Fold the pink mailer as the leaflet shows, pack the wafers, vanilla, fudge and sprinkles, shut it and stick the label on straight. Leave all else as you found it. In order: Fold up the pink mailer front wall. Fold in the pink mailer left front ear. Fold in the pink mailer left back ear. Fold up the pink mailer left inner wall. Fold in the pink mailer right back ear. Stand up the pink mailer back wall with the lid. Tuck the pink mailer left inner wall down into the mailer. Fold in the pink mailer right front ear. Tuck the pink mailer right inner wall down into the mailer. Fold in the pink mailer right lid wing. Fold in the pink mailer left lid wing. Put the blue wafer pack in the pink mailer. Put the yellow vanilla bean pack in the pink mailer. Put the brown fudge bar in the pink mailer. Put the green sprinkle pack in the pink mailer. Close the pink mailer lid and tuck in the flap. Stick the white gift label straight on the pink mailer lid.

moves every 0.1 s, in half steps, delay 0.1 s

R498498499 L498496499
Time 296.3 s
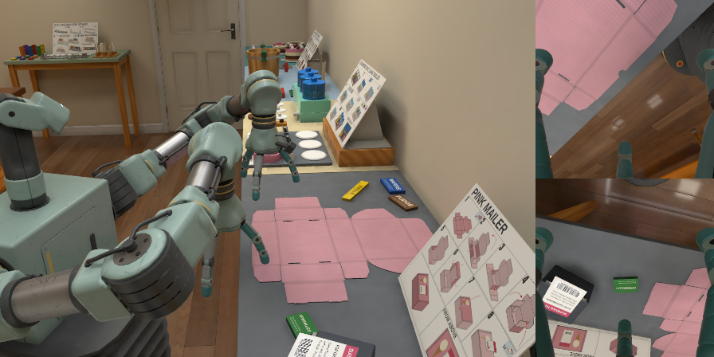C524 R478634442500600500527500596142t500418647i571541647m429541647e461593376 L497630529500600500473500404142t500582647i571459647m429459647e456605575

R498492499 L498492499
R498480499e501482502 L498478499e502482499
R496460499e501464502 L498460499e502464499
R496442499e501448502 L496440499e501446498
R496432499e499438502 L496432499e503438497
R498434499e499438502 L496432499e503438497
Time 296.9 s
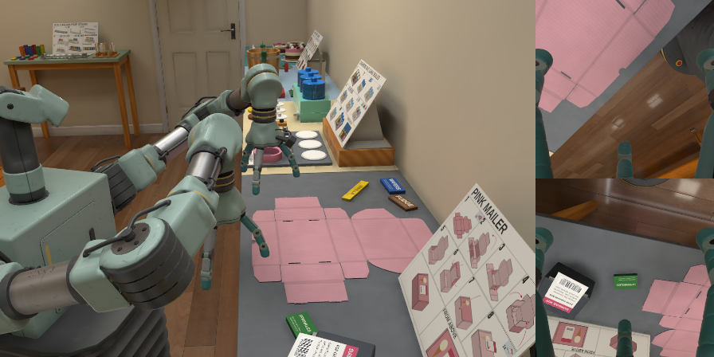C524 R478628442500600500527500596142t500418647i571541647m429541647e461585376 L498624529500600500473500404142t500582647i571459647m429459647e456597574

R498436499e499440502 L498436499e503440497
R498446499e502448501 L498444499e504448499
R498460499e504462501 L498460499e502460501
hold
hold
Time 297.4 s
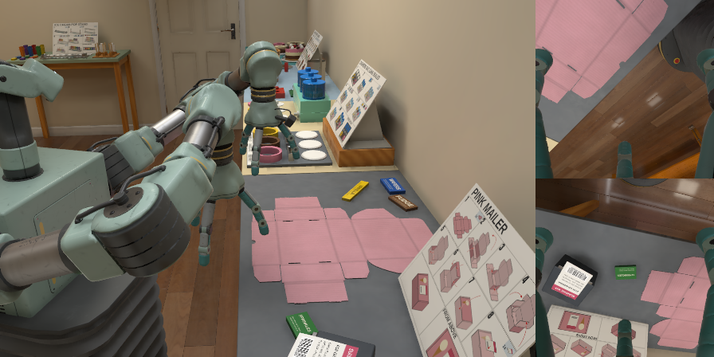C524 R478617442500600500527500596142t500418647i571541647m429541647e461575376 L497613529500600500473500404142t500582647i571459647m429459647e456587575

L498496499
hold
hold
hold
R497502480500498500500t500505500i496498500m504498500 L492502469500480500500t500492500i493504500m507504500
R500510463500494500500 L486510440500460500500t500488500i489506500m511506500e530500479
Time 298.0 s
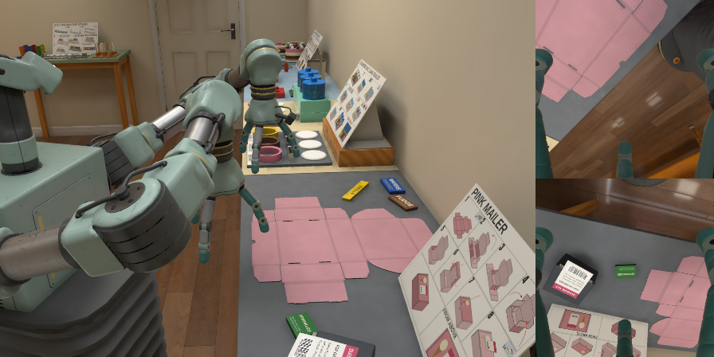C524 R478617442500600500527500596142t500418647i571541647m429541647e461575376 L498612529500600500474500404142t500582647i571459647m429459647e457587574

R503516441500490500500t500504500i496498500m504498500 L480518410500440500500t500489500i490506500m510506500
R506520430500490500500t500503500i497498500m503498500 L477522394500428500500t500492500i491505500m509505500
R507524421502488499500t500503500i497498500m503498500 L476524382500418500500t500494500i490506500m510506500
R507528413501488498500t500503500i497498500m503498500 L473528371499410498500t500495500i490506500m510506500
R507530405501488498500t500503500i497498500m503498500 L471532363497406497500t500494500i491506500m509505500
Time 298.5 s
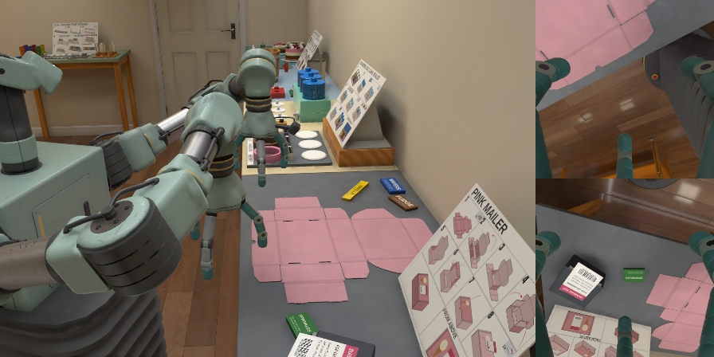C524 R479621430500600500521500598131t500426647i564537647m436537647e458579363 L494617510500600500518500402110t500565647i554469647m446469647e469590565

R507532398501492496500t500503500i497498500m503498500 L467534358496406495500t500493500i490506500m510506500
R507534396503496495500t500503500i497498500m503498500 L467536356493408491500t500492500i490506500m510506500
R506538395506502492500t500503500i497498500m503498500 L466538354492412488500t500492500i490505500m510506500e583532373
R506540395508506490500t500503500i497498500m503498500 L466538352491414484500t500491500i490506500m510506500e574520368
R506540395509510487500t500503500i497498500m503498500 L465540350491418482500t500491500i489506500m511506500e561496361
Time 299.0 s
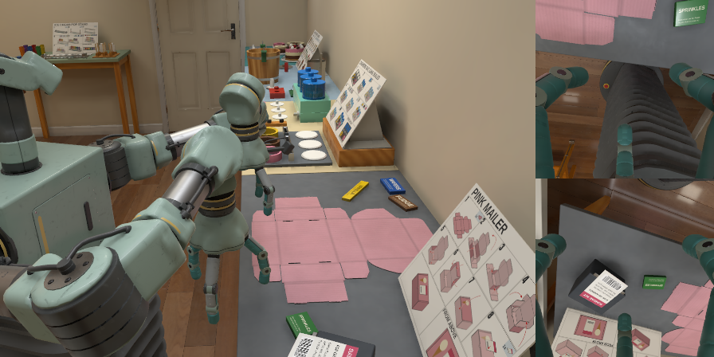C524 R481628409503600503517497598121t500431647i559534647m441534647e450586343 L489625481507600499573495432080t500554647i539477647m461478647e488597541

R505540399511512487500t500503500i497498500m503498500 L465540350490422480500t500492500i489506500m511506500e553488353
R506534409509514487500t500503500i497498500m503498500 L467540356492428477500t500489500i495503500m505503500e542476350
R504530424507512488500t500503500i497498500m503498500 L468536370492436477500t500488500i495503500m505503500e529472355
R503522443506510490500t500503500i497498500m503498500 L474528399493448481500t500487500e515474382
R500514463t500503500i497498500m503498500 L481520431494462487500t500496499i492504498m508504498e508484417
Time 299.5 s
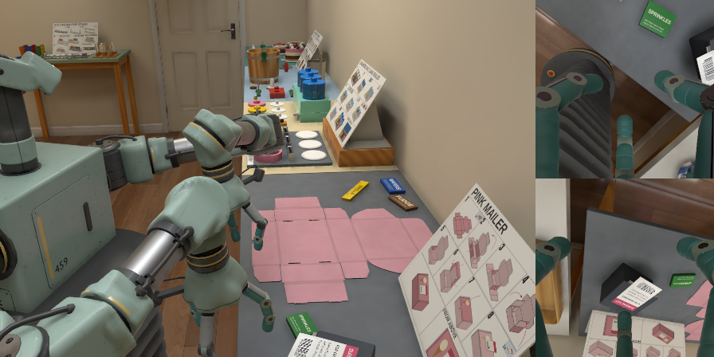C524 R483636391513599509524488596110t500436647i555531647m445531647e438595328 L483633452521598502595480477052t500538647i528484647m472484647e496593511

Rt500503500i496498500m504498500 L490510463t500499500i499500500m501500500e502490456
R501500496t500503500 Lt500497500
Rt500503500i496498500m504498500 L498498499498498499500
Rt500503500i496498500m504498500
Rt500503500i496498500m504498500 Li501500500
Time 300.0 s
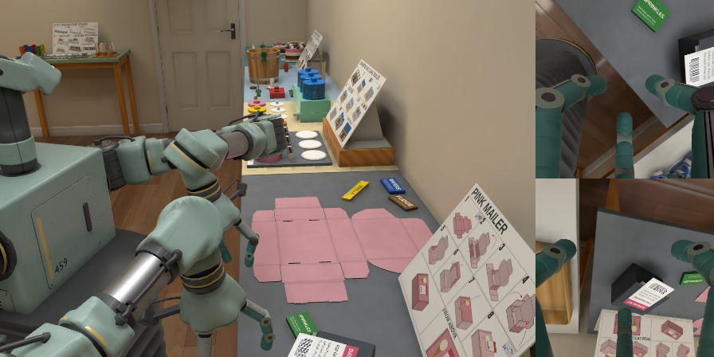C524 R484638387515598510526487596100t500440647i550528647m450528647e436596326 L482635445525597503596475490045t500531647i526485647m474485647e497591505

Rt500503500i496498500m504498500
Rt500504500i496498500m504498500 L498498501
R496496501i496498500m504498500
R495494504t500504500i496498500m504498500 L499496502
Ri496498500m504498500
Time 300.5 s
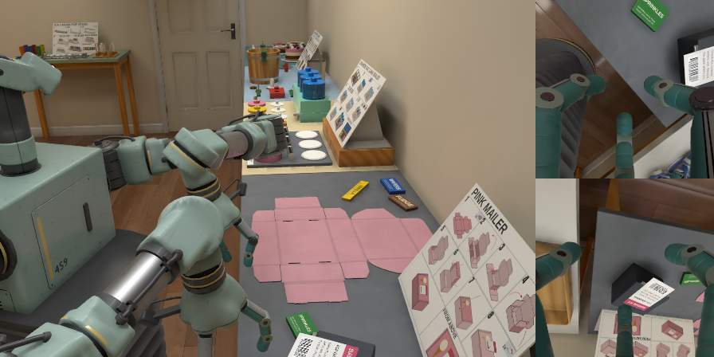C524 R484638387515598510526487596088t500445647i544525647m456525647e436596326 L482635445525597502596475490045t500531647i526485647m474485647e497591505

Rt500504500i496498500m504498500 L497496503
Rt500504500i496497500m504497500
Rt500504500i496497500m504497500
Rt500505500i496497500m504497500
Rt500505500i495498500m505498500
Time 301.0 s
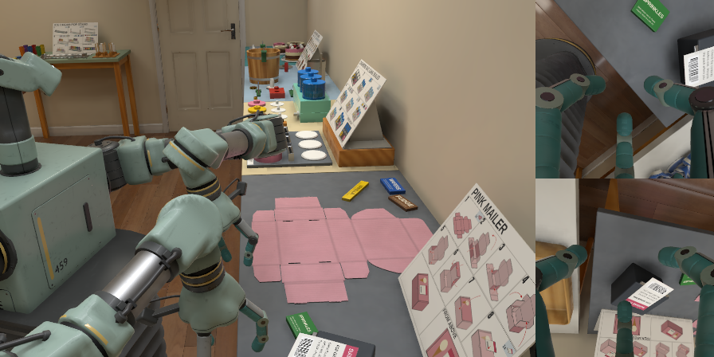C524 R483637387515598510526487596075t500451647i538522647m462522647e436596326 L482635445525597502596475490045t500531647i526485647m474485647e497591505

Rt500505500i495498500m505498500 B500501501
Rt500505500i495497500m505497500 B501507504
Rt500505500i495497500m505497500 B502517508
Rt500505500i495497500m505497500 B504528513
Rt500506500i495497500m505497500 B505538519
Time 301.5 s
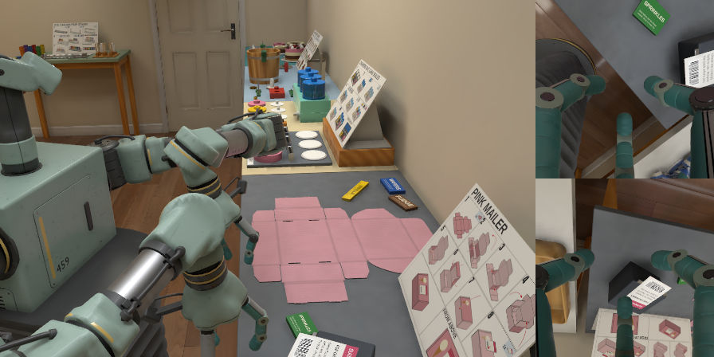C524 R486638392515598511524486596059t500459647i531518647m469518647e442596334 L483635449526597503596475491045t500531647i526485647m474485647e498591514

Rt500506500i495497500m505497500 B506547524
Rt500506500i495497500m505497500 B507555528
Rt500506500i495497500m505497500 B508560531
Rt500506500i495497500m505497500 B508564532
Rt500506500i495497500m505497500 B508567534
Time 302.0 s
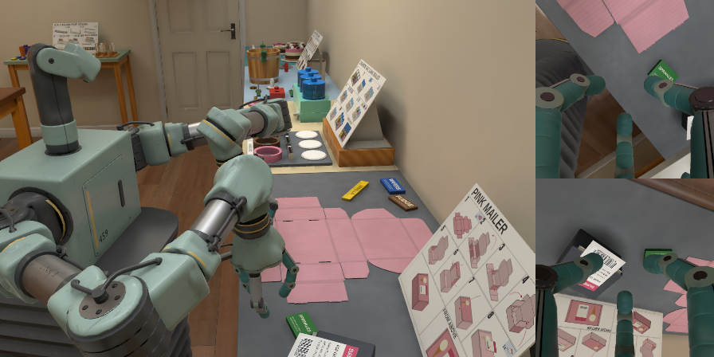C524 R502637430513598511515487598042t500469647i524514647m476514647e464596368 L494635487525597505597475501045t500531647i526485647m474485647e502591554

Rt500506500i495497500m505497500 B507568534
Rt500506500i495497500m505497500 B507567534
Rt500506500i495497500m505497500 B508564532
Rt500506500i495497500m505497500 B507559530
R499498496t500506500i495497500m505497500 B506552527
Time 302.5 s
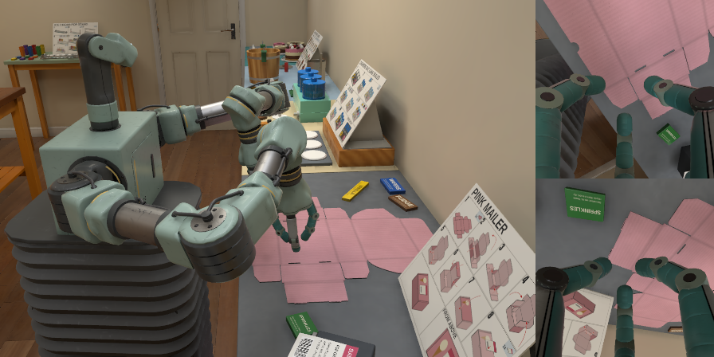C524 R516637479512598513502487599024t500478647i517510647m483510647e486596411 L500635535524597508596475513045t500531647i526485647m474485647e500591600

Rt500506499i494497499m506497499 B506544523
Rt500506499i494497499m506497499 B505535518
Rt500505500i495497500m505497500 B503525513
Rt500504500i496497500m504497500 B502515507
Rt500504500i496497500m504497500
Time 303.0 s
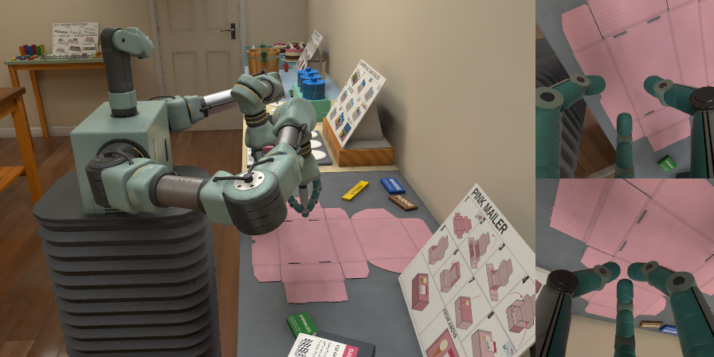C524 R521637507511599513495487599006t500487646i509505647m491505647e494596433 L502635561523597509595475520045t500531647i526485647m474485647e498591622

Rt500505500i495497500m505497500
hold
Rt500505500
Rt500503498i495498497m505497497
Rt500505498i492496496m508496496
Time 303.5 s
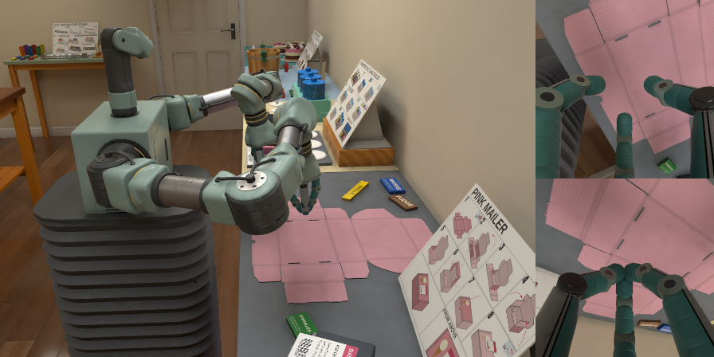C524 R521637506511598514495487599000t500491647i507504648m493504648e494596434 L502635560524597510595475519045t500531647i526485647m474485647e498591623

hold
Rt500505498
Ri493496496
hold
hold
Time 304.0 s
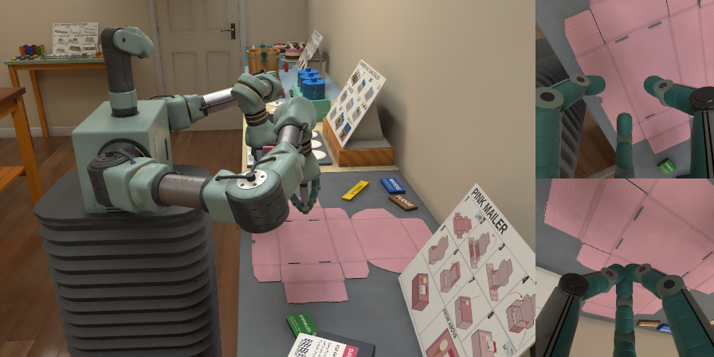C524 R521637507511598514495487599000t500492647i506503648m494503648e494596434 L502635561524597510595475520045t500531647i526485647m474485647e498591623

Rm507496496
hold
R502504506i494496496 L492506494502500501500
R510520520501500502500m506496496 L480530479511500501500e513498457
R523544537502500506500 L463558456522502504500e525494418
R536568556502498508500 L447588436533502506500e534502368
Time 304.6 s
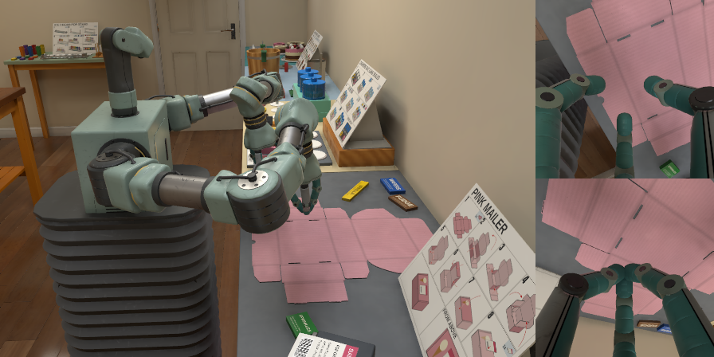C524 R523640509510599514496486599000t500492647i506503648m494503648e496598436 L499639558523596515595475518045t500531647i526485647m474485647e500590617

R546584570503498510500 L437606422537504506500e534522335
R553594579503498510500 L432616417539504508500e525536319
R553596581505498509500 L435608422537504506500e510538325
R549592580505498509500 L446584440530502504500
R542580569504500507500 L462558459519502503500
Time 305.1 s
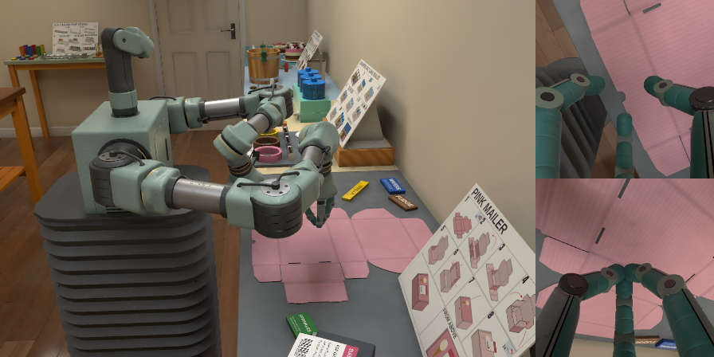C524 R533659524502599516495484599000t500492647i506503648m494503648e504609451 L487661543519590539597476509045t500531647i526485647m474485647e504596583

R532560556502500506500t500504497 L478530479511500501500
R521540538
R510520522t500504498
Ri495497496
Rm505497496
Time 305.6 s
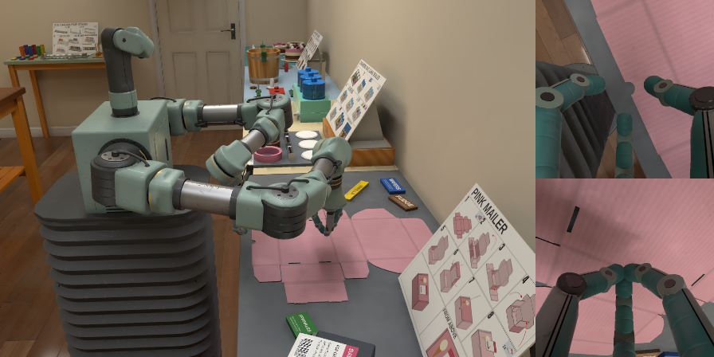C524 R538668532499599517496483598000t500491647i506503647m494503648e506615460 L485665541518588544597476508045t500531647i526485647m474485647e503598576

hold
hold
R498526501 L502526501
R498552501 L507552502
R498566499 L507568502
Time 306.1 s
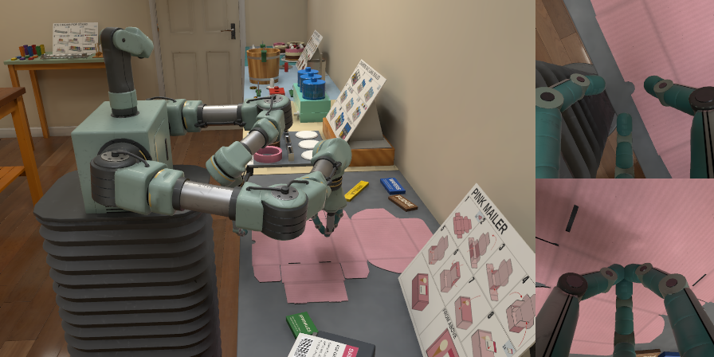C524 R538671532499599517496483598000t500492647i506503647m493503647e505617460 L485668540518588544597476508045t500531647i527485647m474485647e504601576

R500556500 L506562500500502500500
R498536501 L504540501
R498516501 L500520500
hold
hold
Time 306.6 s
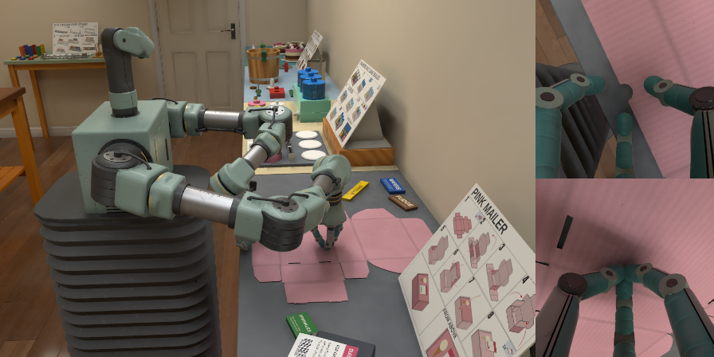C524 R538679531499599517496483598000t500492647i506503647m493503647e505622460 L487677540518588544597476507045t500531647i527485647m474485647e504606576

hold
R498500501
R498504501t500503498
R496510501
R496516501
R497520503t500512493i483490488m517490488
R497526503t500521487i472483476m528483476
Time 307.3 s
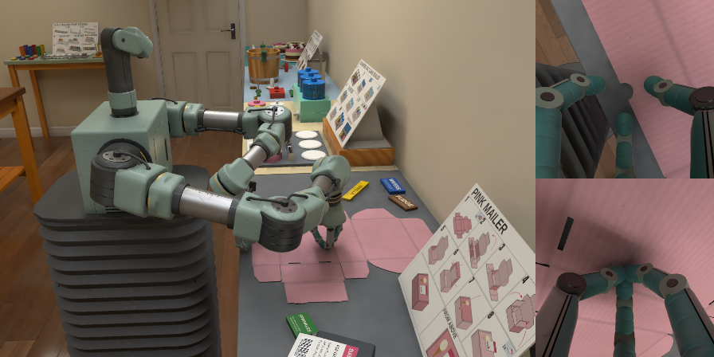C524 R538679531500599517496483598000t500493645i506503646m494503646e505622460 L486676540518588544597476507045t500531647i527485647m474485647e504606576

R497528503t500526482i467480468m533480468
hold
Ri467481469m533481469
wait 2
R497528503t500525483i466480469m534480469 L501500502
R497532503 L501504502
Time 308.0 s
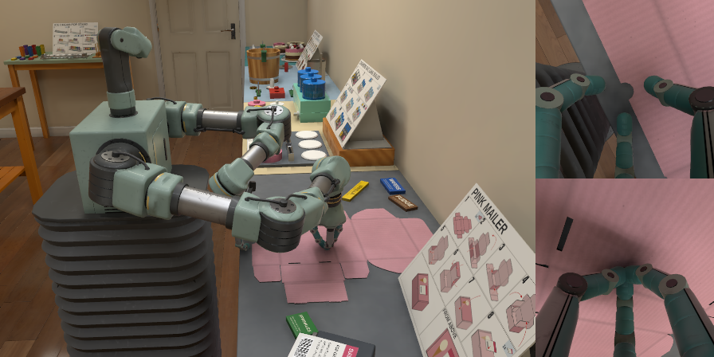C524 R538680531500598517496483598000t500495645i505503645m495503646e505622460 L486677540518588544597476507045t500531647i527485647m474485647e504607576

L501510502
L501514502
L501498502
Lm497499501
L502494506m495498502
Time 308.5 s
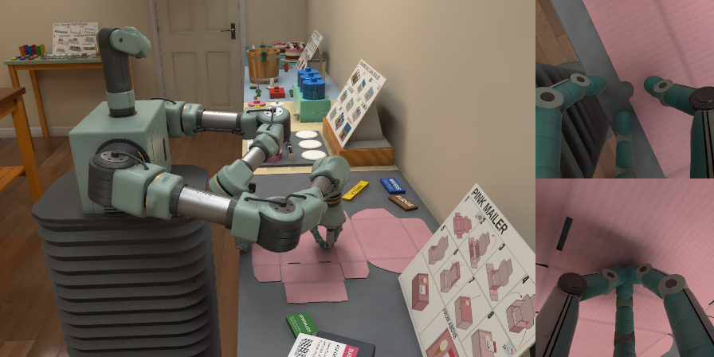C524 R538680531500598518496482598000t500494645i505503646m495503646e505623460 L486677540518588543597476507043t500531647i527485647m476486646e504607576

hold
hold
hold
L524500504m497498500
L542500503
L543500505498498501500
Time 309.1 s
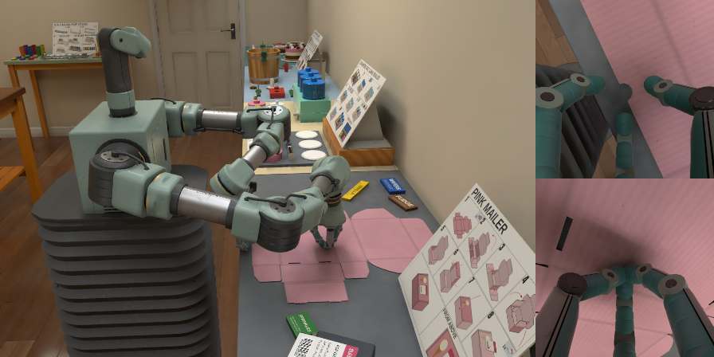C524 R538680531500598517496483598000t500494645i505503646m495503646e505623460 L489677540518588543597476507045t500531647i527485647m474483646e504606577

Lm496501501
Lm496506501
Lm496510501
Lm496512501
Lm496514501
Lm496515501
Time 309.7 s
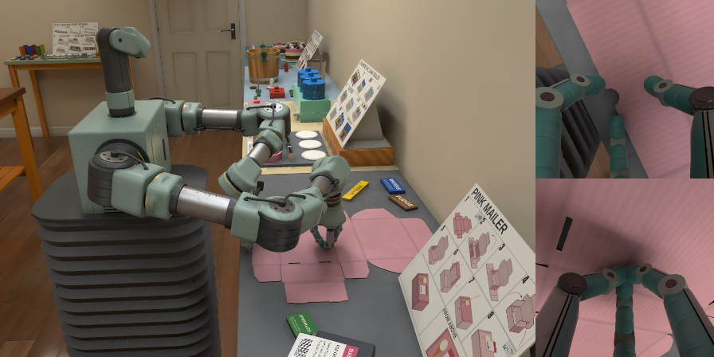C524 R538680531500598518496482598000t500494645i505503646m495503646e505623461 L491676540517589542597478507048t500531647i527485647m475476647e504606579

Lm496516501
L509502504m496518500
Lm495519500
L507500504m495520500
L507498504m495521499
L507494504m496522499
L507488502m496523498
R496532501 L511468501501498496500m497523497
L519448501m499522496
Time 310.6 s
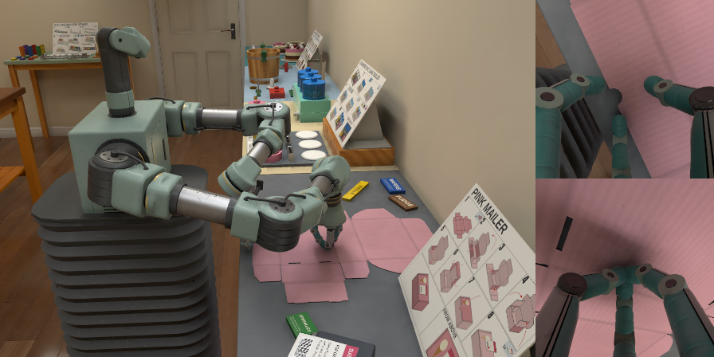C524 R539680532500598517496483598000t500494645i505503646m495503646e505623461 L490675541516589543597478507048t500531647i527485647m473478648e504604579

L535432501494500487500m499523496
L551426505488502478500m500524495
L562436508479506470500m500517496
L561454512472510466500m501494501
L564476514466512468500m501486503
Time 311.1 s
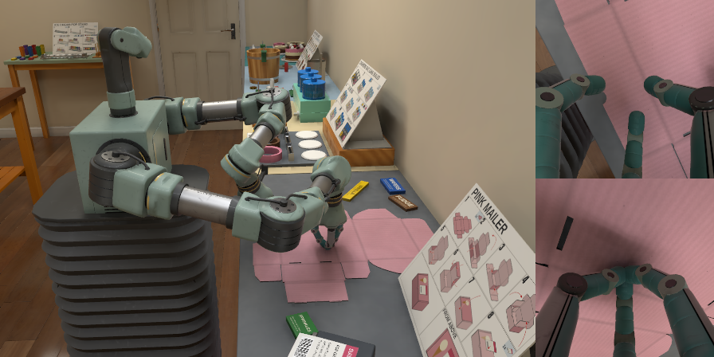C524 R539680532500598518495482598000t500494645i505503646m495503646e505622460 L499663541527589536595468507043t500531647i527485647m472500644e504593585

L570496514463512471500m501487503
L577520514465510478500m501493501e499520594
L580536511469508486500m500497500
L569542508479504491500
L553538504
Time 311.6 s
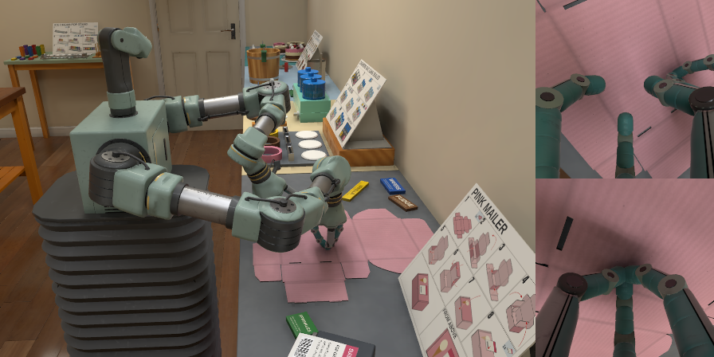C524 R539680532501598518496482598000t500494645i505503646m495503646e505623460 L514665543544589513589455510045t500531647i527485647m474485647e504597602

L530526504
L515512502
L504504501
hold
hold
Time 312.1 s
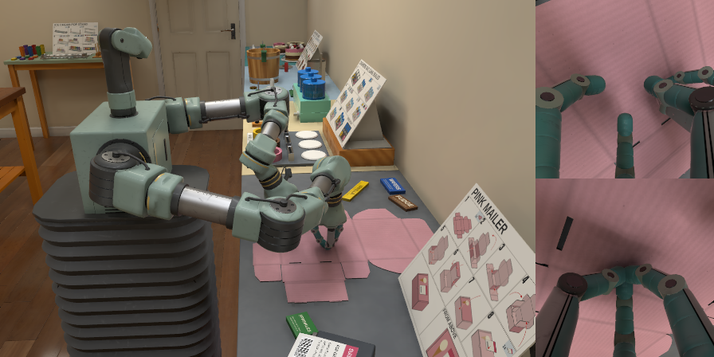C524 R539680532501598518496482598000t500494645i505503646m495503646e505623460 L520669543545589510588454511045t500531647i527485647m473485647e504600604

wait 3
L501500502
hold
hold
L498466501
L489436499505500503500
L448424493516496512500
L402436490529492523500
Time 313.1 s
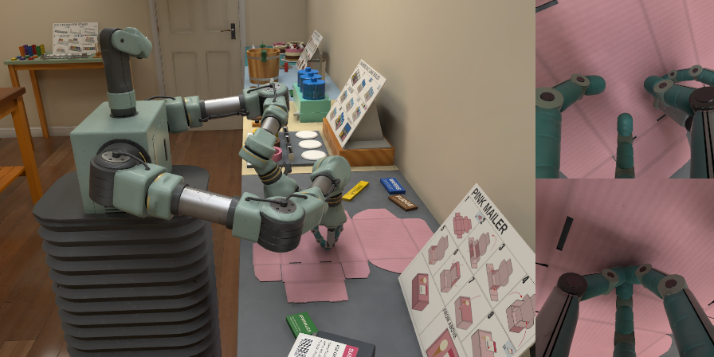C524 R539680532501598517496483598000t500494645i505503646m495503646e505623460 L518662543544589512589455510045t500531647i527485647m473485647e503594603

L363456484540490533500
L348476484545488535500
L363508486541490534500
L392538490533490528500
L434570495522494519500
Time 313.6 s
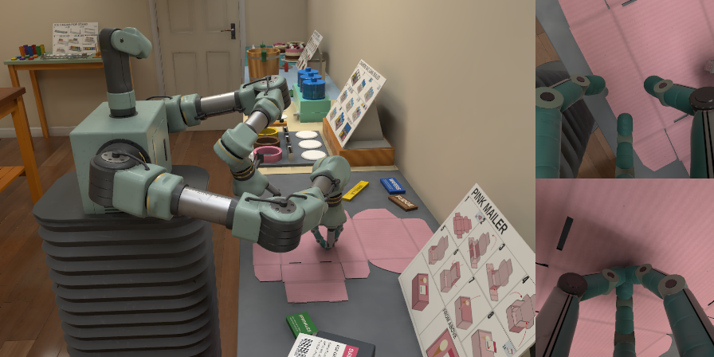C524 R539680532501598518495482598000t500495645i505503646m495503646e505623460 L490659540522589539596473507045t500531647i527485647m473485647e503589580

R492534502 L471588500
L492588502
L501574502
L501546502
L502522501
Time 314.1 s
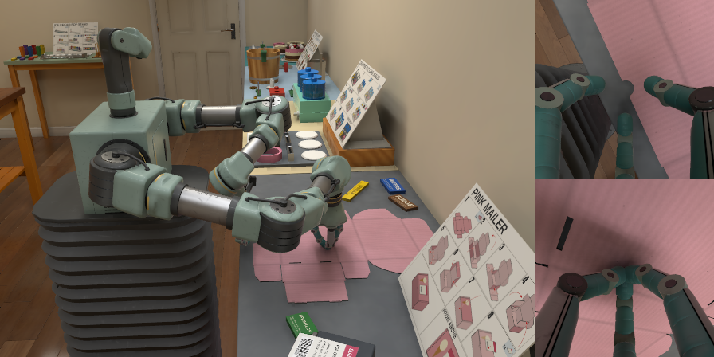C524 R539680532501598518496482598000t500494645i505503646m495503646e505623460 L487675540518588544597477507045t500531647i527485647m473485647e503601575

hold
L501502502
hold
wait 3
L501502504
L503508503
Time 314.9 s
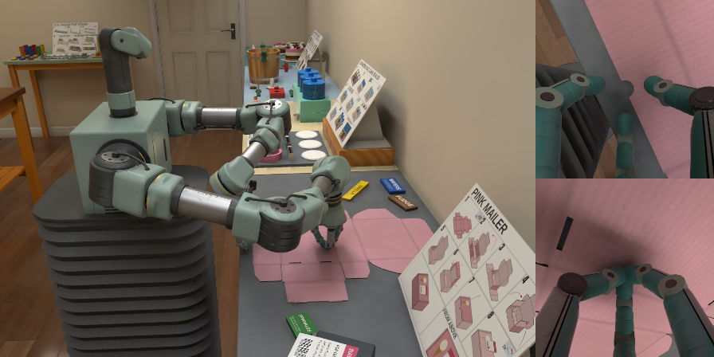C524 R539680532501598518496482598000t500494645i505503646m495503646e505623460 L487676540518588543597476507045t500531647i527485647m473485647e504602575

L503512503
L503514503
L504512505500502500500
L501498502500500500500
hold
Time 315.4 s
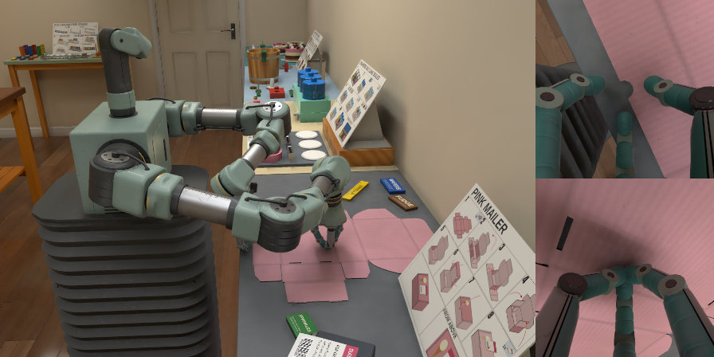C524 R539680532501598518496482598000t500494645i505503646m495503646e505623460 L487678540518588543597477507043t500531647i527485647m477487645e504603575

Lm496497502
Lm496498502
hold
Lm496498501
L507498502
L526498505m496497501
L541500507
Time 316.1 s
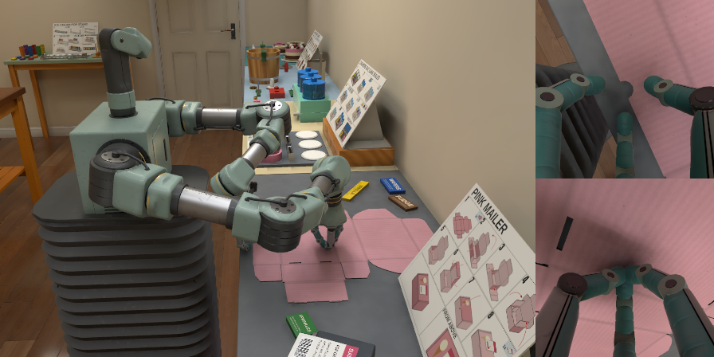C524 R539680532501598518496482598000t500494645i505503646m495503646e505623460 L487677540518588543597477507045t500531647i527485647m474485647e504602576

L538500508
hold
Lm497504501
L510504506501500498500m498507501
Lm498510501
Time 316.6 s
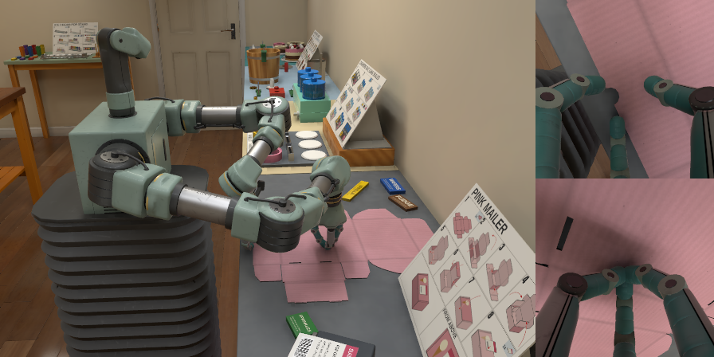C524 R539680532501598518495482598000t500494645i505503646m495503646e505623460 L492676541518589543597478507049t500531647i527485647m474474646e504601578

Lm498512501
Lm498513501
Lm498515500
Lm498516500
Lm498518500
Lm498519500
Lm499520499
Lm499521499
Lm499522498
L508502506m499523498
R492534500 L508498506m499524497
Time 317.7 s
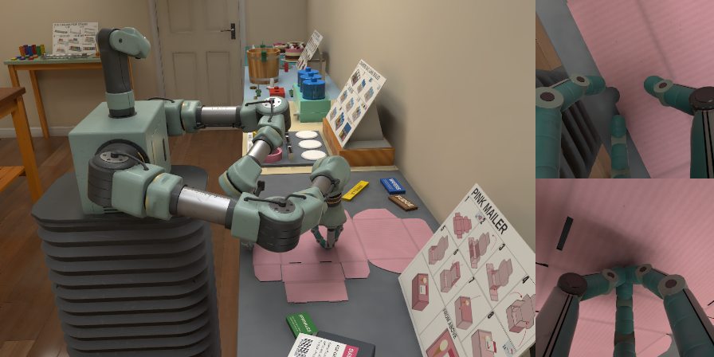C524 R539680532501598518495482598000t500494645i505503646m495503646e505623461 L491676541517589543597478506048t500531647i527485647m475476647e504601578

L508494506m499525497
L507484504m499525496
L511464503m500527496
R492534500 L521444502498498492500m501527495
L538430504494500485500m501528494
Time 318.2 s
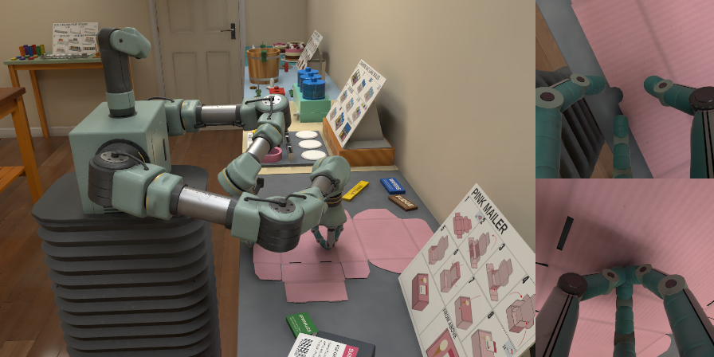C524 R539680532501598518495482598000t500495645i505503646m495503646e505623460 L491672541518588543597478505047t500531647i527485647m473479648e504598578

L555428506487502477500m500529493
L568440506477506469500
L567460511470508467500m500504499
R490536501 L566480513464510466500m500485504
L570498514461510471500m500482505
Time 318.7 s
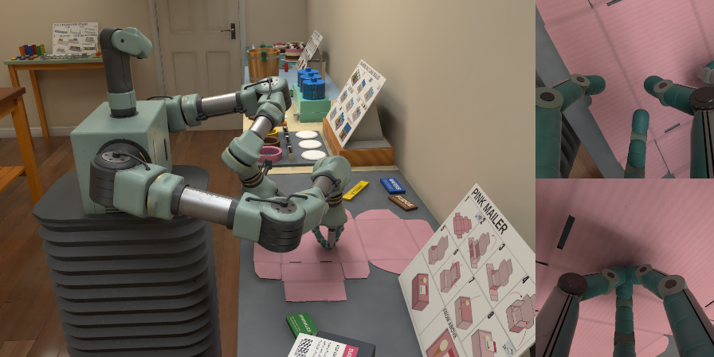C524 R540680532501598518495482598000t500495645i504503646m495503646e505623460 L504661542536589528592461506042t500530647i527485647m474499644e503588589

R490534501 L576520512465510478500m499487503
L578536512472508487500m500493501
L566542507
R489534499499500504500 L549536505491502496500
L528522503
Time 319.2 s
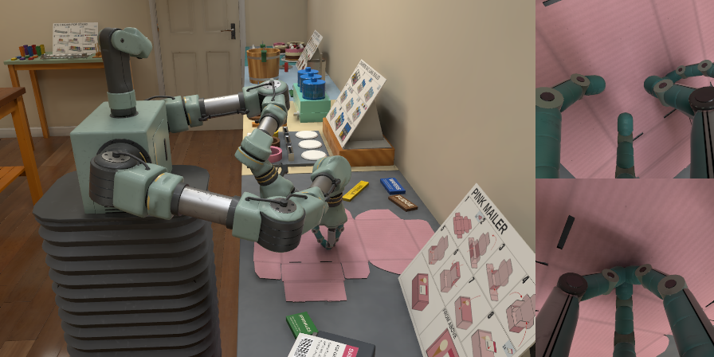C524 R540680532501598518496482598000t500494645i504503646m495502646e505623460 L519667543545589510588454509045t500531647i527485647m474485647e503596603

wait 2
L500500500
L500500500
L500498500
L498476501
L494444500502500501500
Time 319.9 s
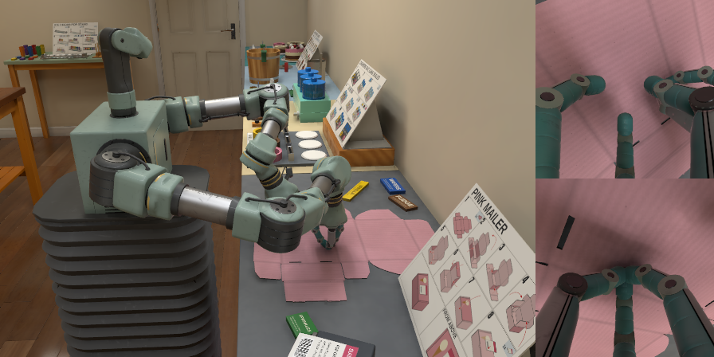C524 R540680532501598518496482598000t500495645i504503646m495503646e505623460 L520669544546588510588453510045t500531647i527485647m474485647e503597604

L462428496511496509500
L414432490524492520500
L372452485537490529500
L348470484545488535500
L357498485542488534500
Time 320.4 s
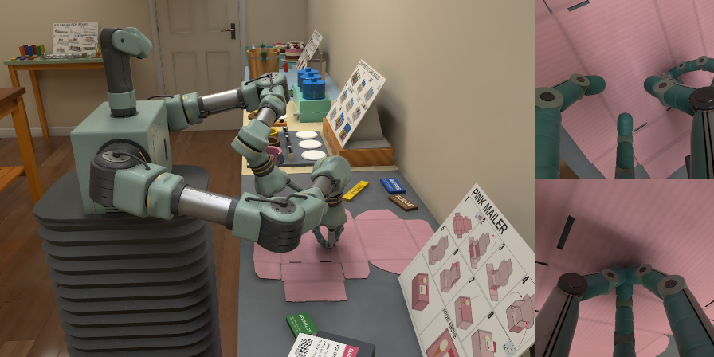C524 R540680532501598518496482598000t500495645i504503646m495503646e505623460 L506657542536591523592462508045t500531647i527485647m474485647e502585591

L381530489537490529500
L424562494527492522500
L462586498
L488590501e510578483
L501580502
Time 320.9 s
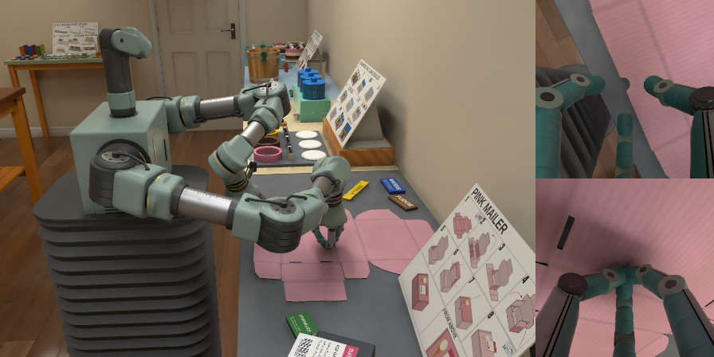C524 R540680532501598518496482598000t500495645i504503646m495503646e505623460 L487667541519588544597476507045t500531647i527485647m474485647e503595575

L501554502
L500530500
hold
hold
hold
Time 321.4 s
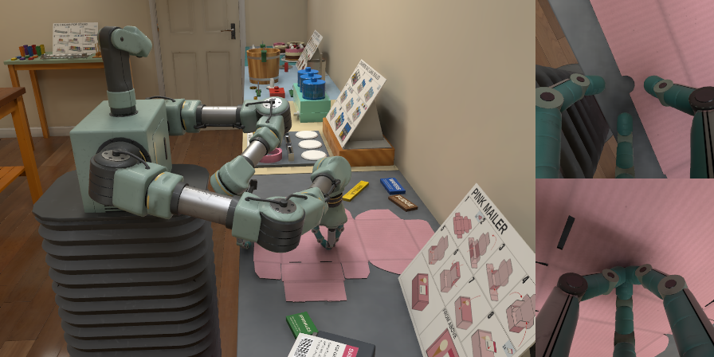C524 R540680532501598518496482598000t500495645i504503646m495503646e505622460 L487676541518588544597476507045t500531647i527485647m474485647e503601575

hold
L501502504
L504506505500502500500
L504510507500504500500
L504510507
L504512507498504501500
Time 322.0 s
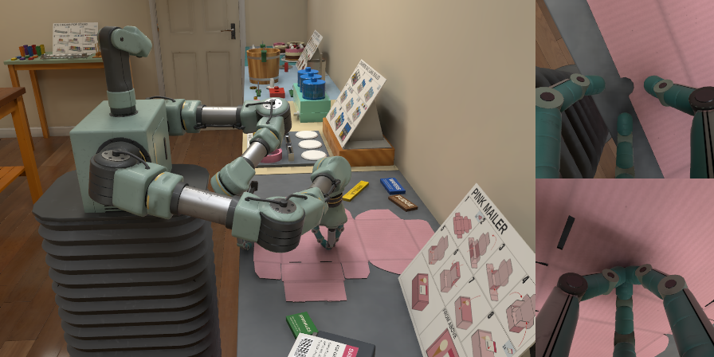C524 R540680532501598518496482598000t500495645i504503646m495503646e505622460 L488677541519588544597476505044t500531647i527485647m474486647e504601575

L504512507m499499500
L498498501500500500500
L498494501
Lm495497502
Lm496497502
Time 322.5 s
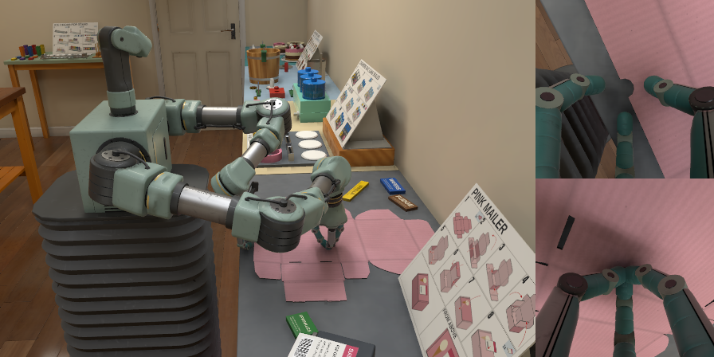C524 R540680532501598518496482598000t500495645i504503646m495503646e505623460 L488677541519588543597477505044t500531647i527485647m475486646e504602576

hold
Lm496498501
L509500502m496498501
L531500506
L546500508m496498501
L539500508
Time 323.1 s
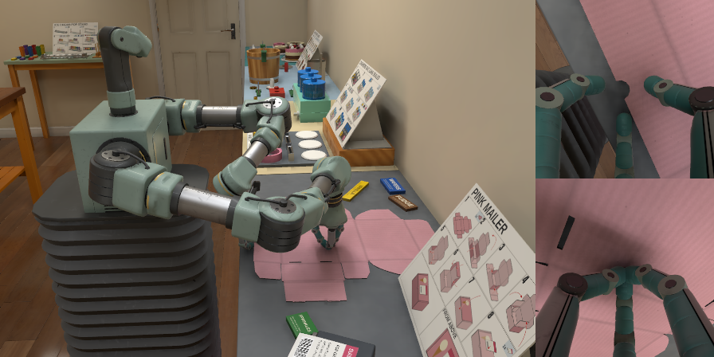C524 R540680532501598518496482598000t500495645i504503646m495503646e505623460 L491677542519588543597477505046t500531647i527485647m474482647e504600577

hold
Lm497503501
L507502504499500498500
Lm496504501
Lm496505501
Lm496506501
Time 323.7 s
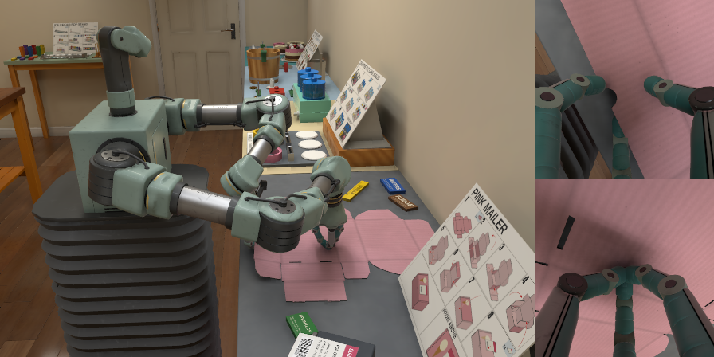C524 R540680532501598518495482598000t500495645i504503646m495503646e505623460 L493677542519588542597477504046t500531647i527485647m475479646e504600578

hold
Lm496507501
Lm496508501
Lm496509501
Lm496509501
Lm496510501
Lm495511501
hold
Lm495511500
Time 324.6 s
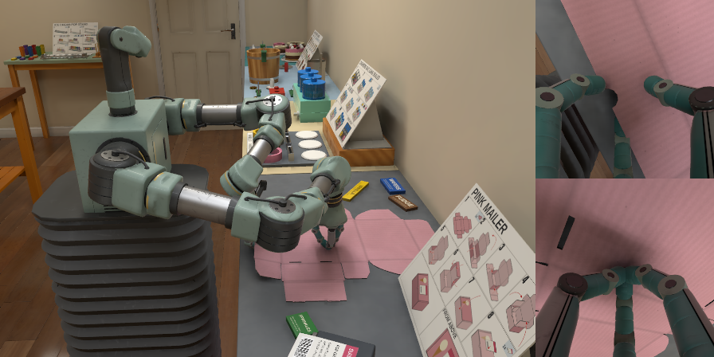C524 R540680532501598518495482598000t500495645i504503646m495503646e505623460 L493677542519588542597477504045t500531647i527485647m474482647e504600578

L507500502m495511500
R490536501 Lm495511500
L505498503
L505496503
L502492501m496511499
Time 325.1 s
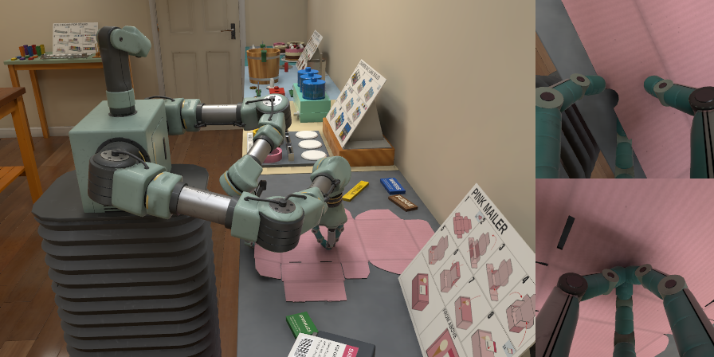C524 R540680532501598518496482598000t500495645i504503646m495503646e505623460 L493677542519588543597477503045t500531647i527485647m473485647e504600578

L502480501m497510499
L506460500
L517442502497498497500m499507499
L534428501493500489500m500507498
L547426504486504481500
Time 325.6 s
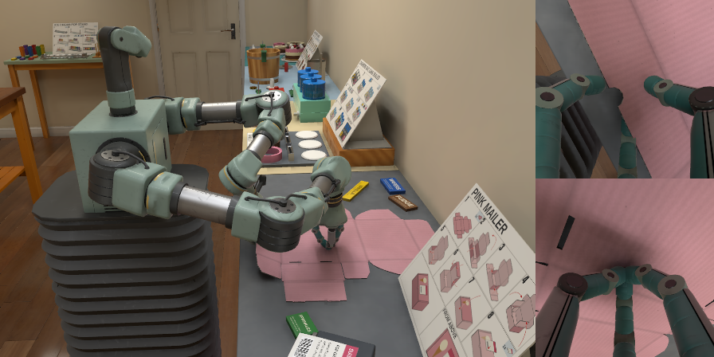C524 R540680532501598518496482598000t500495645i504503646m495503646e505622460 L494671542520588542597476504046t500531647i527485647m470489647e504593580

L558438507476506473500
L565456509468510467500m502506498
L572478511460510469500m504506498
L577498510459510472500
L584520510463508479500m505505498
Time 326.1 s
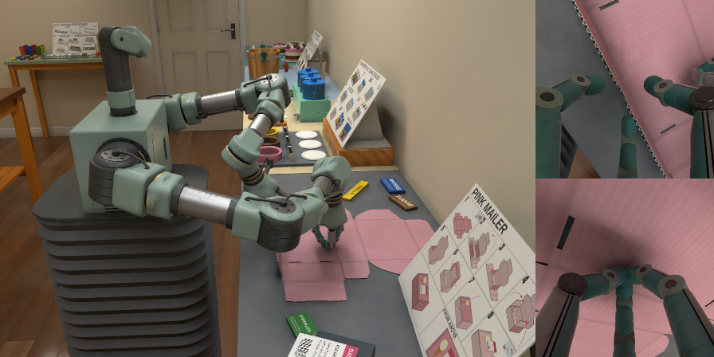C524 R540680532501598518496482598000t500495645i504503646m495503646e505623460 L506661543538589524591460504047t500531647i527485647m469487647e503588594

L583536508471506485500m505504498
L571540508481504493500m505504498
L551536505m505504498
L532522504m505504498
hold
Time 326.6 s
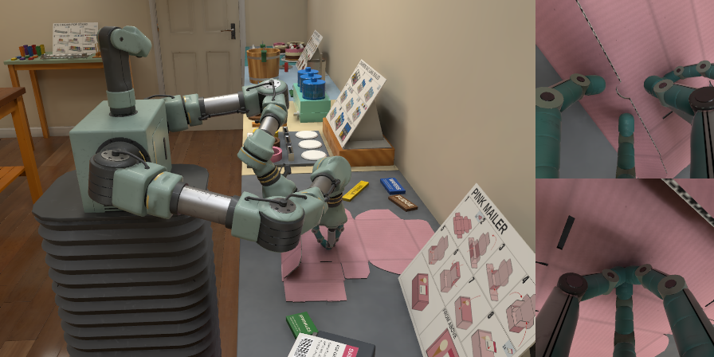C524 R540680532501598518496482598000t500495645i504503646m495503646e505623460 L520668543545589508589454507044t500531647i527485647m475487645e503596605

hold
Lm500503501
L508508508
Lm499503502
hold
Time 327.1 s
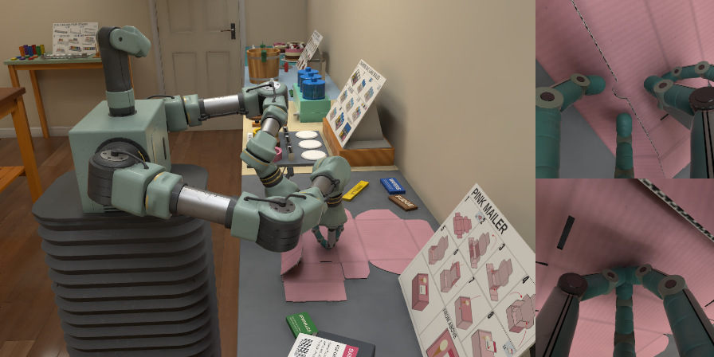C524 R540680532501598518495482598000t500495645i504503646m495503646e505623460 L520668543546589507588454507043t500531647i527485647m476485644e503596605

Lm498503503
hold
Lm497503503
L508508506m497502503
hold
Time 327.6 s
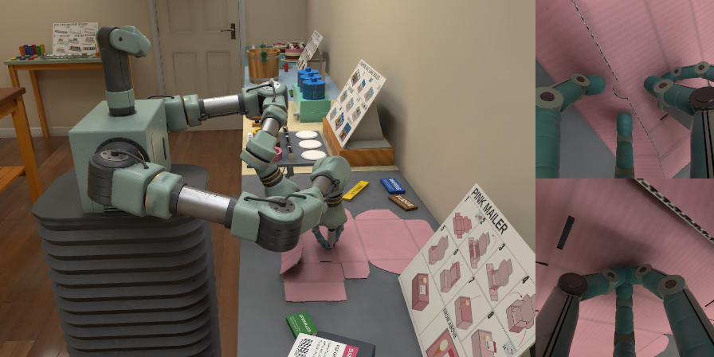C524 R540680532502598518495482598000t500495645i504503646m495503646e505623460 L520668543546589507588454507043t500531647i527485647m476486646e503596606

Lm496502503
Lm495501503
hold
hold
Lm494501502
hold
Lm493500502
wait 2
Lm493500503
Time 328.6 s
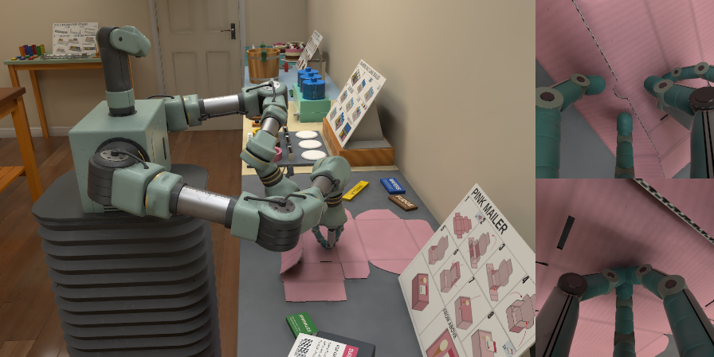C524 R540680532501598518496482598000t500495645i504503646m495503646e505623460 L520668543546589507588454507044t500531647i527485647m475485646e503596606

hold
Lm492500503
hold
hold
Lm491499503
hold
hold
Lm491499503
hold
Lm490499504
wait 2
L484496502t500501500i501499500m489498503
L457482501506496500500t500509500i508495500m480493502
L427478497523492508500t500512500i511494500m476489501
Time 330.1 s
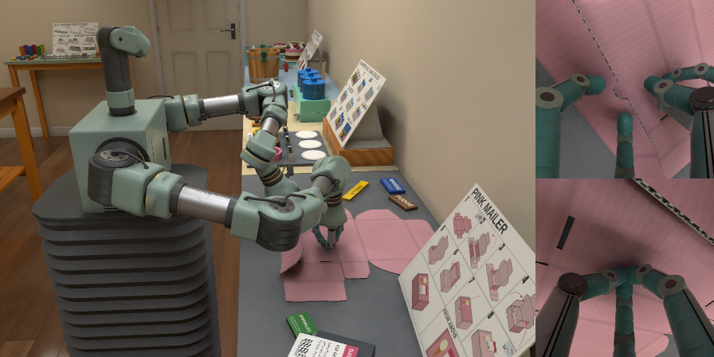C524 R540680532501598518496482598000t500495645i504503646m495503646e505623460 L520667544546589507588454507045t500531647i527485647m474486647e503596606

L404474491540488516500m480489499
R489534499 L410454489546488523500m489493498
L432434500536486525500m499498499
L468428542506474523500m510503499
L498440590475458521500m512504500
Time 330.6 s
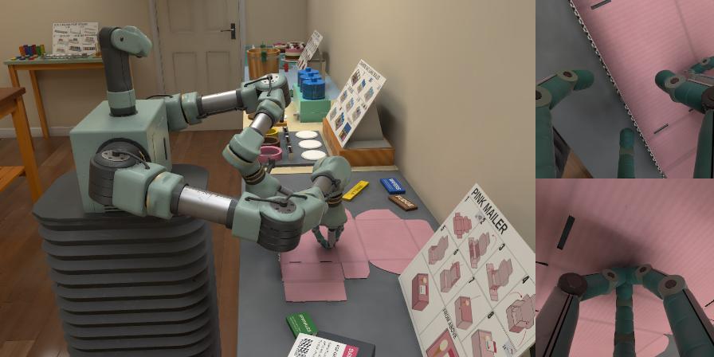C524 R540680532501598518495482598000t500495645i504503646m495503646e505623460 L503659543534589530593463505078t500543647i537479647m451474647e502584591

L522464633449444518500m510504500
L532488655436436516500m505502500
L536502662431432513500
L533508657433434512500
L528508633444444509500
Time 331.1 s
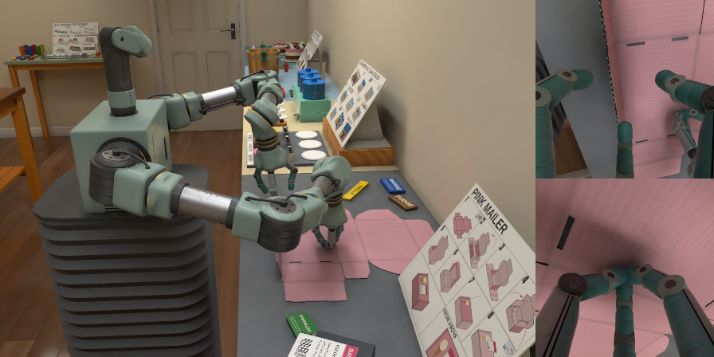C524 R540680532501598518496482598000t500495645i504503646m495503646e504622460 L507654569514599504585486551070t500543647i537479647m462478647e489598641

L521506600458458507500
L513502561476474504500
hold
hold
hold
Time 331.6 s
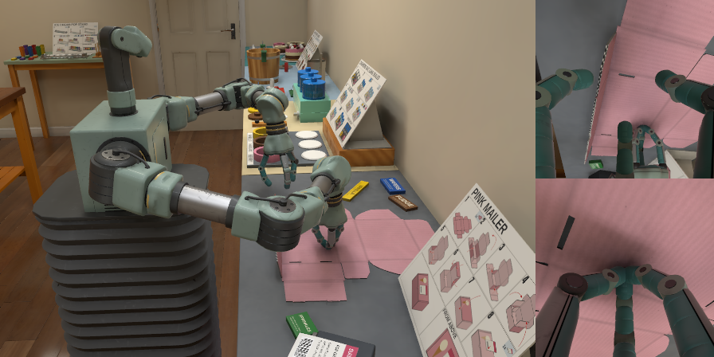C524 R540680532501598518496482598000t500495645i504503646m495503646e504622460 L510655585512598483570504571070t500543647i537479647m462478647e475605658

hold
hold
hold
L501500496
hold
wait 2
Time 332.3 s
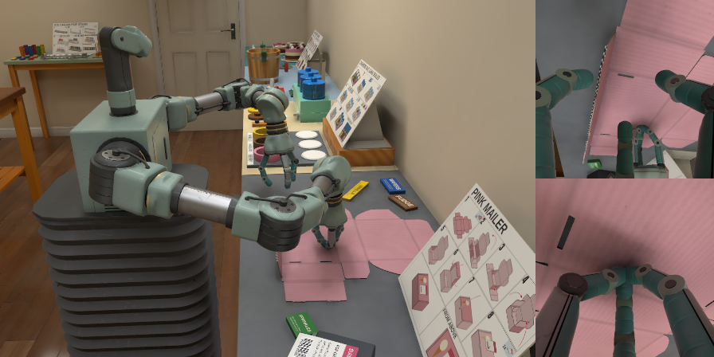C524 R540680532501598518496482598000t500495645i504503646m495503646e505622460 L510655585512598483570504571070t500543647i537479647m462478647e475605658

hold
L500528500
L500560500
L500590500500502500500
L506598500497506497500
L529578498496522493500
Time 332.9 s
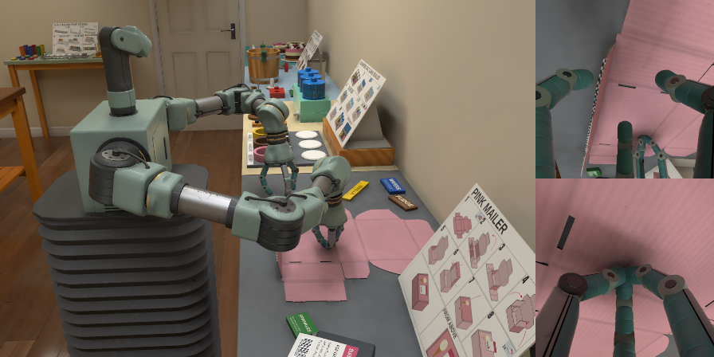C524 R540680532501598518496482598000t500495645i504503646m495503646e505622460 L511667585512598483571504570070t500543647i538479647m462478647e474612658

L554546493495540489500
L565516480491556484500
L559498467491566482500
L546486456488570478500i499501500
L533478447487572477500
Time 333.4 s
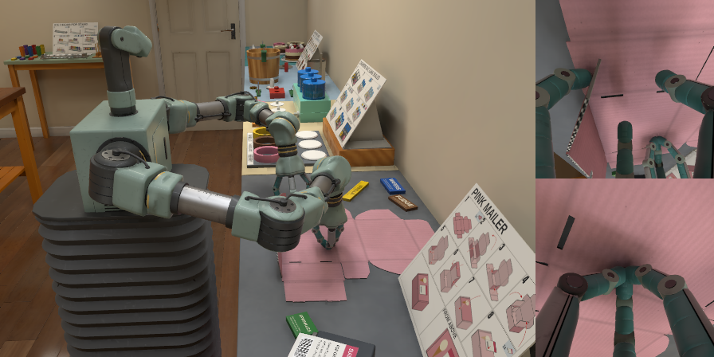C524 R540680532501598518496482598000t500495645i504503646m495503646e505622460 L521672581513595473592499540071t500543647i539478647m462478647e476616656

L518474443485572475500i498501500
L504472439485570475500
L488470435483572478500i497502499
L476470434484572479500i496502499
L461474434487574483500
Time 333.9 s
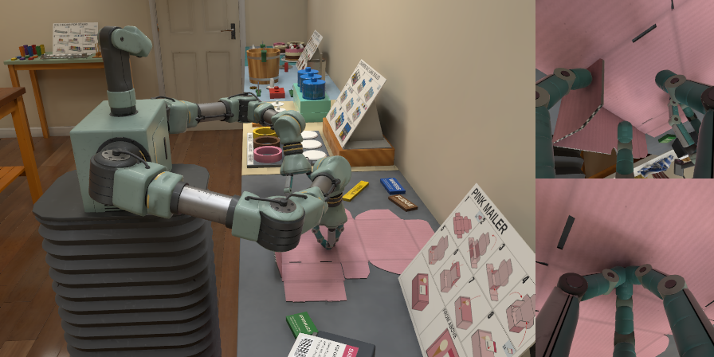C524 R540680532501598518496482598000t500495645i504503646m495503646e505622460 L522666568510590457598485491071t500543647i538478647m462478647e479616653

L449476433488574487500
L434482433491574490500i497501500
L425488438494572493500
L429494451496562495500i497501500
L439498467498546499500
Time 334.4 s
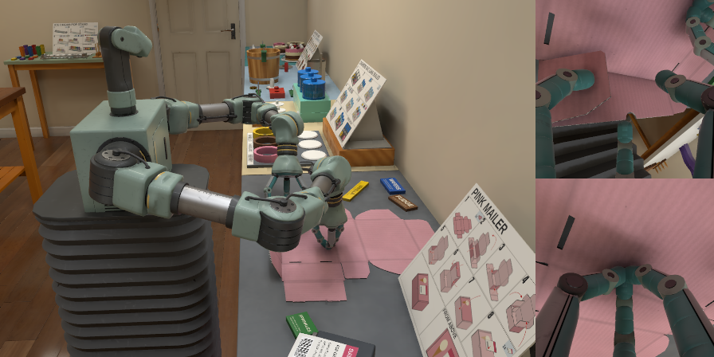C524 R540680532501598518496482598000t500495645i504503646m495503646e505622460 L509663555493587451580476445069t500543647i537480647m462478647e484616647

L460500482498528501500i498500500
L479500491
Li499499500
hold
L500498500500500500500
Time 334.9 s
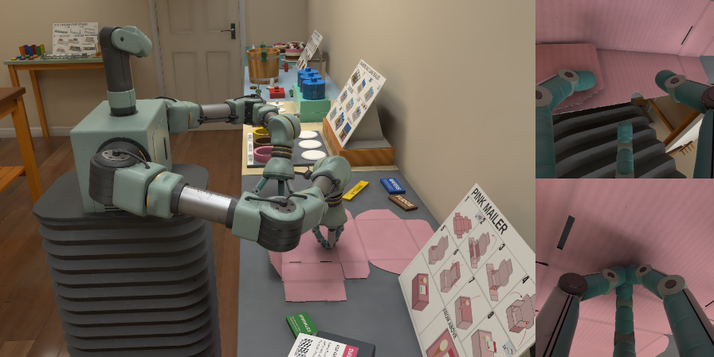C524 R540680532501598518496482598000t500495645i504503646m495503646e505622460 L504663553487586452573475436069t500543647i536480647m462478647e485616646

Li499498500
L500498500i500498500
hold
hold
Li501498500
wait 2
L527498513501482502500t500491500i493504500m508504500
L552500529501460502500t500488500i490506500m511506500
L574504552504434505500t500498500i499501500m502501500
L582508571506416507500t500491497i489507497m512507496
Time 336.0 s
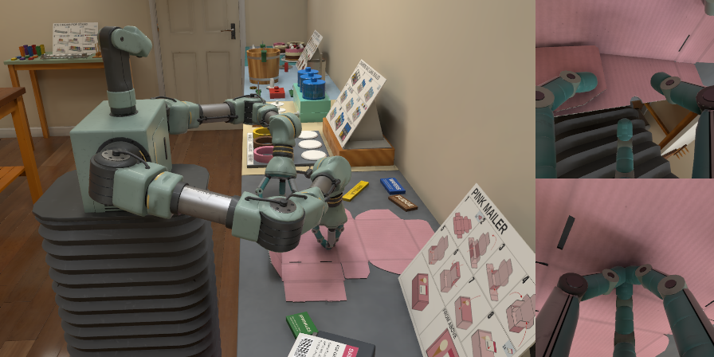C524 R540680532501598518496482598000t500495645i504503646m495503646e505622460 L509663555492587451580476445053t500534647i530482647m470482647e483616649

L574506581509408512500t500481493i477513491m523513490
L558494584512410515500t500471488i467519482m533519482
L540456570511424516500t500478491i474515485m525515486
L527420553505436517500t500515506i516491508m483491508
L527426545494428522500t500521509
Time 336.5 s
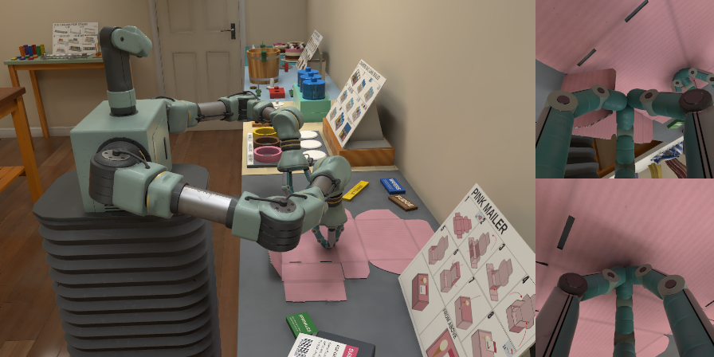C524 R540680532501598518496482598000t500495645i504503646m495503646e505622460 L522661571512590458599486499000t500510638i506498636m494498635e478613655

L531456545485412529500i519488509m481488509
L537488552480398532500t500505501e473506524
L541502553478392535500
L543508552478390535500
L546510547477390535500t500501500
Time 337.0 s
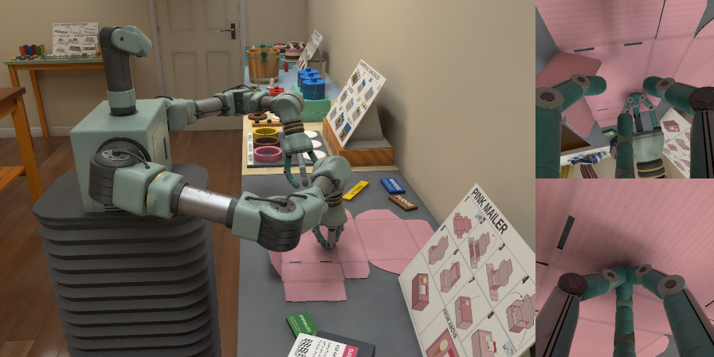C524 R540680532501598518496482598000t500495645i504503646m495503646e505622460 L528654580520589458584506553043t500529646i526485646m474485646e474612659

L551514542476388534500
L558514536474388532500
L566516528472388533500
L572516522471390531500
L578518518471388531500
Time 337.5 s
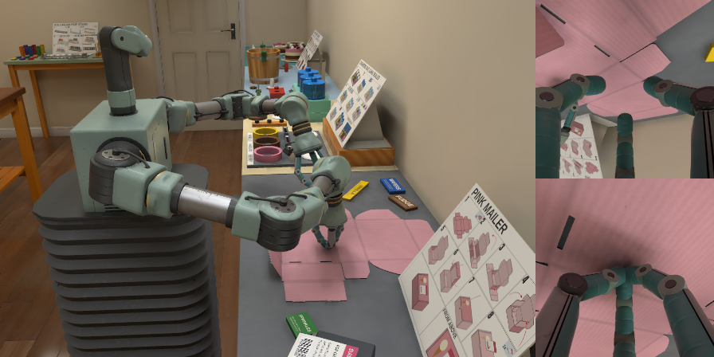C524 R540680532501598518496482598000t500495645i504503646m495503646e504622460 L541657590531587463510536593044t500530646i526485646m474485646e473618659

L577520516471390531500
L577524514471392529500
L572532511472398526500
L554554506479422520500
L533572499487450512500
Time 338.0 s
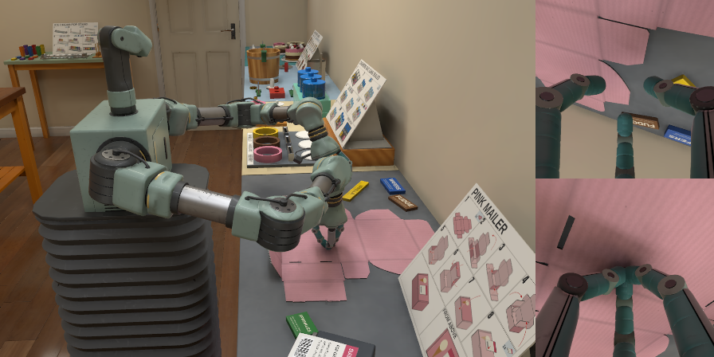C524 R540680532501598518496482598000t500495645i504503646m495503646e505622460 L556662593538588471439548563044t500530646i526485646m474485646e479624651

L515578496493474506500
L506566492
L503542495
hold
L499506498
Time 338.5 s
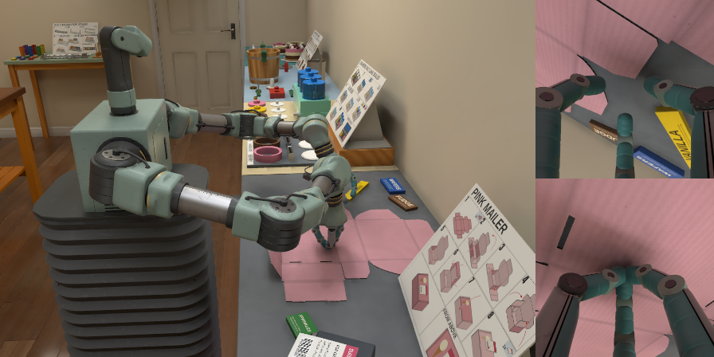C524 R540680532501598518496482598000t500495645i504503646m495503646e504622460 L560675593539588473427547550044t500530646i526485646m474485646e479632648

hold
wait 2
L499504498
L499508498
L499512496e500500500
L499512496e500500500
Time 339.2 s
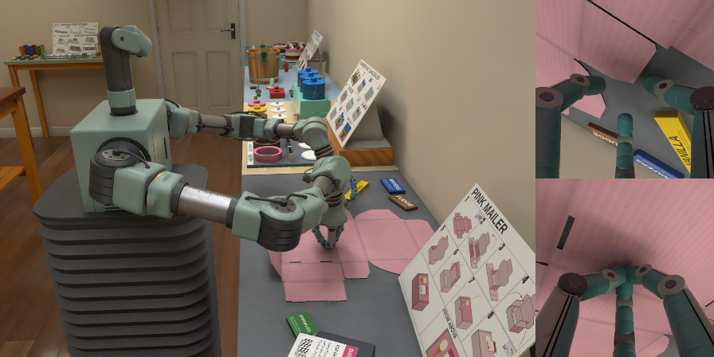C524 R540680532501598518496482598000t500495645i504503646m495503646e504622460 L559676592539588473428547550044t500530646i526485646m474485646e479632648

L498512499e501504498
L500498500t500502501
hold
Lt500504502
hold
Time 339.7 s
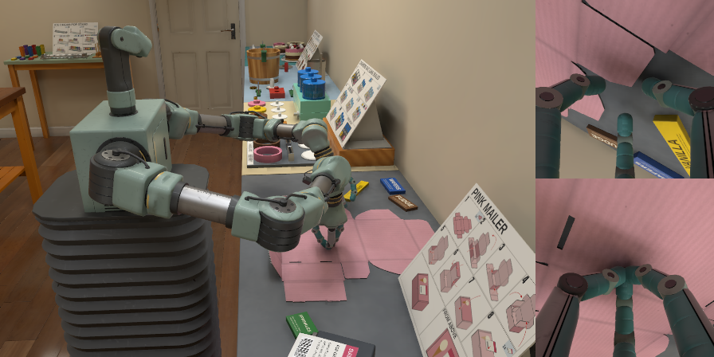C524 R540680532501598518496482598000t500495645i504503646m495503646e505622460 L559677592539588473428547550043t500529646i526485646m474485646e479632648

Lt500503501
Lt500504501
L499500496
L499500480
L498500463501500502500
L498500463
hold
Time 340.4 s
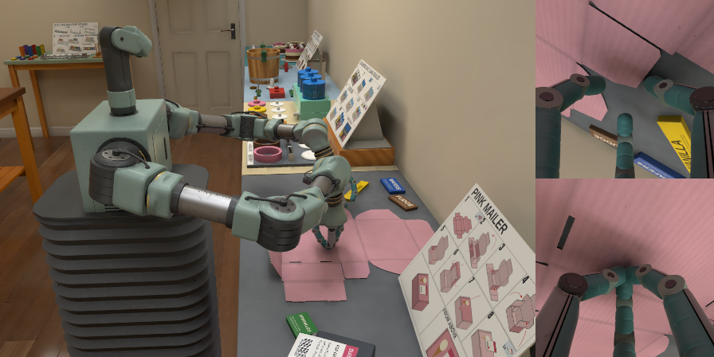C524 R540680532501598518496482598000t500495645i504503646m495503646e505622460 L559676590539588474427547550045t500531647i526485646m474485646e481631647

hold
L495504483
Lt500499500
hold
Lt500498500
L496502485
L496500485t500497500
L496498485
L496494486t500496499
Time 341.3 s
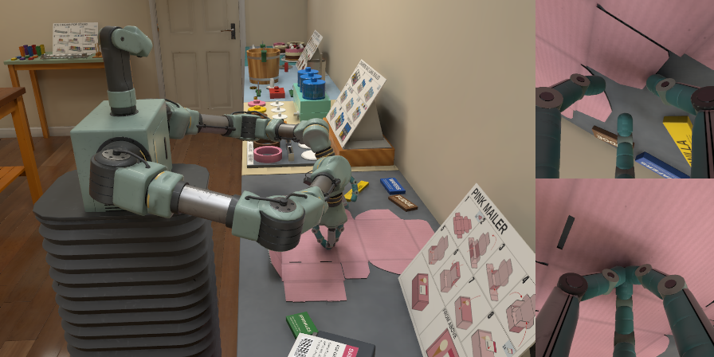C524 R540680532501598518496482598000t500495645i504503646m495502646e504622460 L560676589539589475428546551046t500533647i526485646m474485646e481631646

L496488486t500495499
L495468483
L495448474496500501500t500494499
L497432457
L497428437t500494498
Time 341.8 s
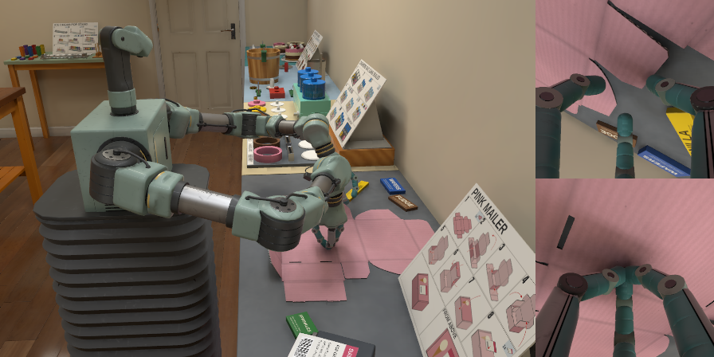C524 R540680532501598518496482598000t500494645i504503646m495502646e504622460 L560669588539589475428546551046t500532647i526485646m474485646e483628646

L498438416497506503500t500494498
L498456401497512503500t500494499
L499480405499524502500
L500500417501536504500t500501501
R489536499 L499512434503544503500t500505502
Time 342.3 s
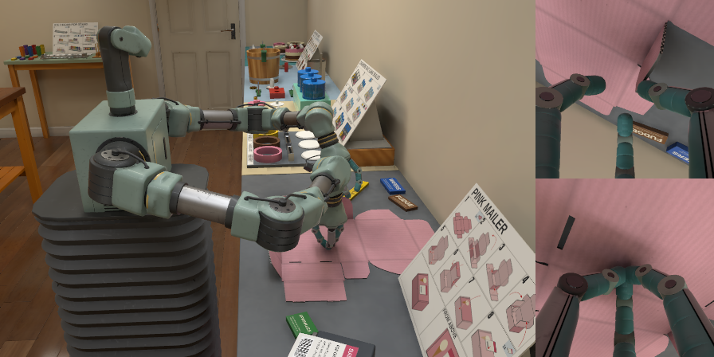C524 R540680532501598518496482598000t500495645i504503646m495503646e504622460 L559660571534589471433545559039t500523644i526485646m474485646e490622637

L496520441503548503500t500507503
L494528448505550503500t500508503
L495534452505550503500t500511504
L493540458505550503500t500513504
L493538460505550503500t500509502
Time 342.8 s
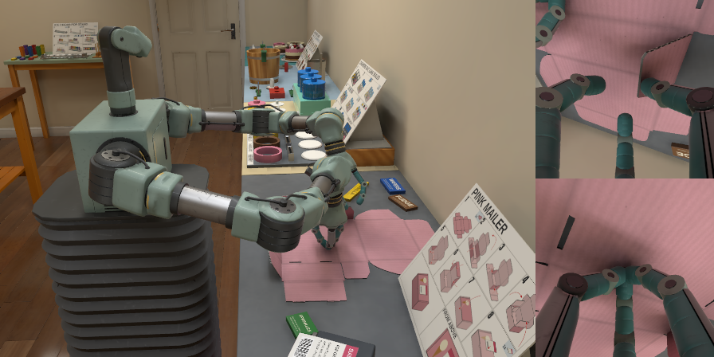C524 R540680532501598518496482598000t500495645i504503646m495503646e504622460 L557665561520591464456541580045t500532647i526485646m474485646e495622629

L492536463505550503500
R489534499 L492536465505548503500
L494536471504538501500t500501500
L496532476502526501500t500499500
L496522486502514499500t500497499
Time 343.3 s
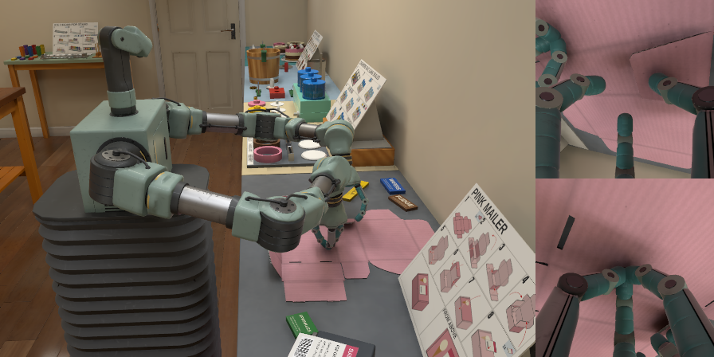C524 R540680532501598518496482598000t500495645i504503646m495503646e505622460 L556673554507593463481537591048t500535648i526485646m474485646e498623621

Lt500496499
L499504498
Lt500497499
hold
hold
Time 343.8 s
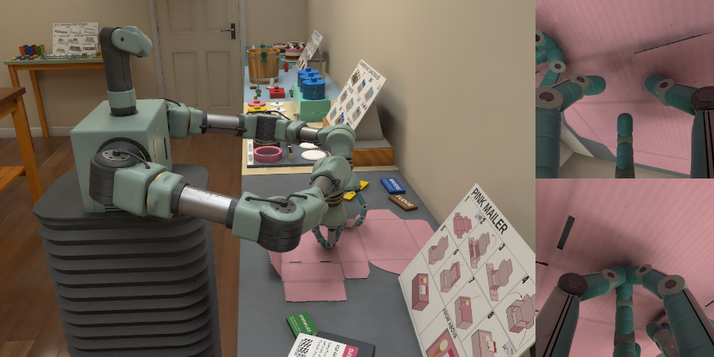C524 R540680532501598518496482598000t500495645i504503646m495503646e504622460 L556674553507593464484537591045t500531646i526485646m474485646e498624620

L501478518t500499500
L501456541498498501500
L500446577
L498448600
L497434596500500500500t500501500
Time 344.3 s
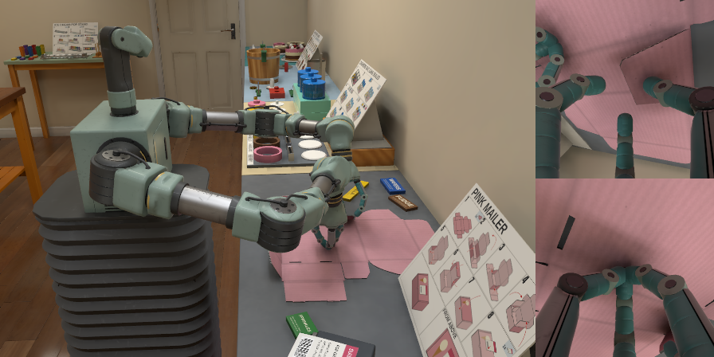C524 R540680532501598518496482598000t500495645i504503646m495503646e504622460 L556667563507593463483538591044t500530646i526485646m474485646e496619627

L496418582503506497500
L477426581512528482500
L453448594522554467500
L433482612530576452500
L422506623535588445500
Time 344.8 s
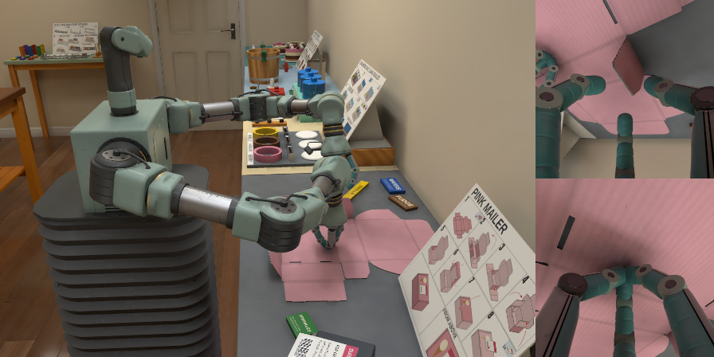C524 R540680532501598518496482598000t500495645i504503646m495503646e504622460 L550655583514594470510529595044t500530646i526485646m474485646e488610644

L419520628536592442500
L417528629538592442500
L419534622537590444500
L426542609534582449500
L445558577525562462500
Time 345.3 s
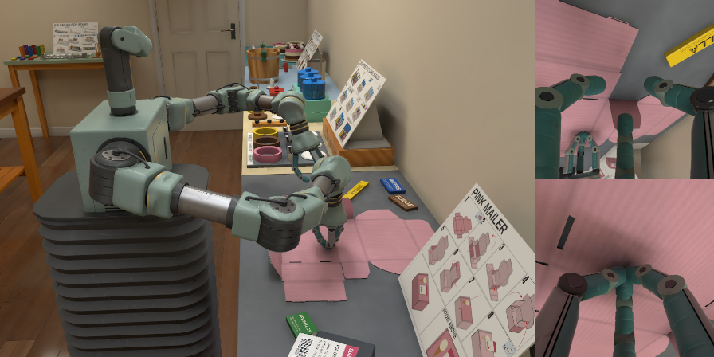C524 R540680532501598518496482598000t500495645i504503646m495503646e504622460 L534661609536591478570489571044t500530646i526485646m474485646e461611668

L466574542516538477500
L485576514
R489534499 L496564499
L499540496
L499520496
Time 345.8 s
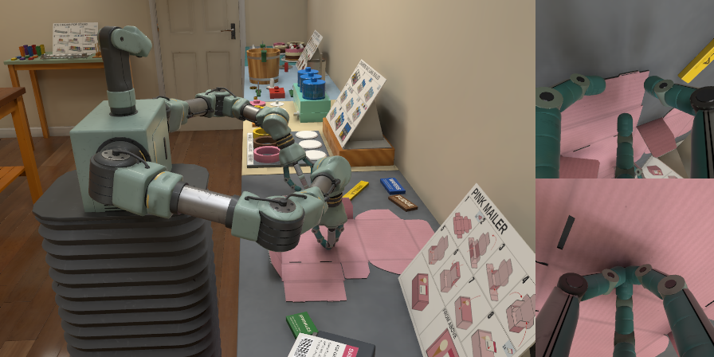C524 R540680532501598518496482598000t500495645i504503646m495503646e504622460 L530674614541588478579477557044t500530646i526485646m474485646e453617672

hold
hold
hold
L499498498500502500500
L500502500
L500508500
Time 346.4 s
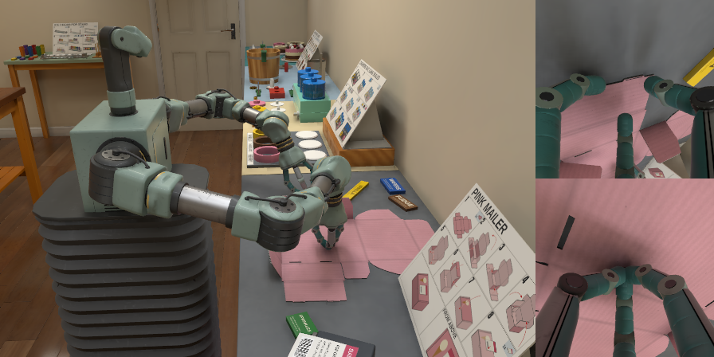C524 R540680532501598518496482598000t500495645i504503646m495503646e505622460 L530676614541588478579477556044t500530646i526485646m474485646e453617672

L500512500
L500514500
L501512498
L501510498
L501496498
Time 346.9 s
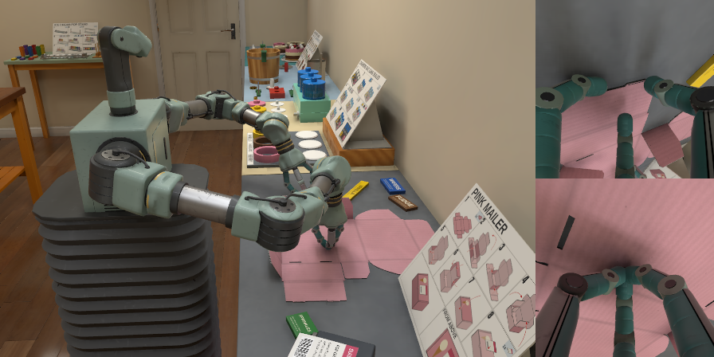C524 R540680532501598518496482598000t500495645i504503646m494503646e505622460 L530677614541588478579477556043t500530646i524486645m474485646e453618672

hold
Li504498502
L499498498
Li503498501
Li503498501
L499500490
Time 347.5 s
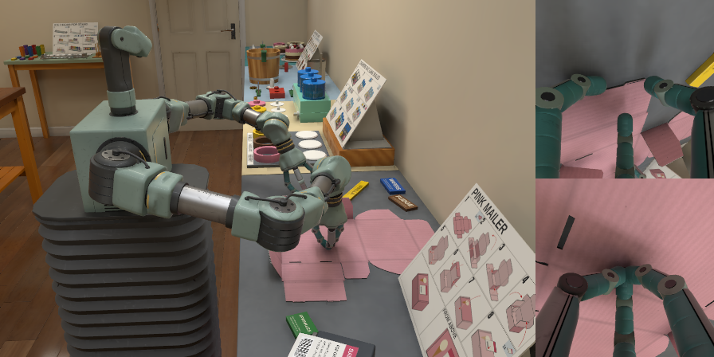C524 R540680532501598518496482598000t500495645i504503646m495503646e505622460 L530677614541588478579477556044t500530646i526485646m474485646e453618672

L499500473
L500500463i503497501
L500500469
L500500479499500498500
Li499495501
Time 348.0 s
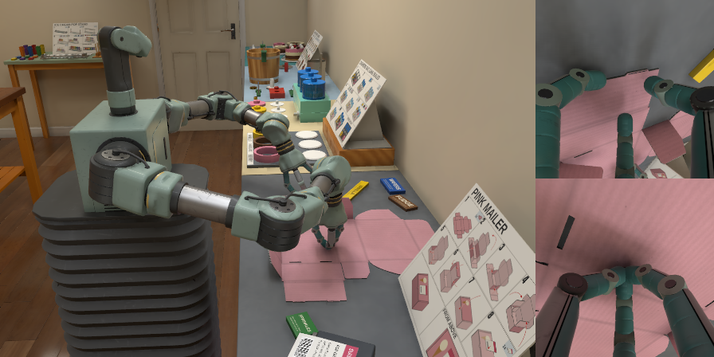C524 R540680532501598518496482598000t500495645i504503646m494502646e505622460 L530677610541588479579476556046t500530646i532489646m474485646e455618671

hold
Li496494501
Li495493501
L502502491i494492501
L502500491i493492501
L502498493i492491501
L500496494i491491501
L500492494i490490500
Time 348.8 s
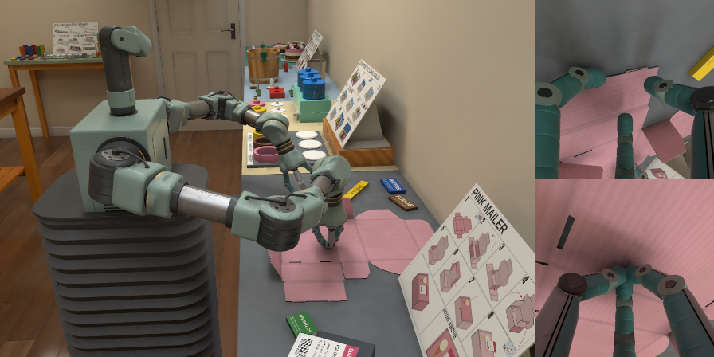C524 R540680532501598518496482598000t500495645i504503646m495503646e504622460 L530676610542588479579476556047t500530646i532489647m474485646e455618671

L500480492i489490500
L501460487i488490499
L500442477i487490498
L500432463i485490498
L499436451498500501500i484490497
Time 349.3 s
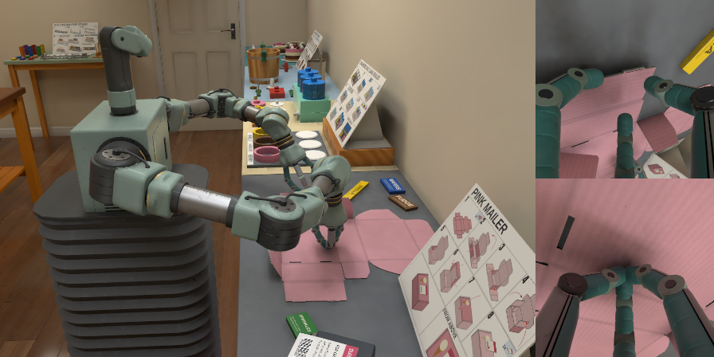C524 R539680532501598518496482598000t500495645i504503646m495502646e504622460 L530669609542588479579476556048t500530646i533487648m474485646e456615671

L500446446i483490497
L501462450
Li486489497
L502494479
Li496493500
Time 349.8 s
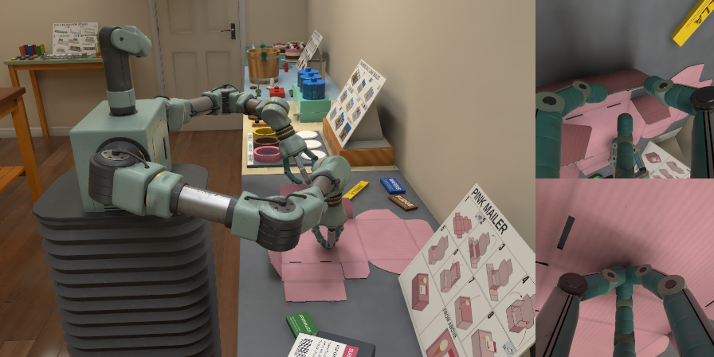C524 R539680532501598518496482598000t500495645i504503646m495503646e504622460 L530661602542588479579476556041t500530646i515479644m474485646e461613668

Li501496501
Li503498502
L500500500t500503500i508497502m497498500
L499510519500508500500t500512500i518492502m490494500
L498524540498518501500t500512500i520491501m490494500
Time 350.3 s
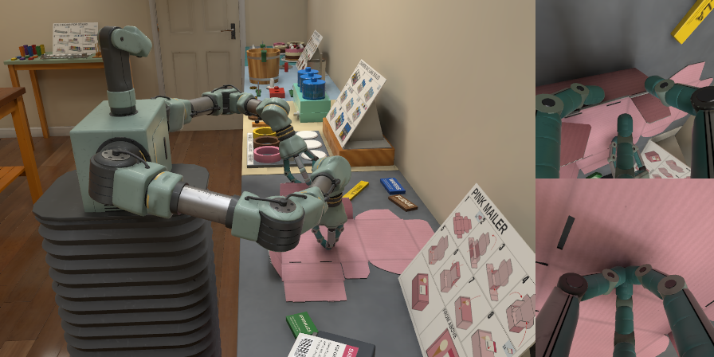C524 R539680532501598518496482598000t500495645i504503646m495503646e504622460 L530662602542588478580476556052t500535646i524476646m470483646e461613668

L493536552498530501500i517493500
L487540551496538499500i512497500
L482538540496542499500i504504500
L477534531496544499500i499508500
L477528515496542499500i496507500
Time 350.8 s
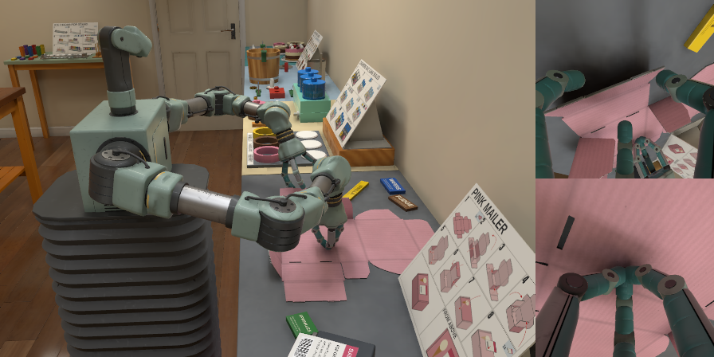C524 R539680532501598518496482598000t500495645i504503646m495503646e504622460 L528669611535588467590478537074t500543646i541472647m463479646e453615672

L478522502496540499500
L478518494496536501500i498502500
L478516487496534501500
L479512475498528501500e511500495
L481508462498520501500
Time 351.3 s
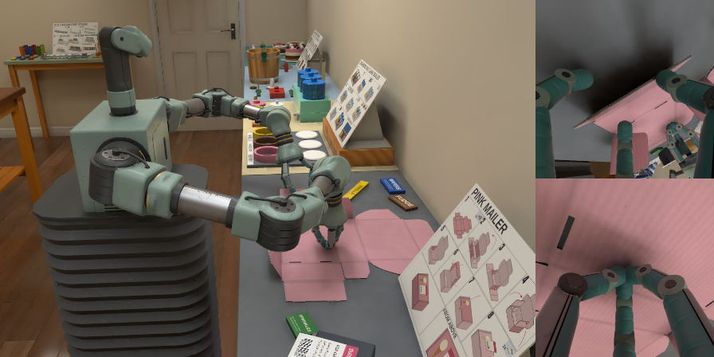C524 R539680532501598518496482598000t500495645i504503646m495503646e505622460 L522674610524587456597478511070t500543646i538478647m463479646e450616674

L486502450
L489500443
L493494436
L496488433
L500468438502504499500
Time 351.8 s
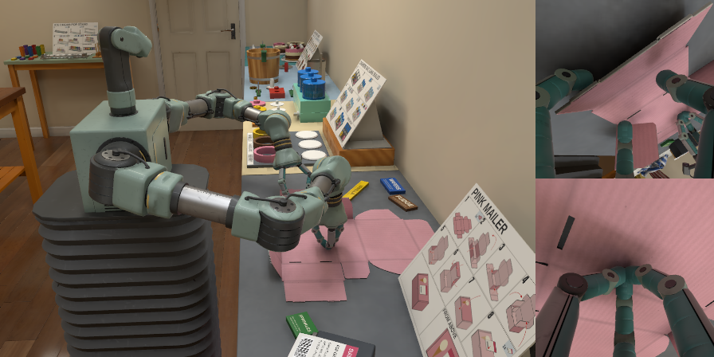C524 R539680532501598518496482598000t500495645i504503646m495503646e505622460 L520674599522586455597478506070t500543646i538478647m463479646e455617671

L497444445501508498500
L497426451503510495500
L494416450502512493500
L495416443502514493500
L495420437502514493500i497501500
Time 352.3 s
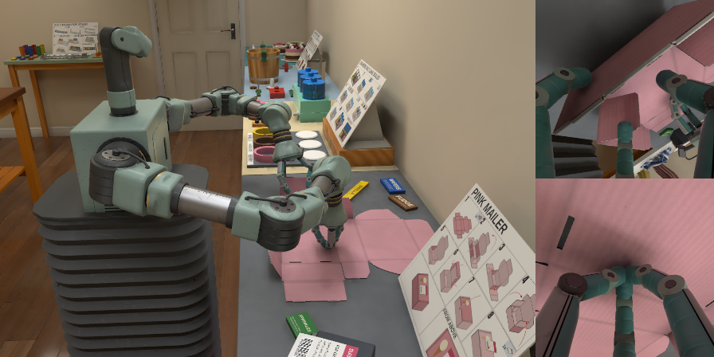C524 R539680532501598518496482598000t500495645i504503646m495503646e505622460 L520660588522586455597475499071t500543646i540478647m463479646e461613668

L495428429504514493500i496501500
L495438421504512493500
L495448412504512493500i495501499
L495458406503514495500e568472446
L494474404503514495500
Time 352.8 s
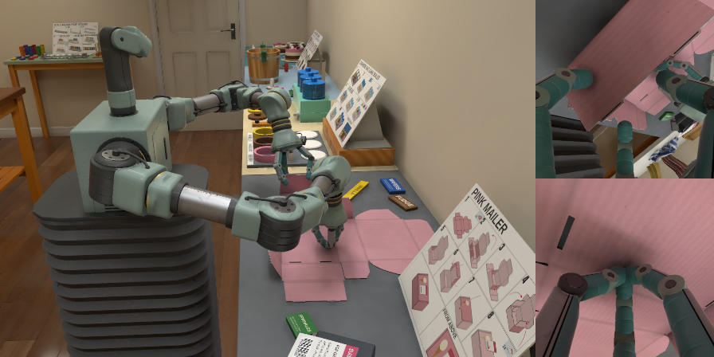C524 R539680532501598518496482598000t500495645i504503646m495503646e505622460 L519648572522587455595470489070t500543646i538478646m463479646e473607660

L494488402503514495500i496501500
L495498412502510493500
L496502426501508496500
L497502451501506496500i498500500
Li499500500
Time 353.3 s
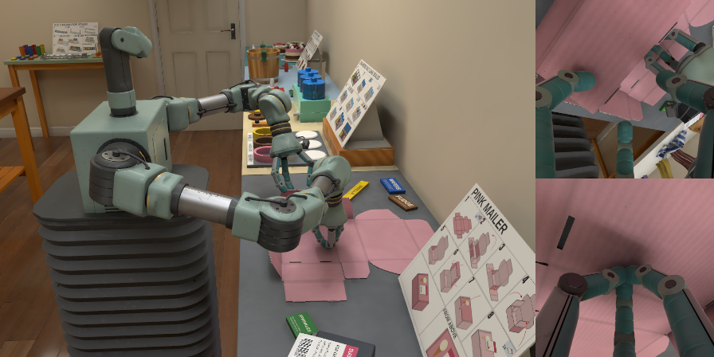C524 R539680532501598518496482598000t500495645i504503646m495503646e505623460 L518647556522587455593467482068t500543646i535479646m463479646e484605648

hold
Li500500501
Li501500500
Li501499500
hold
Li502499500
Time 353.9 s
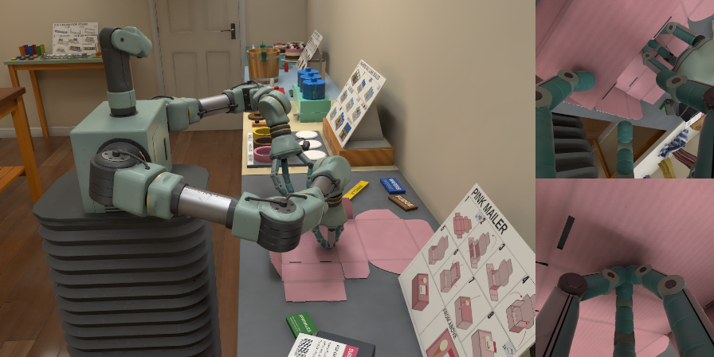C524 R539680532501598518496482598000t500495645i504503646m495503646e505623460 L518647555522587455592467481068t500543646i536479646m463479646e485605648

L502500499
hold
Li502499501
hold
L499500498
hold
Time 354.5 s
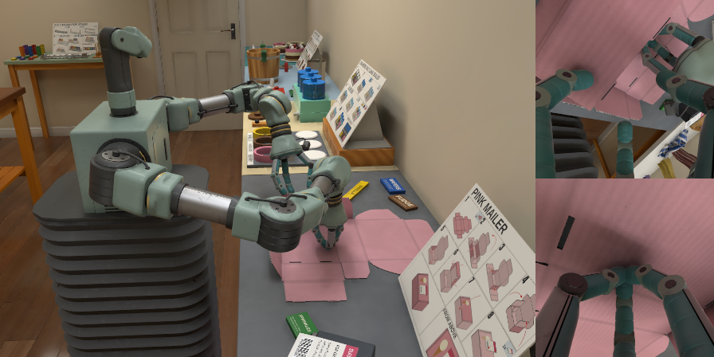C524 R539680532501598518496482598000t500495645i504503646m495503646e505623460 L518647555522587455592467481070t500543646i537478647m463479646e485605648

Li501500500
L501498512499498502500t500502500i503498500m497498500
L502490539499494502500i504498500
L505488578497490505500
L506490612498488507500
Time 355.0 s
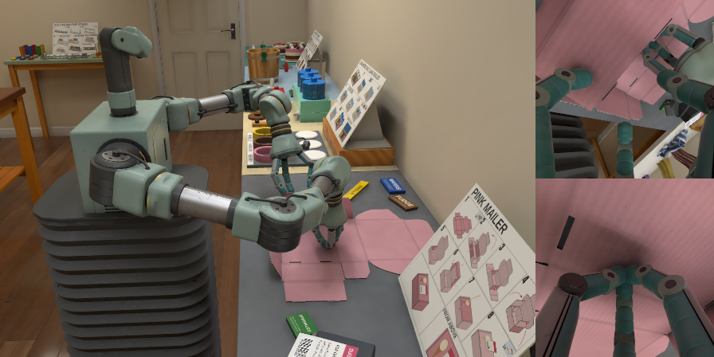C524 R539680532501598518496482598000t500495645i504503646m495503646e505623460 L518646558522587455593468483074t500545646i540477647m461478646e481605652

L507506637496486507500
L507528645496484509500
L505524633496484507500i500500499
L504484605498488507500i499500499
L494448554508498500500i498501500
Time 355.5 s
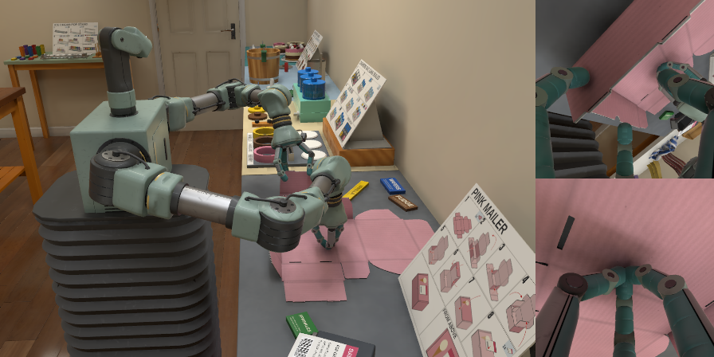C524 R539680532501598518496482598000t500495645i504503646m495503646e505623460 L519649585522586455596472493076t500545646i541477646m460477646e463607667

L477438485531516492500
L457458427555532483500e587416431
L445488389574544476500
R489534499 L439510376581548471500
L436522374583548471500
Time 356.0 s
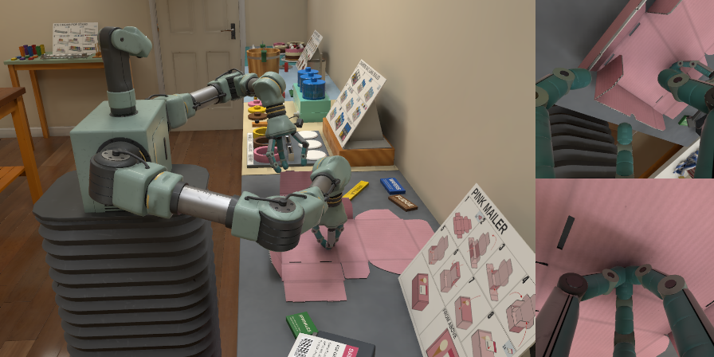C524 R539680532501598518496482598000t500495645i504503646m495503646e505622460 L513641578524594478590470469074t500545646i539478647m460477646e479592653

L439530382579546472500
L444542395570542475500
L456560415557536480500
L474578445538524487500
L490590472
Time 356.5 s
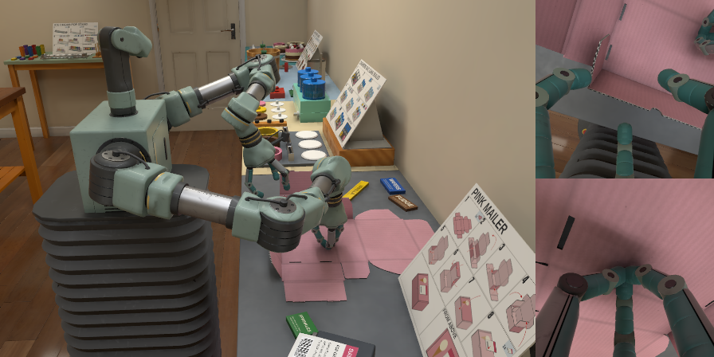C524 R539680532501598518495482598000t500495645i504503646m495503646e505623460 L502650557540590516570481432074t500545646i539478647m460477646e499578609

L506594490
L516584500502502499500
L535546501
L550510501
L556482501
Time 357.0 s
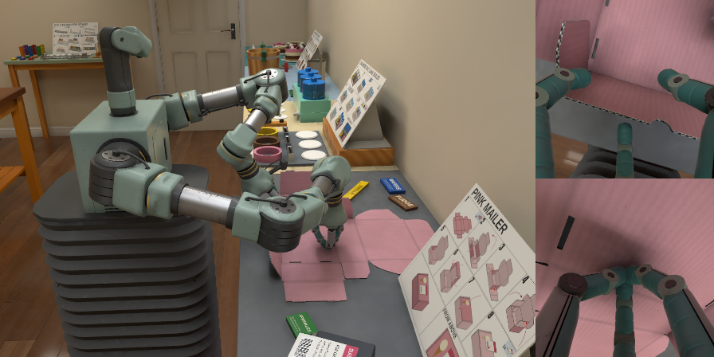C524 R539680532501598518496482598000t500495645i504503646m495503646e505623460 L505665555543588520568484428074t500545646i539478647m460477646e502587604

L554476500
L546480500
L535486501m501501500
L521492500
Lm502502500
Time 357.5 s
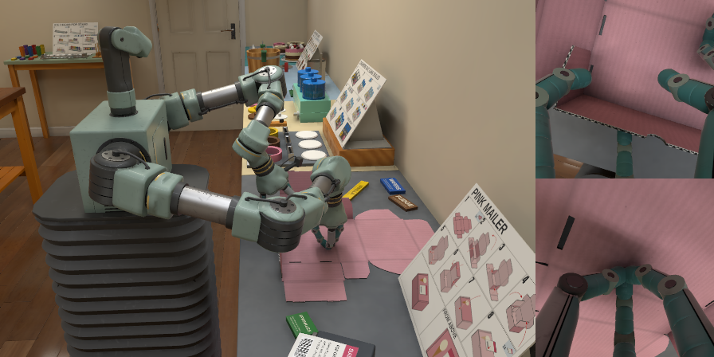C524 R539680532501598518496482598000t500495645i504503646m495503646e505623460 L515662555543588520568484428076t500545646i539478647m459476647e501585607

Lm503502500
hold
Lm503502500
Lm503502500
R490530501i467481470m534481470 L498500501t500496500i496502500m501501500
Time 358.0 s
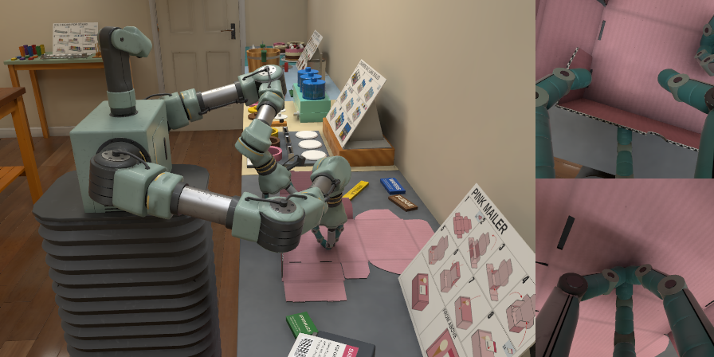C524 R539680532501598518496482598000t500495645i504503646m495503646e505623460 L515662555543588520567484428075t500545646i539478647m460476647e501585608

R490504501t500514490i478487481m523487481 L488504501t500495500m500501500
R489472499t500492499i502501496m499501496 L475508501t500495500i495502500m500501500
R493426491501506502500t500477501i520511500m482511500 L465510501t500495500i495502500m499500500
R506386478506516498500t500478502i521512501m480513501 L459504501t500495500i495503500m500499500
R524394444513542494500t500484502 L465482499t500495500i496503500m500499500
R541432408521568492500 L475456499498498501500t500495500i495503500
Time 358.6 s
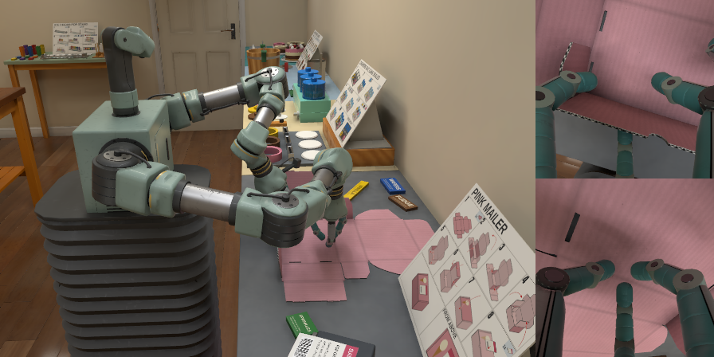C524 R539671530500598518499482598027t500476646i518510645m482510645e505617458 L511663556543588520568484428066t500538646i533481647m459477647e501585606

R556470381526588489500i503502501 L491430496494490502500t500495500i495503500
R566492370530596488500 L505420495489478505500t500496500i495503500
R566500370530598488500 L521438492480460512500t500496500i495503500
R562508377528594488500 L533466491471442516500t500496500i495503500
R549530406522576490500 L541490491465432518500t500496500i495503500
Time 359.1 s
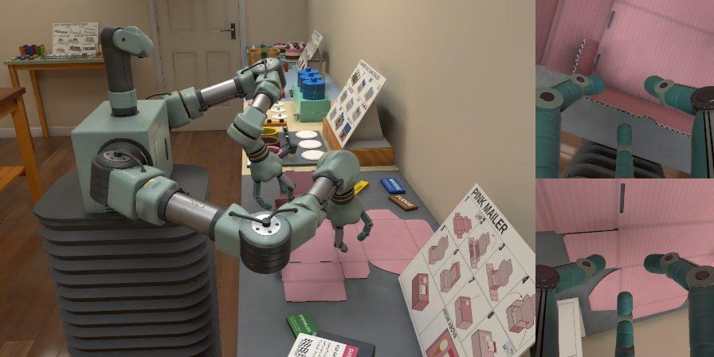C524 R552663506524593529554462575045t500470646i526515647m474515646e493623434 L510651554537591519578481440054t500530646i525485647m459476647e499580610

R533554439517554493500 L543502492464428518500t500496500i495503500
R517564471509530495500 L545506492464426518500t500496500i495503500
R508558490 L545506492464426518500t500496500i495503500
R500538500 L545506492464426518500t500496500i495503500
L543506490464426518500t500496500i495503500
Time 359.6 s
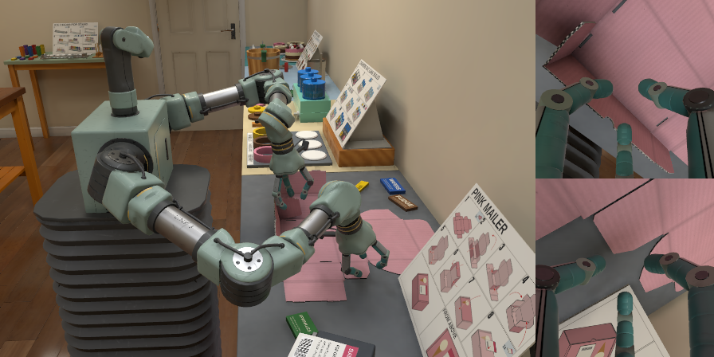C524 R559674495536589529572454551045t500470646i526515647m474515646e488633430 L519652551516598508598484491044t500523646i518490647m459476647e500592617

L543508492464426518500t500496500i495503500
L541514491464428518500t500496500i495503500
L536534494467438515500t500496501i495503500
L528556495475450513500t500496500i495503499
L516574498484470509500t500495500i495503499
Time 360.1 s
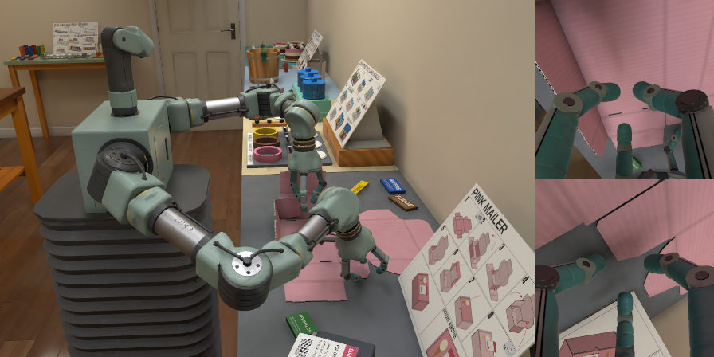C524 R559675496537589528572454551045t500470646i526515647m474515646e487633430 L528656549504599488591501541035t500517647i511494647m459476647e499607621

L508584500493484504500t500494500i495503500
L502586499496494499500t500495500i496502500
L498584501t500495500i496502500
L496568501t500495500
L496550501t500495500
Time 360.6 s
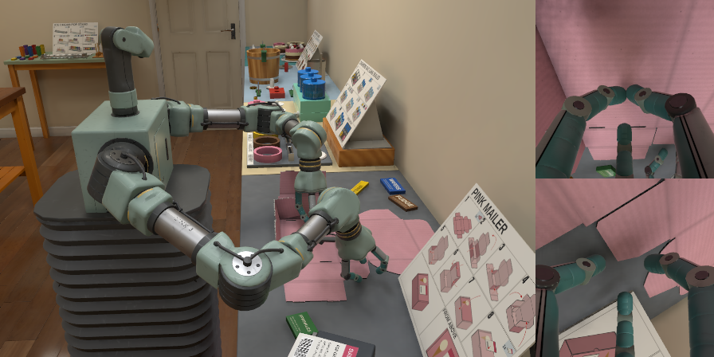C524 R559675496537589528572454551045t500470646i526515647m474515646e487633430 L529673548503599483586506550026t500510647i505497647m459476647e498619622

L498528501t500497499i496503498m503502500
Lt500496497i494505496m506504499
L498502501500500500500t500496499i499502499m504503500
Lm504503500
Lm504502500
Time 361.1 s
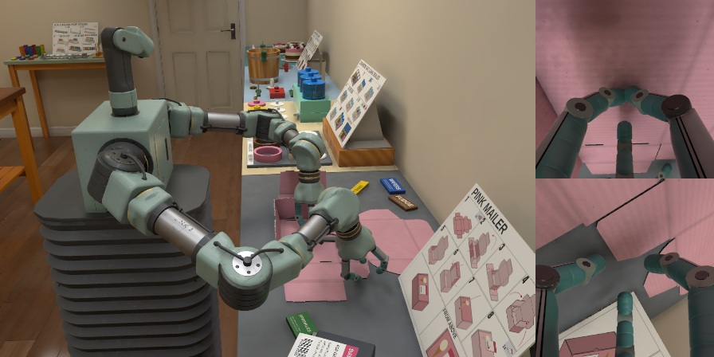C524 R559675496537589528572454551045t500470646i526515647m474515646e487633430 L529678548503598483586506550021t500507647i504495647m464479646e498622622

Li499503499m504502500
Lm504502500
Lm504502500
L495496504m504502500
L495494504m504502500
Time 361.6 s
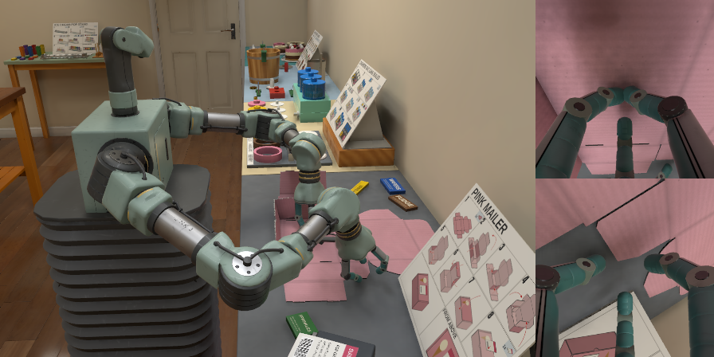C524 R559675496537589528572454551045t500470646i526515647m474515646e487633430 L529678548503599483586506550016t500506648i505495648m470482646e498622622

Lm504502500
Lm504502500
Lm504502500
L498498501t500498499i499503499m504503500
Lm504503500
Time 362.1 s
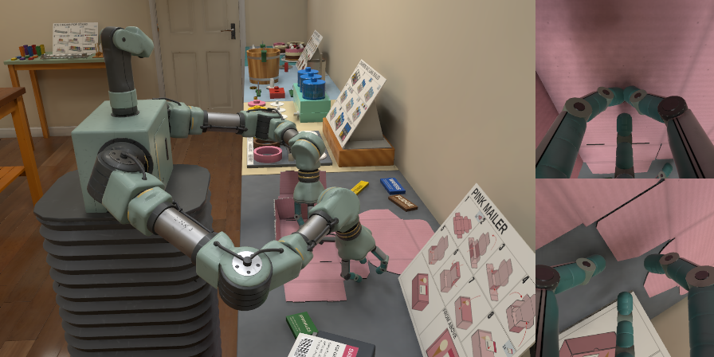C524 R559675496537589528572454551045t500470646i526515647m474515646e487633430 L529678549503598483586506550012t500506648i505495648m475485646e497622623

L498500501m504503500
L498506501m504502500
L498512501m504502500
L496514501m504502500
L496518501m504502500
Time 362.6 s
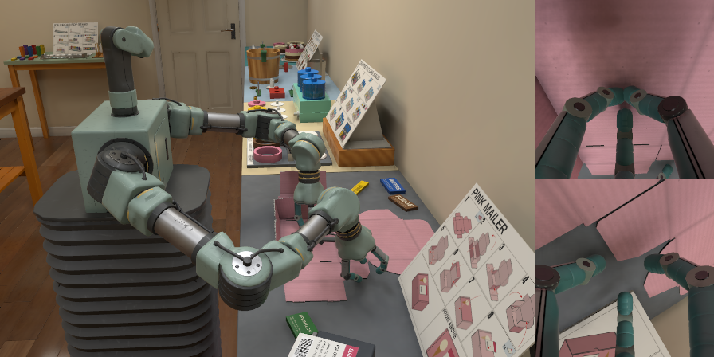C524 R559675496537589528572454551045t500470646i526515647m474515646e487633430 L529679549503598483586506550007t500506648i505495648m481489646e497622623

L496524501t500498499m504502500
L496526501m504502500
Lm504503500
Lm504503500
Lm504503500
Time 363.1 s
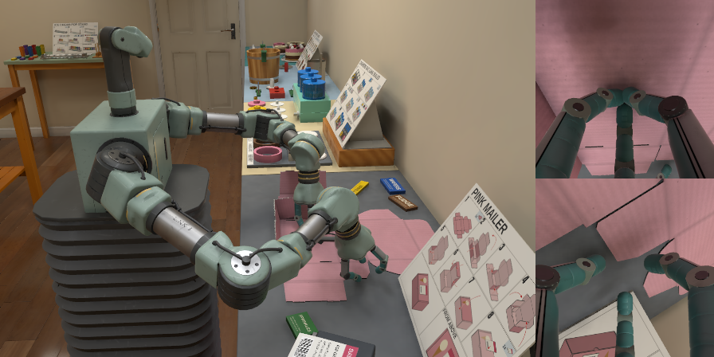C524 R558675496537589528572454551045t500470646i526515647m474515646e488633430 L529679549504598483586505550002t500505647i504494647m487492647e497622623

Lm504502500
Lm505502500
Lm505503500
R501502502500502500500 L494528500m506503499
R502508501 L494530500i501504500
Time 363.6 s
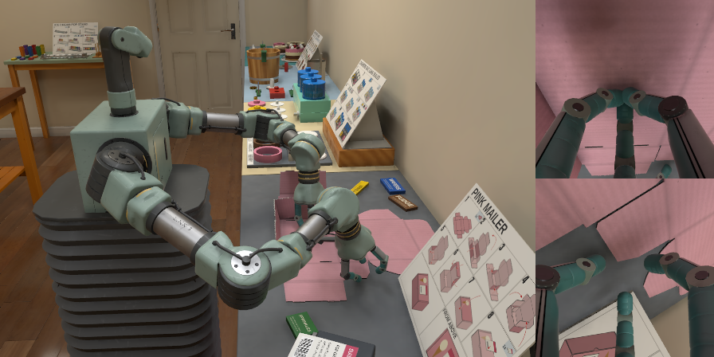C524 R558675496537589528572454551045t500470646i526515647m474515646e488633430 L529679549504598483586505550000t500505646i503494647m490495648e497622623

R503512503499502498500 L494532500t500490495i489511492m515508491
R503514503498502499500 Lt500481487i477518480m527515479
R503512503497502497500 Lt500473480i469523468m535519467
R500498500500500500500 Li470523469m534519468
Rt500498501 L491530498t500475482i470523470m533518469
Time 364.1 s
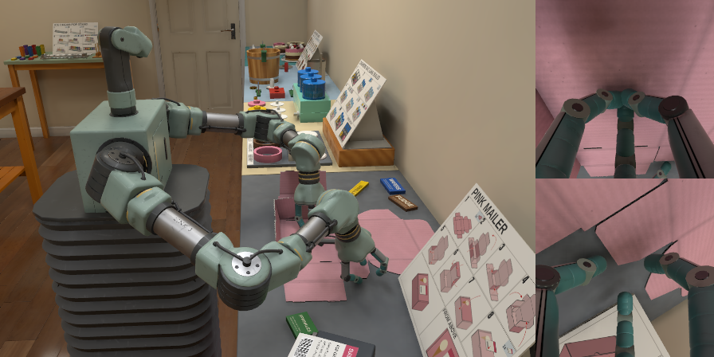C524 R559677496538589527572453551043t500472646i526515647m474515646e488635431 L530679549505598483586505550000t500503645i502493645m492497647e497623623

Rt500497501
Rt500497501
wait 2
R501500502t500498501
R503500518499500498500
R505500532 L491532498
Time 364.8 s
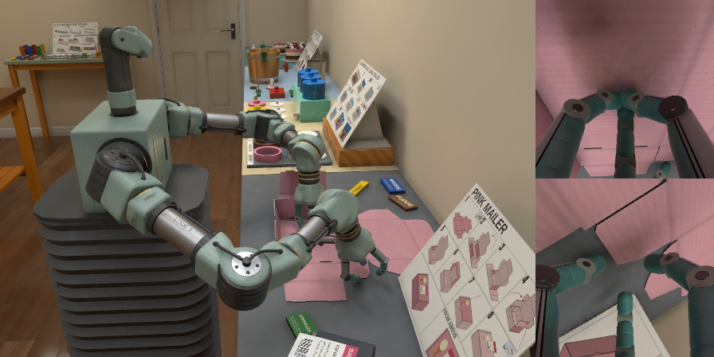C524 R559677496537588528572453551045t500470647i526515647m474515646e488634431 L530680549505598483586505550000t500503644i501493645m492497647e497623623

R503500532498500499500
R502500522
hold
R499502511502500499500
Rt500501500
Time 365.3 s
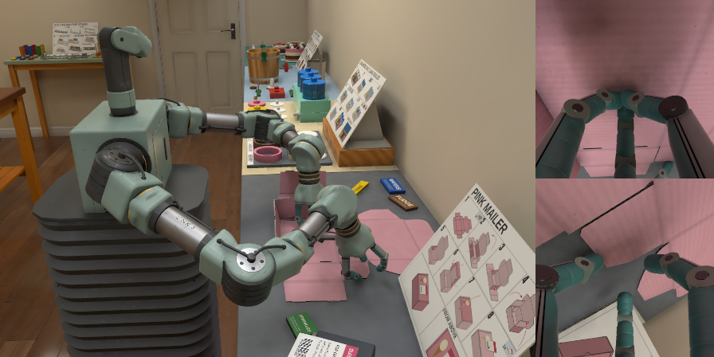C524 R560676499539589526572454552046t500467647i526515647m474515646e490634434 L530680549505598483586505550000t500503644i501493645m492497646e497623623

Rt500502500
hold
Rt500503499
R498500509t500504499
R498498509
R498492509t500504499
R498484509t500505499
R497466511
R497448519t500506499
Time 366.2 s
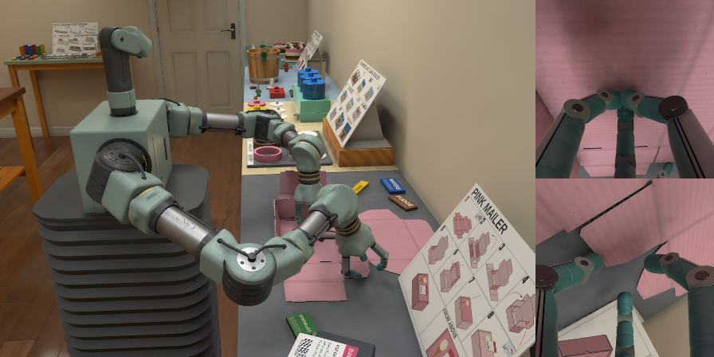C524 R560675499539589526572454552046t500467647i526515647m474515646e490633434 L530680549505598483586505550000t500503644i501493645m492497646e497623623

R497432536
R499428556t500506499
R499436579502496501500t500507498
R497452594502490501500
R499478594501476502500 L491534498
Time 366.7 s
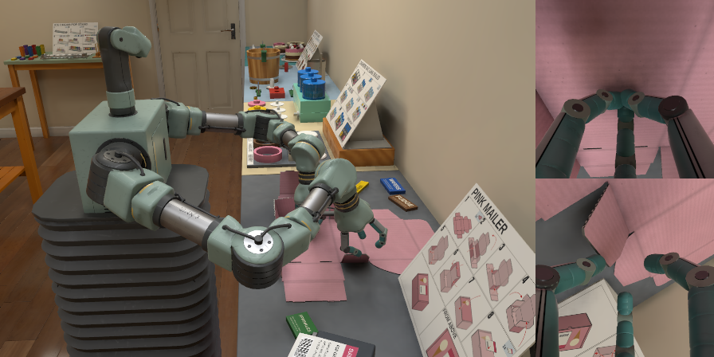C524 R559661509538589527571454553042t500473645i526515647m474515646e496626440 L530680549505598483586504550000t500503644i501493645m492497646e497623623

R499496581499464502500
R497510565497456505500t500497502
R494518555497452505500t500495503
R495526551497450503500t500493503
R494534547495448504500t500490504
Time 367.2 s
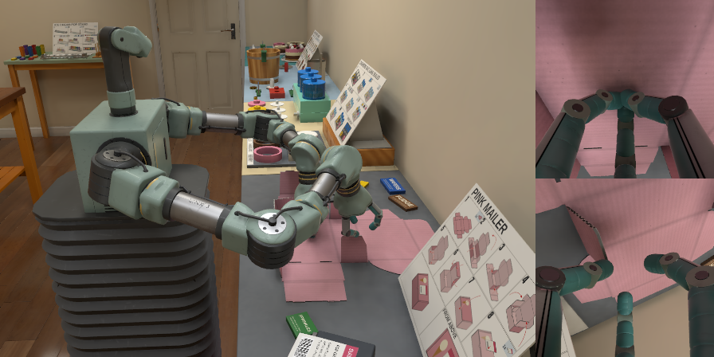C524 R558661524526590534554457572038t500479644i526515647m474515646e501624450 L530680549505598482586505550000t500503644i501493645m492497646e497623623

R493540541495448504500t500488504
R491542536495450504500t500486504
R491538536496450501500t500494501
R493536533494454502500
R493536529496462501500t500499500
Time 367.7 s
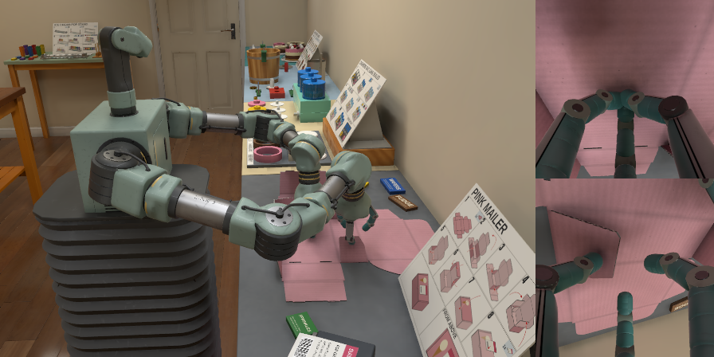C524 R556670532511592537526461588047t500466648i526515647m474515646e503625458 L530680549505598482586505550000t500503644i501493645m492497646e497623623

R496532522496474501500
R497522513t500501499
Rt500502499
Rt500503499
Rt500503499
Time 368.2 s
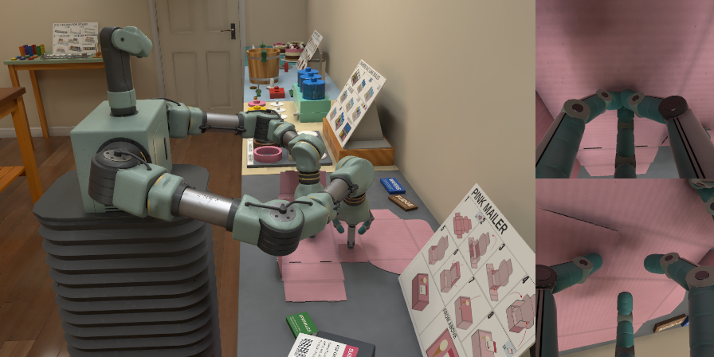C524 R556674535507593537516463591046t500467647i526515647m474515646e504626462 L530680549505598482586505550000t500503644i501493645m492497646e497623623

Rt500503500
Rt500502500
hold
Rt500501500
R501500498
R503500497
hold
R501500498t500499500
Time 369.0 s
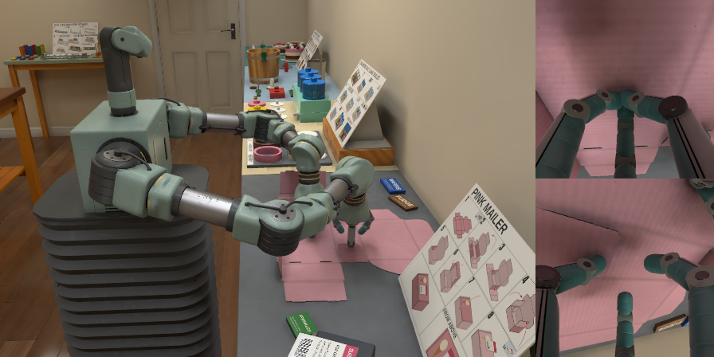C524 R556674535507593537516463591044t500471646i526515647m474515646e504626462 L530680549505598482586505550000t500503644i501493645m492497646e497623623

hold
hold
R499478480t500504500i495497500m504497500
R497458459
R498452438487500497500t500504500
R497466430473502493500i496498498m503498499
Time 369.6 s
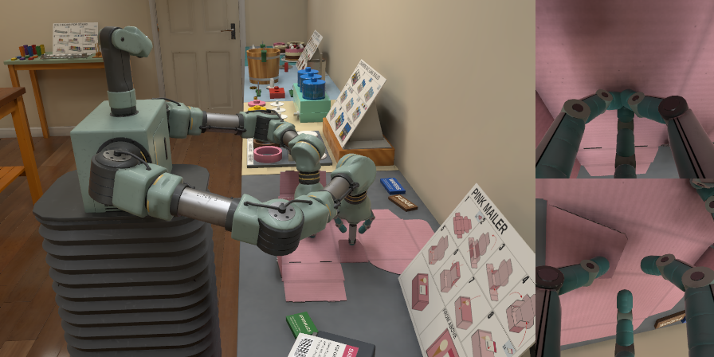C524 R556669530507593535516464592035t500475646i522513647m477513646e504623458 L530680549505598482586505550000t500503644i501493645m492497646e497623623

R498484432459502488500t500509497i488493494m512493495
R500500438453502486500t500515494i480489490m519489491
R501506450456498489500t500514494i483490491m517490491
R504506462463492494500t500493503i509505505m492505504
R506504476473486501500t500487506m484508508
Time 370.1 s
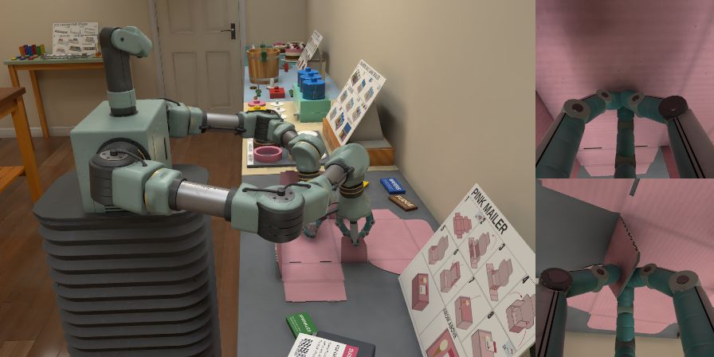C524 R556668517515599508513490599006t500485643i507504640m491506641e505613457 L530680549505598482586505550000t500503644i501493645m492497646e497623623

R508504483483480507500t500487505m485508507
R508502490490478509500t500496501m494503502
R506500492494480510500t500501500m500500499
R503500497496486507500t500502499m501499499
R501500498
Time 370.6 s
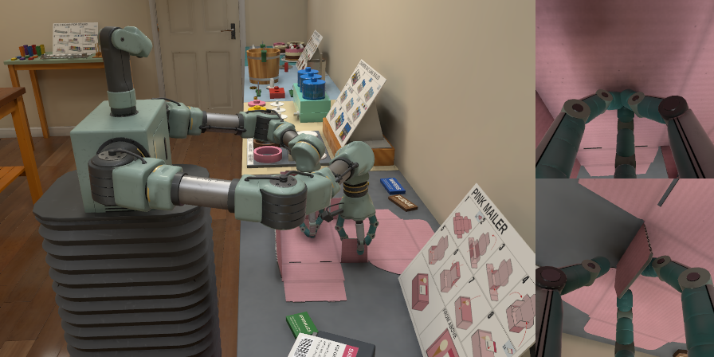C524 R557669515509600501500499600032t500475647i520512647m479512646e506610460 L530680549505598482586505550000t500503644i501493645m492497646e497623623

hold
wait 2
Rt500504500i496498500m504498500
hold
Rt500504500i496497500m504498500
R500500500t500504500i496497500m504498500
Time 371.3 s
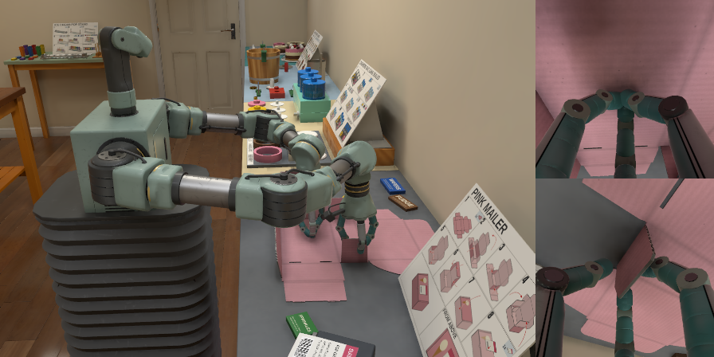C524 R557669515509600501499500600025t500479646i517510647m482510646e506609461 L530680549505598482586505550000t500503644i501493645m492497646e497623623

Rt500504500i496497500m504498500
Rt500504500i495498500m504498500
Rt500504500i495498500m504498500
Rt500504500i495498500m504498500
Rt500504500i495497500m504498500
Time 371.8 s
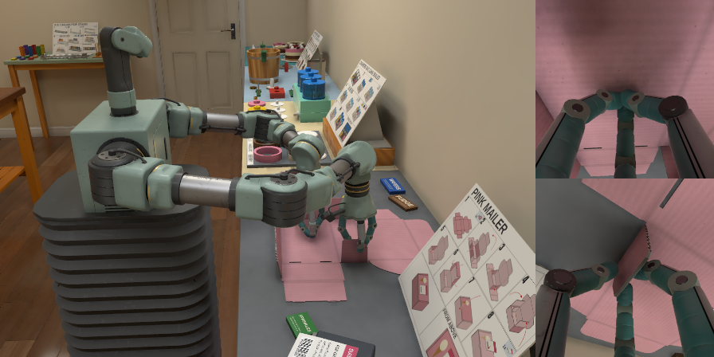C524 R557669515509600501499500600012t500485646i511507647m487508647e506610461 L530680549505598482586505550000t500503644i501493645m492497646e497623623

Rt500504500i495497500m504497500
Rt500505500i495497499m504497500
Rt500499500m504497500
Rt500501499i498498498m501499499
Rt500512493i486491490m513492491
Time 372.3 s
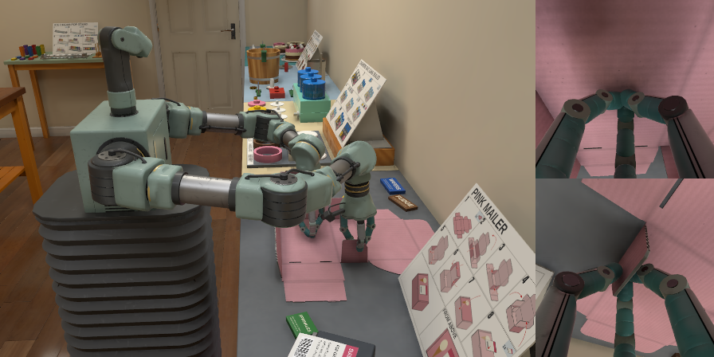C524 R557669515509600501499500600004t500488647i506505647m492505647e506610461 L530680549505598482586505550000t500503644i501493645m492497646e497623623

Rt500523487i475485480m525486480
Rt500528481i468481470m531482471
Ri469481470
Rt500526482
hold
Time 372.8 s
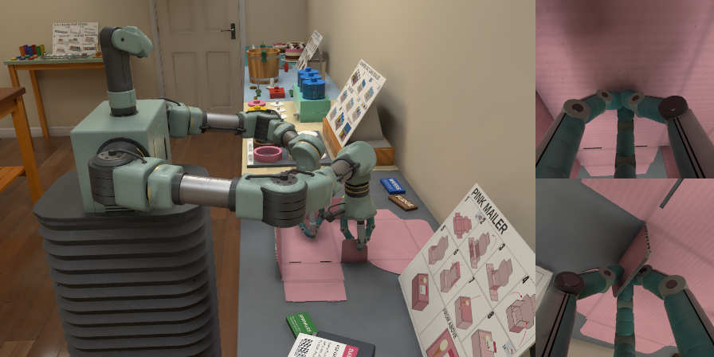C524 R557670515508600501499499600000t500491646i504504646m494504645e506610461 L530680549505598482586505550000t500503644i501493645m492497646e497623623

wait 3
R499496498
hold
hold
R491490498500500494500t500521487i475484478m525485479
R479484498501500487500t500516491i479486484m520488485
R460476498502500479500t500513493i483488488m516490489 Lt500476483
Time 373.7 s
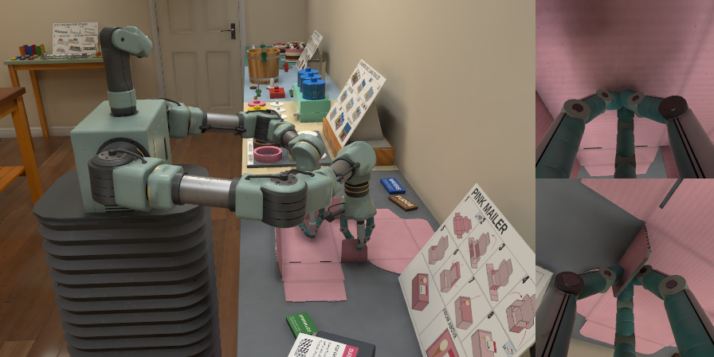C524 R557669515510599501499499600000t500491646i504504646m494504645e506610459 L530680549505598482586505550000t500502644i501493645m492497646e497623623

R443474497505500472500t500511494i486490490m514492491
R429478499507500467500t500510494i487491491m512493492
R418488497509500466500t500509495i489492492m511494493
R417502498511500466500i490493493m510495494
R417516498512498468500t500509496i491494494m509495495
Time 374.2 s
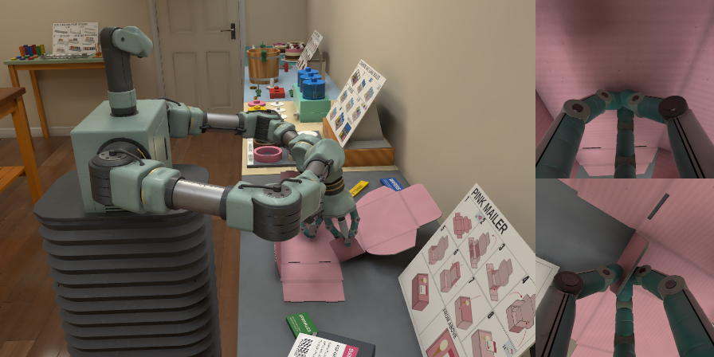C524 R546665514532595505498496600000t500489646i504503646m493504646e501611445 L530680549504598482586505550000t500502644i501493645m492497646e497623623

R427528497513498472500t500508496i492494494m509496495
R437536499514498475500
R454540498512498482500i493494495m508496495
R467538501509500489500t500507497
R481528499505500495500
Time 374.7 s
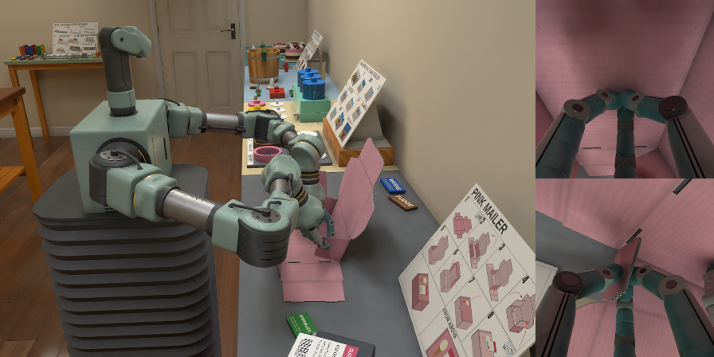C524 R535668514549586513496488599000t500490646i504504646m493505646e497618438 L530680549505598482586505550000t500502644i501493645m492497646e497623623

R492520500m508495496
hold
hold
Rt500506497
hold
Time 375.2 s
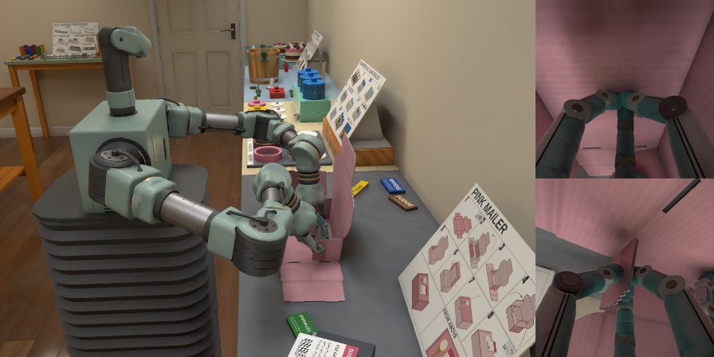C524 R532671515552584515495486599001t500490646i504504646m492505646e495621437 L530680549505598482586505550000t500502644i501493645m492497646e497623622

R499510498
R498514499
R496516499
R493518498
R495518497m507495496
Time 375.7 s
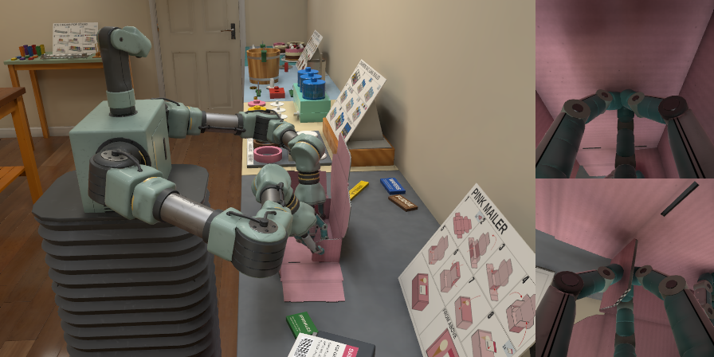C524 R531672515552584515495486599001t500490646i504504646m492505646e495621437 L530680549505598482586505550000t500502644i501493645m492497646e497623622

hold
R499512498
hold
hold
R500512500t500512494i485489489m515491490
R500516500t500521487i475484478m526485479
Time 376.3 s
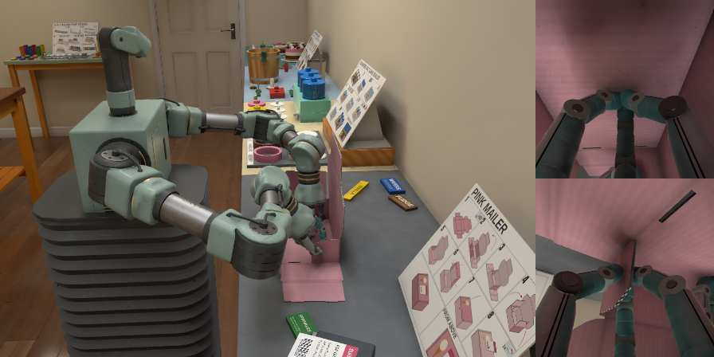C524 R531673515552584515495486599001t500490646i504504646m492505646e495622436 L530680549505598482586505550000t500502644i501493645m492497646e497623622

R500518500t500526482i470480470m531482471
R501520498t500525483
hold
R499520498m530482473
hold
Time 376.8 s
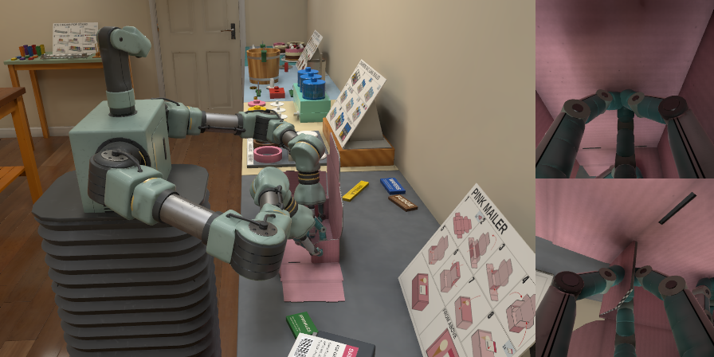C524 R531673515552584515495486599000t500492645i503504645m493505645e495623436 L530680549505598482586505550000t500502644i501493645m492497646e497623622

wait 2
R499522498e503492503 L490510503501494504500t500481487i475519476m529515475
L485482506502488506500t500504497i496506493m508503491
L482444511502480506500t500527502i524490501m481487500
L482400517501474504500t500538502i533485502m474483501
L482372524499470504500i532485503m473482503
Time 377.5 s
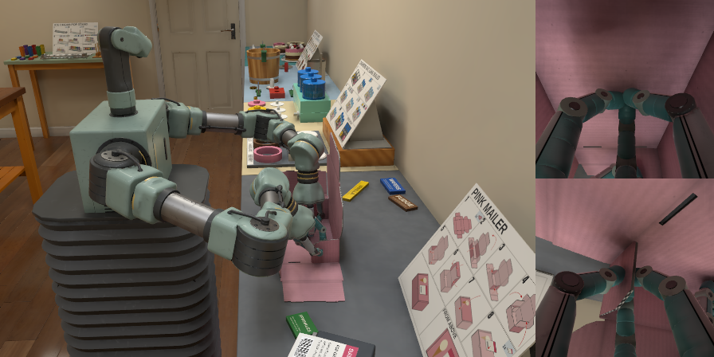C524 R531673515552584515495486599000t500492644i503505645m493505645e495620436 L528675550504599483583506556017t500519645i511490644m485492645e497619624

R499522498 L476370534495468505500
L468386557484470509500t500505500
L458406582472470510500
L453430608461472511500
L448448622456474512500
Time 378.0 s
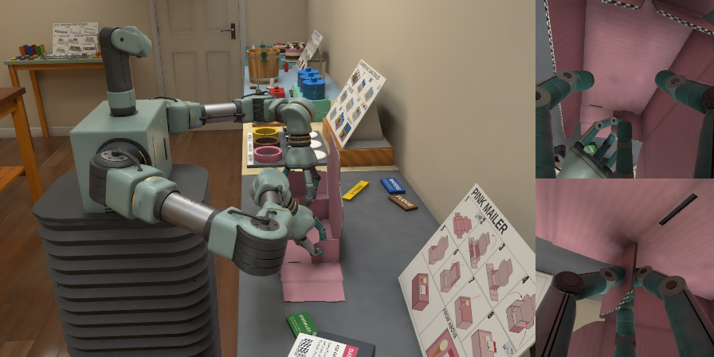C524 R531673515552584515495486599000t500492644i503505645m493505645e495620436 L523653558504597477570514570069t500542647i537478646m463479647e493611635

L448460626453476511500
L448466628453478511500
L453476631459480509500
L460488633465484508500
L472504634474488505500
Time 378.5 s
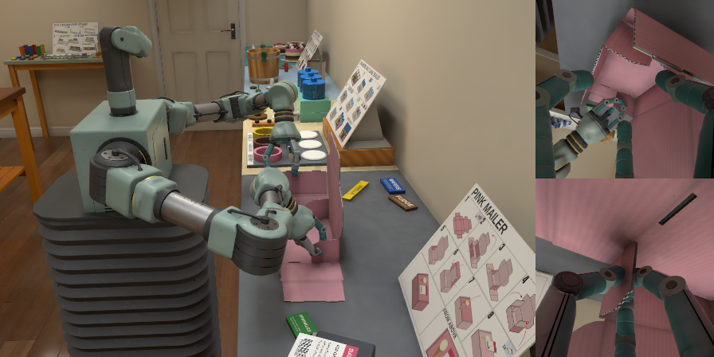C524 R531673515552584515495486599000t500492644i503504645m493505645e495620436 L512644585504584446554544572069t500543647i537478646m463478647e461619667

L484520631
L493538618
L498554598
L500568562
L500574531
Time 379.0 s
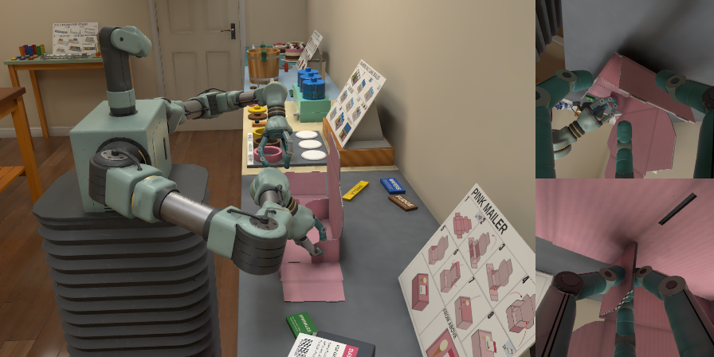C524 R531673515552584515495486599000t500492644i503504645m493505645e495620436 L509650610505579438550551570069t500543647i537478646m463478647e443619676

L500568506
L499554498
L499532496
hold
hold
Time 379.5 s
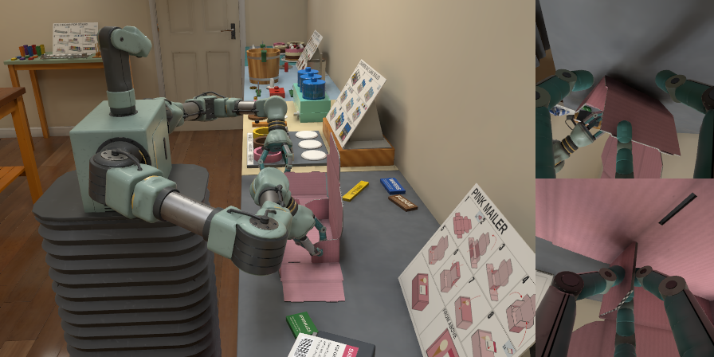C524 R531673515552584515495486599000t500492644i503504645m493505645e495620436 L509662612505579439550551570069t500543647i537478646m463478647e442622676

hold
hold
hold
L501498498
L503500495
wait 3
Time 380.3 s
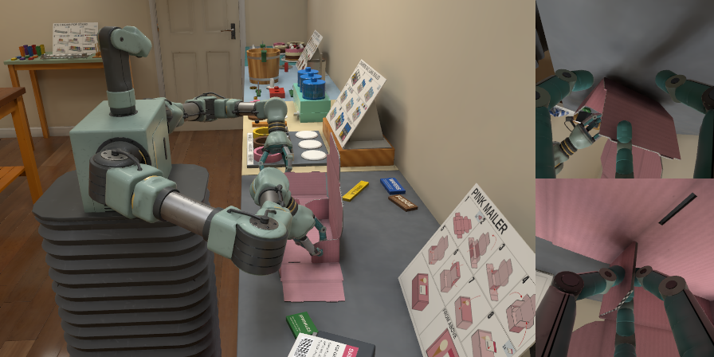C524 R531673515552584515495486599000t500492644i503504645m493505645e495620436 L509663612505579439550551570069t500543647i537478646m463478647e442622676

L504492470498498499500
L507488442
L506488415
L503490404499498498500
L501496398
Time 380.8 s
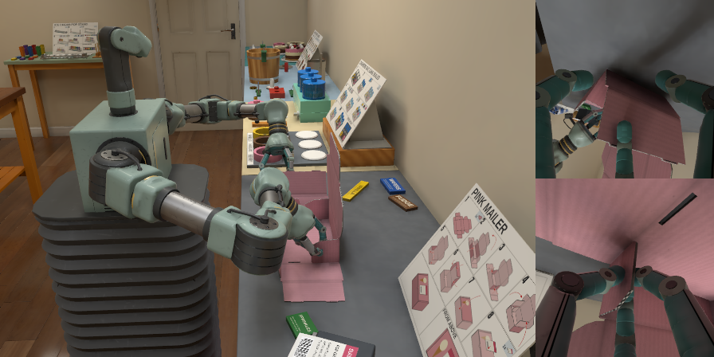C524 R531673515552584515495486599000t500492644i503504645m493505645e495620436 L510661601506578438550551570069t500543647i537478646m463478647e447625673

L499500397
L499502397500500500500
L499502397
L499504397506500500500m499500500
L500508401515500500500
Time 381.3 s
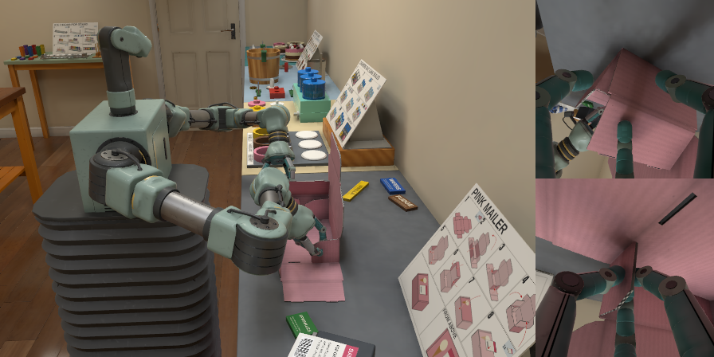C524 R531673515552584515495486599000t500492644i503505645m493505645e495620436 L510662580507579439550551570068t500543647i537478646m464480646e459631666

L502512417529500500500m498499500
Ri471480471 L507514434542502501500m498497501
L514516455549502499500m498497501
L523514471549500499500
L526512482546500500500
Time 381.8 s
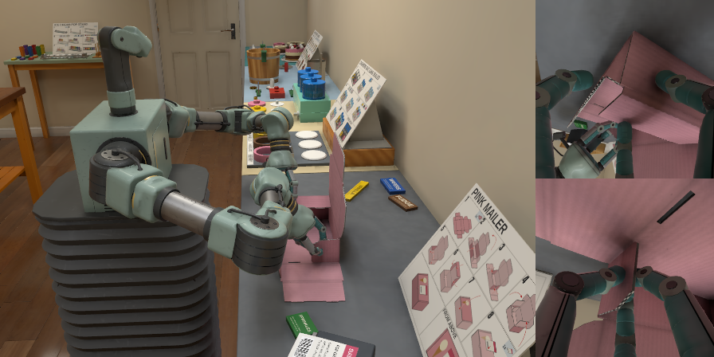C524 R531673515553584515495486599000t500493644i503505645m493505645e495620436 L512665568507592461550531581071t500543647i537478646m462477647e477627652

L525512487541500499500
L520510490539500500500
L512510491535500499500i499501500m500502500
L507506494525500499500t500495499i494504499m505505499
Lt500491498i489507498m510507498
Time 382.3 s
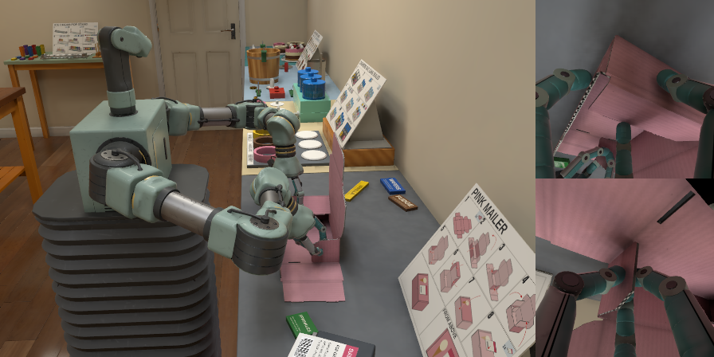C524 R531673515553584515495486599000t500493644i503505645m493505645e495620436 L515667567507599485550509586072t500544647i538478646m462477646e488619641

Lt500489498i486508497m512508497
Lt500491499i491505499m508505499
Lt500494499i498502500m501501500
Lt500497499i501502500m496499501
L501500496501500502500t500493498i497505499m499501500
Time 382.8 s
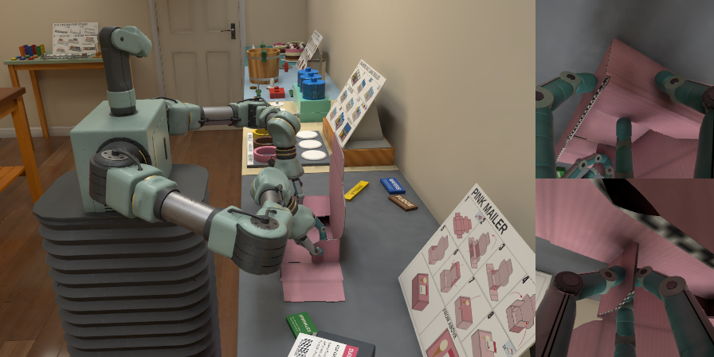C524 R531673515553584515495486599000t500493644i503505645m493505645e495620436 L515667567507599488550507586062t500542646i533480646m469481645e489618640

L501504496505500505500t500483496i485512495m512508497
L499506498511498509500t500472491i472518487m526516489
L498512499516496512500t500469490i469520485m528517487
L497514497518496512500t500468488i470520484m522514489
L495516497517494508500t500470488i475520486m511507497
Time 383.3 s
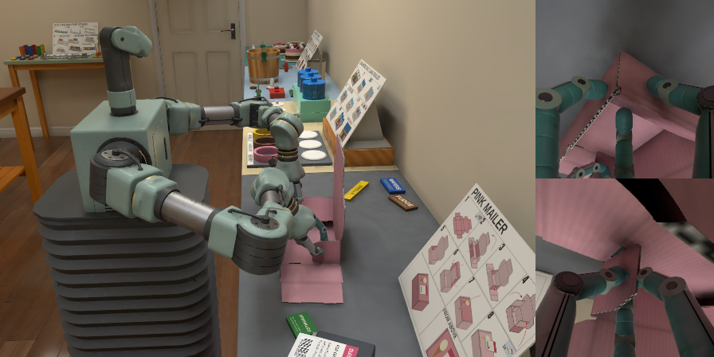C524 R532673515553584515495486599000t500493644i502506645m493504645e495620436 L515669568502600495547503588029t500531644i521486642m490493637e492616637

Rm531482472 L495518497513494503500t500471488i477521486m503504502
L493522498510494499500i479522485m500502502
L496526499507496496500t500476490i478516486m510507493
R497524497 L496528499504496493500
L494528500502496491500i480513489m511507492
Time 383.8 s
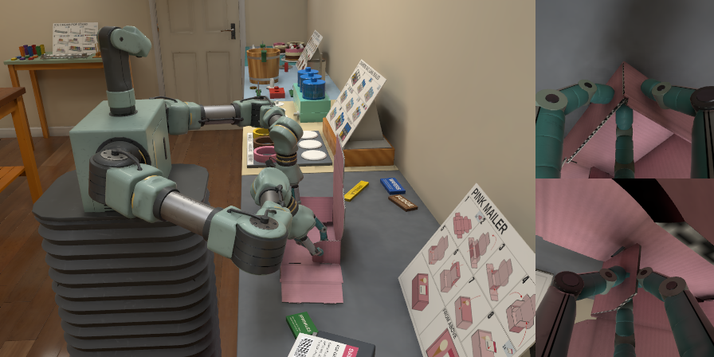C524 R532673515553584515495486599000t500493644i502506645m493504645e495620436 L513671569503600503543496590019t500526644i514489639m493495638e493615634

L494530502501494487500
L492532502502494485500
L493530504502494483500i484511491m507507495
L491530507502494483500
L491530507500494484500
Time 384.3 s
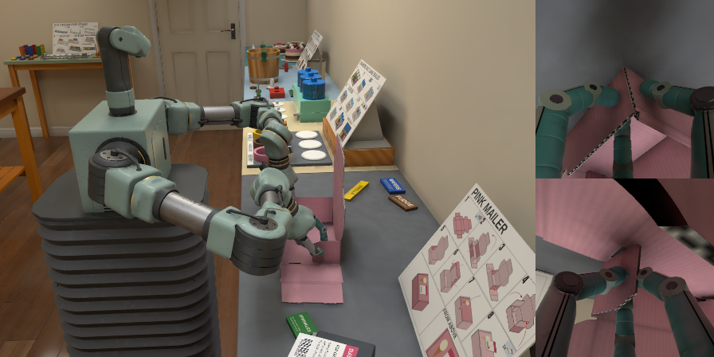C524 R532673515553584515495486599000t500493644i502506645m493505645e495620436 L512673569514599505539490592015t500525643i511493638m495494636e492617635

L490530509498494484500
L488530509498494486500
L489530511497494488500i487508493m508507496
L489528511496492493500
L489528513495492495500
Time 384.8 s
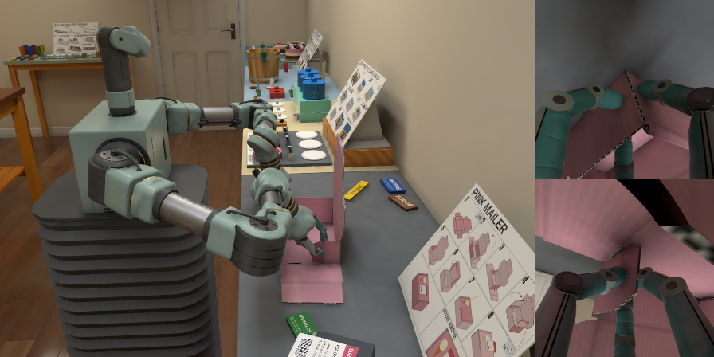C524 R532673515553584515495485599000t500493644i502506645m493505645e495620436 L511674570525597503534488593013t500522643i508494637m491493637e491619638

L490524515493492496500t500483493m511508495
L490522515491492496500
L490522515487494499500
L491522513484496502500
L493520512483498505500i491508495m514510492
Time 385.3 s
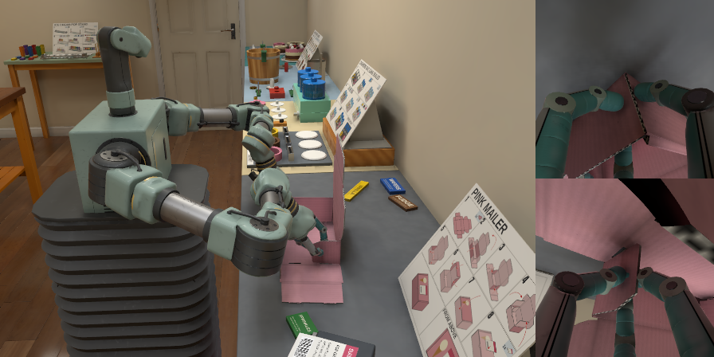C524 R532673515553584515495485599000t500493644i502506645m493505645e495620436 L510675571530595496531494595012t500519642i506494637m488491639e486622643

L493520512483498505500
L492520510483498505500
L494520510483498505500
L494518510483500505500t500489494m515512490
L494518510483500505500
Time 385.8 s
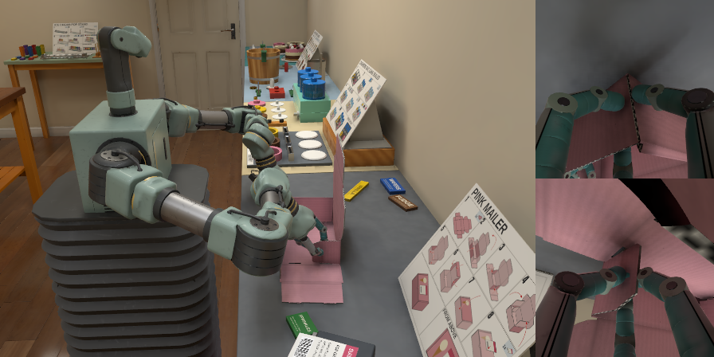C524 R532673515553584515495485599000t500493644i502506645m493505645e495620436 L510675571529594485530506595011t500516641i505494637m488489640e481626648

L494518510483500505500
L494518508483498505500
L494516508482498503500
L494516508484498502500
L494516508488500503500
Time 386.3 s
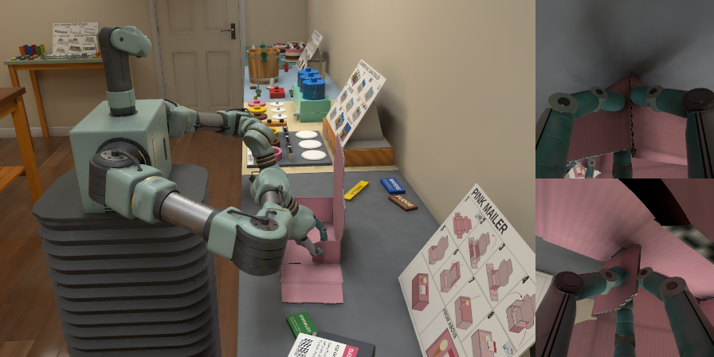C524 R532673515553584515495485599000t500493644i502506645m493505645e495620436 L510675572529592472530519593011t500515640i505494638m487488641e473631655

Lt500492496i492507493m517514488
hold
hold
L495514504503500503500
L504512499514500505500
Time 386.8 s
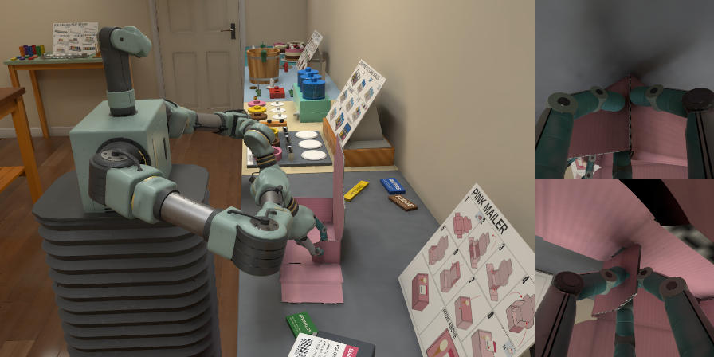C524 R532673515553584515495485599000t500493644i502506645m493505645e495620436 L510676572529591470531521593011t500515639i505494637m487488641e472632656

L512512492528502503500
L514512492540502502500
L512512491546502500500
L510512491546500500500i491506495m515513490
R495524497 L507512494540500502500
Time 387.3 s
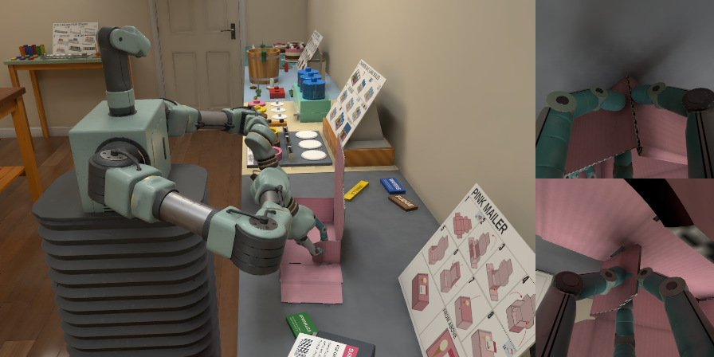C524 R532673515553584515495486599000t500493644i502506645m492504645e495620437 L511676571528596492532499595010t500517641i506496636m488491639e484625645

L507512496523500500500
L506512500504500501500
L505512503492500500500
L503512503486500502500
L503512503484500502500
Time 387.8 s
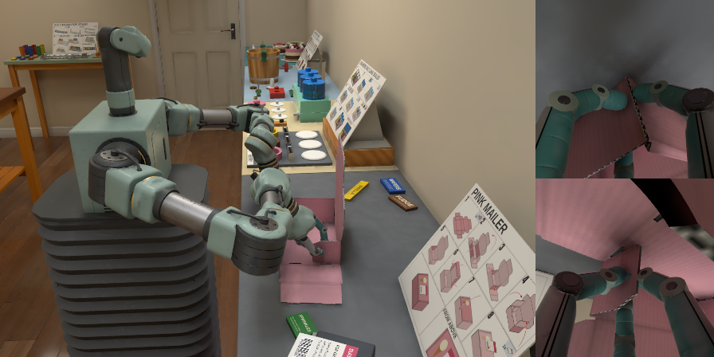C524 R532673515553584515495486599000t500493644i502506645m492504645e495620436 L511676571528596497531494595010t500518641i506497636m488492639e487623642

L503512503482500503500e470524533
L503512503482500501500e468522534
L503512503482500501500
L503512503482500501500
L503512503482500501500
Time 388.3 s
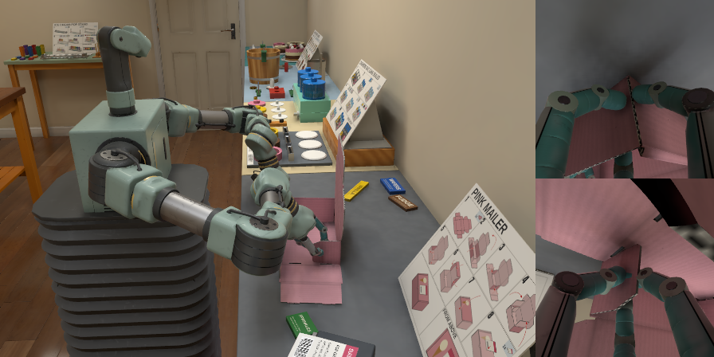C524 R532673515553584515495486599000t500493644i502506645m492504645e495620436 L511676571528595485531506595010t500517640i506496637m488491640e481626648

L502512501480500501500
L502512501480500501500
L502512501480500503500t500491497i490506494m515512489
L502510501482500503500
hold
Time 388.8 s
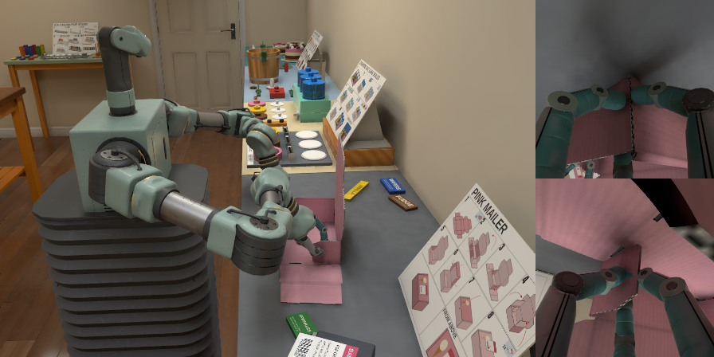C524 R532674515553584515495486599000t500493644i502506645m492504645e495620436 L511676572527592473531518593010t500516640i507496637m489490640e474631654

L502510499492500500500
Lt500492498i490506493m516514488
hold
hold
hold
R500508492498502507500t500512493i484488488m518490488
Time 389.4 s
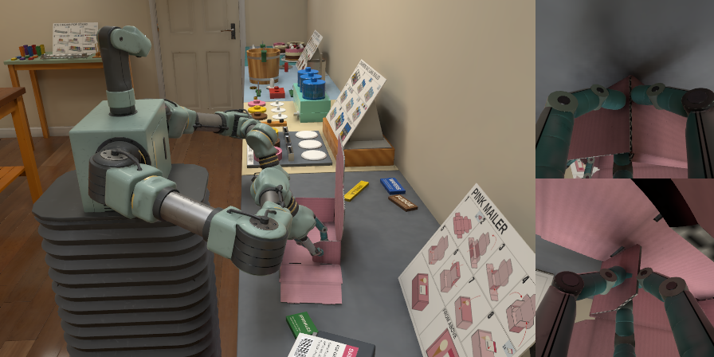C524 R532674515553584515495486599000t500493644i502506645m492504645e495620436 L511676572528591470531521593010t500516640i507496637m489490641e473631655

R504496484498506509500t500499500i499500500m501500500
R506490486t500499500i501501500m499500500 Li489506492m516514487
R506488490499504504500t500498500i502501500m498500500
R503480495t500497500i502501499m498500499
R499470498t500493500i509504499m495502499
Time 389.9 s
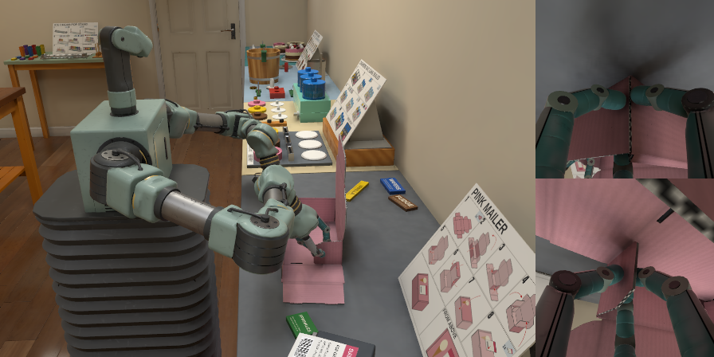C524 R532672513550586512498486599005t500489644i505508646m489507646e495618436 L512676572528591470531521593009t500515640i507496637m489490641e473631655

R498458499t500490501i510503500m493503500
R498448499t500493502i509502501m495503501e505464503
R498444499t500498502i506500502e505460503 Lt500494498i489505492m516514486
R500444500e504460501
R498460501
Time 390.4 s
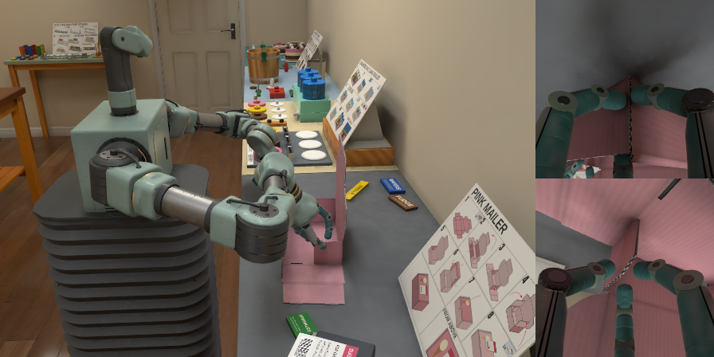C524 R532662513550586512499487599021t500481647i516510647m484509647e496611436 L512676571528591470531521593009t500516640i506496637m488490640e473632655

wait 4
Li488504492
hold
R498500501
hold
hold
R497482526509496510500t500505500i495497500m504498500
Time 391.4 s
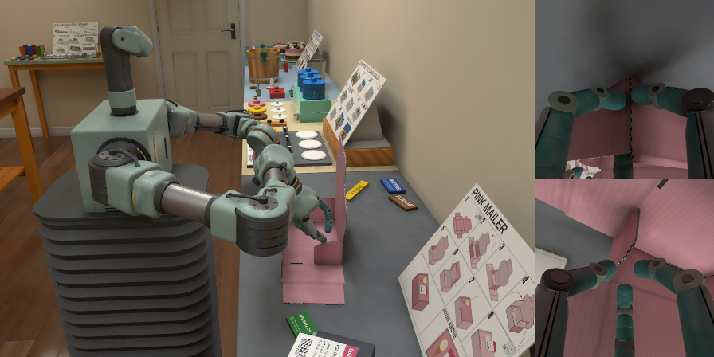C524 R532660513550586512499487599021t500481647i516510647m484509647e496610436 L512676571528591470532521593010t500516640i506496637m488490640e473631655

R494468555520492519500
R499460596528486526500t500505500i495496500m504497500
R503464626528482527500t500505500i495496500m504497500 Lt500495499i488503492m517514486
R512476648523478523500t500505500i495497500m504497500
R514488658517476516500t500505500i494497499m505498500
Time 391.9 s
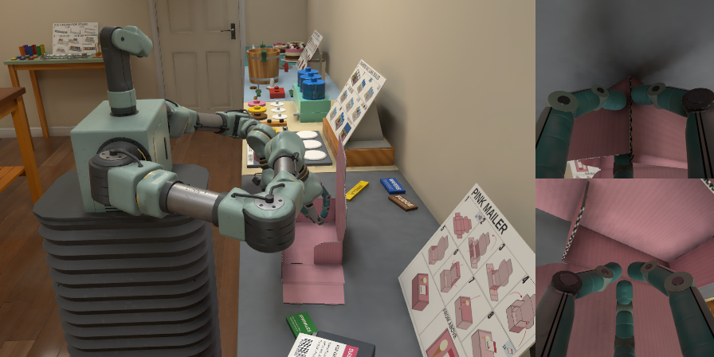C524 R532654532534589530493471595006t500490647i509505647m489506647e501612447 L512676571528591470531521593010t500516640i506496637m488490640e473632655

R517498659513476511500t500505500i494497499m505498500e540516630
R518502655510478508500t500505500m505497500e532514630
R516508635507482504500t500502499i498498499m502499499e522514618
R510512611505488503500t500506497i493496496m506496496e513516600
R504516584504494501500i493495496m506496496e507516579
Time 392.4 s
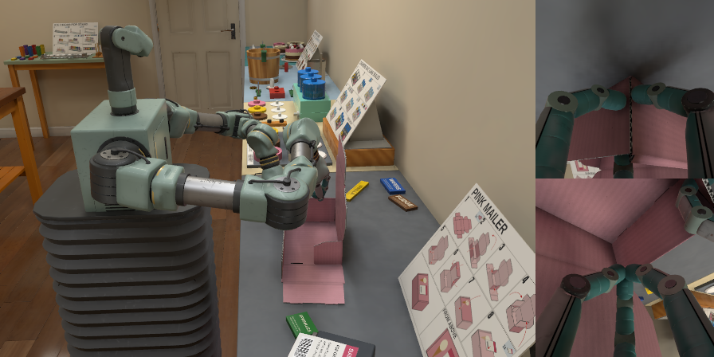C524 R536655562523589539481464592000t500493647i506504648m493504647e508615472 L512676571528591469532521592009t500516641i506496637m488491640e473631655

R502516562e504512559
R500512537 Lm517514485
hold
hold
Ri494496496 Li488502493
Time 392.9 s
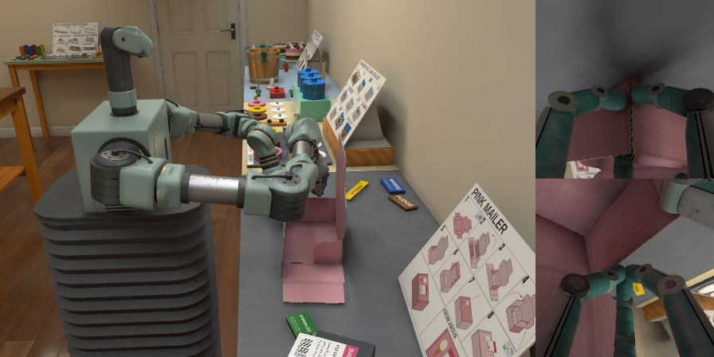C524 R536658571523588541481463591000t500493647i506504648m493504647e508616479 L512676571528591469532521592009t500516641i506496636m488491640e473632655

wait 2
Rt500505498 Lm518514485
Ri494497497
R499496496
Rt500504497
Lt500495499
hold
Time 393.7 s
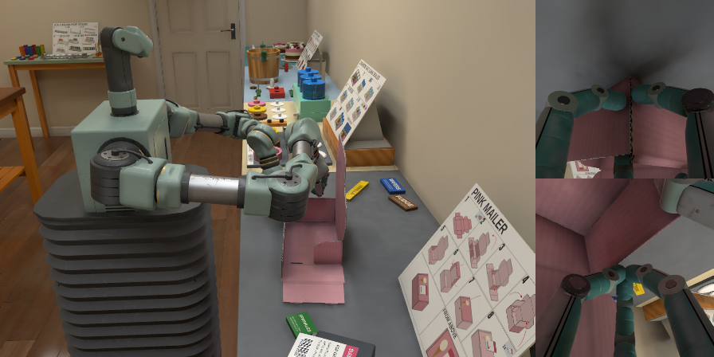C524 R536658571523588541481463591000t500493647i506504647m493504647e508616479 L512676571528591469532521592010t500516641i506496636m488491640e473632655

Rt500504498
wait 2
R505504495500504500500
R510512491500508500500
R510518491
R506518492
R502518493
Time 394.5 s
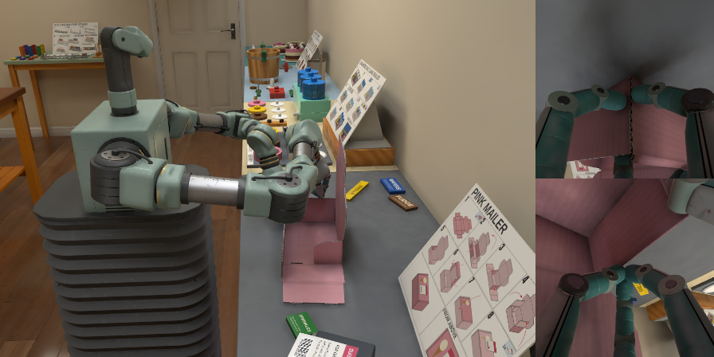C524 R538660570524588540483463591000t500493647i506504647m493504647e508618479 L512676571528591469532521592010t500516641i506496636m488491640e473632655

R500520494t500504498 Li487502493
R498524492t500508496i489493493m511494494
R497528490t500518489i477484482m524486483 Lm518514484
R497532488t500520488i475482478m527484479
R498538486t500515491i480483484m522486484 Li488501493
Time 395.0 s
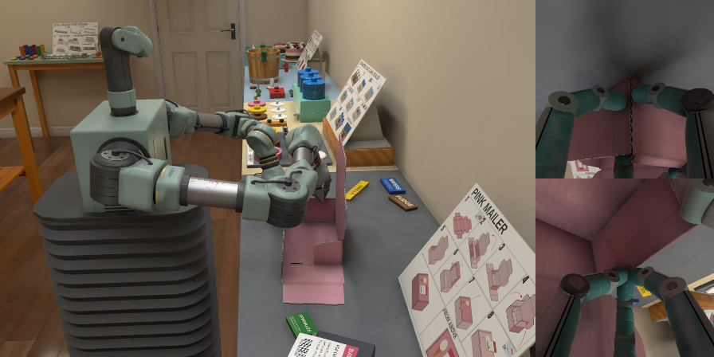C524 R538661569525588541483462591000t500496645i503508647m493505647e508620477 L512676571528591470532521592009t500516641i506496637m488491640e473632655

R498544486t500510494i485486488m517488488
R498548484t500505498i491488493m512491493 Lm519513484
R498550486t500502500i494489496m510492495
Rt500502500i495487496
Lm519511485
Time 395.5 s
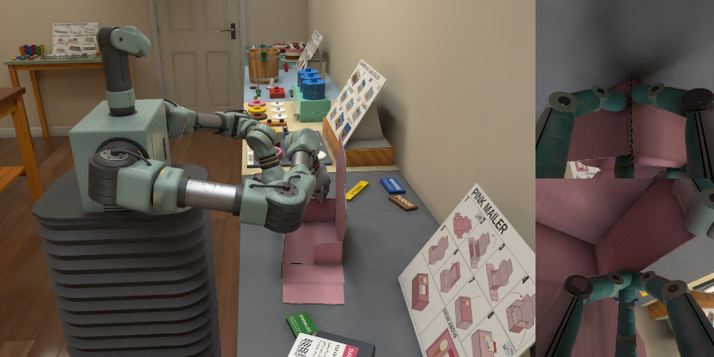C524 R537663568526587543482461590001t500500644i500512646m490509649e507621475 L511676571528591470531521593008t500516641i505496636m488493640e473632655

hold
Li489502494m519510485
hold
L500506500504500501500
R502544491 L499506498511500501500
R502546491 L499506498519500501500m520509485
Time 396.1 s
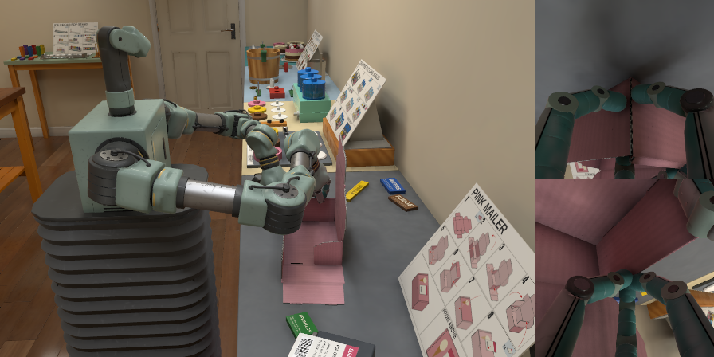C524 R537663568526586543482461590002t500500644i500512646m490509649e507622475 L511677571528592472531519593008t500516641i505496636m488493639e474631654

R501548489 L501504496523500500500i490503494
L501504496523500500500
R501550489 L501506496525500499500m520508486
L499506496525500499500t500494497i490502495
R501552489 L501506498525500499500m520506486
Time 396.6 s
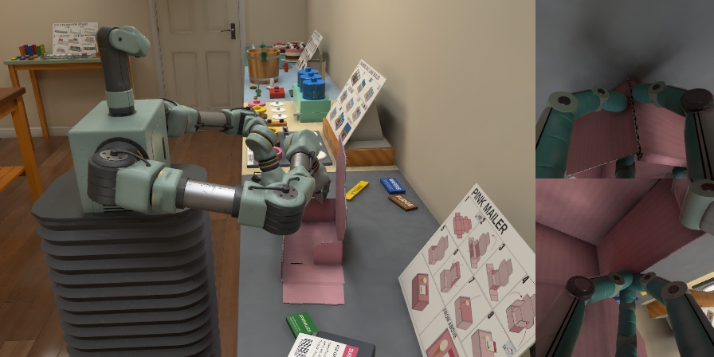C524 R537663568527586543481460590003t500501644i499513646m489510649e507622475 L511676571529595487531504595008t500517642i505496635m488495639e482627647

R501554489 L501506498525500499500t500493497i491503496
L501504498523500500500m520505487
L501504498518500499500i492503496m520504487
R504554491
Lt500492496
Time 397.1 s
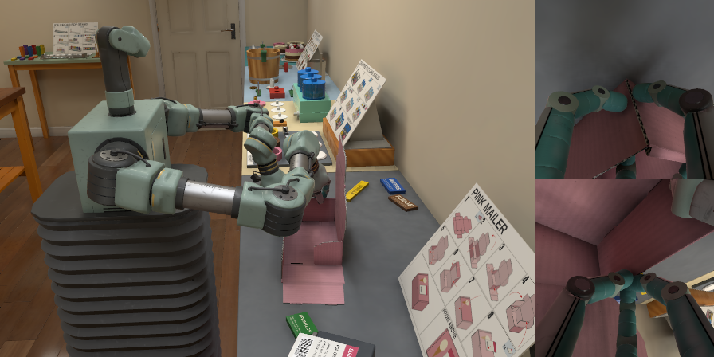C524 R537663568527586544481460590004t500501644i499513645m489511649e507622474 L511676571529596499531491595008t500518643i505497635m489496638e487623641

Lm520503488
Li492504497m520502488
Lt500492495
Li493504496
R502544493 L500506500501502502500m520501488
R503534497 Li492505496
R502522499
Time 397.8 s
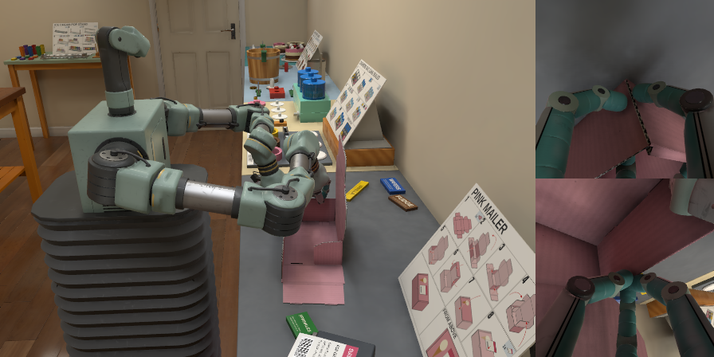C524 R537663568527586544481460590003t500501644i499513645m489510649e507622475 L511677571529596500531490594007t500517642i505497635m489496638e488622640

R503512503 Li493505496m520500488
R504504505
R502496506 L500504500m520500489
R501496504t500502499 L500504500498500501500i492506496m520499489
L500504500496500501500
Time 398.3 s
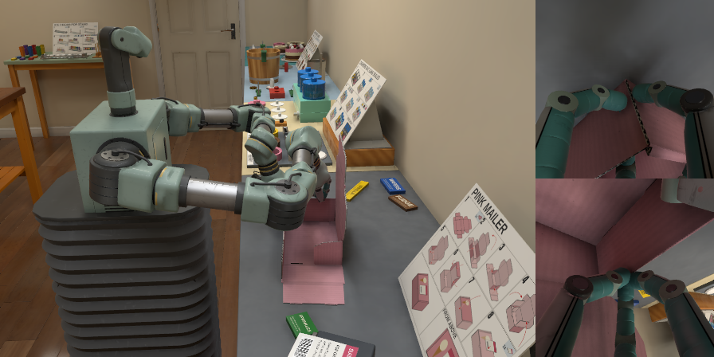C524 R538662569524588541483462591000t500497645i501509646m490507649e508620477 L512677571529596500532490594008t500517642i506497636m489495638e488622640

L498504501492500500500i491506494
L496504501488500501500m519499490
L497504503484502500500
L497504503482502501500i490507494
L497504503482502501500i490507493
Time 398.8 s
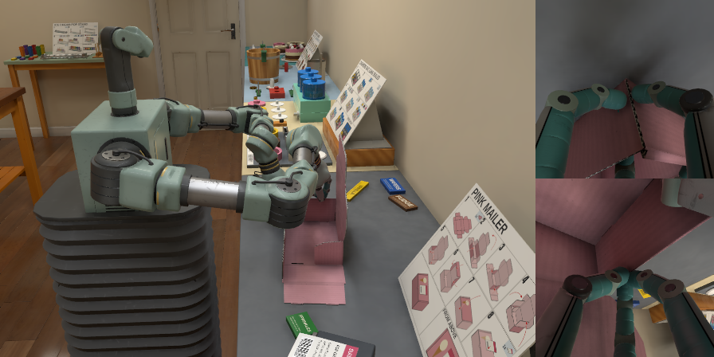C524 R538662569524588540484463591000t500497646i501508647m490506649e508619478 L512677571529595492532499595008t500516641i507497637m490494638e484625645

L497504503482500501500
L496504501482500503500t500494497
L497504503482500501500i489508492
L497504503482502501500m520500489
L497504503482502501500
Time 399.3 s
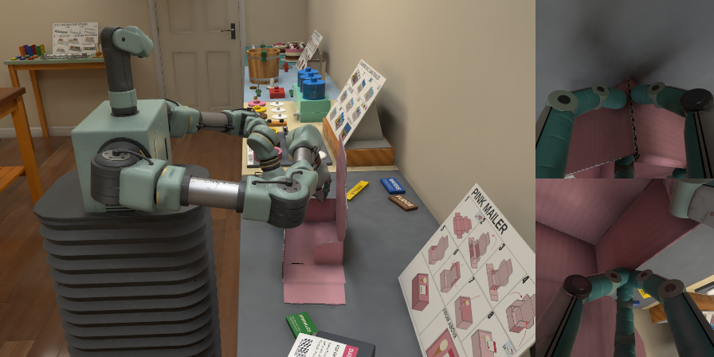C524 R538662569524588540484463591000t500497646i501508647m490506649e508619478 L512677571528594481531510594008t500516641i507497637m490493639e479628649

L496506501482502501500t500495498i488508491
L494506502482500503500
L496504501486500502500
Lt500496499i487508490
L496504499
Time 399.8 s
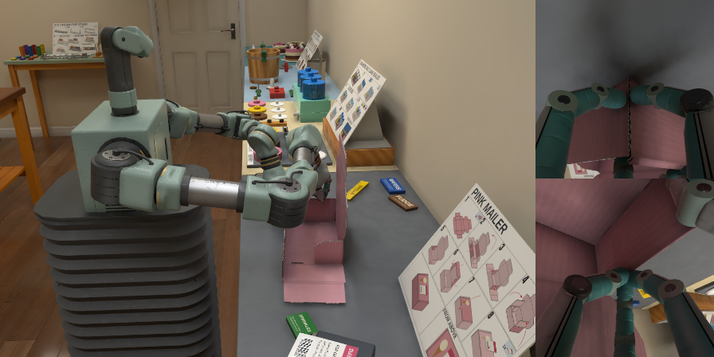C524 R538662569524588540484463591000t500497646i501508647m490506649e508619478 L512677572527591470531521593008t500515640i507497637m490491640e473632654

hold
Lt500497499
hold
R502502499 Li486508489
R504504501
R504508499
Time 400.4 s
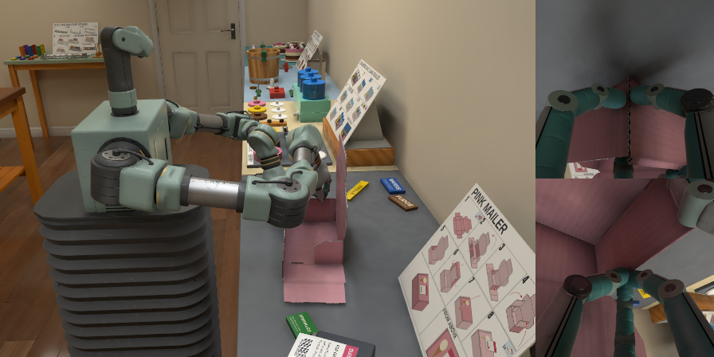C524 R538662569524588540484463591000t500497646i501508647m490506649e508619478 L512677572527591470531522593008t500515640i507497637m490492640e473633655

R503516495
R504524493 Lt500497500
R503530489
R503538487 Li485507488
R505544486
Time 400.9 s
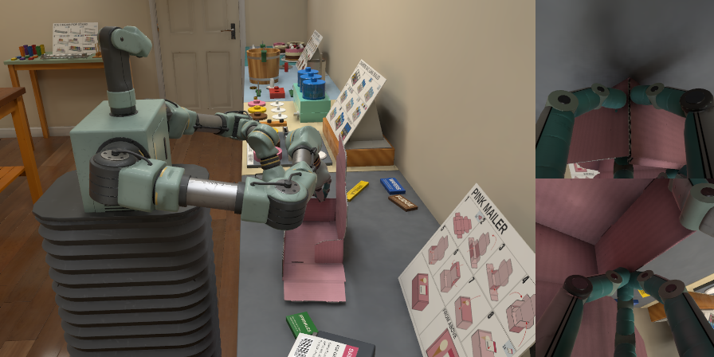C524 R538662569525588541483462591000t500498645i500510646m490507649e508620477 L512677572528591470531521593008t500515641i507497637m490492640e473633655

R505546486 L496504499
Lt500497499
hold
R504544493
hold
Li484507488
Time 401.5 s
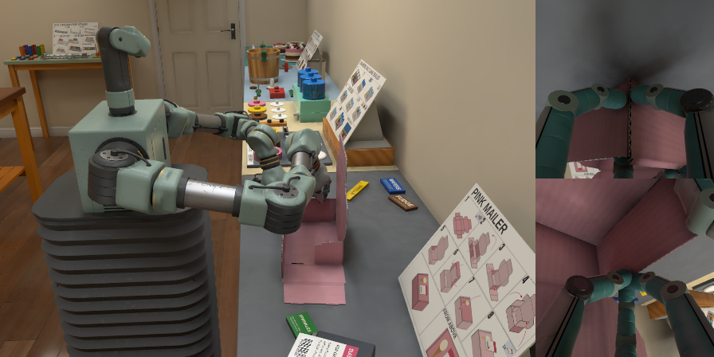C524 R538663568526586543481461590001t500500644i499512646m489509649e507622475 L512677572528591470531521593008t500515641i507497637m490491640e473633655

L498504499501502502500i484507487
R504544493 L498504499506502500500
R504546493 L497504497515502500500
R504548491 L497502497520502499500
L499502496525500499500t500497499
R504550491 L499502496525500499500m519501489
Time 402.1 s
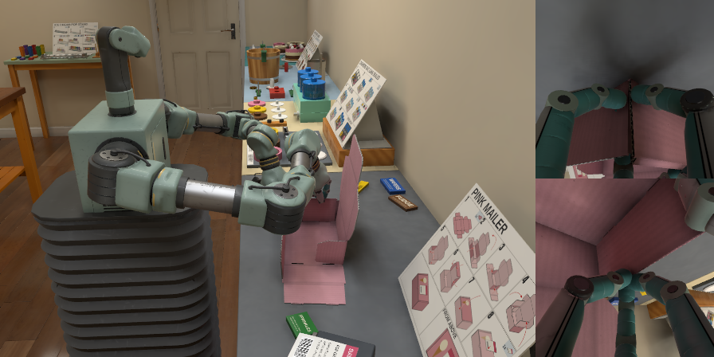C524 R538663568526586543481461590002t500500644i499512646m489509649e507622475 L512677572528593477532514594008t500516642i507497637m491492639e477630651

L499504496525500499500m518501490
R504552491 L499504496525500499500
R504554491 L499504496525502499500
L501504496525502499500t500495497m517500491
R506556490 L501504496521502500500m517499491
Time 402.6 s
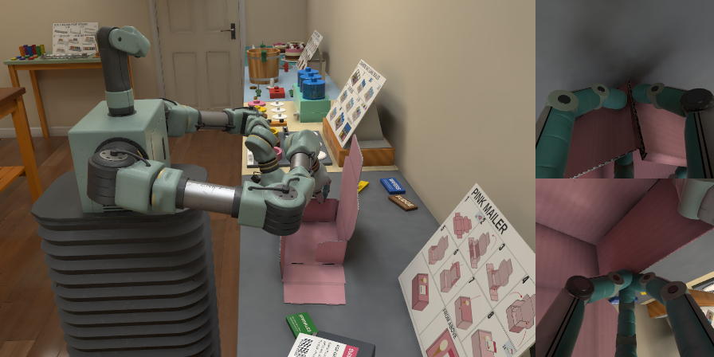C524 R538663568527586544481460590002t500500644i499513646m489510649e507622475 L511677571529595493531498595008t500517643i507498637m491494638e485625643

L501504498515500500500m517498492
hold
Lm516498493
hold
hold
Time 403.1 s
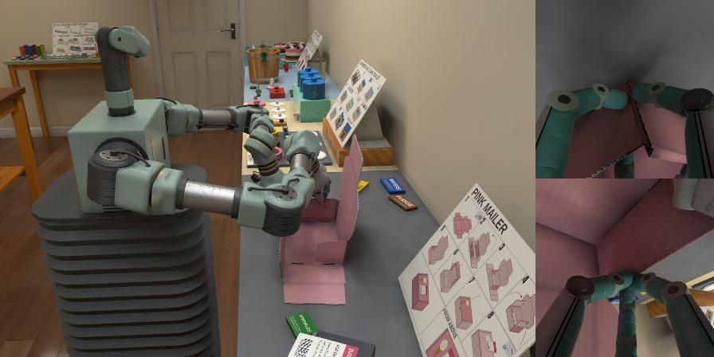C524 R538663568527586544481460590003t500501644i499513645m489510649e507623475 L511677571529596500531490595008t500517642i507498636m491494638e488623640

R505544495 Li484507487m516497493
R506534498
R504524501
R505512503
R504504505 Lt501494497
R504496507 Lt501494497
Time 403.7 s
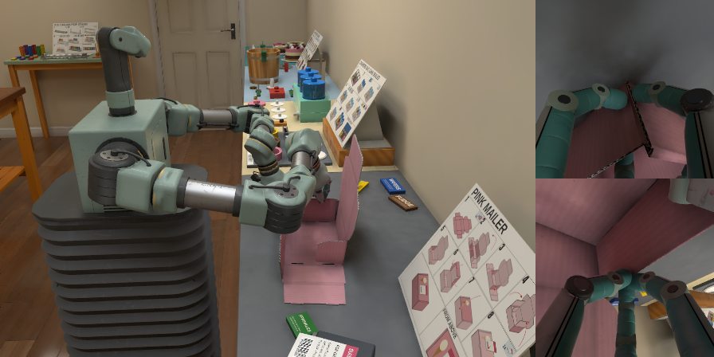C524 R538662568525587542482461591001t500499645i500511646m489508649e507621477 L511677571529596500531490595008t500517642i507498636m491494638e488623640

R504496505 L500502500500502500500t501494497i483507487m515496494
L498502501496502501500
L496502501492502500500t501495497
L496504501488500501500t501495497
L497504503484500500500i483508487
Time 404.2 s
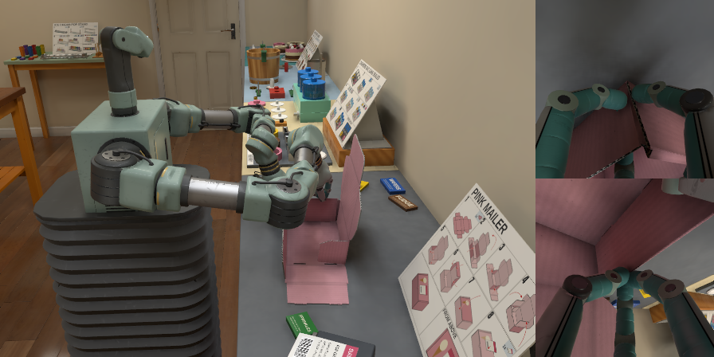C524 R538662569524588540484463591000t500497645i500509646m490506649e508619478 L512677571529596497532493595007t500517642i507497636m490494638e487624642

L497502503482500501500
L497502503482502501500t501495498
L497504503482502501500i483508486
L497504503482502503500t501495498m516497493
L497504503482500503500t501495498
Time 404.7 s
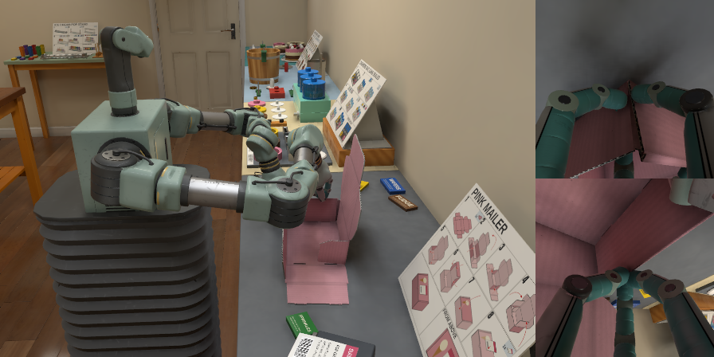C524 R538662569524588540484463592000t500497646i501508646m490506649e508619478 L512677571528595485532505595008t500516642i507497637m490493639e480628648

L497504503482500501500t501496498
L497504503482500501500t501496498
L497504503482500501500t501496498
L497502503482500501500t501497498
Lt501497499
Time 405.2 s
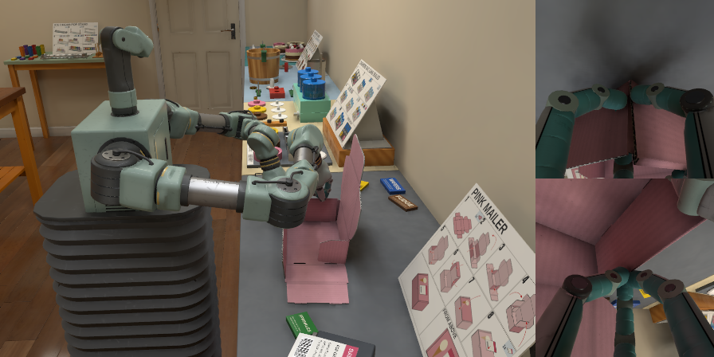C524 R538662569524588540484463592000t500497646i501508646m490506649e508619478 L512677571528593475531516594008t500515641i506497637m490491640e475632652

L496502501t501497499m517499492
Lt501497499i482508485
L496502501498502501500t501497499m517500491
Lt501497499
Lt501498499
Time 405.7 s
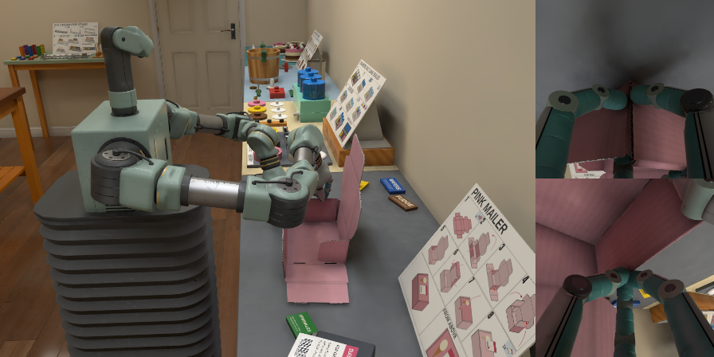C524 R538662569524588540484463591000t500497646i501508647m490506649e508619478 L512677572527591470531521593008t500515641i506497637m490491640e472633655

Lt501498499
R498502501500498500500 Lt501498499
R501504502 Lt501498500
R502508499500496500500 Lt501498500
R501516496 Lt501498499i482507485
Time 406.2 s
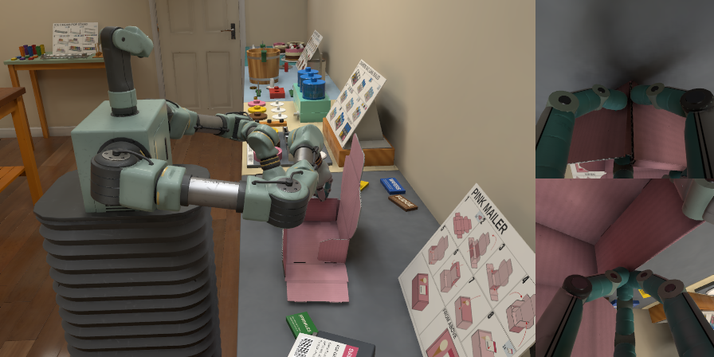C524 R538662570524588540483463591000t500497645i500509647m490506649e508619478 L512677572527591469532522592008t500516641i506497637m490491640e472633655

R502522493 Lt501498499
R501530489 Lt501498499
R501536489 Lt501498499
R501544487 Lt501498499m518501490
R501546489 Lt501498499
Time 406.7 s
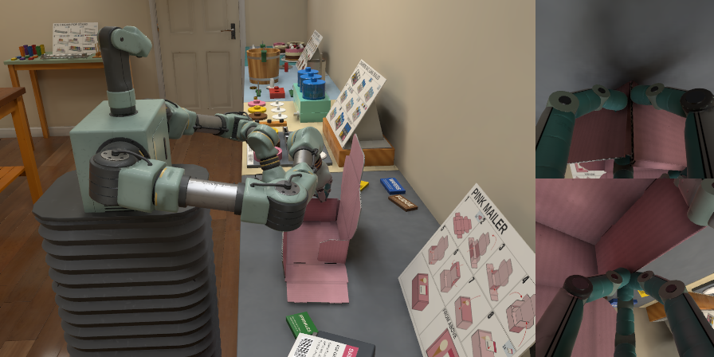C524 R538662569525587542480462590001t500499645i500510646m489507649e507621477 L512677572528591470531521592008t500515641i506497636m489491640e472634655

Lt501498499
R502544491 Lt501498499
Lt501498500
Lt501498500
Lt501498500
L498500501501500502500t501498500
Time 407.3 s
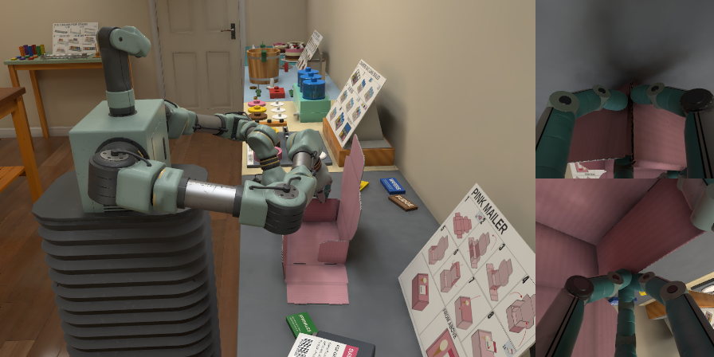C524 R538663568525586543480461590001t500500644i499512646m489509649e507622476 L512677572527591469532521592008t500516641i506497636m489491640e472634654

R502544493 L498500499506500500500t501498499
R502546493 L497500497515500500500t501498499
R502548493 L497500497521502500500t501498499
L497500497525502499500t501498499i483506486
R502550491 L497502497525502499500t501498499
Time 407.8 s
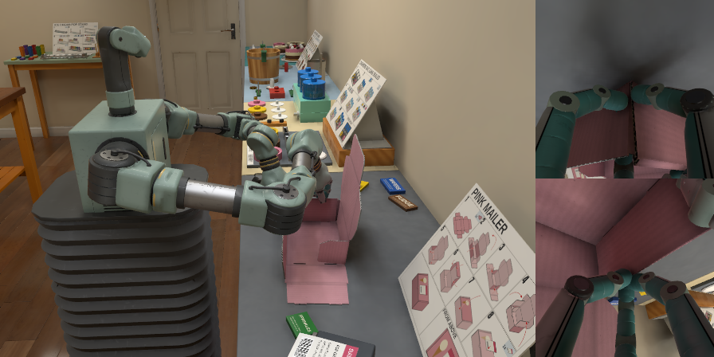C524 R538663568526586544480461590002t500500644i499512646m489509649e507622475 L512677571528593477531514594007t500516641i505498636m489492640e476632652

L499502496525500499500t501497499
R502552491 L499502496525500499500t501497498
R502554491 L499502496525500499500t501497499
L499502496523502500500t501497498
R502556491 L499502496521502500500t501497498
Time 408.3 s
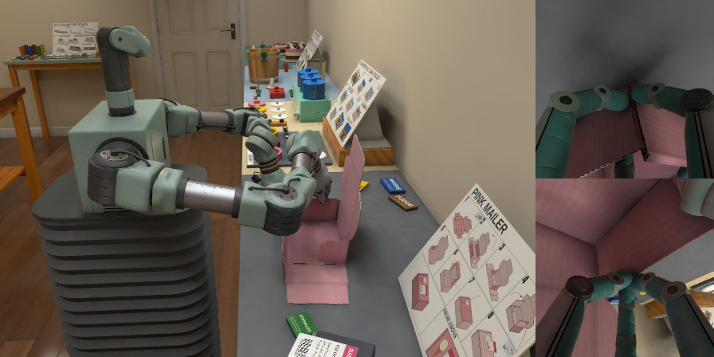C524 R538663568526586544479460589002t500500644i499512646m488510649e507623475 L512677571529596494531496595007t500517642i505498636m489493639e485626643

L498502499515502502500t501496498m518498491
Lt501496498
Lt501496498
Lt501496498
Lt501496498
Lt501496498
R502550493 Lt501496498m519497491
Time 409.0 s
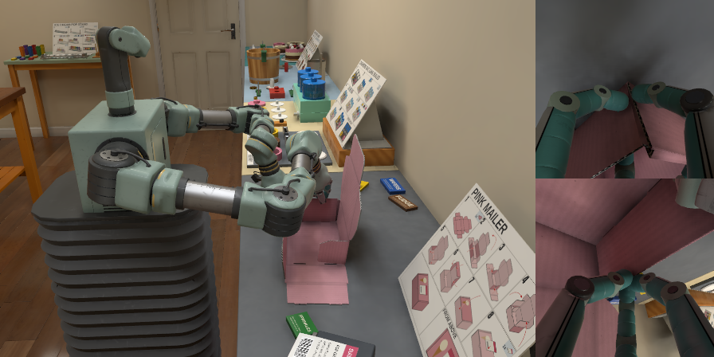C524 R538663568526586544479460589003t500501644i499513645m488510649e507623475 L512677571529596500531490595007t500517642i505498636m489494639e488624640

R503540497 Lt501496498i484506487
R502528501 Lt501496498
R503518503 Lt501496498
R502508506 Lt501496498
R502500506 Lt501496498
R502496506 Lt501496498
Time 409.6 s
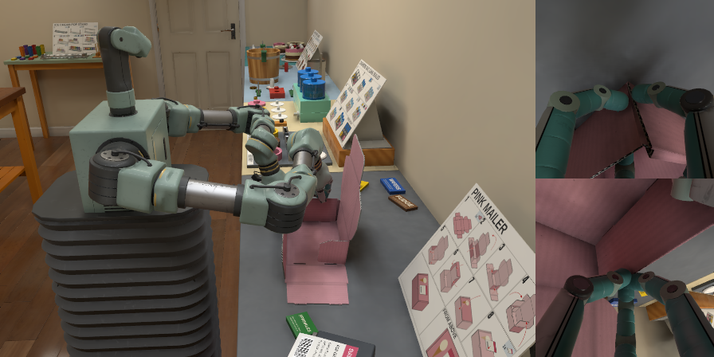C524 R538662569524587542481462590001t500499645i500511646m489508649e507621477 L512677571528596500531490594007t500517642i505498636m489494639e488623640

L498502501498500501500t501496498m519496492
R501498504 L498502501494500500500t501496498e491504511
L496502501490500501500t501496498
L496504501485502500500t501496498
L496504501484502500500t501496498m519497491
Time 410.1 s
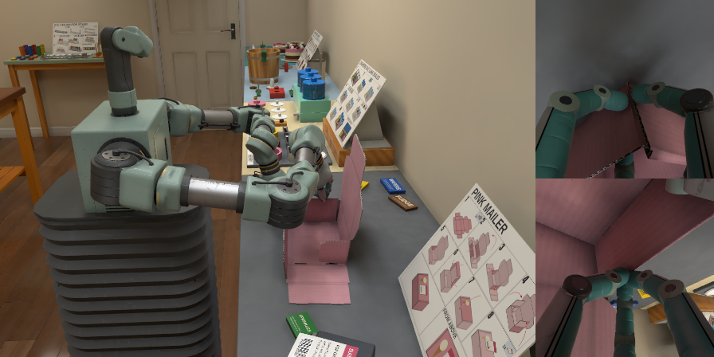C524 R539662569523588541482463591000t500497646i500508646m490506649e508619478 L512677571528596497531494595007t500517642i505498636m489493639e486624643

L497502503482502501500t501496498
L497502503482502501500t501497498
L497502503482502501500t501497498
L497502503482500501500t501497498i484506487
L497502503482500501500t501497499
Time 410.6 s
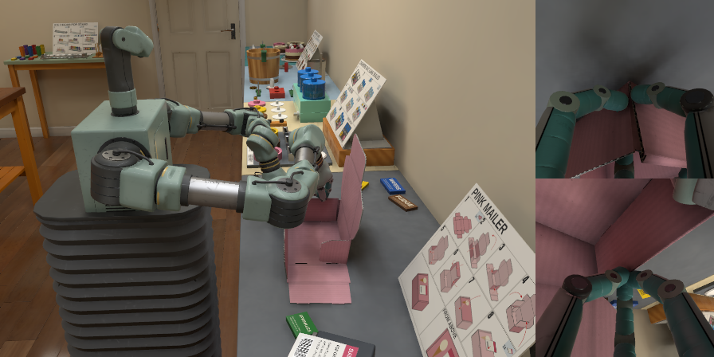C524 R539662569523588540482463591000t500497646i500508646m490506649e508619478 L512677571528595484532506595007t500516641i505498636m489492640e480629649

L497502503482500501500t501497499
L497502503482502501500t501498499
L497502503482502501500t501498499
L497502503484502502500t501498499m520499489
L496502501490500501500t501498500
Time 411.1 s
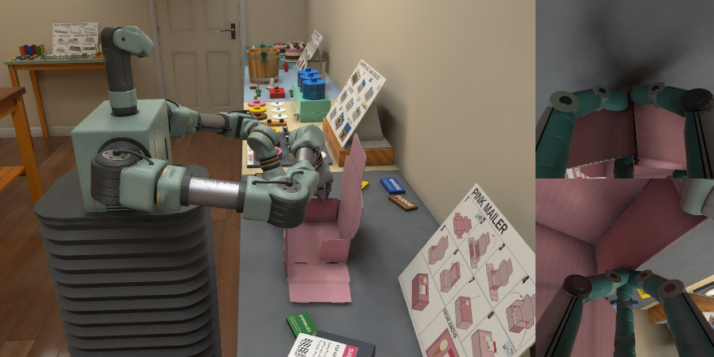C524 R539662570523588540482463591000t500497646i500508646m490506649e508619478 L512677572527592473532518593007t500515640i505497636m489492640e474632654

Lt501498500
Lt501498500m520500489
Lt501498500i484506488
Lt501498500
hold
R502500501 Lt501498499
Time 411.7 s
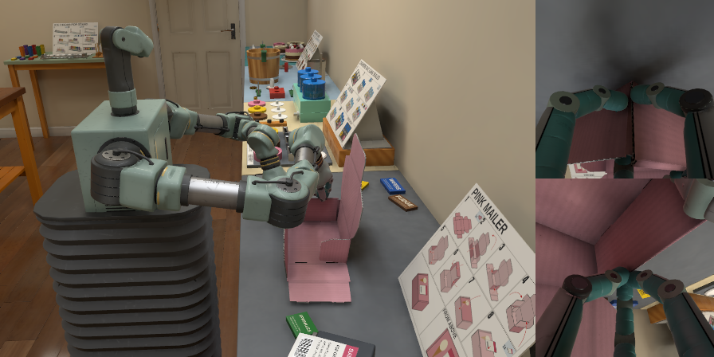C524 R539662570523588540482463591000t500497646i500508646m490506649e508619478 L512677572527591470531521593007t500515641i505497636m489491640e473633654

R505502503500498500500 Lt501498499i484505488m521500488
R504506501 Lt501498499
R503512497 Lt501498499
R504518493 Lt501498499
R504524491 Lt501498499
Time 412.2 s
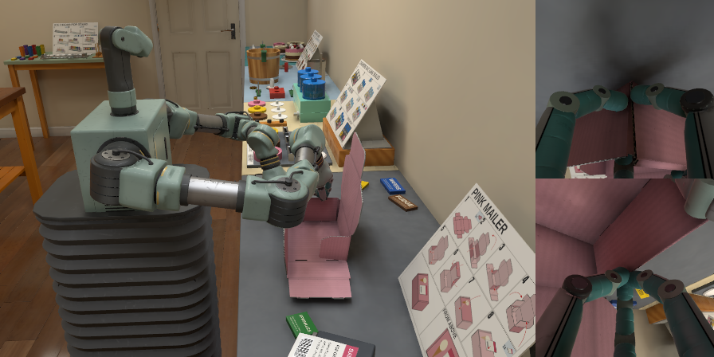C524 R539662570523588541481463591000t500497645i500509647m490506649e508620479 L512677572528591470531521593007t500515641i505497636m489491640e473633654

R503530489 Lt501498499
R503536489 Lt501498500
R503540489 Lt501499500m521501488
R503544489 Lt501498499
R503546489 Lt501498499
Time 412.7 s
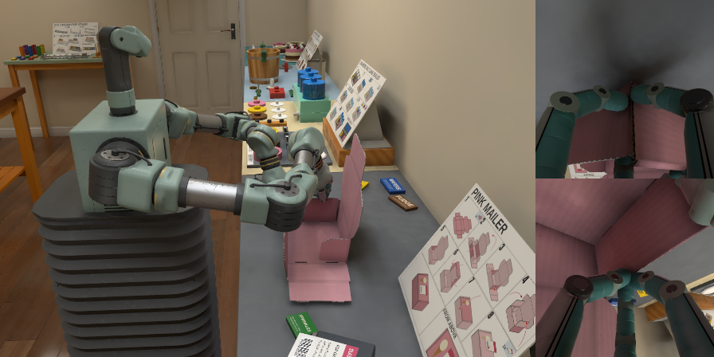C524 R539662569524587543479461590001t500499645i500511646m489508649e507621477 L512677572528591470531521593007t500516641i505497636m489492640e473633654

Lt501498499m521501487
R504544493
Lt501499500
Lt501499500i484504489m522501487
Lt501499500
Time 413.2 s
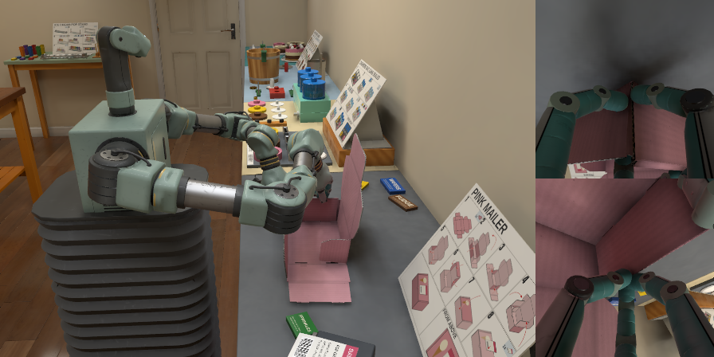C524 R539663569525587544479461590001t500500644i499512646m489509649e507622476 L512677572528591470531521593007t500516641i505497636m489492640e473633654

R504544493 L496502499502502501500t501498499
R504546493 L498500499511502501500t501498499
L497500497517502502500i485504489
R504548491 L497500497523502500500t501499500
R504550491 L496502495523502500500
L496502495525502499500t501498499
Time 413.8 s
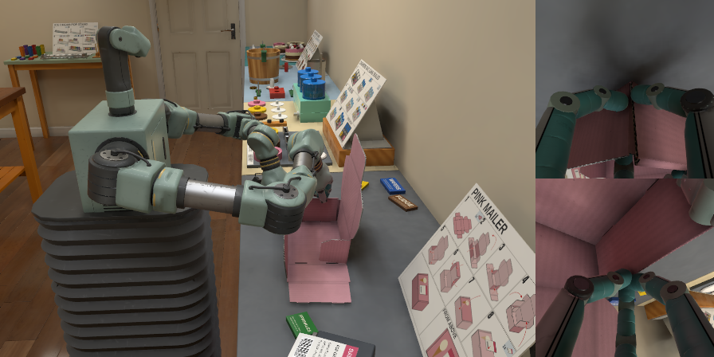C524 R539663569525586544479461589001t500500644i499512646m489509649e507622476 L512677571528594479531512594007t500516641i505498636m489492640e478630650

R504552493 L496502495525502501500t501498499
L497502497525502501500t501498499
R504554493 L497502497525502501500t501497499
R504556491 L497502497523500500500
L497502497516500500500t501497498i485503490
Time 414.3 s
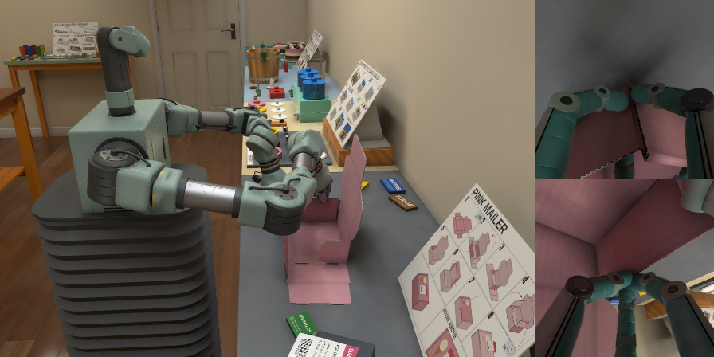C524 R539663568525586544479460589002t500500644i499512646m489509649e507622476 L512677571528596493531498595007t500517642i505498636m489493639e485626644

L498502499511502501500t501497498
Lt501497498
L498504499t501497498i485504490
Lt501497498
Lt501497498
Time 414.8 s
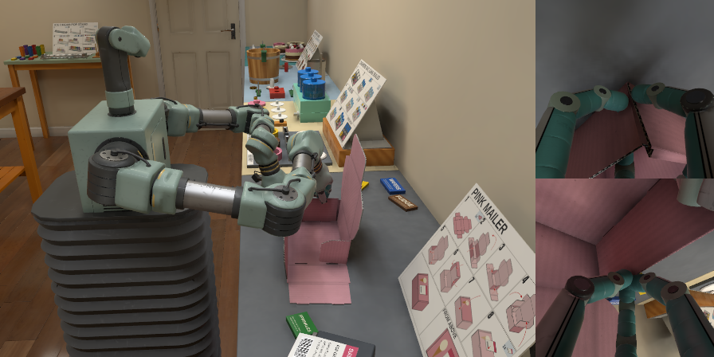C524 R539663568525586545478460589003t500501644i499513645m489510649e507623475 L512677571528596500531490595007t500517642i505498636m489493639e488623640

R504554493
R505544496
R504534499
R505524503
R504514505
R504504507
R504496507
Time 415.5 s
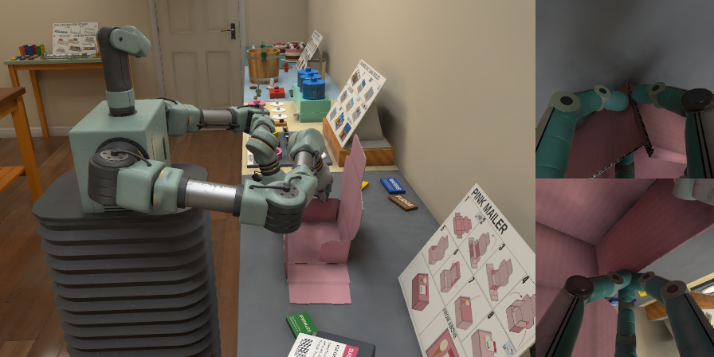C524 R539662569524587543480462590001t500499645i500511646m489508649e507621477 L512677571528596500531490594007t500517641i505498636m489494639e488623640

L496504499498500501500i485504490
R504498505 L496504499496500501500
L494504502492500500500
R501500502 L494504502488502501500
L495504504484502500500
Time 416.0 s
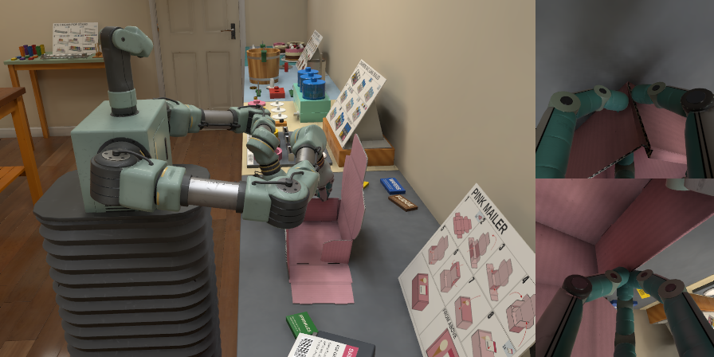C524 R539662570523589541481463591000t500497646i501508646m490506649e508619479 L512677571528596498531493595007t500517641i505498636m489493639e486624642

L495504504484502500500m521498488
L495504504482502501500i486504490
L495504504482502501500m522499488
L495504504482502503500
R500500500 L495504504482500501500
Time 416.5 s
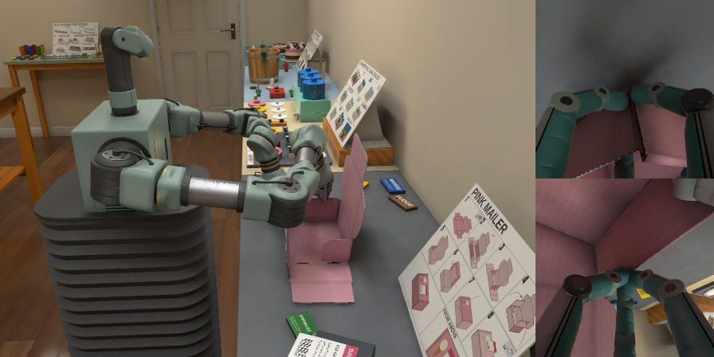C524 R539662570523589541481463591000t500497646i501508647m490506649e508619479 L512677571528595485531505595007t500516641i505497636m489493640e480629648

L495504504482500501500
L495502504482500501500
L495502504482502501500t500498500m522500487
L495502504482502501500
hold
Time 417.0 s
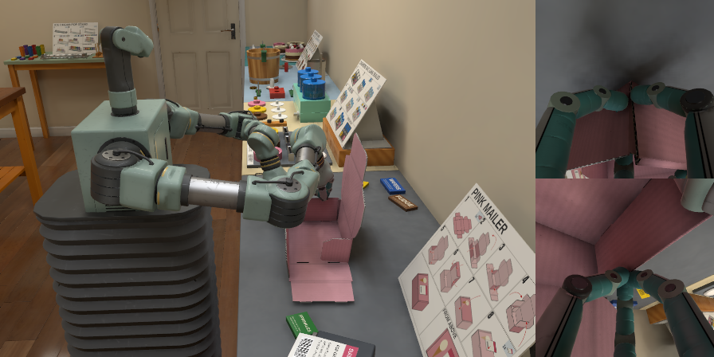C524 R539662570523589541481463591000t500497645i501509647m490506649e508619479 L512677571528592474531517593007t500515641i505497636m489492640e474633653

hold
L494502500496500501500
Lm523501486
hold
hold
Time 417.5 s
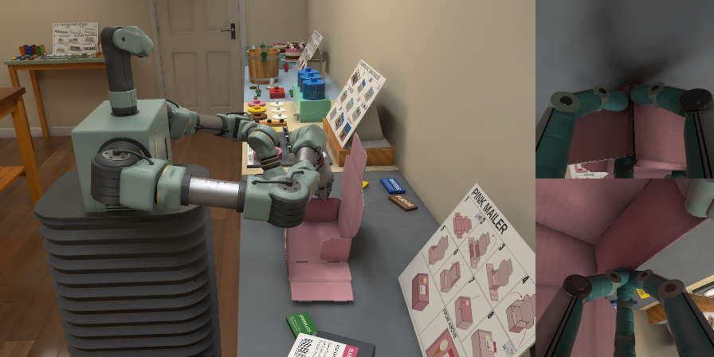C524 R539662570523589541481463591000t500497645i501509647m490506649e508619479 L512677572527591470531521593007t500515641i505497636m489492640e472634654

R498494501498498501500t500501499i496494497m510494494
R499486502497498503500t500490501i507500499m500500496
R499482504494502508500t500481501i518507500m489506497
R498484507490506515500t500478501i521509500m485510499 Lt500499500i486504490
R498488507485508521500t500480500i518506501 Lm523502486
R498490507480508524500t500490500 Li485504490
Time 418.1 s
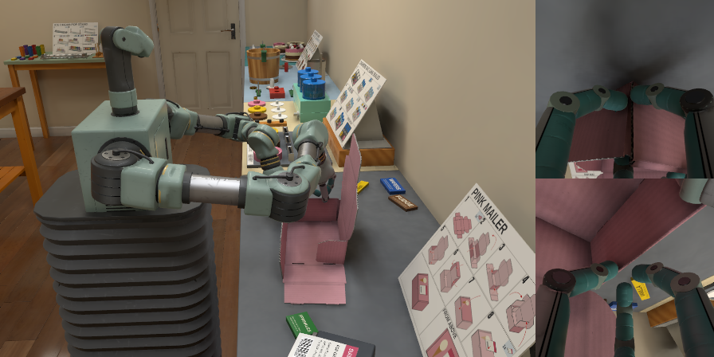C524 R539660571518591537484466593030t500476646i518514646m480511646e508615484 L512677572527591470531522593008t500515641i505497637m490490640e472634654

R500494506477510523500t500497500i505500500 Lm521503486
R500496506475510523500
R498500507476510519500
R498502507478508517500t500501500 Li485503490
R498508507478506512500t500502500
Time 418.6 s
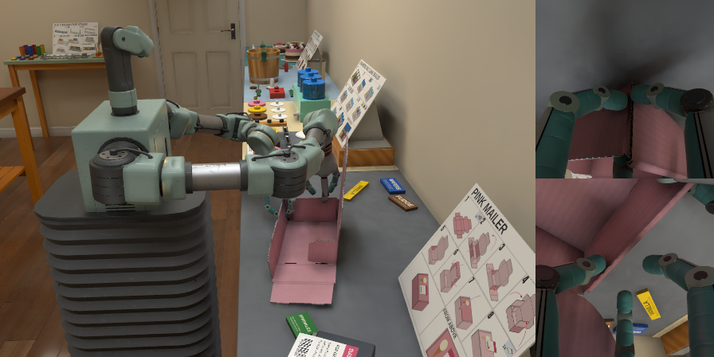C524 R539660572505598520495480598043t500470647i525515647m475514647e508608497 L512677572527591469531522592007t500516641i506497636m490490640e472634654

R497512505482504509500
R497522505487504506500
R496532501 Lm521504486
R496544499
R496552499t500502500
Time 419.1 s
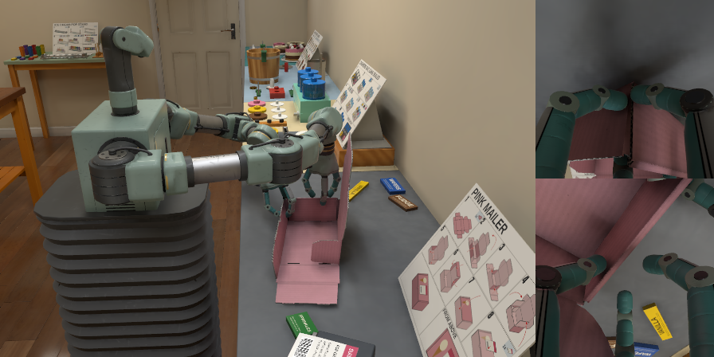C524 R539664573500599510499490599042t500471647i525515647m475514647e506608505 L512677572527591469531522592007t500516641i505497636m490491640e472634654

R498554499
R498552499
R497544497 Li485502491
R497534497t500501499
R497522497
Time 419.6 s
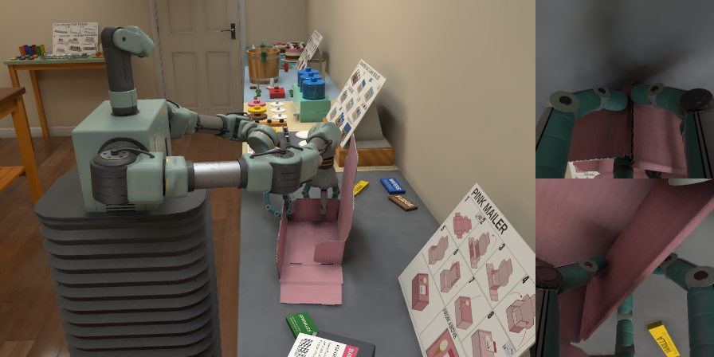C524 R539675573500600510499490600042t500471647i525515647m475514647e506614505 L512677572527591469531522593007t500516641i505497636m490491640e472634654

R499514496
hold
hold
hold
hold
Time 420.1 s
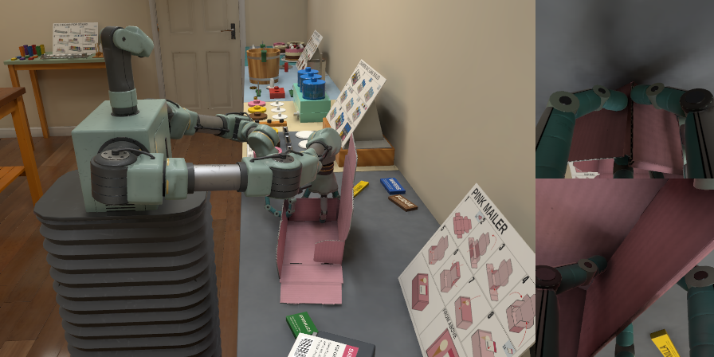C524 R539678573500600510499490599041t500472646i525515647m475514647e505616505 L512677572527591469531522593007t500516641i505497636m490491640e472634654

Rt500499500i496497500m505497499
hold
Ri496498500m505497500
Ri496498500m504498500 Lm521504486
Ri496498500m504498500
Ri496498500m504497500
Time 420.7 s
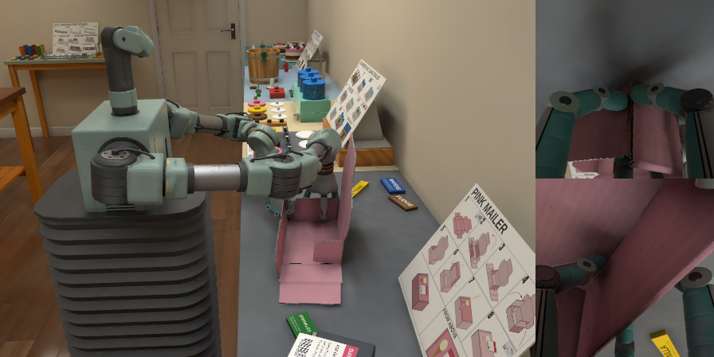C524 R539678573500599510499490599034t500470646i520512647m481511647e505616505 L512677572527591469531522593007t500516641i505497636m490491640e472634654

Rt500499500i496498500m504498500 Lt501499499
Ri496497500m504498500 Lt501499499
Ri496497500m504498500 Li485501491
Ri496497500m504497500 Lt501499500
Ri495498500m504497500 Lt501499500m521505485
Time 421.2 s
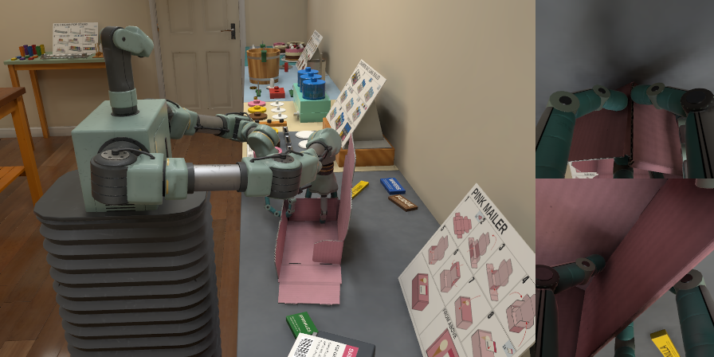C524 R539678573500599510499490599026t500469646i514508647m487508647e505616505 L512677572527591469531522592008t500516641i505497636m490491640e472634654

Ri495498500m505497500
Ri495497500m505498500
Ri495497500m505497500
Ri495497500m505497500
Ri498499499m501499499
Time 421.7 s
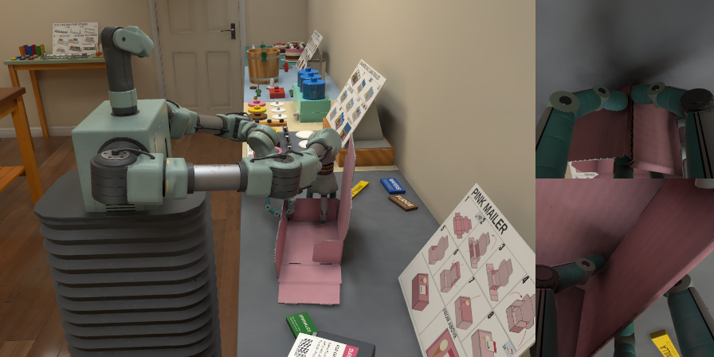C524 R539678573500599510499490599016t500469646i508504647m493504647e505616505 L512677572527591469531522592008t500516641i505497636m490491640e472634654

Rt500508498i490494493m510494493
Rt500518494i478488484m521488484
Rt500527488i470484473m531484473
Rt500524488i469485471m532486471
Ri468486472m532486472
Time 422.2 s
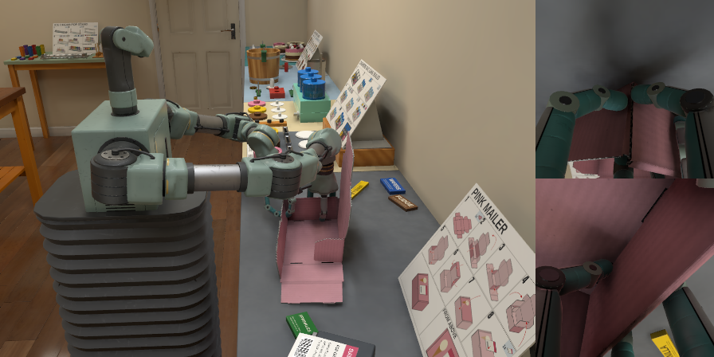C524 R539678573500599510499490599005t500479644i505499645m495498644e505616505 L512677572527591469531522592007t500516641i505497636m490491640e472634654

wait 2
Li492501496m511503493
Rt500522489 L500500500500502500500t500501500i499500500m501500500
L502500499i501500500m499499500
L506500498502504499500
L508500498
Rm532486471 L510498497502504499500t500501501i500499501
L510496497502504499500t500504503i506495506m495498504
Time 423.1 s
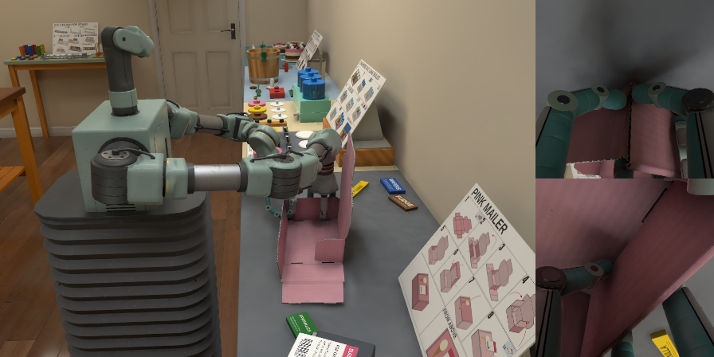C524 R539678573500599510499490599005t500479644i505499645m495498645e505616505 L513678572526592470533521592011t500517641i508497637m488491640e473634654

L512496499500506500500i507495506m497499503
L512496499500506500500i506495505m499500503
L510498497
L508498498502504499500m501501500
L506498498i498500500
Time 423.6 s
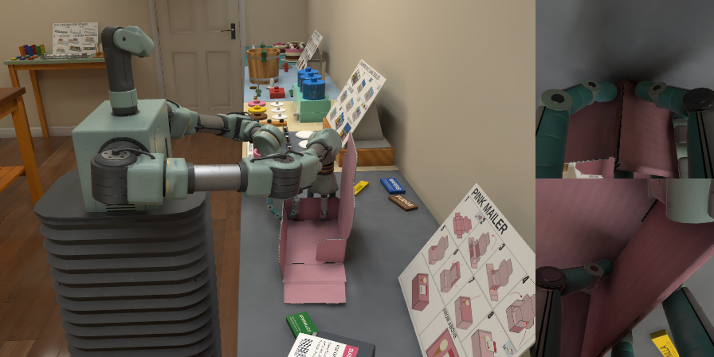C524 R539678573500599510499490599005t500479644i505499645m495498645e505616505 L515678572525592469536521591022t500521644i517491644m486490644e474633653

Li497501499
L503496497i495502498
L501496498
Li494503497
Li493503496
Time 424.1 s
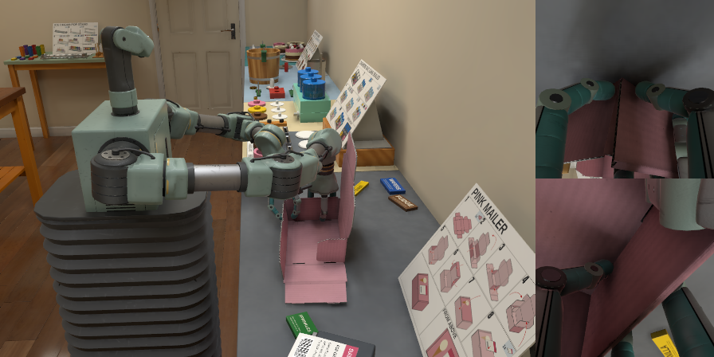C524 R539678573500599510499490599005t500479644i505499645m495498645e505616505 L516678572525592469537520591022t500521644i518490644m486490643e474633653

Li492504496
Lt500500503i504497503m497500504
Li506497503
Lt500499502i505497503m499501503
Lt500495500m503502500
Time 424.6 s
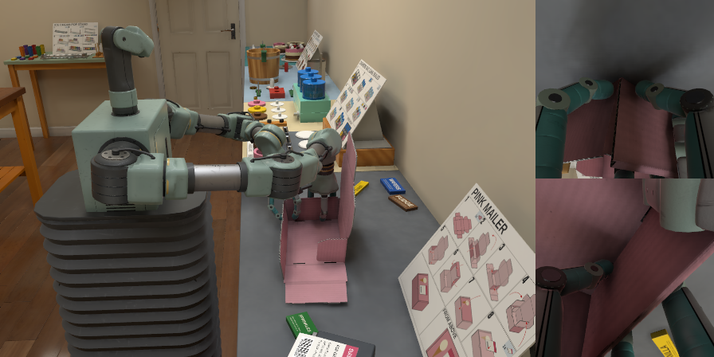C524 R539678573500599510499490599005t500479644i505499645m495498645e505616505 L516677572525592469537520591027t500521647i521488646m484490647e474633653

Lt500494500m505503500
Lt500494500m505503500
Lt500495500m505503500
Lt500499500m505503500
Lt500490494i487507494m513508492
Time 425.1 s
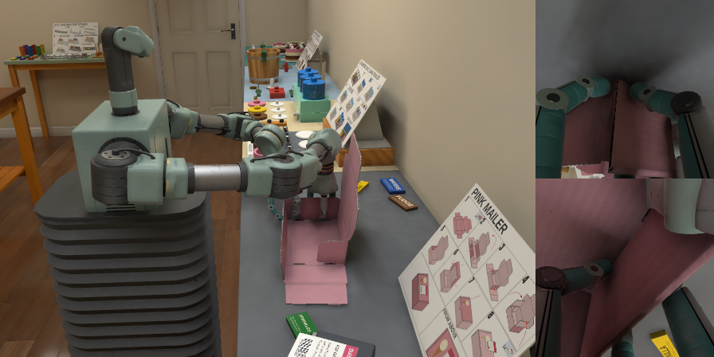C524 R539678573500599510499490599005t500479644i505499645m496498645e505616505 L516677572525592469537520591020t500515647i522487647m488493648e474633653

Lt500479488i474515485m524515481
Lt500472481i467519476m531519470
Lt500476485i472516482m525518477
Lt500474483i471518479m524521476
Lt500480488i477515486m517519484
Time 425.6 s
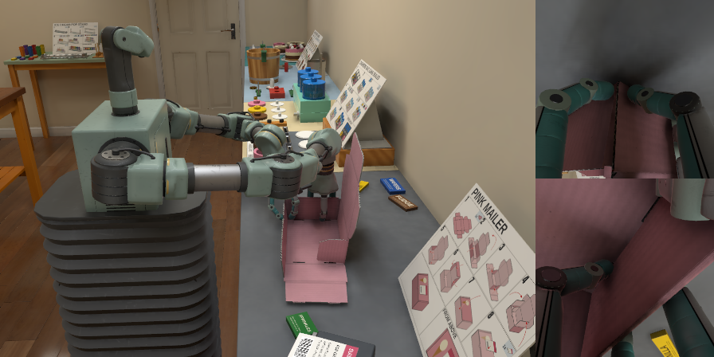C524 R539678573500599510499490599005t500479644i505499645m495498645e505616505 L516678572525592470537520591011t500512645i518489645m496492644e474633653

Lt500482490i480513489m513518487
hold
Lt500480489i478514487m515520485
Lt500477486i475515484m518521481
Lt500475484i472517481m521523478
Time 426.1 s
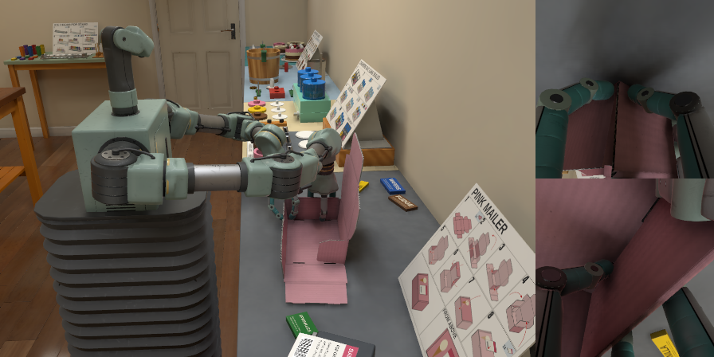C524 R539678573500599510499490599005t500479644i505499645m495498645e505616505 L516677572525592470537520591012t500512646i518490645m495493645e474633653

Lt500474482i471518479m522524476
Li471518480m521524476
L498496499
hold
hold
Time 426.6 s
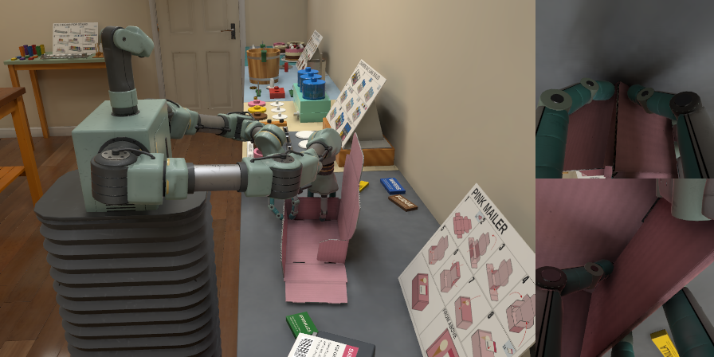C524 R539678573500599510499490599005t500479644i505499645m495498645e505616505 L516677572525592470537520591011t500512645i517490645m495493644e474633653

R497496497500506500500t500511495i482492488m518492488 Lt501474482i472517480m520525476
R496496495502512499500t500499500i499500500m501500500
R498496492502512499500t500499500i501501500m499501500
R497496490t500498499i502501499m498501499
R498492492t500497500i502501499m498501499 Lt501474482i473516481m520526476
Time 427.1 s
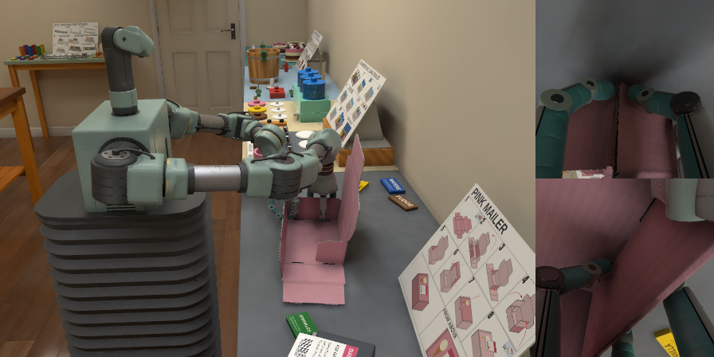C524 R539678572500599511504489599009t500476644i507501646m493500646e506616503 L516677572525592470537520591011t500512645i517490644m495493645e474633653

R498486492t500492501i509506500m491506500
R498472494i515511501m483512501
R498456494i516512501m482514501 Lt501474483i473516482m519527477
R501438496t500501501i510508501m488510500
R503424495t500504501i503503500m498503500 Lt501476485i478515486m517525480
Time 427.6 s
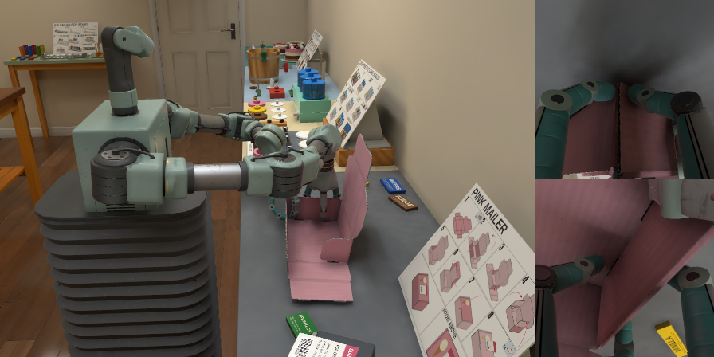C524 R539673571501599511505489599038t500469645i522511646m477512646e506614502 L516677572525592470537520591010t500513645i516490644m494494645e474633653

R502422493507496494500t500505501i499500501 Lt501481489i485511491m510522486
R501426487518494489500t500504500i498499500m503498500 Lt501479488i484512490m512523484
R500444484526490480500 L497498497t501473483i480514488m515524482
R499458482529490478500t500501500m501499501 Lt501471480i478515485m519526478
R499476488522492482500 Lt501470479i476516484m520526476
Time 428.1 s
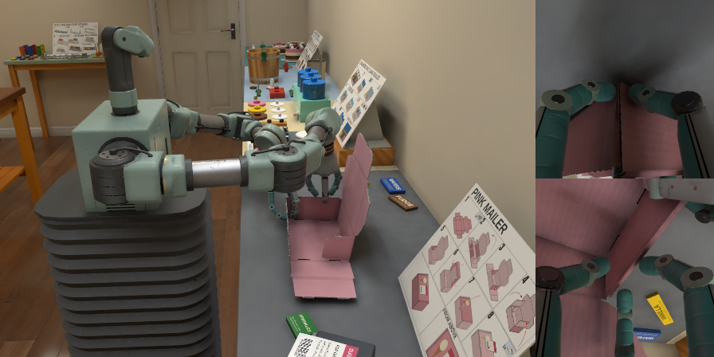C524 R540659570509597522499478598035t500475646i522512646m478513646e508608492 L516677572525592470537520591011t500513646i516490644m493495645e474633653

R498486494513496488500 Lt501472481i477516484
Lt501473482
hold
hold
R497498497
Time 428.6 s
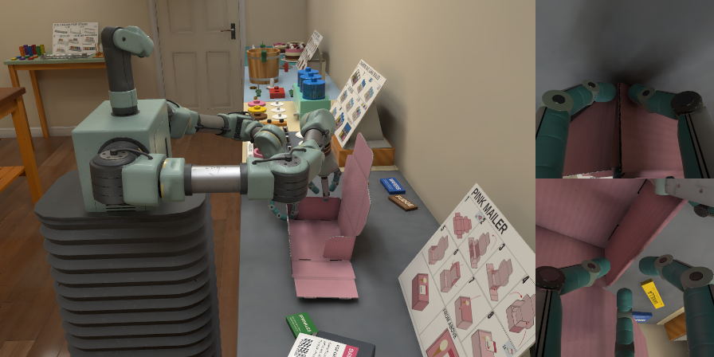C524 R541657570513595528496473596034t500475646i522512646m478512647e509609488 L516677572525592470537520591010t500513645i515490644m493495645e474633653

R497498497502498499500t500505500i496498500m505497499 Lt501473482i478516485m519527477
R495498497505496495500
R496496499508492492500t500505500i496498500m505497500
R494496502509490489500t500505500i496498500m504498500 Li479516485
R496496501509488489500t500505500i496498500m504498500
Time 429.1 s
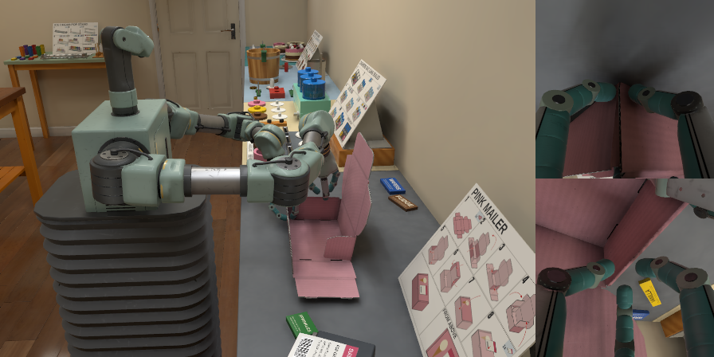C524 R540657570515594531491470595023t500481646i517510646m483509647e509611485 L516677572525592470537520591010t500513645i515490644m493495645e474633653

R496496501509488489500t500505500i496498500m505498500
R496498501509488489500t500505500i496498500m504498500 Li480517486m518527477
R496498501509490489500t500505500i496497500m504498500
R496498499509490489500t500505500i496497500m504497500 Lt500474484i483516488m516525480
R496498499508490490500t500505500i496497500m504497500 Lt500480489i489513493m511520487
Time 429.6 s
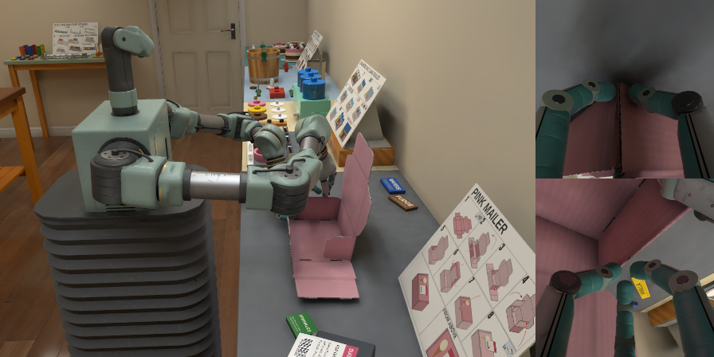C524 R540657571520590539481465592008t500489647i512506647m489506647e508614481 L516677572525592470537520591010t500513645i516491644m493495645e474633653

R496498499506492492500t500505500i495498500m505497500
Rt500505500i495498500m505497500 Lt500477486i489514492
Rt500504500i495497500m505497500 Lt500475484
R498496499t500502499i497498499m503498498
Rt500506497i494496496m507496496
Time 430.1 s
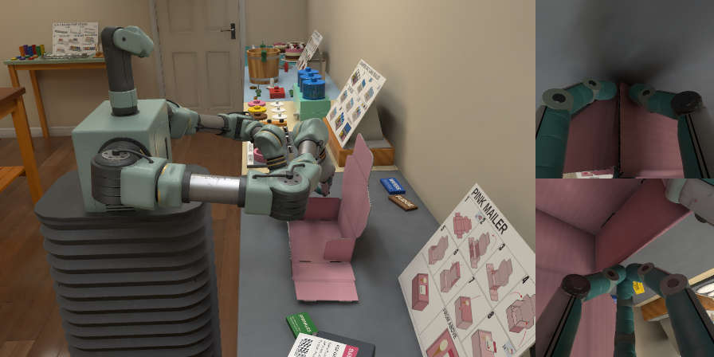C524 R540657571521588542477463590000t500493648i507504648m493504648e508616480 L516677572525592470537520591011t500513646i517492645m493495645e474633653

Ri494496496m507496496
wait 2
R497506497500502500500
R497514497
R497520497
R497518497
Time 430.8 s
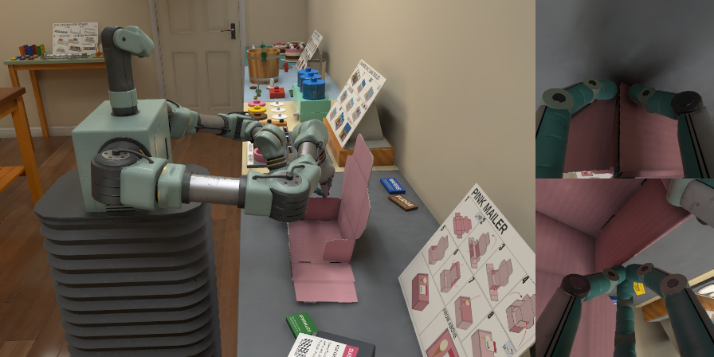C524 R540659571522588542478463590000t500494647i507504647m494504648e508617479 L516677572525592470537520591011t500513645i517492644m493495645e474633653

R496520495t500509496i489493494m512493493
R494524493t500518489i477486482m524486481 Li488511493m512521486
R493530491t500525481i467480469m533480468
R493534491t500524481i467479467m533478466
R491538490i468478468m533478467
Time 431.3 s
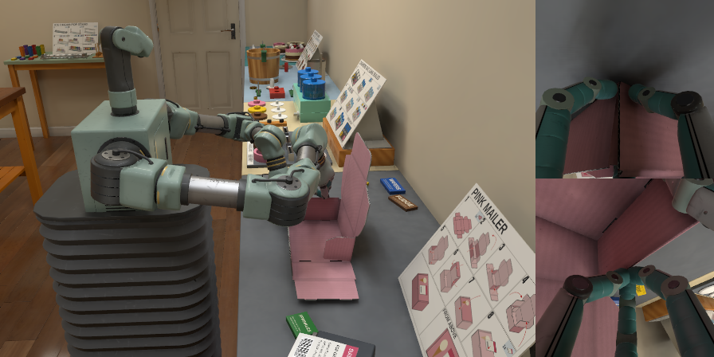C524 R540661570523588543477462590000t500499644i505508646m495507647e508619478 L516678571525592470537520591011t500513646i517493645m493495645e474633653

R491542490t500522483m533477467 Lt500473482i484512490m515523483
R491548490t500522484i469476469 Lt500470479i481514487m518524479
R491552490m534476467 Lt500469478i478515485m521526476
R491550490 Lt500471480m520526476
Rt500516489i473476475m531478472 Lt500472481i478514485
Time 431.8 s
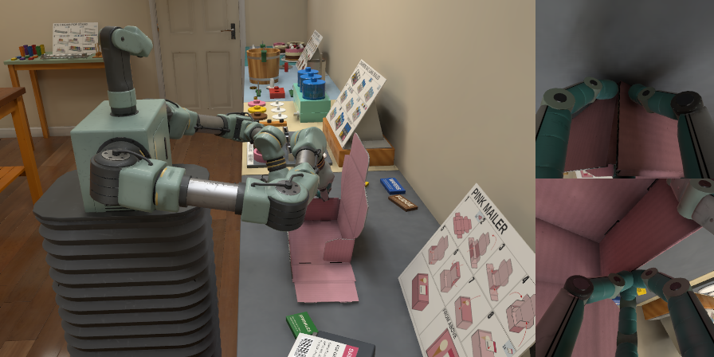C524 R540662569524586544476461589000t500502642i503511646m494508647e507620476 L516679571525592470537520591010t500513645i517493645m493495645e474634653

Rt500513492i477478480m527480478
Rt500509495i482480485m522482483
Rt500504499i487482490m517484488
Rt500502500i488483491m515484489 Li479513486m519527475
Ri487482490m517484488 L500488500504502499500
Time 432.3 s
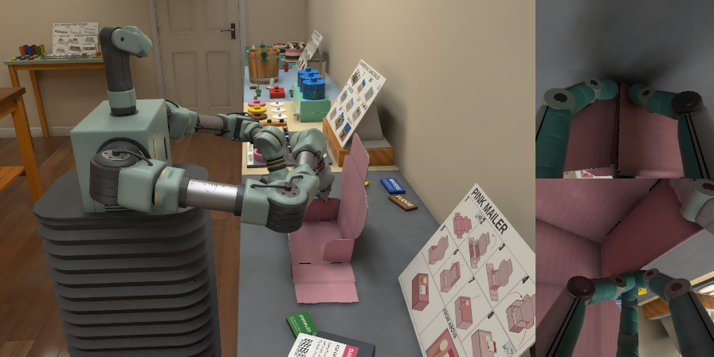C524 R540662569524586544477461589004t500504641i504513647m493511648e507621476 L516679571525592470537520591010t500513646i517494645m493495645e474634653

R488548495t500503499m518483487 L499488498510502499500
Rt500504498i485481488m519482486 L499488496518500499500
R488550495i484480488m520482485 L499488496522500498500
R488552495t500505497i483479487m521481484 L499488496523500500500
Rt500506497i483479486m522480483 L499488496523500500500
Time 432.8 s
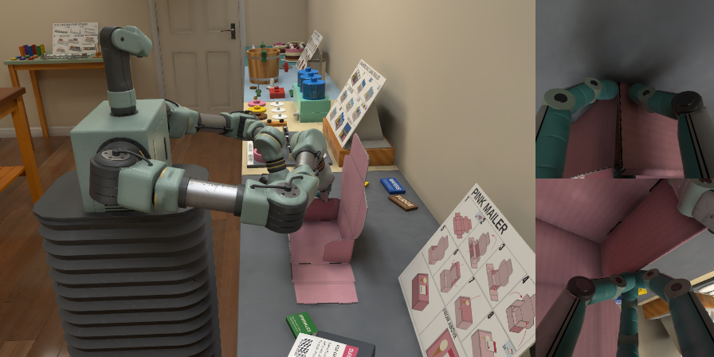C524 R540662569524586545476460589004t500504641i504513646m493511648e507621476 L515679571525595480537509592010t500514646i516494644m493496645e479630649

R488554495t500507496i482478485m523480482 L501486496525500499500t500471480i480512487m519527476
Ri481478484m524479481 L501486496525500499500t500473483i472514479m528516474
R488556493t500508495i480477483m525479480 L501486496525500499500
R488558493t500509495i479477482m526478479 L501488496522500498500
Rt500505497i483478486m523480482 L501486496516500498500
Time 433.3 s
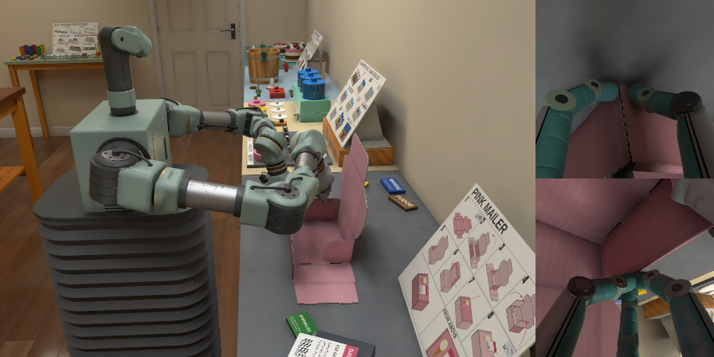C524 R540662568524586545476460589005t500505640i503514646m493511649e507622475 L515679571524597497537494593008t500513646i514493644m497494644e487625641

Rt500501500i488481491m518483487 L501488498510500499500
Rt500497503i494484495m512486492
Rt500496503i496485496m510487493
hold
hold
Ri496484497 Lt500478486i478512484m520517481
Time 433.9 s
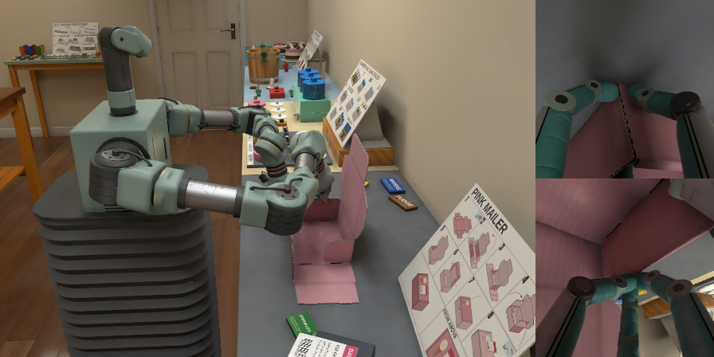C524 R540663568524586545476460589007t500505640i503515645m493512649e507622475 L515679571524597501537490592008t500513646i514492644m497493644e489623639

Rt500496504 Lt500481489i481510488m517515485
Lt500483490i484509490m514513487
Lt500484491i486508491m513512488
Lt500485492i487507492m512512490
Lt500486492i488506493m511511490
Lt500486493m510511491
Lt500487493i489506494
Li489505494
Li490505494m509511491
Lm509510492
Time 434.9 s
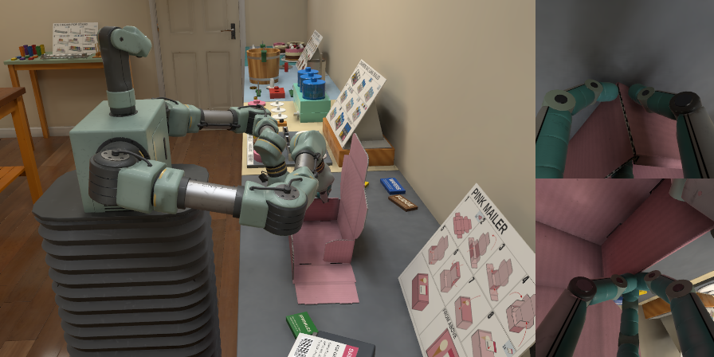C524 R540663568524586545476460589008t500506640i502515646m492512649e507622475 L515678571524597501537490592009t500513646i515492644m496493644e489623639

hold
R491552496 Lt500494497i495503497m505505496
R491548496 Lt500501500i500500501m500501500
R491542498 Lt500502500i501499500m498500500
R492538500 L500494500t500502500i501499500m497499500
R494532500 L498496501t500503500i501499499m496498500
R494530502 L496492501t500508500i506496500m488495501
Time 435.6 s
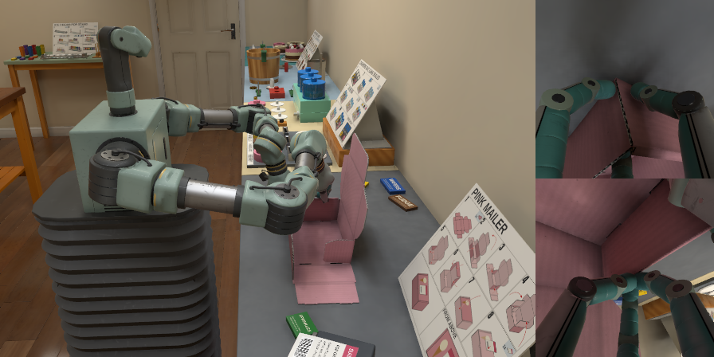C524 R540663568523586545477460589007t500505641i502515646m492512649e507621476 L516677571525597501537490592015t500517647i518491645m495491644e489622639

R494526502 L494486502t500508500i508494501m487496502
R494526502 L492476502t500505500i506496501m489498502
R494524502 L492470500i501499501m493500501
L492468500i497501501
L492472500i496502500
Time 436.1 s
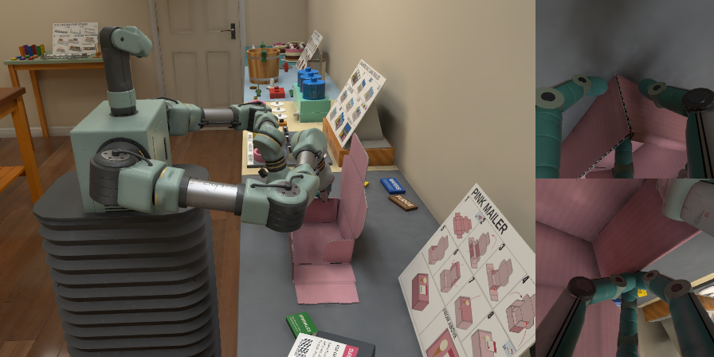C524 R540662569523587543477461589005t500504641i503514646m492511649e507620476 L515673571525597501537490592034t500524647i524486646m480488646e489619639

L492478500i497502500
hold
hold
L498496501
L498498501
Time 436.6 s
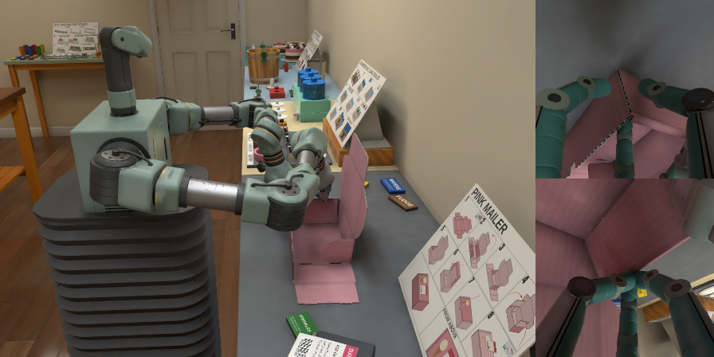C524 R540662569523587543477462589005t500504641i503514646m492511649e508620477 L514669571525597501537490592032t500524647i521488646m479488646e490617639

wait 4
L501500502
hold
hold
R496522501 L501506502t500494500i496502500
R497516503t500498502i494485495m513487492 L502512501498500499500
R497512505497500503500i493484494m514486491 L504522501494498500500t500494500i496502500
R500506506t500500501i492484493m515486490 L504528501491496498500t500494500i496502500
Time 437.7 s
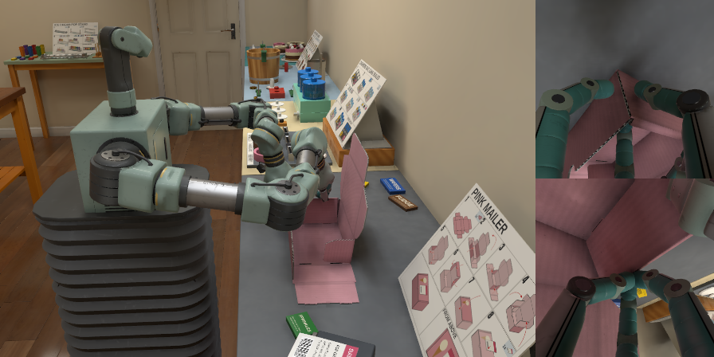C524 R540662569522588543477462590003t500503642i503512647m492509649e508620477 L514671571525597500537491592026t500518647i518490646m479487646e489619640

R500502506t500501500i490484492m516486489 L504530501489496499500t500494500i496502500
R500500506t500502499i489484491m517486488 L504528501487496499500t500494500i496502500
R501500504t500501500i492486494m513489491 L504522499485496498500t500500499i496502500
R499498502t500500501i494488495m511491493 L504518499481494499500t500494496i493504496m507505497
L502510499479492498500t500483490i480511487m521513489
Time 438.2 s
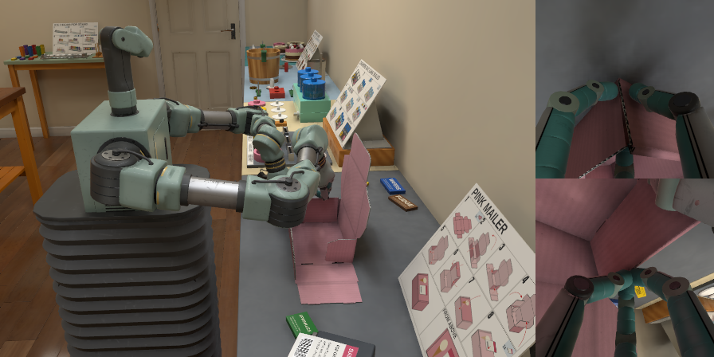C524 R540661570522588542478462590000t500500644i505510647m492506649e508619478 L515677571526596491534499594019t500514646i514492647m480488646e485626644

L500506500477492498500t500474484i471517476m531518479
R496502501 L500502500477492498500t500475484i471518476m527516481e465526532
L500498500477492498500i474519477m520514485
Lm518515486
Li474520477
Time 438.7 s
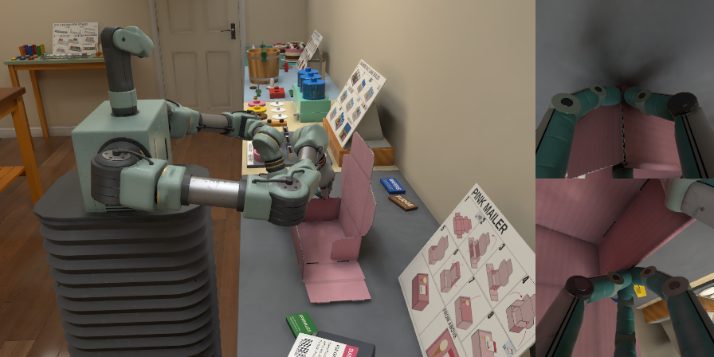C524 R540661570522588542478463590000t500500644i505509647m492506649e508619479 L515678571527594478529514595006t500508644i509493644m490491642e478631650

Lm518516485
hold
hold
R499486490498492499500
R502470477493488498500 Li474521476m518517485
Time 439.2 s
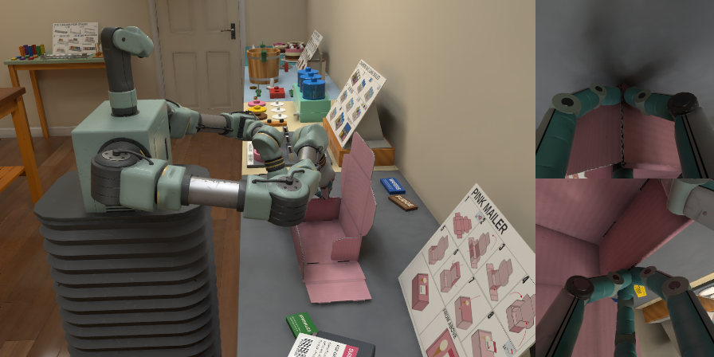C524 R540661570521588542477463590000t500500644i505509647m492506649e508618479 L515678571527594477529515595006t500508644i509493644m490491643e478632650

R502462439488492493500t500502499i492489494
R498464403483500490500t500503499i491489494m513492492
R496472372478506487500t500504498i490489493m514491491
R497478360476508488500t500505497i489488492m515490490
R506486355476510490500t500506497i488487491m516490490 Lt501478485i477521477
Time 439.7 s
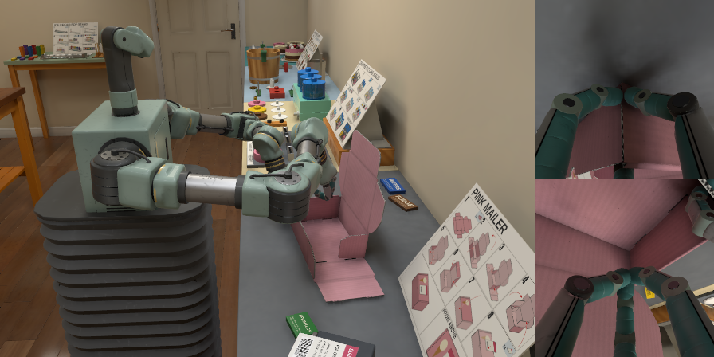C524 R541655551527591531474476593000t500499644i505509648m492505649e507610465 L516678571527593477529515595005t500508644i508494644m489492643e478632650

R514494355477510492500t500507496i487487490m517489488 L498498499498500499500
R523502357478510496500t500505498i490488492m515491491e474470414 Le495506504
R528508362479508498500t500499501i497493497m508495496
R527512379482508501500m507496496 Lt501477484m518516485
R524514400485506500500t500499500
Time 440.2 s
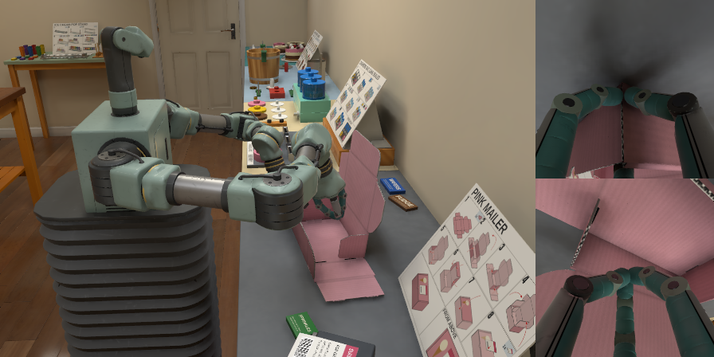C524 R546656523532593516479491597000t500498645i506508648m491505649e502604448 L516678571528593477529515595005t500508644i508494644m489492643e477632650

R515518434
R508520462i496494496
R500516485i496495497
R499510496498500501500 Lt501477484i477522476m517516486
hold
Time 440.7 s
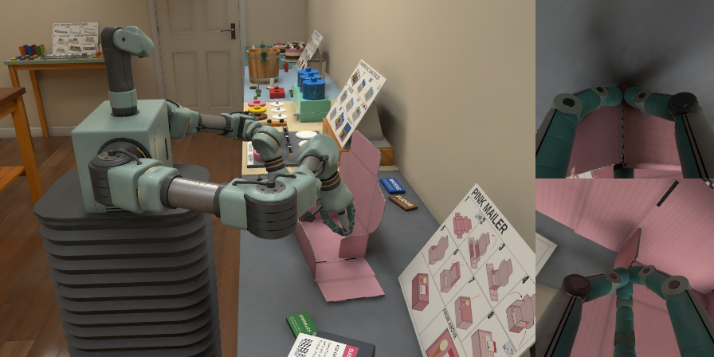C524 R548659514532594512481494598000t500497645i506508647m492505649e500605443 L516678571528593477529515595005t500508644i508494644m489492643e477632650

Rt500499500m507497496
Lt501476484
hold
R498496499i497496497
Rm506498496 Lt501477484i478518479m519516485
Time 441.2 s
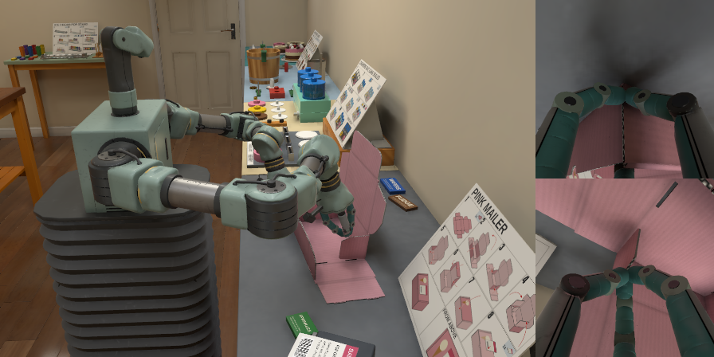C524 R548660514532594511481495598000t500497644i506507647m491505648e500605443 L516678571528593477529515595005t500508644i508497642m488492644e477632650

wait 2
Rt500499500 Lt501476483m519517484
R498496501 Lt501476483
Rm506498497 Lt501476483
Ri497496498 Lt501476484i478517480
Lt501476483
R505498503500498500500 Lt501476483m519518484
R519498509500490500500 Lt501476483
R527502515500488500500 Lt501476483
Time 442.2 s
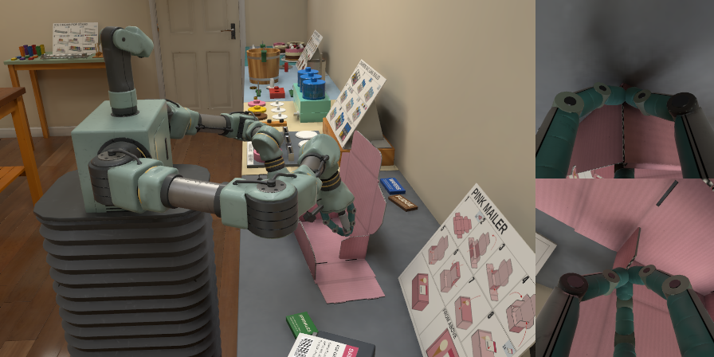C524 R549659515531594512479495598000t500496644i506507647m492505648e501605444 L516678571528593477529515595005t500508644i508497642m487492644e477632650

R527506515500488500500 Lt501476483
R518512512500492500500 Lt501476484
R507514504 Lt501476484m518518484
R500514500m506499497 Lt501476483
R498512499 Lt501476483i479516481
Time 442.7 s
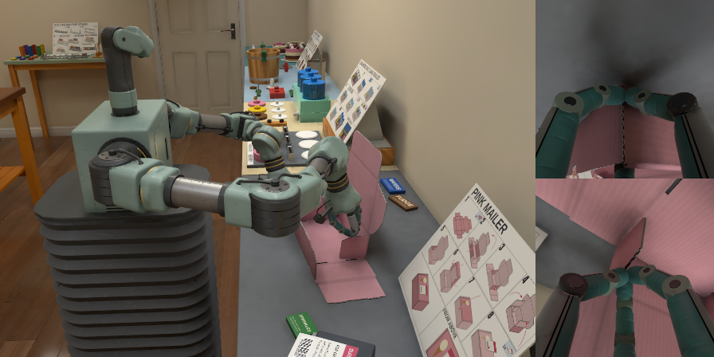C524 R553662517530594513474495596000t500496644i506507647m492505648e502607447 L516678571528593477529515595005t500508644i508497642m487492644e477632650

R493510498t500499500 Lt501476483m518519483
R491512498t500503498i491493494m511495493 Lt501476483
R491514496t500513492i479486483m524487482 Lt501476483
R489514497t500522485i470480471m534481468 Lt501476483
R489516497t500520487i472481474m533482471 Lt501476483
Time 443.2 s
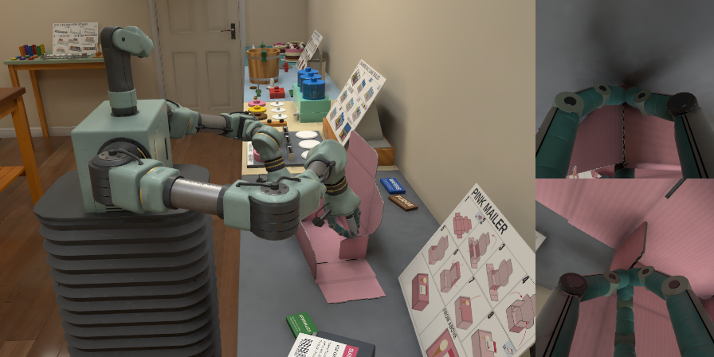C524 R552663516531594514474495596000t500498642i503507645m493505647e501608446 L516678571528593477529515595005t500508644i508498642m487492644e477632650

R487518497t500521486i472480473m533481469 Lt501476483i479516482
Rt500521486i472479472m534480468 Lt501476483
Rt500520487i473479474m533480470 Lt501476483
Rt500516490i477480479m529482476 Lt501476483m519519483
Rt500513493i481482484m525484481 Lt502476483i480515482
Rt500509496i485484489m521486486 Lt502476483
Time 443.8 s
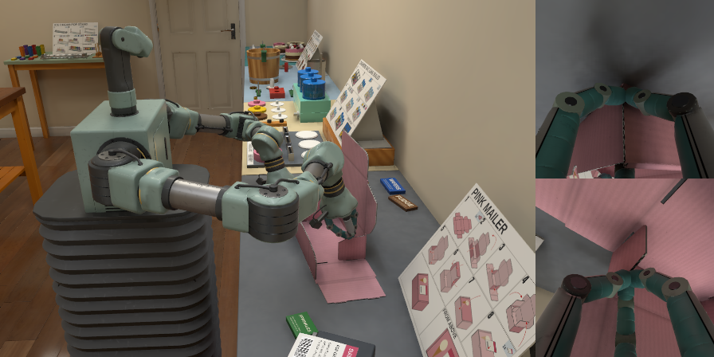C524 R551664516532594514473495596000t500499643i503509647m492506648e501608445 L515678571528593477529515595005t500508644i507498642m487492644e477632650

Rt500505499i490487493m516489491 Lt502476483m519520483
R498510499t500501501i495490496m511492494 Lt502476483
R499492504501498502500 Lt502476483i480515483m519520482
R498472515t500502500 Lt502476483
R487458545508498500500t500503499i493490495 Lt502476483
R472452580515496500500 Lt502477484
R460458611523496500500t500505498i492490494m513492492 Lt502477484
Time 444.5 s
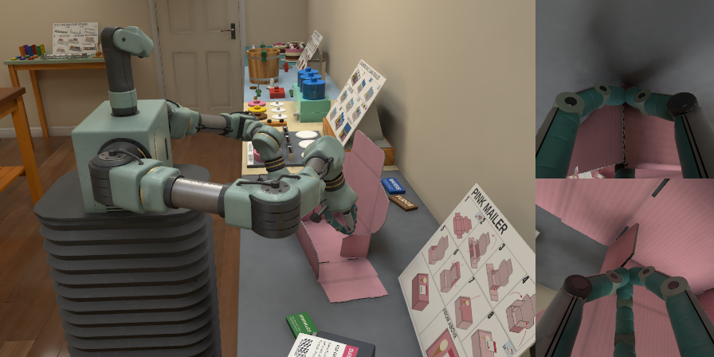C524 R549659522531594517472491596000t500498645i505508647m492505649e502606448 L516678571528593477529515595005t500508644i507498642m487493644e477632650

R454464629525494501500t500506497i491489493m514492491 Lt502476483m519520482
R463474639526492505500t500507497i490489492m515491490 Lt502476483
R473482644526488512500t500507496i488488491m516491489e523524591 Lt502476484
R487492642525484516500t500508496m517490489e521528598 Lt502476484i481514484
R494498636524484518500t500506497i490489493m515491491 Lt502476484
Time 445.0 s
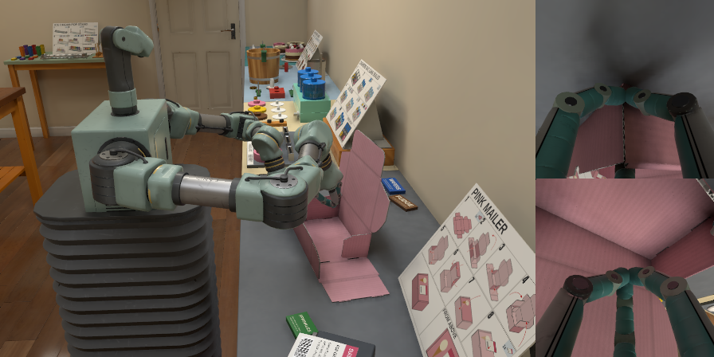C524 R543654551524590535467473591000t500498645i504508647m492505648e507610464 L516677571528593477529515595005t500508644i507498642m487493644e477631650

R495508618517486516500t500501500i497493497m508496496 Lt502476484
R493510597511492511500t500500499i497494497m507496496 Lt502477484
R491514573t500500499i497494497 Lt502476483m519521481
R490514555504498501500 Lt502476483
R492508531 Lt502476483
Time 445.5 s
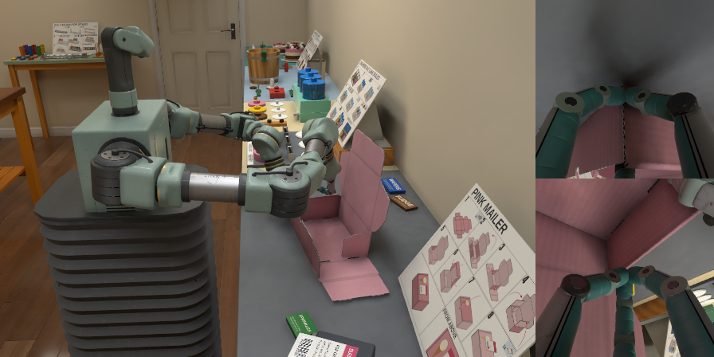C524 R542657571514589544464464586000t500496645i505507647m492504649e508614480 L516678571528593477529515595004t500508644i507497642m487493644e477632650

R495504514m507497496 Lt502476483
Ri497495497 Lt502476483
Lt502477483
Lt502477484i481514485
Rt500501499m507498496 Lt502477484
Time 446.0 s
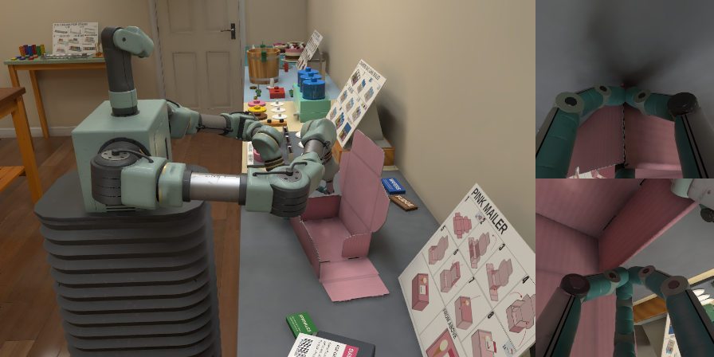C524 R541658573515588544464463586000t500496645i505507647m492504649e508615482 L516678571528593477529515595005t500508644i507497642m487493644e477632650

Lt502477484
Lt502477484
Rt500501500i497496498 Lt502477484
Lt502477484
Lt502477484
Lt502477484i482514485
Lt502477484
Lt502477484
Rt500500499m506498497 Lt502477483
R497496482498502499500 Lt502477483m519522480
R500492456492504494500 Lt502477483
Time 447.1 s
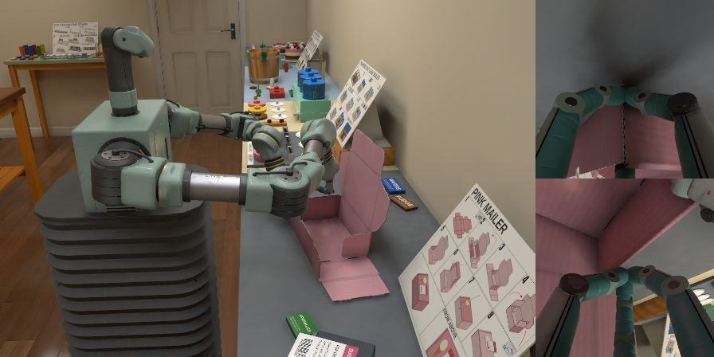C524 R541658573515589544464463586000t500495644i505507647m492504648e508615481 L516678571528593477529515595005t500508644i507497643m487493644e477632650

R505486420486506487500 Lt502477484
R509480388479508483500 Lt502477484
R513480366474508482500t500501500 Lt502477485
R520482354472510483500 Lt502477485
R530492353469512486500 Lt502478485
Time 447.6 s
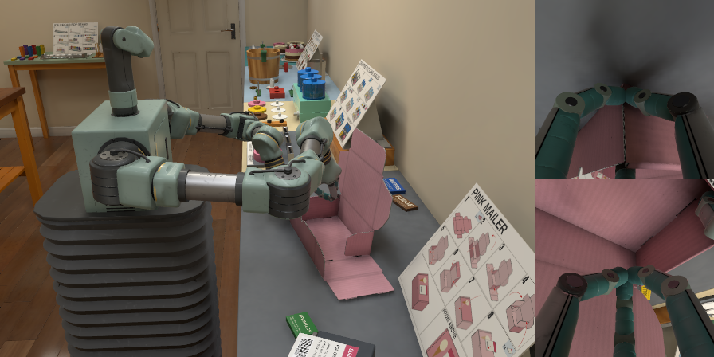C524 R544655551526591531466479592000t500495644i505507647m492504648e508608466 L516678571528593477529515595005t500509644i507498643m486494643e477632650

R541500354468514490500 Lt502477484i483513486
R543508364469512494500 Lt501476484
R545510378472512495500 Lt501476484
R536514403479510498500 Lt501477484
R524520437485506498500 Lt501477484
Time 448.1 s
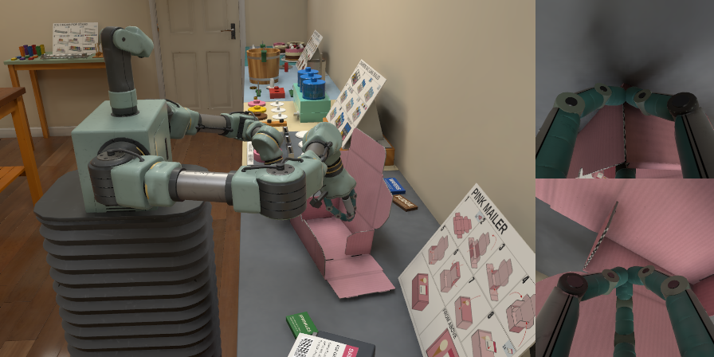C524 R552656526533594511472499596000t500495644i505507647m492504648e505602456 L516678571528593477529515595005t500509644i507498643m486494643e477632651

R511520466 Lt501477484
Lt501477484
Lt501477484
Lt501477484
R498498499 Lt501476483
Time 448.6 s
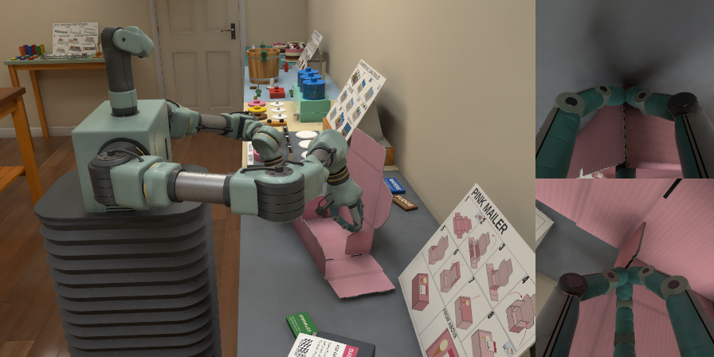C524 R555660520534594506474503597000t500495644i505507647m492504648e504602453 L516678571528593477529515595005t500509644i507498643m486494643e477632651

Lt501476484
Lt501477484
R507504502500496500500m506499497 Lt501477484i484514487
R514508506500492500500 Lt501477484
R514514506500492500500 Lt501476484
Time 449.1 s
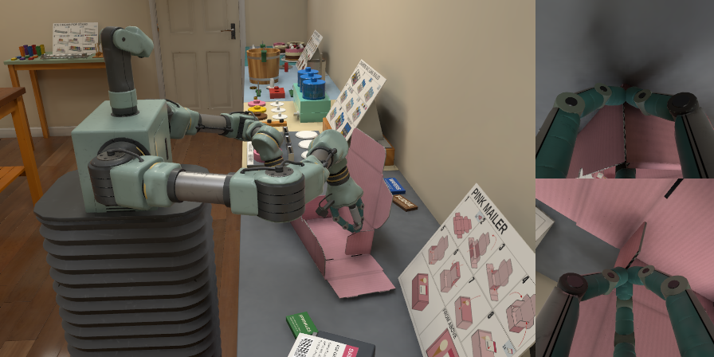C524 R556660520533594506472504596000t500495644i505507647m492505648e504603454 L516678571528593477529515595005t500509644i507498643m486494643e477632650

R507516504500494500500 Lt501477484
R498514501 Lt501477484m520521480
R493512498 Lt501477484
R491512498t500504498i492493494m511495493 Lt501477484
R491516496t500514491i479485482m524487481 Lt501476484
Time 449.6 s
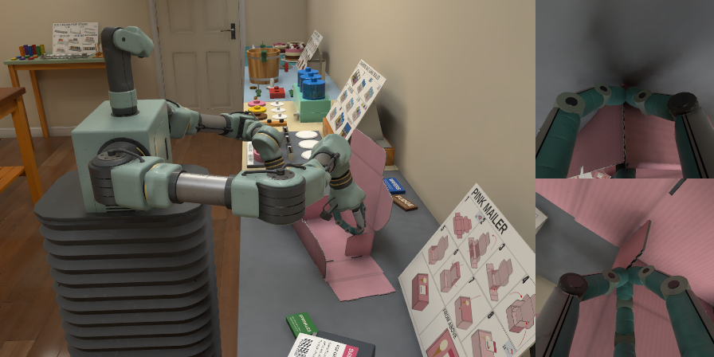C524 R557663521534594507470504595000t500496644i505507647m492505648e505604454 L516678571528593477529515595005t500509644i507498643m486494644e477632650

R489518497t500523484i469479470m534481468 Lt501476484
R489518497 L498498499500500500500t501477484
R489520497t500522485m534481469 L498498499504500501500t501477484
R490522494t500522485i471477471m534480468 L499500496511500503500t501476483
Rt500520488i474479475m532481473 L499500496518500503500t501476483
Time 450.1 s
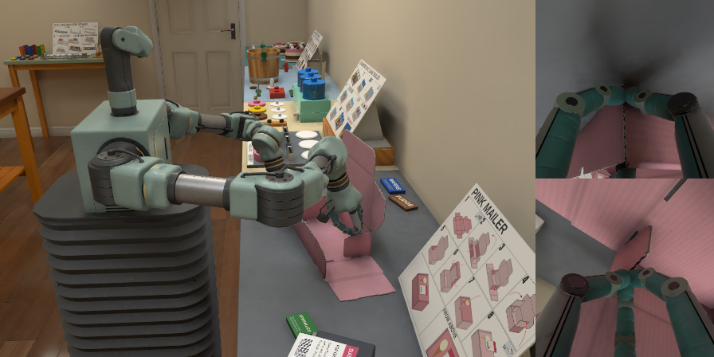C524 R555664520534594507470504595000t500499642i503508645m493505647e504605453 L515678571527594479529513595005t500509644i507498643m486494643e478631649

Rt500516491i478481480m528483478 L499500496520500505500t501477484
Rt500512494i482483485m524486483 L499502496522500506500t501476484
Rt500509497i487485490m519488488 L499504496524500506500t501477484m520520480
Rt500505499i492488494m514491492 L499506496524500506500
Rt500502500i495490496m511493494 L499506496524498506500t501477485i485514488m520519481
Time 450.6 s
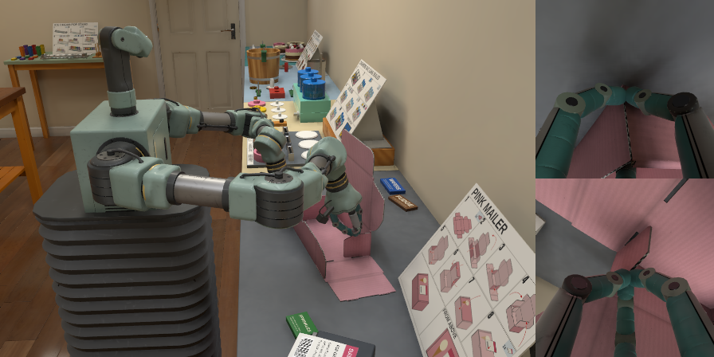C524 R555664520535594507470504595000t500499644i504509647m492506648e504606453 L516678571524597494529499596004t500509644i507498643m486495642e486626642

Rt500502500 L499508496522498506500
L499508496521500507500
L499510496516500506500t501477484m519518482
L499510498
hold
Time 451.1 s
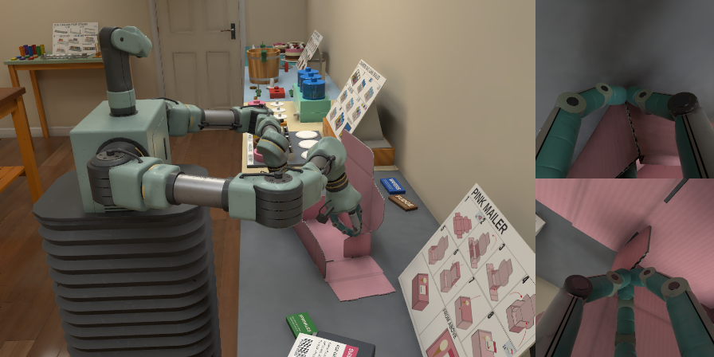C524 R555664520535594507470504595000t500499644i504509647m492506648e504606453 L515678570521598506529488595005t500510645i507499643m486496641e491621635

L500510500502500501500t501476484m519517484
hold
Lt501476483
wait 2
R493520496499502504500 L500508500
R487520491499504504500 L500506500
R480520487499508504500 L500504500
R471520483499512504500 L500502500
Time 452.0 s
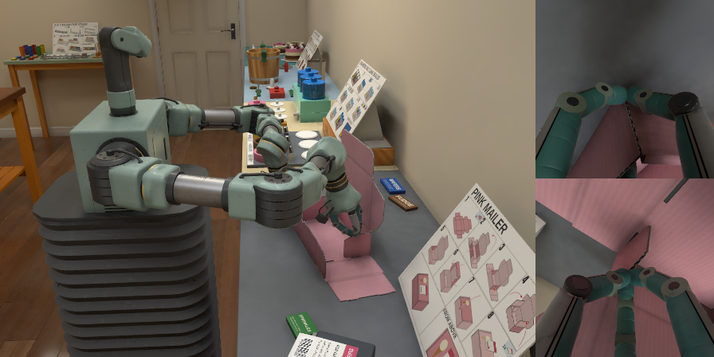C524 R555664520535594507471503596000t500499644i504509647m492506649e504606452 L515678570521598507529487595005t500510644i507499643m486496641e492621635

R465520478499516502500 Lt501475483i485514487m519516485
R460518476499518502500 L500500500t501474482
R460514476499520502500m512492493
R458508474499522502500t500505498i491490494m513491493
R458502476501522502500t500506497i490490493m514491492
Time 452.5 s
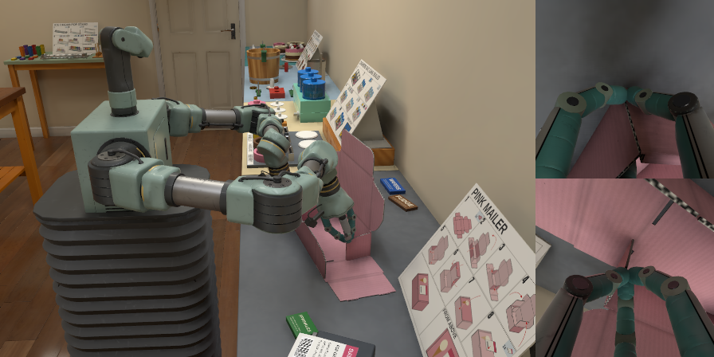C524 R548666516534594503482504598000t500497646i505508647m492506649e502606448 L516678570520598507529487595005t500510644i507499643m486496642e492621635

R459498480500520500500t500505498i493491495m512493493
R465496485500516500500t500505497i492491494m512493492e497492490
R472496489500514500500t500506497i491490493m513492492
R481498493t500507496i489489492m515491491 Lt501474481m519516486
Rt500508496i488489491m516490490
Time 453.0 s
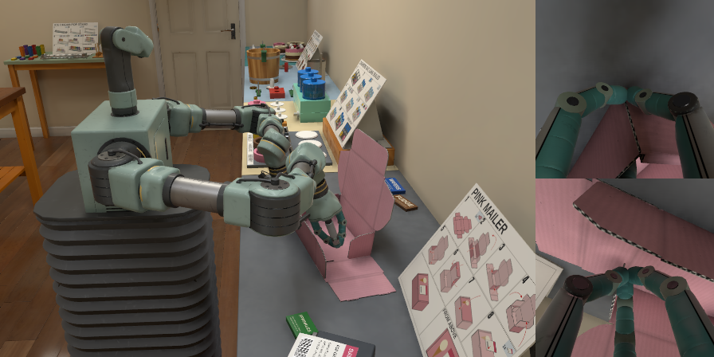C524 R541667512534594499494504600000t500497646i505507647m492505649e501605446 L516678570520598507529487595005t500510644i507499643m486496642e492621635

Rt500509495i487488490m517490489 Lt501473481
Rt500507497i490490493m514492491
Rt500501499i497494497m508496496
Rm507496496
hold
Ri496495497
Rm507497496
R499498502t500502499
hold
Lt501473480m518515486
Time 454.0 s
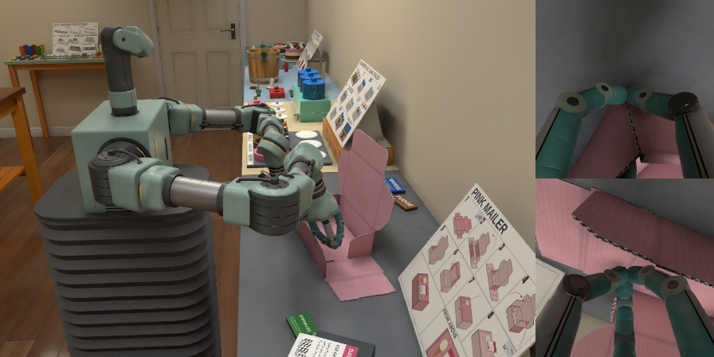C524 R541667512534594498495504600000t500496646i505507647m492504649e501605446 L516678570520598507529487595005t500509644i507499643m486496642e492621635

hold
hold
R502476501502498499500t500499499i498497497m505499496
R509458504503496497500t500491500i505501499m498503498
R521454507510488491500t500483501i513505500m489508499
R530466512515482488500t500482501i514507501m487509500
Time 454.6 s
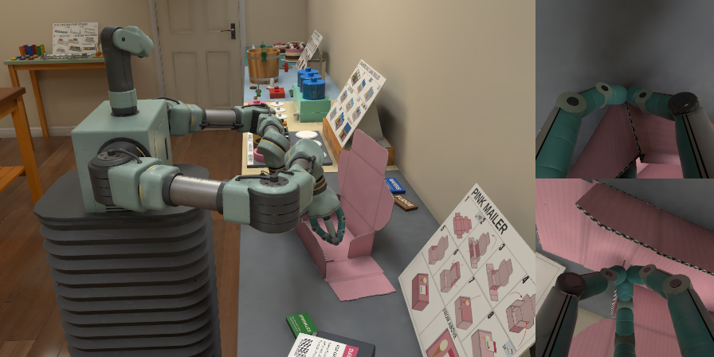C524 R542662513535594501493502600009t500487646i510508646m490507647e501603445 L516678570520598507529487595005t500509644i507499643m486495642e492621635

R537478515521476484500m489506500
R542486516522474483500i505502500
R544500515521476484500t500499500m498500500 Lt501473480i485515487m518514487
R542516516515480488500
R537532513510486491500t500501500m500499500
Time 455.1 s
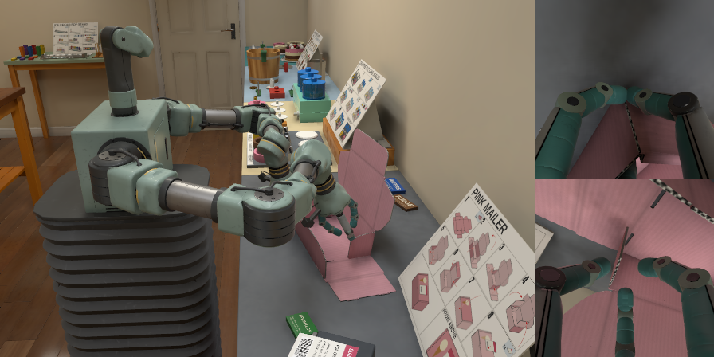C524 R550660516542589518478491597032t500475646i520512647m479513647e499607441 L516678570520598507529487595005t500509644i507499643m486495642e492621635

R528540511
R519544507i500499500m501499500
R510542506
R505528503 Lt501472479
hold
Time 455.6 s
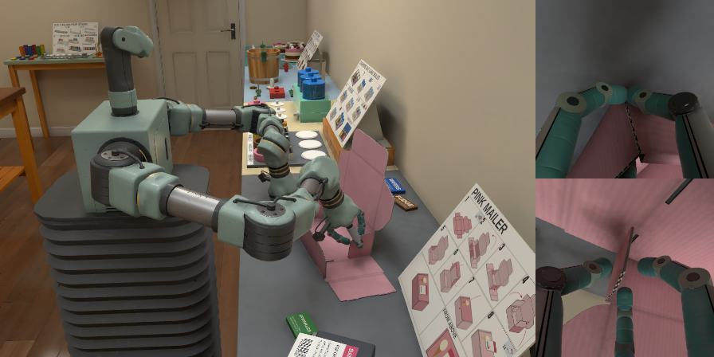C524 R555669518544587523473488596031t500476646i520512647m480512647e499616442 L516678570520598507529487595005t500509644i507499643m486495642e492621635

hold
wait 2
Rt500504501i495497500m505497500
Lt501473479i485515486m518514488
Rt500504501i495497500m505497500
R498498501t500506500i495497500m505497500
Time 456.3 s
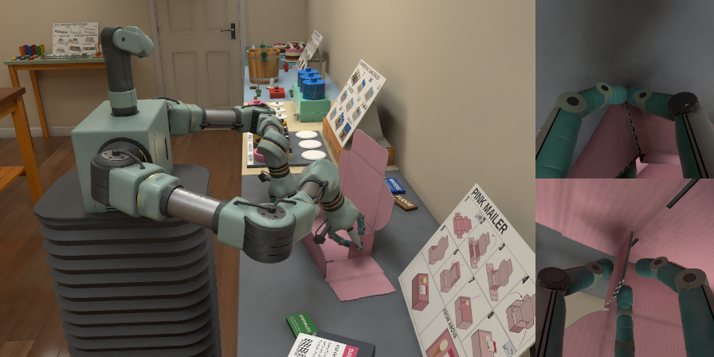C524 R555670518544587523473488596022t500480647i516509647m484509647e499617442 L516678570520598507529487595005t500509644i507499643m486495642e492621635

Rt500506500i495497500m505497500
Rt500506500i495497500m505497500
R496498501t500506499i495497499m505497499
Rt500506499i495497499m505497499
R497498503t500501500i495497500m505497500
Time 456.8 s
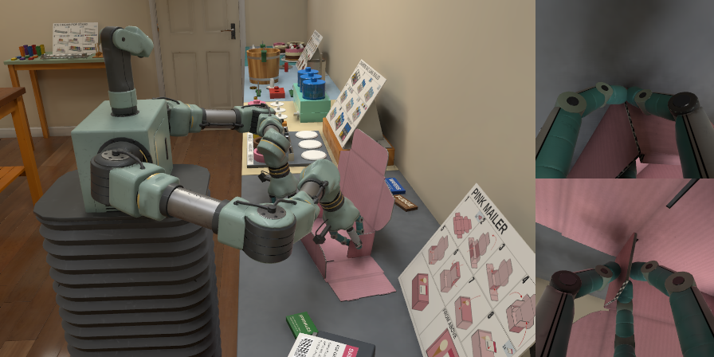C524 R555670519544587523473488596007t500488647i509505647m490506647e499617442 L516678570520598507529487595005t500509644i507499643m486495642e492621635

Rm505497500
Rt500502499i499499499m502498499
R498498501t500514493i487492490m513491490
R496502501502500499500t500524486i475486479m525485479 Lm518513489
R492504500503500497500t500529480i469482470m531481470
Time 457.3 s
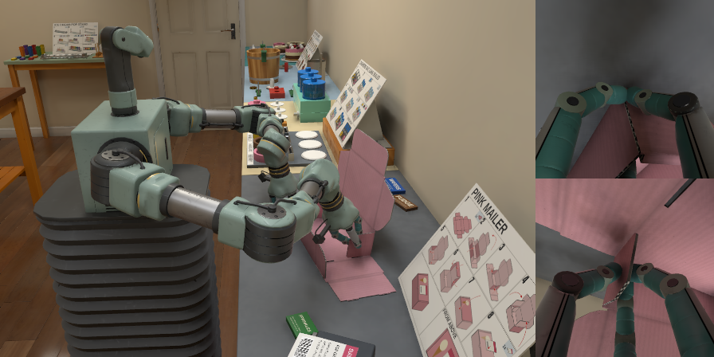C524 R555670519544587523473488596000t500490647i506503646m494504646e499617442 L516678570520598507529487595005t500509644i507499643m486495642e492621635

R487508499505500496500t500527481i470482471m531481470
R487510497505500496500i470481472
R484510494503502497500i470482472 Lt501472478
R481508491501506498500
R476506488500510500500
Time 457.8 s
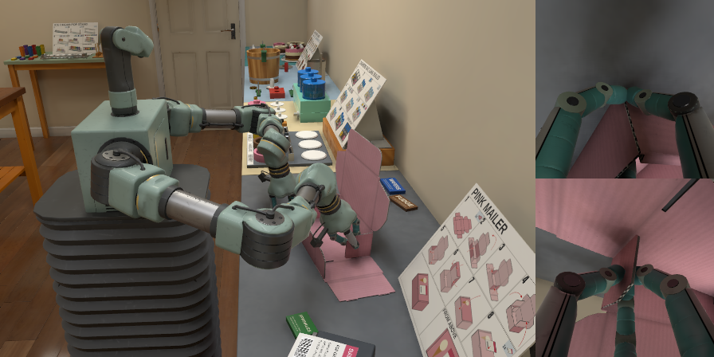C524 R554671519546585525473486595000t500492645i505504645m495505646e497619439 L516678570520598507529487595005t500509644i508499643m486495642e492621635

R471504485501514502500e495498489
R466504482501516502500
R463504479501518502500
R461502480501518502500t500525483 Lt501473479m517515488
R459502480499518502500
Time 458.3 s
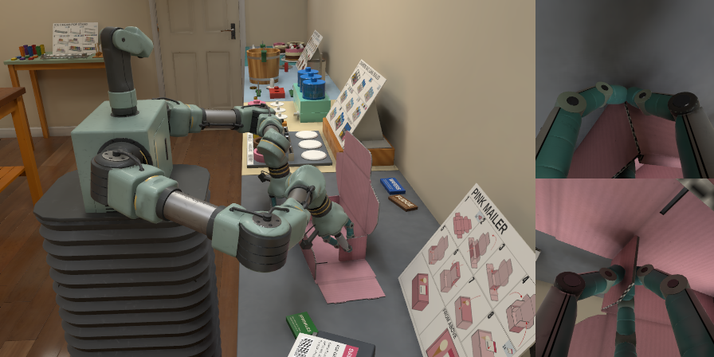C524 R548671515549585521483486598000t500492645i505504645m495505646e496619437 L516678570520598507529487595004t500509644i508499643m487493643e492621635

R460502482498518501500
R463502485498516501500 Lt501472478i484513486
R468502488500514500500 Lt501473479m515517488
R475502490501512502500
R482502495
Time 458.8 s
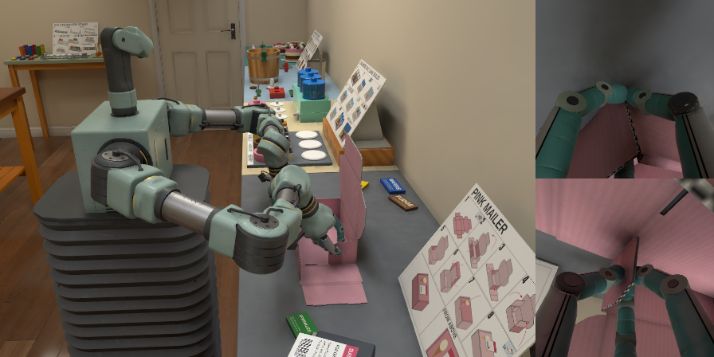C524 R542671512551585515493487599000t500492645i505504645m495505646e495618435 L516678570520598507529487595005t500509644i508500643m488492643e492621635

Lt501472479i483512487m514519488
hold
Lt501473479i483511487m514520487
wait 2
L498498501500500500500
Lt501473479i483510487m513521487
Lt501472478
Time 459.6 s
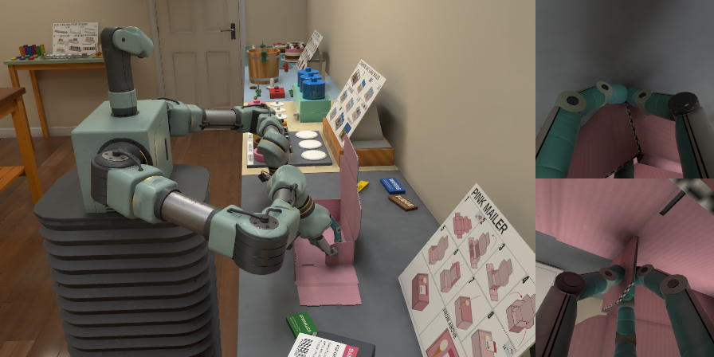C524 R540671511551585514497486599000t500492645i505504645m495505646e495618435 L516678570520598507529487595004t500509644i508500643m488492643e492621635

Lt501471477
L498498501500500500500t501472478m513522487
Lt501473479i483509488
Ri471481472m530481471 Lt501473479
Rm529481471 Lt501472479m512523487
Lt501478485i488506492m509517491
R496504499 Lt500494496i497501498m503505498
R496506499 Lt500502500i501499500m499500500
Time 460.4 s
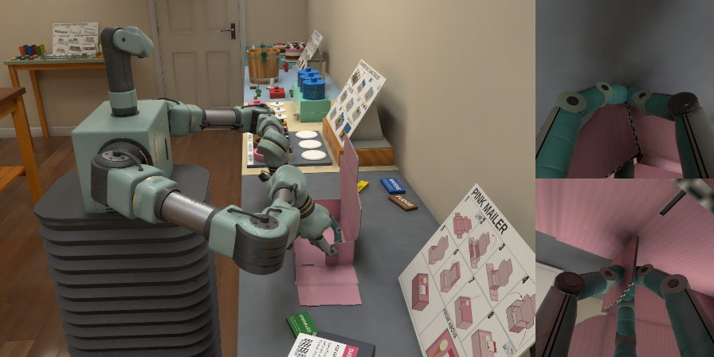C524 R540671511551585513497486599000t500492645i505504645m495505646e495618435 L515678571520598506530488595005t500509644i508499643m488492643e491621636

R496508499 L499500498499498498500t500503500i502498500m498499500
Ri470481471m530481471 L501500498t500503500i503498500m497498500
R496508499 L503500497496498495500t500505500i505497501m496498501
L505498496494500493500t500509501i509493502m491496502
L505498496492500492500t500509502i509492503m489496503
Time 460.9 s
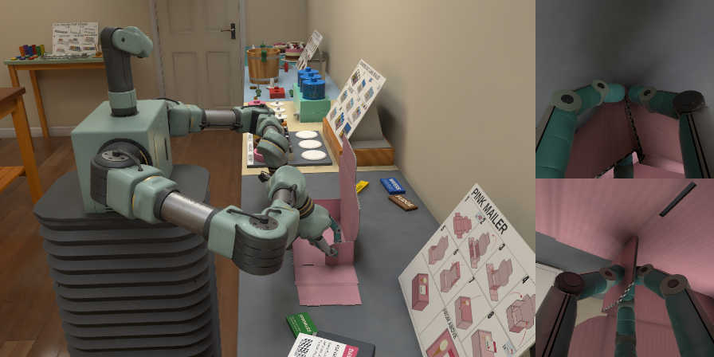C524 R540672511552585514496486599000t500492645i505504645m495505646e495619435 L516678570522597506529488595016t500515644i513496644m484489643e491622636

L505496496492502492500i506494502m488496503
L503496495492502492500m491497503
L503496497494502493500i501498501m494499502
hold
hold
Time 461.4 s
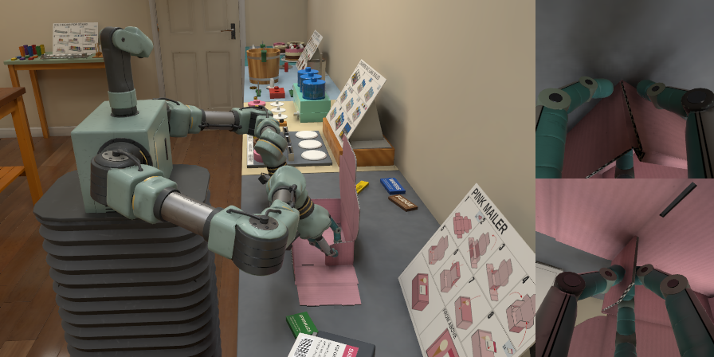C524 R540672511552585514496486599000t500492645i505504645m495505646e495619435 L517678569527596500529492595037t500523646i520489646m471483648e489624638

Lt500501500m500501500
Lm502502499
hold
Li499500500m501501499
Lt500496500i496502500m502501499
hold
Lt500496501i496502500m501500500
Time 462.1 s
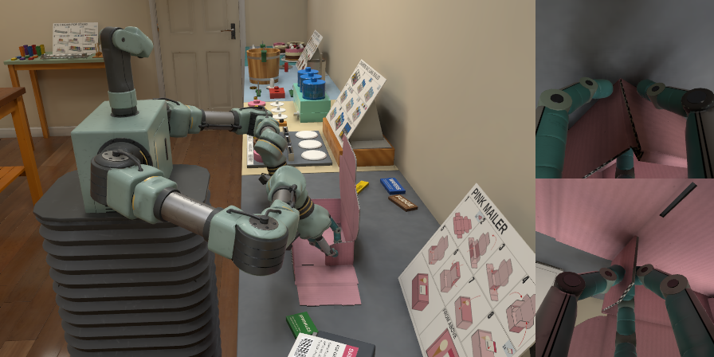C524 R540672511552585514496486599000t500492645i505504645m495505646e495619435 L517678569527596500529492595033t500521646i518490647m471484647e489624638

Lt500496501i495503500
Lt500495500i500500499
Lt500494500
Lt500493497i490505496m510506497
Lt500484491i477513488m522513490
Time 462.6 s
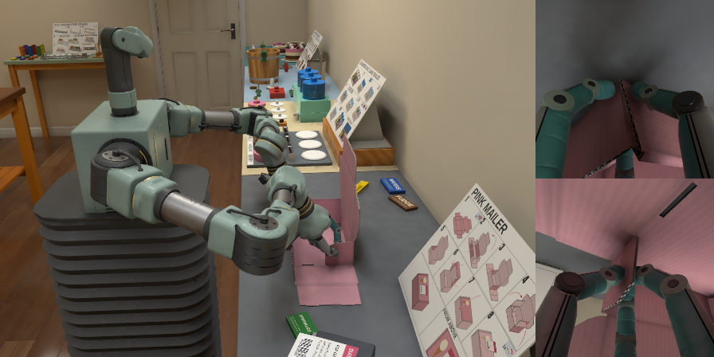C524 R540672511552585514496486599000t500492645i505504645m495505646e495619435 L517678569527596500529492595028t500516647i516490646m473484647e489624638

Lt500479487i471516481m528517485
R498508499 L499498496499500498500t500477486i472517479
L501496496t500478485i478516481m511507494
Lt500477484i478517480
hold
Li479518480
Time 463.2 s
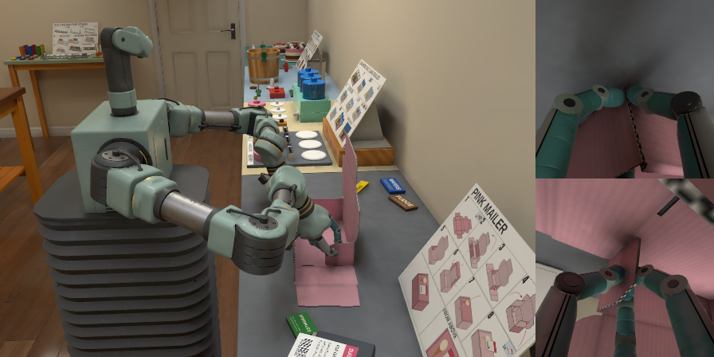C524 R540672511552585513497486599000t500492645i504505645m495504646e495619435 L517678570527596500529492595005t500511644i507495643m489493640e489624638

R496508501
hold
L501498496496500499500t501477484i479518480m510507494
L501498496489500499500
L501498498485500498500
L501496498483500498500t501476483i479517480m509508495
L501496498481500497500
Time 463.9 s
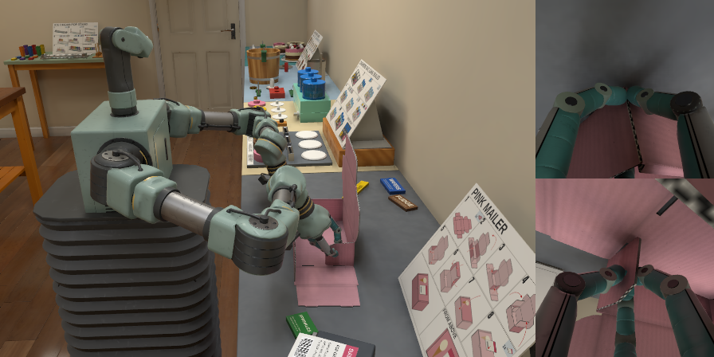C524 R540672511552585513497486599000t500492645i504505645m495504646e495619435 L517678570527596495529497596005t500511644i507498642m489493641e487626641

L501496498481500497500
L502496499481500497500
L501496498481500499500t501476483m509510494
L501496498481500499500t501476483m508510494
L501496498481500499500t502477483m508511493
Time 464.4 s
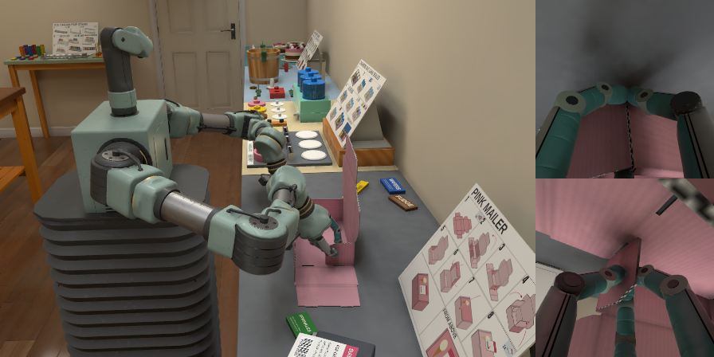C524 R540672511552585513497486599000t500492645i504505645m495504646e495619435 L517678570527595483529509595005t500510643i508500642m488492642e481631647

L501496498481500497500t502476483
L501496498481500497500t502476483i478513481m508512493
L499496498483500498500t502477483
L501496498t502477483m507513493
Lt502477483m507514492
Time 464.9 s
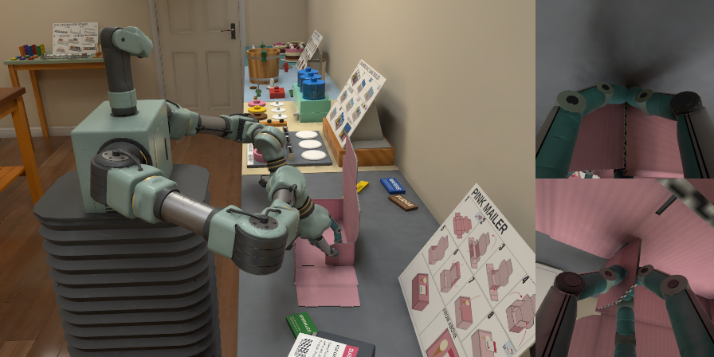C524 R540672511552585513497486599000t500492645i504505645m495504646e495619435 L517678570527592471529520593005t500509643i508501642m488491642e475635651

Lt502477483i478512481m508515492
Lt502477483m507515492
Lt502477483m507516492
Rt500519489i478485482m523486482 Lt502477483
R496504499t500506497i493495496m507495496 Lt502477483i478511481
R496500499t500499500i501500500m499500500 Lt503477483m506517492
R496496499t500498500i502501500m499501500 Lt503477483i478511482
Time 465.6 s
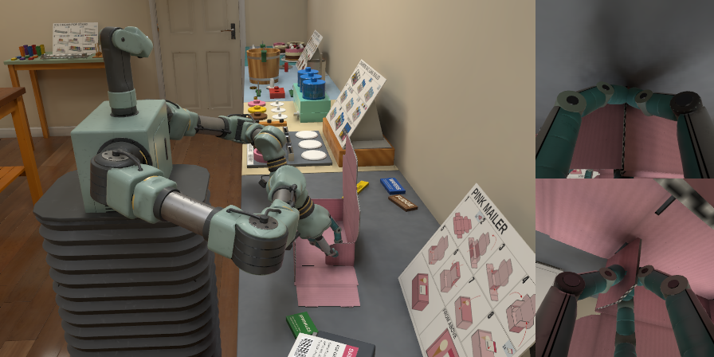C524 R540672511551585513497486599001t500490646i505506646m493505647e495619435 L517678570527592470530522593004t500508642i506501641m487491643e475635651

R496488499t500497500i503501500m498501499 Lt503478484i479510483m507518491
R498476501t500496500i505501500m497502499 Lt503478484i481508485m509519490
R498462501t500494500i508502500m495503500 Lt503479485i481508486
R498448501m495502500 Lt503480485i482509486m511520489
R496440499t500498501i506501501 Lt500483489i481508485m517521485
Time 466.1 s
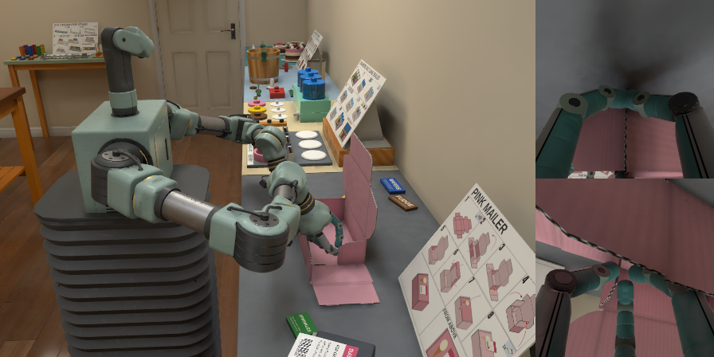C524 R540667511551585514497486599015t500483646i512508646m488508646e495616435 L518678569527591470530522593003t500506641i503500640m483491644e475635651

R498440499m498501500 Lt500485490i481509483m520518484
R498448499i501500501 Lt500484489i482508485m518520485
R498464501
Lt500488493i484508487m518514488
R498492501 Lt500490494i488504492m511514492
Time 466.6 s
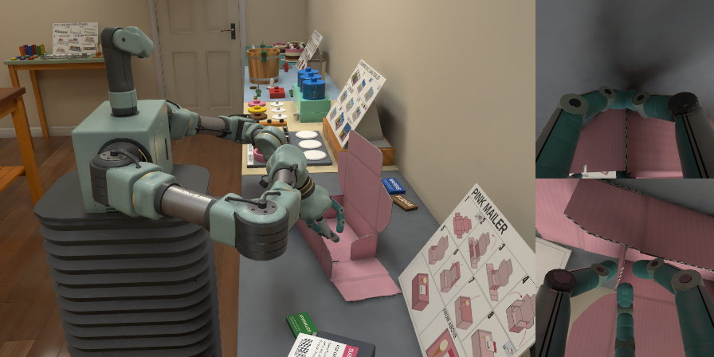C524 R540658511551585514497486599018t500483647i515509647m486509646e496610435 L518678569527591470529522593002t500505641i503500640m482492644e475635651

Lt500491495i490504493m509513493
Li490504492
Rt500502500i499499500
R497492518504498505500t500506500i495497500m503498501 Lt500489494i488505491m512513492
R494484545509496512500 Lt500491494i489504492m510512493
R494476583518492520500t500506499i495497499m504497500e528500550
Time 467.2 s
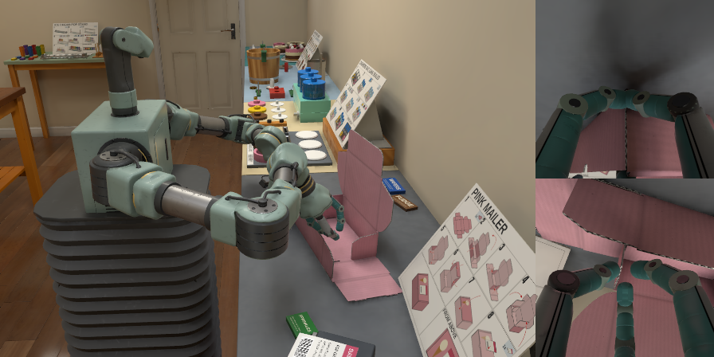C524 R540657514548586515496484599011t500488647i512507647m487508647e497610437 L517678569527591470529522593003t500505641i503500640m481492644e475635651

R494474616524488527500t500506499i495497499m505497499
R501478639524484527500t500505500i495497500m505497500 Lm510511493
R508486651521480523500t500504500i496498500m504497500
R517496653517478518500t500503500i496497500m504497500
R520502650516476512500t500503498i496498498m503498498 Li489505492m511510494
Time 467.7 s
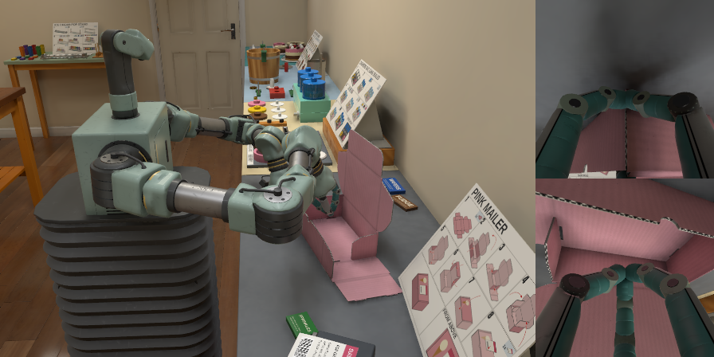C524 R541654541531590532489469595000t500493647i507504648m492505648e505612455 L518678570527591470529522593003t500505641i502499640m481492644e476635651

R518508634513480509500t500505497i494496496m506497496 Lt500493496m513509492
R512512613510486506500t500506497i494496496 Lt500490496i487507491m515510492
R507516587505492503500i494496497m506497497 Lt500488494i487506491m513511493
R503516565
R500512544t500505498
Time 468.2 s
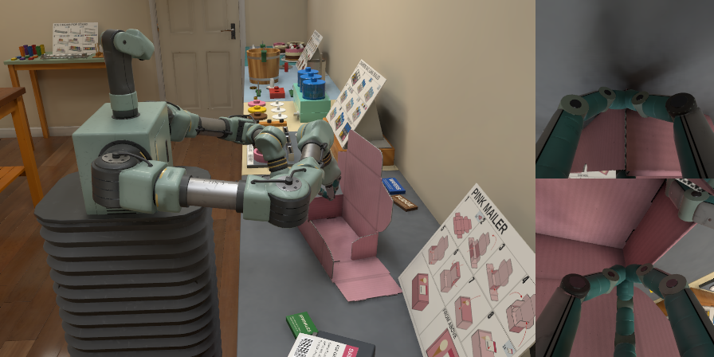C524 R544657565522589540482463591000t500494647i506504647m493505647e508616475 L518678570527591470529522593002t500504642i502499641m481492645e476635651

R498506523 Lt500491495i487508490m516510491
hold
Ri494497497
Rt500504498
hold
Ri495497497
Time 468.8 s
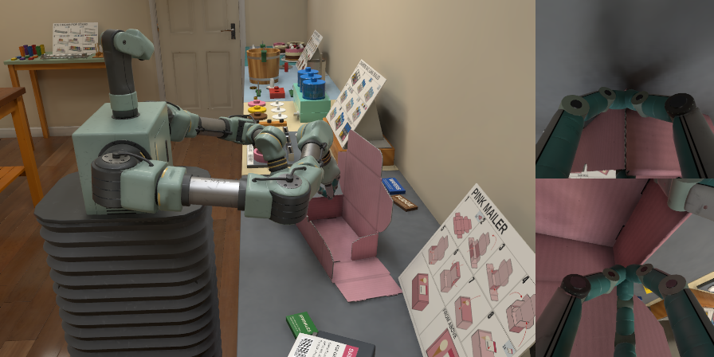C524 R544658568523589540482463591000t500494647i506505647m493505647e508617478 L518678570527591470529522593002t500504642i502499641m481491645e476635651

hold
R497496497 Lt500489493i487507489m514511492
Lt500488491i485508487m515511491
Lt500489493i487507489m514510493
hold
Lt500491495i488508490m517510491
Lt500490493i487508489m514510492
Lt500491494i488508490m517510490
R501500502500492500500 Lt500490493i487508489m514510492
R506508521500466500500
R510516537500442500500 Lt500491495i488508490m517509490
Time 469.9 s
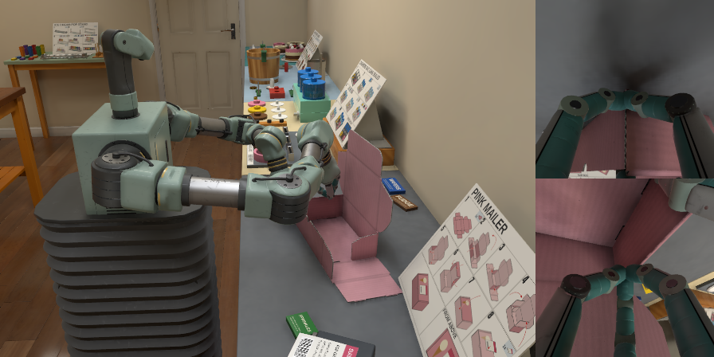C524 R544659568521589541477464590000t500494647i506505647m493505647e508617479 L517678570527591470529522593002t500504641i501498641m481491645e476635651

R510520535502448499500t500503498 Lt500490494i487509489m519510489
R505522517m505497497 Lt500491495i488508490m517509490
R501526502 L499496496504500499500t500488493i486509488m516509492
R500534494i497498498 L498496494509500502500t500486490i483511484m519511489
R503542489t500503498 L500496494518500503500t500485490i482513483m525512485
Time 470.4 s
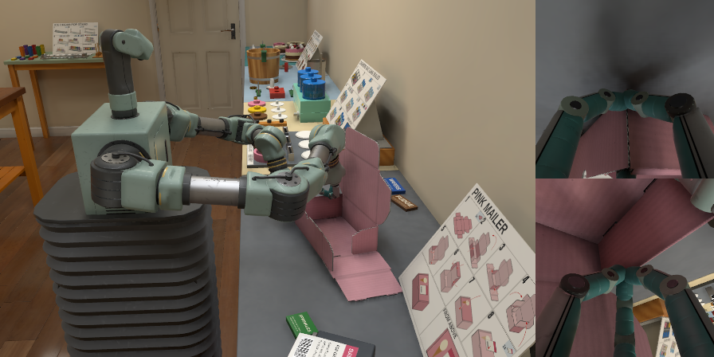C524 R545661573511588546457462582000t500493647i504505645m492505647e508618483 L517678570527592472529520594002t500504642i500497640m481492645e476635651

R503548487i498497499 L500494494524500506500t500482487i482513482m525512485
R503552487 L502492493529500507500t500481488i481515482m530513479
R503556487i498496499m504494498 L502492493529500507500
R500558492 L502492493526502505500
R495558495i497497498m503490499 L502494493524502506500
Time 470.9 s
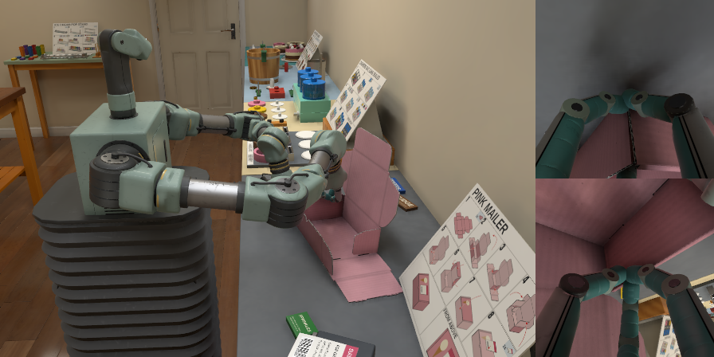C524 R546663571512586549456461581003t500494646i506505646m494513645e508621480 L517678569523597489528505596003t500505643i498496640m482493645e485629643

L503494495520502505500t500480486
L503494495518500503500
Rm503487500
hold
Rm504487501
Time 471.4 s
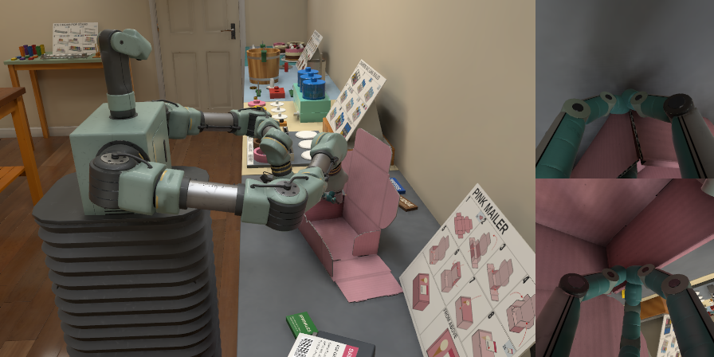C524 R547664570513586549456460581003t500494646i506505646m494514644e508622480 L517678569520598499528495596003t500505643i497496640m481494645e490625638

hold
hold
hold
hold
Ri497498498 L501500502500500500500
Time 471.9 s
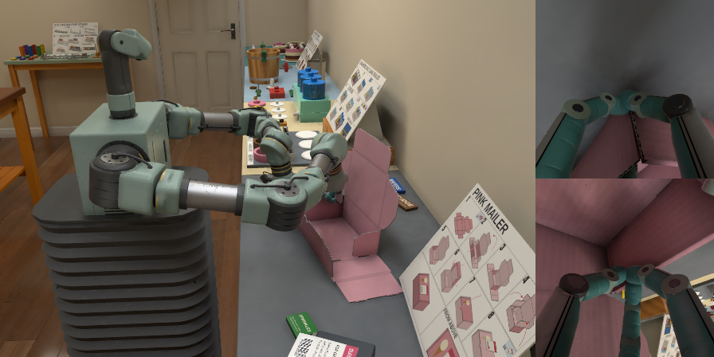C524 R547664570513586549456460581003t500494646i506505646m495514644e508622480 L517678569520598499528495596003t500503642i496496639m481495645e490625638

Rt500502499 Li484516482
hold
Rm504487500
hold
R489538505t500499499i500499499m504492500 Lt500490494i492509492m517506491
R488512509489498505500t500488501i509505501m496498502 Lt500501500i500499500m501500500
R489488507t500477501i519511501m486503502 Lt500503500i501498500m499499500
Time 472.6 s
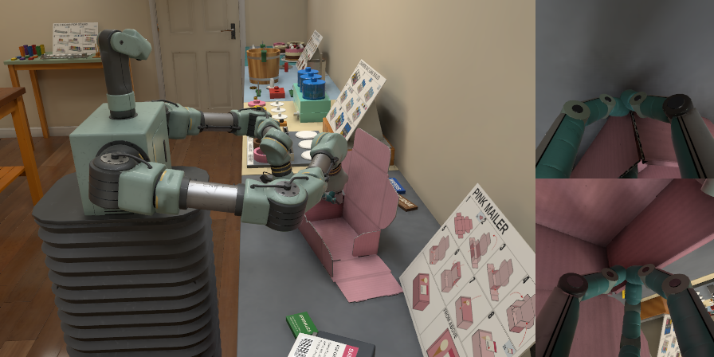C524 R547663570512587549456460581007t500490646i508506646m494514645e508621480 L517678569519598499528496596005t500504643i495494639m480495645e489625638

R491462498t500476500i521512501m482506502 Lt500504500i503498500m498499500
R497444466491490498500t500485500i517510501m481506502 Lt500504500i504498501m498498500
R496436418490476492500t500495500i512508501m487500501 Lt500513502i514494504m494494501
R488452375484452486500i504502500m495497500 L498494494t500517503i517495506m494492501
R472474352475426478500i500499500 L504490493t500513503i516497505m495491501
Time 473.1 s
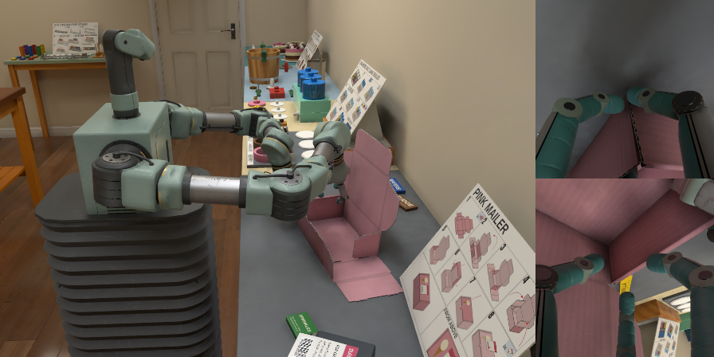C524 R546655561508590543446468578049t500468647i529518647m473516647e508613473 L517678570520598499528495596023t500518645i507489642m473490646e490625638

R456492346470404473500t500501500i498498500 L513488494501502498500t500506502i512499504m498495501
R446500349465392470500i498499500 L516490498t500501501m501498500
R443506352465388470500 L515494500i504500501m504501500
R442514356463390471500t500501500i499499500 L506496500i502500501m505502500
R448534377468408475500i499499500 Lm506503500
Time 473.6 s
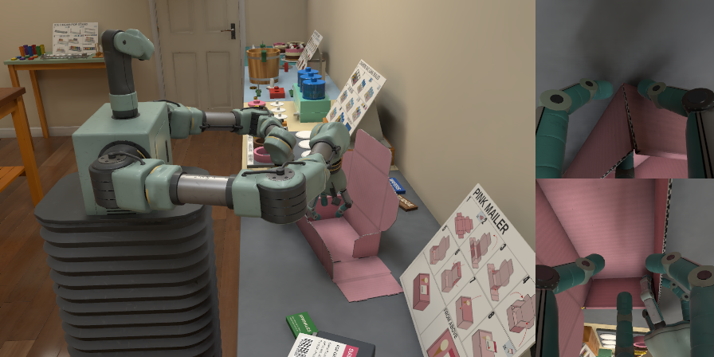C524 R536656529503597525403497525046t500469647i527516647m473515647e503602451 L520677569520598499529495596034t500524646i519488646m475486646e490624637

R457562412479436483500 Li501500500m505503500
R467578449487464491500
R479576477
R487556491498494499500
R493530498
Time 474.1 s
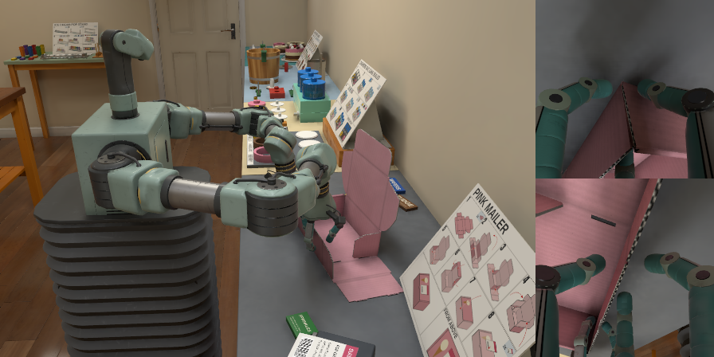C524 R530668518505599517400505496045t500470647i527515646m473515647e500604444 L520677569520598499529495596031t500523646i520488646m479488646e490623637

R494512500
hold
hold
hold
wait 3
R499498502 L498496499
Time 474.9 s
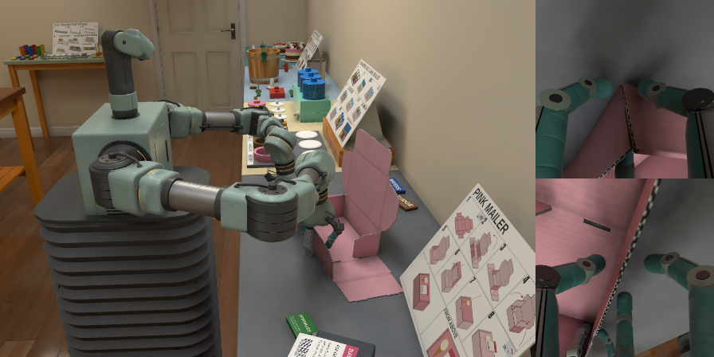C524 R530671517505599516400505496045t500470647i527515646m473515647e500607443 L520677569520598499529495596030t500523646i520488646m480488646e490623637

hold
hold
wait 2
R491496498 L493498504
R485494498 L489498507
R479494498500502500500 L484498511
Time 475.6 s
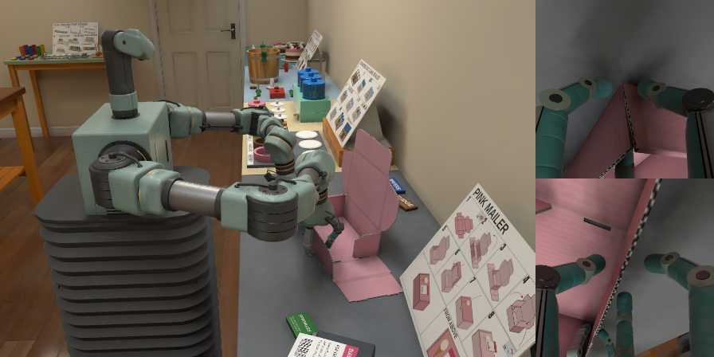C524 R529671518504599516400505495045t500470647i527515646m473515647e500607443 L520677569520598499529495596030t500523646i520488646m480488646e490623637

R471494500500504500500 L482498511500502500500
R461496500500508500500 L478498510500506500500
R451496503500510500500 L474498509500510500500
R441498506500514500500 L467498509500514500500
R433498506500516500500 L463496510500516500500
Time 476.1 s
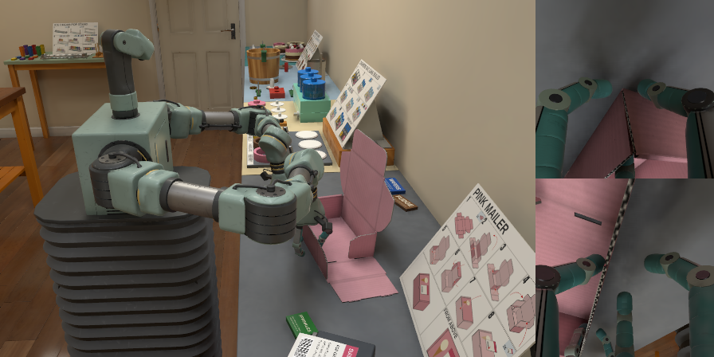C524 R521670518506599516400506501045t500469647i527515646m473515647e499607441 L515677571520598498533495594031t500523646i520488646m479488646e488624641

R429498507500518500500 L461496511500518500500
R427498507500518500500 L461496511500518500500
R432498508500516500500 L465498510500518500500
R440498508500514500500 L469498508500516500500
R450498507500512500500 L475498507500512500500
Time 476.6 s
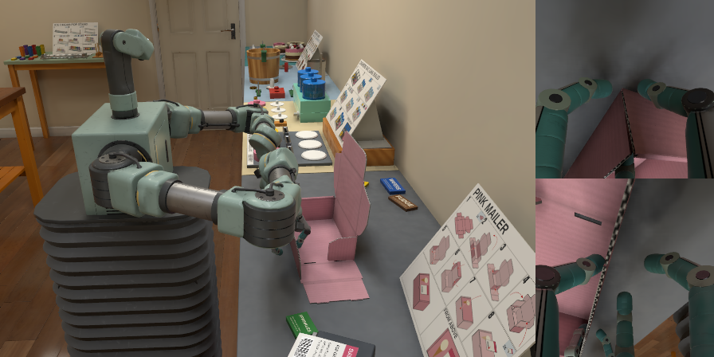C524 R508671519508599515401506513045t500469647i527515646m473515647e499608441 L508677573520598496545495589031t500523646i520488646m479489646e485623645

R462498504500510500500 L479498506500510500500
R474498503 L486498502
hold
hold
hold
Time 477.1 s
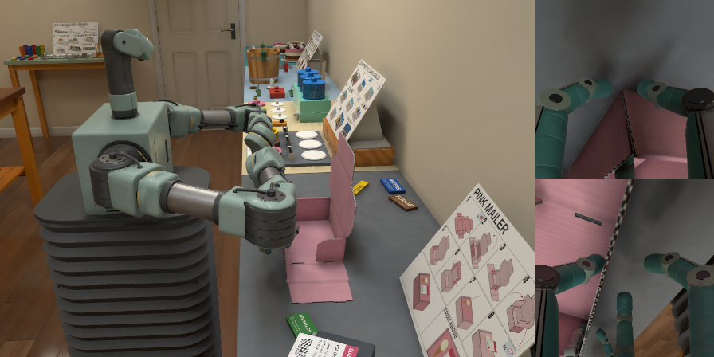C524 R503671520509599515402506517045t500469647i527515646m473515647e499609442 L506677574520598495548495587031t500523646i520488646m479489646e484623646

hold
R502470499t500492500i507504500m493504500 L501472496500496500500t500495500i496502500m504502500
R507442496502504501500t500488500i511506500m489506500 L506442492498488499500
R520420474505522503500 L511402487495474497500t500495500i496502500m504502500
R529418446505546505500 L516380481493460498500t500495500i496502500m505502500
R538436421508568508500 L540390458485452506500t500495500i496502500m504502500
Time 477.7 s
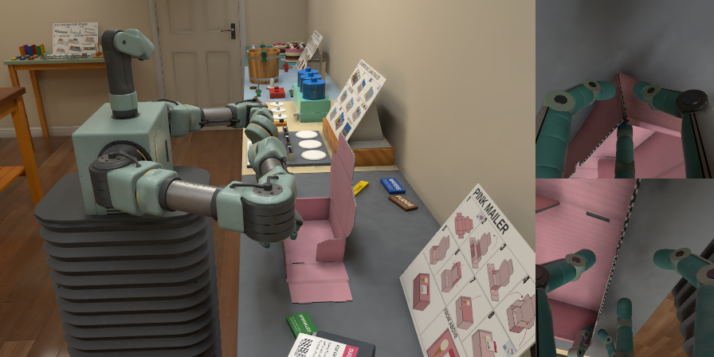C524 R506660517509598516404504527068t500458647i537521647m463521647e497604438 L508664573522597495538496593020t500517647i516491646m484491647e487617644

R542456410511578509500 L568420431476448517500t500495500i496503500m504502500
R536476420510570508500 L593460408468450527500t500495500i501500500m504503500
R527486439508554506500 L604494401465454532500t500495500m504503500
R515494465 L587534418471464529500t500495500m505503500
L563568443476474519500t500495500m505503500
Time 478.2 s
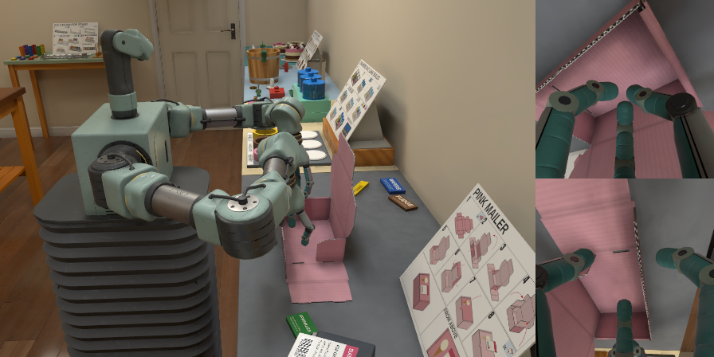C524 R513655502511598518425496566070t500457647i537521647m463521647e489604425 L525656556508598482504518598009t500509647i515492646m490494647e495619629

R499496496500504500500 L533594470486484510500t500495500m505503500
R496496501 L511604489m505503500
L501592498t500493496i491505496m510506494
L498572501t500496498i494504498m506504496
L498544501t500496498
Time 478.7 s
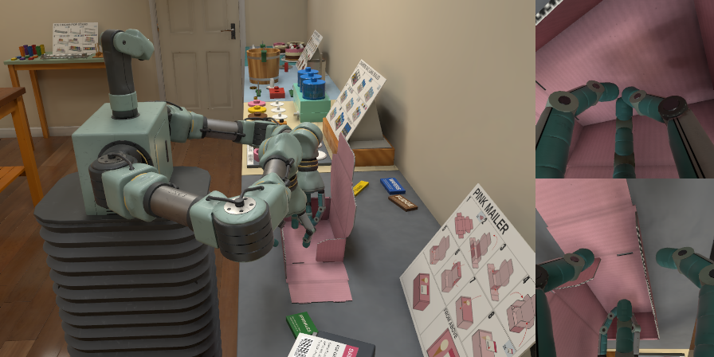C524 R513655502511598518426496567070t500457647i537521647m463521647e488604424 L529675552505597476496524597000t500505646i510494644m494495647e494633626

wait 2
Lt500497498m505504497
hold
Lm504504497
L498500501m504503497
L498504501t500497498
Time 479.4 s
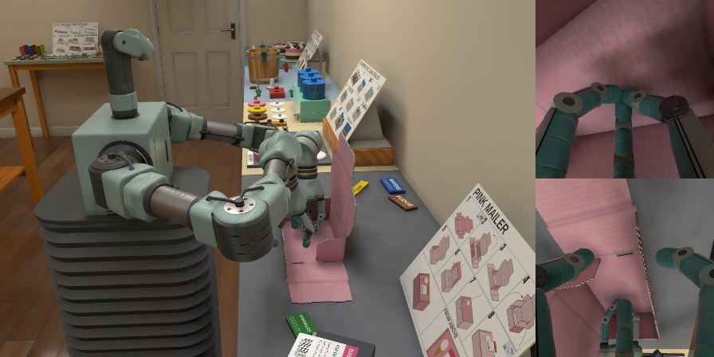C524 R513655502511598518426496567070t500457647i537521647m463521647e488604424 L529678552505597476496524597000t500505646i510495645m494495647e493635626

L498510501
L498512501t500498499
L496510501t500498499
L496508501t500494497i494503497m509506494
Lt500485490i481511488m521513483
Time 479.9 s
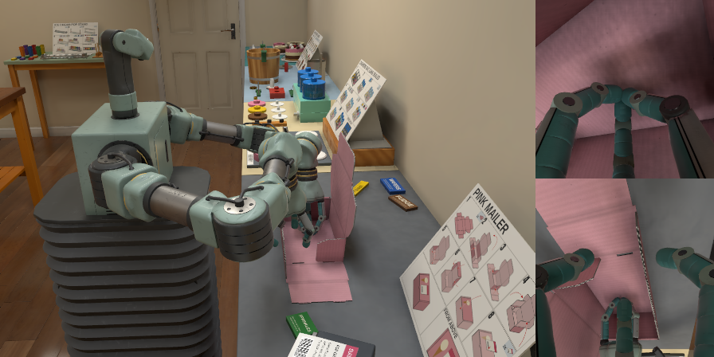C524 R513655502511598518426496567070t500457647i537521647m463521647e488604424 L529679552506597476496524597000t500504645i509495645m494494647e493636626

Lt500477482i472516476m531519470
Lt500477482i473516476m530519470
Lt500483487i479512483m524516478
L498502501t500504503i502499503m498502502
L497504511t500503503i501500503m499503502
L496508524
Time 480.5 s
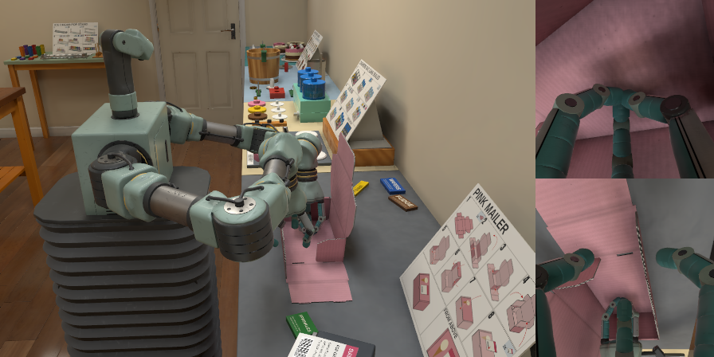C524 R513655502511598518426496567070t500457647i537521647m463521647e488604424 L529679552506597476496524597000t500504644i509495645m495493646e492636626

L496510532i497502501m501504500
L496512532t500501501
L497512526i496504500m502506499
Li496505499m502506498
Lt500490495i485513489m517515488
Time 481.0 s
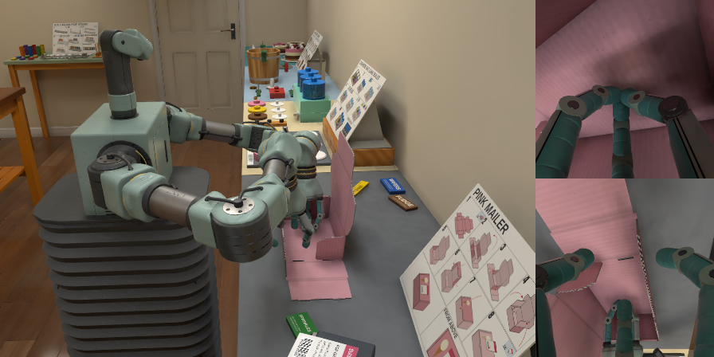C524 R513655502511598518426496567070t500457647i537521647m463521647e488604424 L529679555506597475497525597001t500504646i508492648m494492648e491636630

Lt500480487i473520477m529521475
Lt500475481i468523468m535524466
hold
L496514507m533523467
L499498502500500500500t500477483
hold
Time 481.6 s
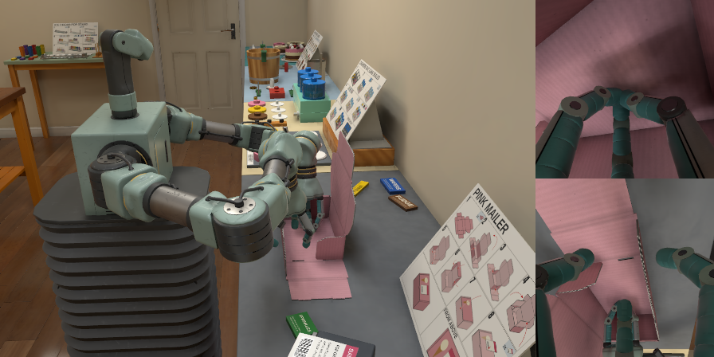C524 R513655502511598518426496567070t500457647i537521647m463521647e488604424 L529679556506597475497525597000t500501644i506493646m496493647e491636630

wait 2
Li469521469
Lt500479483i470519471m531521469
L496504501t500485488i477516480m525518478
L496512501t500491493i484511488m518513486
L496520501t500497497i492506494m510508493
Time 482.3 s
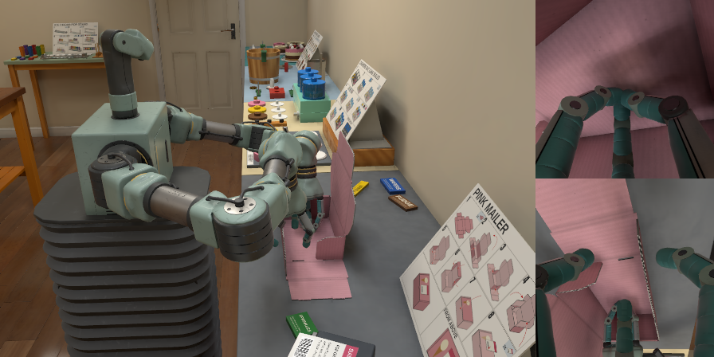C524 R513655502511598518426496567070t500457647i537521647m463521647e488604424 L529679556506597475497525597000t500504644i506495646m496494647e491636630

L494524502t500501500i499502499m502503498
L494526502t500494496i491507493m511508492
Lt500484490i478514483m523516481
L496524501t500476483i470519471m532521469
Li470519472
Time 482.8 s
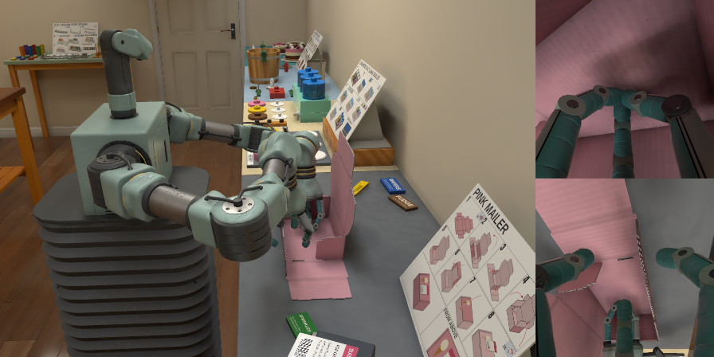C524 R513655502511598518426496567070t500457647i537521647m463521647e488604424 L529680556507596474497526597000t500503643i506494645m496494645e490637630

Lt500477484m532521470
hold
R499508502 L494524502i470520473
R500534506 L494528502t500477484m532522470
R501566510 L494530502i469520473
R504590515 L494532502
R513596517501494498500 Lt500502503i500503502m501504501
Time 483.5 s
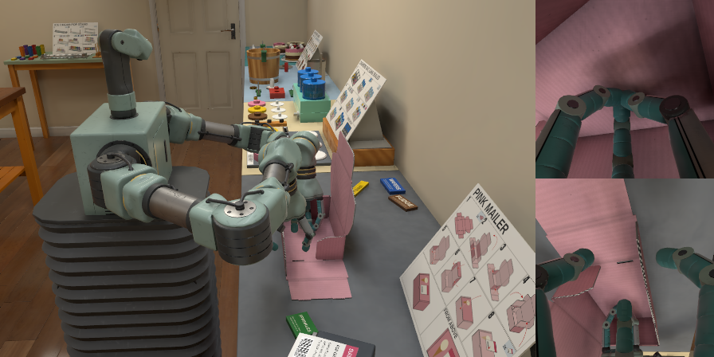C524 R513661503511598518426496567070t500457647i537521647m463521647e489609425 L529680556508596474497526597000t500502643i506494645m496494645e490637630

R538572519504476493500
R560538521507456488500 Li499503502
R566510528508440483500 Li498504501
R556494537511430480500
R542484549513428478500 Lt500497498i493507495m508509494
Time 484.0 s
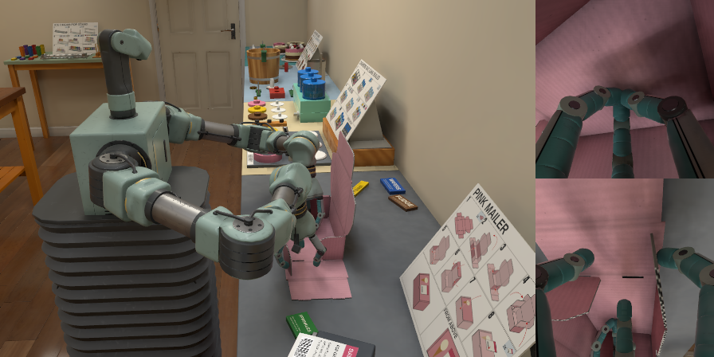C524 R522672507512596524412500547070t500457647i538522647m463521647e491615428 L529679556508596474497526596000t500503645i506494646m494493647e490637630

R530476556515426477500i499499500 Lt500486491i481514485m521516483
R516472560516428475500i498498500 Lt500478484i471520473m531522471
R503470563516428475500i497498500 Lt500476483i469521471m532523469
R489470567516426477500
R477470568516424481500i496499500
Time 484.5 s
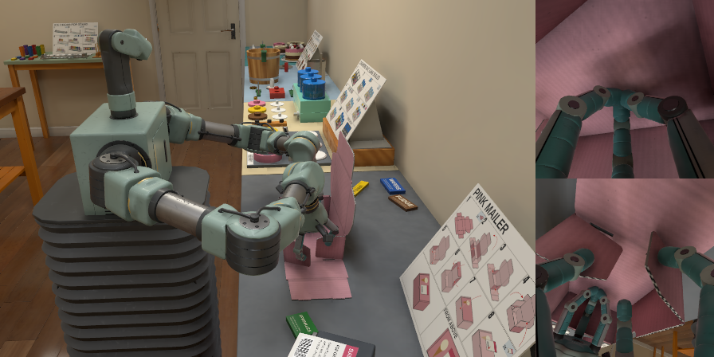C524 R526668519511591540401513497071t500457647i539522647m463521647e493615432 L530680556508596474497526596000t500502644i506494645m495493646e490637630

R467474567515424486500i496499500
R454478567511424489500t500499500
R440486562508426492500
R436490555505432495500
R443496541503446497500i497500499
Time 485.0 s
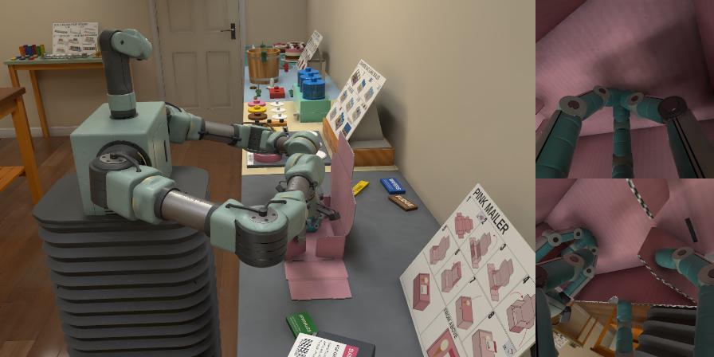C524 R517663533495587549417524449070t500457647i537521647m463521647e498615439 L530680556508596474497526596000t500502644i506494645m495493646e490637630

R457498524502464499500
R475500513500480500500
hold
Ri499500500
R498498501
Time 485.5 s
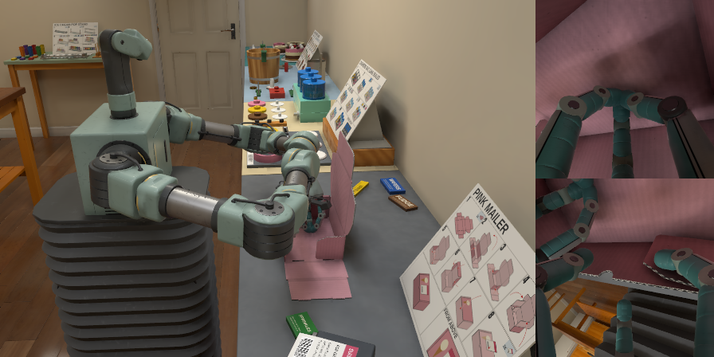C524 R510663537485587548430525433069t500457647i536521646m463521647e499615442 L530680556508596474497526596000t500501644i506494645m495493646e490637630

hold
R500498500t500502500i498499500m502500500
R518498491501514502500t500510500i491495500m509495500
R542498478501534502500t500512500m511494500
R563502458499558504500t500506499i493496499m507496499
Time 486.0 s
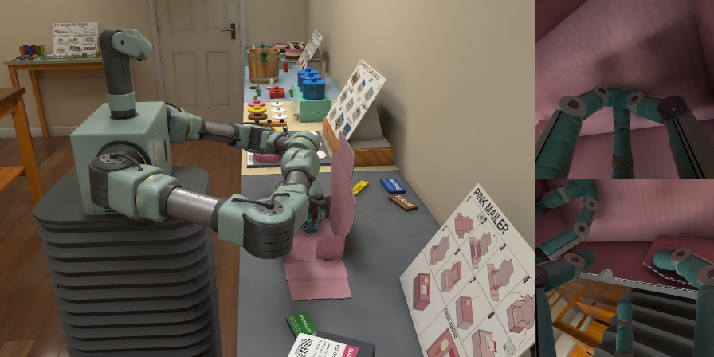C524 R511663536487587548428525435058t500463647i532518646m467519647e499615441 L530680556508596474497526596000t500501644i506494645m495493646e490637630

R572508439495578505500t500515495i481489493m519489493e475496455
R567510426490588509500t500525490i470483485m529483485
R553506419487590514500t500523491i473485486m527485486
R535472424489576513500t500490504i513508506m487507506
R521430434490556509500t500481508i521513511
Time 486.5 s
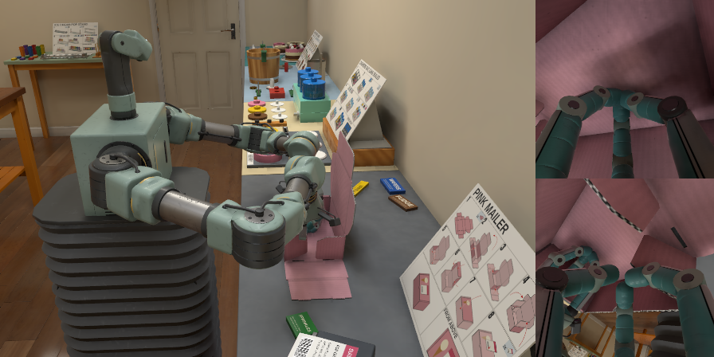C524 R525664523507589545403517482000t500489638i506502636m494502636e493613431 L530680556508596474497526596000t500501644i506494645m495493646e490637630

R517426419494548502500
R518454391497550497500
R520496362498558492500
R522518347499562490500
R522532347499562490500m500501500
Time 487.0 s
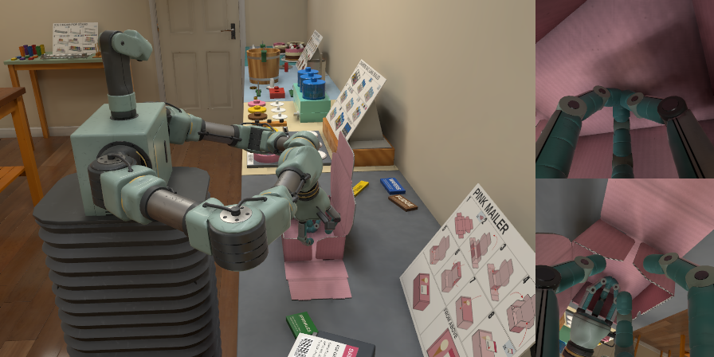C524 R529656502524590536403517520044t500470647i526515647m474515647e481608417 L530680556508596474497526596000t500501644i506494645m495493646e490637630

R522542353499560490500
R518558385497548490500
R513576426498532494500e457526470
R507580465497516497500e483530492
R504574491
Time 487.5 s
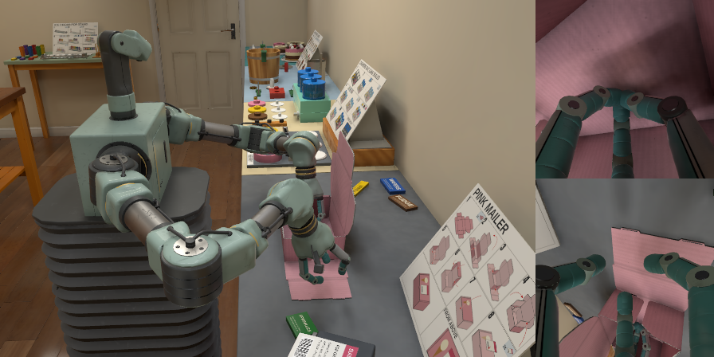C524 R534667477540588525417523551045t500470646i526515647m474515647e468614406 L530680556508596474497526596000t500501644i506494645m495493646e490637630

R501552502
hold
hold
hold
hold
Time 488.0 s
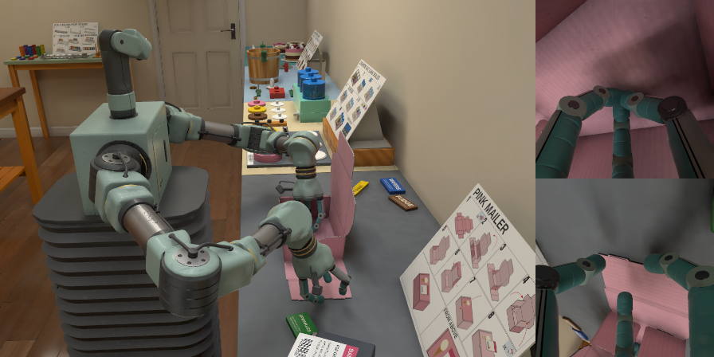C524 R534675476541588524418524552045t500470646i526515647m474515647e468617407 L530680556508596474497526596000t500501644i506494645m495493646e490637630

hold
hold
hold
R501500504
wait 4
R500504500
R500508500
R502512499
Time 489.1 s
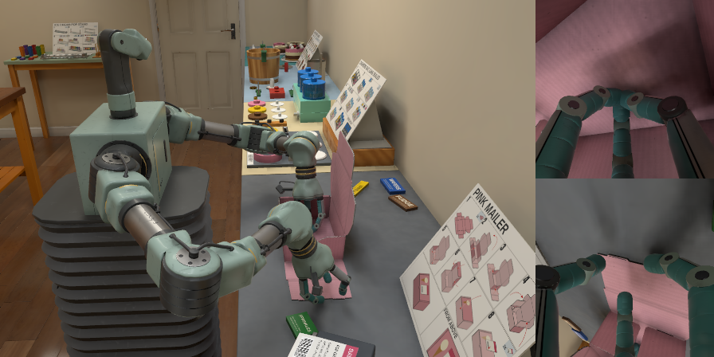C524 R534676476541588524418524552045t500470646i526515647m474515647e468618407 L530680556508596474497526596000t500501644i506494645m495493646e490637630

R501514502
R501512502
hold
R501498502
Ri503502501
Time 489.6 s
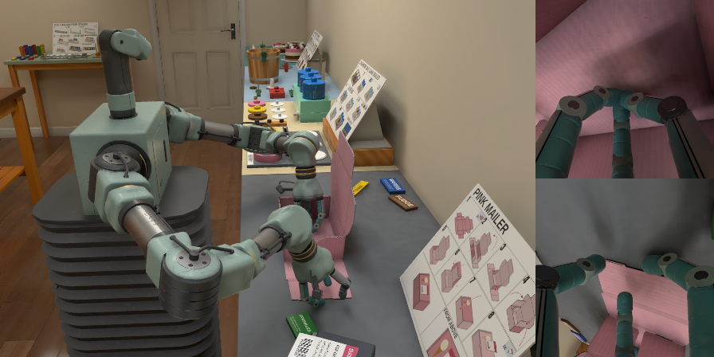C524 R534678476541588523418524552043t500470646i524514646m474515647e468618407 L530680556508596474497526596000t500501644i506494645m495493646e490637630

hold
Ri503502501
Ri503502501
Ri503502501
R500498508i504502501
R499498527502502499500
R498498538i504503502
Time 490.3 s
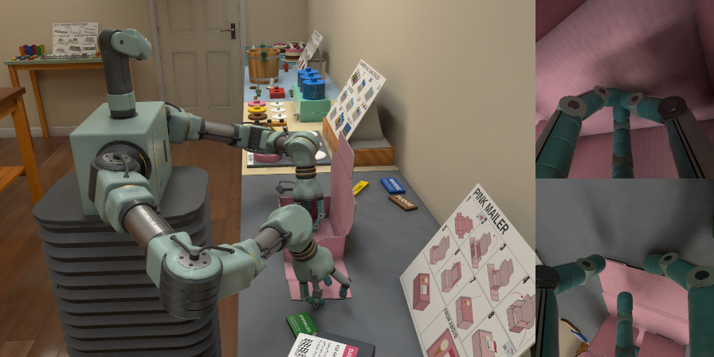C524 R534677477541588523418524552044t500470646i526514646m474515647e469618407 L530680556508596474497526596000t500501644i506494645m495493646e490637630

R499500534
R499500519501502502500
Ri499505501
Ri498505501
Ri497506501
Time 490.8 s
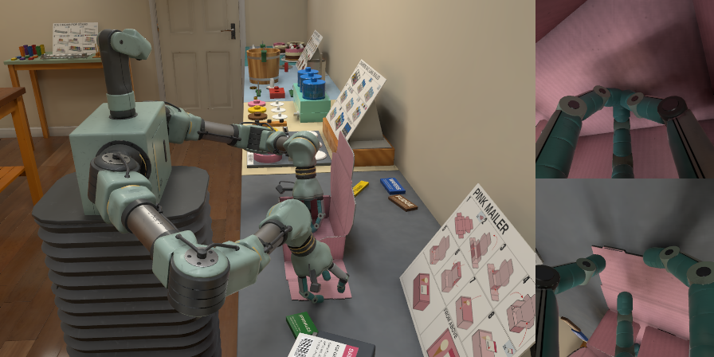C524 R534677481540589523419523553047t500470646i532511647m474515647e471619409 L530680556508596474497526596000t500502644i506494645m495493646e490637630

Ri496506501
R502502506i495507501
R502500506i494508501
R502498506
R502496506i493509500
R501492504i492509500
R502480506i491510499
R501460510i490510499
R500442521i489510498
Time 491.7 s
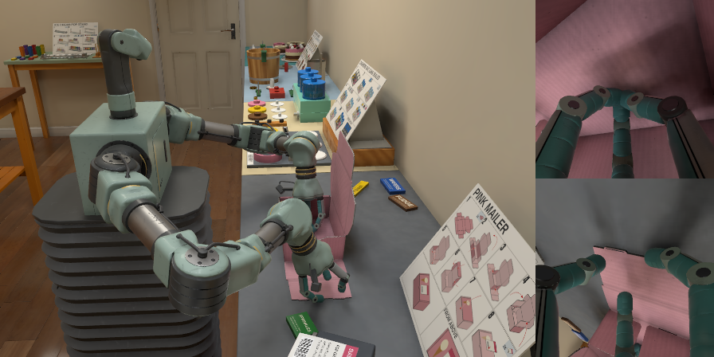C524 R534675480540589523419523553047t500470646i531513648m474515647e472618409 L530680556508596474497526596000t500502644i506494645m495493646e490637630

R497434536502500499500i487510498
R496434547
R498446552i486510498
R498460546i486510498
R499478534i488510498
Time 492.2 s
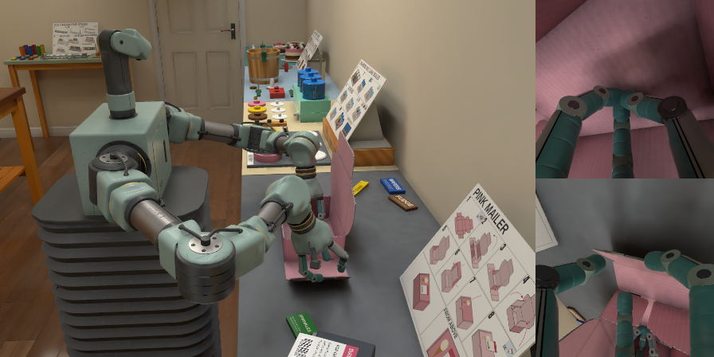C524 R534663486541588523419524553045t500470646i526515646m474515647e476612412 L530680556508596474497526597000t500502644i506494645m495493646e490637630

Ri491509499
Ri496509500
Ri500507501
Ri503505502
Ri505503502
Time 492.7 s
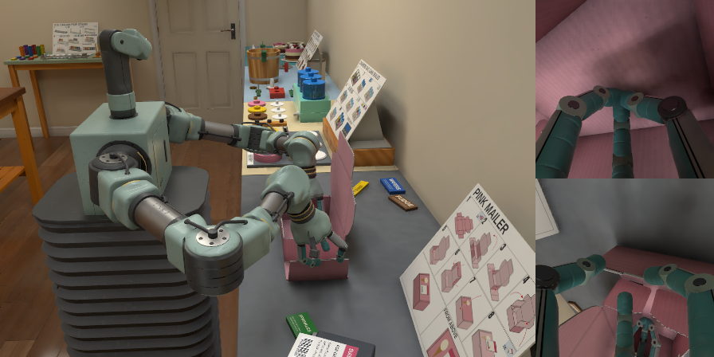C524 R534661489541588524419523553043t500470646i516523645m474515647e477612413 L530680556508596474497526596000t500501644i506494645m495493646e490637630

R500504494500496500500t500493500i511506502m494503500
R502516470502486499500t500487500i518508500m489506500
R499530451502474499500i518507499
R490542441504460499500i514504499
R480544450506452498500i509501499
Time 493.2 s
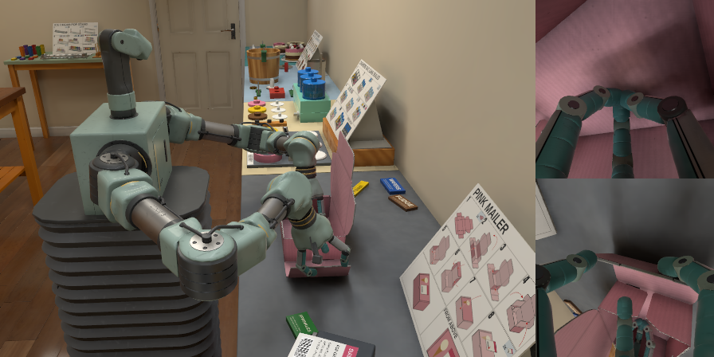C524 R533665484538588528414523546071t500458647i536531646m464521647e471614408 L530680556508596474497526596000t500501644i506494645m495493646e490637630

R474542466506448500500i501492500
R471534483506448500500i497491501e468504480
R471528500504450501500
R473522514504456501500
R477514531502468501500
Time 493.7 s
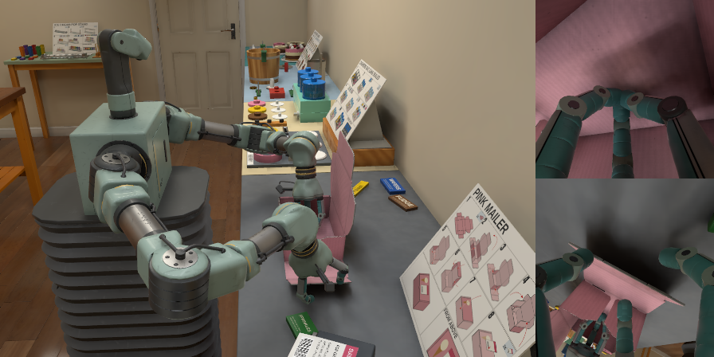C524 R528672479525587543403522513071t500457646i538523647m463521647e464616404 L530680556508596474497526596000t500501644i506494645m495493646e490637630

R479508545501480502500
R484502554
R488498561500496500500
R493494564
R495480566499498498500
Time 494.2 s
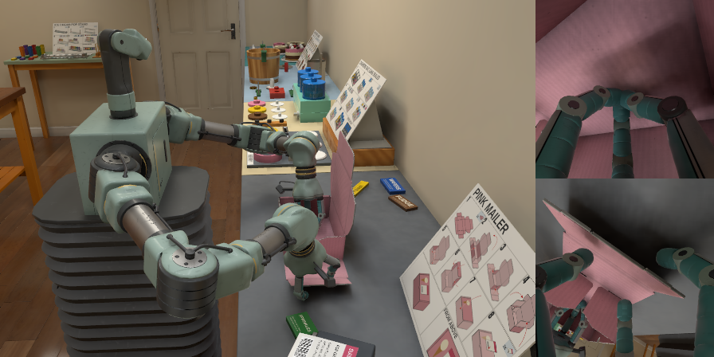C524 R524674488519587546402521502070t500457646i537522647m463521647e469618408 L530680556508596474497526596000t500501644i506494645m495493646e490637630

R496456559499496498500
R496434553499492496500
R493420550498488494500i500499500
R493416552496488493500
R491416558496486493500i497499499
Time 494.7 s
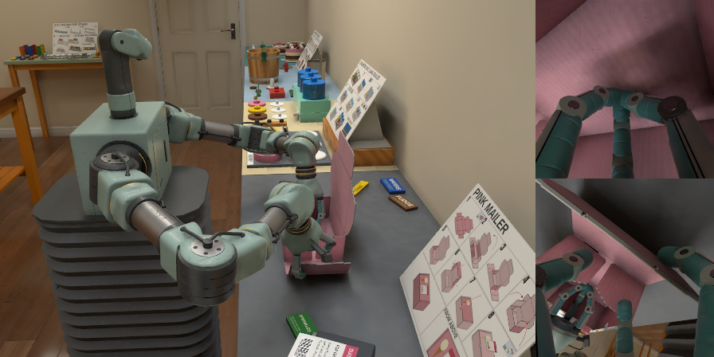C524 R523664499520586546403523497072t500457646i540522647m463521647e477613413 L530680556508596474497526596000t500501644i506494645m495493646e490637630

R491422567496486493500i496499499e548454541
R492432575498486494500
R492444583498486494500i496499499
R491454589498488494500i496499500
R492466593496488493500
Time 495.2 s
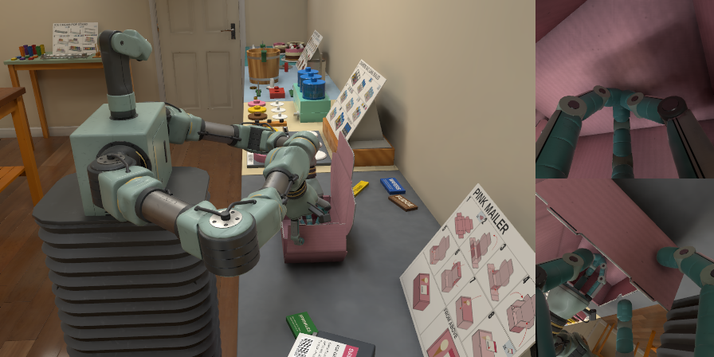C524 R521650514519586546405528487070t500457646i538521646m463521647e487605423 L530680556508596474497526596000t500501644i506494645m495493646e490637630

R492480598496488493500i496500500
R492492585496488495500
R495498557499492496500
hold
hold
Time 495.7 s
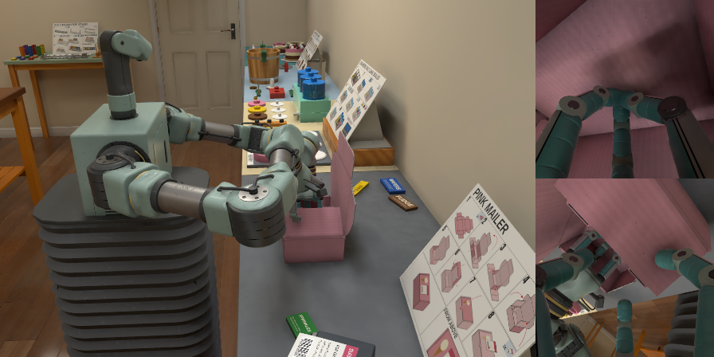C524 R520646530519587546407531480069t500457646i536522646m463521647e496603435 L530680556508596474497526596000t500501644i506494645m495493646e490637630

Ri499499500
hold
R501500504500502500500
R502502514503510503500i500499500
R505506526507520509500
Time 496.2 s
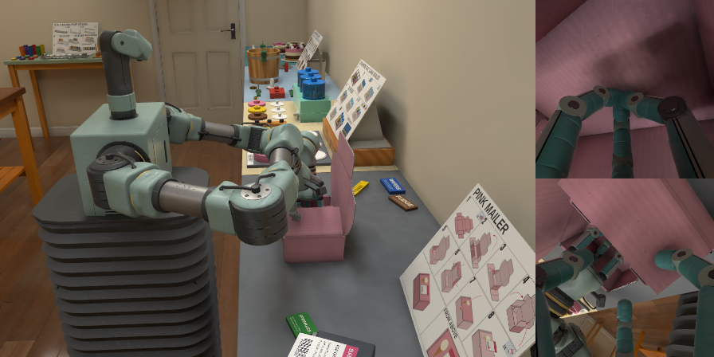C524 R520646531520587546407531481069t500457646i536521646m463521647e496603435 L530680556508596474497526596000t500501644i506494645m495493646e490637630

R510510520511538516500
R516512504515554523500
R517512487518564526500
R519512478518568528500i500501500
R518514476519568530500
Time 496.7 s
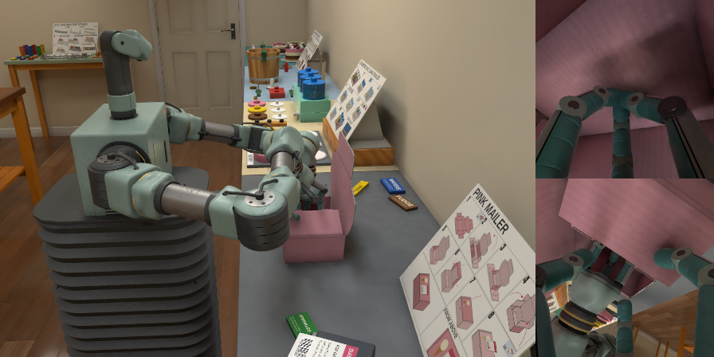C524 R523649531523585547403517518068t500457646i535520646m463521647e496608436 L530680556508596474497526596000t500501644i506494645m495493646e490637630

R520514476519568532500i502502501
R518516476518566536500e490526486
R515516477519564540500i503502501
R512518476518560543500i504502501
R510518476518560545500
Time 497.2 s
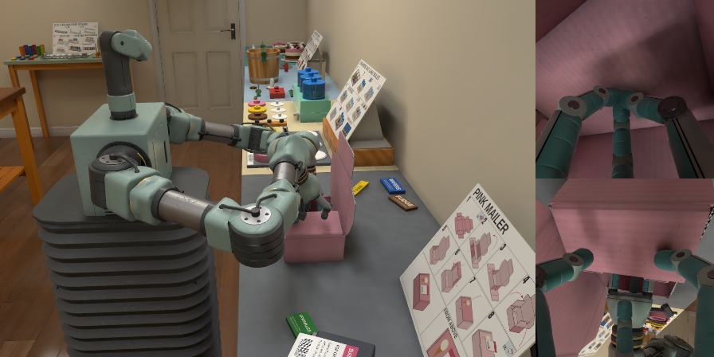C524 R526652526523585547421488560068t500457646i535522646m463521647e494614432 L530680556508596474497526596000t500501644i506494645m495493646e490637630

R511518478519558547500i505501501
R506522478519556547500
R483528478518546545500i506501501
R455534479517534541500
R432540486510514530500i506501501
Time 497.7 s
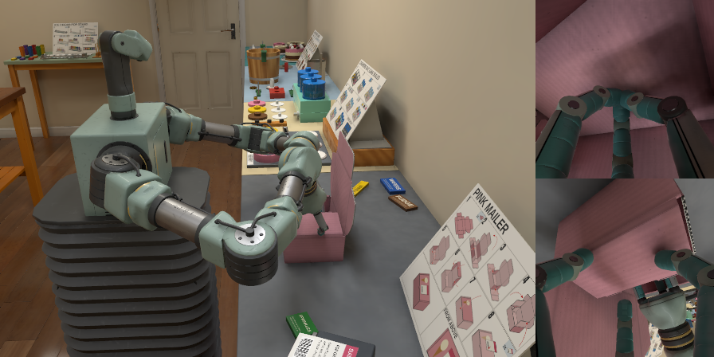C524 R524656521513585552456458579069t500457646i535521647m463521647e490622428 L530680556508596474497526596000t500501644i506494645m495493646e490637630

R425542492501498518500i507501501
R438540502485484504500
R463534510471476493500i503500500
R490524515464476489500i498499499
R511518516461482492500i496499499m502500500
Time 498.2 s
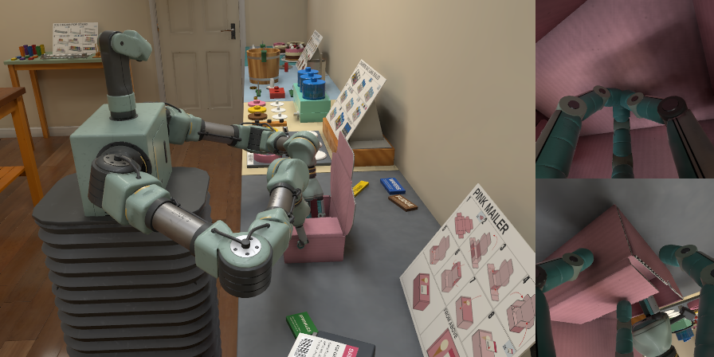C524 R514664521506590543451465580073t500457646i540522647m461521646e491623430 L530680556508596474497526596000t500501644i506494645m495493646e490637630

R520514513459490495500
R522512513460496498500
R517512510462500498500
R510510508466500499500
R505506505475500499500
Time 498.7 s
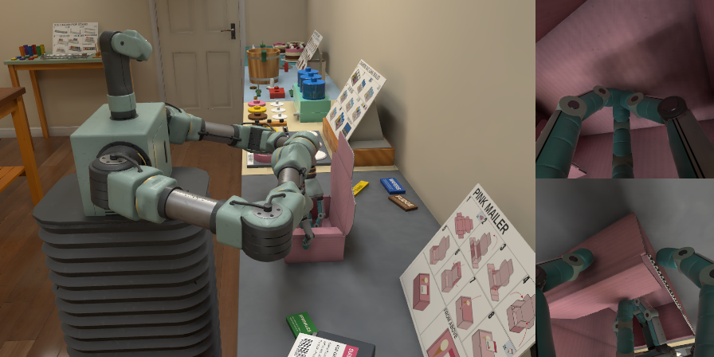C524 R517667522507598518447488584071t500457646i538522646m463522646e500614443 L530680556508596474497526596000t500501644i506494645m495493646e490637630

hold
hold
Ri498499500m500499501
hold
hold
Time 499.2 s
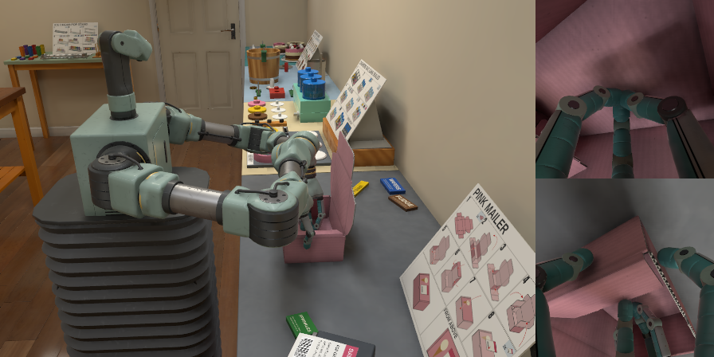C524 R517667522507599512447493585071t500457646i538522646m463522647e502611447 L530680556508596474497526596000t500501644i506494645m495493646e490637630

hold
R501504502495502504500t500505500i499500500m505496500
R499508502488504508500i500499500
R496512501484506511500t500499500i500499500
R496514499482506511500t500498500m505496499
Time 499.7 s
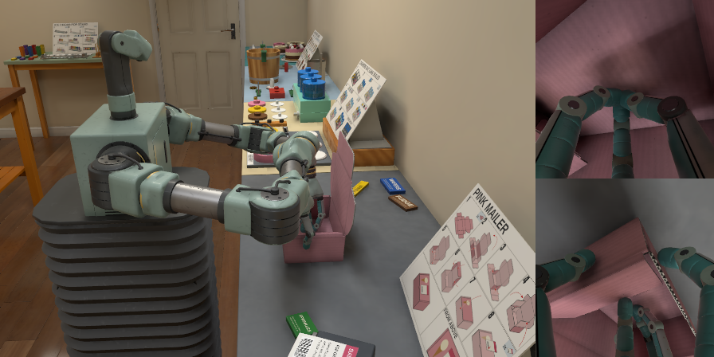C524 R517668522504600508449496586067t500459647i539522647m466519647e503610449 L530680556508596474497526596000t500501644i506494645m495493646e490637630

R493518498484506509500t500501500i499500500m502499499
R493518496485506504500t500508499i492496499m508496498
R493518496488506501500
R492518494491506496500
R491516496496506493500t500507499i494496499m507496498
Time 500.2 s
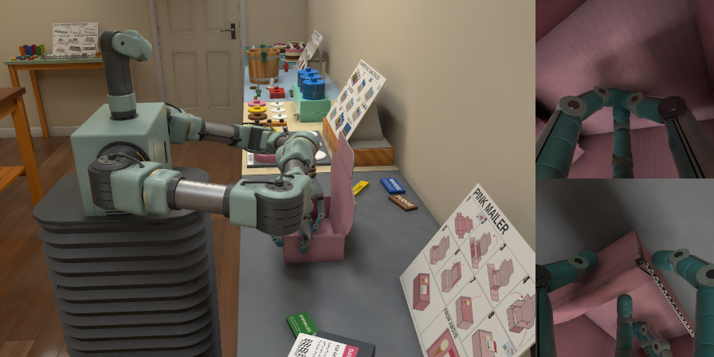C524 R516672521501600498453503588055t500463646i533519646m472516646e504610454 L530680556508596474497526596000t500501644i506494645m495493646e490637630

R490516494497506490500t500508499i493496499m508495498
R490516494498506486500t500508498i492495498m508495498
R490516494498506484500t500509498i491495498m509495498
R490514494497506482500t500509498i491495498m509494498
R490512494499506482500t500509498i491495497m508494497
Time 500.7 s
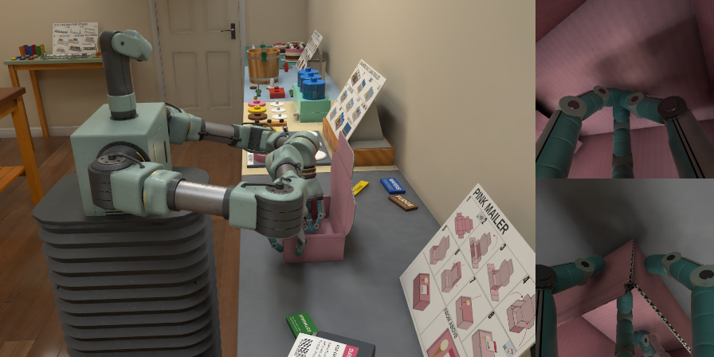C524 R514675520511599496457508590038t500471645i525515645m480511644e504611453 L530680556508596474497526596000t500501644i506494645m495493646e490637630

R492510492501506481500t500510498i490494497m508495497
R490510492502506483500t500510498i490493497m509494497
R492510492502506485500t500510497i490493497m511493496
R492510492503506487500t500510497i491493497m511492495
R491510490503508489500t500510496i492493497m512492494
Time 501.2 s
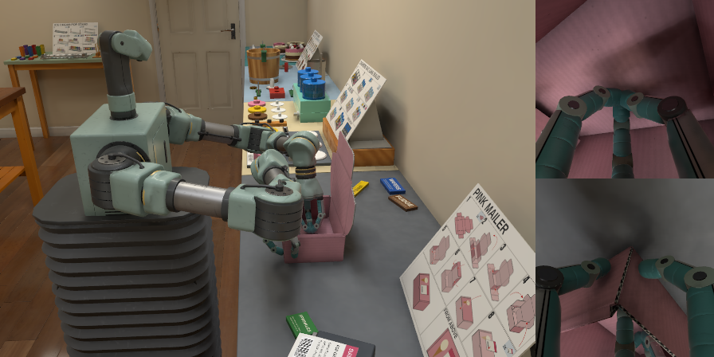C524 R512676519523597497462512592028t500476645i519512643m483510644e504612452 L530680556508596474497526596000t500501644i506494645m495493646e490637630

R492510488504508491500t500510496i492493497m513491493
R492508488507508494500t500510496i492493497m514490492
R495504489511508495500t500510496m514489491
R495502489514506498500t500509496i492493497m515488491
R497502490516504500500t500510495i492493496m515487489
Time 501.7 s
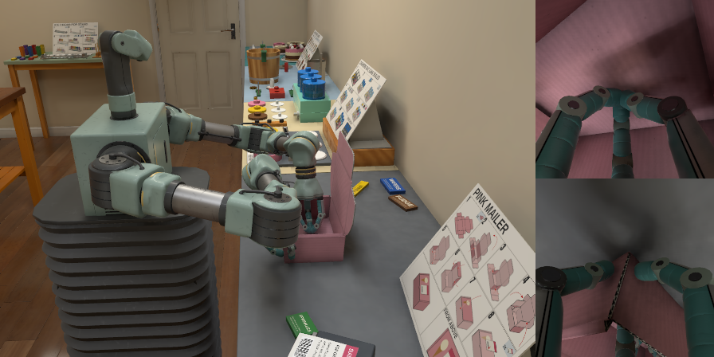C524 R511677518528596502467508594022t500480643i516510642m485510644e502615448 L530680556508596474497527596000t500501644i506493645m495493646e490637630

R499502490517502502500i491493495m516486489
R500502492517502502500t500510495i491493495m516486488
R500502492517500502500i490492494m516485487
R500502492517500502500t500510495i489492493m516484487
R500502492519500501500t500511495i487492493m517484487
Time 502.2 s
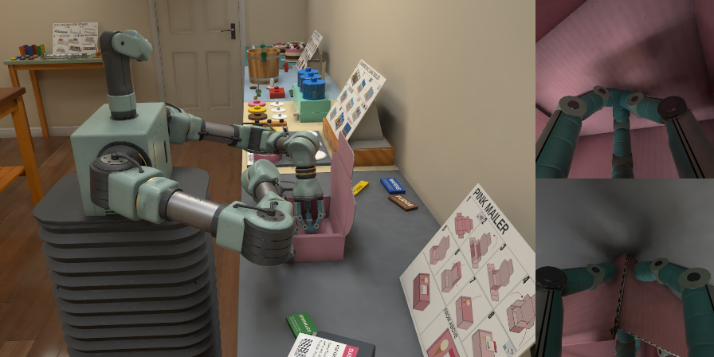C524 R511677518527595513467496594019t500482642i515509642m486510643e498620440 L530680556508596474497527596000t500501644i506493645m495493646e490637630

R500500492519502501500t500511495m518483486
R500500492519502501500t500512495i486491492m518483485e472516458
R500500492519502501500t500512494i485491491m519482484e471516462
R500500492519502501500i484491490m519482483
R500500494517502502500t500513494i483490490m520481482
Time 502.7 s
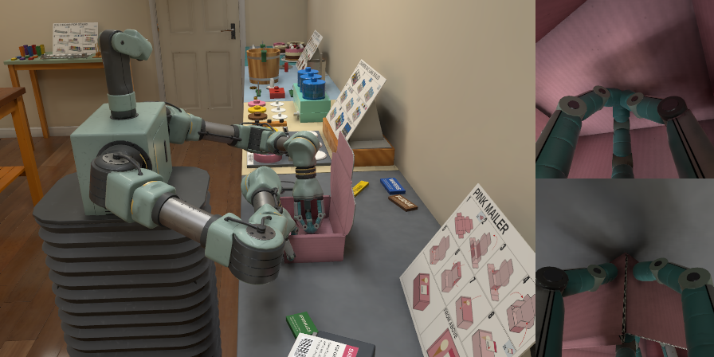C524 R511677518527593524467485593017t500483642i515509642m487510643e494623434 L530680556508596474497527596000t500501644i506493645m495493646e490637630

R500500494513502501500t500513494i482490489m521480481
Rt500513493i481490488m522480480
hold
hold
hold
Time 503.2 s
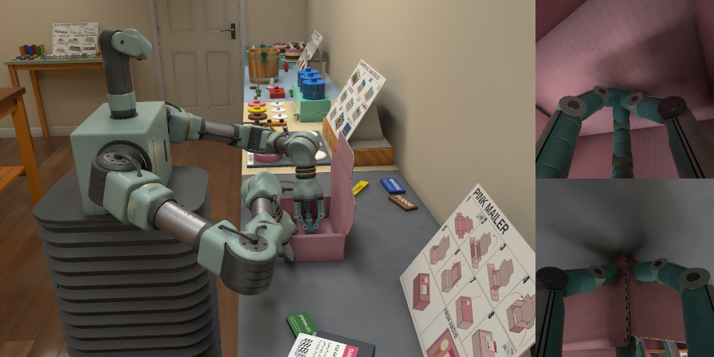C524 R511677517527592530467479592016t500485641i515509642m488509643e490625430 L530680556508596474497527596000t500501644i506493645m495493646e490637630

hold
R498498501487502499500
R495498504475502499500t500512495i481490488m520480480
R496498507463502500500
R496498507456502500500
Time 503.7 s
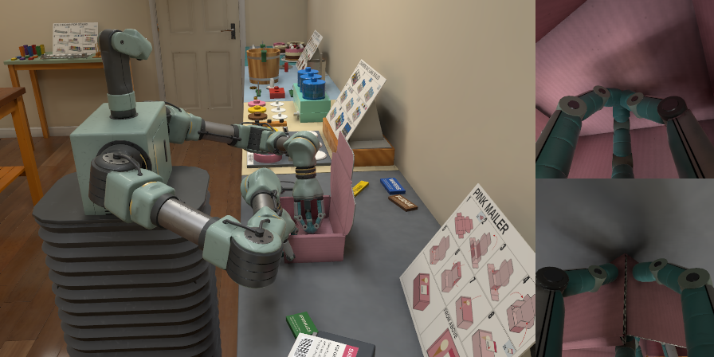C524 R511677518527594520467489594015t500483642i514509642m489507642e495622436 L530680556508596474497526596000t500501644i506494645m495493646e490637630

R497498505454502500500
R499498504460502498500t500515491i484492490m518483483
R501498502479502498500t500516491i485492491m516484484
R501498498496502499500
R501498496510502499500t500517490i487492492m515485485
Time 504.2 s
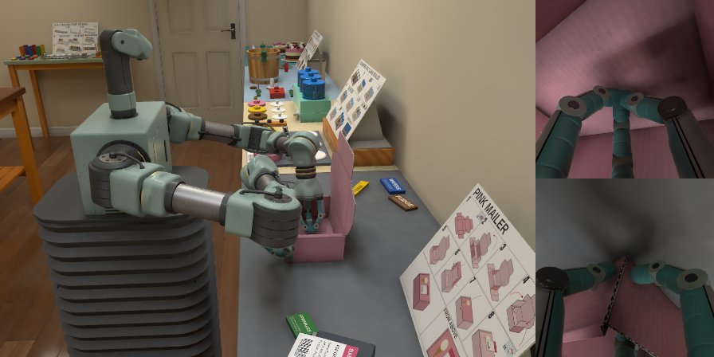C524 R510677518528596499468510594013t500482643i512508641m491505641e502615449 L530680556508596474497527596000t500501644i506494645m495493646e490637630

R501498496516502500500i484489488m518490486
R501498496518502499500
R501498496518502499500
R501498498518500499500i483489488m513488489
R501498498519500501500t500515492m512487489
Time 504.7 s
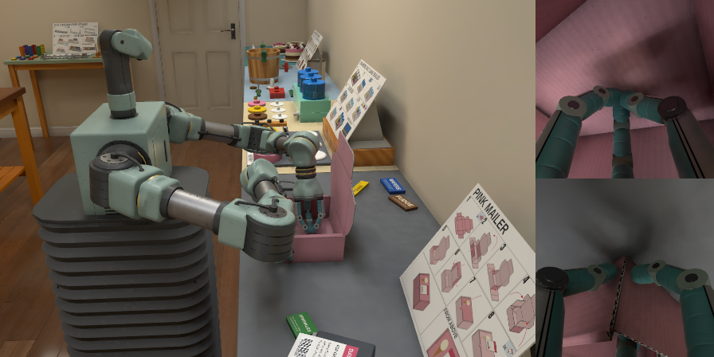C524 R511677518527596510468499595011t500483642i512508641m495507639e499619442 L530680556508596474497526596000t500501644i506494645m495493646e490637630

R501498498519500501500
R501498498519502501500i482489487
R501498498518502499500t500514492
R501498498518500499500
R501498498518500499500i481490487m511485488
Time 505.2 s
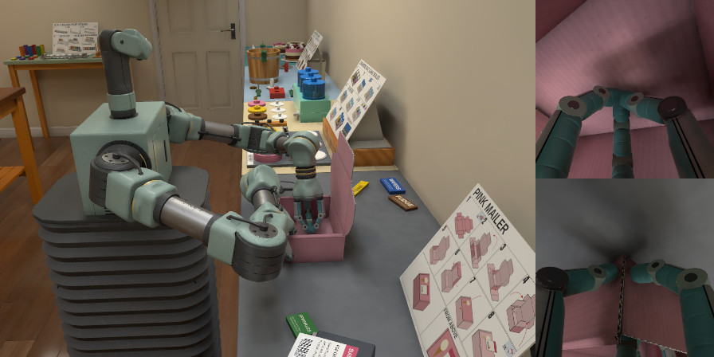C524 R511677518527594522468487594010t500484642i513507641m495507640e494624435 L530680556508596474497526596000t500501644i506494645m495493646e490637630

R501498498518500499500
R501498498515500500500
hold
Rt500512493i480492486m511484487
hold
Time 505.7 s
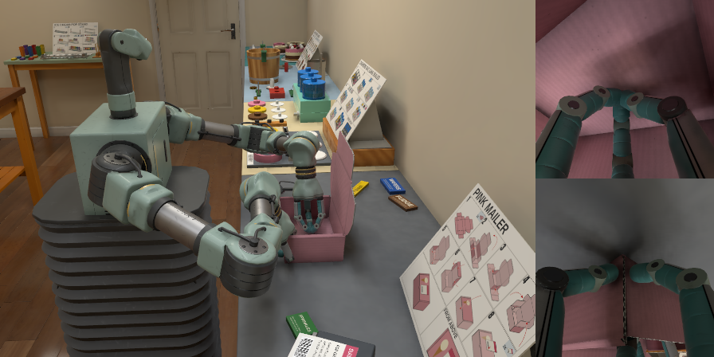C524 R511677517527592530468479592010t500484641i513507641m495507640e490627430 L530680556508596474497526596000t500501644i506494645m495493646e490637630

hold
Rt501512494m511483487 L493506496
L493474489500500506500
L494432477497502503500
R498498501t501512495i480493486m510482487 L499392459493506498500
L505386428490510486500
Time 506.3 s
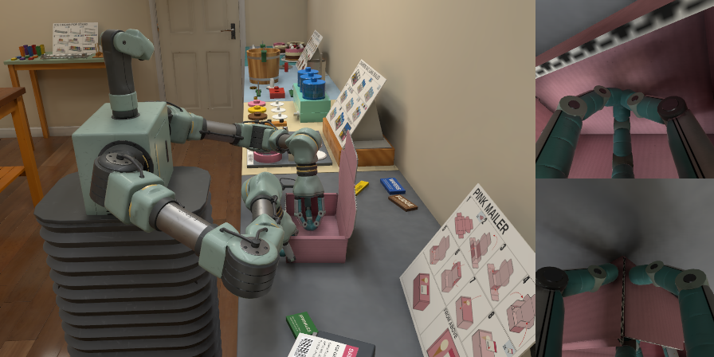C524 R511677517527591530468479592008t500483642i509507639m493505640e490627430 L530672553506596473497528596000t500502644i506494645m495493646e493632628

Rt501513493i485493489m512485487 L512404399488516478500
Rt501515492i487494491 L519432379486518471500
Ri489494492 L521452374485518469500
Rt501512494i492495495m511488490 L518474385489514474500
Rt501514492i489493492m513486487 L513490403493510481500t500479485i472519475m529520473
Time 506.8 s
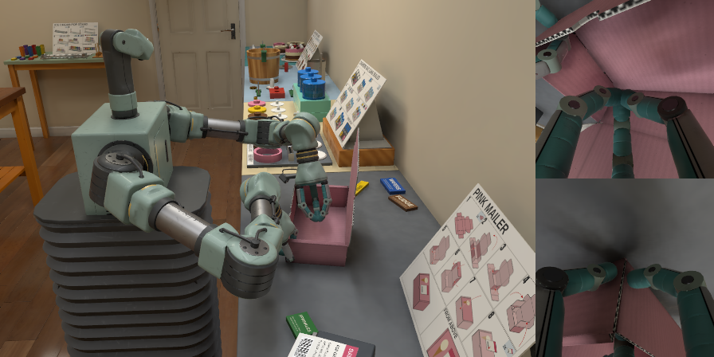C524 R511677517527591530468479592008t500483642i507507638m492503640e490627430 L534658530519591463514535593000t500502644i506494645m495493646e499628614

L507504426t500485490i478515483m523516481
L502510446t500492494i486510490m515512488
L499510467t500498498i494505496m507507495
L498504484498500499500t500501500i499501499m502503498
Lt500501499
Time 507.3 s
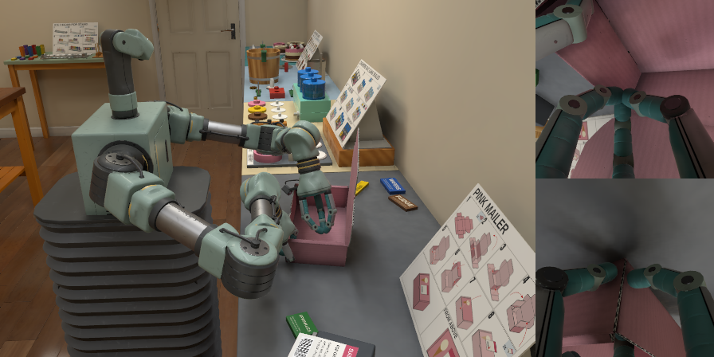C524 R511677517527591531468479592008t500483642i507507638m492503640e490627430 L535659519522590462517535592000t500505645i507495646m494494647e501629605

Ri490492492 Lt500500499
hold
Li497501499
hold
hold
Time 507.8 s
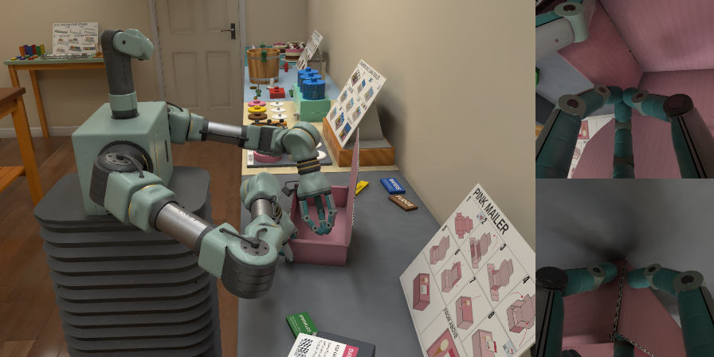C524 R511677517527591530468479592008t500483642i507507638m492503640e490627430 L535659518522589461518536592000t500506645i508495646m494494647e501629605

Lt500498500
Ri491491493m513486486
L499498502i496501498
hold
Lm504503498
hold
Li496502499
L500496484499516498500
Rt500515492i492492494 L505494451497546497500
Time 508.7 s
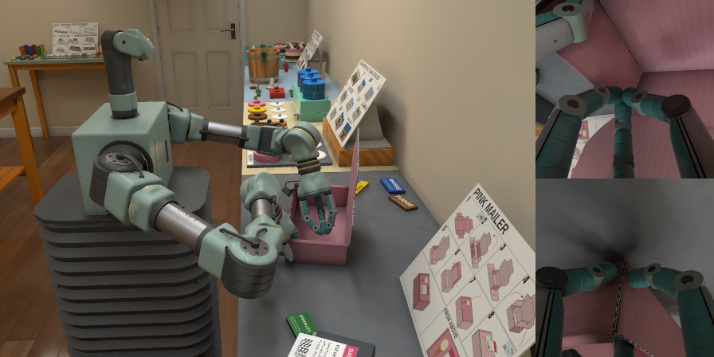C524 R511677517527591530468479592008t500483642i507507638m492503640e490627430 L535659518522589461518536592000t500506645i507494646m494494647e501629604

L508498438497556497500t500498499i496502498
L508504452497544497500
L502510477498522499500
L499512496i496502498
L499514502
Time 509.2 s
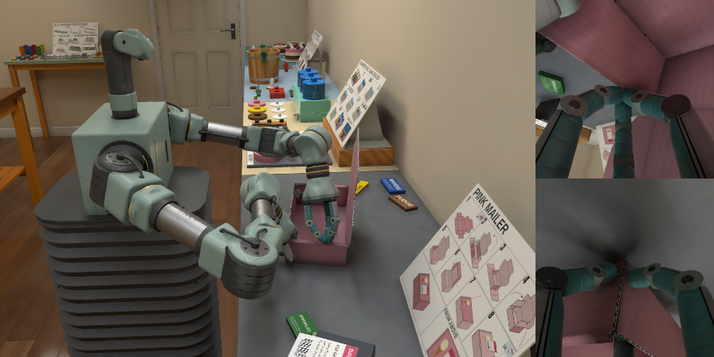C524 R511677517527591530468479592007t500483642i508506638m492503639e490627430 L536660510512589455542537583000t500506645i507494647m493494647e502629598

L498518507t500493497i491506494m510507494
Rt500516491i493492494 L498522509t500483490i479514484m523514483
R499498502498500501500 L501528512
R499498504492500502500 L504532514t500489494i486514490m518512488
R500498506485500504500i494491495 L504538515t500494497i492512494m513509492
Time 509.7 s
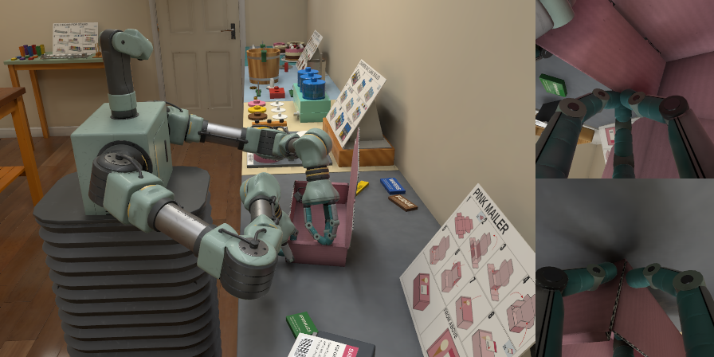C524 R511677517527592530468479592007t500483642i507506638m492501639e490627430 L536662510512588454543537582000t500502644i503490645m494494647e501630599

R500496506479500506500t500522489i490489493m518486485 L505544517t500496499i495511496m510509494
R500496506474500505500 L505548519m511510493
R502496508471500506500 L505552519t500497499i494514495m513512492
R502498508469500507500 L507550517
R502498508471500508500t499523486i491490493m519486483 L504548514t500502502i499515498m511513494
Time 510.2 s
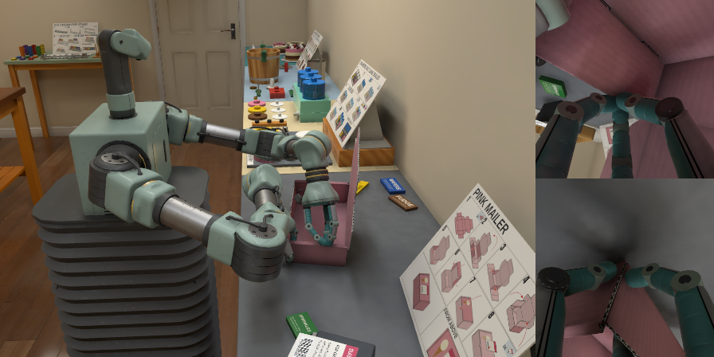C524 R511677517524596516469492595006t500482644i507505639m492501640e497621440 L536663511512587452544539581005t500498642i501485645m491488648e501632601

R502498506475502507500 L503548512
R501498504481502505500 Lt500503501
Rt499524485i492491494
hold
hold
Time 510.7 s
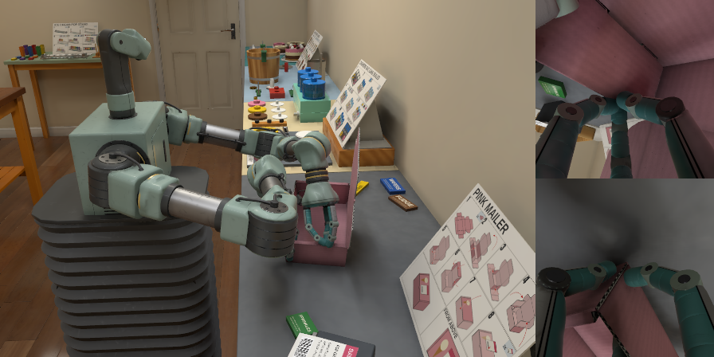C524 R511677518520598502469504595007t500482645i507504639m492501640e501617447 L536664511512586451544539581006t500500643i499484644m490486650e500633601

hold
Rt499523486i495493497m517487485
Rt499518490i502497501m511490491 L502538508t500500501i501517498m514517491
Rt499520488i499495499m514488488 L502524506t500499501i500518497m515518490
Rt499523486i495494496m517487485 L499508504t500498500i499518496m516518489
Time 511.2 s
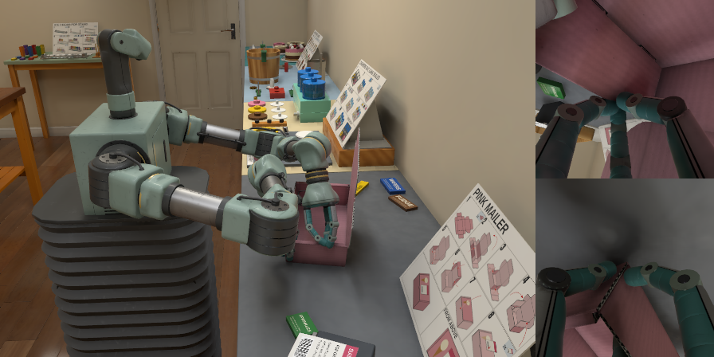C524 R511677518520598502469505595007t500482645i508503640m492501640e501617447 L536664512512587452544539581008t500499642i499483644m489485650e501633601

Rt499525484i490493493m519485482 L499492502i498519496m517519489
Rt499523486i493495496m517486485 L498482501
Rt499517491i500498501m511489491 L498476499t500498500i501514499m512513493
Rt499517491 L498472499502496499500t500495498m511509494
R496500501t499519489i496496498m514487488 L497470505502494499500t500494497m512509493
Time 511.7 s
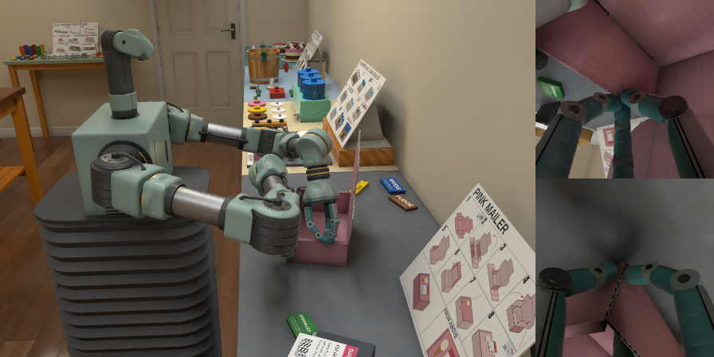C524 R511677518520598501469505595007t500483644i509504641m492502641e502616447 L536662512511588454542537583002t500506647i502491645m491493649e502629600

Rt499520488i491494494m518486484 L499470511500492500500
Rt499522486i488492491m520484481 L502474514499492498500
Rt499519488i490494493m518484483 L502480516500492500500i495507496
Rt499514492i498499499m512487489 L501490510500494500500t500493496i493507495m511506493
Rt499514492 L502496506t500492496i492508494m512507492
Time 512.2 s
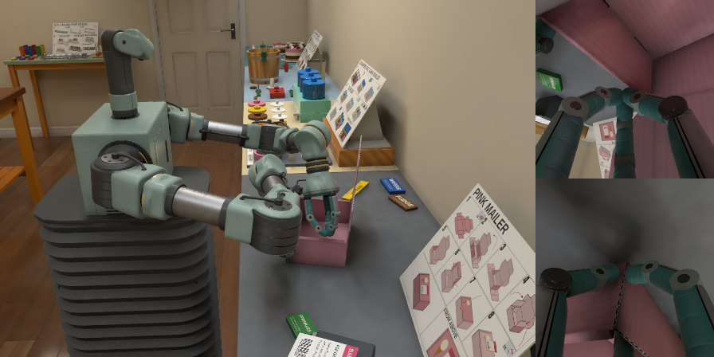C524 R511677518520598501469505595006t500485643i509504641m493503641e502616448 L537657514514588455538537585000t500505647i505494646m493496648e502627602

Rt499516490i494497496m515486486 L499500502t500491496i491508494m513508492
Rt499519488i490495493m517484483 L499500502t500490495i490509493m514508491
Rt499521487i487493491m520483480 Lt500489494i489509492m515508490
Rt499516491i493497497m515485486 Lt500495498i497505498m508504496
Rt499513493i497500499m512486489 Lt500497498i498504498m506503497
Rt499513493 Li498504498
Rt499517490i491497495m516484484 L498502499
Rt499520487i488495492m519483481 L495510491500504500500
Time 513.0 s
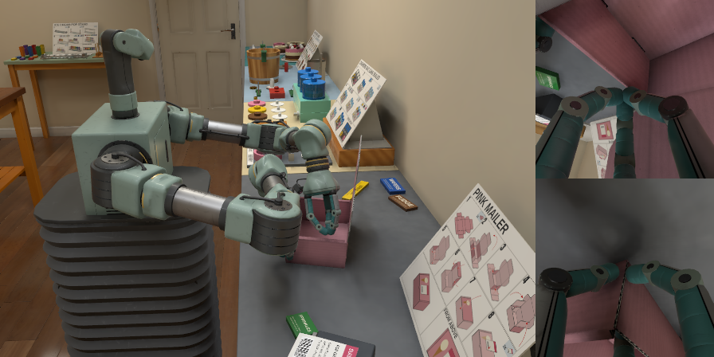C524 R511677518520598501469505595006t500485643i510505641m493503641e502616448 L537657514514588456537537585000t500506647i506494646m493496648e502627602

Rt499519489i489496494m518483483 L495518489499506498500
Rt499513493i496500499m512486489 L495520491
Rt499514492i495499498m514485487 L497522497m506503496
R498500501498500501500t499517490i491497495m517484484 L499522504
R498502501496500501500t499519488i488495493m519483481 L498528509t500497498
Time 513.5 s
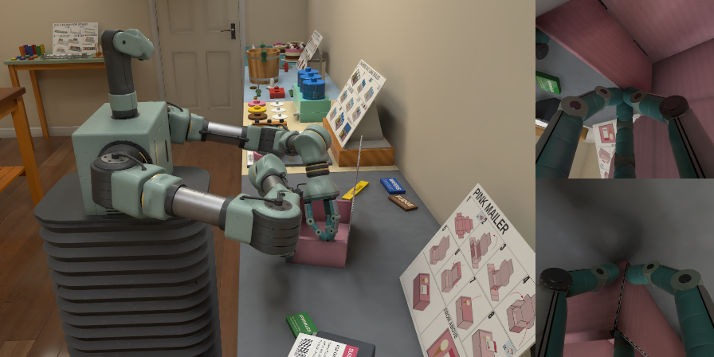C524 R511677518520598501469505595006t500485643i509505641m493503641e502616448 L537661513514588455540537584000t500505646i505493646m493495648e501629601

R499502502494498502500t499518489i489496494m518483482 L499536511501500502500t500495498i495507497m509505495
R499504502492498502500t499519488i488496493m519483480 L499542511i496509497
Rt499520487i487496492m521482479 L499546513i495510496m511508494
R498506501494500502500t499520487 L501550512t500496499i495511496m512510493
R498506501494500502500t499520487 L501552510t500498500i498512498m511510494
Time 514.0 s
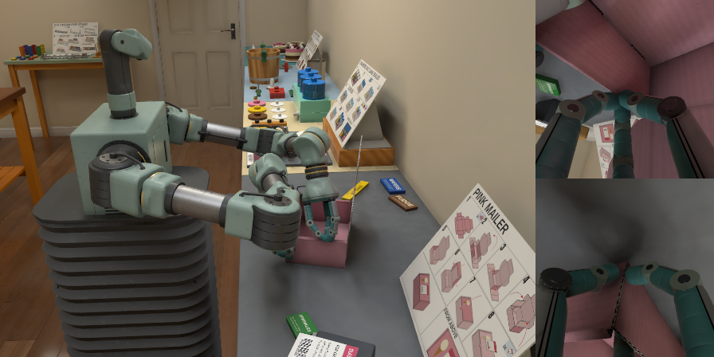C524 R511678518519598498469508595006t500485643i508504640m492503641e503615450 L537662514515587453541538583001t500501644i502488645m491491648e501632603

R498508501494500502500t499520487i488496493m520483481 L501552510
Re505490509 L502552508
Li498513497
R500506500
hold
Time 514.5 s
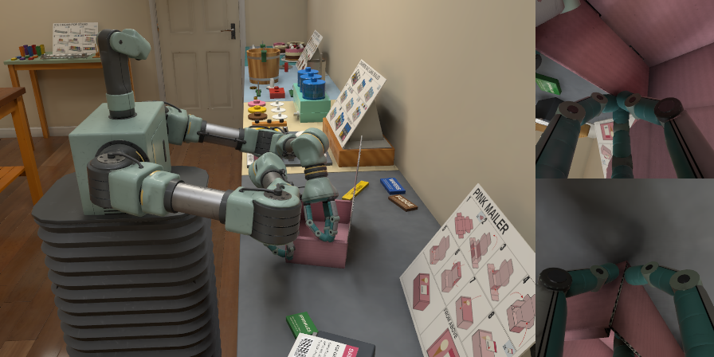C524 R511678518520598495469511594006t500485643i508504640m492502641e503613451 L537662515515586451542539582003t500499644i501486645m490489649e500633604

Rt499521487i488498493m519484481
Rt499518490i491499496m517485484
Rt499513493i496503499m512487489
Rt499510495i500505502m509488492 L502550506510500506500
Rt499508496i502506503m506490494 L502552508
Rt499507497i504504503m505492496
Rt499505498i499496498m504496498 L503554510
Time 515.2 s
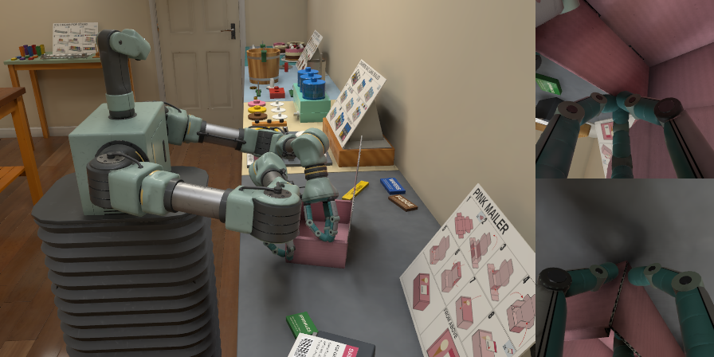C524 R511678518519598495469511594009t500484643i509509643m492502641e503613452 L537663515515586451543539582004t500499644i501486645m491489649e500633604

Rt499505498i499495497m503497498 L503554510
Rt499505498i499496498m503497499 L503554512
Rt499508497i503500501m505495498
Rt499508497i503501502 L503554510510496508500
Rt499508498i499499500m506496498 L503554510
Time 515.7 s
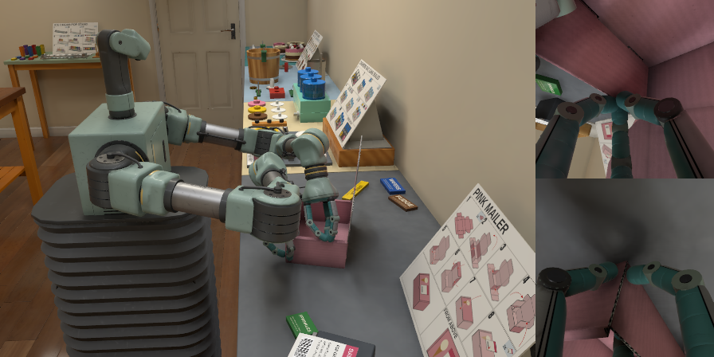C524 R511678518519598495469511594009t500484644i510506642m491502641e503613452 L537663515515586451543539581006t500499644i501484645m490487649e500633605

Rt499507498m505496498
Rt499506498
Rt499506497m505496497
Rt499506497i503502501m505495496
hold
Ri499500500m505497498
L502546506
L499534498
Rt499506498i499499499m506496497 L498518492
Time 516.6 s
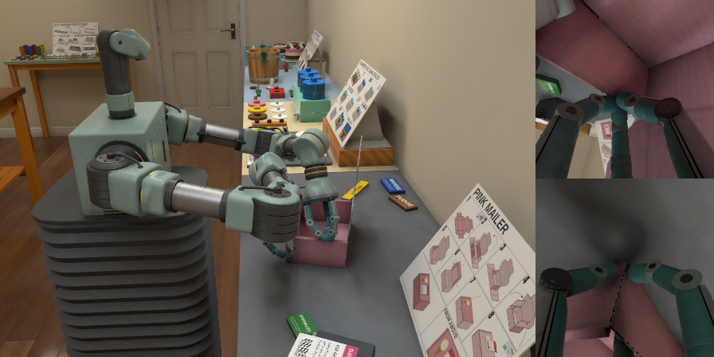C524 R511678518519598495469511594008t500484644i510506642m492503642e503613452 L537663515515586451542539582006t500499644i501484645m490487649e500633605

Rt499506498i502501501m506495496 L496502486
L496492486
L497484490
Rt499505498i498499499m504497498 L496482495t500497498
L498480499
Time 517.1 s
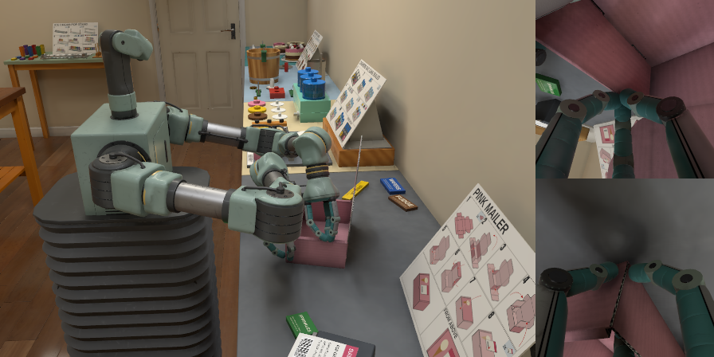C524 R511678518519598495469511594009t500484644i512507643m492503641e504613452 L537661514513588454540537584000t500503646i503491646m492493649e501629601

L497484503
Rt499506498i502501501m505495498 Lt500495497i494507496m510505494
Lt500493496i493508495m511506493
Rt499506498i498499499m506496497 Lt500492496i492508495m512506493
Lt500491495i491509493m514507491
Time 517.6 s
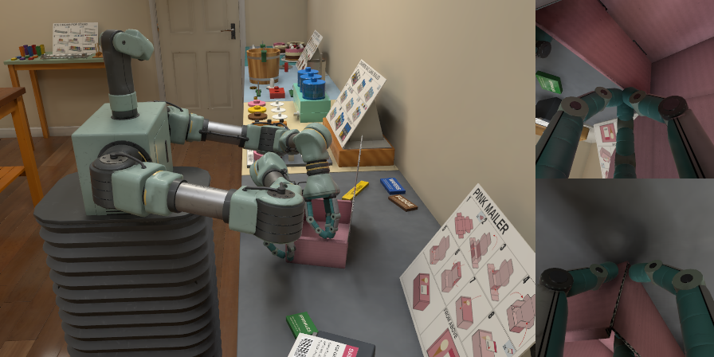C524 R511678518519598495469511594008t500484644i510506642m492503642e504613452 L537659514513588455540537584000t500505646i504494646m493497648e502628602

Lt500490495i490509493m515508491
Rt499506498i502501501m505496497 L498500501t500489494i489510492m516508490
L500504500t500495498i497505497m508504495
L500512500498502501500t500497498i498504498m506503496
Ri497498499 L500516500t500497498i498504498m506502496
L499520502t500497498i498504498
L500526506t500492496i493508495m512506493
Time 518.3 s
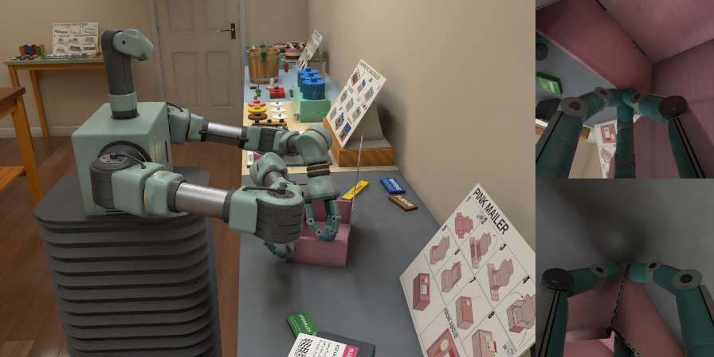C524 R511678518519598495469511594008t500484645i510506643m492503642e504613452 L537661513513588454541538583000t500505646i504493646m492496648e501629602

Rt499506497i502501500m506496496 L501534510t500485491i484514487m522512484
L501540512502500501500t500486492i485515489m522512485
Ri499499499m506497497 L501548512t500491496i490513493m517511490
L502554514t500496499i496511497m511508495
L502558514t500498499i497511497m510509495
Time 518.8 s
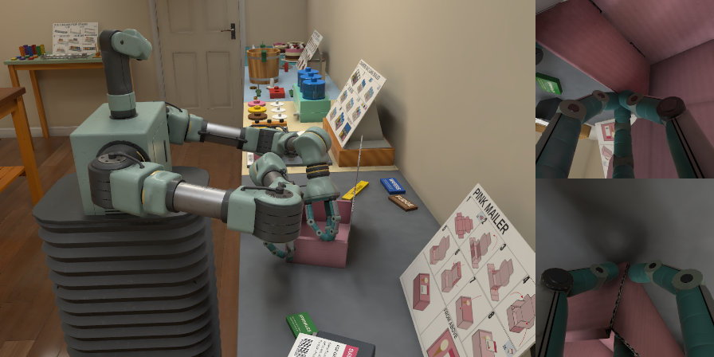C524 R511678518519598495469511594008t500484644i510506642m492503642e503613452 L537662514514586452543539582000t500500645i502488646m492491648e501631603

L499558513
Rt499507498i500500501m509495496 L501554510
hold
hold
Rt499507497i497499498m507497496
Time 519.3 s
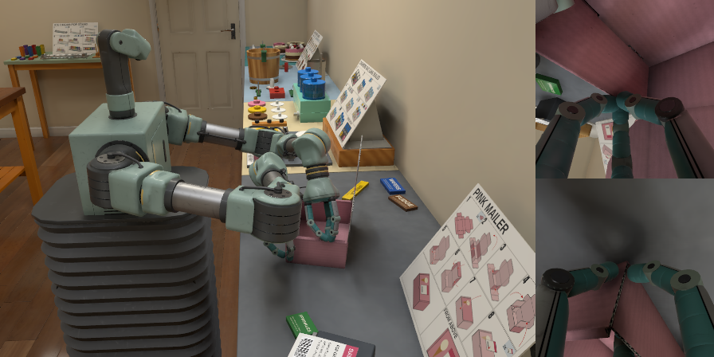C524 R511678518520598495469511594008t500484645i510506643m492503643e503613452 L537663515515586451543540581004t500499643i501486645m490489649e500633604

hold
Rt499507497i501500500
Rt499507497m508496496
R502500501500500500500
Rt499507497i497499499m508497496
hold
Rt499507497i500499500m509495495
R502500501
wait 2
Li500514497
Rt499507497i500501500
Lm511513494
Li500515497m510513494
hold
Rt499506497m507496496
Rt500502499m503499499 L500548508i500515498
Rt500499500i501500500m499500500 L500544506m511513494
Rt500498500i502501500m498501500 L500540506
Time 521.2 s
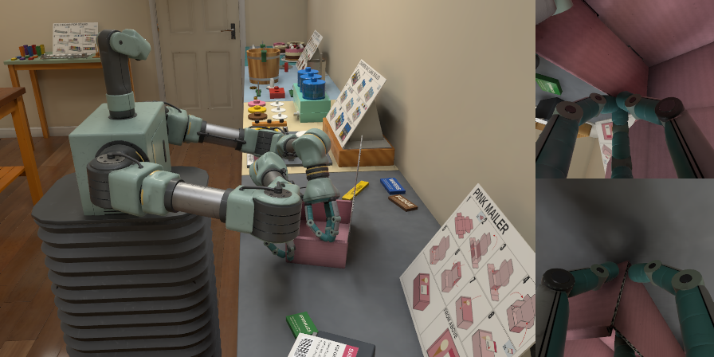C524 R511678518520598495469511594009t500484645i511507643m492504643e503613452 L537663515514586451543540581005t500499643i501485644m490488648e500633604

L499536504i499515498
R500502500504504499500i500501500 L499530502
R498504499508508498500i499500500 L498524501m512513494
R499504498513514494500 L498518499
R501500498518518491500 L498514499
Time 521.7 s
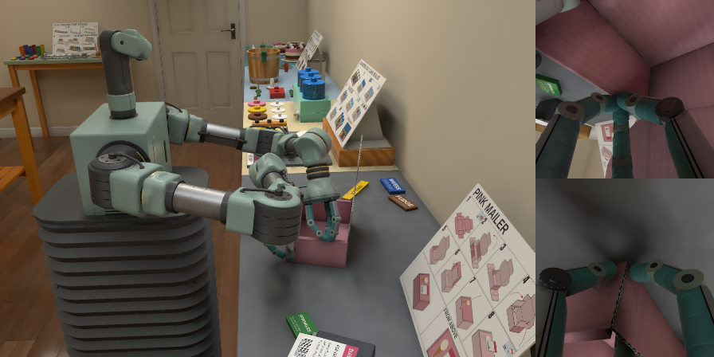C524 R511678518521598498473508596013t500482645i512507643m490506643e503615450 L537662514513587452542539582002t500500644i501487645m491490648e501632603

R503496497524524489500 L497510497
R503494497527526486500 L497506497
R505494496525524487500 L497504497
R503494497522522490500 L497502497
R503496497514514492500m500498499 L498502499
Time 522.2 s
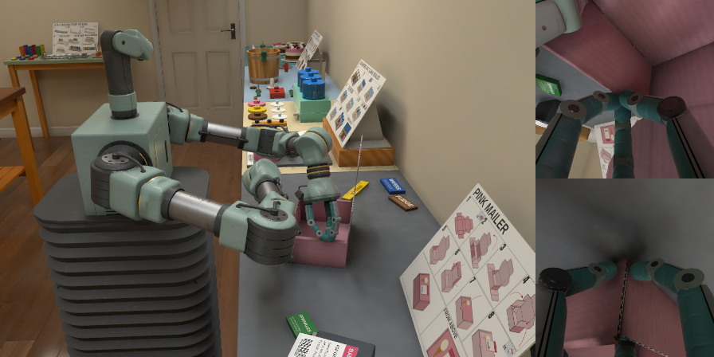C524 R512678518529595510489493599014t500482645i515507644m490506643e499620442 L537662514513588454541538583000t500502645i502490645m491493648e501630602

hold
Ri496499498
Ri495499498m501497499
Ri494499498
hold
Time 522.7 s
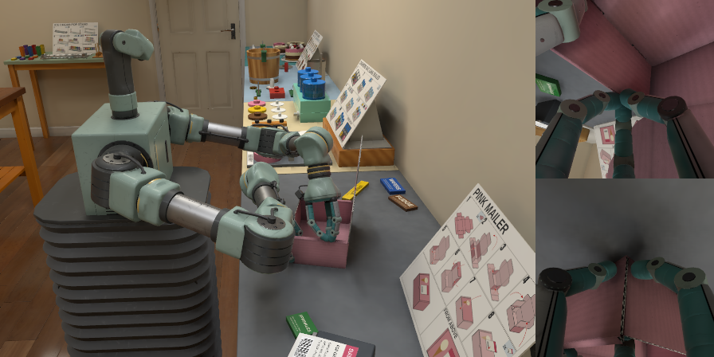C524 R513678518531594512492490599014t500482645i515507644m490505643e498622441 L537662514513588454541537583000t500503645i502490645m491493648e501630602

Ri493499498
Ri492499497
L497508503
Rm501498500 L497514505
Ri491499496 L498522507
L499530511
Ri491499496m501498499 L499538513
R502498501 L500544515
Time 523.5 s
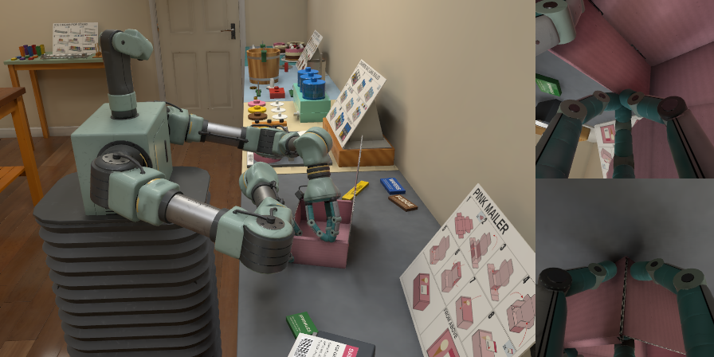C524 R512677517531594512492490599014t500482645i513507644m490505644e498622441 L537662514513587453542538583001t500502645i502489645m491492649e501631603

Rm502498498 L500550515
Ri492498496 L500554515
Ri492498496 L499554513
L501554512
Ri492498496 L501554510
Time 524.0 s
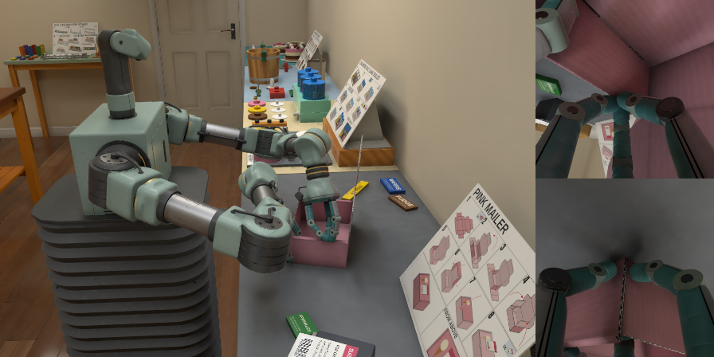C524 R512677518532594512492490599013t500482645i512507643m490505643e498622441 L537663515515586451543539581004t500500644i500486645m489489648e500633604

Rm503498498
hold
hold
L499540504
L498526501
L496510495
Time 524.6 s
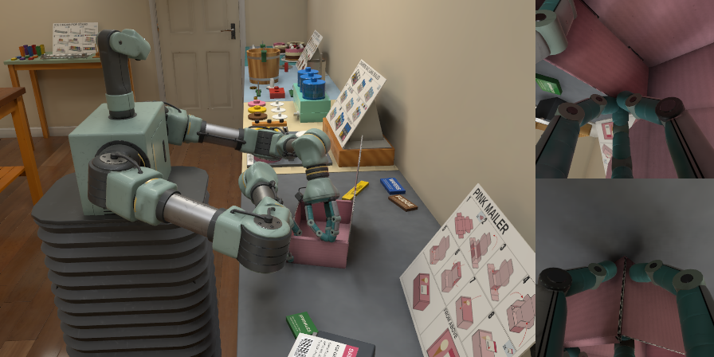C524 R512677518531594512492490599012t500482645i512507643m490505643e498622441 L538663515515586451543540581005t500499644i500485645m489488648e500632604

L495496489
L495488491
L495482495m512509494
L494482502t500496498
L493484506i497509497
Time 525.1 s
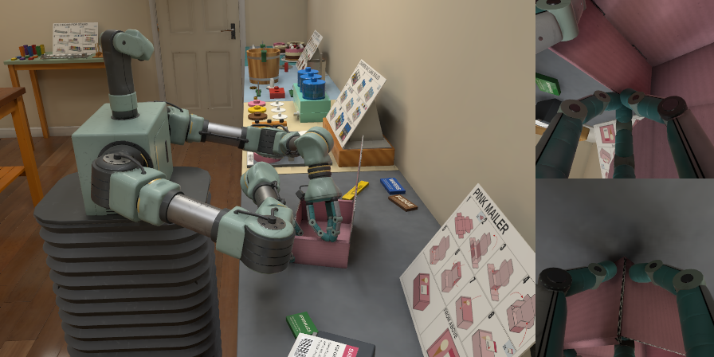C524 R513678518531594512492490599011t500482645i511507643m491505643e498622441 L538661514513588454541538583000t500504646i502491646m491494649e502629602

Ri494498497
Rm502499499 L495494505
hold
Ri495499498
Rm501498500
Ri496499498
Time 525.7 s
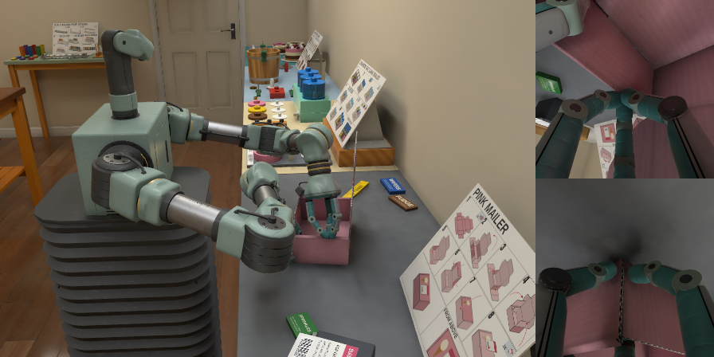C524 R513678518531594512492490599011t500482645i510506642m491505643e498622441 L538660514512588454541537583000t500504646i503491646m491494649e502628602

L496502501t500497498i497506497m510507494
L495508497t500503500i502503499m505503496
L494512493t500509501i507500500m498499498
Ri496499498 Lt500511501i509499501m496498498
Ri498500499 Li508499501
L498498499i507500501
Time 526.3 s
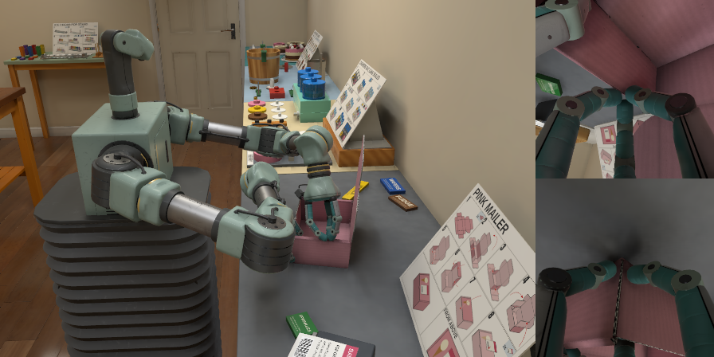C524 R513678518531594512492490599011t500481645i510506642m491505643e498622441 L537661513512588455541537583007t500512646i507491645m490494646e502629601

Rt500502500i499500500 L498492501i508501502
Rm501499498 L498484501i508501502
Rt500502499i499500500 L497482505i508501502
Ri500501500 L498482509i505501501
L499486511i500501500
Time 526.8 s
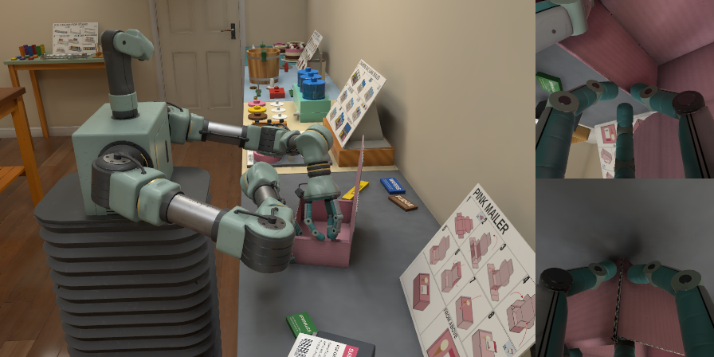C524 R513678517531594512492490599011t500482645i510506642m490506643e498622441 L537660513512588455541537583016t500516647i516492647m487493646e502628601

Rm501498499 Li497500500
Ri501500500
Rt500502499i501500501
Rm501497499
hold
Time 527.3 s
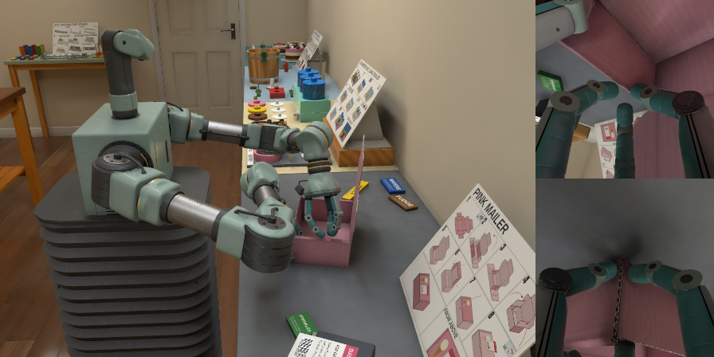C524 R513678517531594512492490599012t500482645i511507643m490506643e498622441 L537659514512588455541537583015t500516647i514492647m487493646e502627602

Ri501500500 L500498500t500496500i495502500m503502500
L504496501500496500500t500495500m504502500
L511496501500494500500t500495500i495503499m504502500
L511498501t500495500i495503499m504502500
L506502500t500495500i495503500m504502500
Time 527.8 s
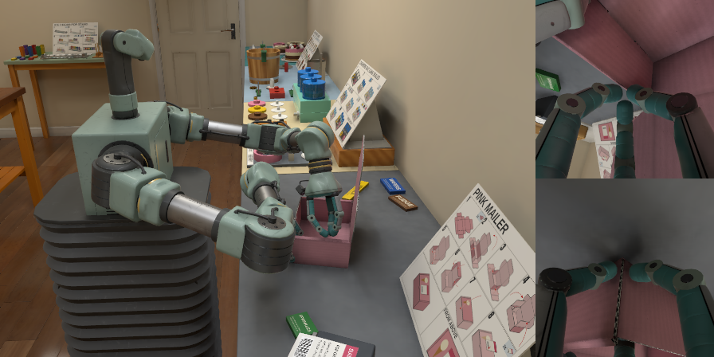C524 R513678518531594512492490599012t500482645i512507643m491505643e498622441 L539658514513588455539537584004t500510647i508495647m491495647e502627602

Rm501498500 L500506500t500495500m504502500
L496510501t500496500i496502500m505503500
L496512501t500495498i494504497m506503497
L497516503t500494497i493504496m507504496
L499522502i494505496
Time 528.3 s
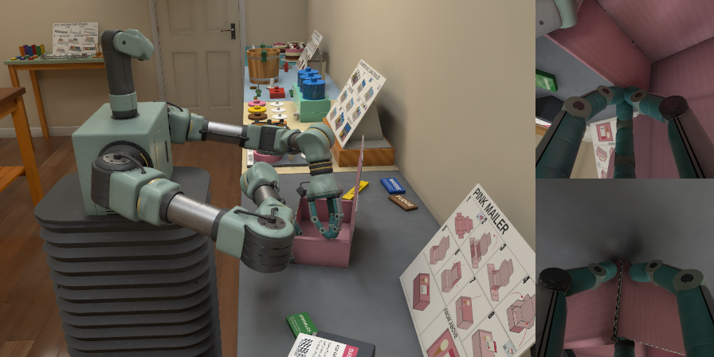C524 R513677518531594512492490599012t500482645i512507643m490505643e498622441 L539660514514588455539537584000t500507647i505496647m493496648e502628602

L501524502
L501522502
Rt500503499 Li496505498
Lt500496498m506504497
Li497505498
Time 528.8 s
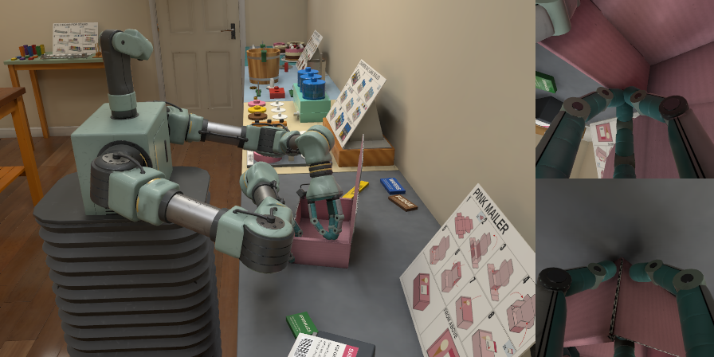C524 R513677518531594512492490599013t500482645i512507643m490505643e498622441 L539661515514588454539538584000t500506647i504495646m492495648e501629602

Rm501498498
Rt500504499
R500498500t500498501i502501503m495503503
R504498499t500497501m494504504 Lm505505497
R506498498i501500503 Li498506498
R506498498i498499501 Lt500497498
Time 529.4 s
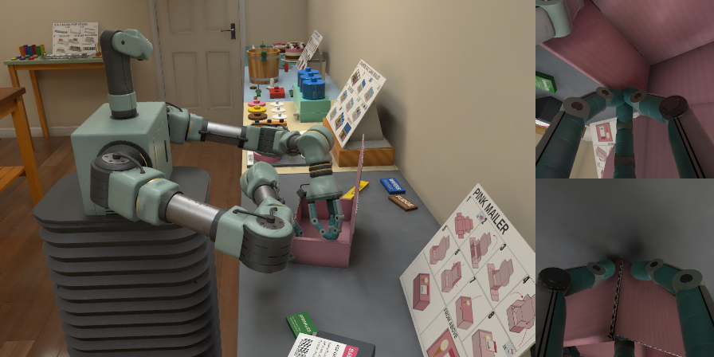C524 R513677518531594512492490599020t500479646i514508646m486508646e498622441 L539661515514588454539538584000t500506647i504495646m492495648e501629602

Ri497498500
Ri499500500 L498518499m504504497
Rt500510496i487493492m513493493 L498522501i498505498m504504497
Rt500520490i475486482m525486483 L498526501
R500498500498500501500t500526485i468481473m531482475 L499532502i499505499
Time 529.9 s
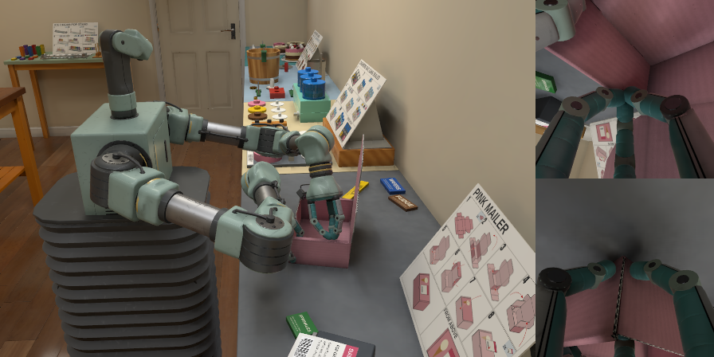C524 R513678517531594512492490599009t500483645i511506645m494505642e498622441 L539661515514587454539538584000t500507647i504495645m492495647e501629602

R502496501494500502500m522485481 L497536503t500497498
R502496501490500503500t500523486 L497542505
R503498503484500502500m521486482 L497546505
R503498503480502503500i471482475 L497550503m505506498
R503500503476502502500 L496554501t500498499
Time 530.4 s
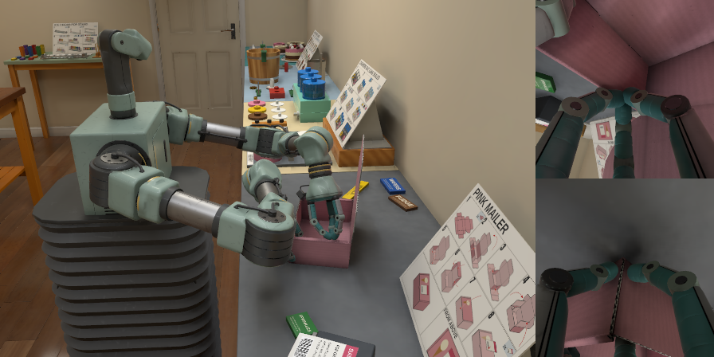C524 R513678518529596505492498600007t500484645i510506645m494504642e500619445 L540662516516587452540539583001t500506646i504495645m491492646e501631604

R503502503476500502500 L496556501i499505499
R505502503478500502500 L496558499
R504504501482500503500 L493558498
R504504499486502502500t500524485i473482477m521487483 Lt500498498i498504498m505510499
L491556496m506511499
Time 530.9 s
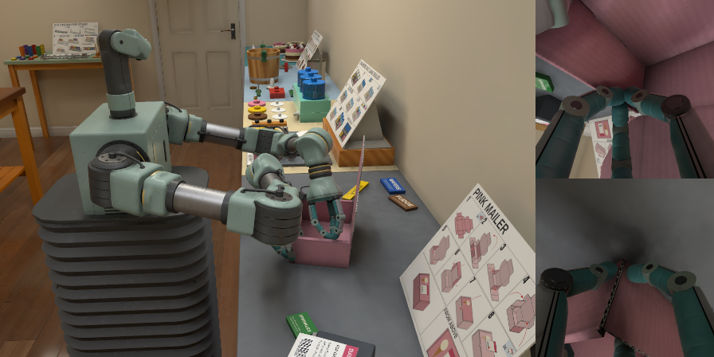C524 R513678518526596492491511599007t500483645i509506644m494503642e504615453 L540663516517586451540539583003t500507646i505496646m491489645e500632604

hold
R503504497 Lm507511499
Li499503498
Ri474481477 Lm507512499
hold
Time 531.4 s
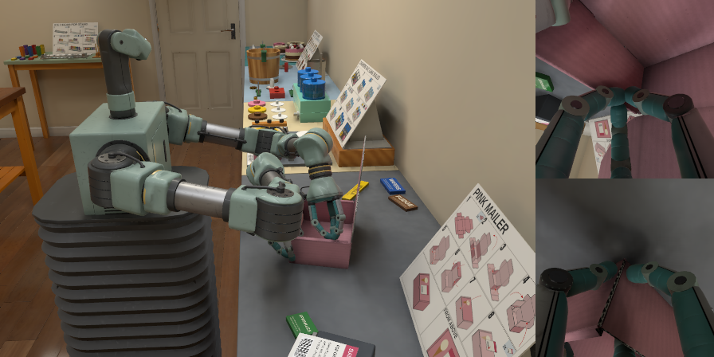C524 R513678518526596490492512599007t500483645i509506644m494503642e504615455 L540663516517585451540540583004t500508646i505496645m491487645e500632604

Lm508513499
L490546494
R503502497 L490538492m508513499
R503500495t500525484i475481478m520487484 L489530491t500498499
R503498495502500499500 L491524488
R503496495506500498500 L491518490
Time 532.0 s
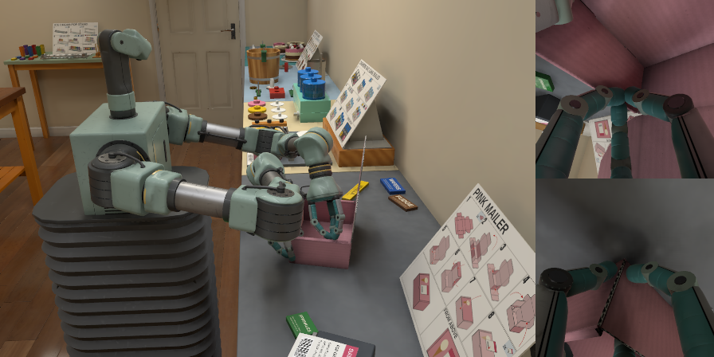C524 R513678518526596490492512599007t500483645i509505644m494503642e504614455 L540662516516586451539540583003t500507646i505496645m492488647e500632604

R503494495508500498500 L491512490
R501494496509502495500 L490510492i498502499m507509497
R501492496511502495500 L492508494
R501492498511500495500i475480477 L493508496
R499492498511500495500 L493508498
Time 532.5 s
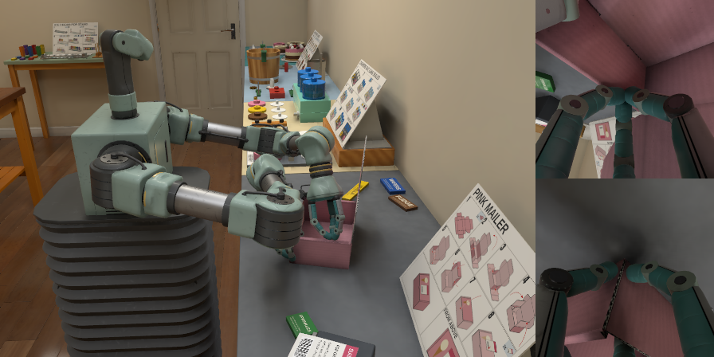C524 R513678518527596496492506600006t500484645i510505644m495502642e503617450 L540661515515587454539538584000t500508646i506496645m492495647e501629602

R499494498511500495500
R499494498513500494500 Li498502499
R499494498511500495500
R500494500509500495500
hold
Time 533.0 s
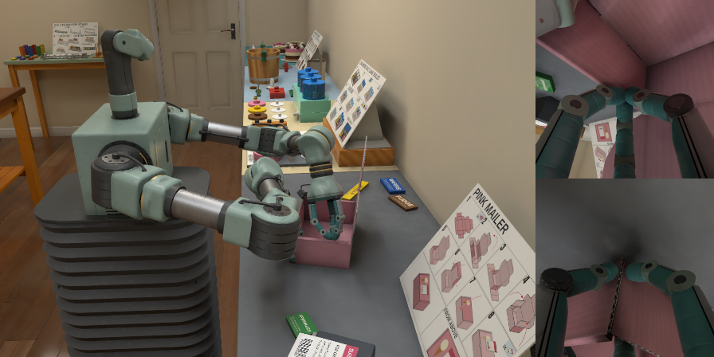C524 R513678517529596504492498600006t500484644i510504644m495503642e500619445 L540661514514588454539538584000t500508646i506496645m492495647e502629602

Rt501525484m518487484
hold
hold
R500496500499500498500 L492514502
R500496500496500499500 L492520502
R501496502494500500500 L493528504
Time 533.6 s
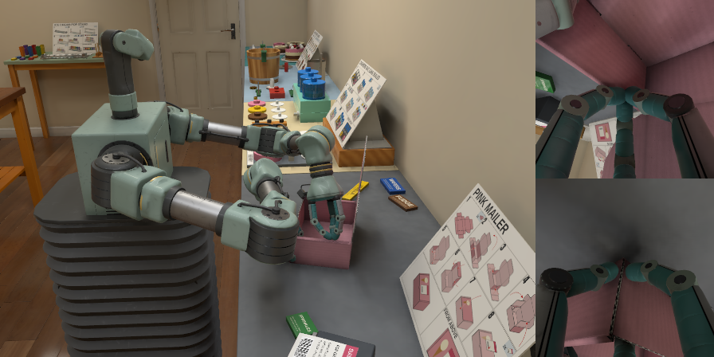C524 R513678517529596505492497600006t500484644i510504644m495503642e500619445 L540661514515588454539538584000t500508646i506496645m492495647e501629602

R501496502490500501500 L493536504
R501498504488500501500 L493542506
R501500504484500502500 L493548506
R501500504482500503500 L495554505
R503502503482500503500 L495556504
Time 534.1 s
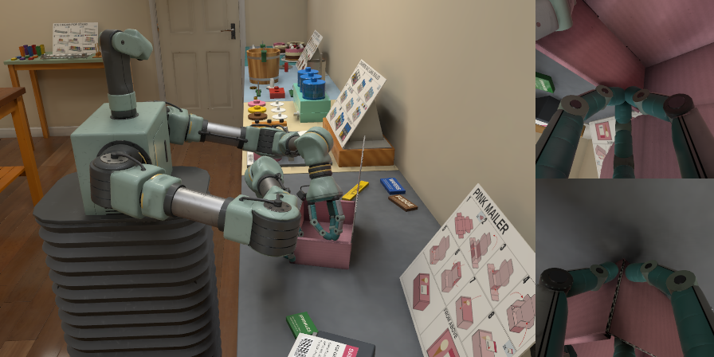C524 R513678518527596497492505600006t500484644i509504644m494502642e503617450 L540662515516587453540538583002t500508646i506496646m491492647e501631604

R503502503484500502500 L492556502
R502502501486500502500t501526483i476482479m518488485 L492556500
hold
R502502499494500500500 L491554496
hold
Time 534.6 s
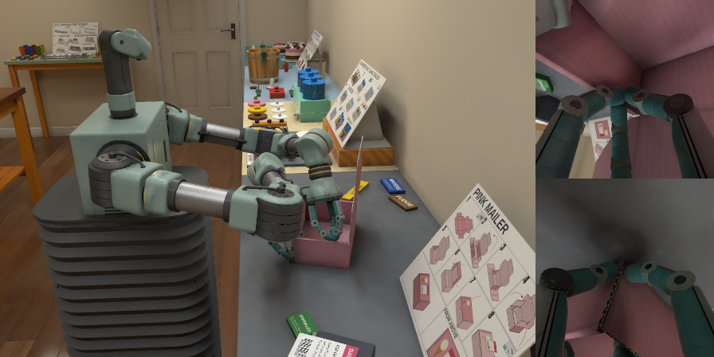C524 R513678518526596489492514599006t500483645i509504644m494502642e505614455 L540663516517586451540540583004t500508646i505496645m491487647e500632604

hold
hold
R501500498500500500500
hold
hold
hold
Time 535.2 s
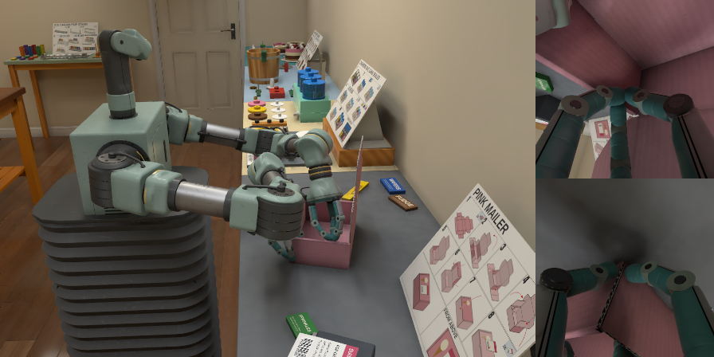C524 R513678518525596489491514599006t500483645i509504644m494502642e505615455 L540663516517585451540540583004t500508646i505496645m491486647e500633605

Rt501517490i485488489m511493492 L488526493t500499499i500501499m509509497
Rt500503499i497498499m502499499 L488502493512502507500t500509501i508497501m501504499
Rt500499500i501501500m499500500 L491476498t500521501i520490502m490498500
Rt500498500i502501500m498501500 L494454514509506504500t500524500i523488501m485495499
Rt500497500i503502500m497502500 L495438557510518497500i516491500m484495499
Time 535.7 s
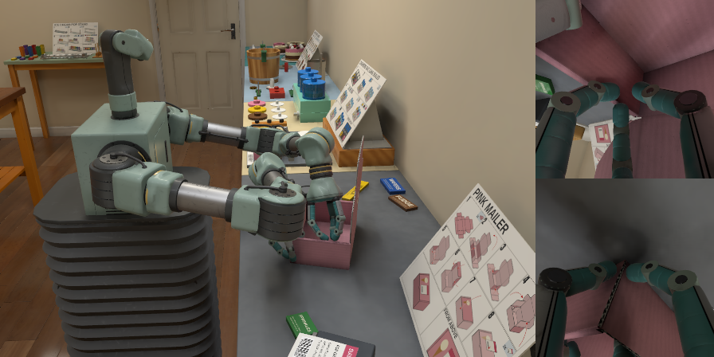C524 R514678518525596489492514599009t500482645i510505644m493503643e505614455 L540662516514588454539538584024t500522647i517491647m486487647e501631604

Rt500497500 L489440603512534491500t500506500m490499500
R490494501i502501500m498501500 L471460630521560484500i502498500
R490492501498500499500t500501500 L453480637529586478500
R489488497t500503500 L438496637534604474500t500499500i499500500
R488488495 L433502633538610471500
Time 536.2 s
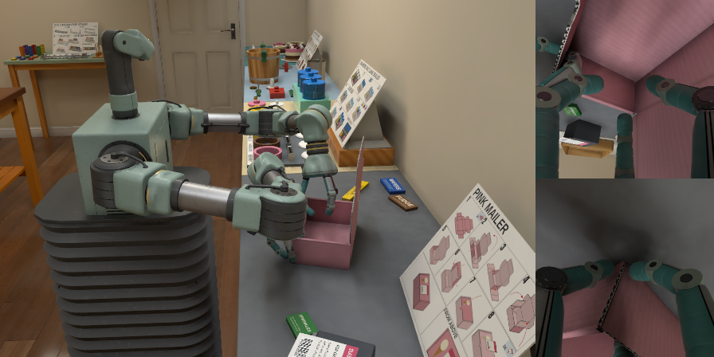C524 R513677518526596488492515599015t500480645i513507644m489505643e505613456 L534654540507593464575519563047t500532647i528484646m473485647e499616622

L430510629538610471500t500499500
L431518620536604473500
L442546593528580480500t500499500i499501500
L459572561518552489500
L473580530509526495500
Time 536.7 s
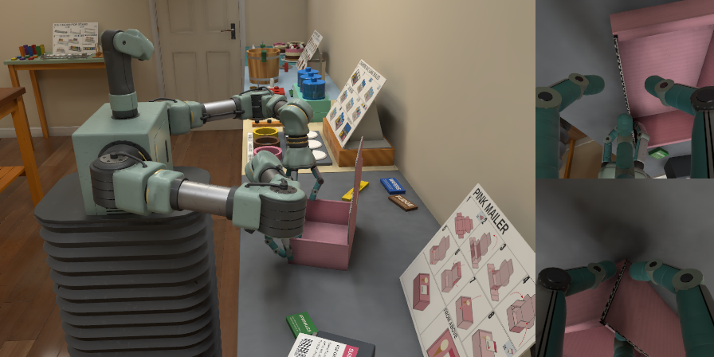C524 R512676517526596487492515598014t500481645i513507644m489505643e505613455 L521661563506598482600495506046t500531646i527485646m473485647e492609638

L485570512
L490542503
hold
hold
L498500499
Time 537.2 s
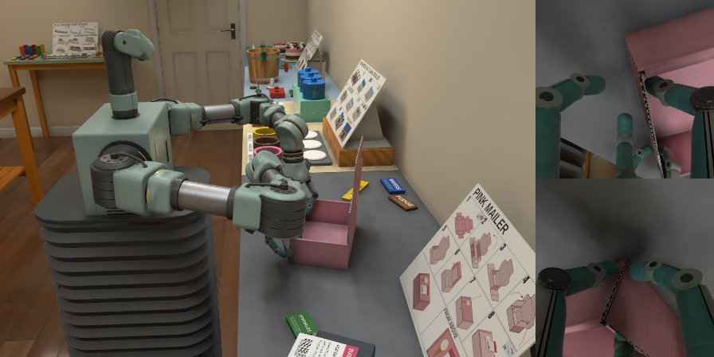C524 R512677517526596487492515598014t500481645i513507644m489505643e505613456 L520670565505598483600495501045t500531646i527485646m473485647e490614639

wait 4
R497496497
L499498496
hold
R498498499
hold
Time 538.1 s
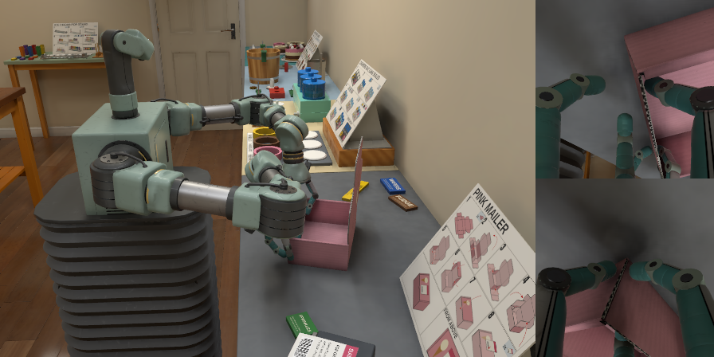C524 R512676517526596488492515598014t500481645i513507644m489505643e505613455 L520670564505598483600495501045t500531646i527485646m473485647e491614639

hold
R496498499 L492496500
L485496498
R495498495500496500500 L479496498500496500500
R492498494500492500500 L474498495500492500500
R491498490500486500500 L464498491500484500500
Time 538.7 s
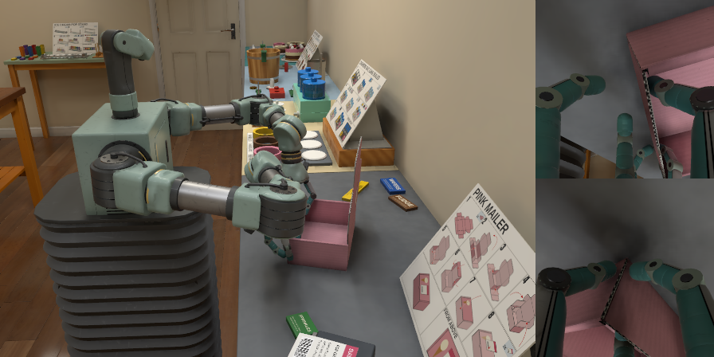C524 R512677516526596488490515598014t500481645i513507644m489505643e505613455 L517670564506598484600495503045t500531647i527485646m473485647e490614639

R490498486500480500500 L455498487500480500500
R489498484500476500500 L448498485500476500500
R489498482500474500500 L446498484500474500500t500499500
R489498484500474500500 L448498483500476500500
R490498486500476500500 L452498484500478500500
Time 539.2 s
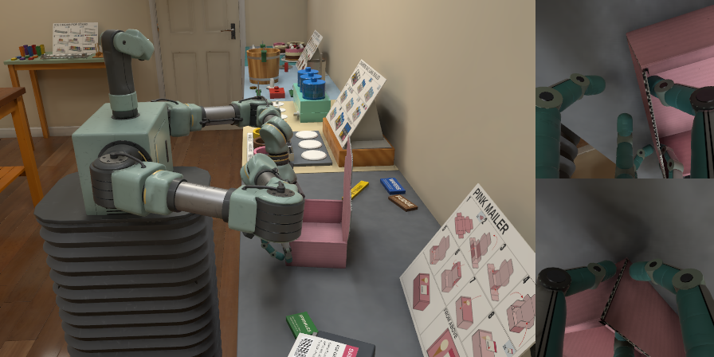C524 R510677514528596492474515595014t500481645i513507644m489505643e503612450 L508670561508598485598495519045t500531647i527485646m473485647e490616639

R493496489500480500500 L459498488500480500500
R493496491500486500500 L468498490500484500500
L479496493
R497498497500496500500
R498498499
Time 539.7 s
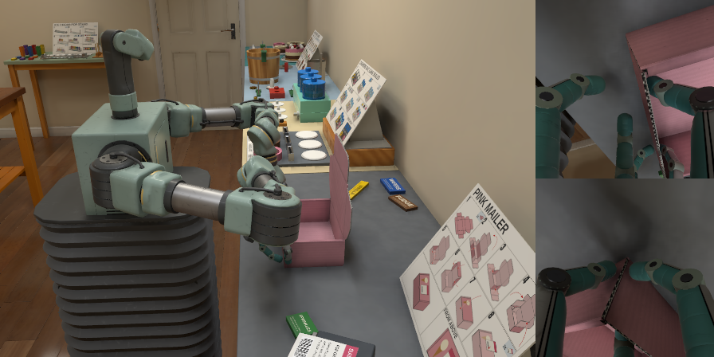C524 R509676512528596495465515592014t500481645i513507644m489505643e502611447 L502670559510598485596495528045t500530647i527485646m473485647e491617637

L498498501
hold
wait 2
R501486502t500498500i504502501m497502501 L502468499t500496500i497502500m504502500
R502472501502500499500t500487501i514508502m485509503 L508438498501496502500t500495500i496502500
R502452501504500501500t500478501i521513502m477514503 L523416494497476505500t500495500i496502500m505502500
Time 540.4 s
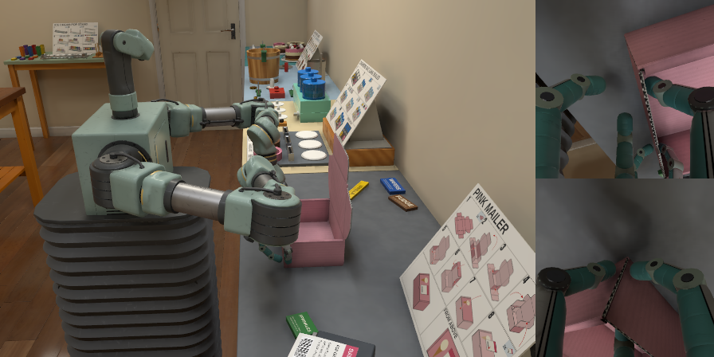C524 R509675512528596495465515592023t500477645i518509645m485507644e502610447 L503666559510598485596495529039t500527647i525486646m476486647e492615637

R501436498507502502500t500478501i521513502m477515503 L538418486493452512500t500495500i496502500m505503500
R500416494512502505500m484510501 L552440479490426517500t500495500i496502500m504503500
R505402488516502506500t500493500i508505500 L563464474487408520500t500495500i496502500m504503500
R519406464519496509500 L569482473487398522500t500495500i496502500m505503500
R537422438522490511500m498501500 L571490470486394525500t500495500i496502500m505502500
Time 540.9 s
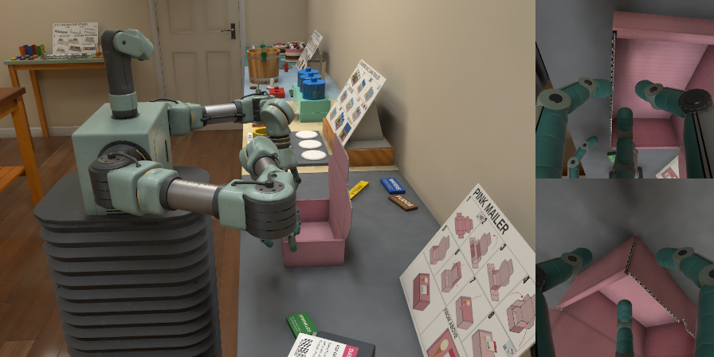C524 R511659511525597503465506593073t500455646i539522647m462522646e498603439 L514655556506598483570508571025t500519647i519489646m482490647e495612632

R553446407523482515500 L571494470486392525500t500495500i496502500m505503500
R567466388523476515500 L569502471485394523500t500495500i496502500m505503500
R569480381520474513500 L558528476489410520500t500495500i496502500m505503500
R567486388520476511500 L545562482492430515500t500495500i496503500m505503500
R553488413515480508500 L526590491494456510500t500495500i496503500m505503500
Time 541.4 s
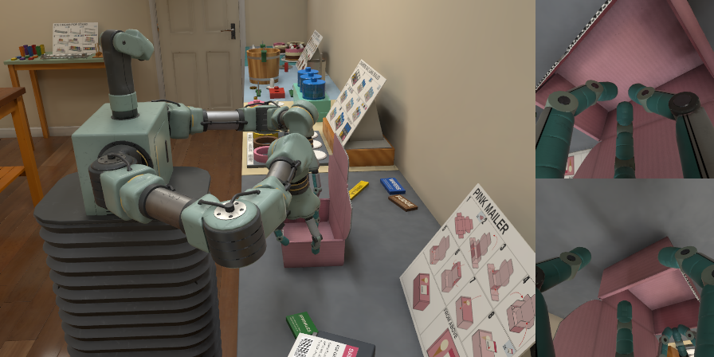C524 R522652492514597519453490588075t500454646i539523646m461522647e485604420 L526657550504597478512522597011t500512647i514492647m489494647e497618626

R539490437512486505500 L512604497t500495500i496503500m505503500
R520494466 L502594501t500495500i496502500m505503499
R508496485502496501500 L497576503t500496500i495502500m504502499
L497546503499500498500i495502500e489540497
Lt500497499i495503500
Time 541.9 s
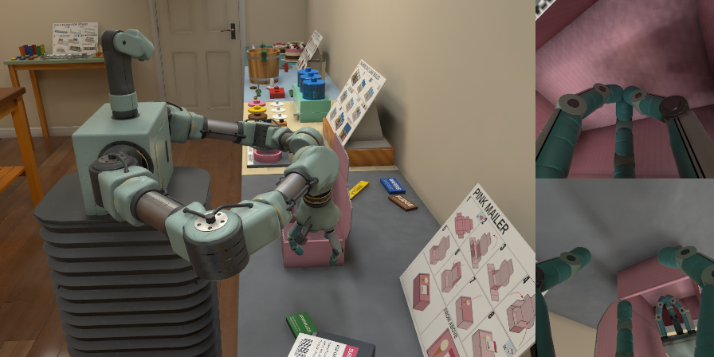C524 R528651482509596527447482583075t500454646i539523646m461522647e478605413 L529677549504597477497523597000t500507648i508495647m493495648e494633624

Lt500496498i497502498m505503497
Lt500494497i495503496m507505496
L496498501i495503496
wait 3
R497496505 L497498505
hold
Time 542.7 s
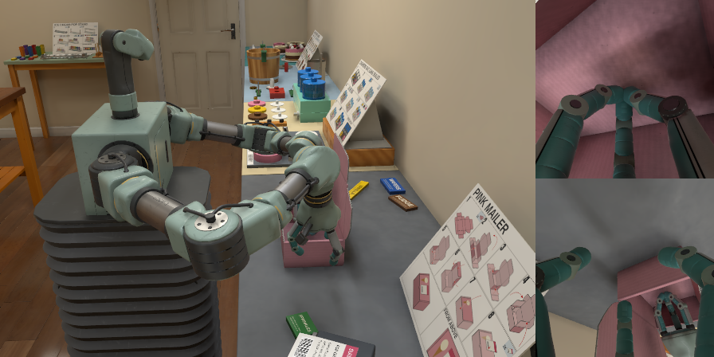C524 R528651482509596526447482583075t500454646i539523646m461522647e478605414 L529678549505597477498523597000t500506647i507495647m494496647e494635624

Lm506504496
hold
Lm506504497
Lt500495497
Lt500496497m506504497
L498500501
L498506501t500496498
L498510501m505503497
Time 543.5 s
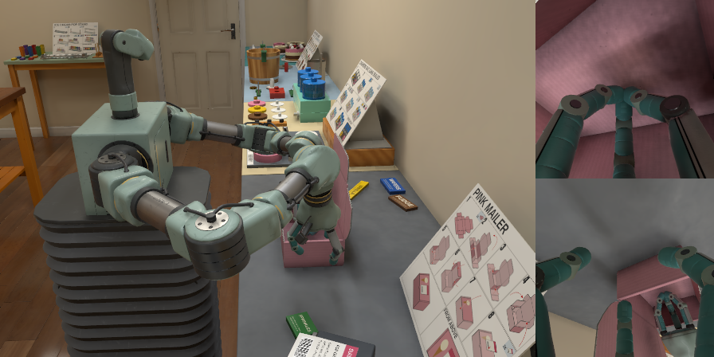C524 R528651482509596526447482583075t500454646i539523646m461522647e478605414 L529678549505597477498523597000t500506647i507496647m494496647e494635624

L497514503
L497512503
Lt500487492i483510489m517510488
Lt500478485i472517477m528517475
L498510499t500474480i468519469m533520467
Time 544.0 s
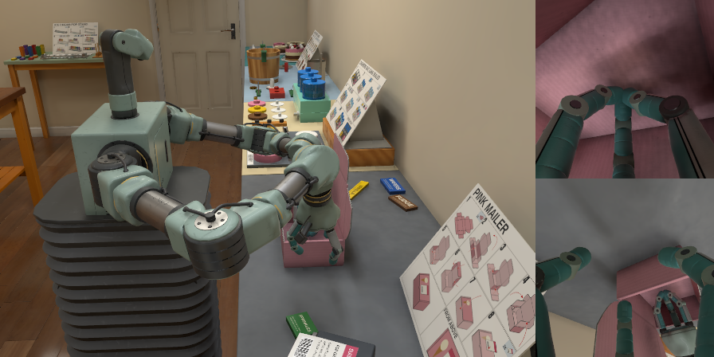C524 R528651482509596526447482583075t500454646i539523646m461522647e478605414 L529679550505597477498524597000t500504645i506495646m495495647e493636625

Lt500475481m532520468
hold
R504498499500496500500 Lt500475482i469519471
R532502495504480499500 L498510499m532521469
R564506491508462498500 L498514499
R597510490510444497500 L498518499t500474482
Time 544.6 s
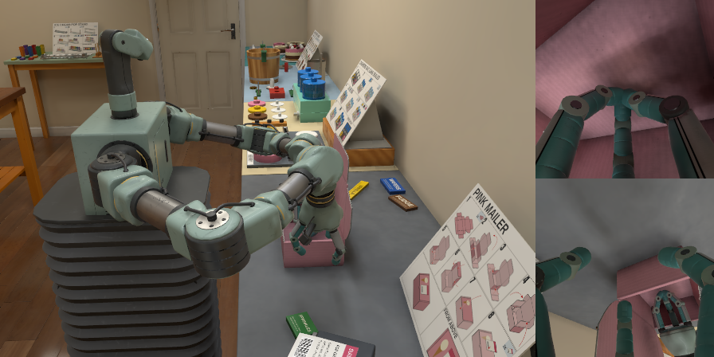C524 R532651482506596529439481577075t500454646i539523646m461522647e480605415 L529679550505597477498524597000t500503645i506496646m496495646e493636624

R615512495512434499500 L498522499m533522469
R611512519515436502500 L498524499
R594512547514444506500 L498526499
R549510563512460507500
R497506563508478506500
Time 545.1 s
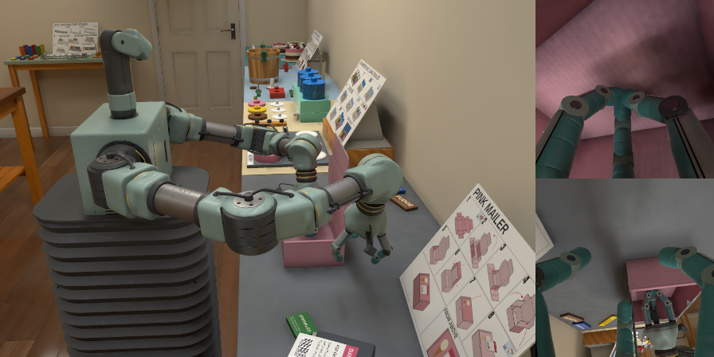C524 R552654487490592537415472544075t500454646i539523646m461522647e495604434 L529679550506597476498524597000t500503645i506495646m496495646e493636625

R449504549504502501500
R418502535503522495500
R410500533503536489500
R411500545503544487500m500502500
R424498562503550487500
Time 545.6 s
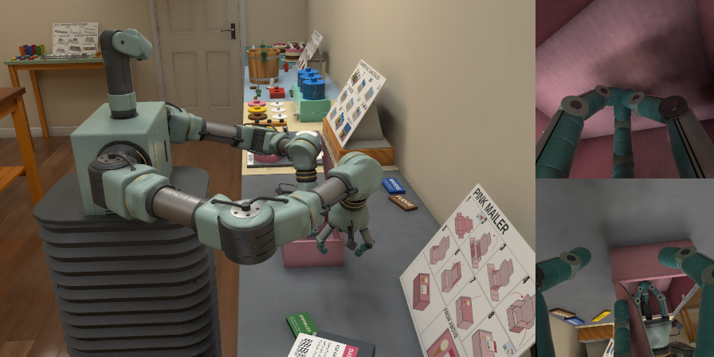C524 R539655495498592540420475555072t500454646i539523646m462516646e489609425 L529679550506597476498524597000t500503645i506495646m496495646e493636625

R440498575501556487500m498507501e491514490
R459496578501562487500m497508501e506504507
R475496575501564487500m496509501e522504529
R490498571499566488500m496510500e535502544
R504498567497566490500e546496560
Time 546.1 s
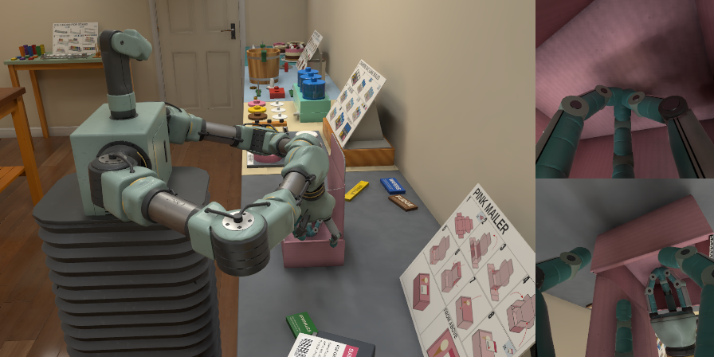C524 R531655509523591535449481584074t500454646i539523646m462523647e489611426 L529679550506597476498524597000t500503645i506495646m496495646e493636625

R515500562495568491500 L498528499
R524498556493568491500m497503500
R527498545493562491500
R527498532494552493500m497500500
R522498519495536495500
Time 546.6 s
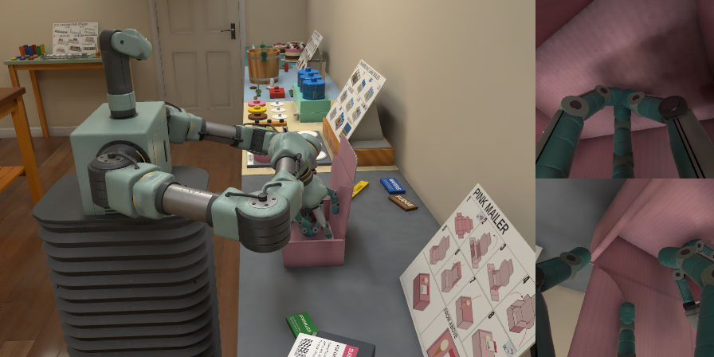C524 R535655519540590517490486599076t500454646i539523646m461527647e499608441 L529679550506597476498524597000t500503645i506495646m496494646e493636625

Rm498499500
Rm497498500
hold
R496500493502488501500m496497500
R485500483505470503500
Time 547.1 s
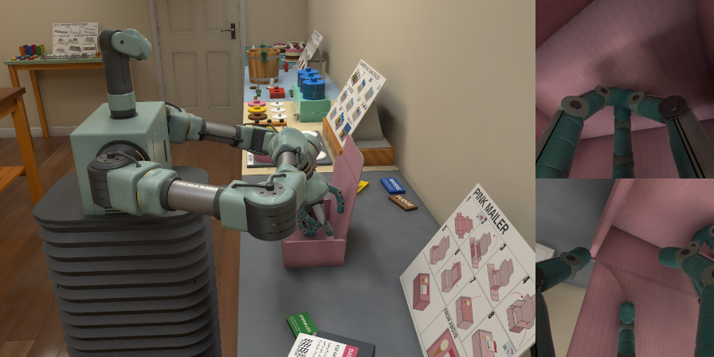C524 R536655520542590513496488599075t500454646i539523646m461525646e501607444 L529679550506597476498524597000t500503645i506495646m496494646e493636625

R476500467506450507500m496497500
R470498452507432509500m497498501
R476498436508422512500
R486498427508416512500m500499500
R502496417506416515500m501500500
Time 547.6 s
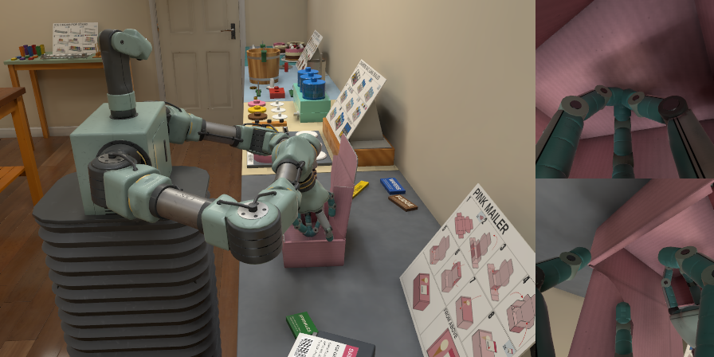C524 R532655513529591530460483590076t500454646i539523646m458522647e494610431 L529679550506597476498524597000t500503645i506495646m496494646e493636625

R516494408504418514500
R504480408497442511500m501500500
R472464414487476506500m502501500
R452456430484502500500
R451460449483512498500
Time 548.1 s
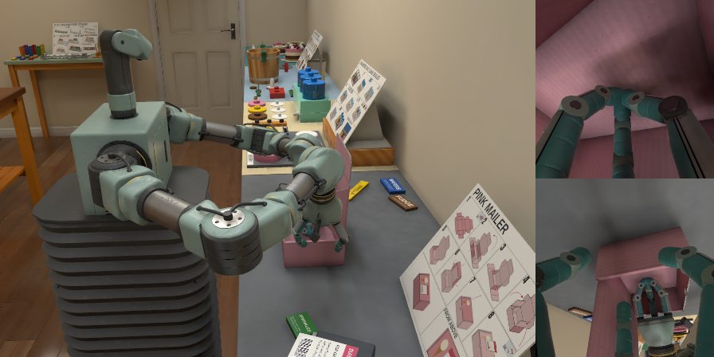C524 R529651493508593535429481568075t500454646i539523646m460523647e482606418 L529679550506597476498524597000t500503645i506495646m496494646e493636625

R467476470
R484488486 L498526499
hold
R500498500498502501500 L498528499
hold
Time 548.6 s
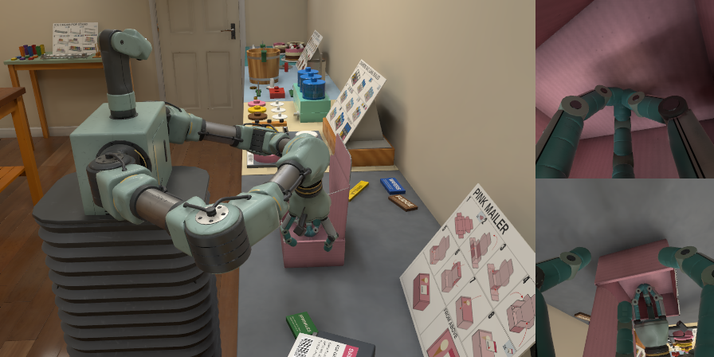C524 R525648489510595530432484572075t500454646i539523646m460523647e480603415 L529679550506597476498524597000t500503645i506495646m496494646e493636625

hold
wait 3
R502500499
R504500499
hold
hold
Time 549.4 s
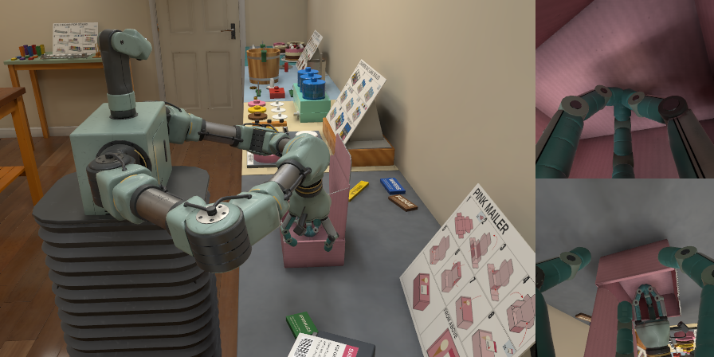C524 R525648489510595529433485572075t500454646i539523646m460523647e480603415 L529679550506597476498524597000t500503645i506495646m496494646e493636625

hold
R495500504499506502500t500501500i499499500m501499500 L496498499
R488500508497514503500t500505500i496498500m504497500 L491464498503500503500t500483488i476515479m525517477
R481498514495522505500m504497500 L489416497505500503500t500510500i501501496m499502495
R472496520494530508500t500505500i496498500m505498500 L486372504504502501500t500534502i527486501m474488500
R463496525490536509500t500505500i496498500m505498500 L480358532504510499500t500538502i529483502m468483501
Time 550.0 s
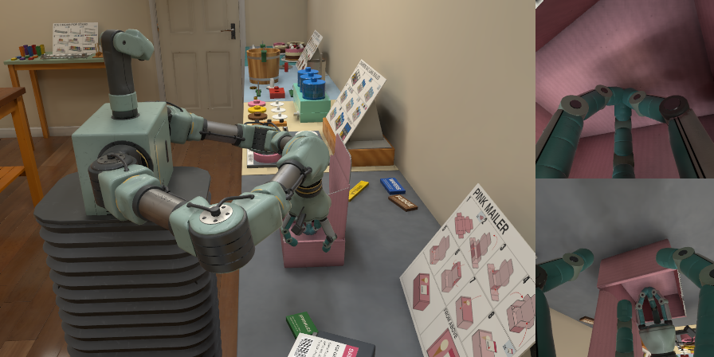C524 R524648490510596527439484578068t500459646i536521646m463521647e481602416 L528673549504597478497522597000t500509645i507496644m494496645e496629624

R460498528489542511500t500505500i496498500m505497500 L473372568501520498500i529483502m470483502
R459500532487544512500t500505500i496498500m505497500 L471406607499530496500t500514499
R461500538489546513500t500505500i496498500m505497500 L475440635498538492500
R464500549489542511500t500505500i496497500m505497500 L482468652497544488500
R469500560492534510500t500505500i496497500m505497500e545488558 L489484656498546486500
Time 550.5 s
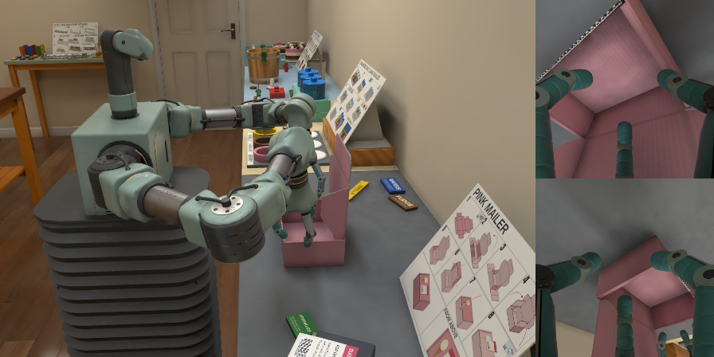C524 R516649496509598517466487593053t500466646i531518647m471517647e487601423 L524652567504597478515522596074t500545647i539477646m461478646e488616642

R478502570493522506500t500505500i496498500m505497500e549490563 L497496654499544482500
R483502575497512503500t500505500i496498500m505497500 L502504645501540481500
R490502577t500505500i496498500m505497500 L505506617502532483500
R492502577t500505500i496498500m505497500 L502506584501522487500
R496504576t500505500i496498500m505497499 L501504548
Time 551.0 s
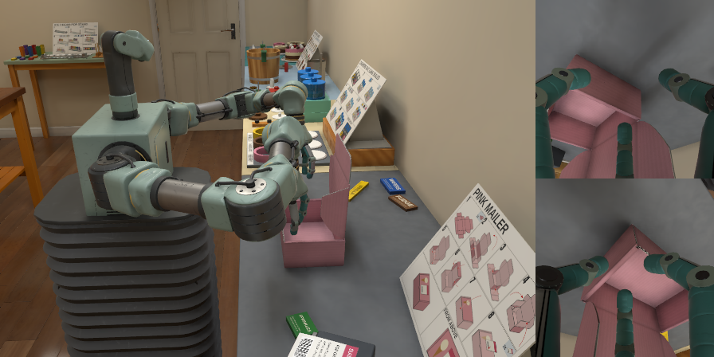C524 R512649510507599512479490597037t500474646i525514646m478513647e496599436 L524652596509597475544519588075t500546646i540477646m461477646e472614661

R500504575501502502500t500505500i496498500m505497499 L500500521501506496500
R511508572501506502500t500505500i496498500m505497500
R522514566501510504500t500505500i496497500
R536520556501512504500t500505500i496497500m504498500
R548522545500516506500t500505500i496497500m505497500
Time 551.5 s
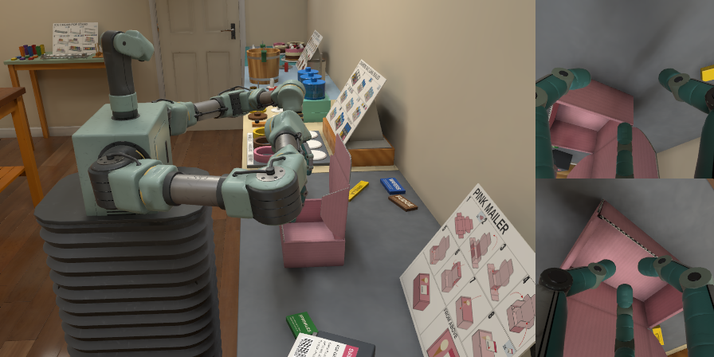C524 R515651526506599512483490598022t500482646i519511647m484509647e503601451 L524652600510596475548517586075t500546646i540477646m461477646e470614662

R551522536500516506500t500505500i496498500
R547522529500516506500t500505500i496498500m505497500
R539518522499512504500t500505500i496498500m505497500
R532514518499510502500t500505500i496498500m505497500
R524510512501508502500t500505500i495497500m505497500
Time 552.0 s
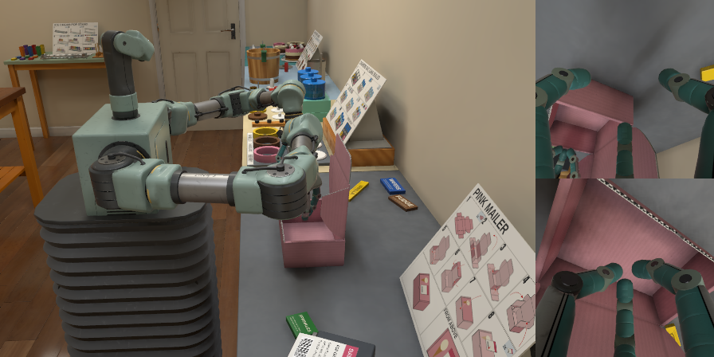C524 R524656533502599510493490599008t500490647i514508647m491505647e506603459 L524652600510596475548517586075t500546646i540477646m461477646e470614662

R515506510t500505500i495497500m505497500
R509502504500504500500i495497500
R502500501500502500500i495497500
Ri495497500
Rt500504498i496498498m505496497
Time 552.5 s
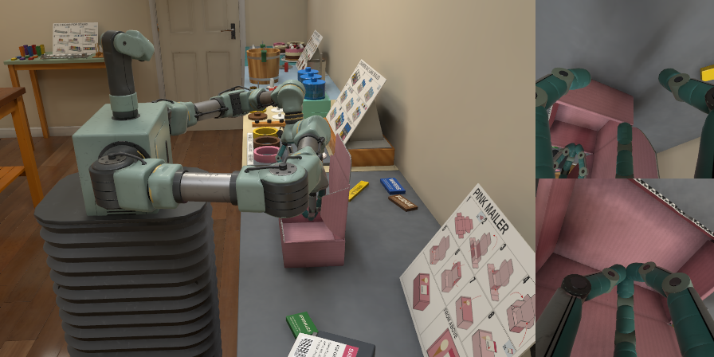C524 R527657535502599510497490599000t500493648i508505648m494504649e506604461 L524652600510596475548517586075t500546646i540477646m461477646e470614662

Rt500506498i496498497m506496496
Rt500505498i496498497
Rt500506497m506496496
Rt500505497
R495496495i495497497 L498498494
Rm507495496
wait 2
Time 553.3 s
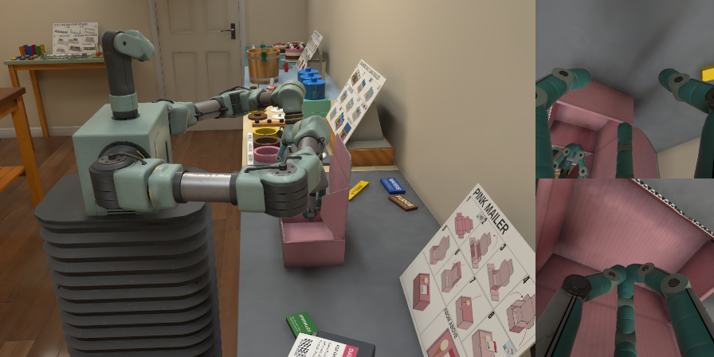C524 R527657534502599510497490599000t500494647i507505647m494505648e506604461 L524652600510596475548517586075t500546646i540477646m461477646e470614662

hold
R498526499m506496496
R498556499t500504497
R498588499
R499598498
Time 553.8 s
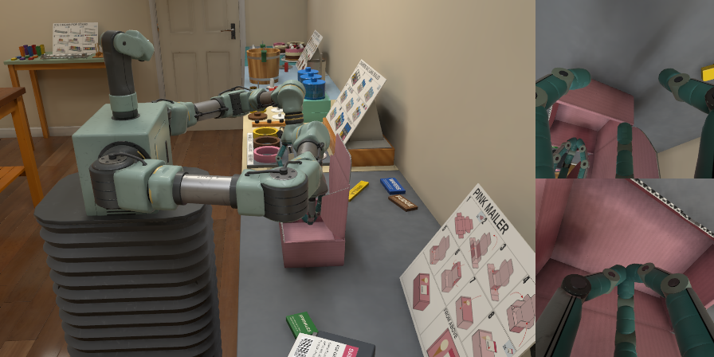C524 R527665534501599510497490599000t500494647i507504647m494505648e506609461 L524652600510596475548517586075t500546646i540477646m461477646e470614662

R499590496t500504498
R498570499
R498540499
hold
R498504499
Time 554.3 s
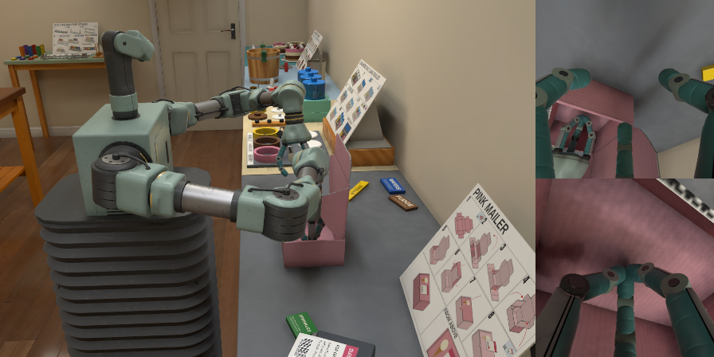C524 R527678534501599510497490599000t500493647i507504647m494504648e506618461 L524652600510596475548517586075t500546646i540477646m461477646e470614662

Rm506497497
Rt500504498
hold
R498502499
R498506499
R498512499m505497497
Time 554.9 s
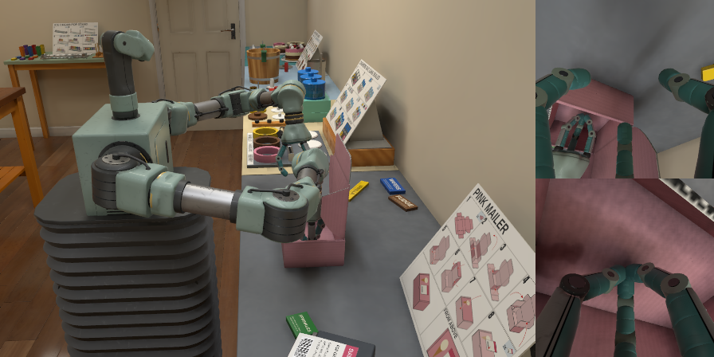C524 R527679534502599510497490599000t500493647i507504647m494505648e506618461 L524652600510596475548517586075t500546646i540477646m461477646e470614662

R497514497
R497518497t500508496i490494494m511494493
R497520497t500518488i477487483m524486481
R498522499t500527480i468481470m533480468 L499498498
Rt500527481i468481470m533479468
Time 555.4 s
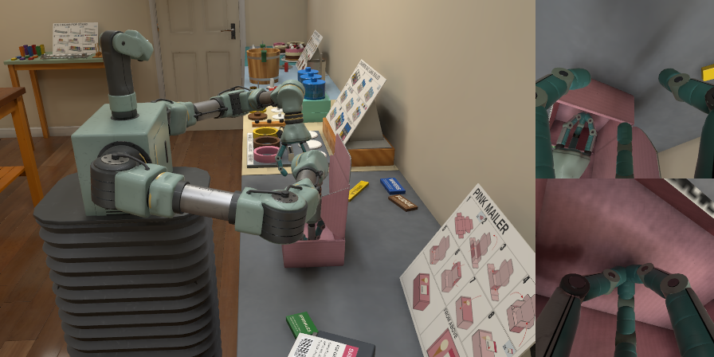C524 R527680535502599511497489599000t500496645i506504646m495505646e506619461 L524652600510596475548517586075t500546646i540477646m461477646e470614662

hold
hold
R495522497m533479469 L533498506496518499500
R495524497t500527482 L568500513491538498500
R495526497 L602502516489558499500
L617504511487566497500
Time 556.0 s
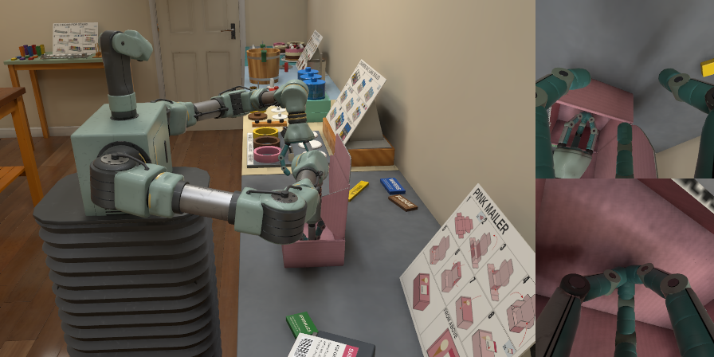C524 R527680535503599511497489599000t500496645i506504646m496505646e506619461 L530652601507596471558519579075t500546646i540477646m461477646e474613659

L613506488484564502500
L599508458485556506500
L554506440488540508500
L502504433491522505500
L452504447496500499500
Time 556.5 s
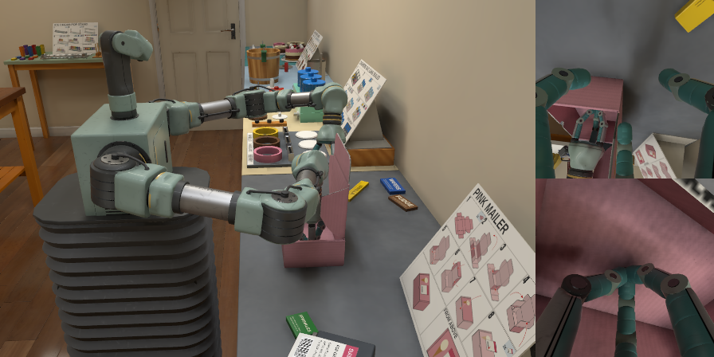C524 R528680534502599511497489599000t500497645i506504646m496505646e506619461 L548654595491592462582529549075t500546646i540477646m461477646e489610642

L420502460496480495500
L410500460499464490500
Rt500526481 L413498447499456488500m500498501
L427498431499450488500m499495501
L443498422499444488500m497493501
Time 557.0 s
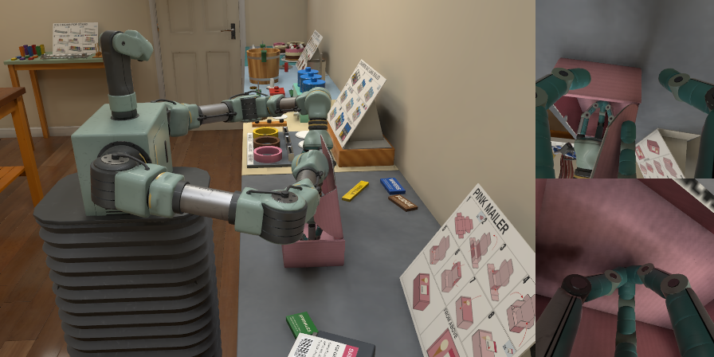C524 R527680534502599510497490599000t500496645i506504646m496505646e506619461 L534655586503592461574525563072t500546646i540477646m462484646e480618653

L463496419501438487500m496492501
L478498421501436487500m496490501
L496498426503434489500m496490500
L509500433504432491500e546512440
L519498441506432490500
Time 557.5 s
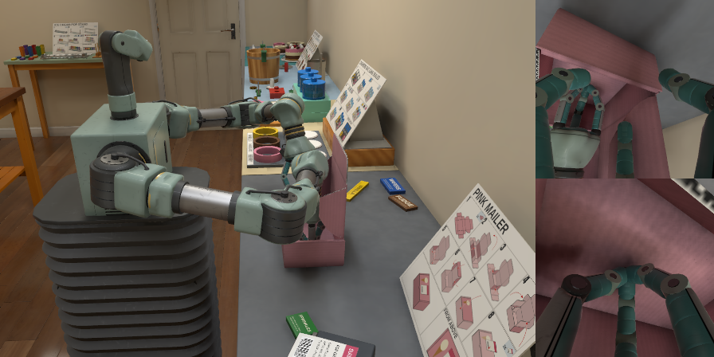C524 R527680534503599511497489599000t500497645i506504646m496505646e506619461 L529655571527591468541519589076t500546646i540477646m461475647e483622648

L527498447508432492500
L530498457508440492500m497499500
L528498467507448494500m498500500e545464436
L521498480505464496500m498501500e530464459
Lm498501500
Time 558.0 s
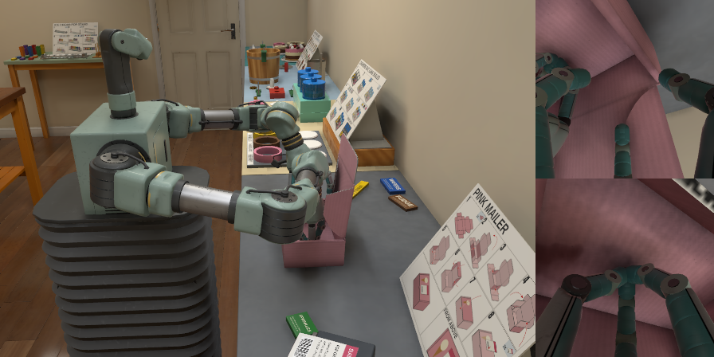C524 R528680534503599511497489599000t500497645i506504646m496505646e506619461 L534655563542590487501513599076t500546646i540477646m461474647e493618635

L506498498502492499500m497501500
Lm496502500
L494498508498512501500
L483500515497530503500
L473500530493552506500m496502500
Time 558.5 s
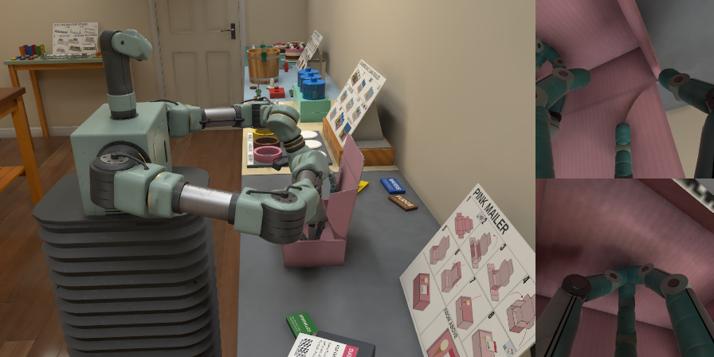C524 R528680534503599511497489599000t500497645i506504646m496505646e506619461 L535655562542590489499513599076t500546646i540477646m461476646e492617636

L467500546492568508500m497502501
L471498560491578511500
L482498571491584513500
L498496583494584514500m501500500
L511494592495582514500
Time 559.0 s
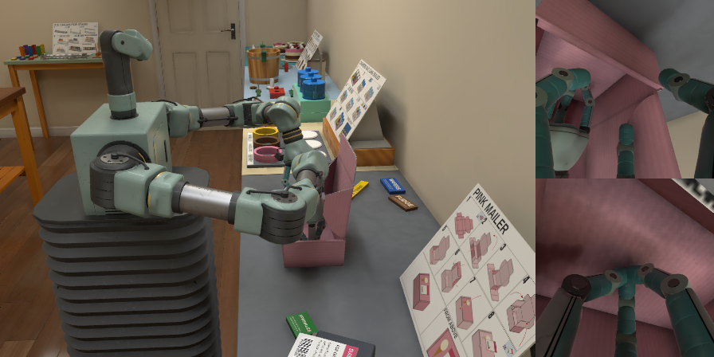C524 R528680534503599511497489599000t500497645i506504646m496505646e506619461 L529655573525591468545519587077t500546646i540477646m458478647e481619651

L496478592503556510500
L465462582512524505500m502500499
L447456564517498502500
L448462545516488500500
L466476526511490501500
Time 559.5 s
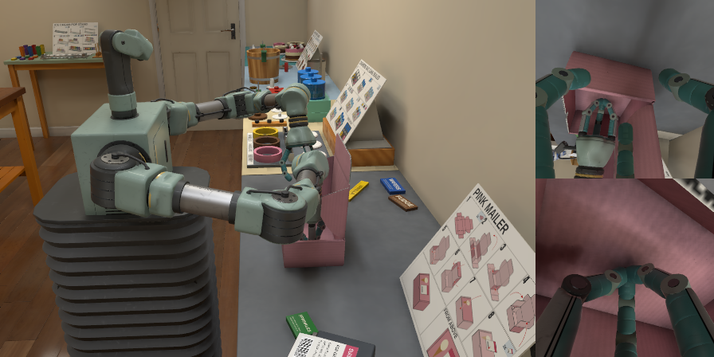C524 R528680534503599511497489599000t500497645i506504646m496505646e506619461 L524650589511594467565518574075t500546646i540477646m460478646e473612660

hold
L495494504502498501500
hold
hold
hold
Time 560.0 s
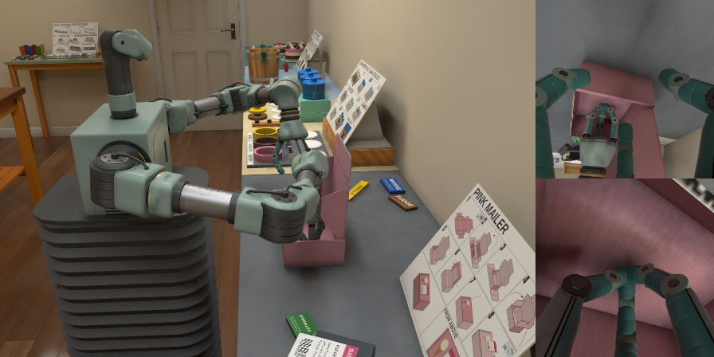C524 R528680534503599511497489599000t500497645i506504646m496505646e506619461 L521648592511595471563516576075t500546646i540477646m460478646e472610661

hold
hold
hold
L501500498
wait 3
R495496497495500504500 L478490489504500501500t500506500i505497500m495496500
R496464499491500505500 L454482477511500501500t500512500i510494500m489493500
R496424499488500503500 L421468462517500502500
R491390498488500501500m533478468 L397460449521500502500m494496500
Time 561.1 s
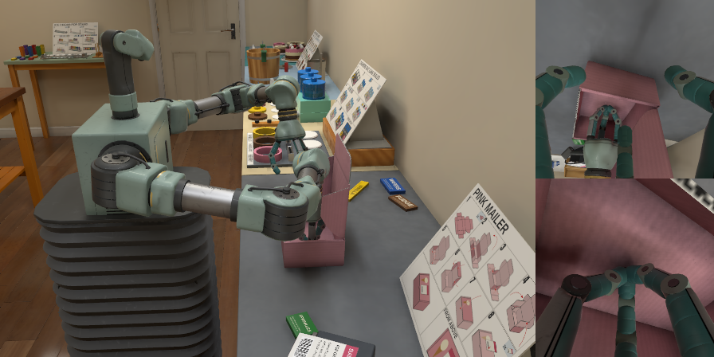C524 R528676535500600507497493600000t500496645i506504646m496505647e507615463 L516646590511596475562513577095t500556647i548473646m452472646e472608660

R472380489488500501500 L388456446523500502500
R445390482488498503500 L395460450521498502500
R412416466 L419470462517498502500
R389440450496496501500 L445480474511500503500
R394454417499482498500 L471488485
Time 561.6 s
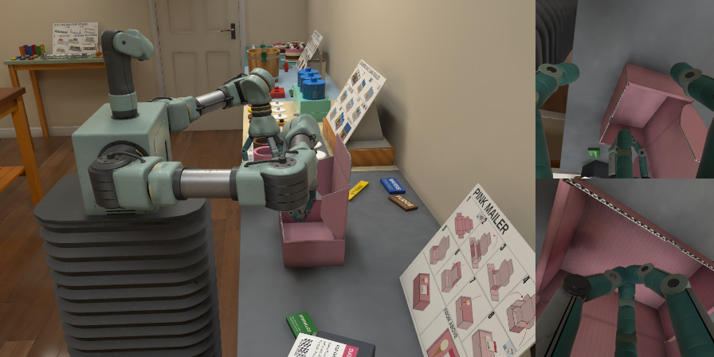C524 R516656530500600500496500600000t500496646i506504646m496505647e506600460 L497639581510599489562503579099t500558646i550471646m450471646e479600654

R415456388503466497500t500522486i474485478m528482476 L485494492
R442456363507452494500t500515491i481489486m521486484
R459456350508444492500t500509495i488494493m513491491
R466456346508440490500t500502498i497499498m505496497
R468456347506440490500t500501498i497499498m504497497
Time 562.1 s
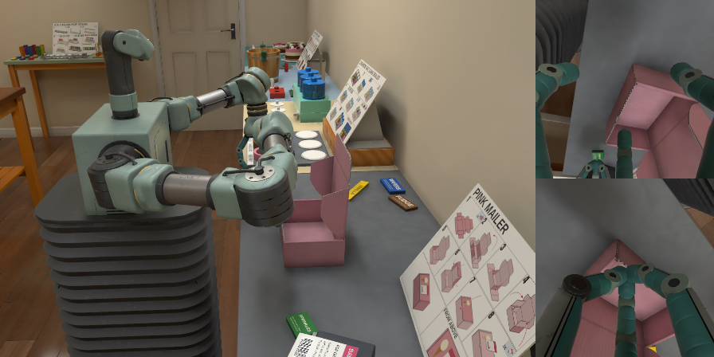C524 R503647504504600505465497594000t500495646i507505646m495505647e493595432 L496639580509599489562503578099t500558646i550471646m450471646e480599653

R471458357504442491500t500502498i497499498
R474460368504446491500
R478470398502458493500
R484478428500470494500
R491488461
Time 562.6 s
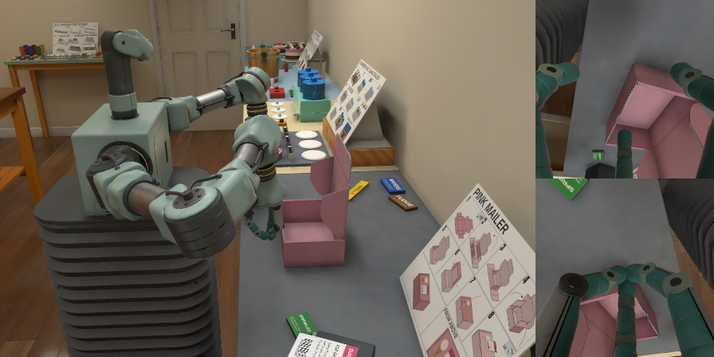C524 R499640479508599510435497576000t500494646i508505646m495505647e470593409 L496638580509599490562503578099t500558646i550471646m450471646e480599653

hold
R497496497
hold
R498496501500500500500
hold
R498498501
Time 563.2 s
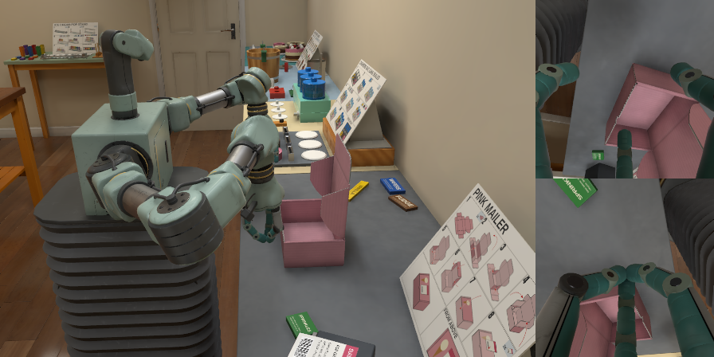C524 R499640477508599510433498574000t500494646i508505646m495505647e468593407 L496639580509599490562503578099t500558646i550471646m450471646e480599653

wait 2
R499498502 L497496503
R499498504
hold
L496498501
hold
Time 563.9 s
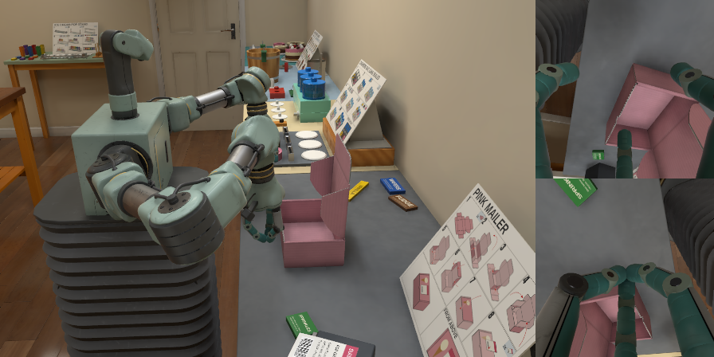C524 R499640477508599510433498574000t500494646i508505646m495505647e468593407 L496638580509599490562503578099t500558646i550471646m450471646e480599653

Ri496499498
hold
B500501497
B500502490
R496498501 B499505478
B498507466
B498510455
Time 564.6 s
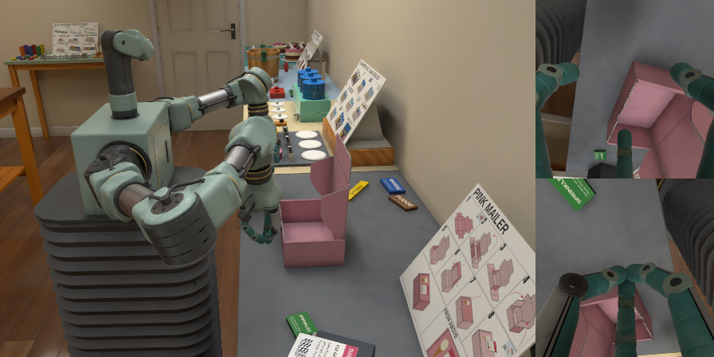C524 R496640474509599510437498577000t500494646i508505646m495505647e460593406 L497638577508599489565503576099t500558646i550471646m450471646e486599650

B498512446
B498513437
B498515430
B498516425
B497517422
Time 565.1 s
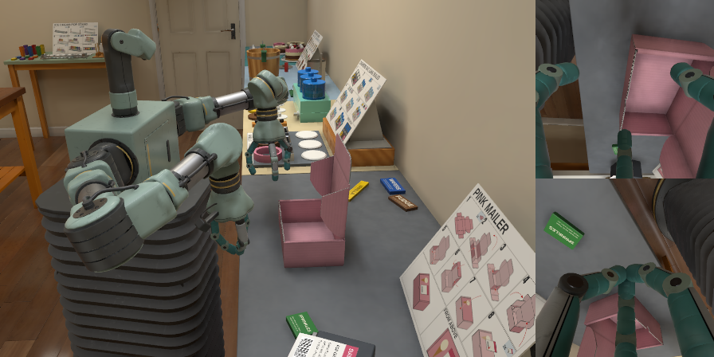C524 R479640463511599508455498589000t500494646i508505646m495505647e426593404 L503638563506599488581503559099t500558646i550471646m450471646e510599635

B497517421
B497517422
B498516424
Ri495499498 B498515428
B498514435
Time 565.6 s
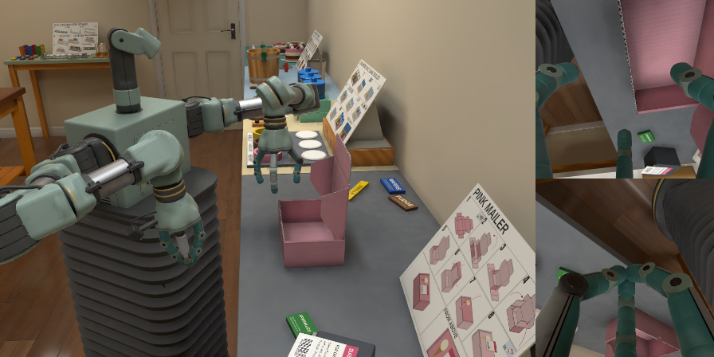C524 R453640454512599504483498599000t500494646i508505646m495505647e387593412 L506638543502599486594503533099t500558646i550471646m450471646e533599610

B498512443
B498510451
B498508461
B499506473
B499503485
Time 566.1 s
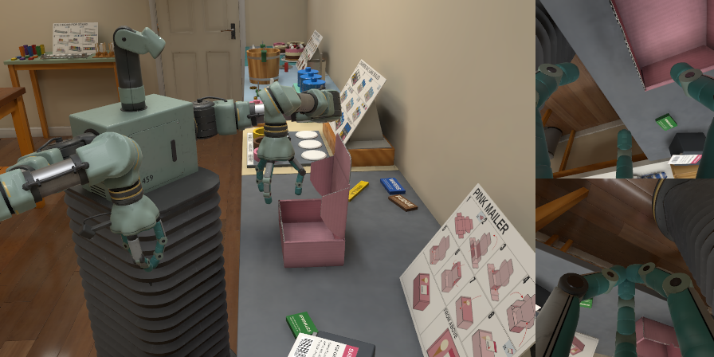C524 R436640452513599502501498600000t500494646i508505646m495505647e366593422 L504638530499599486599503515099t500558646i550471646m450471646e542599593

hold
hold
hold
hold
hold
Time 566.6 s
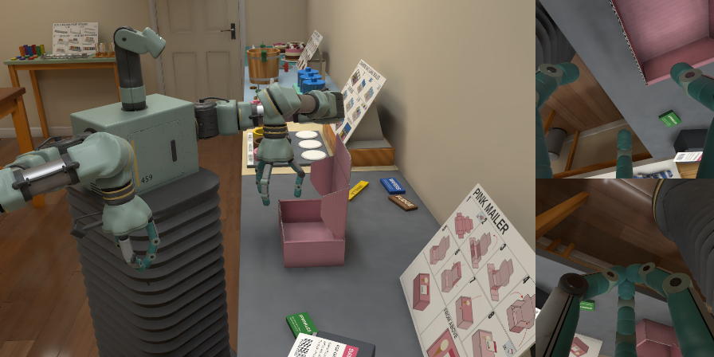C524 R435640452513599502503498600000t500494646i508505646m495505647e365593423 L504638528499599486599503514099t500558646i550471646m450471646e543599592

B499502499
B494509496
B491515493
B491514493
hold
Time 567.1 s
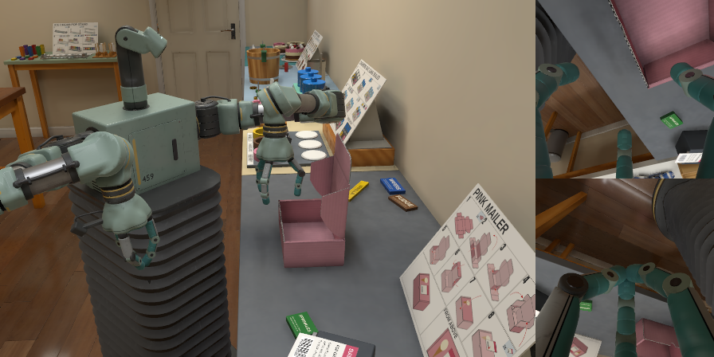C524 R434640457513599501505498600000t500494646i508505646m495505647e363593429 L504638533499599486599503512099t500558646i550471646m450471646e544599595

Rt500502498
hold
hold
Rt500503499
hold
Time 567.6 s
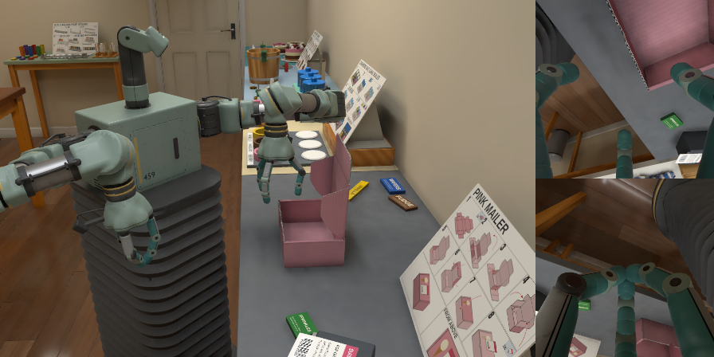C524 R434640456513599502505498600000t500493645i507505646m495505647e363593429 L504639532499599487599503512099t500558646i550471646m450471646e544599595

hold
Rm504498498
hold
hold
hold
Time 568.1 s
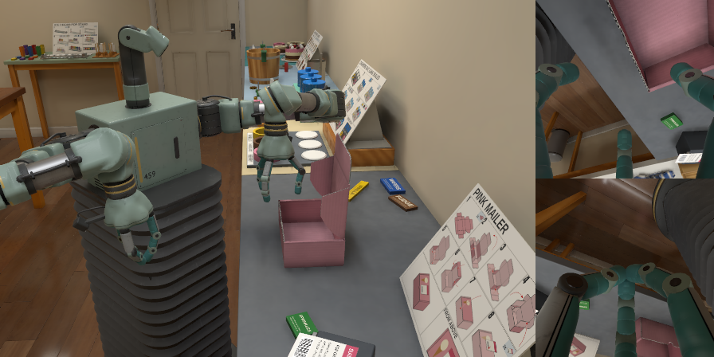C524 R434640458513599501505498600000t500494646i507505646m494505647e363593429 L504638533499599486599503512099t500558646i550471646m450471646e544599595

hold
hold
L512472520
L525444537
L541410559502500499500
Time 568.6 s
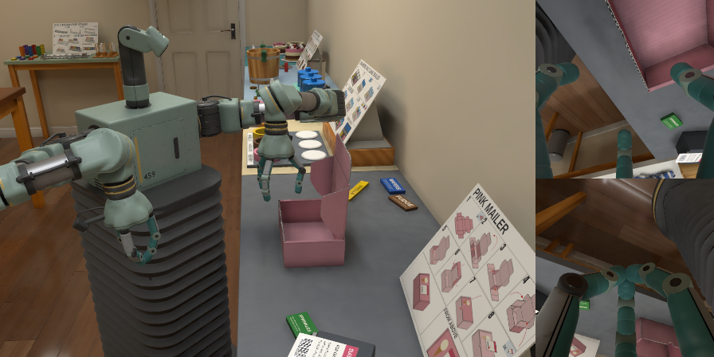C524 R434640457513599501505498600000t500494646i507505646m494505647e363593429 L505637534499599486599503512099t500558646i550471646m450471646e544599596

L552390577i501500500
L563380586504500499500
L573380592
L584388595504502499500
Rt500503499 L595400598504502501500
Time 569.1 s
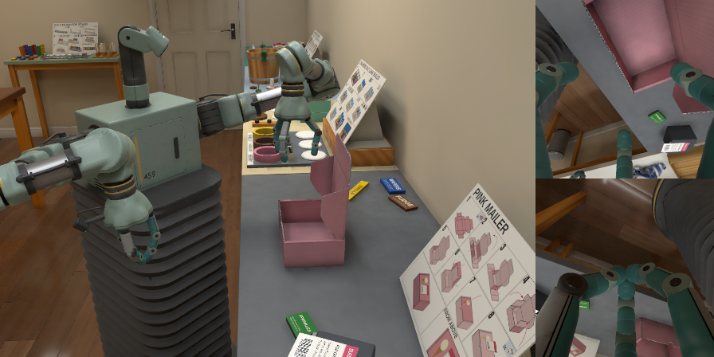C524 R434640458513599501505498600000t500494646i507505646m494505647e363593429 L519612551499599488599502512099t500558646i550471646m450471646e539584619

L606418599506502500500
L615438601
L624466603506500498500
L630490603506500498500e464484566
L631518601507500496500
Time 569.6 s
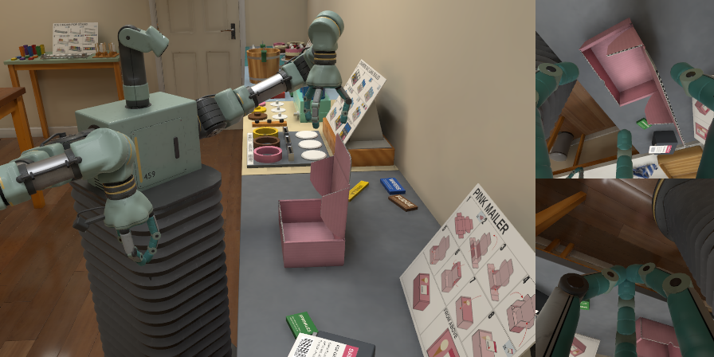C524 R434640458513599501505498600000t500494646i507505646m494506647e363593429 L543601572498600491599503511099t500558646i550471646m450471646e531578636

Rm505497497 L631538599507500496500
L626560596
L621576593506500498500
L612588592506500498500
L607598589508500498500
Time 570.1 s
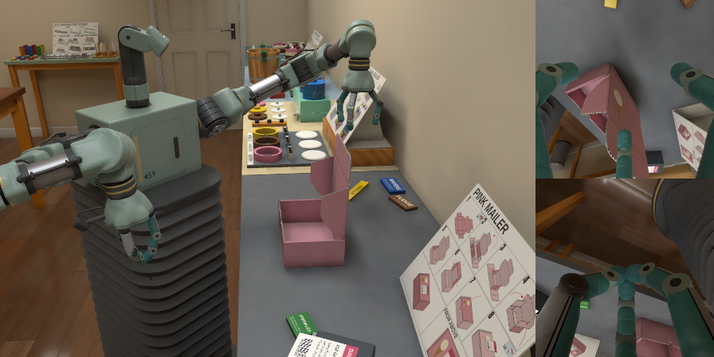C524 R434640458513599501505498600000t500494646i507505646m494506647e363593429 L569613591498600494599503511099t500558646i550471646m450471646e529583644

L601606588507502496500
L595610588
L588614588505500496500
L584618587505500496500
L578620588505500496500
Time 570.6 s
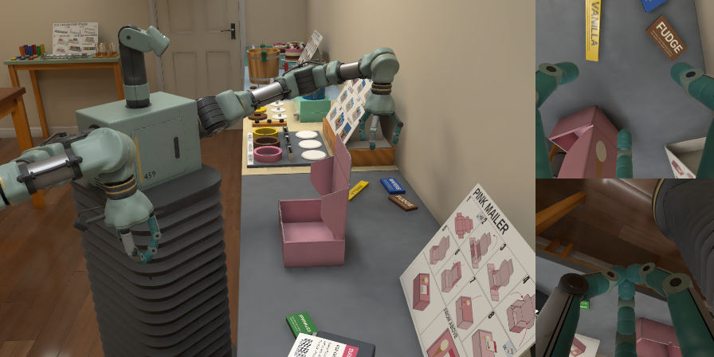C524 R434640458513599501505498600000t500494646i507505646m494506647e363593429 L588635609498600497599502510099t500558646i550471646m450471646e530593646

L574622590505500496500
L569620587
L562614583
L550592567503500497500
L535568551
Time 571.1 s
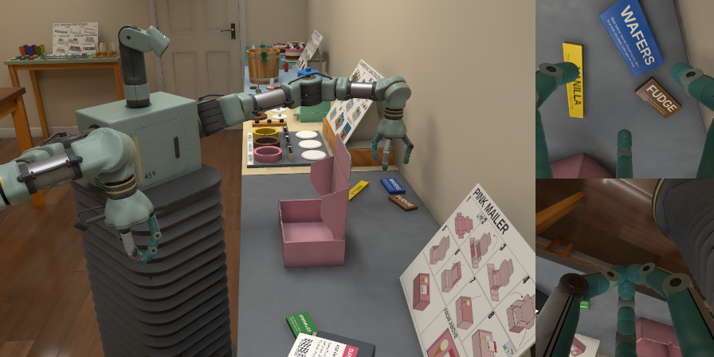C524 R434640458513599501505498600000t500494646i507505646m494506647e363593429 L602659626499600498599502510099t500558646i550471646m450471646e534600641

L520538528
hold
hold
L498498501
hold
hold
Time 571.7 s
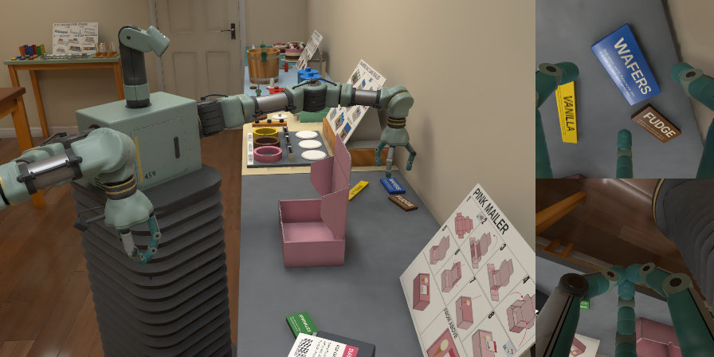C524 R434640458513599501505498600000t500494646i507505646m494506647e363593429 L605665630500600499600500510099t500558646i550471646m450471646e535602638

L492524500
L489550499502502499500
L487566499
L490564501
L492554500
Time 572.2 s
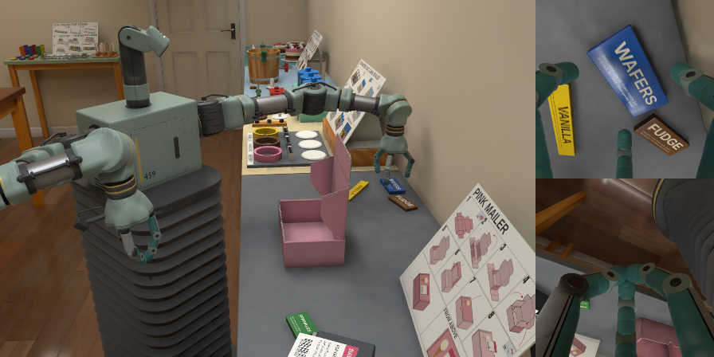C524 R434640458513599501505498600000t500494646i507505646m494506647e363593429 L604674630500600500600500509099t500558646i550471646m450471646e535606639

Rt500503498 L494544500
L496526499
hold
Rt500503499
hold
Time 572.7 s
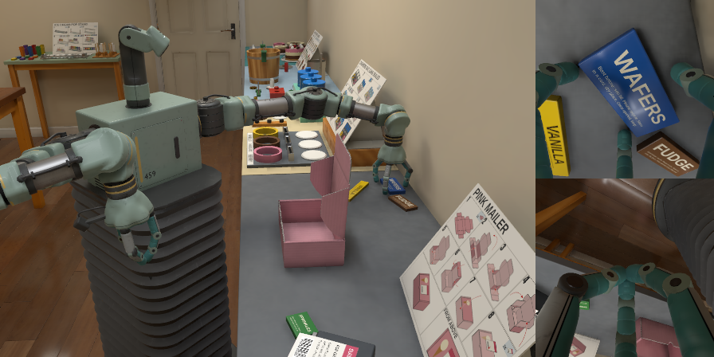C524 R434640458513599501505498600000t500494646i507505646m494506647e363593429 L604680630500600500600500509099t500558646i550471646m450471646e535608638

hold
hold
hold
L495496497
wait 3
Lm499500501
hold
hold
Lt500495500i495502500m503502500
hold
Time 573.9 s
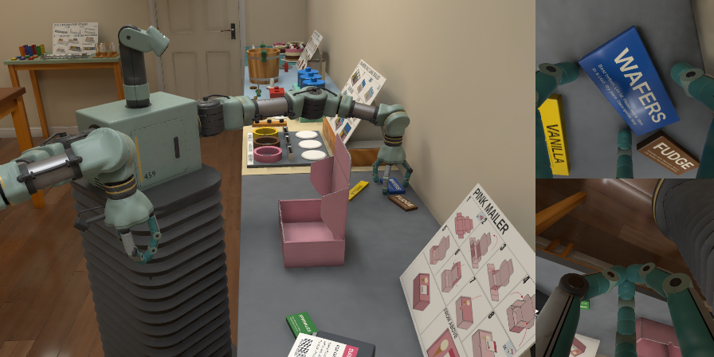C524 R434640458513599501505498600000t500494646i507505646m494506647e363593429 L604680630500600500600500509098t500557646i549472646m450471647e535608639

Li495503500
Lt500498500i495503500m504502500
Li495503500m504502500
Lt500503500i495503500m504502500
Lt500504500i496503500m504502500
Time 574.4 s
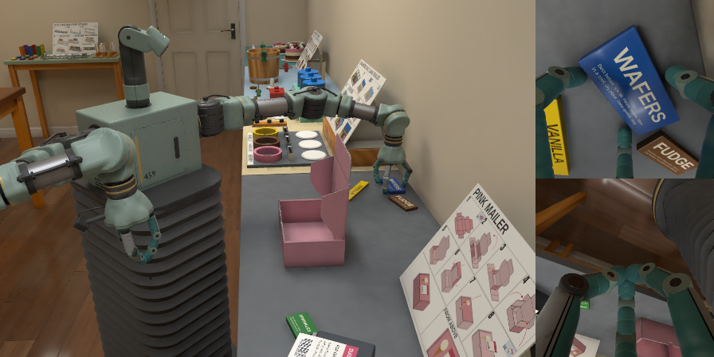C524 R434640458513599501505498600000t500494646i507505646m494506647e363593429 L604680629500600500600500509087t500553646i542476646m454473647e535608639

Li496502500m504503500
Li496502500m504503500
Li496502500m504503500
Li496502500m504502500
Li496502500m504502500
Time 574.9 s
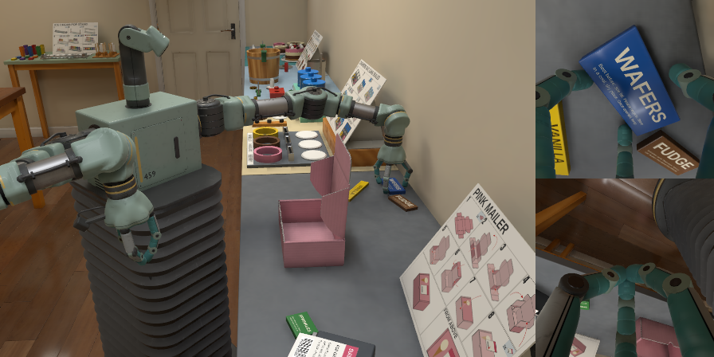C524 R434640458513599501505498600000t500494646i507505646m494506647e363593429 L604680629500600500600500509081t500556646i536479646m458476647e535608639

Li496503500m504502500
Li496503500m504502500
Li496503500m504502500
Li496502500m504502500
Li496502500m504502500
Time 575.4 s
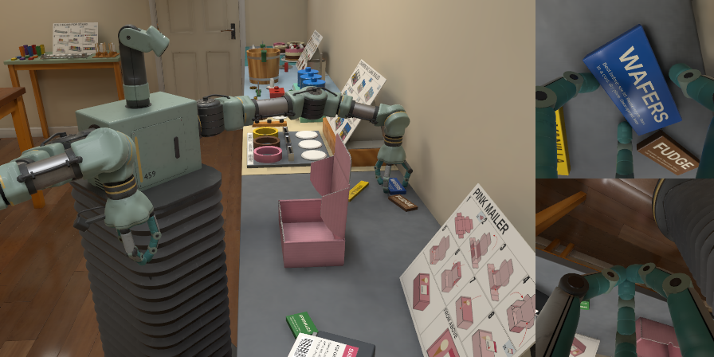C524 R434640458513599501505498600000t500494646i507505646m494506647e363593429 L604680629500600500600500509073t500556646i531482646m463479647e535608639

Li496502500m504502500
Li496502500m504503500
Li496503500m504503500
Li496503500m504503500
Li496503500m504502500
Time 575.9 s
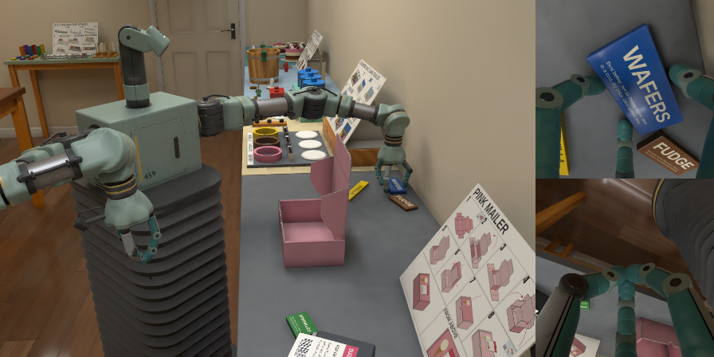C524 R434640458513599501505498600000t500494646i507505646m494506647e363593429 L604680629500600500600500509065t500556646i525486647m467482647e535608639

Li496502500m505502500
Li496502500m505502500
Li496502500m504502500
Li496503500m504503500
Li500501500m504503500
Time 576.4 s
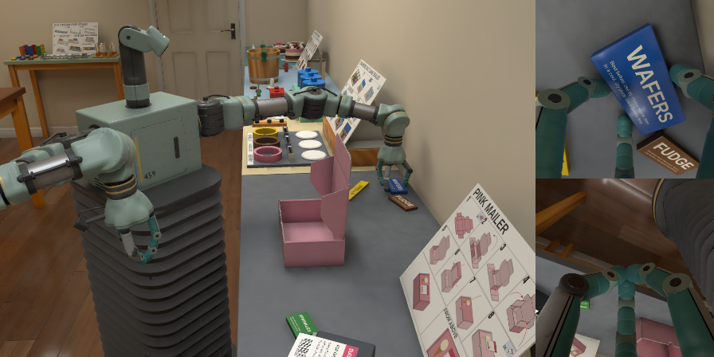C524 R434640458513599501505498600000t500494646i507505646m494506647e363593429 L604680630500600500600500509058t500557646i520488647m473485647e535608639

Lm504502500
Li501500500m504502500
Lm504502500
Lm504503500
Lm504503500
Lm505503500
Lm505503500
Lm505504499
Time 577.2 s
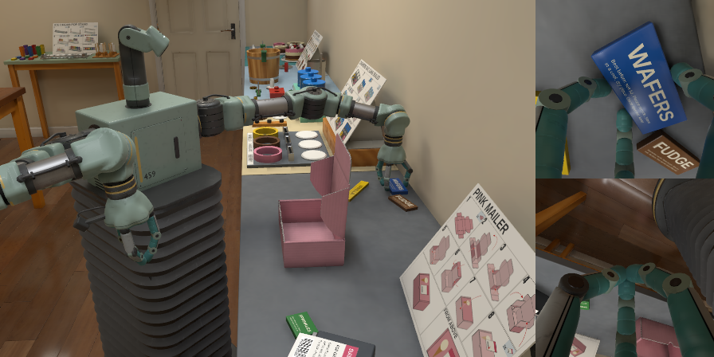C524 R434640458513599501505498600000t500494646i507505646m494506647e363593429 L604680629500600500600500509053t500558646i521488647m480488647e535608639

Lm506504499
hold
Lm505504499
L496498501m505504499
Lm505504499
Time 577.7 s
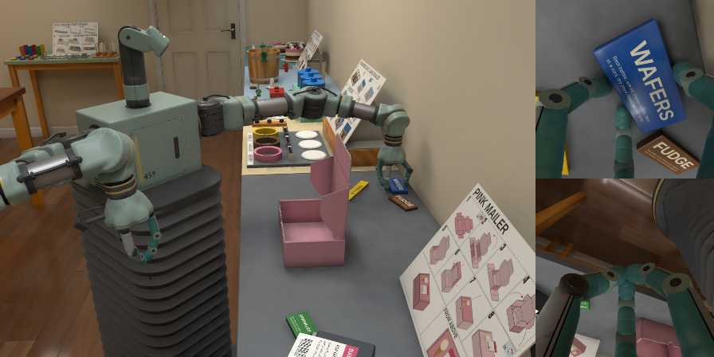C524 R434640458513599501505498600000t500494646i507505646m494506647e363593429 L604680629500600500600500509051t500559646i521488647m484489647e535608639

Lm505504499
Lm505505499
Lm505505499
Lm505505499
Lm506505499
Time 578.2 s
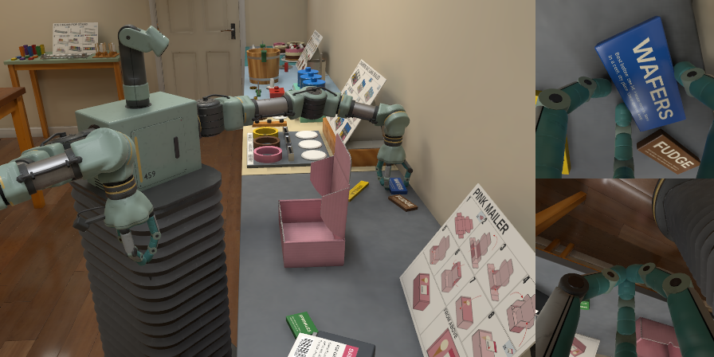C524 R434640458513599501505498600000t500494646i507505646m494506647e363593429 L604680629500600500600500509050t500560646i521488647m487491648e535608639

Lm506506499
Lm506506499
Lm507506498
Lt500495500i498501499m504505497
Lt500489501i492504497m510508494
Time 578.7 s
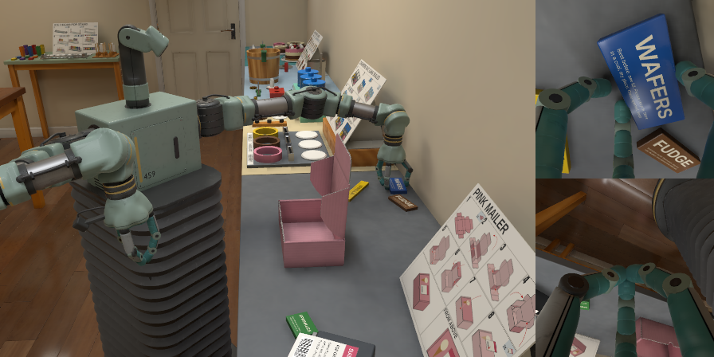C524 R434640458513599501505498600000t500494646i507505646m494506647e363593429 L604679629500600500600500509048t500561646i520488647m491492648e535608639

Lt500483500i486508494m514512490
Lt500480499i485509492m517514487
Li490506494m513515489
Li493505496m508513492
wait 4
L496474499m507514493
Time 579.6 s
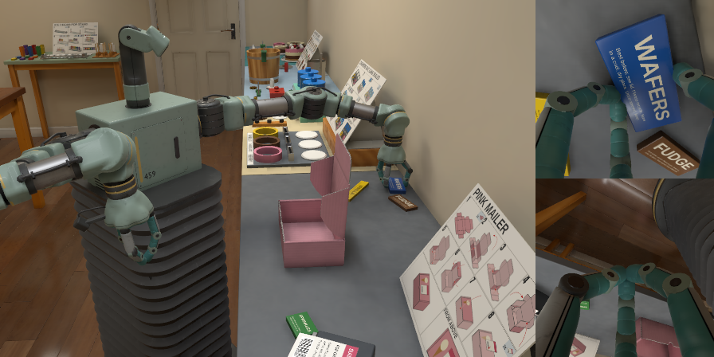C524 R434640458513599501505498600000t500494646i507505646m494506647e363593429 L604680630500600500600500509037t500558646i511493643m499491644e535608639

L496448499
L489410491500502500500
L480384479500504500500
L465366462500506500500
L450360447500508500500
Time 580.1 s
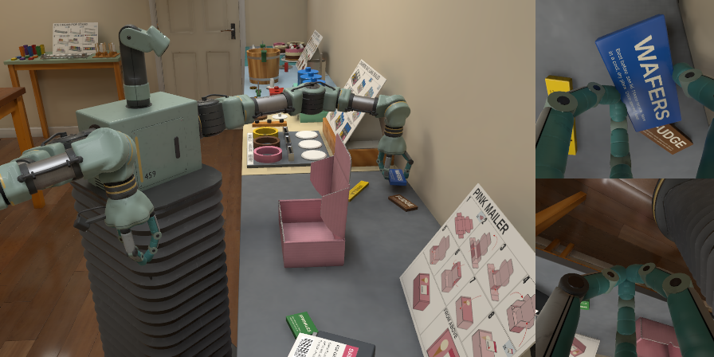C524 R434640458513599501505498600000t500494646i507505646m494506647e363593429 L602666628500600500600500508037t500557646i511493643m499491645e533602643

L441358437500510500500
L436358433500510500500
L429362428500512500500i494506496m506515493
L424366426501512502500
L416372421501514502500
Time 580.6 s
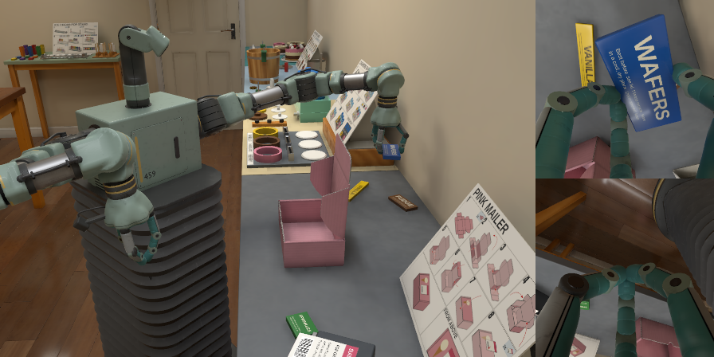C524 R434640458513599501505498600000t500494646i507505646m494506647e363593429 L591638615501600500600499501037t500557646i511493643m499491645e529594647

L411378419501514502500e494442487
L404386416501514502500
L398392414501514502500
L389402412501516502500e494434477
L384412409501516502500
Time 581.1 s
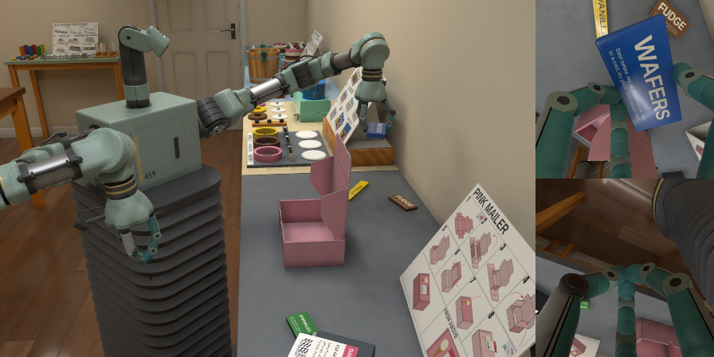C524 R434640458513599501505498600000t500494646i507505646m494506647e363593429 L573615598501600500600499491036t500557646i511493643m499492645e528583644

L378428409501518502500i494507495m505515494
L375440406501518502500e500448463
L370456403499520502500
L365468402499520502500
L363488403499520502500
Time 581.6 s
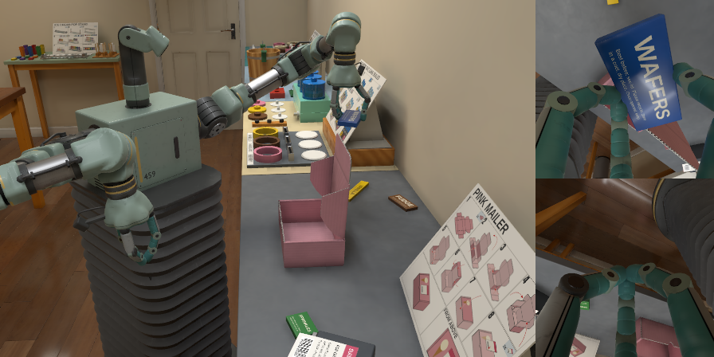C524 R434640458513599501505498600000t500494646i507505646m494506647e363593429 L548602578501600500598500479036t500558646i511493642m498492645e528573637

L365504402501520502500
L367524402499522502500
L371538401499522502500
L376556403499522502500
L384572403499522502500
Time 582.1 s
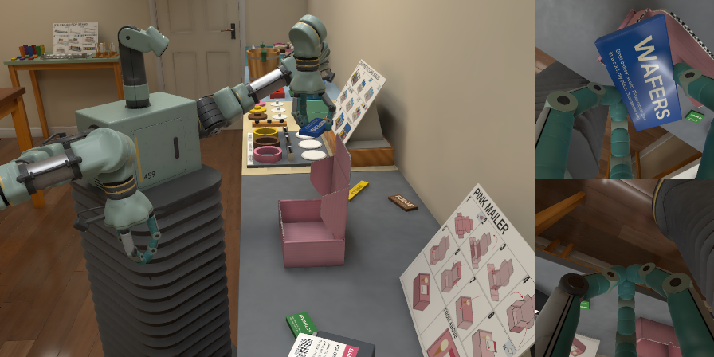C524 R434640458513599501505498600000t500494646i507505646m494506647e363593429 L522605558501600501593499464036t500558646i511493642m498492645e535572619

L395590406497524503500
L408604407497524503500
L426618410497526505500
L445626411499526504500m504515494
L470632419499526502500
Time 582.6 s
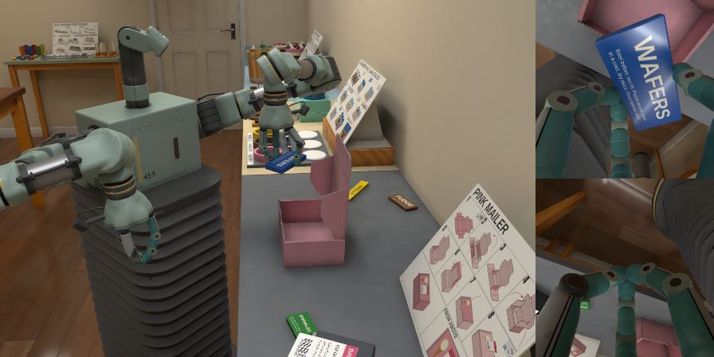C524 R434640457513599501505498600000t500494646i507505646m494506647e363593429 L503625539501600501586499449036t500558646i511493642m498492645e541581593

L490628426499524502500
L504606445497520503500
L508576461496514501500
L507542479498508501500
hold
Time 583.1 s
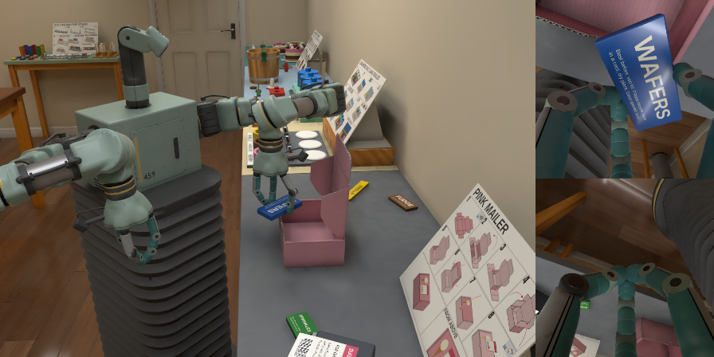C524 R434640457513599501505498600000t500494646i507505646m494506647e363593429 L502647526500600500578500437036t500558646i510493642m498492645e542593583

hold
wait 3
Li495507496m503515495
L501500504
hold
L501500504
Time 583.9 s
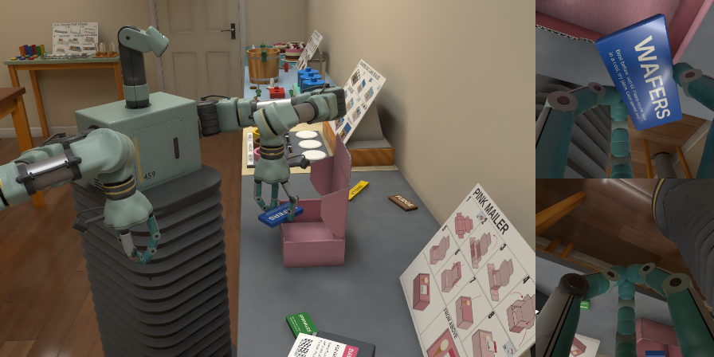C524 R434640457513599501505498600000t500494646i507505646m494506647e363593429 L502648525500600500577500437036t500558646i510494642m498492645e542594583

hold
hold
B500499503
B501497511
B502495522
B503492533
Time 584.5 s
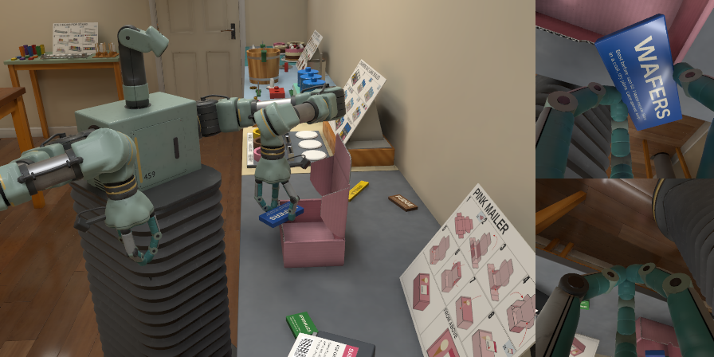C524 R436640457513599502503498600000t500494646i507505646m494506647e367593427 L503648527500600500579500438036t500558646i510494642m498492645e541594586

B503489544
B504486554
B505484563
Li496508496m503515495 B506483569
B507482574
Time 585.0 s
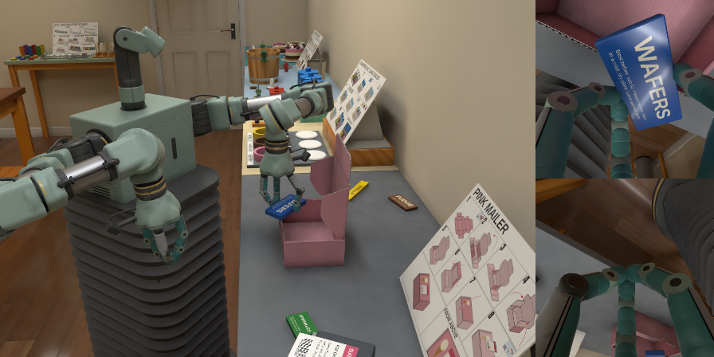C524 R453640458512599504483498599000t500494646i507505646m494506647e394593414 L506648539500600500589500454036t500558646i510494642m498492645e531594606

B507481578
B507480579
B507481578
B506481576
Rt500504498 B506482572
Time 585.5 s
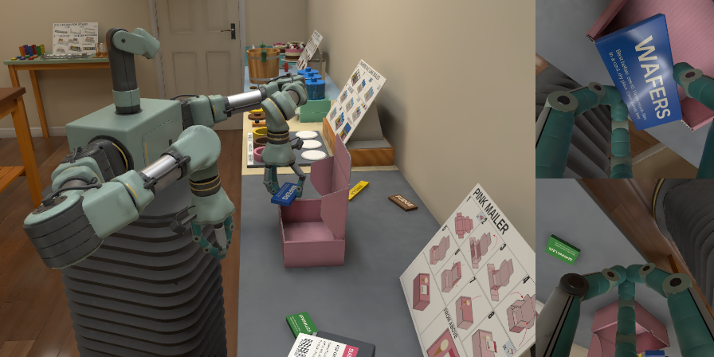C524 R479640464511599508456498590000t500494646i507505646m494506647e434593405 L506648557500600500598500482036t500558646i510494642m498492645e511594629

B505484566
B505486558
B504488549
B503490539
B502493528
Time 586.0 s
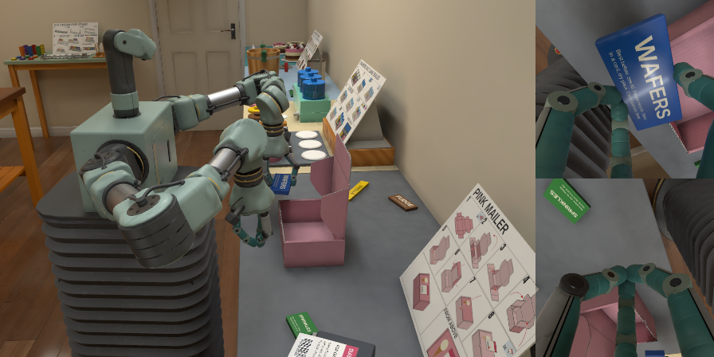C524 R496640474509599510437498578000t500494646i507505646m494506647e463593407 L502648571500600500600500504036t500558646i510494642m498492645e493594641

B501496516
hold
hold
hold
hold
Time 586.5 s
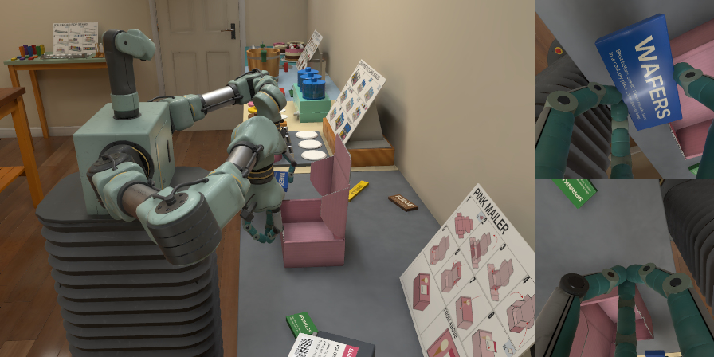C524 R499640477508599510434498575000t500494646i507505646m494506647e467593407 L501648573500600500600500508036t500558646i510494642m498492645e490594642

hold
L506504478
L514508453500502500500
L526516420500504500500
L534522395i497508497
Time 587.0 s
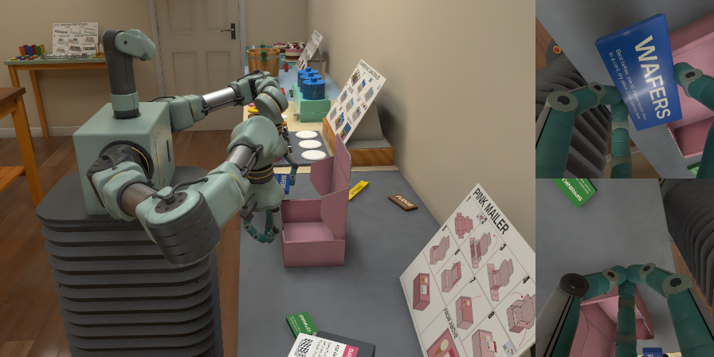C524 R499640477508599510434498575000t500494646i507505646m494506647e467593407 L503650567499600500600501507036t500558646i510494642m498492645e494595636

L547528383499504498500
L558530385499504498500
L572528401
L581524424
L573518447
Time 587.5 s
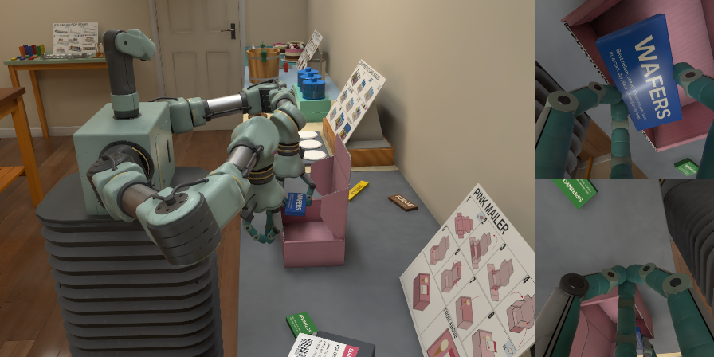C524 R499640476508599510434498575000t500494646i507505646m494506647e467593407 L514655547499600501600501505036t500558646i511494643m498492645e502597618

L553514467
L531506483
hold
hold
hold
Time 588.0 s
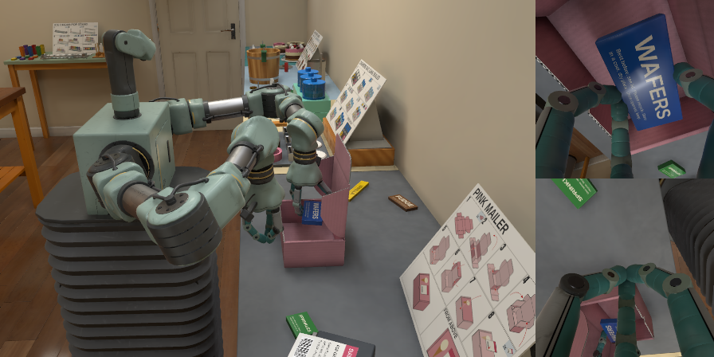C524 R499640477508599510434498575000t500494646i507505646m494506647e467593407 L523658541500600500600500505036t500558646i511494643m498492645e505598608

hold
Rt500503498 L499524502
L497550503
Rt500503499m505497498 L497576503
L497584503
L497580503
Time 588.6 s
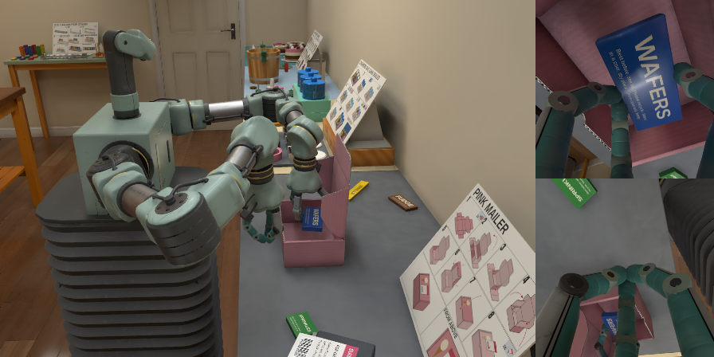C524 R499640477508599510434498575000t500494646i507505646m494506647e467593407 L524666541500600500600500505036t500558646i511494643m498492645e505605608

L496568501
L496550501
Ri495498498 L498532501i497509496m502514496
Rm505497497 L499516502
L499506502
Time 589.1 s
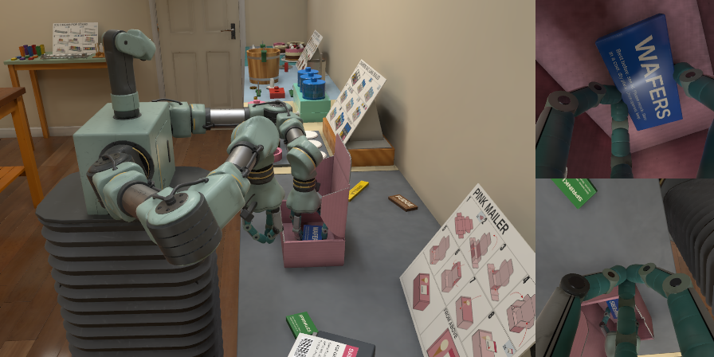C524 R499640477508599510434498575000t500494646i507505647m494506648e467593407 L523679541500600500600500505036t500558646i511494643m498492645e505612608

hold
hold
L499498502500502500500
hold
Lt500491500i498504498m502505498
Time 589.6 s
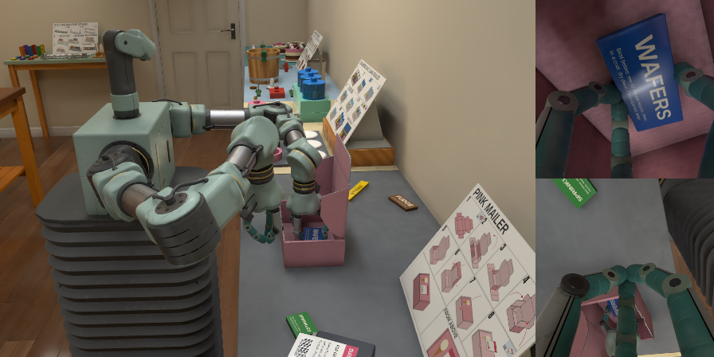C524 R499640477508599510434498575000t500494646i507505647m494506647e467593407 L523679541500600500600500504036t500558646i511494643m498492645e505612608

Lt500499500i500501500m501500500
Lt500501500i501499500m499499500
Lt500502500i502499500m497499500
Lt500503500i503499500m496499500
Lt500507500i513493501m487496500
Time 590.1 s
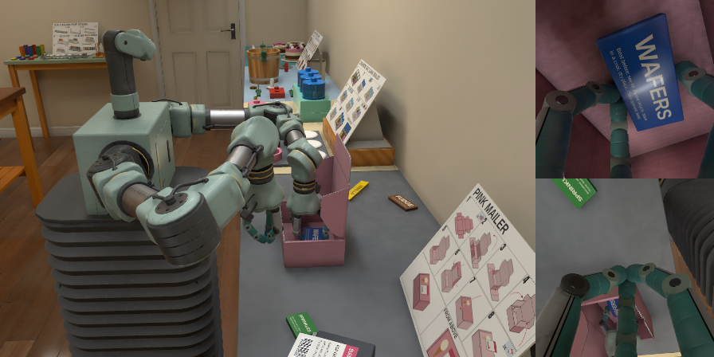C524 R499640477508599510434498575000t500494646i507505647m494506647e467593407 L524679541500600500600500504042t500562646i513493643m496490645e505612608

Lt500514500i528484503m470488500
Lt500510500i528483503m467486501
Lt500502500i521488502m470486501
Lt500495500m481492500
Lt500493500i505497500
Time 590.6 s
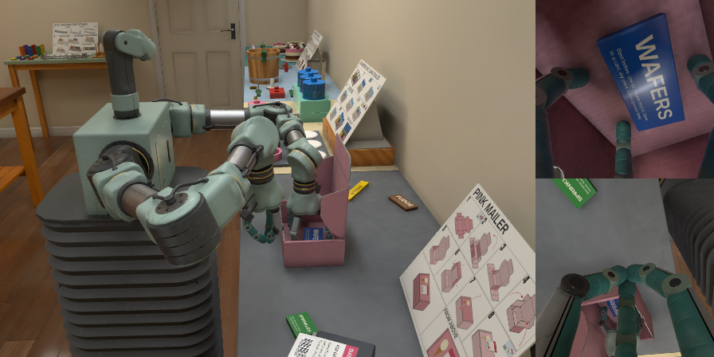C524 R499640477508599510434498575000t500494646i507505647m494506647e467593407 L524679541500600500600500504097t500571646i544475647m459475647e505612608

Lt500493500m494498500
Lt500494500m498499500
Lt500494500
Lt500493500
Lt500493500
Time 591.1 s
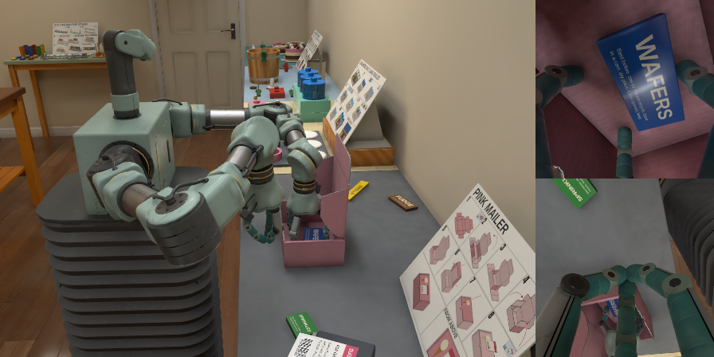C524 R499640477508599510434498575000t500494646i507505647m494506647e467593407 L524679541500600500600500504095t500561646i546474646m454474646e505612608

hold
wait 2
L496496501
hold
L497494503
hold
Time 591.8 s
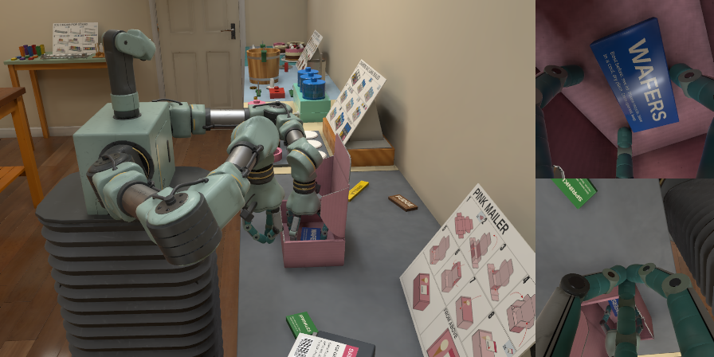C524 R499640477508599510434498575000t500494646i507505647m494506647e467593407 L523679541500600500600500504092t500556646i546474646m454473646e505612608

L499496502
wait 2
L498470501t500492500i495502500m507504500
L498440501t500488500m509505500
L498408501t500489500i496503500m504503500
L491394505t500495500i496503500m504502500
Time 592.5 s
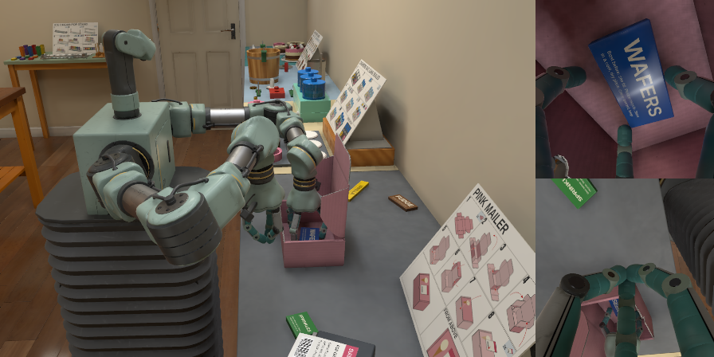C524 R499640477508599510434498575000t500494646i507505647m494506647e467593407 L524674541500600500600500504078t500547646i542475646m460477647e505607608

L466394513t500500501i499501500m501500500
L437406526500498500500t500497500i495503500m506503500
L409424546500494500500t500498500i497501500m501501500
L398440567498484499500t500495499i494503499m506504499
L414452596495468497500t500501500i499500500m499500500e465494605
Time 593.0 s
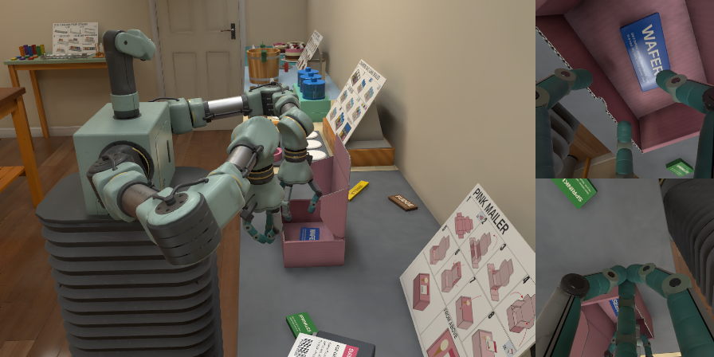C524 R499640477508599510434498575000t500494646i507505647m494506647e467593407 L514655545501600500600499506069t500542646i537478646m464479647e502596617

L438458623493452498500t500501500i501500500e450506628
L458460640491440498500
L465462646491434498500
L468460648491432496500
L467460646489434497500
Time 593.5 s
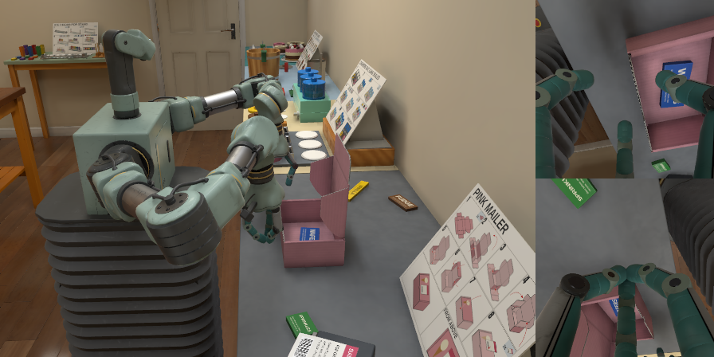C524 R499640477508599510434498575000t500494646i507505647m494506647e467593407 L502646570504600495591498541069t500543646i537479646m463479647e489597645

L468460641489436499500
L471464630489440499500
L477472604492452500500
L483480573494466500500
L490488540498482501500
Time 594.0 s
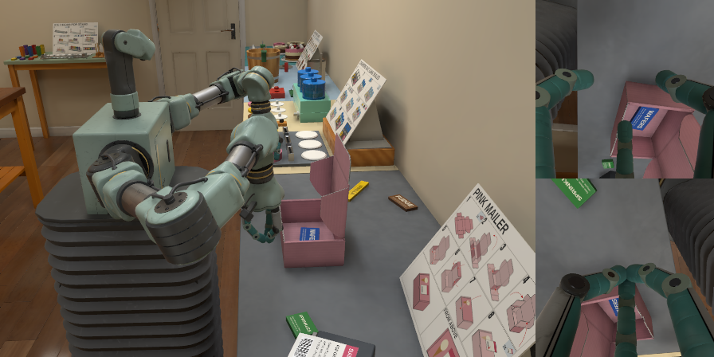C524 R498640477508599510434498575000t500494646i507505647m494506647e467593407 L497639596509599490567502574069t500543646i537479646m463479647e466598667

L495492518
hold
hold
hold
hold
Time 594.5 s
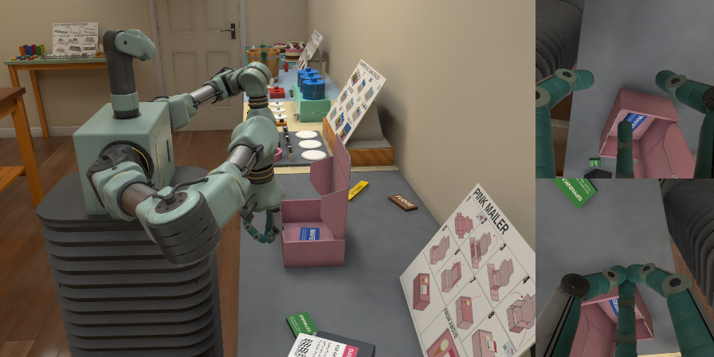C524 R499640477508599510434498575000t500494646i507505647m494506647e467593407 L496638600509599490563502578069t500543646i537479646m463479647e464598668

B501501495
B505502481
B509504464
B511505453
B511505453
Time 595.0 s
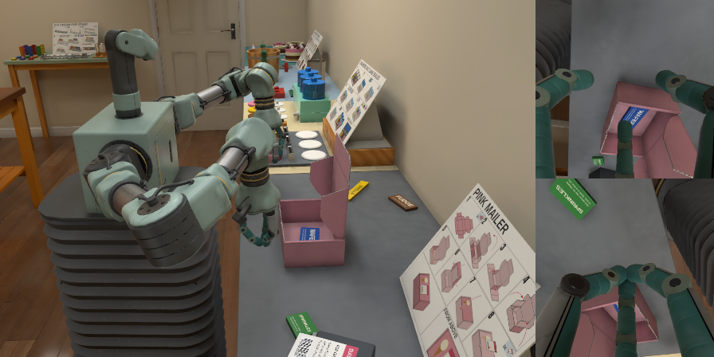C524 R496640470509599509441498581000t500494646i507505647m494506647e458593404 L505638593508599489570502572069t500543646i537479646m463479647e479598664

B509504463
B505503481
hold
hold
hold
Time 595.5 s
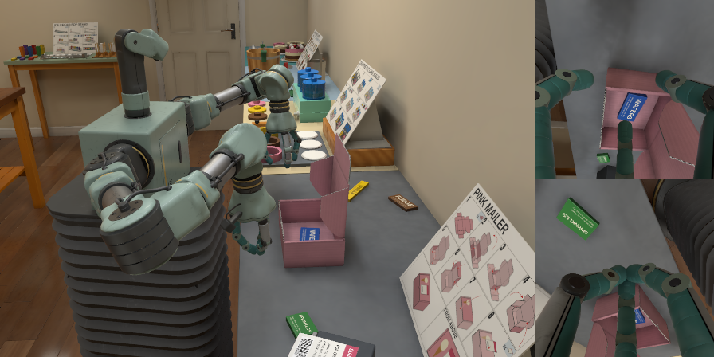C524 R493640466510599508447498585000t500494646i507505647m494506647e451593402 L511638587507599488575502567069t500543646i537479646m463479647e490598660

hold
hold
R500498500 L525508514502514499500
L548520530503532497500
L580534551503552497500
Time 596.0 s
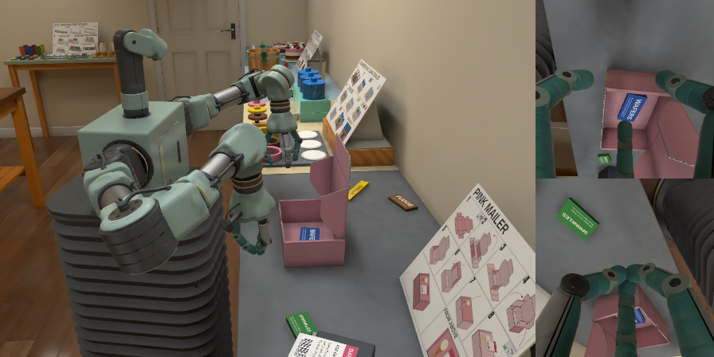C524 R494640465510599509447498585000t500494646i507505647m494506647e451593402 L514640589507599489579502562069t500543646i537479646m463479647e489598661

L604544563505566496500
L619550571507574496500
L626552573509578495500
L628554575509580495500
L628554575509580495500
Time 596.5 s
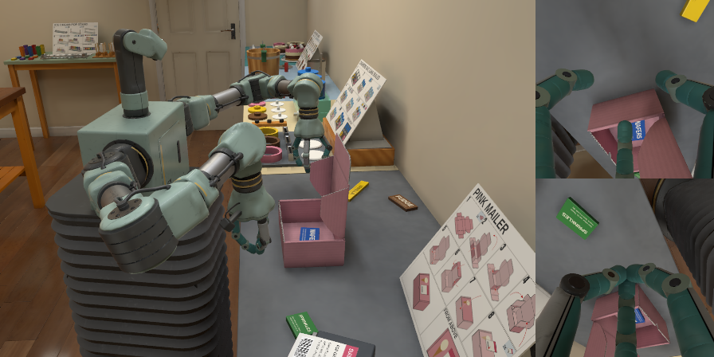C524 R494640466510599508447498585000t500494646i507505647m494506647e451593402 L538650603503599490599499516069t500543646i537479646m463479647e489600661

L628554575510580497500
L628552573512578497500
L623550570512576497500
L615546564512572497500
L591536552510558497500
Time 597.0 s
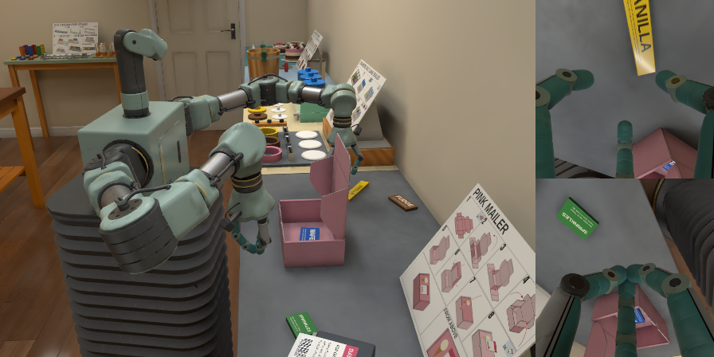C524 R494640466510599508447498585000t500494646i507505647m494506647e451593402 L563661618499600496593499462069t500543646i537479646m463479647e500601650

L566524538508544498500
L537512521
hold
L504500501501504498500
hold
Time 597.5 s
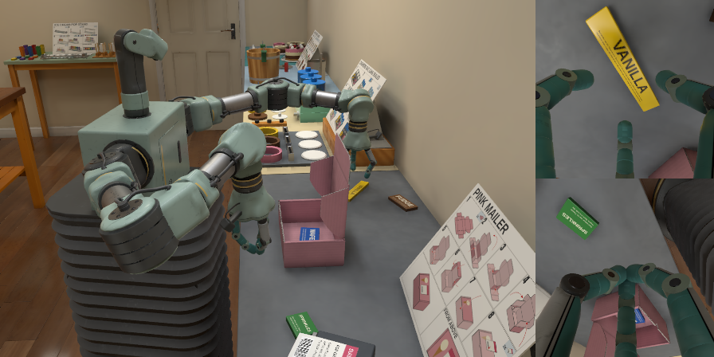C524 R493640466510599508447498585000t500494646i507505647m494506647e451593402 L572665623500600500584500445069t500543646i537479646m463479647e505602644

hold
L498496499
hold
hold
L495496497
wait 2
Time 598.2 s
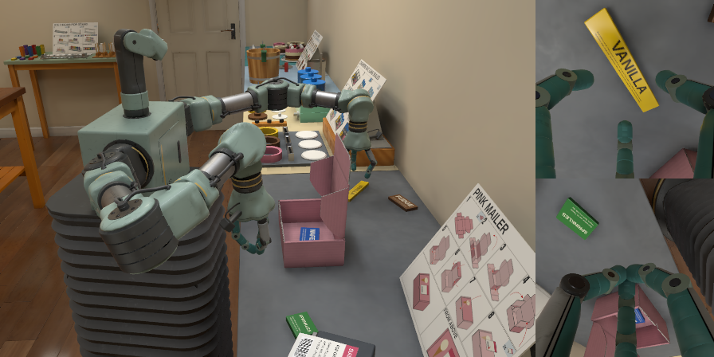C524 R493640466510599508447498585000t500494646i507505647m494506647e451593402 L572665623500600500583500445069t500543646i537479646m463479647e505602644

L498496499
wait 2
L498524501
L496550501
L496566501
L496564501
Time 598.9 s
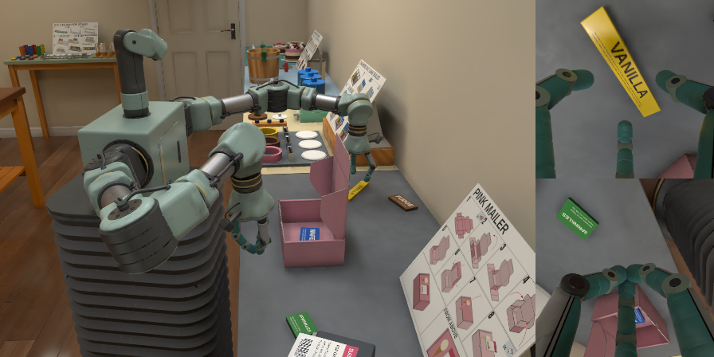C524 R493640466510599508447498585000t500494646i507505647m494506647e451593402 L572671623500600500583500445069t500543646i537479646m463479647e505605644

Rt500504498 L498556501
L496546499
L498528499
hold
hold
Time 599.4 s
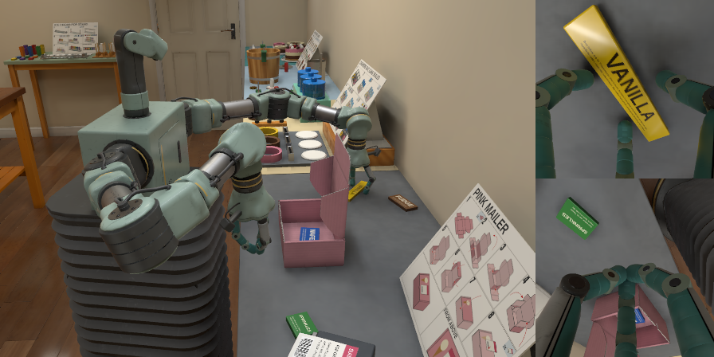C524 R493640466510599508447498585000t500494646i507505647m494506647e451593402 L572680623500600500583500445069t500543646i537479646m463479647e505610643

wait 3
L498500501m499499500
hold
hold
Lt500496500i497502500m503502500
L496500501i496502500m504502500
Lt500495500
Lt500495500i496502500m504502500
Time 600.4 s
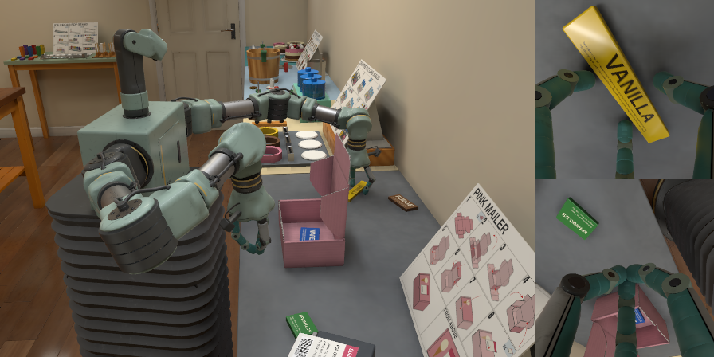C524 R493640466510599508447498585000t500494646i507505647m494506647e451593402 L572680623500600500583500445063t500539646i535480646m465480646e505610643

Lt500495500i496502500m504502500
Rm504497497 Lt500496500m504502500
Lt500496500i496502500m504502500
Lt500496500i496502500m504502500
Lt500496500i496502500m504502500
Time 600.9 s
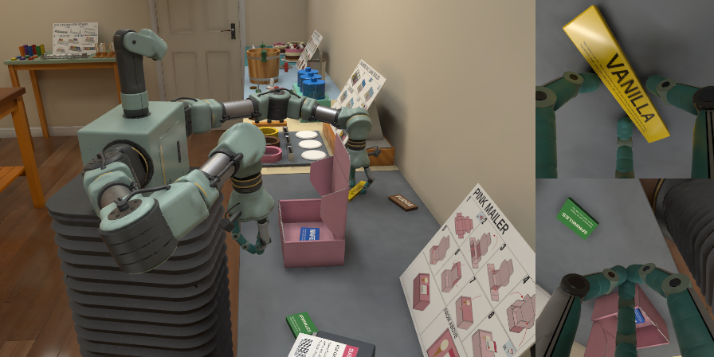C524 R493640466510599508447498585000t500494646i507505647m494506647e451593402 L572680623500600500583500445052t500532646i530482646m469482646e505610643

Lt500496500i496502500m504502500
Lt500496500i497502500m504502500
Lt500496500i497502500m504502500
Lt500501500i497502500m504502500
Lt500501500i501500500m504503500
Lm504503500
Lm504503500
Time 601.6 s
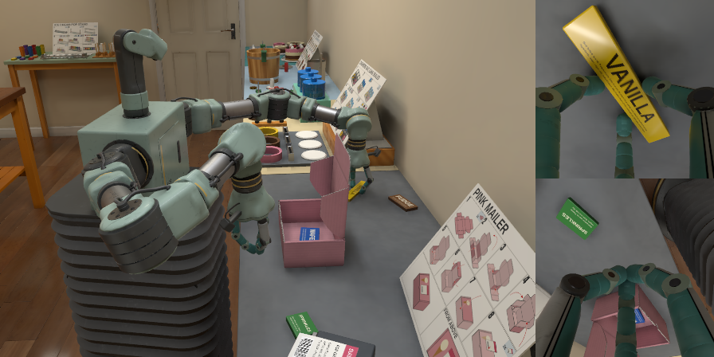C524 R493640466510599508447498585000t500494646i507505647m494506647e451593402 L572680623500600500583500445043t500529647i527484646m475485647e505610643

Lm504503500
Lt500497499i497502499m503502499
Lt500491497i490506497m508506496
Lt500486495i485509494m514509493
L498500501t500486495i487509495m513509494
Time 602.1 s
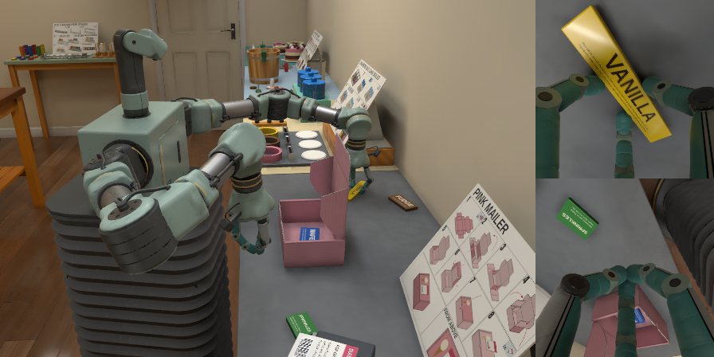C524 R493640466510599508447498585000t500494646i507505647m494506647e451593402 L572680623500600500583500445037t500528646i523486645m480487645e505610643

Lt500485495i492508497m509509496
Lt500486495i498508499m503510498
Li495507497m505509496
Lm506509496
hold
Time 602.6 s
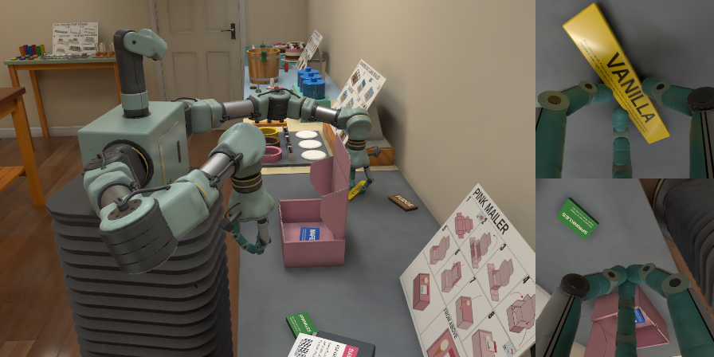C524 R493640466510599508447498585000t500494646i507505647m494506647e451593402 L572680623500600500583499445028t500528646i515487643m487487643e505610643

hold
hold
L496478501
L494456500
L483428492
L465414478
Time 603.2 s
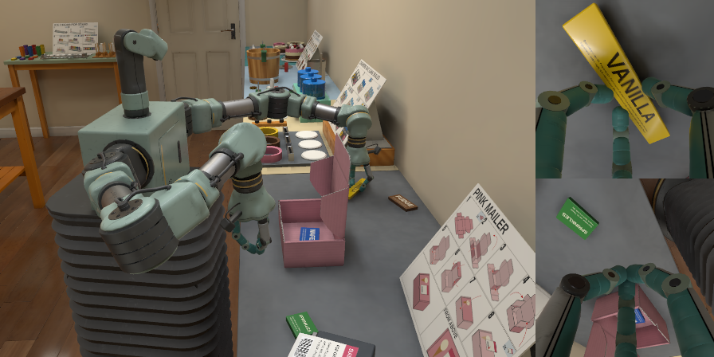C524 R494640466510599508447498585000t500494646i507505647m494506647e451593402 L572675623500600500583500445027t500528646i515487643m487487643e504607644

L433420458
L403438440
L381452429501500502500
L373460423
L371462421
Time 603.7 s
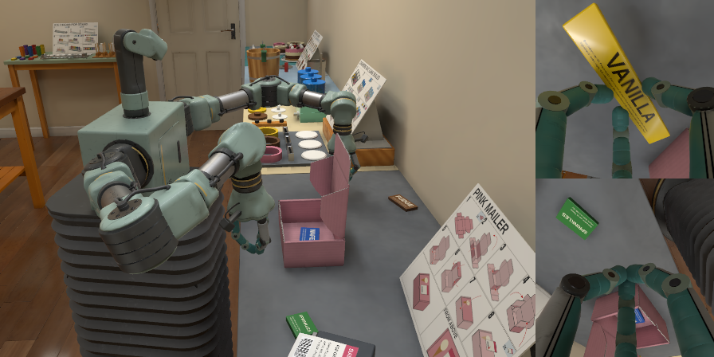C524 R493640466510599508447498585000t500494646i507505647m494506647e451593402 L554662611501600500583500445027t500528646i515487643m487487643e497601653

L370462419
L370462419
Rm505497498 L368460420
L368460420
L371462421
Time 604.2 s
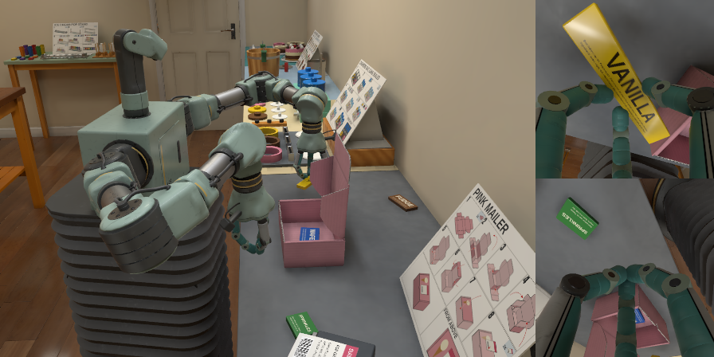C524 R493640466510599508447498585000t500494646i507506647m494506647e451593402 L528655595501600500583500445027t500528646i515487643m487487643e494598656

Rm505497497 L376464424
L387468429
L408474444m505510496
L433480460
L461488478
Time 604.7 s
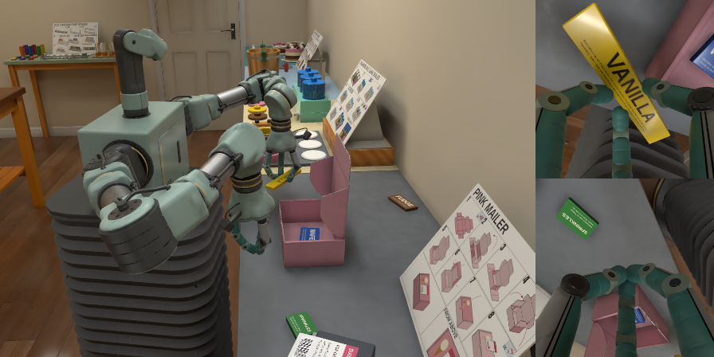C524 R493640465510599509447498585000t500494646i507506647m494506647e451593402 L507649581501600500584500445027t500528646i515487643m487487643e498596651

hold
hold
hold
hold
B500500501
B498498511
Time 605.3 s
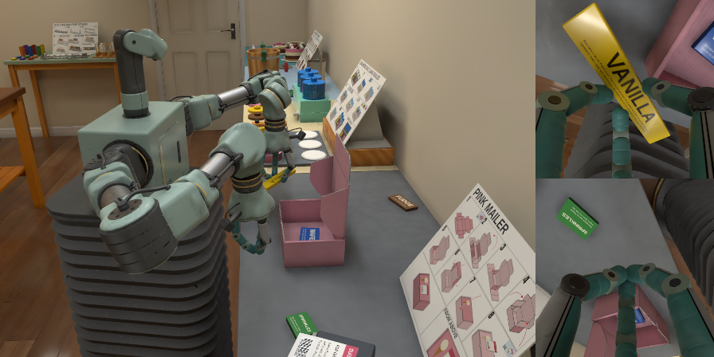C524 R494640466510599509447498585000t500494646i507506647m494506647e452593402 L505649580500600500584500445027t500528646i515487643m487487643e499596650

B494495528
B491492544
B489491552
Li496508497 B490492549
B492494536
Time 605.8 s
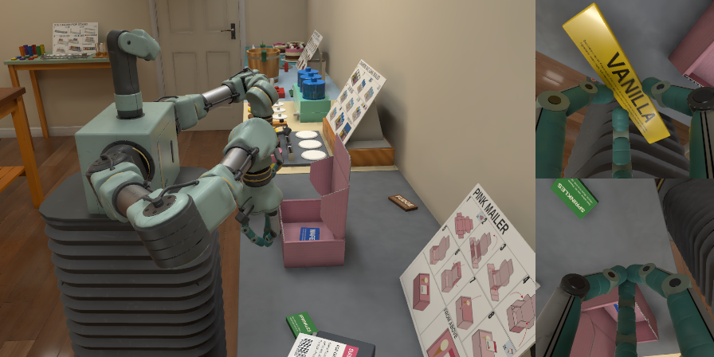C524 R498639475509599510435498576000t500494646i507506647m494506647e467593406 L492648590500600500591500458027t500528646i515487643m487487643e477596658

L502500499500498500500 B496497518
hold
hold
hold
L494496502
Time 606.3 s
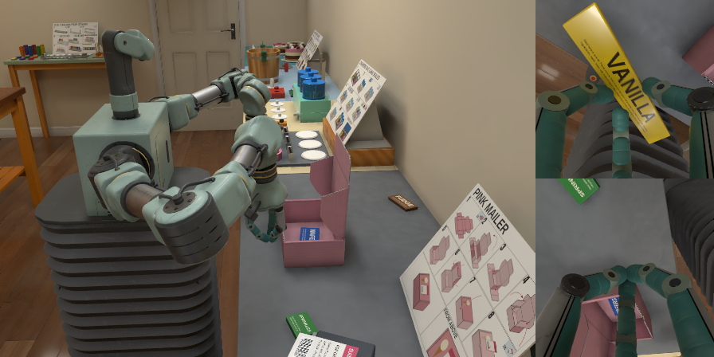C524 R500640478508599510433498574000t500494646i507506647m494506647e470593407 L490649592500600500592500462027t500528646i515488643m487487643e472596660

hold
Lm504511496
hold
hold
L511502472500492500500
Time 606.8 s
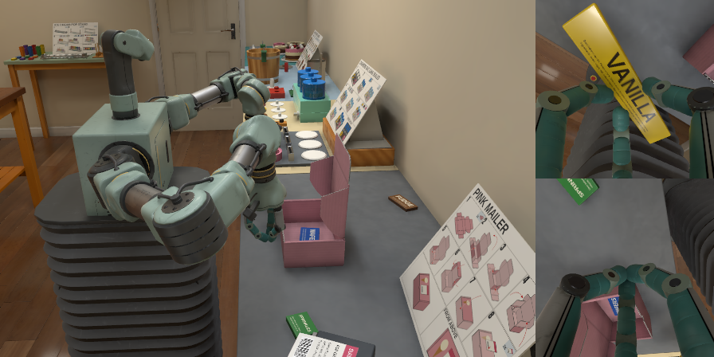C524 R500640477508599510433498574000t500494646i507506647m494506647e470593407 L490649592500600500592500462027t500528646i515488643m487488643e472596660

L523506442500484500500
L540510402500472500500
L553514376500464500500
L560516357500460500500
L563518352500458500500
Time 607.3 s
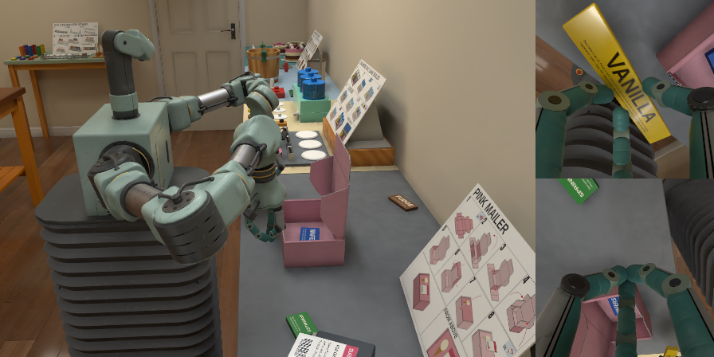C524 R500640477508599510433498574000t500494646i507506647m494506647e470593407 L498651574499600500598501480027t500528646i515488643m487488643e488598642

L565518352499458498500
L571518358499462498500
L587522379499472498500
L598524405499484498500
L590522436
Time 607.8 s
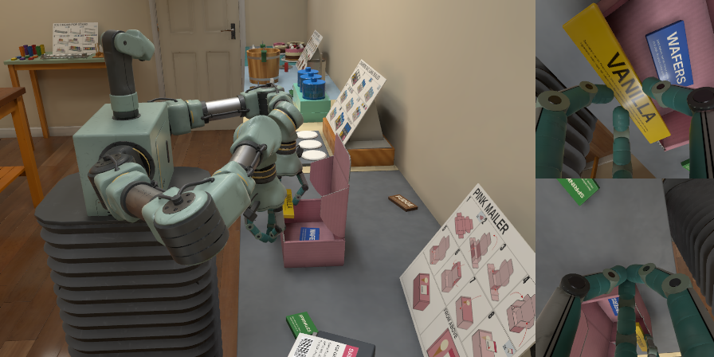C524 R500640477508599510433498574000t500494646i507506647m494506647e470593407 L515656546499600501600501503027t500528646i515488643m487488643e502601615

L570516460i497508498
L542508480
hold
hold
hold
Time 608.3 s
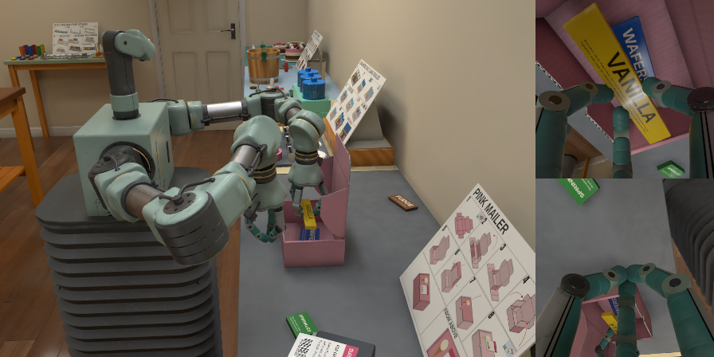C524 R500640477508599510433498574000t500494646i507506647m494506647e470593407 L524658541500600500600500504027t500528646i515488643m487488643e504602607

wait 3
L499496504
hold
L497496505
hold
hold
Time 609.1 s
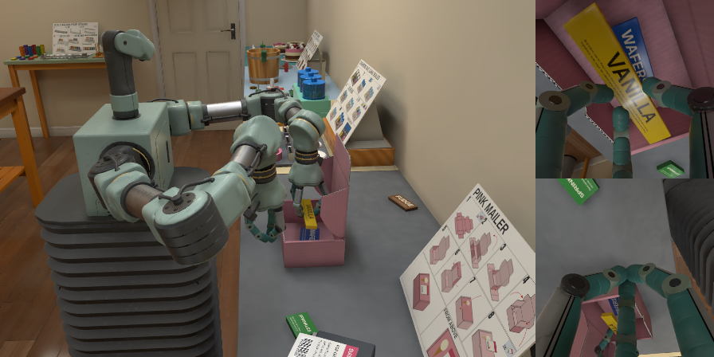C524 R500640477508599510433498574000t500494646i507506647m494506647e470593407 L525658541500600500600500504027t500528646i515488643m487488643e503602608

hold
L499528502
L496560501
L496586501
L496588501
L496568501
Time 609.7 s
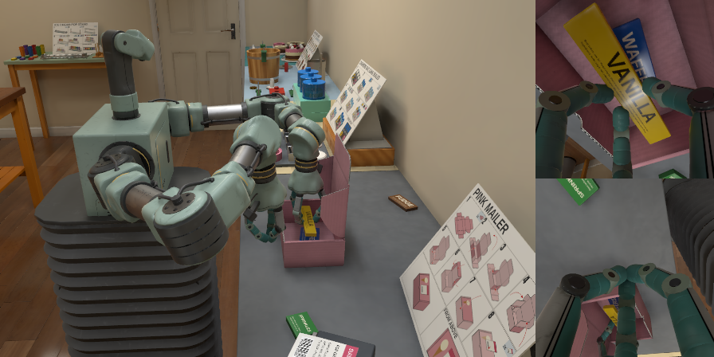C524 R500640477508599510433498574000t500494646i507506647m494506647e470593407 L524668541500600500600500504027t500528646i515488643m487488643e504609608

L496546501
hold
hold
L499502502
hold
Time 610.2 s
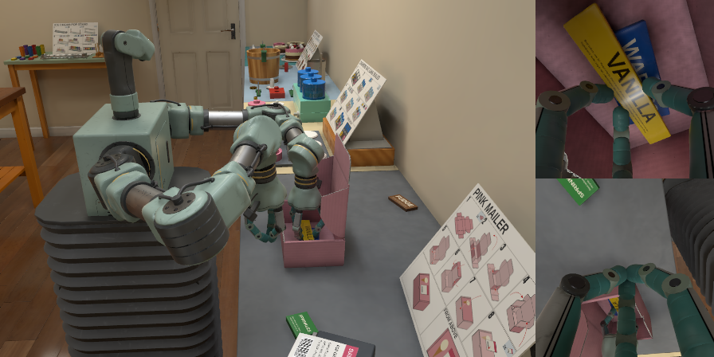C524 R500640477508599510433498574000t500494646i507506647m494506647e470593407 L524676541500600500600500504027t500528646i515488643m487488643e503613608

L499498502
L499498502500498500500
hold
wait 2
Lt500493498i498504499m502505499
Lt500501500i499500500m501500500
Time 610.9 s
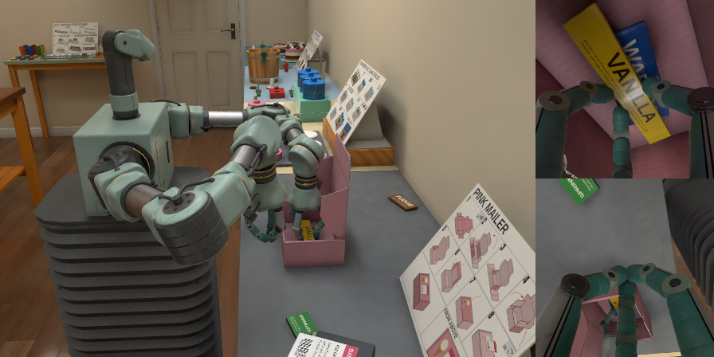C524 R500640477508599510433498574000t500494646i507506647m494506647e470593407 L524676541500600500600500505027t500528646i515488643m487488643e503614608

Lt500502500i501499500m499499500
L499496502t500502500i503499500m497499500
Lt500503500i504499500m496499500
Lt500508500i511496501m488495501
Lt500508500i512496502m486495502
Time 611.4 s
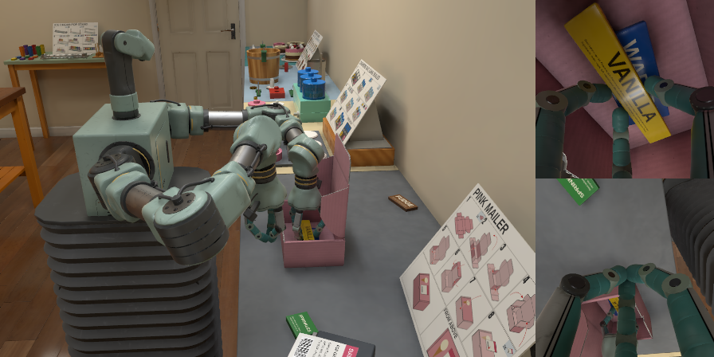C524 R500640477508599510433498574000t500494646i507506647m494506647e470593407 L524676541500600500600500505035t500532647i518486644m484486644e503613608

L496498501t500503500i510496502m488497502
Li507498502m492499502
hold
hold
L498496501
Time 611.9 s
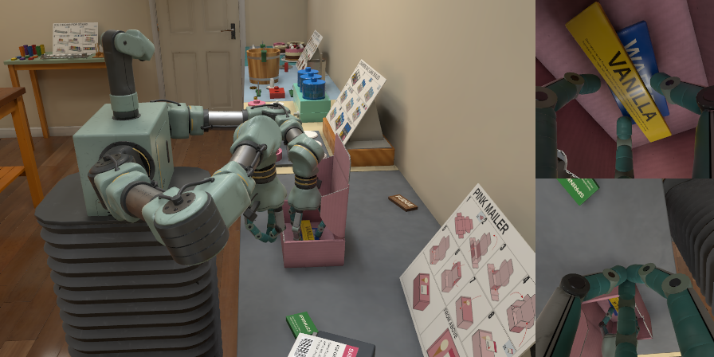C524 R500640477508599510433498574000t500494646i507506647m494506647e470593407 L524676541500600500600500505056t500537647i531482646m469482646e503613608

Lm499500500
L499494502
hold
Li501500500
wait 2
L496468501t500508500i507496500m493496500
L496438501t500515500i513492500m486492500
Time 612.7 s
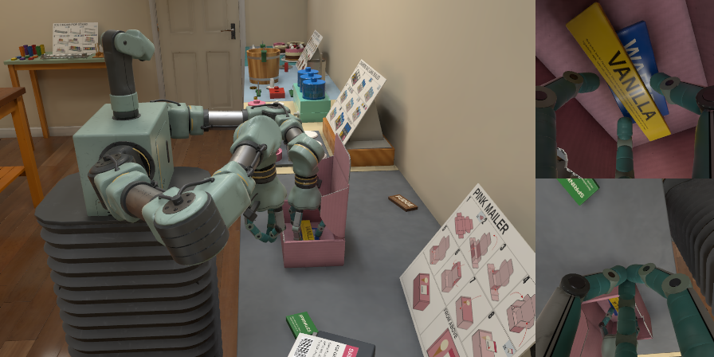C524 R500640477508599510433498574000t500494646i507506647m494506647e470593407 L524675541500600500600500505058t500537647i532482647m468482646e503613608

L491406505m488493500
L477396508
L442406522e493452527
L409422537500498500500
L391438563498486499500
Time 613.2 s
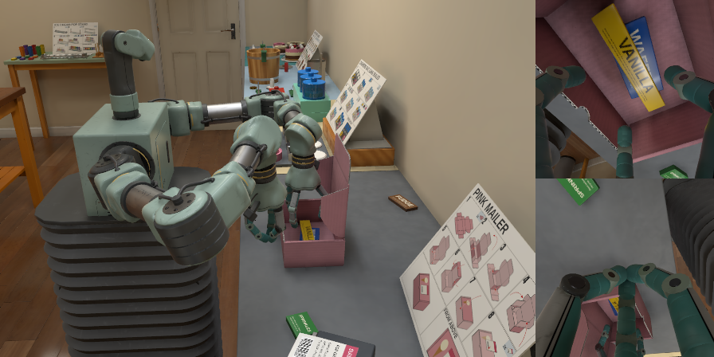C524 R500640477508599510433498574000t500494646i507506647m494506647e470593407 L519658542500600500600500505087t500552647i544474647m456474646e503602612

L396442589495474497500
L412442611495458497500
L427440626493448498500
L437438633493440498500
L442438638491438498500
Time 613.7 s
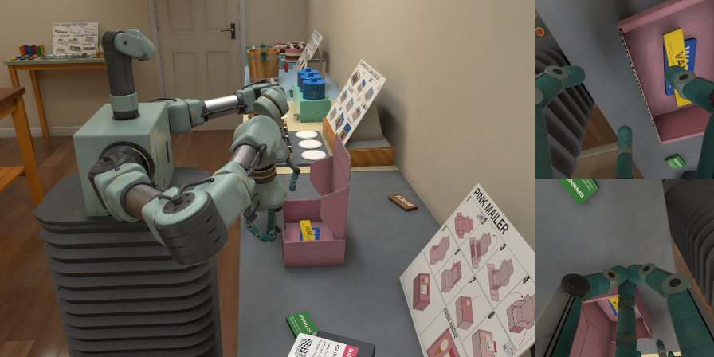C524 R500640477508599510433498574000t500494646i507506647m494506647e470593407 L501646562503600497596498528087t500552647i545474646m455474646e493599635

L442438638491436498500
L442438638489438499500
L445440631489440499500
L448446622489444499500
L460456596494456500500
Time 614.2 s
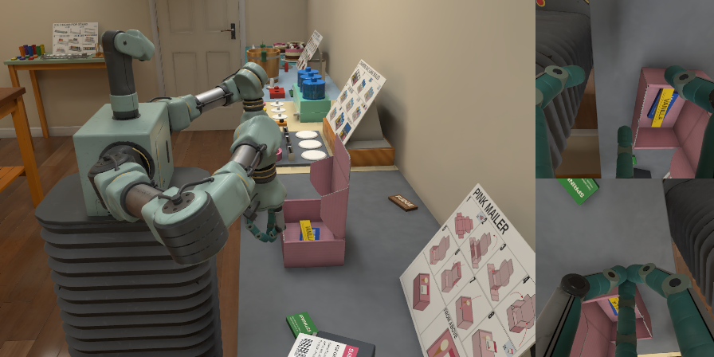C524 R500640477508599510433498574000t500494646i507506647m494506647e470593407 L491635587507599492578500563087t500552647i545474646m455474646e475597657

L469468569496468501500
L483480538498482501500
L492490517
hold
hold
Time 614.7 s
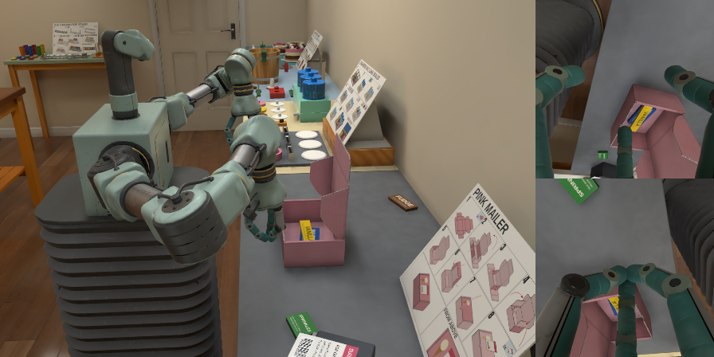C524 R500640478508599510433498574000t500494646i507506647m494506647e470593407 L485629600509599490562502579087t500552647i545474646m455474646e460596668

hold
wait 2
L498498499
L497498497
hold
hold
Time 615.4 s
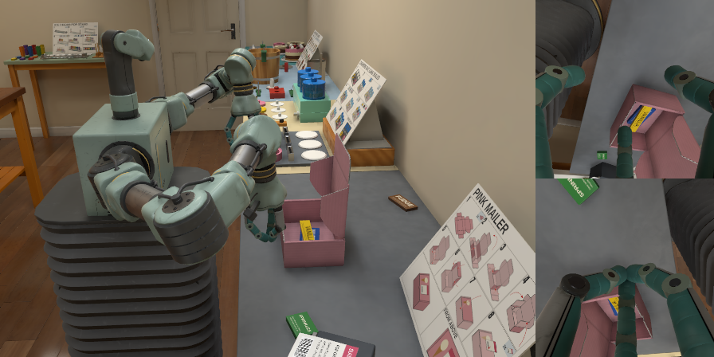C524 R500640478508599510433498574000t500494646i507506647m494506647e470593407 L485629600509599490562502579087t500552647i545474646m455474646e460596668

hold
hold
B500500497
B500500490
B501501478
B501502466
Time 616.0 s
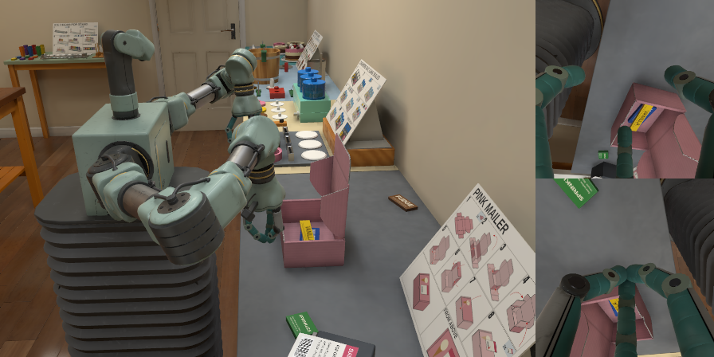C524 R498640475509599510435498576000t500494646i507506647m494506647e466593405 L487629598509599489564502577087t500552647i545474646m455474646e465596666

B501502455
B501502446
B501502438
B502502431
B502503426
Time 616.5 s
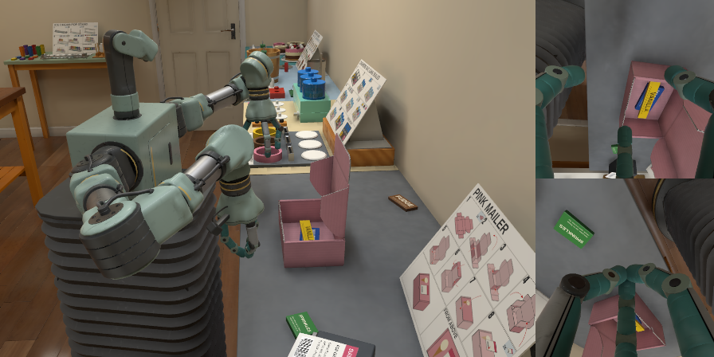C524 R484640458510599508452498588000t500494646i507506647m494506647e438593397 L499629581507599488579502562087t500552647i545474646m455474646e491596652

B502503422
B502503421
B502503422
B502503424
B502502427
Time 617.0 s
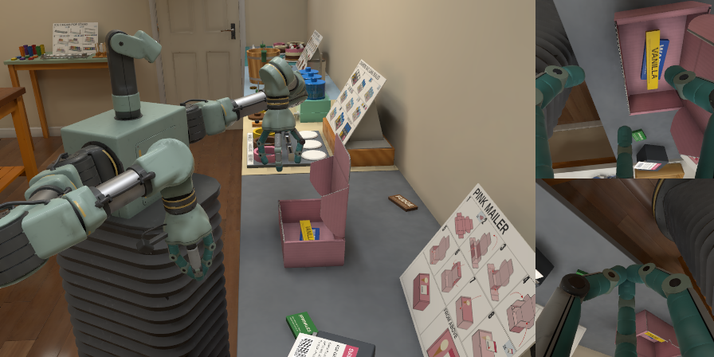C524 R460640441512599505479498598000t500494646i507506647m494506647e398593395 L509629554503599486593502537087t500552647i545474646m455474646e523596625

B501502433
B501502441
B501502450
B501502460
B501501471
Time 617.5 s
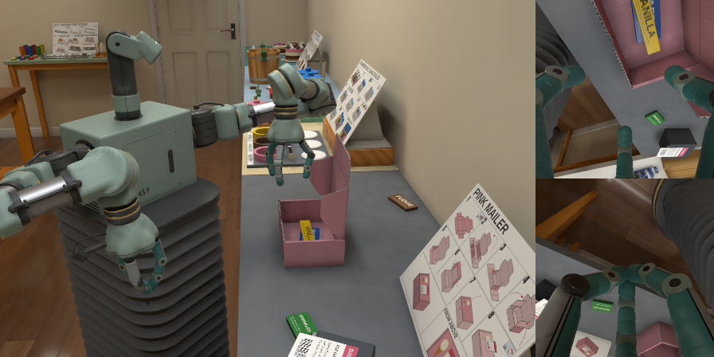C524 R439640433513599502500498600000t500494646i507506647m494506647e370593401 L511628533500599486599502517087t500552647i545474646m455474646e539596600

B501501483
hold
hold
hold
hold
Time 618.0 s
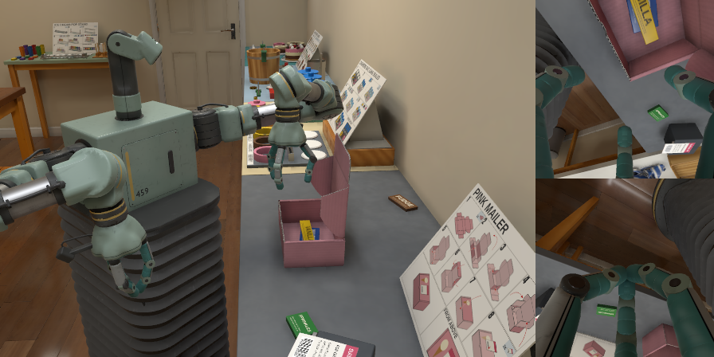C524 R437640432513599502503498600000t500494646i507506647m494506647e366593402 L512629530500599486599502514087t500552647i545474646m455474646e541596596

hold
L513474511
L529446521502498499500
L551414536502496499500
L567394548504494501500
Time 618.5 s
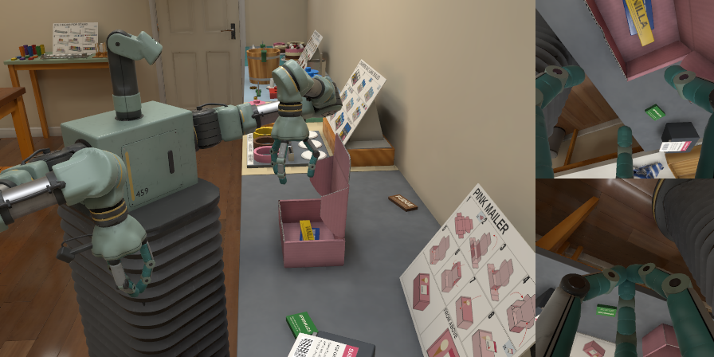C524 R437640432513599502503498600000t500494646i507506647m494506647e366593402 L516622532500599487599502515087t500552647i545474646m455474646e540593599

L582388558504492501500
L594394563504492501500
L606410570504492501500
L616430576506492500500
L624458582506490498500e461456548
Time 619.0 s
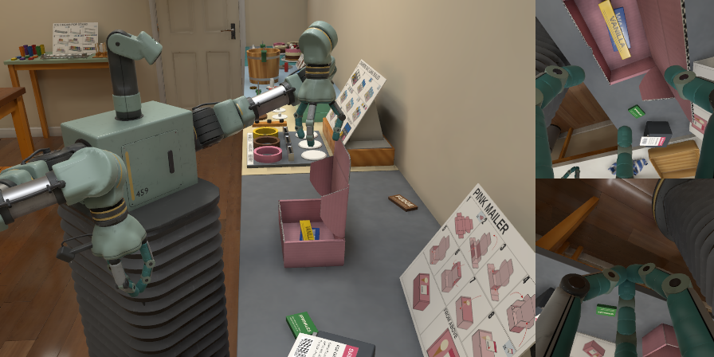C524 R437640432513599502503498600000t500494646i507506647m494506647e366593402 L533603544499599489598503519087t500552647i545474646m455474646e534583608

Rt500504499 L629484585506490498500e461460546
L630514587506490498500e469478540
L628536587506490498500
Rt500504498 L623560585506492498500
L615576580508492498500
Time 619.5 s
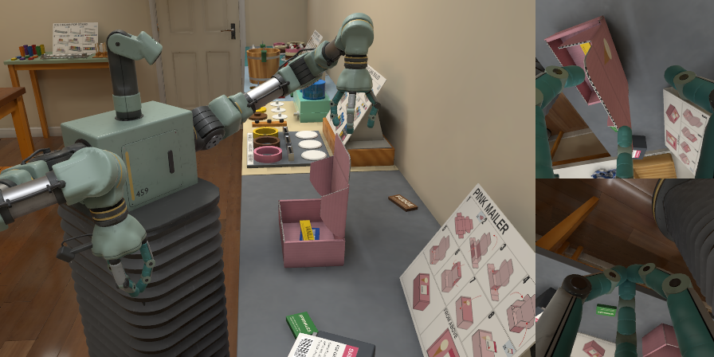C524 R437640432513599502503498600000t500495647i507506647m494506647e366593402 L562605562499600492596503526087t500552647i545474646m455474646e527578618

L608590576508492498500
L601598574
L594606572505494496500
L588612571505494496500
L583616568505494496500
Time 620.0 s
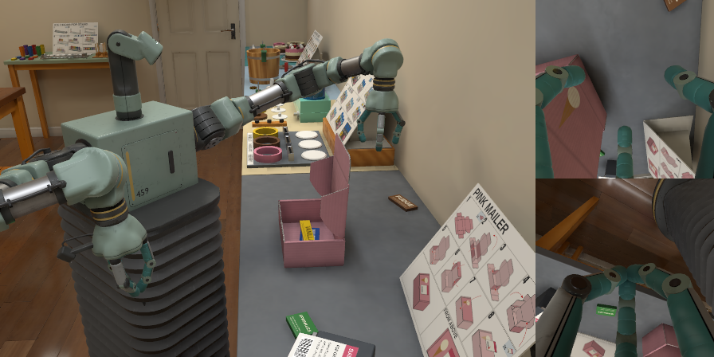C524 R437640432513599502503498600000t500495647i507506647m494507647e366593402 L583625577499600496595502531087t500552647i545474646m455474646e529587620

L579620568505494496500
L576624564504494499500
L571626561504494499500
L566624559503494497500
Rt500503498 L558616554503496497500
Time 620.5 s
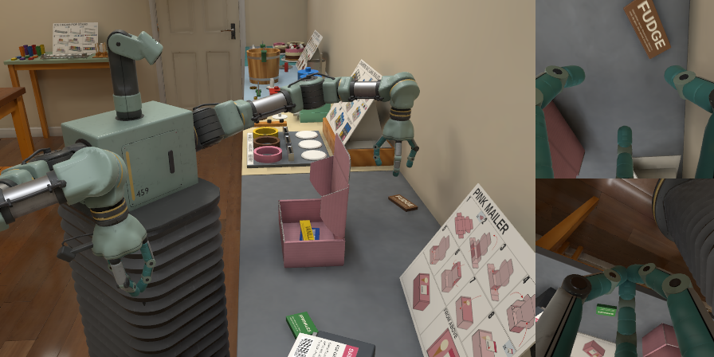C524 R437640432513599501503498600000t500495647i507506647m494507647e366593402 L599650591499600499594502535087t500552647i545474646m455474646e533596616

L545594544503496497500
L531568531
L517538516
hold
hold
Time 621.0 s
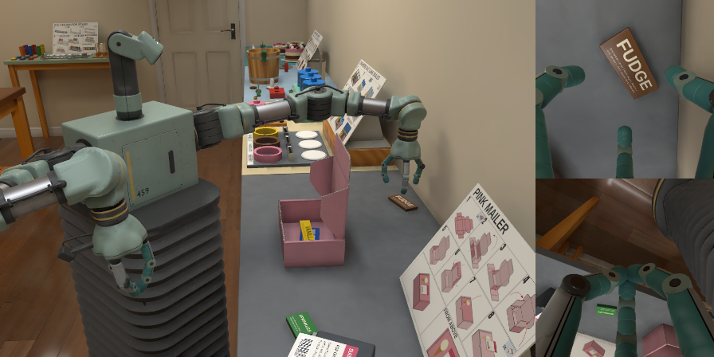C524 R437640432513599502503498600000t500495646i507506647m494506647e366593402 L606664597499600500593501536087t500552647i545474646m455474646e536601610

hold
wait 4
L495496497
hold
hold
hold
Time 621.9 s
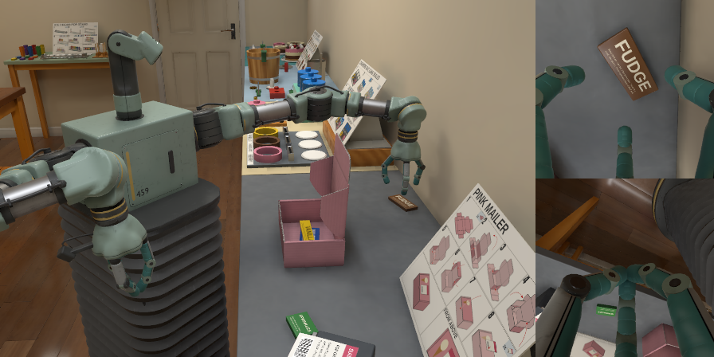C524 R437640432513599502503498600000t500495646i507506647m494506647e366593402 L606665597500600500593500536087t500552647i545474646m455474646e536602610

L496522499
L493548498
L493566498
L494564500
L496554499
L496544499
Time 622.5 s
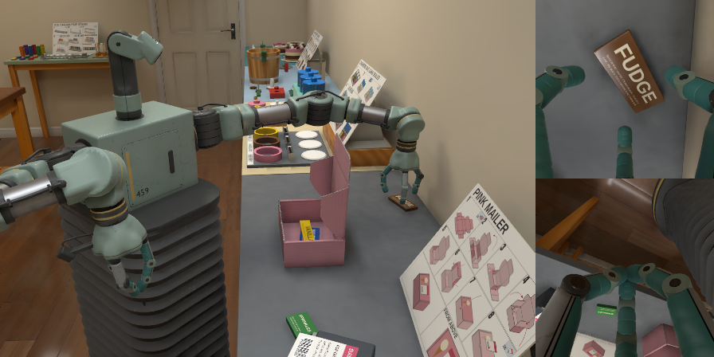C524 R437640432513599502503498600000t500495646i507506647m494506647e366593402 L605675597499600500593500536087t500552647i545474646m455474646e537606610

L496528499
hold
hold
hold
Lt500496500i496502500m504502500
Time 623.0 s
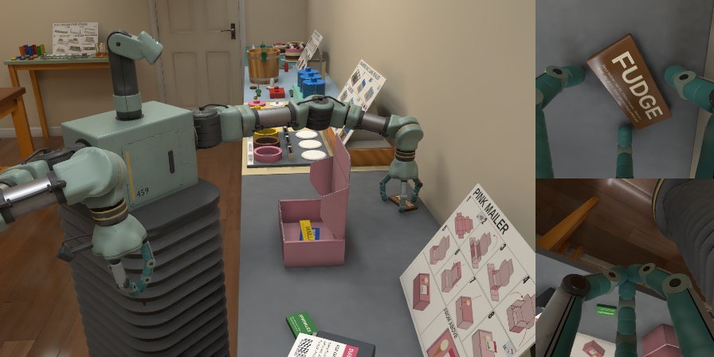C524 R437640432513599502503498600000t500495646i507506647m494506647e366593402 L605680597500600500593500536087t500552647i545474646m456474646e537608610

Lt500495500i496503500m504503500
Lt500495500i496503500m504503500
Lt500495500i496503500m504503500
Lt500495500i496502500m504502500
Lt500495500i496502500m504502500
Lt500495500i496502500m504502500
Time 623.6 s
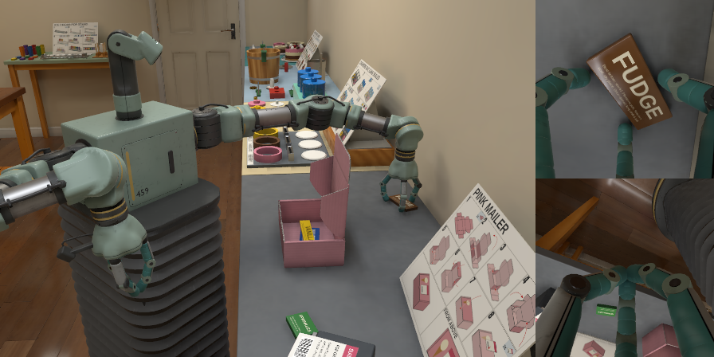C524 R437640432513599502503498600000t500495646i507506647m494506647e366593402 L605680597500600500593500536073t500544647i539478646m461478646e537608610

Lt500495500i496502500m504502500
Lt500495500i496502500m504502500
Lt500494500i496502500m504502500
Lt500499500i496503500m504502500
Li500501500m504503500
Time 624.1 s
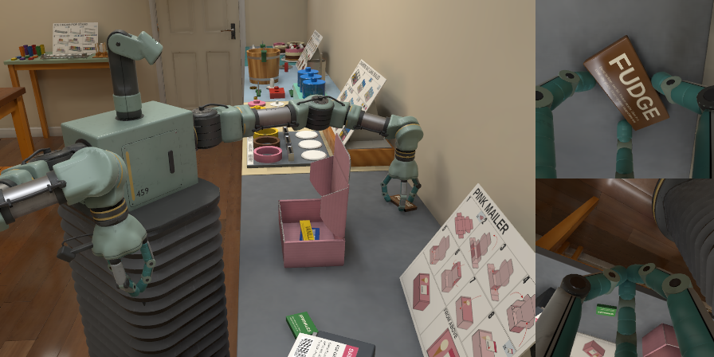C524 R437640432513599502503498600000t500495646i507506647m494506647e366593402 L605680597500600500593500536062t500539647i534480647m466480646e537608610

Li501500500m504503500
Lm504503500
Lm504503500
Lm504503500
Lt500497499i497502499m502502499
Lt500491498i491506498m509506498
Lt500486496i485509496m515509495
Lt500484496i485510496m516511495
Lt500482495m512511495
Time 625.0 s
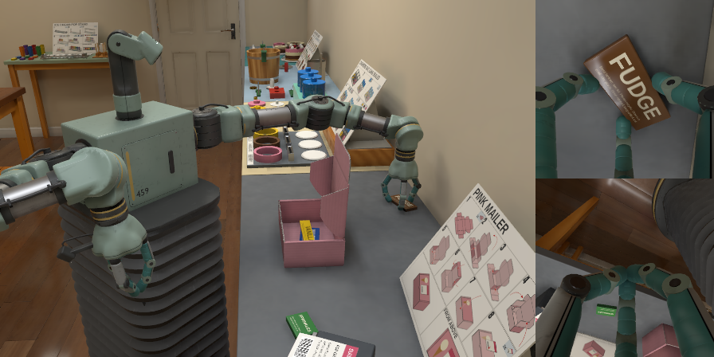C524 R437640432513599502503498600000t500495646i507506647m494506647e366593402 L605680597500600500593500536051t500538646i526482645m476482645e537608610

Lt500484496i495510498m505511497
Li498510498m502512498
Li499511498m501513498
hold
Li500511498m501513497
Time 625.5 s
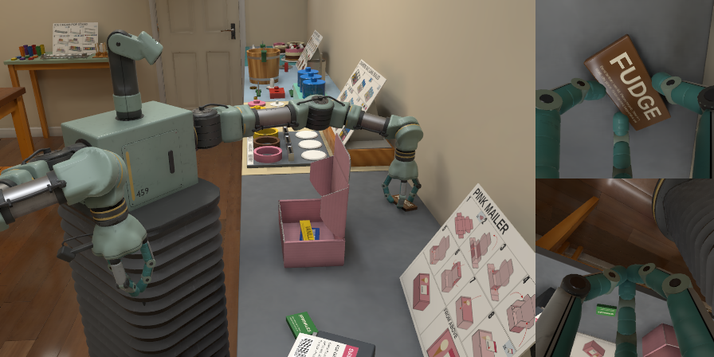C524 R437640432513599502503498600000t500495646i507506647m494506647e366593402 L605680597500600500593500536045t500538647i522483644m479484645e537608610

hold
Li501511499m500513498
hold
Lt500482495i503511499m498514498
hold
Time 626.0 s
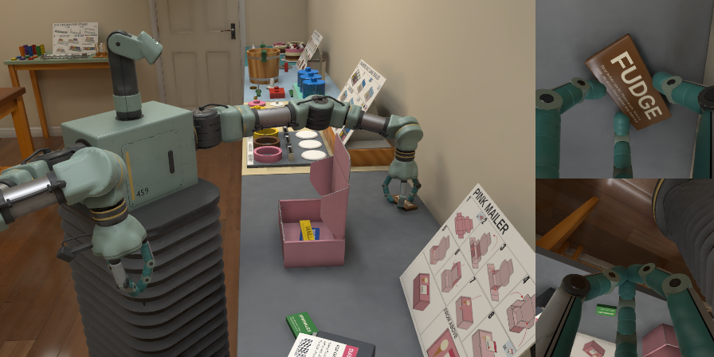C524 R437640432513599502503498600000t500495646i507506647m494506647e366593402 L605680597500600500593500536046t500539647i522484645m479484645e537608610

Li503512498
hold
L496484501
L496464501
L495432495500502500500
L490398486500504500500
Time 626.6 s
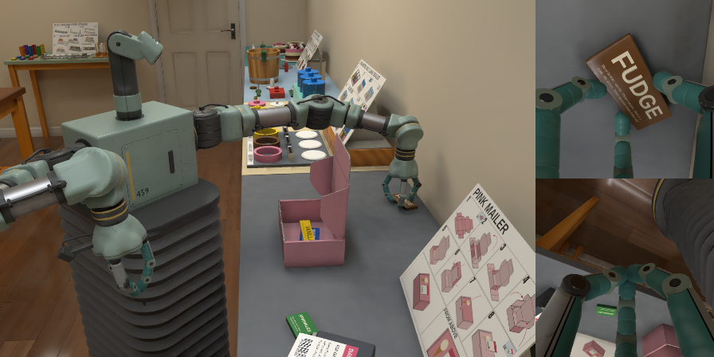C524 R437640432513599502503498600000t500495646i507506647m494506647e366593402 L605677597500600500593500536046t500540647i523484644m479485645e537606611

L479374470500506500500
L468362451500510500500
L456358437500514500500
L448358431500516500500
L438362432500516500500
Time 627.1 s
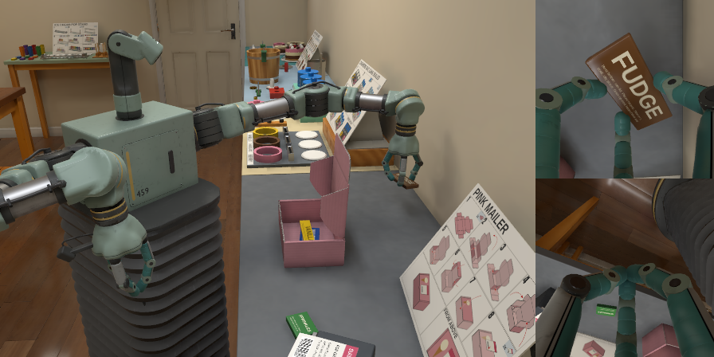C524 R437640432513599502503498600000t500495646i507506647m494506647e366593402 L600652588500600500595500530046t500540647i523485644m479485645e534596614

L428364433500516500500
L417370433500518500500
L408374436501518502500
L400382436501518502500
L392388438501518502500
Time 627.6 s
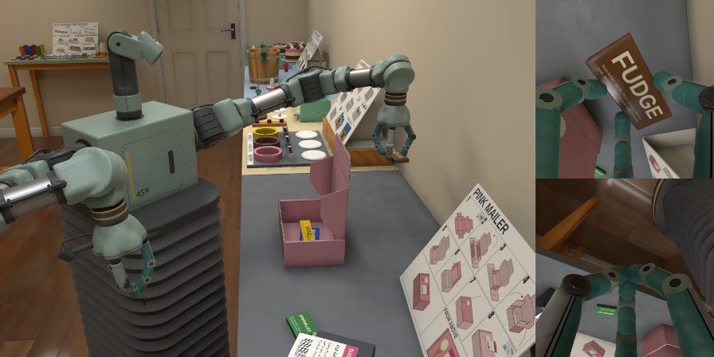C524 R437640432513599502503498600000t500495646i507506647m494506647e366593402 L585626575501600500598499519046t500540647i523485644m479485645e531586616

L384396439501520502500e483444498
L375404439501520502500e482444497
L367414439501520502500
L361428441501520502500
L355442440501522502500
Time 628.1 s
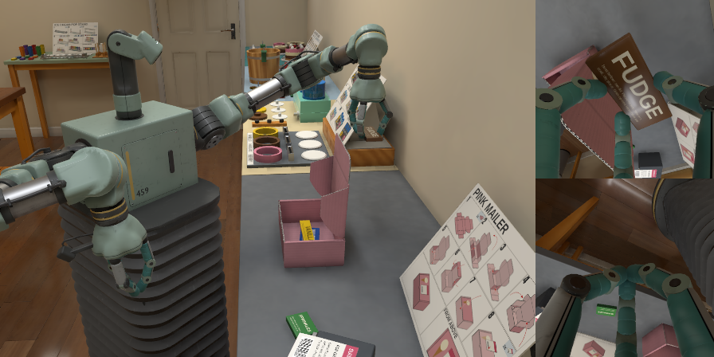C524 R437640432513599502503498600000t500495646i507506647m494506647e366593402 L561606562501600500600499505046t500540647i523485644m479485645e527576617

L351458439501524502500
L350480435501524502500e507480471
L351504433501526502500e515488463
L359532431499526502500
L368558428499526502500
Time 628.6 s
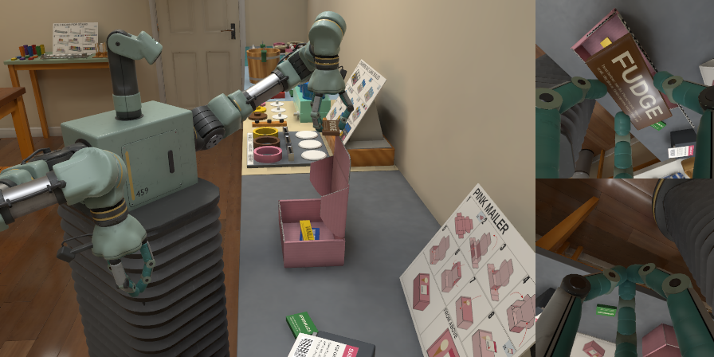C524 R437640432513599502503498600000t500495646i507506647m494506647e366593402 L532601549501600501599499488046t500540647i523485644m479485645e528572611

L386584425499524502500i503510499m498512498
L405606426499524504500
L426624427499522504500
L446636430497520505500
L463640433497518505500
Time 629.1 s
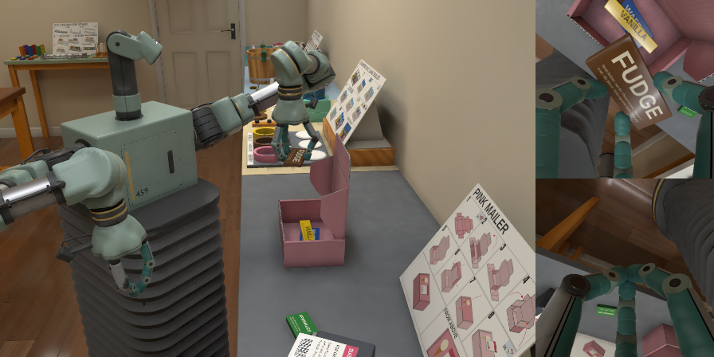C524 R437640432513599502503498600000t500495646i507506647m494506647e366593402 L512620534502600501596499472046t500540647i523485644m479485644e537578595

L477640438497518505500
L488624447499514502500
L493598460499510502500
L495564474498506501500
L495532489498504501500
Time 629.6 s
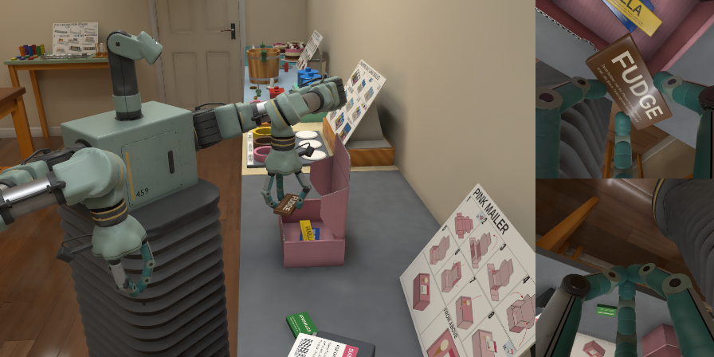C524 R437640432513599502503498600000t500495646i507506647m494506647e366593402 L509645523500600501593500462046t500540647i523485644m479485644e543590583

L497512497
hold
hold
hold
hold
hold
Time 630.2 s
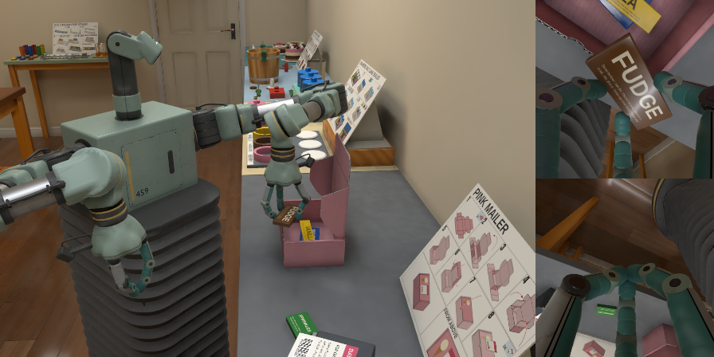C524 R437640432513599502503498600000t500495646i507506647m494506647e366593402 L509648522500600500592500461046t500540647i523485644m479485644e543591582

L499498502
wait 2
B500500502
L499498502 B500500510
B500499522
B499499535
B499499545
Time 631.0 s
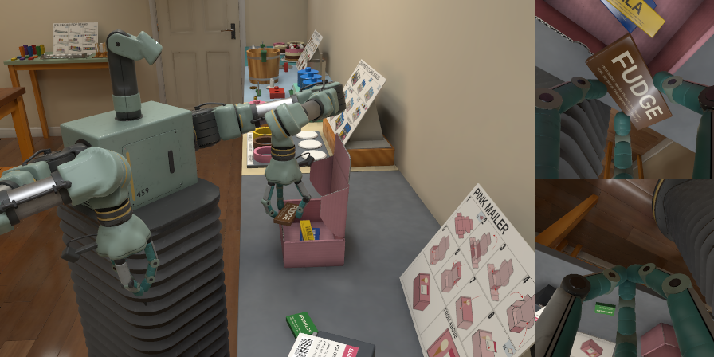C524 R441640433513599502499498600000t500495646i507506647m494506647e374593400 L509648526500600500594500465046t500540647i523485644m479485644e540592591

B499498555
Rt500504498 B499498563
Lt500482495i493507497m508508496 B499498570
B499498574
B499497578
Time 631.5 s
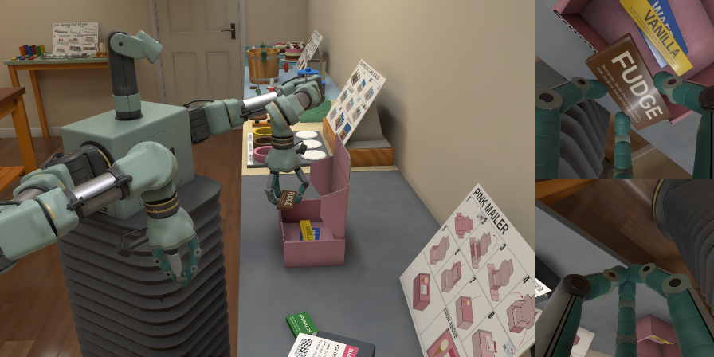C524 R463640442512599505476498597000t500495646i507506647m494506647e407593395 L509648548500600500599500487045t500539647i522484644m480484644e523592619

B499497579
B499498578
B499498575
B499498571
Lt500483496i494509497m505510497 B499498565
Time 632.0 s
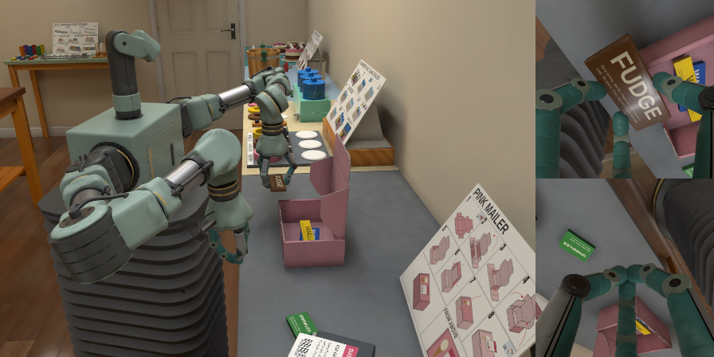C524 R487640461510599508450498586000t500495646i507506647m494506647e447593399 L501648575500600500599500516045t500539647i522483644m480483644e494592647

B499498557
B499498548
B500499537
B500499526
B500500514
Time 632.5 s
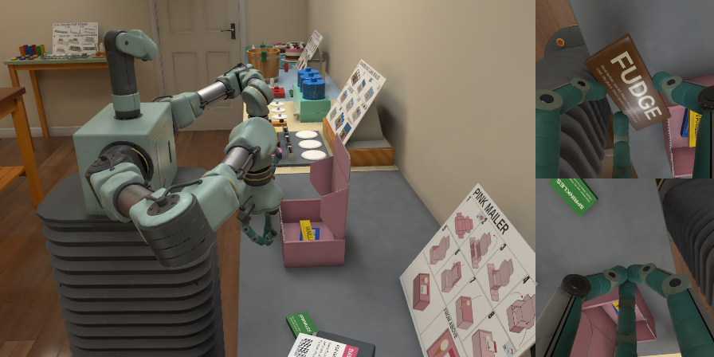C524 R499640476508599510435498576000t500495646i507506647m494506647e468593407 L491648591500600500594500534045t500539647i521483644m480483644e475592659

Li495510497m505511497
hold
hold
L509500473500506500500 B500500500
L521506442500512500500
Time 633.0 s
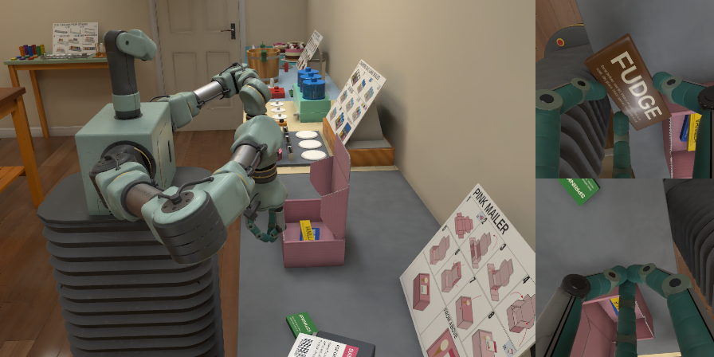C524 R500640477508599510434498575000t500495646i507506647m494506647e469593407 L491648592500600500594500535045t500539647i522483644m480483644e474592659

L540510404500520500500
L549514377500526500500
L557516360500530500500
L559518351500530500500m505512496
L561518353498530499500
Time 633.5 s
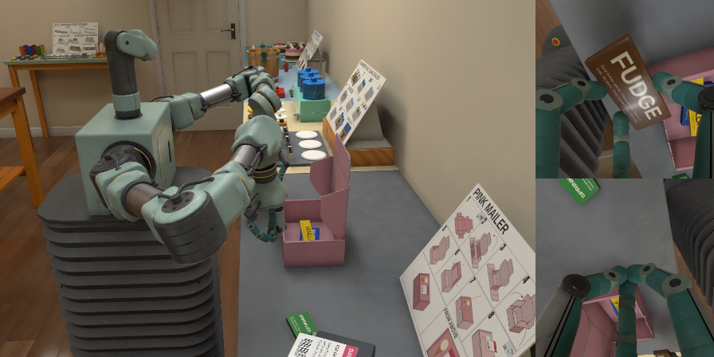C524 R500640477508599510434498575000t500495646i507506647m494506647e470593407 L500651571499600501598500520045t500539647i522484644m480484644e493592637

L565518360498528499500i494508497m507509496
L581522380498520499500
L594524404
L590522434
L569516458499502498500
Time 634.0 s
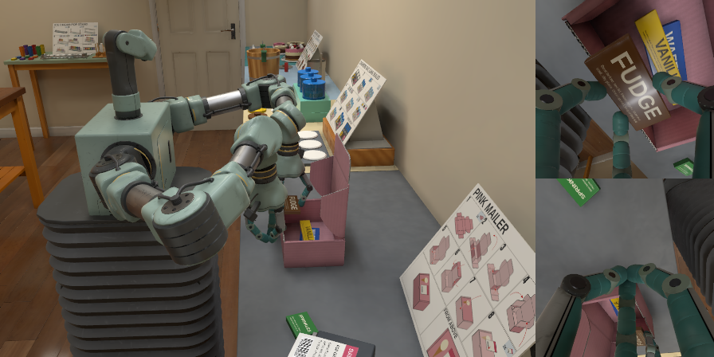C524 R500640477508599510434498575000t500495646i507506647m494506647e470593407 L516656545499600500600501505045t500539647i521483644m481483644e504594612

L540508481
hold
L504498499
hold
hold
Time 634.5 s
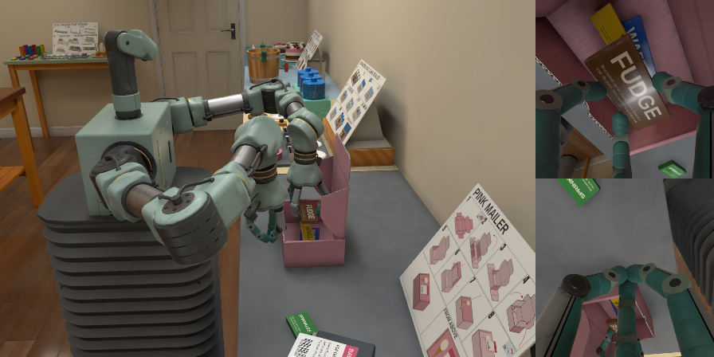C524 R500640477508599510434498575000t500495646i507506647m494506647e470593407 L524658541500600500600500504045t500539647i521483644m481483644e505594608

hold
hold
hold
L497496505
hold
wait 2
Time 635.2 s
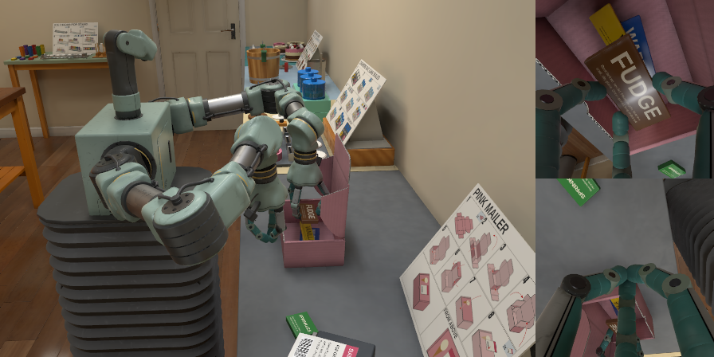C524 R500640477508599510434498575000t500495646i507506647m494506647e469593407 L524658541500600500600500504045t500539647i521483644m481483644e505594608

hold
L499524502
L499552502
L497572503
L496572501m505510497
L498556501
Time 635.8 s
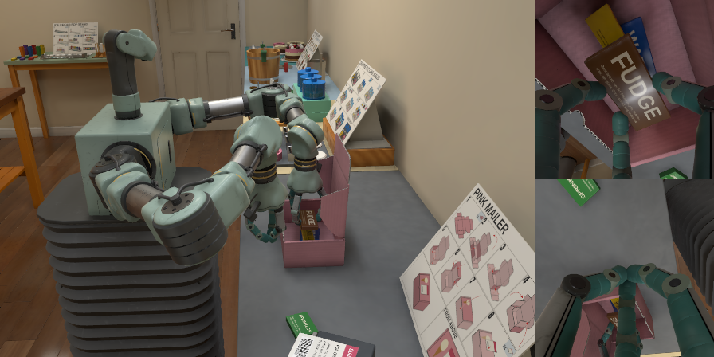C524 R500640477508599510434498575000t500495646i507506647m494506647e469593407 L524666541500600501600500504045t500539647i521483644m481483644e505601608

L496538501
L499520502
hold
hold
hold
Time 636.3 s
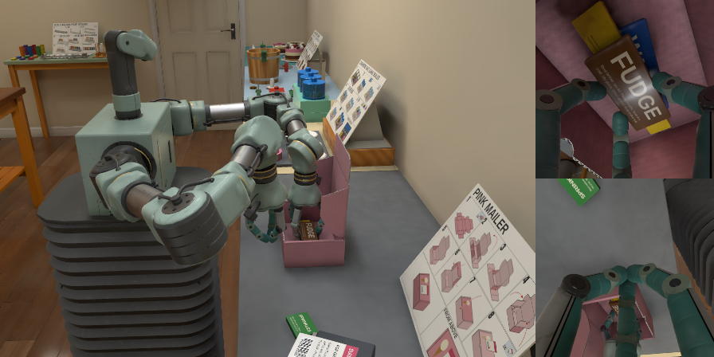C524 R500640477508599510434498575000t500495646i507506647m494506647e469593407 L524673541500600500600500504045t500539647i521483644m481483644e505604608

Lt500487497i496506498m505507498
Lt500496499i499502499m501503499
L496496501t500501500i501500500m499500500
Lt500502500i502499500m498499500
Lt500503500i503499500m497499500
Lt500503500i504498500m496498500
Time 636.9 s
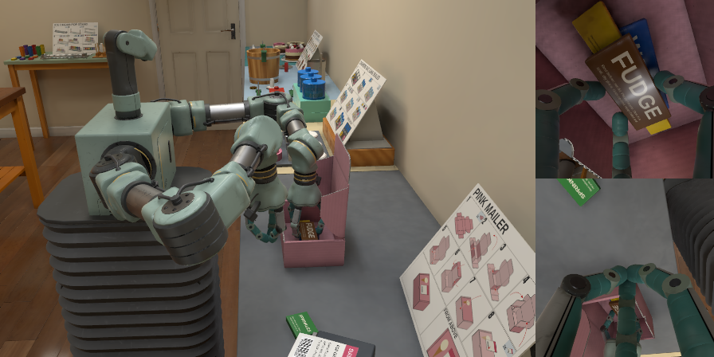C524 R500640477508599510434498575000t500495646i507506647m494506647e469593407 L524673541500600500600500504049t500541647i522482644m479482644e505604608

Lt500510500i514494502m484494502
Lt500507500i515495502m484495502
Lt500502500m487497502
Li507499501m493499501
hold
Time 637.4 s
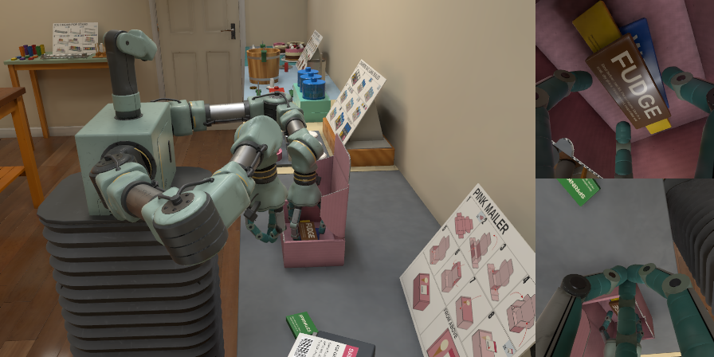C524 R500640477508599510434498575000t500495646i507506647m494506647e469593407 L524673541500600500600500504076t500548647i539477646m462477647e505604608

Lm498500500
L499496502
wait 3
R499500498500502500500t500503499i496498498 L497466503
R503504495498504501500t500491502i505504501m495503501 L495434504
R506510490499506502500t500474502i523514502m475514502 L477406508
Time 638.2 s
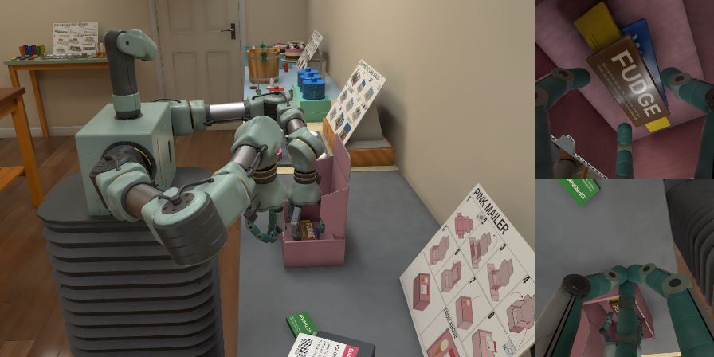C524 R501640477508599510434498575001t500493647i508506647m494507647e469593407 L524669541500600500600500504078t500548647i540477647m460477647e505601608

R508512485499508502500t500460500i529517501m465520500 L455402517
R510516483499510502500i530517499m468518499 L418414535498498501500
R512518482499510502500t500479498i519510498m481510498 L393432556498492499500
R513520480499512502500t500491499 L401448592495474497500
R516522477499512502500i504501499m497500499 L426456624495454497500
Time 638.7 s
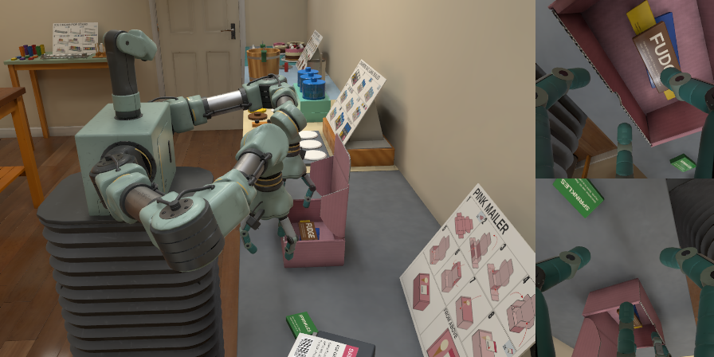C524 R503643473507599509439497579081t500452647i541525647m458527648e468595406 L511653547501600499600499507078t500548647i540477647m460477647e503592615

R518524474497514503500 L451458646493438496500
R519528472497514503500 L464458655491432496500
R519528472497516503500m500499500 L469458658489430497500
R519528470497516503500 L469458658489430499500
R519528470497516503500i500499500 L470460654489432499500
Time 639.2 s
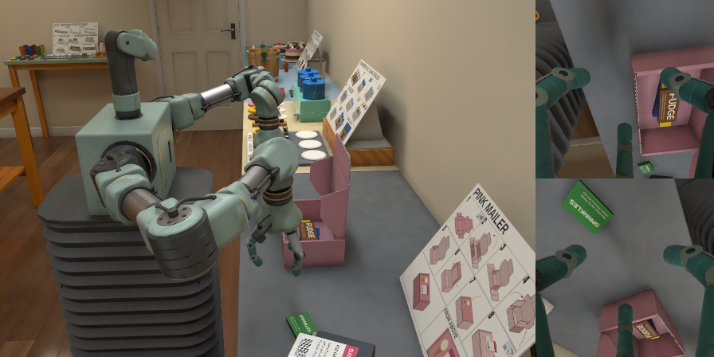C524 R507649467505600507447497585085t500450647i543526647m456526647e467598405 L502645576505600494588498548078t500548647i540477647m460477647e488591645

R519528470497516503500 L471462643489436499500
R519528470497516503500 L475470615492448500500
R519528470497516503500 L481478582494464500500
R521528469497514503500 L490486546498480501500
R521528469497514503500 L495492520500490500500
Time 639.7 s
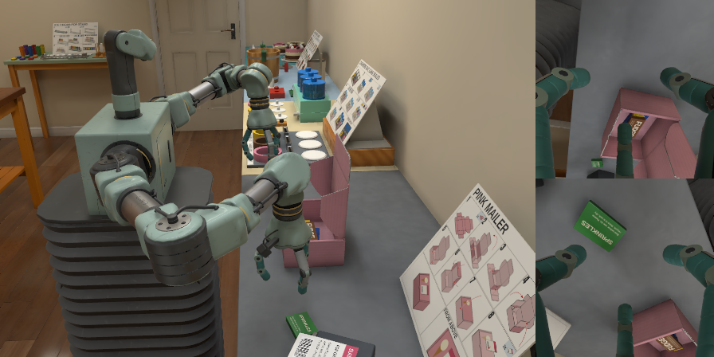C524 R511656461503600504458498591085t500450647i544525647m456526647e466601404 L497639601509599489563502578078t500548647i540477647m460477647e461594669

R519526470497514503500
R515524473497514503500
R514520475496512501500
R513518478496512501500
R511516480496510501500
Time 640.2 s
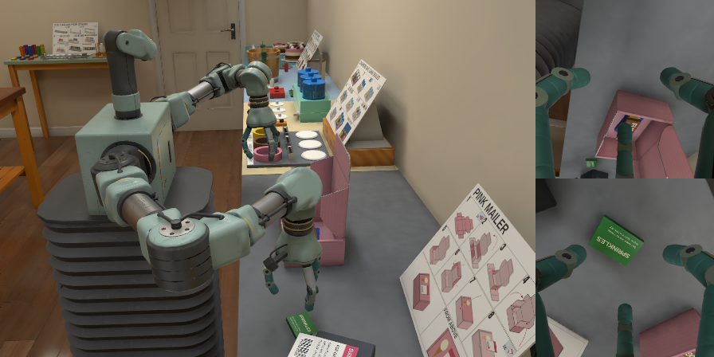C524 R515661455501600501466499594085t500450647i544525647m456526647e466603404 L497638602509599490561502579078t500548647i540477647m460477647e460594669

R508514485498508501500
R507510488498506501500
R506508490
R504504493498504501500
R503504495
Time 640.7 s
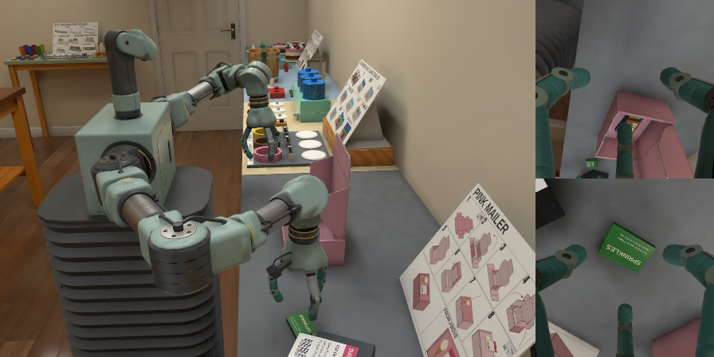C524 R517664452500600500470500596085t500450647i544525647m456526647e466604404 L497638602509599490561502579078t500548647i540477647m460477647e460594669

hold
R499500498
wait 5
L498498499
hold
hold
hold
R496524501
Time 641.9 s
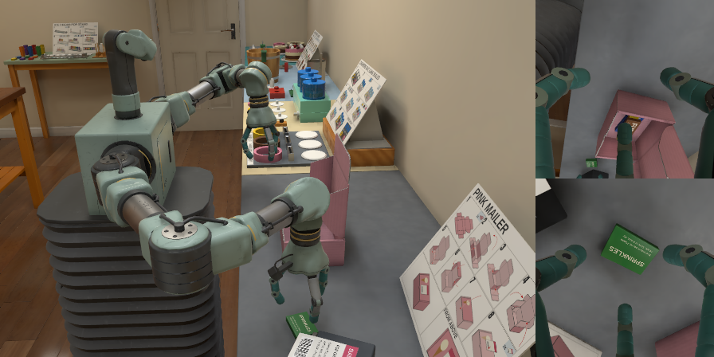C524 R518665452500600500471500596085t500450647i544525647m456526647e466604404 L497638602509599490561502579078t500548647i540477647m460477647e461594669

R494550502
R492566502
R494566502
R496556501
R498546501
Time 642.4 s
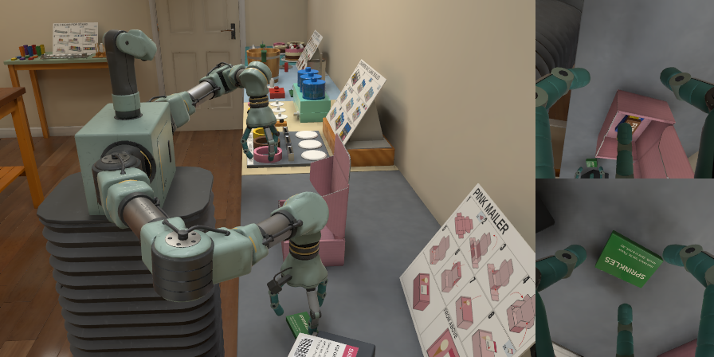C524 R517675452500600500471500596085t500450647i544525647m456526647e466610404 L497638602509599490561502579078t500548647i540477647m460477647e461594669

R498528501
hold
hold
hold
hold
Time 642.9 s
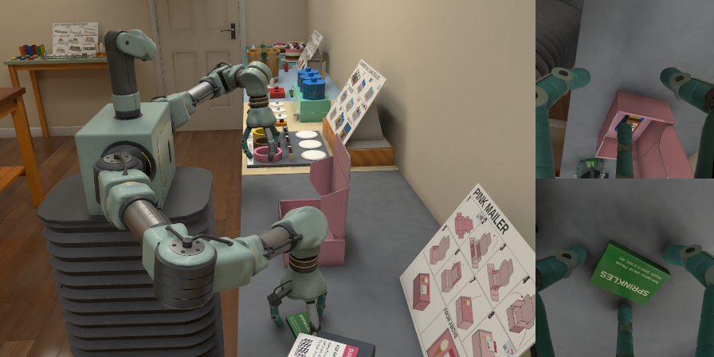C524 R517680452500600500471501596085t500450647i544525647m456526647e466611404 L497638602509599490561502579078t500548647i540477647m460477647e461594669

Rt500505500i496498500m504497500
hold
Rt500505500i496498500m504497500
Rt500505500i496498500m504497500
Rt500505500i496497500m504498500
Rt500505500i496497500m505498500
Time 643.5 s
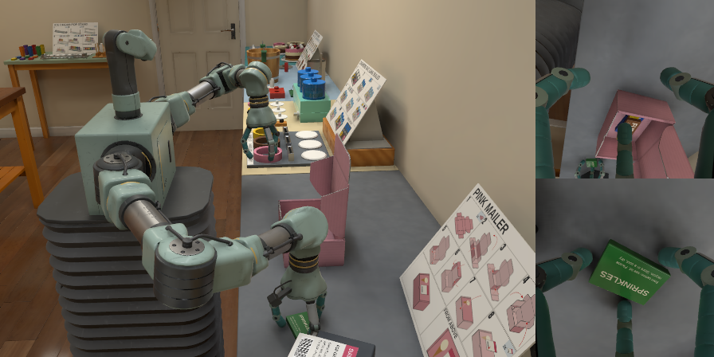C524 R517680452500600500471500596071t500457647i538522647m462522647e466611404 L497638602509599490561502579078t500548647i540477647m460477647e461594669

Rt500505500i496497500m505497500
Rt500505500i495498500m505497500
Rt500505500i495498500m505497500
Rt500505500i495498500m505497500
Rt500505500i496497500m505497500
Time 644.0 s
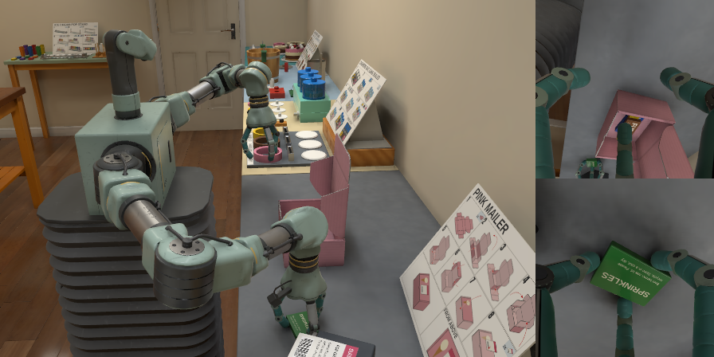C524 R517680452500600500471500596057t500464647i532519647m468518647e466611404 L497638602509599490561502579078t500548647i540477647m460477647e461594669

Rt500503499i496498499m504497498
Rt500507498i490494497m511494496
Rt500512496i483491494m517491494
Rt500513496i482491494m518491494
Rt500510497i482492494
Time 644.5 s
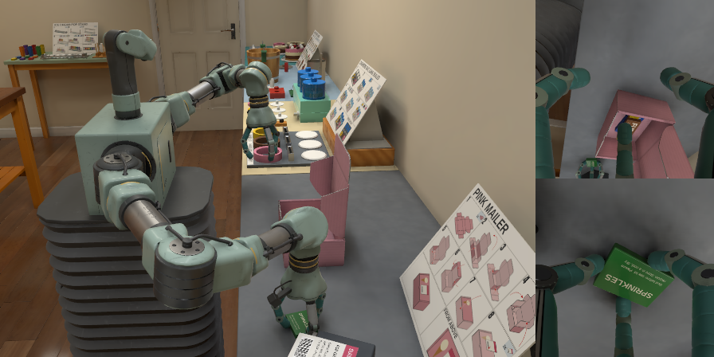C524 R517680452500600500471500596049t500470645i531516646m470515646e466611404 L497638602509599490561502579078t500548647i540477647m460477647e461594669

Rt500508497i481493494m518494494
hold
Ri481494494m518495494
Rt500507498
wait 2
R498476501m519496494
R497452503
R497424518500502500500i481495494e510464506 Le502500499
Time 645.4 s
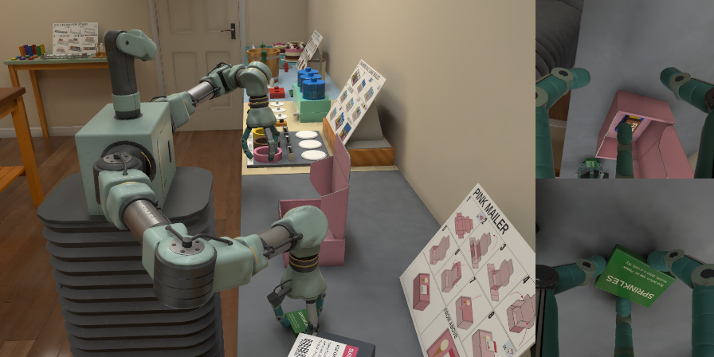C524 R517677452500600500471501596049t500471645i531516646m471516646e466610404 L497638602509599490561502579078t500548647i540477647m460477647e461594669

R495410541500504500500e525458516
R495414580500508500500t500506498i481496494m519496494e551460534
R494428616500510500500
R491442641500512500500m519497494
R487450651500512500500
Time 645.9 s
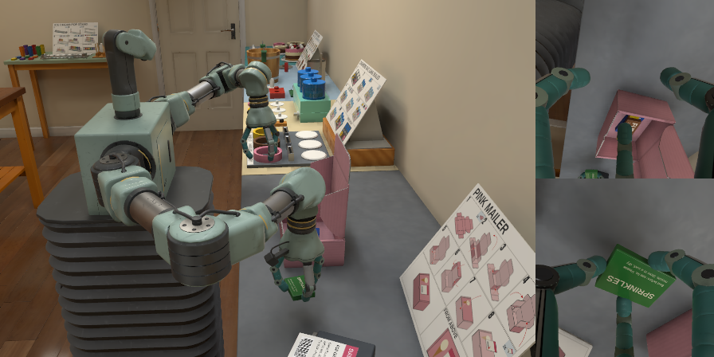C524 R516662469500600500476501597049t500471645i531517646m471516646e476603411 L497638602509599490561502579078t500548647i540477647m460477647e460594669

R484456654500514500500t500505498
R482460654502514499500i480496494
R480468655502514501500
R478474655502514501500
R478482655501514502500t500504499
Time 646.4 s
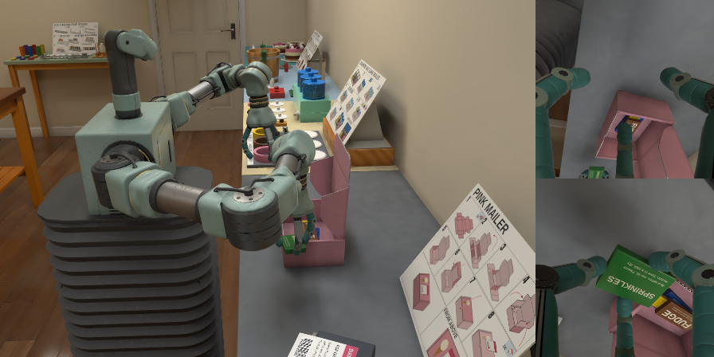C524 R513655500500600500486500599049t500472645i531517646m471517646e496601433 L497638602509599490561502579078t500548647i540477647m460477647e460594669

R481488657500514500500
R492500653500514500500m519497494
R511508646502512499500
R546516622502508499500t500503499i480496494
R575520591
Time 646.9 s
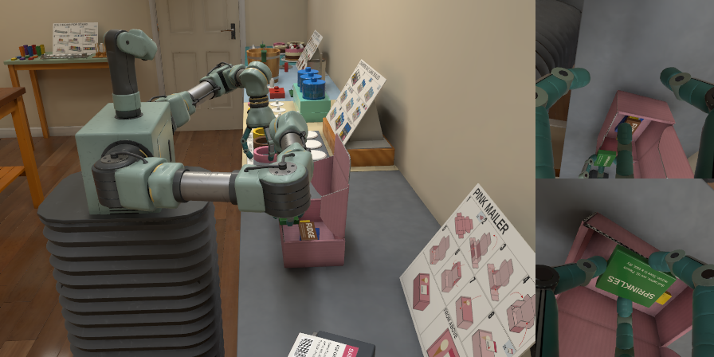C524 R514655531499600499495501600049t500471645i531517646m471517646e508602462 L497639602509599490561502579078t500548647i540477647m460477647e460594669

R580518559m520497494
R566514536
R540506518
Ri479497493
Rt500502499
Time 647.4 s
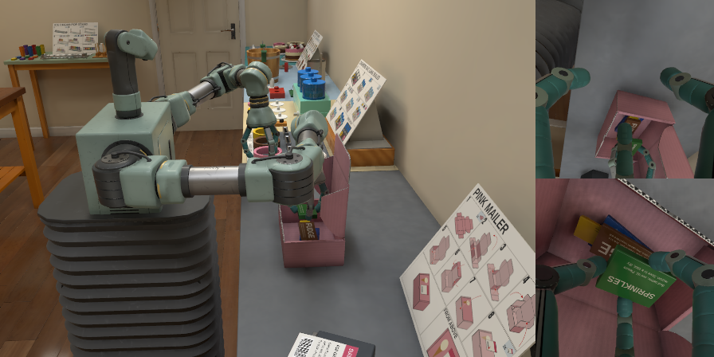C524 R526658540499600499496500600049t500471645i531518646m471517646e510603472 L497638602509599490561502579078t500548647i540477647m460477647e461594669

hold
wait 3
R496498495
R496496495
hold
Rt500502500
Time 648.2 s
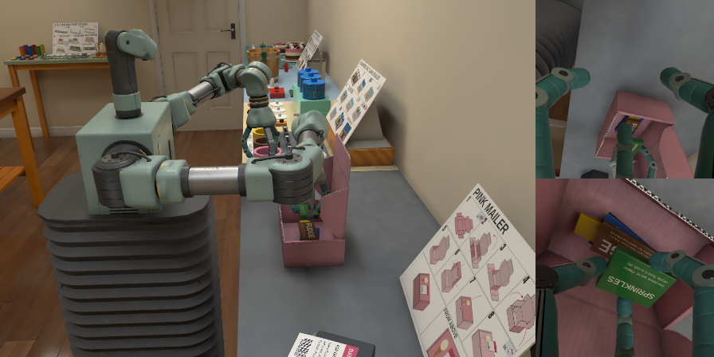C524 R526658540500600500495500600049t500471645i531518646m471517646e510603472 L497638602509599490561502579078t500548647i540477647m460477647e461594669

hold
hold
R498520492500502500500
R498542486
R498558486500502500500
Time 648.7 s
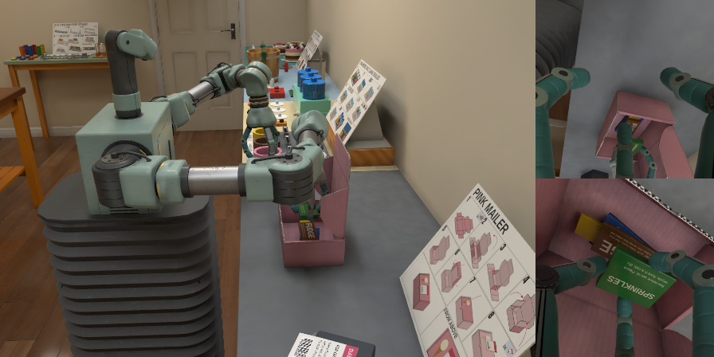C524 R526659539500600500496500600049t500471645i531518646m471517646e510605471 L497638602509599490561502579078t500548647i540477647m460477647e461594669

R497556490
R496544495
R498530499
R498516499
hold
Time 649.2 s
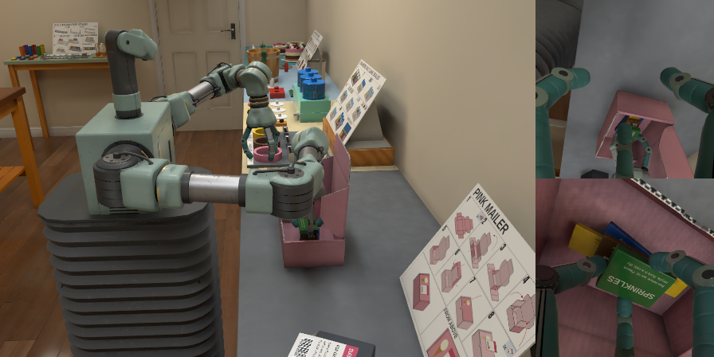C524 R526669538500600500497500600049t500471645i531518646m471517646e510611470 L497638602509599490561502579078t500548647i540477647m460477647e460594669

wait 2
Ri485495496m514496496
Rt500501500i495499499m505499499
Rt500499500i501501500m500501500
Rt500498500i502502500m499502500
Rt500496500i502502500m498502500
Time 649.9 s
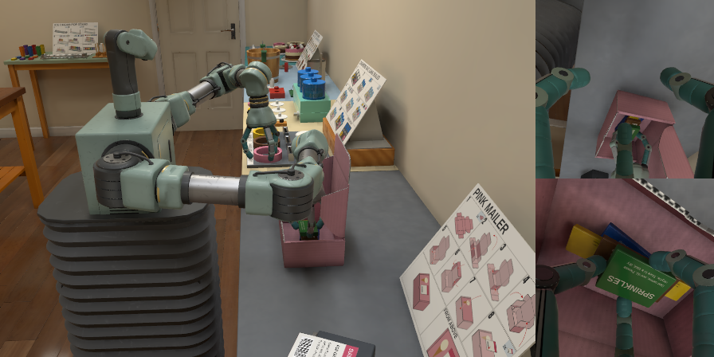C524 R526670538500600500497500600052t500470646i533518646m469517646e510611470 L497638602509599490561502579078t500548647i540477647m460477647e460594669

Rt500495500i503502500m497502500
Rt500486501i509506500m490506500
Rt500487501i508505500m492505500
Ri504502500
Rt500496500i501500500
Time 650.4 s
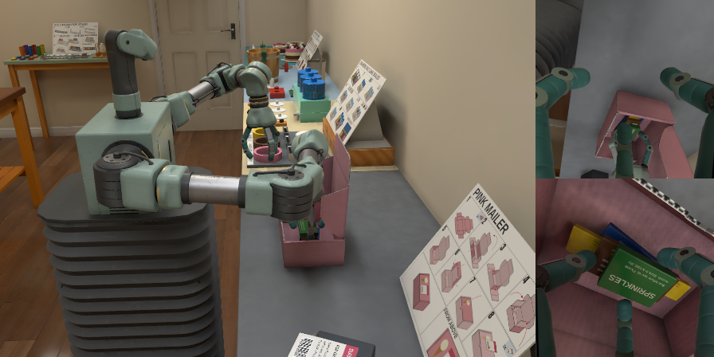C524 R526670538500600500497500600075t500456647i541524646m461523647e510611470 L497638602509599490561502579078t500548647i540477647m460477647e461594669

hold
hold
R498496499
hold
hold
R498496499
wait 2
R497466497t500508500i493496500m507496500 Lt500491500i493504500m507504500
R495436495501496498500t500512500i490494500m510494500 Lt500488500i490506500m510506500
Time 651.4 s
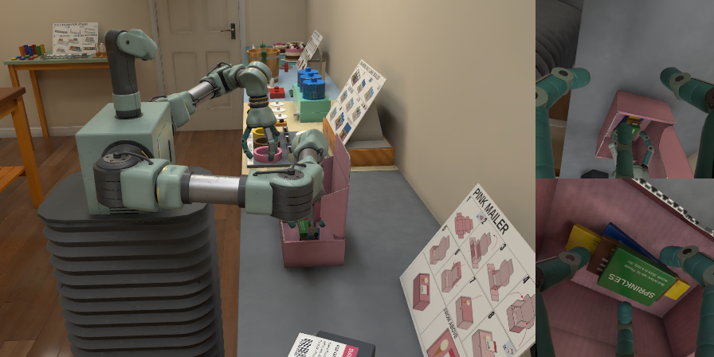C524 R526669538500600500497500600074t500455647i540523646m461523647e510610470 L497639602509599490561502579074t500546647i539477647m461477647e461594669

R485418483506472490500t500512500i490494500m510494500 Lt500487500i489506500m511506500
R471424469510442483500t500512500i490494500m510494500 Lt500487500i489506500m511506500
R458444453514414475500t500507500i490494500m510495500 Lt500496499i496502499m504502499
R451462443517396471500t500507498i491495497m509495497 L498496492500502500500t500487495i484509494m516509494
R446476438516388469500t500503500i498499500m502499500 L503496466503512497500t500497499i497502499m503502499
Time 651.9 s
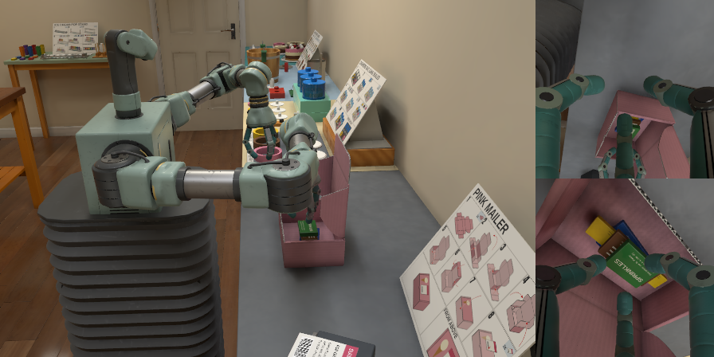C524 R522656534509599507464497593042t500471647i525514646m475515647e508602462 L497638602509599490561502579045t500530647i526485646m474485646e461594669

R446482438518384468500t500505499i495497499m505497499 L509492433509526493500t500489497i487507496m512507496
R446484438518384468500t500513495i484491493m516490493 L517490394514544490500t500502503i503499503m497499503
R448486440518384468500t500502500i498499500m502499500 L521486364518556489500t500496499i494504498m506504498
R449492443516388469500t500496502i504503502m495503502 L522486345519562486500t500504502i505497503m495497503
R454504454515398471500 L522482338519564486500t500503501e617440344
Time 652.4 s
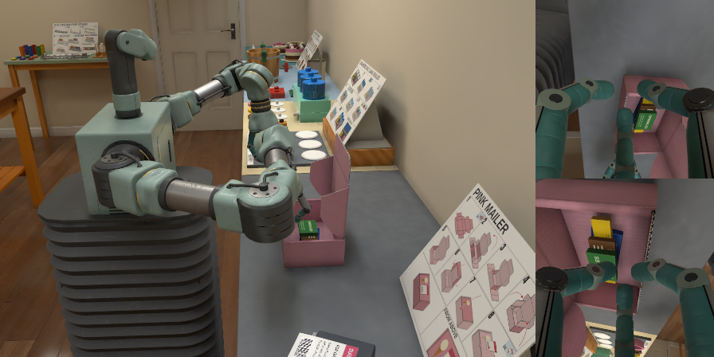C524 R511653521516593533405506530026t500478645i518510644m482510645e495604432 L501637582513599496581492557025t500522645i517490644m483490644e480587652

R466520476511428480500 L528468345519564485500i505497502e593434340
R479530500507460488500i502501501m498501501 L537450355519562485500
R490526509 L549422383515552488500
L560396409511542489500
R497504505 L571378435508532492500
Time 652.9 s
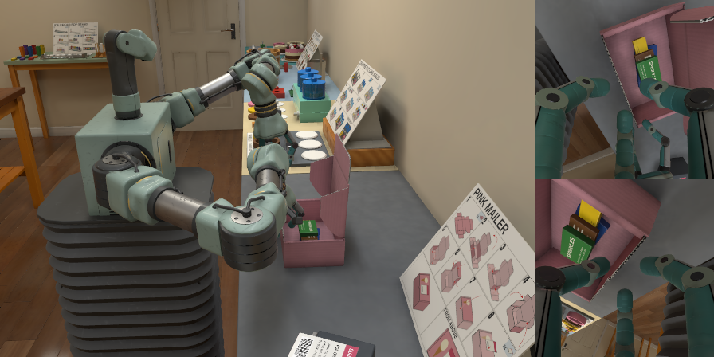C524 R507657519512590542401514499036t500474646i522513646m477513647e490609425 L510626554521598502596479519035t500526647i522487647m478487647e493571623

L580374451506526492500
L599390467502520493500
L620414477503514495500
L636446490501508496500
L639472499
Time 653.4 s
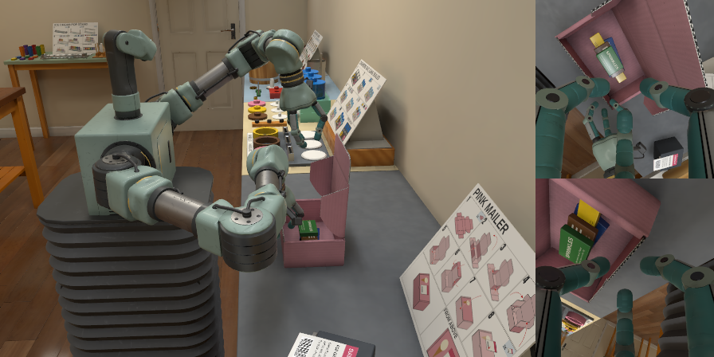C524 R507657519512590542401514499036t500474646i522513646m477513647e490609425 L531605546525597501597475505035t500526647i522487647m478487647e491559610

L615488504
L585496506
L547498504
R497496503500500500500 L520498505
hold
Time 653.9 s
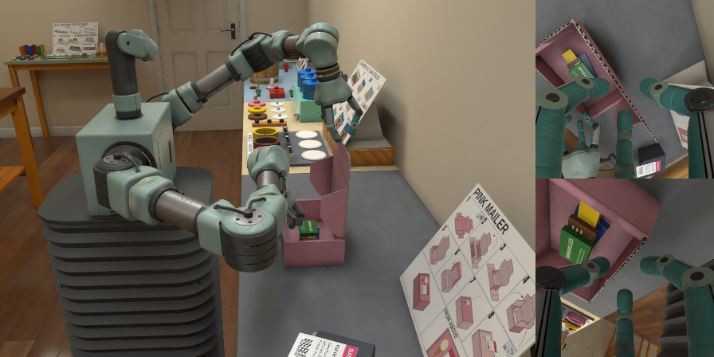C524 R507658519512590542401514499036t500474646i522513646m477513647e490609425 L548604547525597501597475504035t500526647i522487647m478487647e493561603

hold
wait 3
R497498503
R497498505
hold
hold
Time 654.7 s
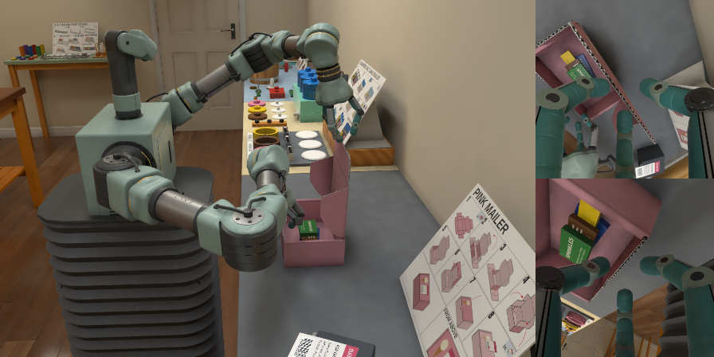C524 R507657519512590542401514499036t500474646i522513646m477513647e491609426 L549604547526597501596474504035t500526647i522487647m478487647e493561603

hold
R498510509 L496518501500502500500
R496524516e509510510 L496538499
R495538520 L496550501
R496540522 L496546501
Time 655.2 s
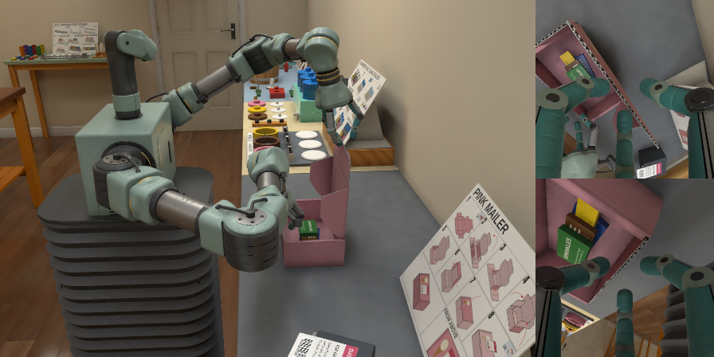C524 R507661521512590543401514499036t500474646i522513646m477513647e492611427 L548609546526597501597474503035t500526647i522487647m478487647e495564604

R495536520500502500500 L497530503
R495530518
hold
R497508505 L496498501
hold
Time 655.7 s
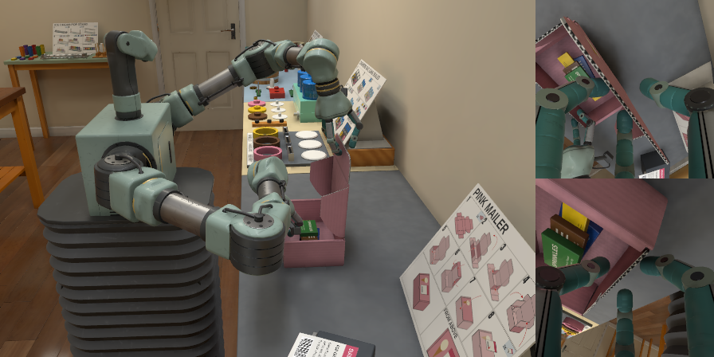C524 R507667524512590542401514500036t500474646i522513646m477513647e494614430 L548613547526597501597474503035t500526647i522487647m478487647e496566605

hold
hold
Rt500504500i497498500m504498500 Lt500496500i497502500m504502500
Rt500505500i496498500m504497500 Lt500495500i496502500m505503500
Ri496497500m504497500 Lt500495500i496502500
Rt500505500i496497500m505497500 Lt500495500i496503500m505503500
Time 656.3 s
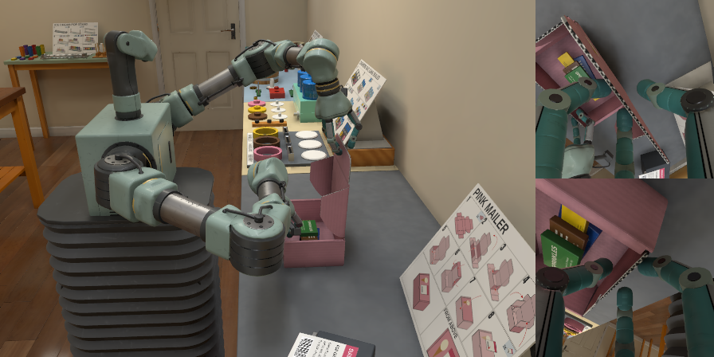C524 R507667524512590542401514500028t500479646i519511647m481511647e493615430 L548613547526597501597474503027t500521647i519489647m482489647e496566605

Rt500505500i496497500m505498500 Lt500495500i496503500m505503500
Rt500505500i496498500m505498500 Lt500495500i496503500m505503500
Rt500505500i495498500m505497500 Lt500495500i495503500m505503499
Rt500505500i495498500m505497500 Lt500495500i495503500m506503499
Rt500505500i496497500m505497500 Lt500495500i495503500m505503500
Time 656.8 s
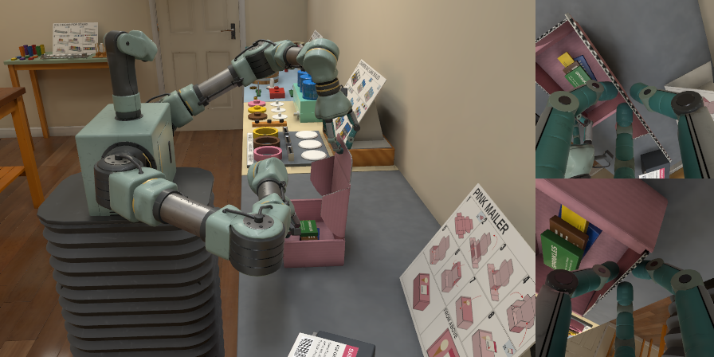C524 R507667524512590542401514500013t500486647i513508647m488507647e493615430 L548613546526597501597474503012t500513647i513493647m488493647e496566605

Rt500499500i496497500m505497500 Lt500495500i495503500m504503500
Ri495497500m505497500 Lt500499500i495503500m505503500
Ri495497500m505497500 Lt500500499i494503499m506504499
Ri495497500m505497500 Li494504499
R499498502t500503499i496498498m504497498 Lt500487494i487508491m513509491
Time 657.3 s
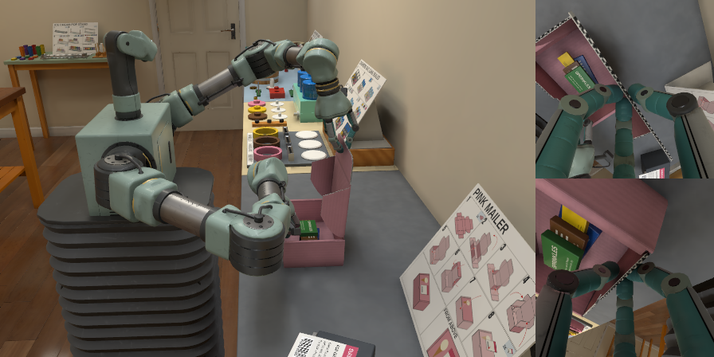C524 R507667524512590542401514500004t500485647i508504648m494503648e493615430 L548613546526597501597474503004t500513647i507495648m493495648e496566605

Rt500515493i483491488m517490487 Lt500477487i476515479m524515479
Rt500503499i495498497m506497497 Lt500469480i468519468m532519468
Rt500512494i483491489m518491488 Li469519470
Rt500521487i472485477m529484476 Lt500472481m530519470
Rt500527482i466482469m534481467
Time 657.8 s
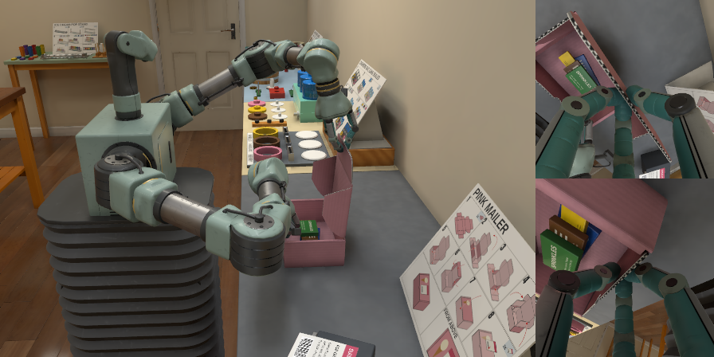C524 R507667524512590542401514500000t500487646i506502646m495501647e494615430 L548613546525597501597475503000t500510646i505495646m495495646e496566605

hold
Rt500526483 L496496501
hold
hold
R500496500
L495498504
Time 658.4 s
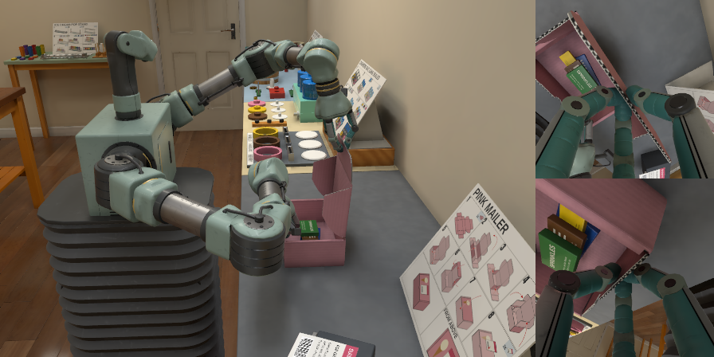C524 R507667524512590542401513500000t500488646i505501646m495501647e494615430 L548613546525597501597475503000t500510646i505495646m495495646e496566605

hold
R499496502
hold
R499498502 L496498501
R501498502
hold
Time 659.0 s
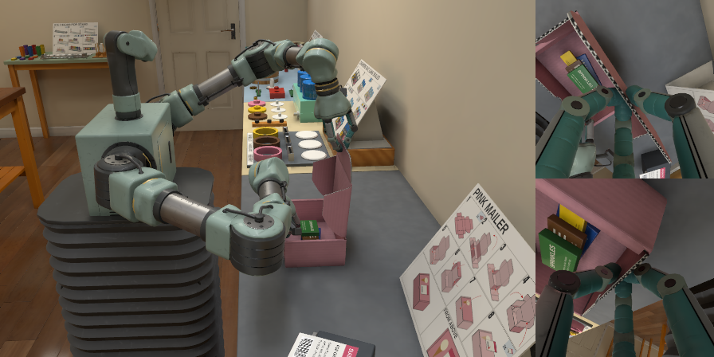C524 R507667524512590542401513500000t500488646i505501646m495501647e494615430 L548613546525597501597475504000t500509646i505495646m495495646e496566605

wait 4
L497496503
L497496505
hold
hold
hold
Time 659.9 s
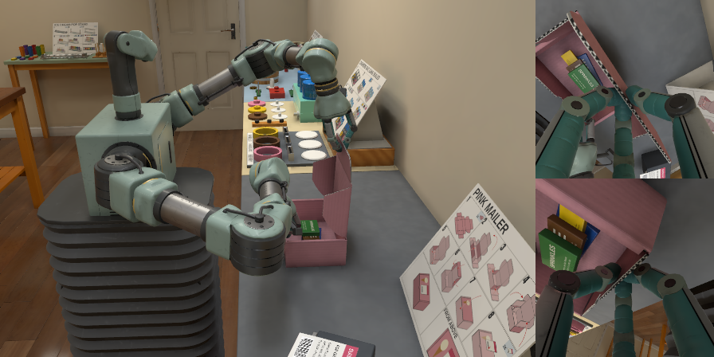C524 R507667524512590543401513500000t500488646i505501646m495501647e494615430 L547613547525597501597475503000t500509646i505495646m495495646e496566605

hold
L492498502500500494500
L488498501501500487500
L484500500500500484500
L482500501501500481500
L480500501499500482500
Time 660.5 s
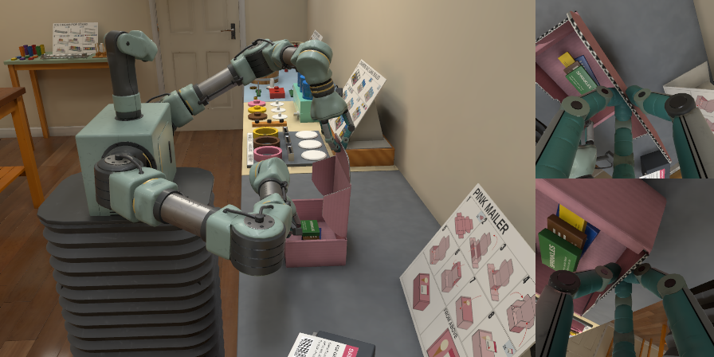C524 R507667524512590543401513500000t500488646i505501646m495501647e494615430 L546613547532595501595468503000t500509646i505495646m495495646e495565608

L480498501499500480500
L482500501499500482500
L482500503501500481500
R498496501 L482500503501500481500
L480500501500500479500
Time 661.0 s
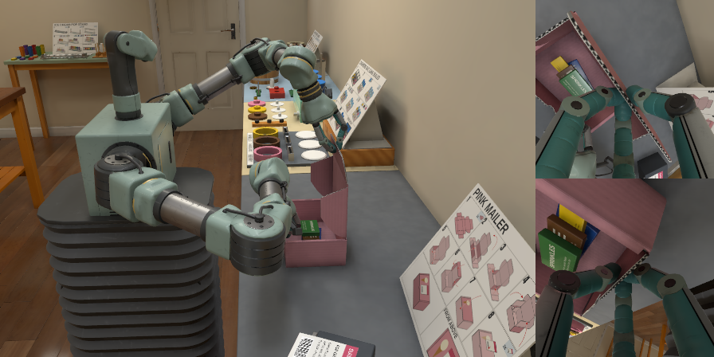C524 R507667524512590543401513500000t500488646i505501646m495501647e494615430 L543613547543590501590457503000t500510646i505495646m495495646e494565612

L480502501500500477500
L480504501501500475500
L478506502501500473500
L477508500501500473500
L477508500501500473500
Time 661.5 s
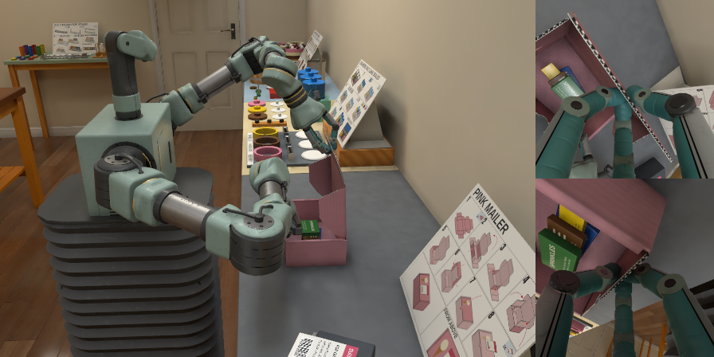C524 R507667524512590542401513500000t500488646i505501646m495501647e494615430 L539614546558582502582442503000t500510646i505495646m495495646e492564614

L478510502501500473500
L478512502501500473500
L476514502501500473500
L476518502501500473500
L476520502501500473500
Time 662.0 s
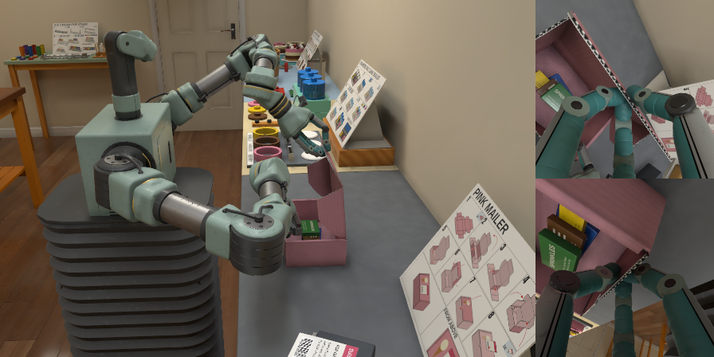C524 R507667524512590542401513500000t500488646i505501646m495501647e494615430 L535616546572569502569428503000t500510646i505496646m495496646e492563614

L478522502501500475500i470519471
L480520501502500479500
L486516504502498485500
hold
hold
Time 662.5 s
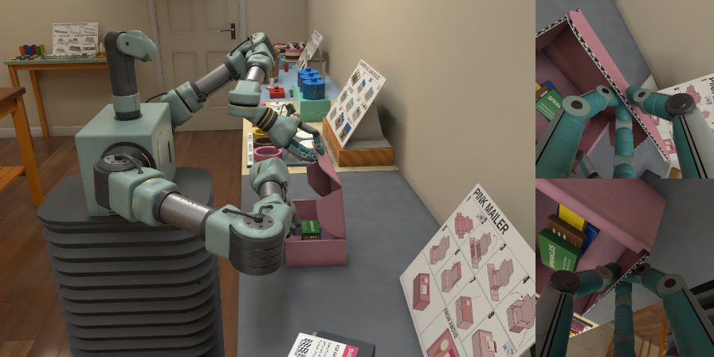C524 R507667524512590542401513500000t500488646i505501646m495501647e494615430 L532618546581559502559419502000t500509646i505496646m495496646e492562611

L499504504
hold
hold
L486518504500500500500t500478486i475515478m525516478
L474536503501500498500t500482490i480512484m520513484e509504481
L466554503t500485492i484510488m516511487e509500466
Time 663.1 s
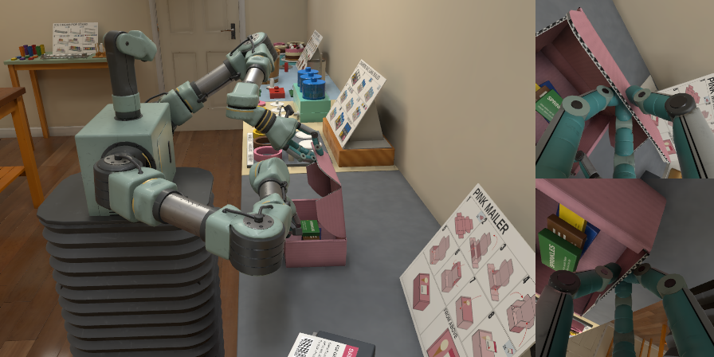C524 R507667524512590542401513500000t500488646i505501646m495501647e494615430 L531620546582558502558418502000t500509646i505496646m495496646e492561609

L466566503t500487494i486508491m514509490e509498458
L476572502t500489495i488508492m512508492e511506458
L486574504t500490495i489508492m511508492e517520464
L499566504t500493497i493507495m507507495e521530478
L510556506t500491497i494506496m506507496
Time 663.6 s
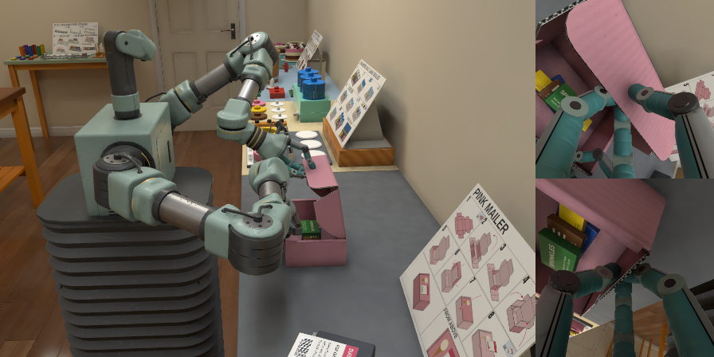C524 R507667524512590542401514500000t500488646i505501646m495501647e494615430 L526631546584555502555416502007t500517648i506493647m494493647e494561601

L512540505m506507495
hold
hold
Lt500493497i492504496m508504496
L497500503
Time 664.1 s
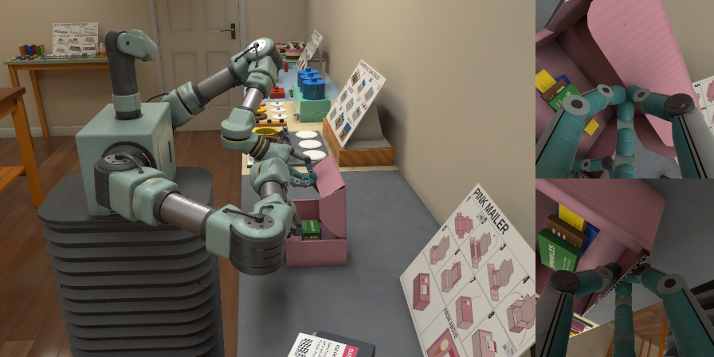C524 R508667524512590542401513500000t500488646i505501646m495501647e494615430 L528636546582557503557418502000t500509646i506497646m494497646e496564600

hold
Li492504495
R498498501500500500500 L498498501500500500500
hold
hold
Li493504495m508504495
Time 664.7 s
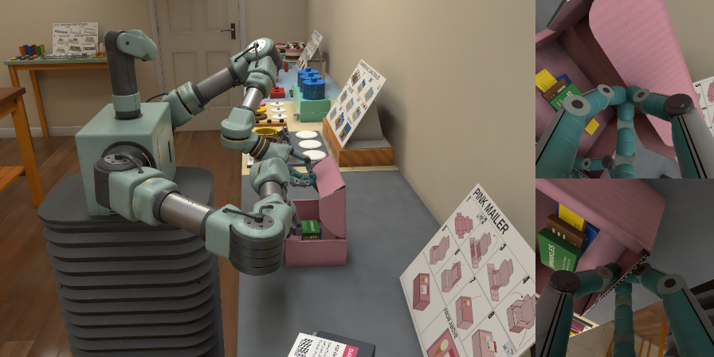C524 R507667524511590543401513499000t500488646i505501646m495501647e494615430 L528636546582557503557418502000t500509647i506497646m494497646e496564600

hold
Lt500495497i495503496m506503496
L499500502t500497498i498501498m502501498
L501502502i498501499
hold
Lt500494498i495503497m505503497
L501500502t500493497i493504496m507504496
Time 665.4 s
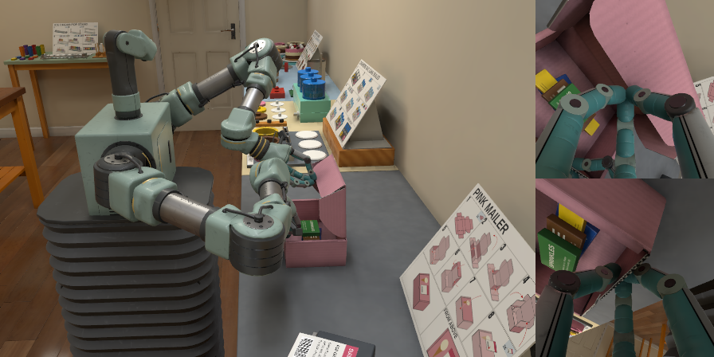C524 R507667524511590543401513499000t500488646i505501646m495501647e494615430 L528637546582557503557418502000t500509646i507497646m494497646e496565600

hold
Lt500497499i498501499m503502499
Lt500500501i503498501m497499501
L499494502t500507500i508495501m492495501
L496482501500498500500t500516500i514492501m485492501
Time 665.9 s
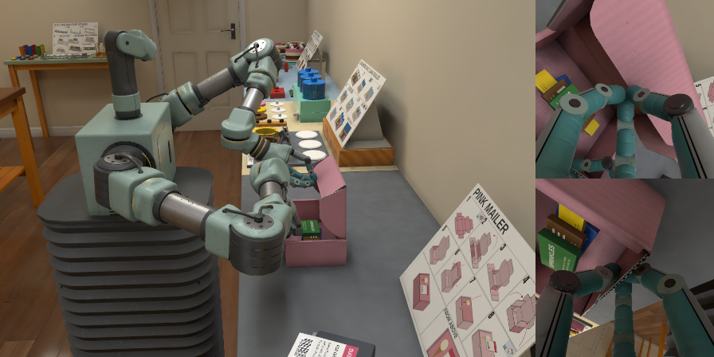C524 R507667524511590543401513499000t500488646i505501646m495501647e494615430 L528637546582557503557418502004t500511647i509495646m491496646e496565600

L496468501t500526498i520489500m480488500
L494460502t500530497i521487500m478487500
L496456499t500526497i515491500m485491500
L496454501t500518497
L496452501499500502500t500509499i503498500m498498500
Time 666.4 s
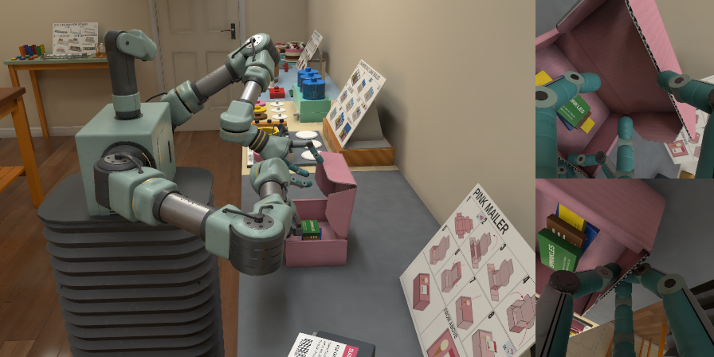C524 R507667524511590543401513499000t500488646i505501646m495501647e494615430 L527630546582557503557418502067t500549643i533481646m467481647e493560602

L488452501499500504500t500502501
L477450500500500506500t500496502
L467446501499500513500t500489503
L469440500500500523500t500489502
L490430503498500540500
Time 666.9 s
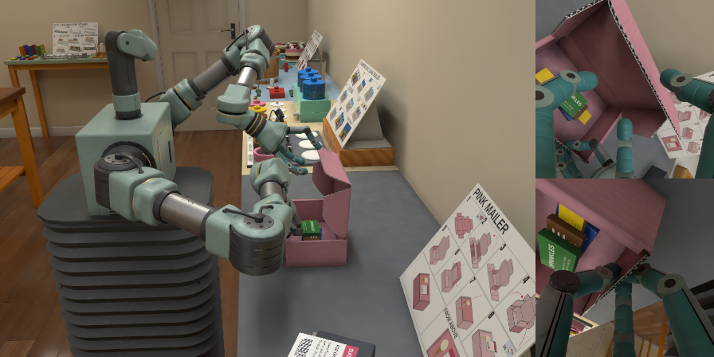C524 R507667524511590543401513499000t500488646i505501646m495501647e494615430 L524621546579561503561421502065t500544646i534481646m466481647e490556605

L517426502498500554500
L544434500495500566500
L563452497495500572500
L577480493495500572500
L587502491496502568500
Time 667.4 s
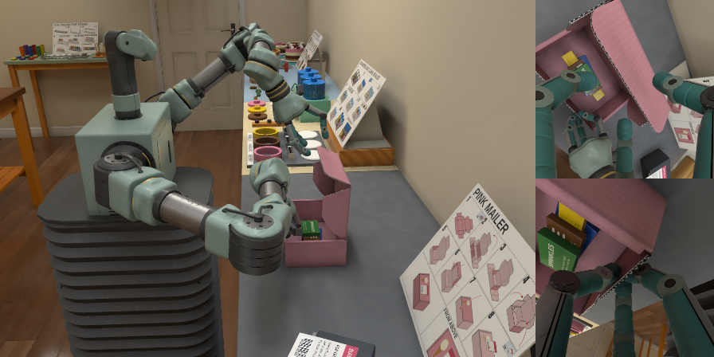C524 R507667524511590542401513499000t500488646i505501646m495501647e494615430 L531609545543590503590457504062t500540646i534481646m466481647e489556612

L580512490497502557500
L566514492498502544500
L540508495497502528500
L518502499
L504498501499500504500
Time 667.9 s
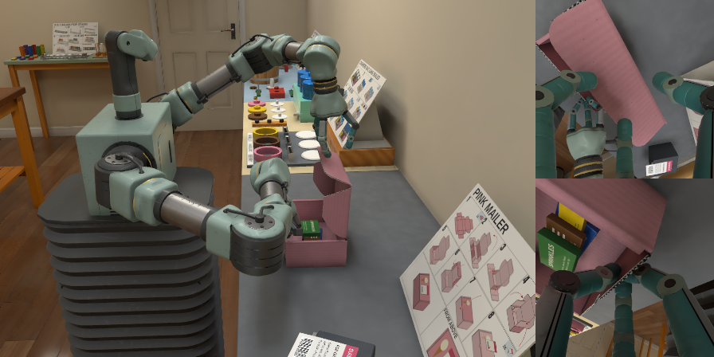C524 R508667524511590543401513499000t500488646i505501646m495501647e494615430 L543612544514599501599486504062t500540646i534481646m466481647e494561601

hold
hold
L499498502
L501502502500500500500
L504514501500500506500
L506526498501502510500
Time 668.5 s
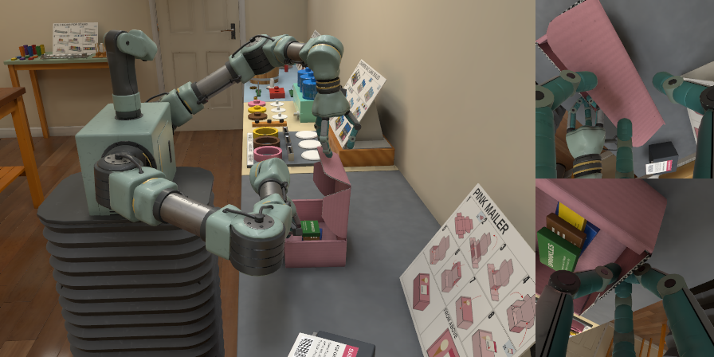C524 R507667524511590543401513499000t500488646i505501646m495501647e494615430 L543612544513599501599487504062t500540646i534481646m466481647e495562600

L498532499499502513500
L485532498499502513500
L471528502500500515500
L465526501500500515500
L463526502500500515500
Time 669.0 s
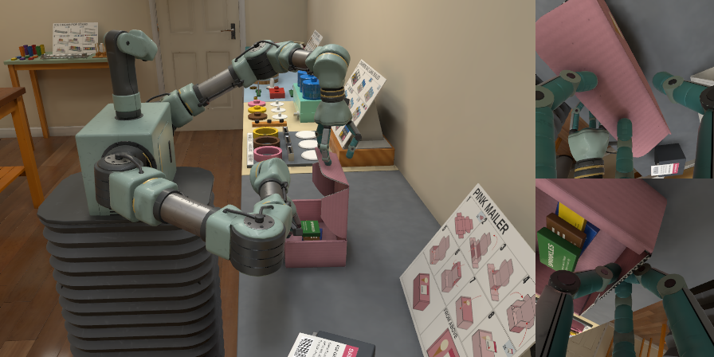C524 R507667524511590543401513499000t500488646i505501646m495501647e494615430 L542619543504600501600496503062t500540646i534481646m467481647e497566599

L465526501498500517500
L469526502499500519500
L476526502500500521500
L480524501500500523500
L484526502500500523500
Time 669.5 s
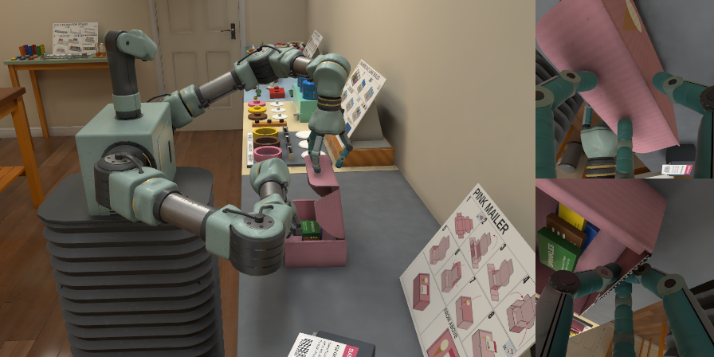C524 R507667524511590543401513499000t500488646i505501646m495501647e494615430 L535624543491600500600509503062t500540646i534481646m466481646e499570599

L488528501500500523500m499499500
L492528502500500523500
L494526502500500523500
L496526501500502521500
L499522502500500521500
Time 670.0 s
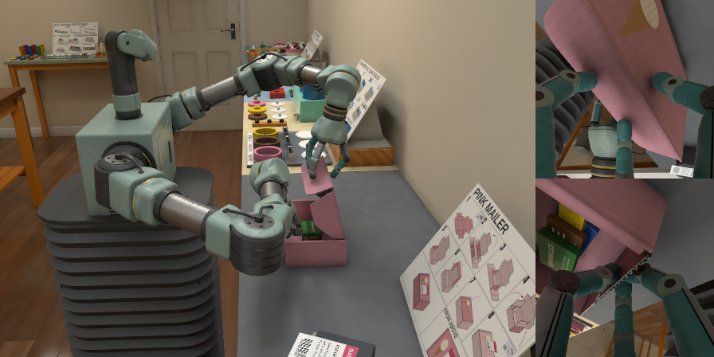C524 R507667524511590543401513499000t500488646i505501646m495501647e494615430 L533630543475597500597525503063t500540646i534480646m466480646e501574595

L501520502500500516500t500501500
L501512502501500510500t500497500i496503500m504503500
Lt500494499i492505498m507505498
hold
Lt500494499m506505498
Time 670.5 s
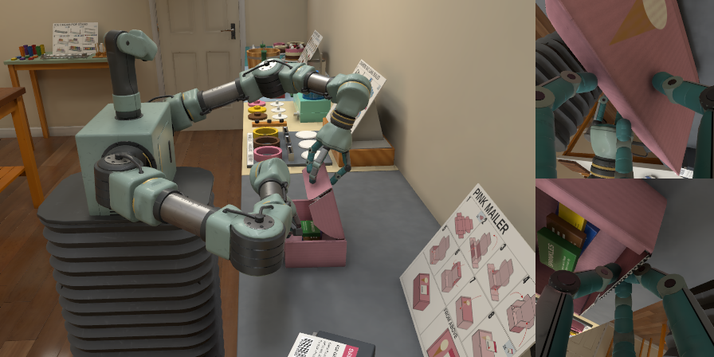C524 R507667524511590543401513499000t500488646i505501646m495501647e494615430 L534633543466594500594534503058t500538646i531481646m469481646e502577592

L497502503500500500500
Lt500496500i498502500m502503500
Lt500497500i500502501m500502501
L494500502t500498500i501501501
Rt500516491i479489484m523488483 L496500501t500499500m499501501
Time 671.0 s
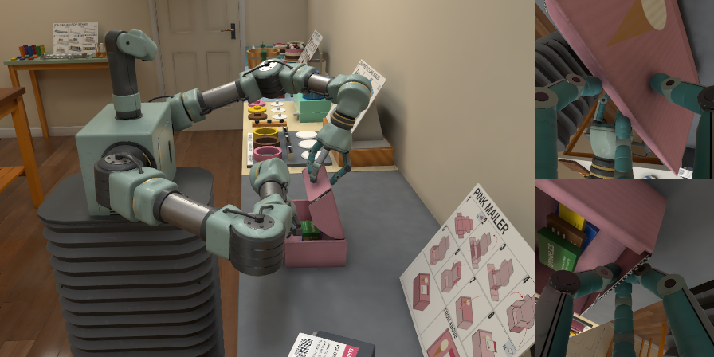C524 R507667524511590543401513499000t500488646i505501646m495501647e494615430 L534633543466594500594534503053t500537646i528482646m472482646e502577592

Rt500503499i496498498m504498498 L498500501500502500500i503500500m498501500
Rt500499500i501501500m499501500 L500500500500504500500t500500501i504499500m496500500
Rt500498500i502501500m498501500 Li504499501m496500501
Rt500497499i502501499m497501499 Li504500501m496500501
R499498502500502500500t500494499i507504499m494504499 Lt500499500
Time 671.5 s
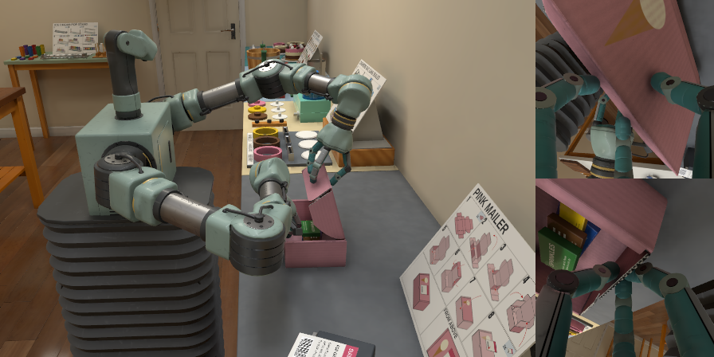C524 R508667524512590543401513500004t500485647i507503646m493502647e494615430 L534633543465594500594535501058t500538647i531480646m469480646e502577590

R498496501500504500500t500485500i514509500m485510500 Lt500499499m497501500
R499488496t500488501i513509501 Li502502500m497502500
R494472487496504501500t500495500m490507500
R485444469489504507500t500502500i504503501
R475422447481506515500 L492500502501500496500t500498500i498503500m501503500
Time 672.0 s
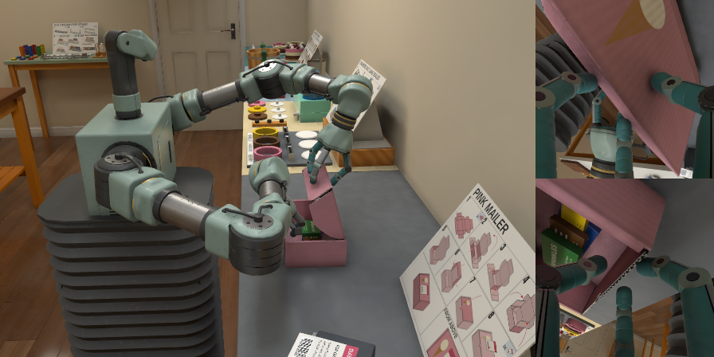C524 R507665523512590542401513502035t500472646i521512646m479512647e493612429 L534633543465594500594535501061t500539646i533480647m467480646e502577590

R467408418470508525500i501501500 L483506505501500487500t500494499i493505499m506505499
R468410393464512527500 L472510504500500479500i493505498m507505498
R485416371466516520500 L466514503499500473500t500494499i493505498m507505498
R512430362474514505500 L466514503498500471500
R548442365488498487500 L465516501498500471500t500496499i498503499m502502499
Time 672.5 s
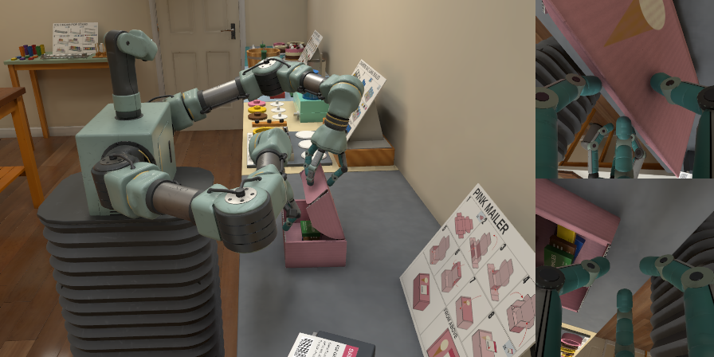C524 R503648503502597522400500508035t500474646i522513647m477513646e485595420 L531635543476597501597524501052t500537646i527482646m472482645e501576599

R574456376500478469500 L465518501500500471500t500497499i501502500m500501500
R590466397506458455500 L465518501500500471500t500498500i502501501m498500501
R589476417506448446500 L468520503498500471500t500499500i502500501m497500501
R578484443501442444500 L468520503498500471500i503500501m497500501
R563490464497440443500 L469524502498500471500t500499500m497500501
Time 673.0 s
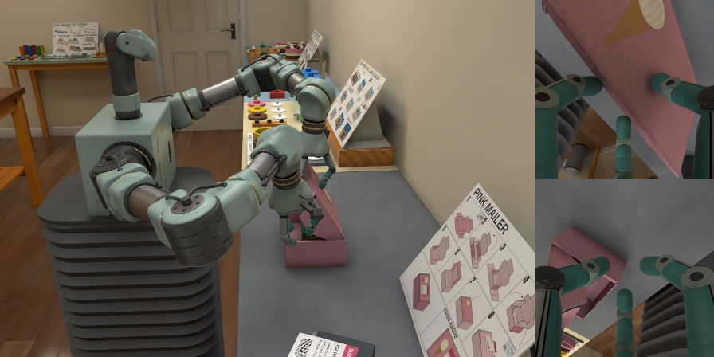C524 R519641480521594526404525488035t500474646i522513647m477513646e468596406 L525639543496600501600503501054t500538646i528482646m471482646e500576608

R549496480491442444500 L469524502498500471500i503501500
R536498488488448449500 L471526502498500471500m498500500
R526498495489458459500e475508484 L474526503501500473500i502501500
R516498498492470471500e483504490 L476528502501500473500
L476530502501500473500m499501500
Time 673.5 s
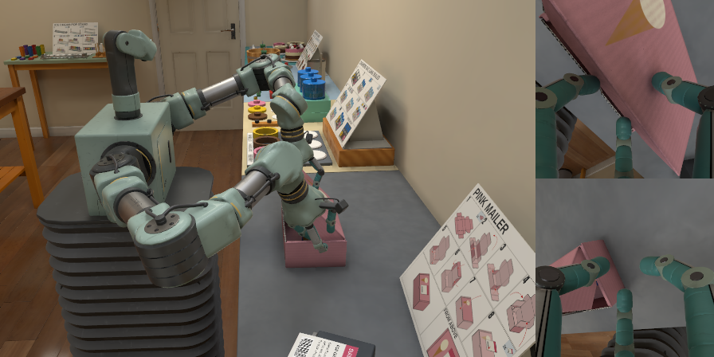C524 R528640476541585532427552456035t500474646i522513647m477513646e462599402 L520643543515599500599485501058t500539647i530481646m469481646e499577611

R502498501 L476530502500500471500i500502500m500502500
L478532504500500471500t500497500i499503500m501502500
L480532503500500471500
L482534503500500471500t500496499
L484534502500500471500t500497499i500502500
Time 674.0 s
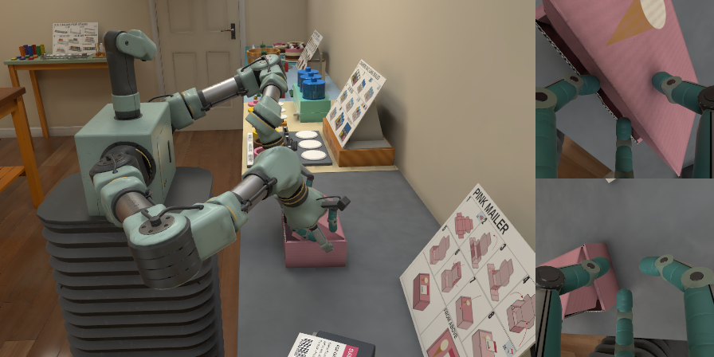C524 R530640476544583534434556450035t500474646i522513647m477513646e461600401 L516650543537593501593463501058t500539647i530481646m469481646e500577609

L484534502500500471500i501502500m500501500
L486534504499500473500t500498500
L488530503499500475500m499501500
L490524503499500482500
L492514502501500487500
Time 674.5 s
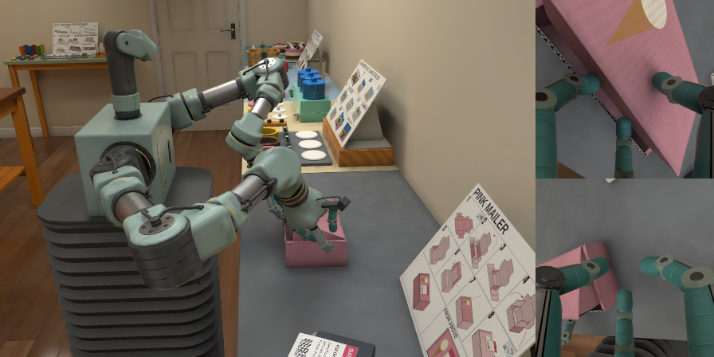C524 R530640476544583534434556450035t500474646i522513647m477513646e461600401 L514657543554584501584446501058t500539647i530481646m469480646e502579603

Lm500502500
Lt500496499i499502500m501502500
hold
hold
L492496502500500506500i500502500
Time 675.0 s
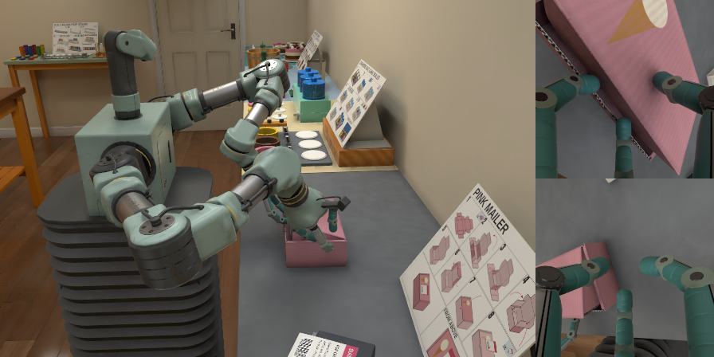C524 R530640476544583534434556450035t500474646i522513647m477513646e461599401 L514658543557582501582443501058t500539647i530480647m469480646e502579601

L486496502499500513500t500501500i504500500m497500500
L482496503499500519500t500506500i509497500m492497500
L484498502500500521500t500507500i511496500m490496500
L484498502499500525500t500506500i509496500m492496500
L485500500499500527500
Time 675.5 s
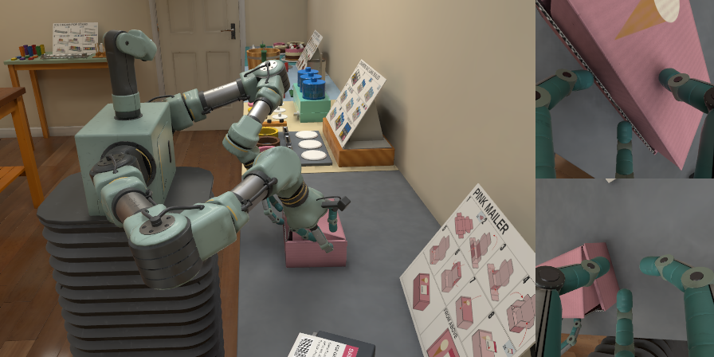C524 R530640476544583534434556450035t500474646i522513647m477513646e461599401 L511658543547588501588453501077t500548647i540477647m460477646e502580605

L484502500500500529500i502499500
L486506502499500527500t500499499
L488506501501500525500t500498499
L490508501500500521500t500496499
L490510503500500515500
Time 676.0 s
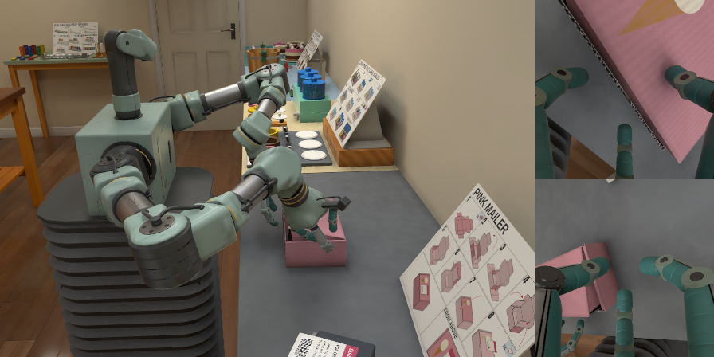C524 R530640476544583534434556450035t500474646i522513647m477513646e461600401 L508659543530595501595470501082t500552646i542476647m459476646e502584608

L492514502499500511500t500495500
L492516502t500495500
L494518502t500495500
L494520502t500495500
L494520502
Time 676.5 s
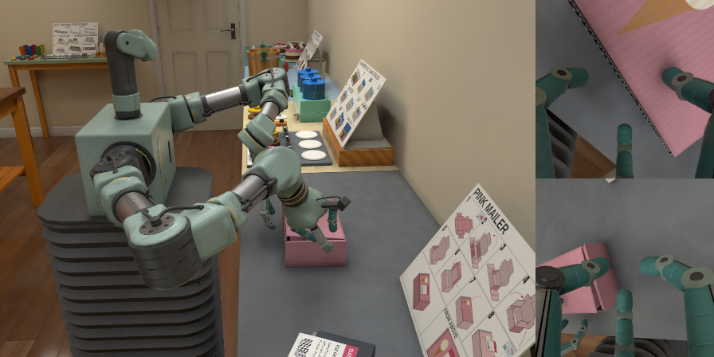C524 R530640476544583534434556450035t500474646i522513647m477513646e461600401 L507663543526597500597474501080t500548646i542476647m459476646e503587609

L496516501t500496501
L497512503
hold
L497504503t500498500
L499504502501500502500t500499500
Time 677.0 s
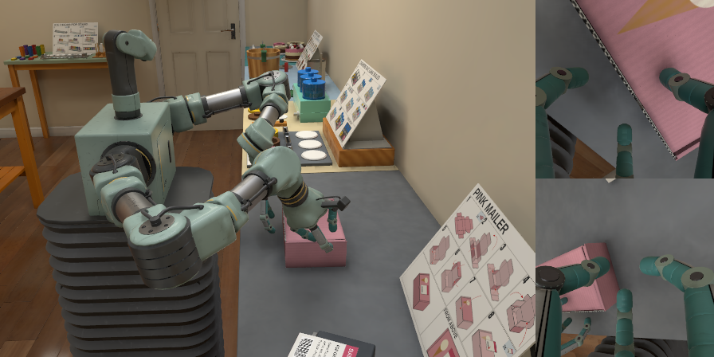C524 R530640476544583534434556450035t500474646i522513647m477513646e461599401 L507665543527596500596473501079t500547647i542476647m459476646e503589609

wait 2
Lt500499500
L499488502t500494500i496502500m504503500
L499460502t500495500
L513430509t500495500i496502500m504503500
L534410520499500504500t500495500i496503500m504502500
L566412536500500508500t500495500i496503500m504502500
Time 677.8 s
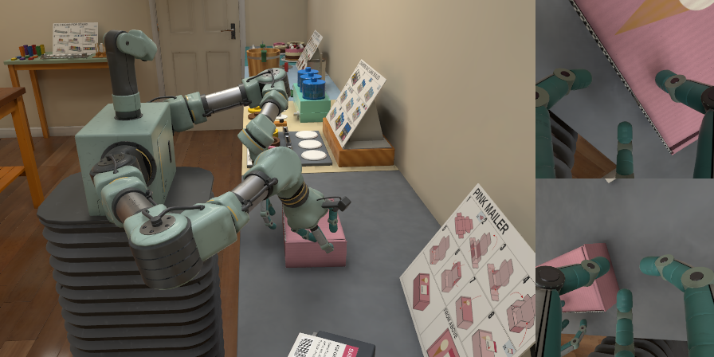C524 R530640476544583534434556450035t500474646i522513647m477513646e461600401 L508659543526597501597474501070t500542647i538478647m463479646e502583611

L597422552499500513500t500494500i496503500m504502500
L618432561500500515500t500494500i495502500m504502500
L625440563500500515500t500494500i495502500m504502500
L611448557499500511500t500494500i495502500m504502500
L585460545500502508500t500494500i496503500m504503500
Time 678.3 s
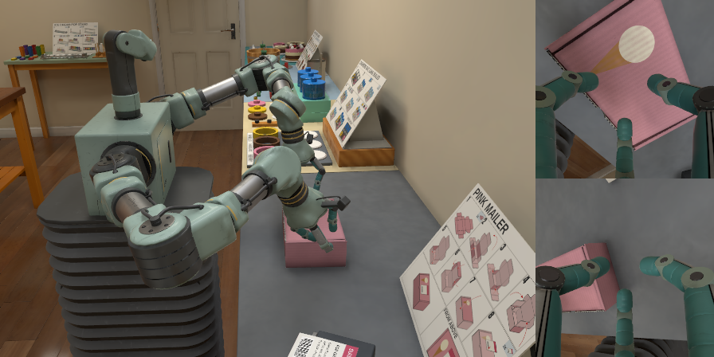C524 R530640476544583534434556450035t500474646i522513647m477513646e461600401 L529644553516599501599484501054t500532647i531482647m468482647e497577620

L552472529t500494500i496503500m504503500
L525484516t500494500i496503500m504502500
L508494508500500500500t500494500i495502500m504502500
L501498504t500494500i495502500m504502500
Lt500494500i495502500m504502500
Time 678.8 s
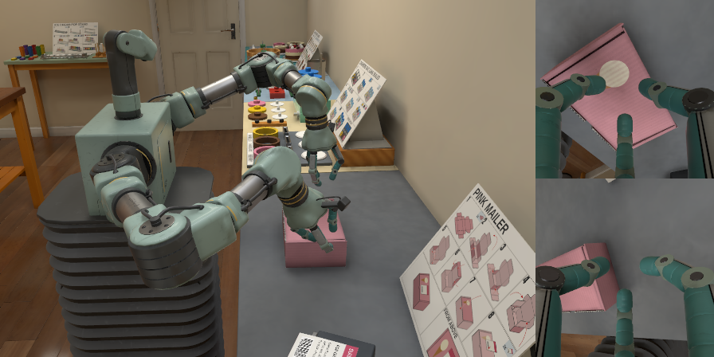C524 R530640476544583534434556450035t500474646i522513647m477513646e461600401 L538640558513599501599487501038t500523647i525486647m474485647e497576620

Lt500494500i496503500m504502500
Lt500494500i496503500m504502500
Lt500494500i496503500m504502500 B499496497
Lt500494500i495503500m504502500 B495487488
Lt500494500i495503500m504503500 B490476477
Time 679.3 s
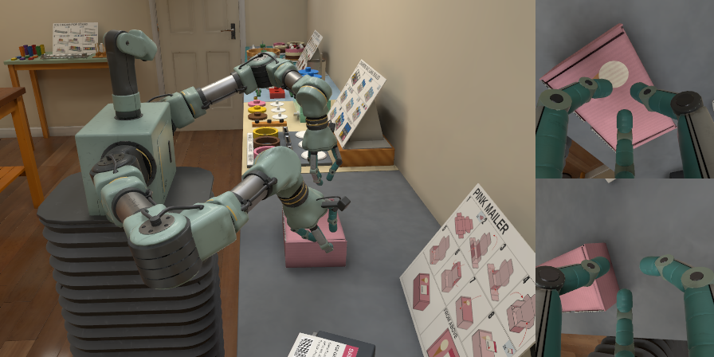C524 R529640475544583533433555450035t500474646i522513647m477513646e458600398 L538640557513599500599487500023t500513647i519489647m480488647e497576616

Lt500494500i495503500m504503500 B486464466
Lt500494500i495503500m504503500 B482454457
Li495503500m504502500 B478448450
Li495503500m505502500 B476444447
Li495503500m505502500 B477444446
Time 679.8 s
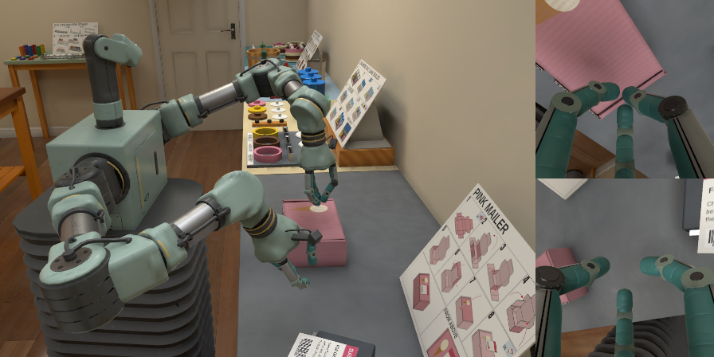C524 R509640434549583527427556461035t500474646i522513647m477513646e424600367 L530640513513599498598487485007t500505647i511494647m486492647e499576576

Li495503500m505503500 B478446449
Lt500499499i494503499m505503500 B480452453
Li494503499m505503500 B483460461
Lm505503499 B488470471
Lt500498499i496502498m502501499 B493481482
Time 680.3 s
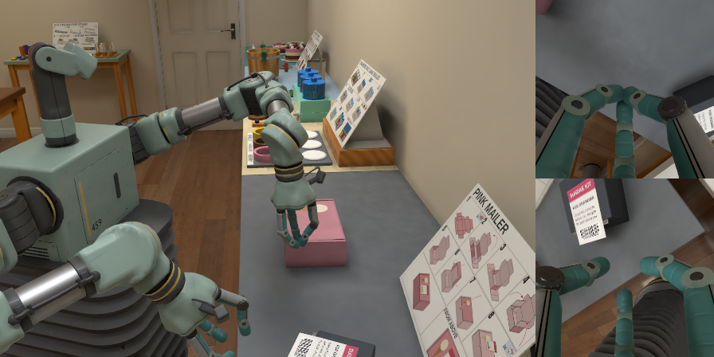C524 R479640392553583518421556474035t500474646i522513647m477513646e389599343 L513640467513599497594486469000t500506647i508496648m492495648e494577538

Lt500494498i492504496m505503497
hold
Lt500495497i493504496m505503497
hold
Li493505496
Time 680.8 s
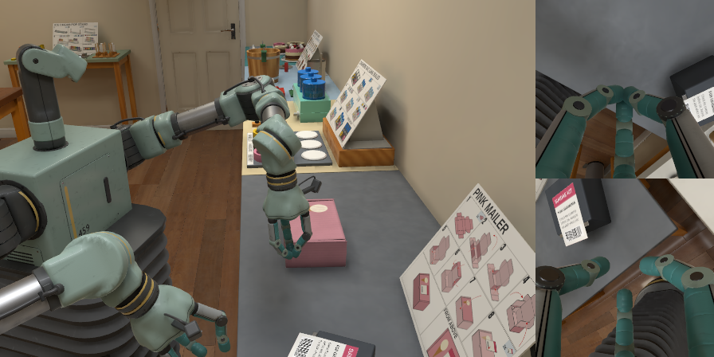C524 R477640389553583517420555475035t500474646i522513647m477513646e386599342 L512640464512599495594487467000t500505647i507496648m493495647e494577535

Li493504496
Lm505503497
hold
hold
L499498504t500496497
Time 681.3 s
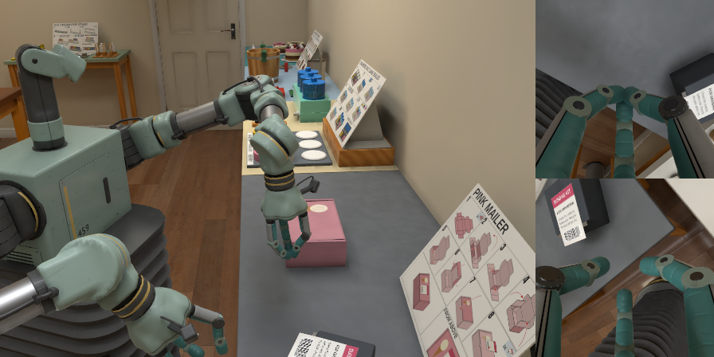C524 R476640388553583517421556476035t500474646i522513647m477513646e385600342 L511640462513599496593486467000t500506647i507496648m493495647e493576535

R497498505500498500500 Li494503496
R495500512502494499500 Lt500496498
R494502522506488498500 Lt500496498
R494504537508480498500
R493506550512474497500
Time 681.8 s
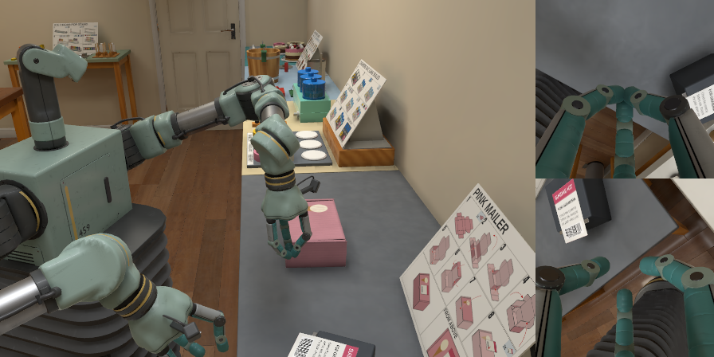C524 R475641390553583520422556473035t500474646i522513647m477513646e385600342 L511640462513599496593486467000t500506647i507496647m493496646e493576535

R490506563515466496500 Li494502497
R487504574519462493500
R485500581524458489500 Lt500497498
R485494587527456486500e506516500
R484486592532456481500e506518500
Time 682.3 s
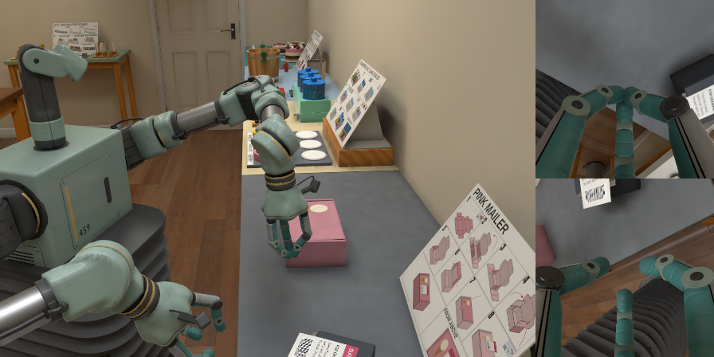C524 R473642404548576543433564462035t500474646i522513647m477513646e386604342 L511640463513599496593486467000t500506646i507496647m493496646e493576535

R486478593535460476500e506522500 Lm504502498
R488468591540464472500e506528500
R492462585543468467500e506530500
R500454575544476465500e506530500
R507450562544486463500e504532501
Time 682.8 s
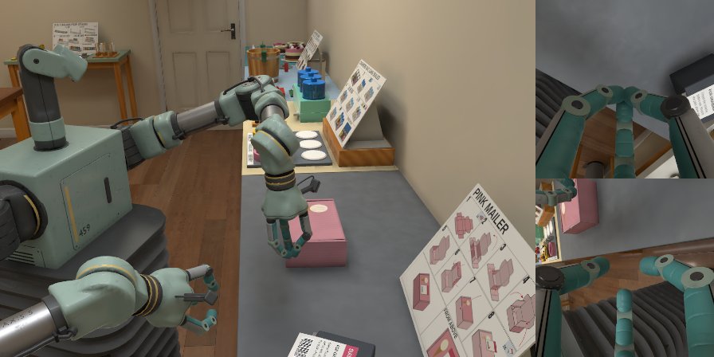C524 R471636423544553573456583466035t500474646i522513647m477513646e387608342 L511640463513599496593486467000t500506646i507496647m493496646e493577535

R515448546544496463500e502536501
R525450530541506462500e503540503
R532458512538516465500e501542504 Li495502497
R540468495531526469500e501538504 Lt500497498
R545482482524534475500e499542504
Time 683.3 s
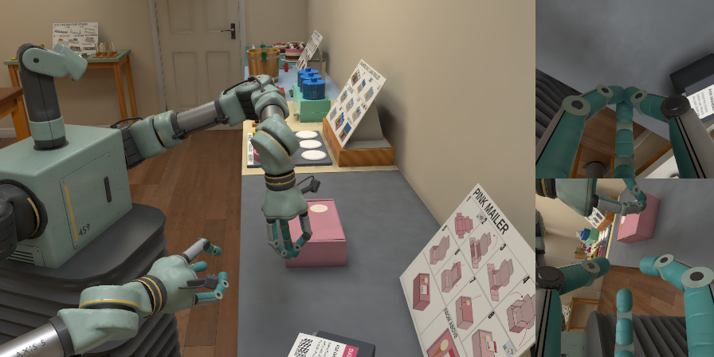C524 R476626431554517583480598493035t500474646i522513647m477513646e386615342 L511640463513599496593486467000t500506646i507496647m493496646e494576535

R549498468518540481500e499538504
R549516460511542487500
R545534452503544495500e497536505
R538550448497544503500
R531564448490542509500e495532505
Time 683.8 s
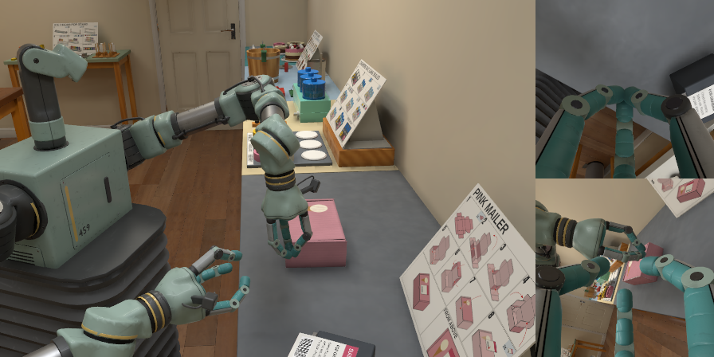C524 R486627422576503566491599506035t500474646i522513647m477513646e385622343 L511640463513599496593486467000t500507646i507496647m493496646e493576535

R523576448485540514500e493530504
R513582455482534517500e495528505
R503584460481528520500e495524505
R497582466479522522500e495520504
R492578471479518522500e497518503 Li495501498
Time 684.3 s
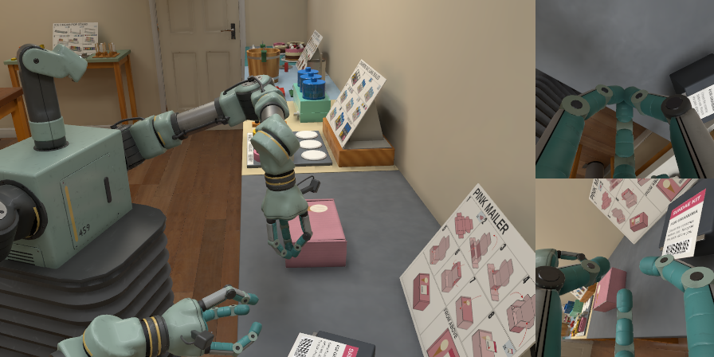C524 R491644412588517544482598498035t500474646i522513647m477513646e383628343 L511640463513599496593486467000t500507646i507496647m493496646e493576535

R487570477481514522500e499512502
R485560483485510521500e499512502
R484548488486508516500e499510502
R488536493489506513500e501510502
R491522496
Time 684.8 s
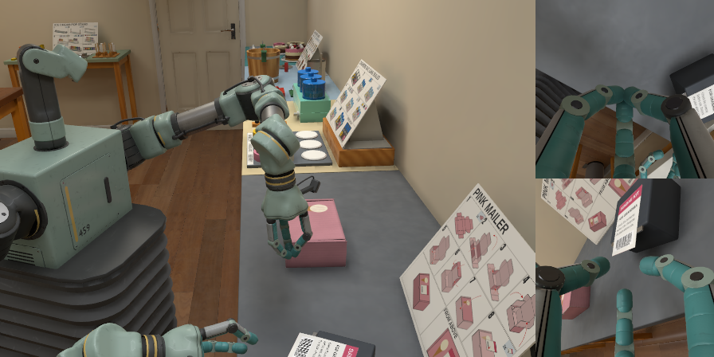C524 R489657407588533534468594490035t500474646i522513647m477513646e382630344 L511640463513599496593486467000t500506646i507495647m493496646e493576535

Li495502497
R496502501499500502500
hold
hold
hold
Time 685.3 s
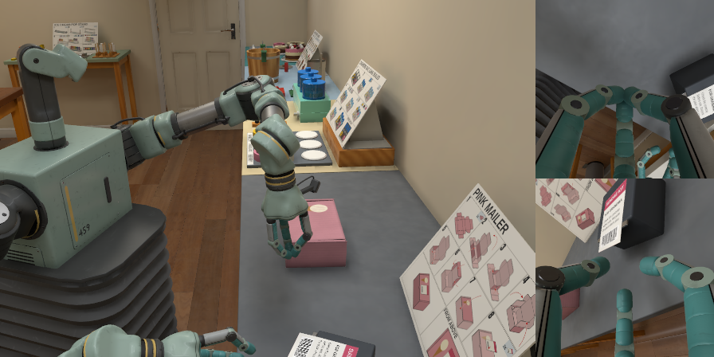C524 R488660406587537532465593488035t500474646i522513647m477513646e382630344 L511640463513599496593486467000t500506646i507495647m493496646e493576535

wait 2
R524508512502500493500t500502499i497498499m502499499
R547518520505500486500t500509497i488493495m512493495
R559524525506500484500t500503499i496497498m504498498
R551522521504500484500t500510496i487492494m513493494
R533512516t500499501i500500501m500500501
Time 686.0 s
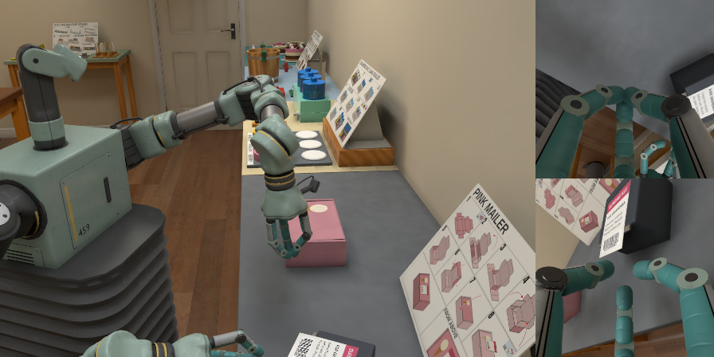C524 R495663408589531533471595490021t500480644i515509644m484509643e387639347 L511640463513599496593486467000t500506646i507495647m493496646e493576535

Rt500506498i492496497m507496497
R504498505501500498500t500494504i509505505m492505505
Rt500495503i509505504
Lt500498499
R499498502 Li495501498
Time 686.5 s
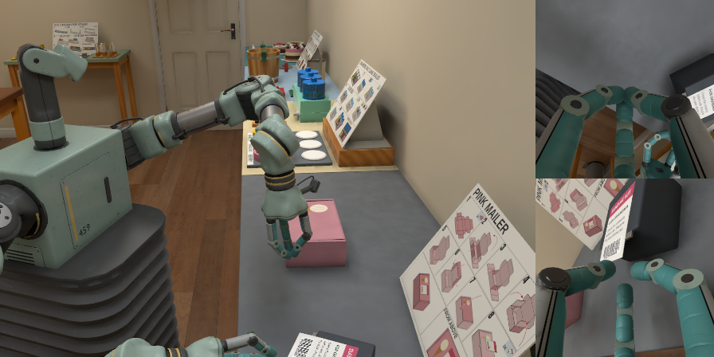C524 R498664410590528533474596491023t500479646i516509646m484510645e388641348 L511640463513599496593486467000t500506646i507495647m493496646e493576535

R505500505t500499500 Lt500498498
R517504510
R529506515500498500500
R533506516
R531502516 Lt500497499i495502498
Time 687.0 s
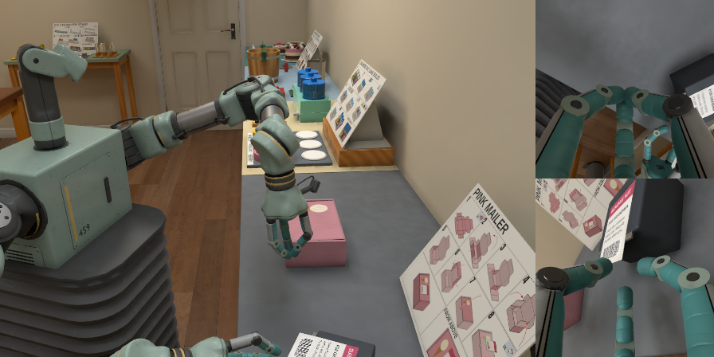C524 R501666411590528534474596491029t500477647i520511647m481512647e392643350 L511640463513599496593486467000t500507645i507495647m493496646e493576535

R528498513
R522498511
hold
hold
hold
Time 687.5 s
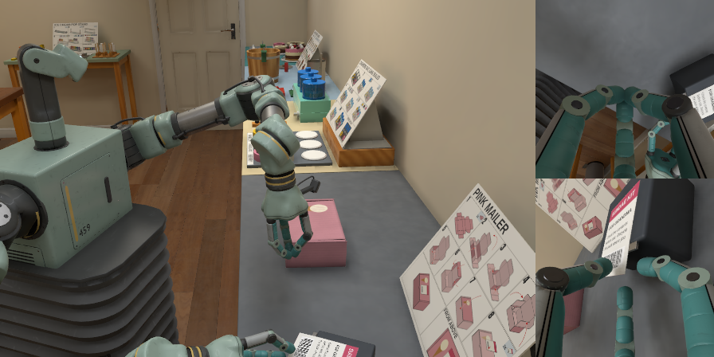C524 R506666413590528534474596491029t500477647i520511647m481512647e397643351 L511640463513599496593486467000t500507646i507496647m493496646e493576535

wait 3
R499496502
hold
hold
R499496502t500505500i496497500m505497500
R501496504
R503496503t500505500i495497500m505497500
R503496503t500505500i495498500m505497500
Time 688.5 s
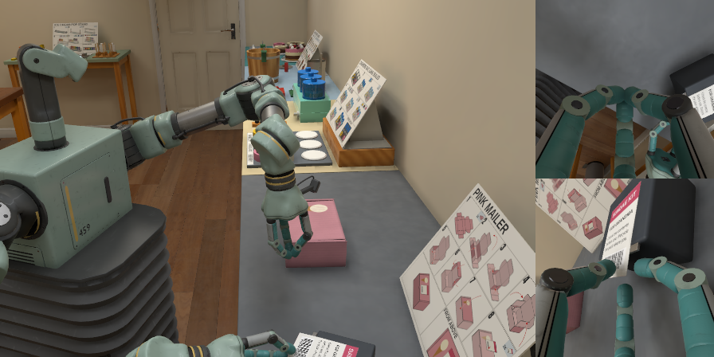C524 R506666413590528534474596491020t500482647i516509647m485509647e397643351 L511640463513599496593486467000t500507646i507496647m493496646e493576535

R503496503t500505500i495498500m505497500
R503496503t500505500i495497500m505497500
R504496505t500505500i495497500m505497500
R504496505t500505500i495497500m505497500
R504494505t500505500i495497500m505497500
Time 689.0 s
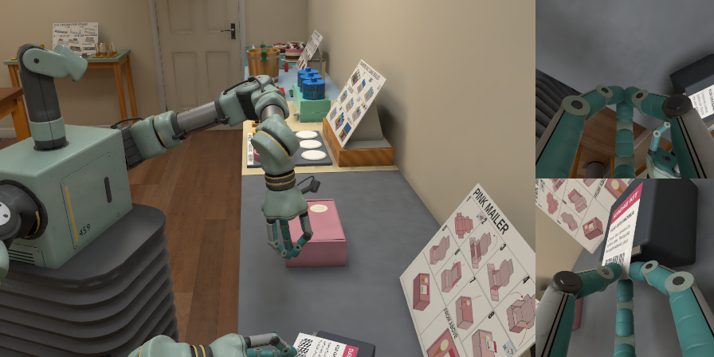C524 R507665413590528534474596491004t500490647i509505647m492505647e398643352 L511640463513599496593486467000t500507646i507496647m493496646e493576535

R503496503t500500499i495497499m505497499
R505496503t500506497i493496496m508495495
R507496504t500516490i481488485m520487484
Rt500526483i471483473m530482472
R503496503t500527482i469482470m532481469
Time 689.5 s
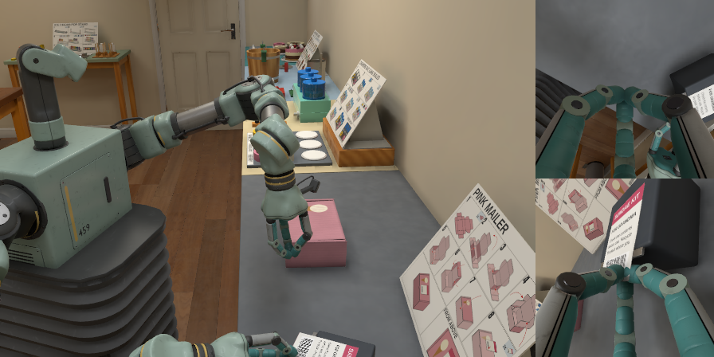C524 R508665414590528534474596491000t500492645i505503646m495503646e399643352 L511640463513599496593486467000t500507646i507496647m493496646e493576535

Lt500496499
Rt500525483i470482471 Li494502497
R501498502500502500500
Lt500497498
hold
hold
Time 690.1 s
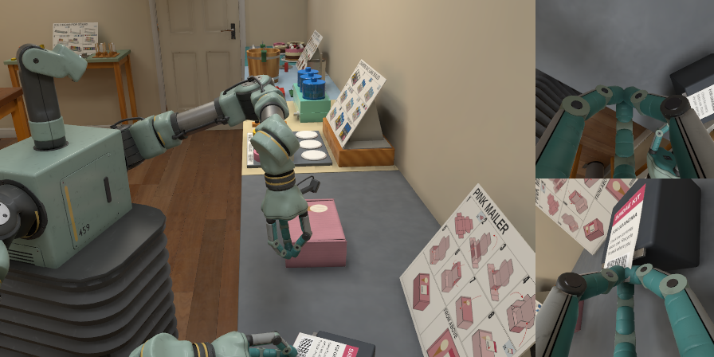C524 R508665414590527533474596491000t500493645i505503645m495504646e399643352 L511640463513599496593486467000t500506646i506495647m493496647e493576535

R495494504
R488488503
R479482506
R471476506
R460470507
R462464506
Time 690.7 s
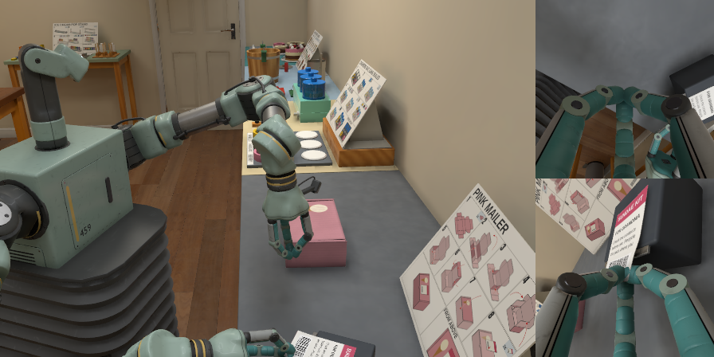C524 R505663414590528533474596491000t500493645i505503645m495504646e397642350 L512640463513599496593487467000t500506646i506495647m493496647e493576535

R464460506
R466454505
R462438498498498501500
R456424491498494501500
R453424486499490498500
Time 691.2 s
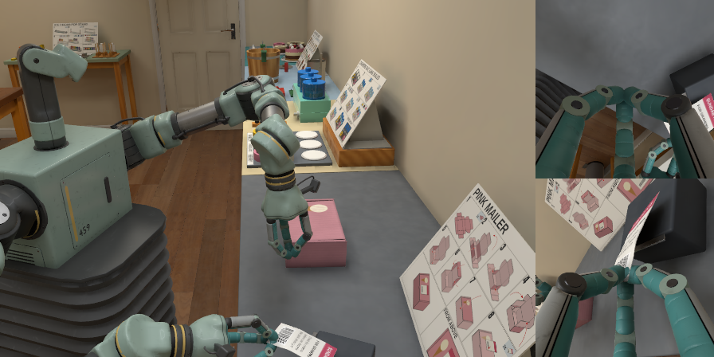C524 R498653414590528533474596491000t500493645i505503645m495504646e392634347 L511640463513599496593487467000t500506646i506495647m493496647e493576535

R455436487500488500500
R469460492500490500500
hold
R494490502 Li495502497
hold
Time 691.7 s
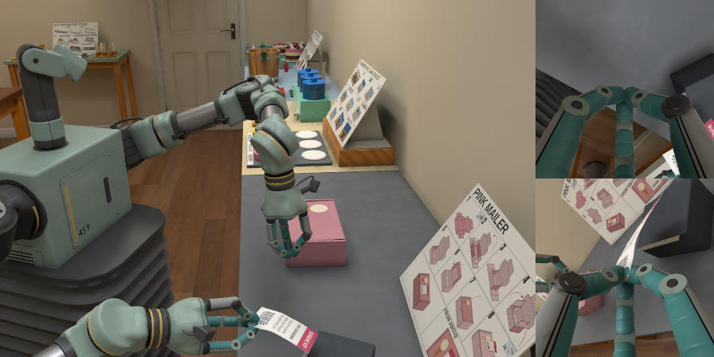C524 R491644412588528539475596489000t500493645i505503645m495504646e386626343 L511640463513599496593486467000t500506646i506495647m493496647e493576535

hold
hold
hold
hold
B500507506
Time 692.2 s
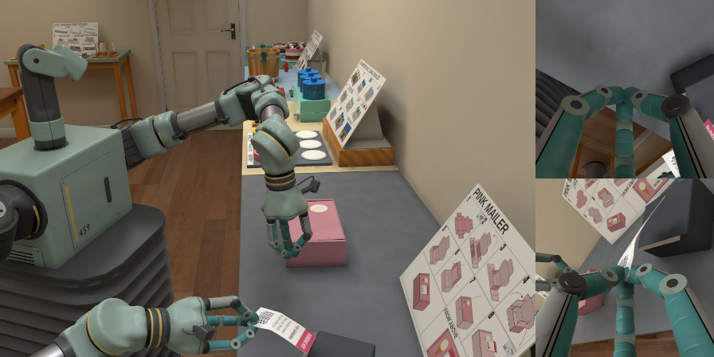C524 R491644412588528539475596489000t500493645i505503645m495504646e386625343 L511640463513599496593486467000t500506646i507495647m493496647e493576535

B500520517
B500534529
B499546540
B498555548
B498560553
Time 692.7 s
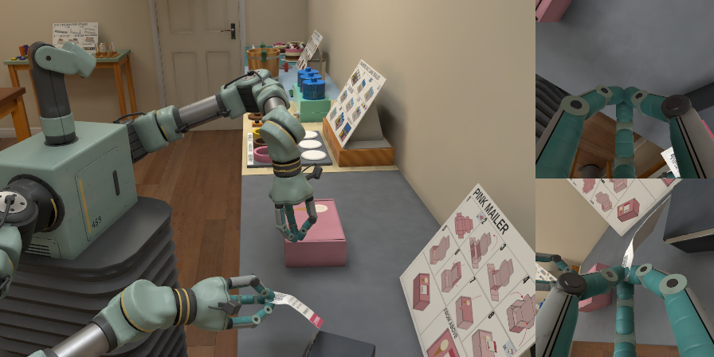C524 R503644438584528547476596486000t500493645i505503645m495504646e409626364 L518640491513599497596487476000t500506646i507495647m493496647e492577567

B498562554
B498560552
B498554547
B499544540
B499533530
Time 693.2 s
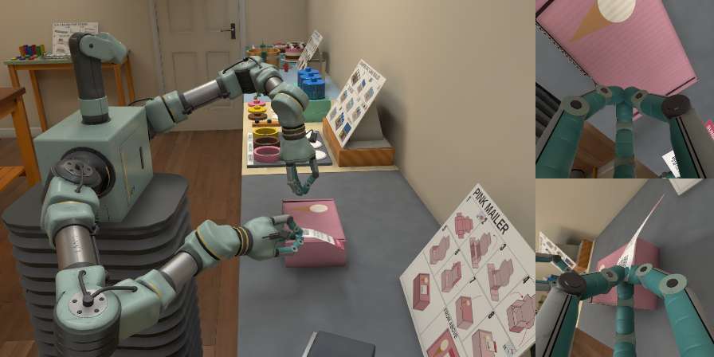C524 R517643493573528562479596482000t500493645i505503645m495504646e437625399 L522640547514599499599486495000t500506646i507495647m493496647e483576614

R498500492502500499500 B500520517
hold
hold
hold
hold
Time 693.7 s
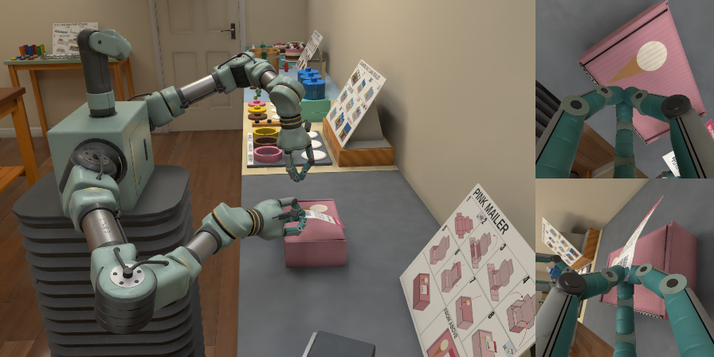C524 R518644504571527565480596482000t500493645i505503645m495504646e441626406 L521640558514599500599486499000t500506646i507495647m493496647e481576621

hold
hold
hold
hold
hold
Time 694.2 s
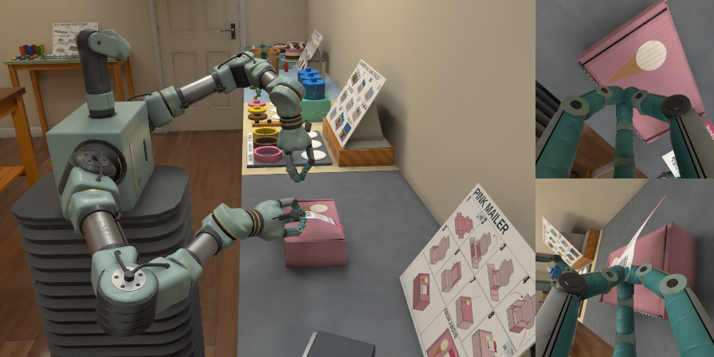C524 R518644505571527565480596481000t500493645i505503645m495504646e441626406 L521640560514599500599486499000t500506646i507495647m493496647e481576622

hold
hold
hold
R497502536 L517502487499500504500
R496506569 L537506469499500511500
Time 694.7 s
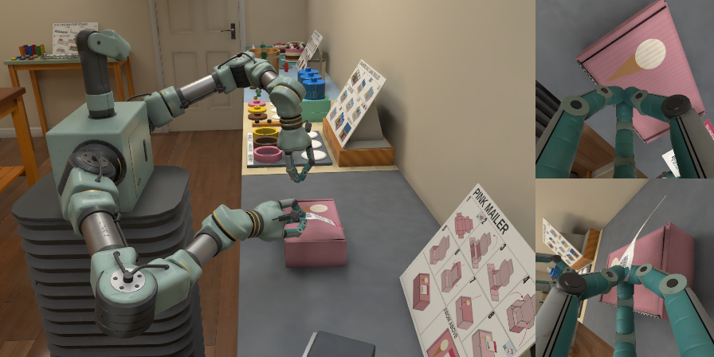C524 R518644504571527565480596482000t500493645i505503645m495504646e442626406 L521640559514599500599486499000t500506646i507495647m493496647e481577621

R494514607500502500500 L561512450500498516500
R495516626 L571516443499498519500
R494514616 L565514449498498517500
R494508591 L546510463499500513500
R493502556 L523502479
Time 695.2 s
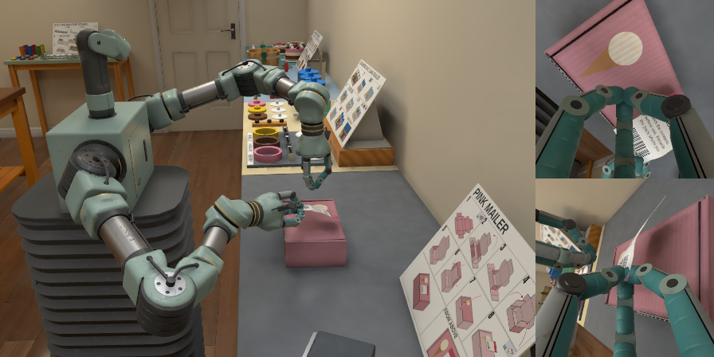C524 R518647525571528565479596482000t500493645i505503645m495503646e458638421 L533643549502600500600498500000t500506646i507495647m493496647e487581602

L508498490
hold
hold
hold
hold
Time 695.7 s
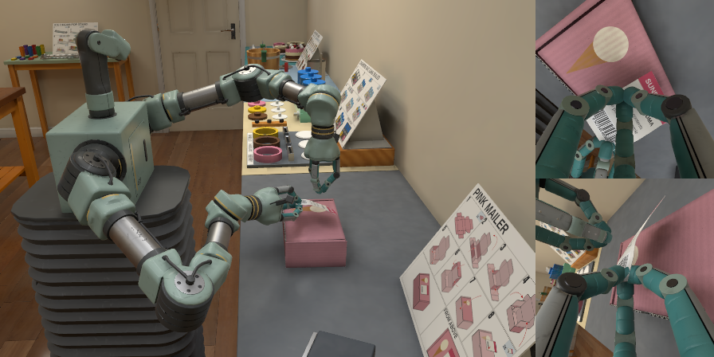C524 R517647530571527564480596482000t500493645i505503645m495503646e460640424 L535643547500600500600500500000t500506646i507495647m493496647e487582598

hold
R496514499500496500500
R491530498500494500500
R491540498500494500500
R494538500
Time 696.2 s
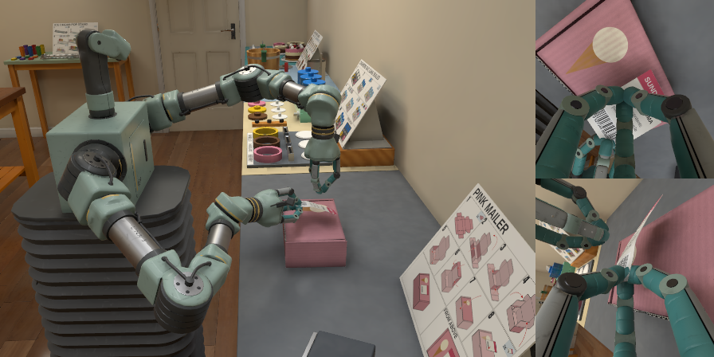C524 R517650530570527566480596481000t500493645i505503645m495503646e458641423 L536643547500600500600500500000t500506646i507495647m493496647e487582599

R496536501
R497530503
R497520503
R497510503
hold
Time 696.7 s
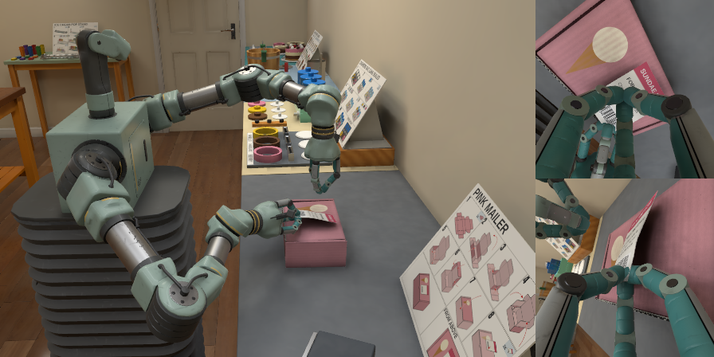C524 R517657529569527567480596481000t500493645i505503645m495503646e456645423 L536643547500600500600500500000t500506646i507495647m493496647e487582599

hold
hold
hold
hold
R499496502
hold
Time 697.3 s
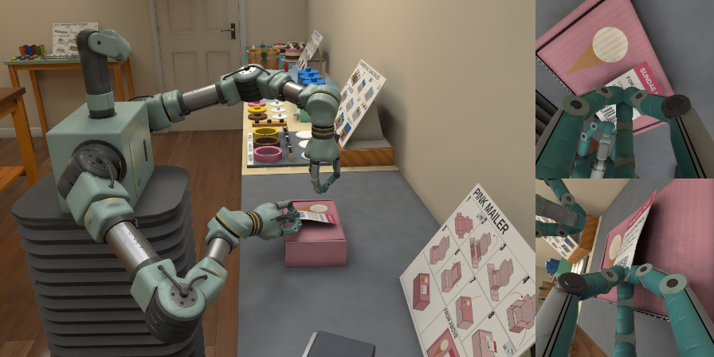C524 R517658530569527567480596481000t500493645i505503645m495503646e456645423 L536643547500600500600500500000t500506646i507495647m493496647e487582599

hold
hold
L498518484
L496538464
L498558447
L496566441
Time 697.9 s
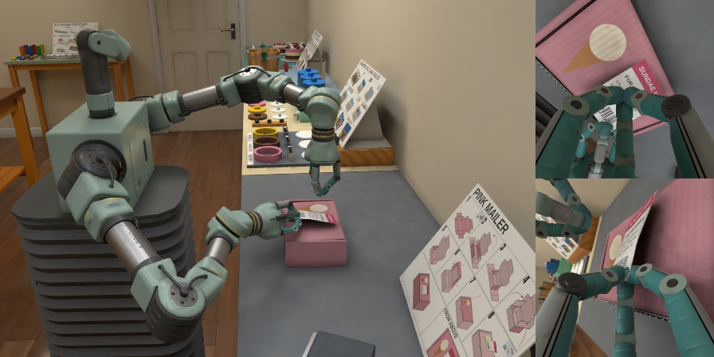C524 R517657530569527567480596481000t500493645i505503645m495503646e456645423 L536646545500600500600500500000t500506646i507495647m493496647e488583597

L498564455
L496560472
L495546491
L496532499
L497524503
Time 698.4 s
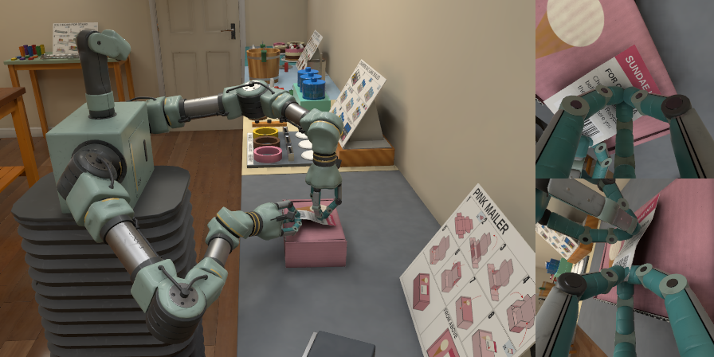C524 R517657530569527567480596481000t500493645i505503645m495503646e456645424 L536659536500600500600500500000t500506646i507495647m493496647e489593589

L497518503
L499516502i495502498
L499516502t500487493i483509489m516509490
Lt500478485i472516477m527516478
Lt500473481i467519469m532519470
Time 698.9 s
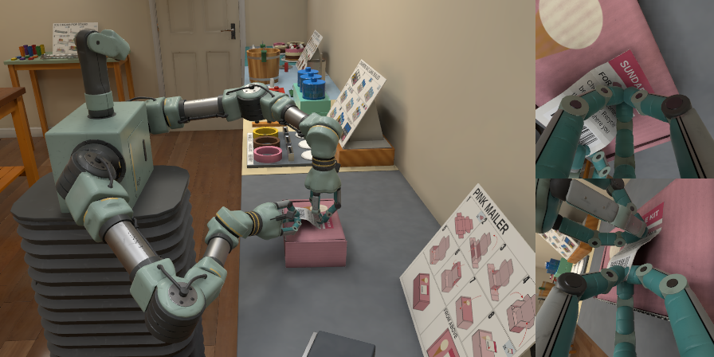C524 R517657530569527567480596481000t500493645i505503645m495503646e456645424 L536661536500600500600500500000t500505645i506496646m494496646e490594589

hold
Li468520470
Rt500513492i483490488m517490487 Lt500474482
Rt500501500i499500500m501500500 Li467520470
Rt500499500i501501500m499501500 Lm531519471
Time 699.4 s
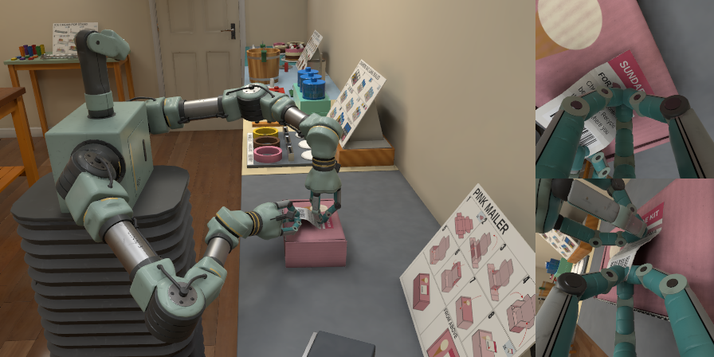C524 R517657530569527567480596481000t500492646i505503646m495504646e456645424 L536661536500600500600500500000t500504645i505496645m494496645e490594589

Rt500498500i502501500m498501500 Lt500473482i467521470
Rm499500499
Rt500499499
Lt500473481
Ri501500499
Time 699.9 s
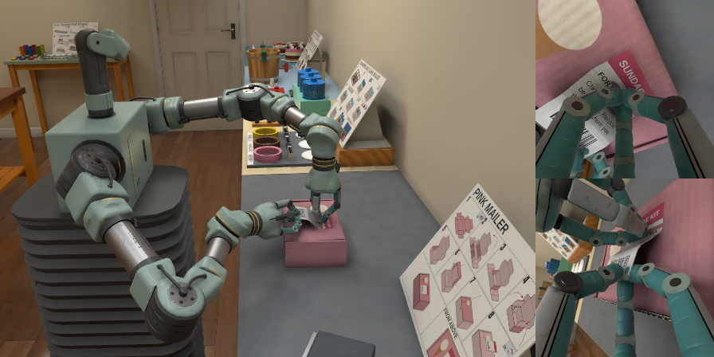C524 R516657530569527567480596481003t500490646i507505646m492505646e456645424 L536661536501600500600499500000t500504646i505495646m494496646e490594589

hold
hold
Ri501500500
hold
Ri501500501
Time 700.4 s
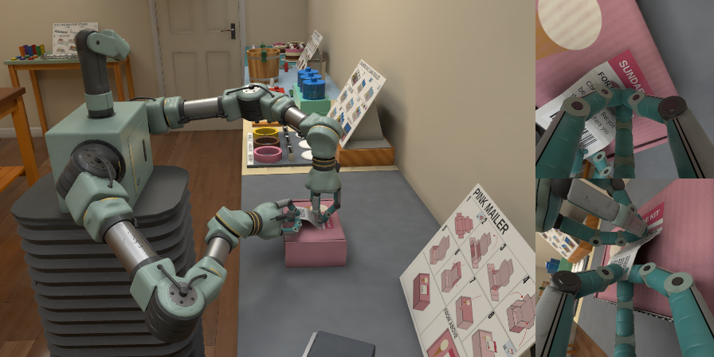C524 R516657530569527567480596481003t500489645i507505645m492505646e456645424 L536661536501600500600499500000t500503646i505495646m494496646e490594589

hold
hold
Ri501499500
hold
hold
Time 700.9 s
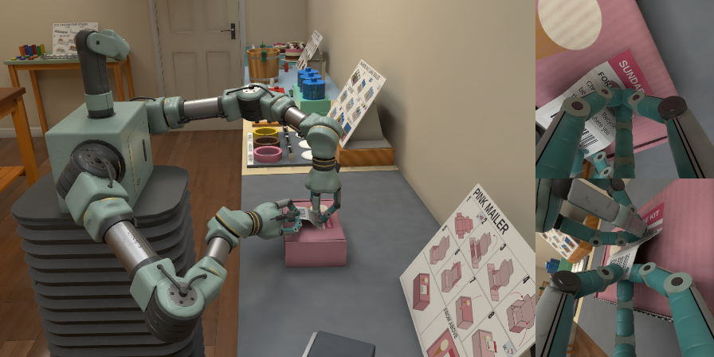C524 R516657530569527567480596481003t500489645i508505646m492505646e456645424 L536661536501600500600499500000t500504646i505495646m494496646e490594589

R501500502
hold
hold
hold
R496498501
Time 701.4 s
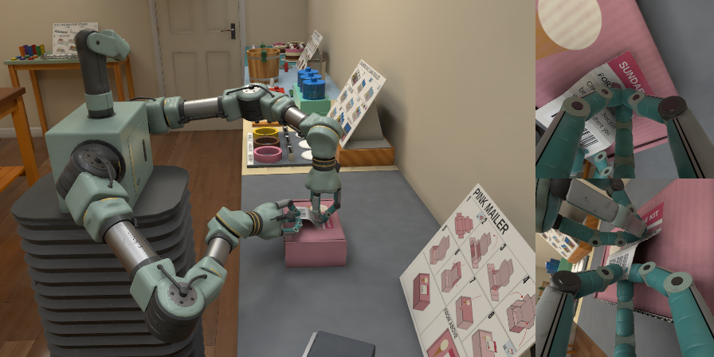C524 R517657530569527567480596481003t500489645i508504645m492505646e456645424 L536661536501600500600499500000t500503646i504495646m494496646e490593589

R494498500t500501500
R489498499
R489498497
R487498497
R486496495i500499500
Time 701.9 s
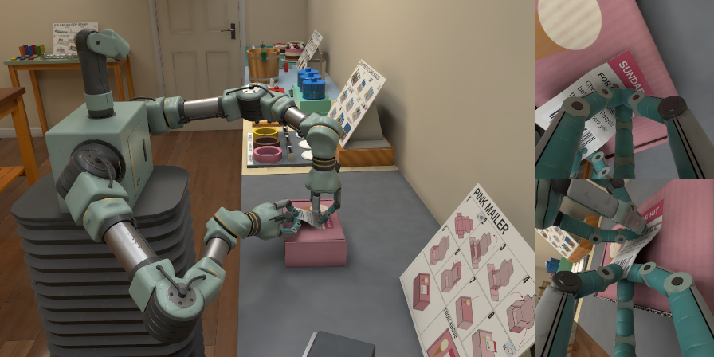C524 R515658529569527567480596481004t500489646i509506646m492505646e455646423 L536661536501600500600499500000t500503646i504495646m494496646e490593589

R482496495
R478496494i498498499
R473496493i496497497
R470496490t500501500i494496496
R469494484i491495495
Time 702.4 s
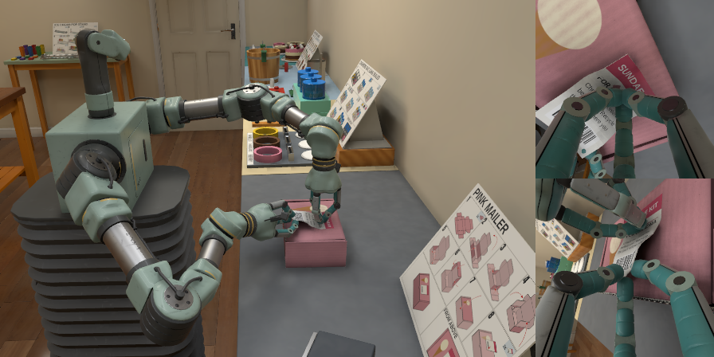C524 R512658528569527567480596481008t500490645i515508649m492505646e453646422 L536661536500600500600500500000t500503645i504494646m494495646e490593589

R466492476i489494493
R468490467i488494493m499500500
R472488464i489494493
R479490470i488494492
Ri487493492
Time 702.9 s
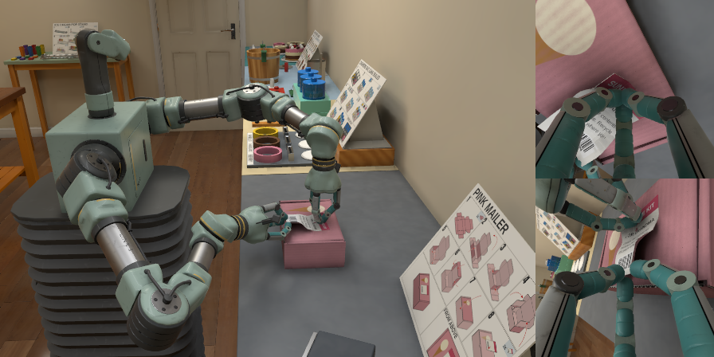C524 R508657524569527567480596481006t500491645i513507648m492505646e449644417 L535661536500600500600500500000t500503646i503494646m494495646e490593589

Rt500499500i497499498m499501500
Rt500498501i503502503m499501500 Li468522469
Ri504503503
Ri504502503
Rt500499500
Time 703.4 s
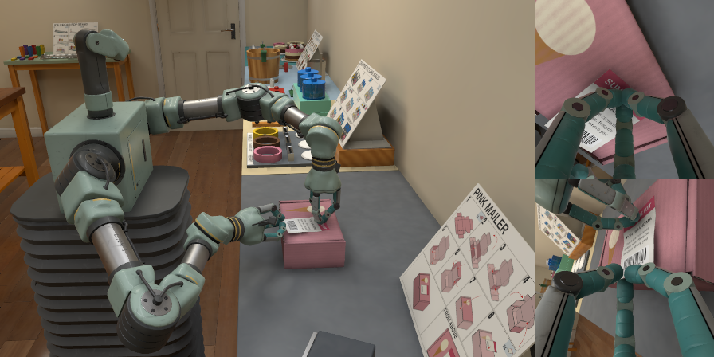C524 R506656521569527567480596481005t500489646i508505645m490506646e447643415 L535661536500600500600500500000t500503646i503494646m494496646e490594589

hold
R501498504m499500500
hold
hold
hold
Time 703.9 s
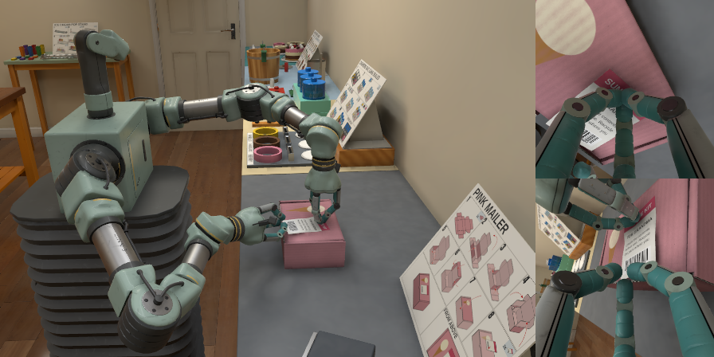C524 R506656521569527567480596481007t500488646i510506647m490506646e447643415 L536661536500600500600500500000t500503646i503494646m494496646e490594589

R498496494495500504500t500495500i504503500m496502500 L497504505t500475481i469522470m531519471
R498494486492500508500t500487500i512507500m489507500 L497494505t500487489i480515482m521513482
R499492480487500512500t500480501i518510500m482510501 L499482504500498500500t500511498i505501496m497499496
R496492476485500514500t500479500i519511500m481511500 L499474504499494496500t500526501i523490500m479488500
R493490475483500515500 L497472497501484487500t500522502i524487502m477486502
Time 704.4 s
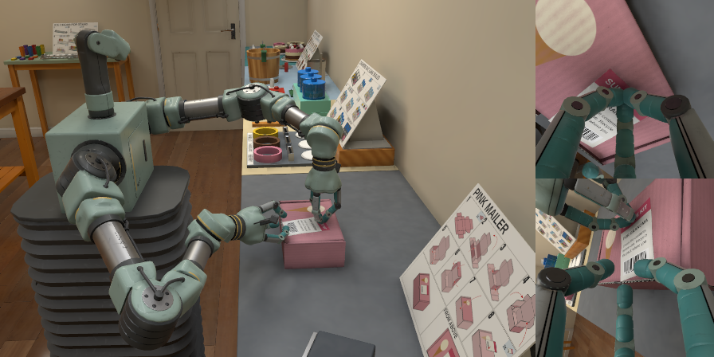C524 R507656519568534565476594477038t500472647i523513647m477513647e448637413 L536660536500600500600500500001t500509644i506496644m492496643e489592589

R493490473484500517500m493504500 L496480493501474481500t500519502
R495490472484502517500t500498500 L495488491502470479500
R497492474484502517500 L498494492501474481500t500505500i504498500
R498496478484500517500 L498496494501482487500m499499500
R500500479482500517500
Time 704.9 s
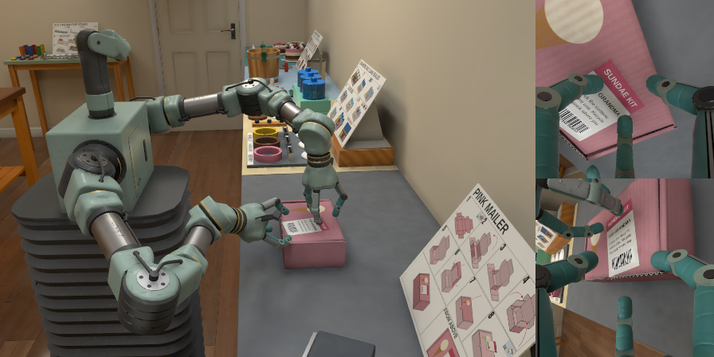C524 R506655513564548560465588467060t500462646i533519647m467519647e449626410 L536657534512599502598488516051t500534647i529483647m471483646e489590591

R502508485481500520500
R506514490479500522500
R507516494479500522500
R507516496481500520500
R506512498485500514500
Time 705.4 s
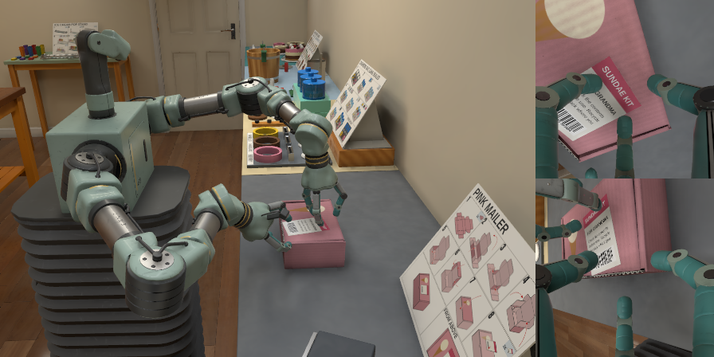C524 R507658510556564553453577456060t500462646i533519647m467519647e454619412 L536657534513599502597486519052t500534647i529483646m471483646e489589591

R502508499489500511500
hold
hold
hold
hold
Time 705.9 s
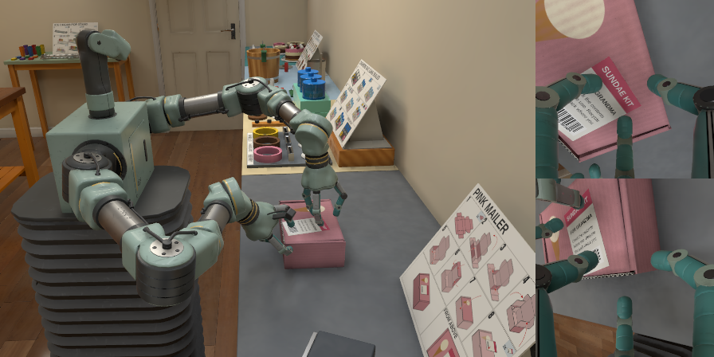C524 R507660509551571549449571451060t500462646i533519647m467519647e456617414 L536657534513599502597486519052t500534647i529483646m471483646e489589591

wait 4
R496498501
hold
hold
R497518505 L497508503
R500536506 L494520502
R500546506 L495528504
R501542504 L497524503
R499534504 L497516503
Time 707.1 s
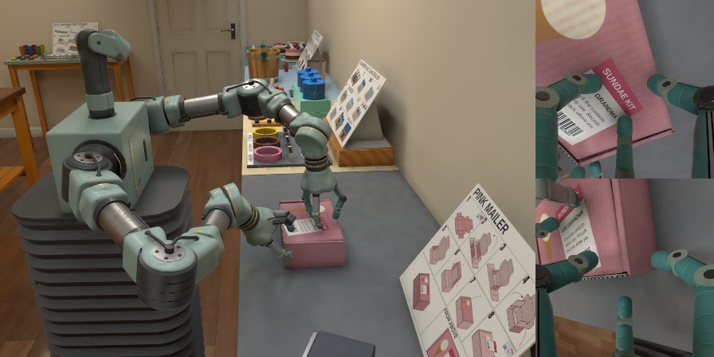C524 R508665509551571549448571451060t500462646i533519647m467519647e456621414 L536660534513599502597486519052t500534647i530483646m471483646e489591591

R499528502
R499518502
Li500499501m500499501
R501502502500502500500
Li500498502m500499502
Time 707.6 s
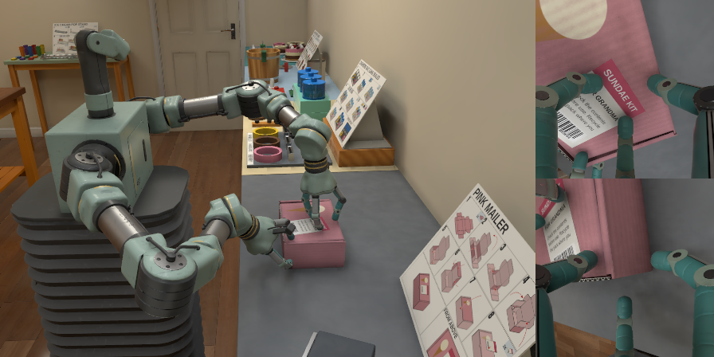C524 R507670510551570549449571452060t500461647i533519647m467519647e456624415 L536660534513599502597487519051t500534647i530484646m470484646e489592591

Rt500502500 Lm500498502
hold
hold
R500492500t500502500 Li500497501
R499478496
R501474487t500502500
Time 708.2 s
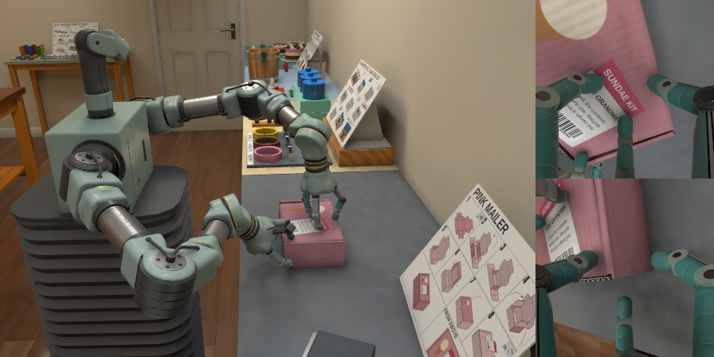C524 R508669509552570549448571452060t500462647i533519647m467519647e456623415 L536660534513599502597487519051t500534647i529484646m471484646e489592591

R499476475 Lm500498501
R499490473t500499500 Lm500498501
R499504480t500499500 Li500497501
R499514490
R499520496 Lm500497501
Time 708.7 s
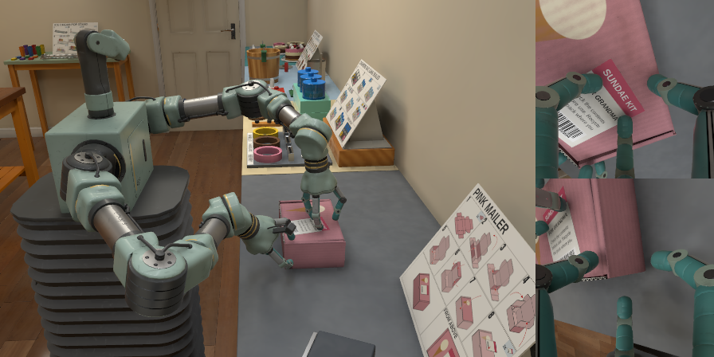C524 R508668505552571548448571452060t500462647i533519647m467519647e452621412 L536660534513599502597487519051t500534647i530484646m471483647e489592591

R500516500
hold
Li500496502
Rt500503500 Lm499497501
hold
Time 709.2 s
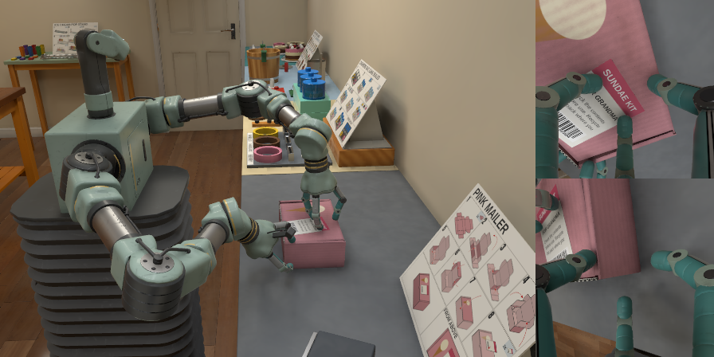C524 R508669505552570549449572452061t500460647i533519647m467519647e452622411 L536660534513599502597487519051t500534647i529483647m470483647e489592591

Rt500504500
hold
R500508500t500505500
R500510500 Li501496501
R499512498
R499514498t500506499
Rt500507499 L499514502500504500500
Rt500508499 L501514502
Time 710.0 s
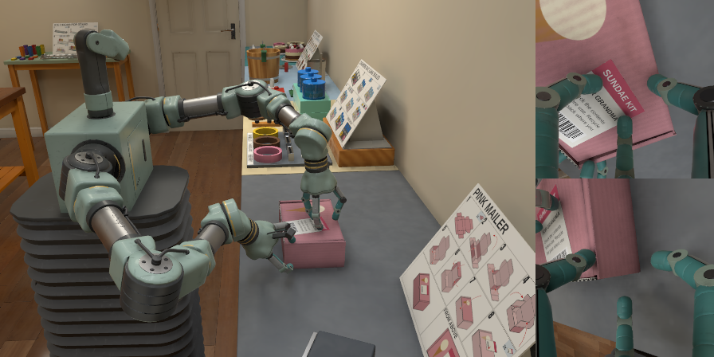C524 R508670504553569549450572452062t500458647i533519647m467519647e451623411 L536660534513599502597486519051t500534647i529483647m471483647e489592591

Rt500509499 L503514503502506499500
Rt500510499 L503514503501506498500i502497501
Rt500511499 L503514503501506498500m500498501
L504514505499506498500
Rt500512498 L505514505500506500500
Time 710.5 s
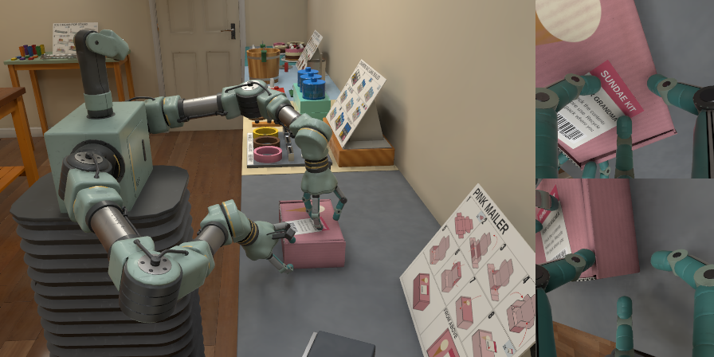C524 R508670504553569549450572453062t500459647i533519647m467519647e451623411 L536660534514599502598486515053t500534647i529481646m471482647e489592591

Rt500512498 L506514507500506500500i502500501
Rt500513498 Li502501501
Rt500513498 L506514507501506498500
L506512507501506498500i503503502m500500501
R500514500t500514498 L508512506501506498500
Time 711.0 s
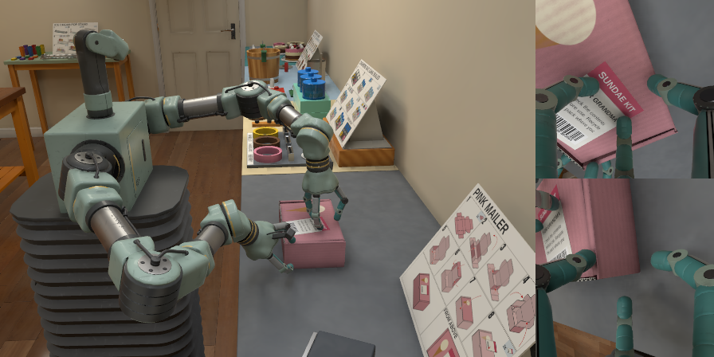C524 R508669504553569550450572453061t500460647i533519647m467519647e451623411 L537660534513599501598487512053t500534647i528479646m470482647e489592591

L508514506501506498500i503504502m501500501
Rt500514497 L508514506501506498500i503505501
Rt500514497 L508514508501506498500i504505501m501501500
Rt500515497 L508514508501506498500i504506501m502502500
L508514508501506498500i504506501
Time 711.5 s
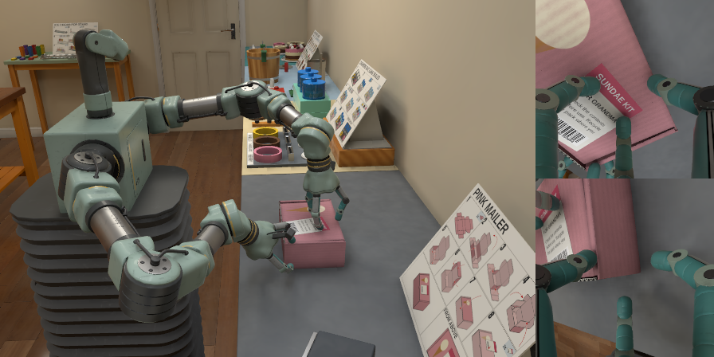C524 R508669505553569550450573453061t500461647i533519647m467519647e451623411 L538660534513599500599487508053t500534647i528480647m470481647e489592590

Rt500515497 L508514508501506498500i505506501m502503500
L508514508501506498500i505505501m502504500
L508514508501506498500
Rt500516497 L510514508501506498500m502504500
Lm502504500
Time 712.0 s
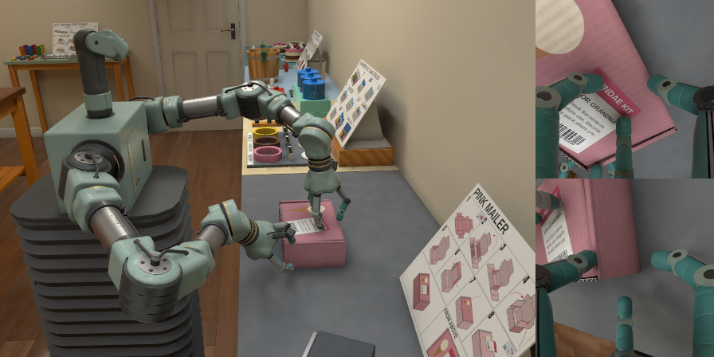C524 R508669505553569550450573453061t500461647i533519647m467519647e451623411 L538660534513599500599487504052t500534647i529484647m470481647e489592590

L508514508501504498500m502504500
Li505502501
Rt500516496
hold
hold
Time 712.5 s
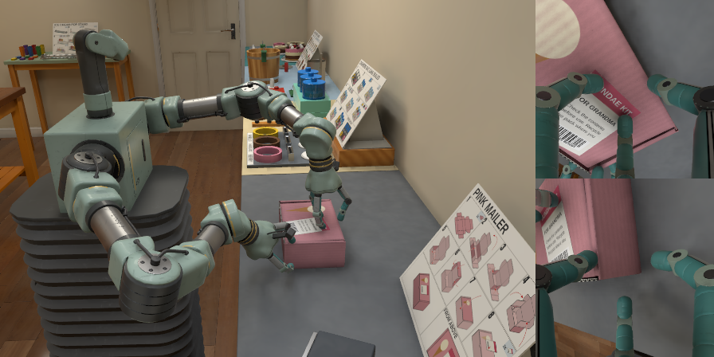C524 R508669505553569550450573453060t500462647i533519647m467519647e451623411 L539660535514599500599486501050t500534647i529484646m471484646e490592590

R498498501 L504496507i505501501
R500482506 L500480508498500501500
R503478518 L486464518493504504500i505500501m500501500
R506484529 L466452526486510510500i501499500m499499500
R502498531t500506499 L457452533482512511500i497498500m499498500
R501510527t500501500 L458462530484512511500m499498500
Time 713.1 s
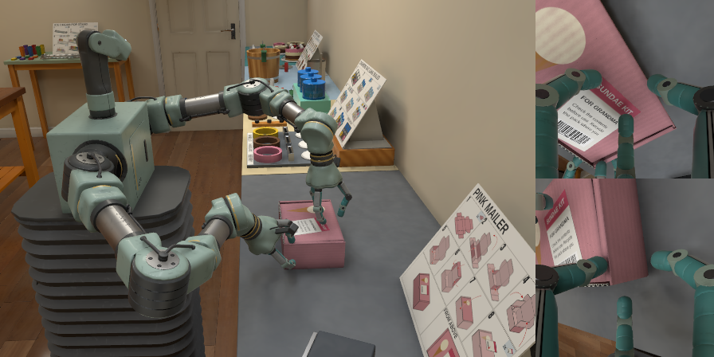C524 R509667507552570549448571452051t500475644i533519647m467519647e455621414 L537655537510599495599490499052t500534647i533485647m471485647e489589598

R500520516t500497501 L473476522488508508500i497499500
R500524508t500491502
Rt500490503
Rt500491502 L498500501501500502500
R499510504t500495502 L499500502
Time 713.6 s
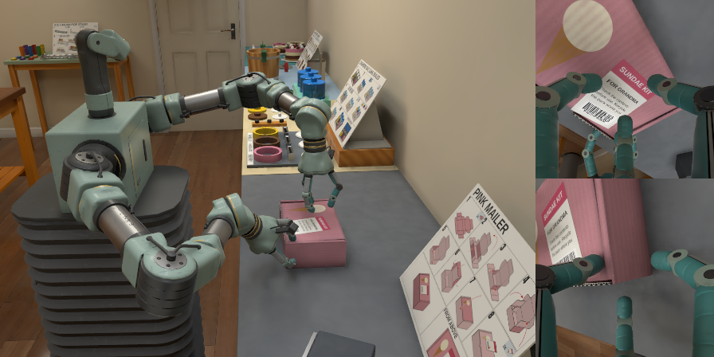C524 R509669509552570549449571452057t500466646i533519647m467519647e456623415 L533651540506599489600493495052t500534647i530483647m471483647e488588604

Rt500498501
hold
hold
Rt500502500 Lt500502501i502499501m498498501
Rt500503500 Lt500514504i512493503m488493503
Lt500531504i526484503m473484503
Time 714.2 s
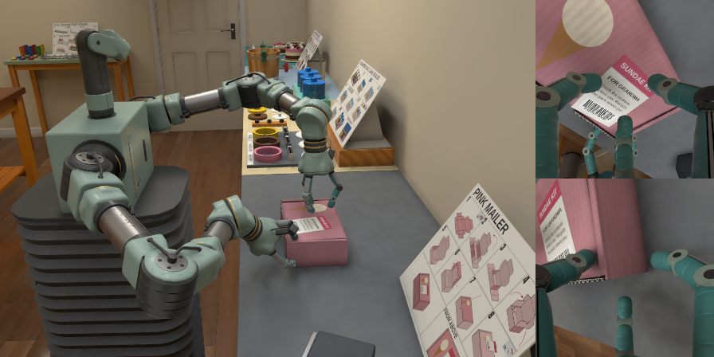C524 R510670509552570549449572452061t500459647i533519647m467519647e456624415 L533652540505599489600494495060t500538648i533481648m467481648e488588604

Rt500504500 Lt500538500i535479499m465480500
Lt500531496i529483496m471483496
Rt500504499 Lt500518496m483490496
Rt500505499 Lt500509498
Lt500504499
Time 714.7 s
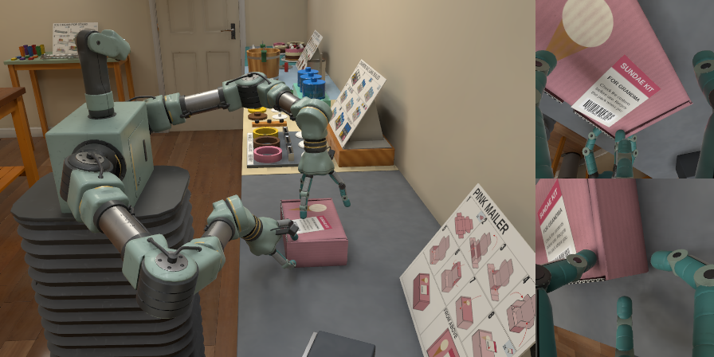C524 R510670509552570549449572452061t500460647i533519647m467519647e456624415 L533652540505599489600494495142t500580647i569460647m431460647e488588604

Lt500501500
Rt500505500 L496498501t500487500i493504500m507504500
L494498502i490506500m510506500
Rt500506500 L490498501t500490499i490506500m510506500
Rt500506499 L488498501t500494499i491505499m509505499
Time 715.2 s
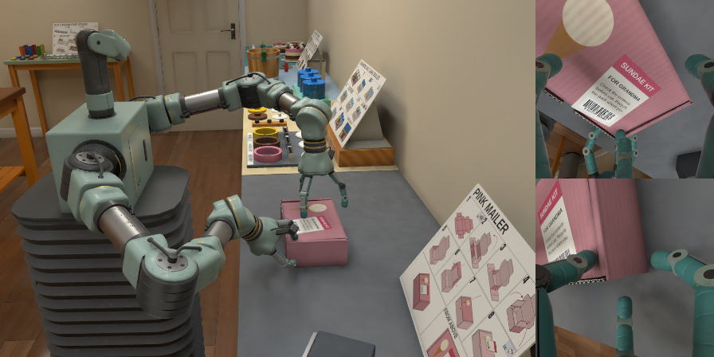C524 R510670510552570549449572453061t500461647i533519647m467519647e456624415 L532652540505599489600494495124t500570647i561465647m439465647e488588604

L488500501t500494500i490506500m509505500
Rt500506499 L486500502t500495500i490506500m510505500
Rt500506499 L485500500t500494500i489506500m510506500
L484500500t500493500i490506500m510506500
L481500499t500492500i490506500m510506500
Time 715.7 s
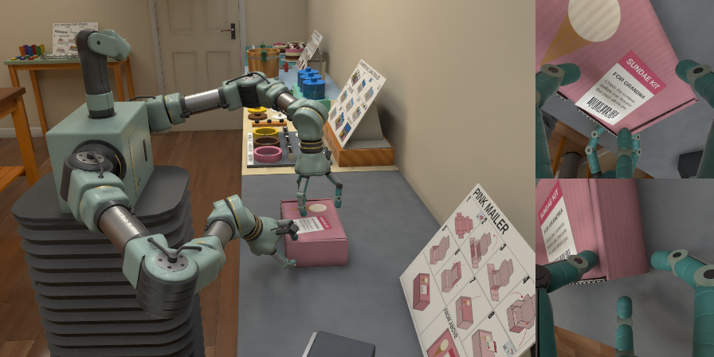C524 R510670510552570549449572453060t500461647i533519647m467519647e456624415 L530652540506599489600494495095t500560647i545474647m453473647e488588605

Rt500507499 L482500501t500492500i490506496m510506498
L479500500t500492500i490506492m510506494
L479500500t500491500i489506488m510506490
L477500500t500491499i490506490m511506488
L477500500t500488493i496502494m509505492
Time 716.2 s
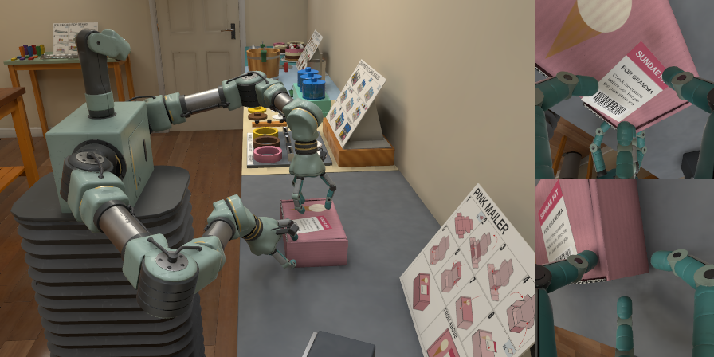C524 R510670510552570549449572453060t500461647i533519647m467519647e456624415 L526653539506599489600494495059t500546647i528484635m470483637e488588607

L475500501t500488489i497502498m503502496
L475500501t500488488i497501499m502501499
Rt500508499 L477502498t500491494i498501499m502501499
L479502498t500495501i493504496m508505496
L479502500500502500500t500505504i499501500m501501500
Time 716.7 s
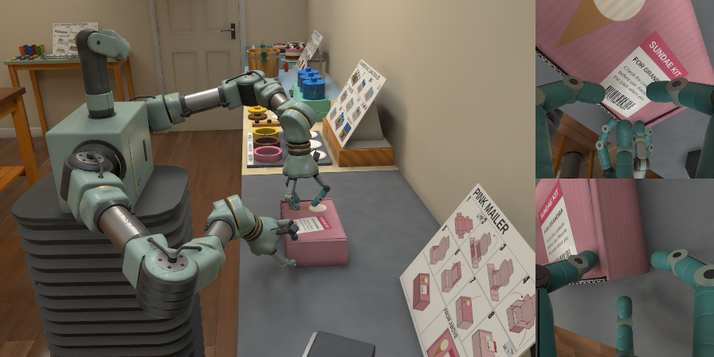C524 R510670510553570549449572453060t500462647i533519647m467519647e456624415 L522653538506599489600494495040t500530635i524486632m477487632e488588608

L479500500t500501499
L482500501t500498496
L484500500t500495496
L484502500t500496497i494504497m506503497
L485504500t500499499i501500500m499499500
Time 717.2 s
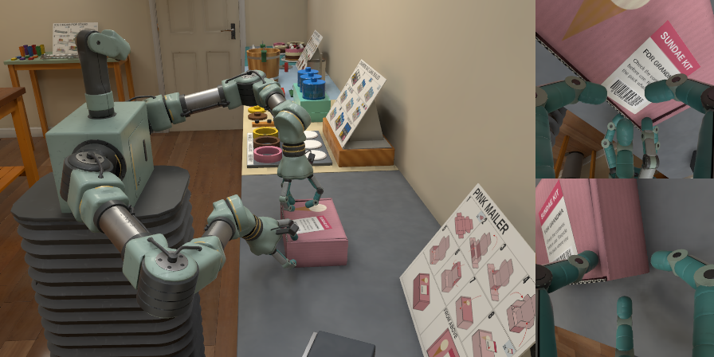C524 R510670510553570549449572453060t500462647i533519647m467519647e456624415 L518654538506599489600494494037t500528633i522487632m477487632e487588609

L490506501
L492506502m497498501
L494506502
L496506501
hold
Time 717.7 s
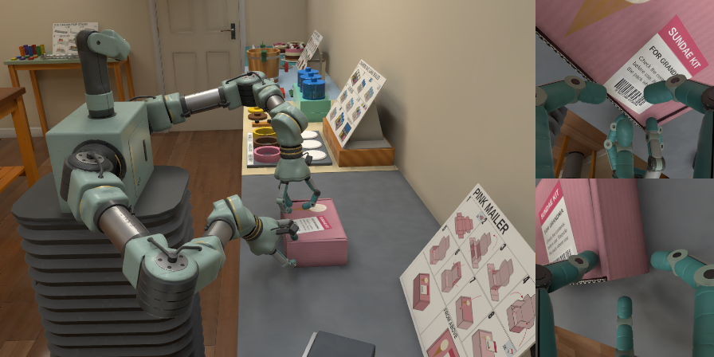C524 R510670510553570549449572453060t500462647i533519647m467519647e456624415 L517655538506599489600494495040t500528632i524487632m476486632e488589609

L499504502
L499502502
L499504502
hold
Rt500508498 L499502502
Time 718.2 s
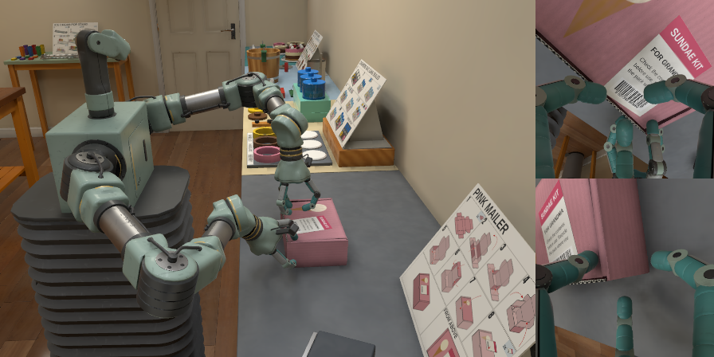C524 R510670510553570549449572453060t500462647i533519647m467519647e456624415 L517657538505599489600494494040t500528632i524487632m476486632e488590609

L499502502
L497502503
L497502503
hold
hold
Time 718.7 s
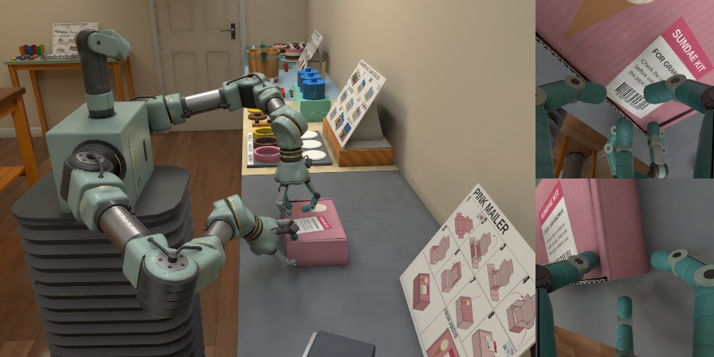C524 R510670510553570549449572453060t500462646i533519647m467519647e456624415 L517657538505599489600494494040t500528632i524487632m476486632e488590609

L498498501
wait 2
Rt500507499
hold
L499502502
L497508503
L497512503
L497512503
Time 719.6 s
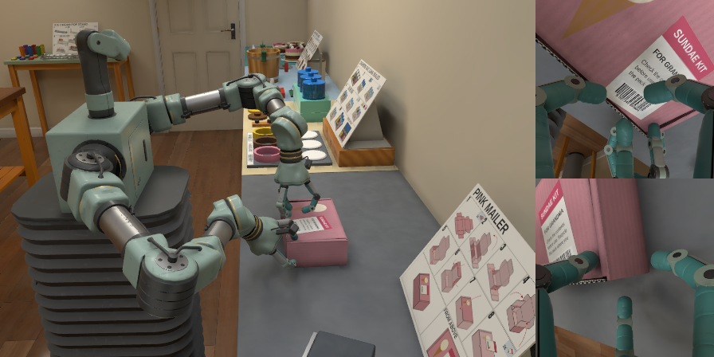C524 R510670510553570549449572452060t500462646i533519647m467519647e456624415 L517658538505599489600494494040t500528632i524487632m476486632e488590609

L497512503
L497514503
Rt500508499 L497514503
L496512501
L496510501
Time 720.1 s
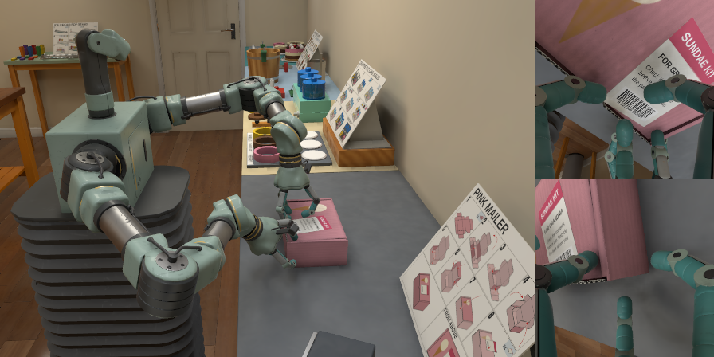C524 R510670510553570549449572453060t500462647i533519647m467519647e456624415 L516662538505599489600494495040t500528632i524487632m476486632e488593610

L496508501
L499508502
L499508502
L499510502
L499510502
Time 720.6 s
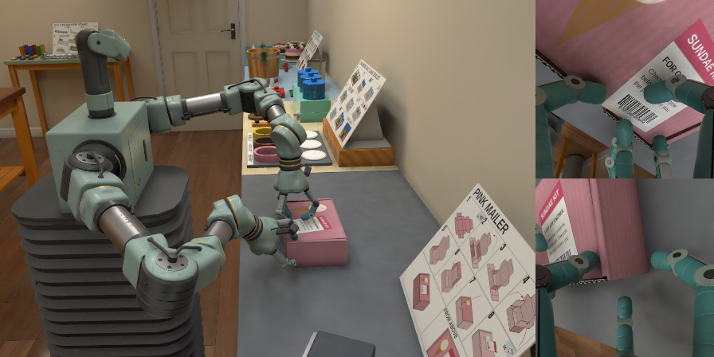C524 R510670510553570549449572453060t500462647i533519647m467519647e456624415 L516664538505599489600494494040t500528632i524487632m476486632e488594610

L498510501
L498508501
R499498502500500500500 L499498502i500499501
Rt500507499
hold
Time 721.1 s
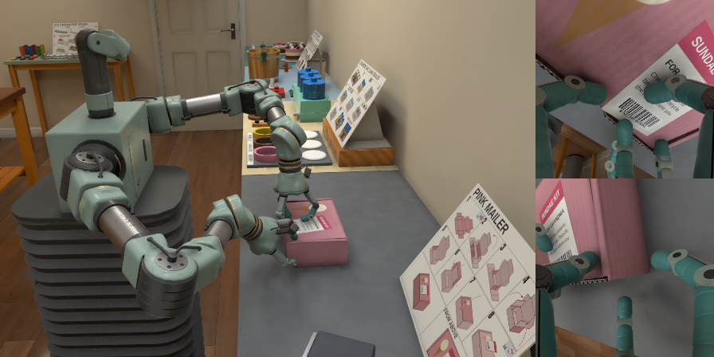C524 R510670510553569549449572453059t500464647i533519647m467519647e456624415 L516665538505599489600494494039t500529632i524486632m476486632e489595609

L498498501i501499502
Rt500505499
hold
Rt500504499
hold
R496504501t500503499 L498502499
L499504496i501499501
R496506501 L500504494
R498508501t500503499 L502506493
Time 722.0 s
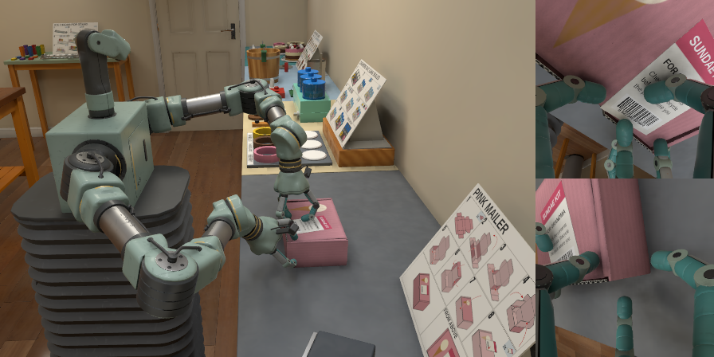C524 R510670510553569549450572453059t500463646i533519647m467519647e456624415 L517664538505599489600494495040t500529632i525486632m476486632e489594609

L502506493
R498506501 L504504491i500499502
Rt500504500 L504504491
L504504491
L502504491i500500502
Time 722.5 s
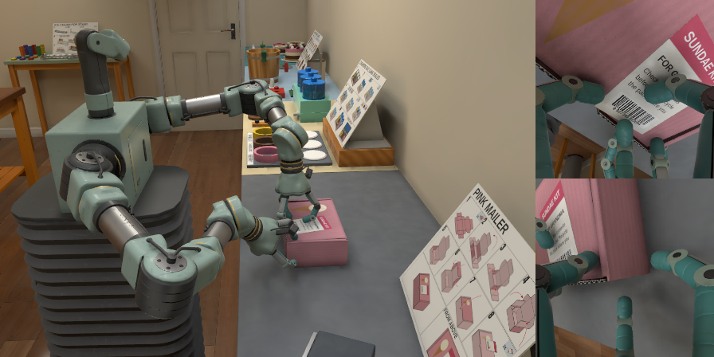C524 R510670510553569549450573453060t500462646i533519647m467519647e456624415 L517665536505599490600494495041t500529632i525485632m476486632e489595607

L502504491
L502504493
L504504493
L504506491i498501502
L504506491
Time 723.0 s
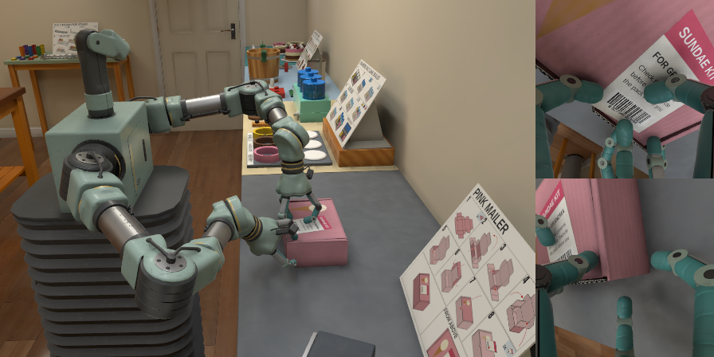C524 R510670510553569549450573453060t500462647i533519647m467519647e456624415 L518664535505599490600494495042t500529632i527484632m476486632e489595605

L503506489i496503502
R500498500500500500500 L499498502500500500500
L499500502i494504502
hold
Li496502500
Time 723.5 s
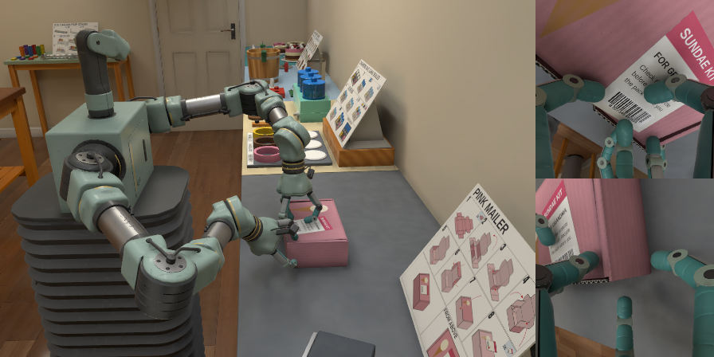C524 R510670510553568550450573453059t500463647i533519647m467519647e456624415 L518664535505599491600495495040t500529632i525486634m476486632e489594605

Li496502500
hold
R496502501t500502500 Li497501499
R496504501
R496508501 L499502498
R499510502
R499512502t500502500 L499502496i497501498
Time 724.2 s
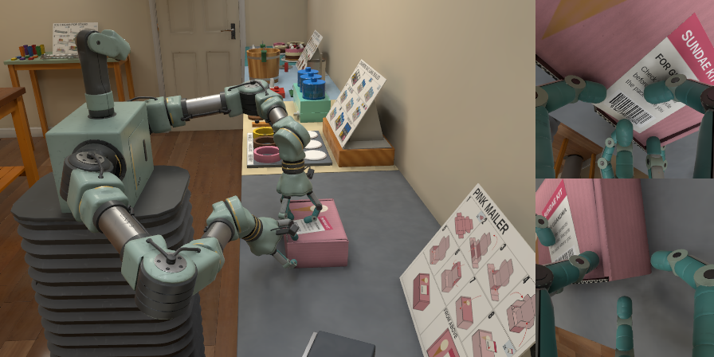C524 R510670510554568550450573453059t500462647i533519647m467519647e455625415 L518664535505599490600494495040t500529632i524486634m476486632e489594605

R499510502
L501502496
Rt500504499 L501500496
hold
L499498498
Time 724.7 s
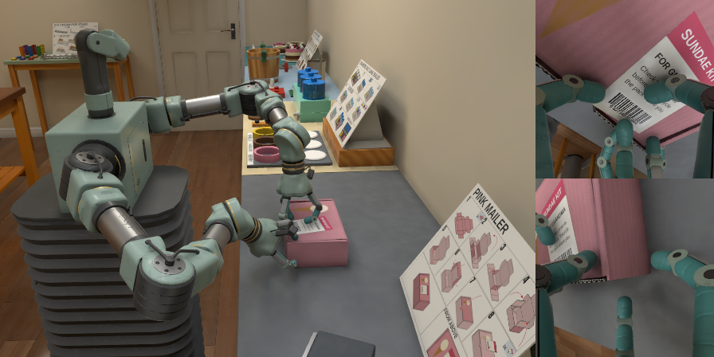C524 R510670510554568550451574454060t500461646i533519647m467519647e455625414 L518664535505599490600495495041t500528632i526486633m476486632e489595605

L499496498
Li495502499
Rt500505500 L499494498
L499494498i494502498
L499494498
L499492498
Li493502497
Rt500506500 L498492501i499500499
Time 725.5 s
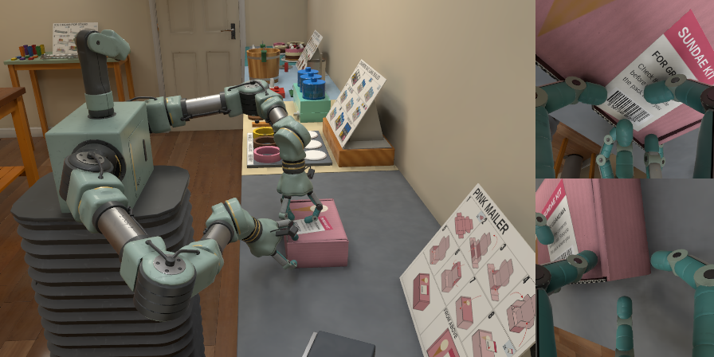C524 R510670510554568550451574454060t500461646i533519647m467519647e455625414 L518663534505599490600494495038t500528632i521487631m476486632e489594605

L499492502i503499501
L499492502
L499492502
hold
hold
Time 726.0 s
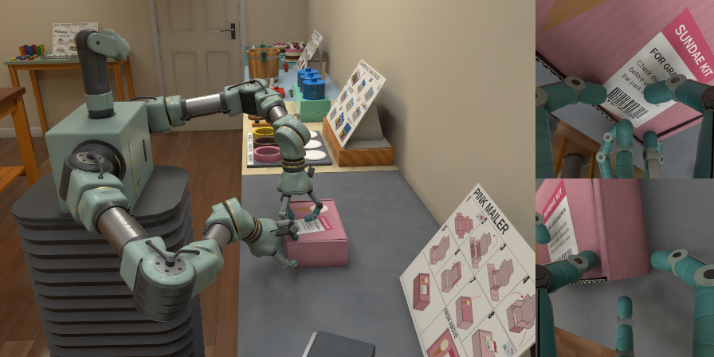C524 R510670510554568550451574454060t500461647i533519647m467519647e455625414 L518662534505599490600494495039t500528632i523486632m476486632e489593605

Rt500506500
hold
Rt500507499
hold
R499498504497500505500 L499488502499496498500
R501486504495500505500 L497478503498492499500
R501476502494500508500 L495474504497484497500
R500474494 L491480505495478495500
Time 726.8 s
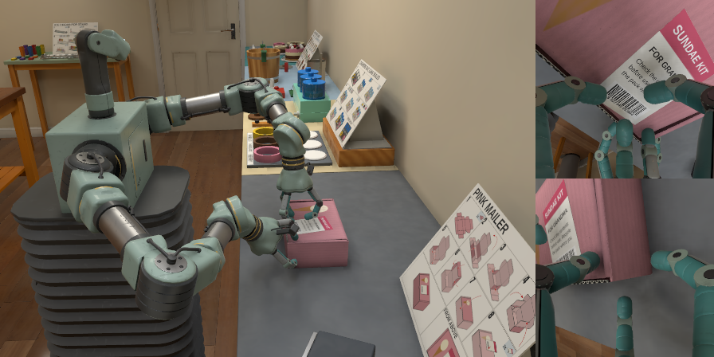C524 R510669510553569549450573453058t500465647i533519647m467519647e456624415 L518661534506599490600494497039t500528632i523486632m476486632e489593605

R496478485t500502500 L487488506494472493500
R491488475t500496500 L485494506494468493500
R490498480498500501500t500495501 L488494508494466493500
R494508487t500495500 L487496506494466493500
R496516495 L489496507493468491500
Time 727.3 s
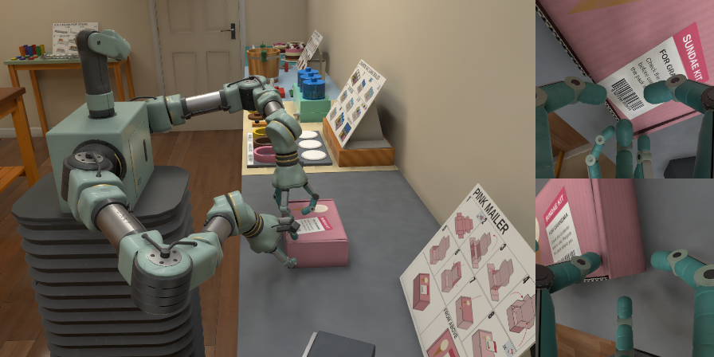C524 R510667506552571548448570452059t500463647i533519647m467519647e454621413 L516659535513598488597489521039t500528632i523486632m476486632e488592609

R498518499t500499500 L489496507493468491500
R498518501 L488494508494468493500
R498520501 L487494506494468493500
L487496506494466493500
R500516500t500504500 L489496505494466493500
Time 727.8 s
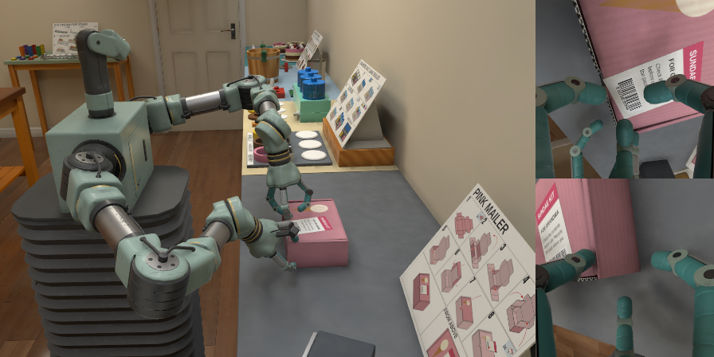C524 R509670505552570549449571452063t500457647i533519647m467519647e453623412 L514658536522597488589485543039t500528632i523486632m476486632e488592612

Rt500506500 L491496507494466493500
Rt500508500 L491496507494468493500
Rt500509499 L491496507493468491500
Rt500510499 L489496505493468491500
Rt500511499 L489498505496468493500
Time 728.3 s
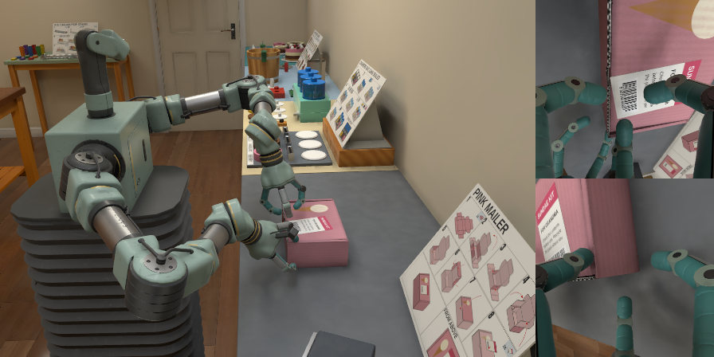C524 R510670505553569549450572452063t500457647i533519647m467519647e453623412 L513657537530595489576483563039t500528632i523486632m476486632e488592612

Rt500512499 L491500507496470493500
Rt500513499 L493506506496472495500
L495512505498476494500
Rt500513499 L497516505498478494500
Rt500514498 L498518507500478494500
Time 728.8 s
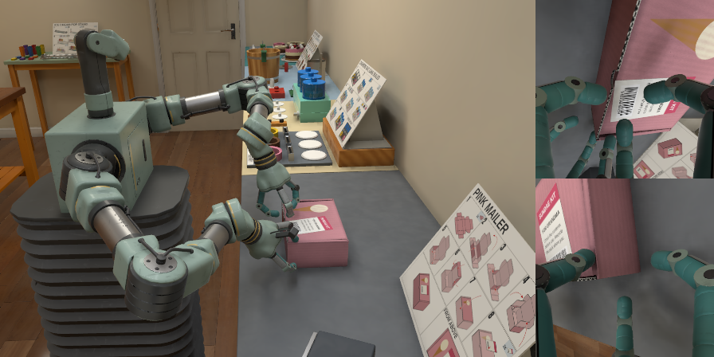C524 R510670506553569549450572452062t500459647i533519647m467519647e453623412 L512659538536593494561482577039t500528632i523486632m476486632e488593611

Rt500514498 L500518506498478494500
Rt500514498 L498518507498478494500
Rt500515498 L500518506498478494500
Rt500515497 L497516505500480494500
Rt500515497 L499512504501486496500
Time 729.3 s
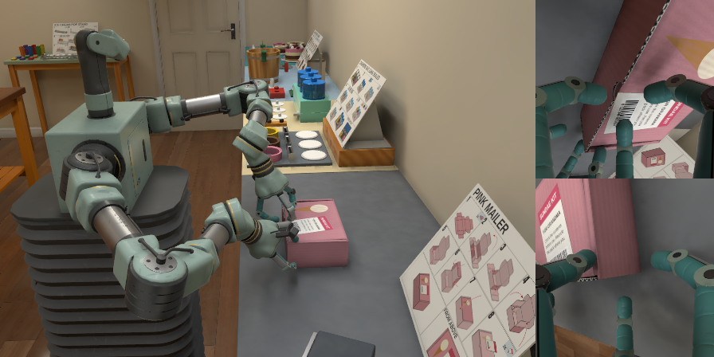C524 R510669506553569549450572452061t500460647i533519647m467519647e453623412 L512663539540592499548480586039t500528632i523486632m476486632e489596609

R498516501t500516497
hold
hold
Rt500516497
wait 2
Rt500516497 L500498500
hold
Rt500517497
hold
Rt500517496
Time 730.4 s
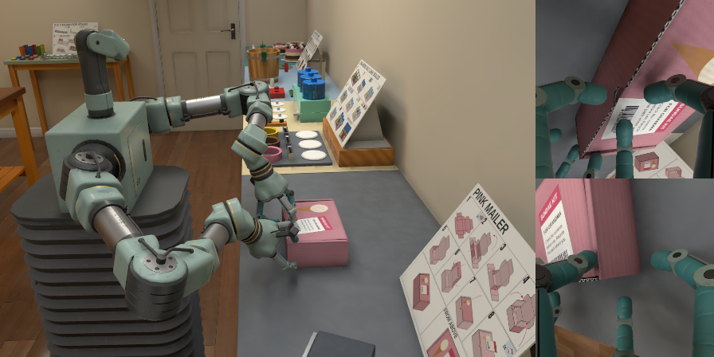C524 R510669506553569549450572453060t500462647i533519647m467519647e453623412 L512664539541591501545479587039t500528632i523486632m476486632e489596607

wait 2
L503498503
L507500504
L512500505
L512500505
Rt500517496 L509498504
L507498502
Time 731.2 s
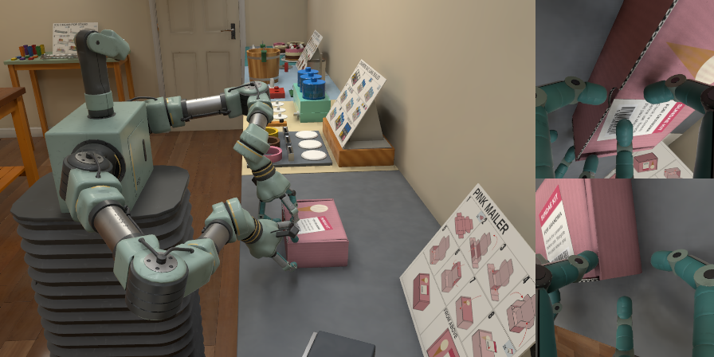C524 R510669506553569549450572453060t500462647i533519647m467519647e453623412 L514664540541591501545479587039t500528632i523486632m476486632e489596608

L506498500
L506498500
L506498500
L506498500
L506498500
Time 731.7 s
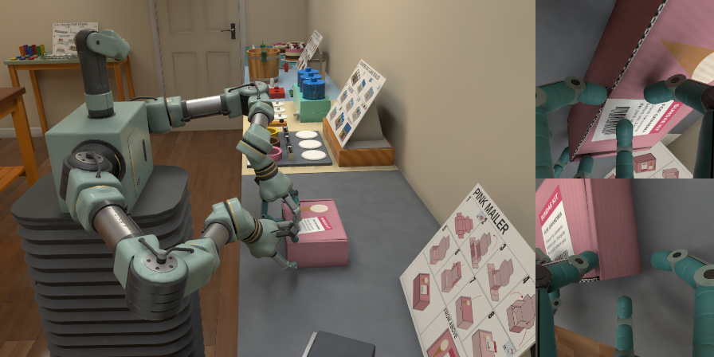C524 R510669506553569549450572453060t500462647i533519647m467519647e453623412 L515664540541591501545479587039t500528632i523486632m476486632e489596608

L506498500
L506498500
Li501500500
L505500503
hold
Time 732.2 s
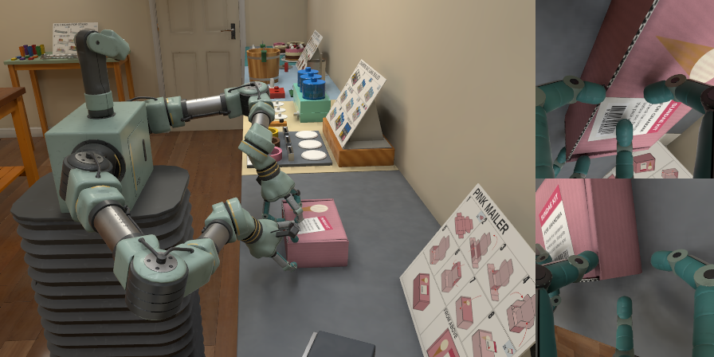C524 R510669506553569549450572453060t500462647i533519647m467519647e453623412 L517664540541591501545479587041t500528632i525486632m476486632e489597608

hold
Li498501500
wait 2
L502498499
hold
L504498499499500498500i497502500
L504496499499500496500
L502494499500500492500
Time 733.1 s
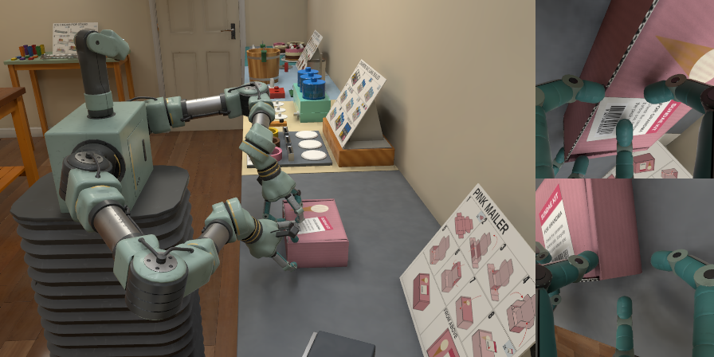C524 R510669506553569549450572453060t500462647i533519647m467519647e453623412 L517664540541591500545479587041t500529632i525486633m476486632e489597608

L499494498499500490500
L498492499501500487500
L498492499501500487500i496501499
Rt500517497 L498492499501500487500i496500499
L498492499499500488500
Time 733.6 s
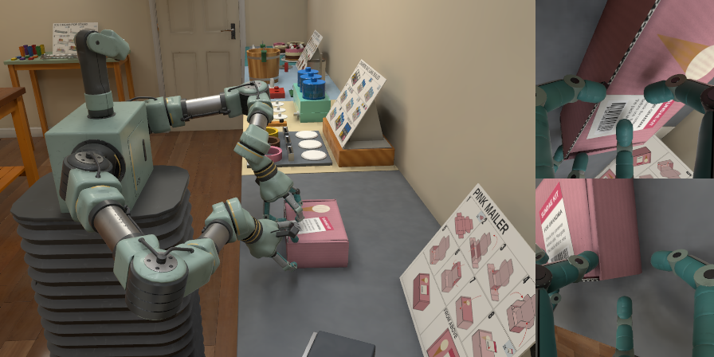C524 R510669506553569549450572453060t500462647i533519647m467519647e453623412 L517663539548588501543476587040t500529632i525486633m476486632e489595607

L500492500499500490500
L500492500500500492500
L501494502500498492500
L499494502
L498494501500500494500
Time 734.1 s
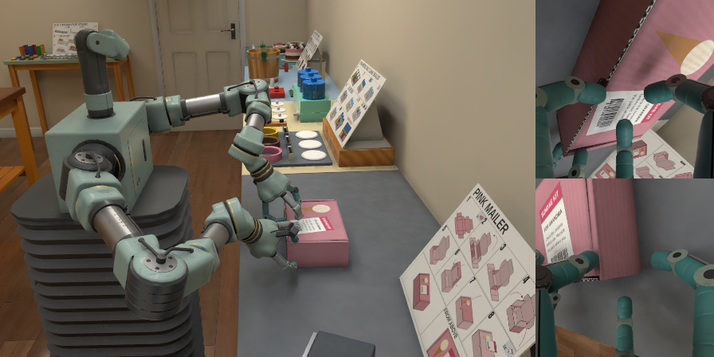C524 R510669506553569549450572453060t500462647i533519647m467519647e453623412 L517662539554584501541473587040t500529632i524486633m476486632e489594606

L498494501500500494500
Rt500516496 L500494500i498501499
L501494502
L501492502
hold
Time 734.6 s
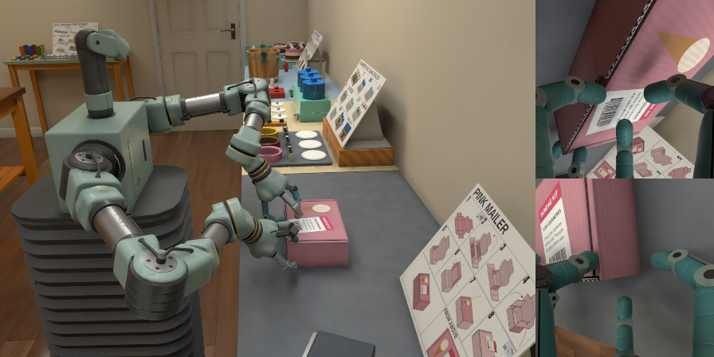C524 R510669506553569549450572453060t500462647i533519647m467519647e453623412 L517661539556583501540472587040t500529632i524486633m476486632e489593606

L501494502
Li498502498
Rt500516496
hold
hold
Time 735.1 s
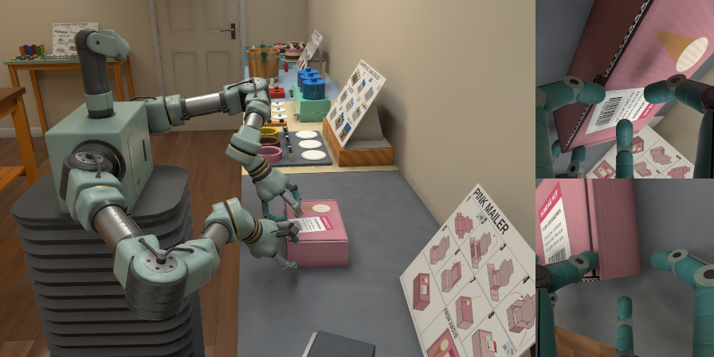C524 R510669506553569549450572453060t500462647i533519647m467519647e453623412 L517660539556583501540472587040t500529632i524485633m476486632e489593606

R496512501
R496508501
R496502501 Li498503498
R496496501
R496488499 Li498503498
R496480501t500513497
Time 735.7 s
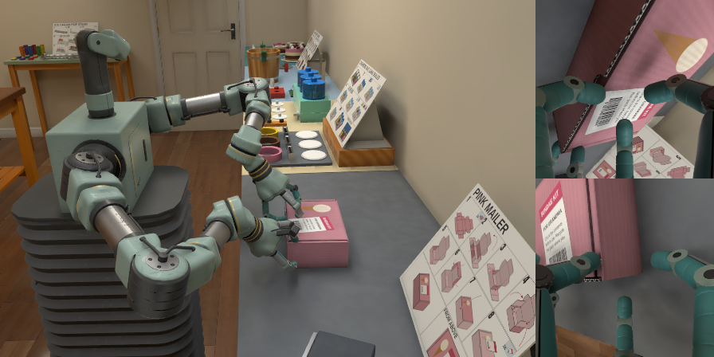C524 R510668506552570549449572452058t500465646i533519647m467519647e453622412 L517660539556583501540472587040t500529632i524486632m476486632e489593606

R498476509t500509497
R503478518t500504498
R505486528t500496501 Li500501500
R508496529t500489503 Li500501501
R504508522t500488503 Li501500501
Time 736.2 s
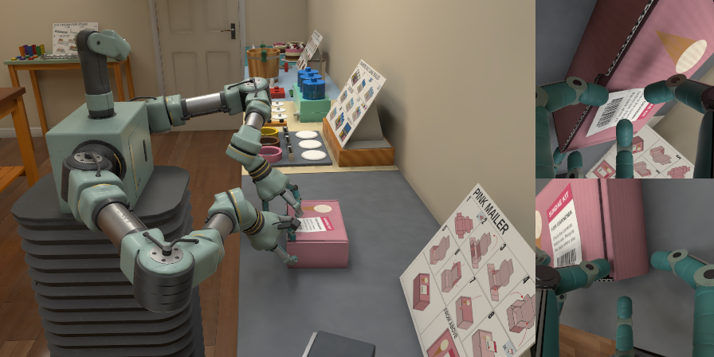C524 R511665508551571548448570452052t500473644i533519647m467519647e457620415 L517660539556583501540472587038t500529632i522487631m476486632e489593606

R501514512 Li501500501
R499514504 L498498501i501500501
R499510502
R499508502t500499500 Li501500501
R499506502
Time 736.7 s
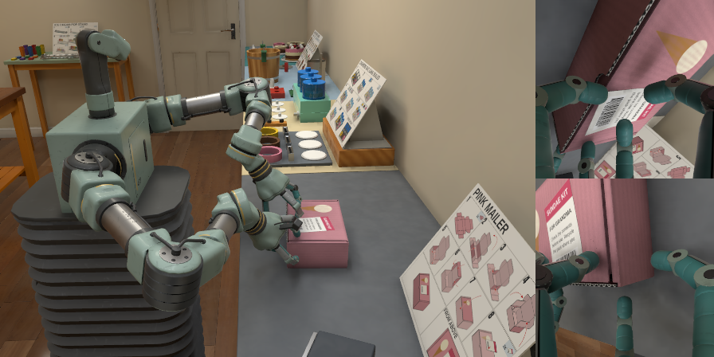C524 R512668510551571548448570452059t500463646i533519647m467519647e458622416 L517660539556583501540472587039t500528632i524487632m476486632e489593606

R499504502 Li501499500
hold
Li501499500
hold
hold
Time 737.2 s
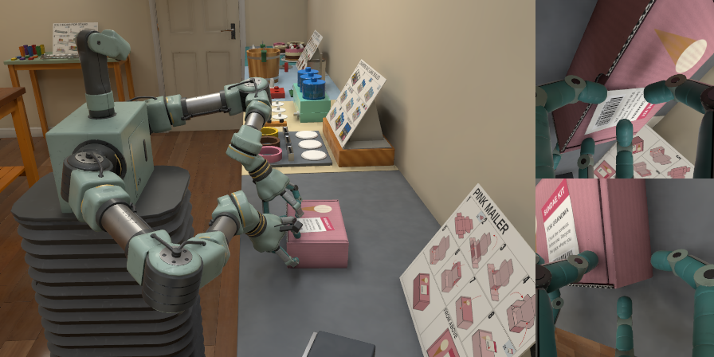C524 R512669510552571548448570452060t500462646i533519647m467519647e458622416 L517660539556583501540472587040t500528632i524487633m476486632e489593606

R495502504500506500500 Li501499500
R495504504500512500500 L499496502
R495506504500512500500 L499494502499500502500i500498500
R497506503 L501492502500500506500i500499500
L501492502498500509500
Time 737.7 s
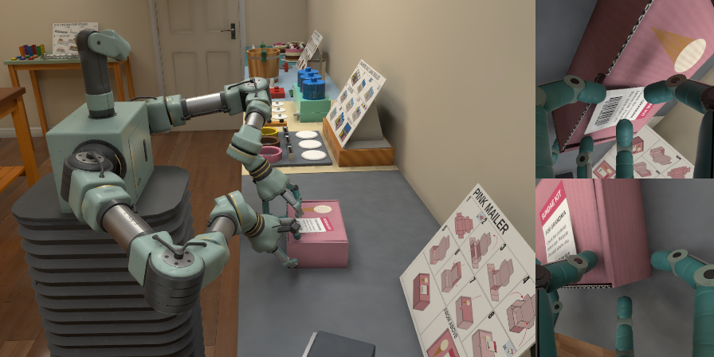C524 R511670510554571545446570454060t500461646i533519647m467519647e459623417 L517660539555583501541472587040t500528632i525486633m476486632e489593606

Rt500501501 L502492501499500511500
L502492501497500513500
Rt500502500 L502492501497500513500
Rt500503500 L503492503497500513500i499499500
L502492501497500511500
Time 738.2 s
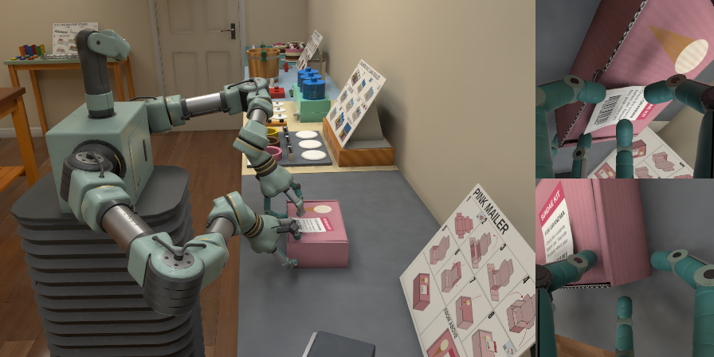C524 R511670510555571545446571455061t500461647i533519647m467519647e459624417 L518659539548588500543477587040t500528632i525486633m476486632e489593608

L502492501498500509500
hold
Rt500503499
Li499499500
hold
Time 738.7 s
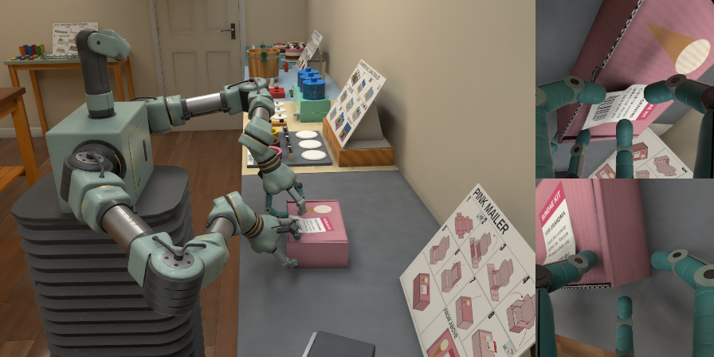C524 R511670510555571545446571455060t500461647i533519647m467519647e459624417 L518658539544590499544480588040t500528632i524486633m476486632e489593609

Rt500504499
hold
L499498502496498501500
Rt500504500 L499496504493496504500
L502496506488494508500
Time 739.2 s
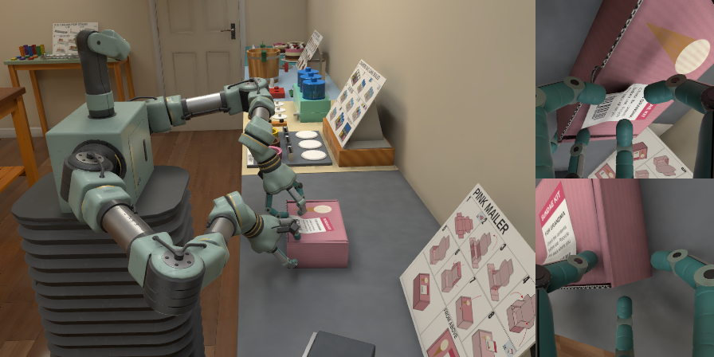C524 R511670510555571545446571455060t500461646i533519647m467519647e459624417 L519658539544590498543480588040t500528632i524485633m476486632e488593609

L504494507484494509500e497514526
L504494507484494509500i500501500
L504494507483494507500
L504494507483494507500
Rt500504499 L504496507481494507500
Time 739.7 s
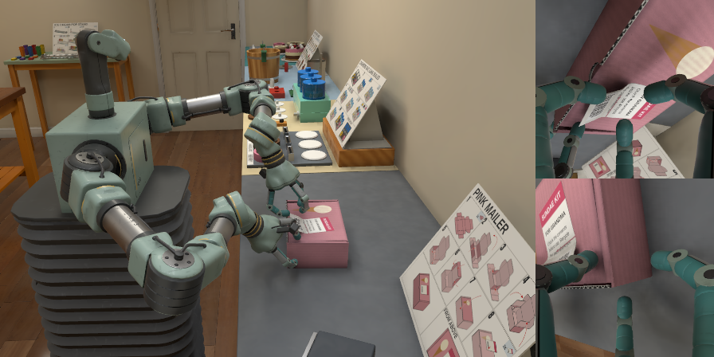C524 R511670510555570545446571455060t500462647i533519647m467519647e459624417 L519657540538592490540493591040t500528632i524486633m476486632e488597615

L504494507482494509500
L504496505482494509500
L504496505481494507500
L504496505483494507500
Rt500504500 L504496505483494507500
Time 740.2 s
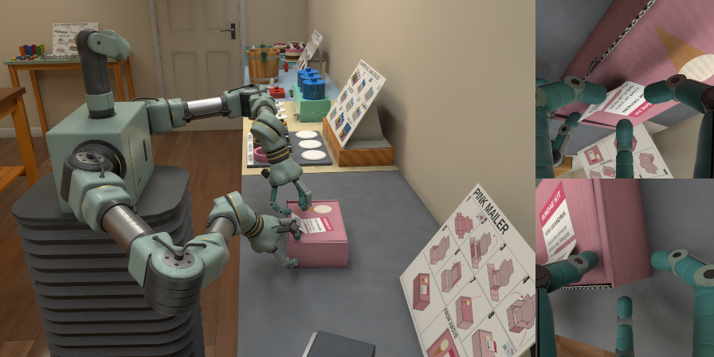C524 R511670510555571545446571455060t500462646i533519647m467519647e459624417 L520657540534592480536506593040t500528632i524486633m476486632e487601620

L504496505483496507500
L504496505481496505500
Rt500505499 L504496505481496505500
L504496505485496504500
hold
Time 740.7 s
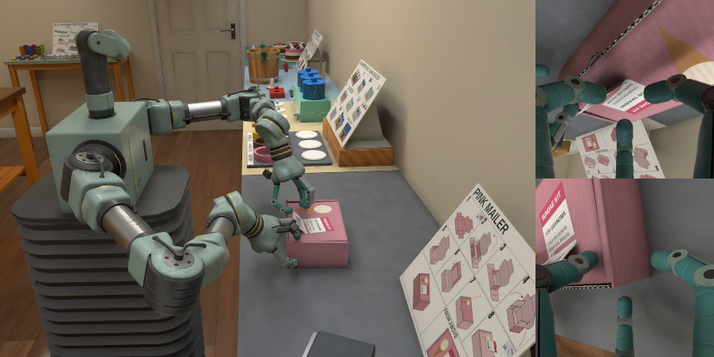C524 R511670510555570545446571455060t500462647i533519647m467519647e459624417 L521656541531590469533521592040t500528632i524486633m476486632e485607627

hold
hold
hold
hold
hold
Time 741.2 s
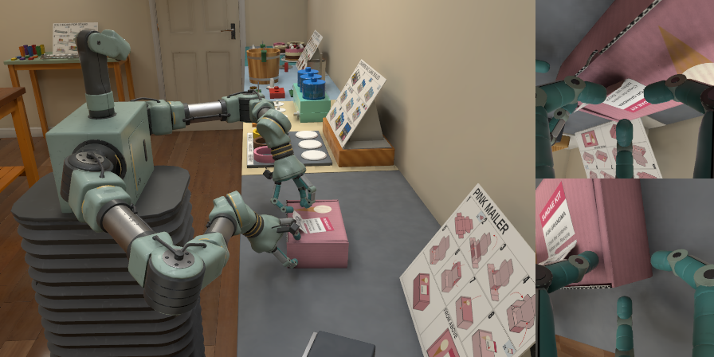C524 R511670510555570545446571455059t500462647i533519647m467519647e459624417 L522656541530590468532522592040t500528632i524486633m476486632e484608627

L496498499
Rt500504499
hold
hold
R498492499t500502500i496498500m504498500
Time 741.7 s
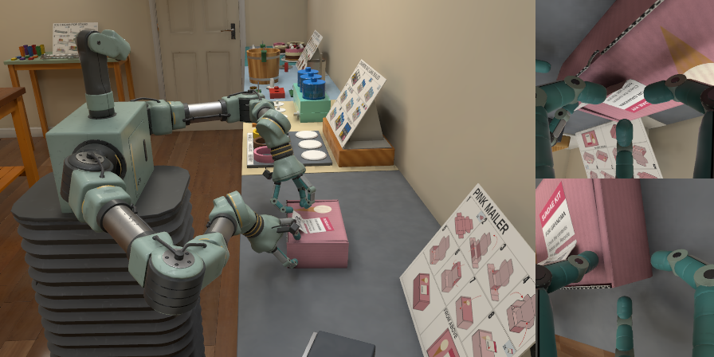C524 R511670510555571545446571455060t500462646i533519647m467519647e459624417 L521656541530590468532522592040t500528632i524486633m476486632e485608627

R496480499t500501500i490494500m511494500
R496470499t500500501i490494500
R496462499t500499500i489494500m511494500
R492454500500506500500i489494500m511494500
R485448500500510500500t500506499i496497498m505497498
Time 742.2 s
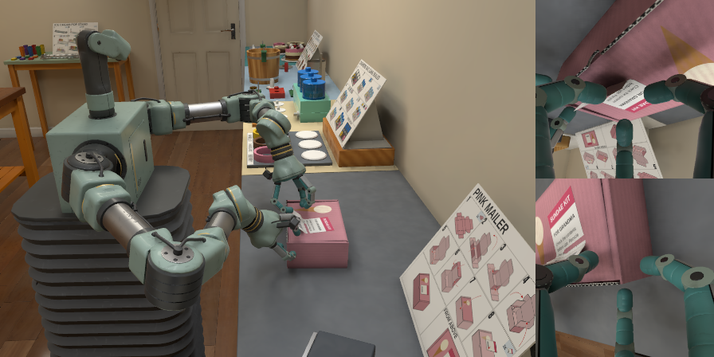C524 R511665510554571545445570455039t500462647i520512647m481511647e459620416 L521657541530590468532522592040t500528632i524486633m476486632e485608627

R480442503500514500500t500517496i487492492m514492492
R479444506501514502500t500506500i497498500m502498500
R486454516506514507500t500509501i500500502
R497470526509512510500t500508502i503502504
R505486534514512515500t500511500m499501501
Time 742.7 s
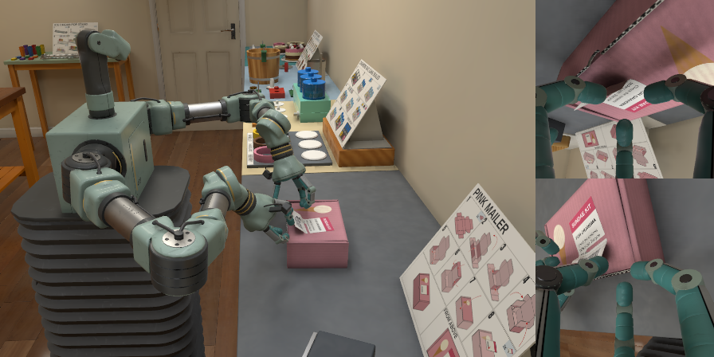C524 R508655511557571541439570463021t500477647i514508646m486508646e462615419 L521656541530590468532522592040t500528632i524486633m476486632e485608627

R513498538515510517500t500508496i488493494m512494494
R513504540517508516500t500502500i499500500m500501500
R515508539517508516500t500505498i493496496m507496496
R511508534514506515500t500512495i487493492m513492492
R510506528514506513500t500499501i502501501m498501501
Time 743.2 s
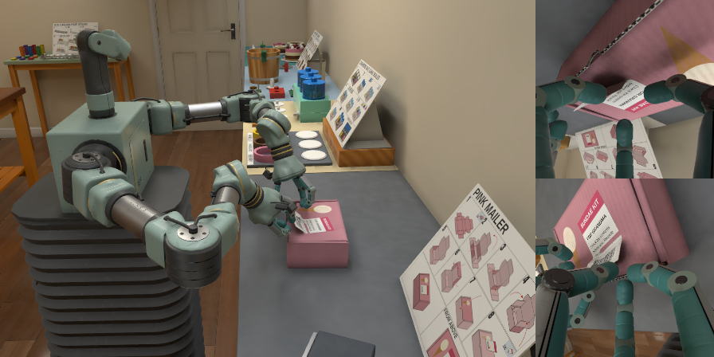C524 R511656519551573546429566474001t500489643i506503642m494503642e467616424 L521657541530590468532522592040t500528632i524486633m476486632e485608627

R505502519i508505504m492505504
Rm492506504
hold
hold
Rt500500501
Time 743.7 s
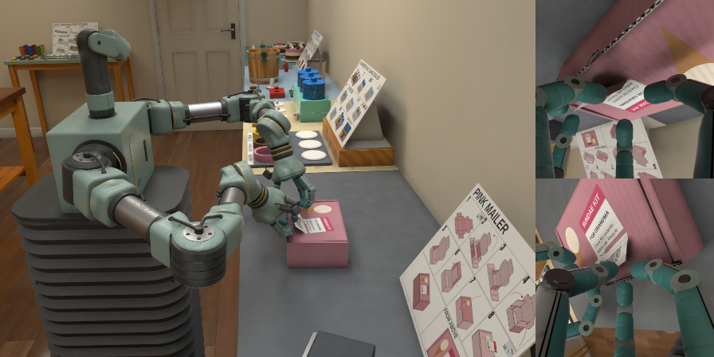C524 R512657521549573548427564478016t500484646i514508646m486508646e468617425 L521656541530590468532522592040t500528632i524486633m476486632e485608627

hold
R499500504
R505506509
R510510514
R512510513
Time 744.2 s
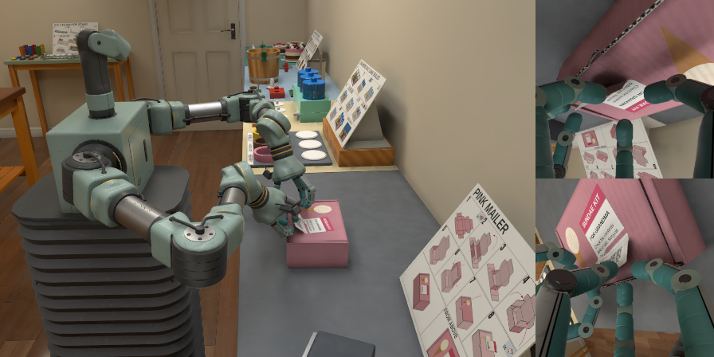C524 R513658522549573548427564478016t500484647i514508646m486508646e469618426 L521656541530590468532522592040t500528632i524486633m476486632e485608627

R509506512
hold
hold
hold
R498498501
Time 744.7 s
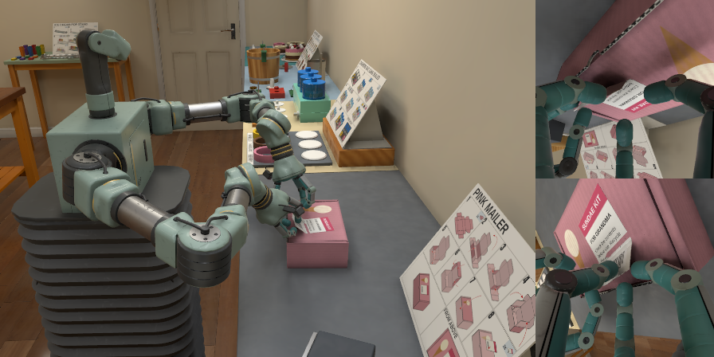C524 R514659524549573548427564478016t500484647i514508646m486508646e470618427 L521657541530590468532522592040t500528632i524486633m476486632e485608627

hold
Rt500505500i497499501m503498501
Rt500506500i497498501
R499498502t500506500i496498500m504497500
R501498504t500506499i495497499m505497499
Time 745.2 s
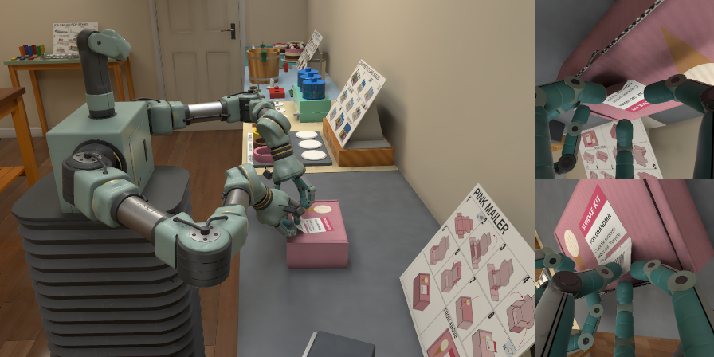C524 R514659524549573548427564478009t500489647i511507647m489506647e470618427 L521657541530590468532522592040t500528632i524486633m476486632e485608627

Rt500506500i495497500m505497500
R501500504t500505500i495497500m505497500
R503500503t500501499i498499499m502499499
R503500503t500507495i492494494m508494494
R503500503t500513491i485490488m515490488
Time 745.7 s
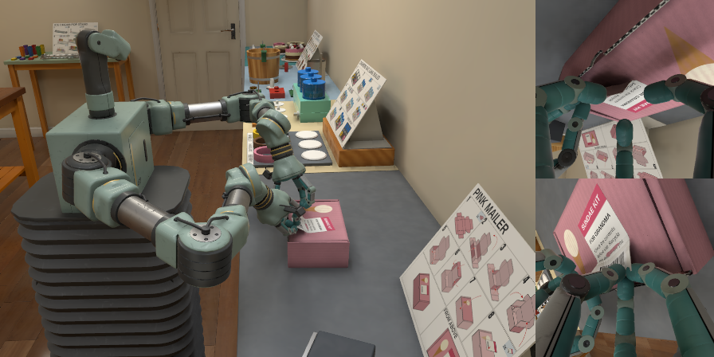C524 R515659524549573548427564478001t500492647i507505647m493505647e471619428 L521656541530590468532522592040t500528632i524486633m476486632e485608627

Rt500517490i482488486m518488486
hold
Rt500515491m515488488
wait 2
L499496502
L497496505
L498496509
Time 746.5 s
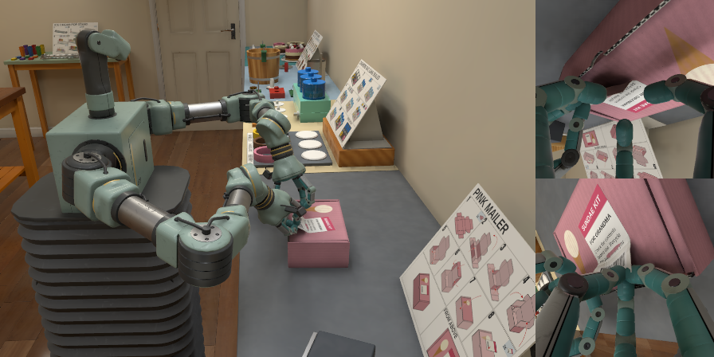C524 R515659524549573548427564478000t500494646i506504645m495505645e471619428 L521656541530590468532522592040t500528632i524486633m476486632e484608627

L496496509
Ri484488487m514487488 L496496509
L496496509
L497496511
Ri484488488m516490489 L497496511
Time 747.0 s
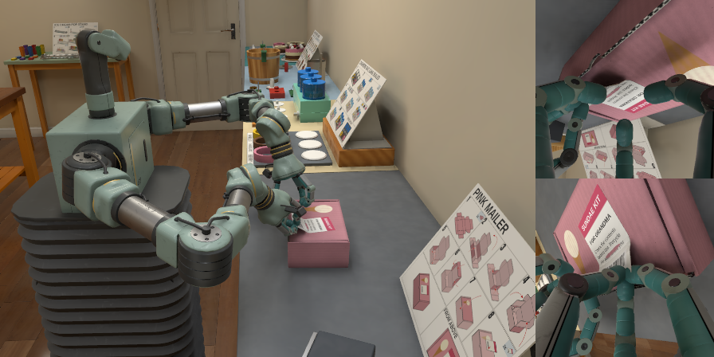C524 R515659524549573548427564478000t500493646i506504645m495504644e471619428 L521656543530590468532522592040t500528632i524486633m476486632e484608629

R499498502 L497496511
L497496511
L497496511
Rm515489489 L497496511
L497496511
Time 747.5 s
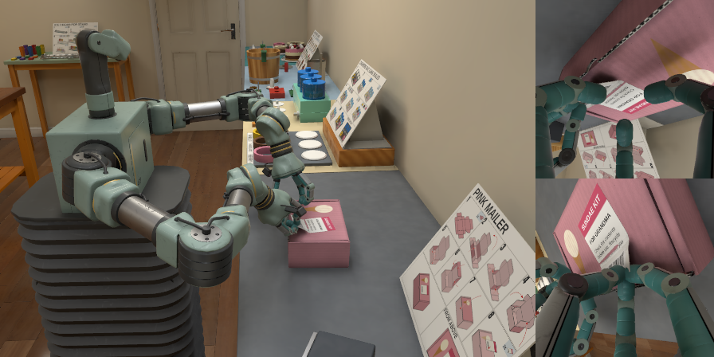C524 R516659524549573548427564478000t500493646i507504645m496504644e471619428 L521656545530590468532522592040t500528632i524486633m476486632e483608631

L497496513
L497496511
Ri484489488m515488488
hold
hold
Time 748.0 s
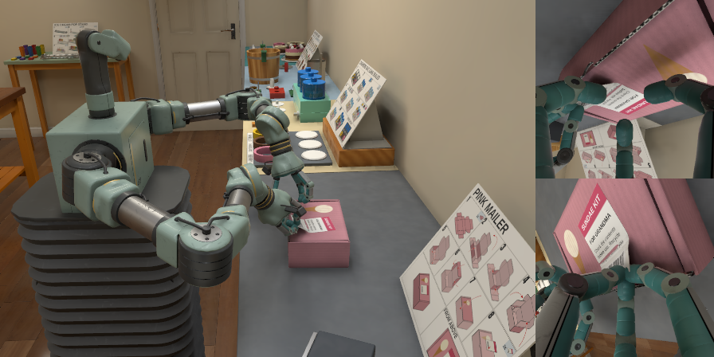C524 R516659524549573548427564478000t500493646i507504646m496504644e471619428 L521656547530590468532522592040t500528632i524486633m476486632e482607633

L505494509506518500500t500504500i504498500m496498500
L513490517515540500500t500507505i508495506m492496506
L523486525525564499500
L529486529533582499500t500504504
L532484535537592500500
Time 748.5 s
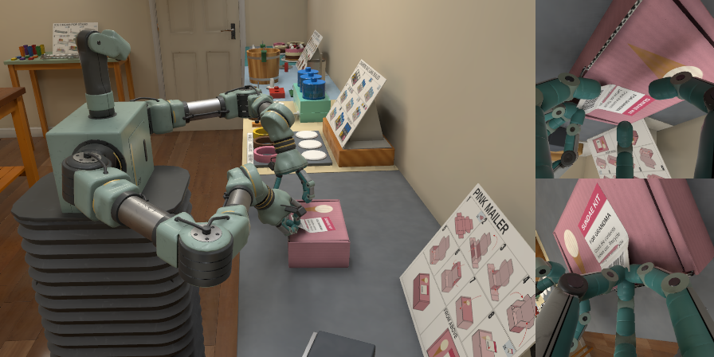C524 R516659524549573548427564478000t500493646i507503646m496504644e471619428 L523655549525592469548516586054t500535636i530482637m470483637e482605632

Rm514487489 L532482535537596500500
L529484529533588499500
L525488522527580499500
L518496514520570499500t500501501
L515502508516562500500
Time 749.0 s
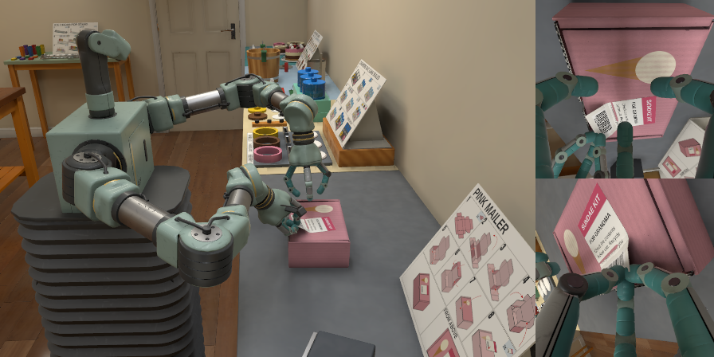C524 R516659524549573548427564478000t500493646i507503646m496504644e471619428 L529652556508598483592499539057t500536638i532481638m468482638e485593623

L511504503512558499500
L511506501512556499500
L510506499510556499500
L510506499510556499500
L511506501510556499500
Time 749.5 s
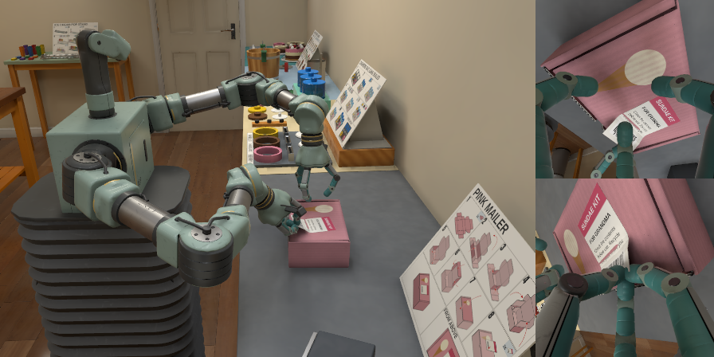C524 R516659524549573548427564478000t500493646i507503646m496504644e471619428 L532654556503599490600497498057t500537639i532481638m468482638e486590617

Ri485489489m514486488 L511506501510556499500
L510506499510556499500
L510506499510554499500
L508506500510548499500
L506504500508540500500
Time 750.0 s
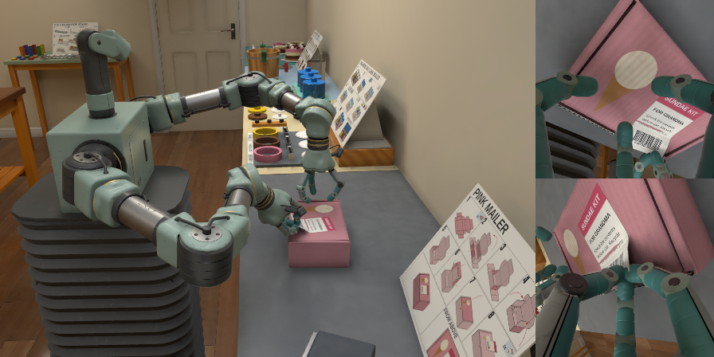C524 R516659524549573548427564478000t500493646i507503646m496504644e471619428 L535656556500600497592499460057t500537639i532481638m468482638e487589610

L502502501504526501500
L501500502502514499500
hold
hold
hold
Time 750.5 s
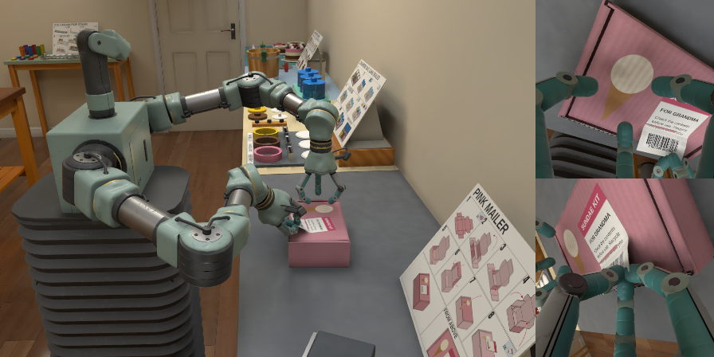C524 R516659524549573548427564478000t500493646i507503646m496503644e471619428 L535656556500600500585500447057t500537639i532481638m468482638e488589608

L498514501
L498530501
L496538501
Rm513485488 L496534501
L497526503
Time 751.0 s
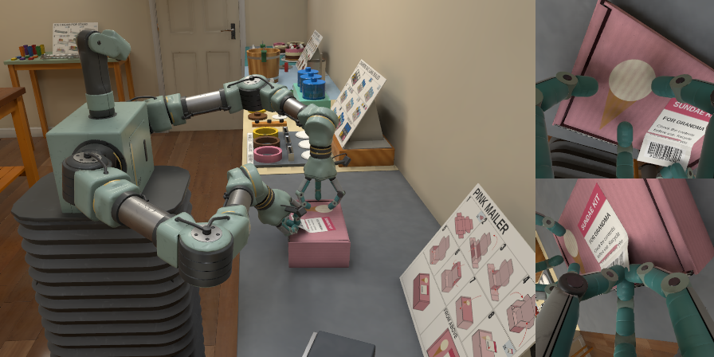C524 R516659524549573548427564478000t500493646i507503646m496503644e471619428 L535662556500600500585500447057t500537639i532481638m468482638e488592608

L497522503
L497516503
hold
Lt500501501
hold
Lt500502502
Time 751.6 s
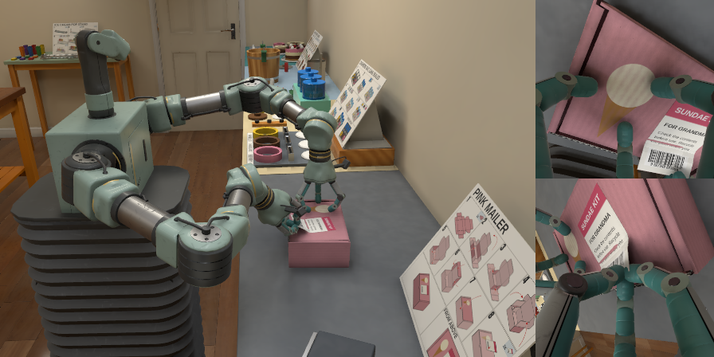C524 R515659524549573548427564478000t500493646i507503646m496503644e471619428 L536663556502600500584498447057t500536637i532481638m468482638e489593609

hold
Li501501501
R501496502501500502500
R505492503499500504500t501516491i486490490m513485488
R507490502500500506500 Lt500503503i501501502
R507490502
R507490502499500504500
R505492503499500504500 Lt500504503
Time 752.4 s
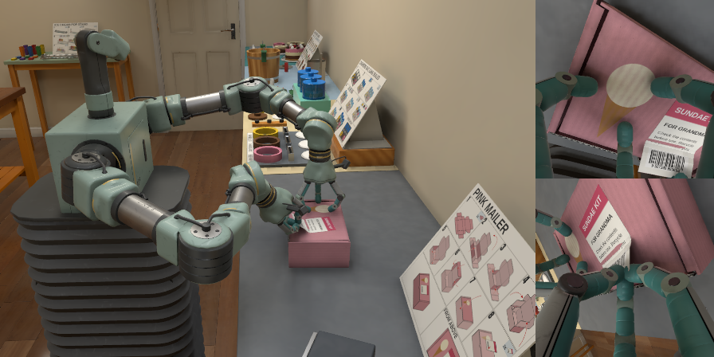C524 R516658524547574548425562478000t500493646i507503646m496503644e472617429 L536663556502600500585498447057t500536638i532481638m468482638e488593609

R505490503
R505490503499500502500 Lt500503502
R505490503499500502500
R505490503t501517490i486489490m516490489
R505490503499500502500
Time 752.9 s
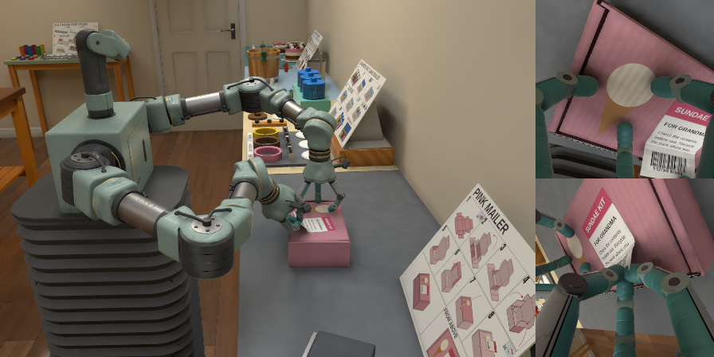C524 R517657525545575548423560477000t500493646i507503646m496503644e472615429 L536663556502600500585498447057t500536638i532482639m468482638e488593609

R505488503499500502500
R507486502499500504500 Li502501501
R507486502
R507486502 Lt500502501
R507486502499500502500t501516490i482490487
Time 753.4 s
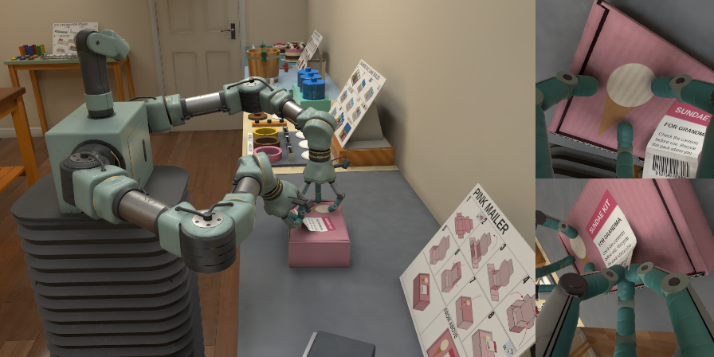C524 R518654525543577547422558477000t500493646i507503646m496504644e473613430 L536663556502600500585498447057t500536638i532482638m468482638e489593609

R507486502t501516490 Li502500501
R507486504499500502500t501516490
R507486504t501516490i482490487
R507488502501500502500t501516490
R505490503501500502500t501516490
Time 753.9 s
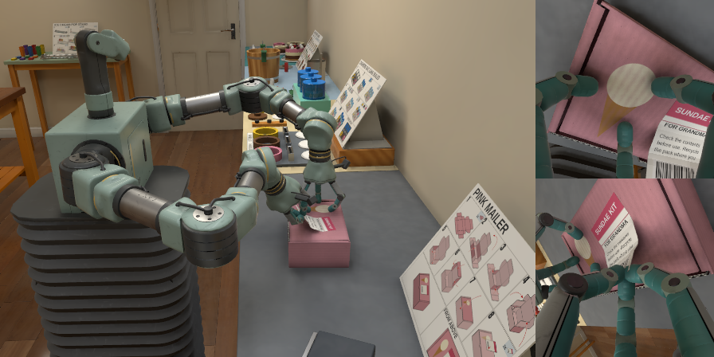C524 R520652525542578547421557477000t500493646i507504646m496504644e474610431 L536663556502600500585499447057t500536637i532482638m468482638e489593608

Rt501516490 Lt500501502
Rt501516490
Rt501516490 Li502500502
Rt501516490
Rt501516490
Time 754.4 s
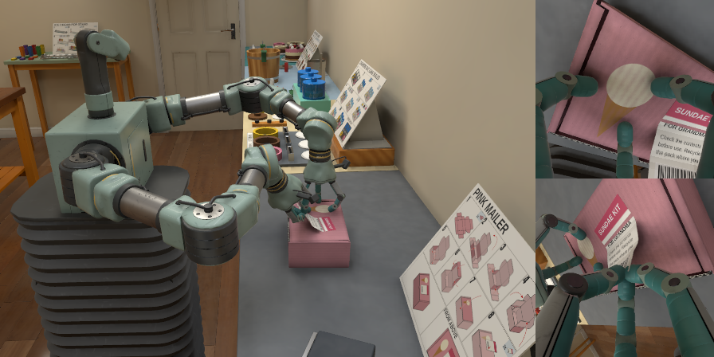C524 R520651525541578547421556477000t500493646i507504646m496504644e474610431 L536663556502600500585498447057t500536638i532481638m468482638e489593608

R501498502t501516490 Lt500501501
R503494503t501516490
R505490503t501516490
R505488503t501516490 Li503500502
R505486503t501516490
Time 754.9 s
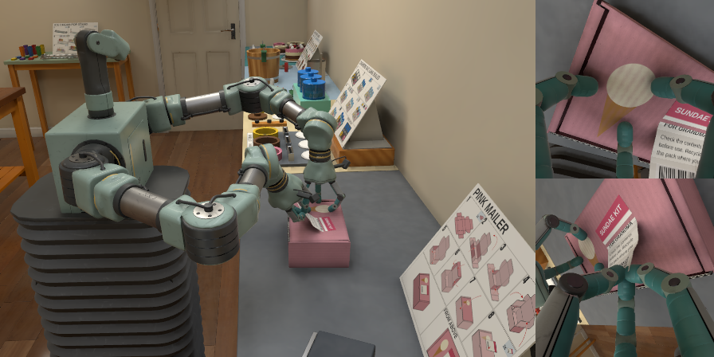C524 R521650525541578547421556477000t500493646i507504646m496504644e474609431 L536663556502600500585499447057t500536638i532481638m468482638e489593608

R505486503t501516490
R505484503t501516490
R505484503t501516490
R503482503t501516490
R503480503t501516490
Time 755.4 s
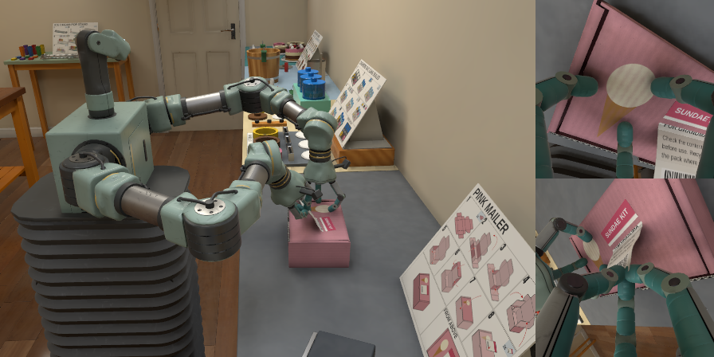C524 R522648525541578547420556477000t500493646i507504646m496504644e475608432 L536663556501600500585499447057t500536637i532481638m468482638e489593608

R505484503t501516490
R507486502t501516490 Lt500500501
R505486503t501516490
R505486503t501516490
R505486503t501516490
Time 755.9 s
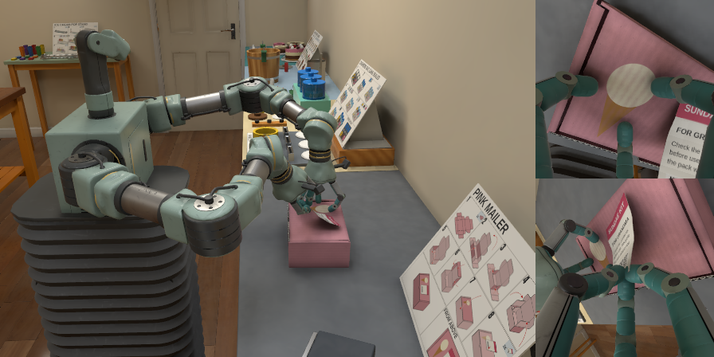C524 R523645525541578547421556477000t500493646i507504646m496504644e475606432 L536663556501600500585499447057t500536637i532481638m468482638e489593608

R505486503t501516490
R505486503t501516490
R505484503t501516490
R505484503499500498500t501516490 Li504500502
R503484503500500494500t501516490
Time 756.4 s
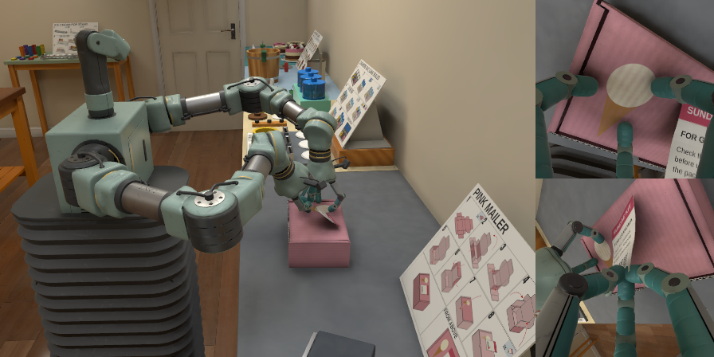C524 R525642525541578547421556477000t500493646i507504646m496504644e475604433 L536663556501600500585499447057t500536637i532481638m468482638e489593608

R501486502t501516490
Rt501516490 Lt500499501
Rt501516490
R499498502499500498500t501516490
Rt501516490
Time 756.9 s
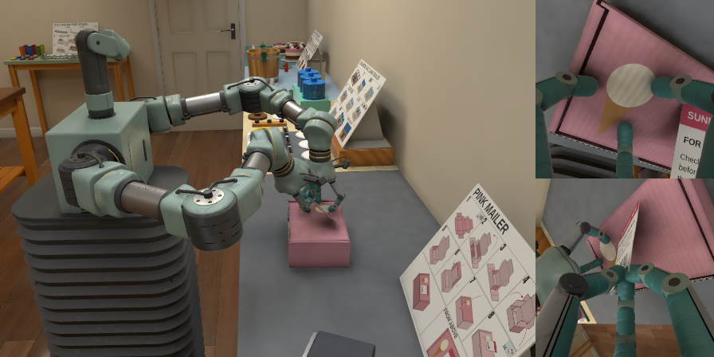C524 R525640525543577548422558477000t500493646i507504646m496504644e475604433 L536663556502600500585499447057t500536637i532481638m468482638e489593608

Rt501516490
Rt501516490
Rt501516490
Rt501516490
Rt501516490 Lt500499500
R501500502t501516490
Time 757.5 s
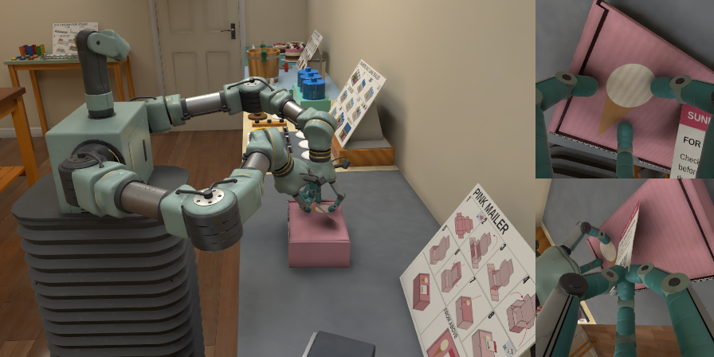C524 R525640526544576547423559477000t500493646i507504646m496504644e475604433 L536663556502600500585499447057t500536637i532481638m468482638e489593608

Rt501516490 Li504501502
Rt501516490
Rt501516490
R499498502t501516490
Rt501516490
Rt501516490 Li504501503
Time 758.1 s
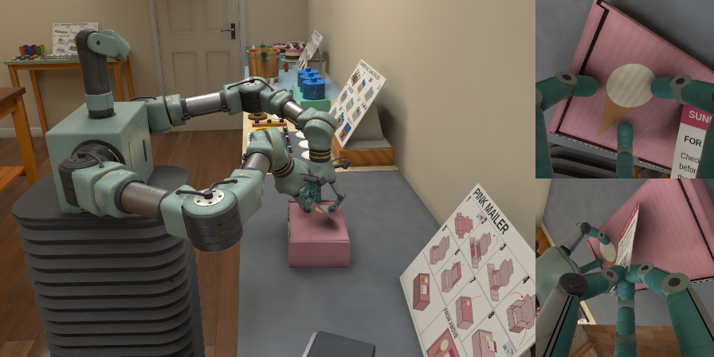C524 R525641525544576547423559477000t500493646i507504646m496504644e475604433 L536663556501600500585499447057t500536637i532481638m468482638e489593608

R499490502t501516490
R499480502500502500500t501516490
R497480503503504497500t501516490
R495488504505506495500t501516490 Li505500503
R493498504506506492500t501516490 Lt500499501
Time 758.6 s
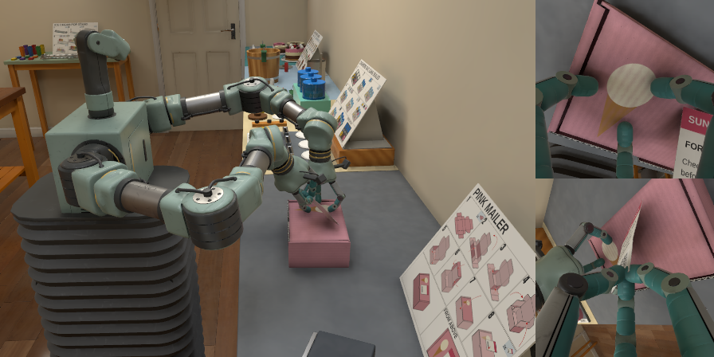C524 R525638526545576547423560478000t500493646i507504646m496504644e475603432 L536663556501600500585499447056t500536637i532482638m468482638e489593608

R493502506508508492500t501516490
R493504506510508491500t501516490
R493506506510508491500t501516490
R493506506510508491500t501516490
R491506507510508491500t501516490
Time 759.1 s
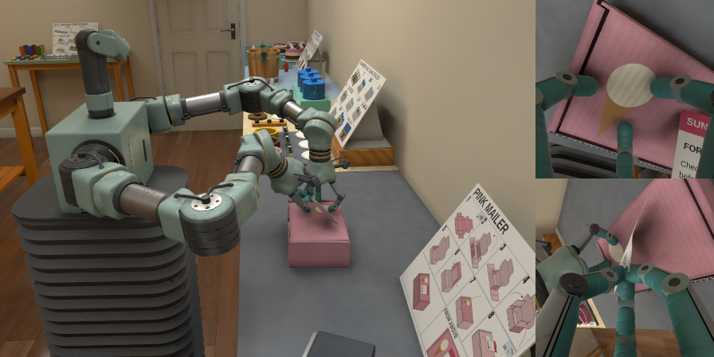C524 R524639526552570549426565486000t500493646i507504646m496504644e474607431 L536663556501600500585499447056t500535637i532482638m468482638e489593608

R491506505509510489500t501516490
R491506505508510490500t501516490
R493508506508508490500t501516490
R493506506508508492500t501516490
R493508506510508491500t501516490
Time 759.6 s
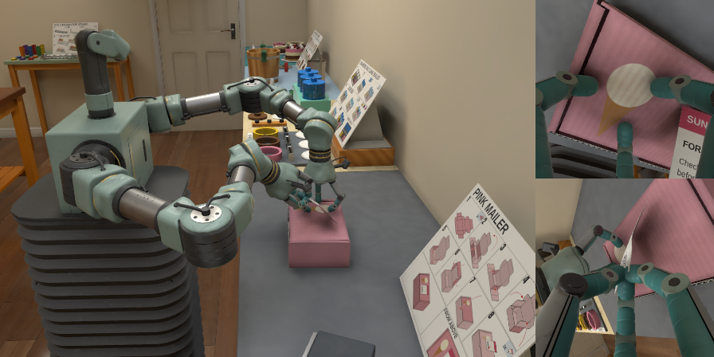C524 R523641527560563550430571495000t500493646i507504646m496504644e473612430 L536663556501600500585499447056t500535637i532482638m468482638e489593608

R491506507510508491500t501516490
R491508507510508491500t501516490
R493506506509510489500t501516490 Lt500499500
R493506506509510489500t501516490 Lt500499500
R493506506508508490500t501516490 Lt500500499
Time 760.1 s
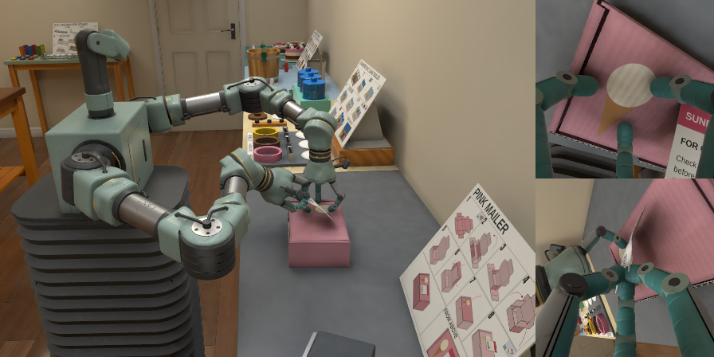C524 R522642528567555550434575504000t500493646i507504646m496504644e472618430 L536663556501600500585499447056t500535637i532482638m468482638e489593608

R491506507508508492500t501516490 Li506499502
R491506507508508492500t501516490 Lt500501500
R491506507510508491500t501516490 Lt500500501
R493508506510510491500t501516490 Lm500499500
R493506506509508489500t501516490 Li506498503
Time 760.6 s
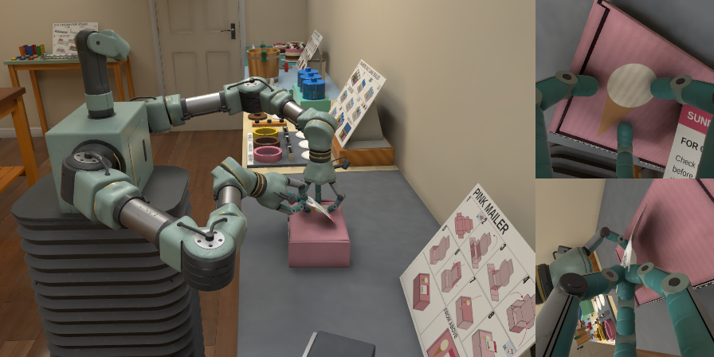C524 R520644528573548549440579513000t500493646i507504646m496504644e472625431 L536663556501600501585500447056t500535637i532482638m468482638e489593608

R493506506508508492500t501516490
Rt501516490 Lm499500501
R497500503503504497500t501516490 Li506499504
Rt501516490
Rt501516490
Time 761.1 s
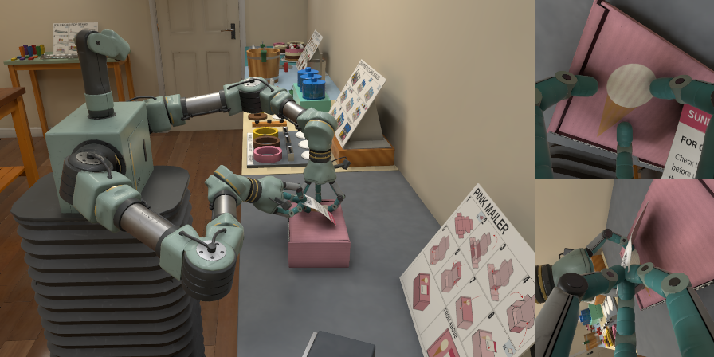C524 R520645529577542548444581519000t500493646i507504646m496504644e471629432 L536663556501600500585499447056t500535637i532482638m468482638e489593608

Rt501516490
Rt501516490 Li506498503
Rt501516490 L497504503
Rt501516490 L497486503
Rt501516490 L496464509m499499500
Rt501516490 L495442518498498501500
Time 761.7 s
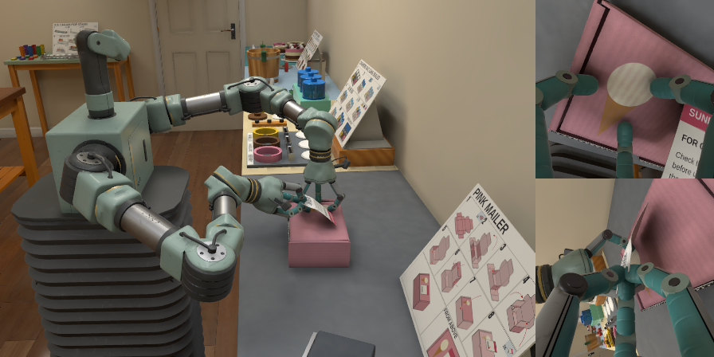C524 R520645529577542548444581519000t500493646i507504646m496504644e471630432 L536662556500600501585500447060t500535637i536481641m468482639e488592608

Rt501516490 L493430527498496501500t500501501i498500499m500500499
Rt501516490 L491436529500494500500i495501498
Rt501516490 L493452527t500501501
Rt501516490 L494472516500496500500
Rt501516490
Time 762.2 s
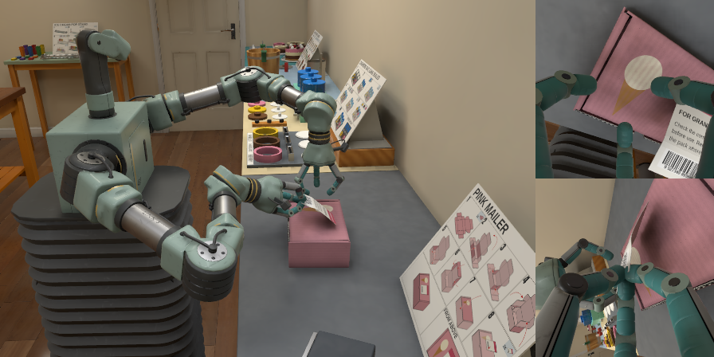C524 R520645529577542548444581519000t500493646i507504646m496504644e471630432 L535651561500600500586500449058t500536639i533481639m468481638e486585612

Rt501516490 Li499500499
Rt501516490
Rt501516490
Rt501516490
Rt501516490
Rt501516490 Lt500502501i502499502m499499502
Rt501516490 Lt500511506i510495506m491495506
Rt501516490 Lt500527510i523487510m477487510
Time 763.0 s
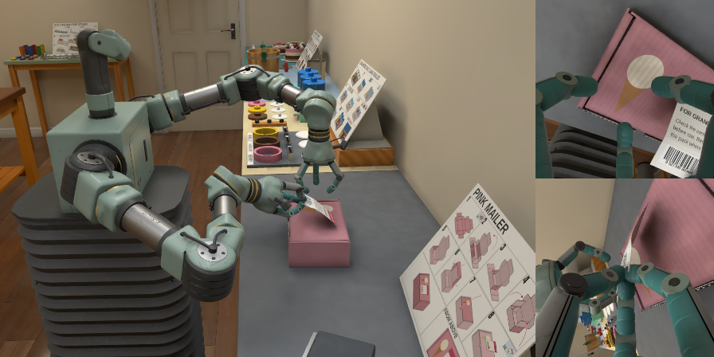C524 R520645529577542548444581519000t500493646i507504646m496504644e471630432 L535650561500600500586500450061t500538640i533480640m467481639e486585613

Rt501516490 Lt500536507i530483507m470482507
Rt501516490 Lt500530501i527484502m473484502
Rt501516490 Lt500517498i517490498m483490498
Rt501516490 Lt500508498
Ri483490487m514489488
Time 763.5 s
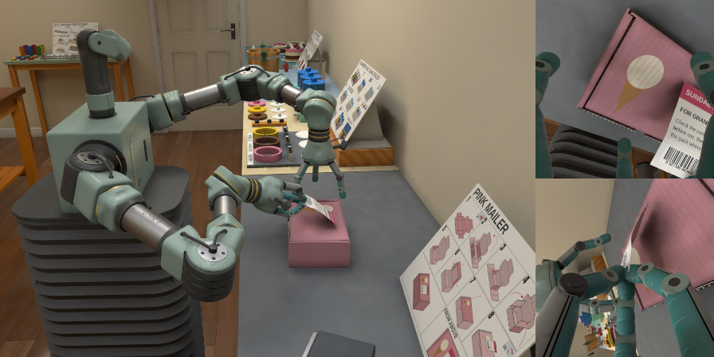C524 R520645529577542548444581519000t500493646i507504646m496504644e471630432 L535650561500600500586500450142t500580647i569460647m431460647e486585613

Rt500515490
Lt500496500i497502500m503502500
R499500502502500499500 Lt500485500i490506500m511506500
R502502501506502498500 Lt500487500i490506500m511506500
R505504503508504500500t500516491 Lt500491500i491506500m510506500
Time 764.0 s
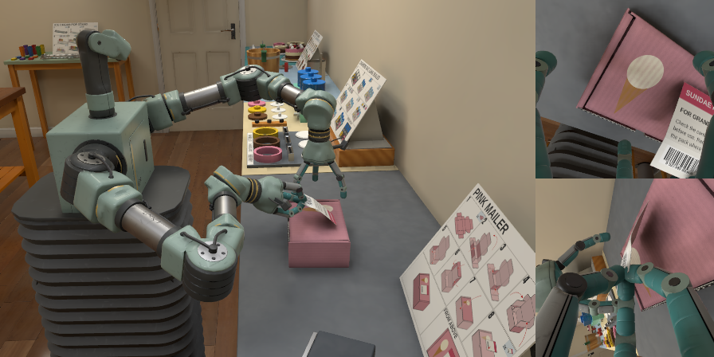C524 R520645529577542548444581520000t500493646i507503645m496504644e471630432 L535650561500600500586500450129t500572647i563463647m437463647e486585613

R505506503508504500500t501516491i482490488m515490489 Lt500495500i490506500m510506500
R505508503508504500500t501516491 Lt500496500i490506500m510506500
R502508501506504500500t501516491 Lt500495500i490505500m510506500
R499512502t501516491i482490487 Lt500494500i490505500m510506500
R492514502t501516491 Lt500492500i490506500m510506500
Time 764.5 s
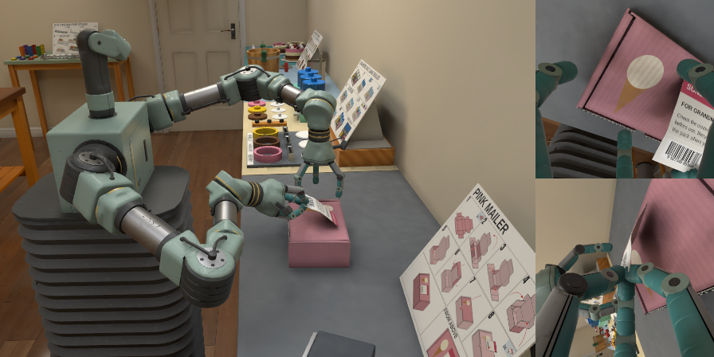C524 R522647529579539548445579526000t500493646i507503645m496504644e470634432 L535650561500600500586500450100t500562647i549472647m452472647e486585613

R488516501t501516491 Lt500491500i490506500m510506500
R486516502t501516490 Lt500491500i490506500m510506500
R486518502t501516490 Lt500491500i490506500m510506500
R486518502t501516490 Lt500492500i489506500m511506500
R486520502t501516490 Lt500489500i489506500m511506500
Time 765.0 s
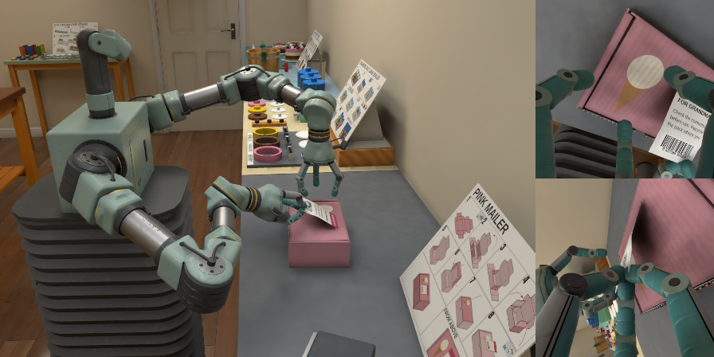C524 R520650529579539548445579526000t500493646i507504645m496504644e469637432 L535650561500600500586500450067t500548647i534481647m467481647e486585613

R486520502 Lt500488500i489506500m511506500
R488520501 Lt500487500i495503500m505503500
R490520501 Lt500487500i495503500m505503500
R490522501 Lt500487500
R492522502 Lt500494498i489506496m510506496
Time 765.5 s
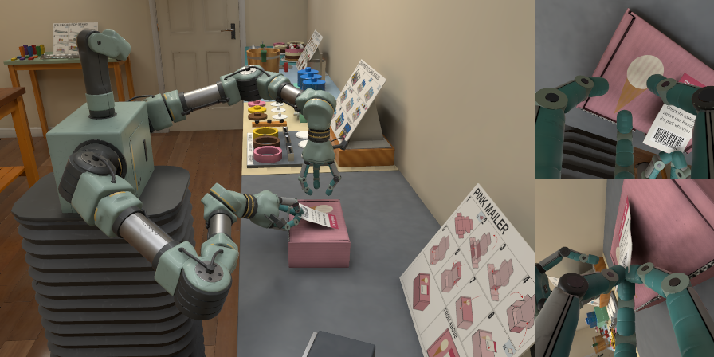C524 R518655529579539548445579526000t500493646i507504645m496504644e467641432 L535650561500600500586500450037t500529647i522487647m479487647e486585613

R494516502 Lt500497500i498501500m501501500
Lt500498500i501500500
hold
Lt500499500
hold
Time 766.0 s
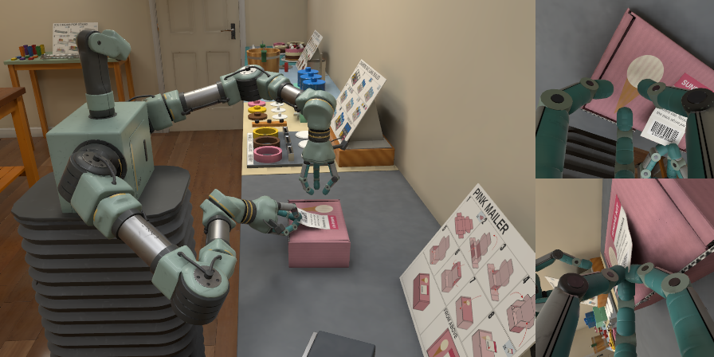C524 R517658529579539548445579526000t500493646i507504645m496504644e466643432 L535650561500600500586500450029t500523647i520489646m481489647e486585613

hold
hold
hold
R496494501
hold
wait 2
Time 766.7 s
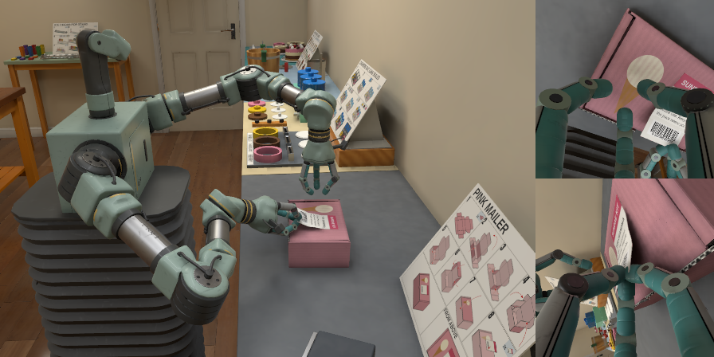C524 R517658529579539548445579526000t500493646i507504645m496504644e466643432 L535650561500600500586500450029t500523647i520489646m481489647e486585613

L499500488500518500500
R498498501 L500502471500536500500
R498498501501500502500 L501504450500560500500
L501506437500576500500
L501506429500586500500
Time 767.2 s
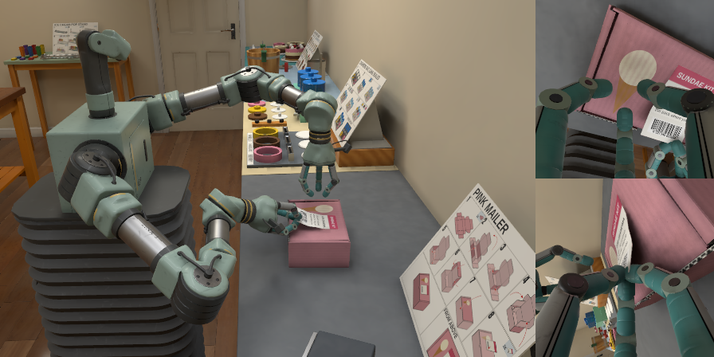C524 R517658529579539548445579526000t500493646i507504645m496504644e466643432 L535651556500600500574500432029t500523647i520489646m481489647e487585606

R498496501501500502500 L503508427500588500500
R498496501499500502500 L502508431498584501500
L501512437498576501500
R499498502499498502500 L498518447498554499500
L496526454499534498500
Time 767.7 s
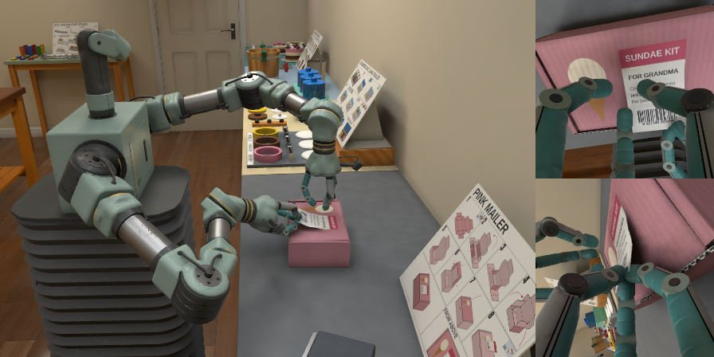C524 R517658529578540548444578526000t500493646i507504645m496504644e466642432 L536653542499600500524500403029t500523647i520489646m481489647e489587592

R499498502 L494532464
R499498502499500502500 L495532472
L496530485
R499496502499500504500 L496524493
L498522499
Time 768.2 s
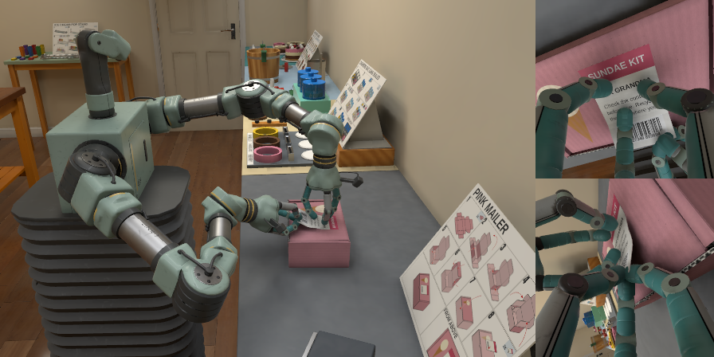C524 R517658529577542548442577526000t500493646i507504645m496505644e467641432 L536660535500600500514500401029t500523647i520489646m481489647e489592587

Rt501516490 L497522503
R497494503501500502500t501516490 L497522503500500500500m499500500
Rt501516490
Rt501516490 Li500500501
R497494503501498502500 L499520504
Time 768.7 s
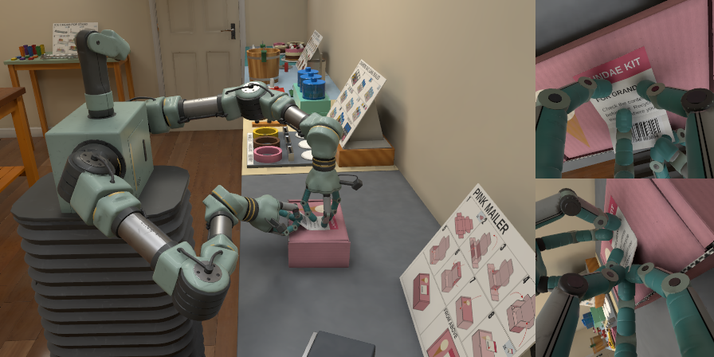C524 R517658529576544548440576526000t500493646i507504646m496505644e467640432 L536661535500600500513500401029t500522646i520488646m481488646e489592587

Rt501516490 Lt500497500i496503499m504504499
R497494503501498502500t501516490 Lt500494498i492505497m509506497
Rt501516490 Lt500492497i489507495m511507495
R497492505501500502500t501516490 Li493505497m507504497
Rt501516490 Lt500499501i499501500m501501500
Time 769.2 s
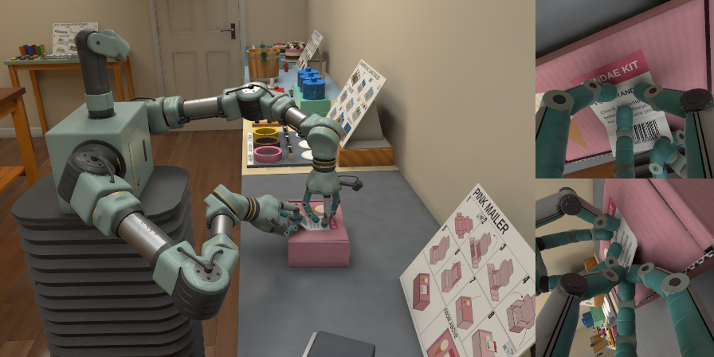C524 R517658529575545548439575525000t500493646i507504646m496505644e467639432 L536661534500600499513499401012t500516643i511493642m489493642e489593587

R497494505499500502500t501516490 Lt500509505i509494505m490495505
Rt501516490 Lt500512506i510494505
Rt501516490 Lt500514506i511493505m489494504
R499494502501500502500t501516490 Lt500514506i511493505m490494504
Rt501516490 Lt500515506i511493505m491493504
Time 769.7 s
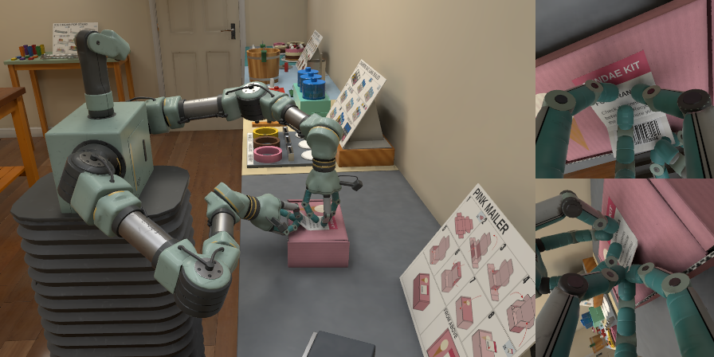C524 R517658529574547548438574525000t500493646i507504646m496505644e468638432 L536661535500600499513499401019t500517644i515492644m484491645e489592588

R499494502501498502500t501516490 Lt500515505i511493504m492494503
R499496502501498502500t501516490 Lt500515505i511493504m492494503
Rt501516490 Lt500515504i511493504
R497496503501500502500t501516490 Lt500514504
Rt501516490 Lt500514504i510494504
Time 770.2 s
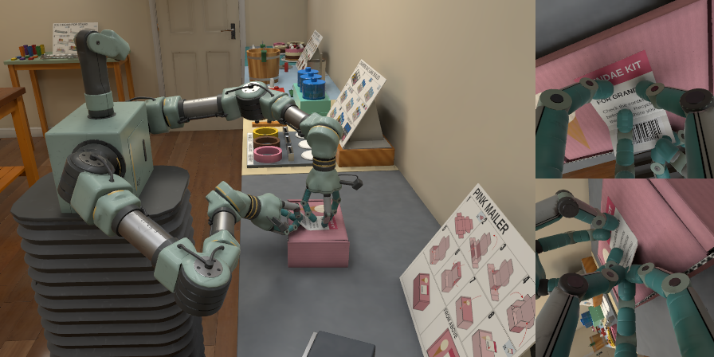C524 R518658529573548548436573525000t500493646i507504646m496505644e468637432 L536661535501600499514499401030t500523646i519489646m479488646e489592588

R499496502499500502500t501516490
Rt501516490 Lm496496502
R499496502t501516490 Lt500511503m496497502
R499496502501500502500t501516490 Lt500510503i510494503m497497502
R499496502501500502500t501516490
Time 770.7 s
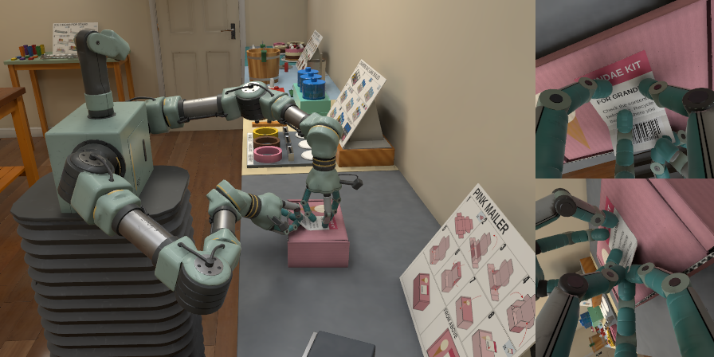C524 R518658529573549548435572524000t500493646i507504646m496505644e469637432 L536660535501600499514499401033t500525647i520488646m478487647e489592588

Rt501516490 Lt500509503
R499496502499500502500t501516490 Lt500508503m498498502
Rt501516490 Li509495504
R499496502499500504500t501516490 Lt500507503
Rt501516490 Lt500507502i508496503m499498501
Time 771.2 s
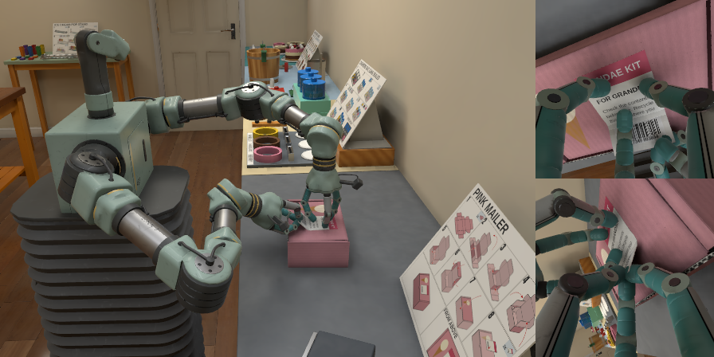C524 R518658529572550548434571524000t500493646i507504646m496505644e469636432 L536660535501600499514499401034t500525648i521487647m479487647e489592588

Rt501516490 Lt500506502m499499501
R499498502t501516490
Rt501516490 Lt500505501i507497503
Rt501516490 L497522503t500504501m500499501
Rt501516490
Rt501516490 Lt500503501i506497503m500499500
Rt501516490 Lt500502501
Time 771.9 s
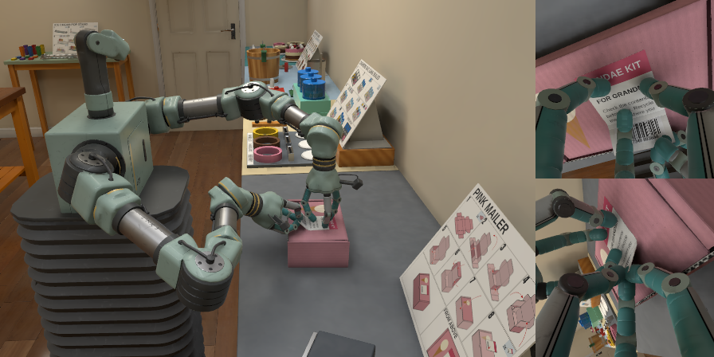C524 R518658529571551548433570524000t500493646i507504646m496505644e469635432 L536660535501600500514500401034t500526647i521487647m479488647e489592587

Rt501516490 Lt500501501i506498503m501500500
R499498502501498502500t501516490
Rt501516490 Lt500501500
Rt501516490 Li505499503m502501500
R499498502499500502500t501516490 Lt500501500
Rt501516490 Lt500499500m502501499
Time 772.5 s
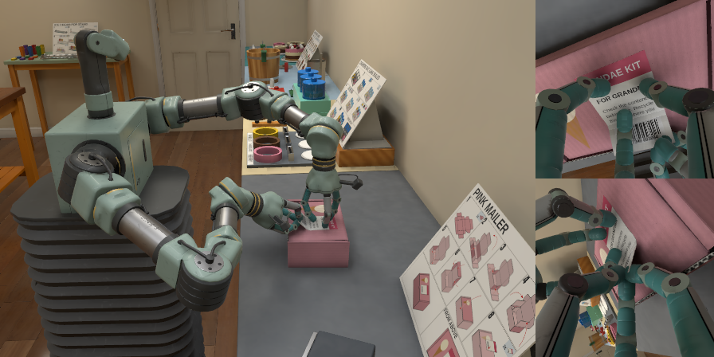C524 R518658529570552549432570524000t500493646i507504646m496505644e469635432 L536660535501600500514500401034t500526647i521487647m479487647e489592587

R501498502499500502500t501516490 Lm503501499
Rt501516490 Lt500498500i504499502
R501498502499500502500t501516490 Lt500498500m501501500
R501498502499500502500t501516490 Li505500502m499500500
Rt501516490 Lt500498500i505501503
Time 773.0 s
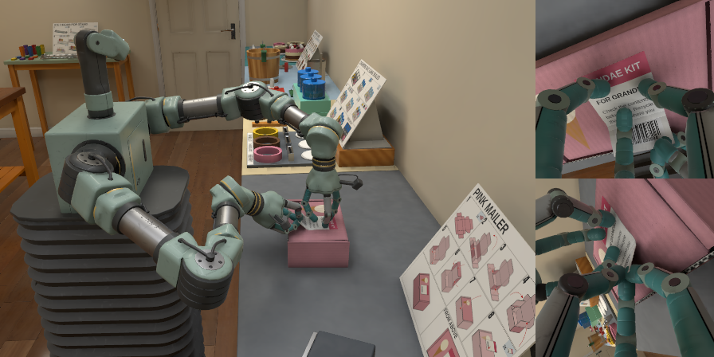C524 R518658529569554548431568523000t500493646i507504645m496505644e470634432 L536660535502600500514500401031t500524647i521486647m481489646e489592587

R501498502501500502500t501516490
R501498502501500504500t501516490 Li504502502
Rt501516490 Lt500498499
R501498502499500502500t501516490 Lt500497499i504502502
R501500502499500502500t501516490 Li504503502
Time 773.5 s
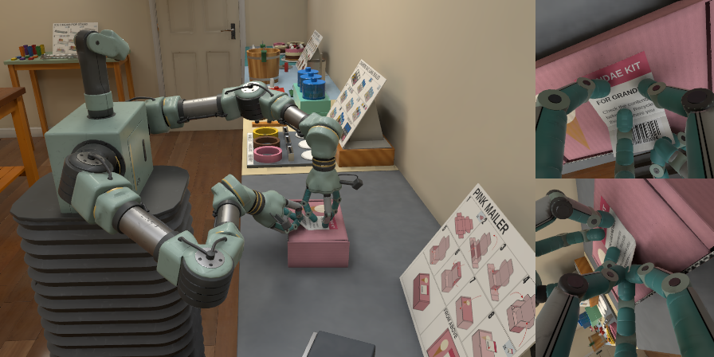C524 R518658529568555548430567523000t500493646i507504645m496505644e470633432 L536660535502600500514500401031t500523647i520487646m480489646e489592587

Rt501516490
Rt501516490
R501498502499500502500
Li504503503
R501498504499500504500 Lm501500501
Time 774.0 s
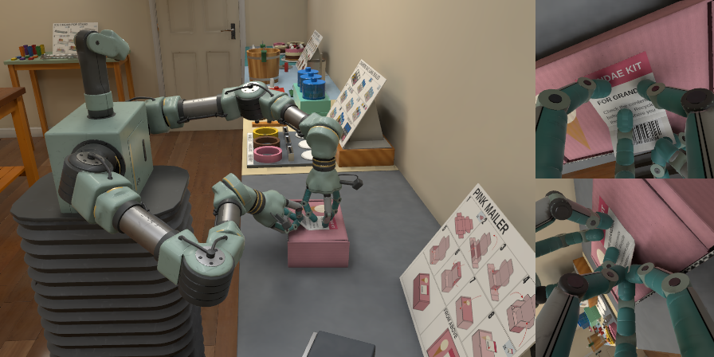C524 R518658529567556548429566523000t500493646i507504645m496505644e470632432 L536661535502600500514500401030t500523646i520488646m480489646e489592587

hold
Lt500499500
R501500502501498502500t501516490 Lm500499500
Li505502502
R501500502501500502500 Lt500501500m500498500
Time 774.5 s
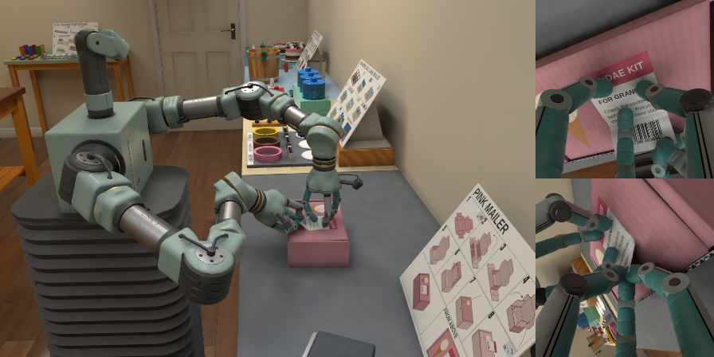C524 R518658529566557548427565523000t500493646i507504645m496505644e471631432 L536660535502600500514500401028t500521646i520489647m480489647e489592587

R501498504499500502500
R501498504499500504500 Lt500501501
Lt500502501
R501500504
R501500504501500502500 Li505502503
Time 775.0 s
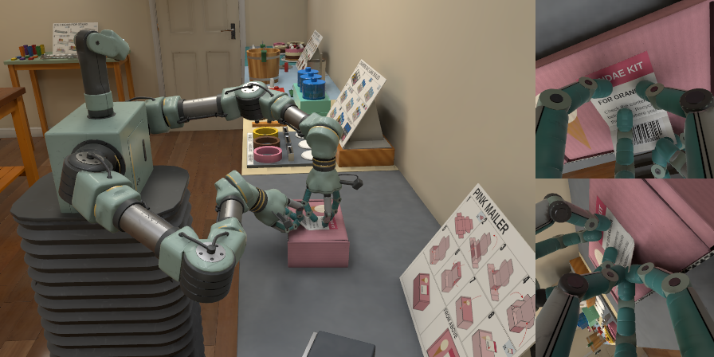C524 R518658529565559548426563522000t500493646i507504645m496505644e471630432 L536661535502600500514500401028t500521646i520489646m480489646e489592587

Lt500503501
R501500504499500502500
Li506501503m499498501
R503500503499500504500
Lt500503502
Rt501516491 Lm499499501
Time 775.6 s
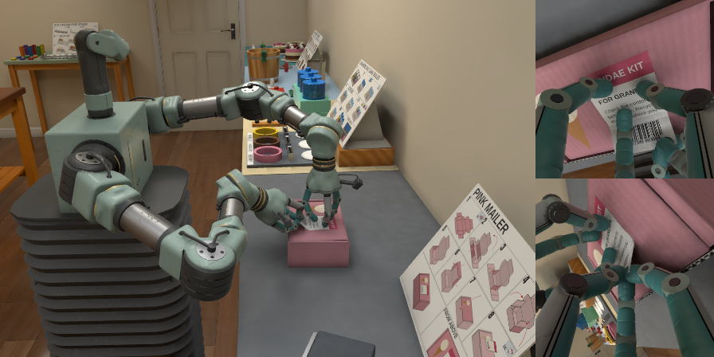C524 R518658529564560548425562522000t500493646i507504645m496505644e472629432 L536661535502600500514500401029t500522646i520489646m481488647e489592587

R501500504501498502500t501516491 Lt500504502
Lt500504501
R501500504499500502500t501516490
R501500504499500504500t501516490 Lt500505501m498500500
Rt501516490
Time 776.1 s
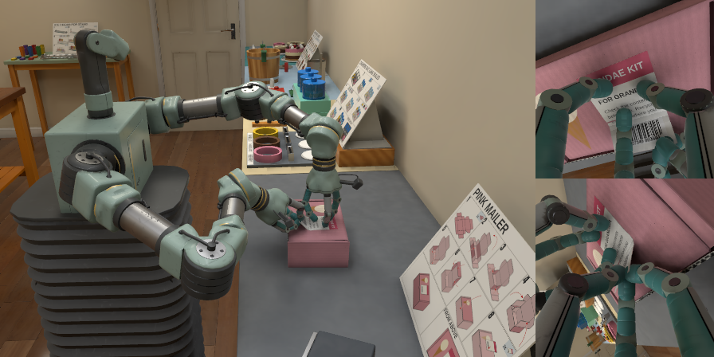C524 R518658529563561548424561522000t500494646i507504645m496505644e472628432 L536660535502600500514500401029t500523646i520489647m481488647e489592587

Rt501516490 Li506500502
Rt501516490
R501500504501500502500 Li506500503
Li506500503
Rt501515491
Rt501515491
hold
Rt501516490 Li506499503m500501501
Rt501516490
R501498502
Lt500503502
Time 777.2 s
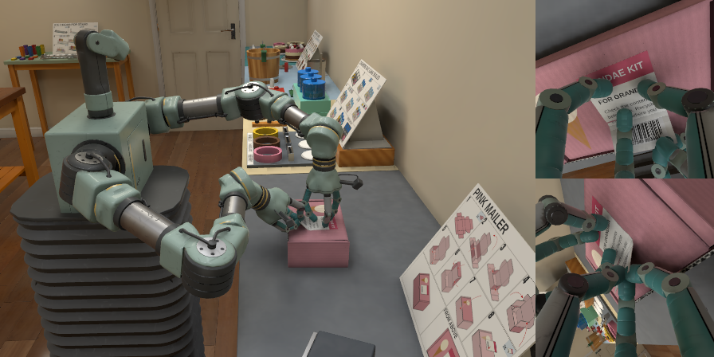C524 R518658529562562548423560522000t500494646i507504645m496505644e472628432 L536661535501600500514500401030t500523646i520489646m480488647e489592587

hold
Li506499503
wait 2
Li506499503
Rt500515490i483490487m514489488 Lt500503501m499502500
Rt500513492i485491489m512490490
Rt500506497i494496496m504495496
Rt500499500i503500500m498500500
Rt500497500i504501500m496501500
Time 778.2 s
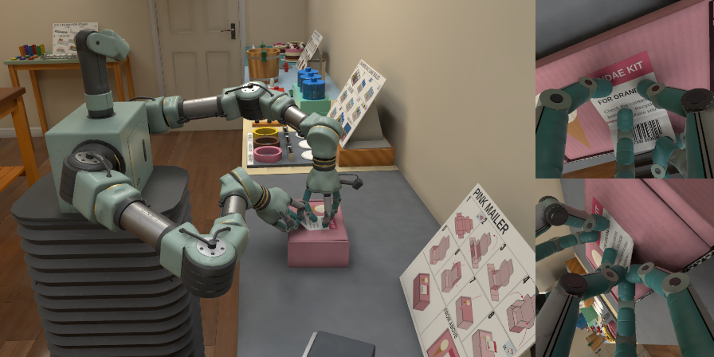C524 R518658529562562548423559522000t500493646i507504645m496505644e472628432 L536660535501600500514500401030t500523647i520489647m480489647e489592587

Rt500497499i505501500m495502500
Rt500496500i505502501m495502501
Rt500493500i507504501m492503501 Lm500500499
Rt500494501i508505502m492502502 Li506498503
Ri506504502m492502503 Lm500499500
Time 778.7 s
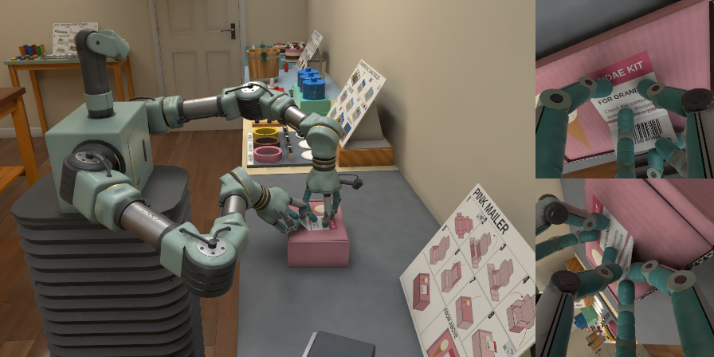C524 R518658529562562548423560522012t500486646i513507646m489508644e472628432 L536660535502600500514500401030t500523647i520489647m480490646e489592587

R498498501i501501501
Rm500500501
Ri498499500
hold
Ri498500500m503499500 Lm501500500
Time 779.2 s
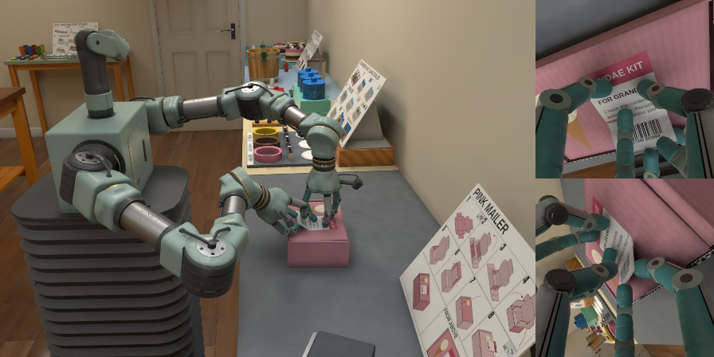C524 R518658529562562548423559522019t500483647i516508647m484509647e472628432 L536661535502600500514500401030t500523647i520489646m479489647e489592587

Lt500503501
Rm503499499
Rm503498499
hold
Rm502498499
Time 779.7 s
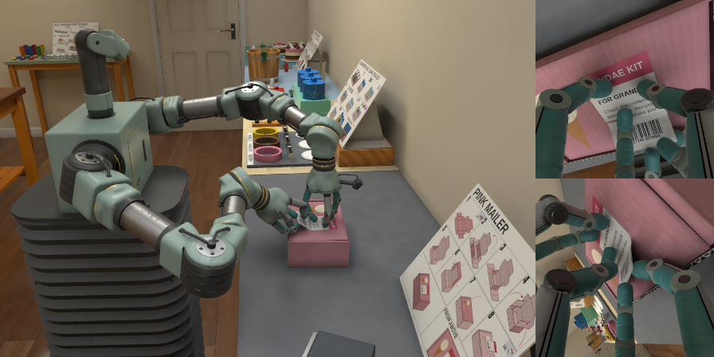C524 R518657529561562549423559522017t500483647i514508647m485509647e472628432 L536661535502600500514500401030t500523647i520489646m480489647e489592587

hold
R496500501
R492500500
R489498499m502499499
R487494499m500500499
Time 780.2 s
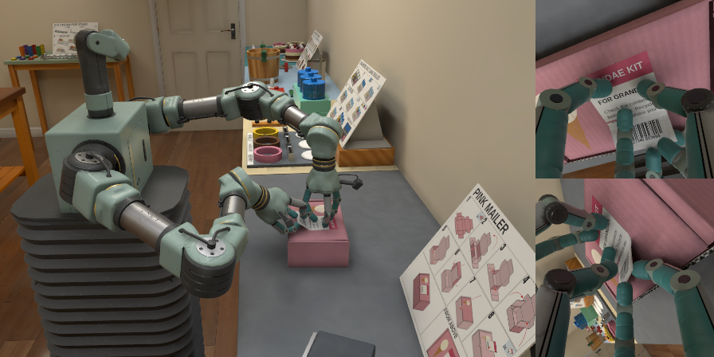C524 R517658529562562548423560522016t500483647i514508647m487508646e472628432 L536661535502600500514500401030t500523646i520488646m480489647e489592587

R487492497m499501500
R487490497
R488490495
R488490495
R490490494
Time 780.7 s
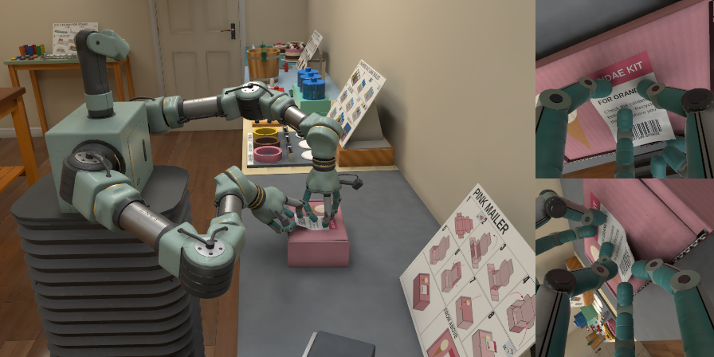C524 R515656528562562548423559522017t500483647i514508647m486508646e471627431 L536661535502600500514500401030t500523646i520488646m480489647e489592587

R493492496
hold
hold
R498498501 Li507498504
hold
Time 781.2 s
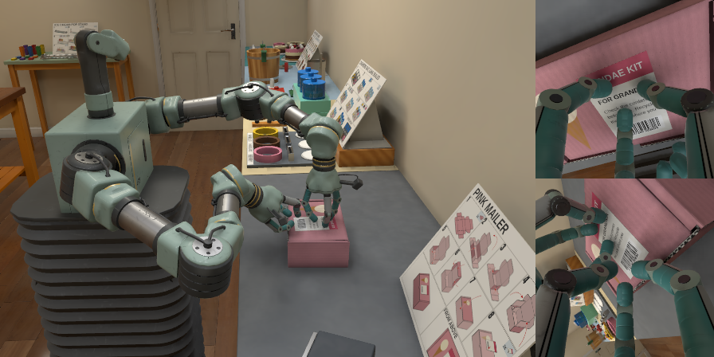C524 R514655527562562548423560522017t500483647i514508647m486508646e471626430 L536661535502600500514500401030t500523647i520489647m480489647e489592587

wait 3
R501500502
hold
hold
R501500502
hold
hold
R496480476t500493500i506503500m494503501 L494506502498502501500t500496500i498502501m504502500
R494460448497498503500t500489500i510506500m490506501 L497494503495502495500t500495500i496502500
R495444408489498507500m491505500 L500488508493502489500t500495500i495503500m504503500
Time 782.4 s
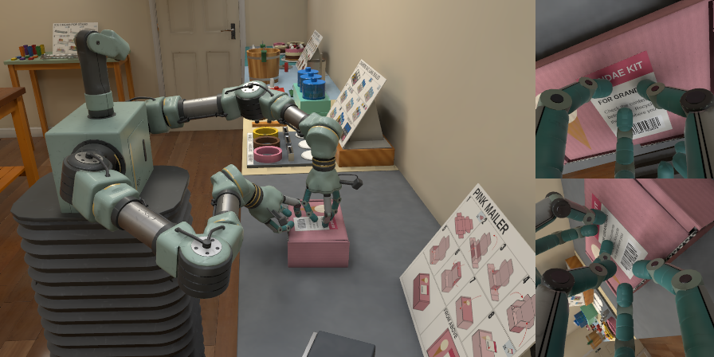C524 R514654526561562548423559522023t500480647i517510647m483510647e470626429 L536660535502600500513500401027t500522647i519489647m482490647e489592587

R498440378481496515500i506503500 L505482511492500486500t500495500i495503500m505503500
R501442359473496522500t500498500 L511478518t500495500i495503500
R505446351466496528500 L517482522496500493500t500495500i495503500m505502500
R507452353464496528500 L521490525t500495500i495503500m505503500
R508456361466496528500 L524500527t500495500i495503500m505503500
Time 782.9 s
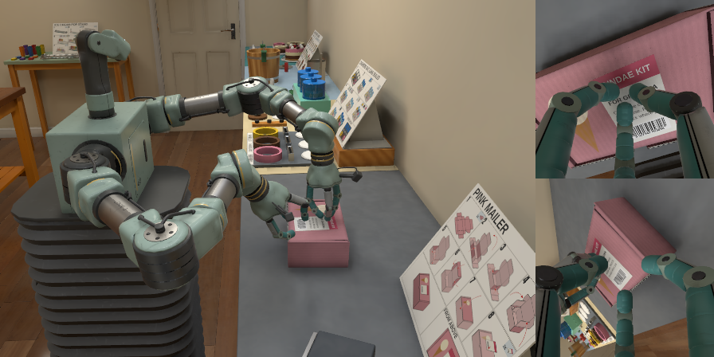C524 R514644499552577538415552511039t500472647i524514647m476514646e457609414 L539658537509599496513495401011t500513647i512493647m488493647e489590594

R507464388473496524500 L520508521t500495500i495503500m505503500
R503474418480496518500 L515510519t500495500i495503500m505503500
R500484454487498512500 L508512512t500495500i495503500m505503500
L503514510t500489494i486508491m514508491
R498494494496500501500 L500514506t500493497i491505495m509505495
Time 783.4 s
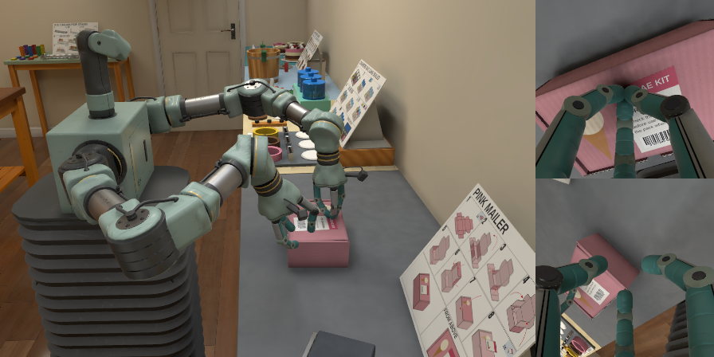C524 R515639479539588526409540501040t500472647i524514647m476514646e450600409 L543660541509599496513495401000t500507647i506496648m494496648e489592595

L499512502t500495497i493504496m507504496
L499512488t500495498
L498512469
L496512449
L492512434i494504497m506504497
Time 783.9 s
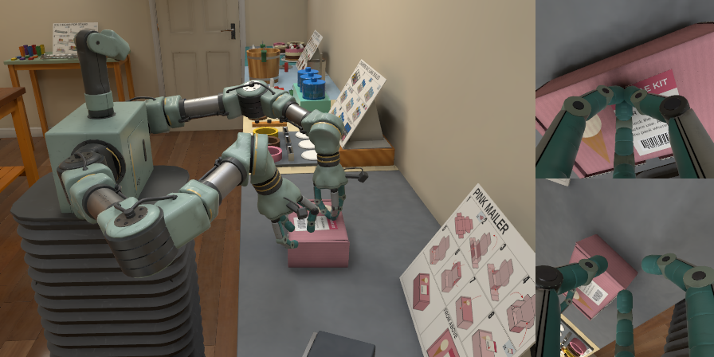C524 R515639479539588525409541501040t500472647i524514647m476514646e450600409 L543660538510599496513495401000t500507647i506495647m494496647e490593591

L492512432m505504497
L487512439t500496498i495505497
L470512458
L452512482
L455512508m504504497
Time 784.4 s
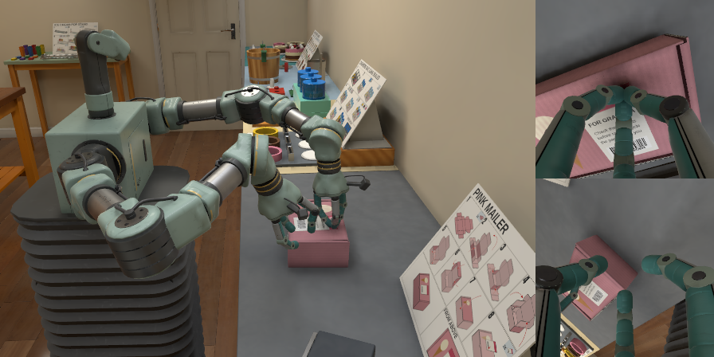C524 R516639478539588526409541501040t500472647i524514647m476514646e450600409 L541660528510599497513495401000t500507647i507496647m494496647e489593583

L467512532m504504497
L483512552
L491510567t500495497
L499510571t500485491i483508488m517509489
R499498504 L497510565t500475483i471515475m528516476
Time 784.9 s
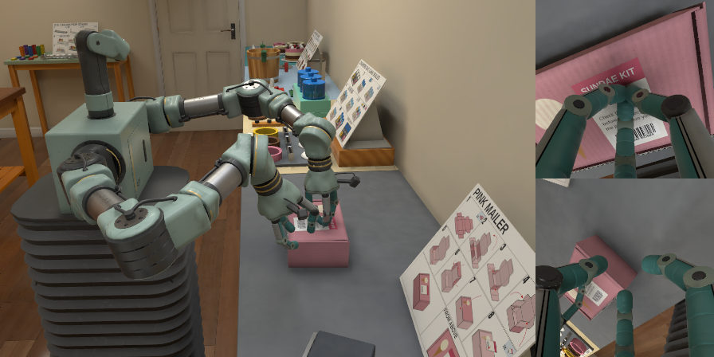C524 R515639478540588526409541501040t500472647i524514647m476514646e450600409 L537661536510599496512494401000t500508647i506499646m494498646e489591595

L478510548t500470479i466518468m533518469
L455510527i467517469
L454510498
L466508474
L480508450i466518469m533519469
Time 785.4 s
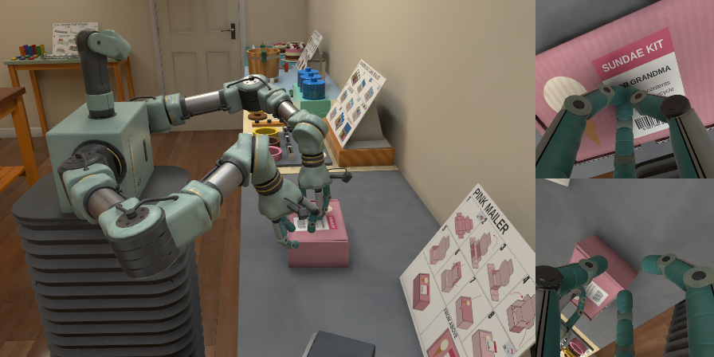C524 R515639479539588525409541501040t500472647i524514647m476514646e450600409 L532661540510599496513494401000t500506646i505498646m496497646e489590601

L486508435
L492508432
L492508440
L493508460
L494508479
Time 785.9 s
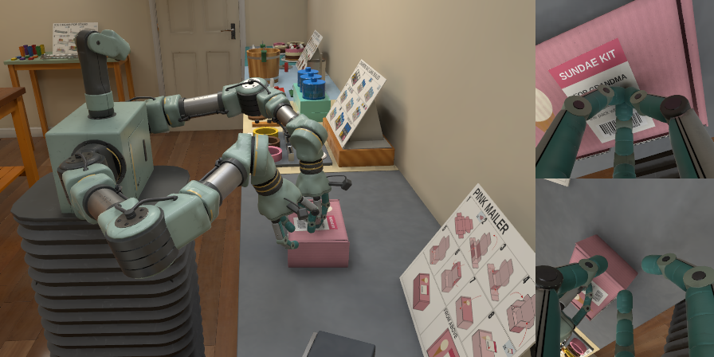C524 R515639479539588526409541501040t500472647i524514647m476514646e450600409 L531661529510599496513495401000t500506646i505497646m496497646e489590590

hold
hold
hold
hold
L472508497
L452510501t500472481
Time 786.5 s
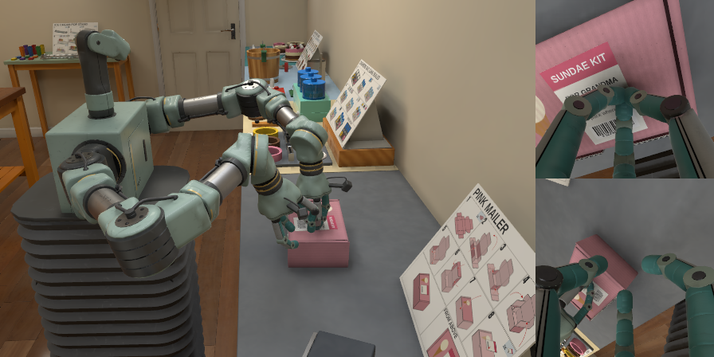C524 R515639479539588525409541501040t500472647i524514647m476514646e450600409 L531661528510599496513495401000t500506646i505497646m496497646e489590590

L453510517
L468508536t500472480
L484508556
L494508570t500473481i468517472m531518472
L499508571i467517471m531518471
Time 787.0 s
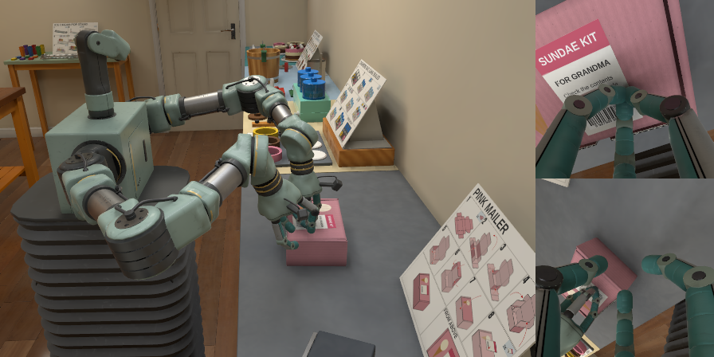C524 R515639478539588526409541501040t500472647i524514647m476514646e450600409 L525661532510599496512494401000t500506647i506499646m496497646e489589599

L495508564t500472480i466517470m532519470
L475508544t500471480i466518469m533519469
L457510524
L456510498
L465510472
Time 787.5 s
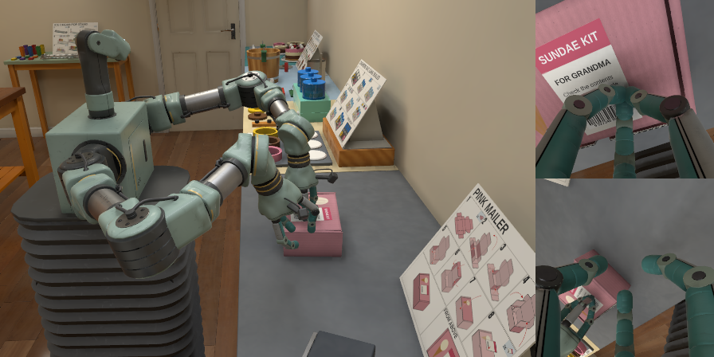C524 R516639479539588525409541501040t500472647i524514647m476514646e450600409 L522661541511599495513494401000t500506647i506499646m496497646e488588607

L479510452
L486510435
L490510434t500472480
L492508440
L493496460
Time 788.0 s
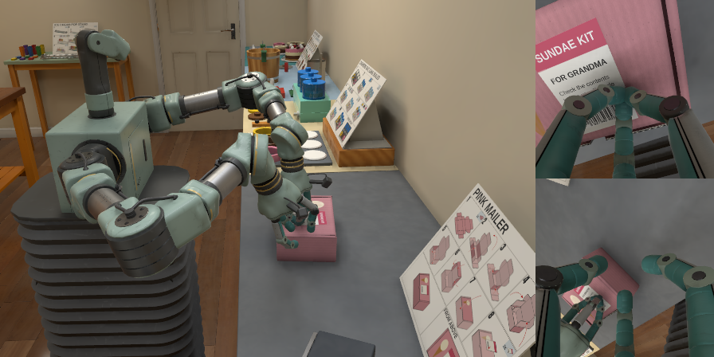C524 R515639479539588525409541501040t500472647i524514647m476514646e450600409 L519661532510599496513495401000t500506647i506498646m496497646e489588597

L494482479
L497462497
L498446507t500475482i468517472m530518472
L497454511t500481487i475513480m524514480
Lt500487492i482508488m517509488
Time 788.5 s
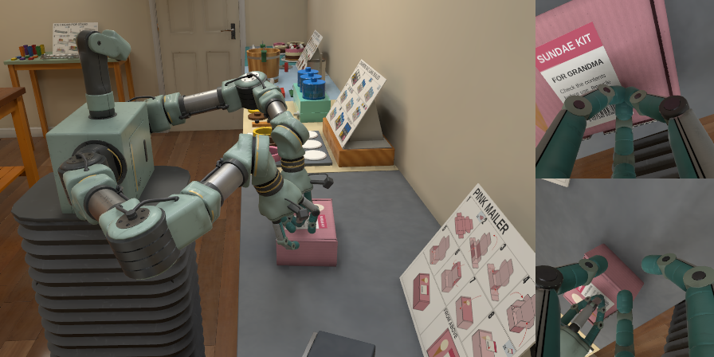C524 R516639479539588526409540501040t500472647i524514647m476514646e450600409 L519656528509599496513495401000t500506647i506498646m496497646e488584595

Lt500494496i490504495m508505495
Lt500498498i496501498m503502498
hold
hold
hold
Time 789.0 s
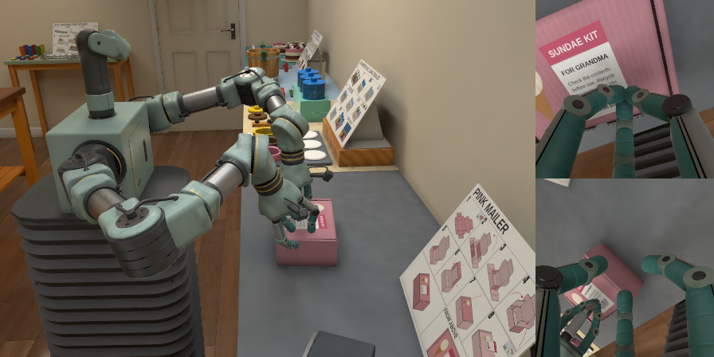C524 R516639479539588526409540501040t500472647i524514647m476514646e450600409 L519654528509599496513495401000t500508647i507497647m494496647e488583596

Lm504502497
L497496505
hold
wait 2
L498482509i496502497m504502498
L500466516t500503500i502498499m497499500
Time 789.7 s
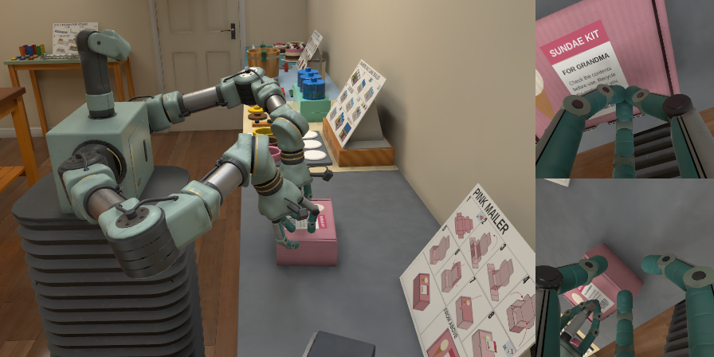C524 R516639479539588525409541501040t500472647i524514647m476514646e450600409 L519654529509599496513495401000t500508647i507497647m494496646e487583596

L504450528500498500500t500516500i514491500m486492501
L505446542500496500500t500519500i521487501m479488501
L511446561498492501500t500519500i518489501m481489501
L513452579496488499500m489494500
L515458593496484499500t500505500
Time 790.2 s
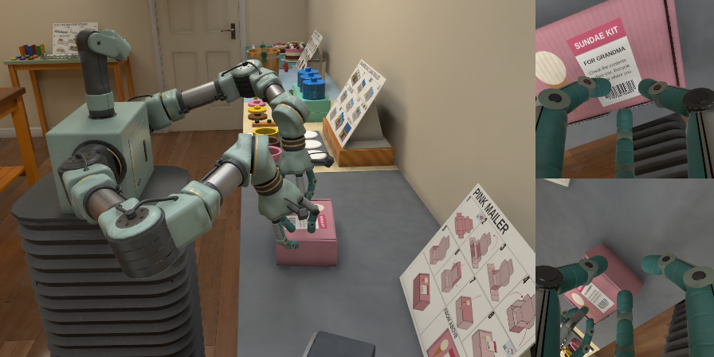C524 R516639479539588526409541501040t500472647i524514647m476514646e450600409 L521644536510599496515494401042t500529647i526485647m475485647e485577604

L515462600496482499500t500501500i501499500
L515462602496482499500
L515464602496482501500i499500500m501500500
L515464602496482501500
L515466600496482501500t500499500i499501500m501501500
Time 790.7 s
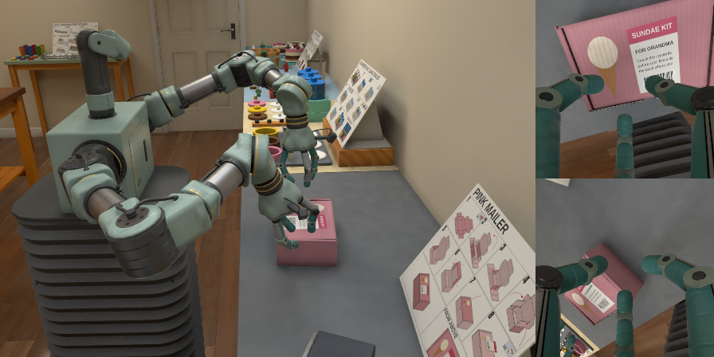C524 R516639479539588526409541501040t500472647i524514647m476514646e450600409 L524637556511599494527491404047t500532647i527484647m473484647e480574621

L514468589498484499500
L511474578498488499500
L508478558498490499500
L505484542
L502490524500496500500
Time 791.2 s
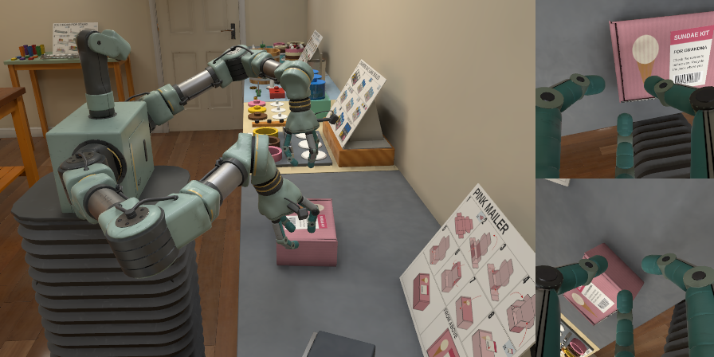C524 R516639479539588525409541501040t500472647i524514647m476514646e450600409 L527632572512599492536489408045t500531647i527485647m473485647e475573632

hold
hold
hold
L487506483500506500500t500496500i495503500m504502500
L477516463502512499500t500495500m505503500
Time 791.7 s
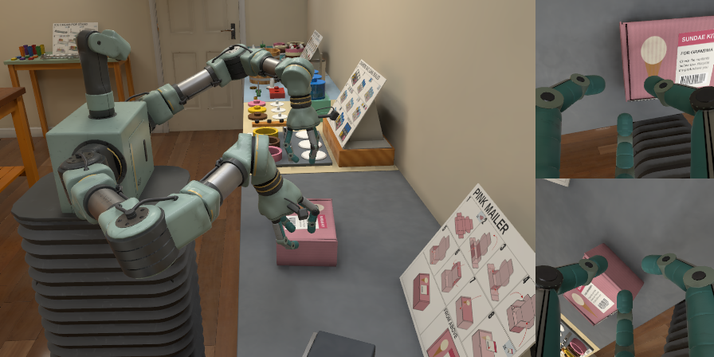C524 R516639479539588525409540501040t500472647i524514647m476514646e450600409 L528631574512599493538489408045t500531647i527485647m473485647e475572632

L464530437504520501500t500495500i494503500m505503500
L456540421506524500500t500495500i494503500m505503500
L447548407506528500500t500495500i495503500m505503500
L446550403506530500500t500495500i494503499m505503499
L450554410504528501500t500495500i494503499m505503499
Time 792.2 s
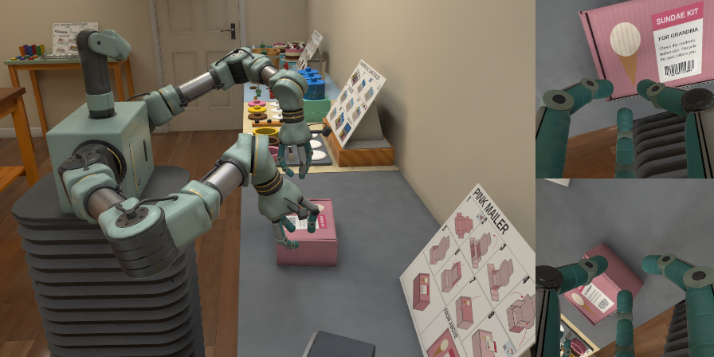C524 R516639479539588525409540501040t500472647i524514647m476514646e450600409 L519640558510599495521493403025t500521647i517490647m482490647e480574623

L456558423504524501500t500495500i495503500m505503500
L470564442502516499500t500495500i496503500m504502500
L479568460t500495500i496503500m504502500
L489564476500504500500t500495500i495503500m505502500
L492556486t500495500i495503500m504502500
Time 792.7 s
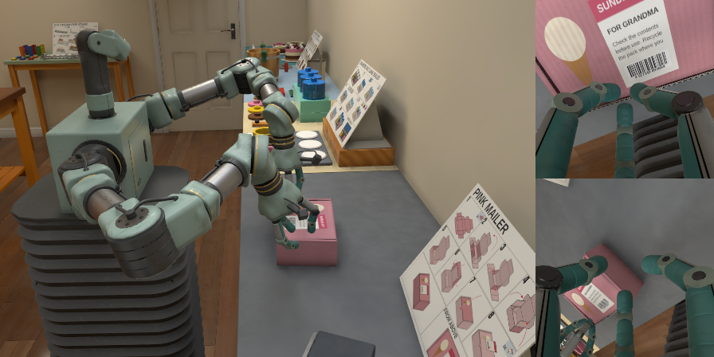C524 R516639479539588525409541501040t500472647i524514647m476514646e450600409 L513653546509599496510495401010t500513647i510494647m488493647e485581613

L496546493t500495500i495503500m504503500
L497538497t500495500i495503500m505503500
L498532499t500495500
L498526499t500495500i497502499m505503500
L495516491t500495498i493504496m506503497
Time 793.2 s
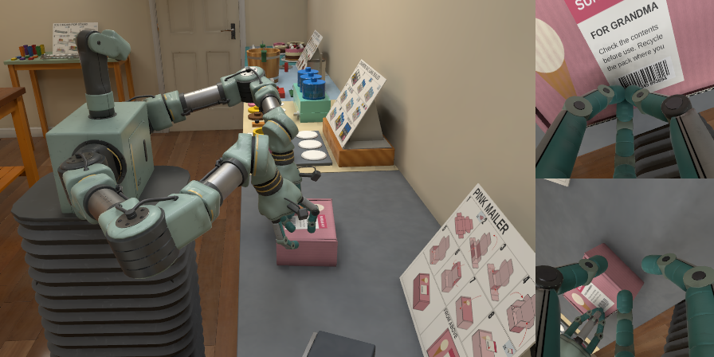C524 R516639479539588525409541501040t500472647i524514647m476514646e450600409 L513661544509599496510495401000t500508648i506496648m493496648e487586612

L495512481t500495497m506504496
L495512468t500495497m506504496
L495510458m506504497
L493510452
L493510450m505504497
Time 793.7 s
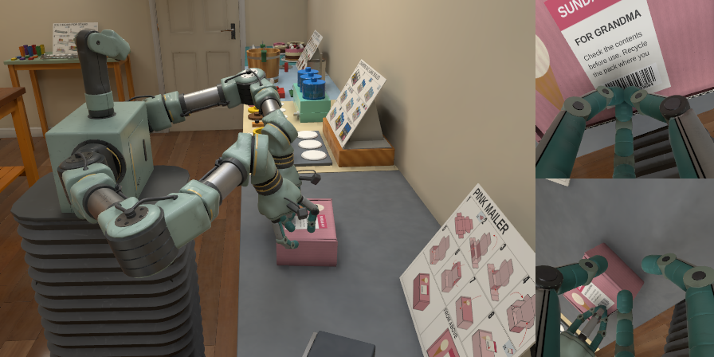C524 R515639479539588525409541501040t500472647i524514647m476514646e450600409 L513661538510599496510495401000t500507647i505495647m494495647e488587606

L493510452
L492510455i495505497
L493510467
Lm504504497
Lt500496498
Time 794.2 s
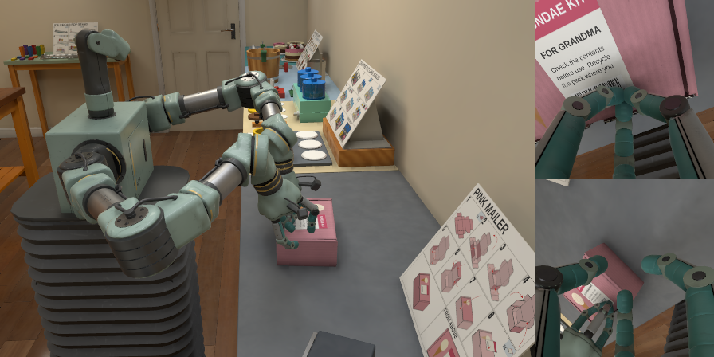C524 R515639479539588525409541501040t500472647i524514647m476514646e450600409 L512661531510599497510496401000t500507647i505495647m493495647e488587599

hold
Li496506497
Lt500487492i484513488m516511489
L501508498t500477485i472519476m528518477
L510508497t500473480i467521468m533520469
L516506500
L522506504
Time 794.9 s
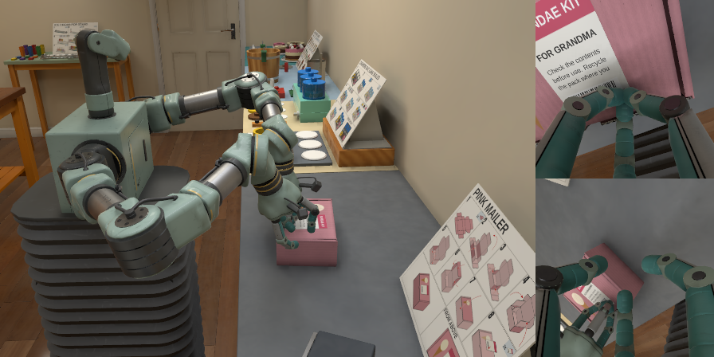C524 R515639479539588525409541501040t500472647i524514647m476514646e450600409 L513661530509600496510495401000t500505646i504496646m494497646e489587598

L521506515m533519470
L517506531i467521469
L511506547
L506506559t500473481i467520469
L503506563
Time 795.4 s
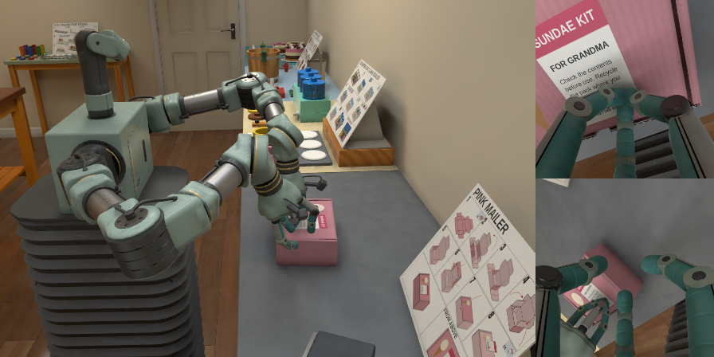C524 R515639478539588526409541501040t500472647i524514647m476514646e450600409 L516661533509599496510495401000t500506646i504497646m494498646e488588603

L501508566
L501500556
L500486539
L501470525
L499450519
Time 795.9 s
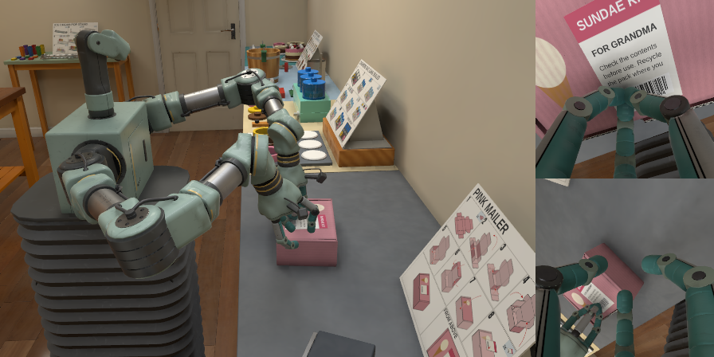C524 R516639479539588525409541501040t500472647i524514647m476514646e450600409 L517661543509599496510495401000t500506646i504497646m494497646e487587610

L498448515
hold
L498482507
hold
hold
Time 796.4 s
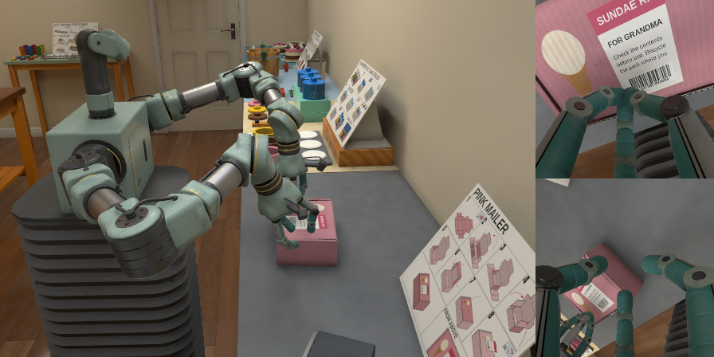C524 R515639479539588526409541501040t500472647i524514647m476514646e450600409 L517654546509599496510495401000t500505646i504497646m494497646e485582612

Lt500478485i472517476m527516477
L497496503t500482488i476514481m523514482
L499486511t500492493i486508488m513508489
L501472520t500512499i507496498m493497498
L505458532t500523500i522487500m479488500
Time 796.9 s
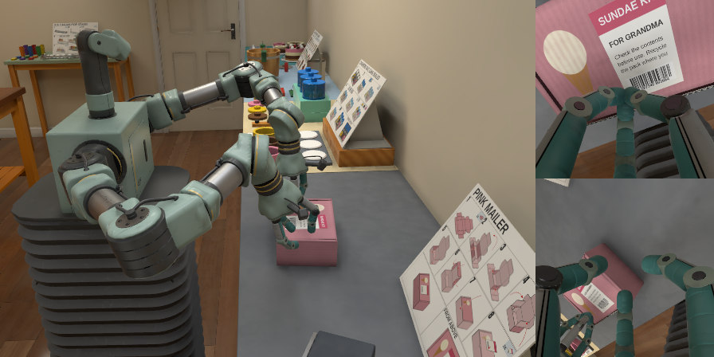C524 R516639479539588526409540501040t500472647i524514647m476514646e450600409 L517653547509600496510495401000t500508646i505497646m493498645e485581613

L505452540498498501500t500521501i523486502m478487502
L508450554498494499500t500515501i517490502
L510452566498490499500m493496501
L513454577496486499500i502499500
L515458585496484501500m500499500
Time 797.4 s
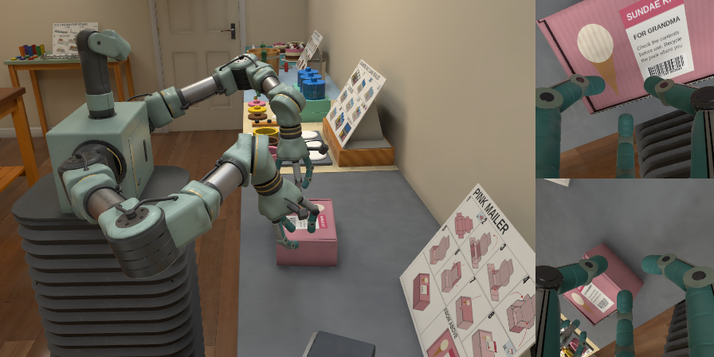C524 R516639479539588526409541501040t500472647i524514647m476514646e450600409 L519644556510599495513494401047t500532646i527484647m472485647e480576623

L515460591496482501500
L515460591496480499500t500499500m501500500
L517462591496480499500m501500500
L516464587496480499500i499501500
L513468577496484501500m501500500
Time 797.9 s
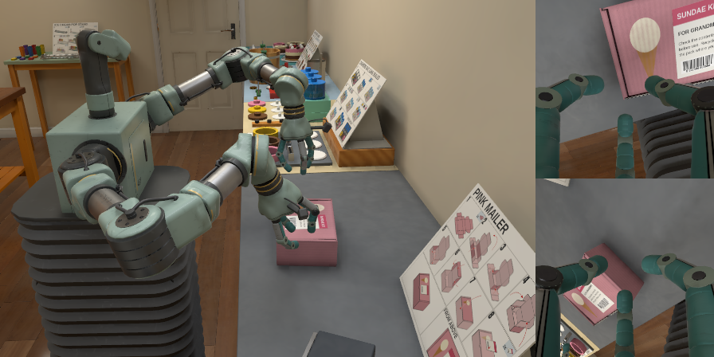C524 R516639479539588526409541501040t500472647i524514647m476514646e450600409 L523636574511599493526490404046t500531646i527484647m473485647e474574636

L510472566498486501500
L507478550498490501500
L505484534499492498500
L501490518
L498494509500498500500
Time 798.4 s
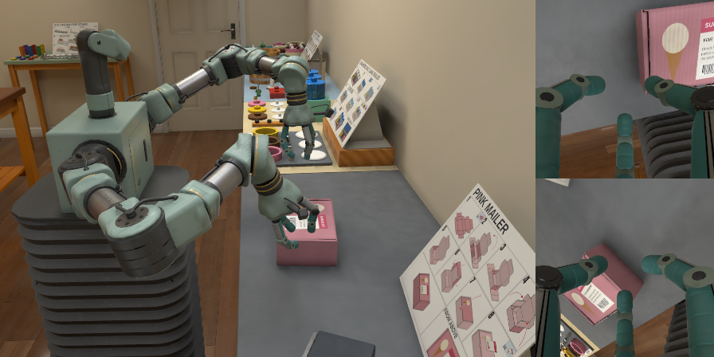C524 R516639479539588525409541501040t500472647i524514647m476514646e450600409 L525631585511599492534489407045t500531646i526485647m473485646e470573641

hold
hold
hold
hold
L498498501
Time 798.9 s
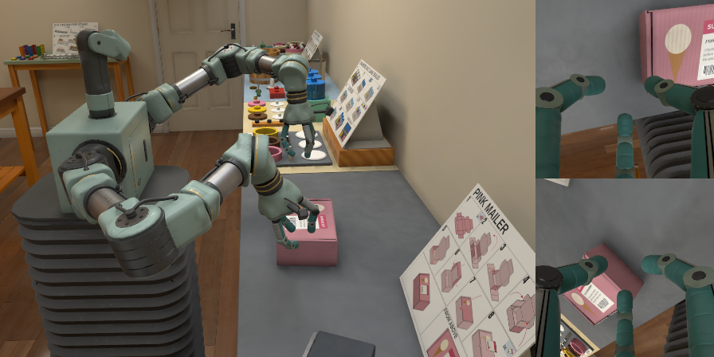C524 R516639479539588525409541501040t500472647i524514647m476514646e450600409 L525631586511599492535489407045t500531646i526485647m473485646e470573641

hold
hold
hold
hold
hold
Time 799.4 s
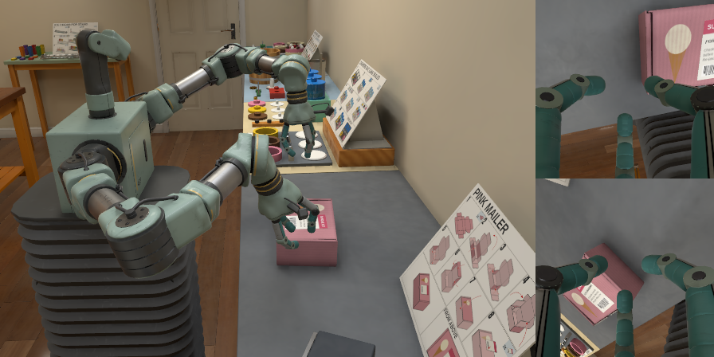C524 R516639479539588525409541501040t500472647i524514647m476514646e450600409 L526631586511599492535489407045t500531646i526485647m473485646e470573641

done
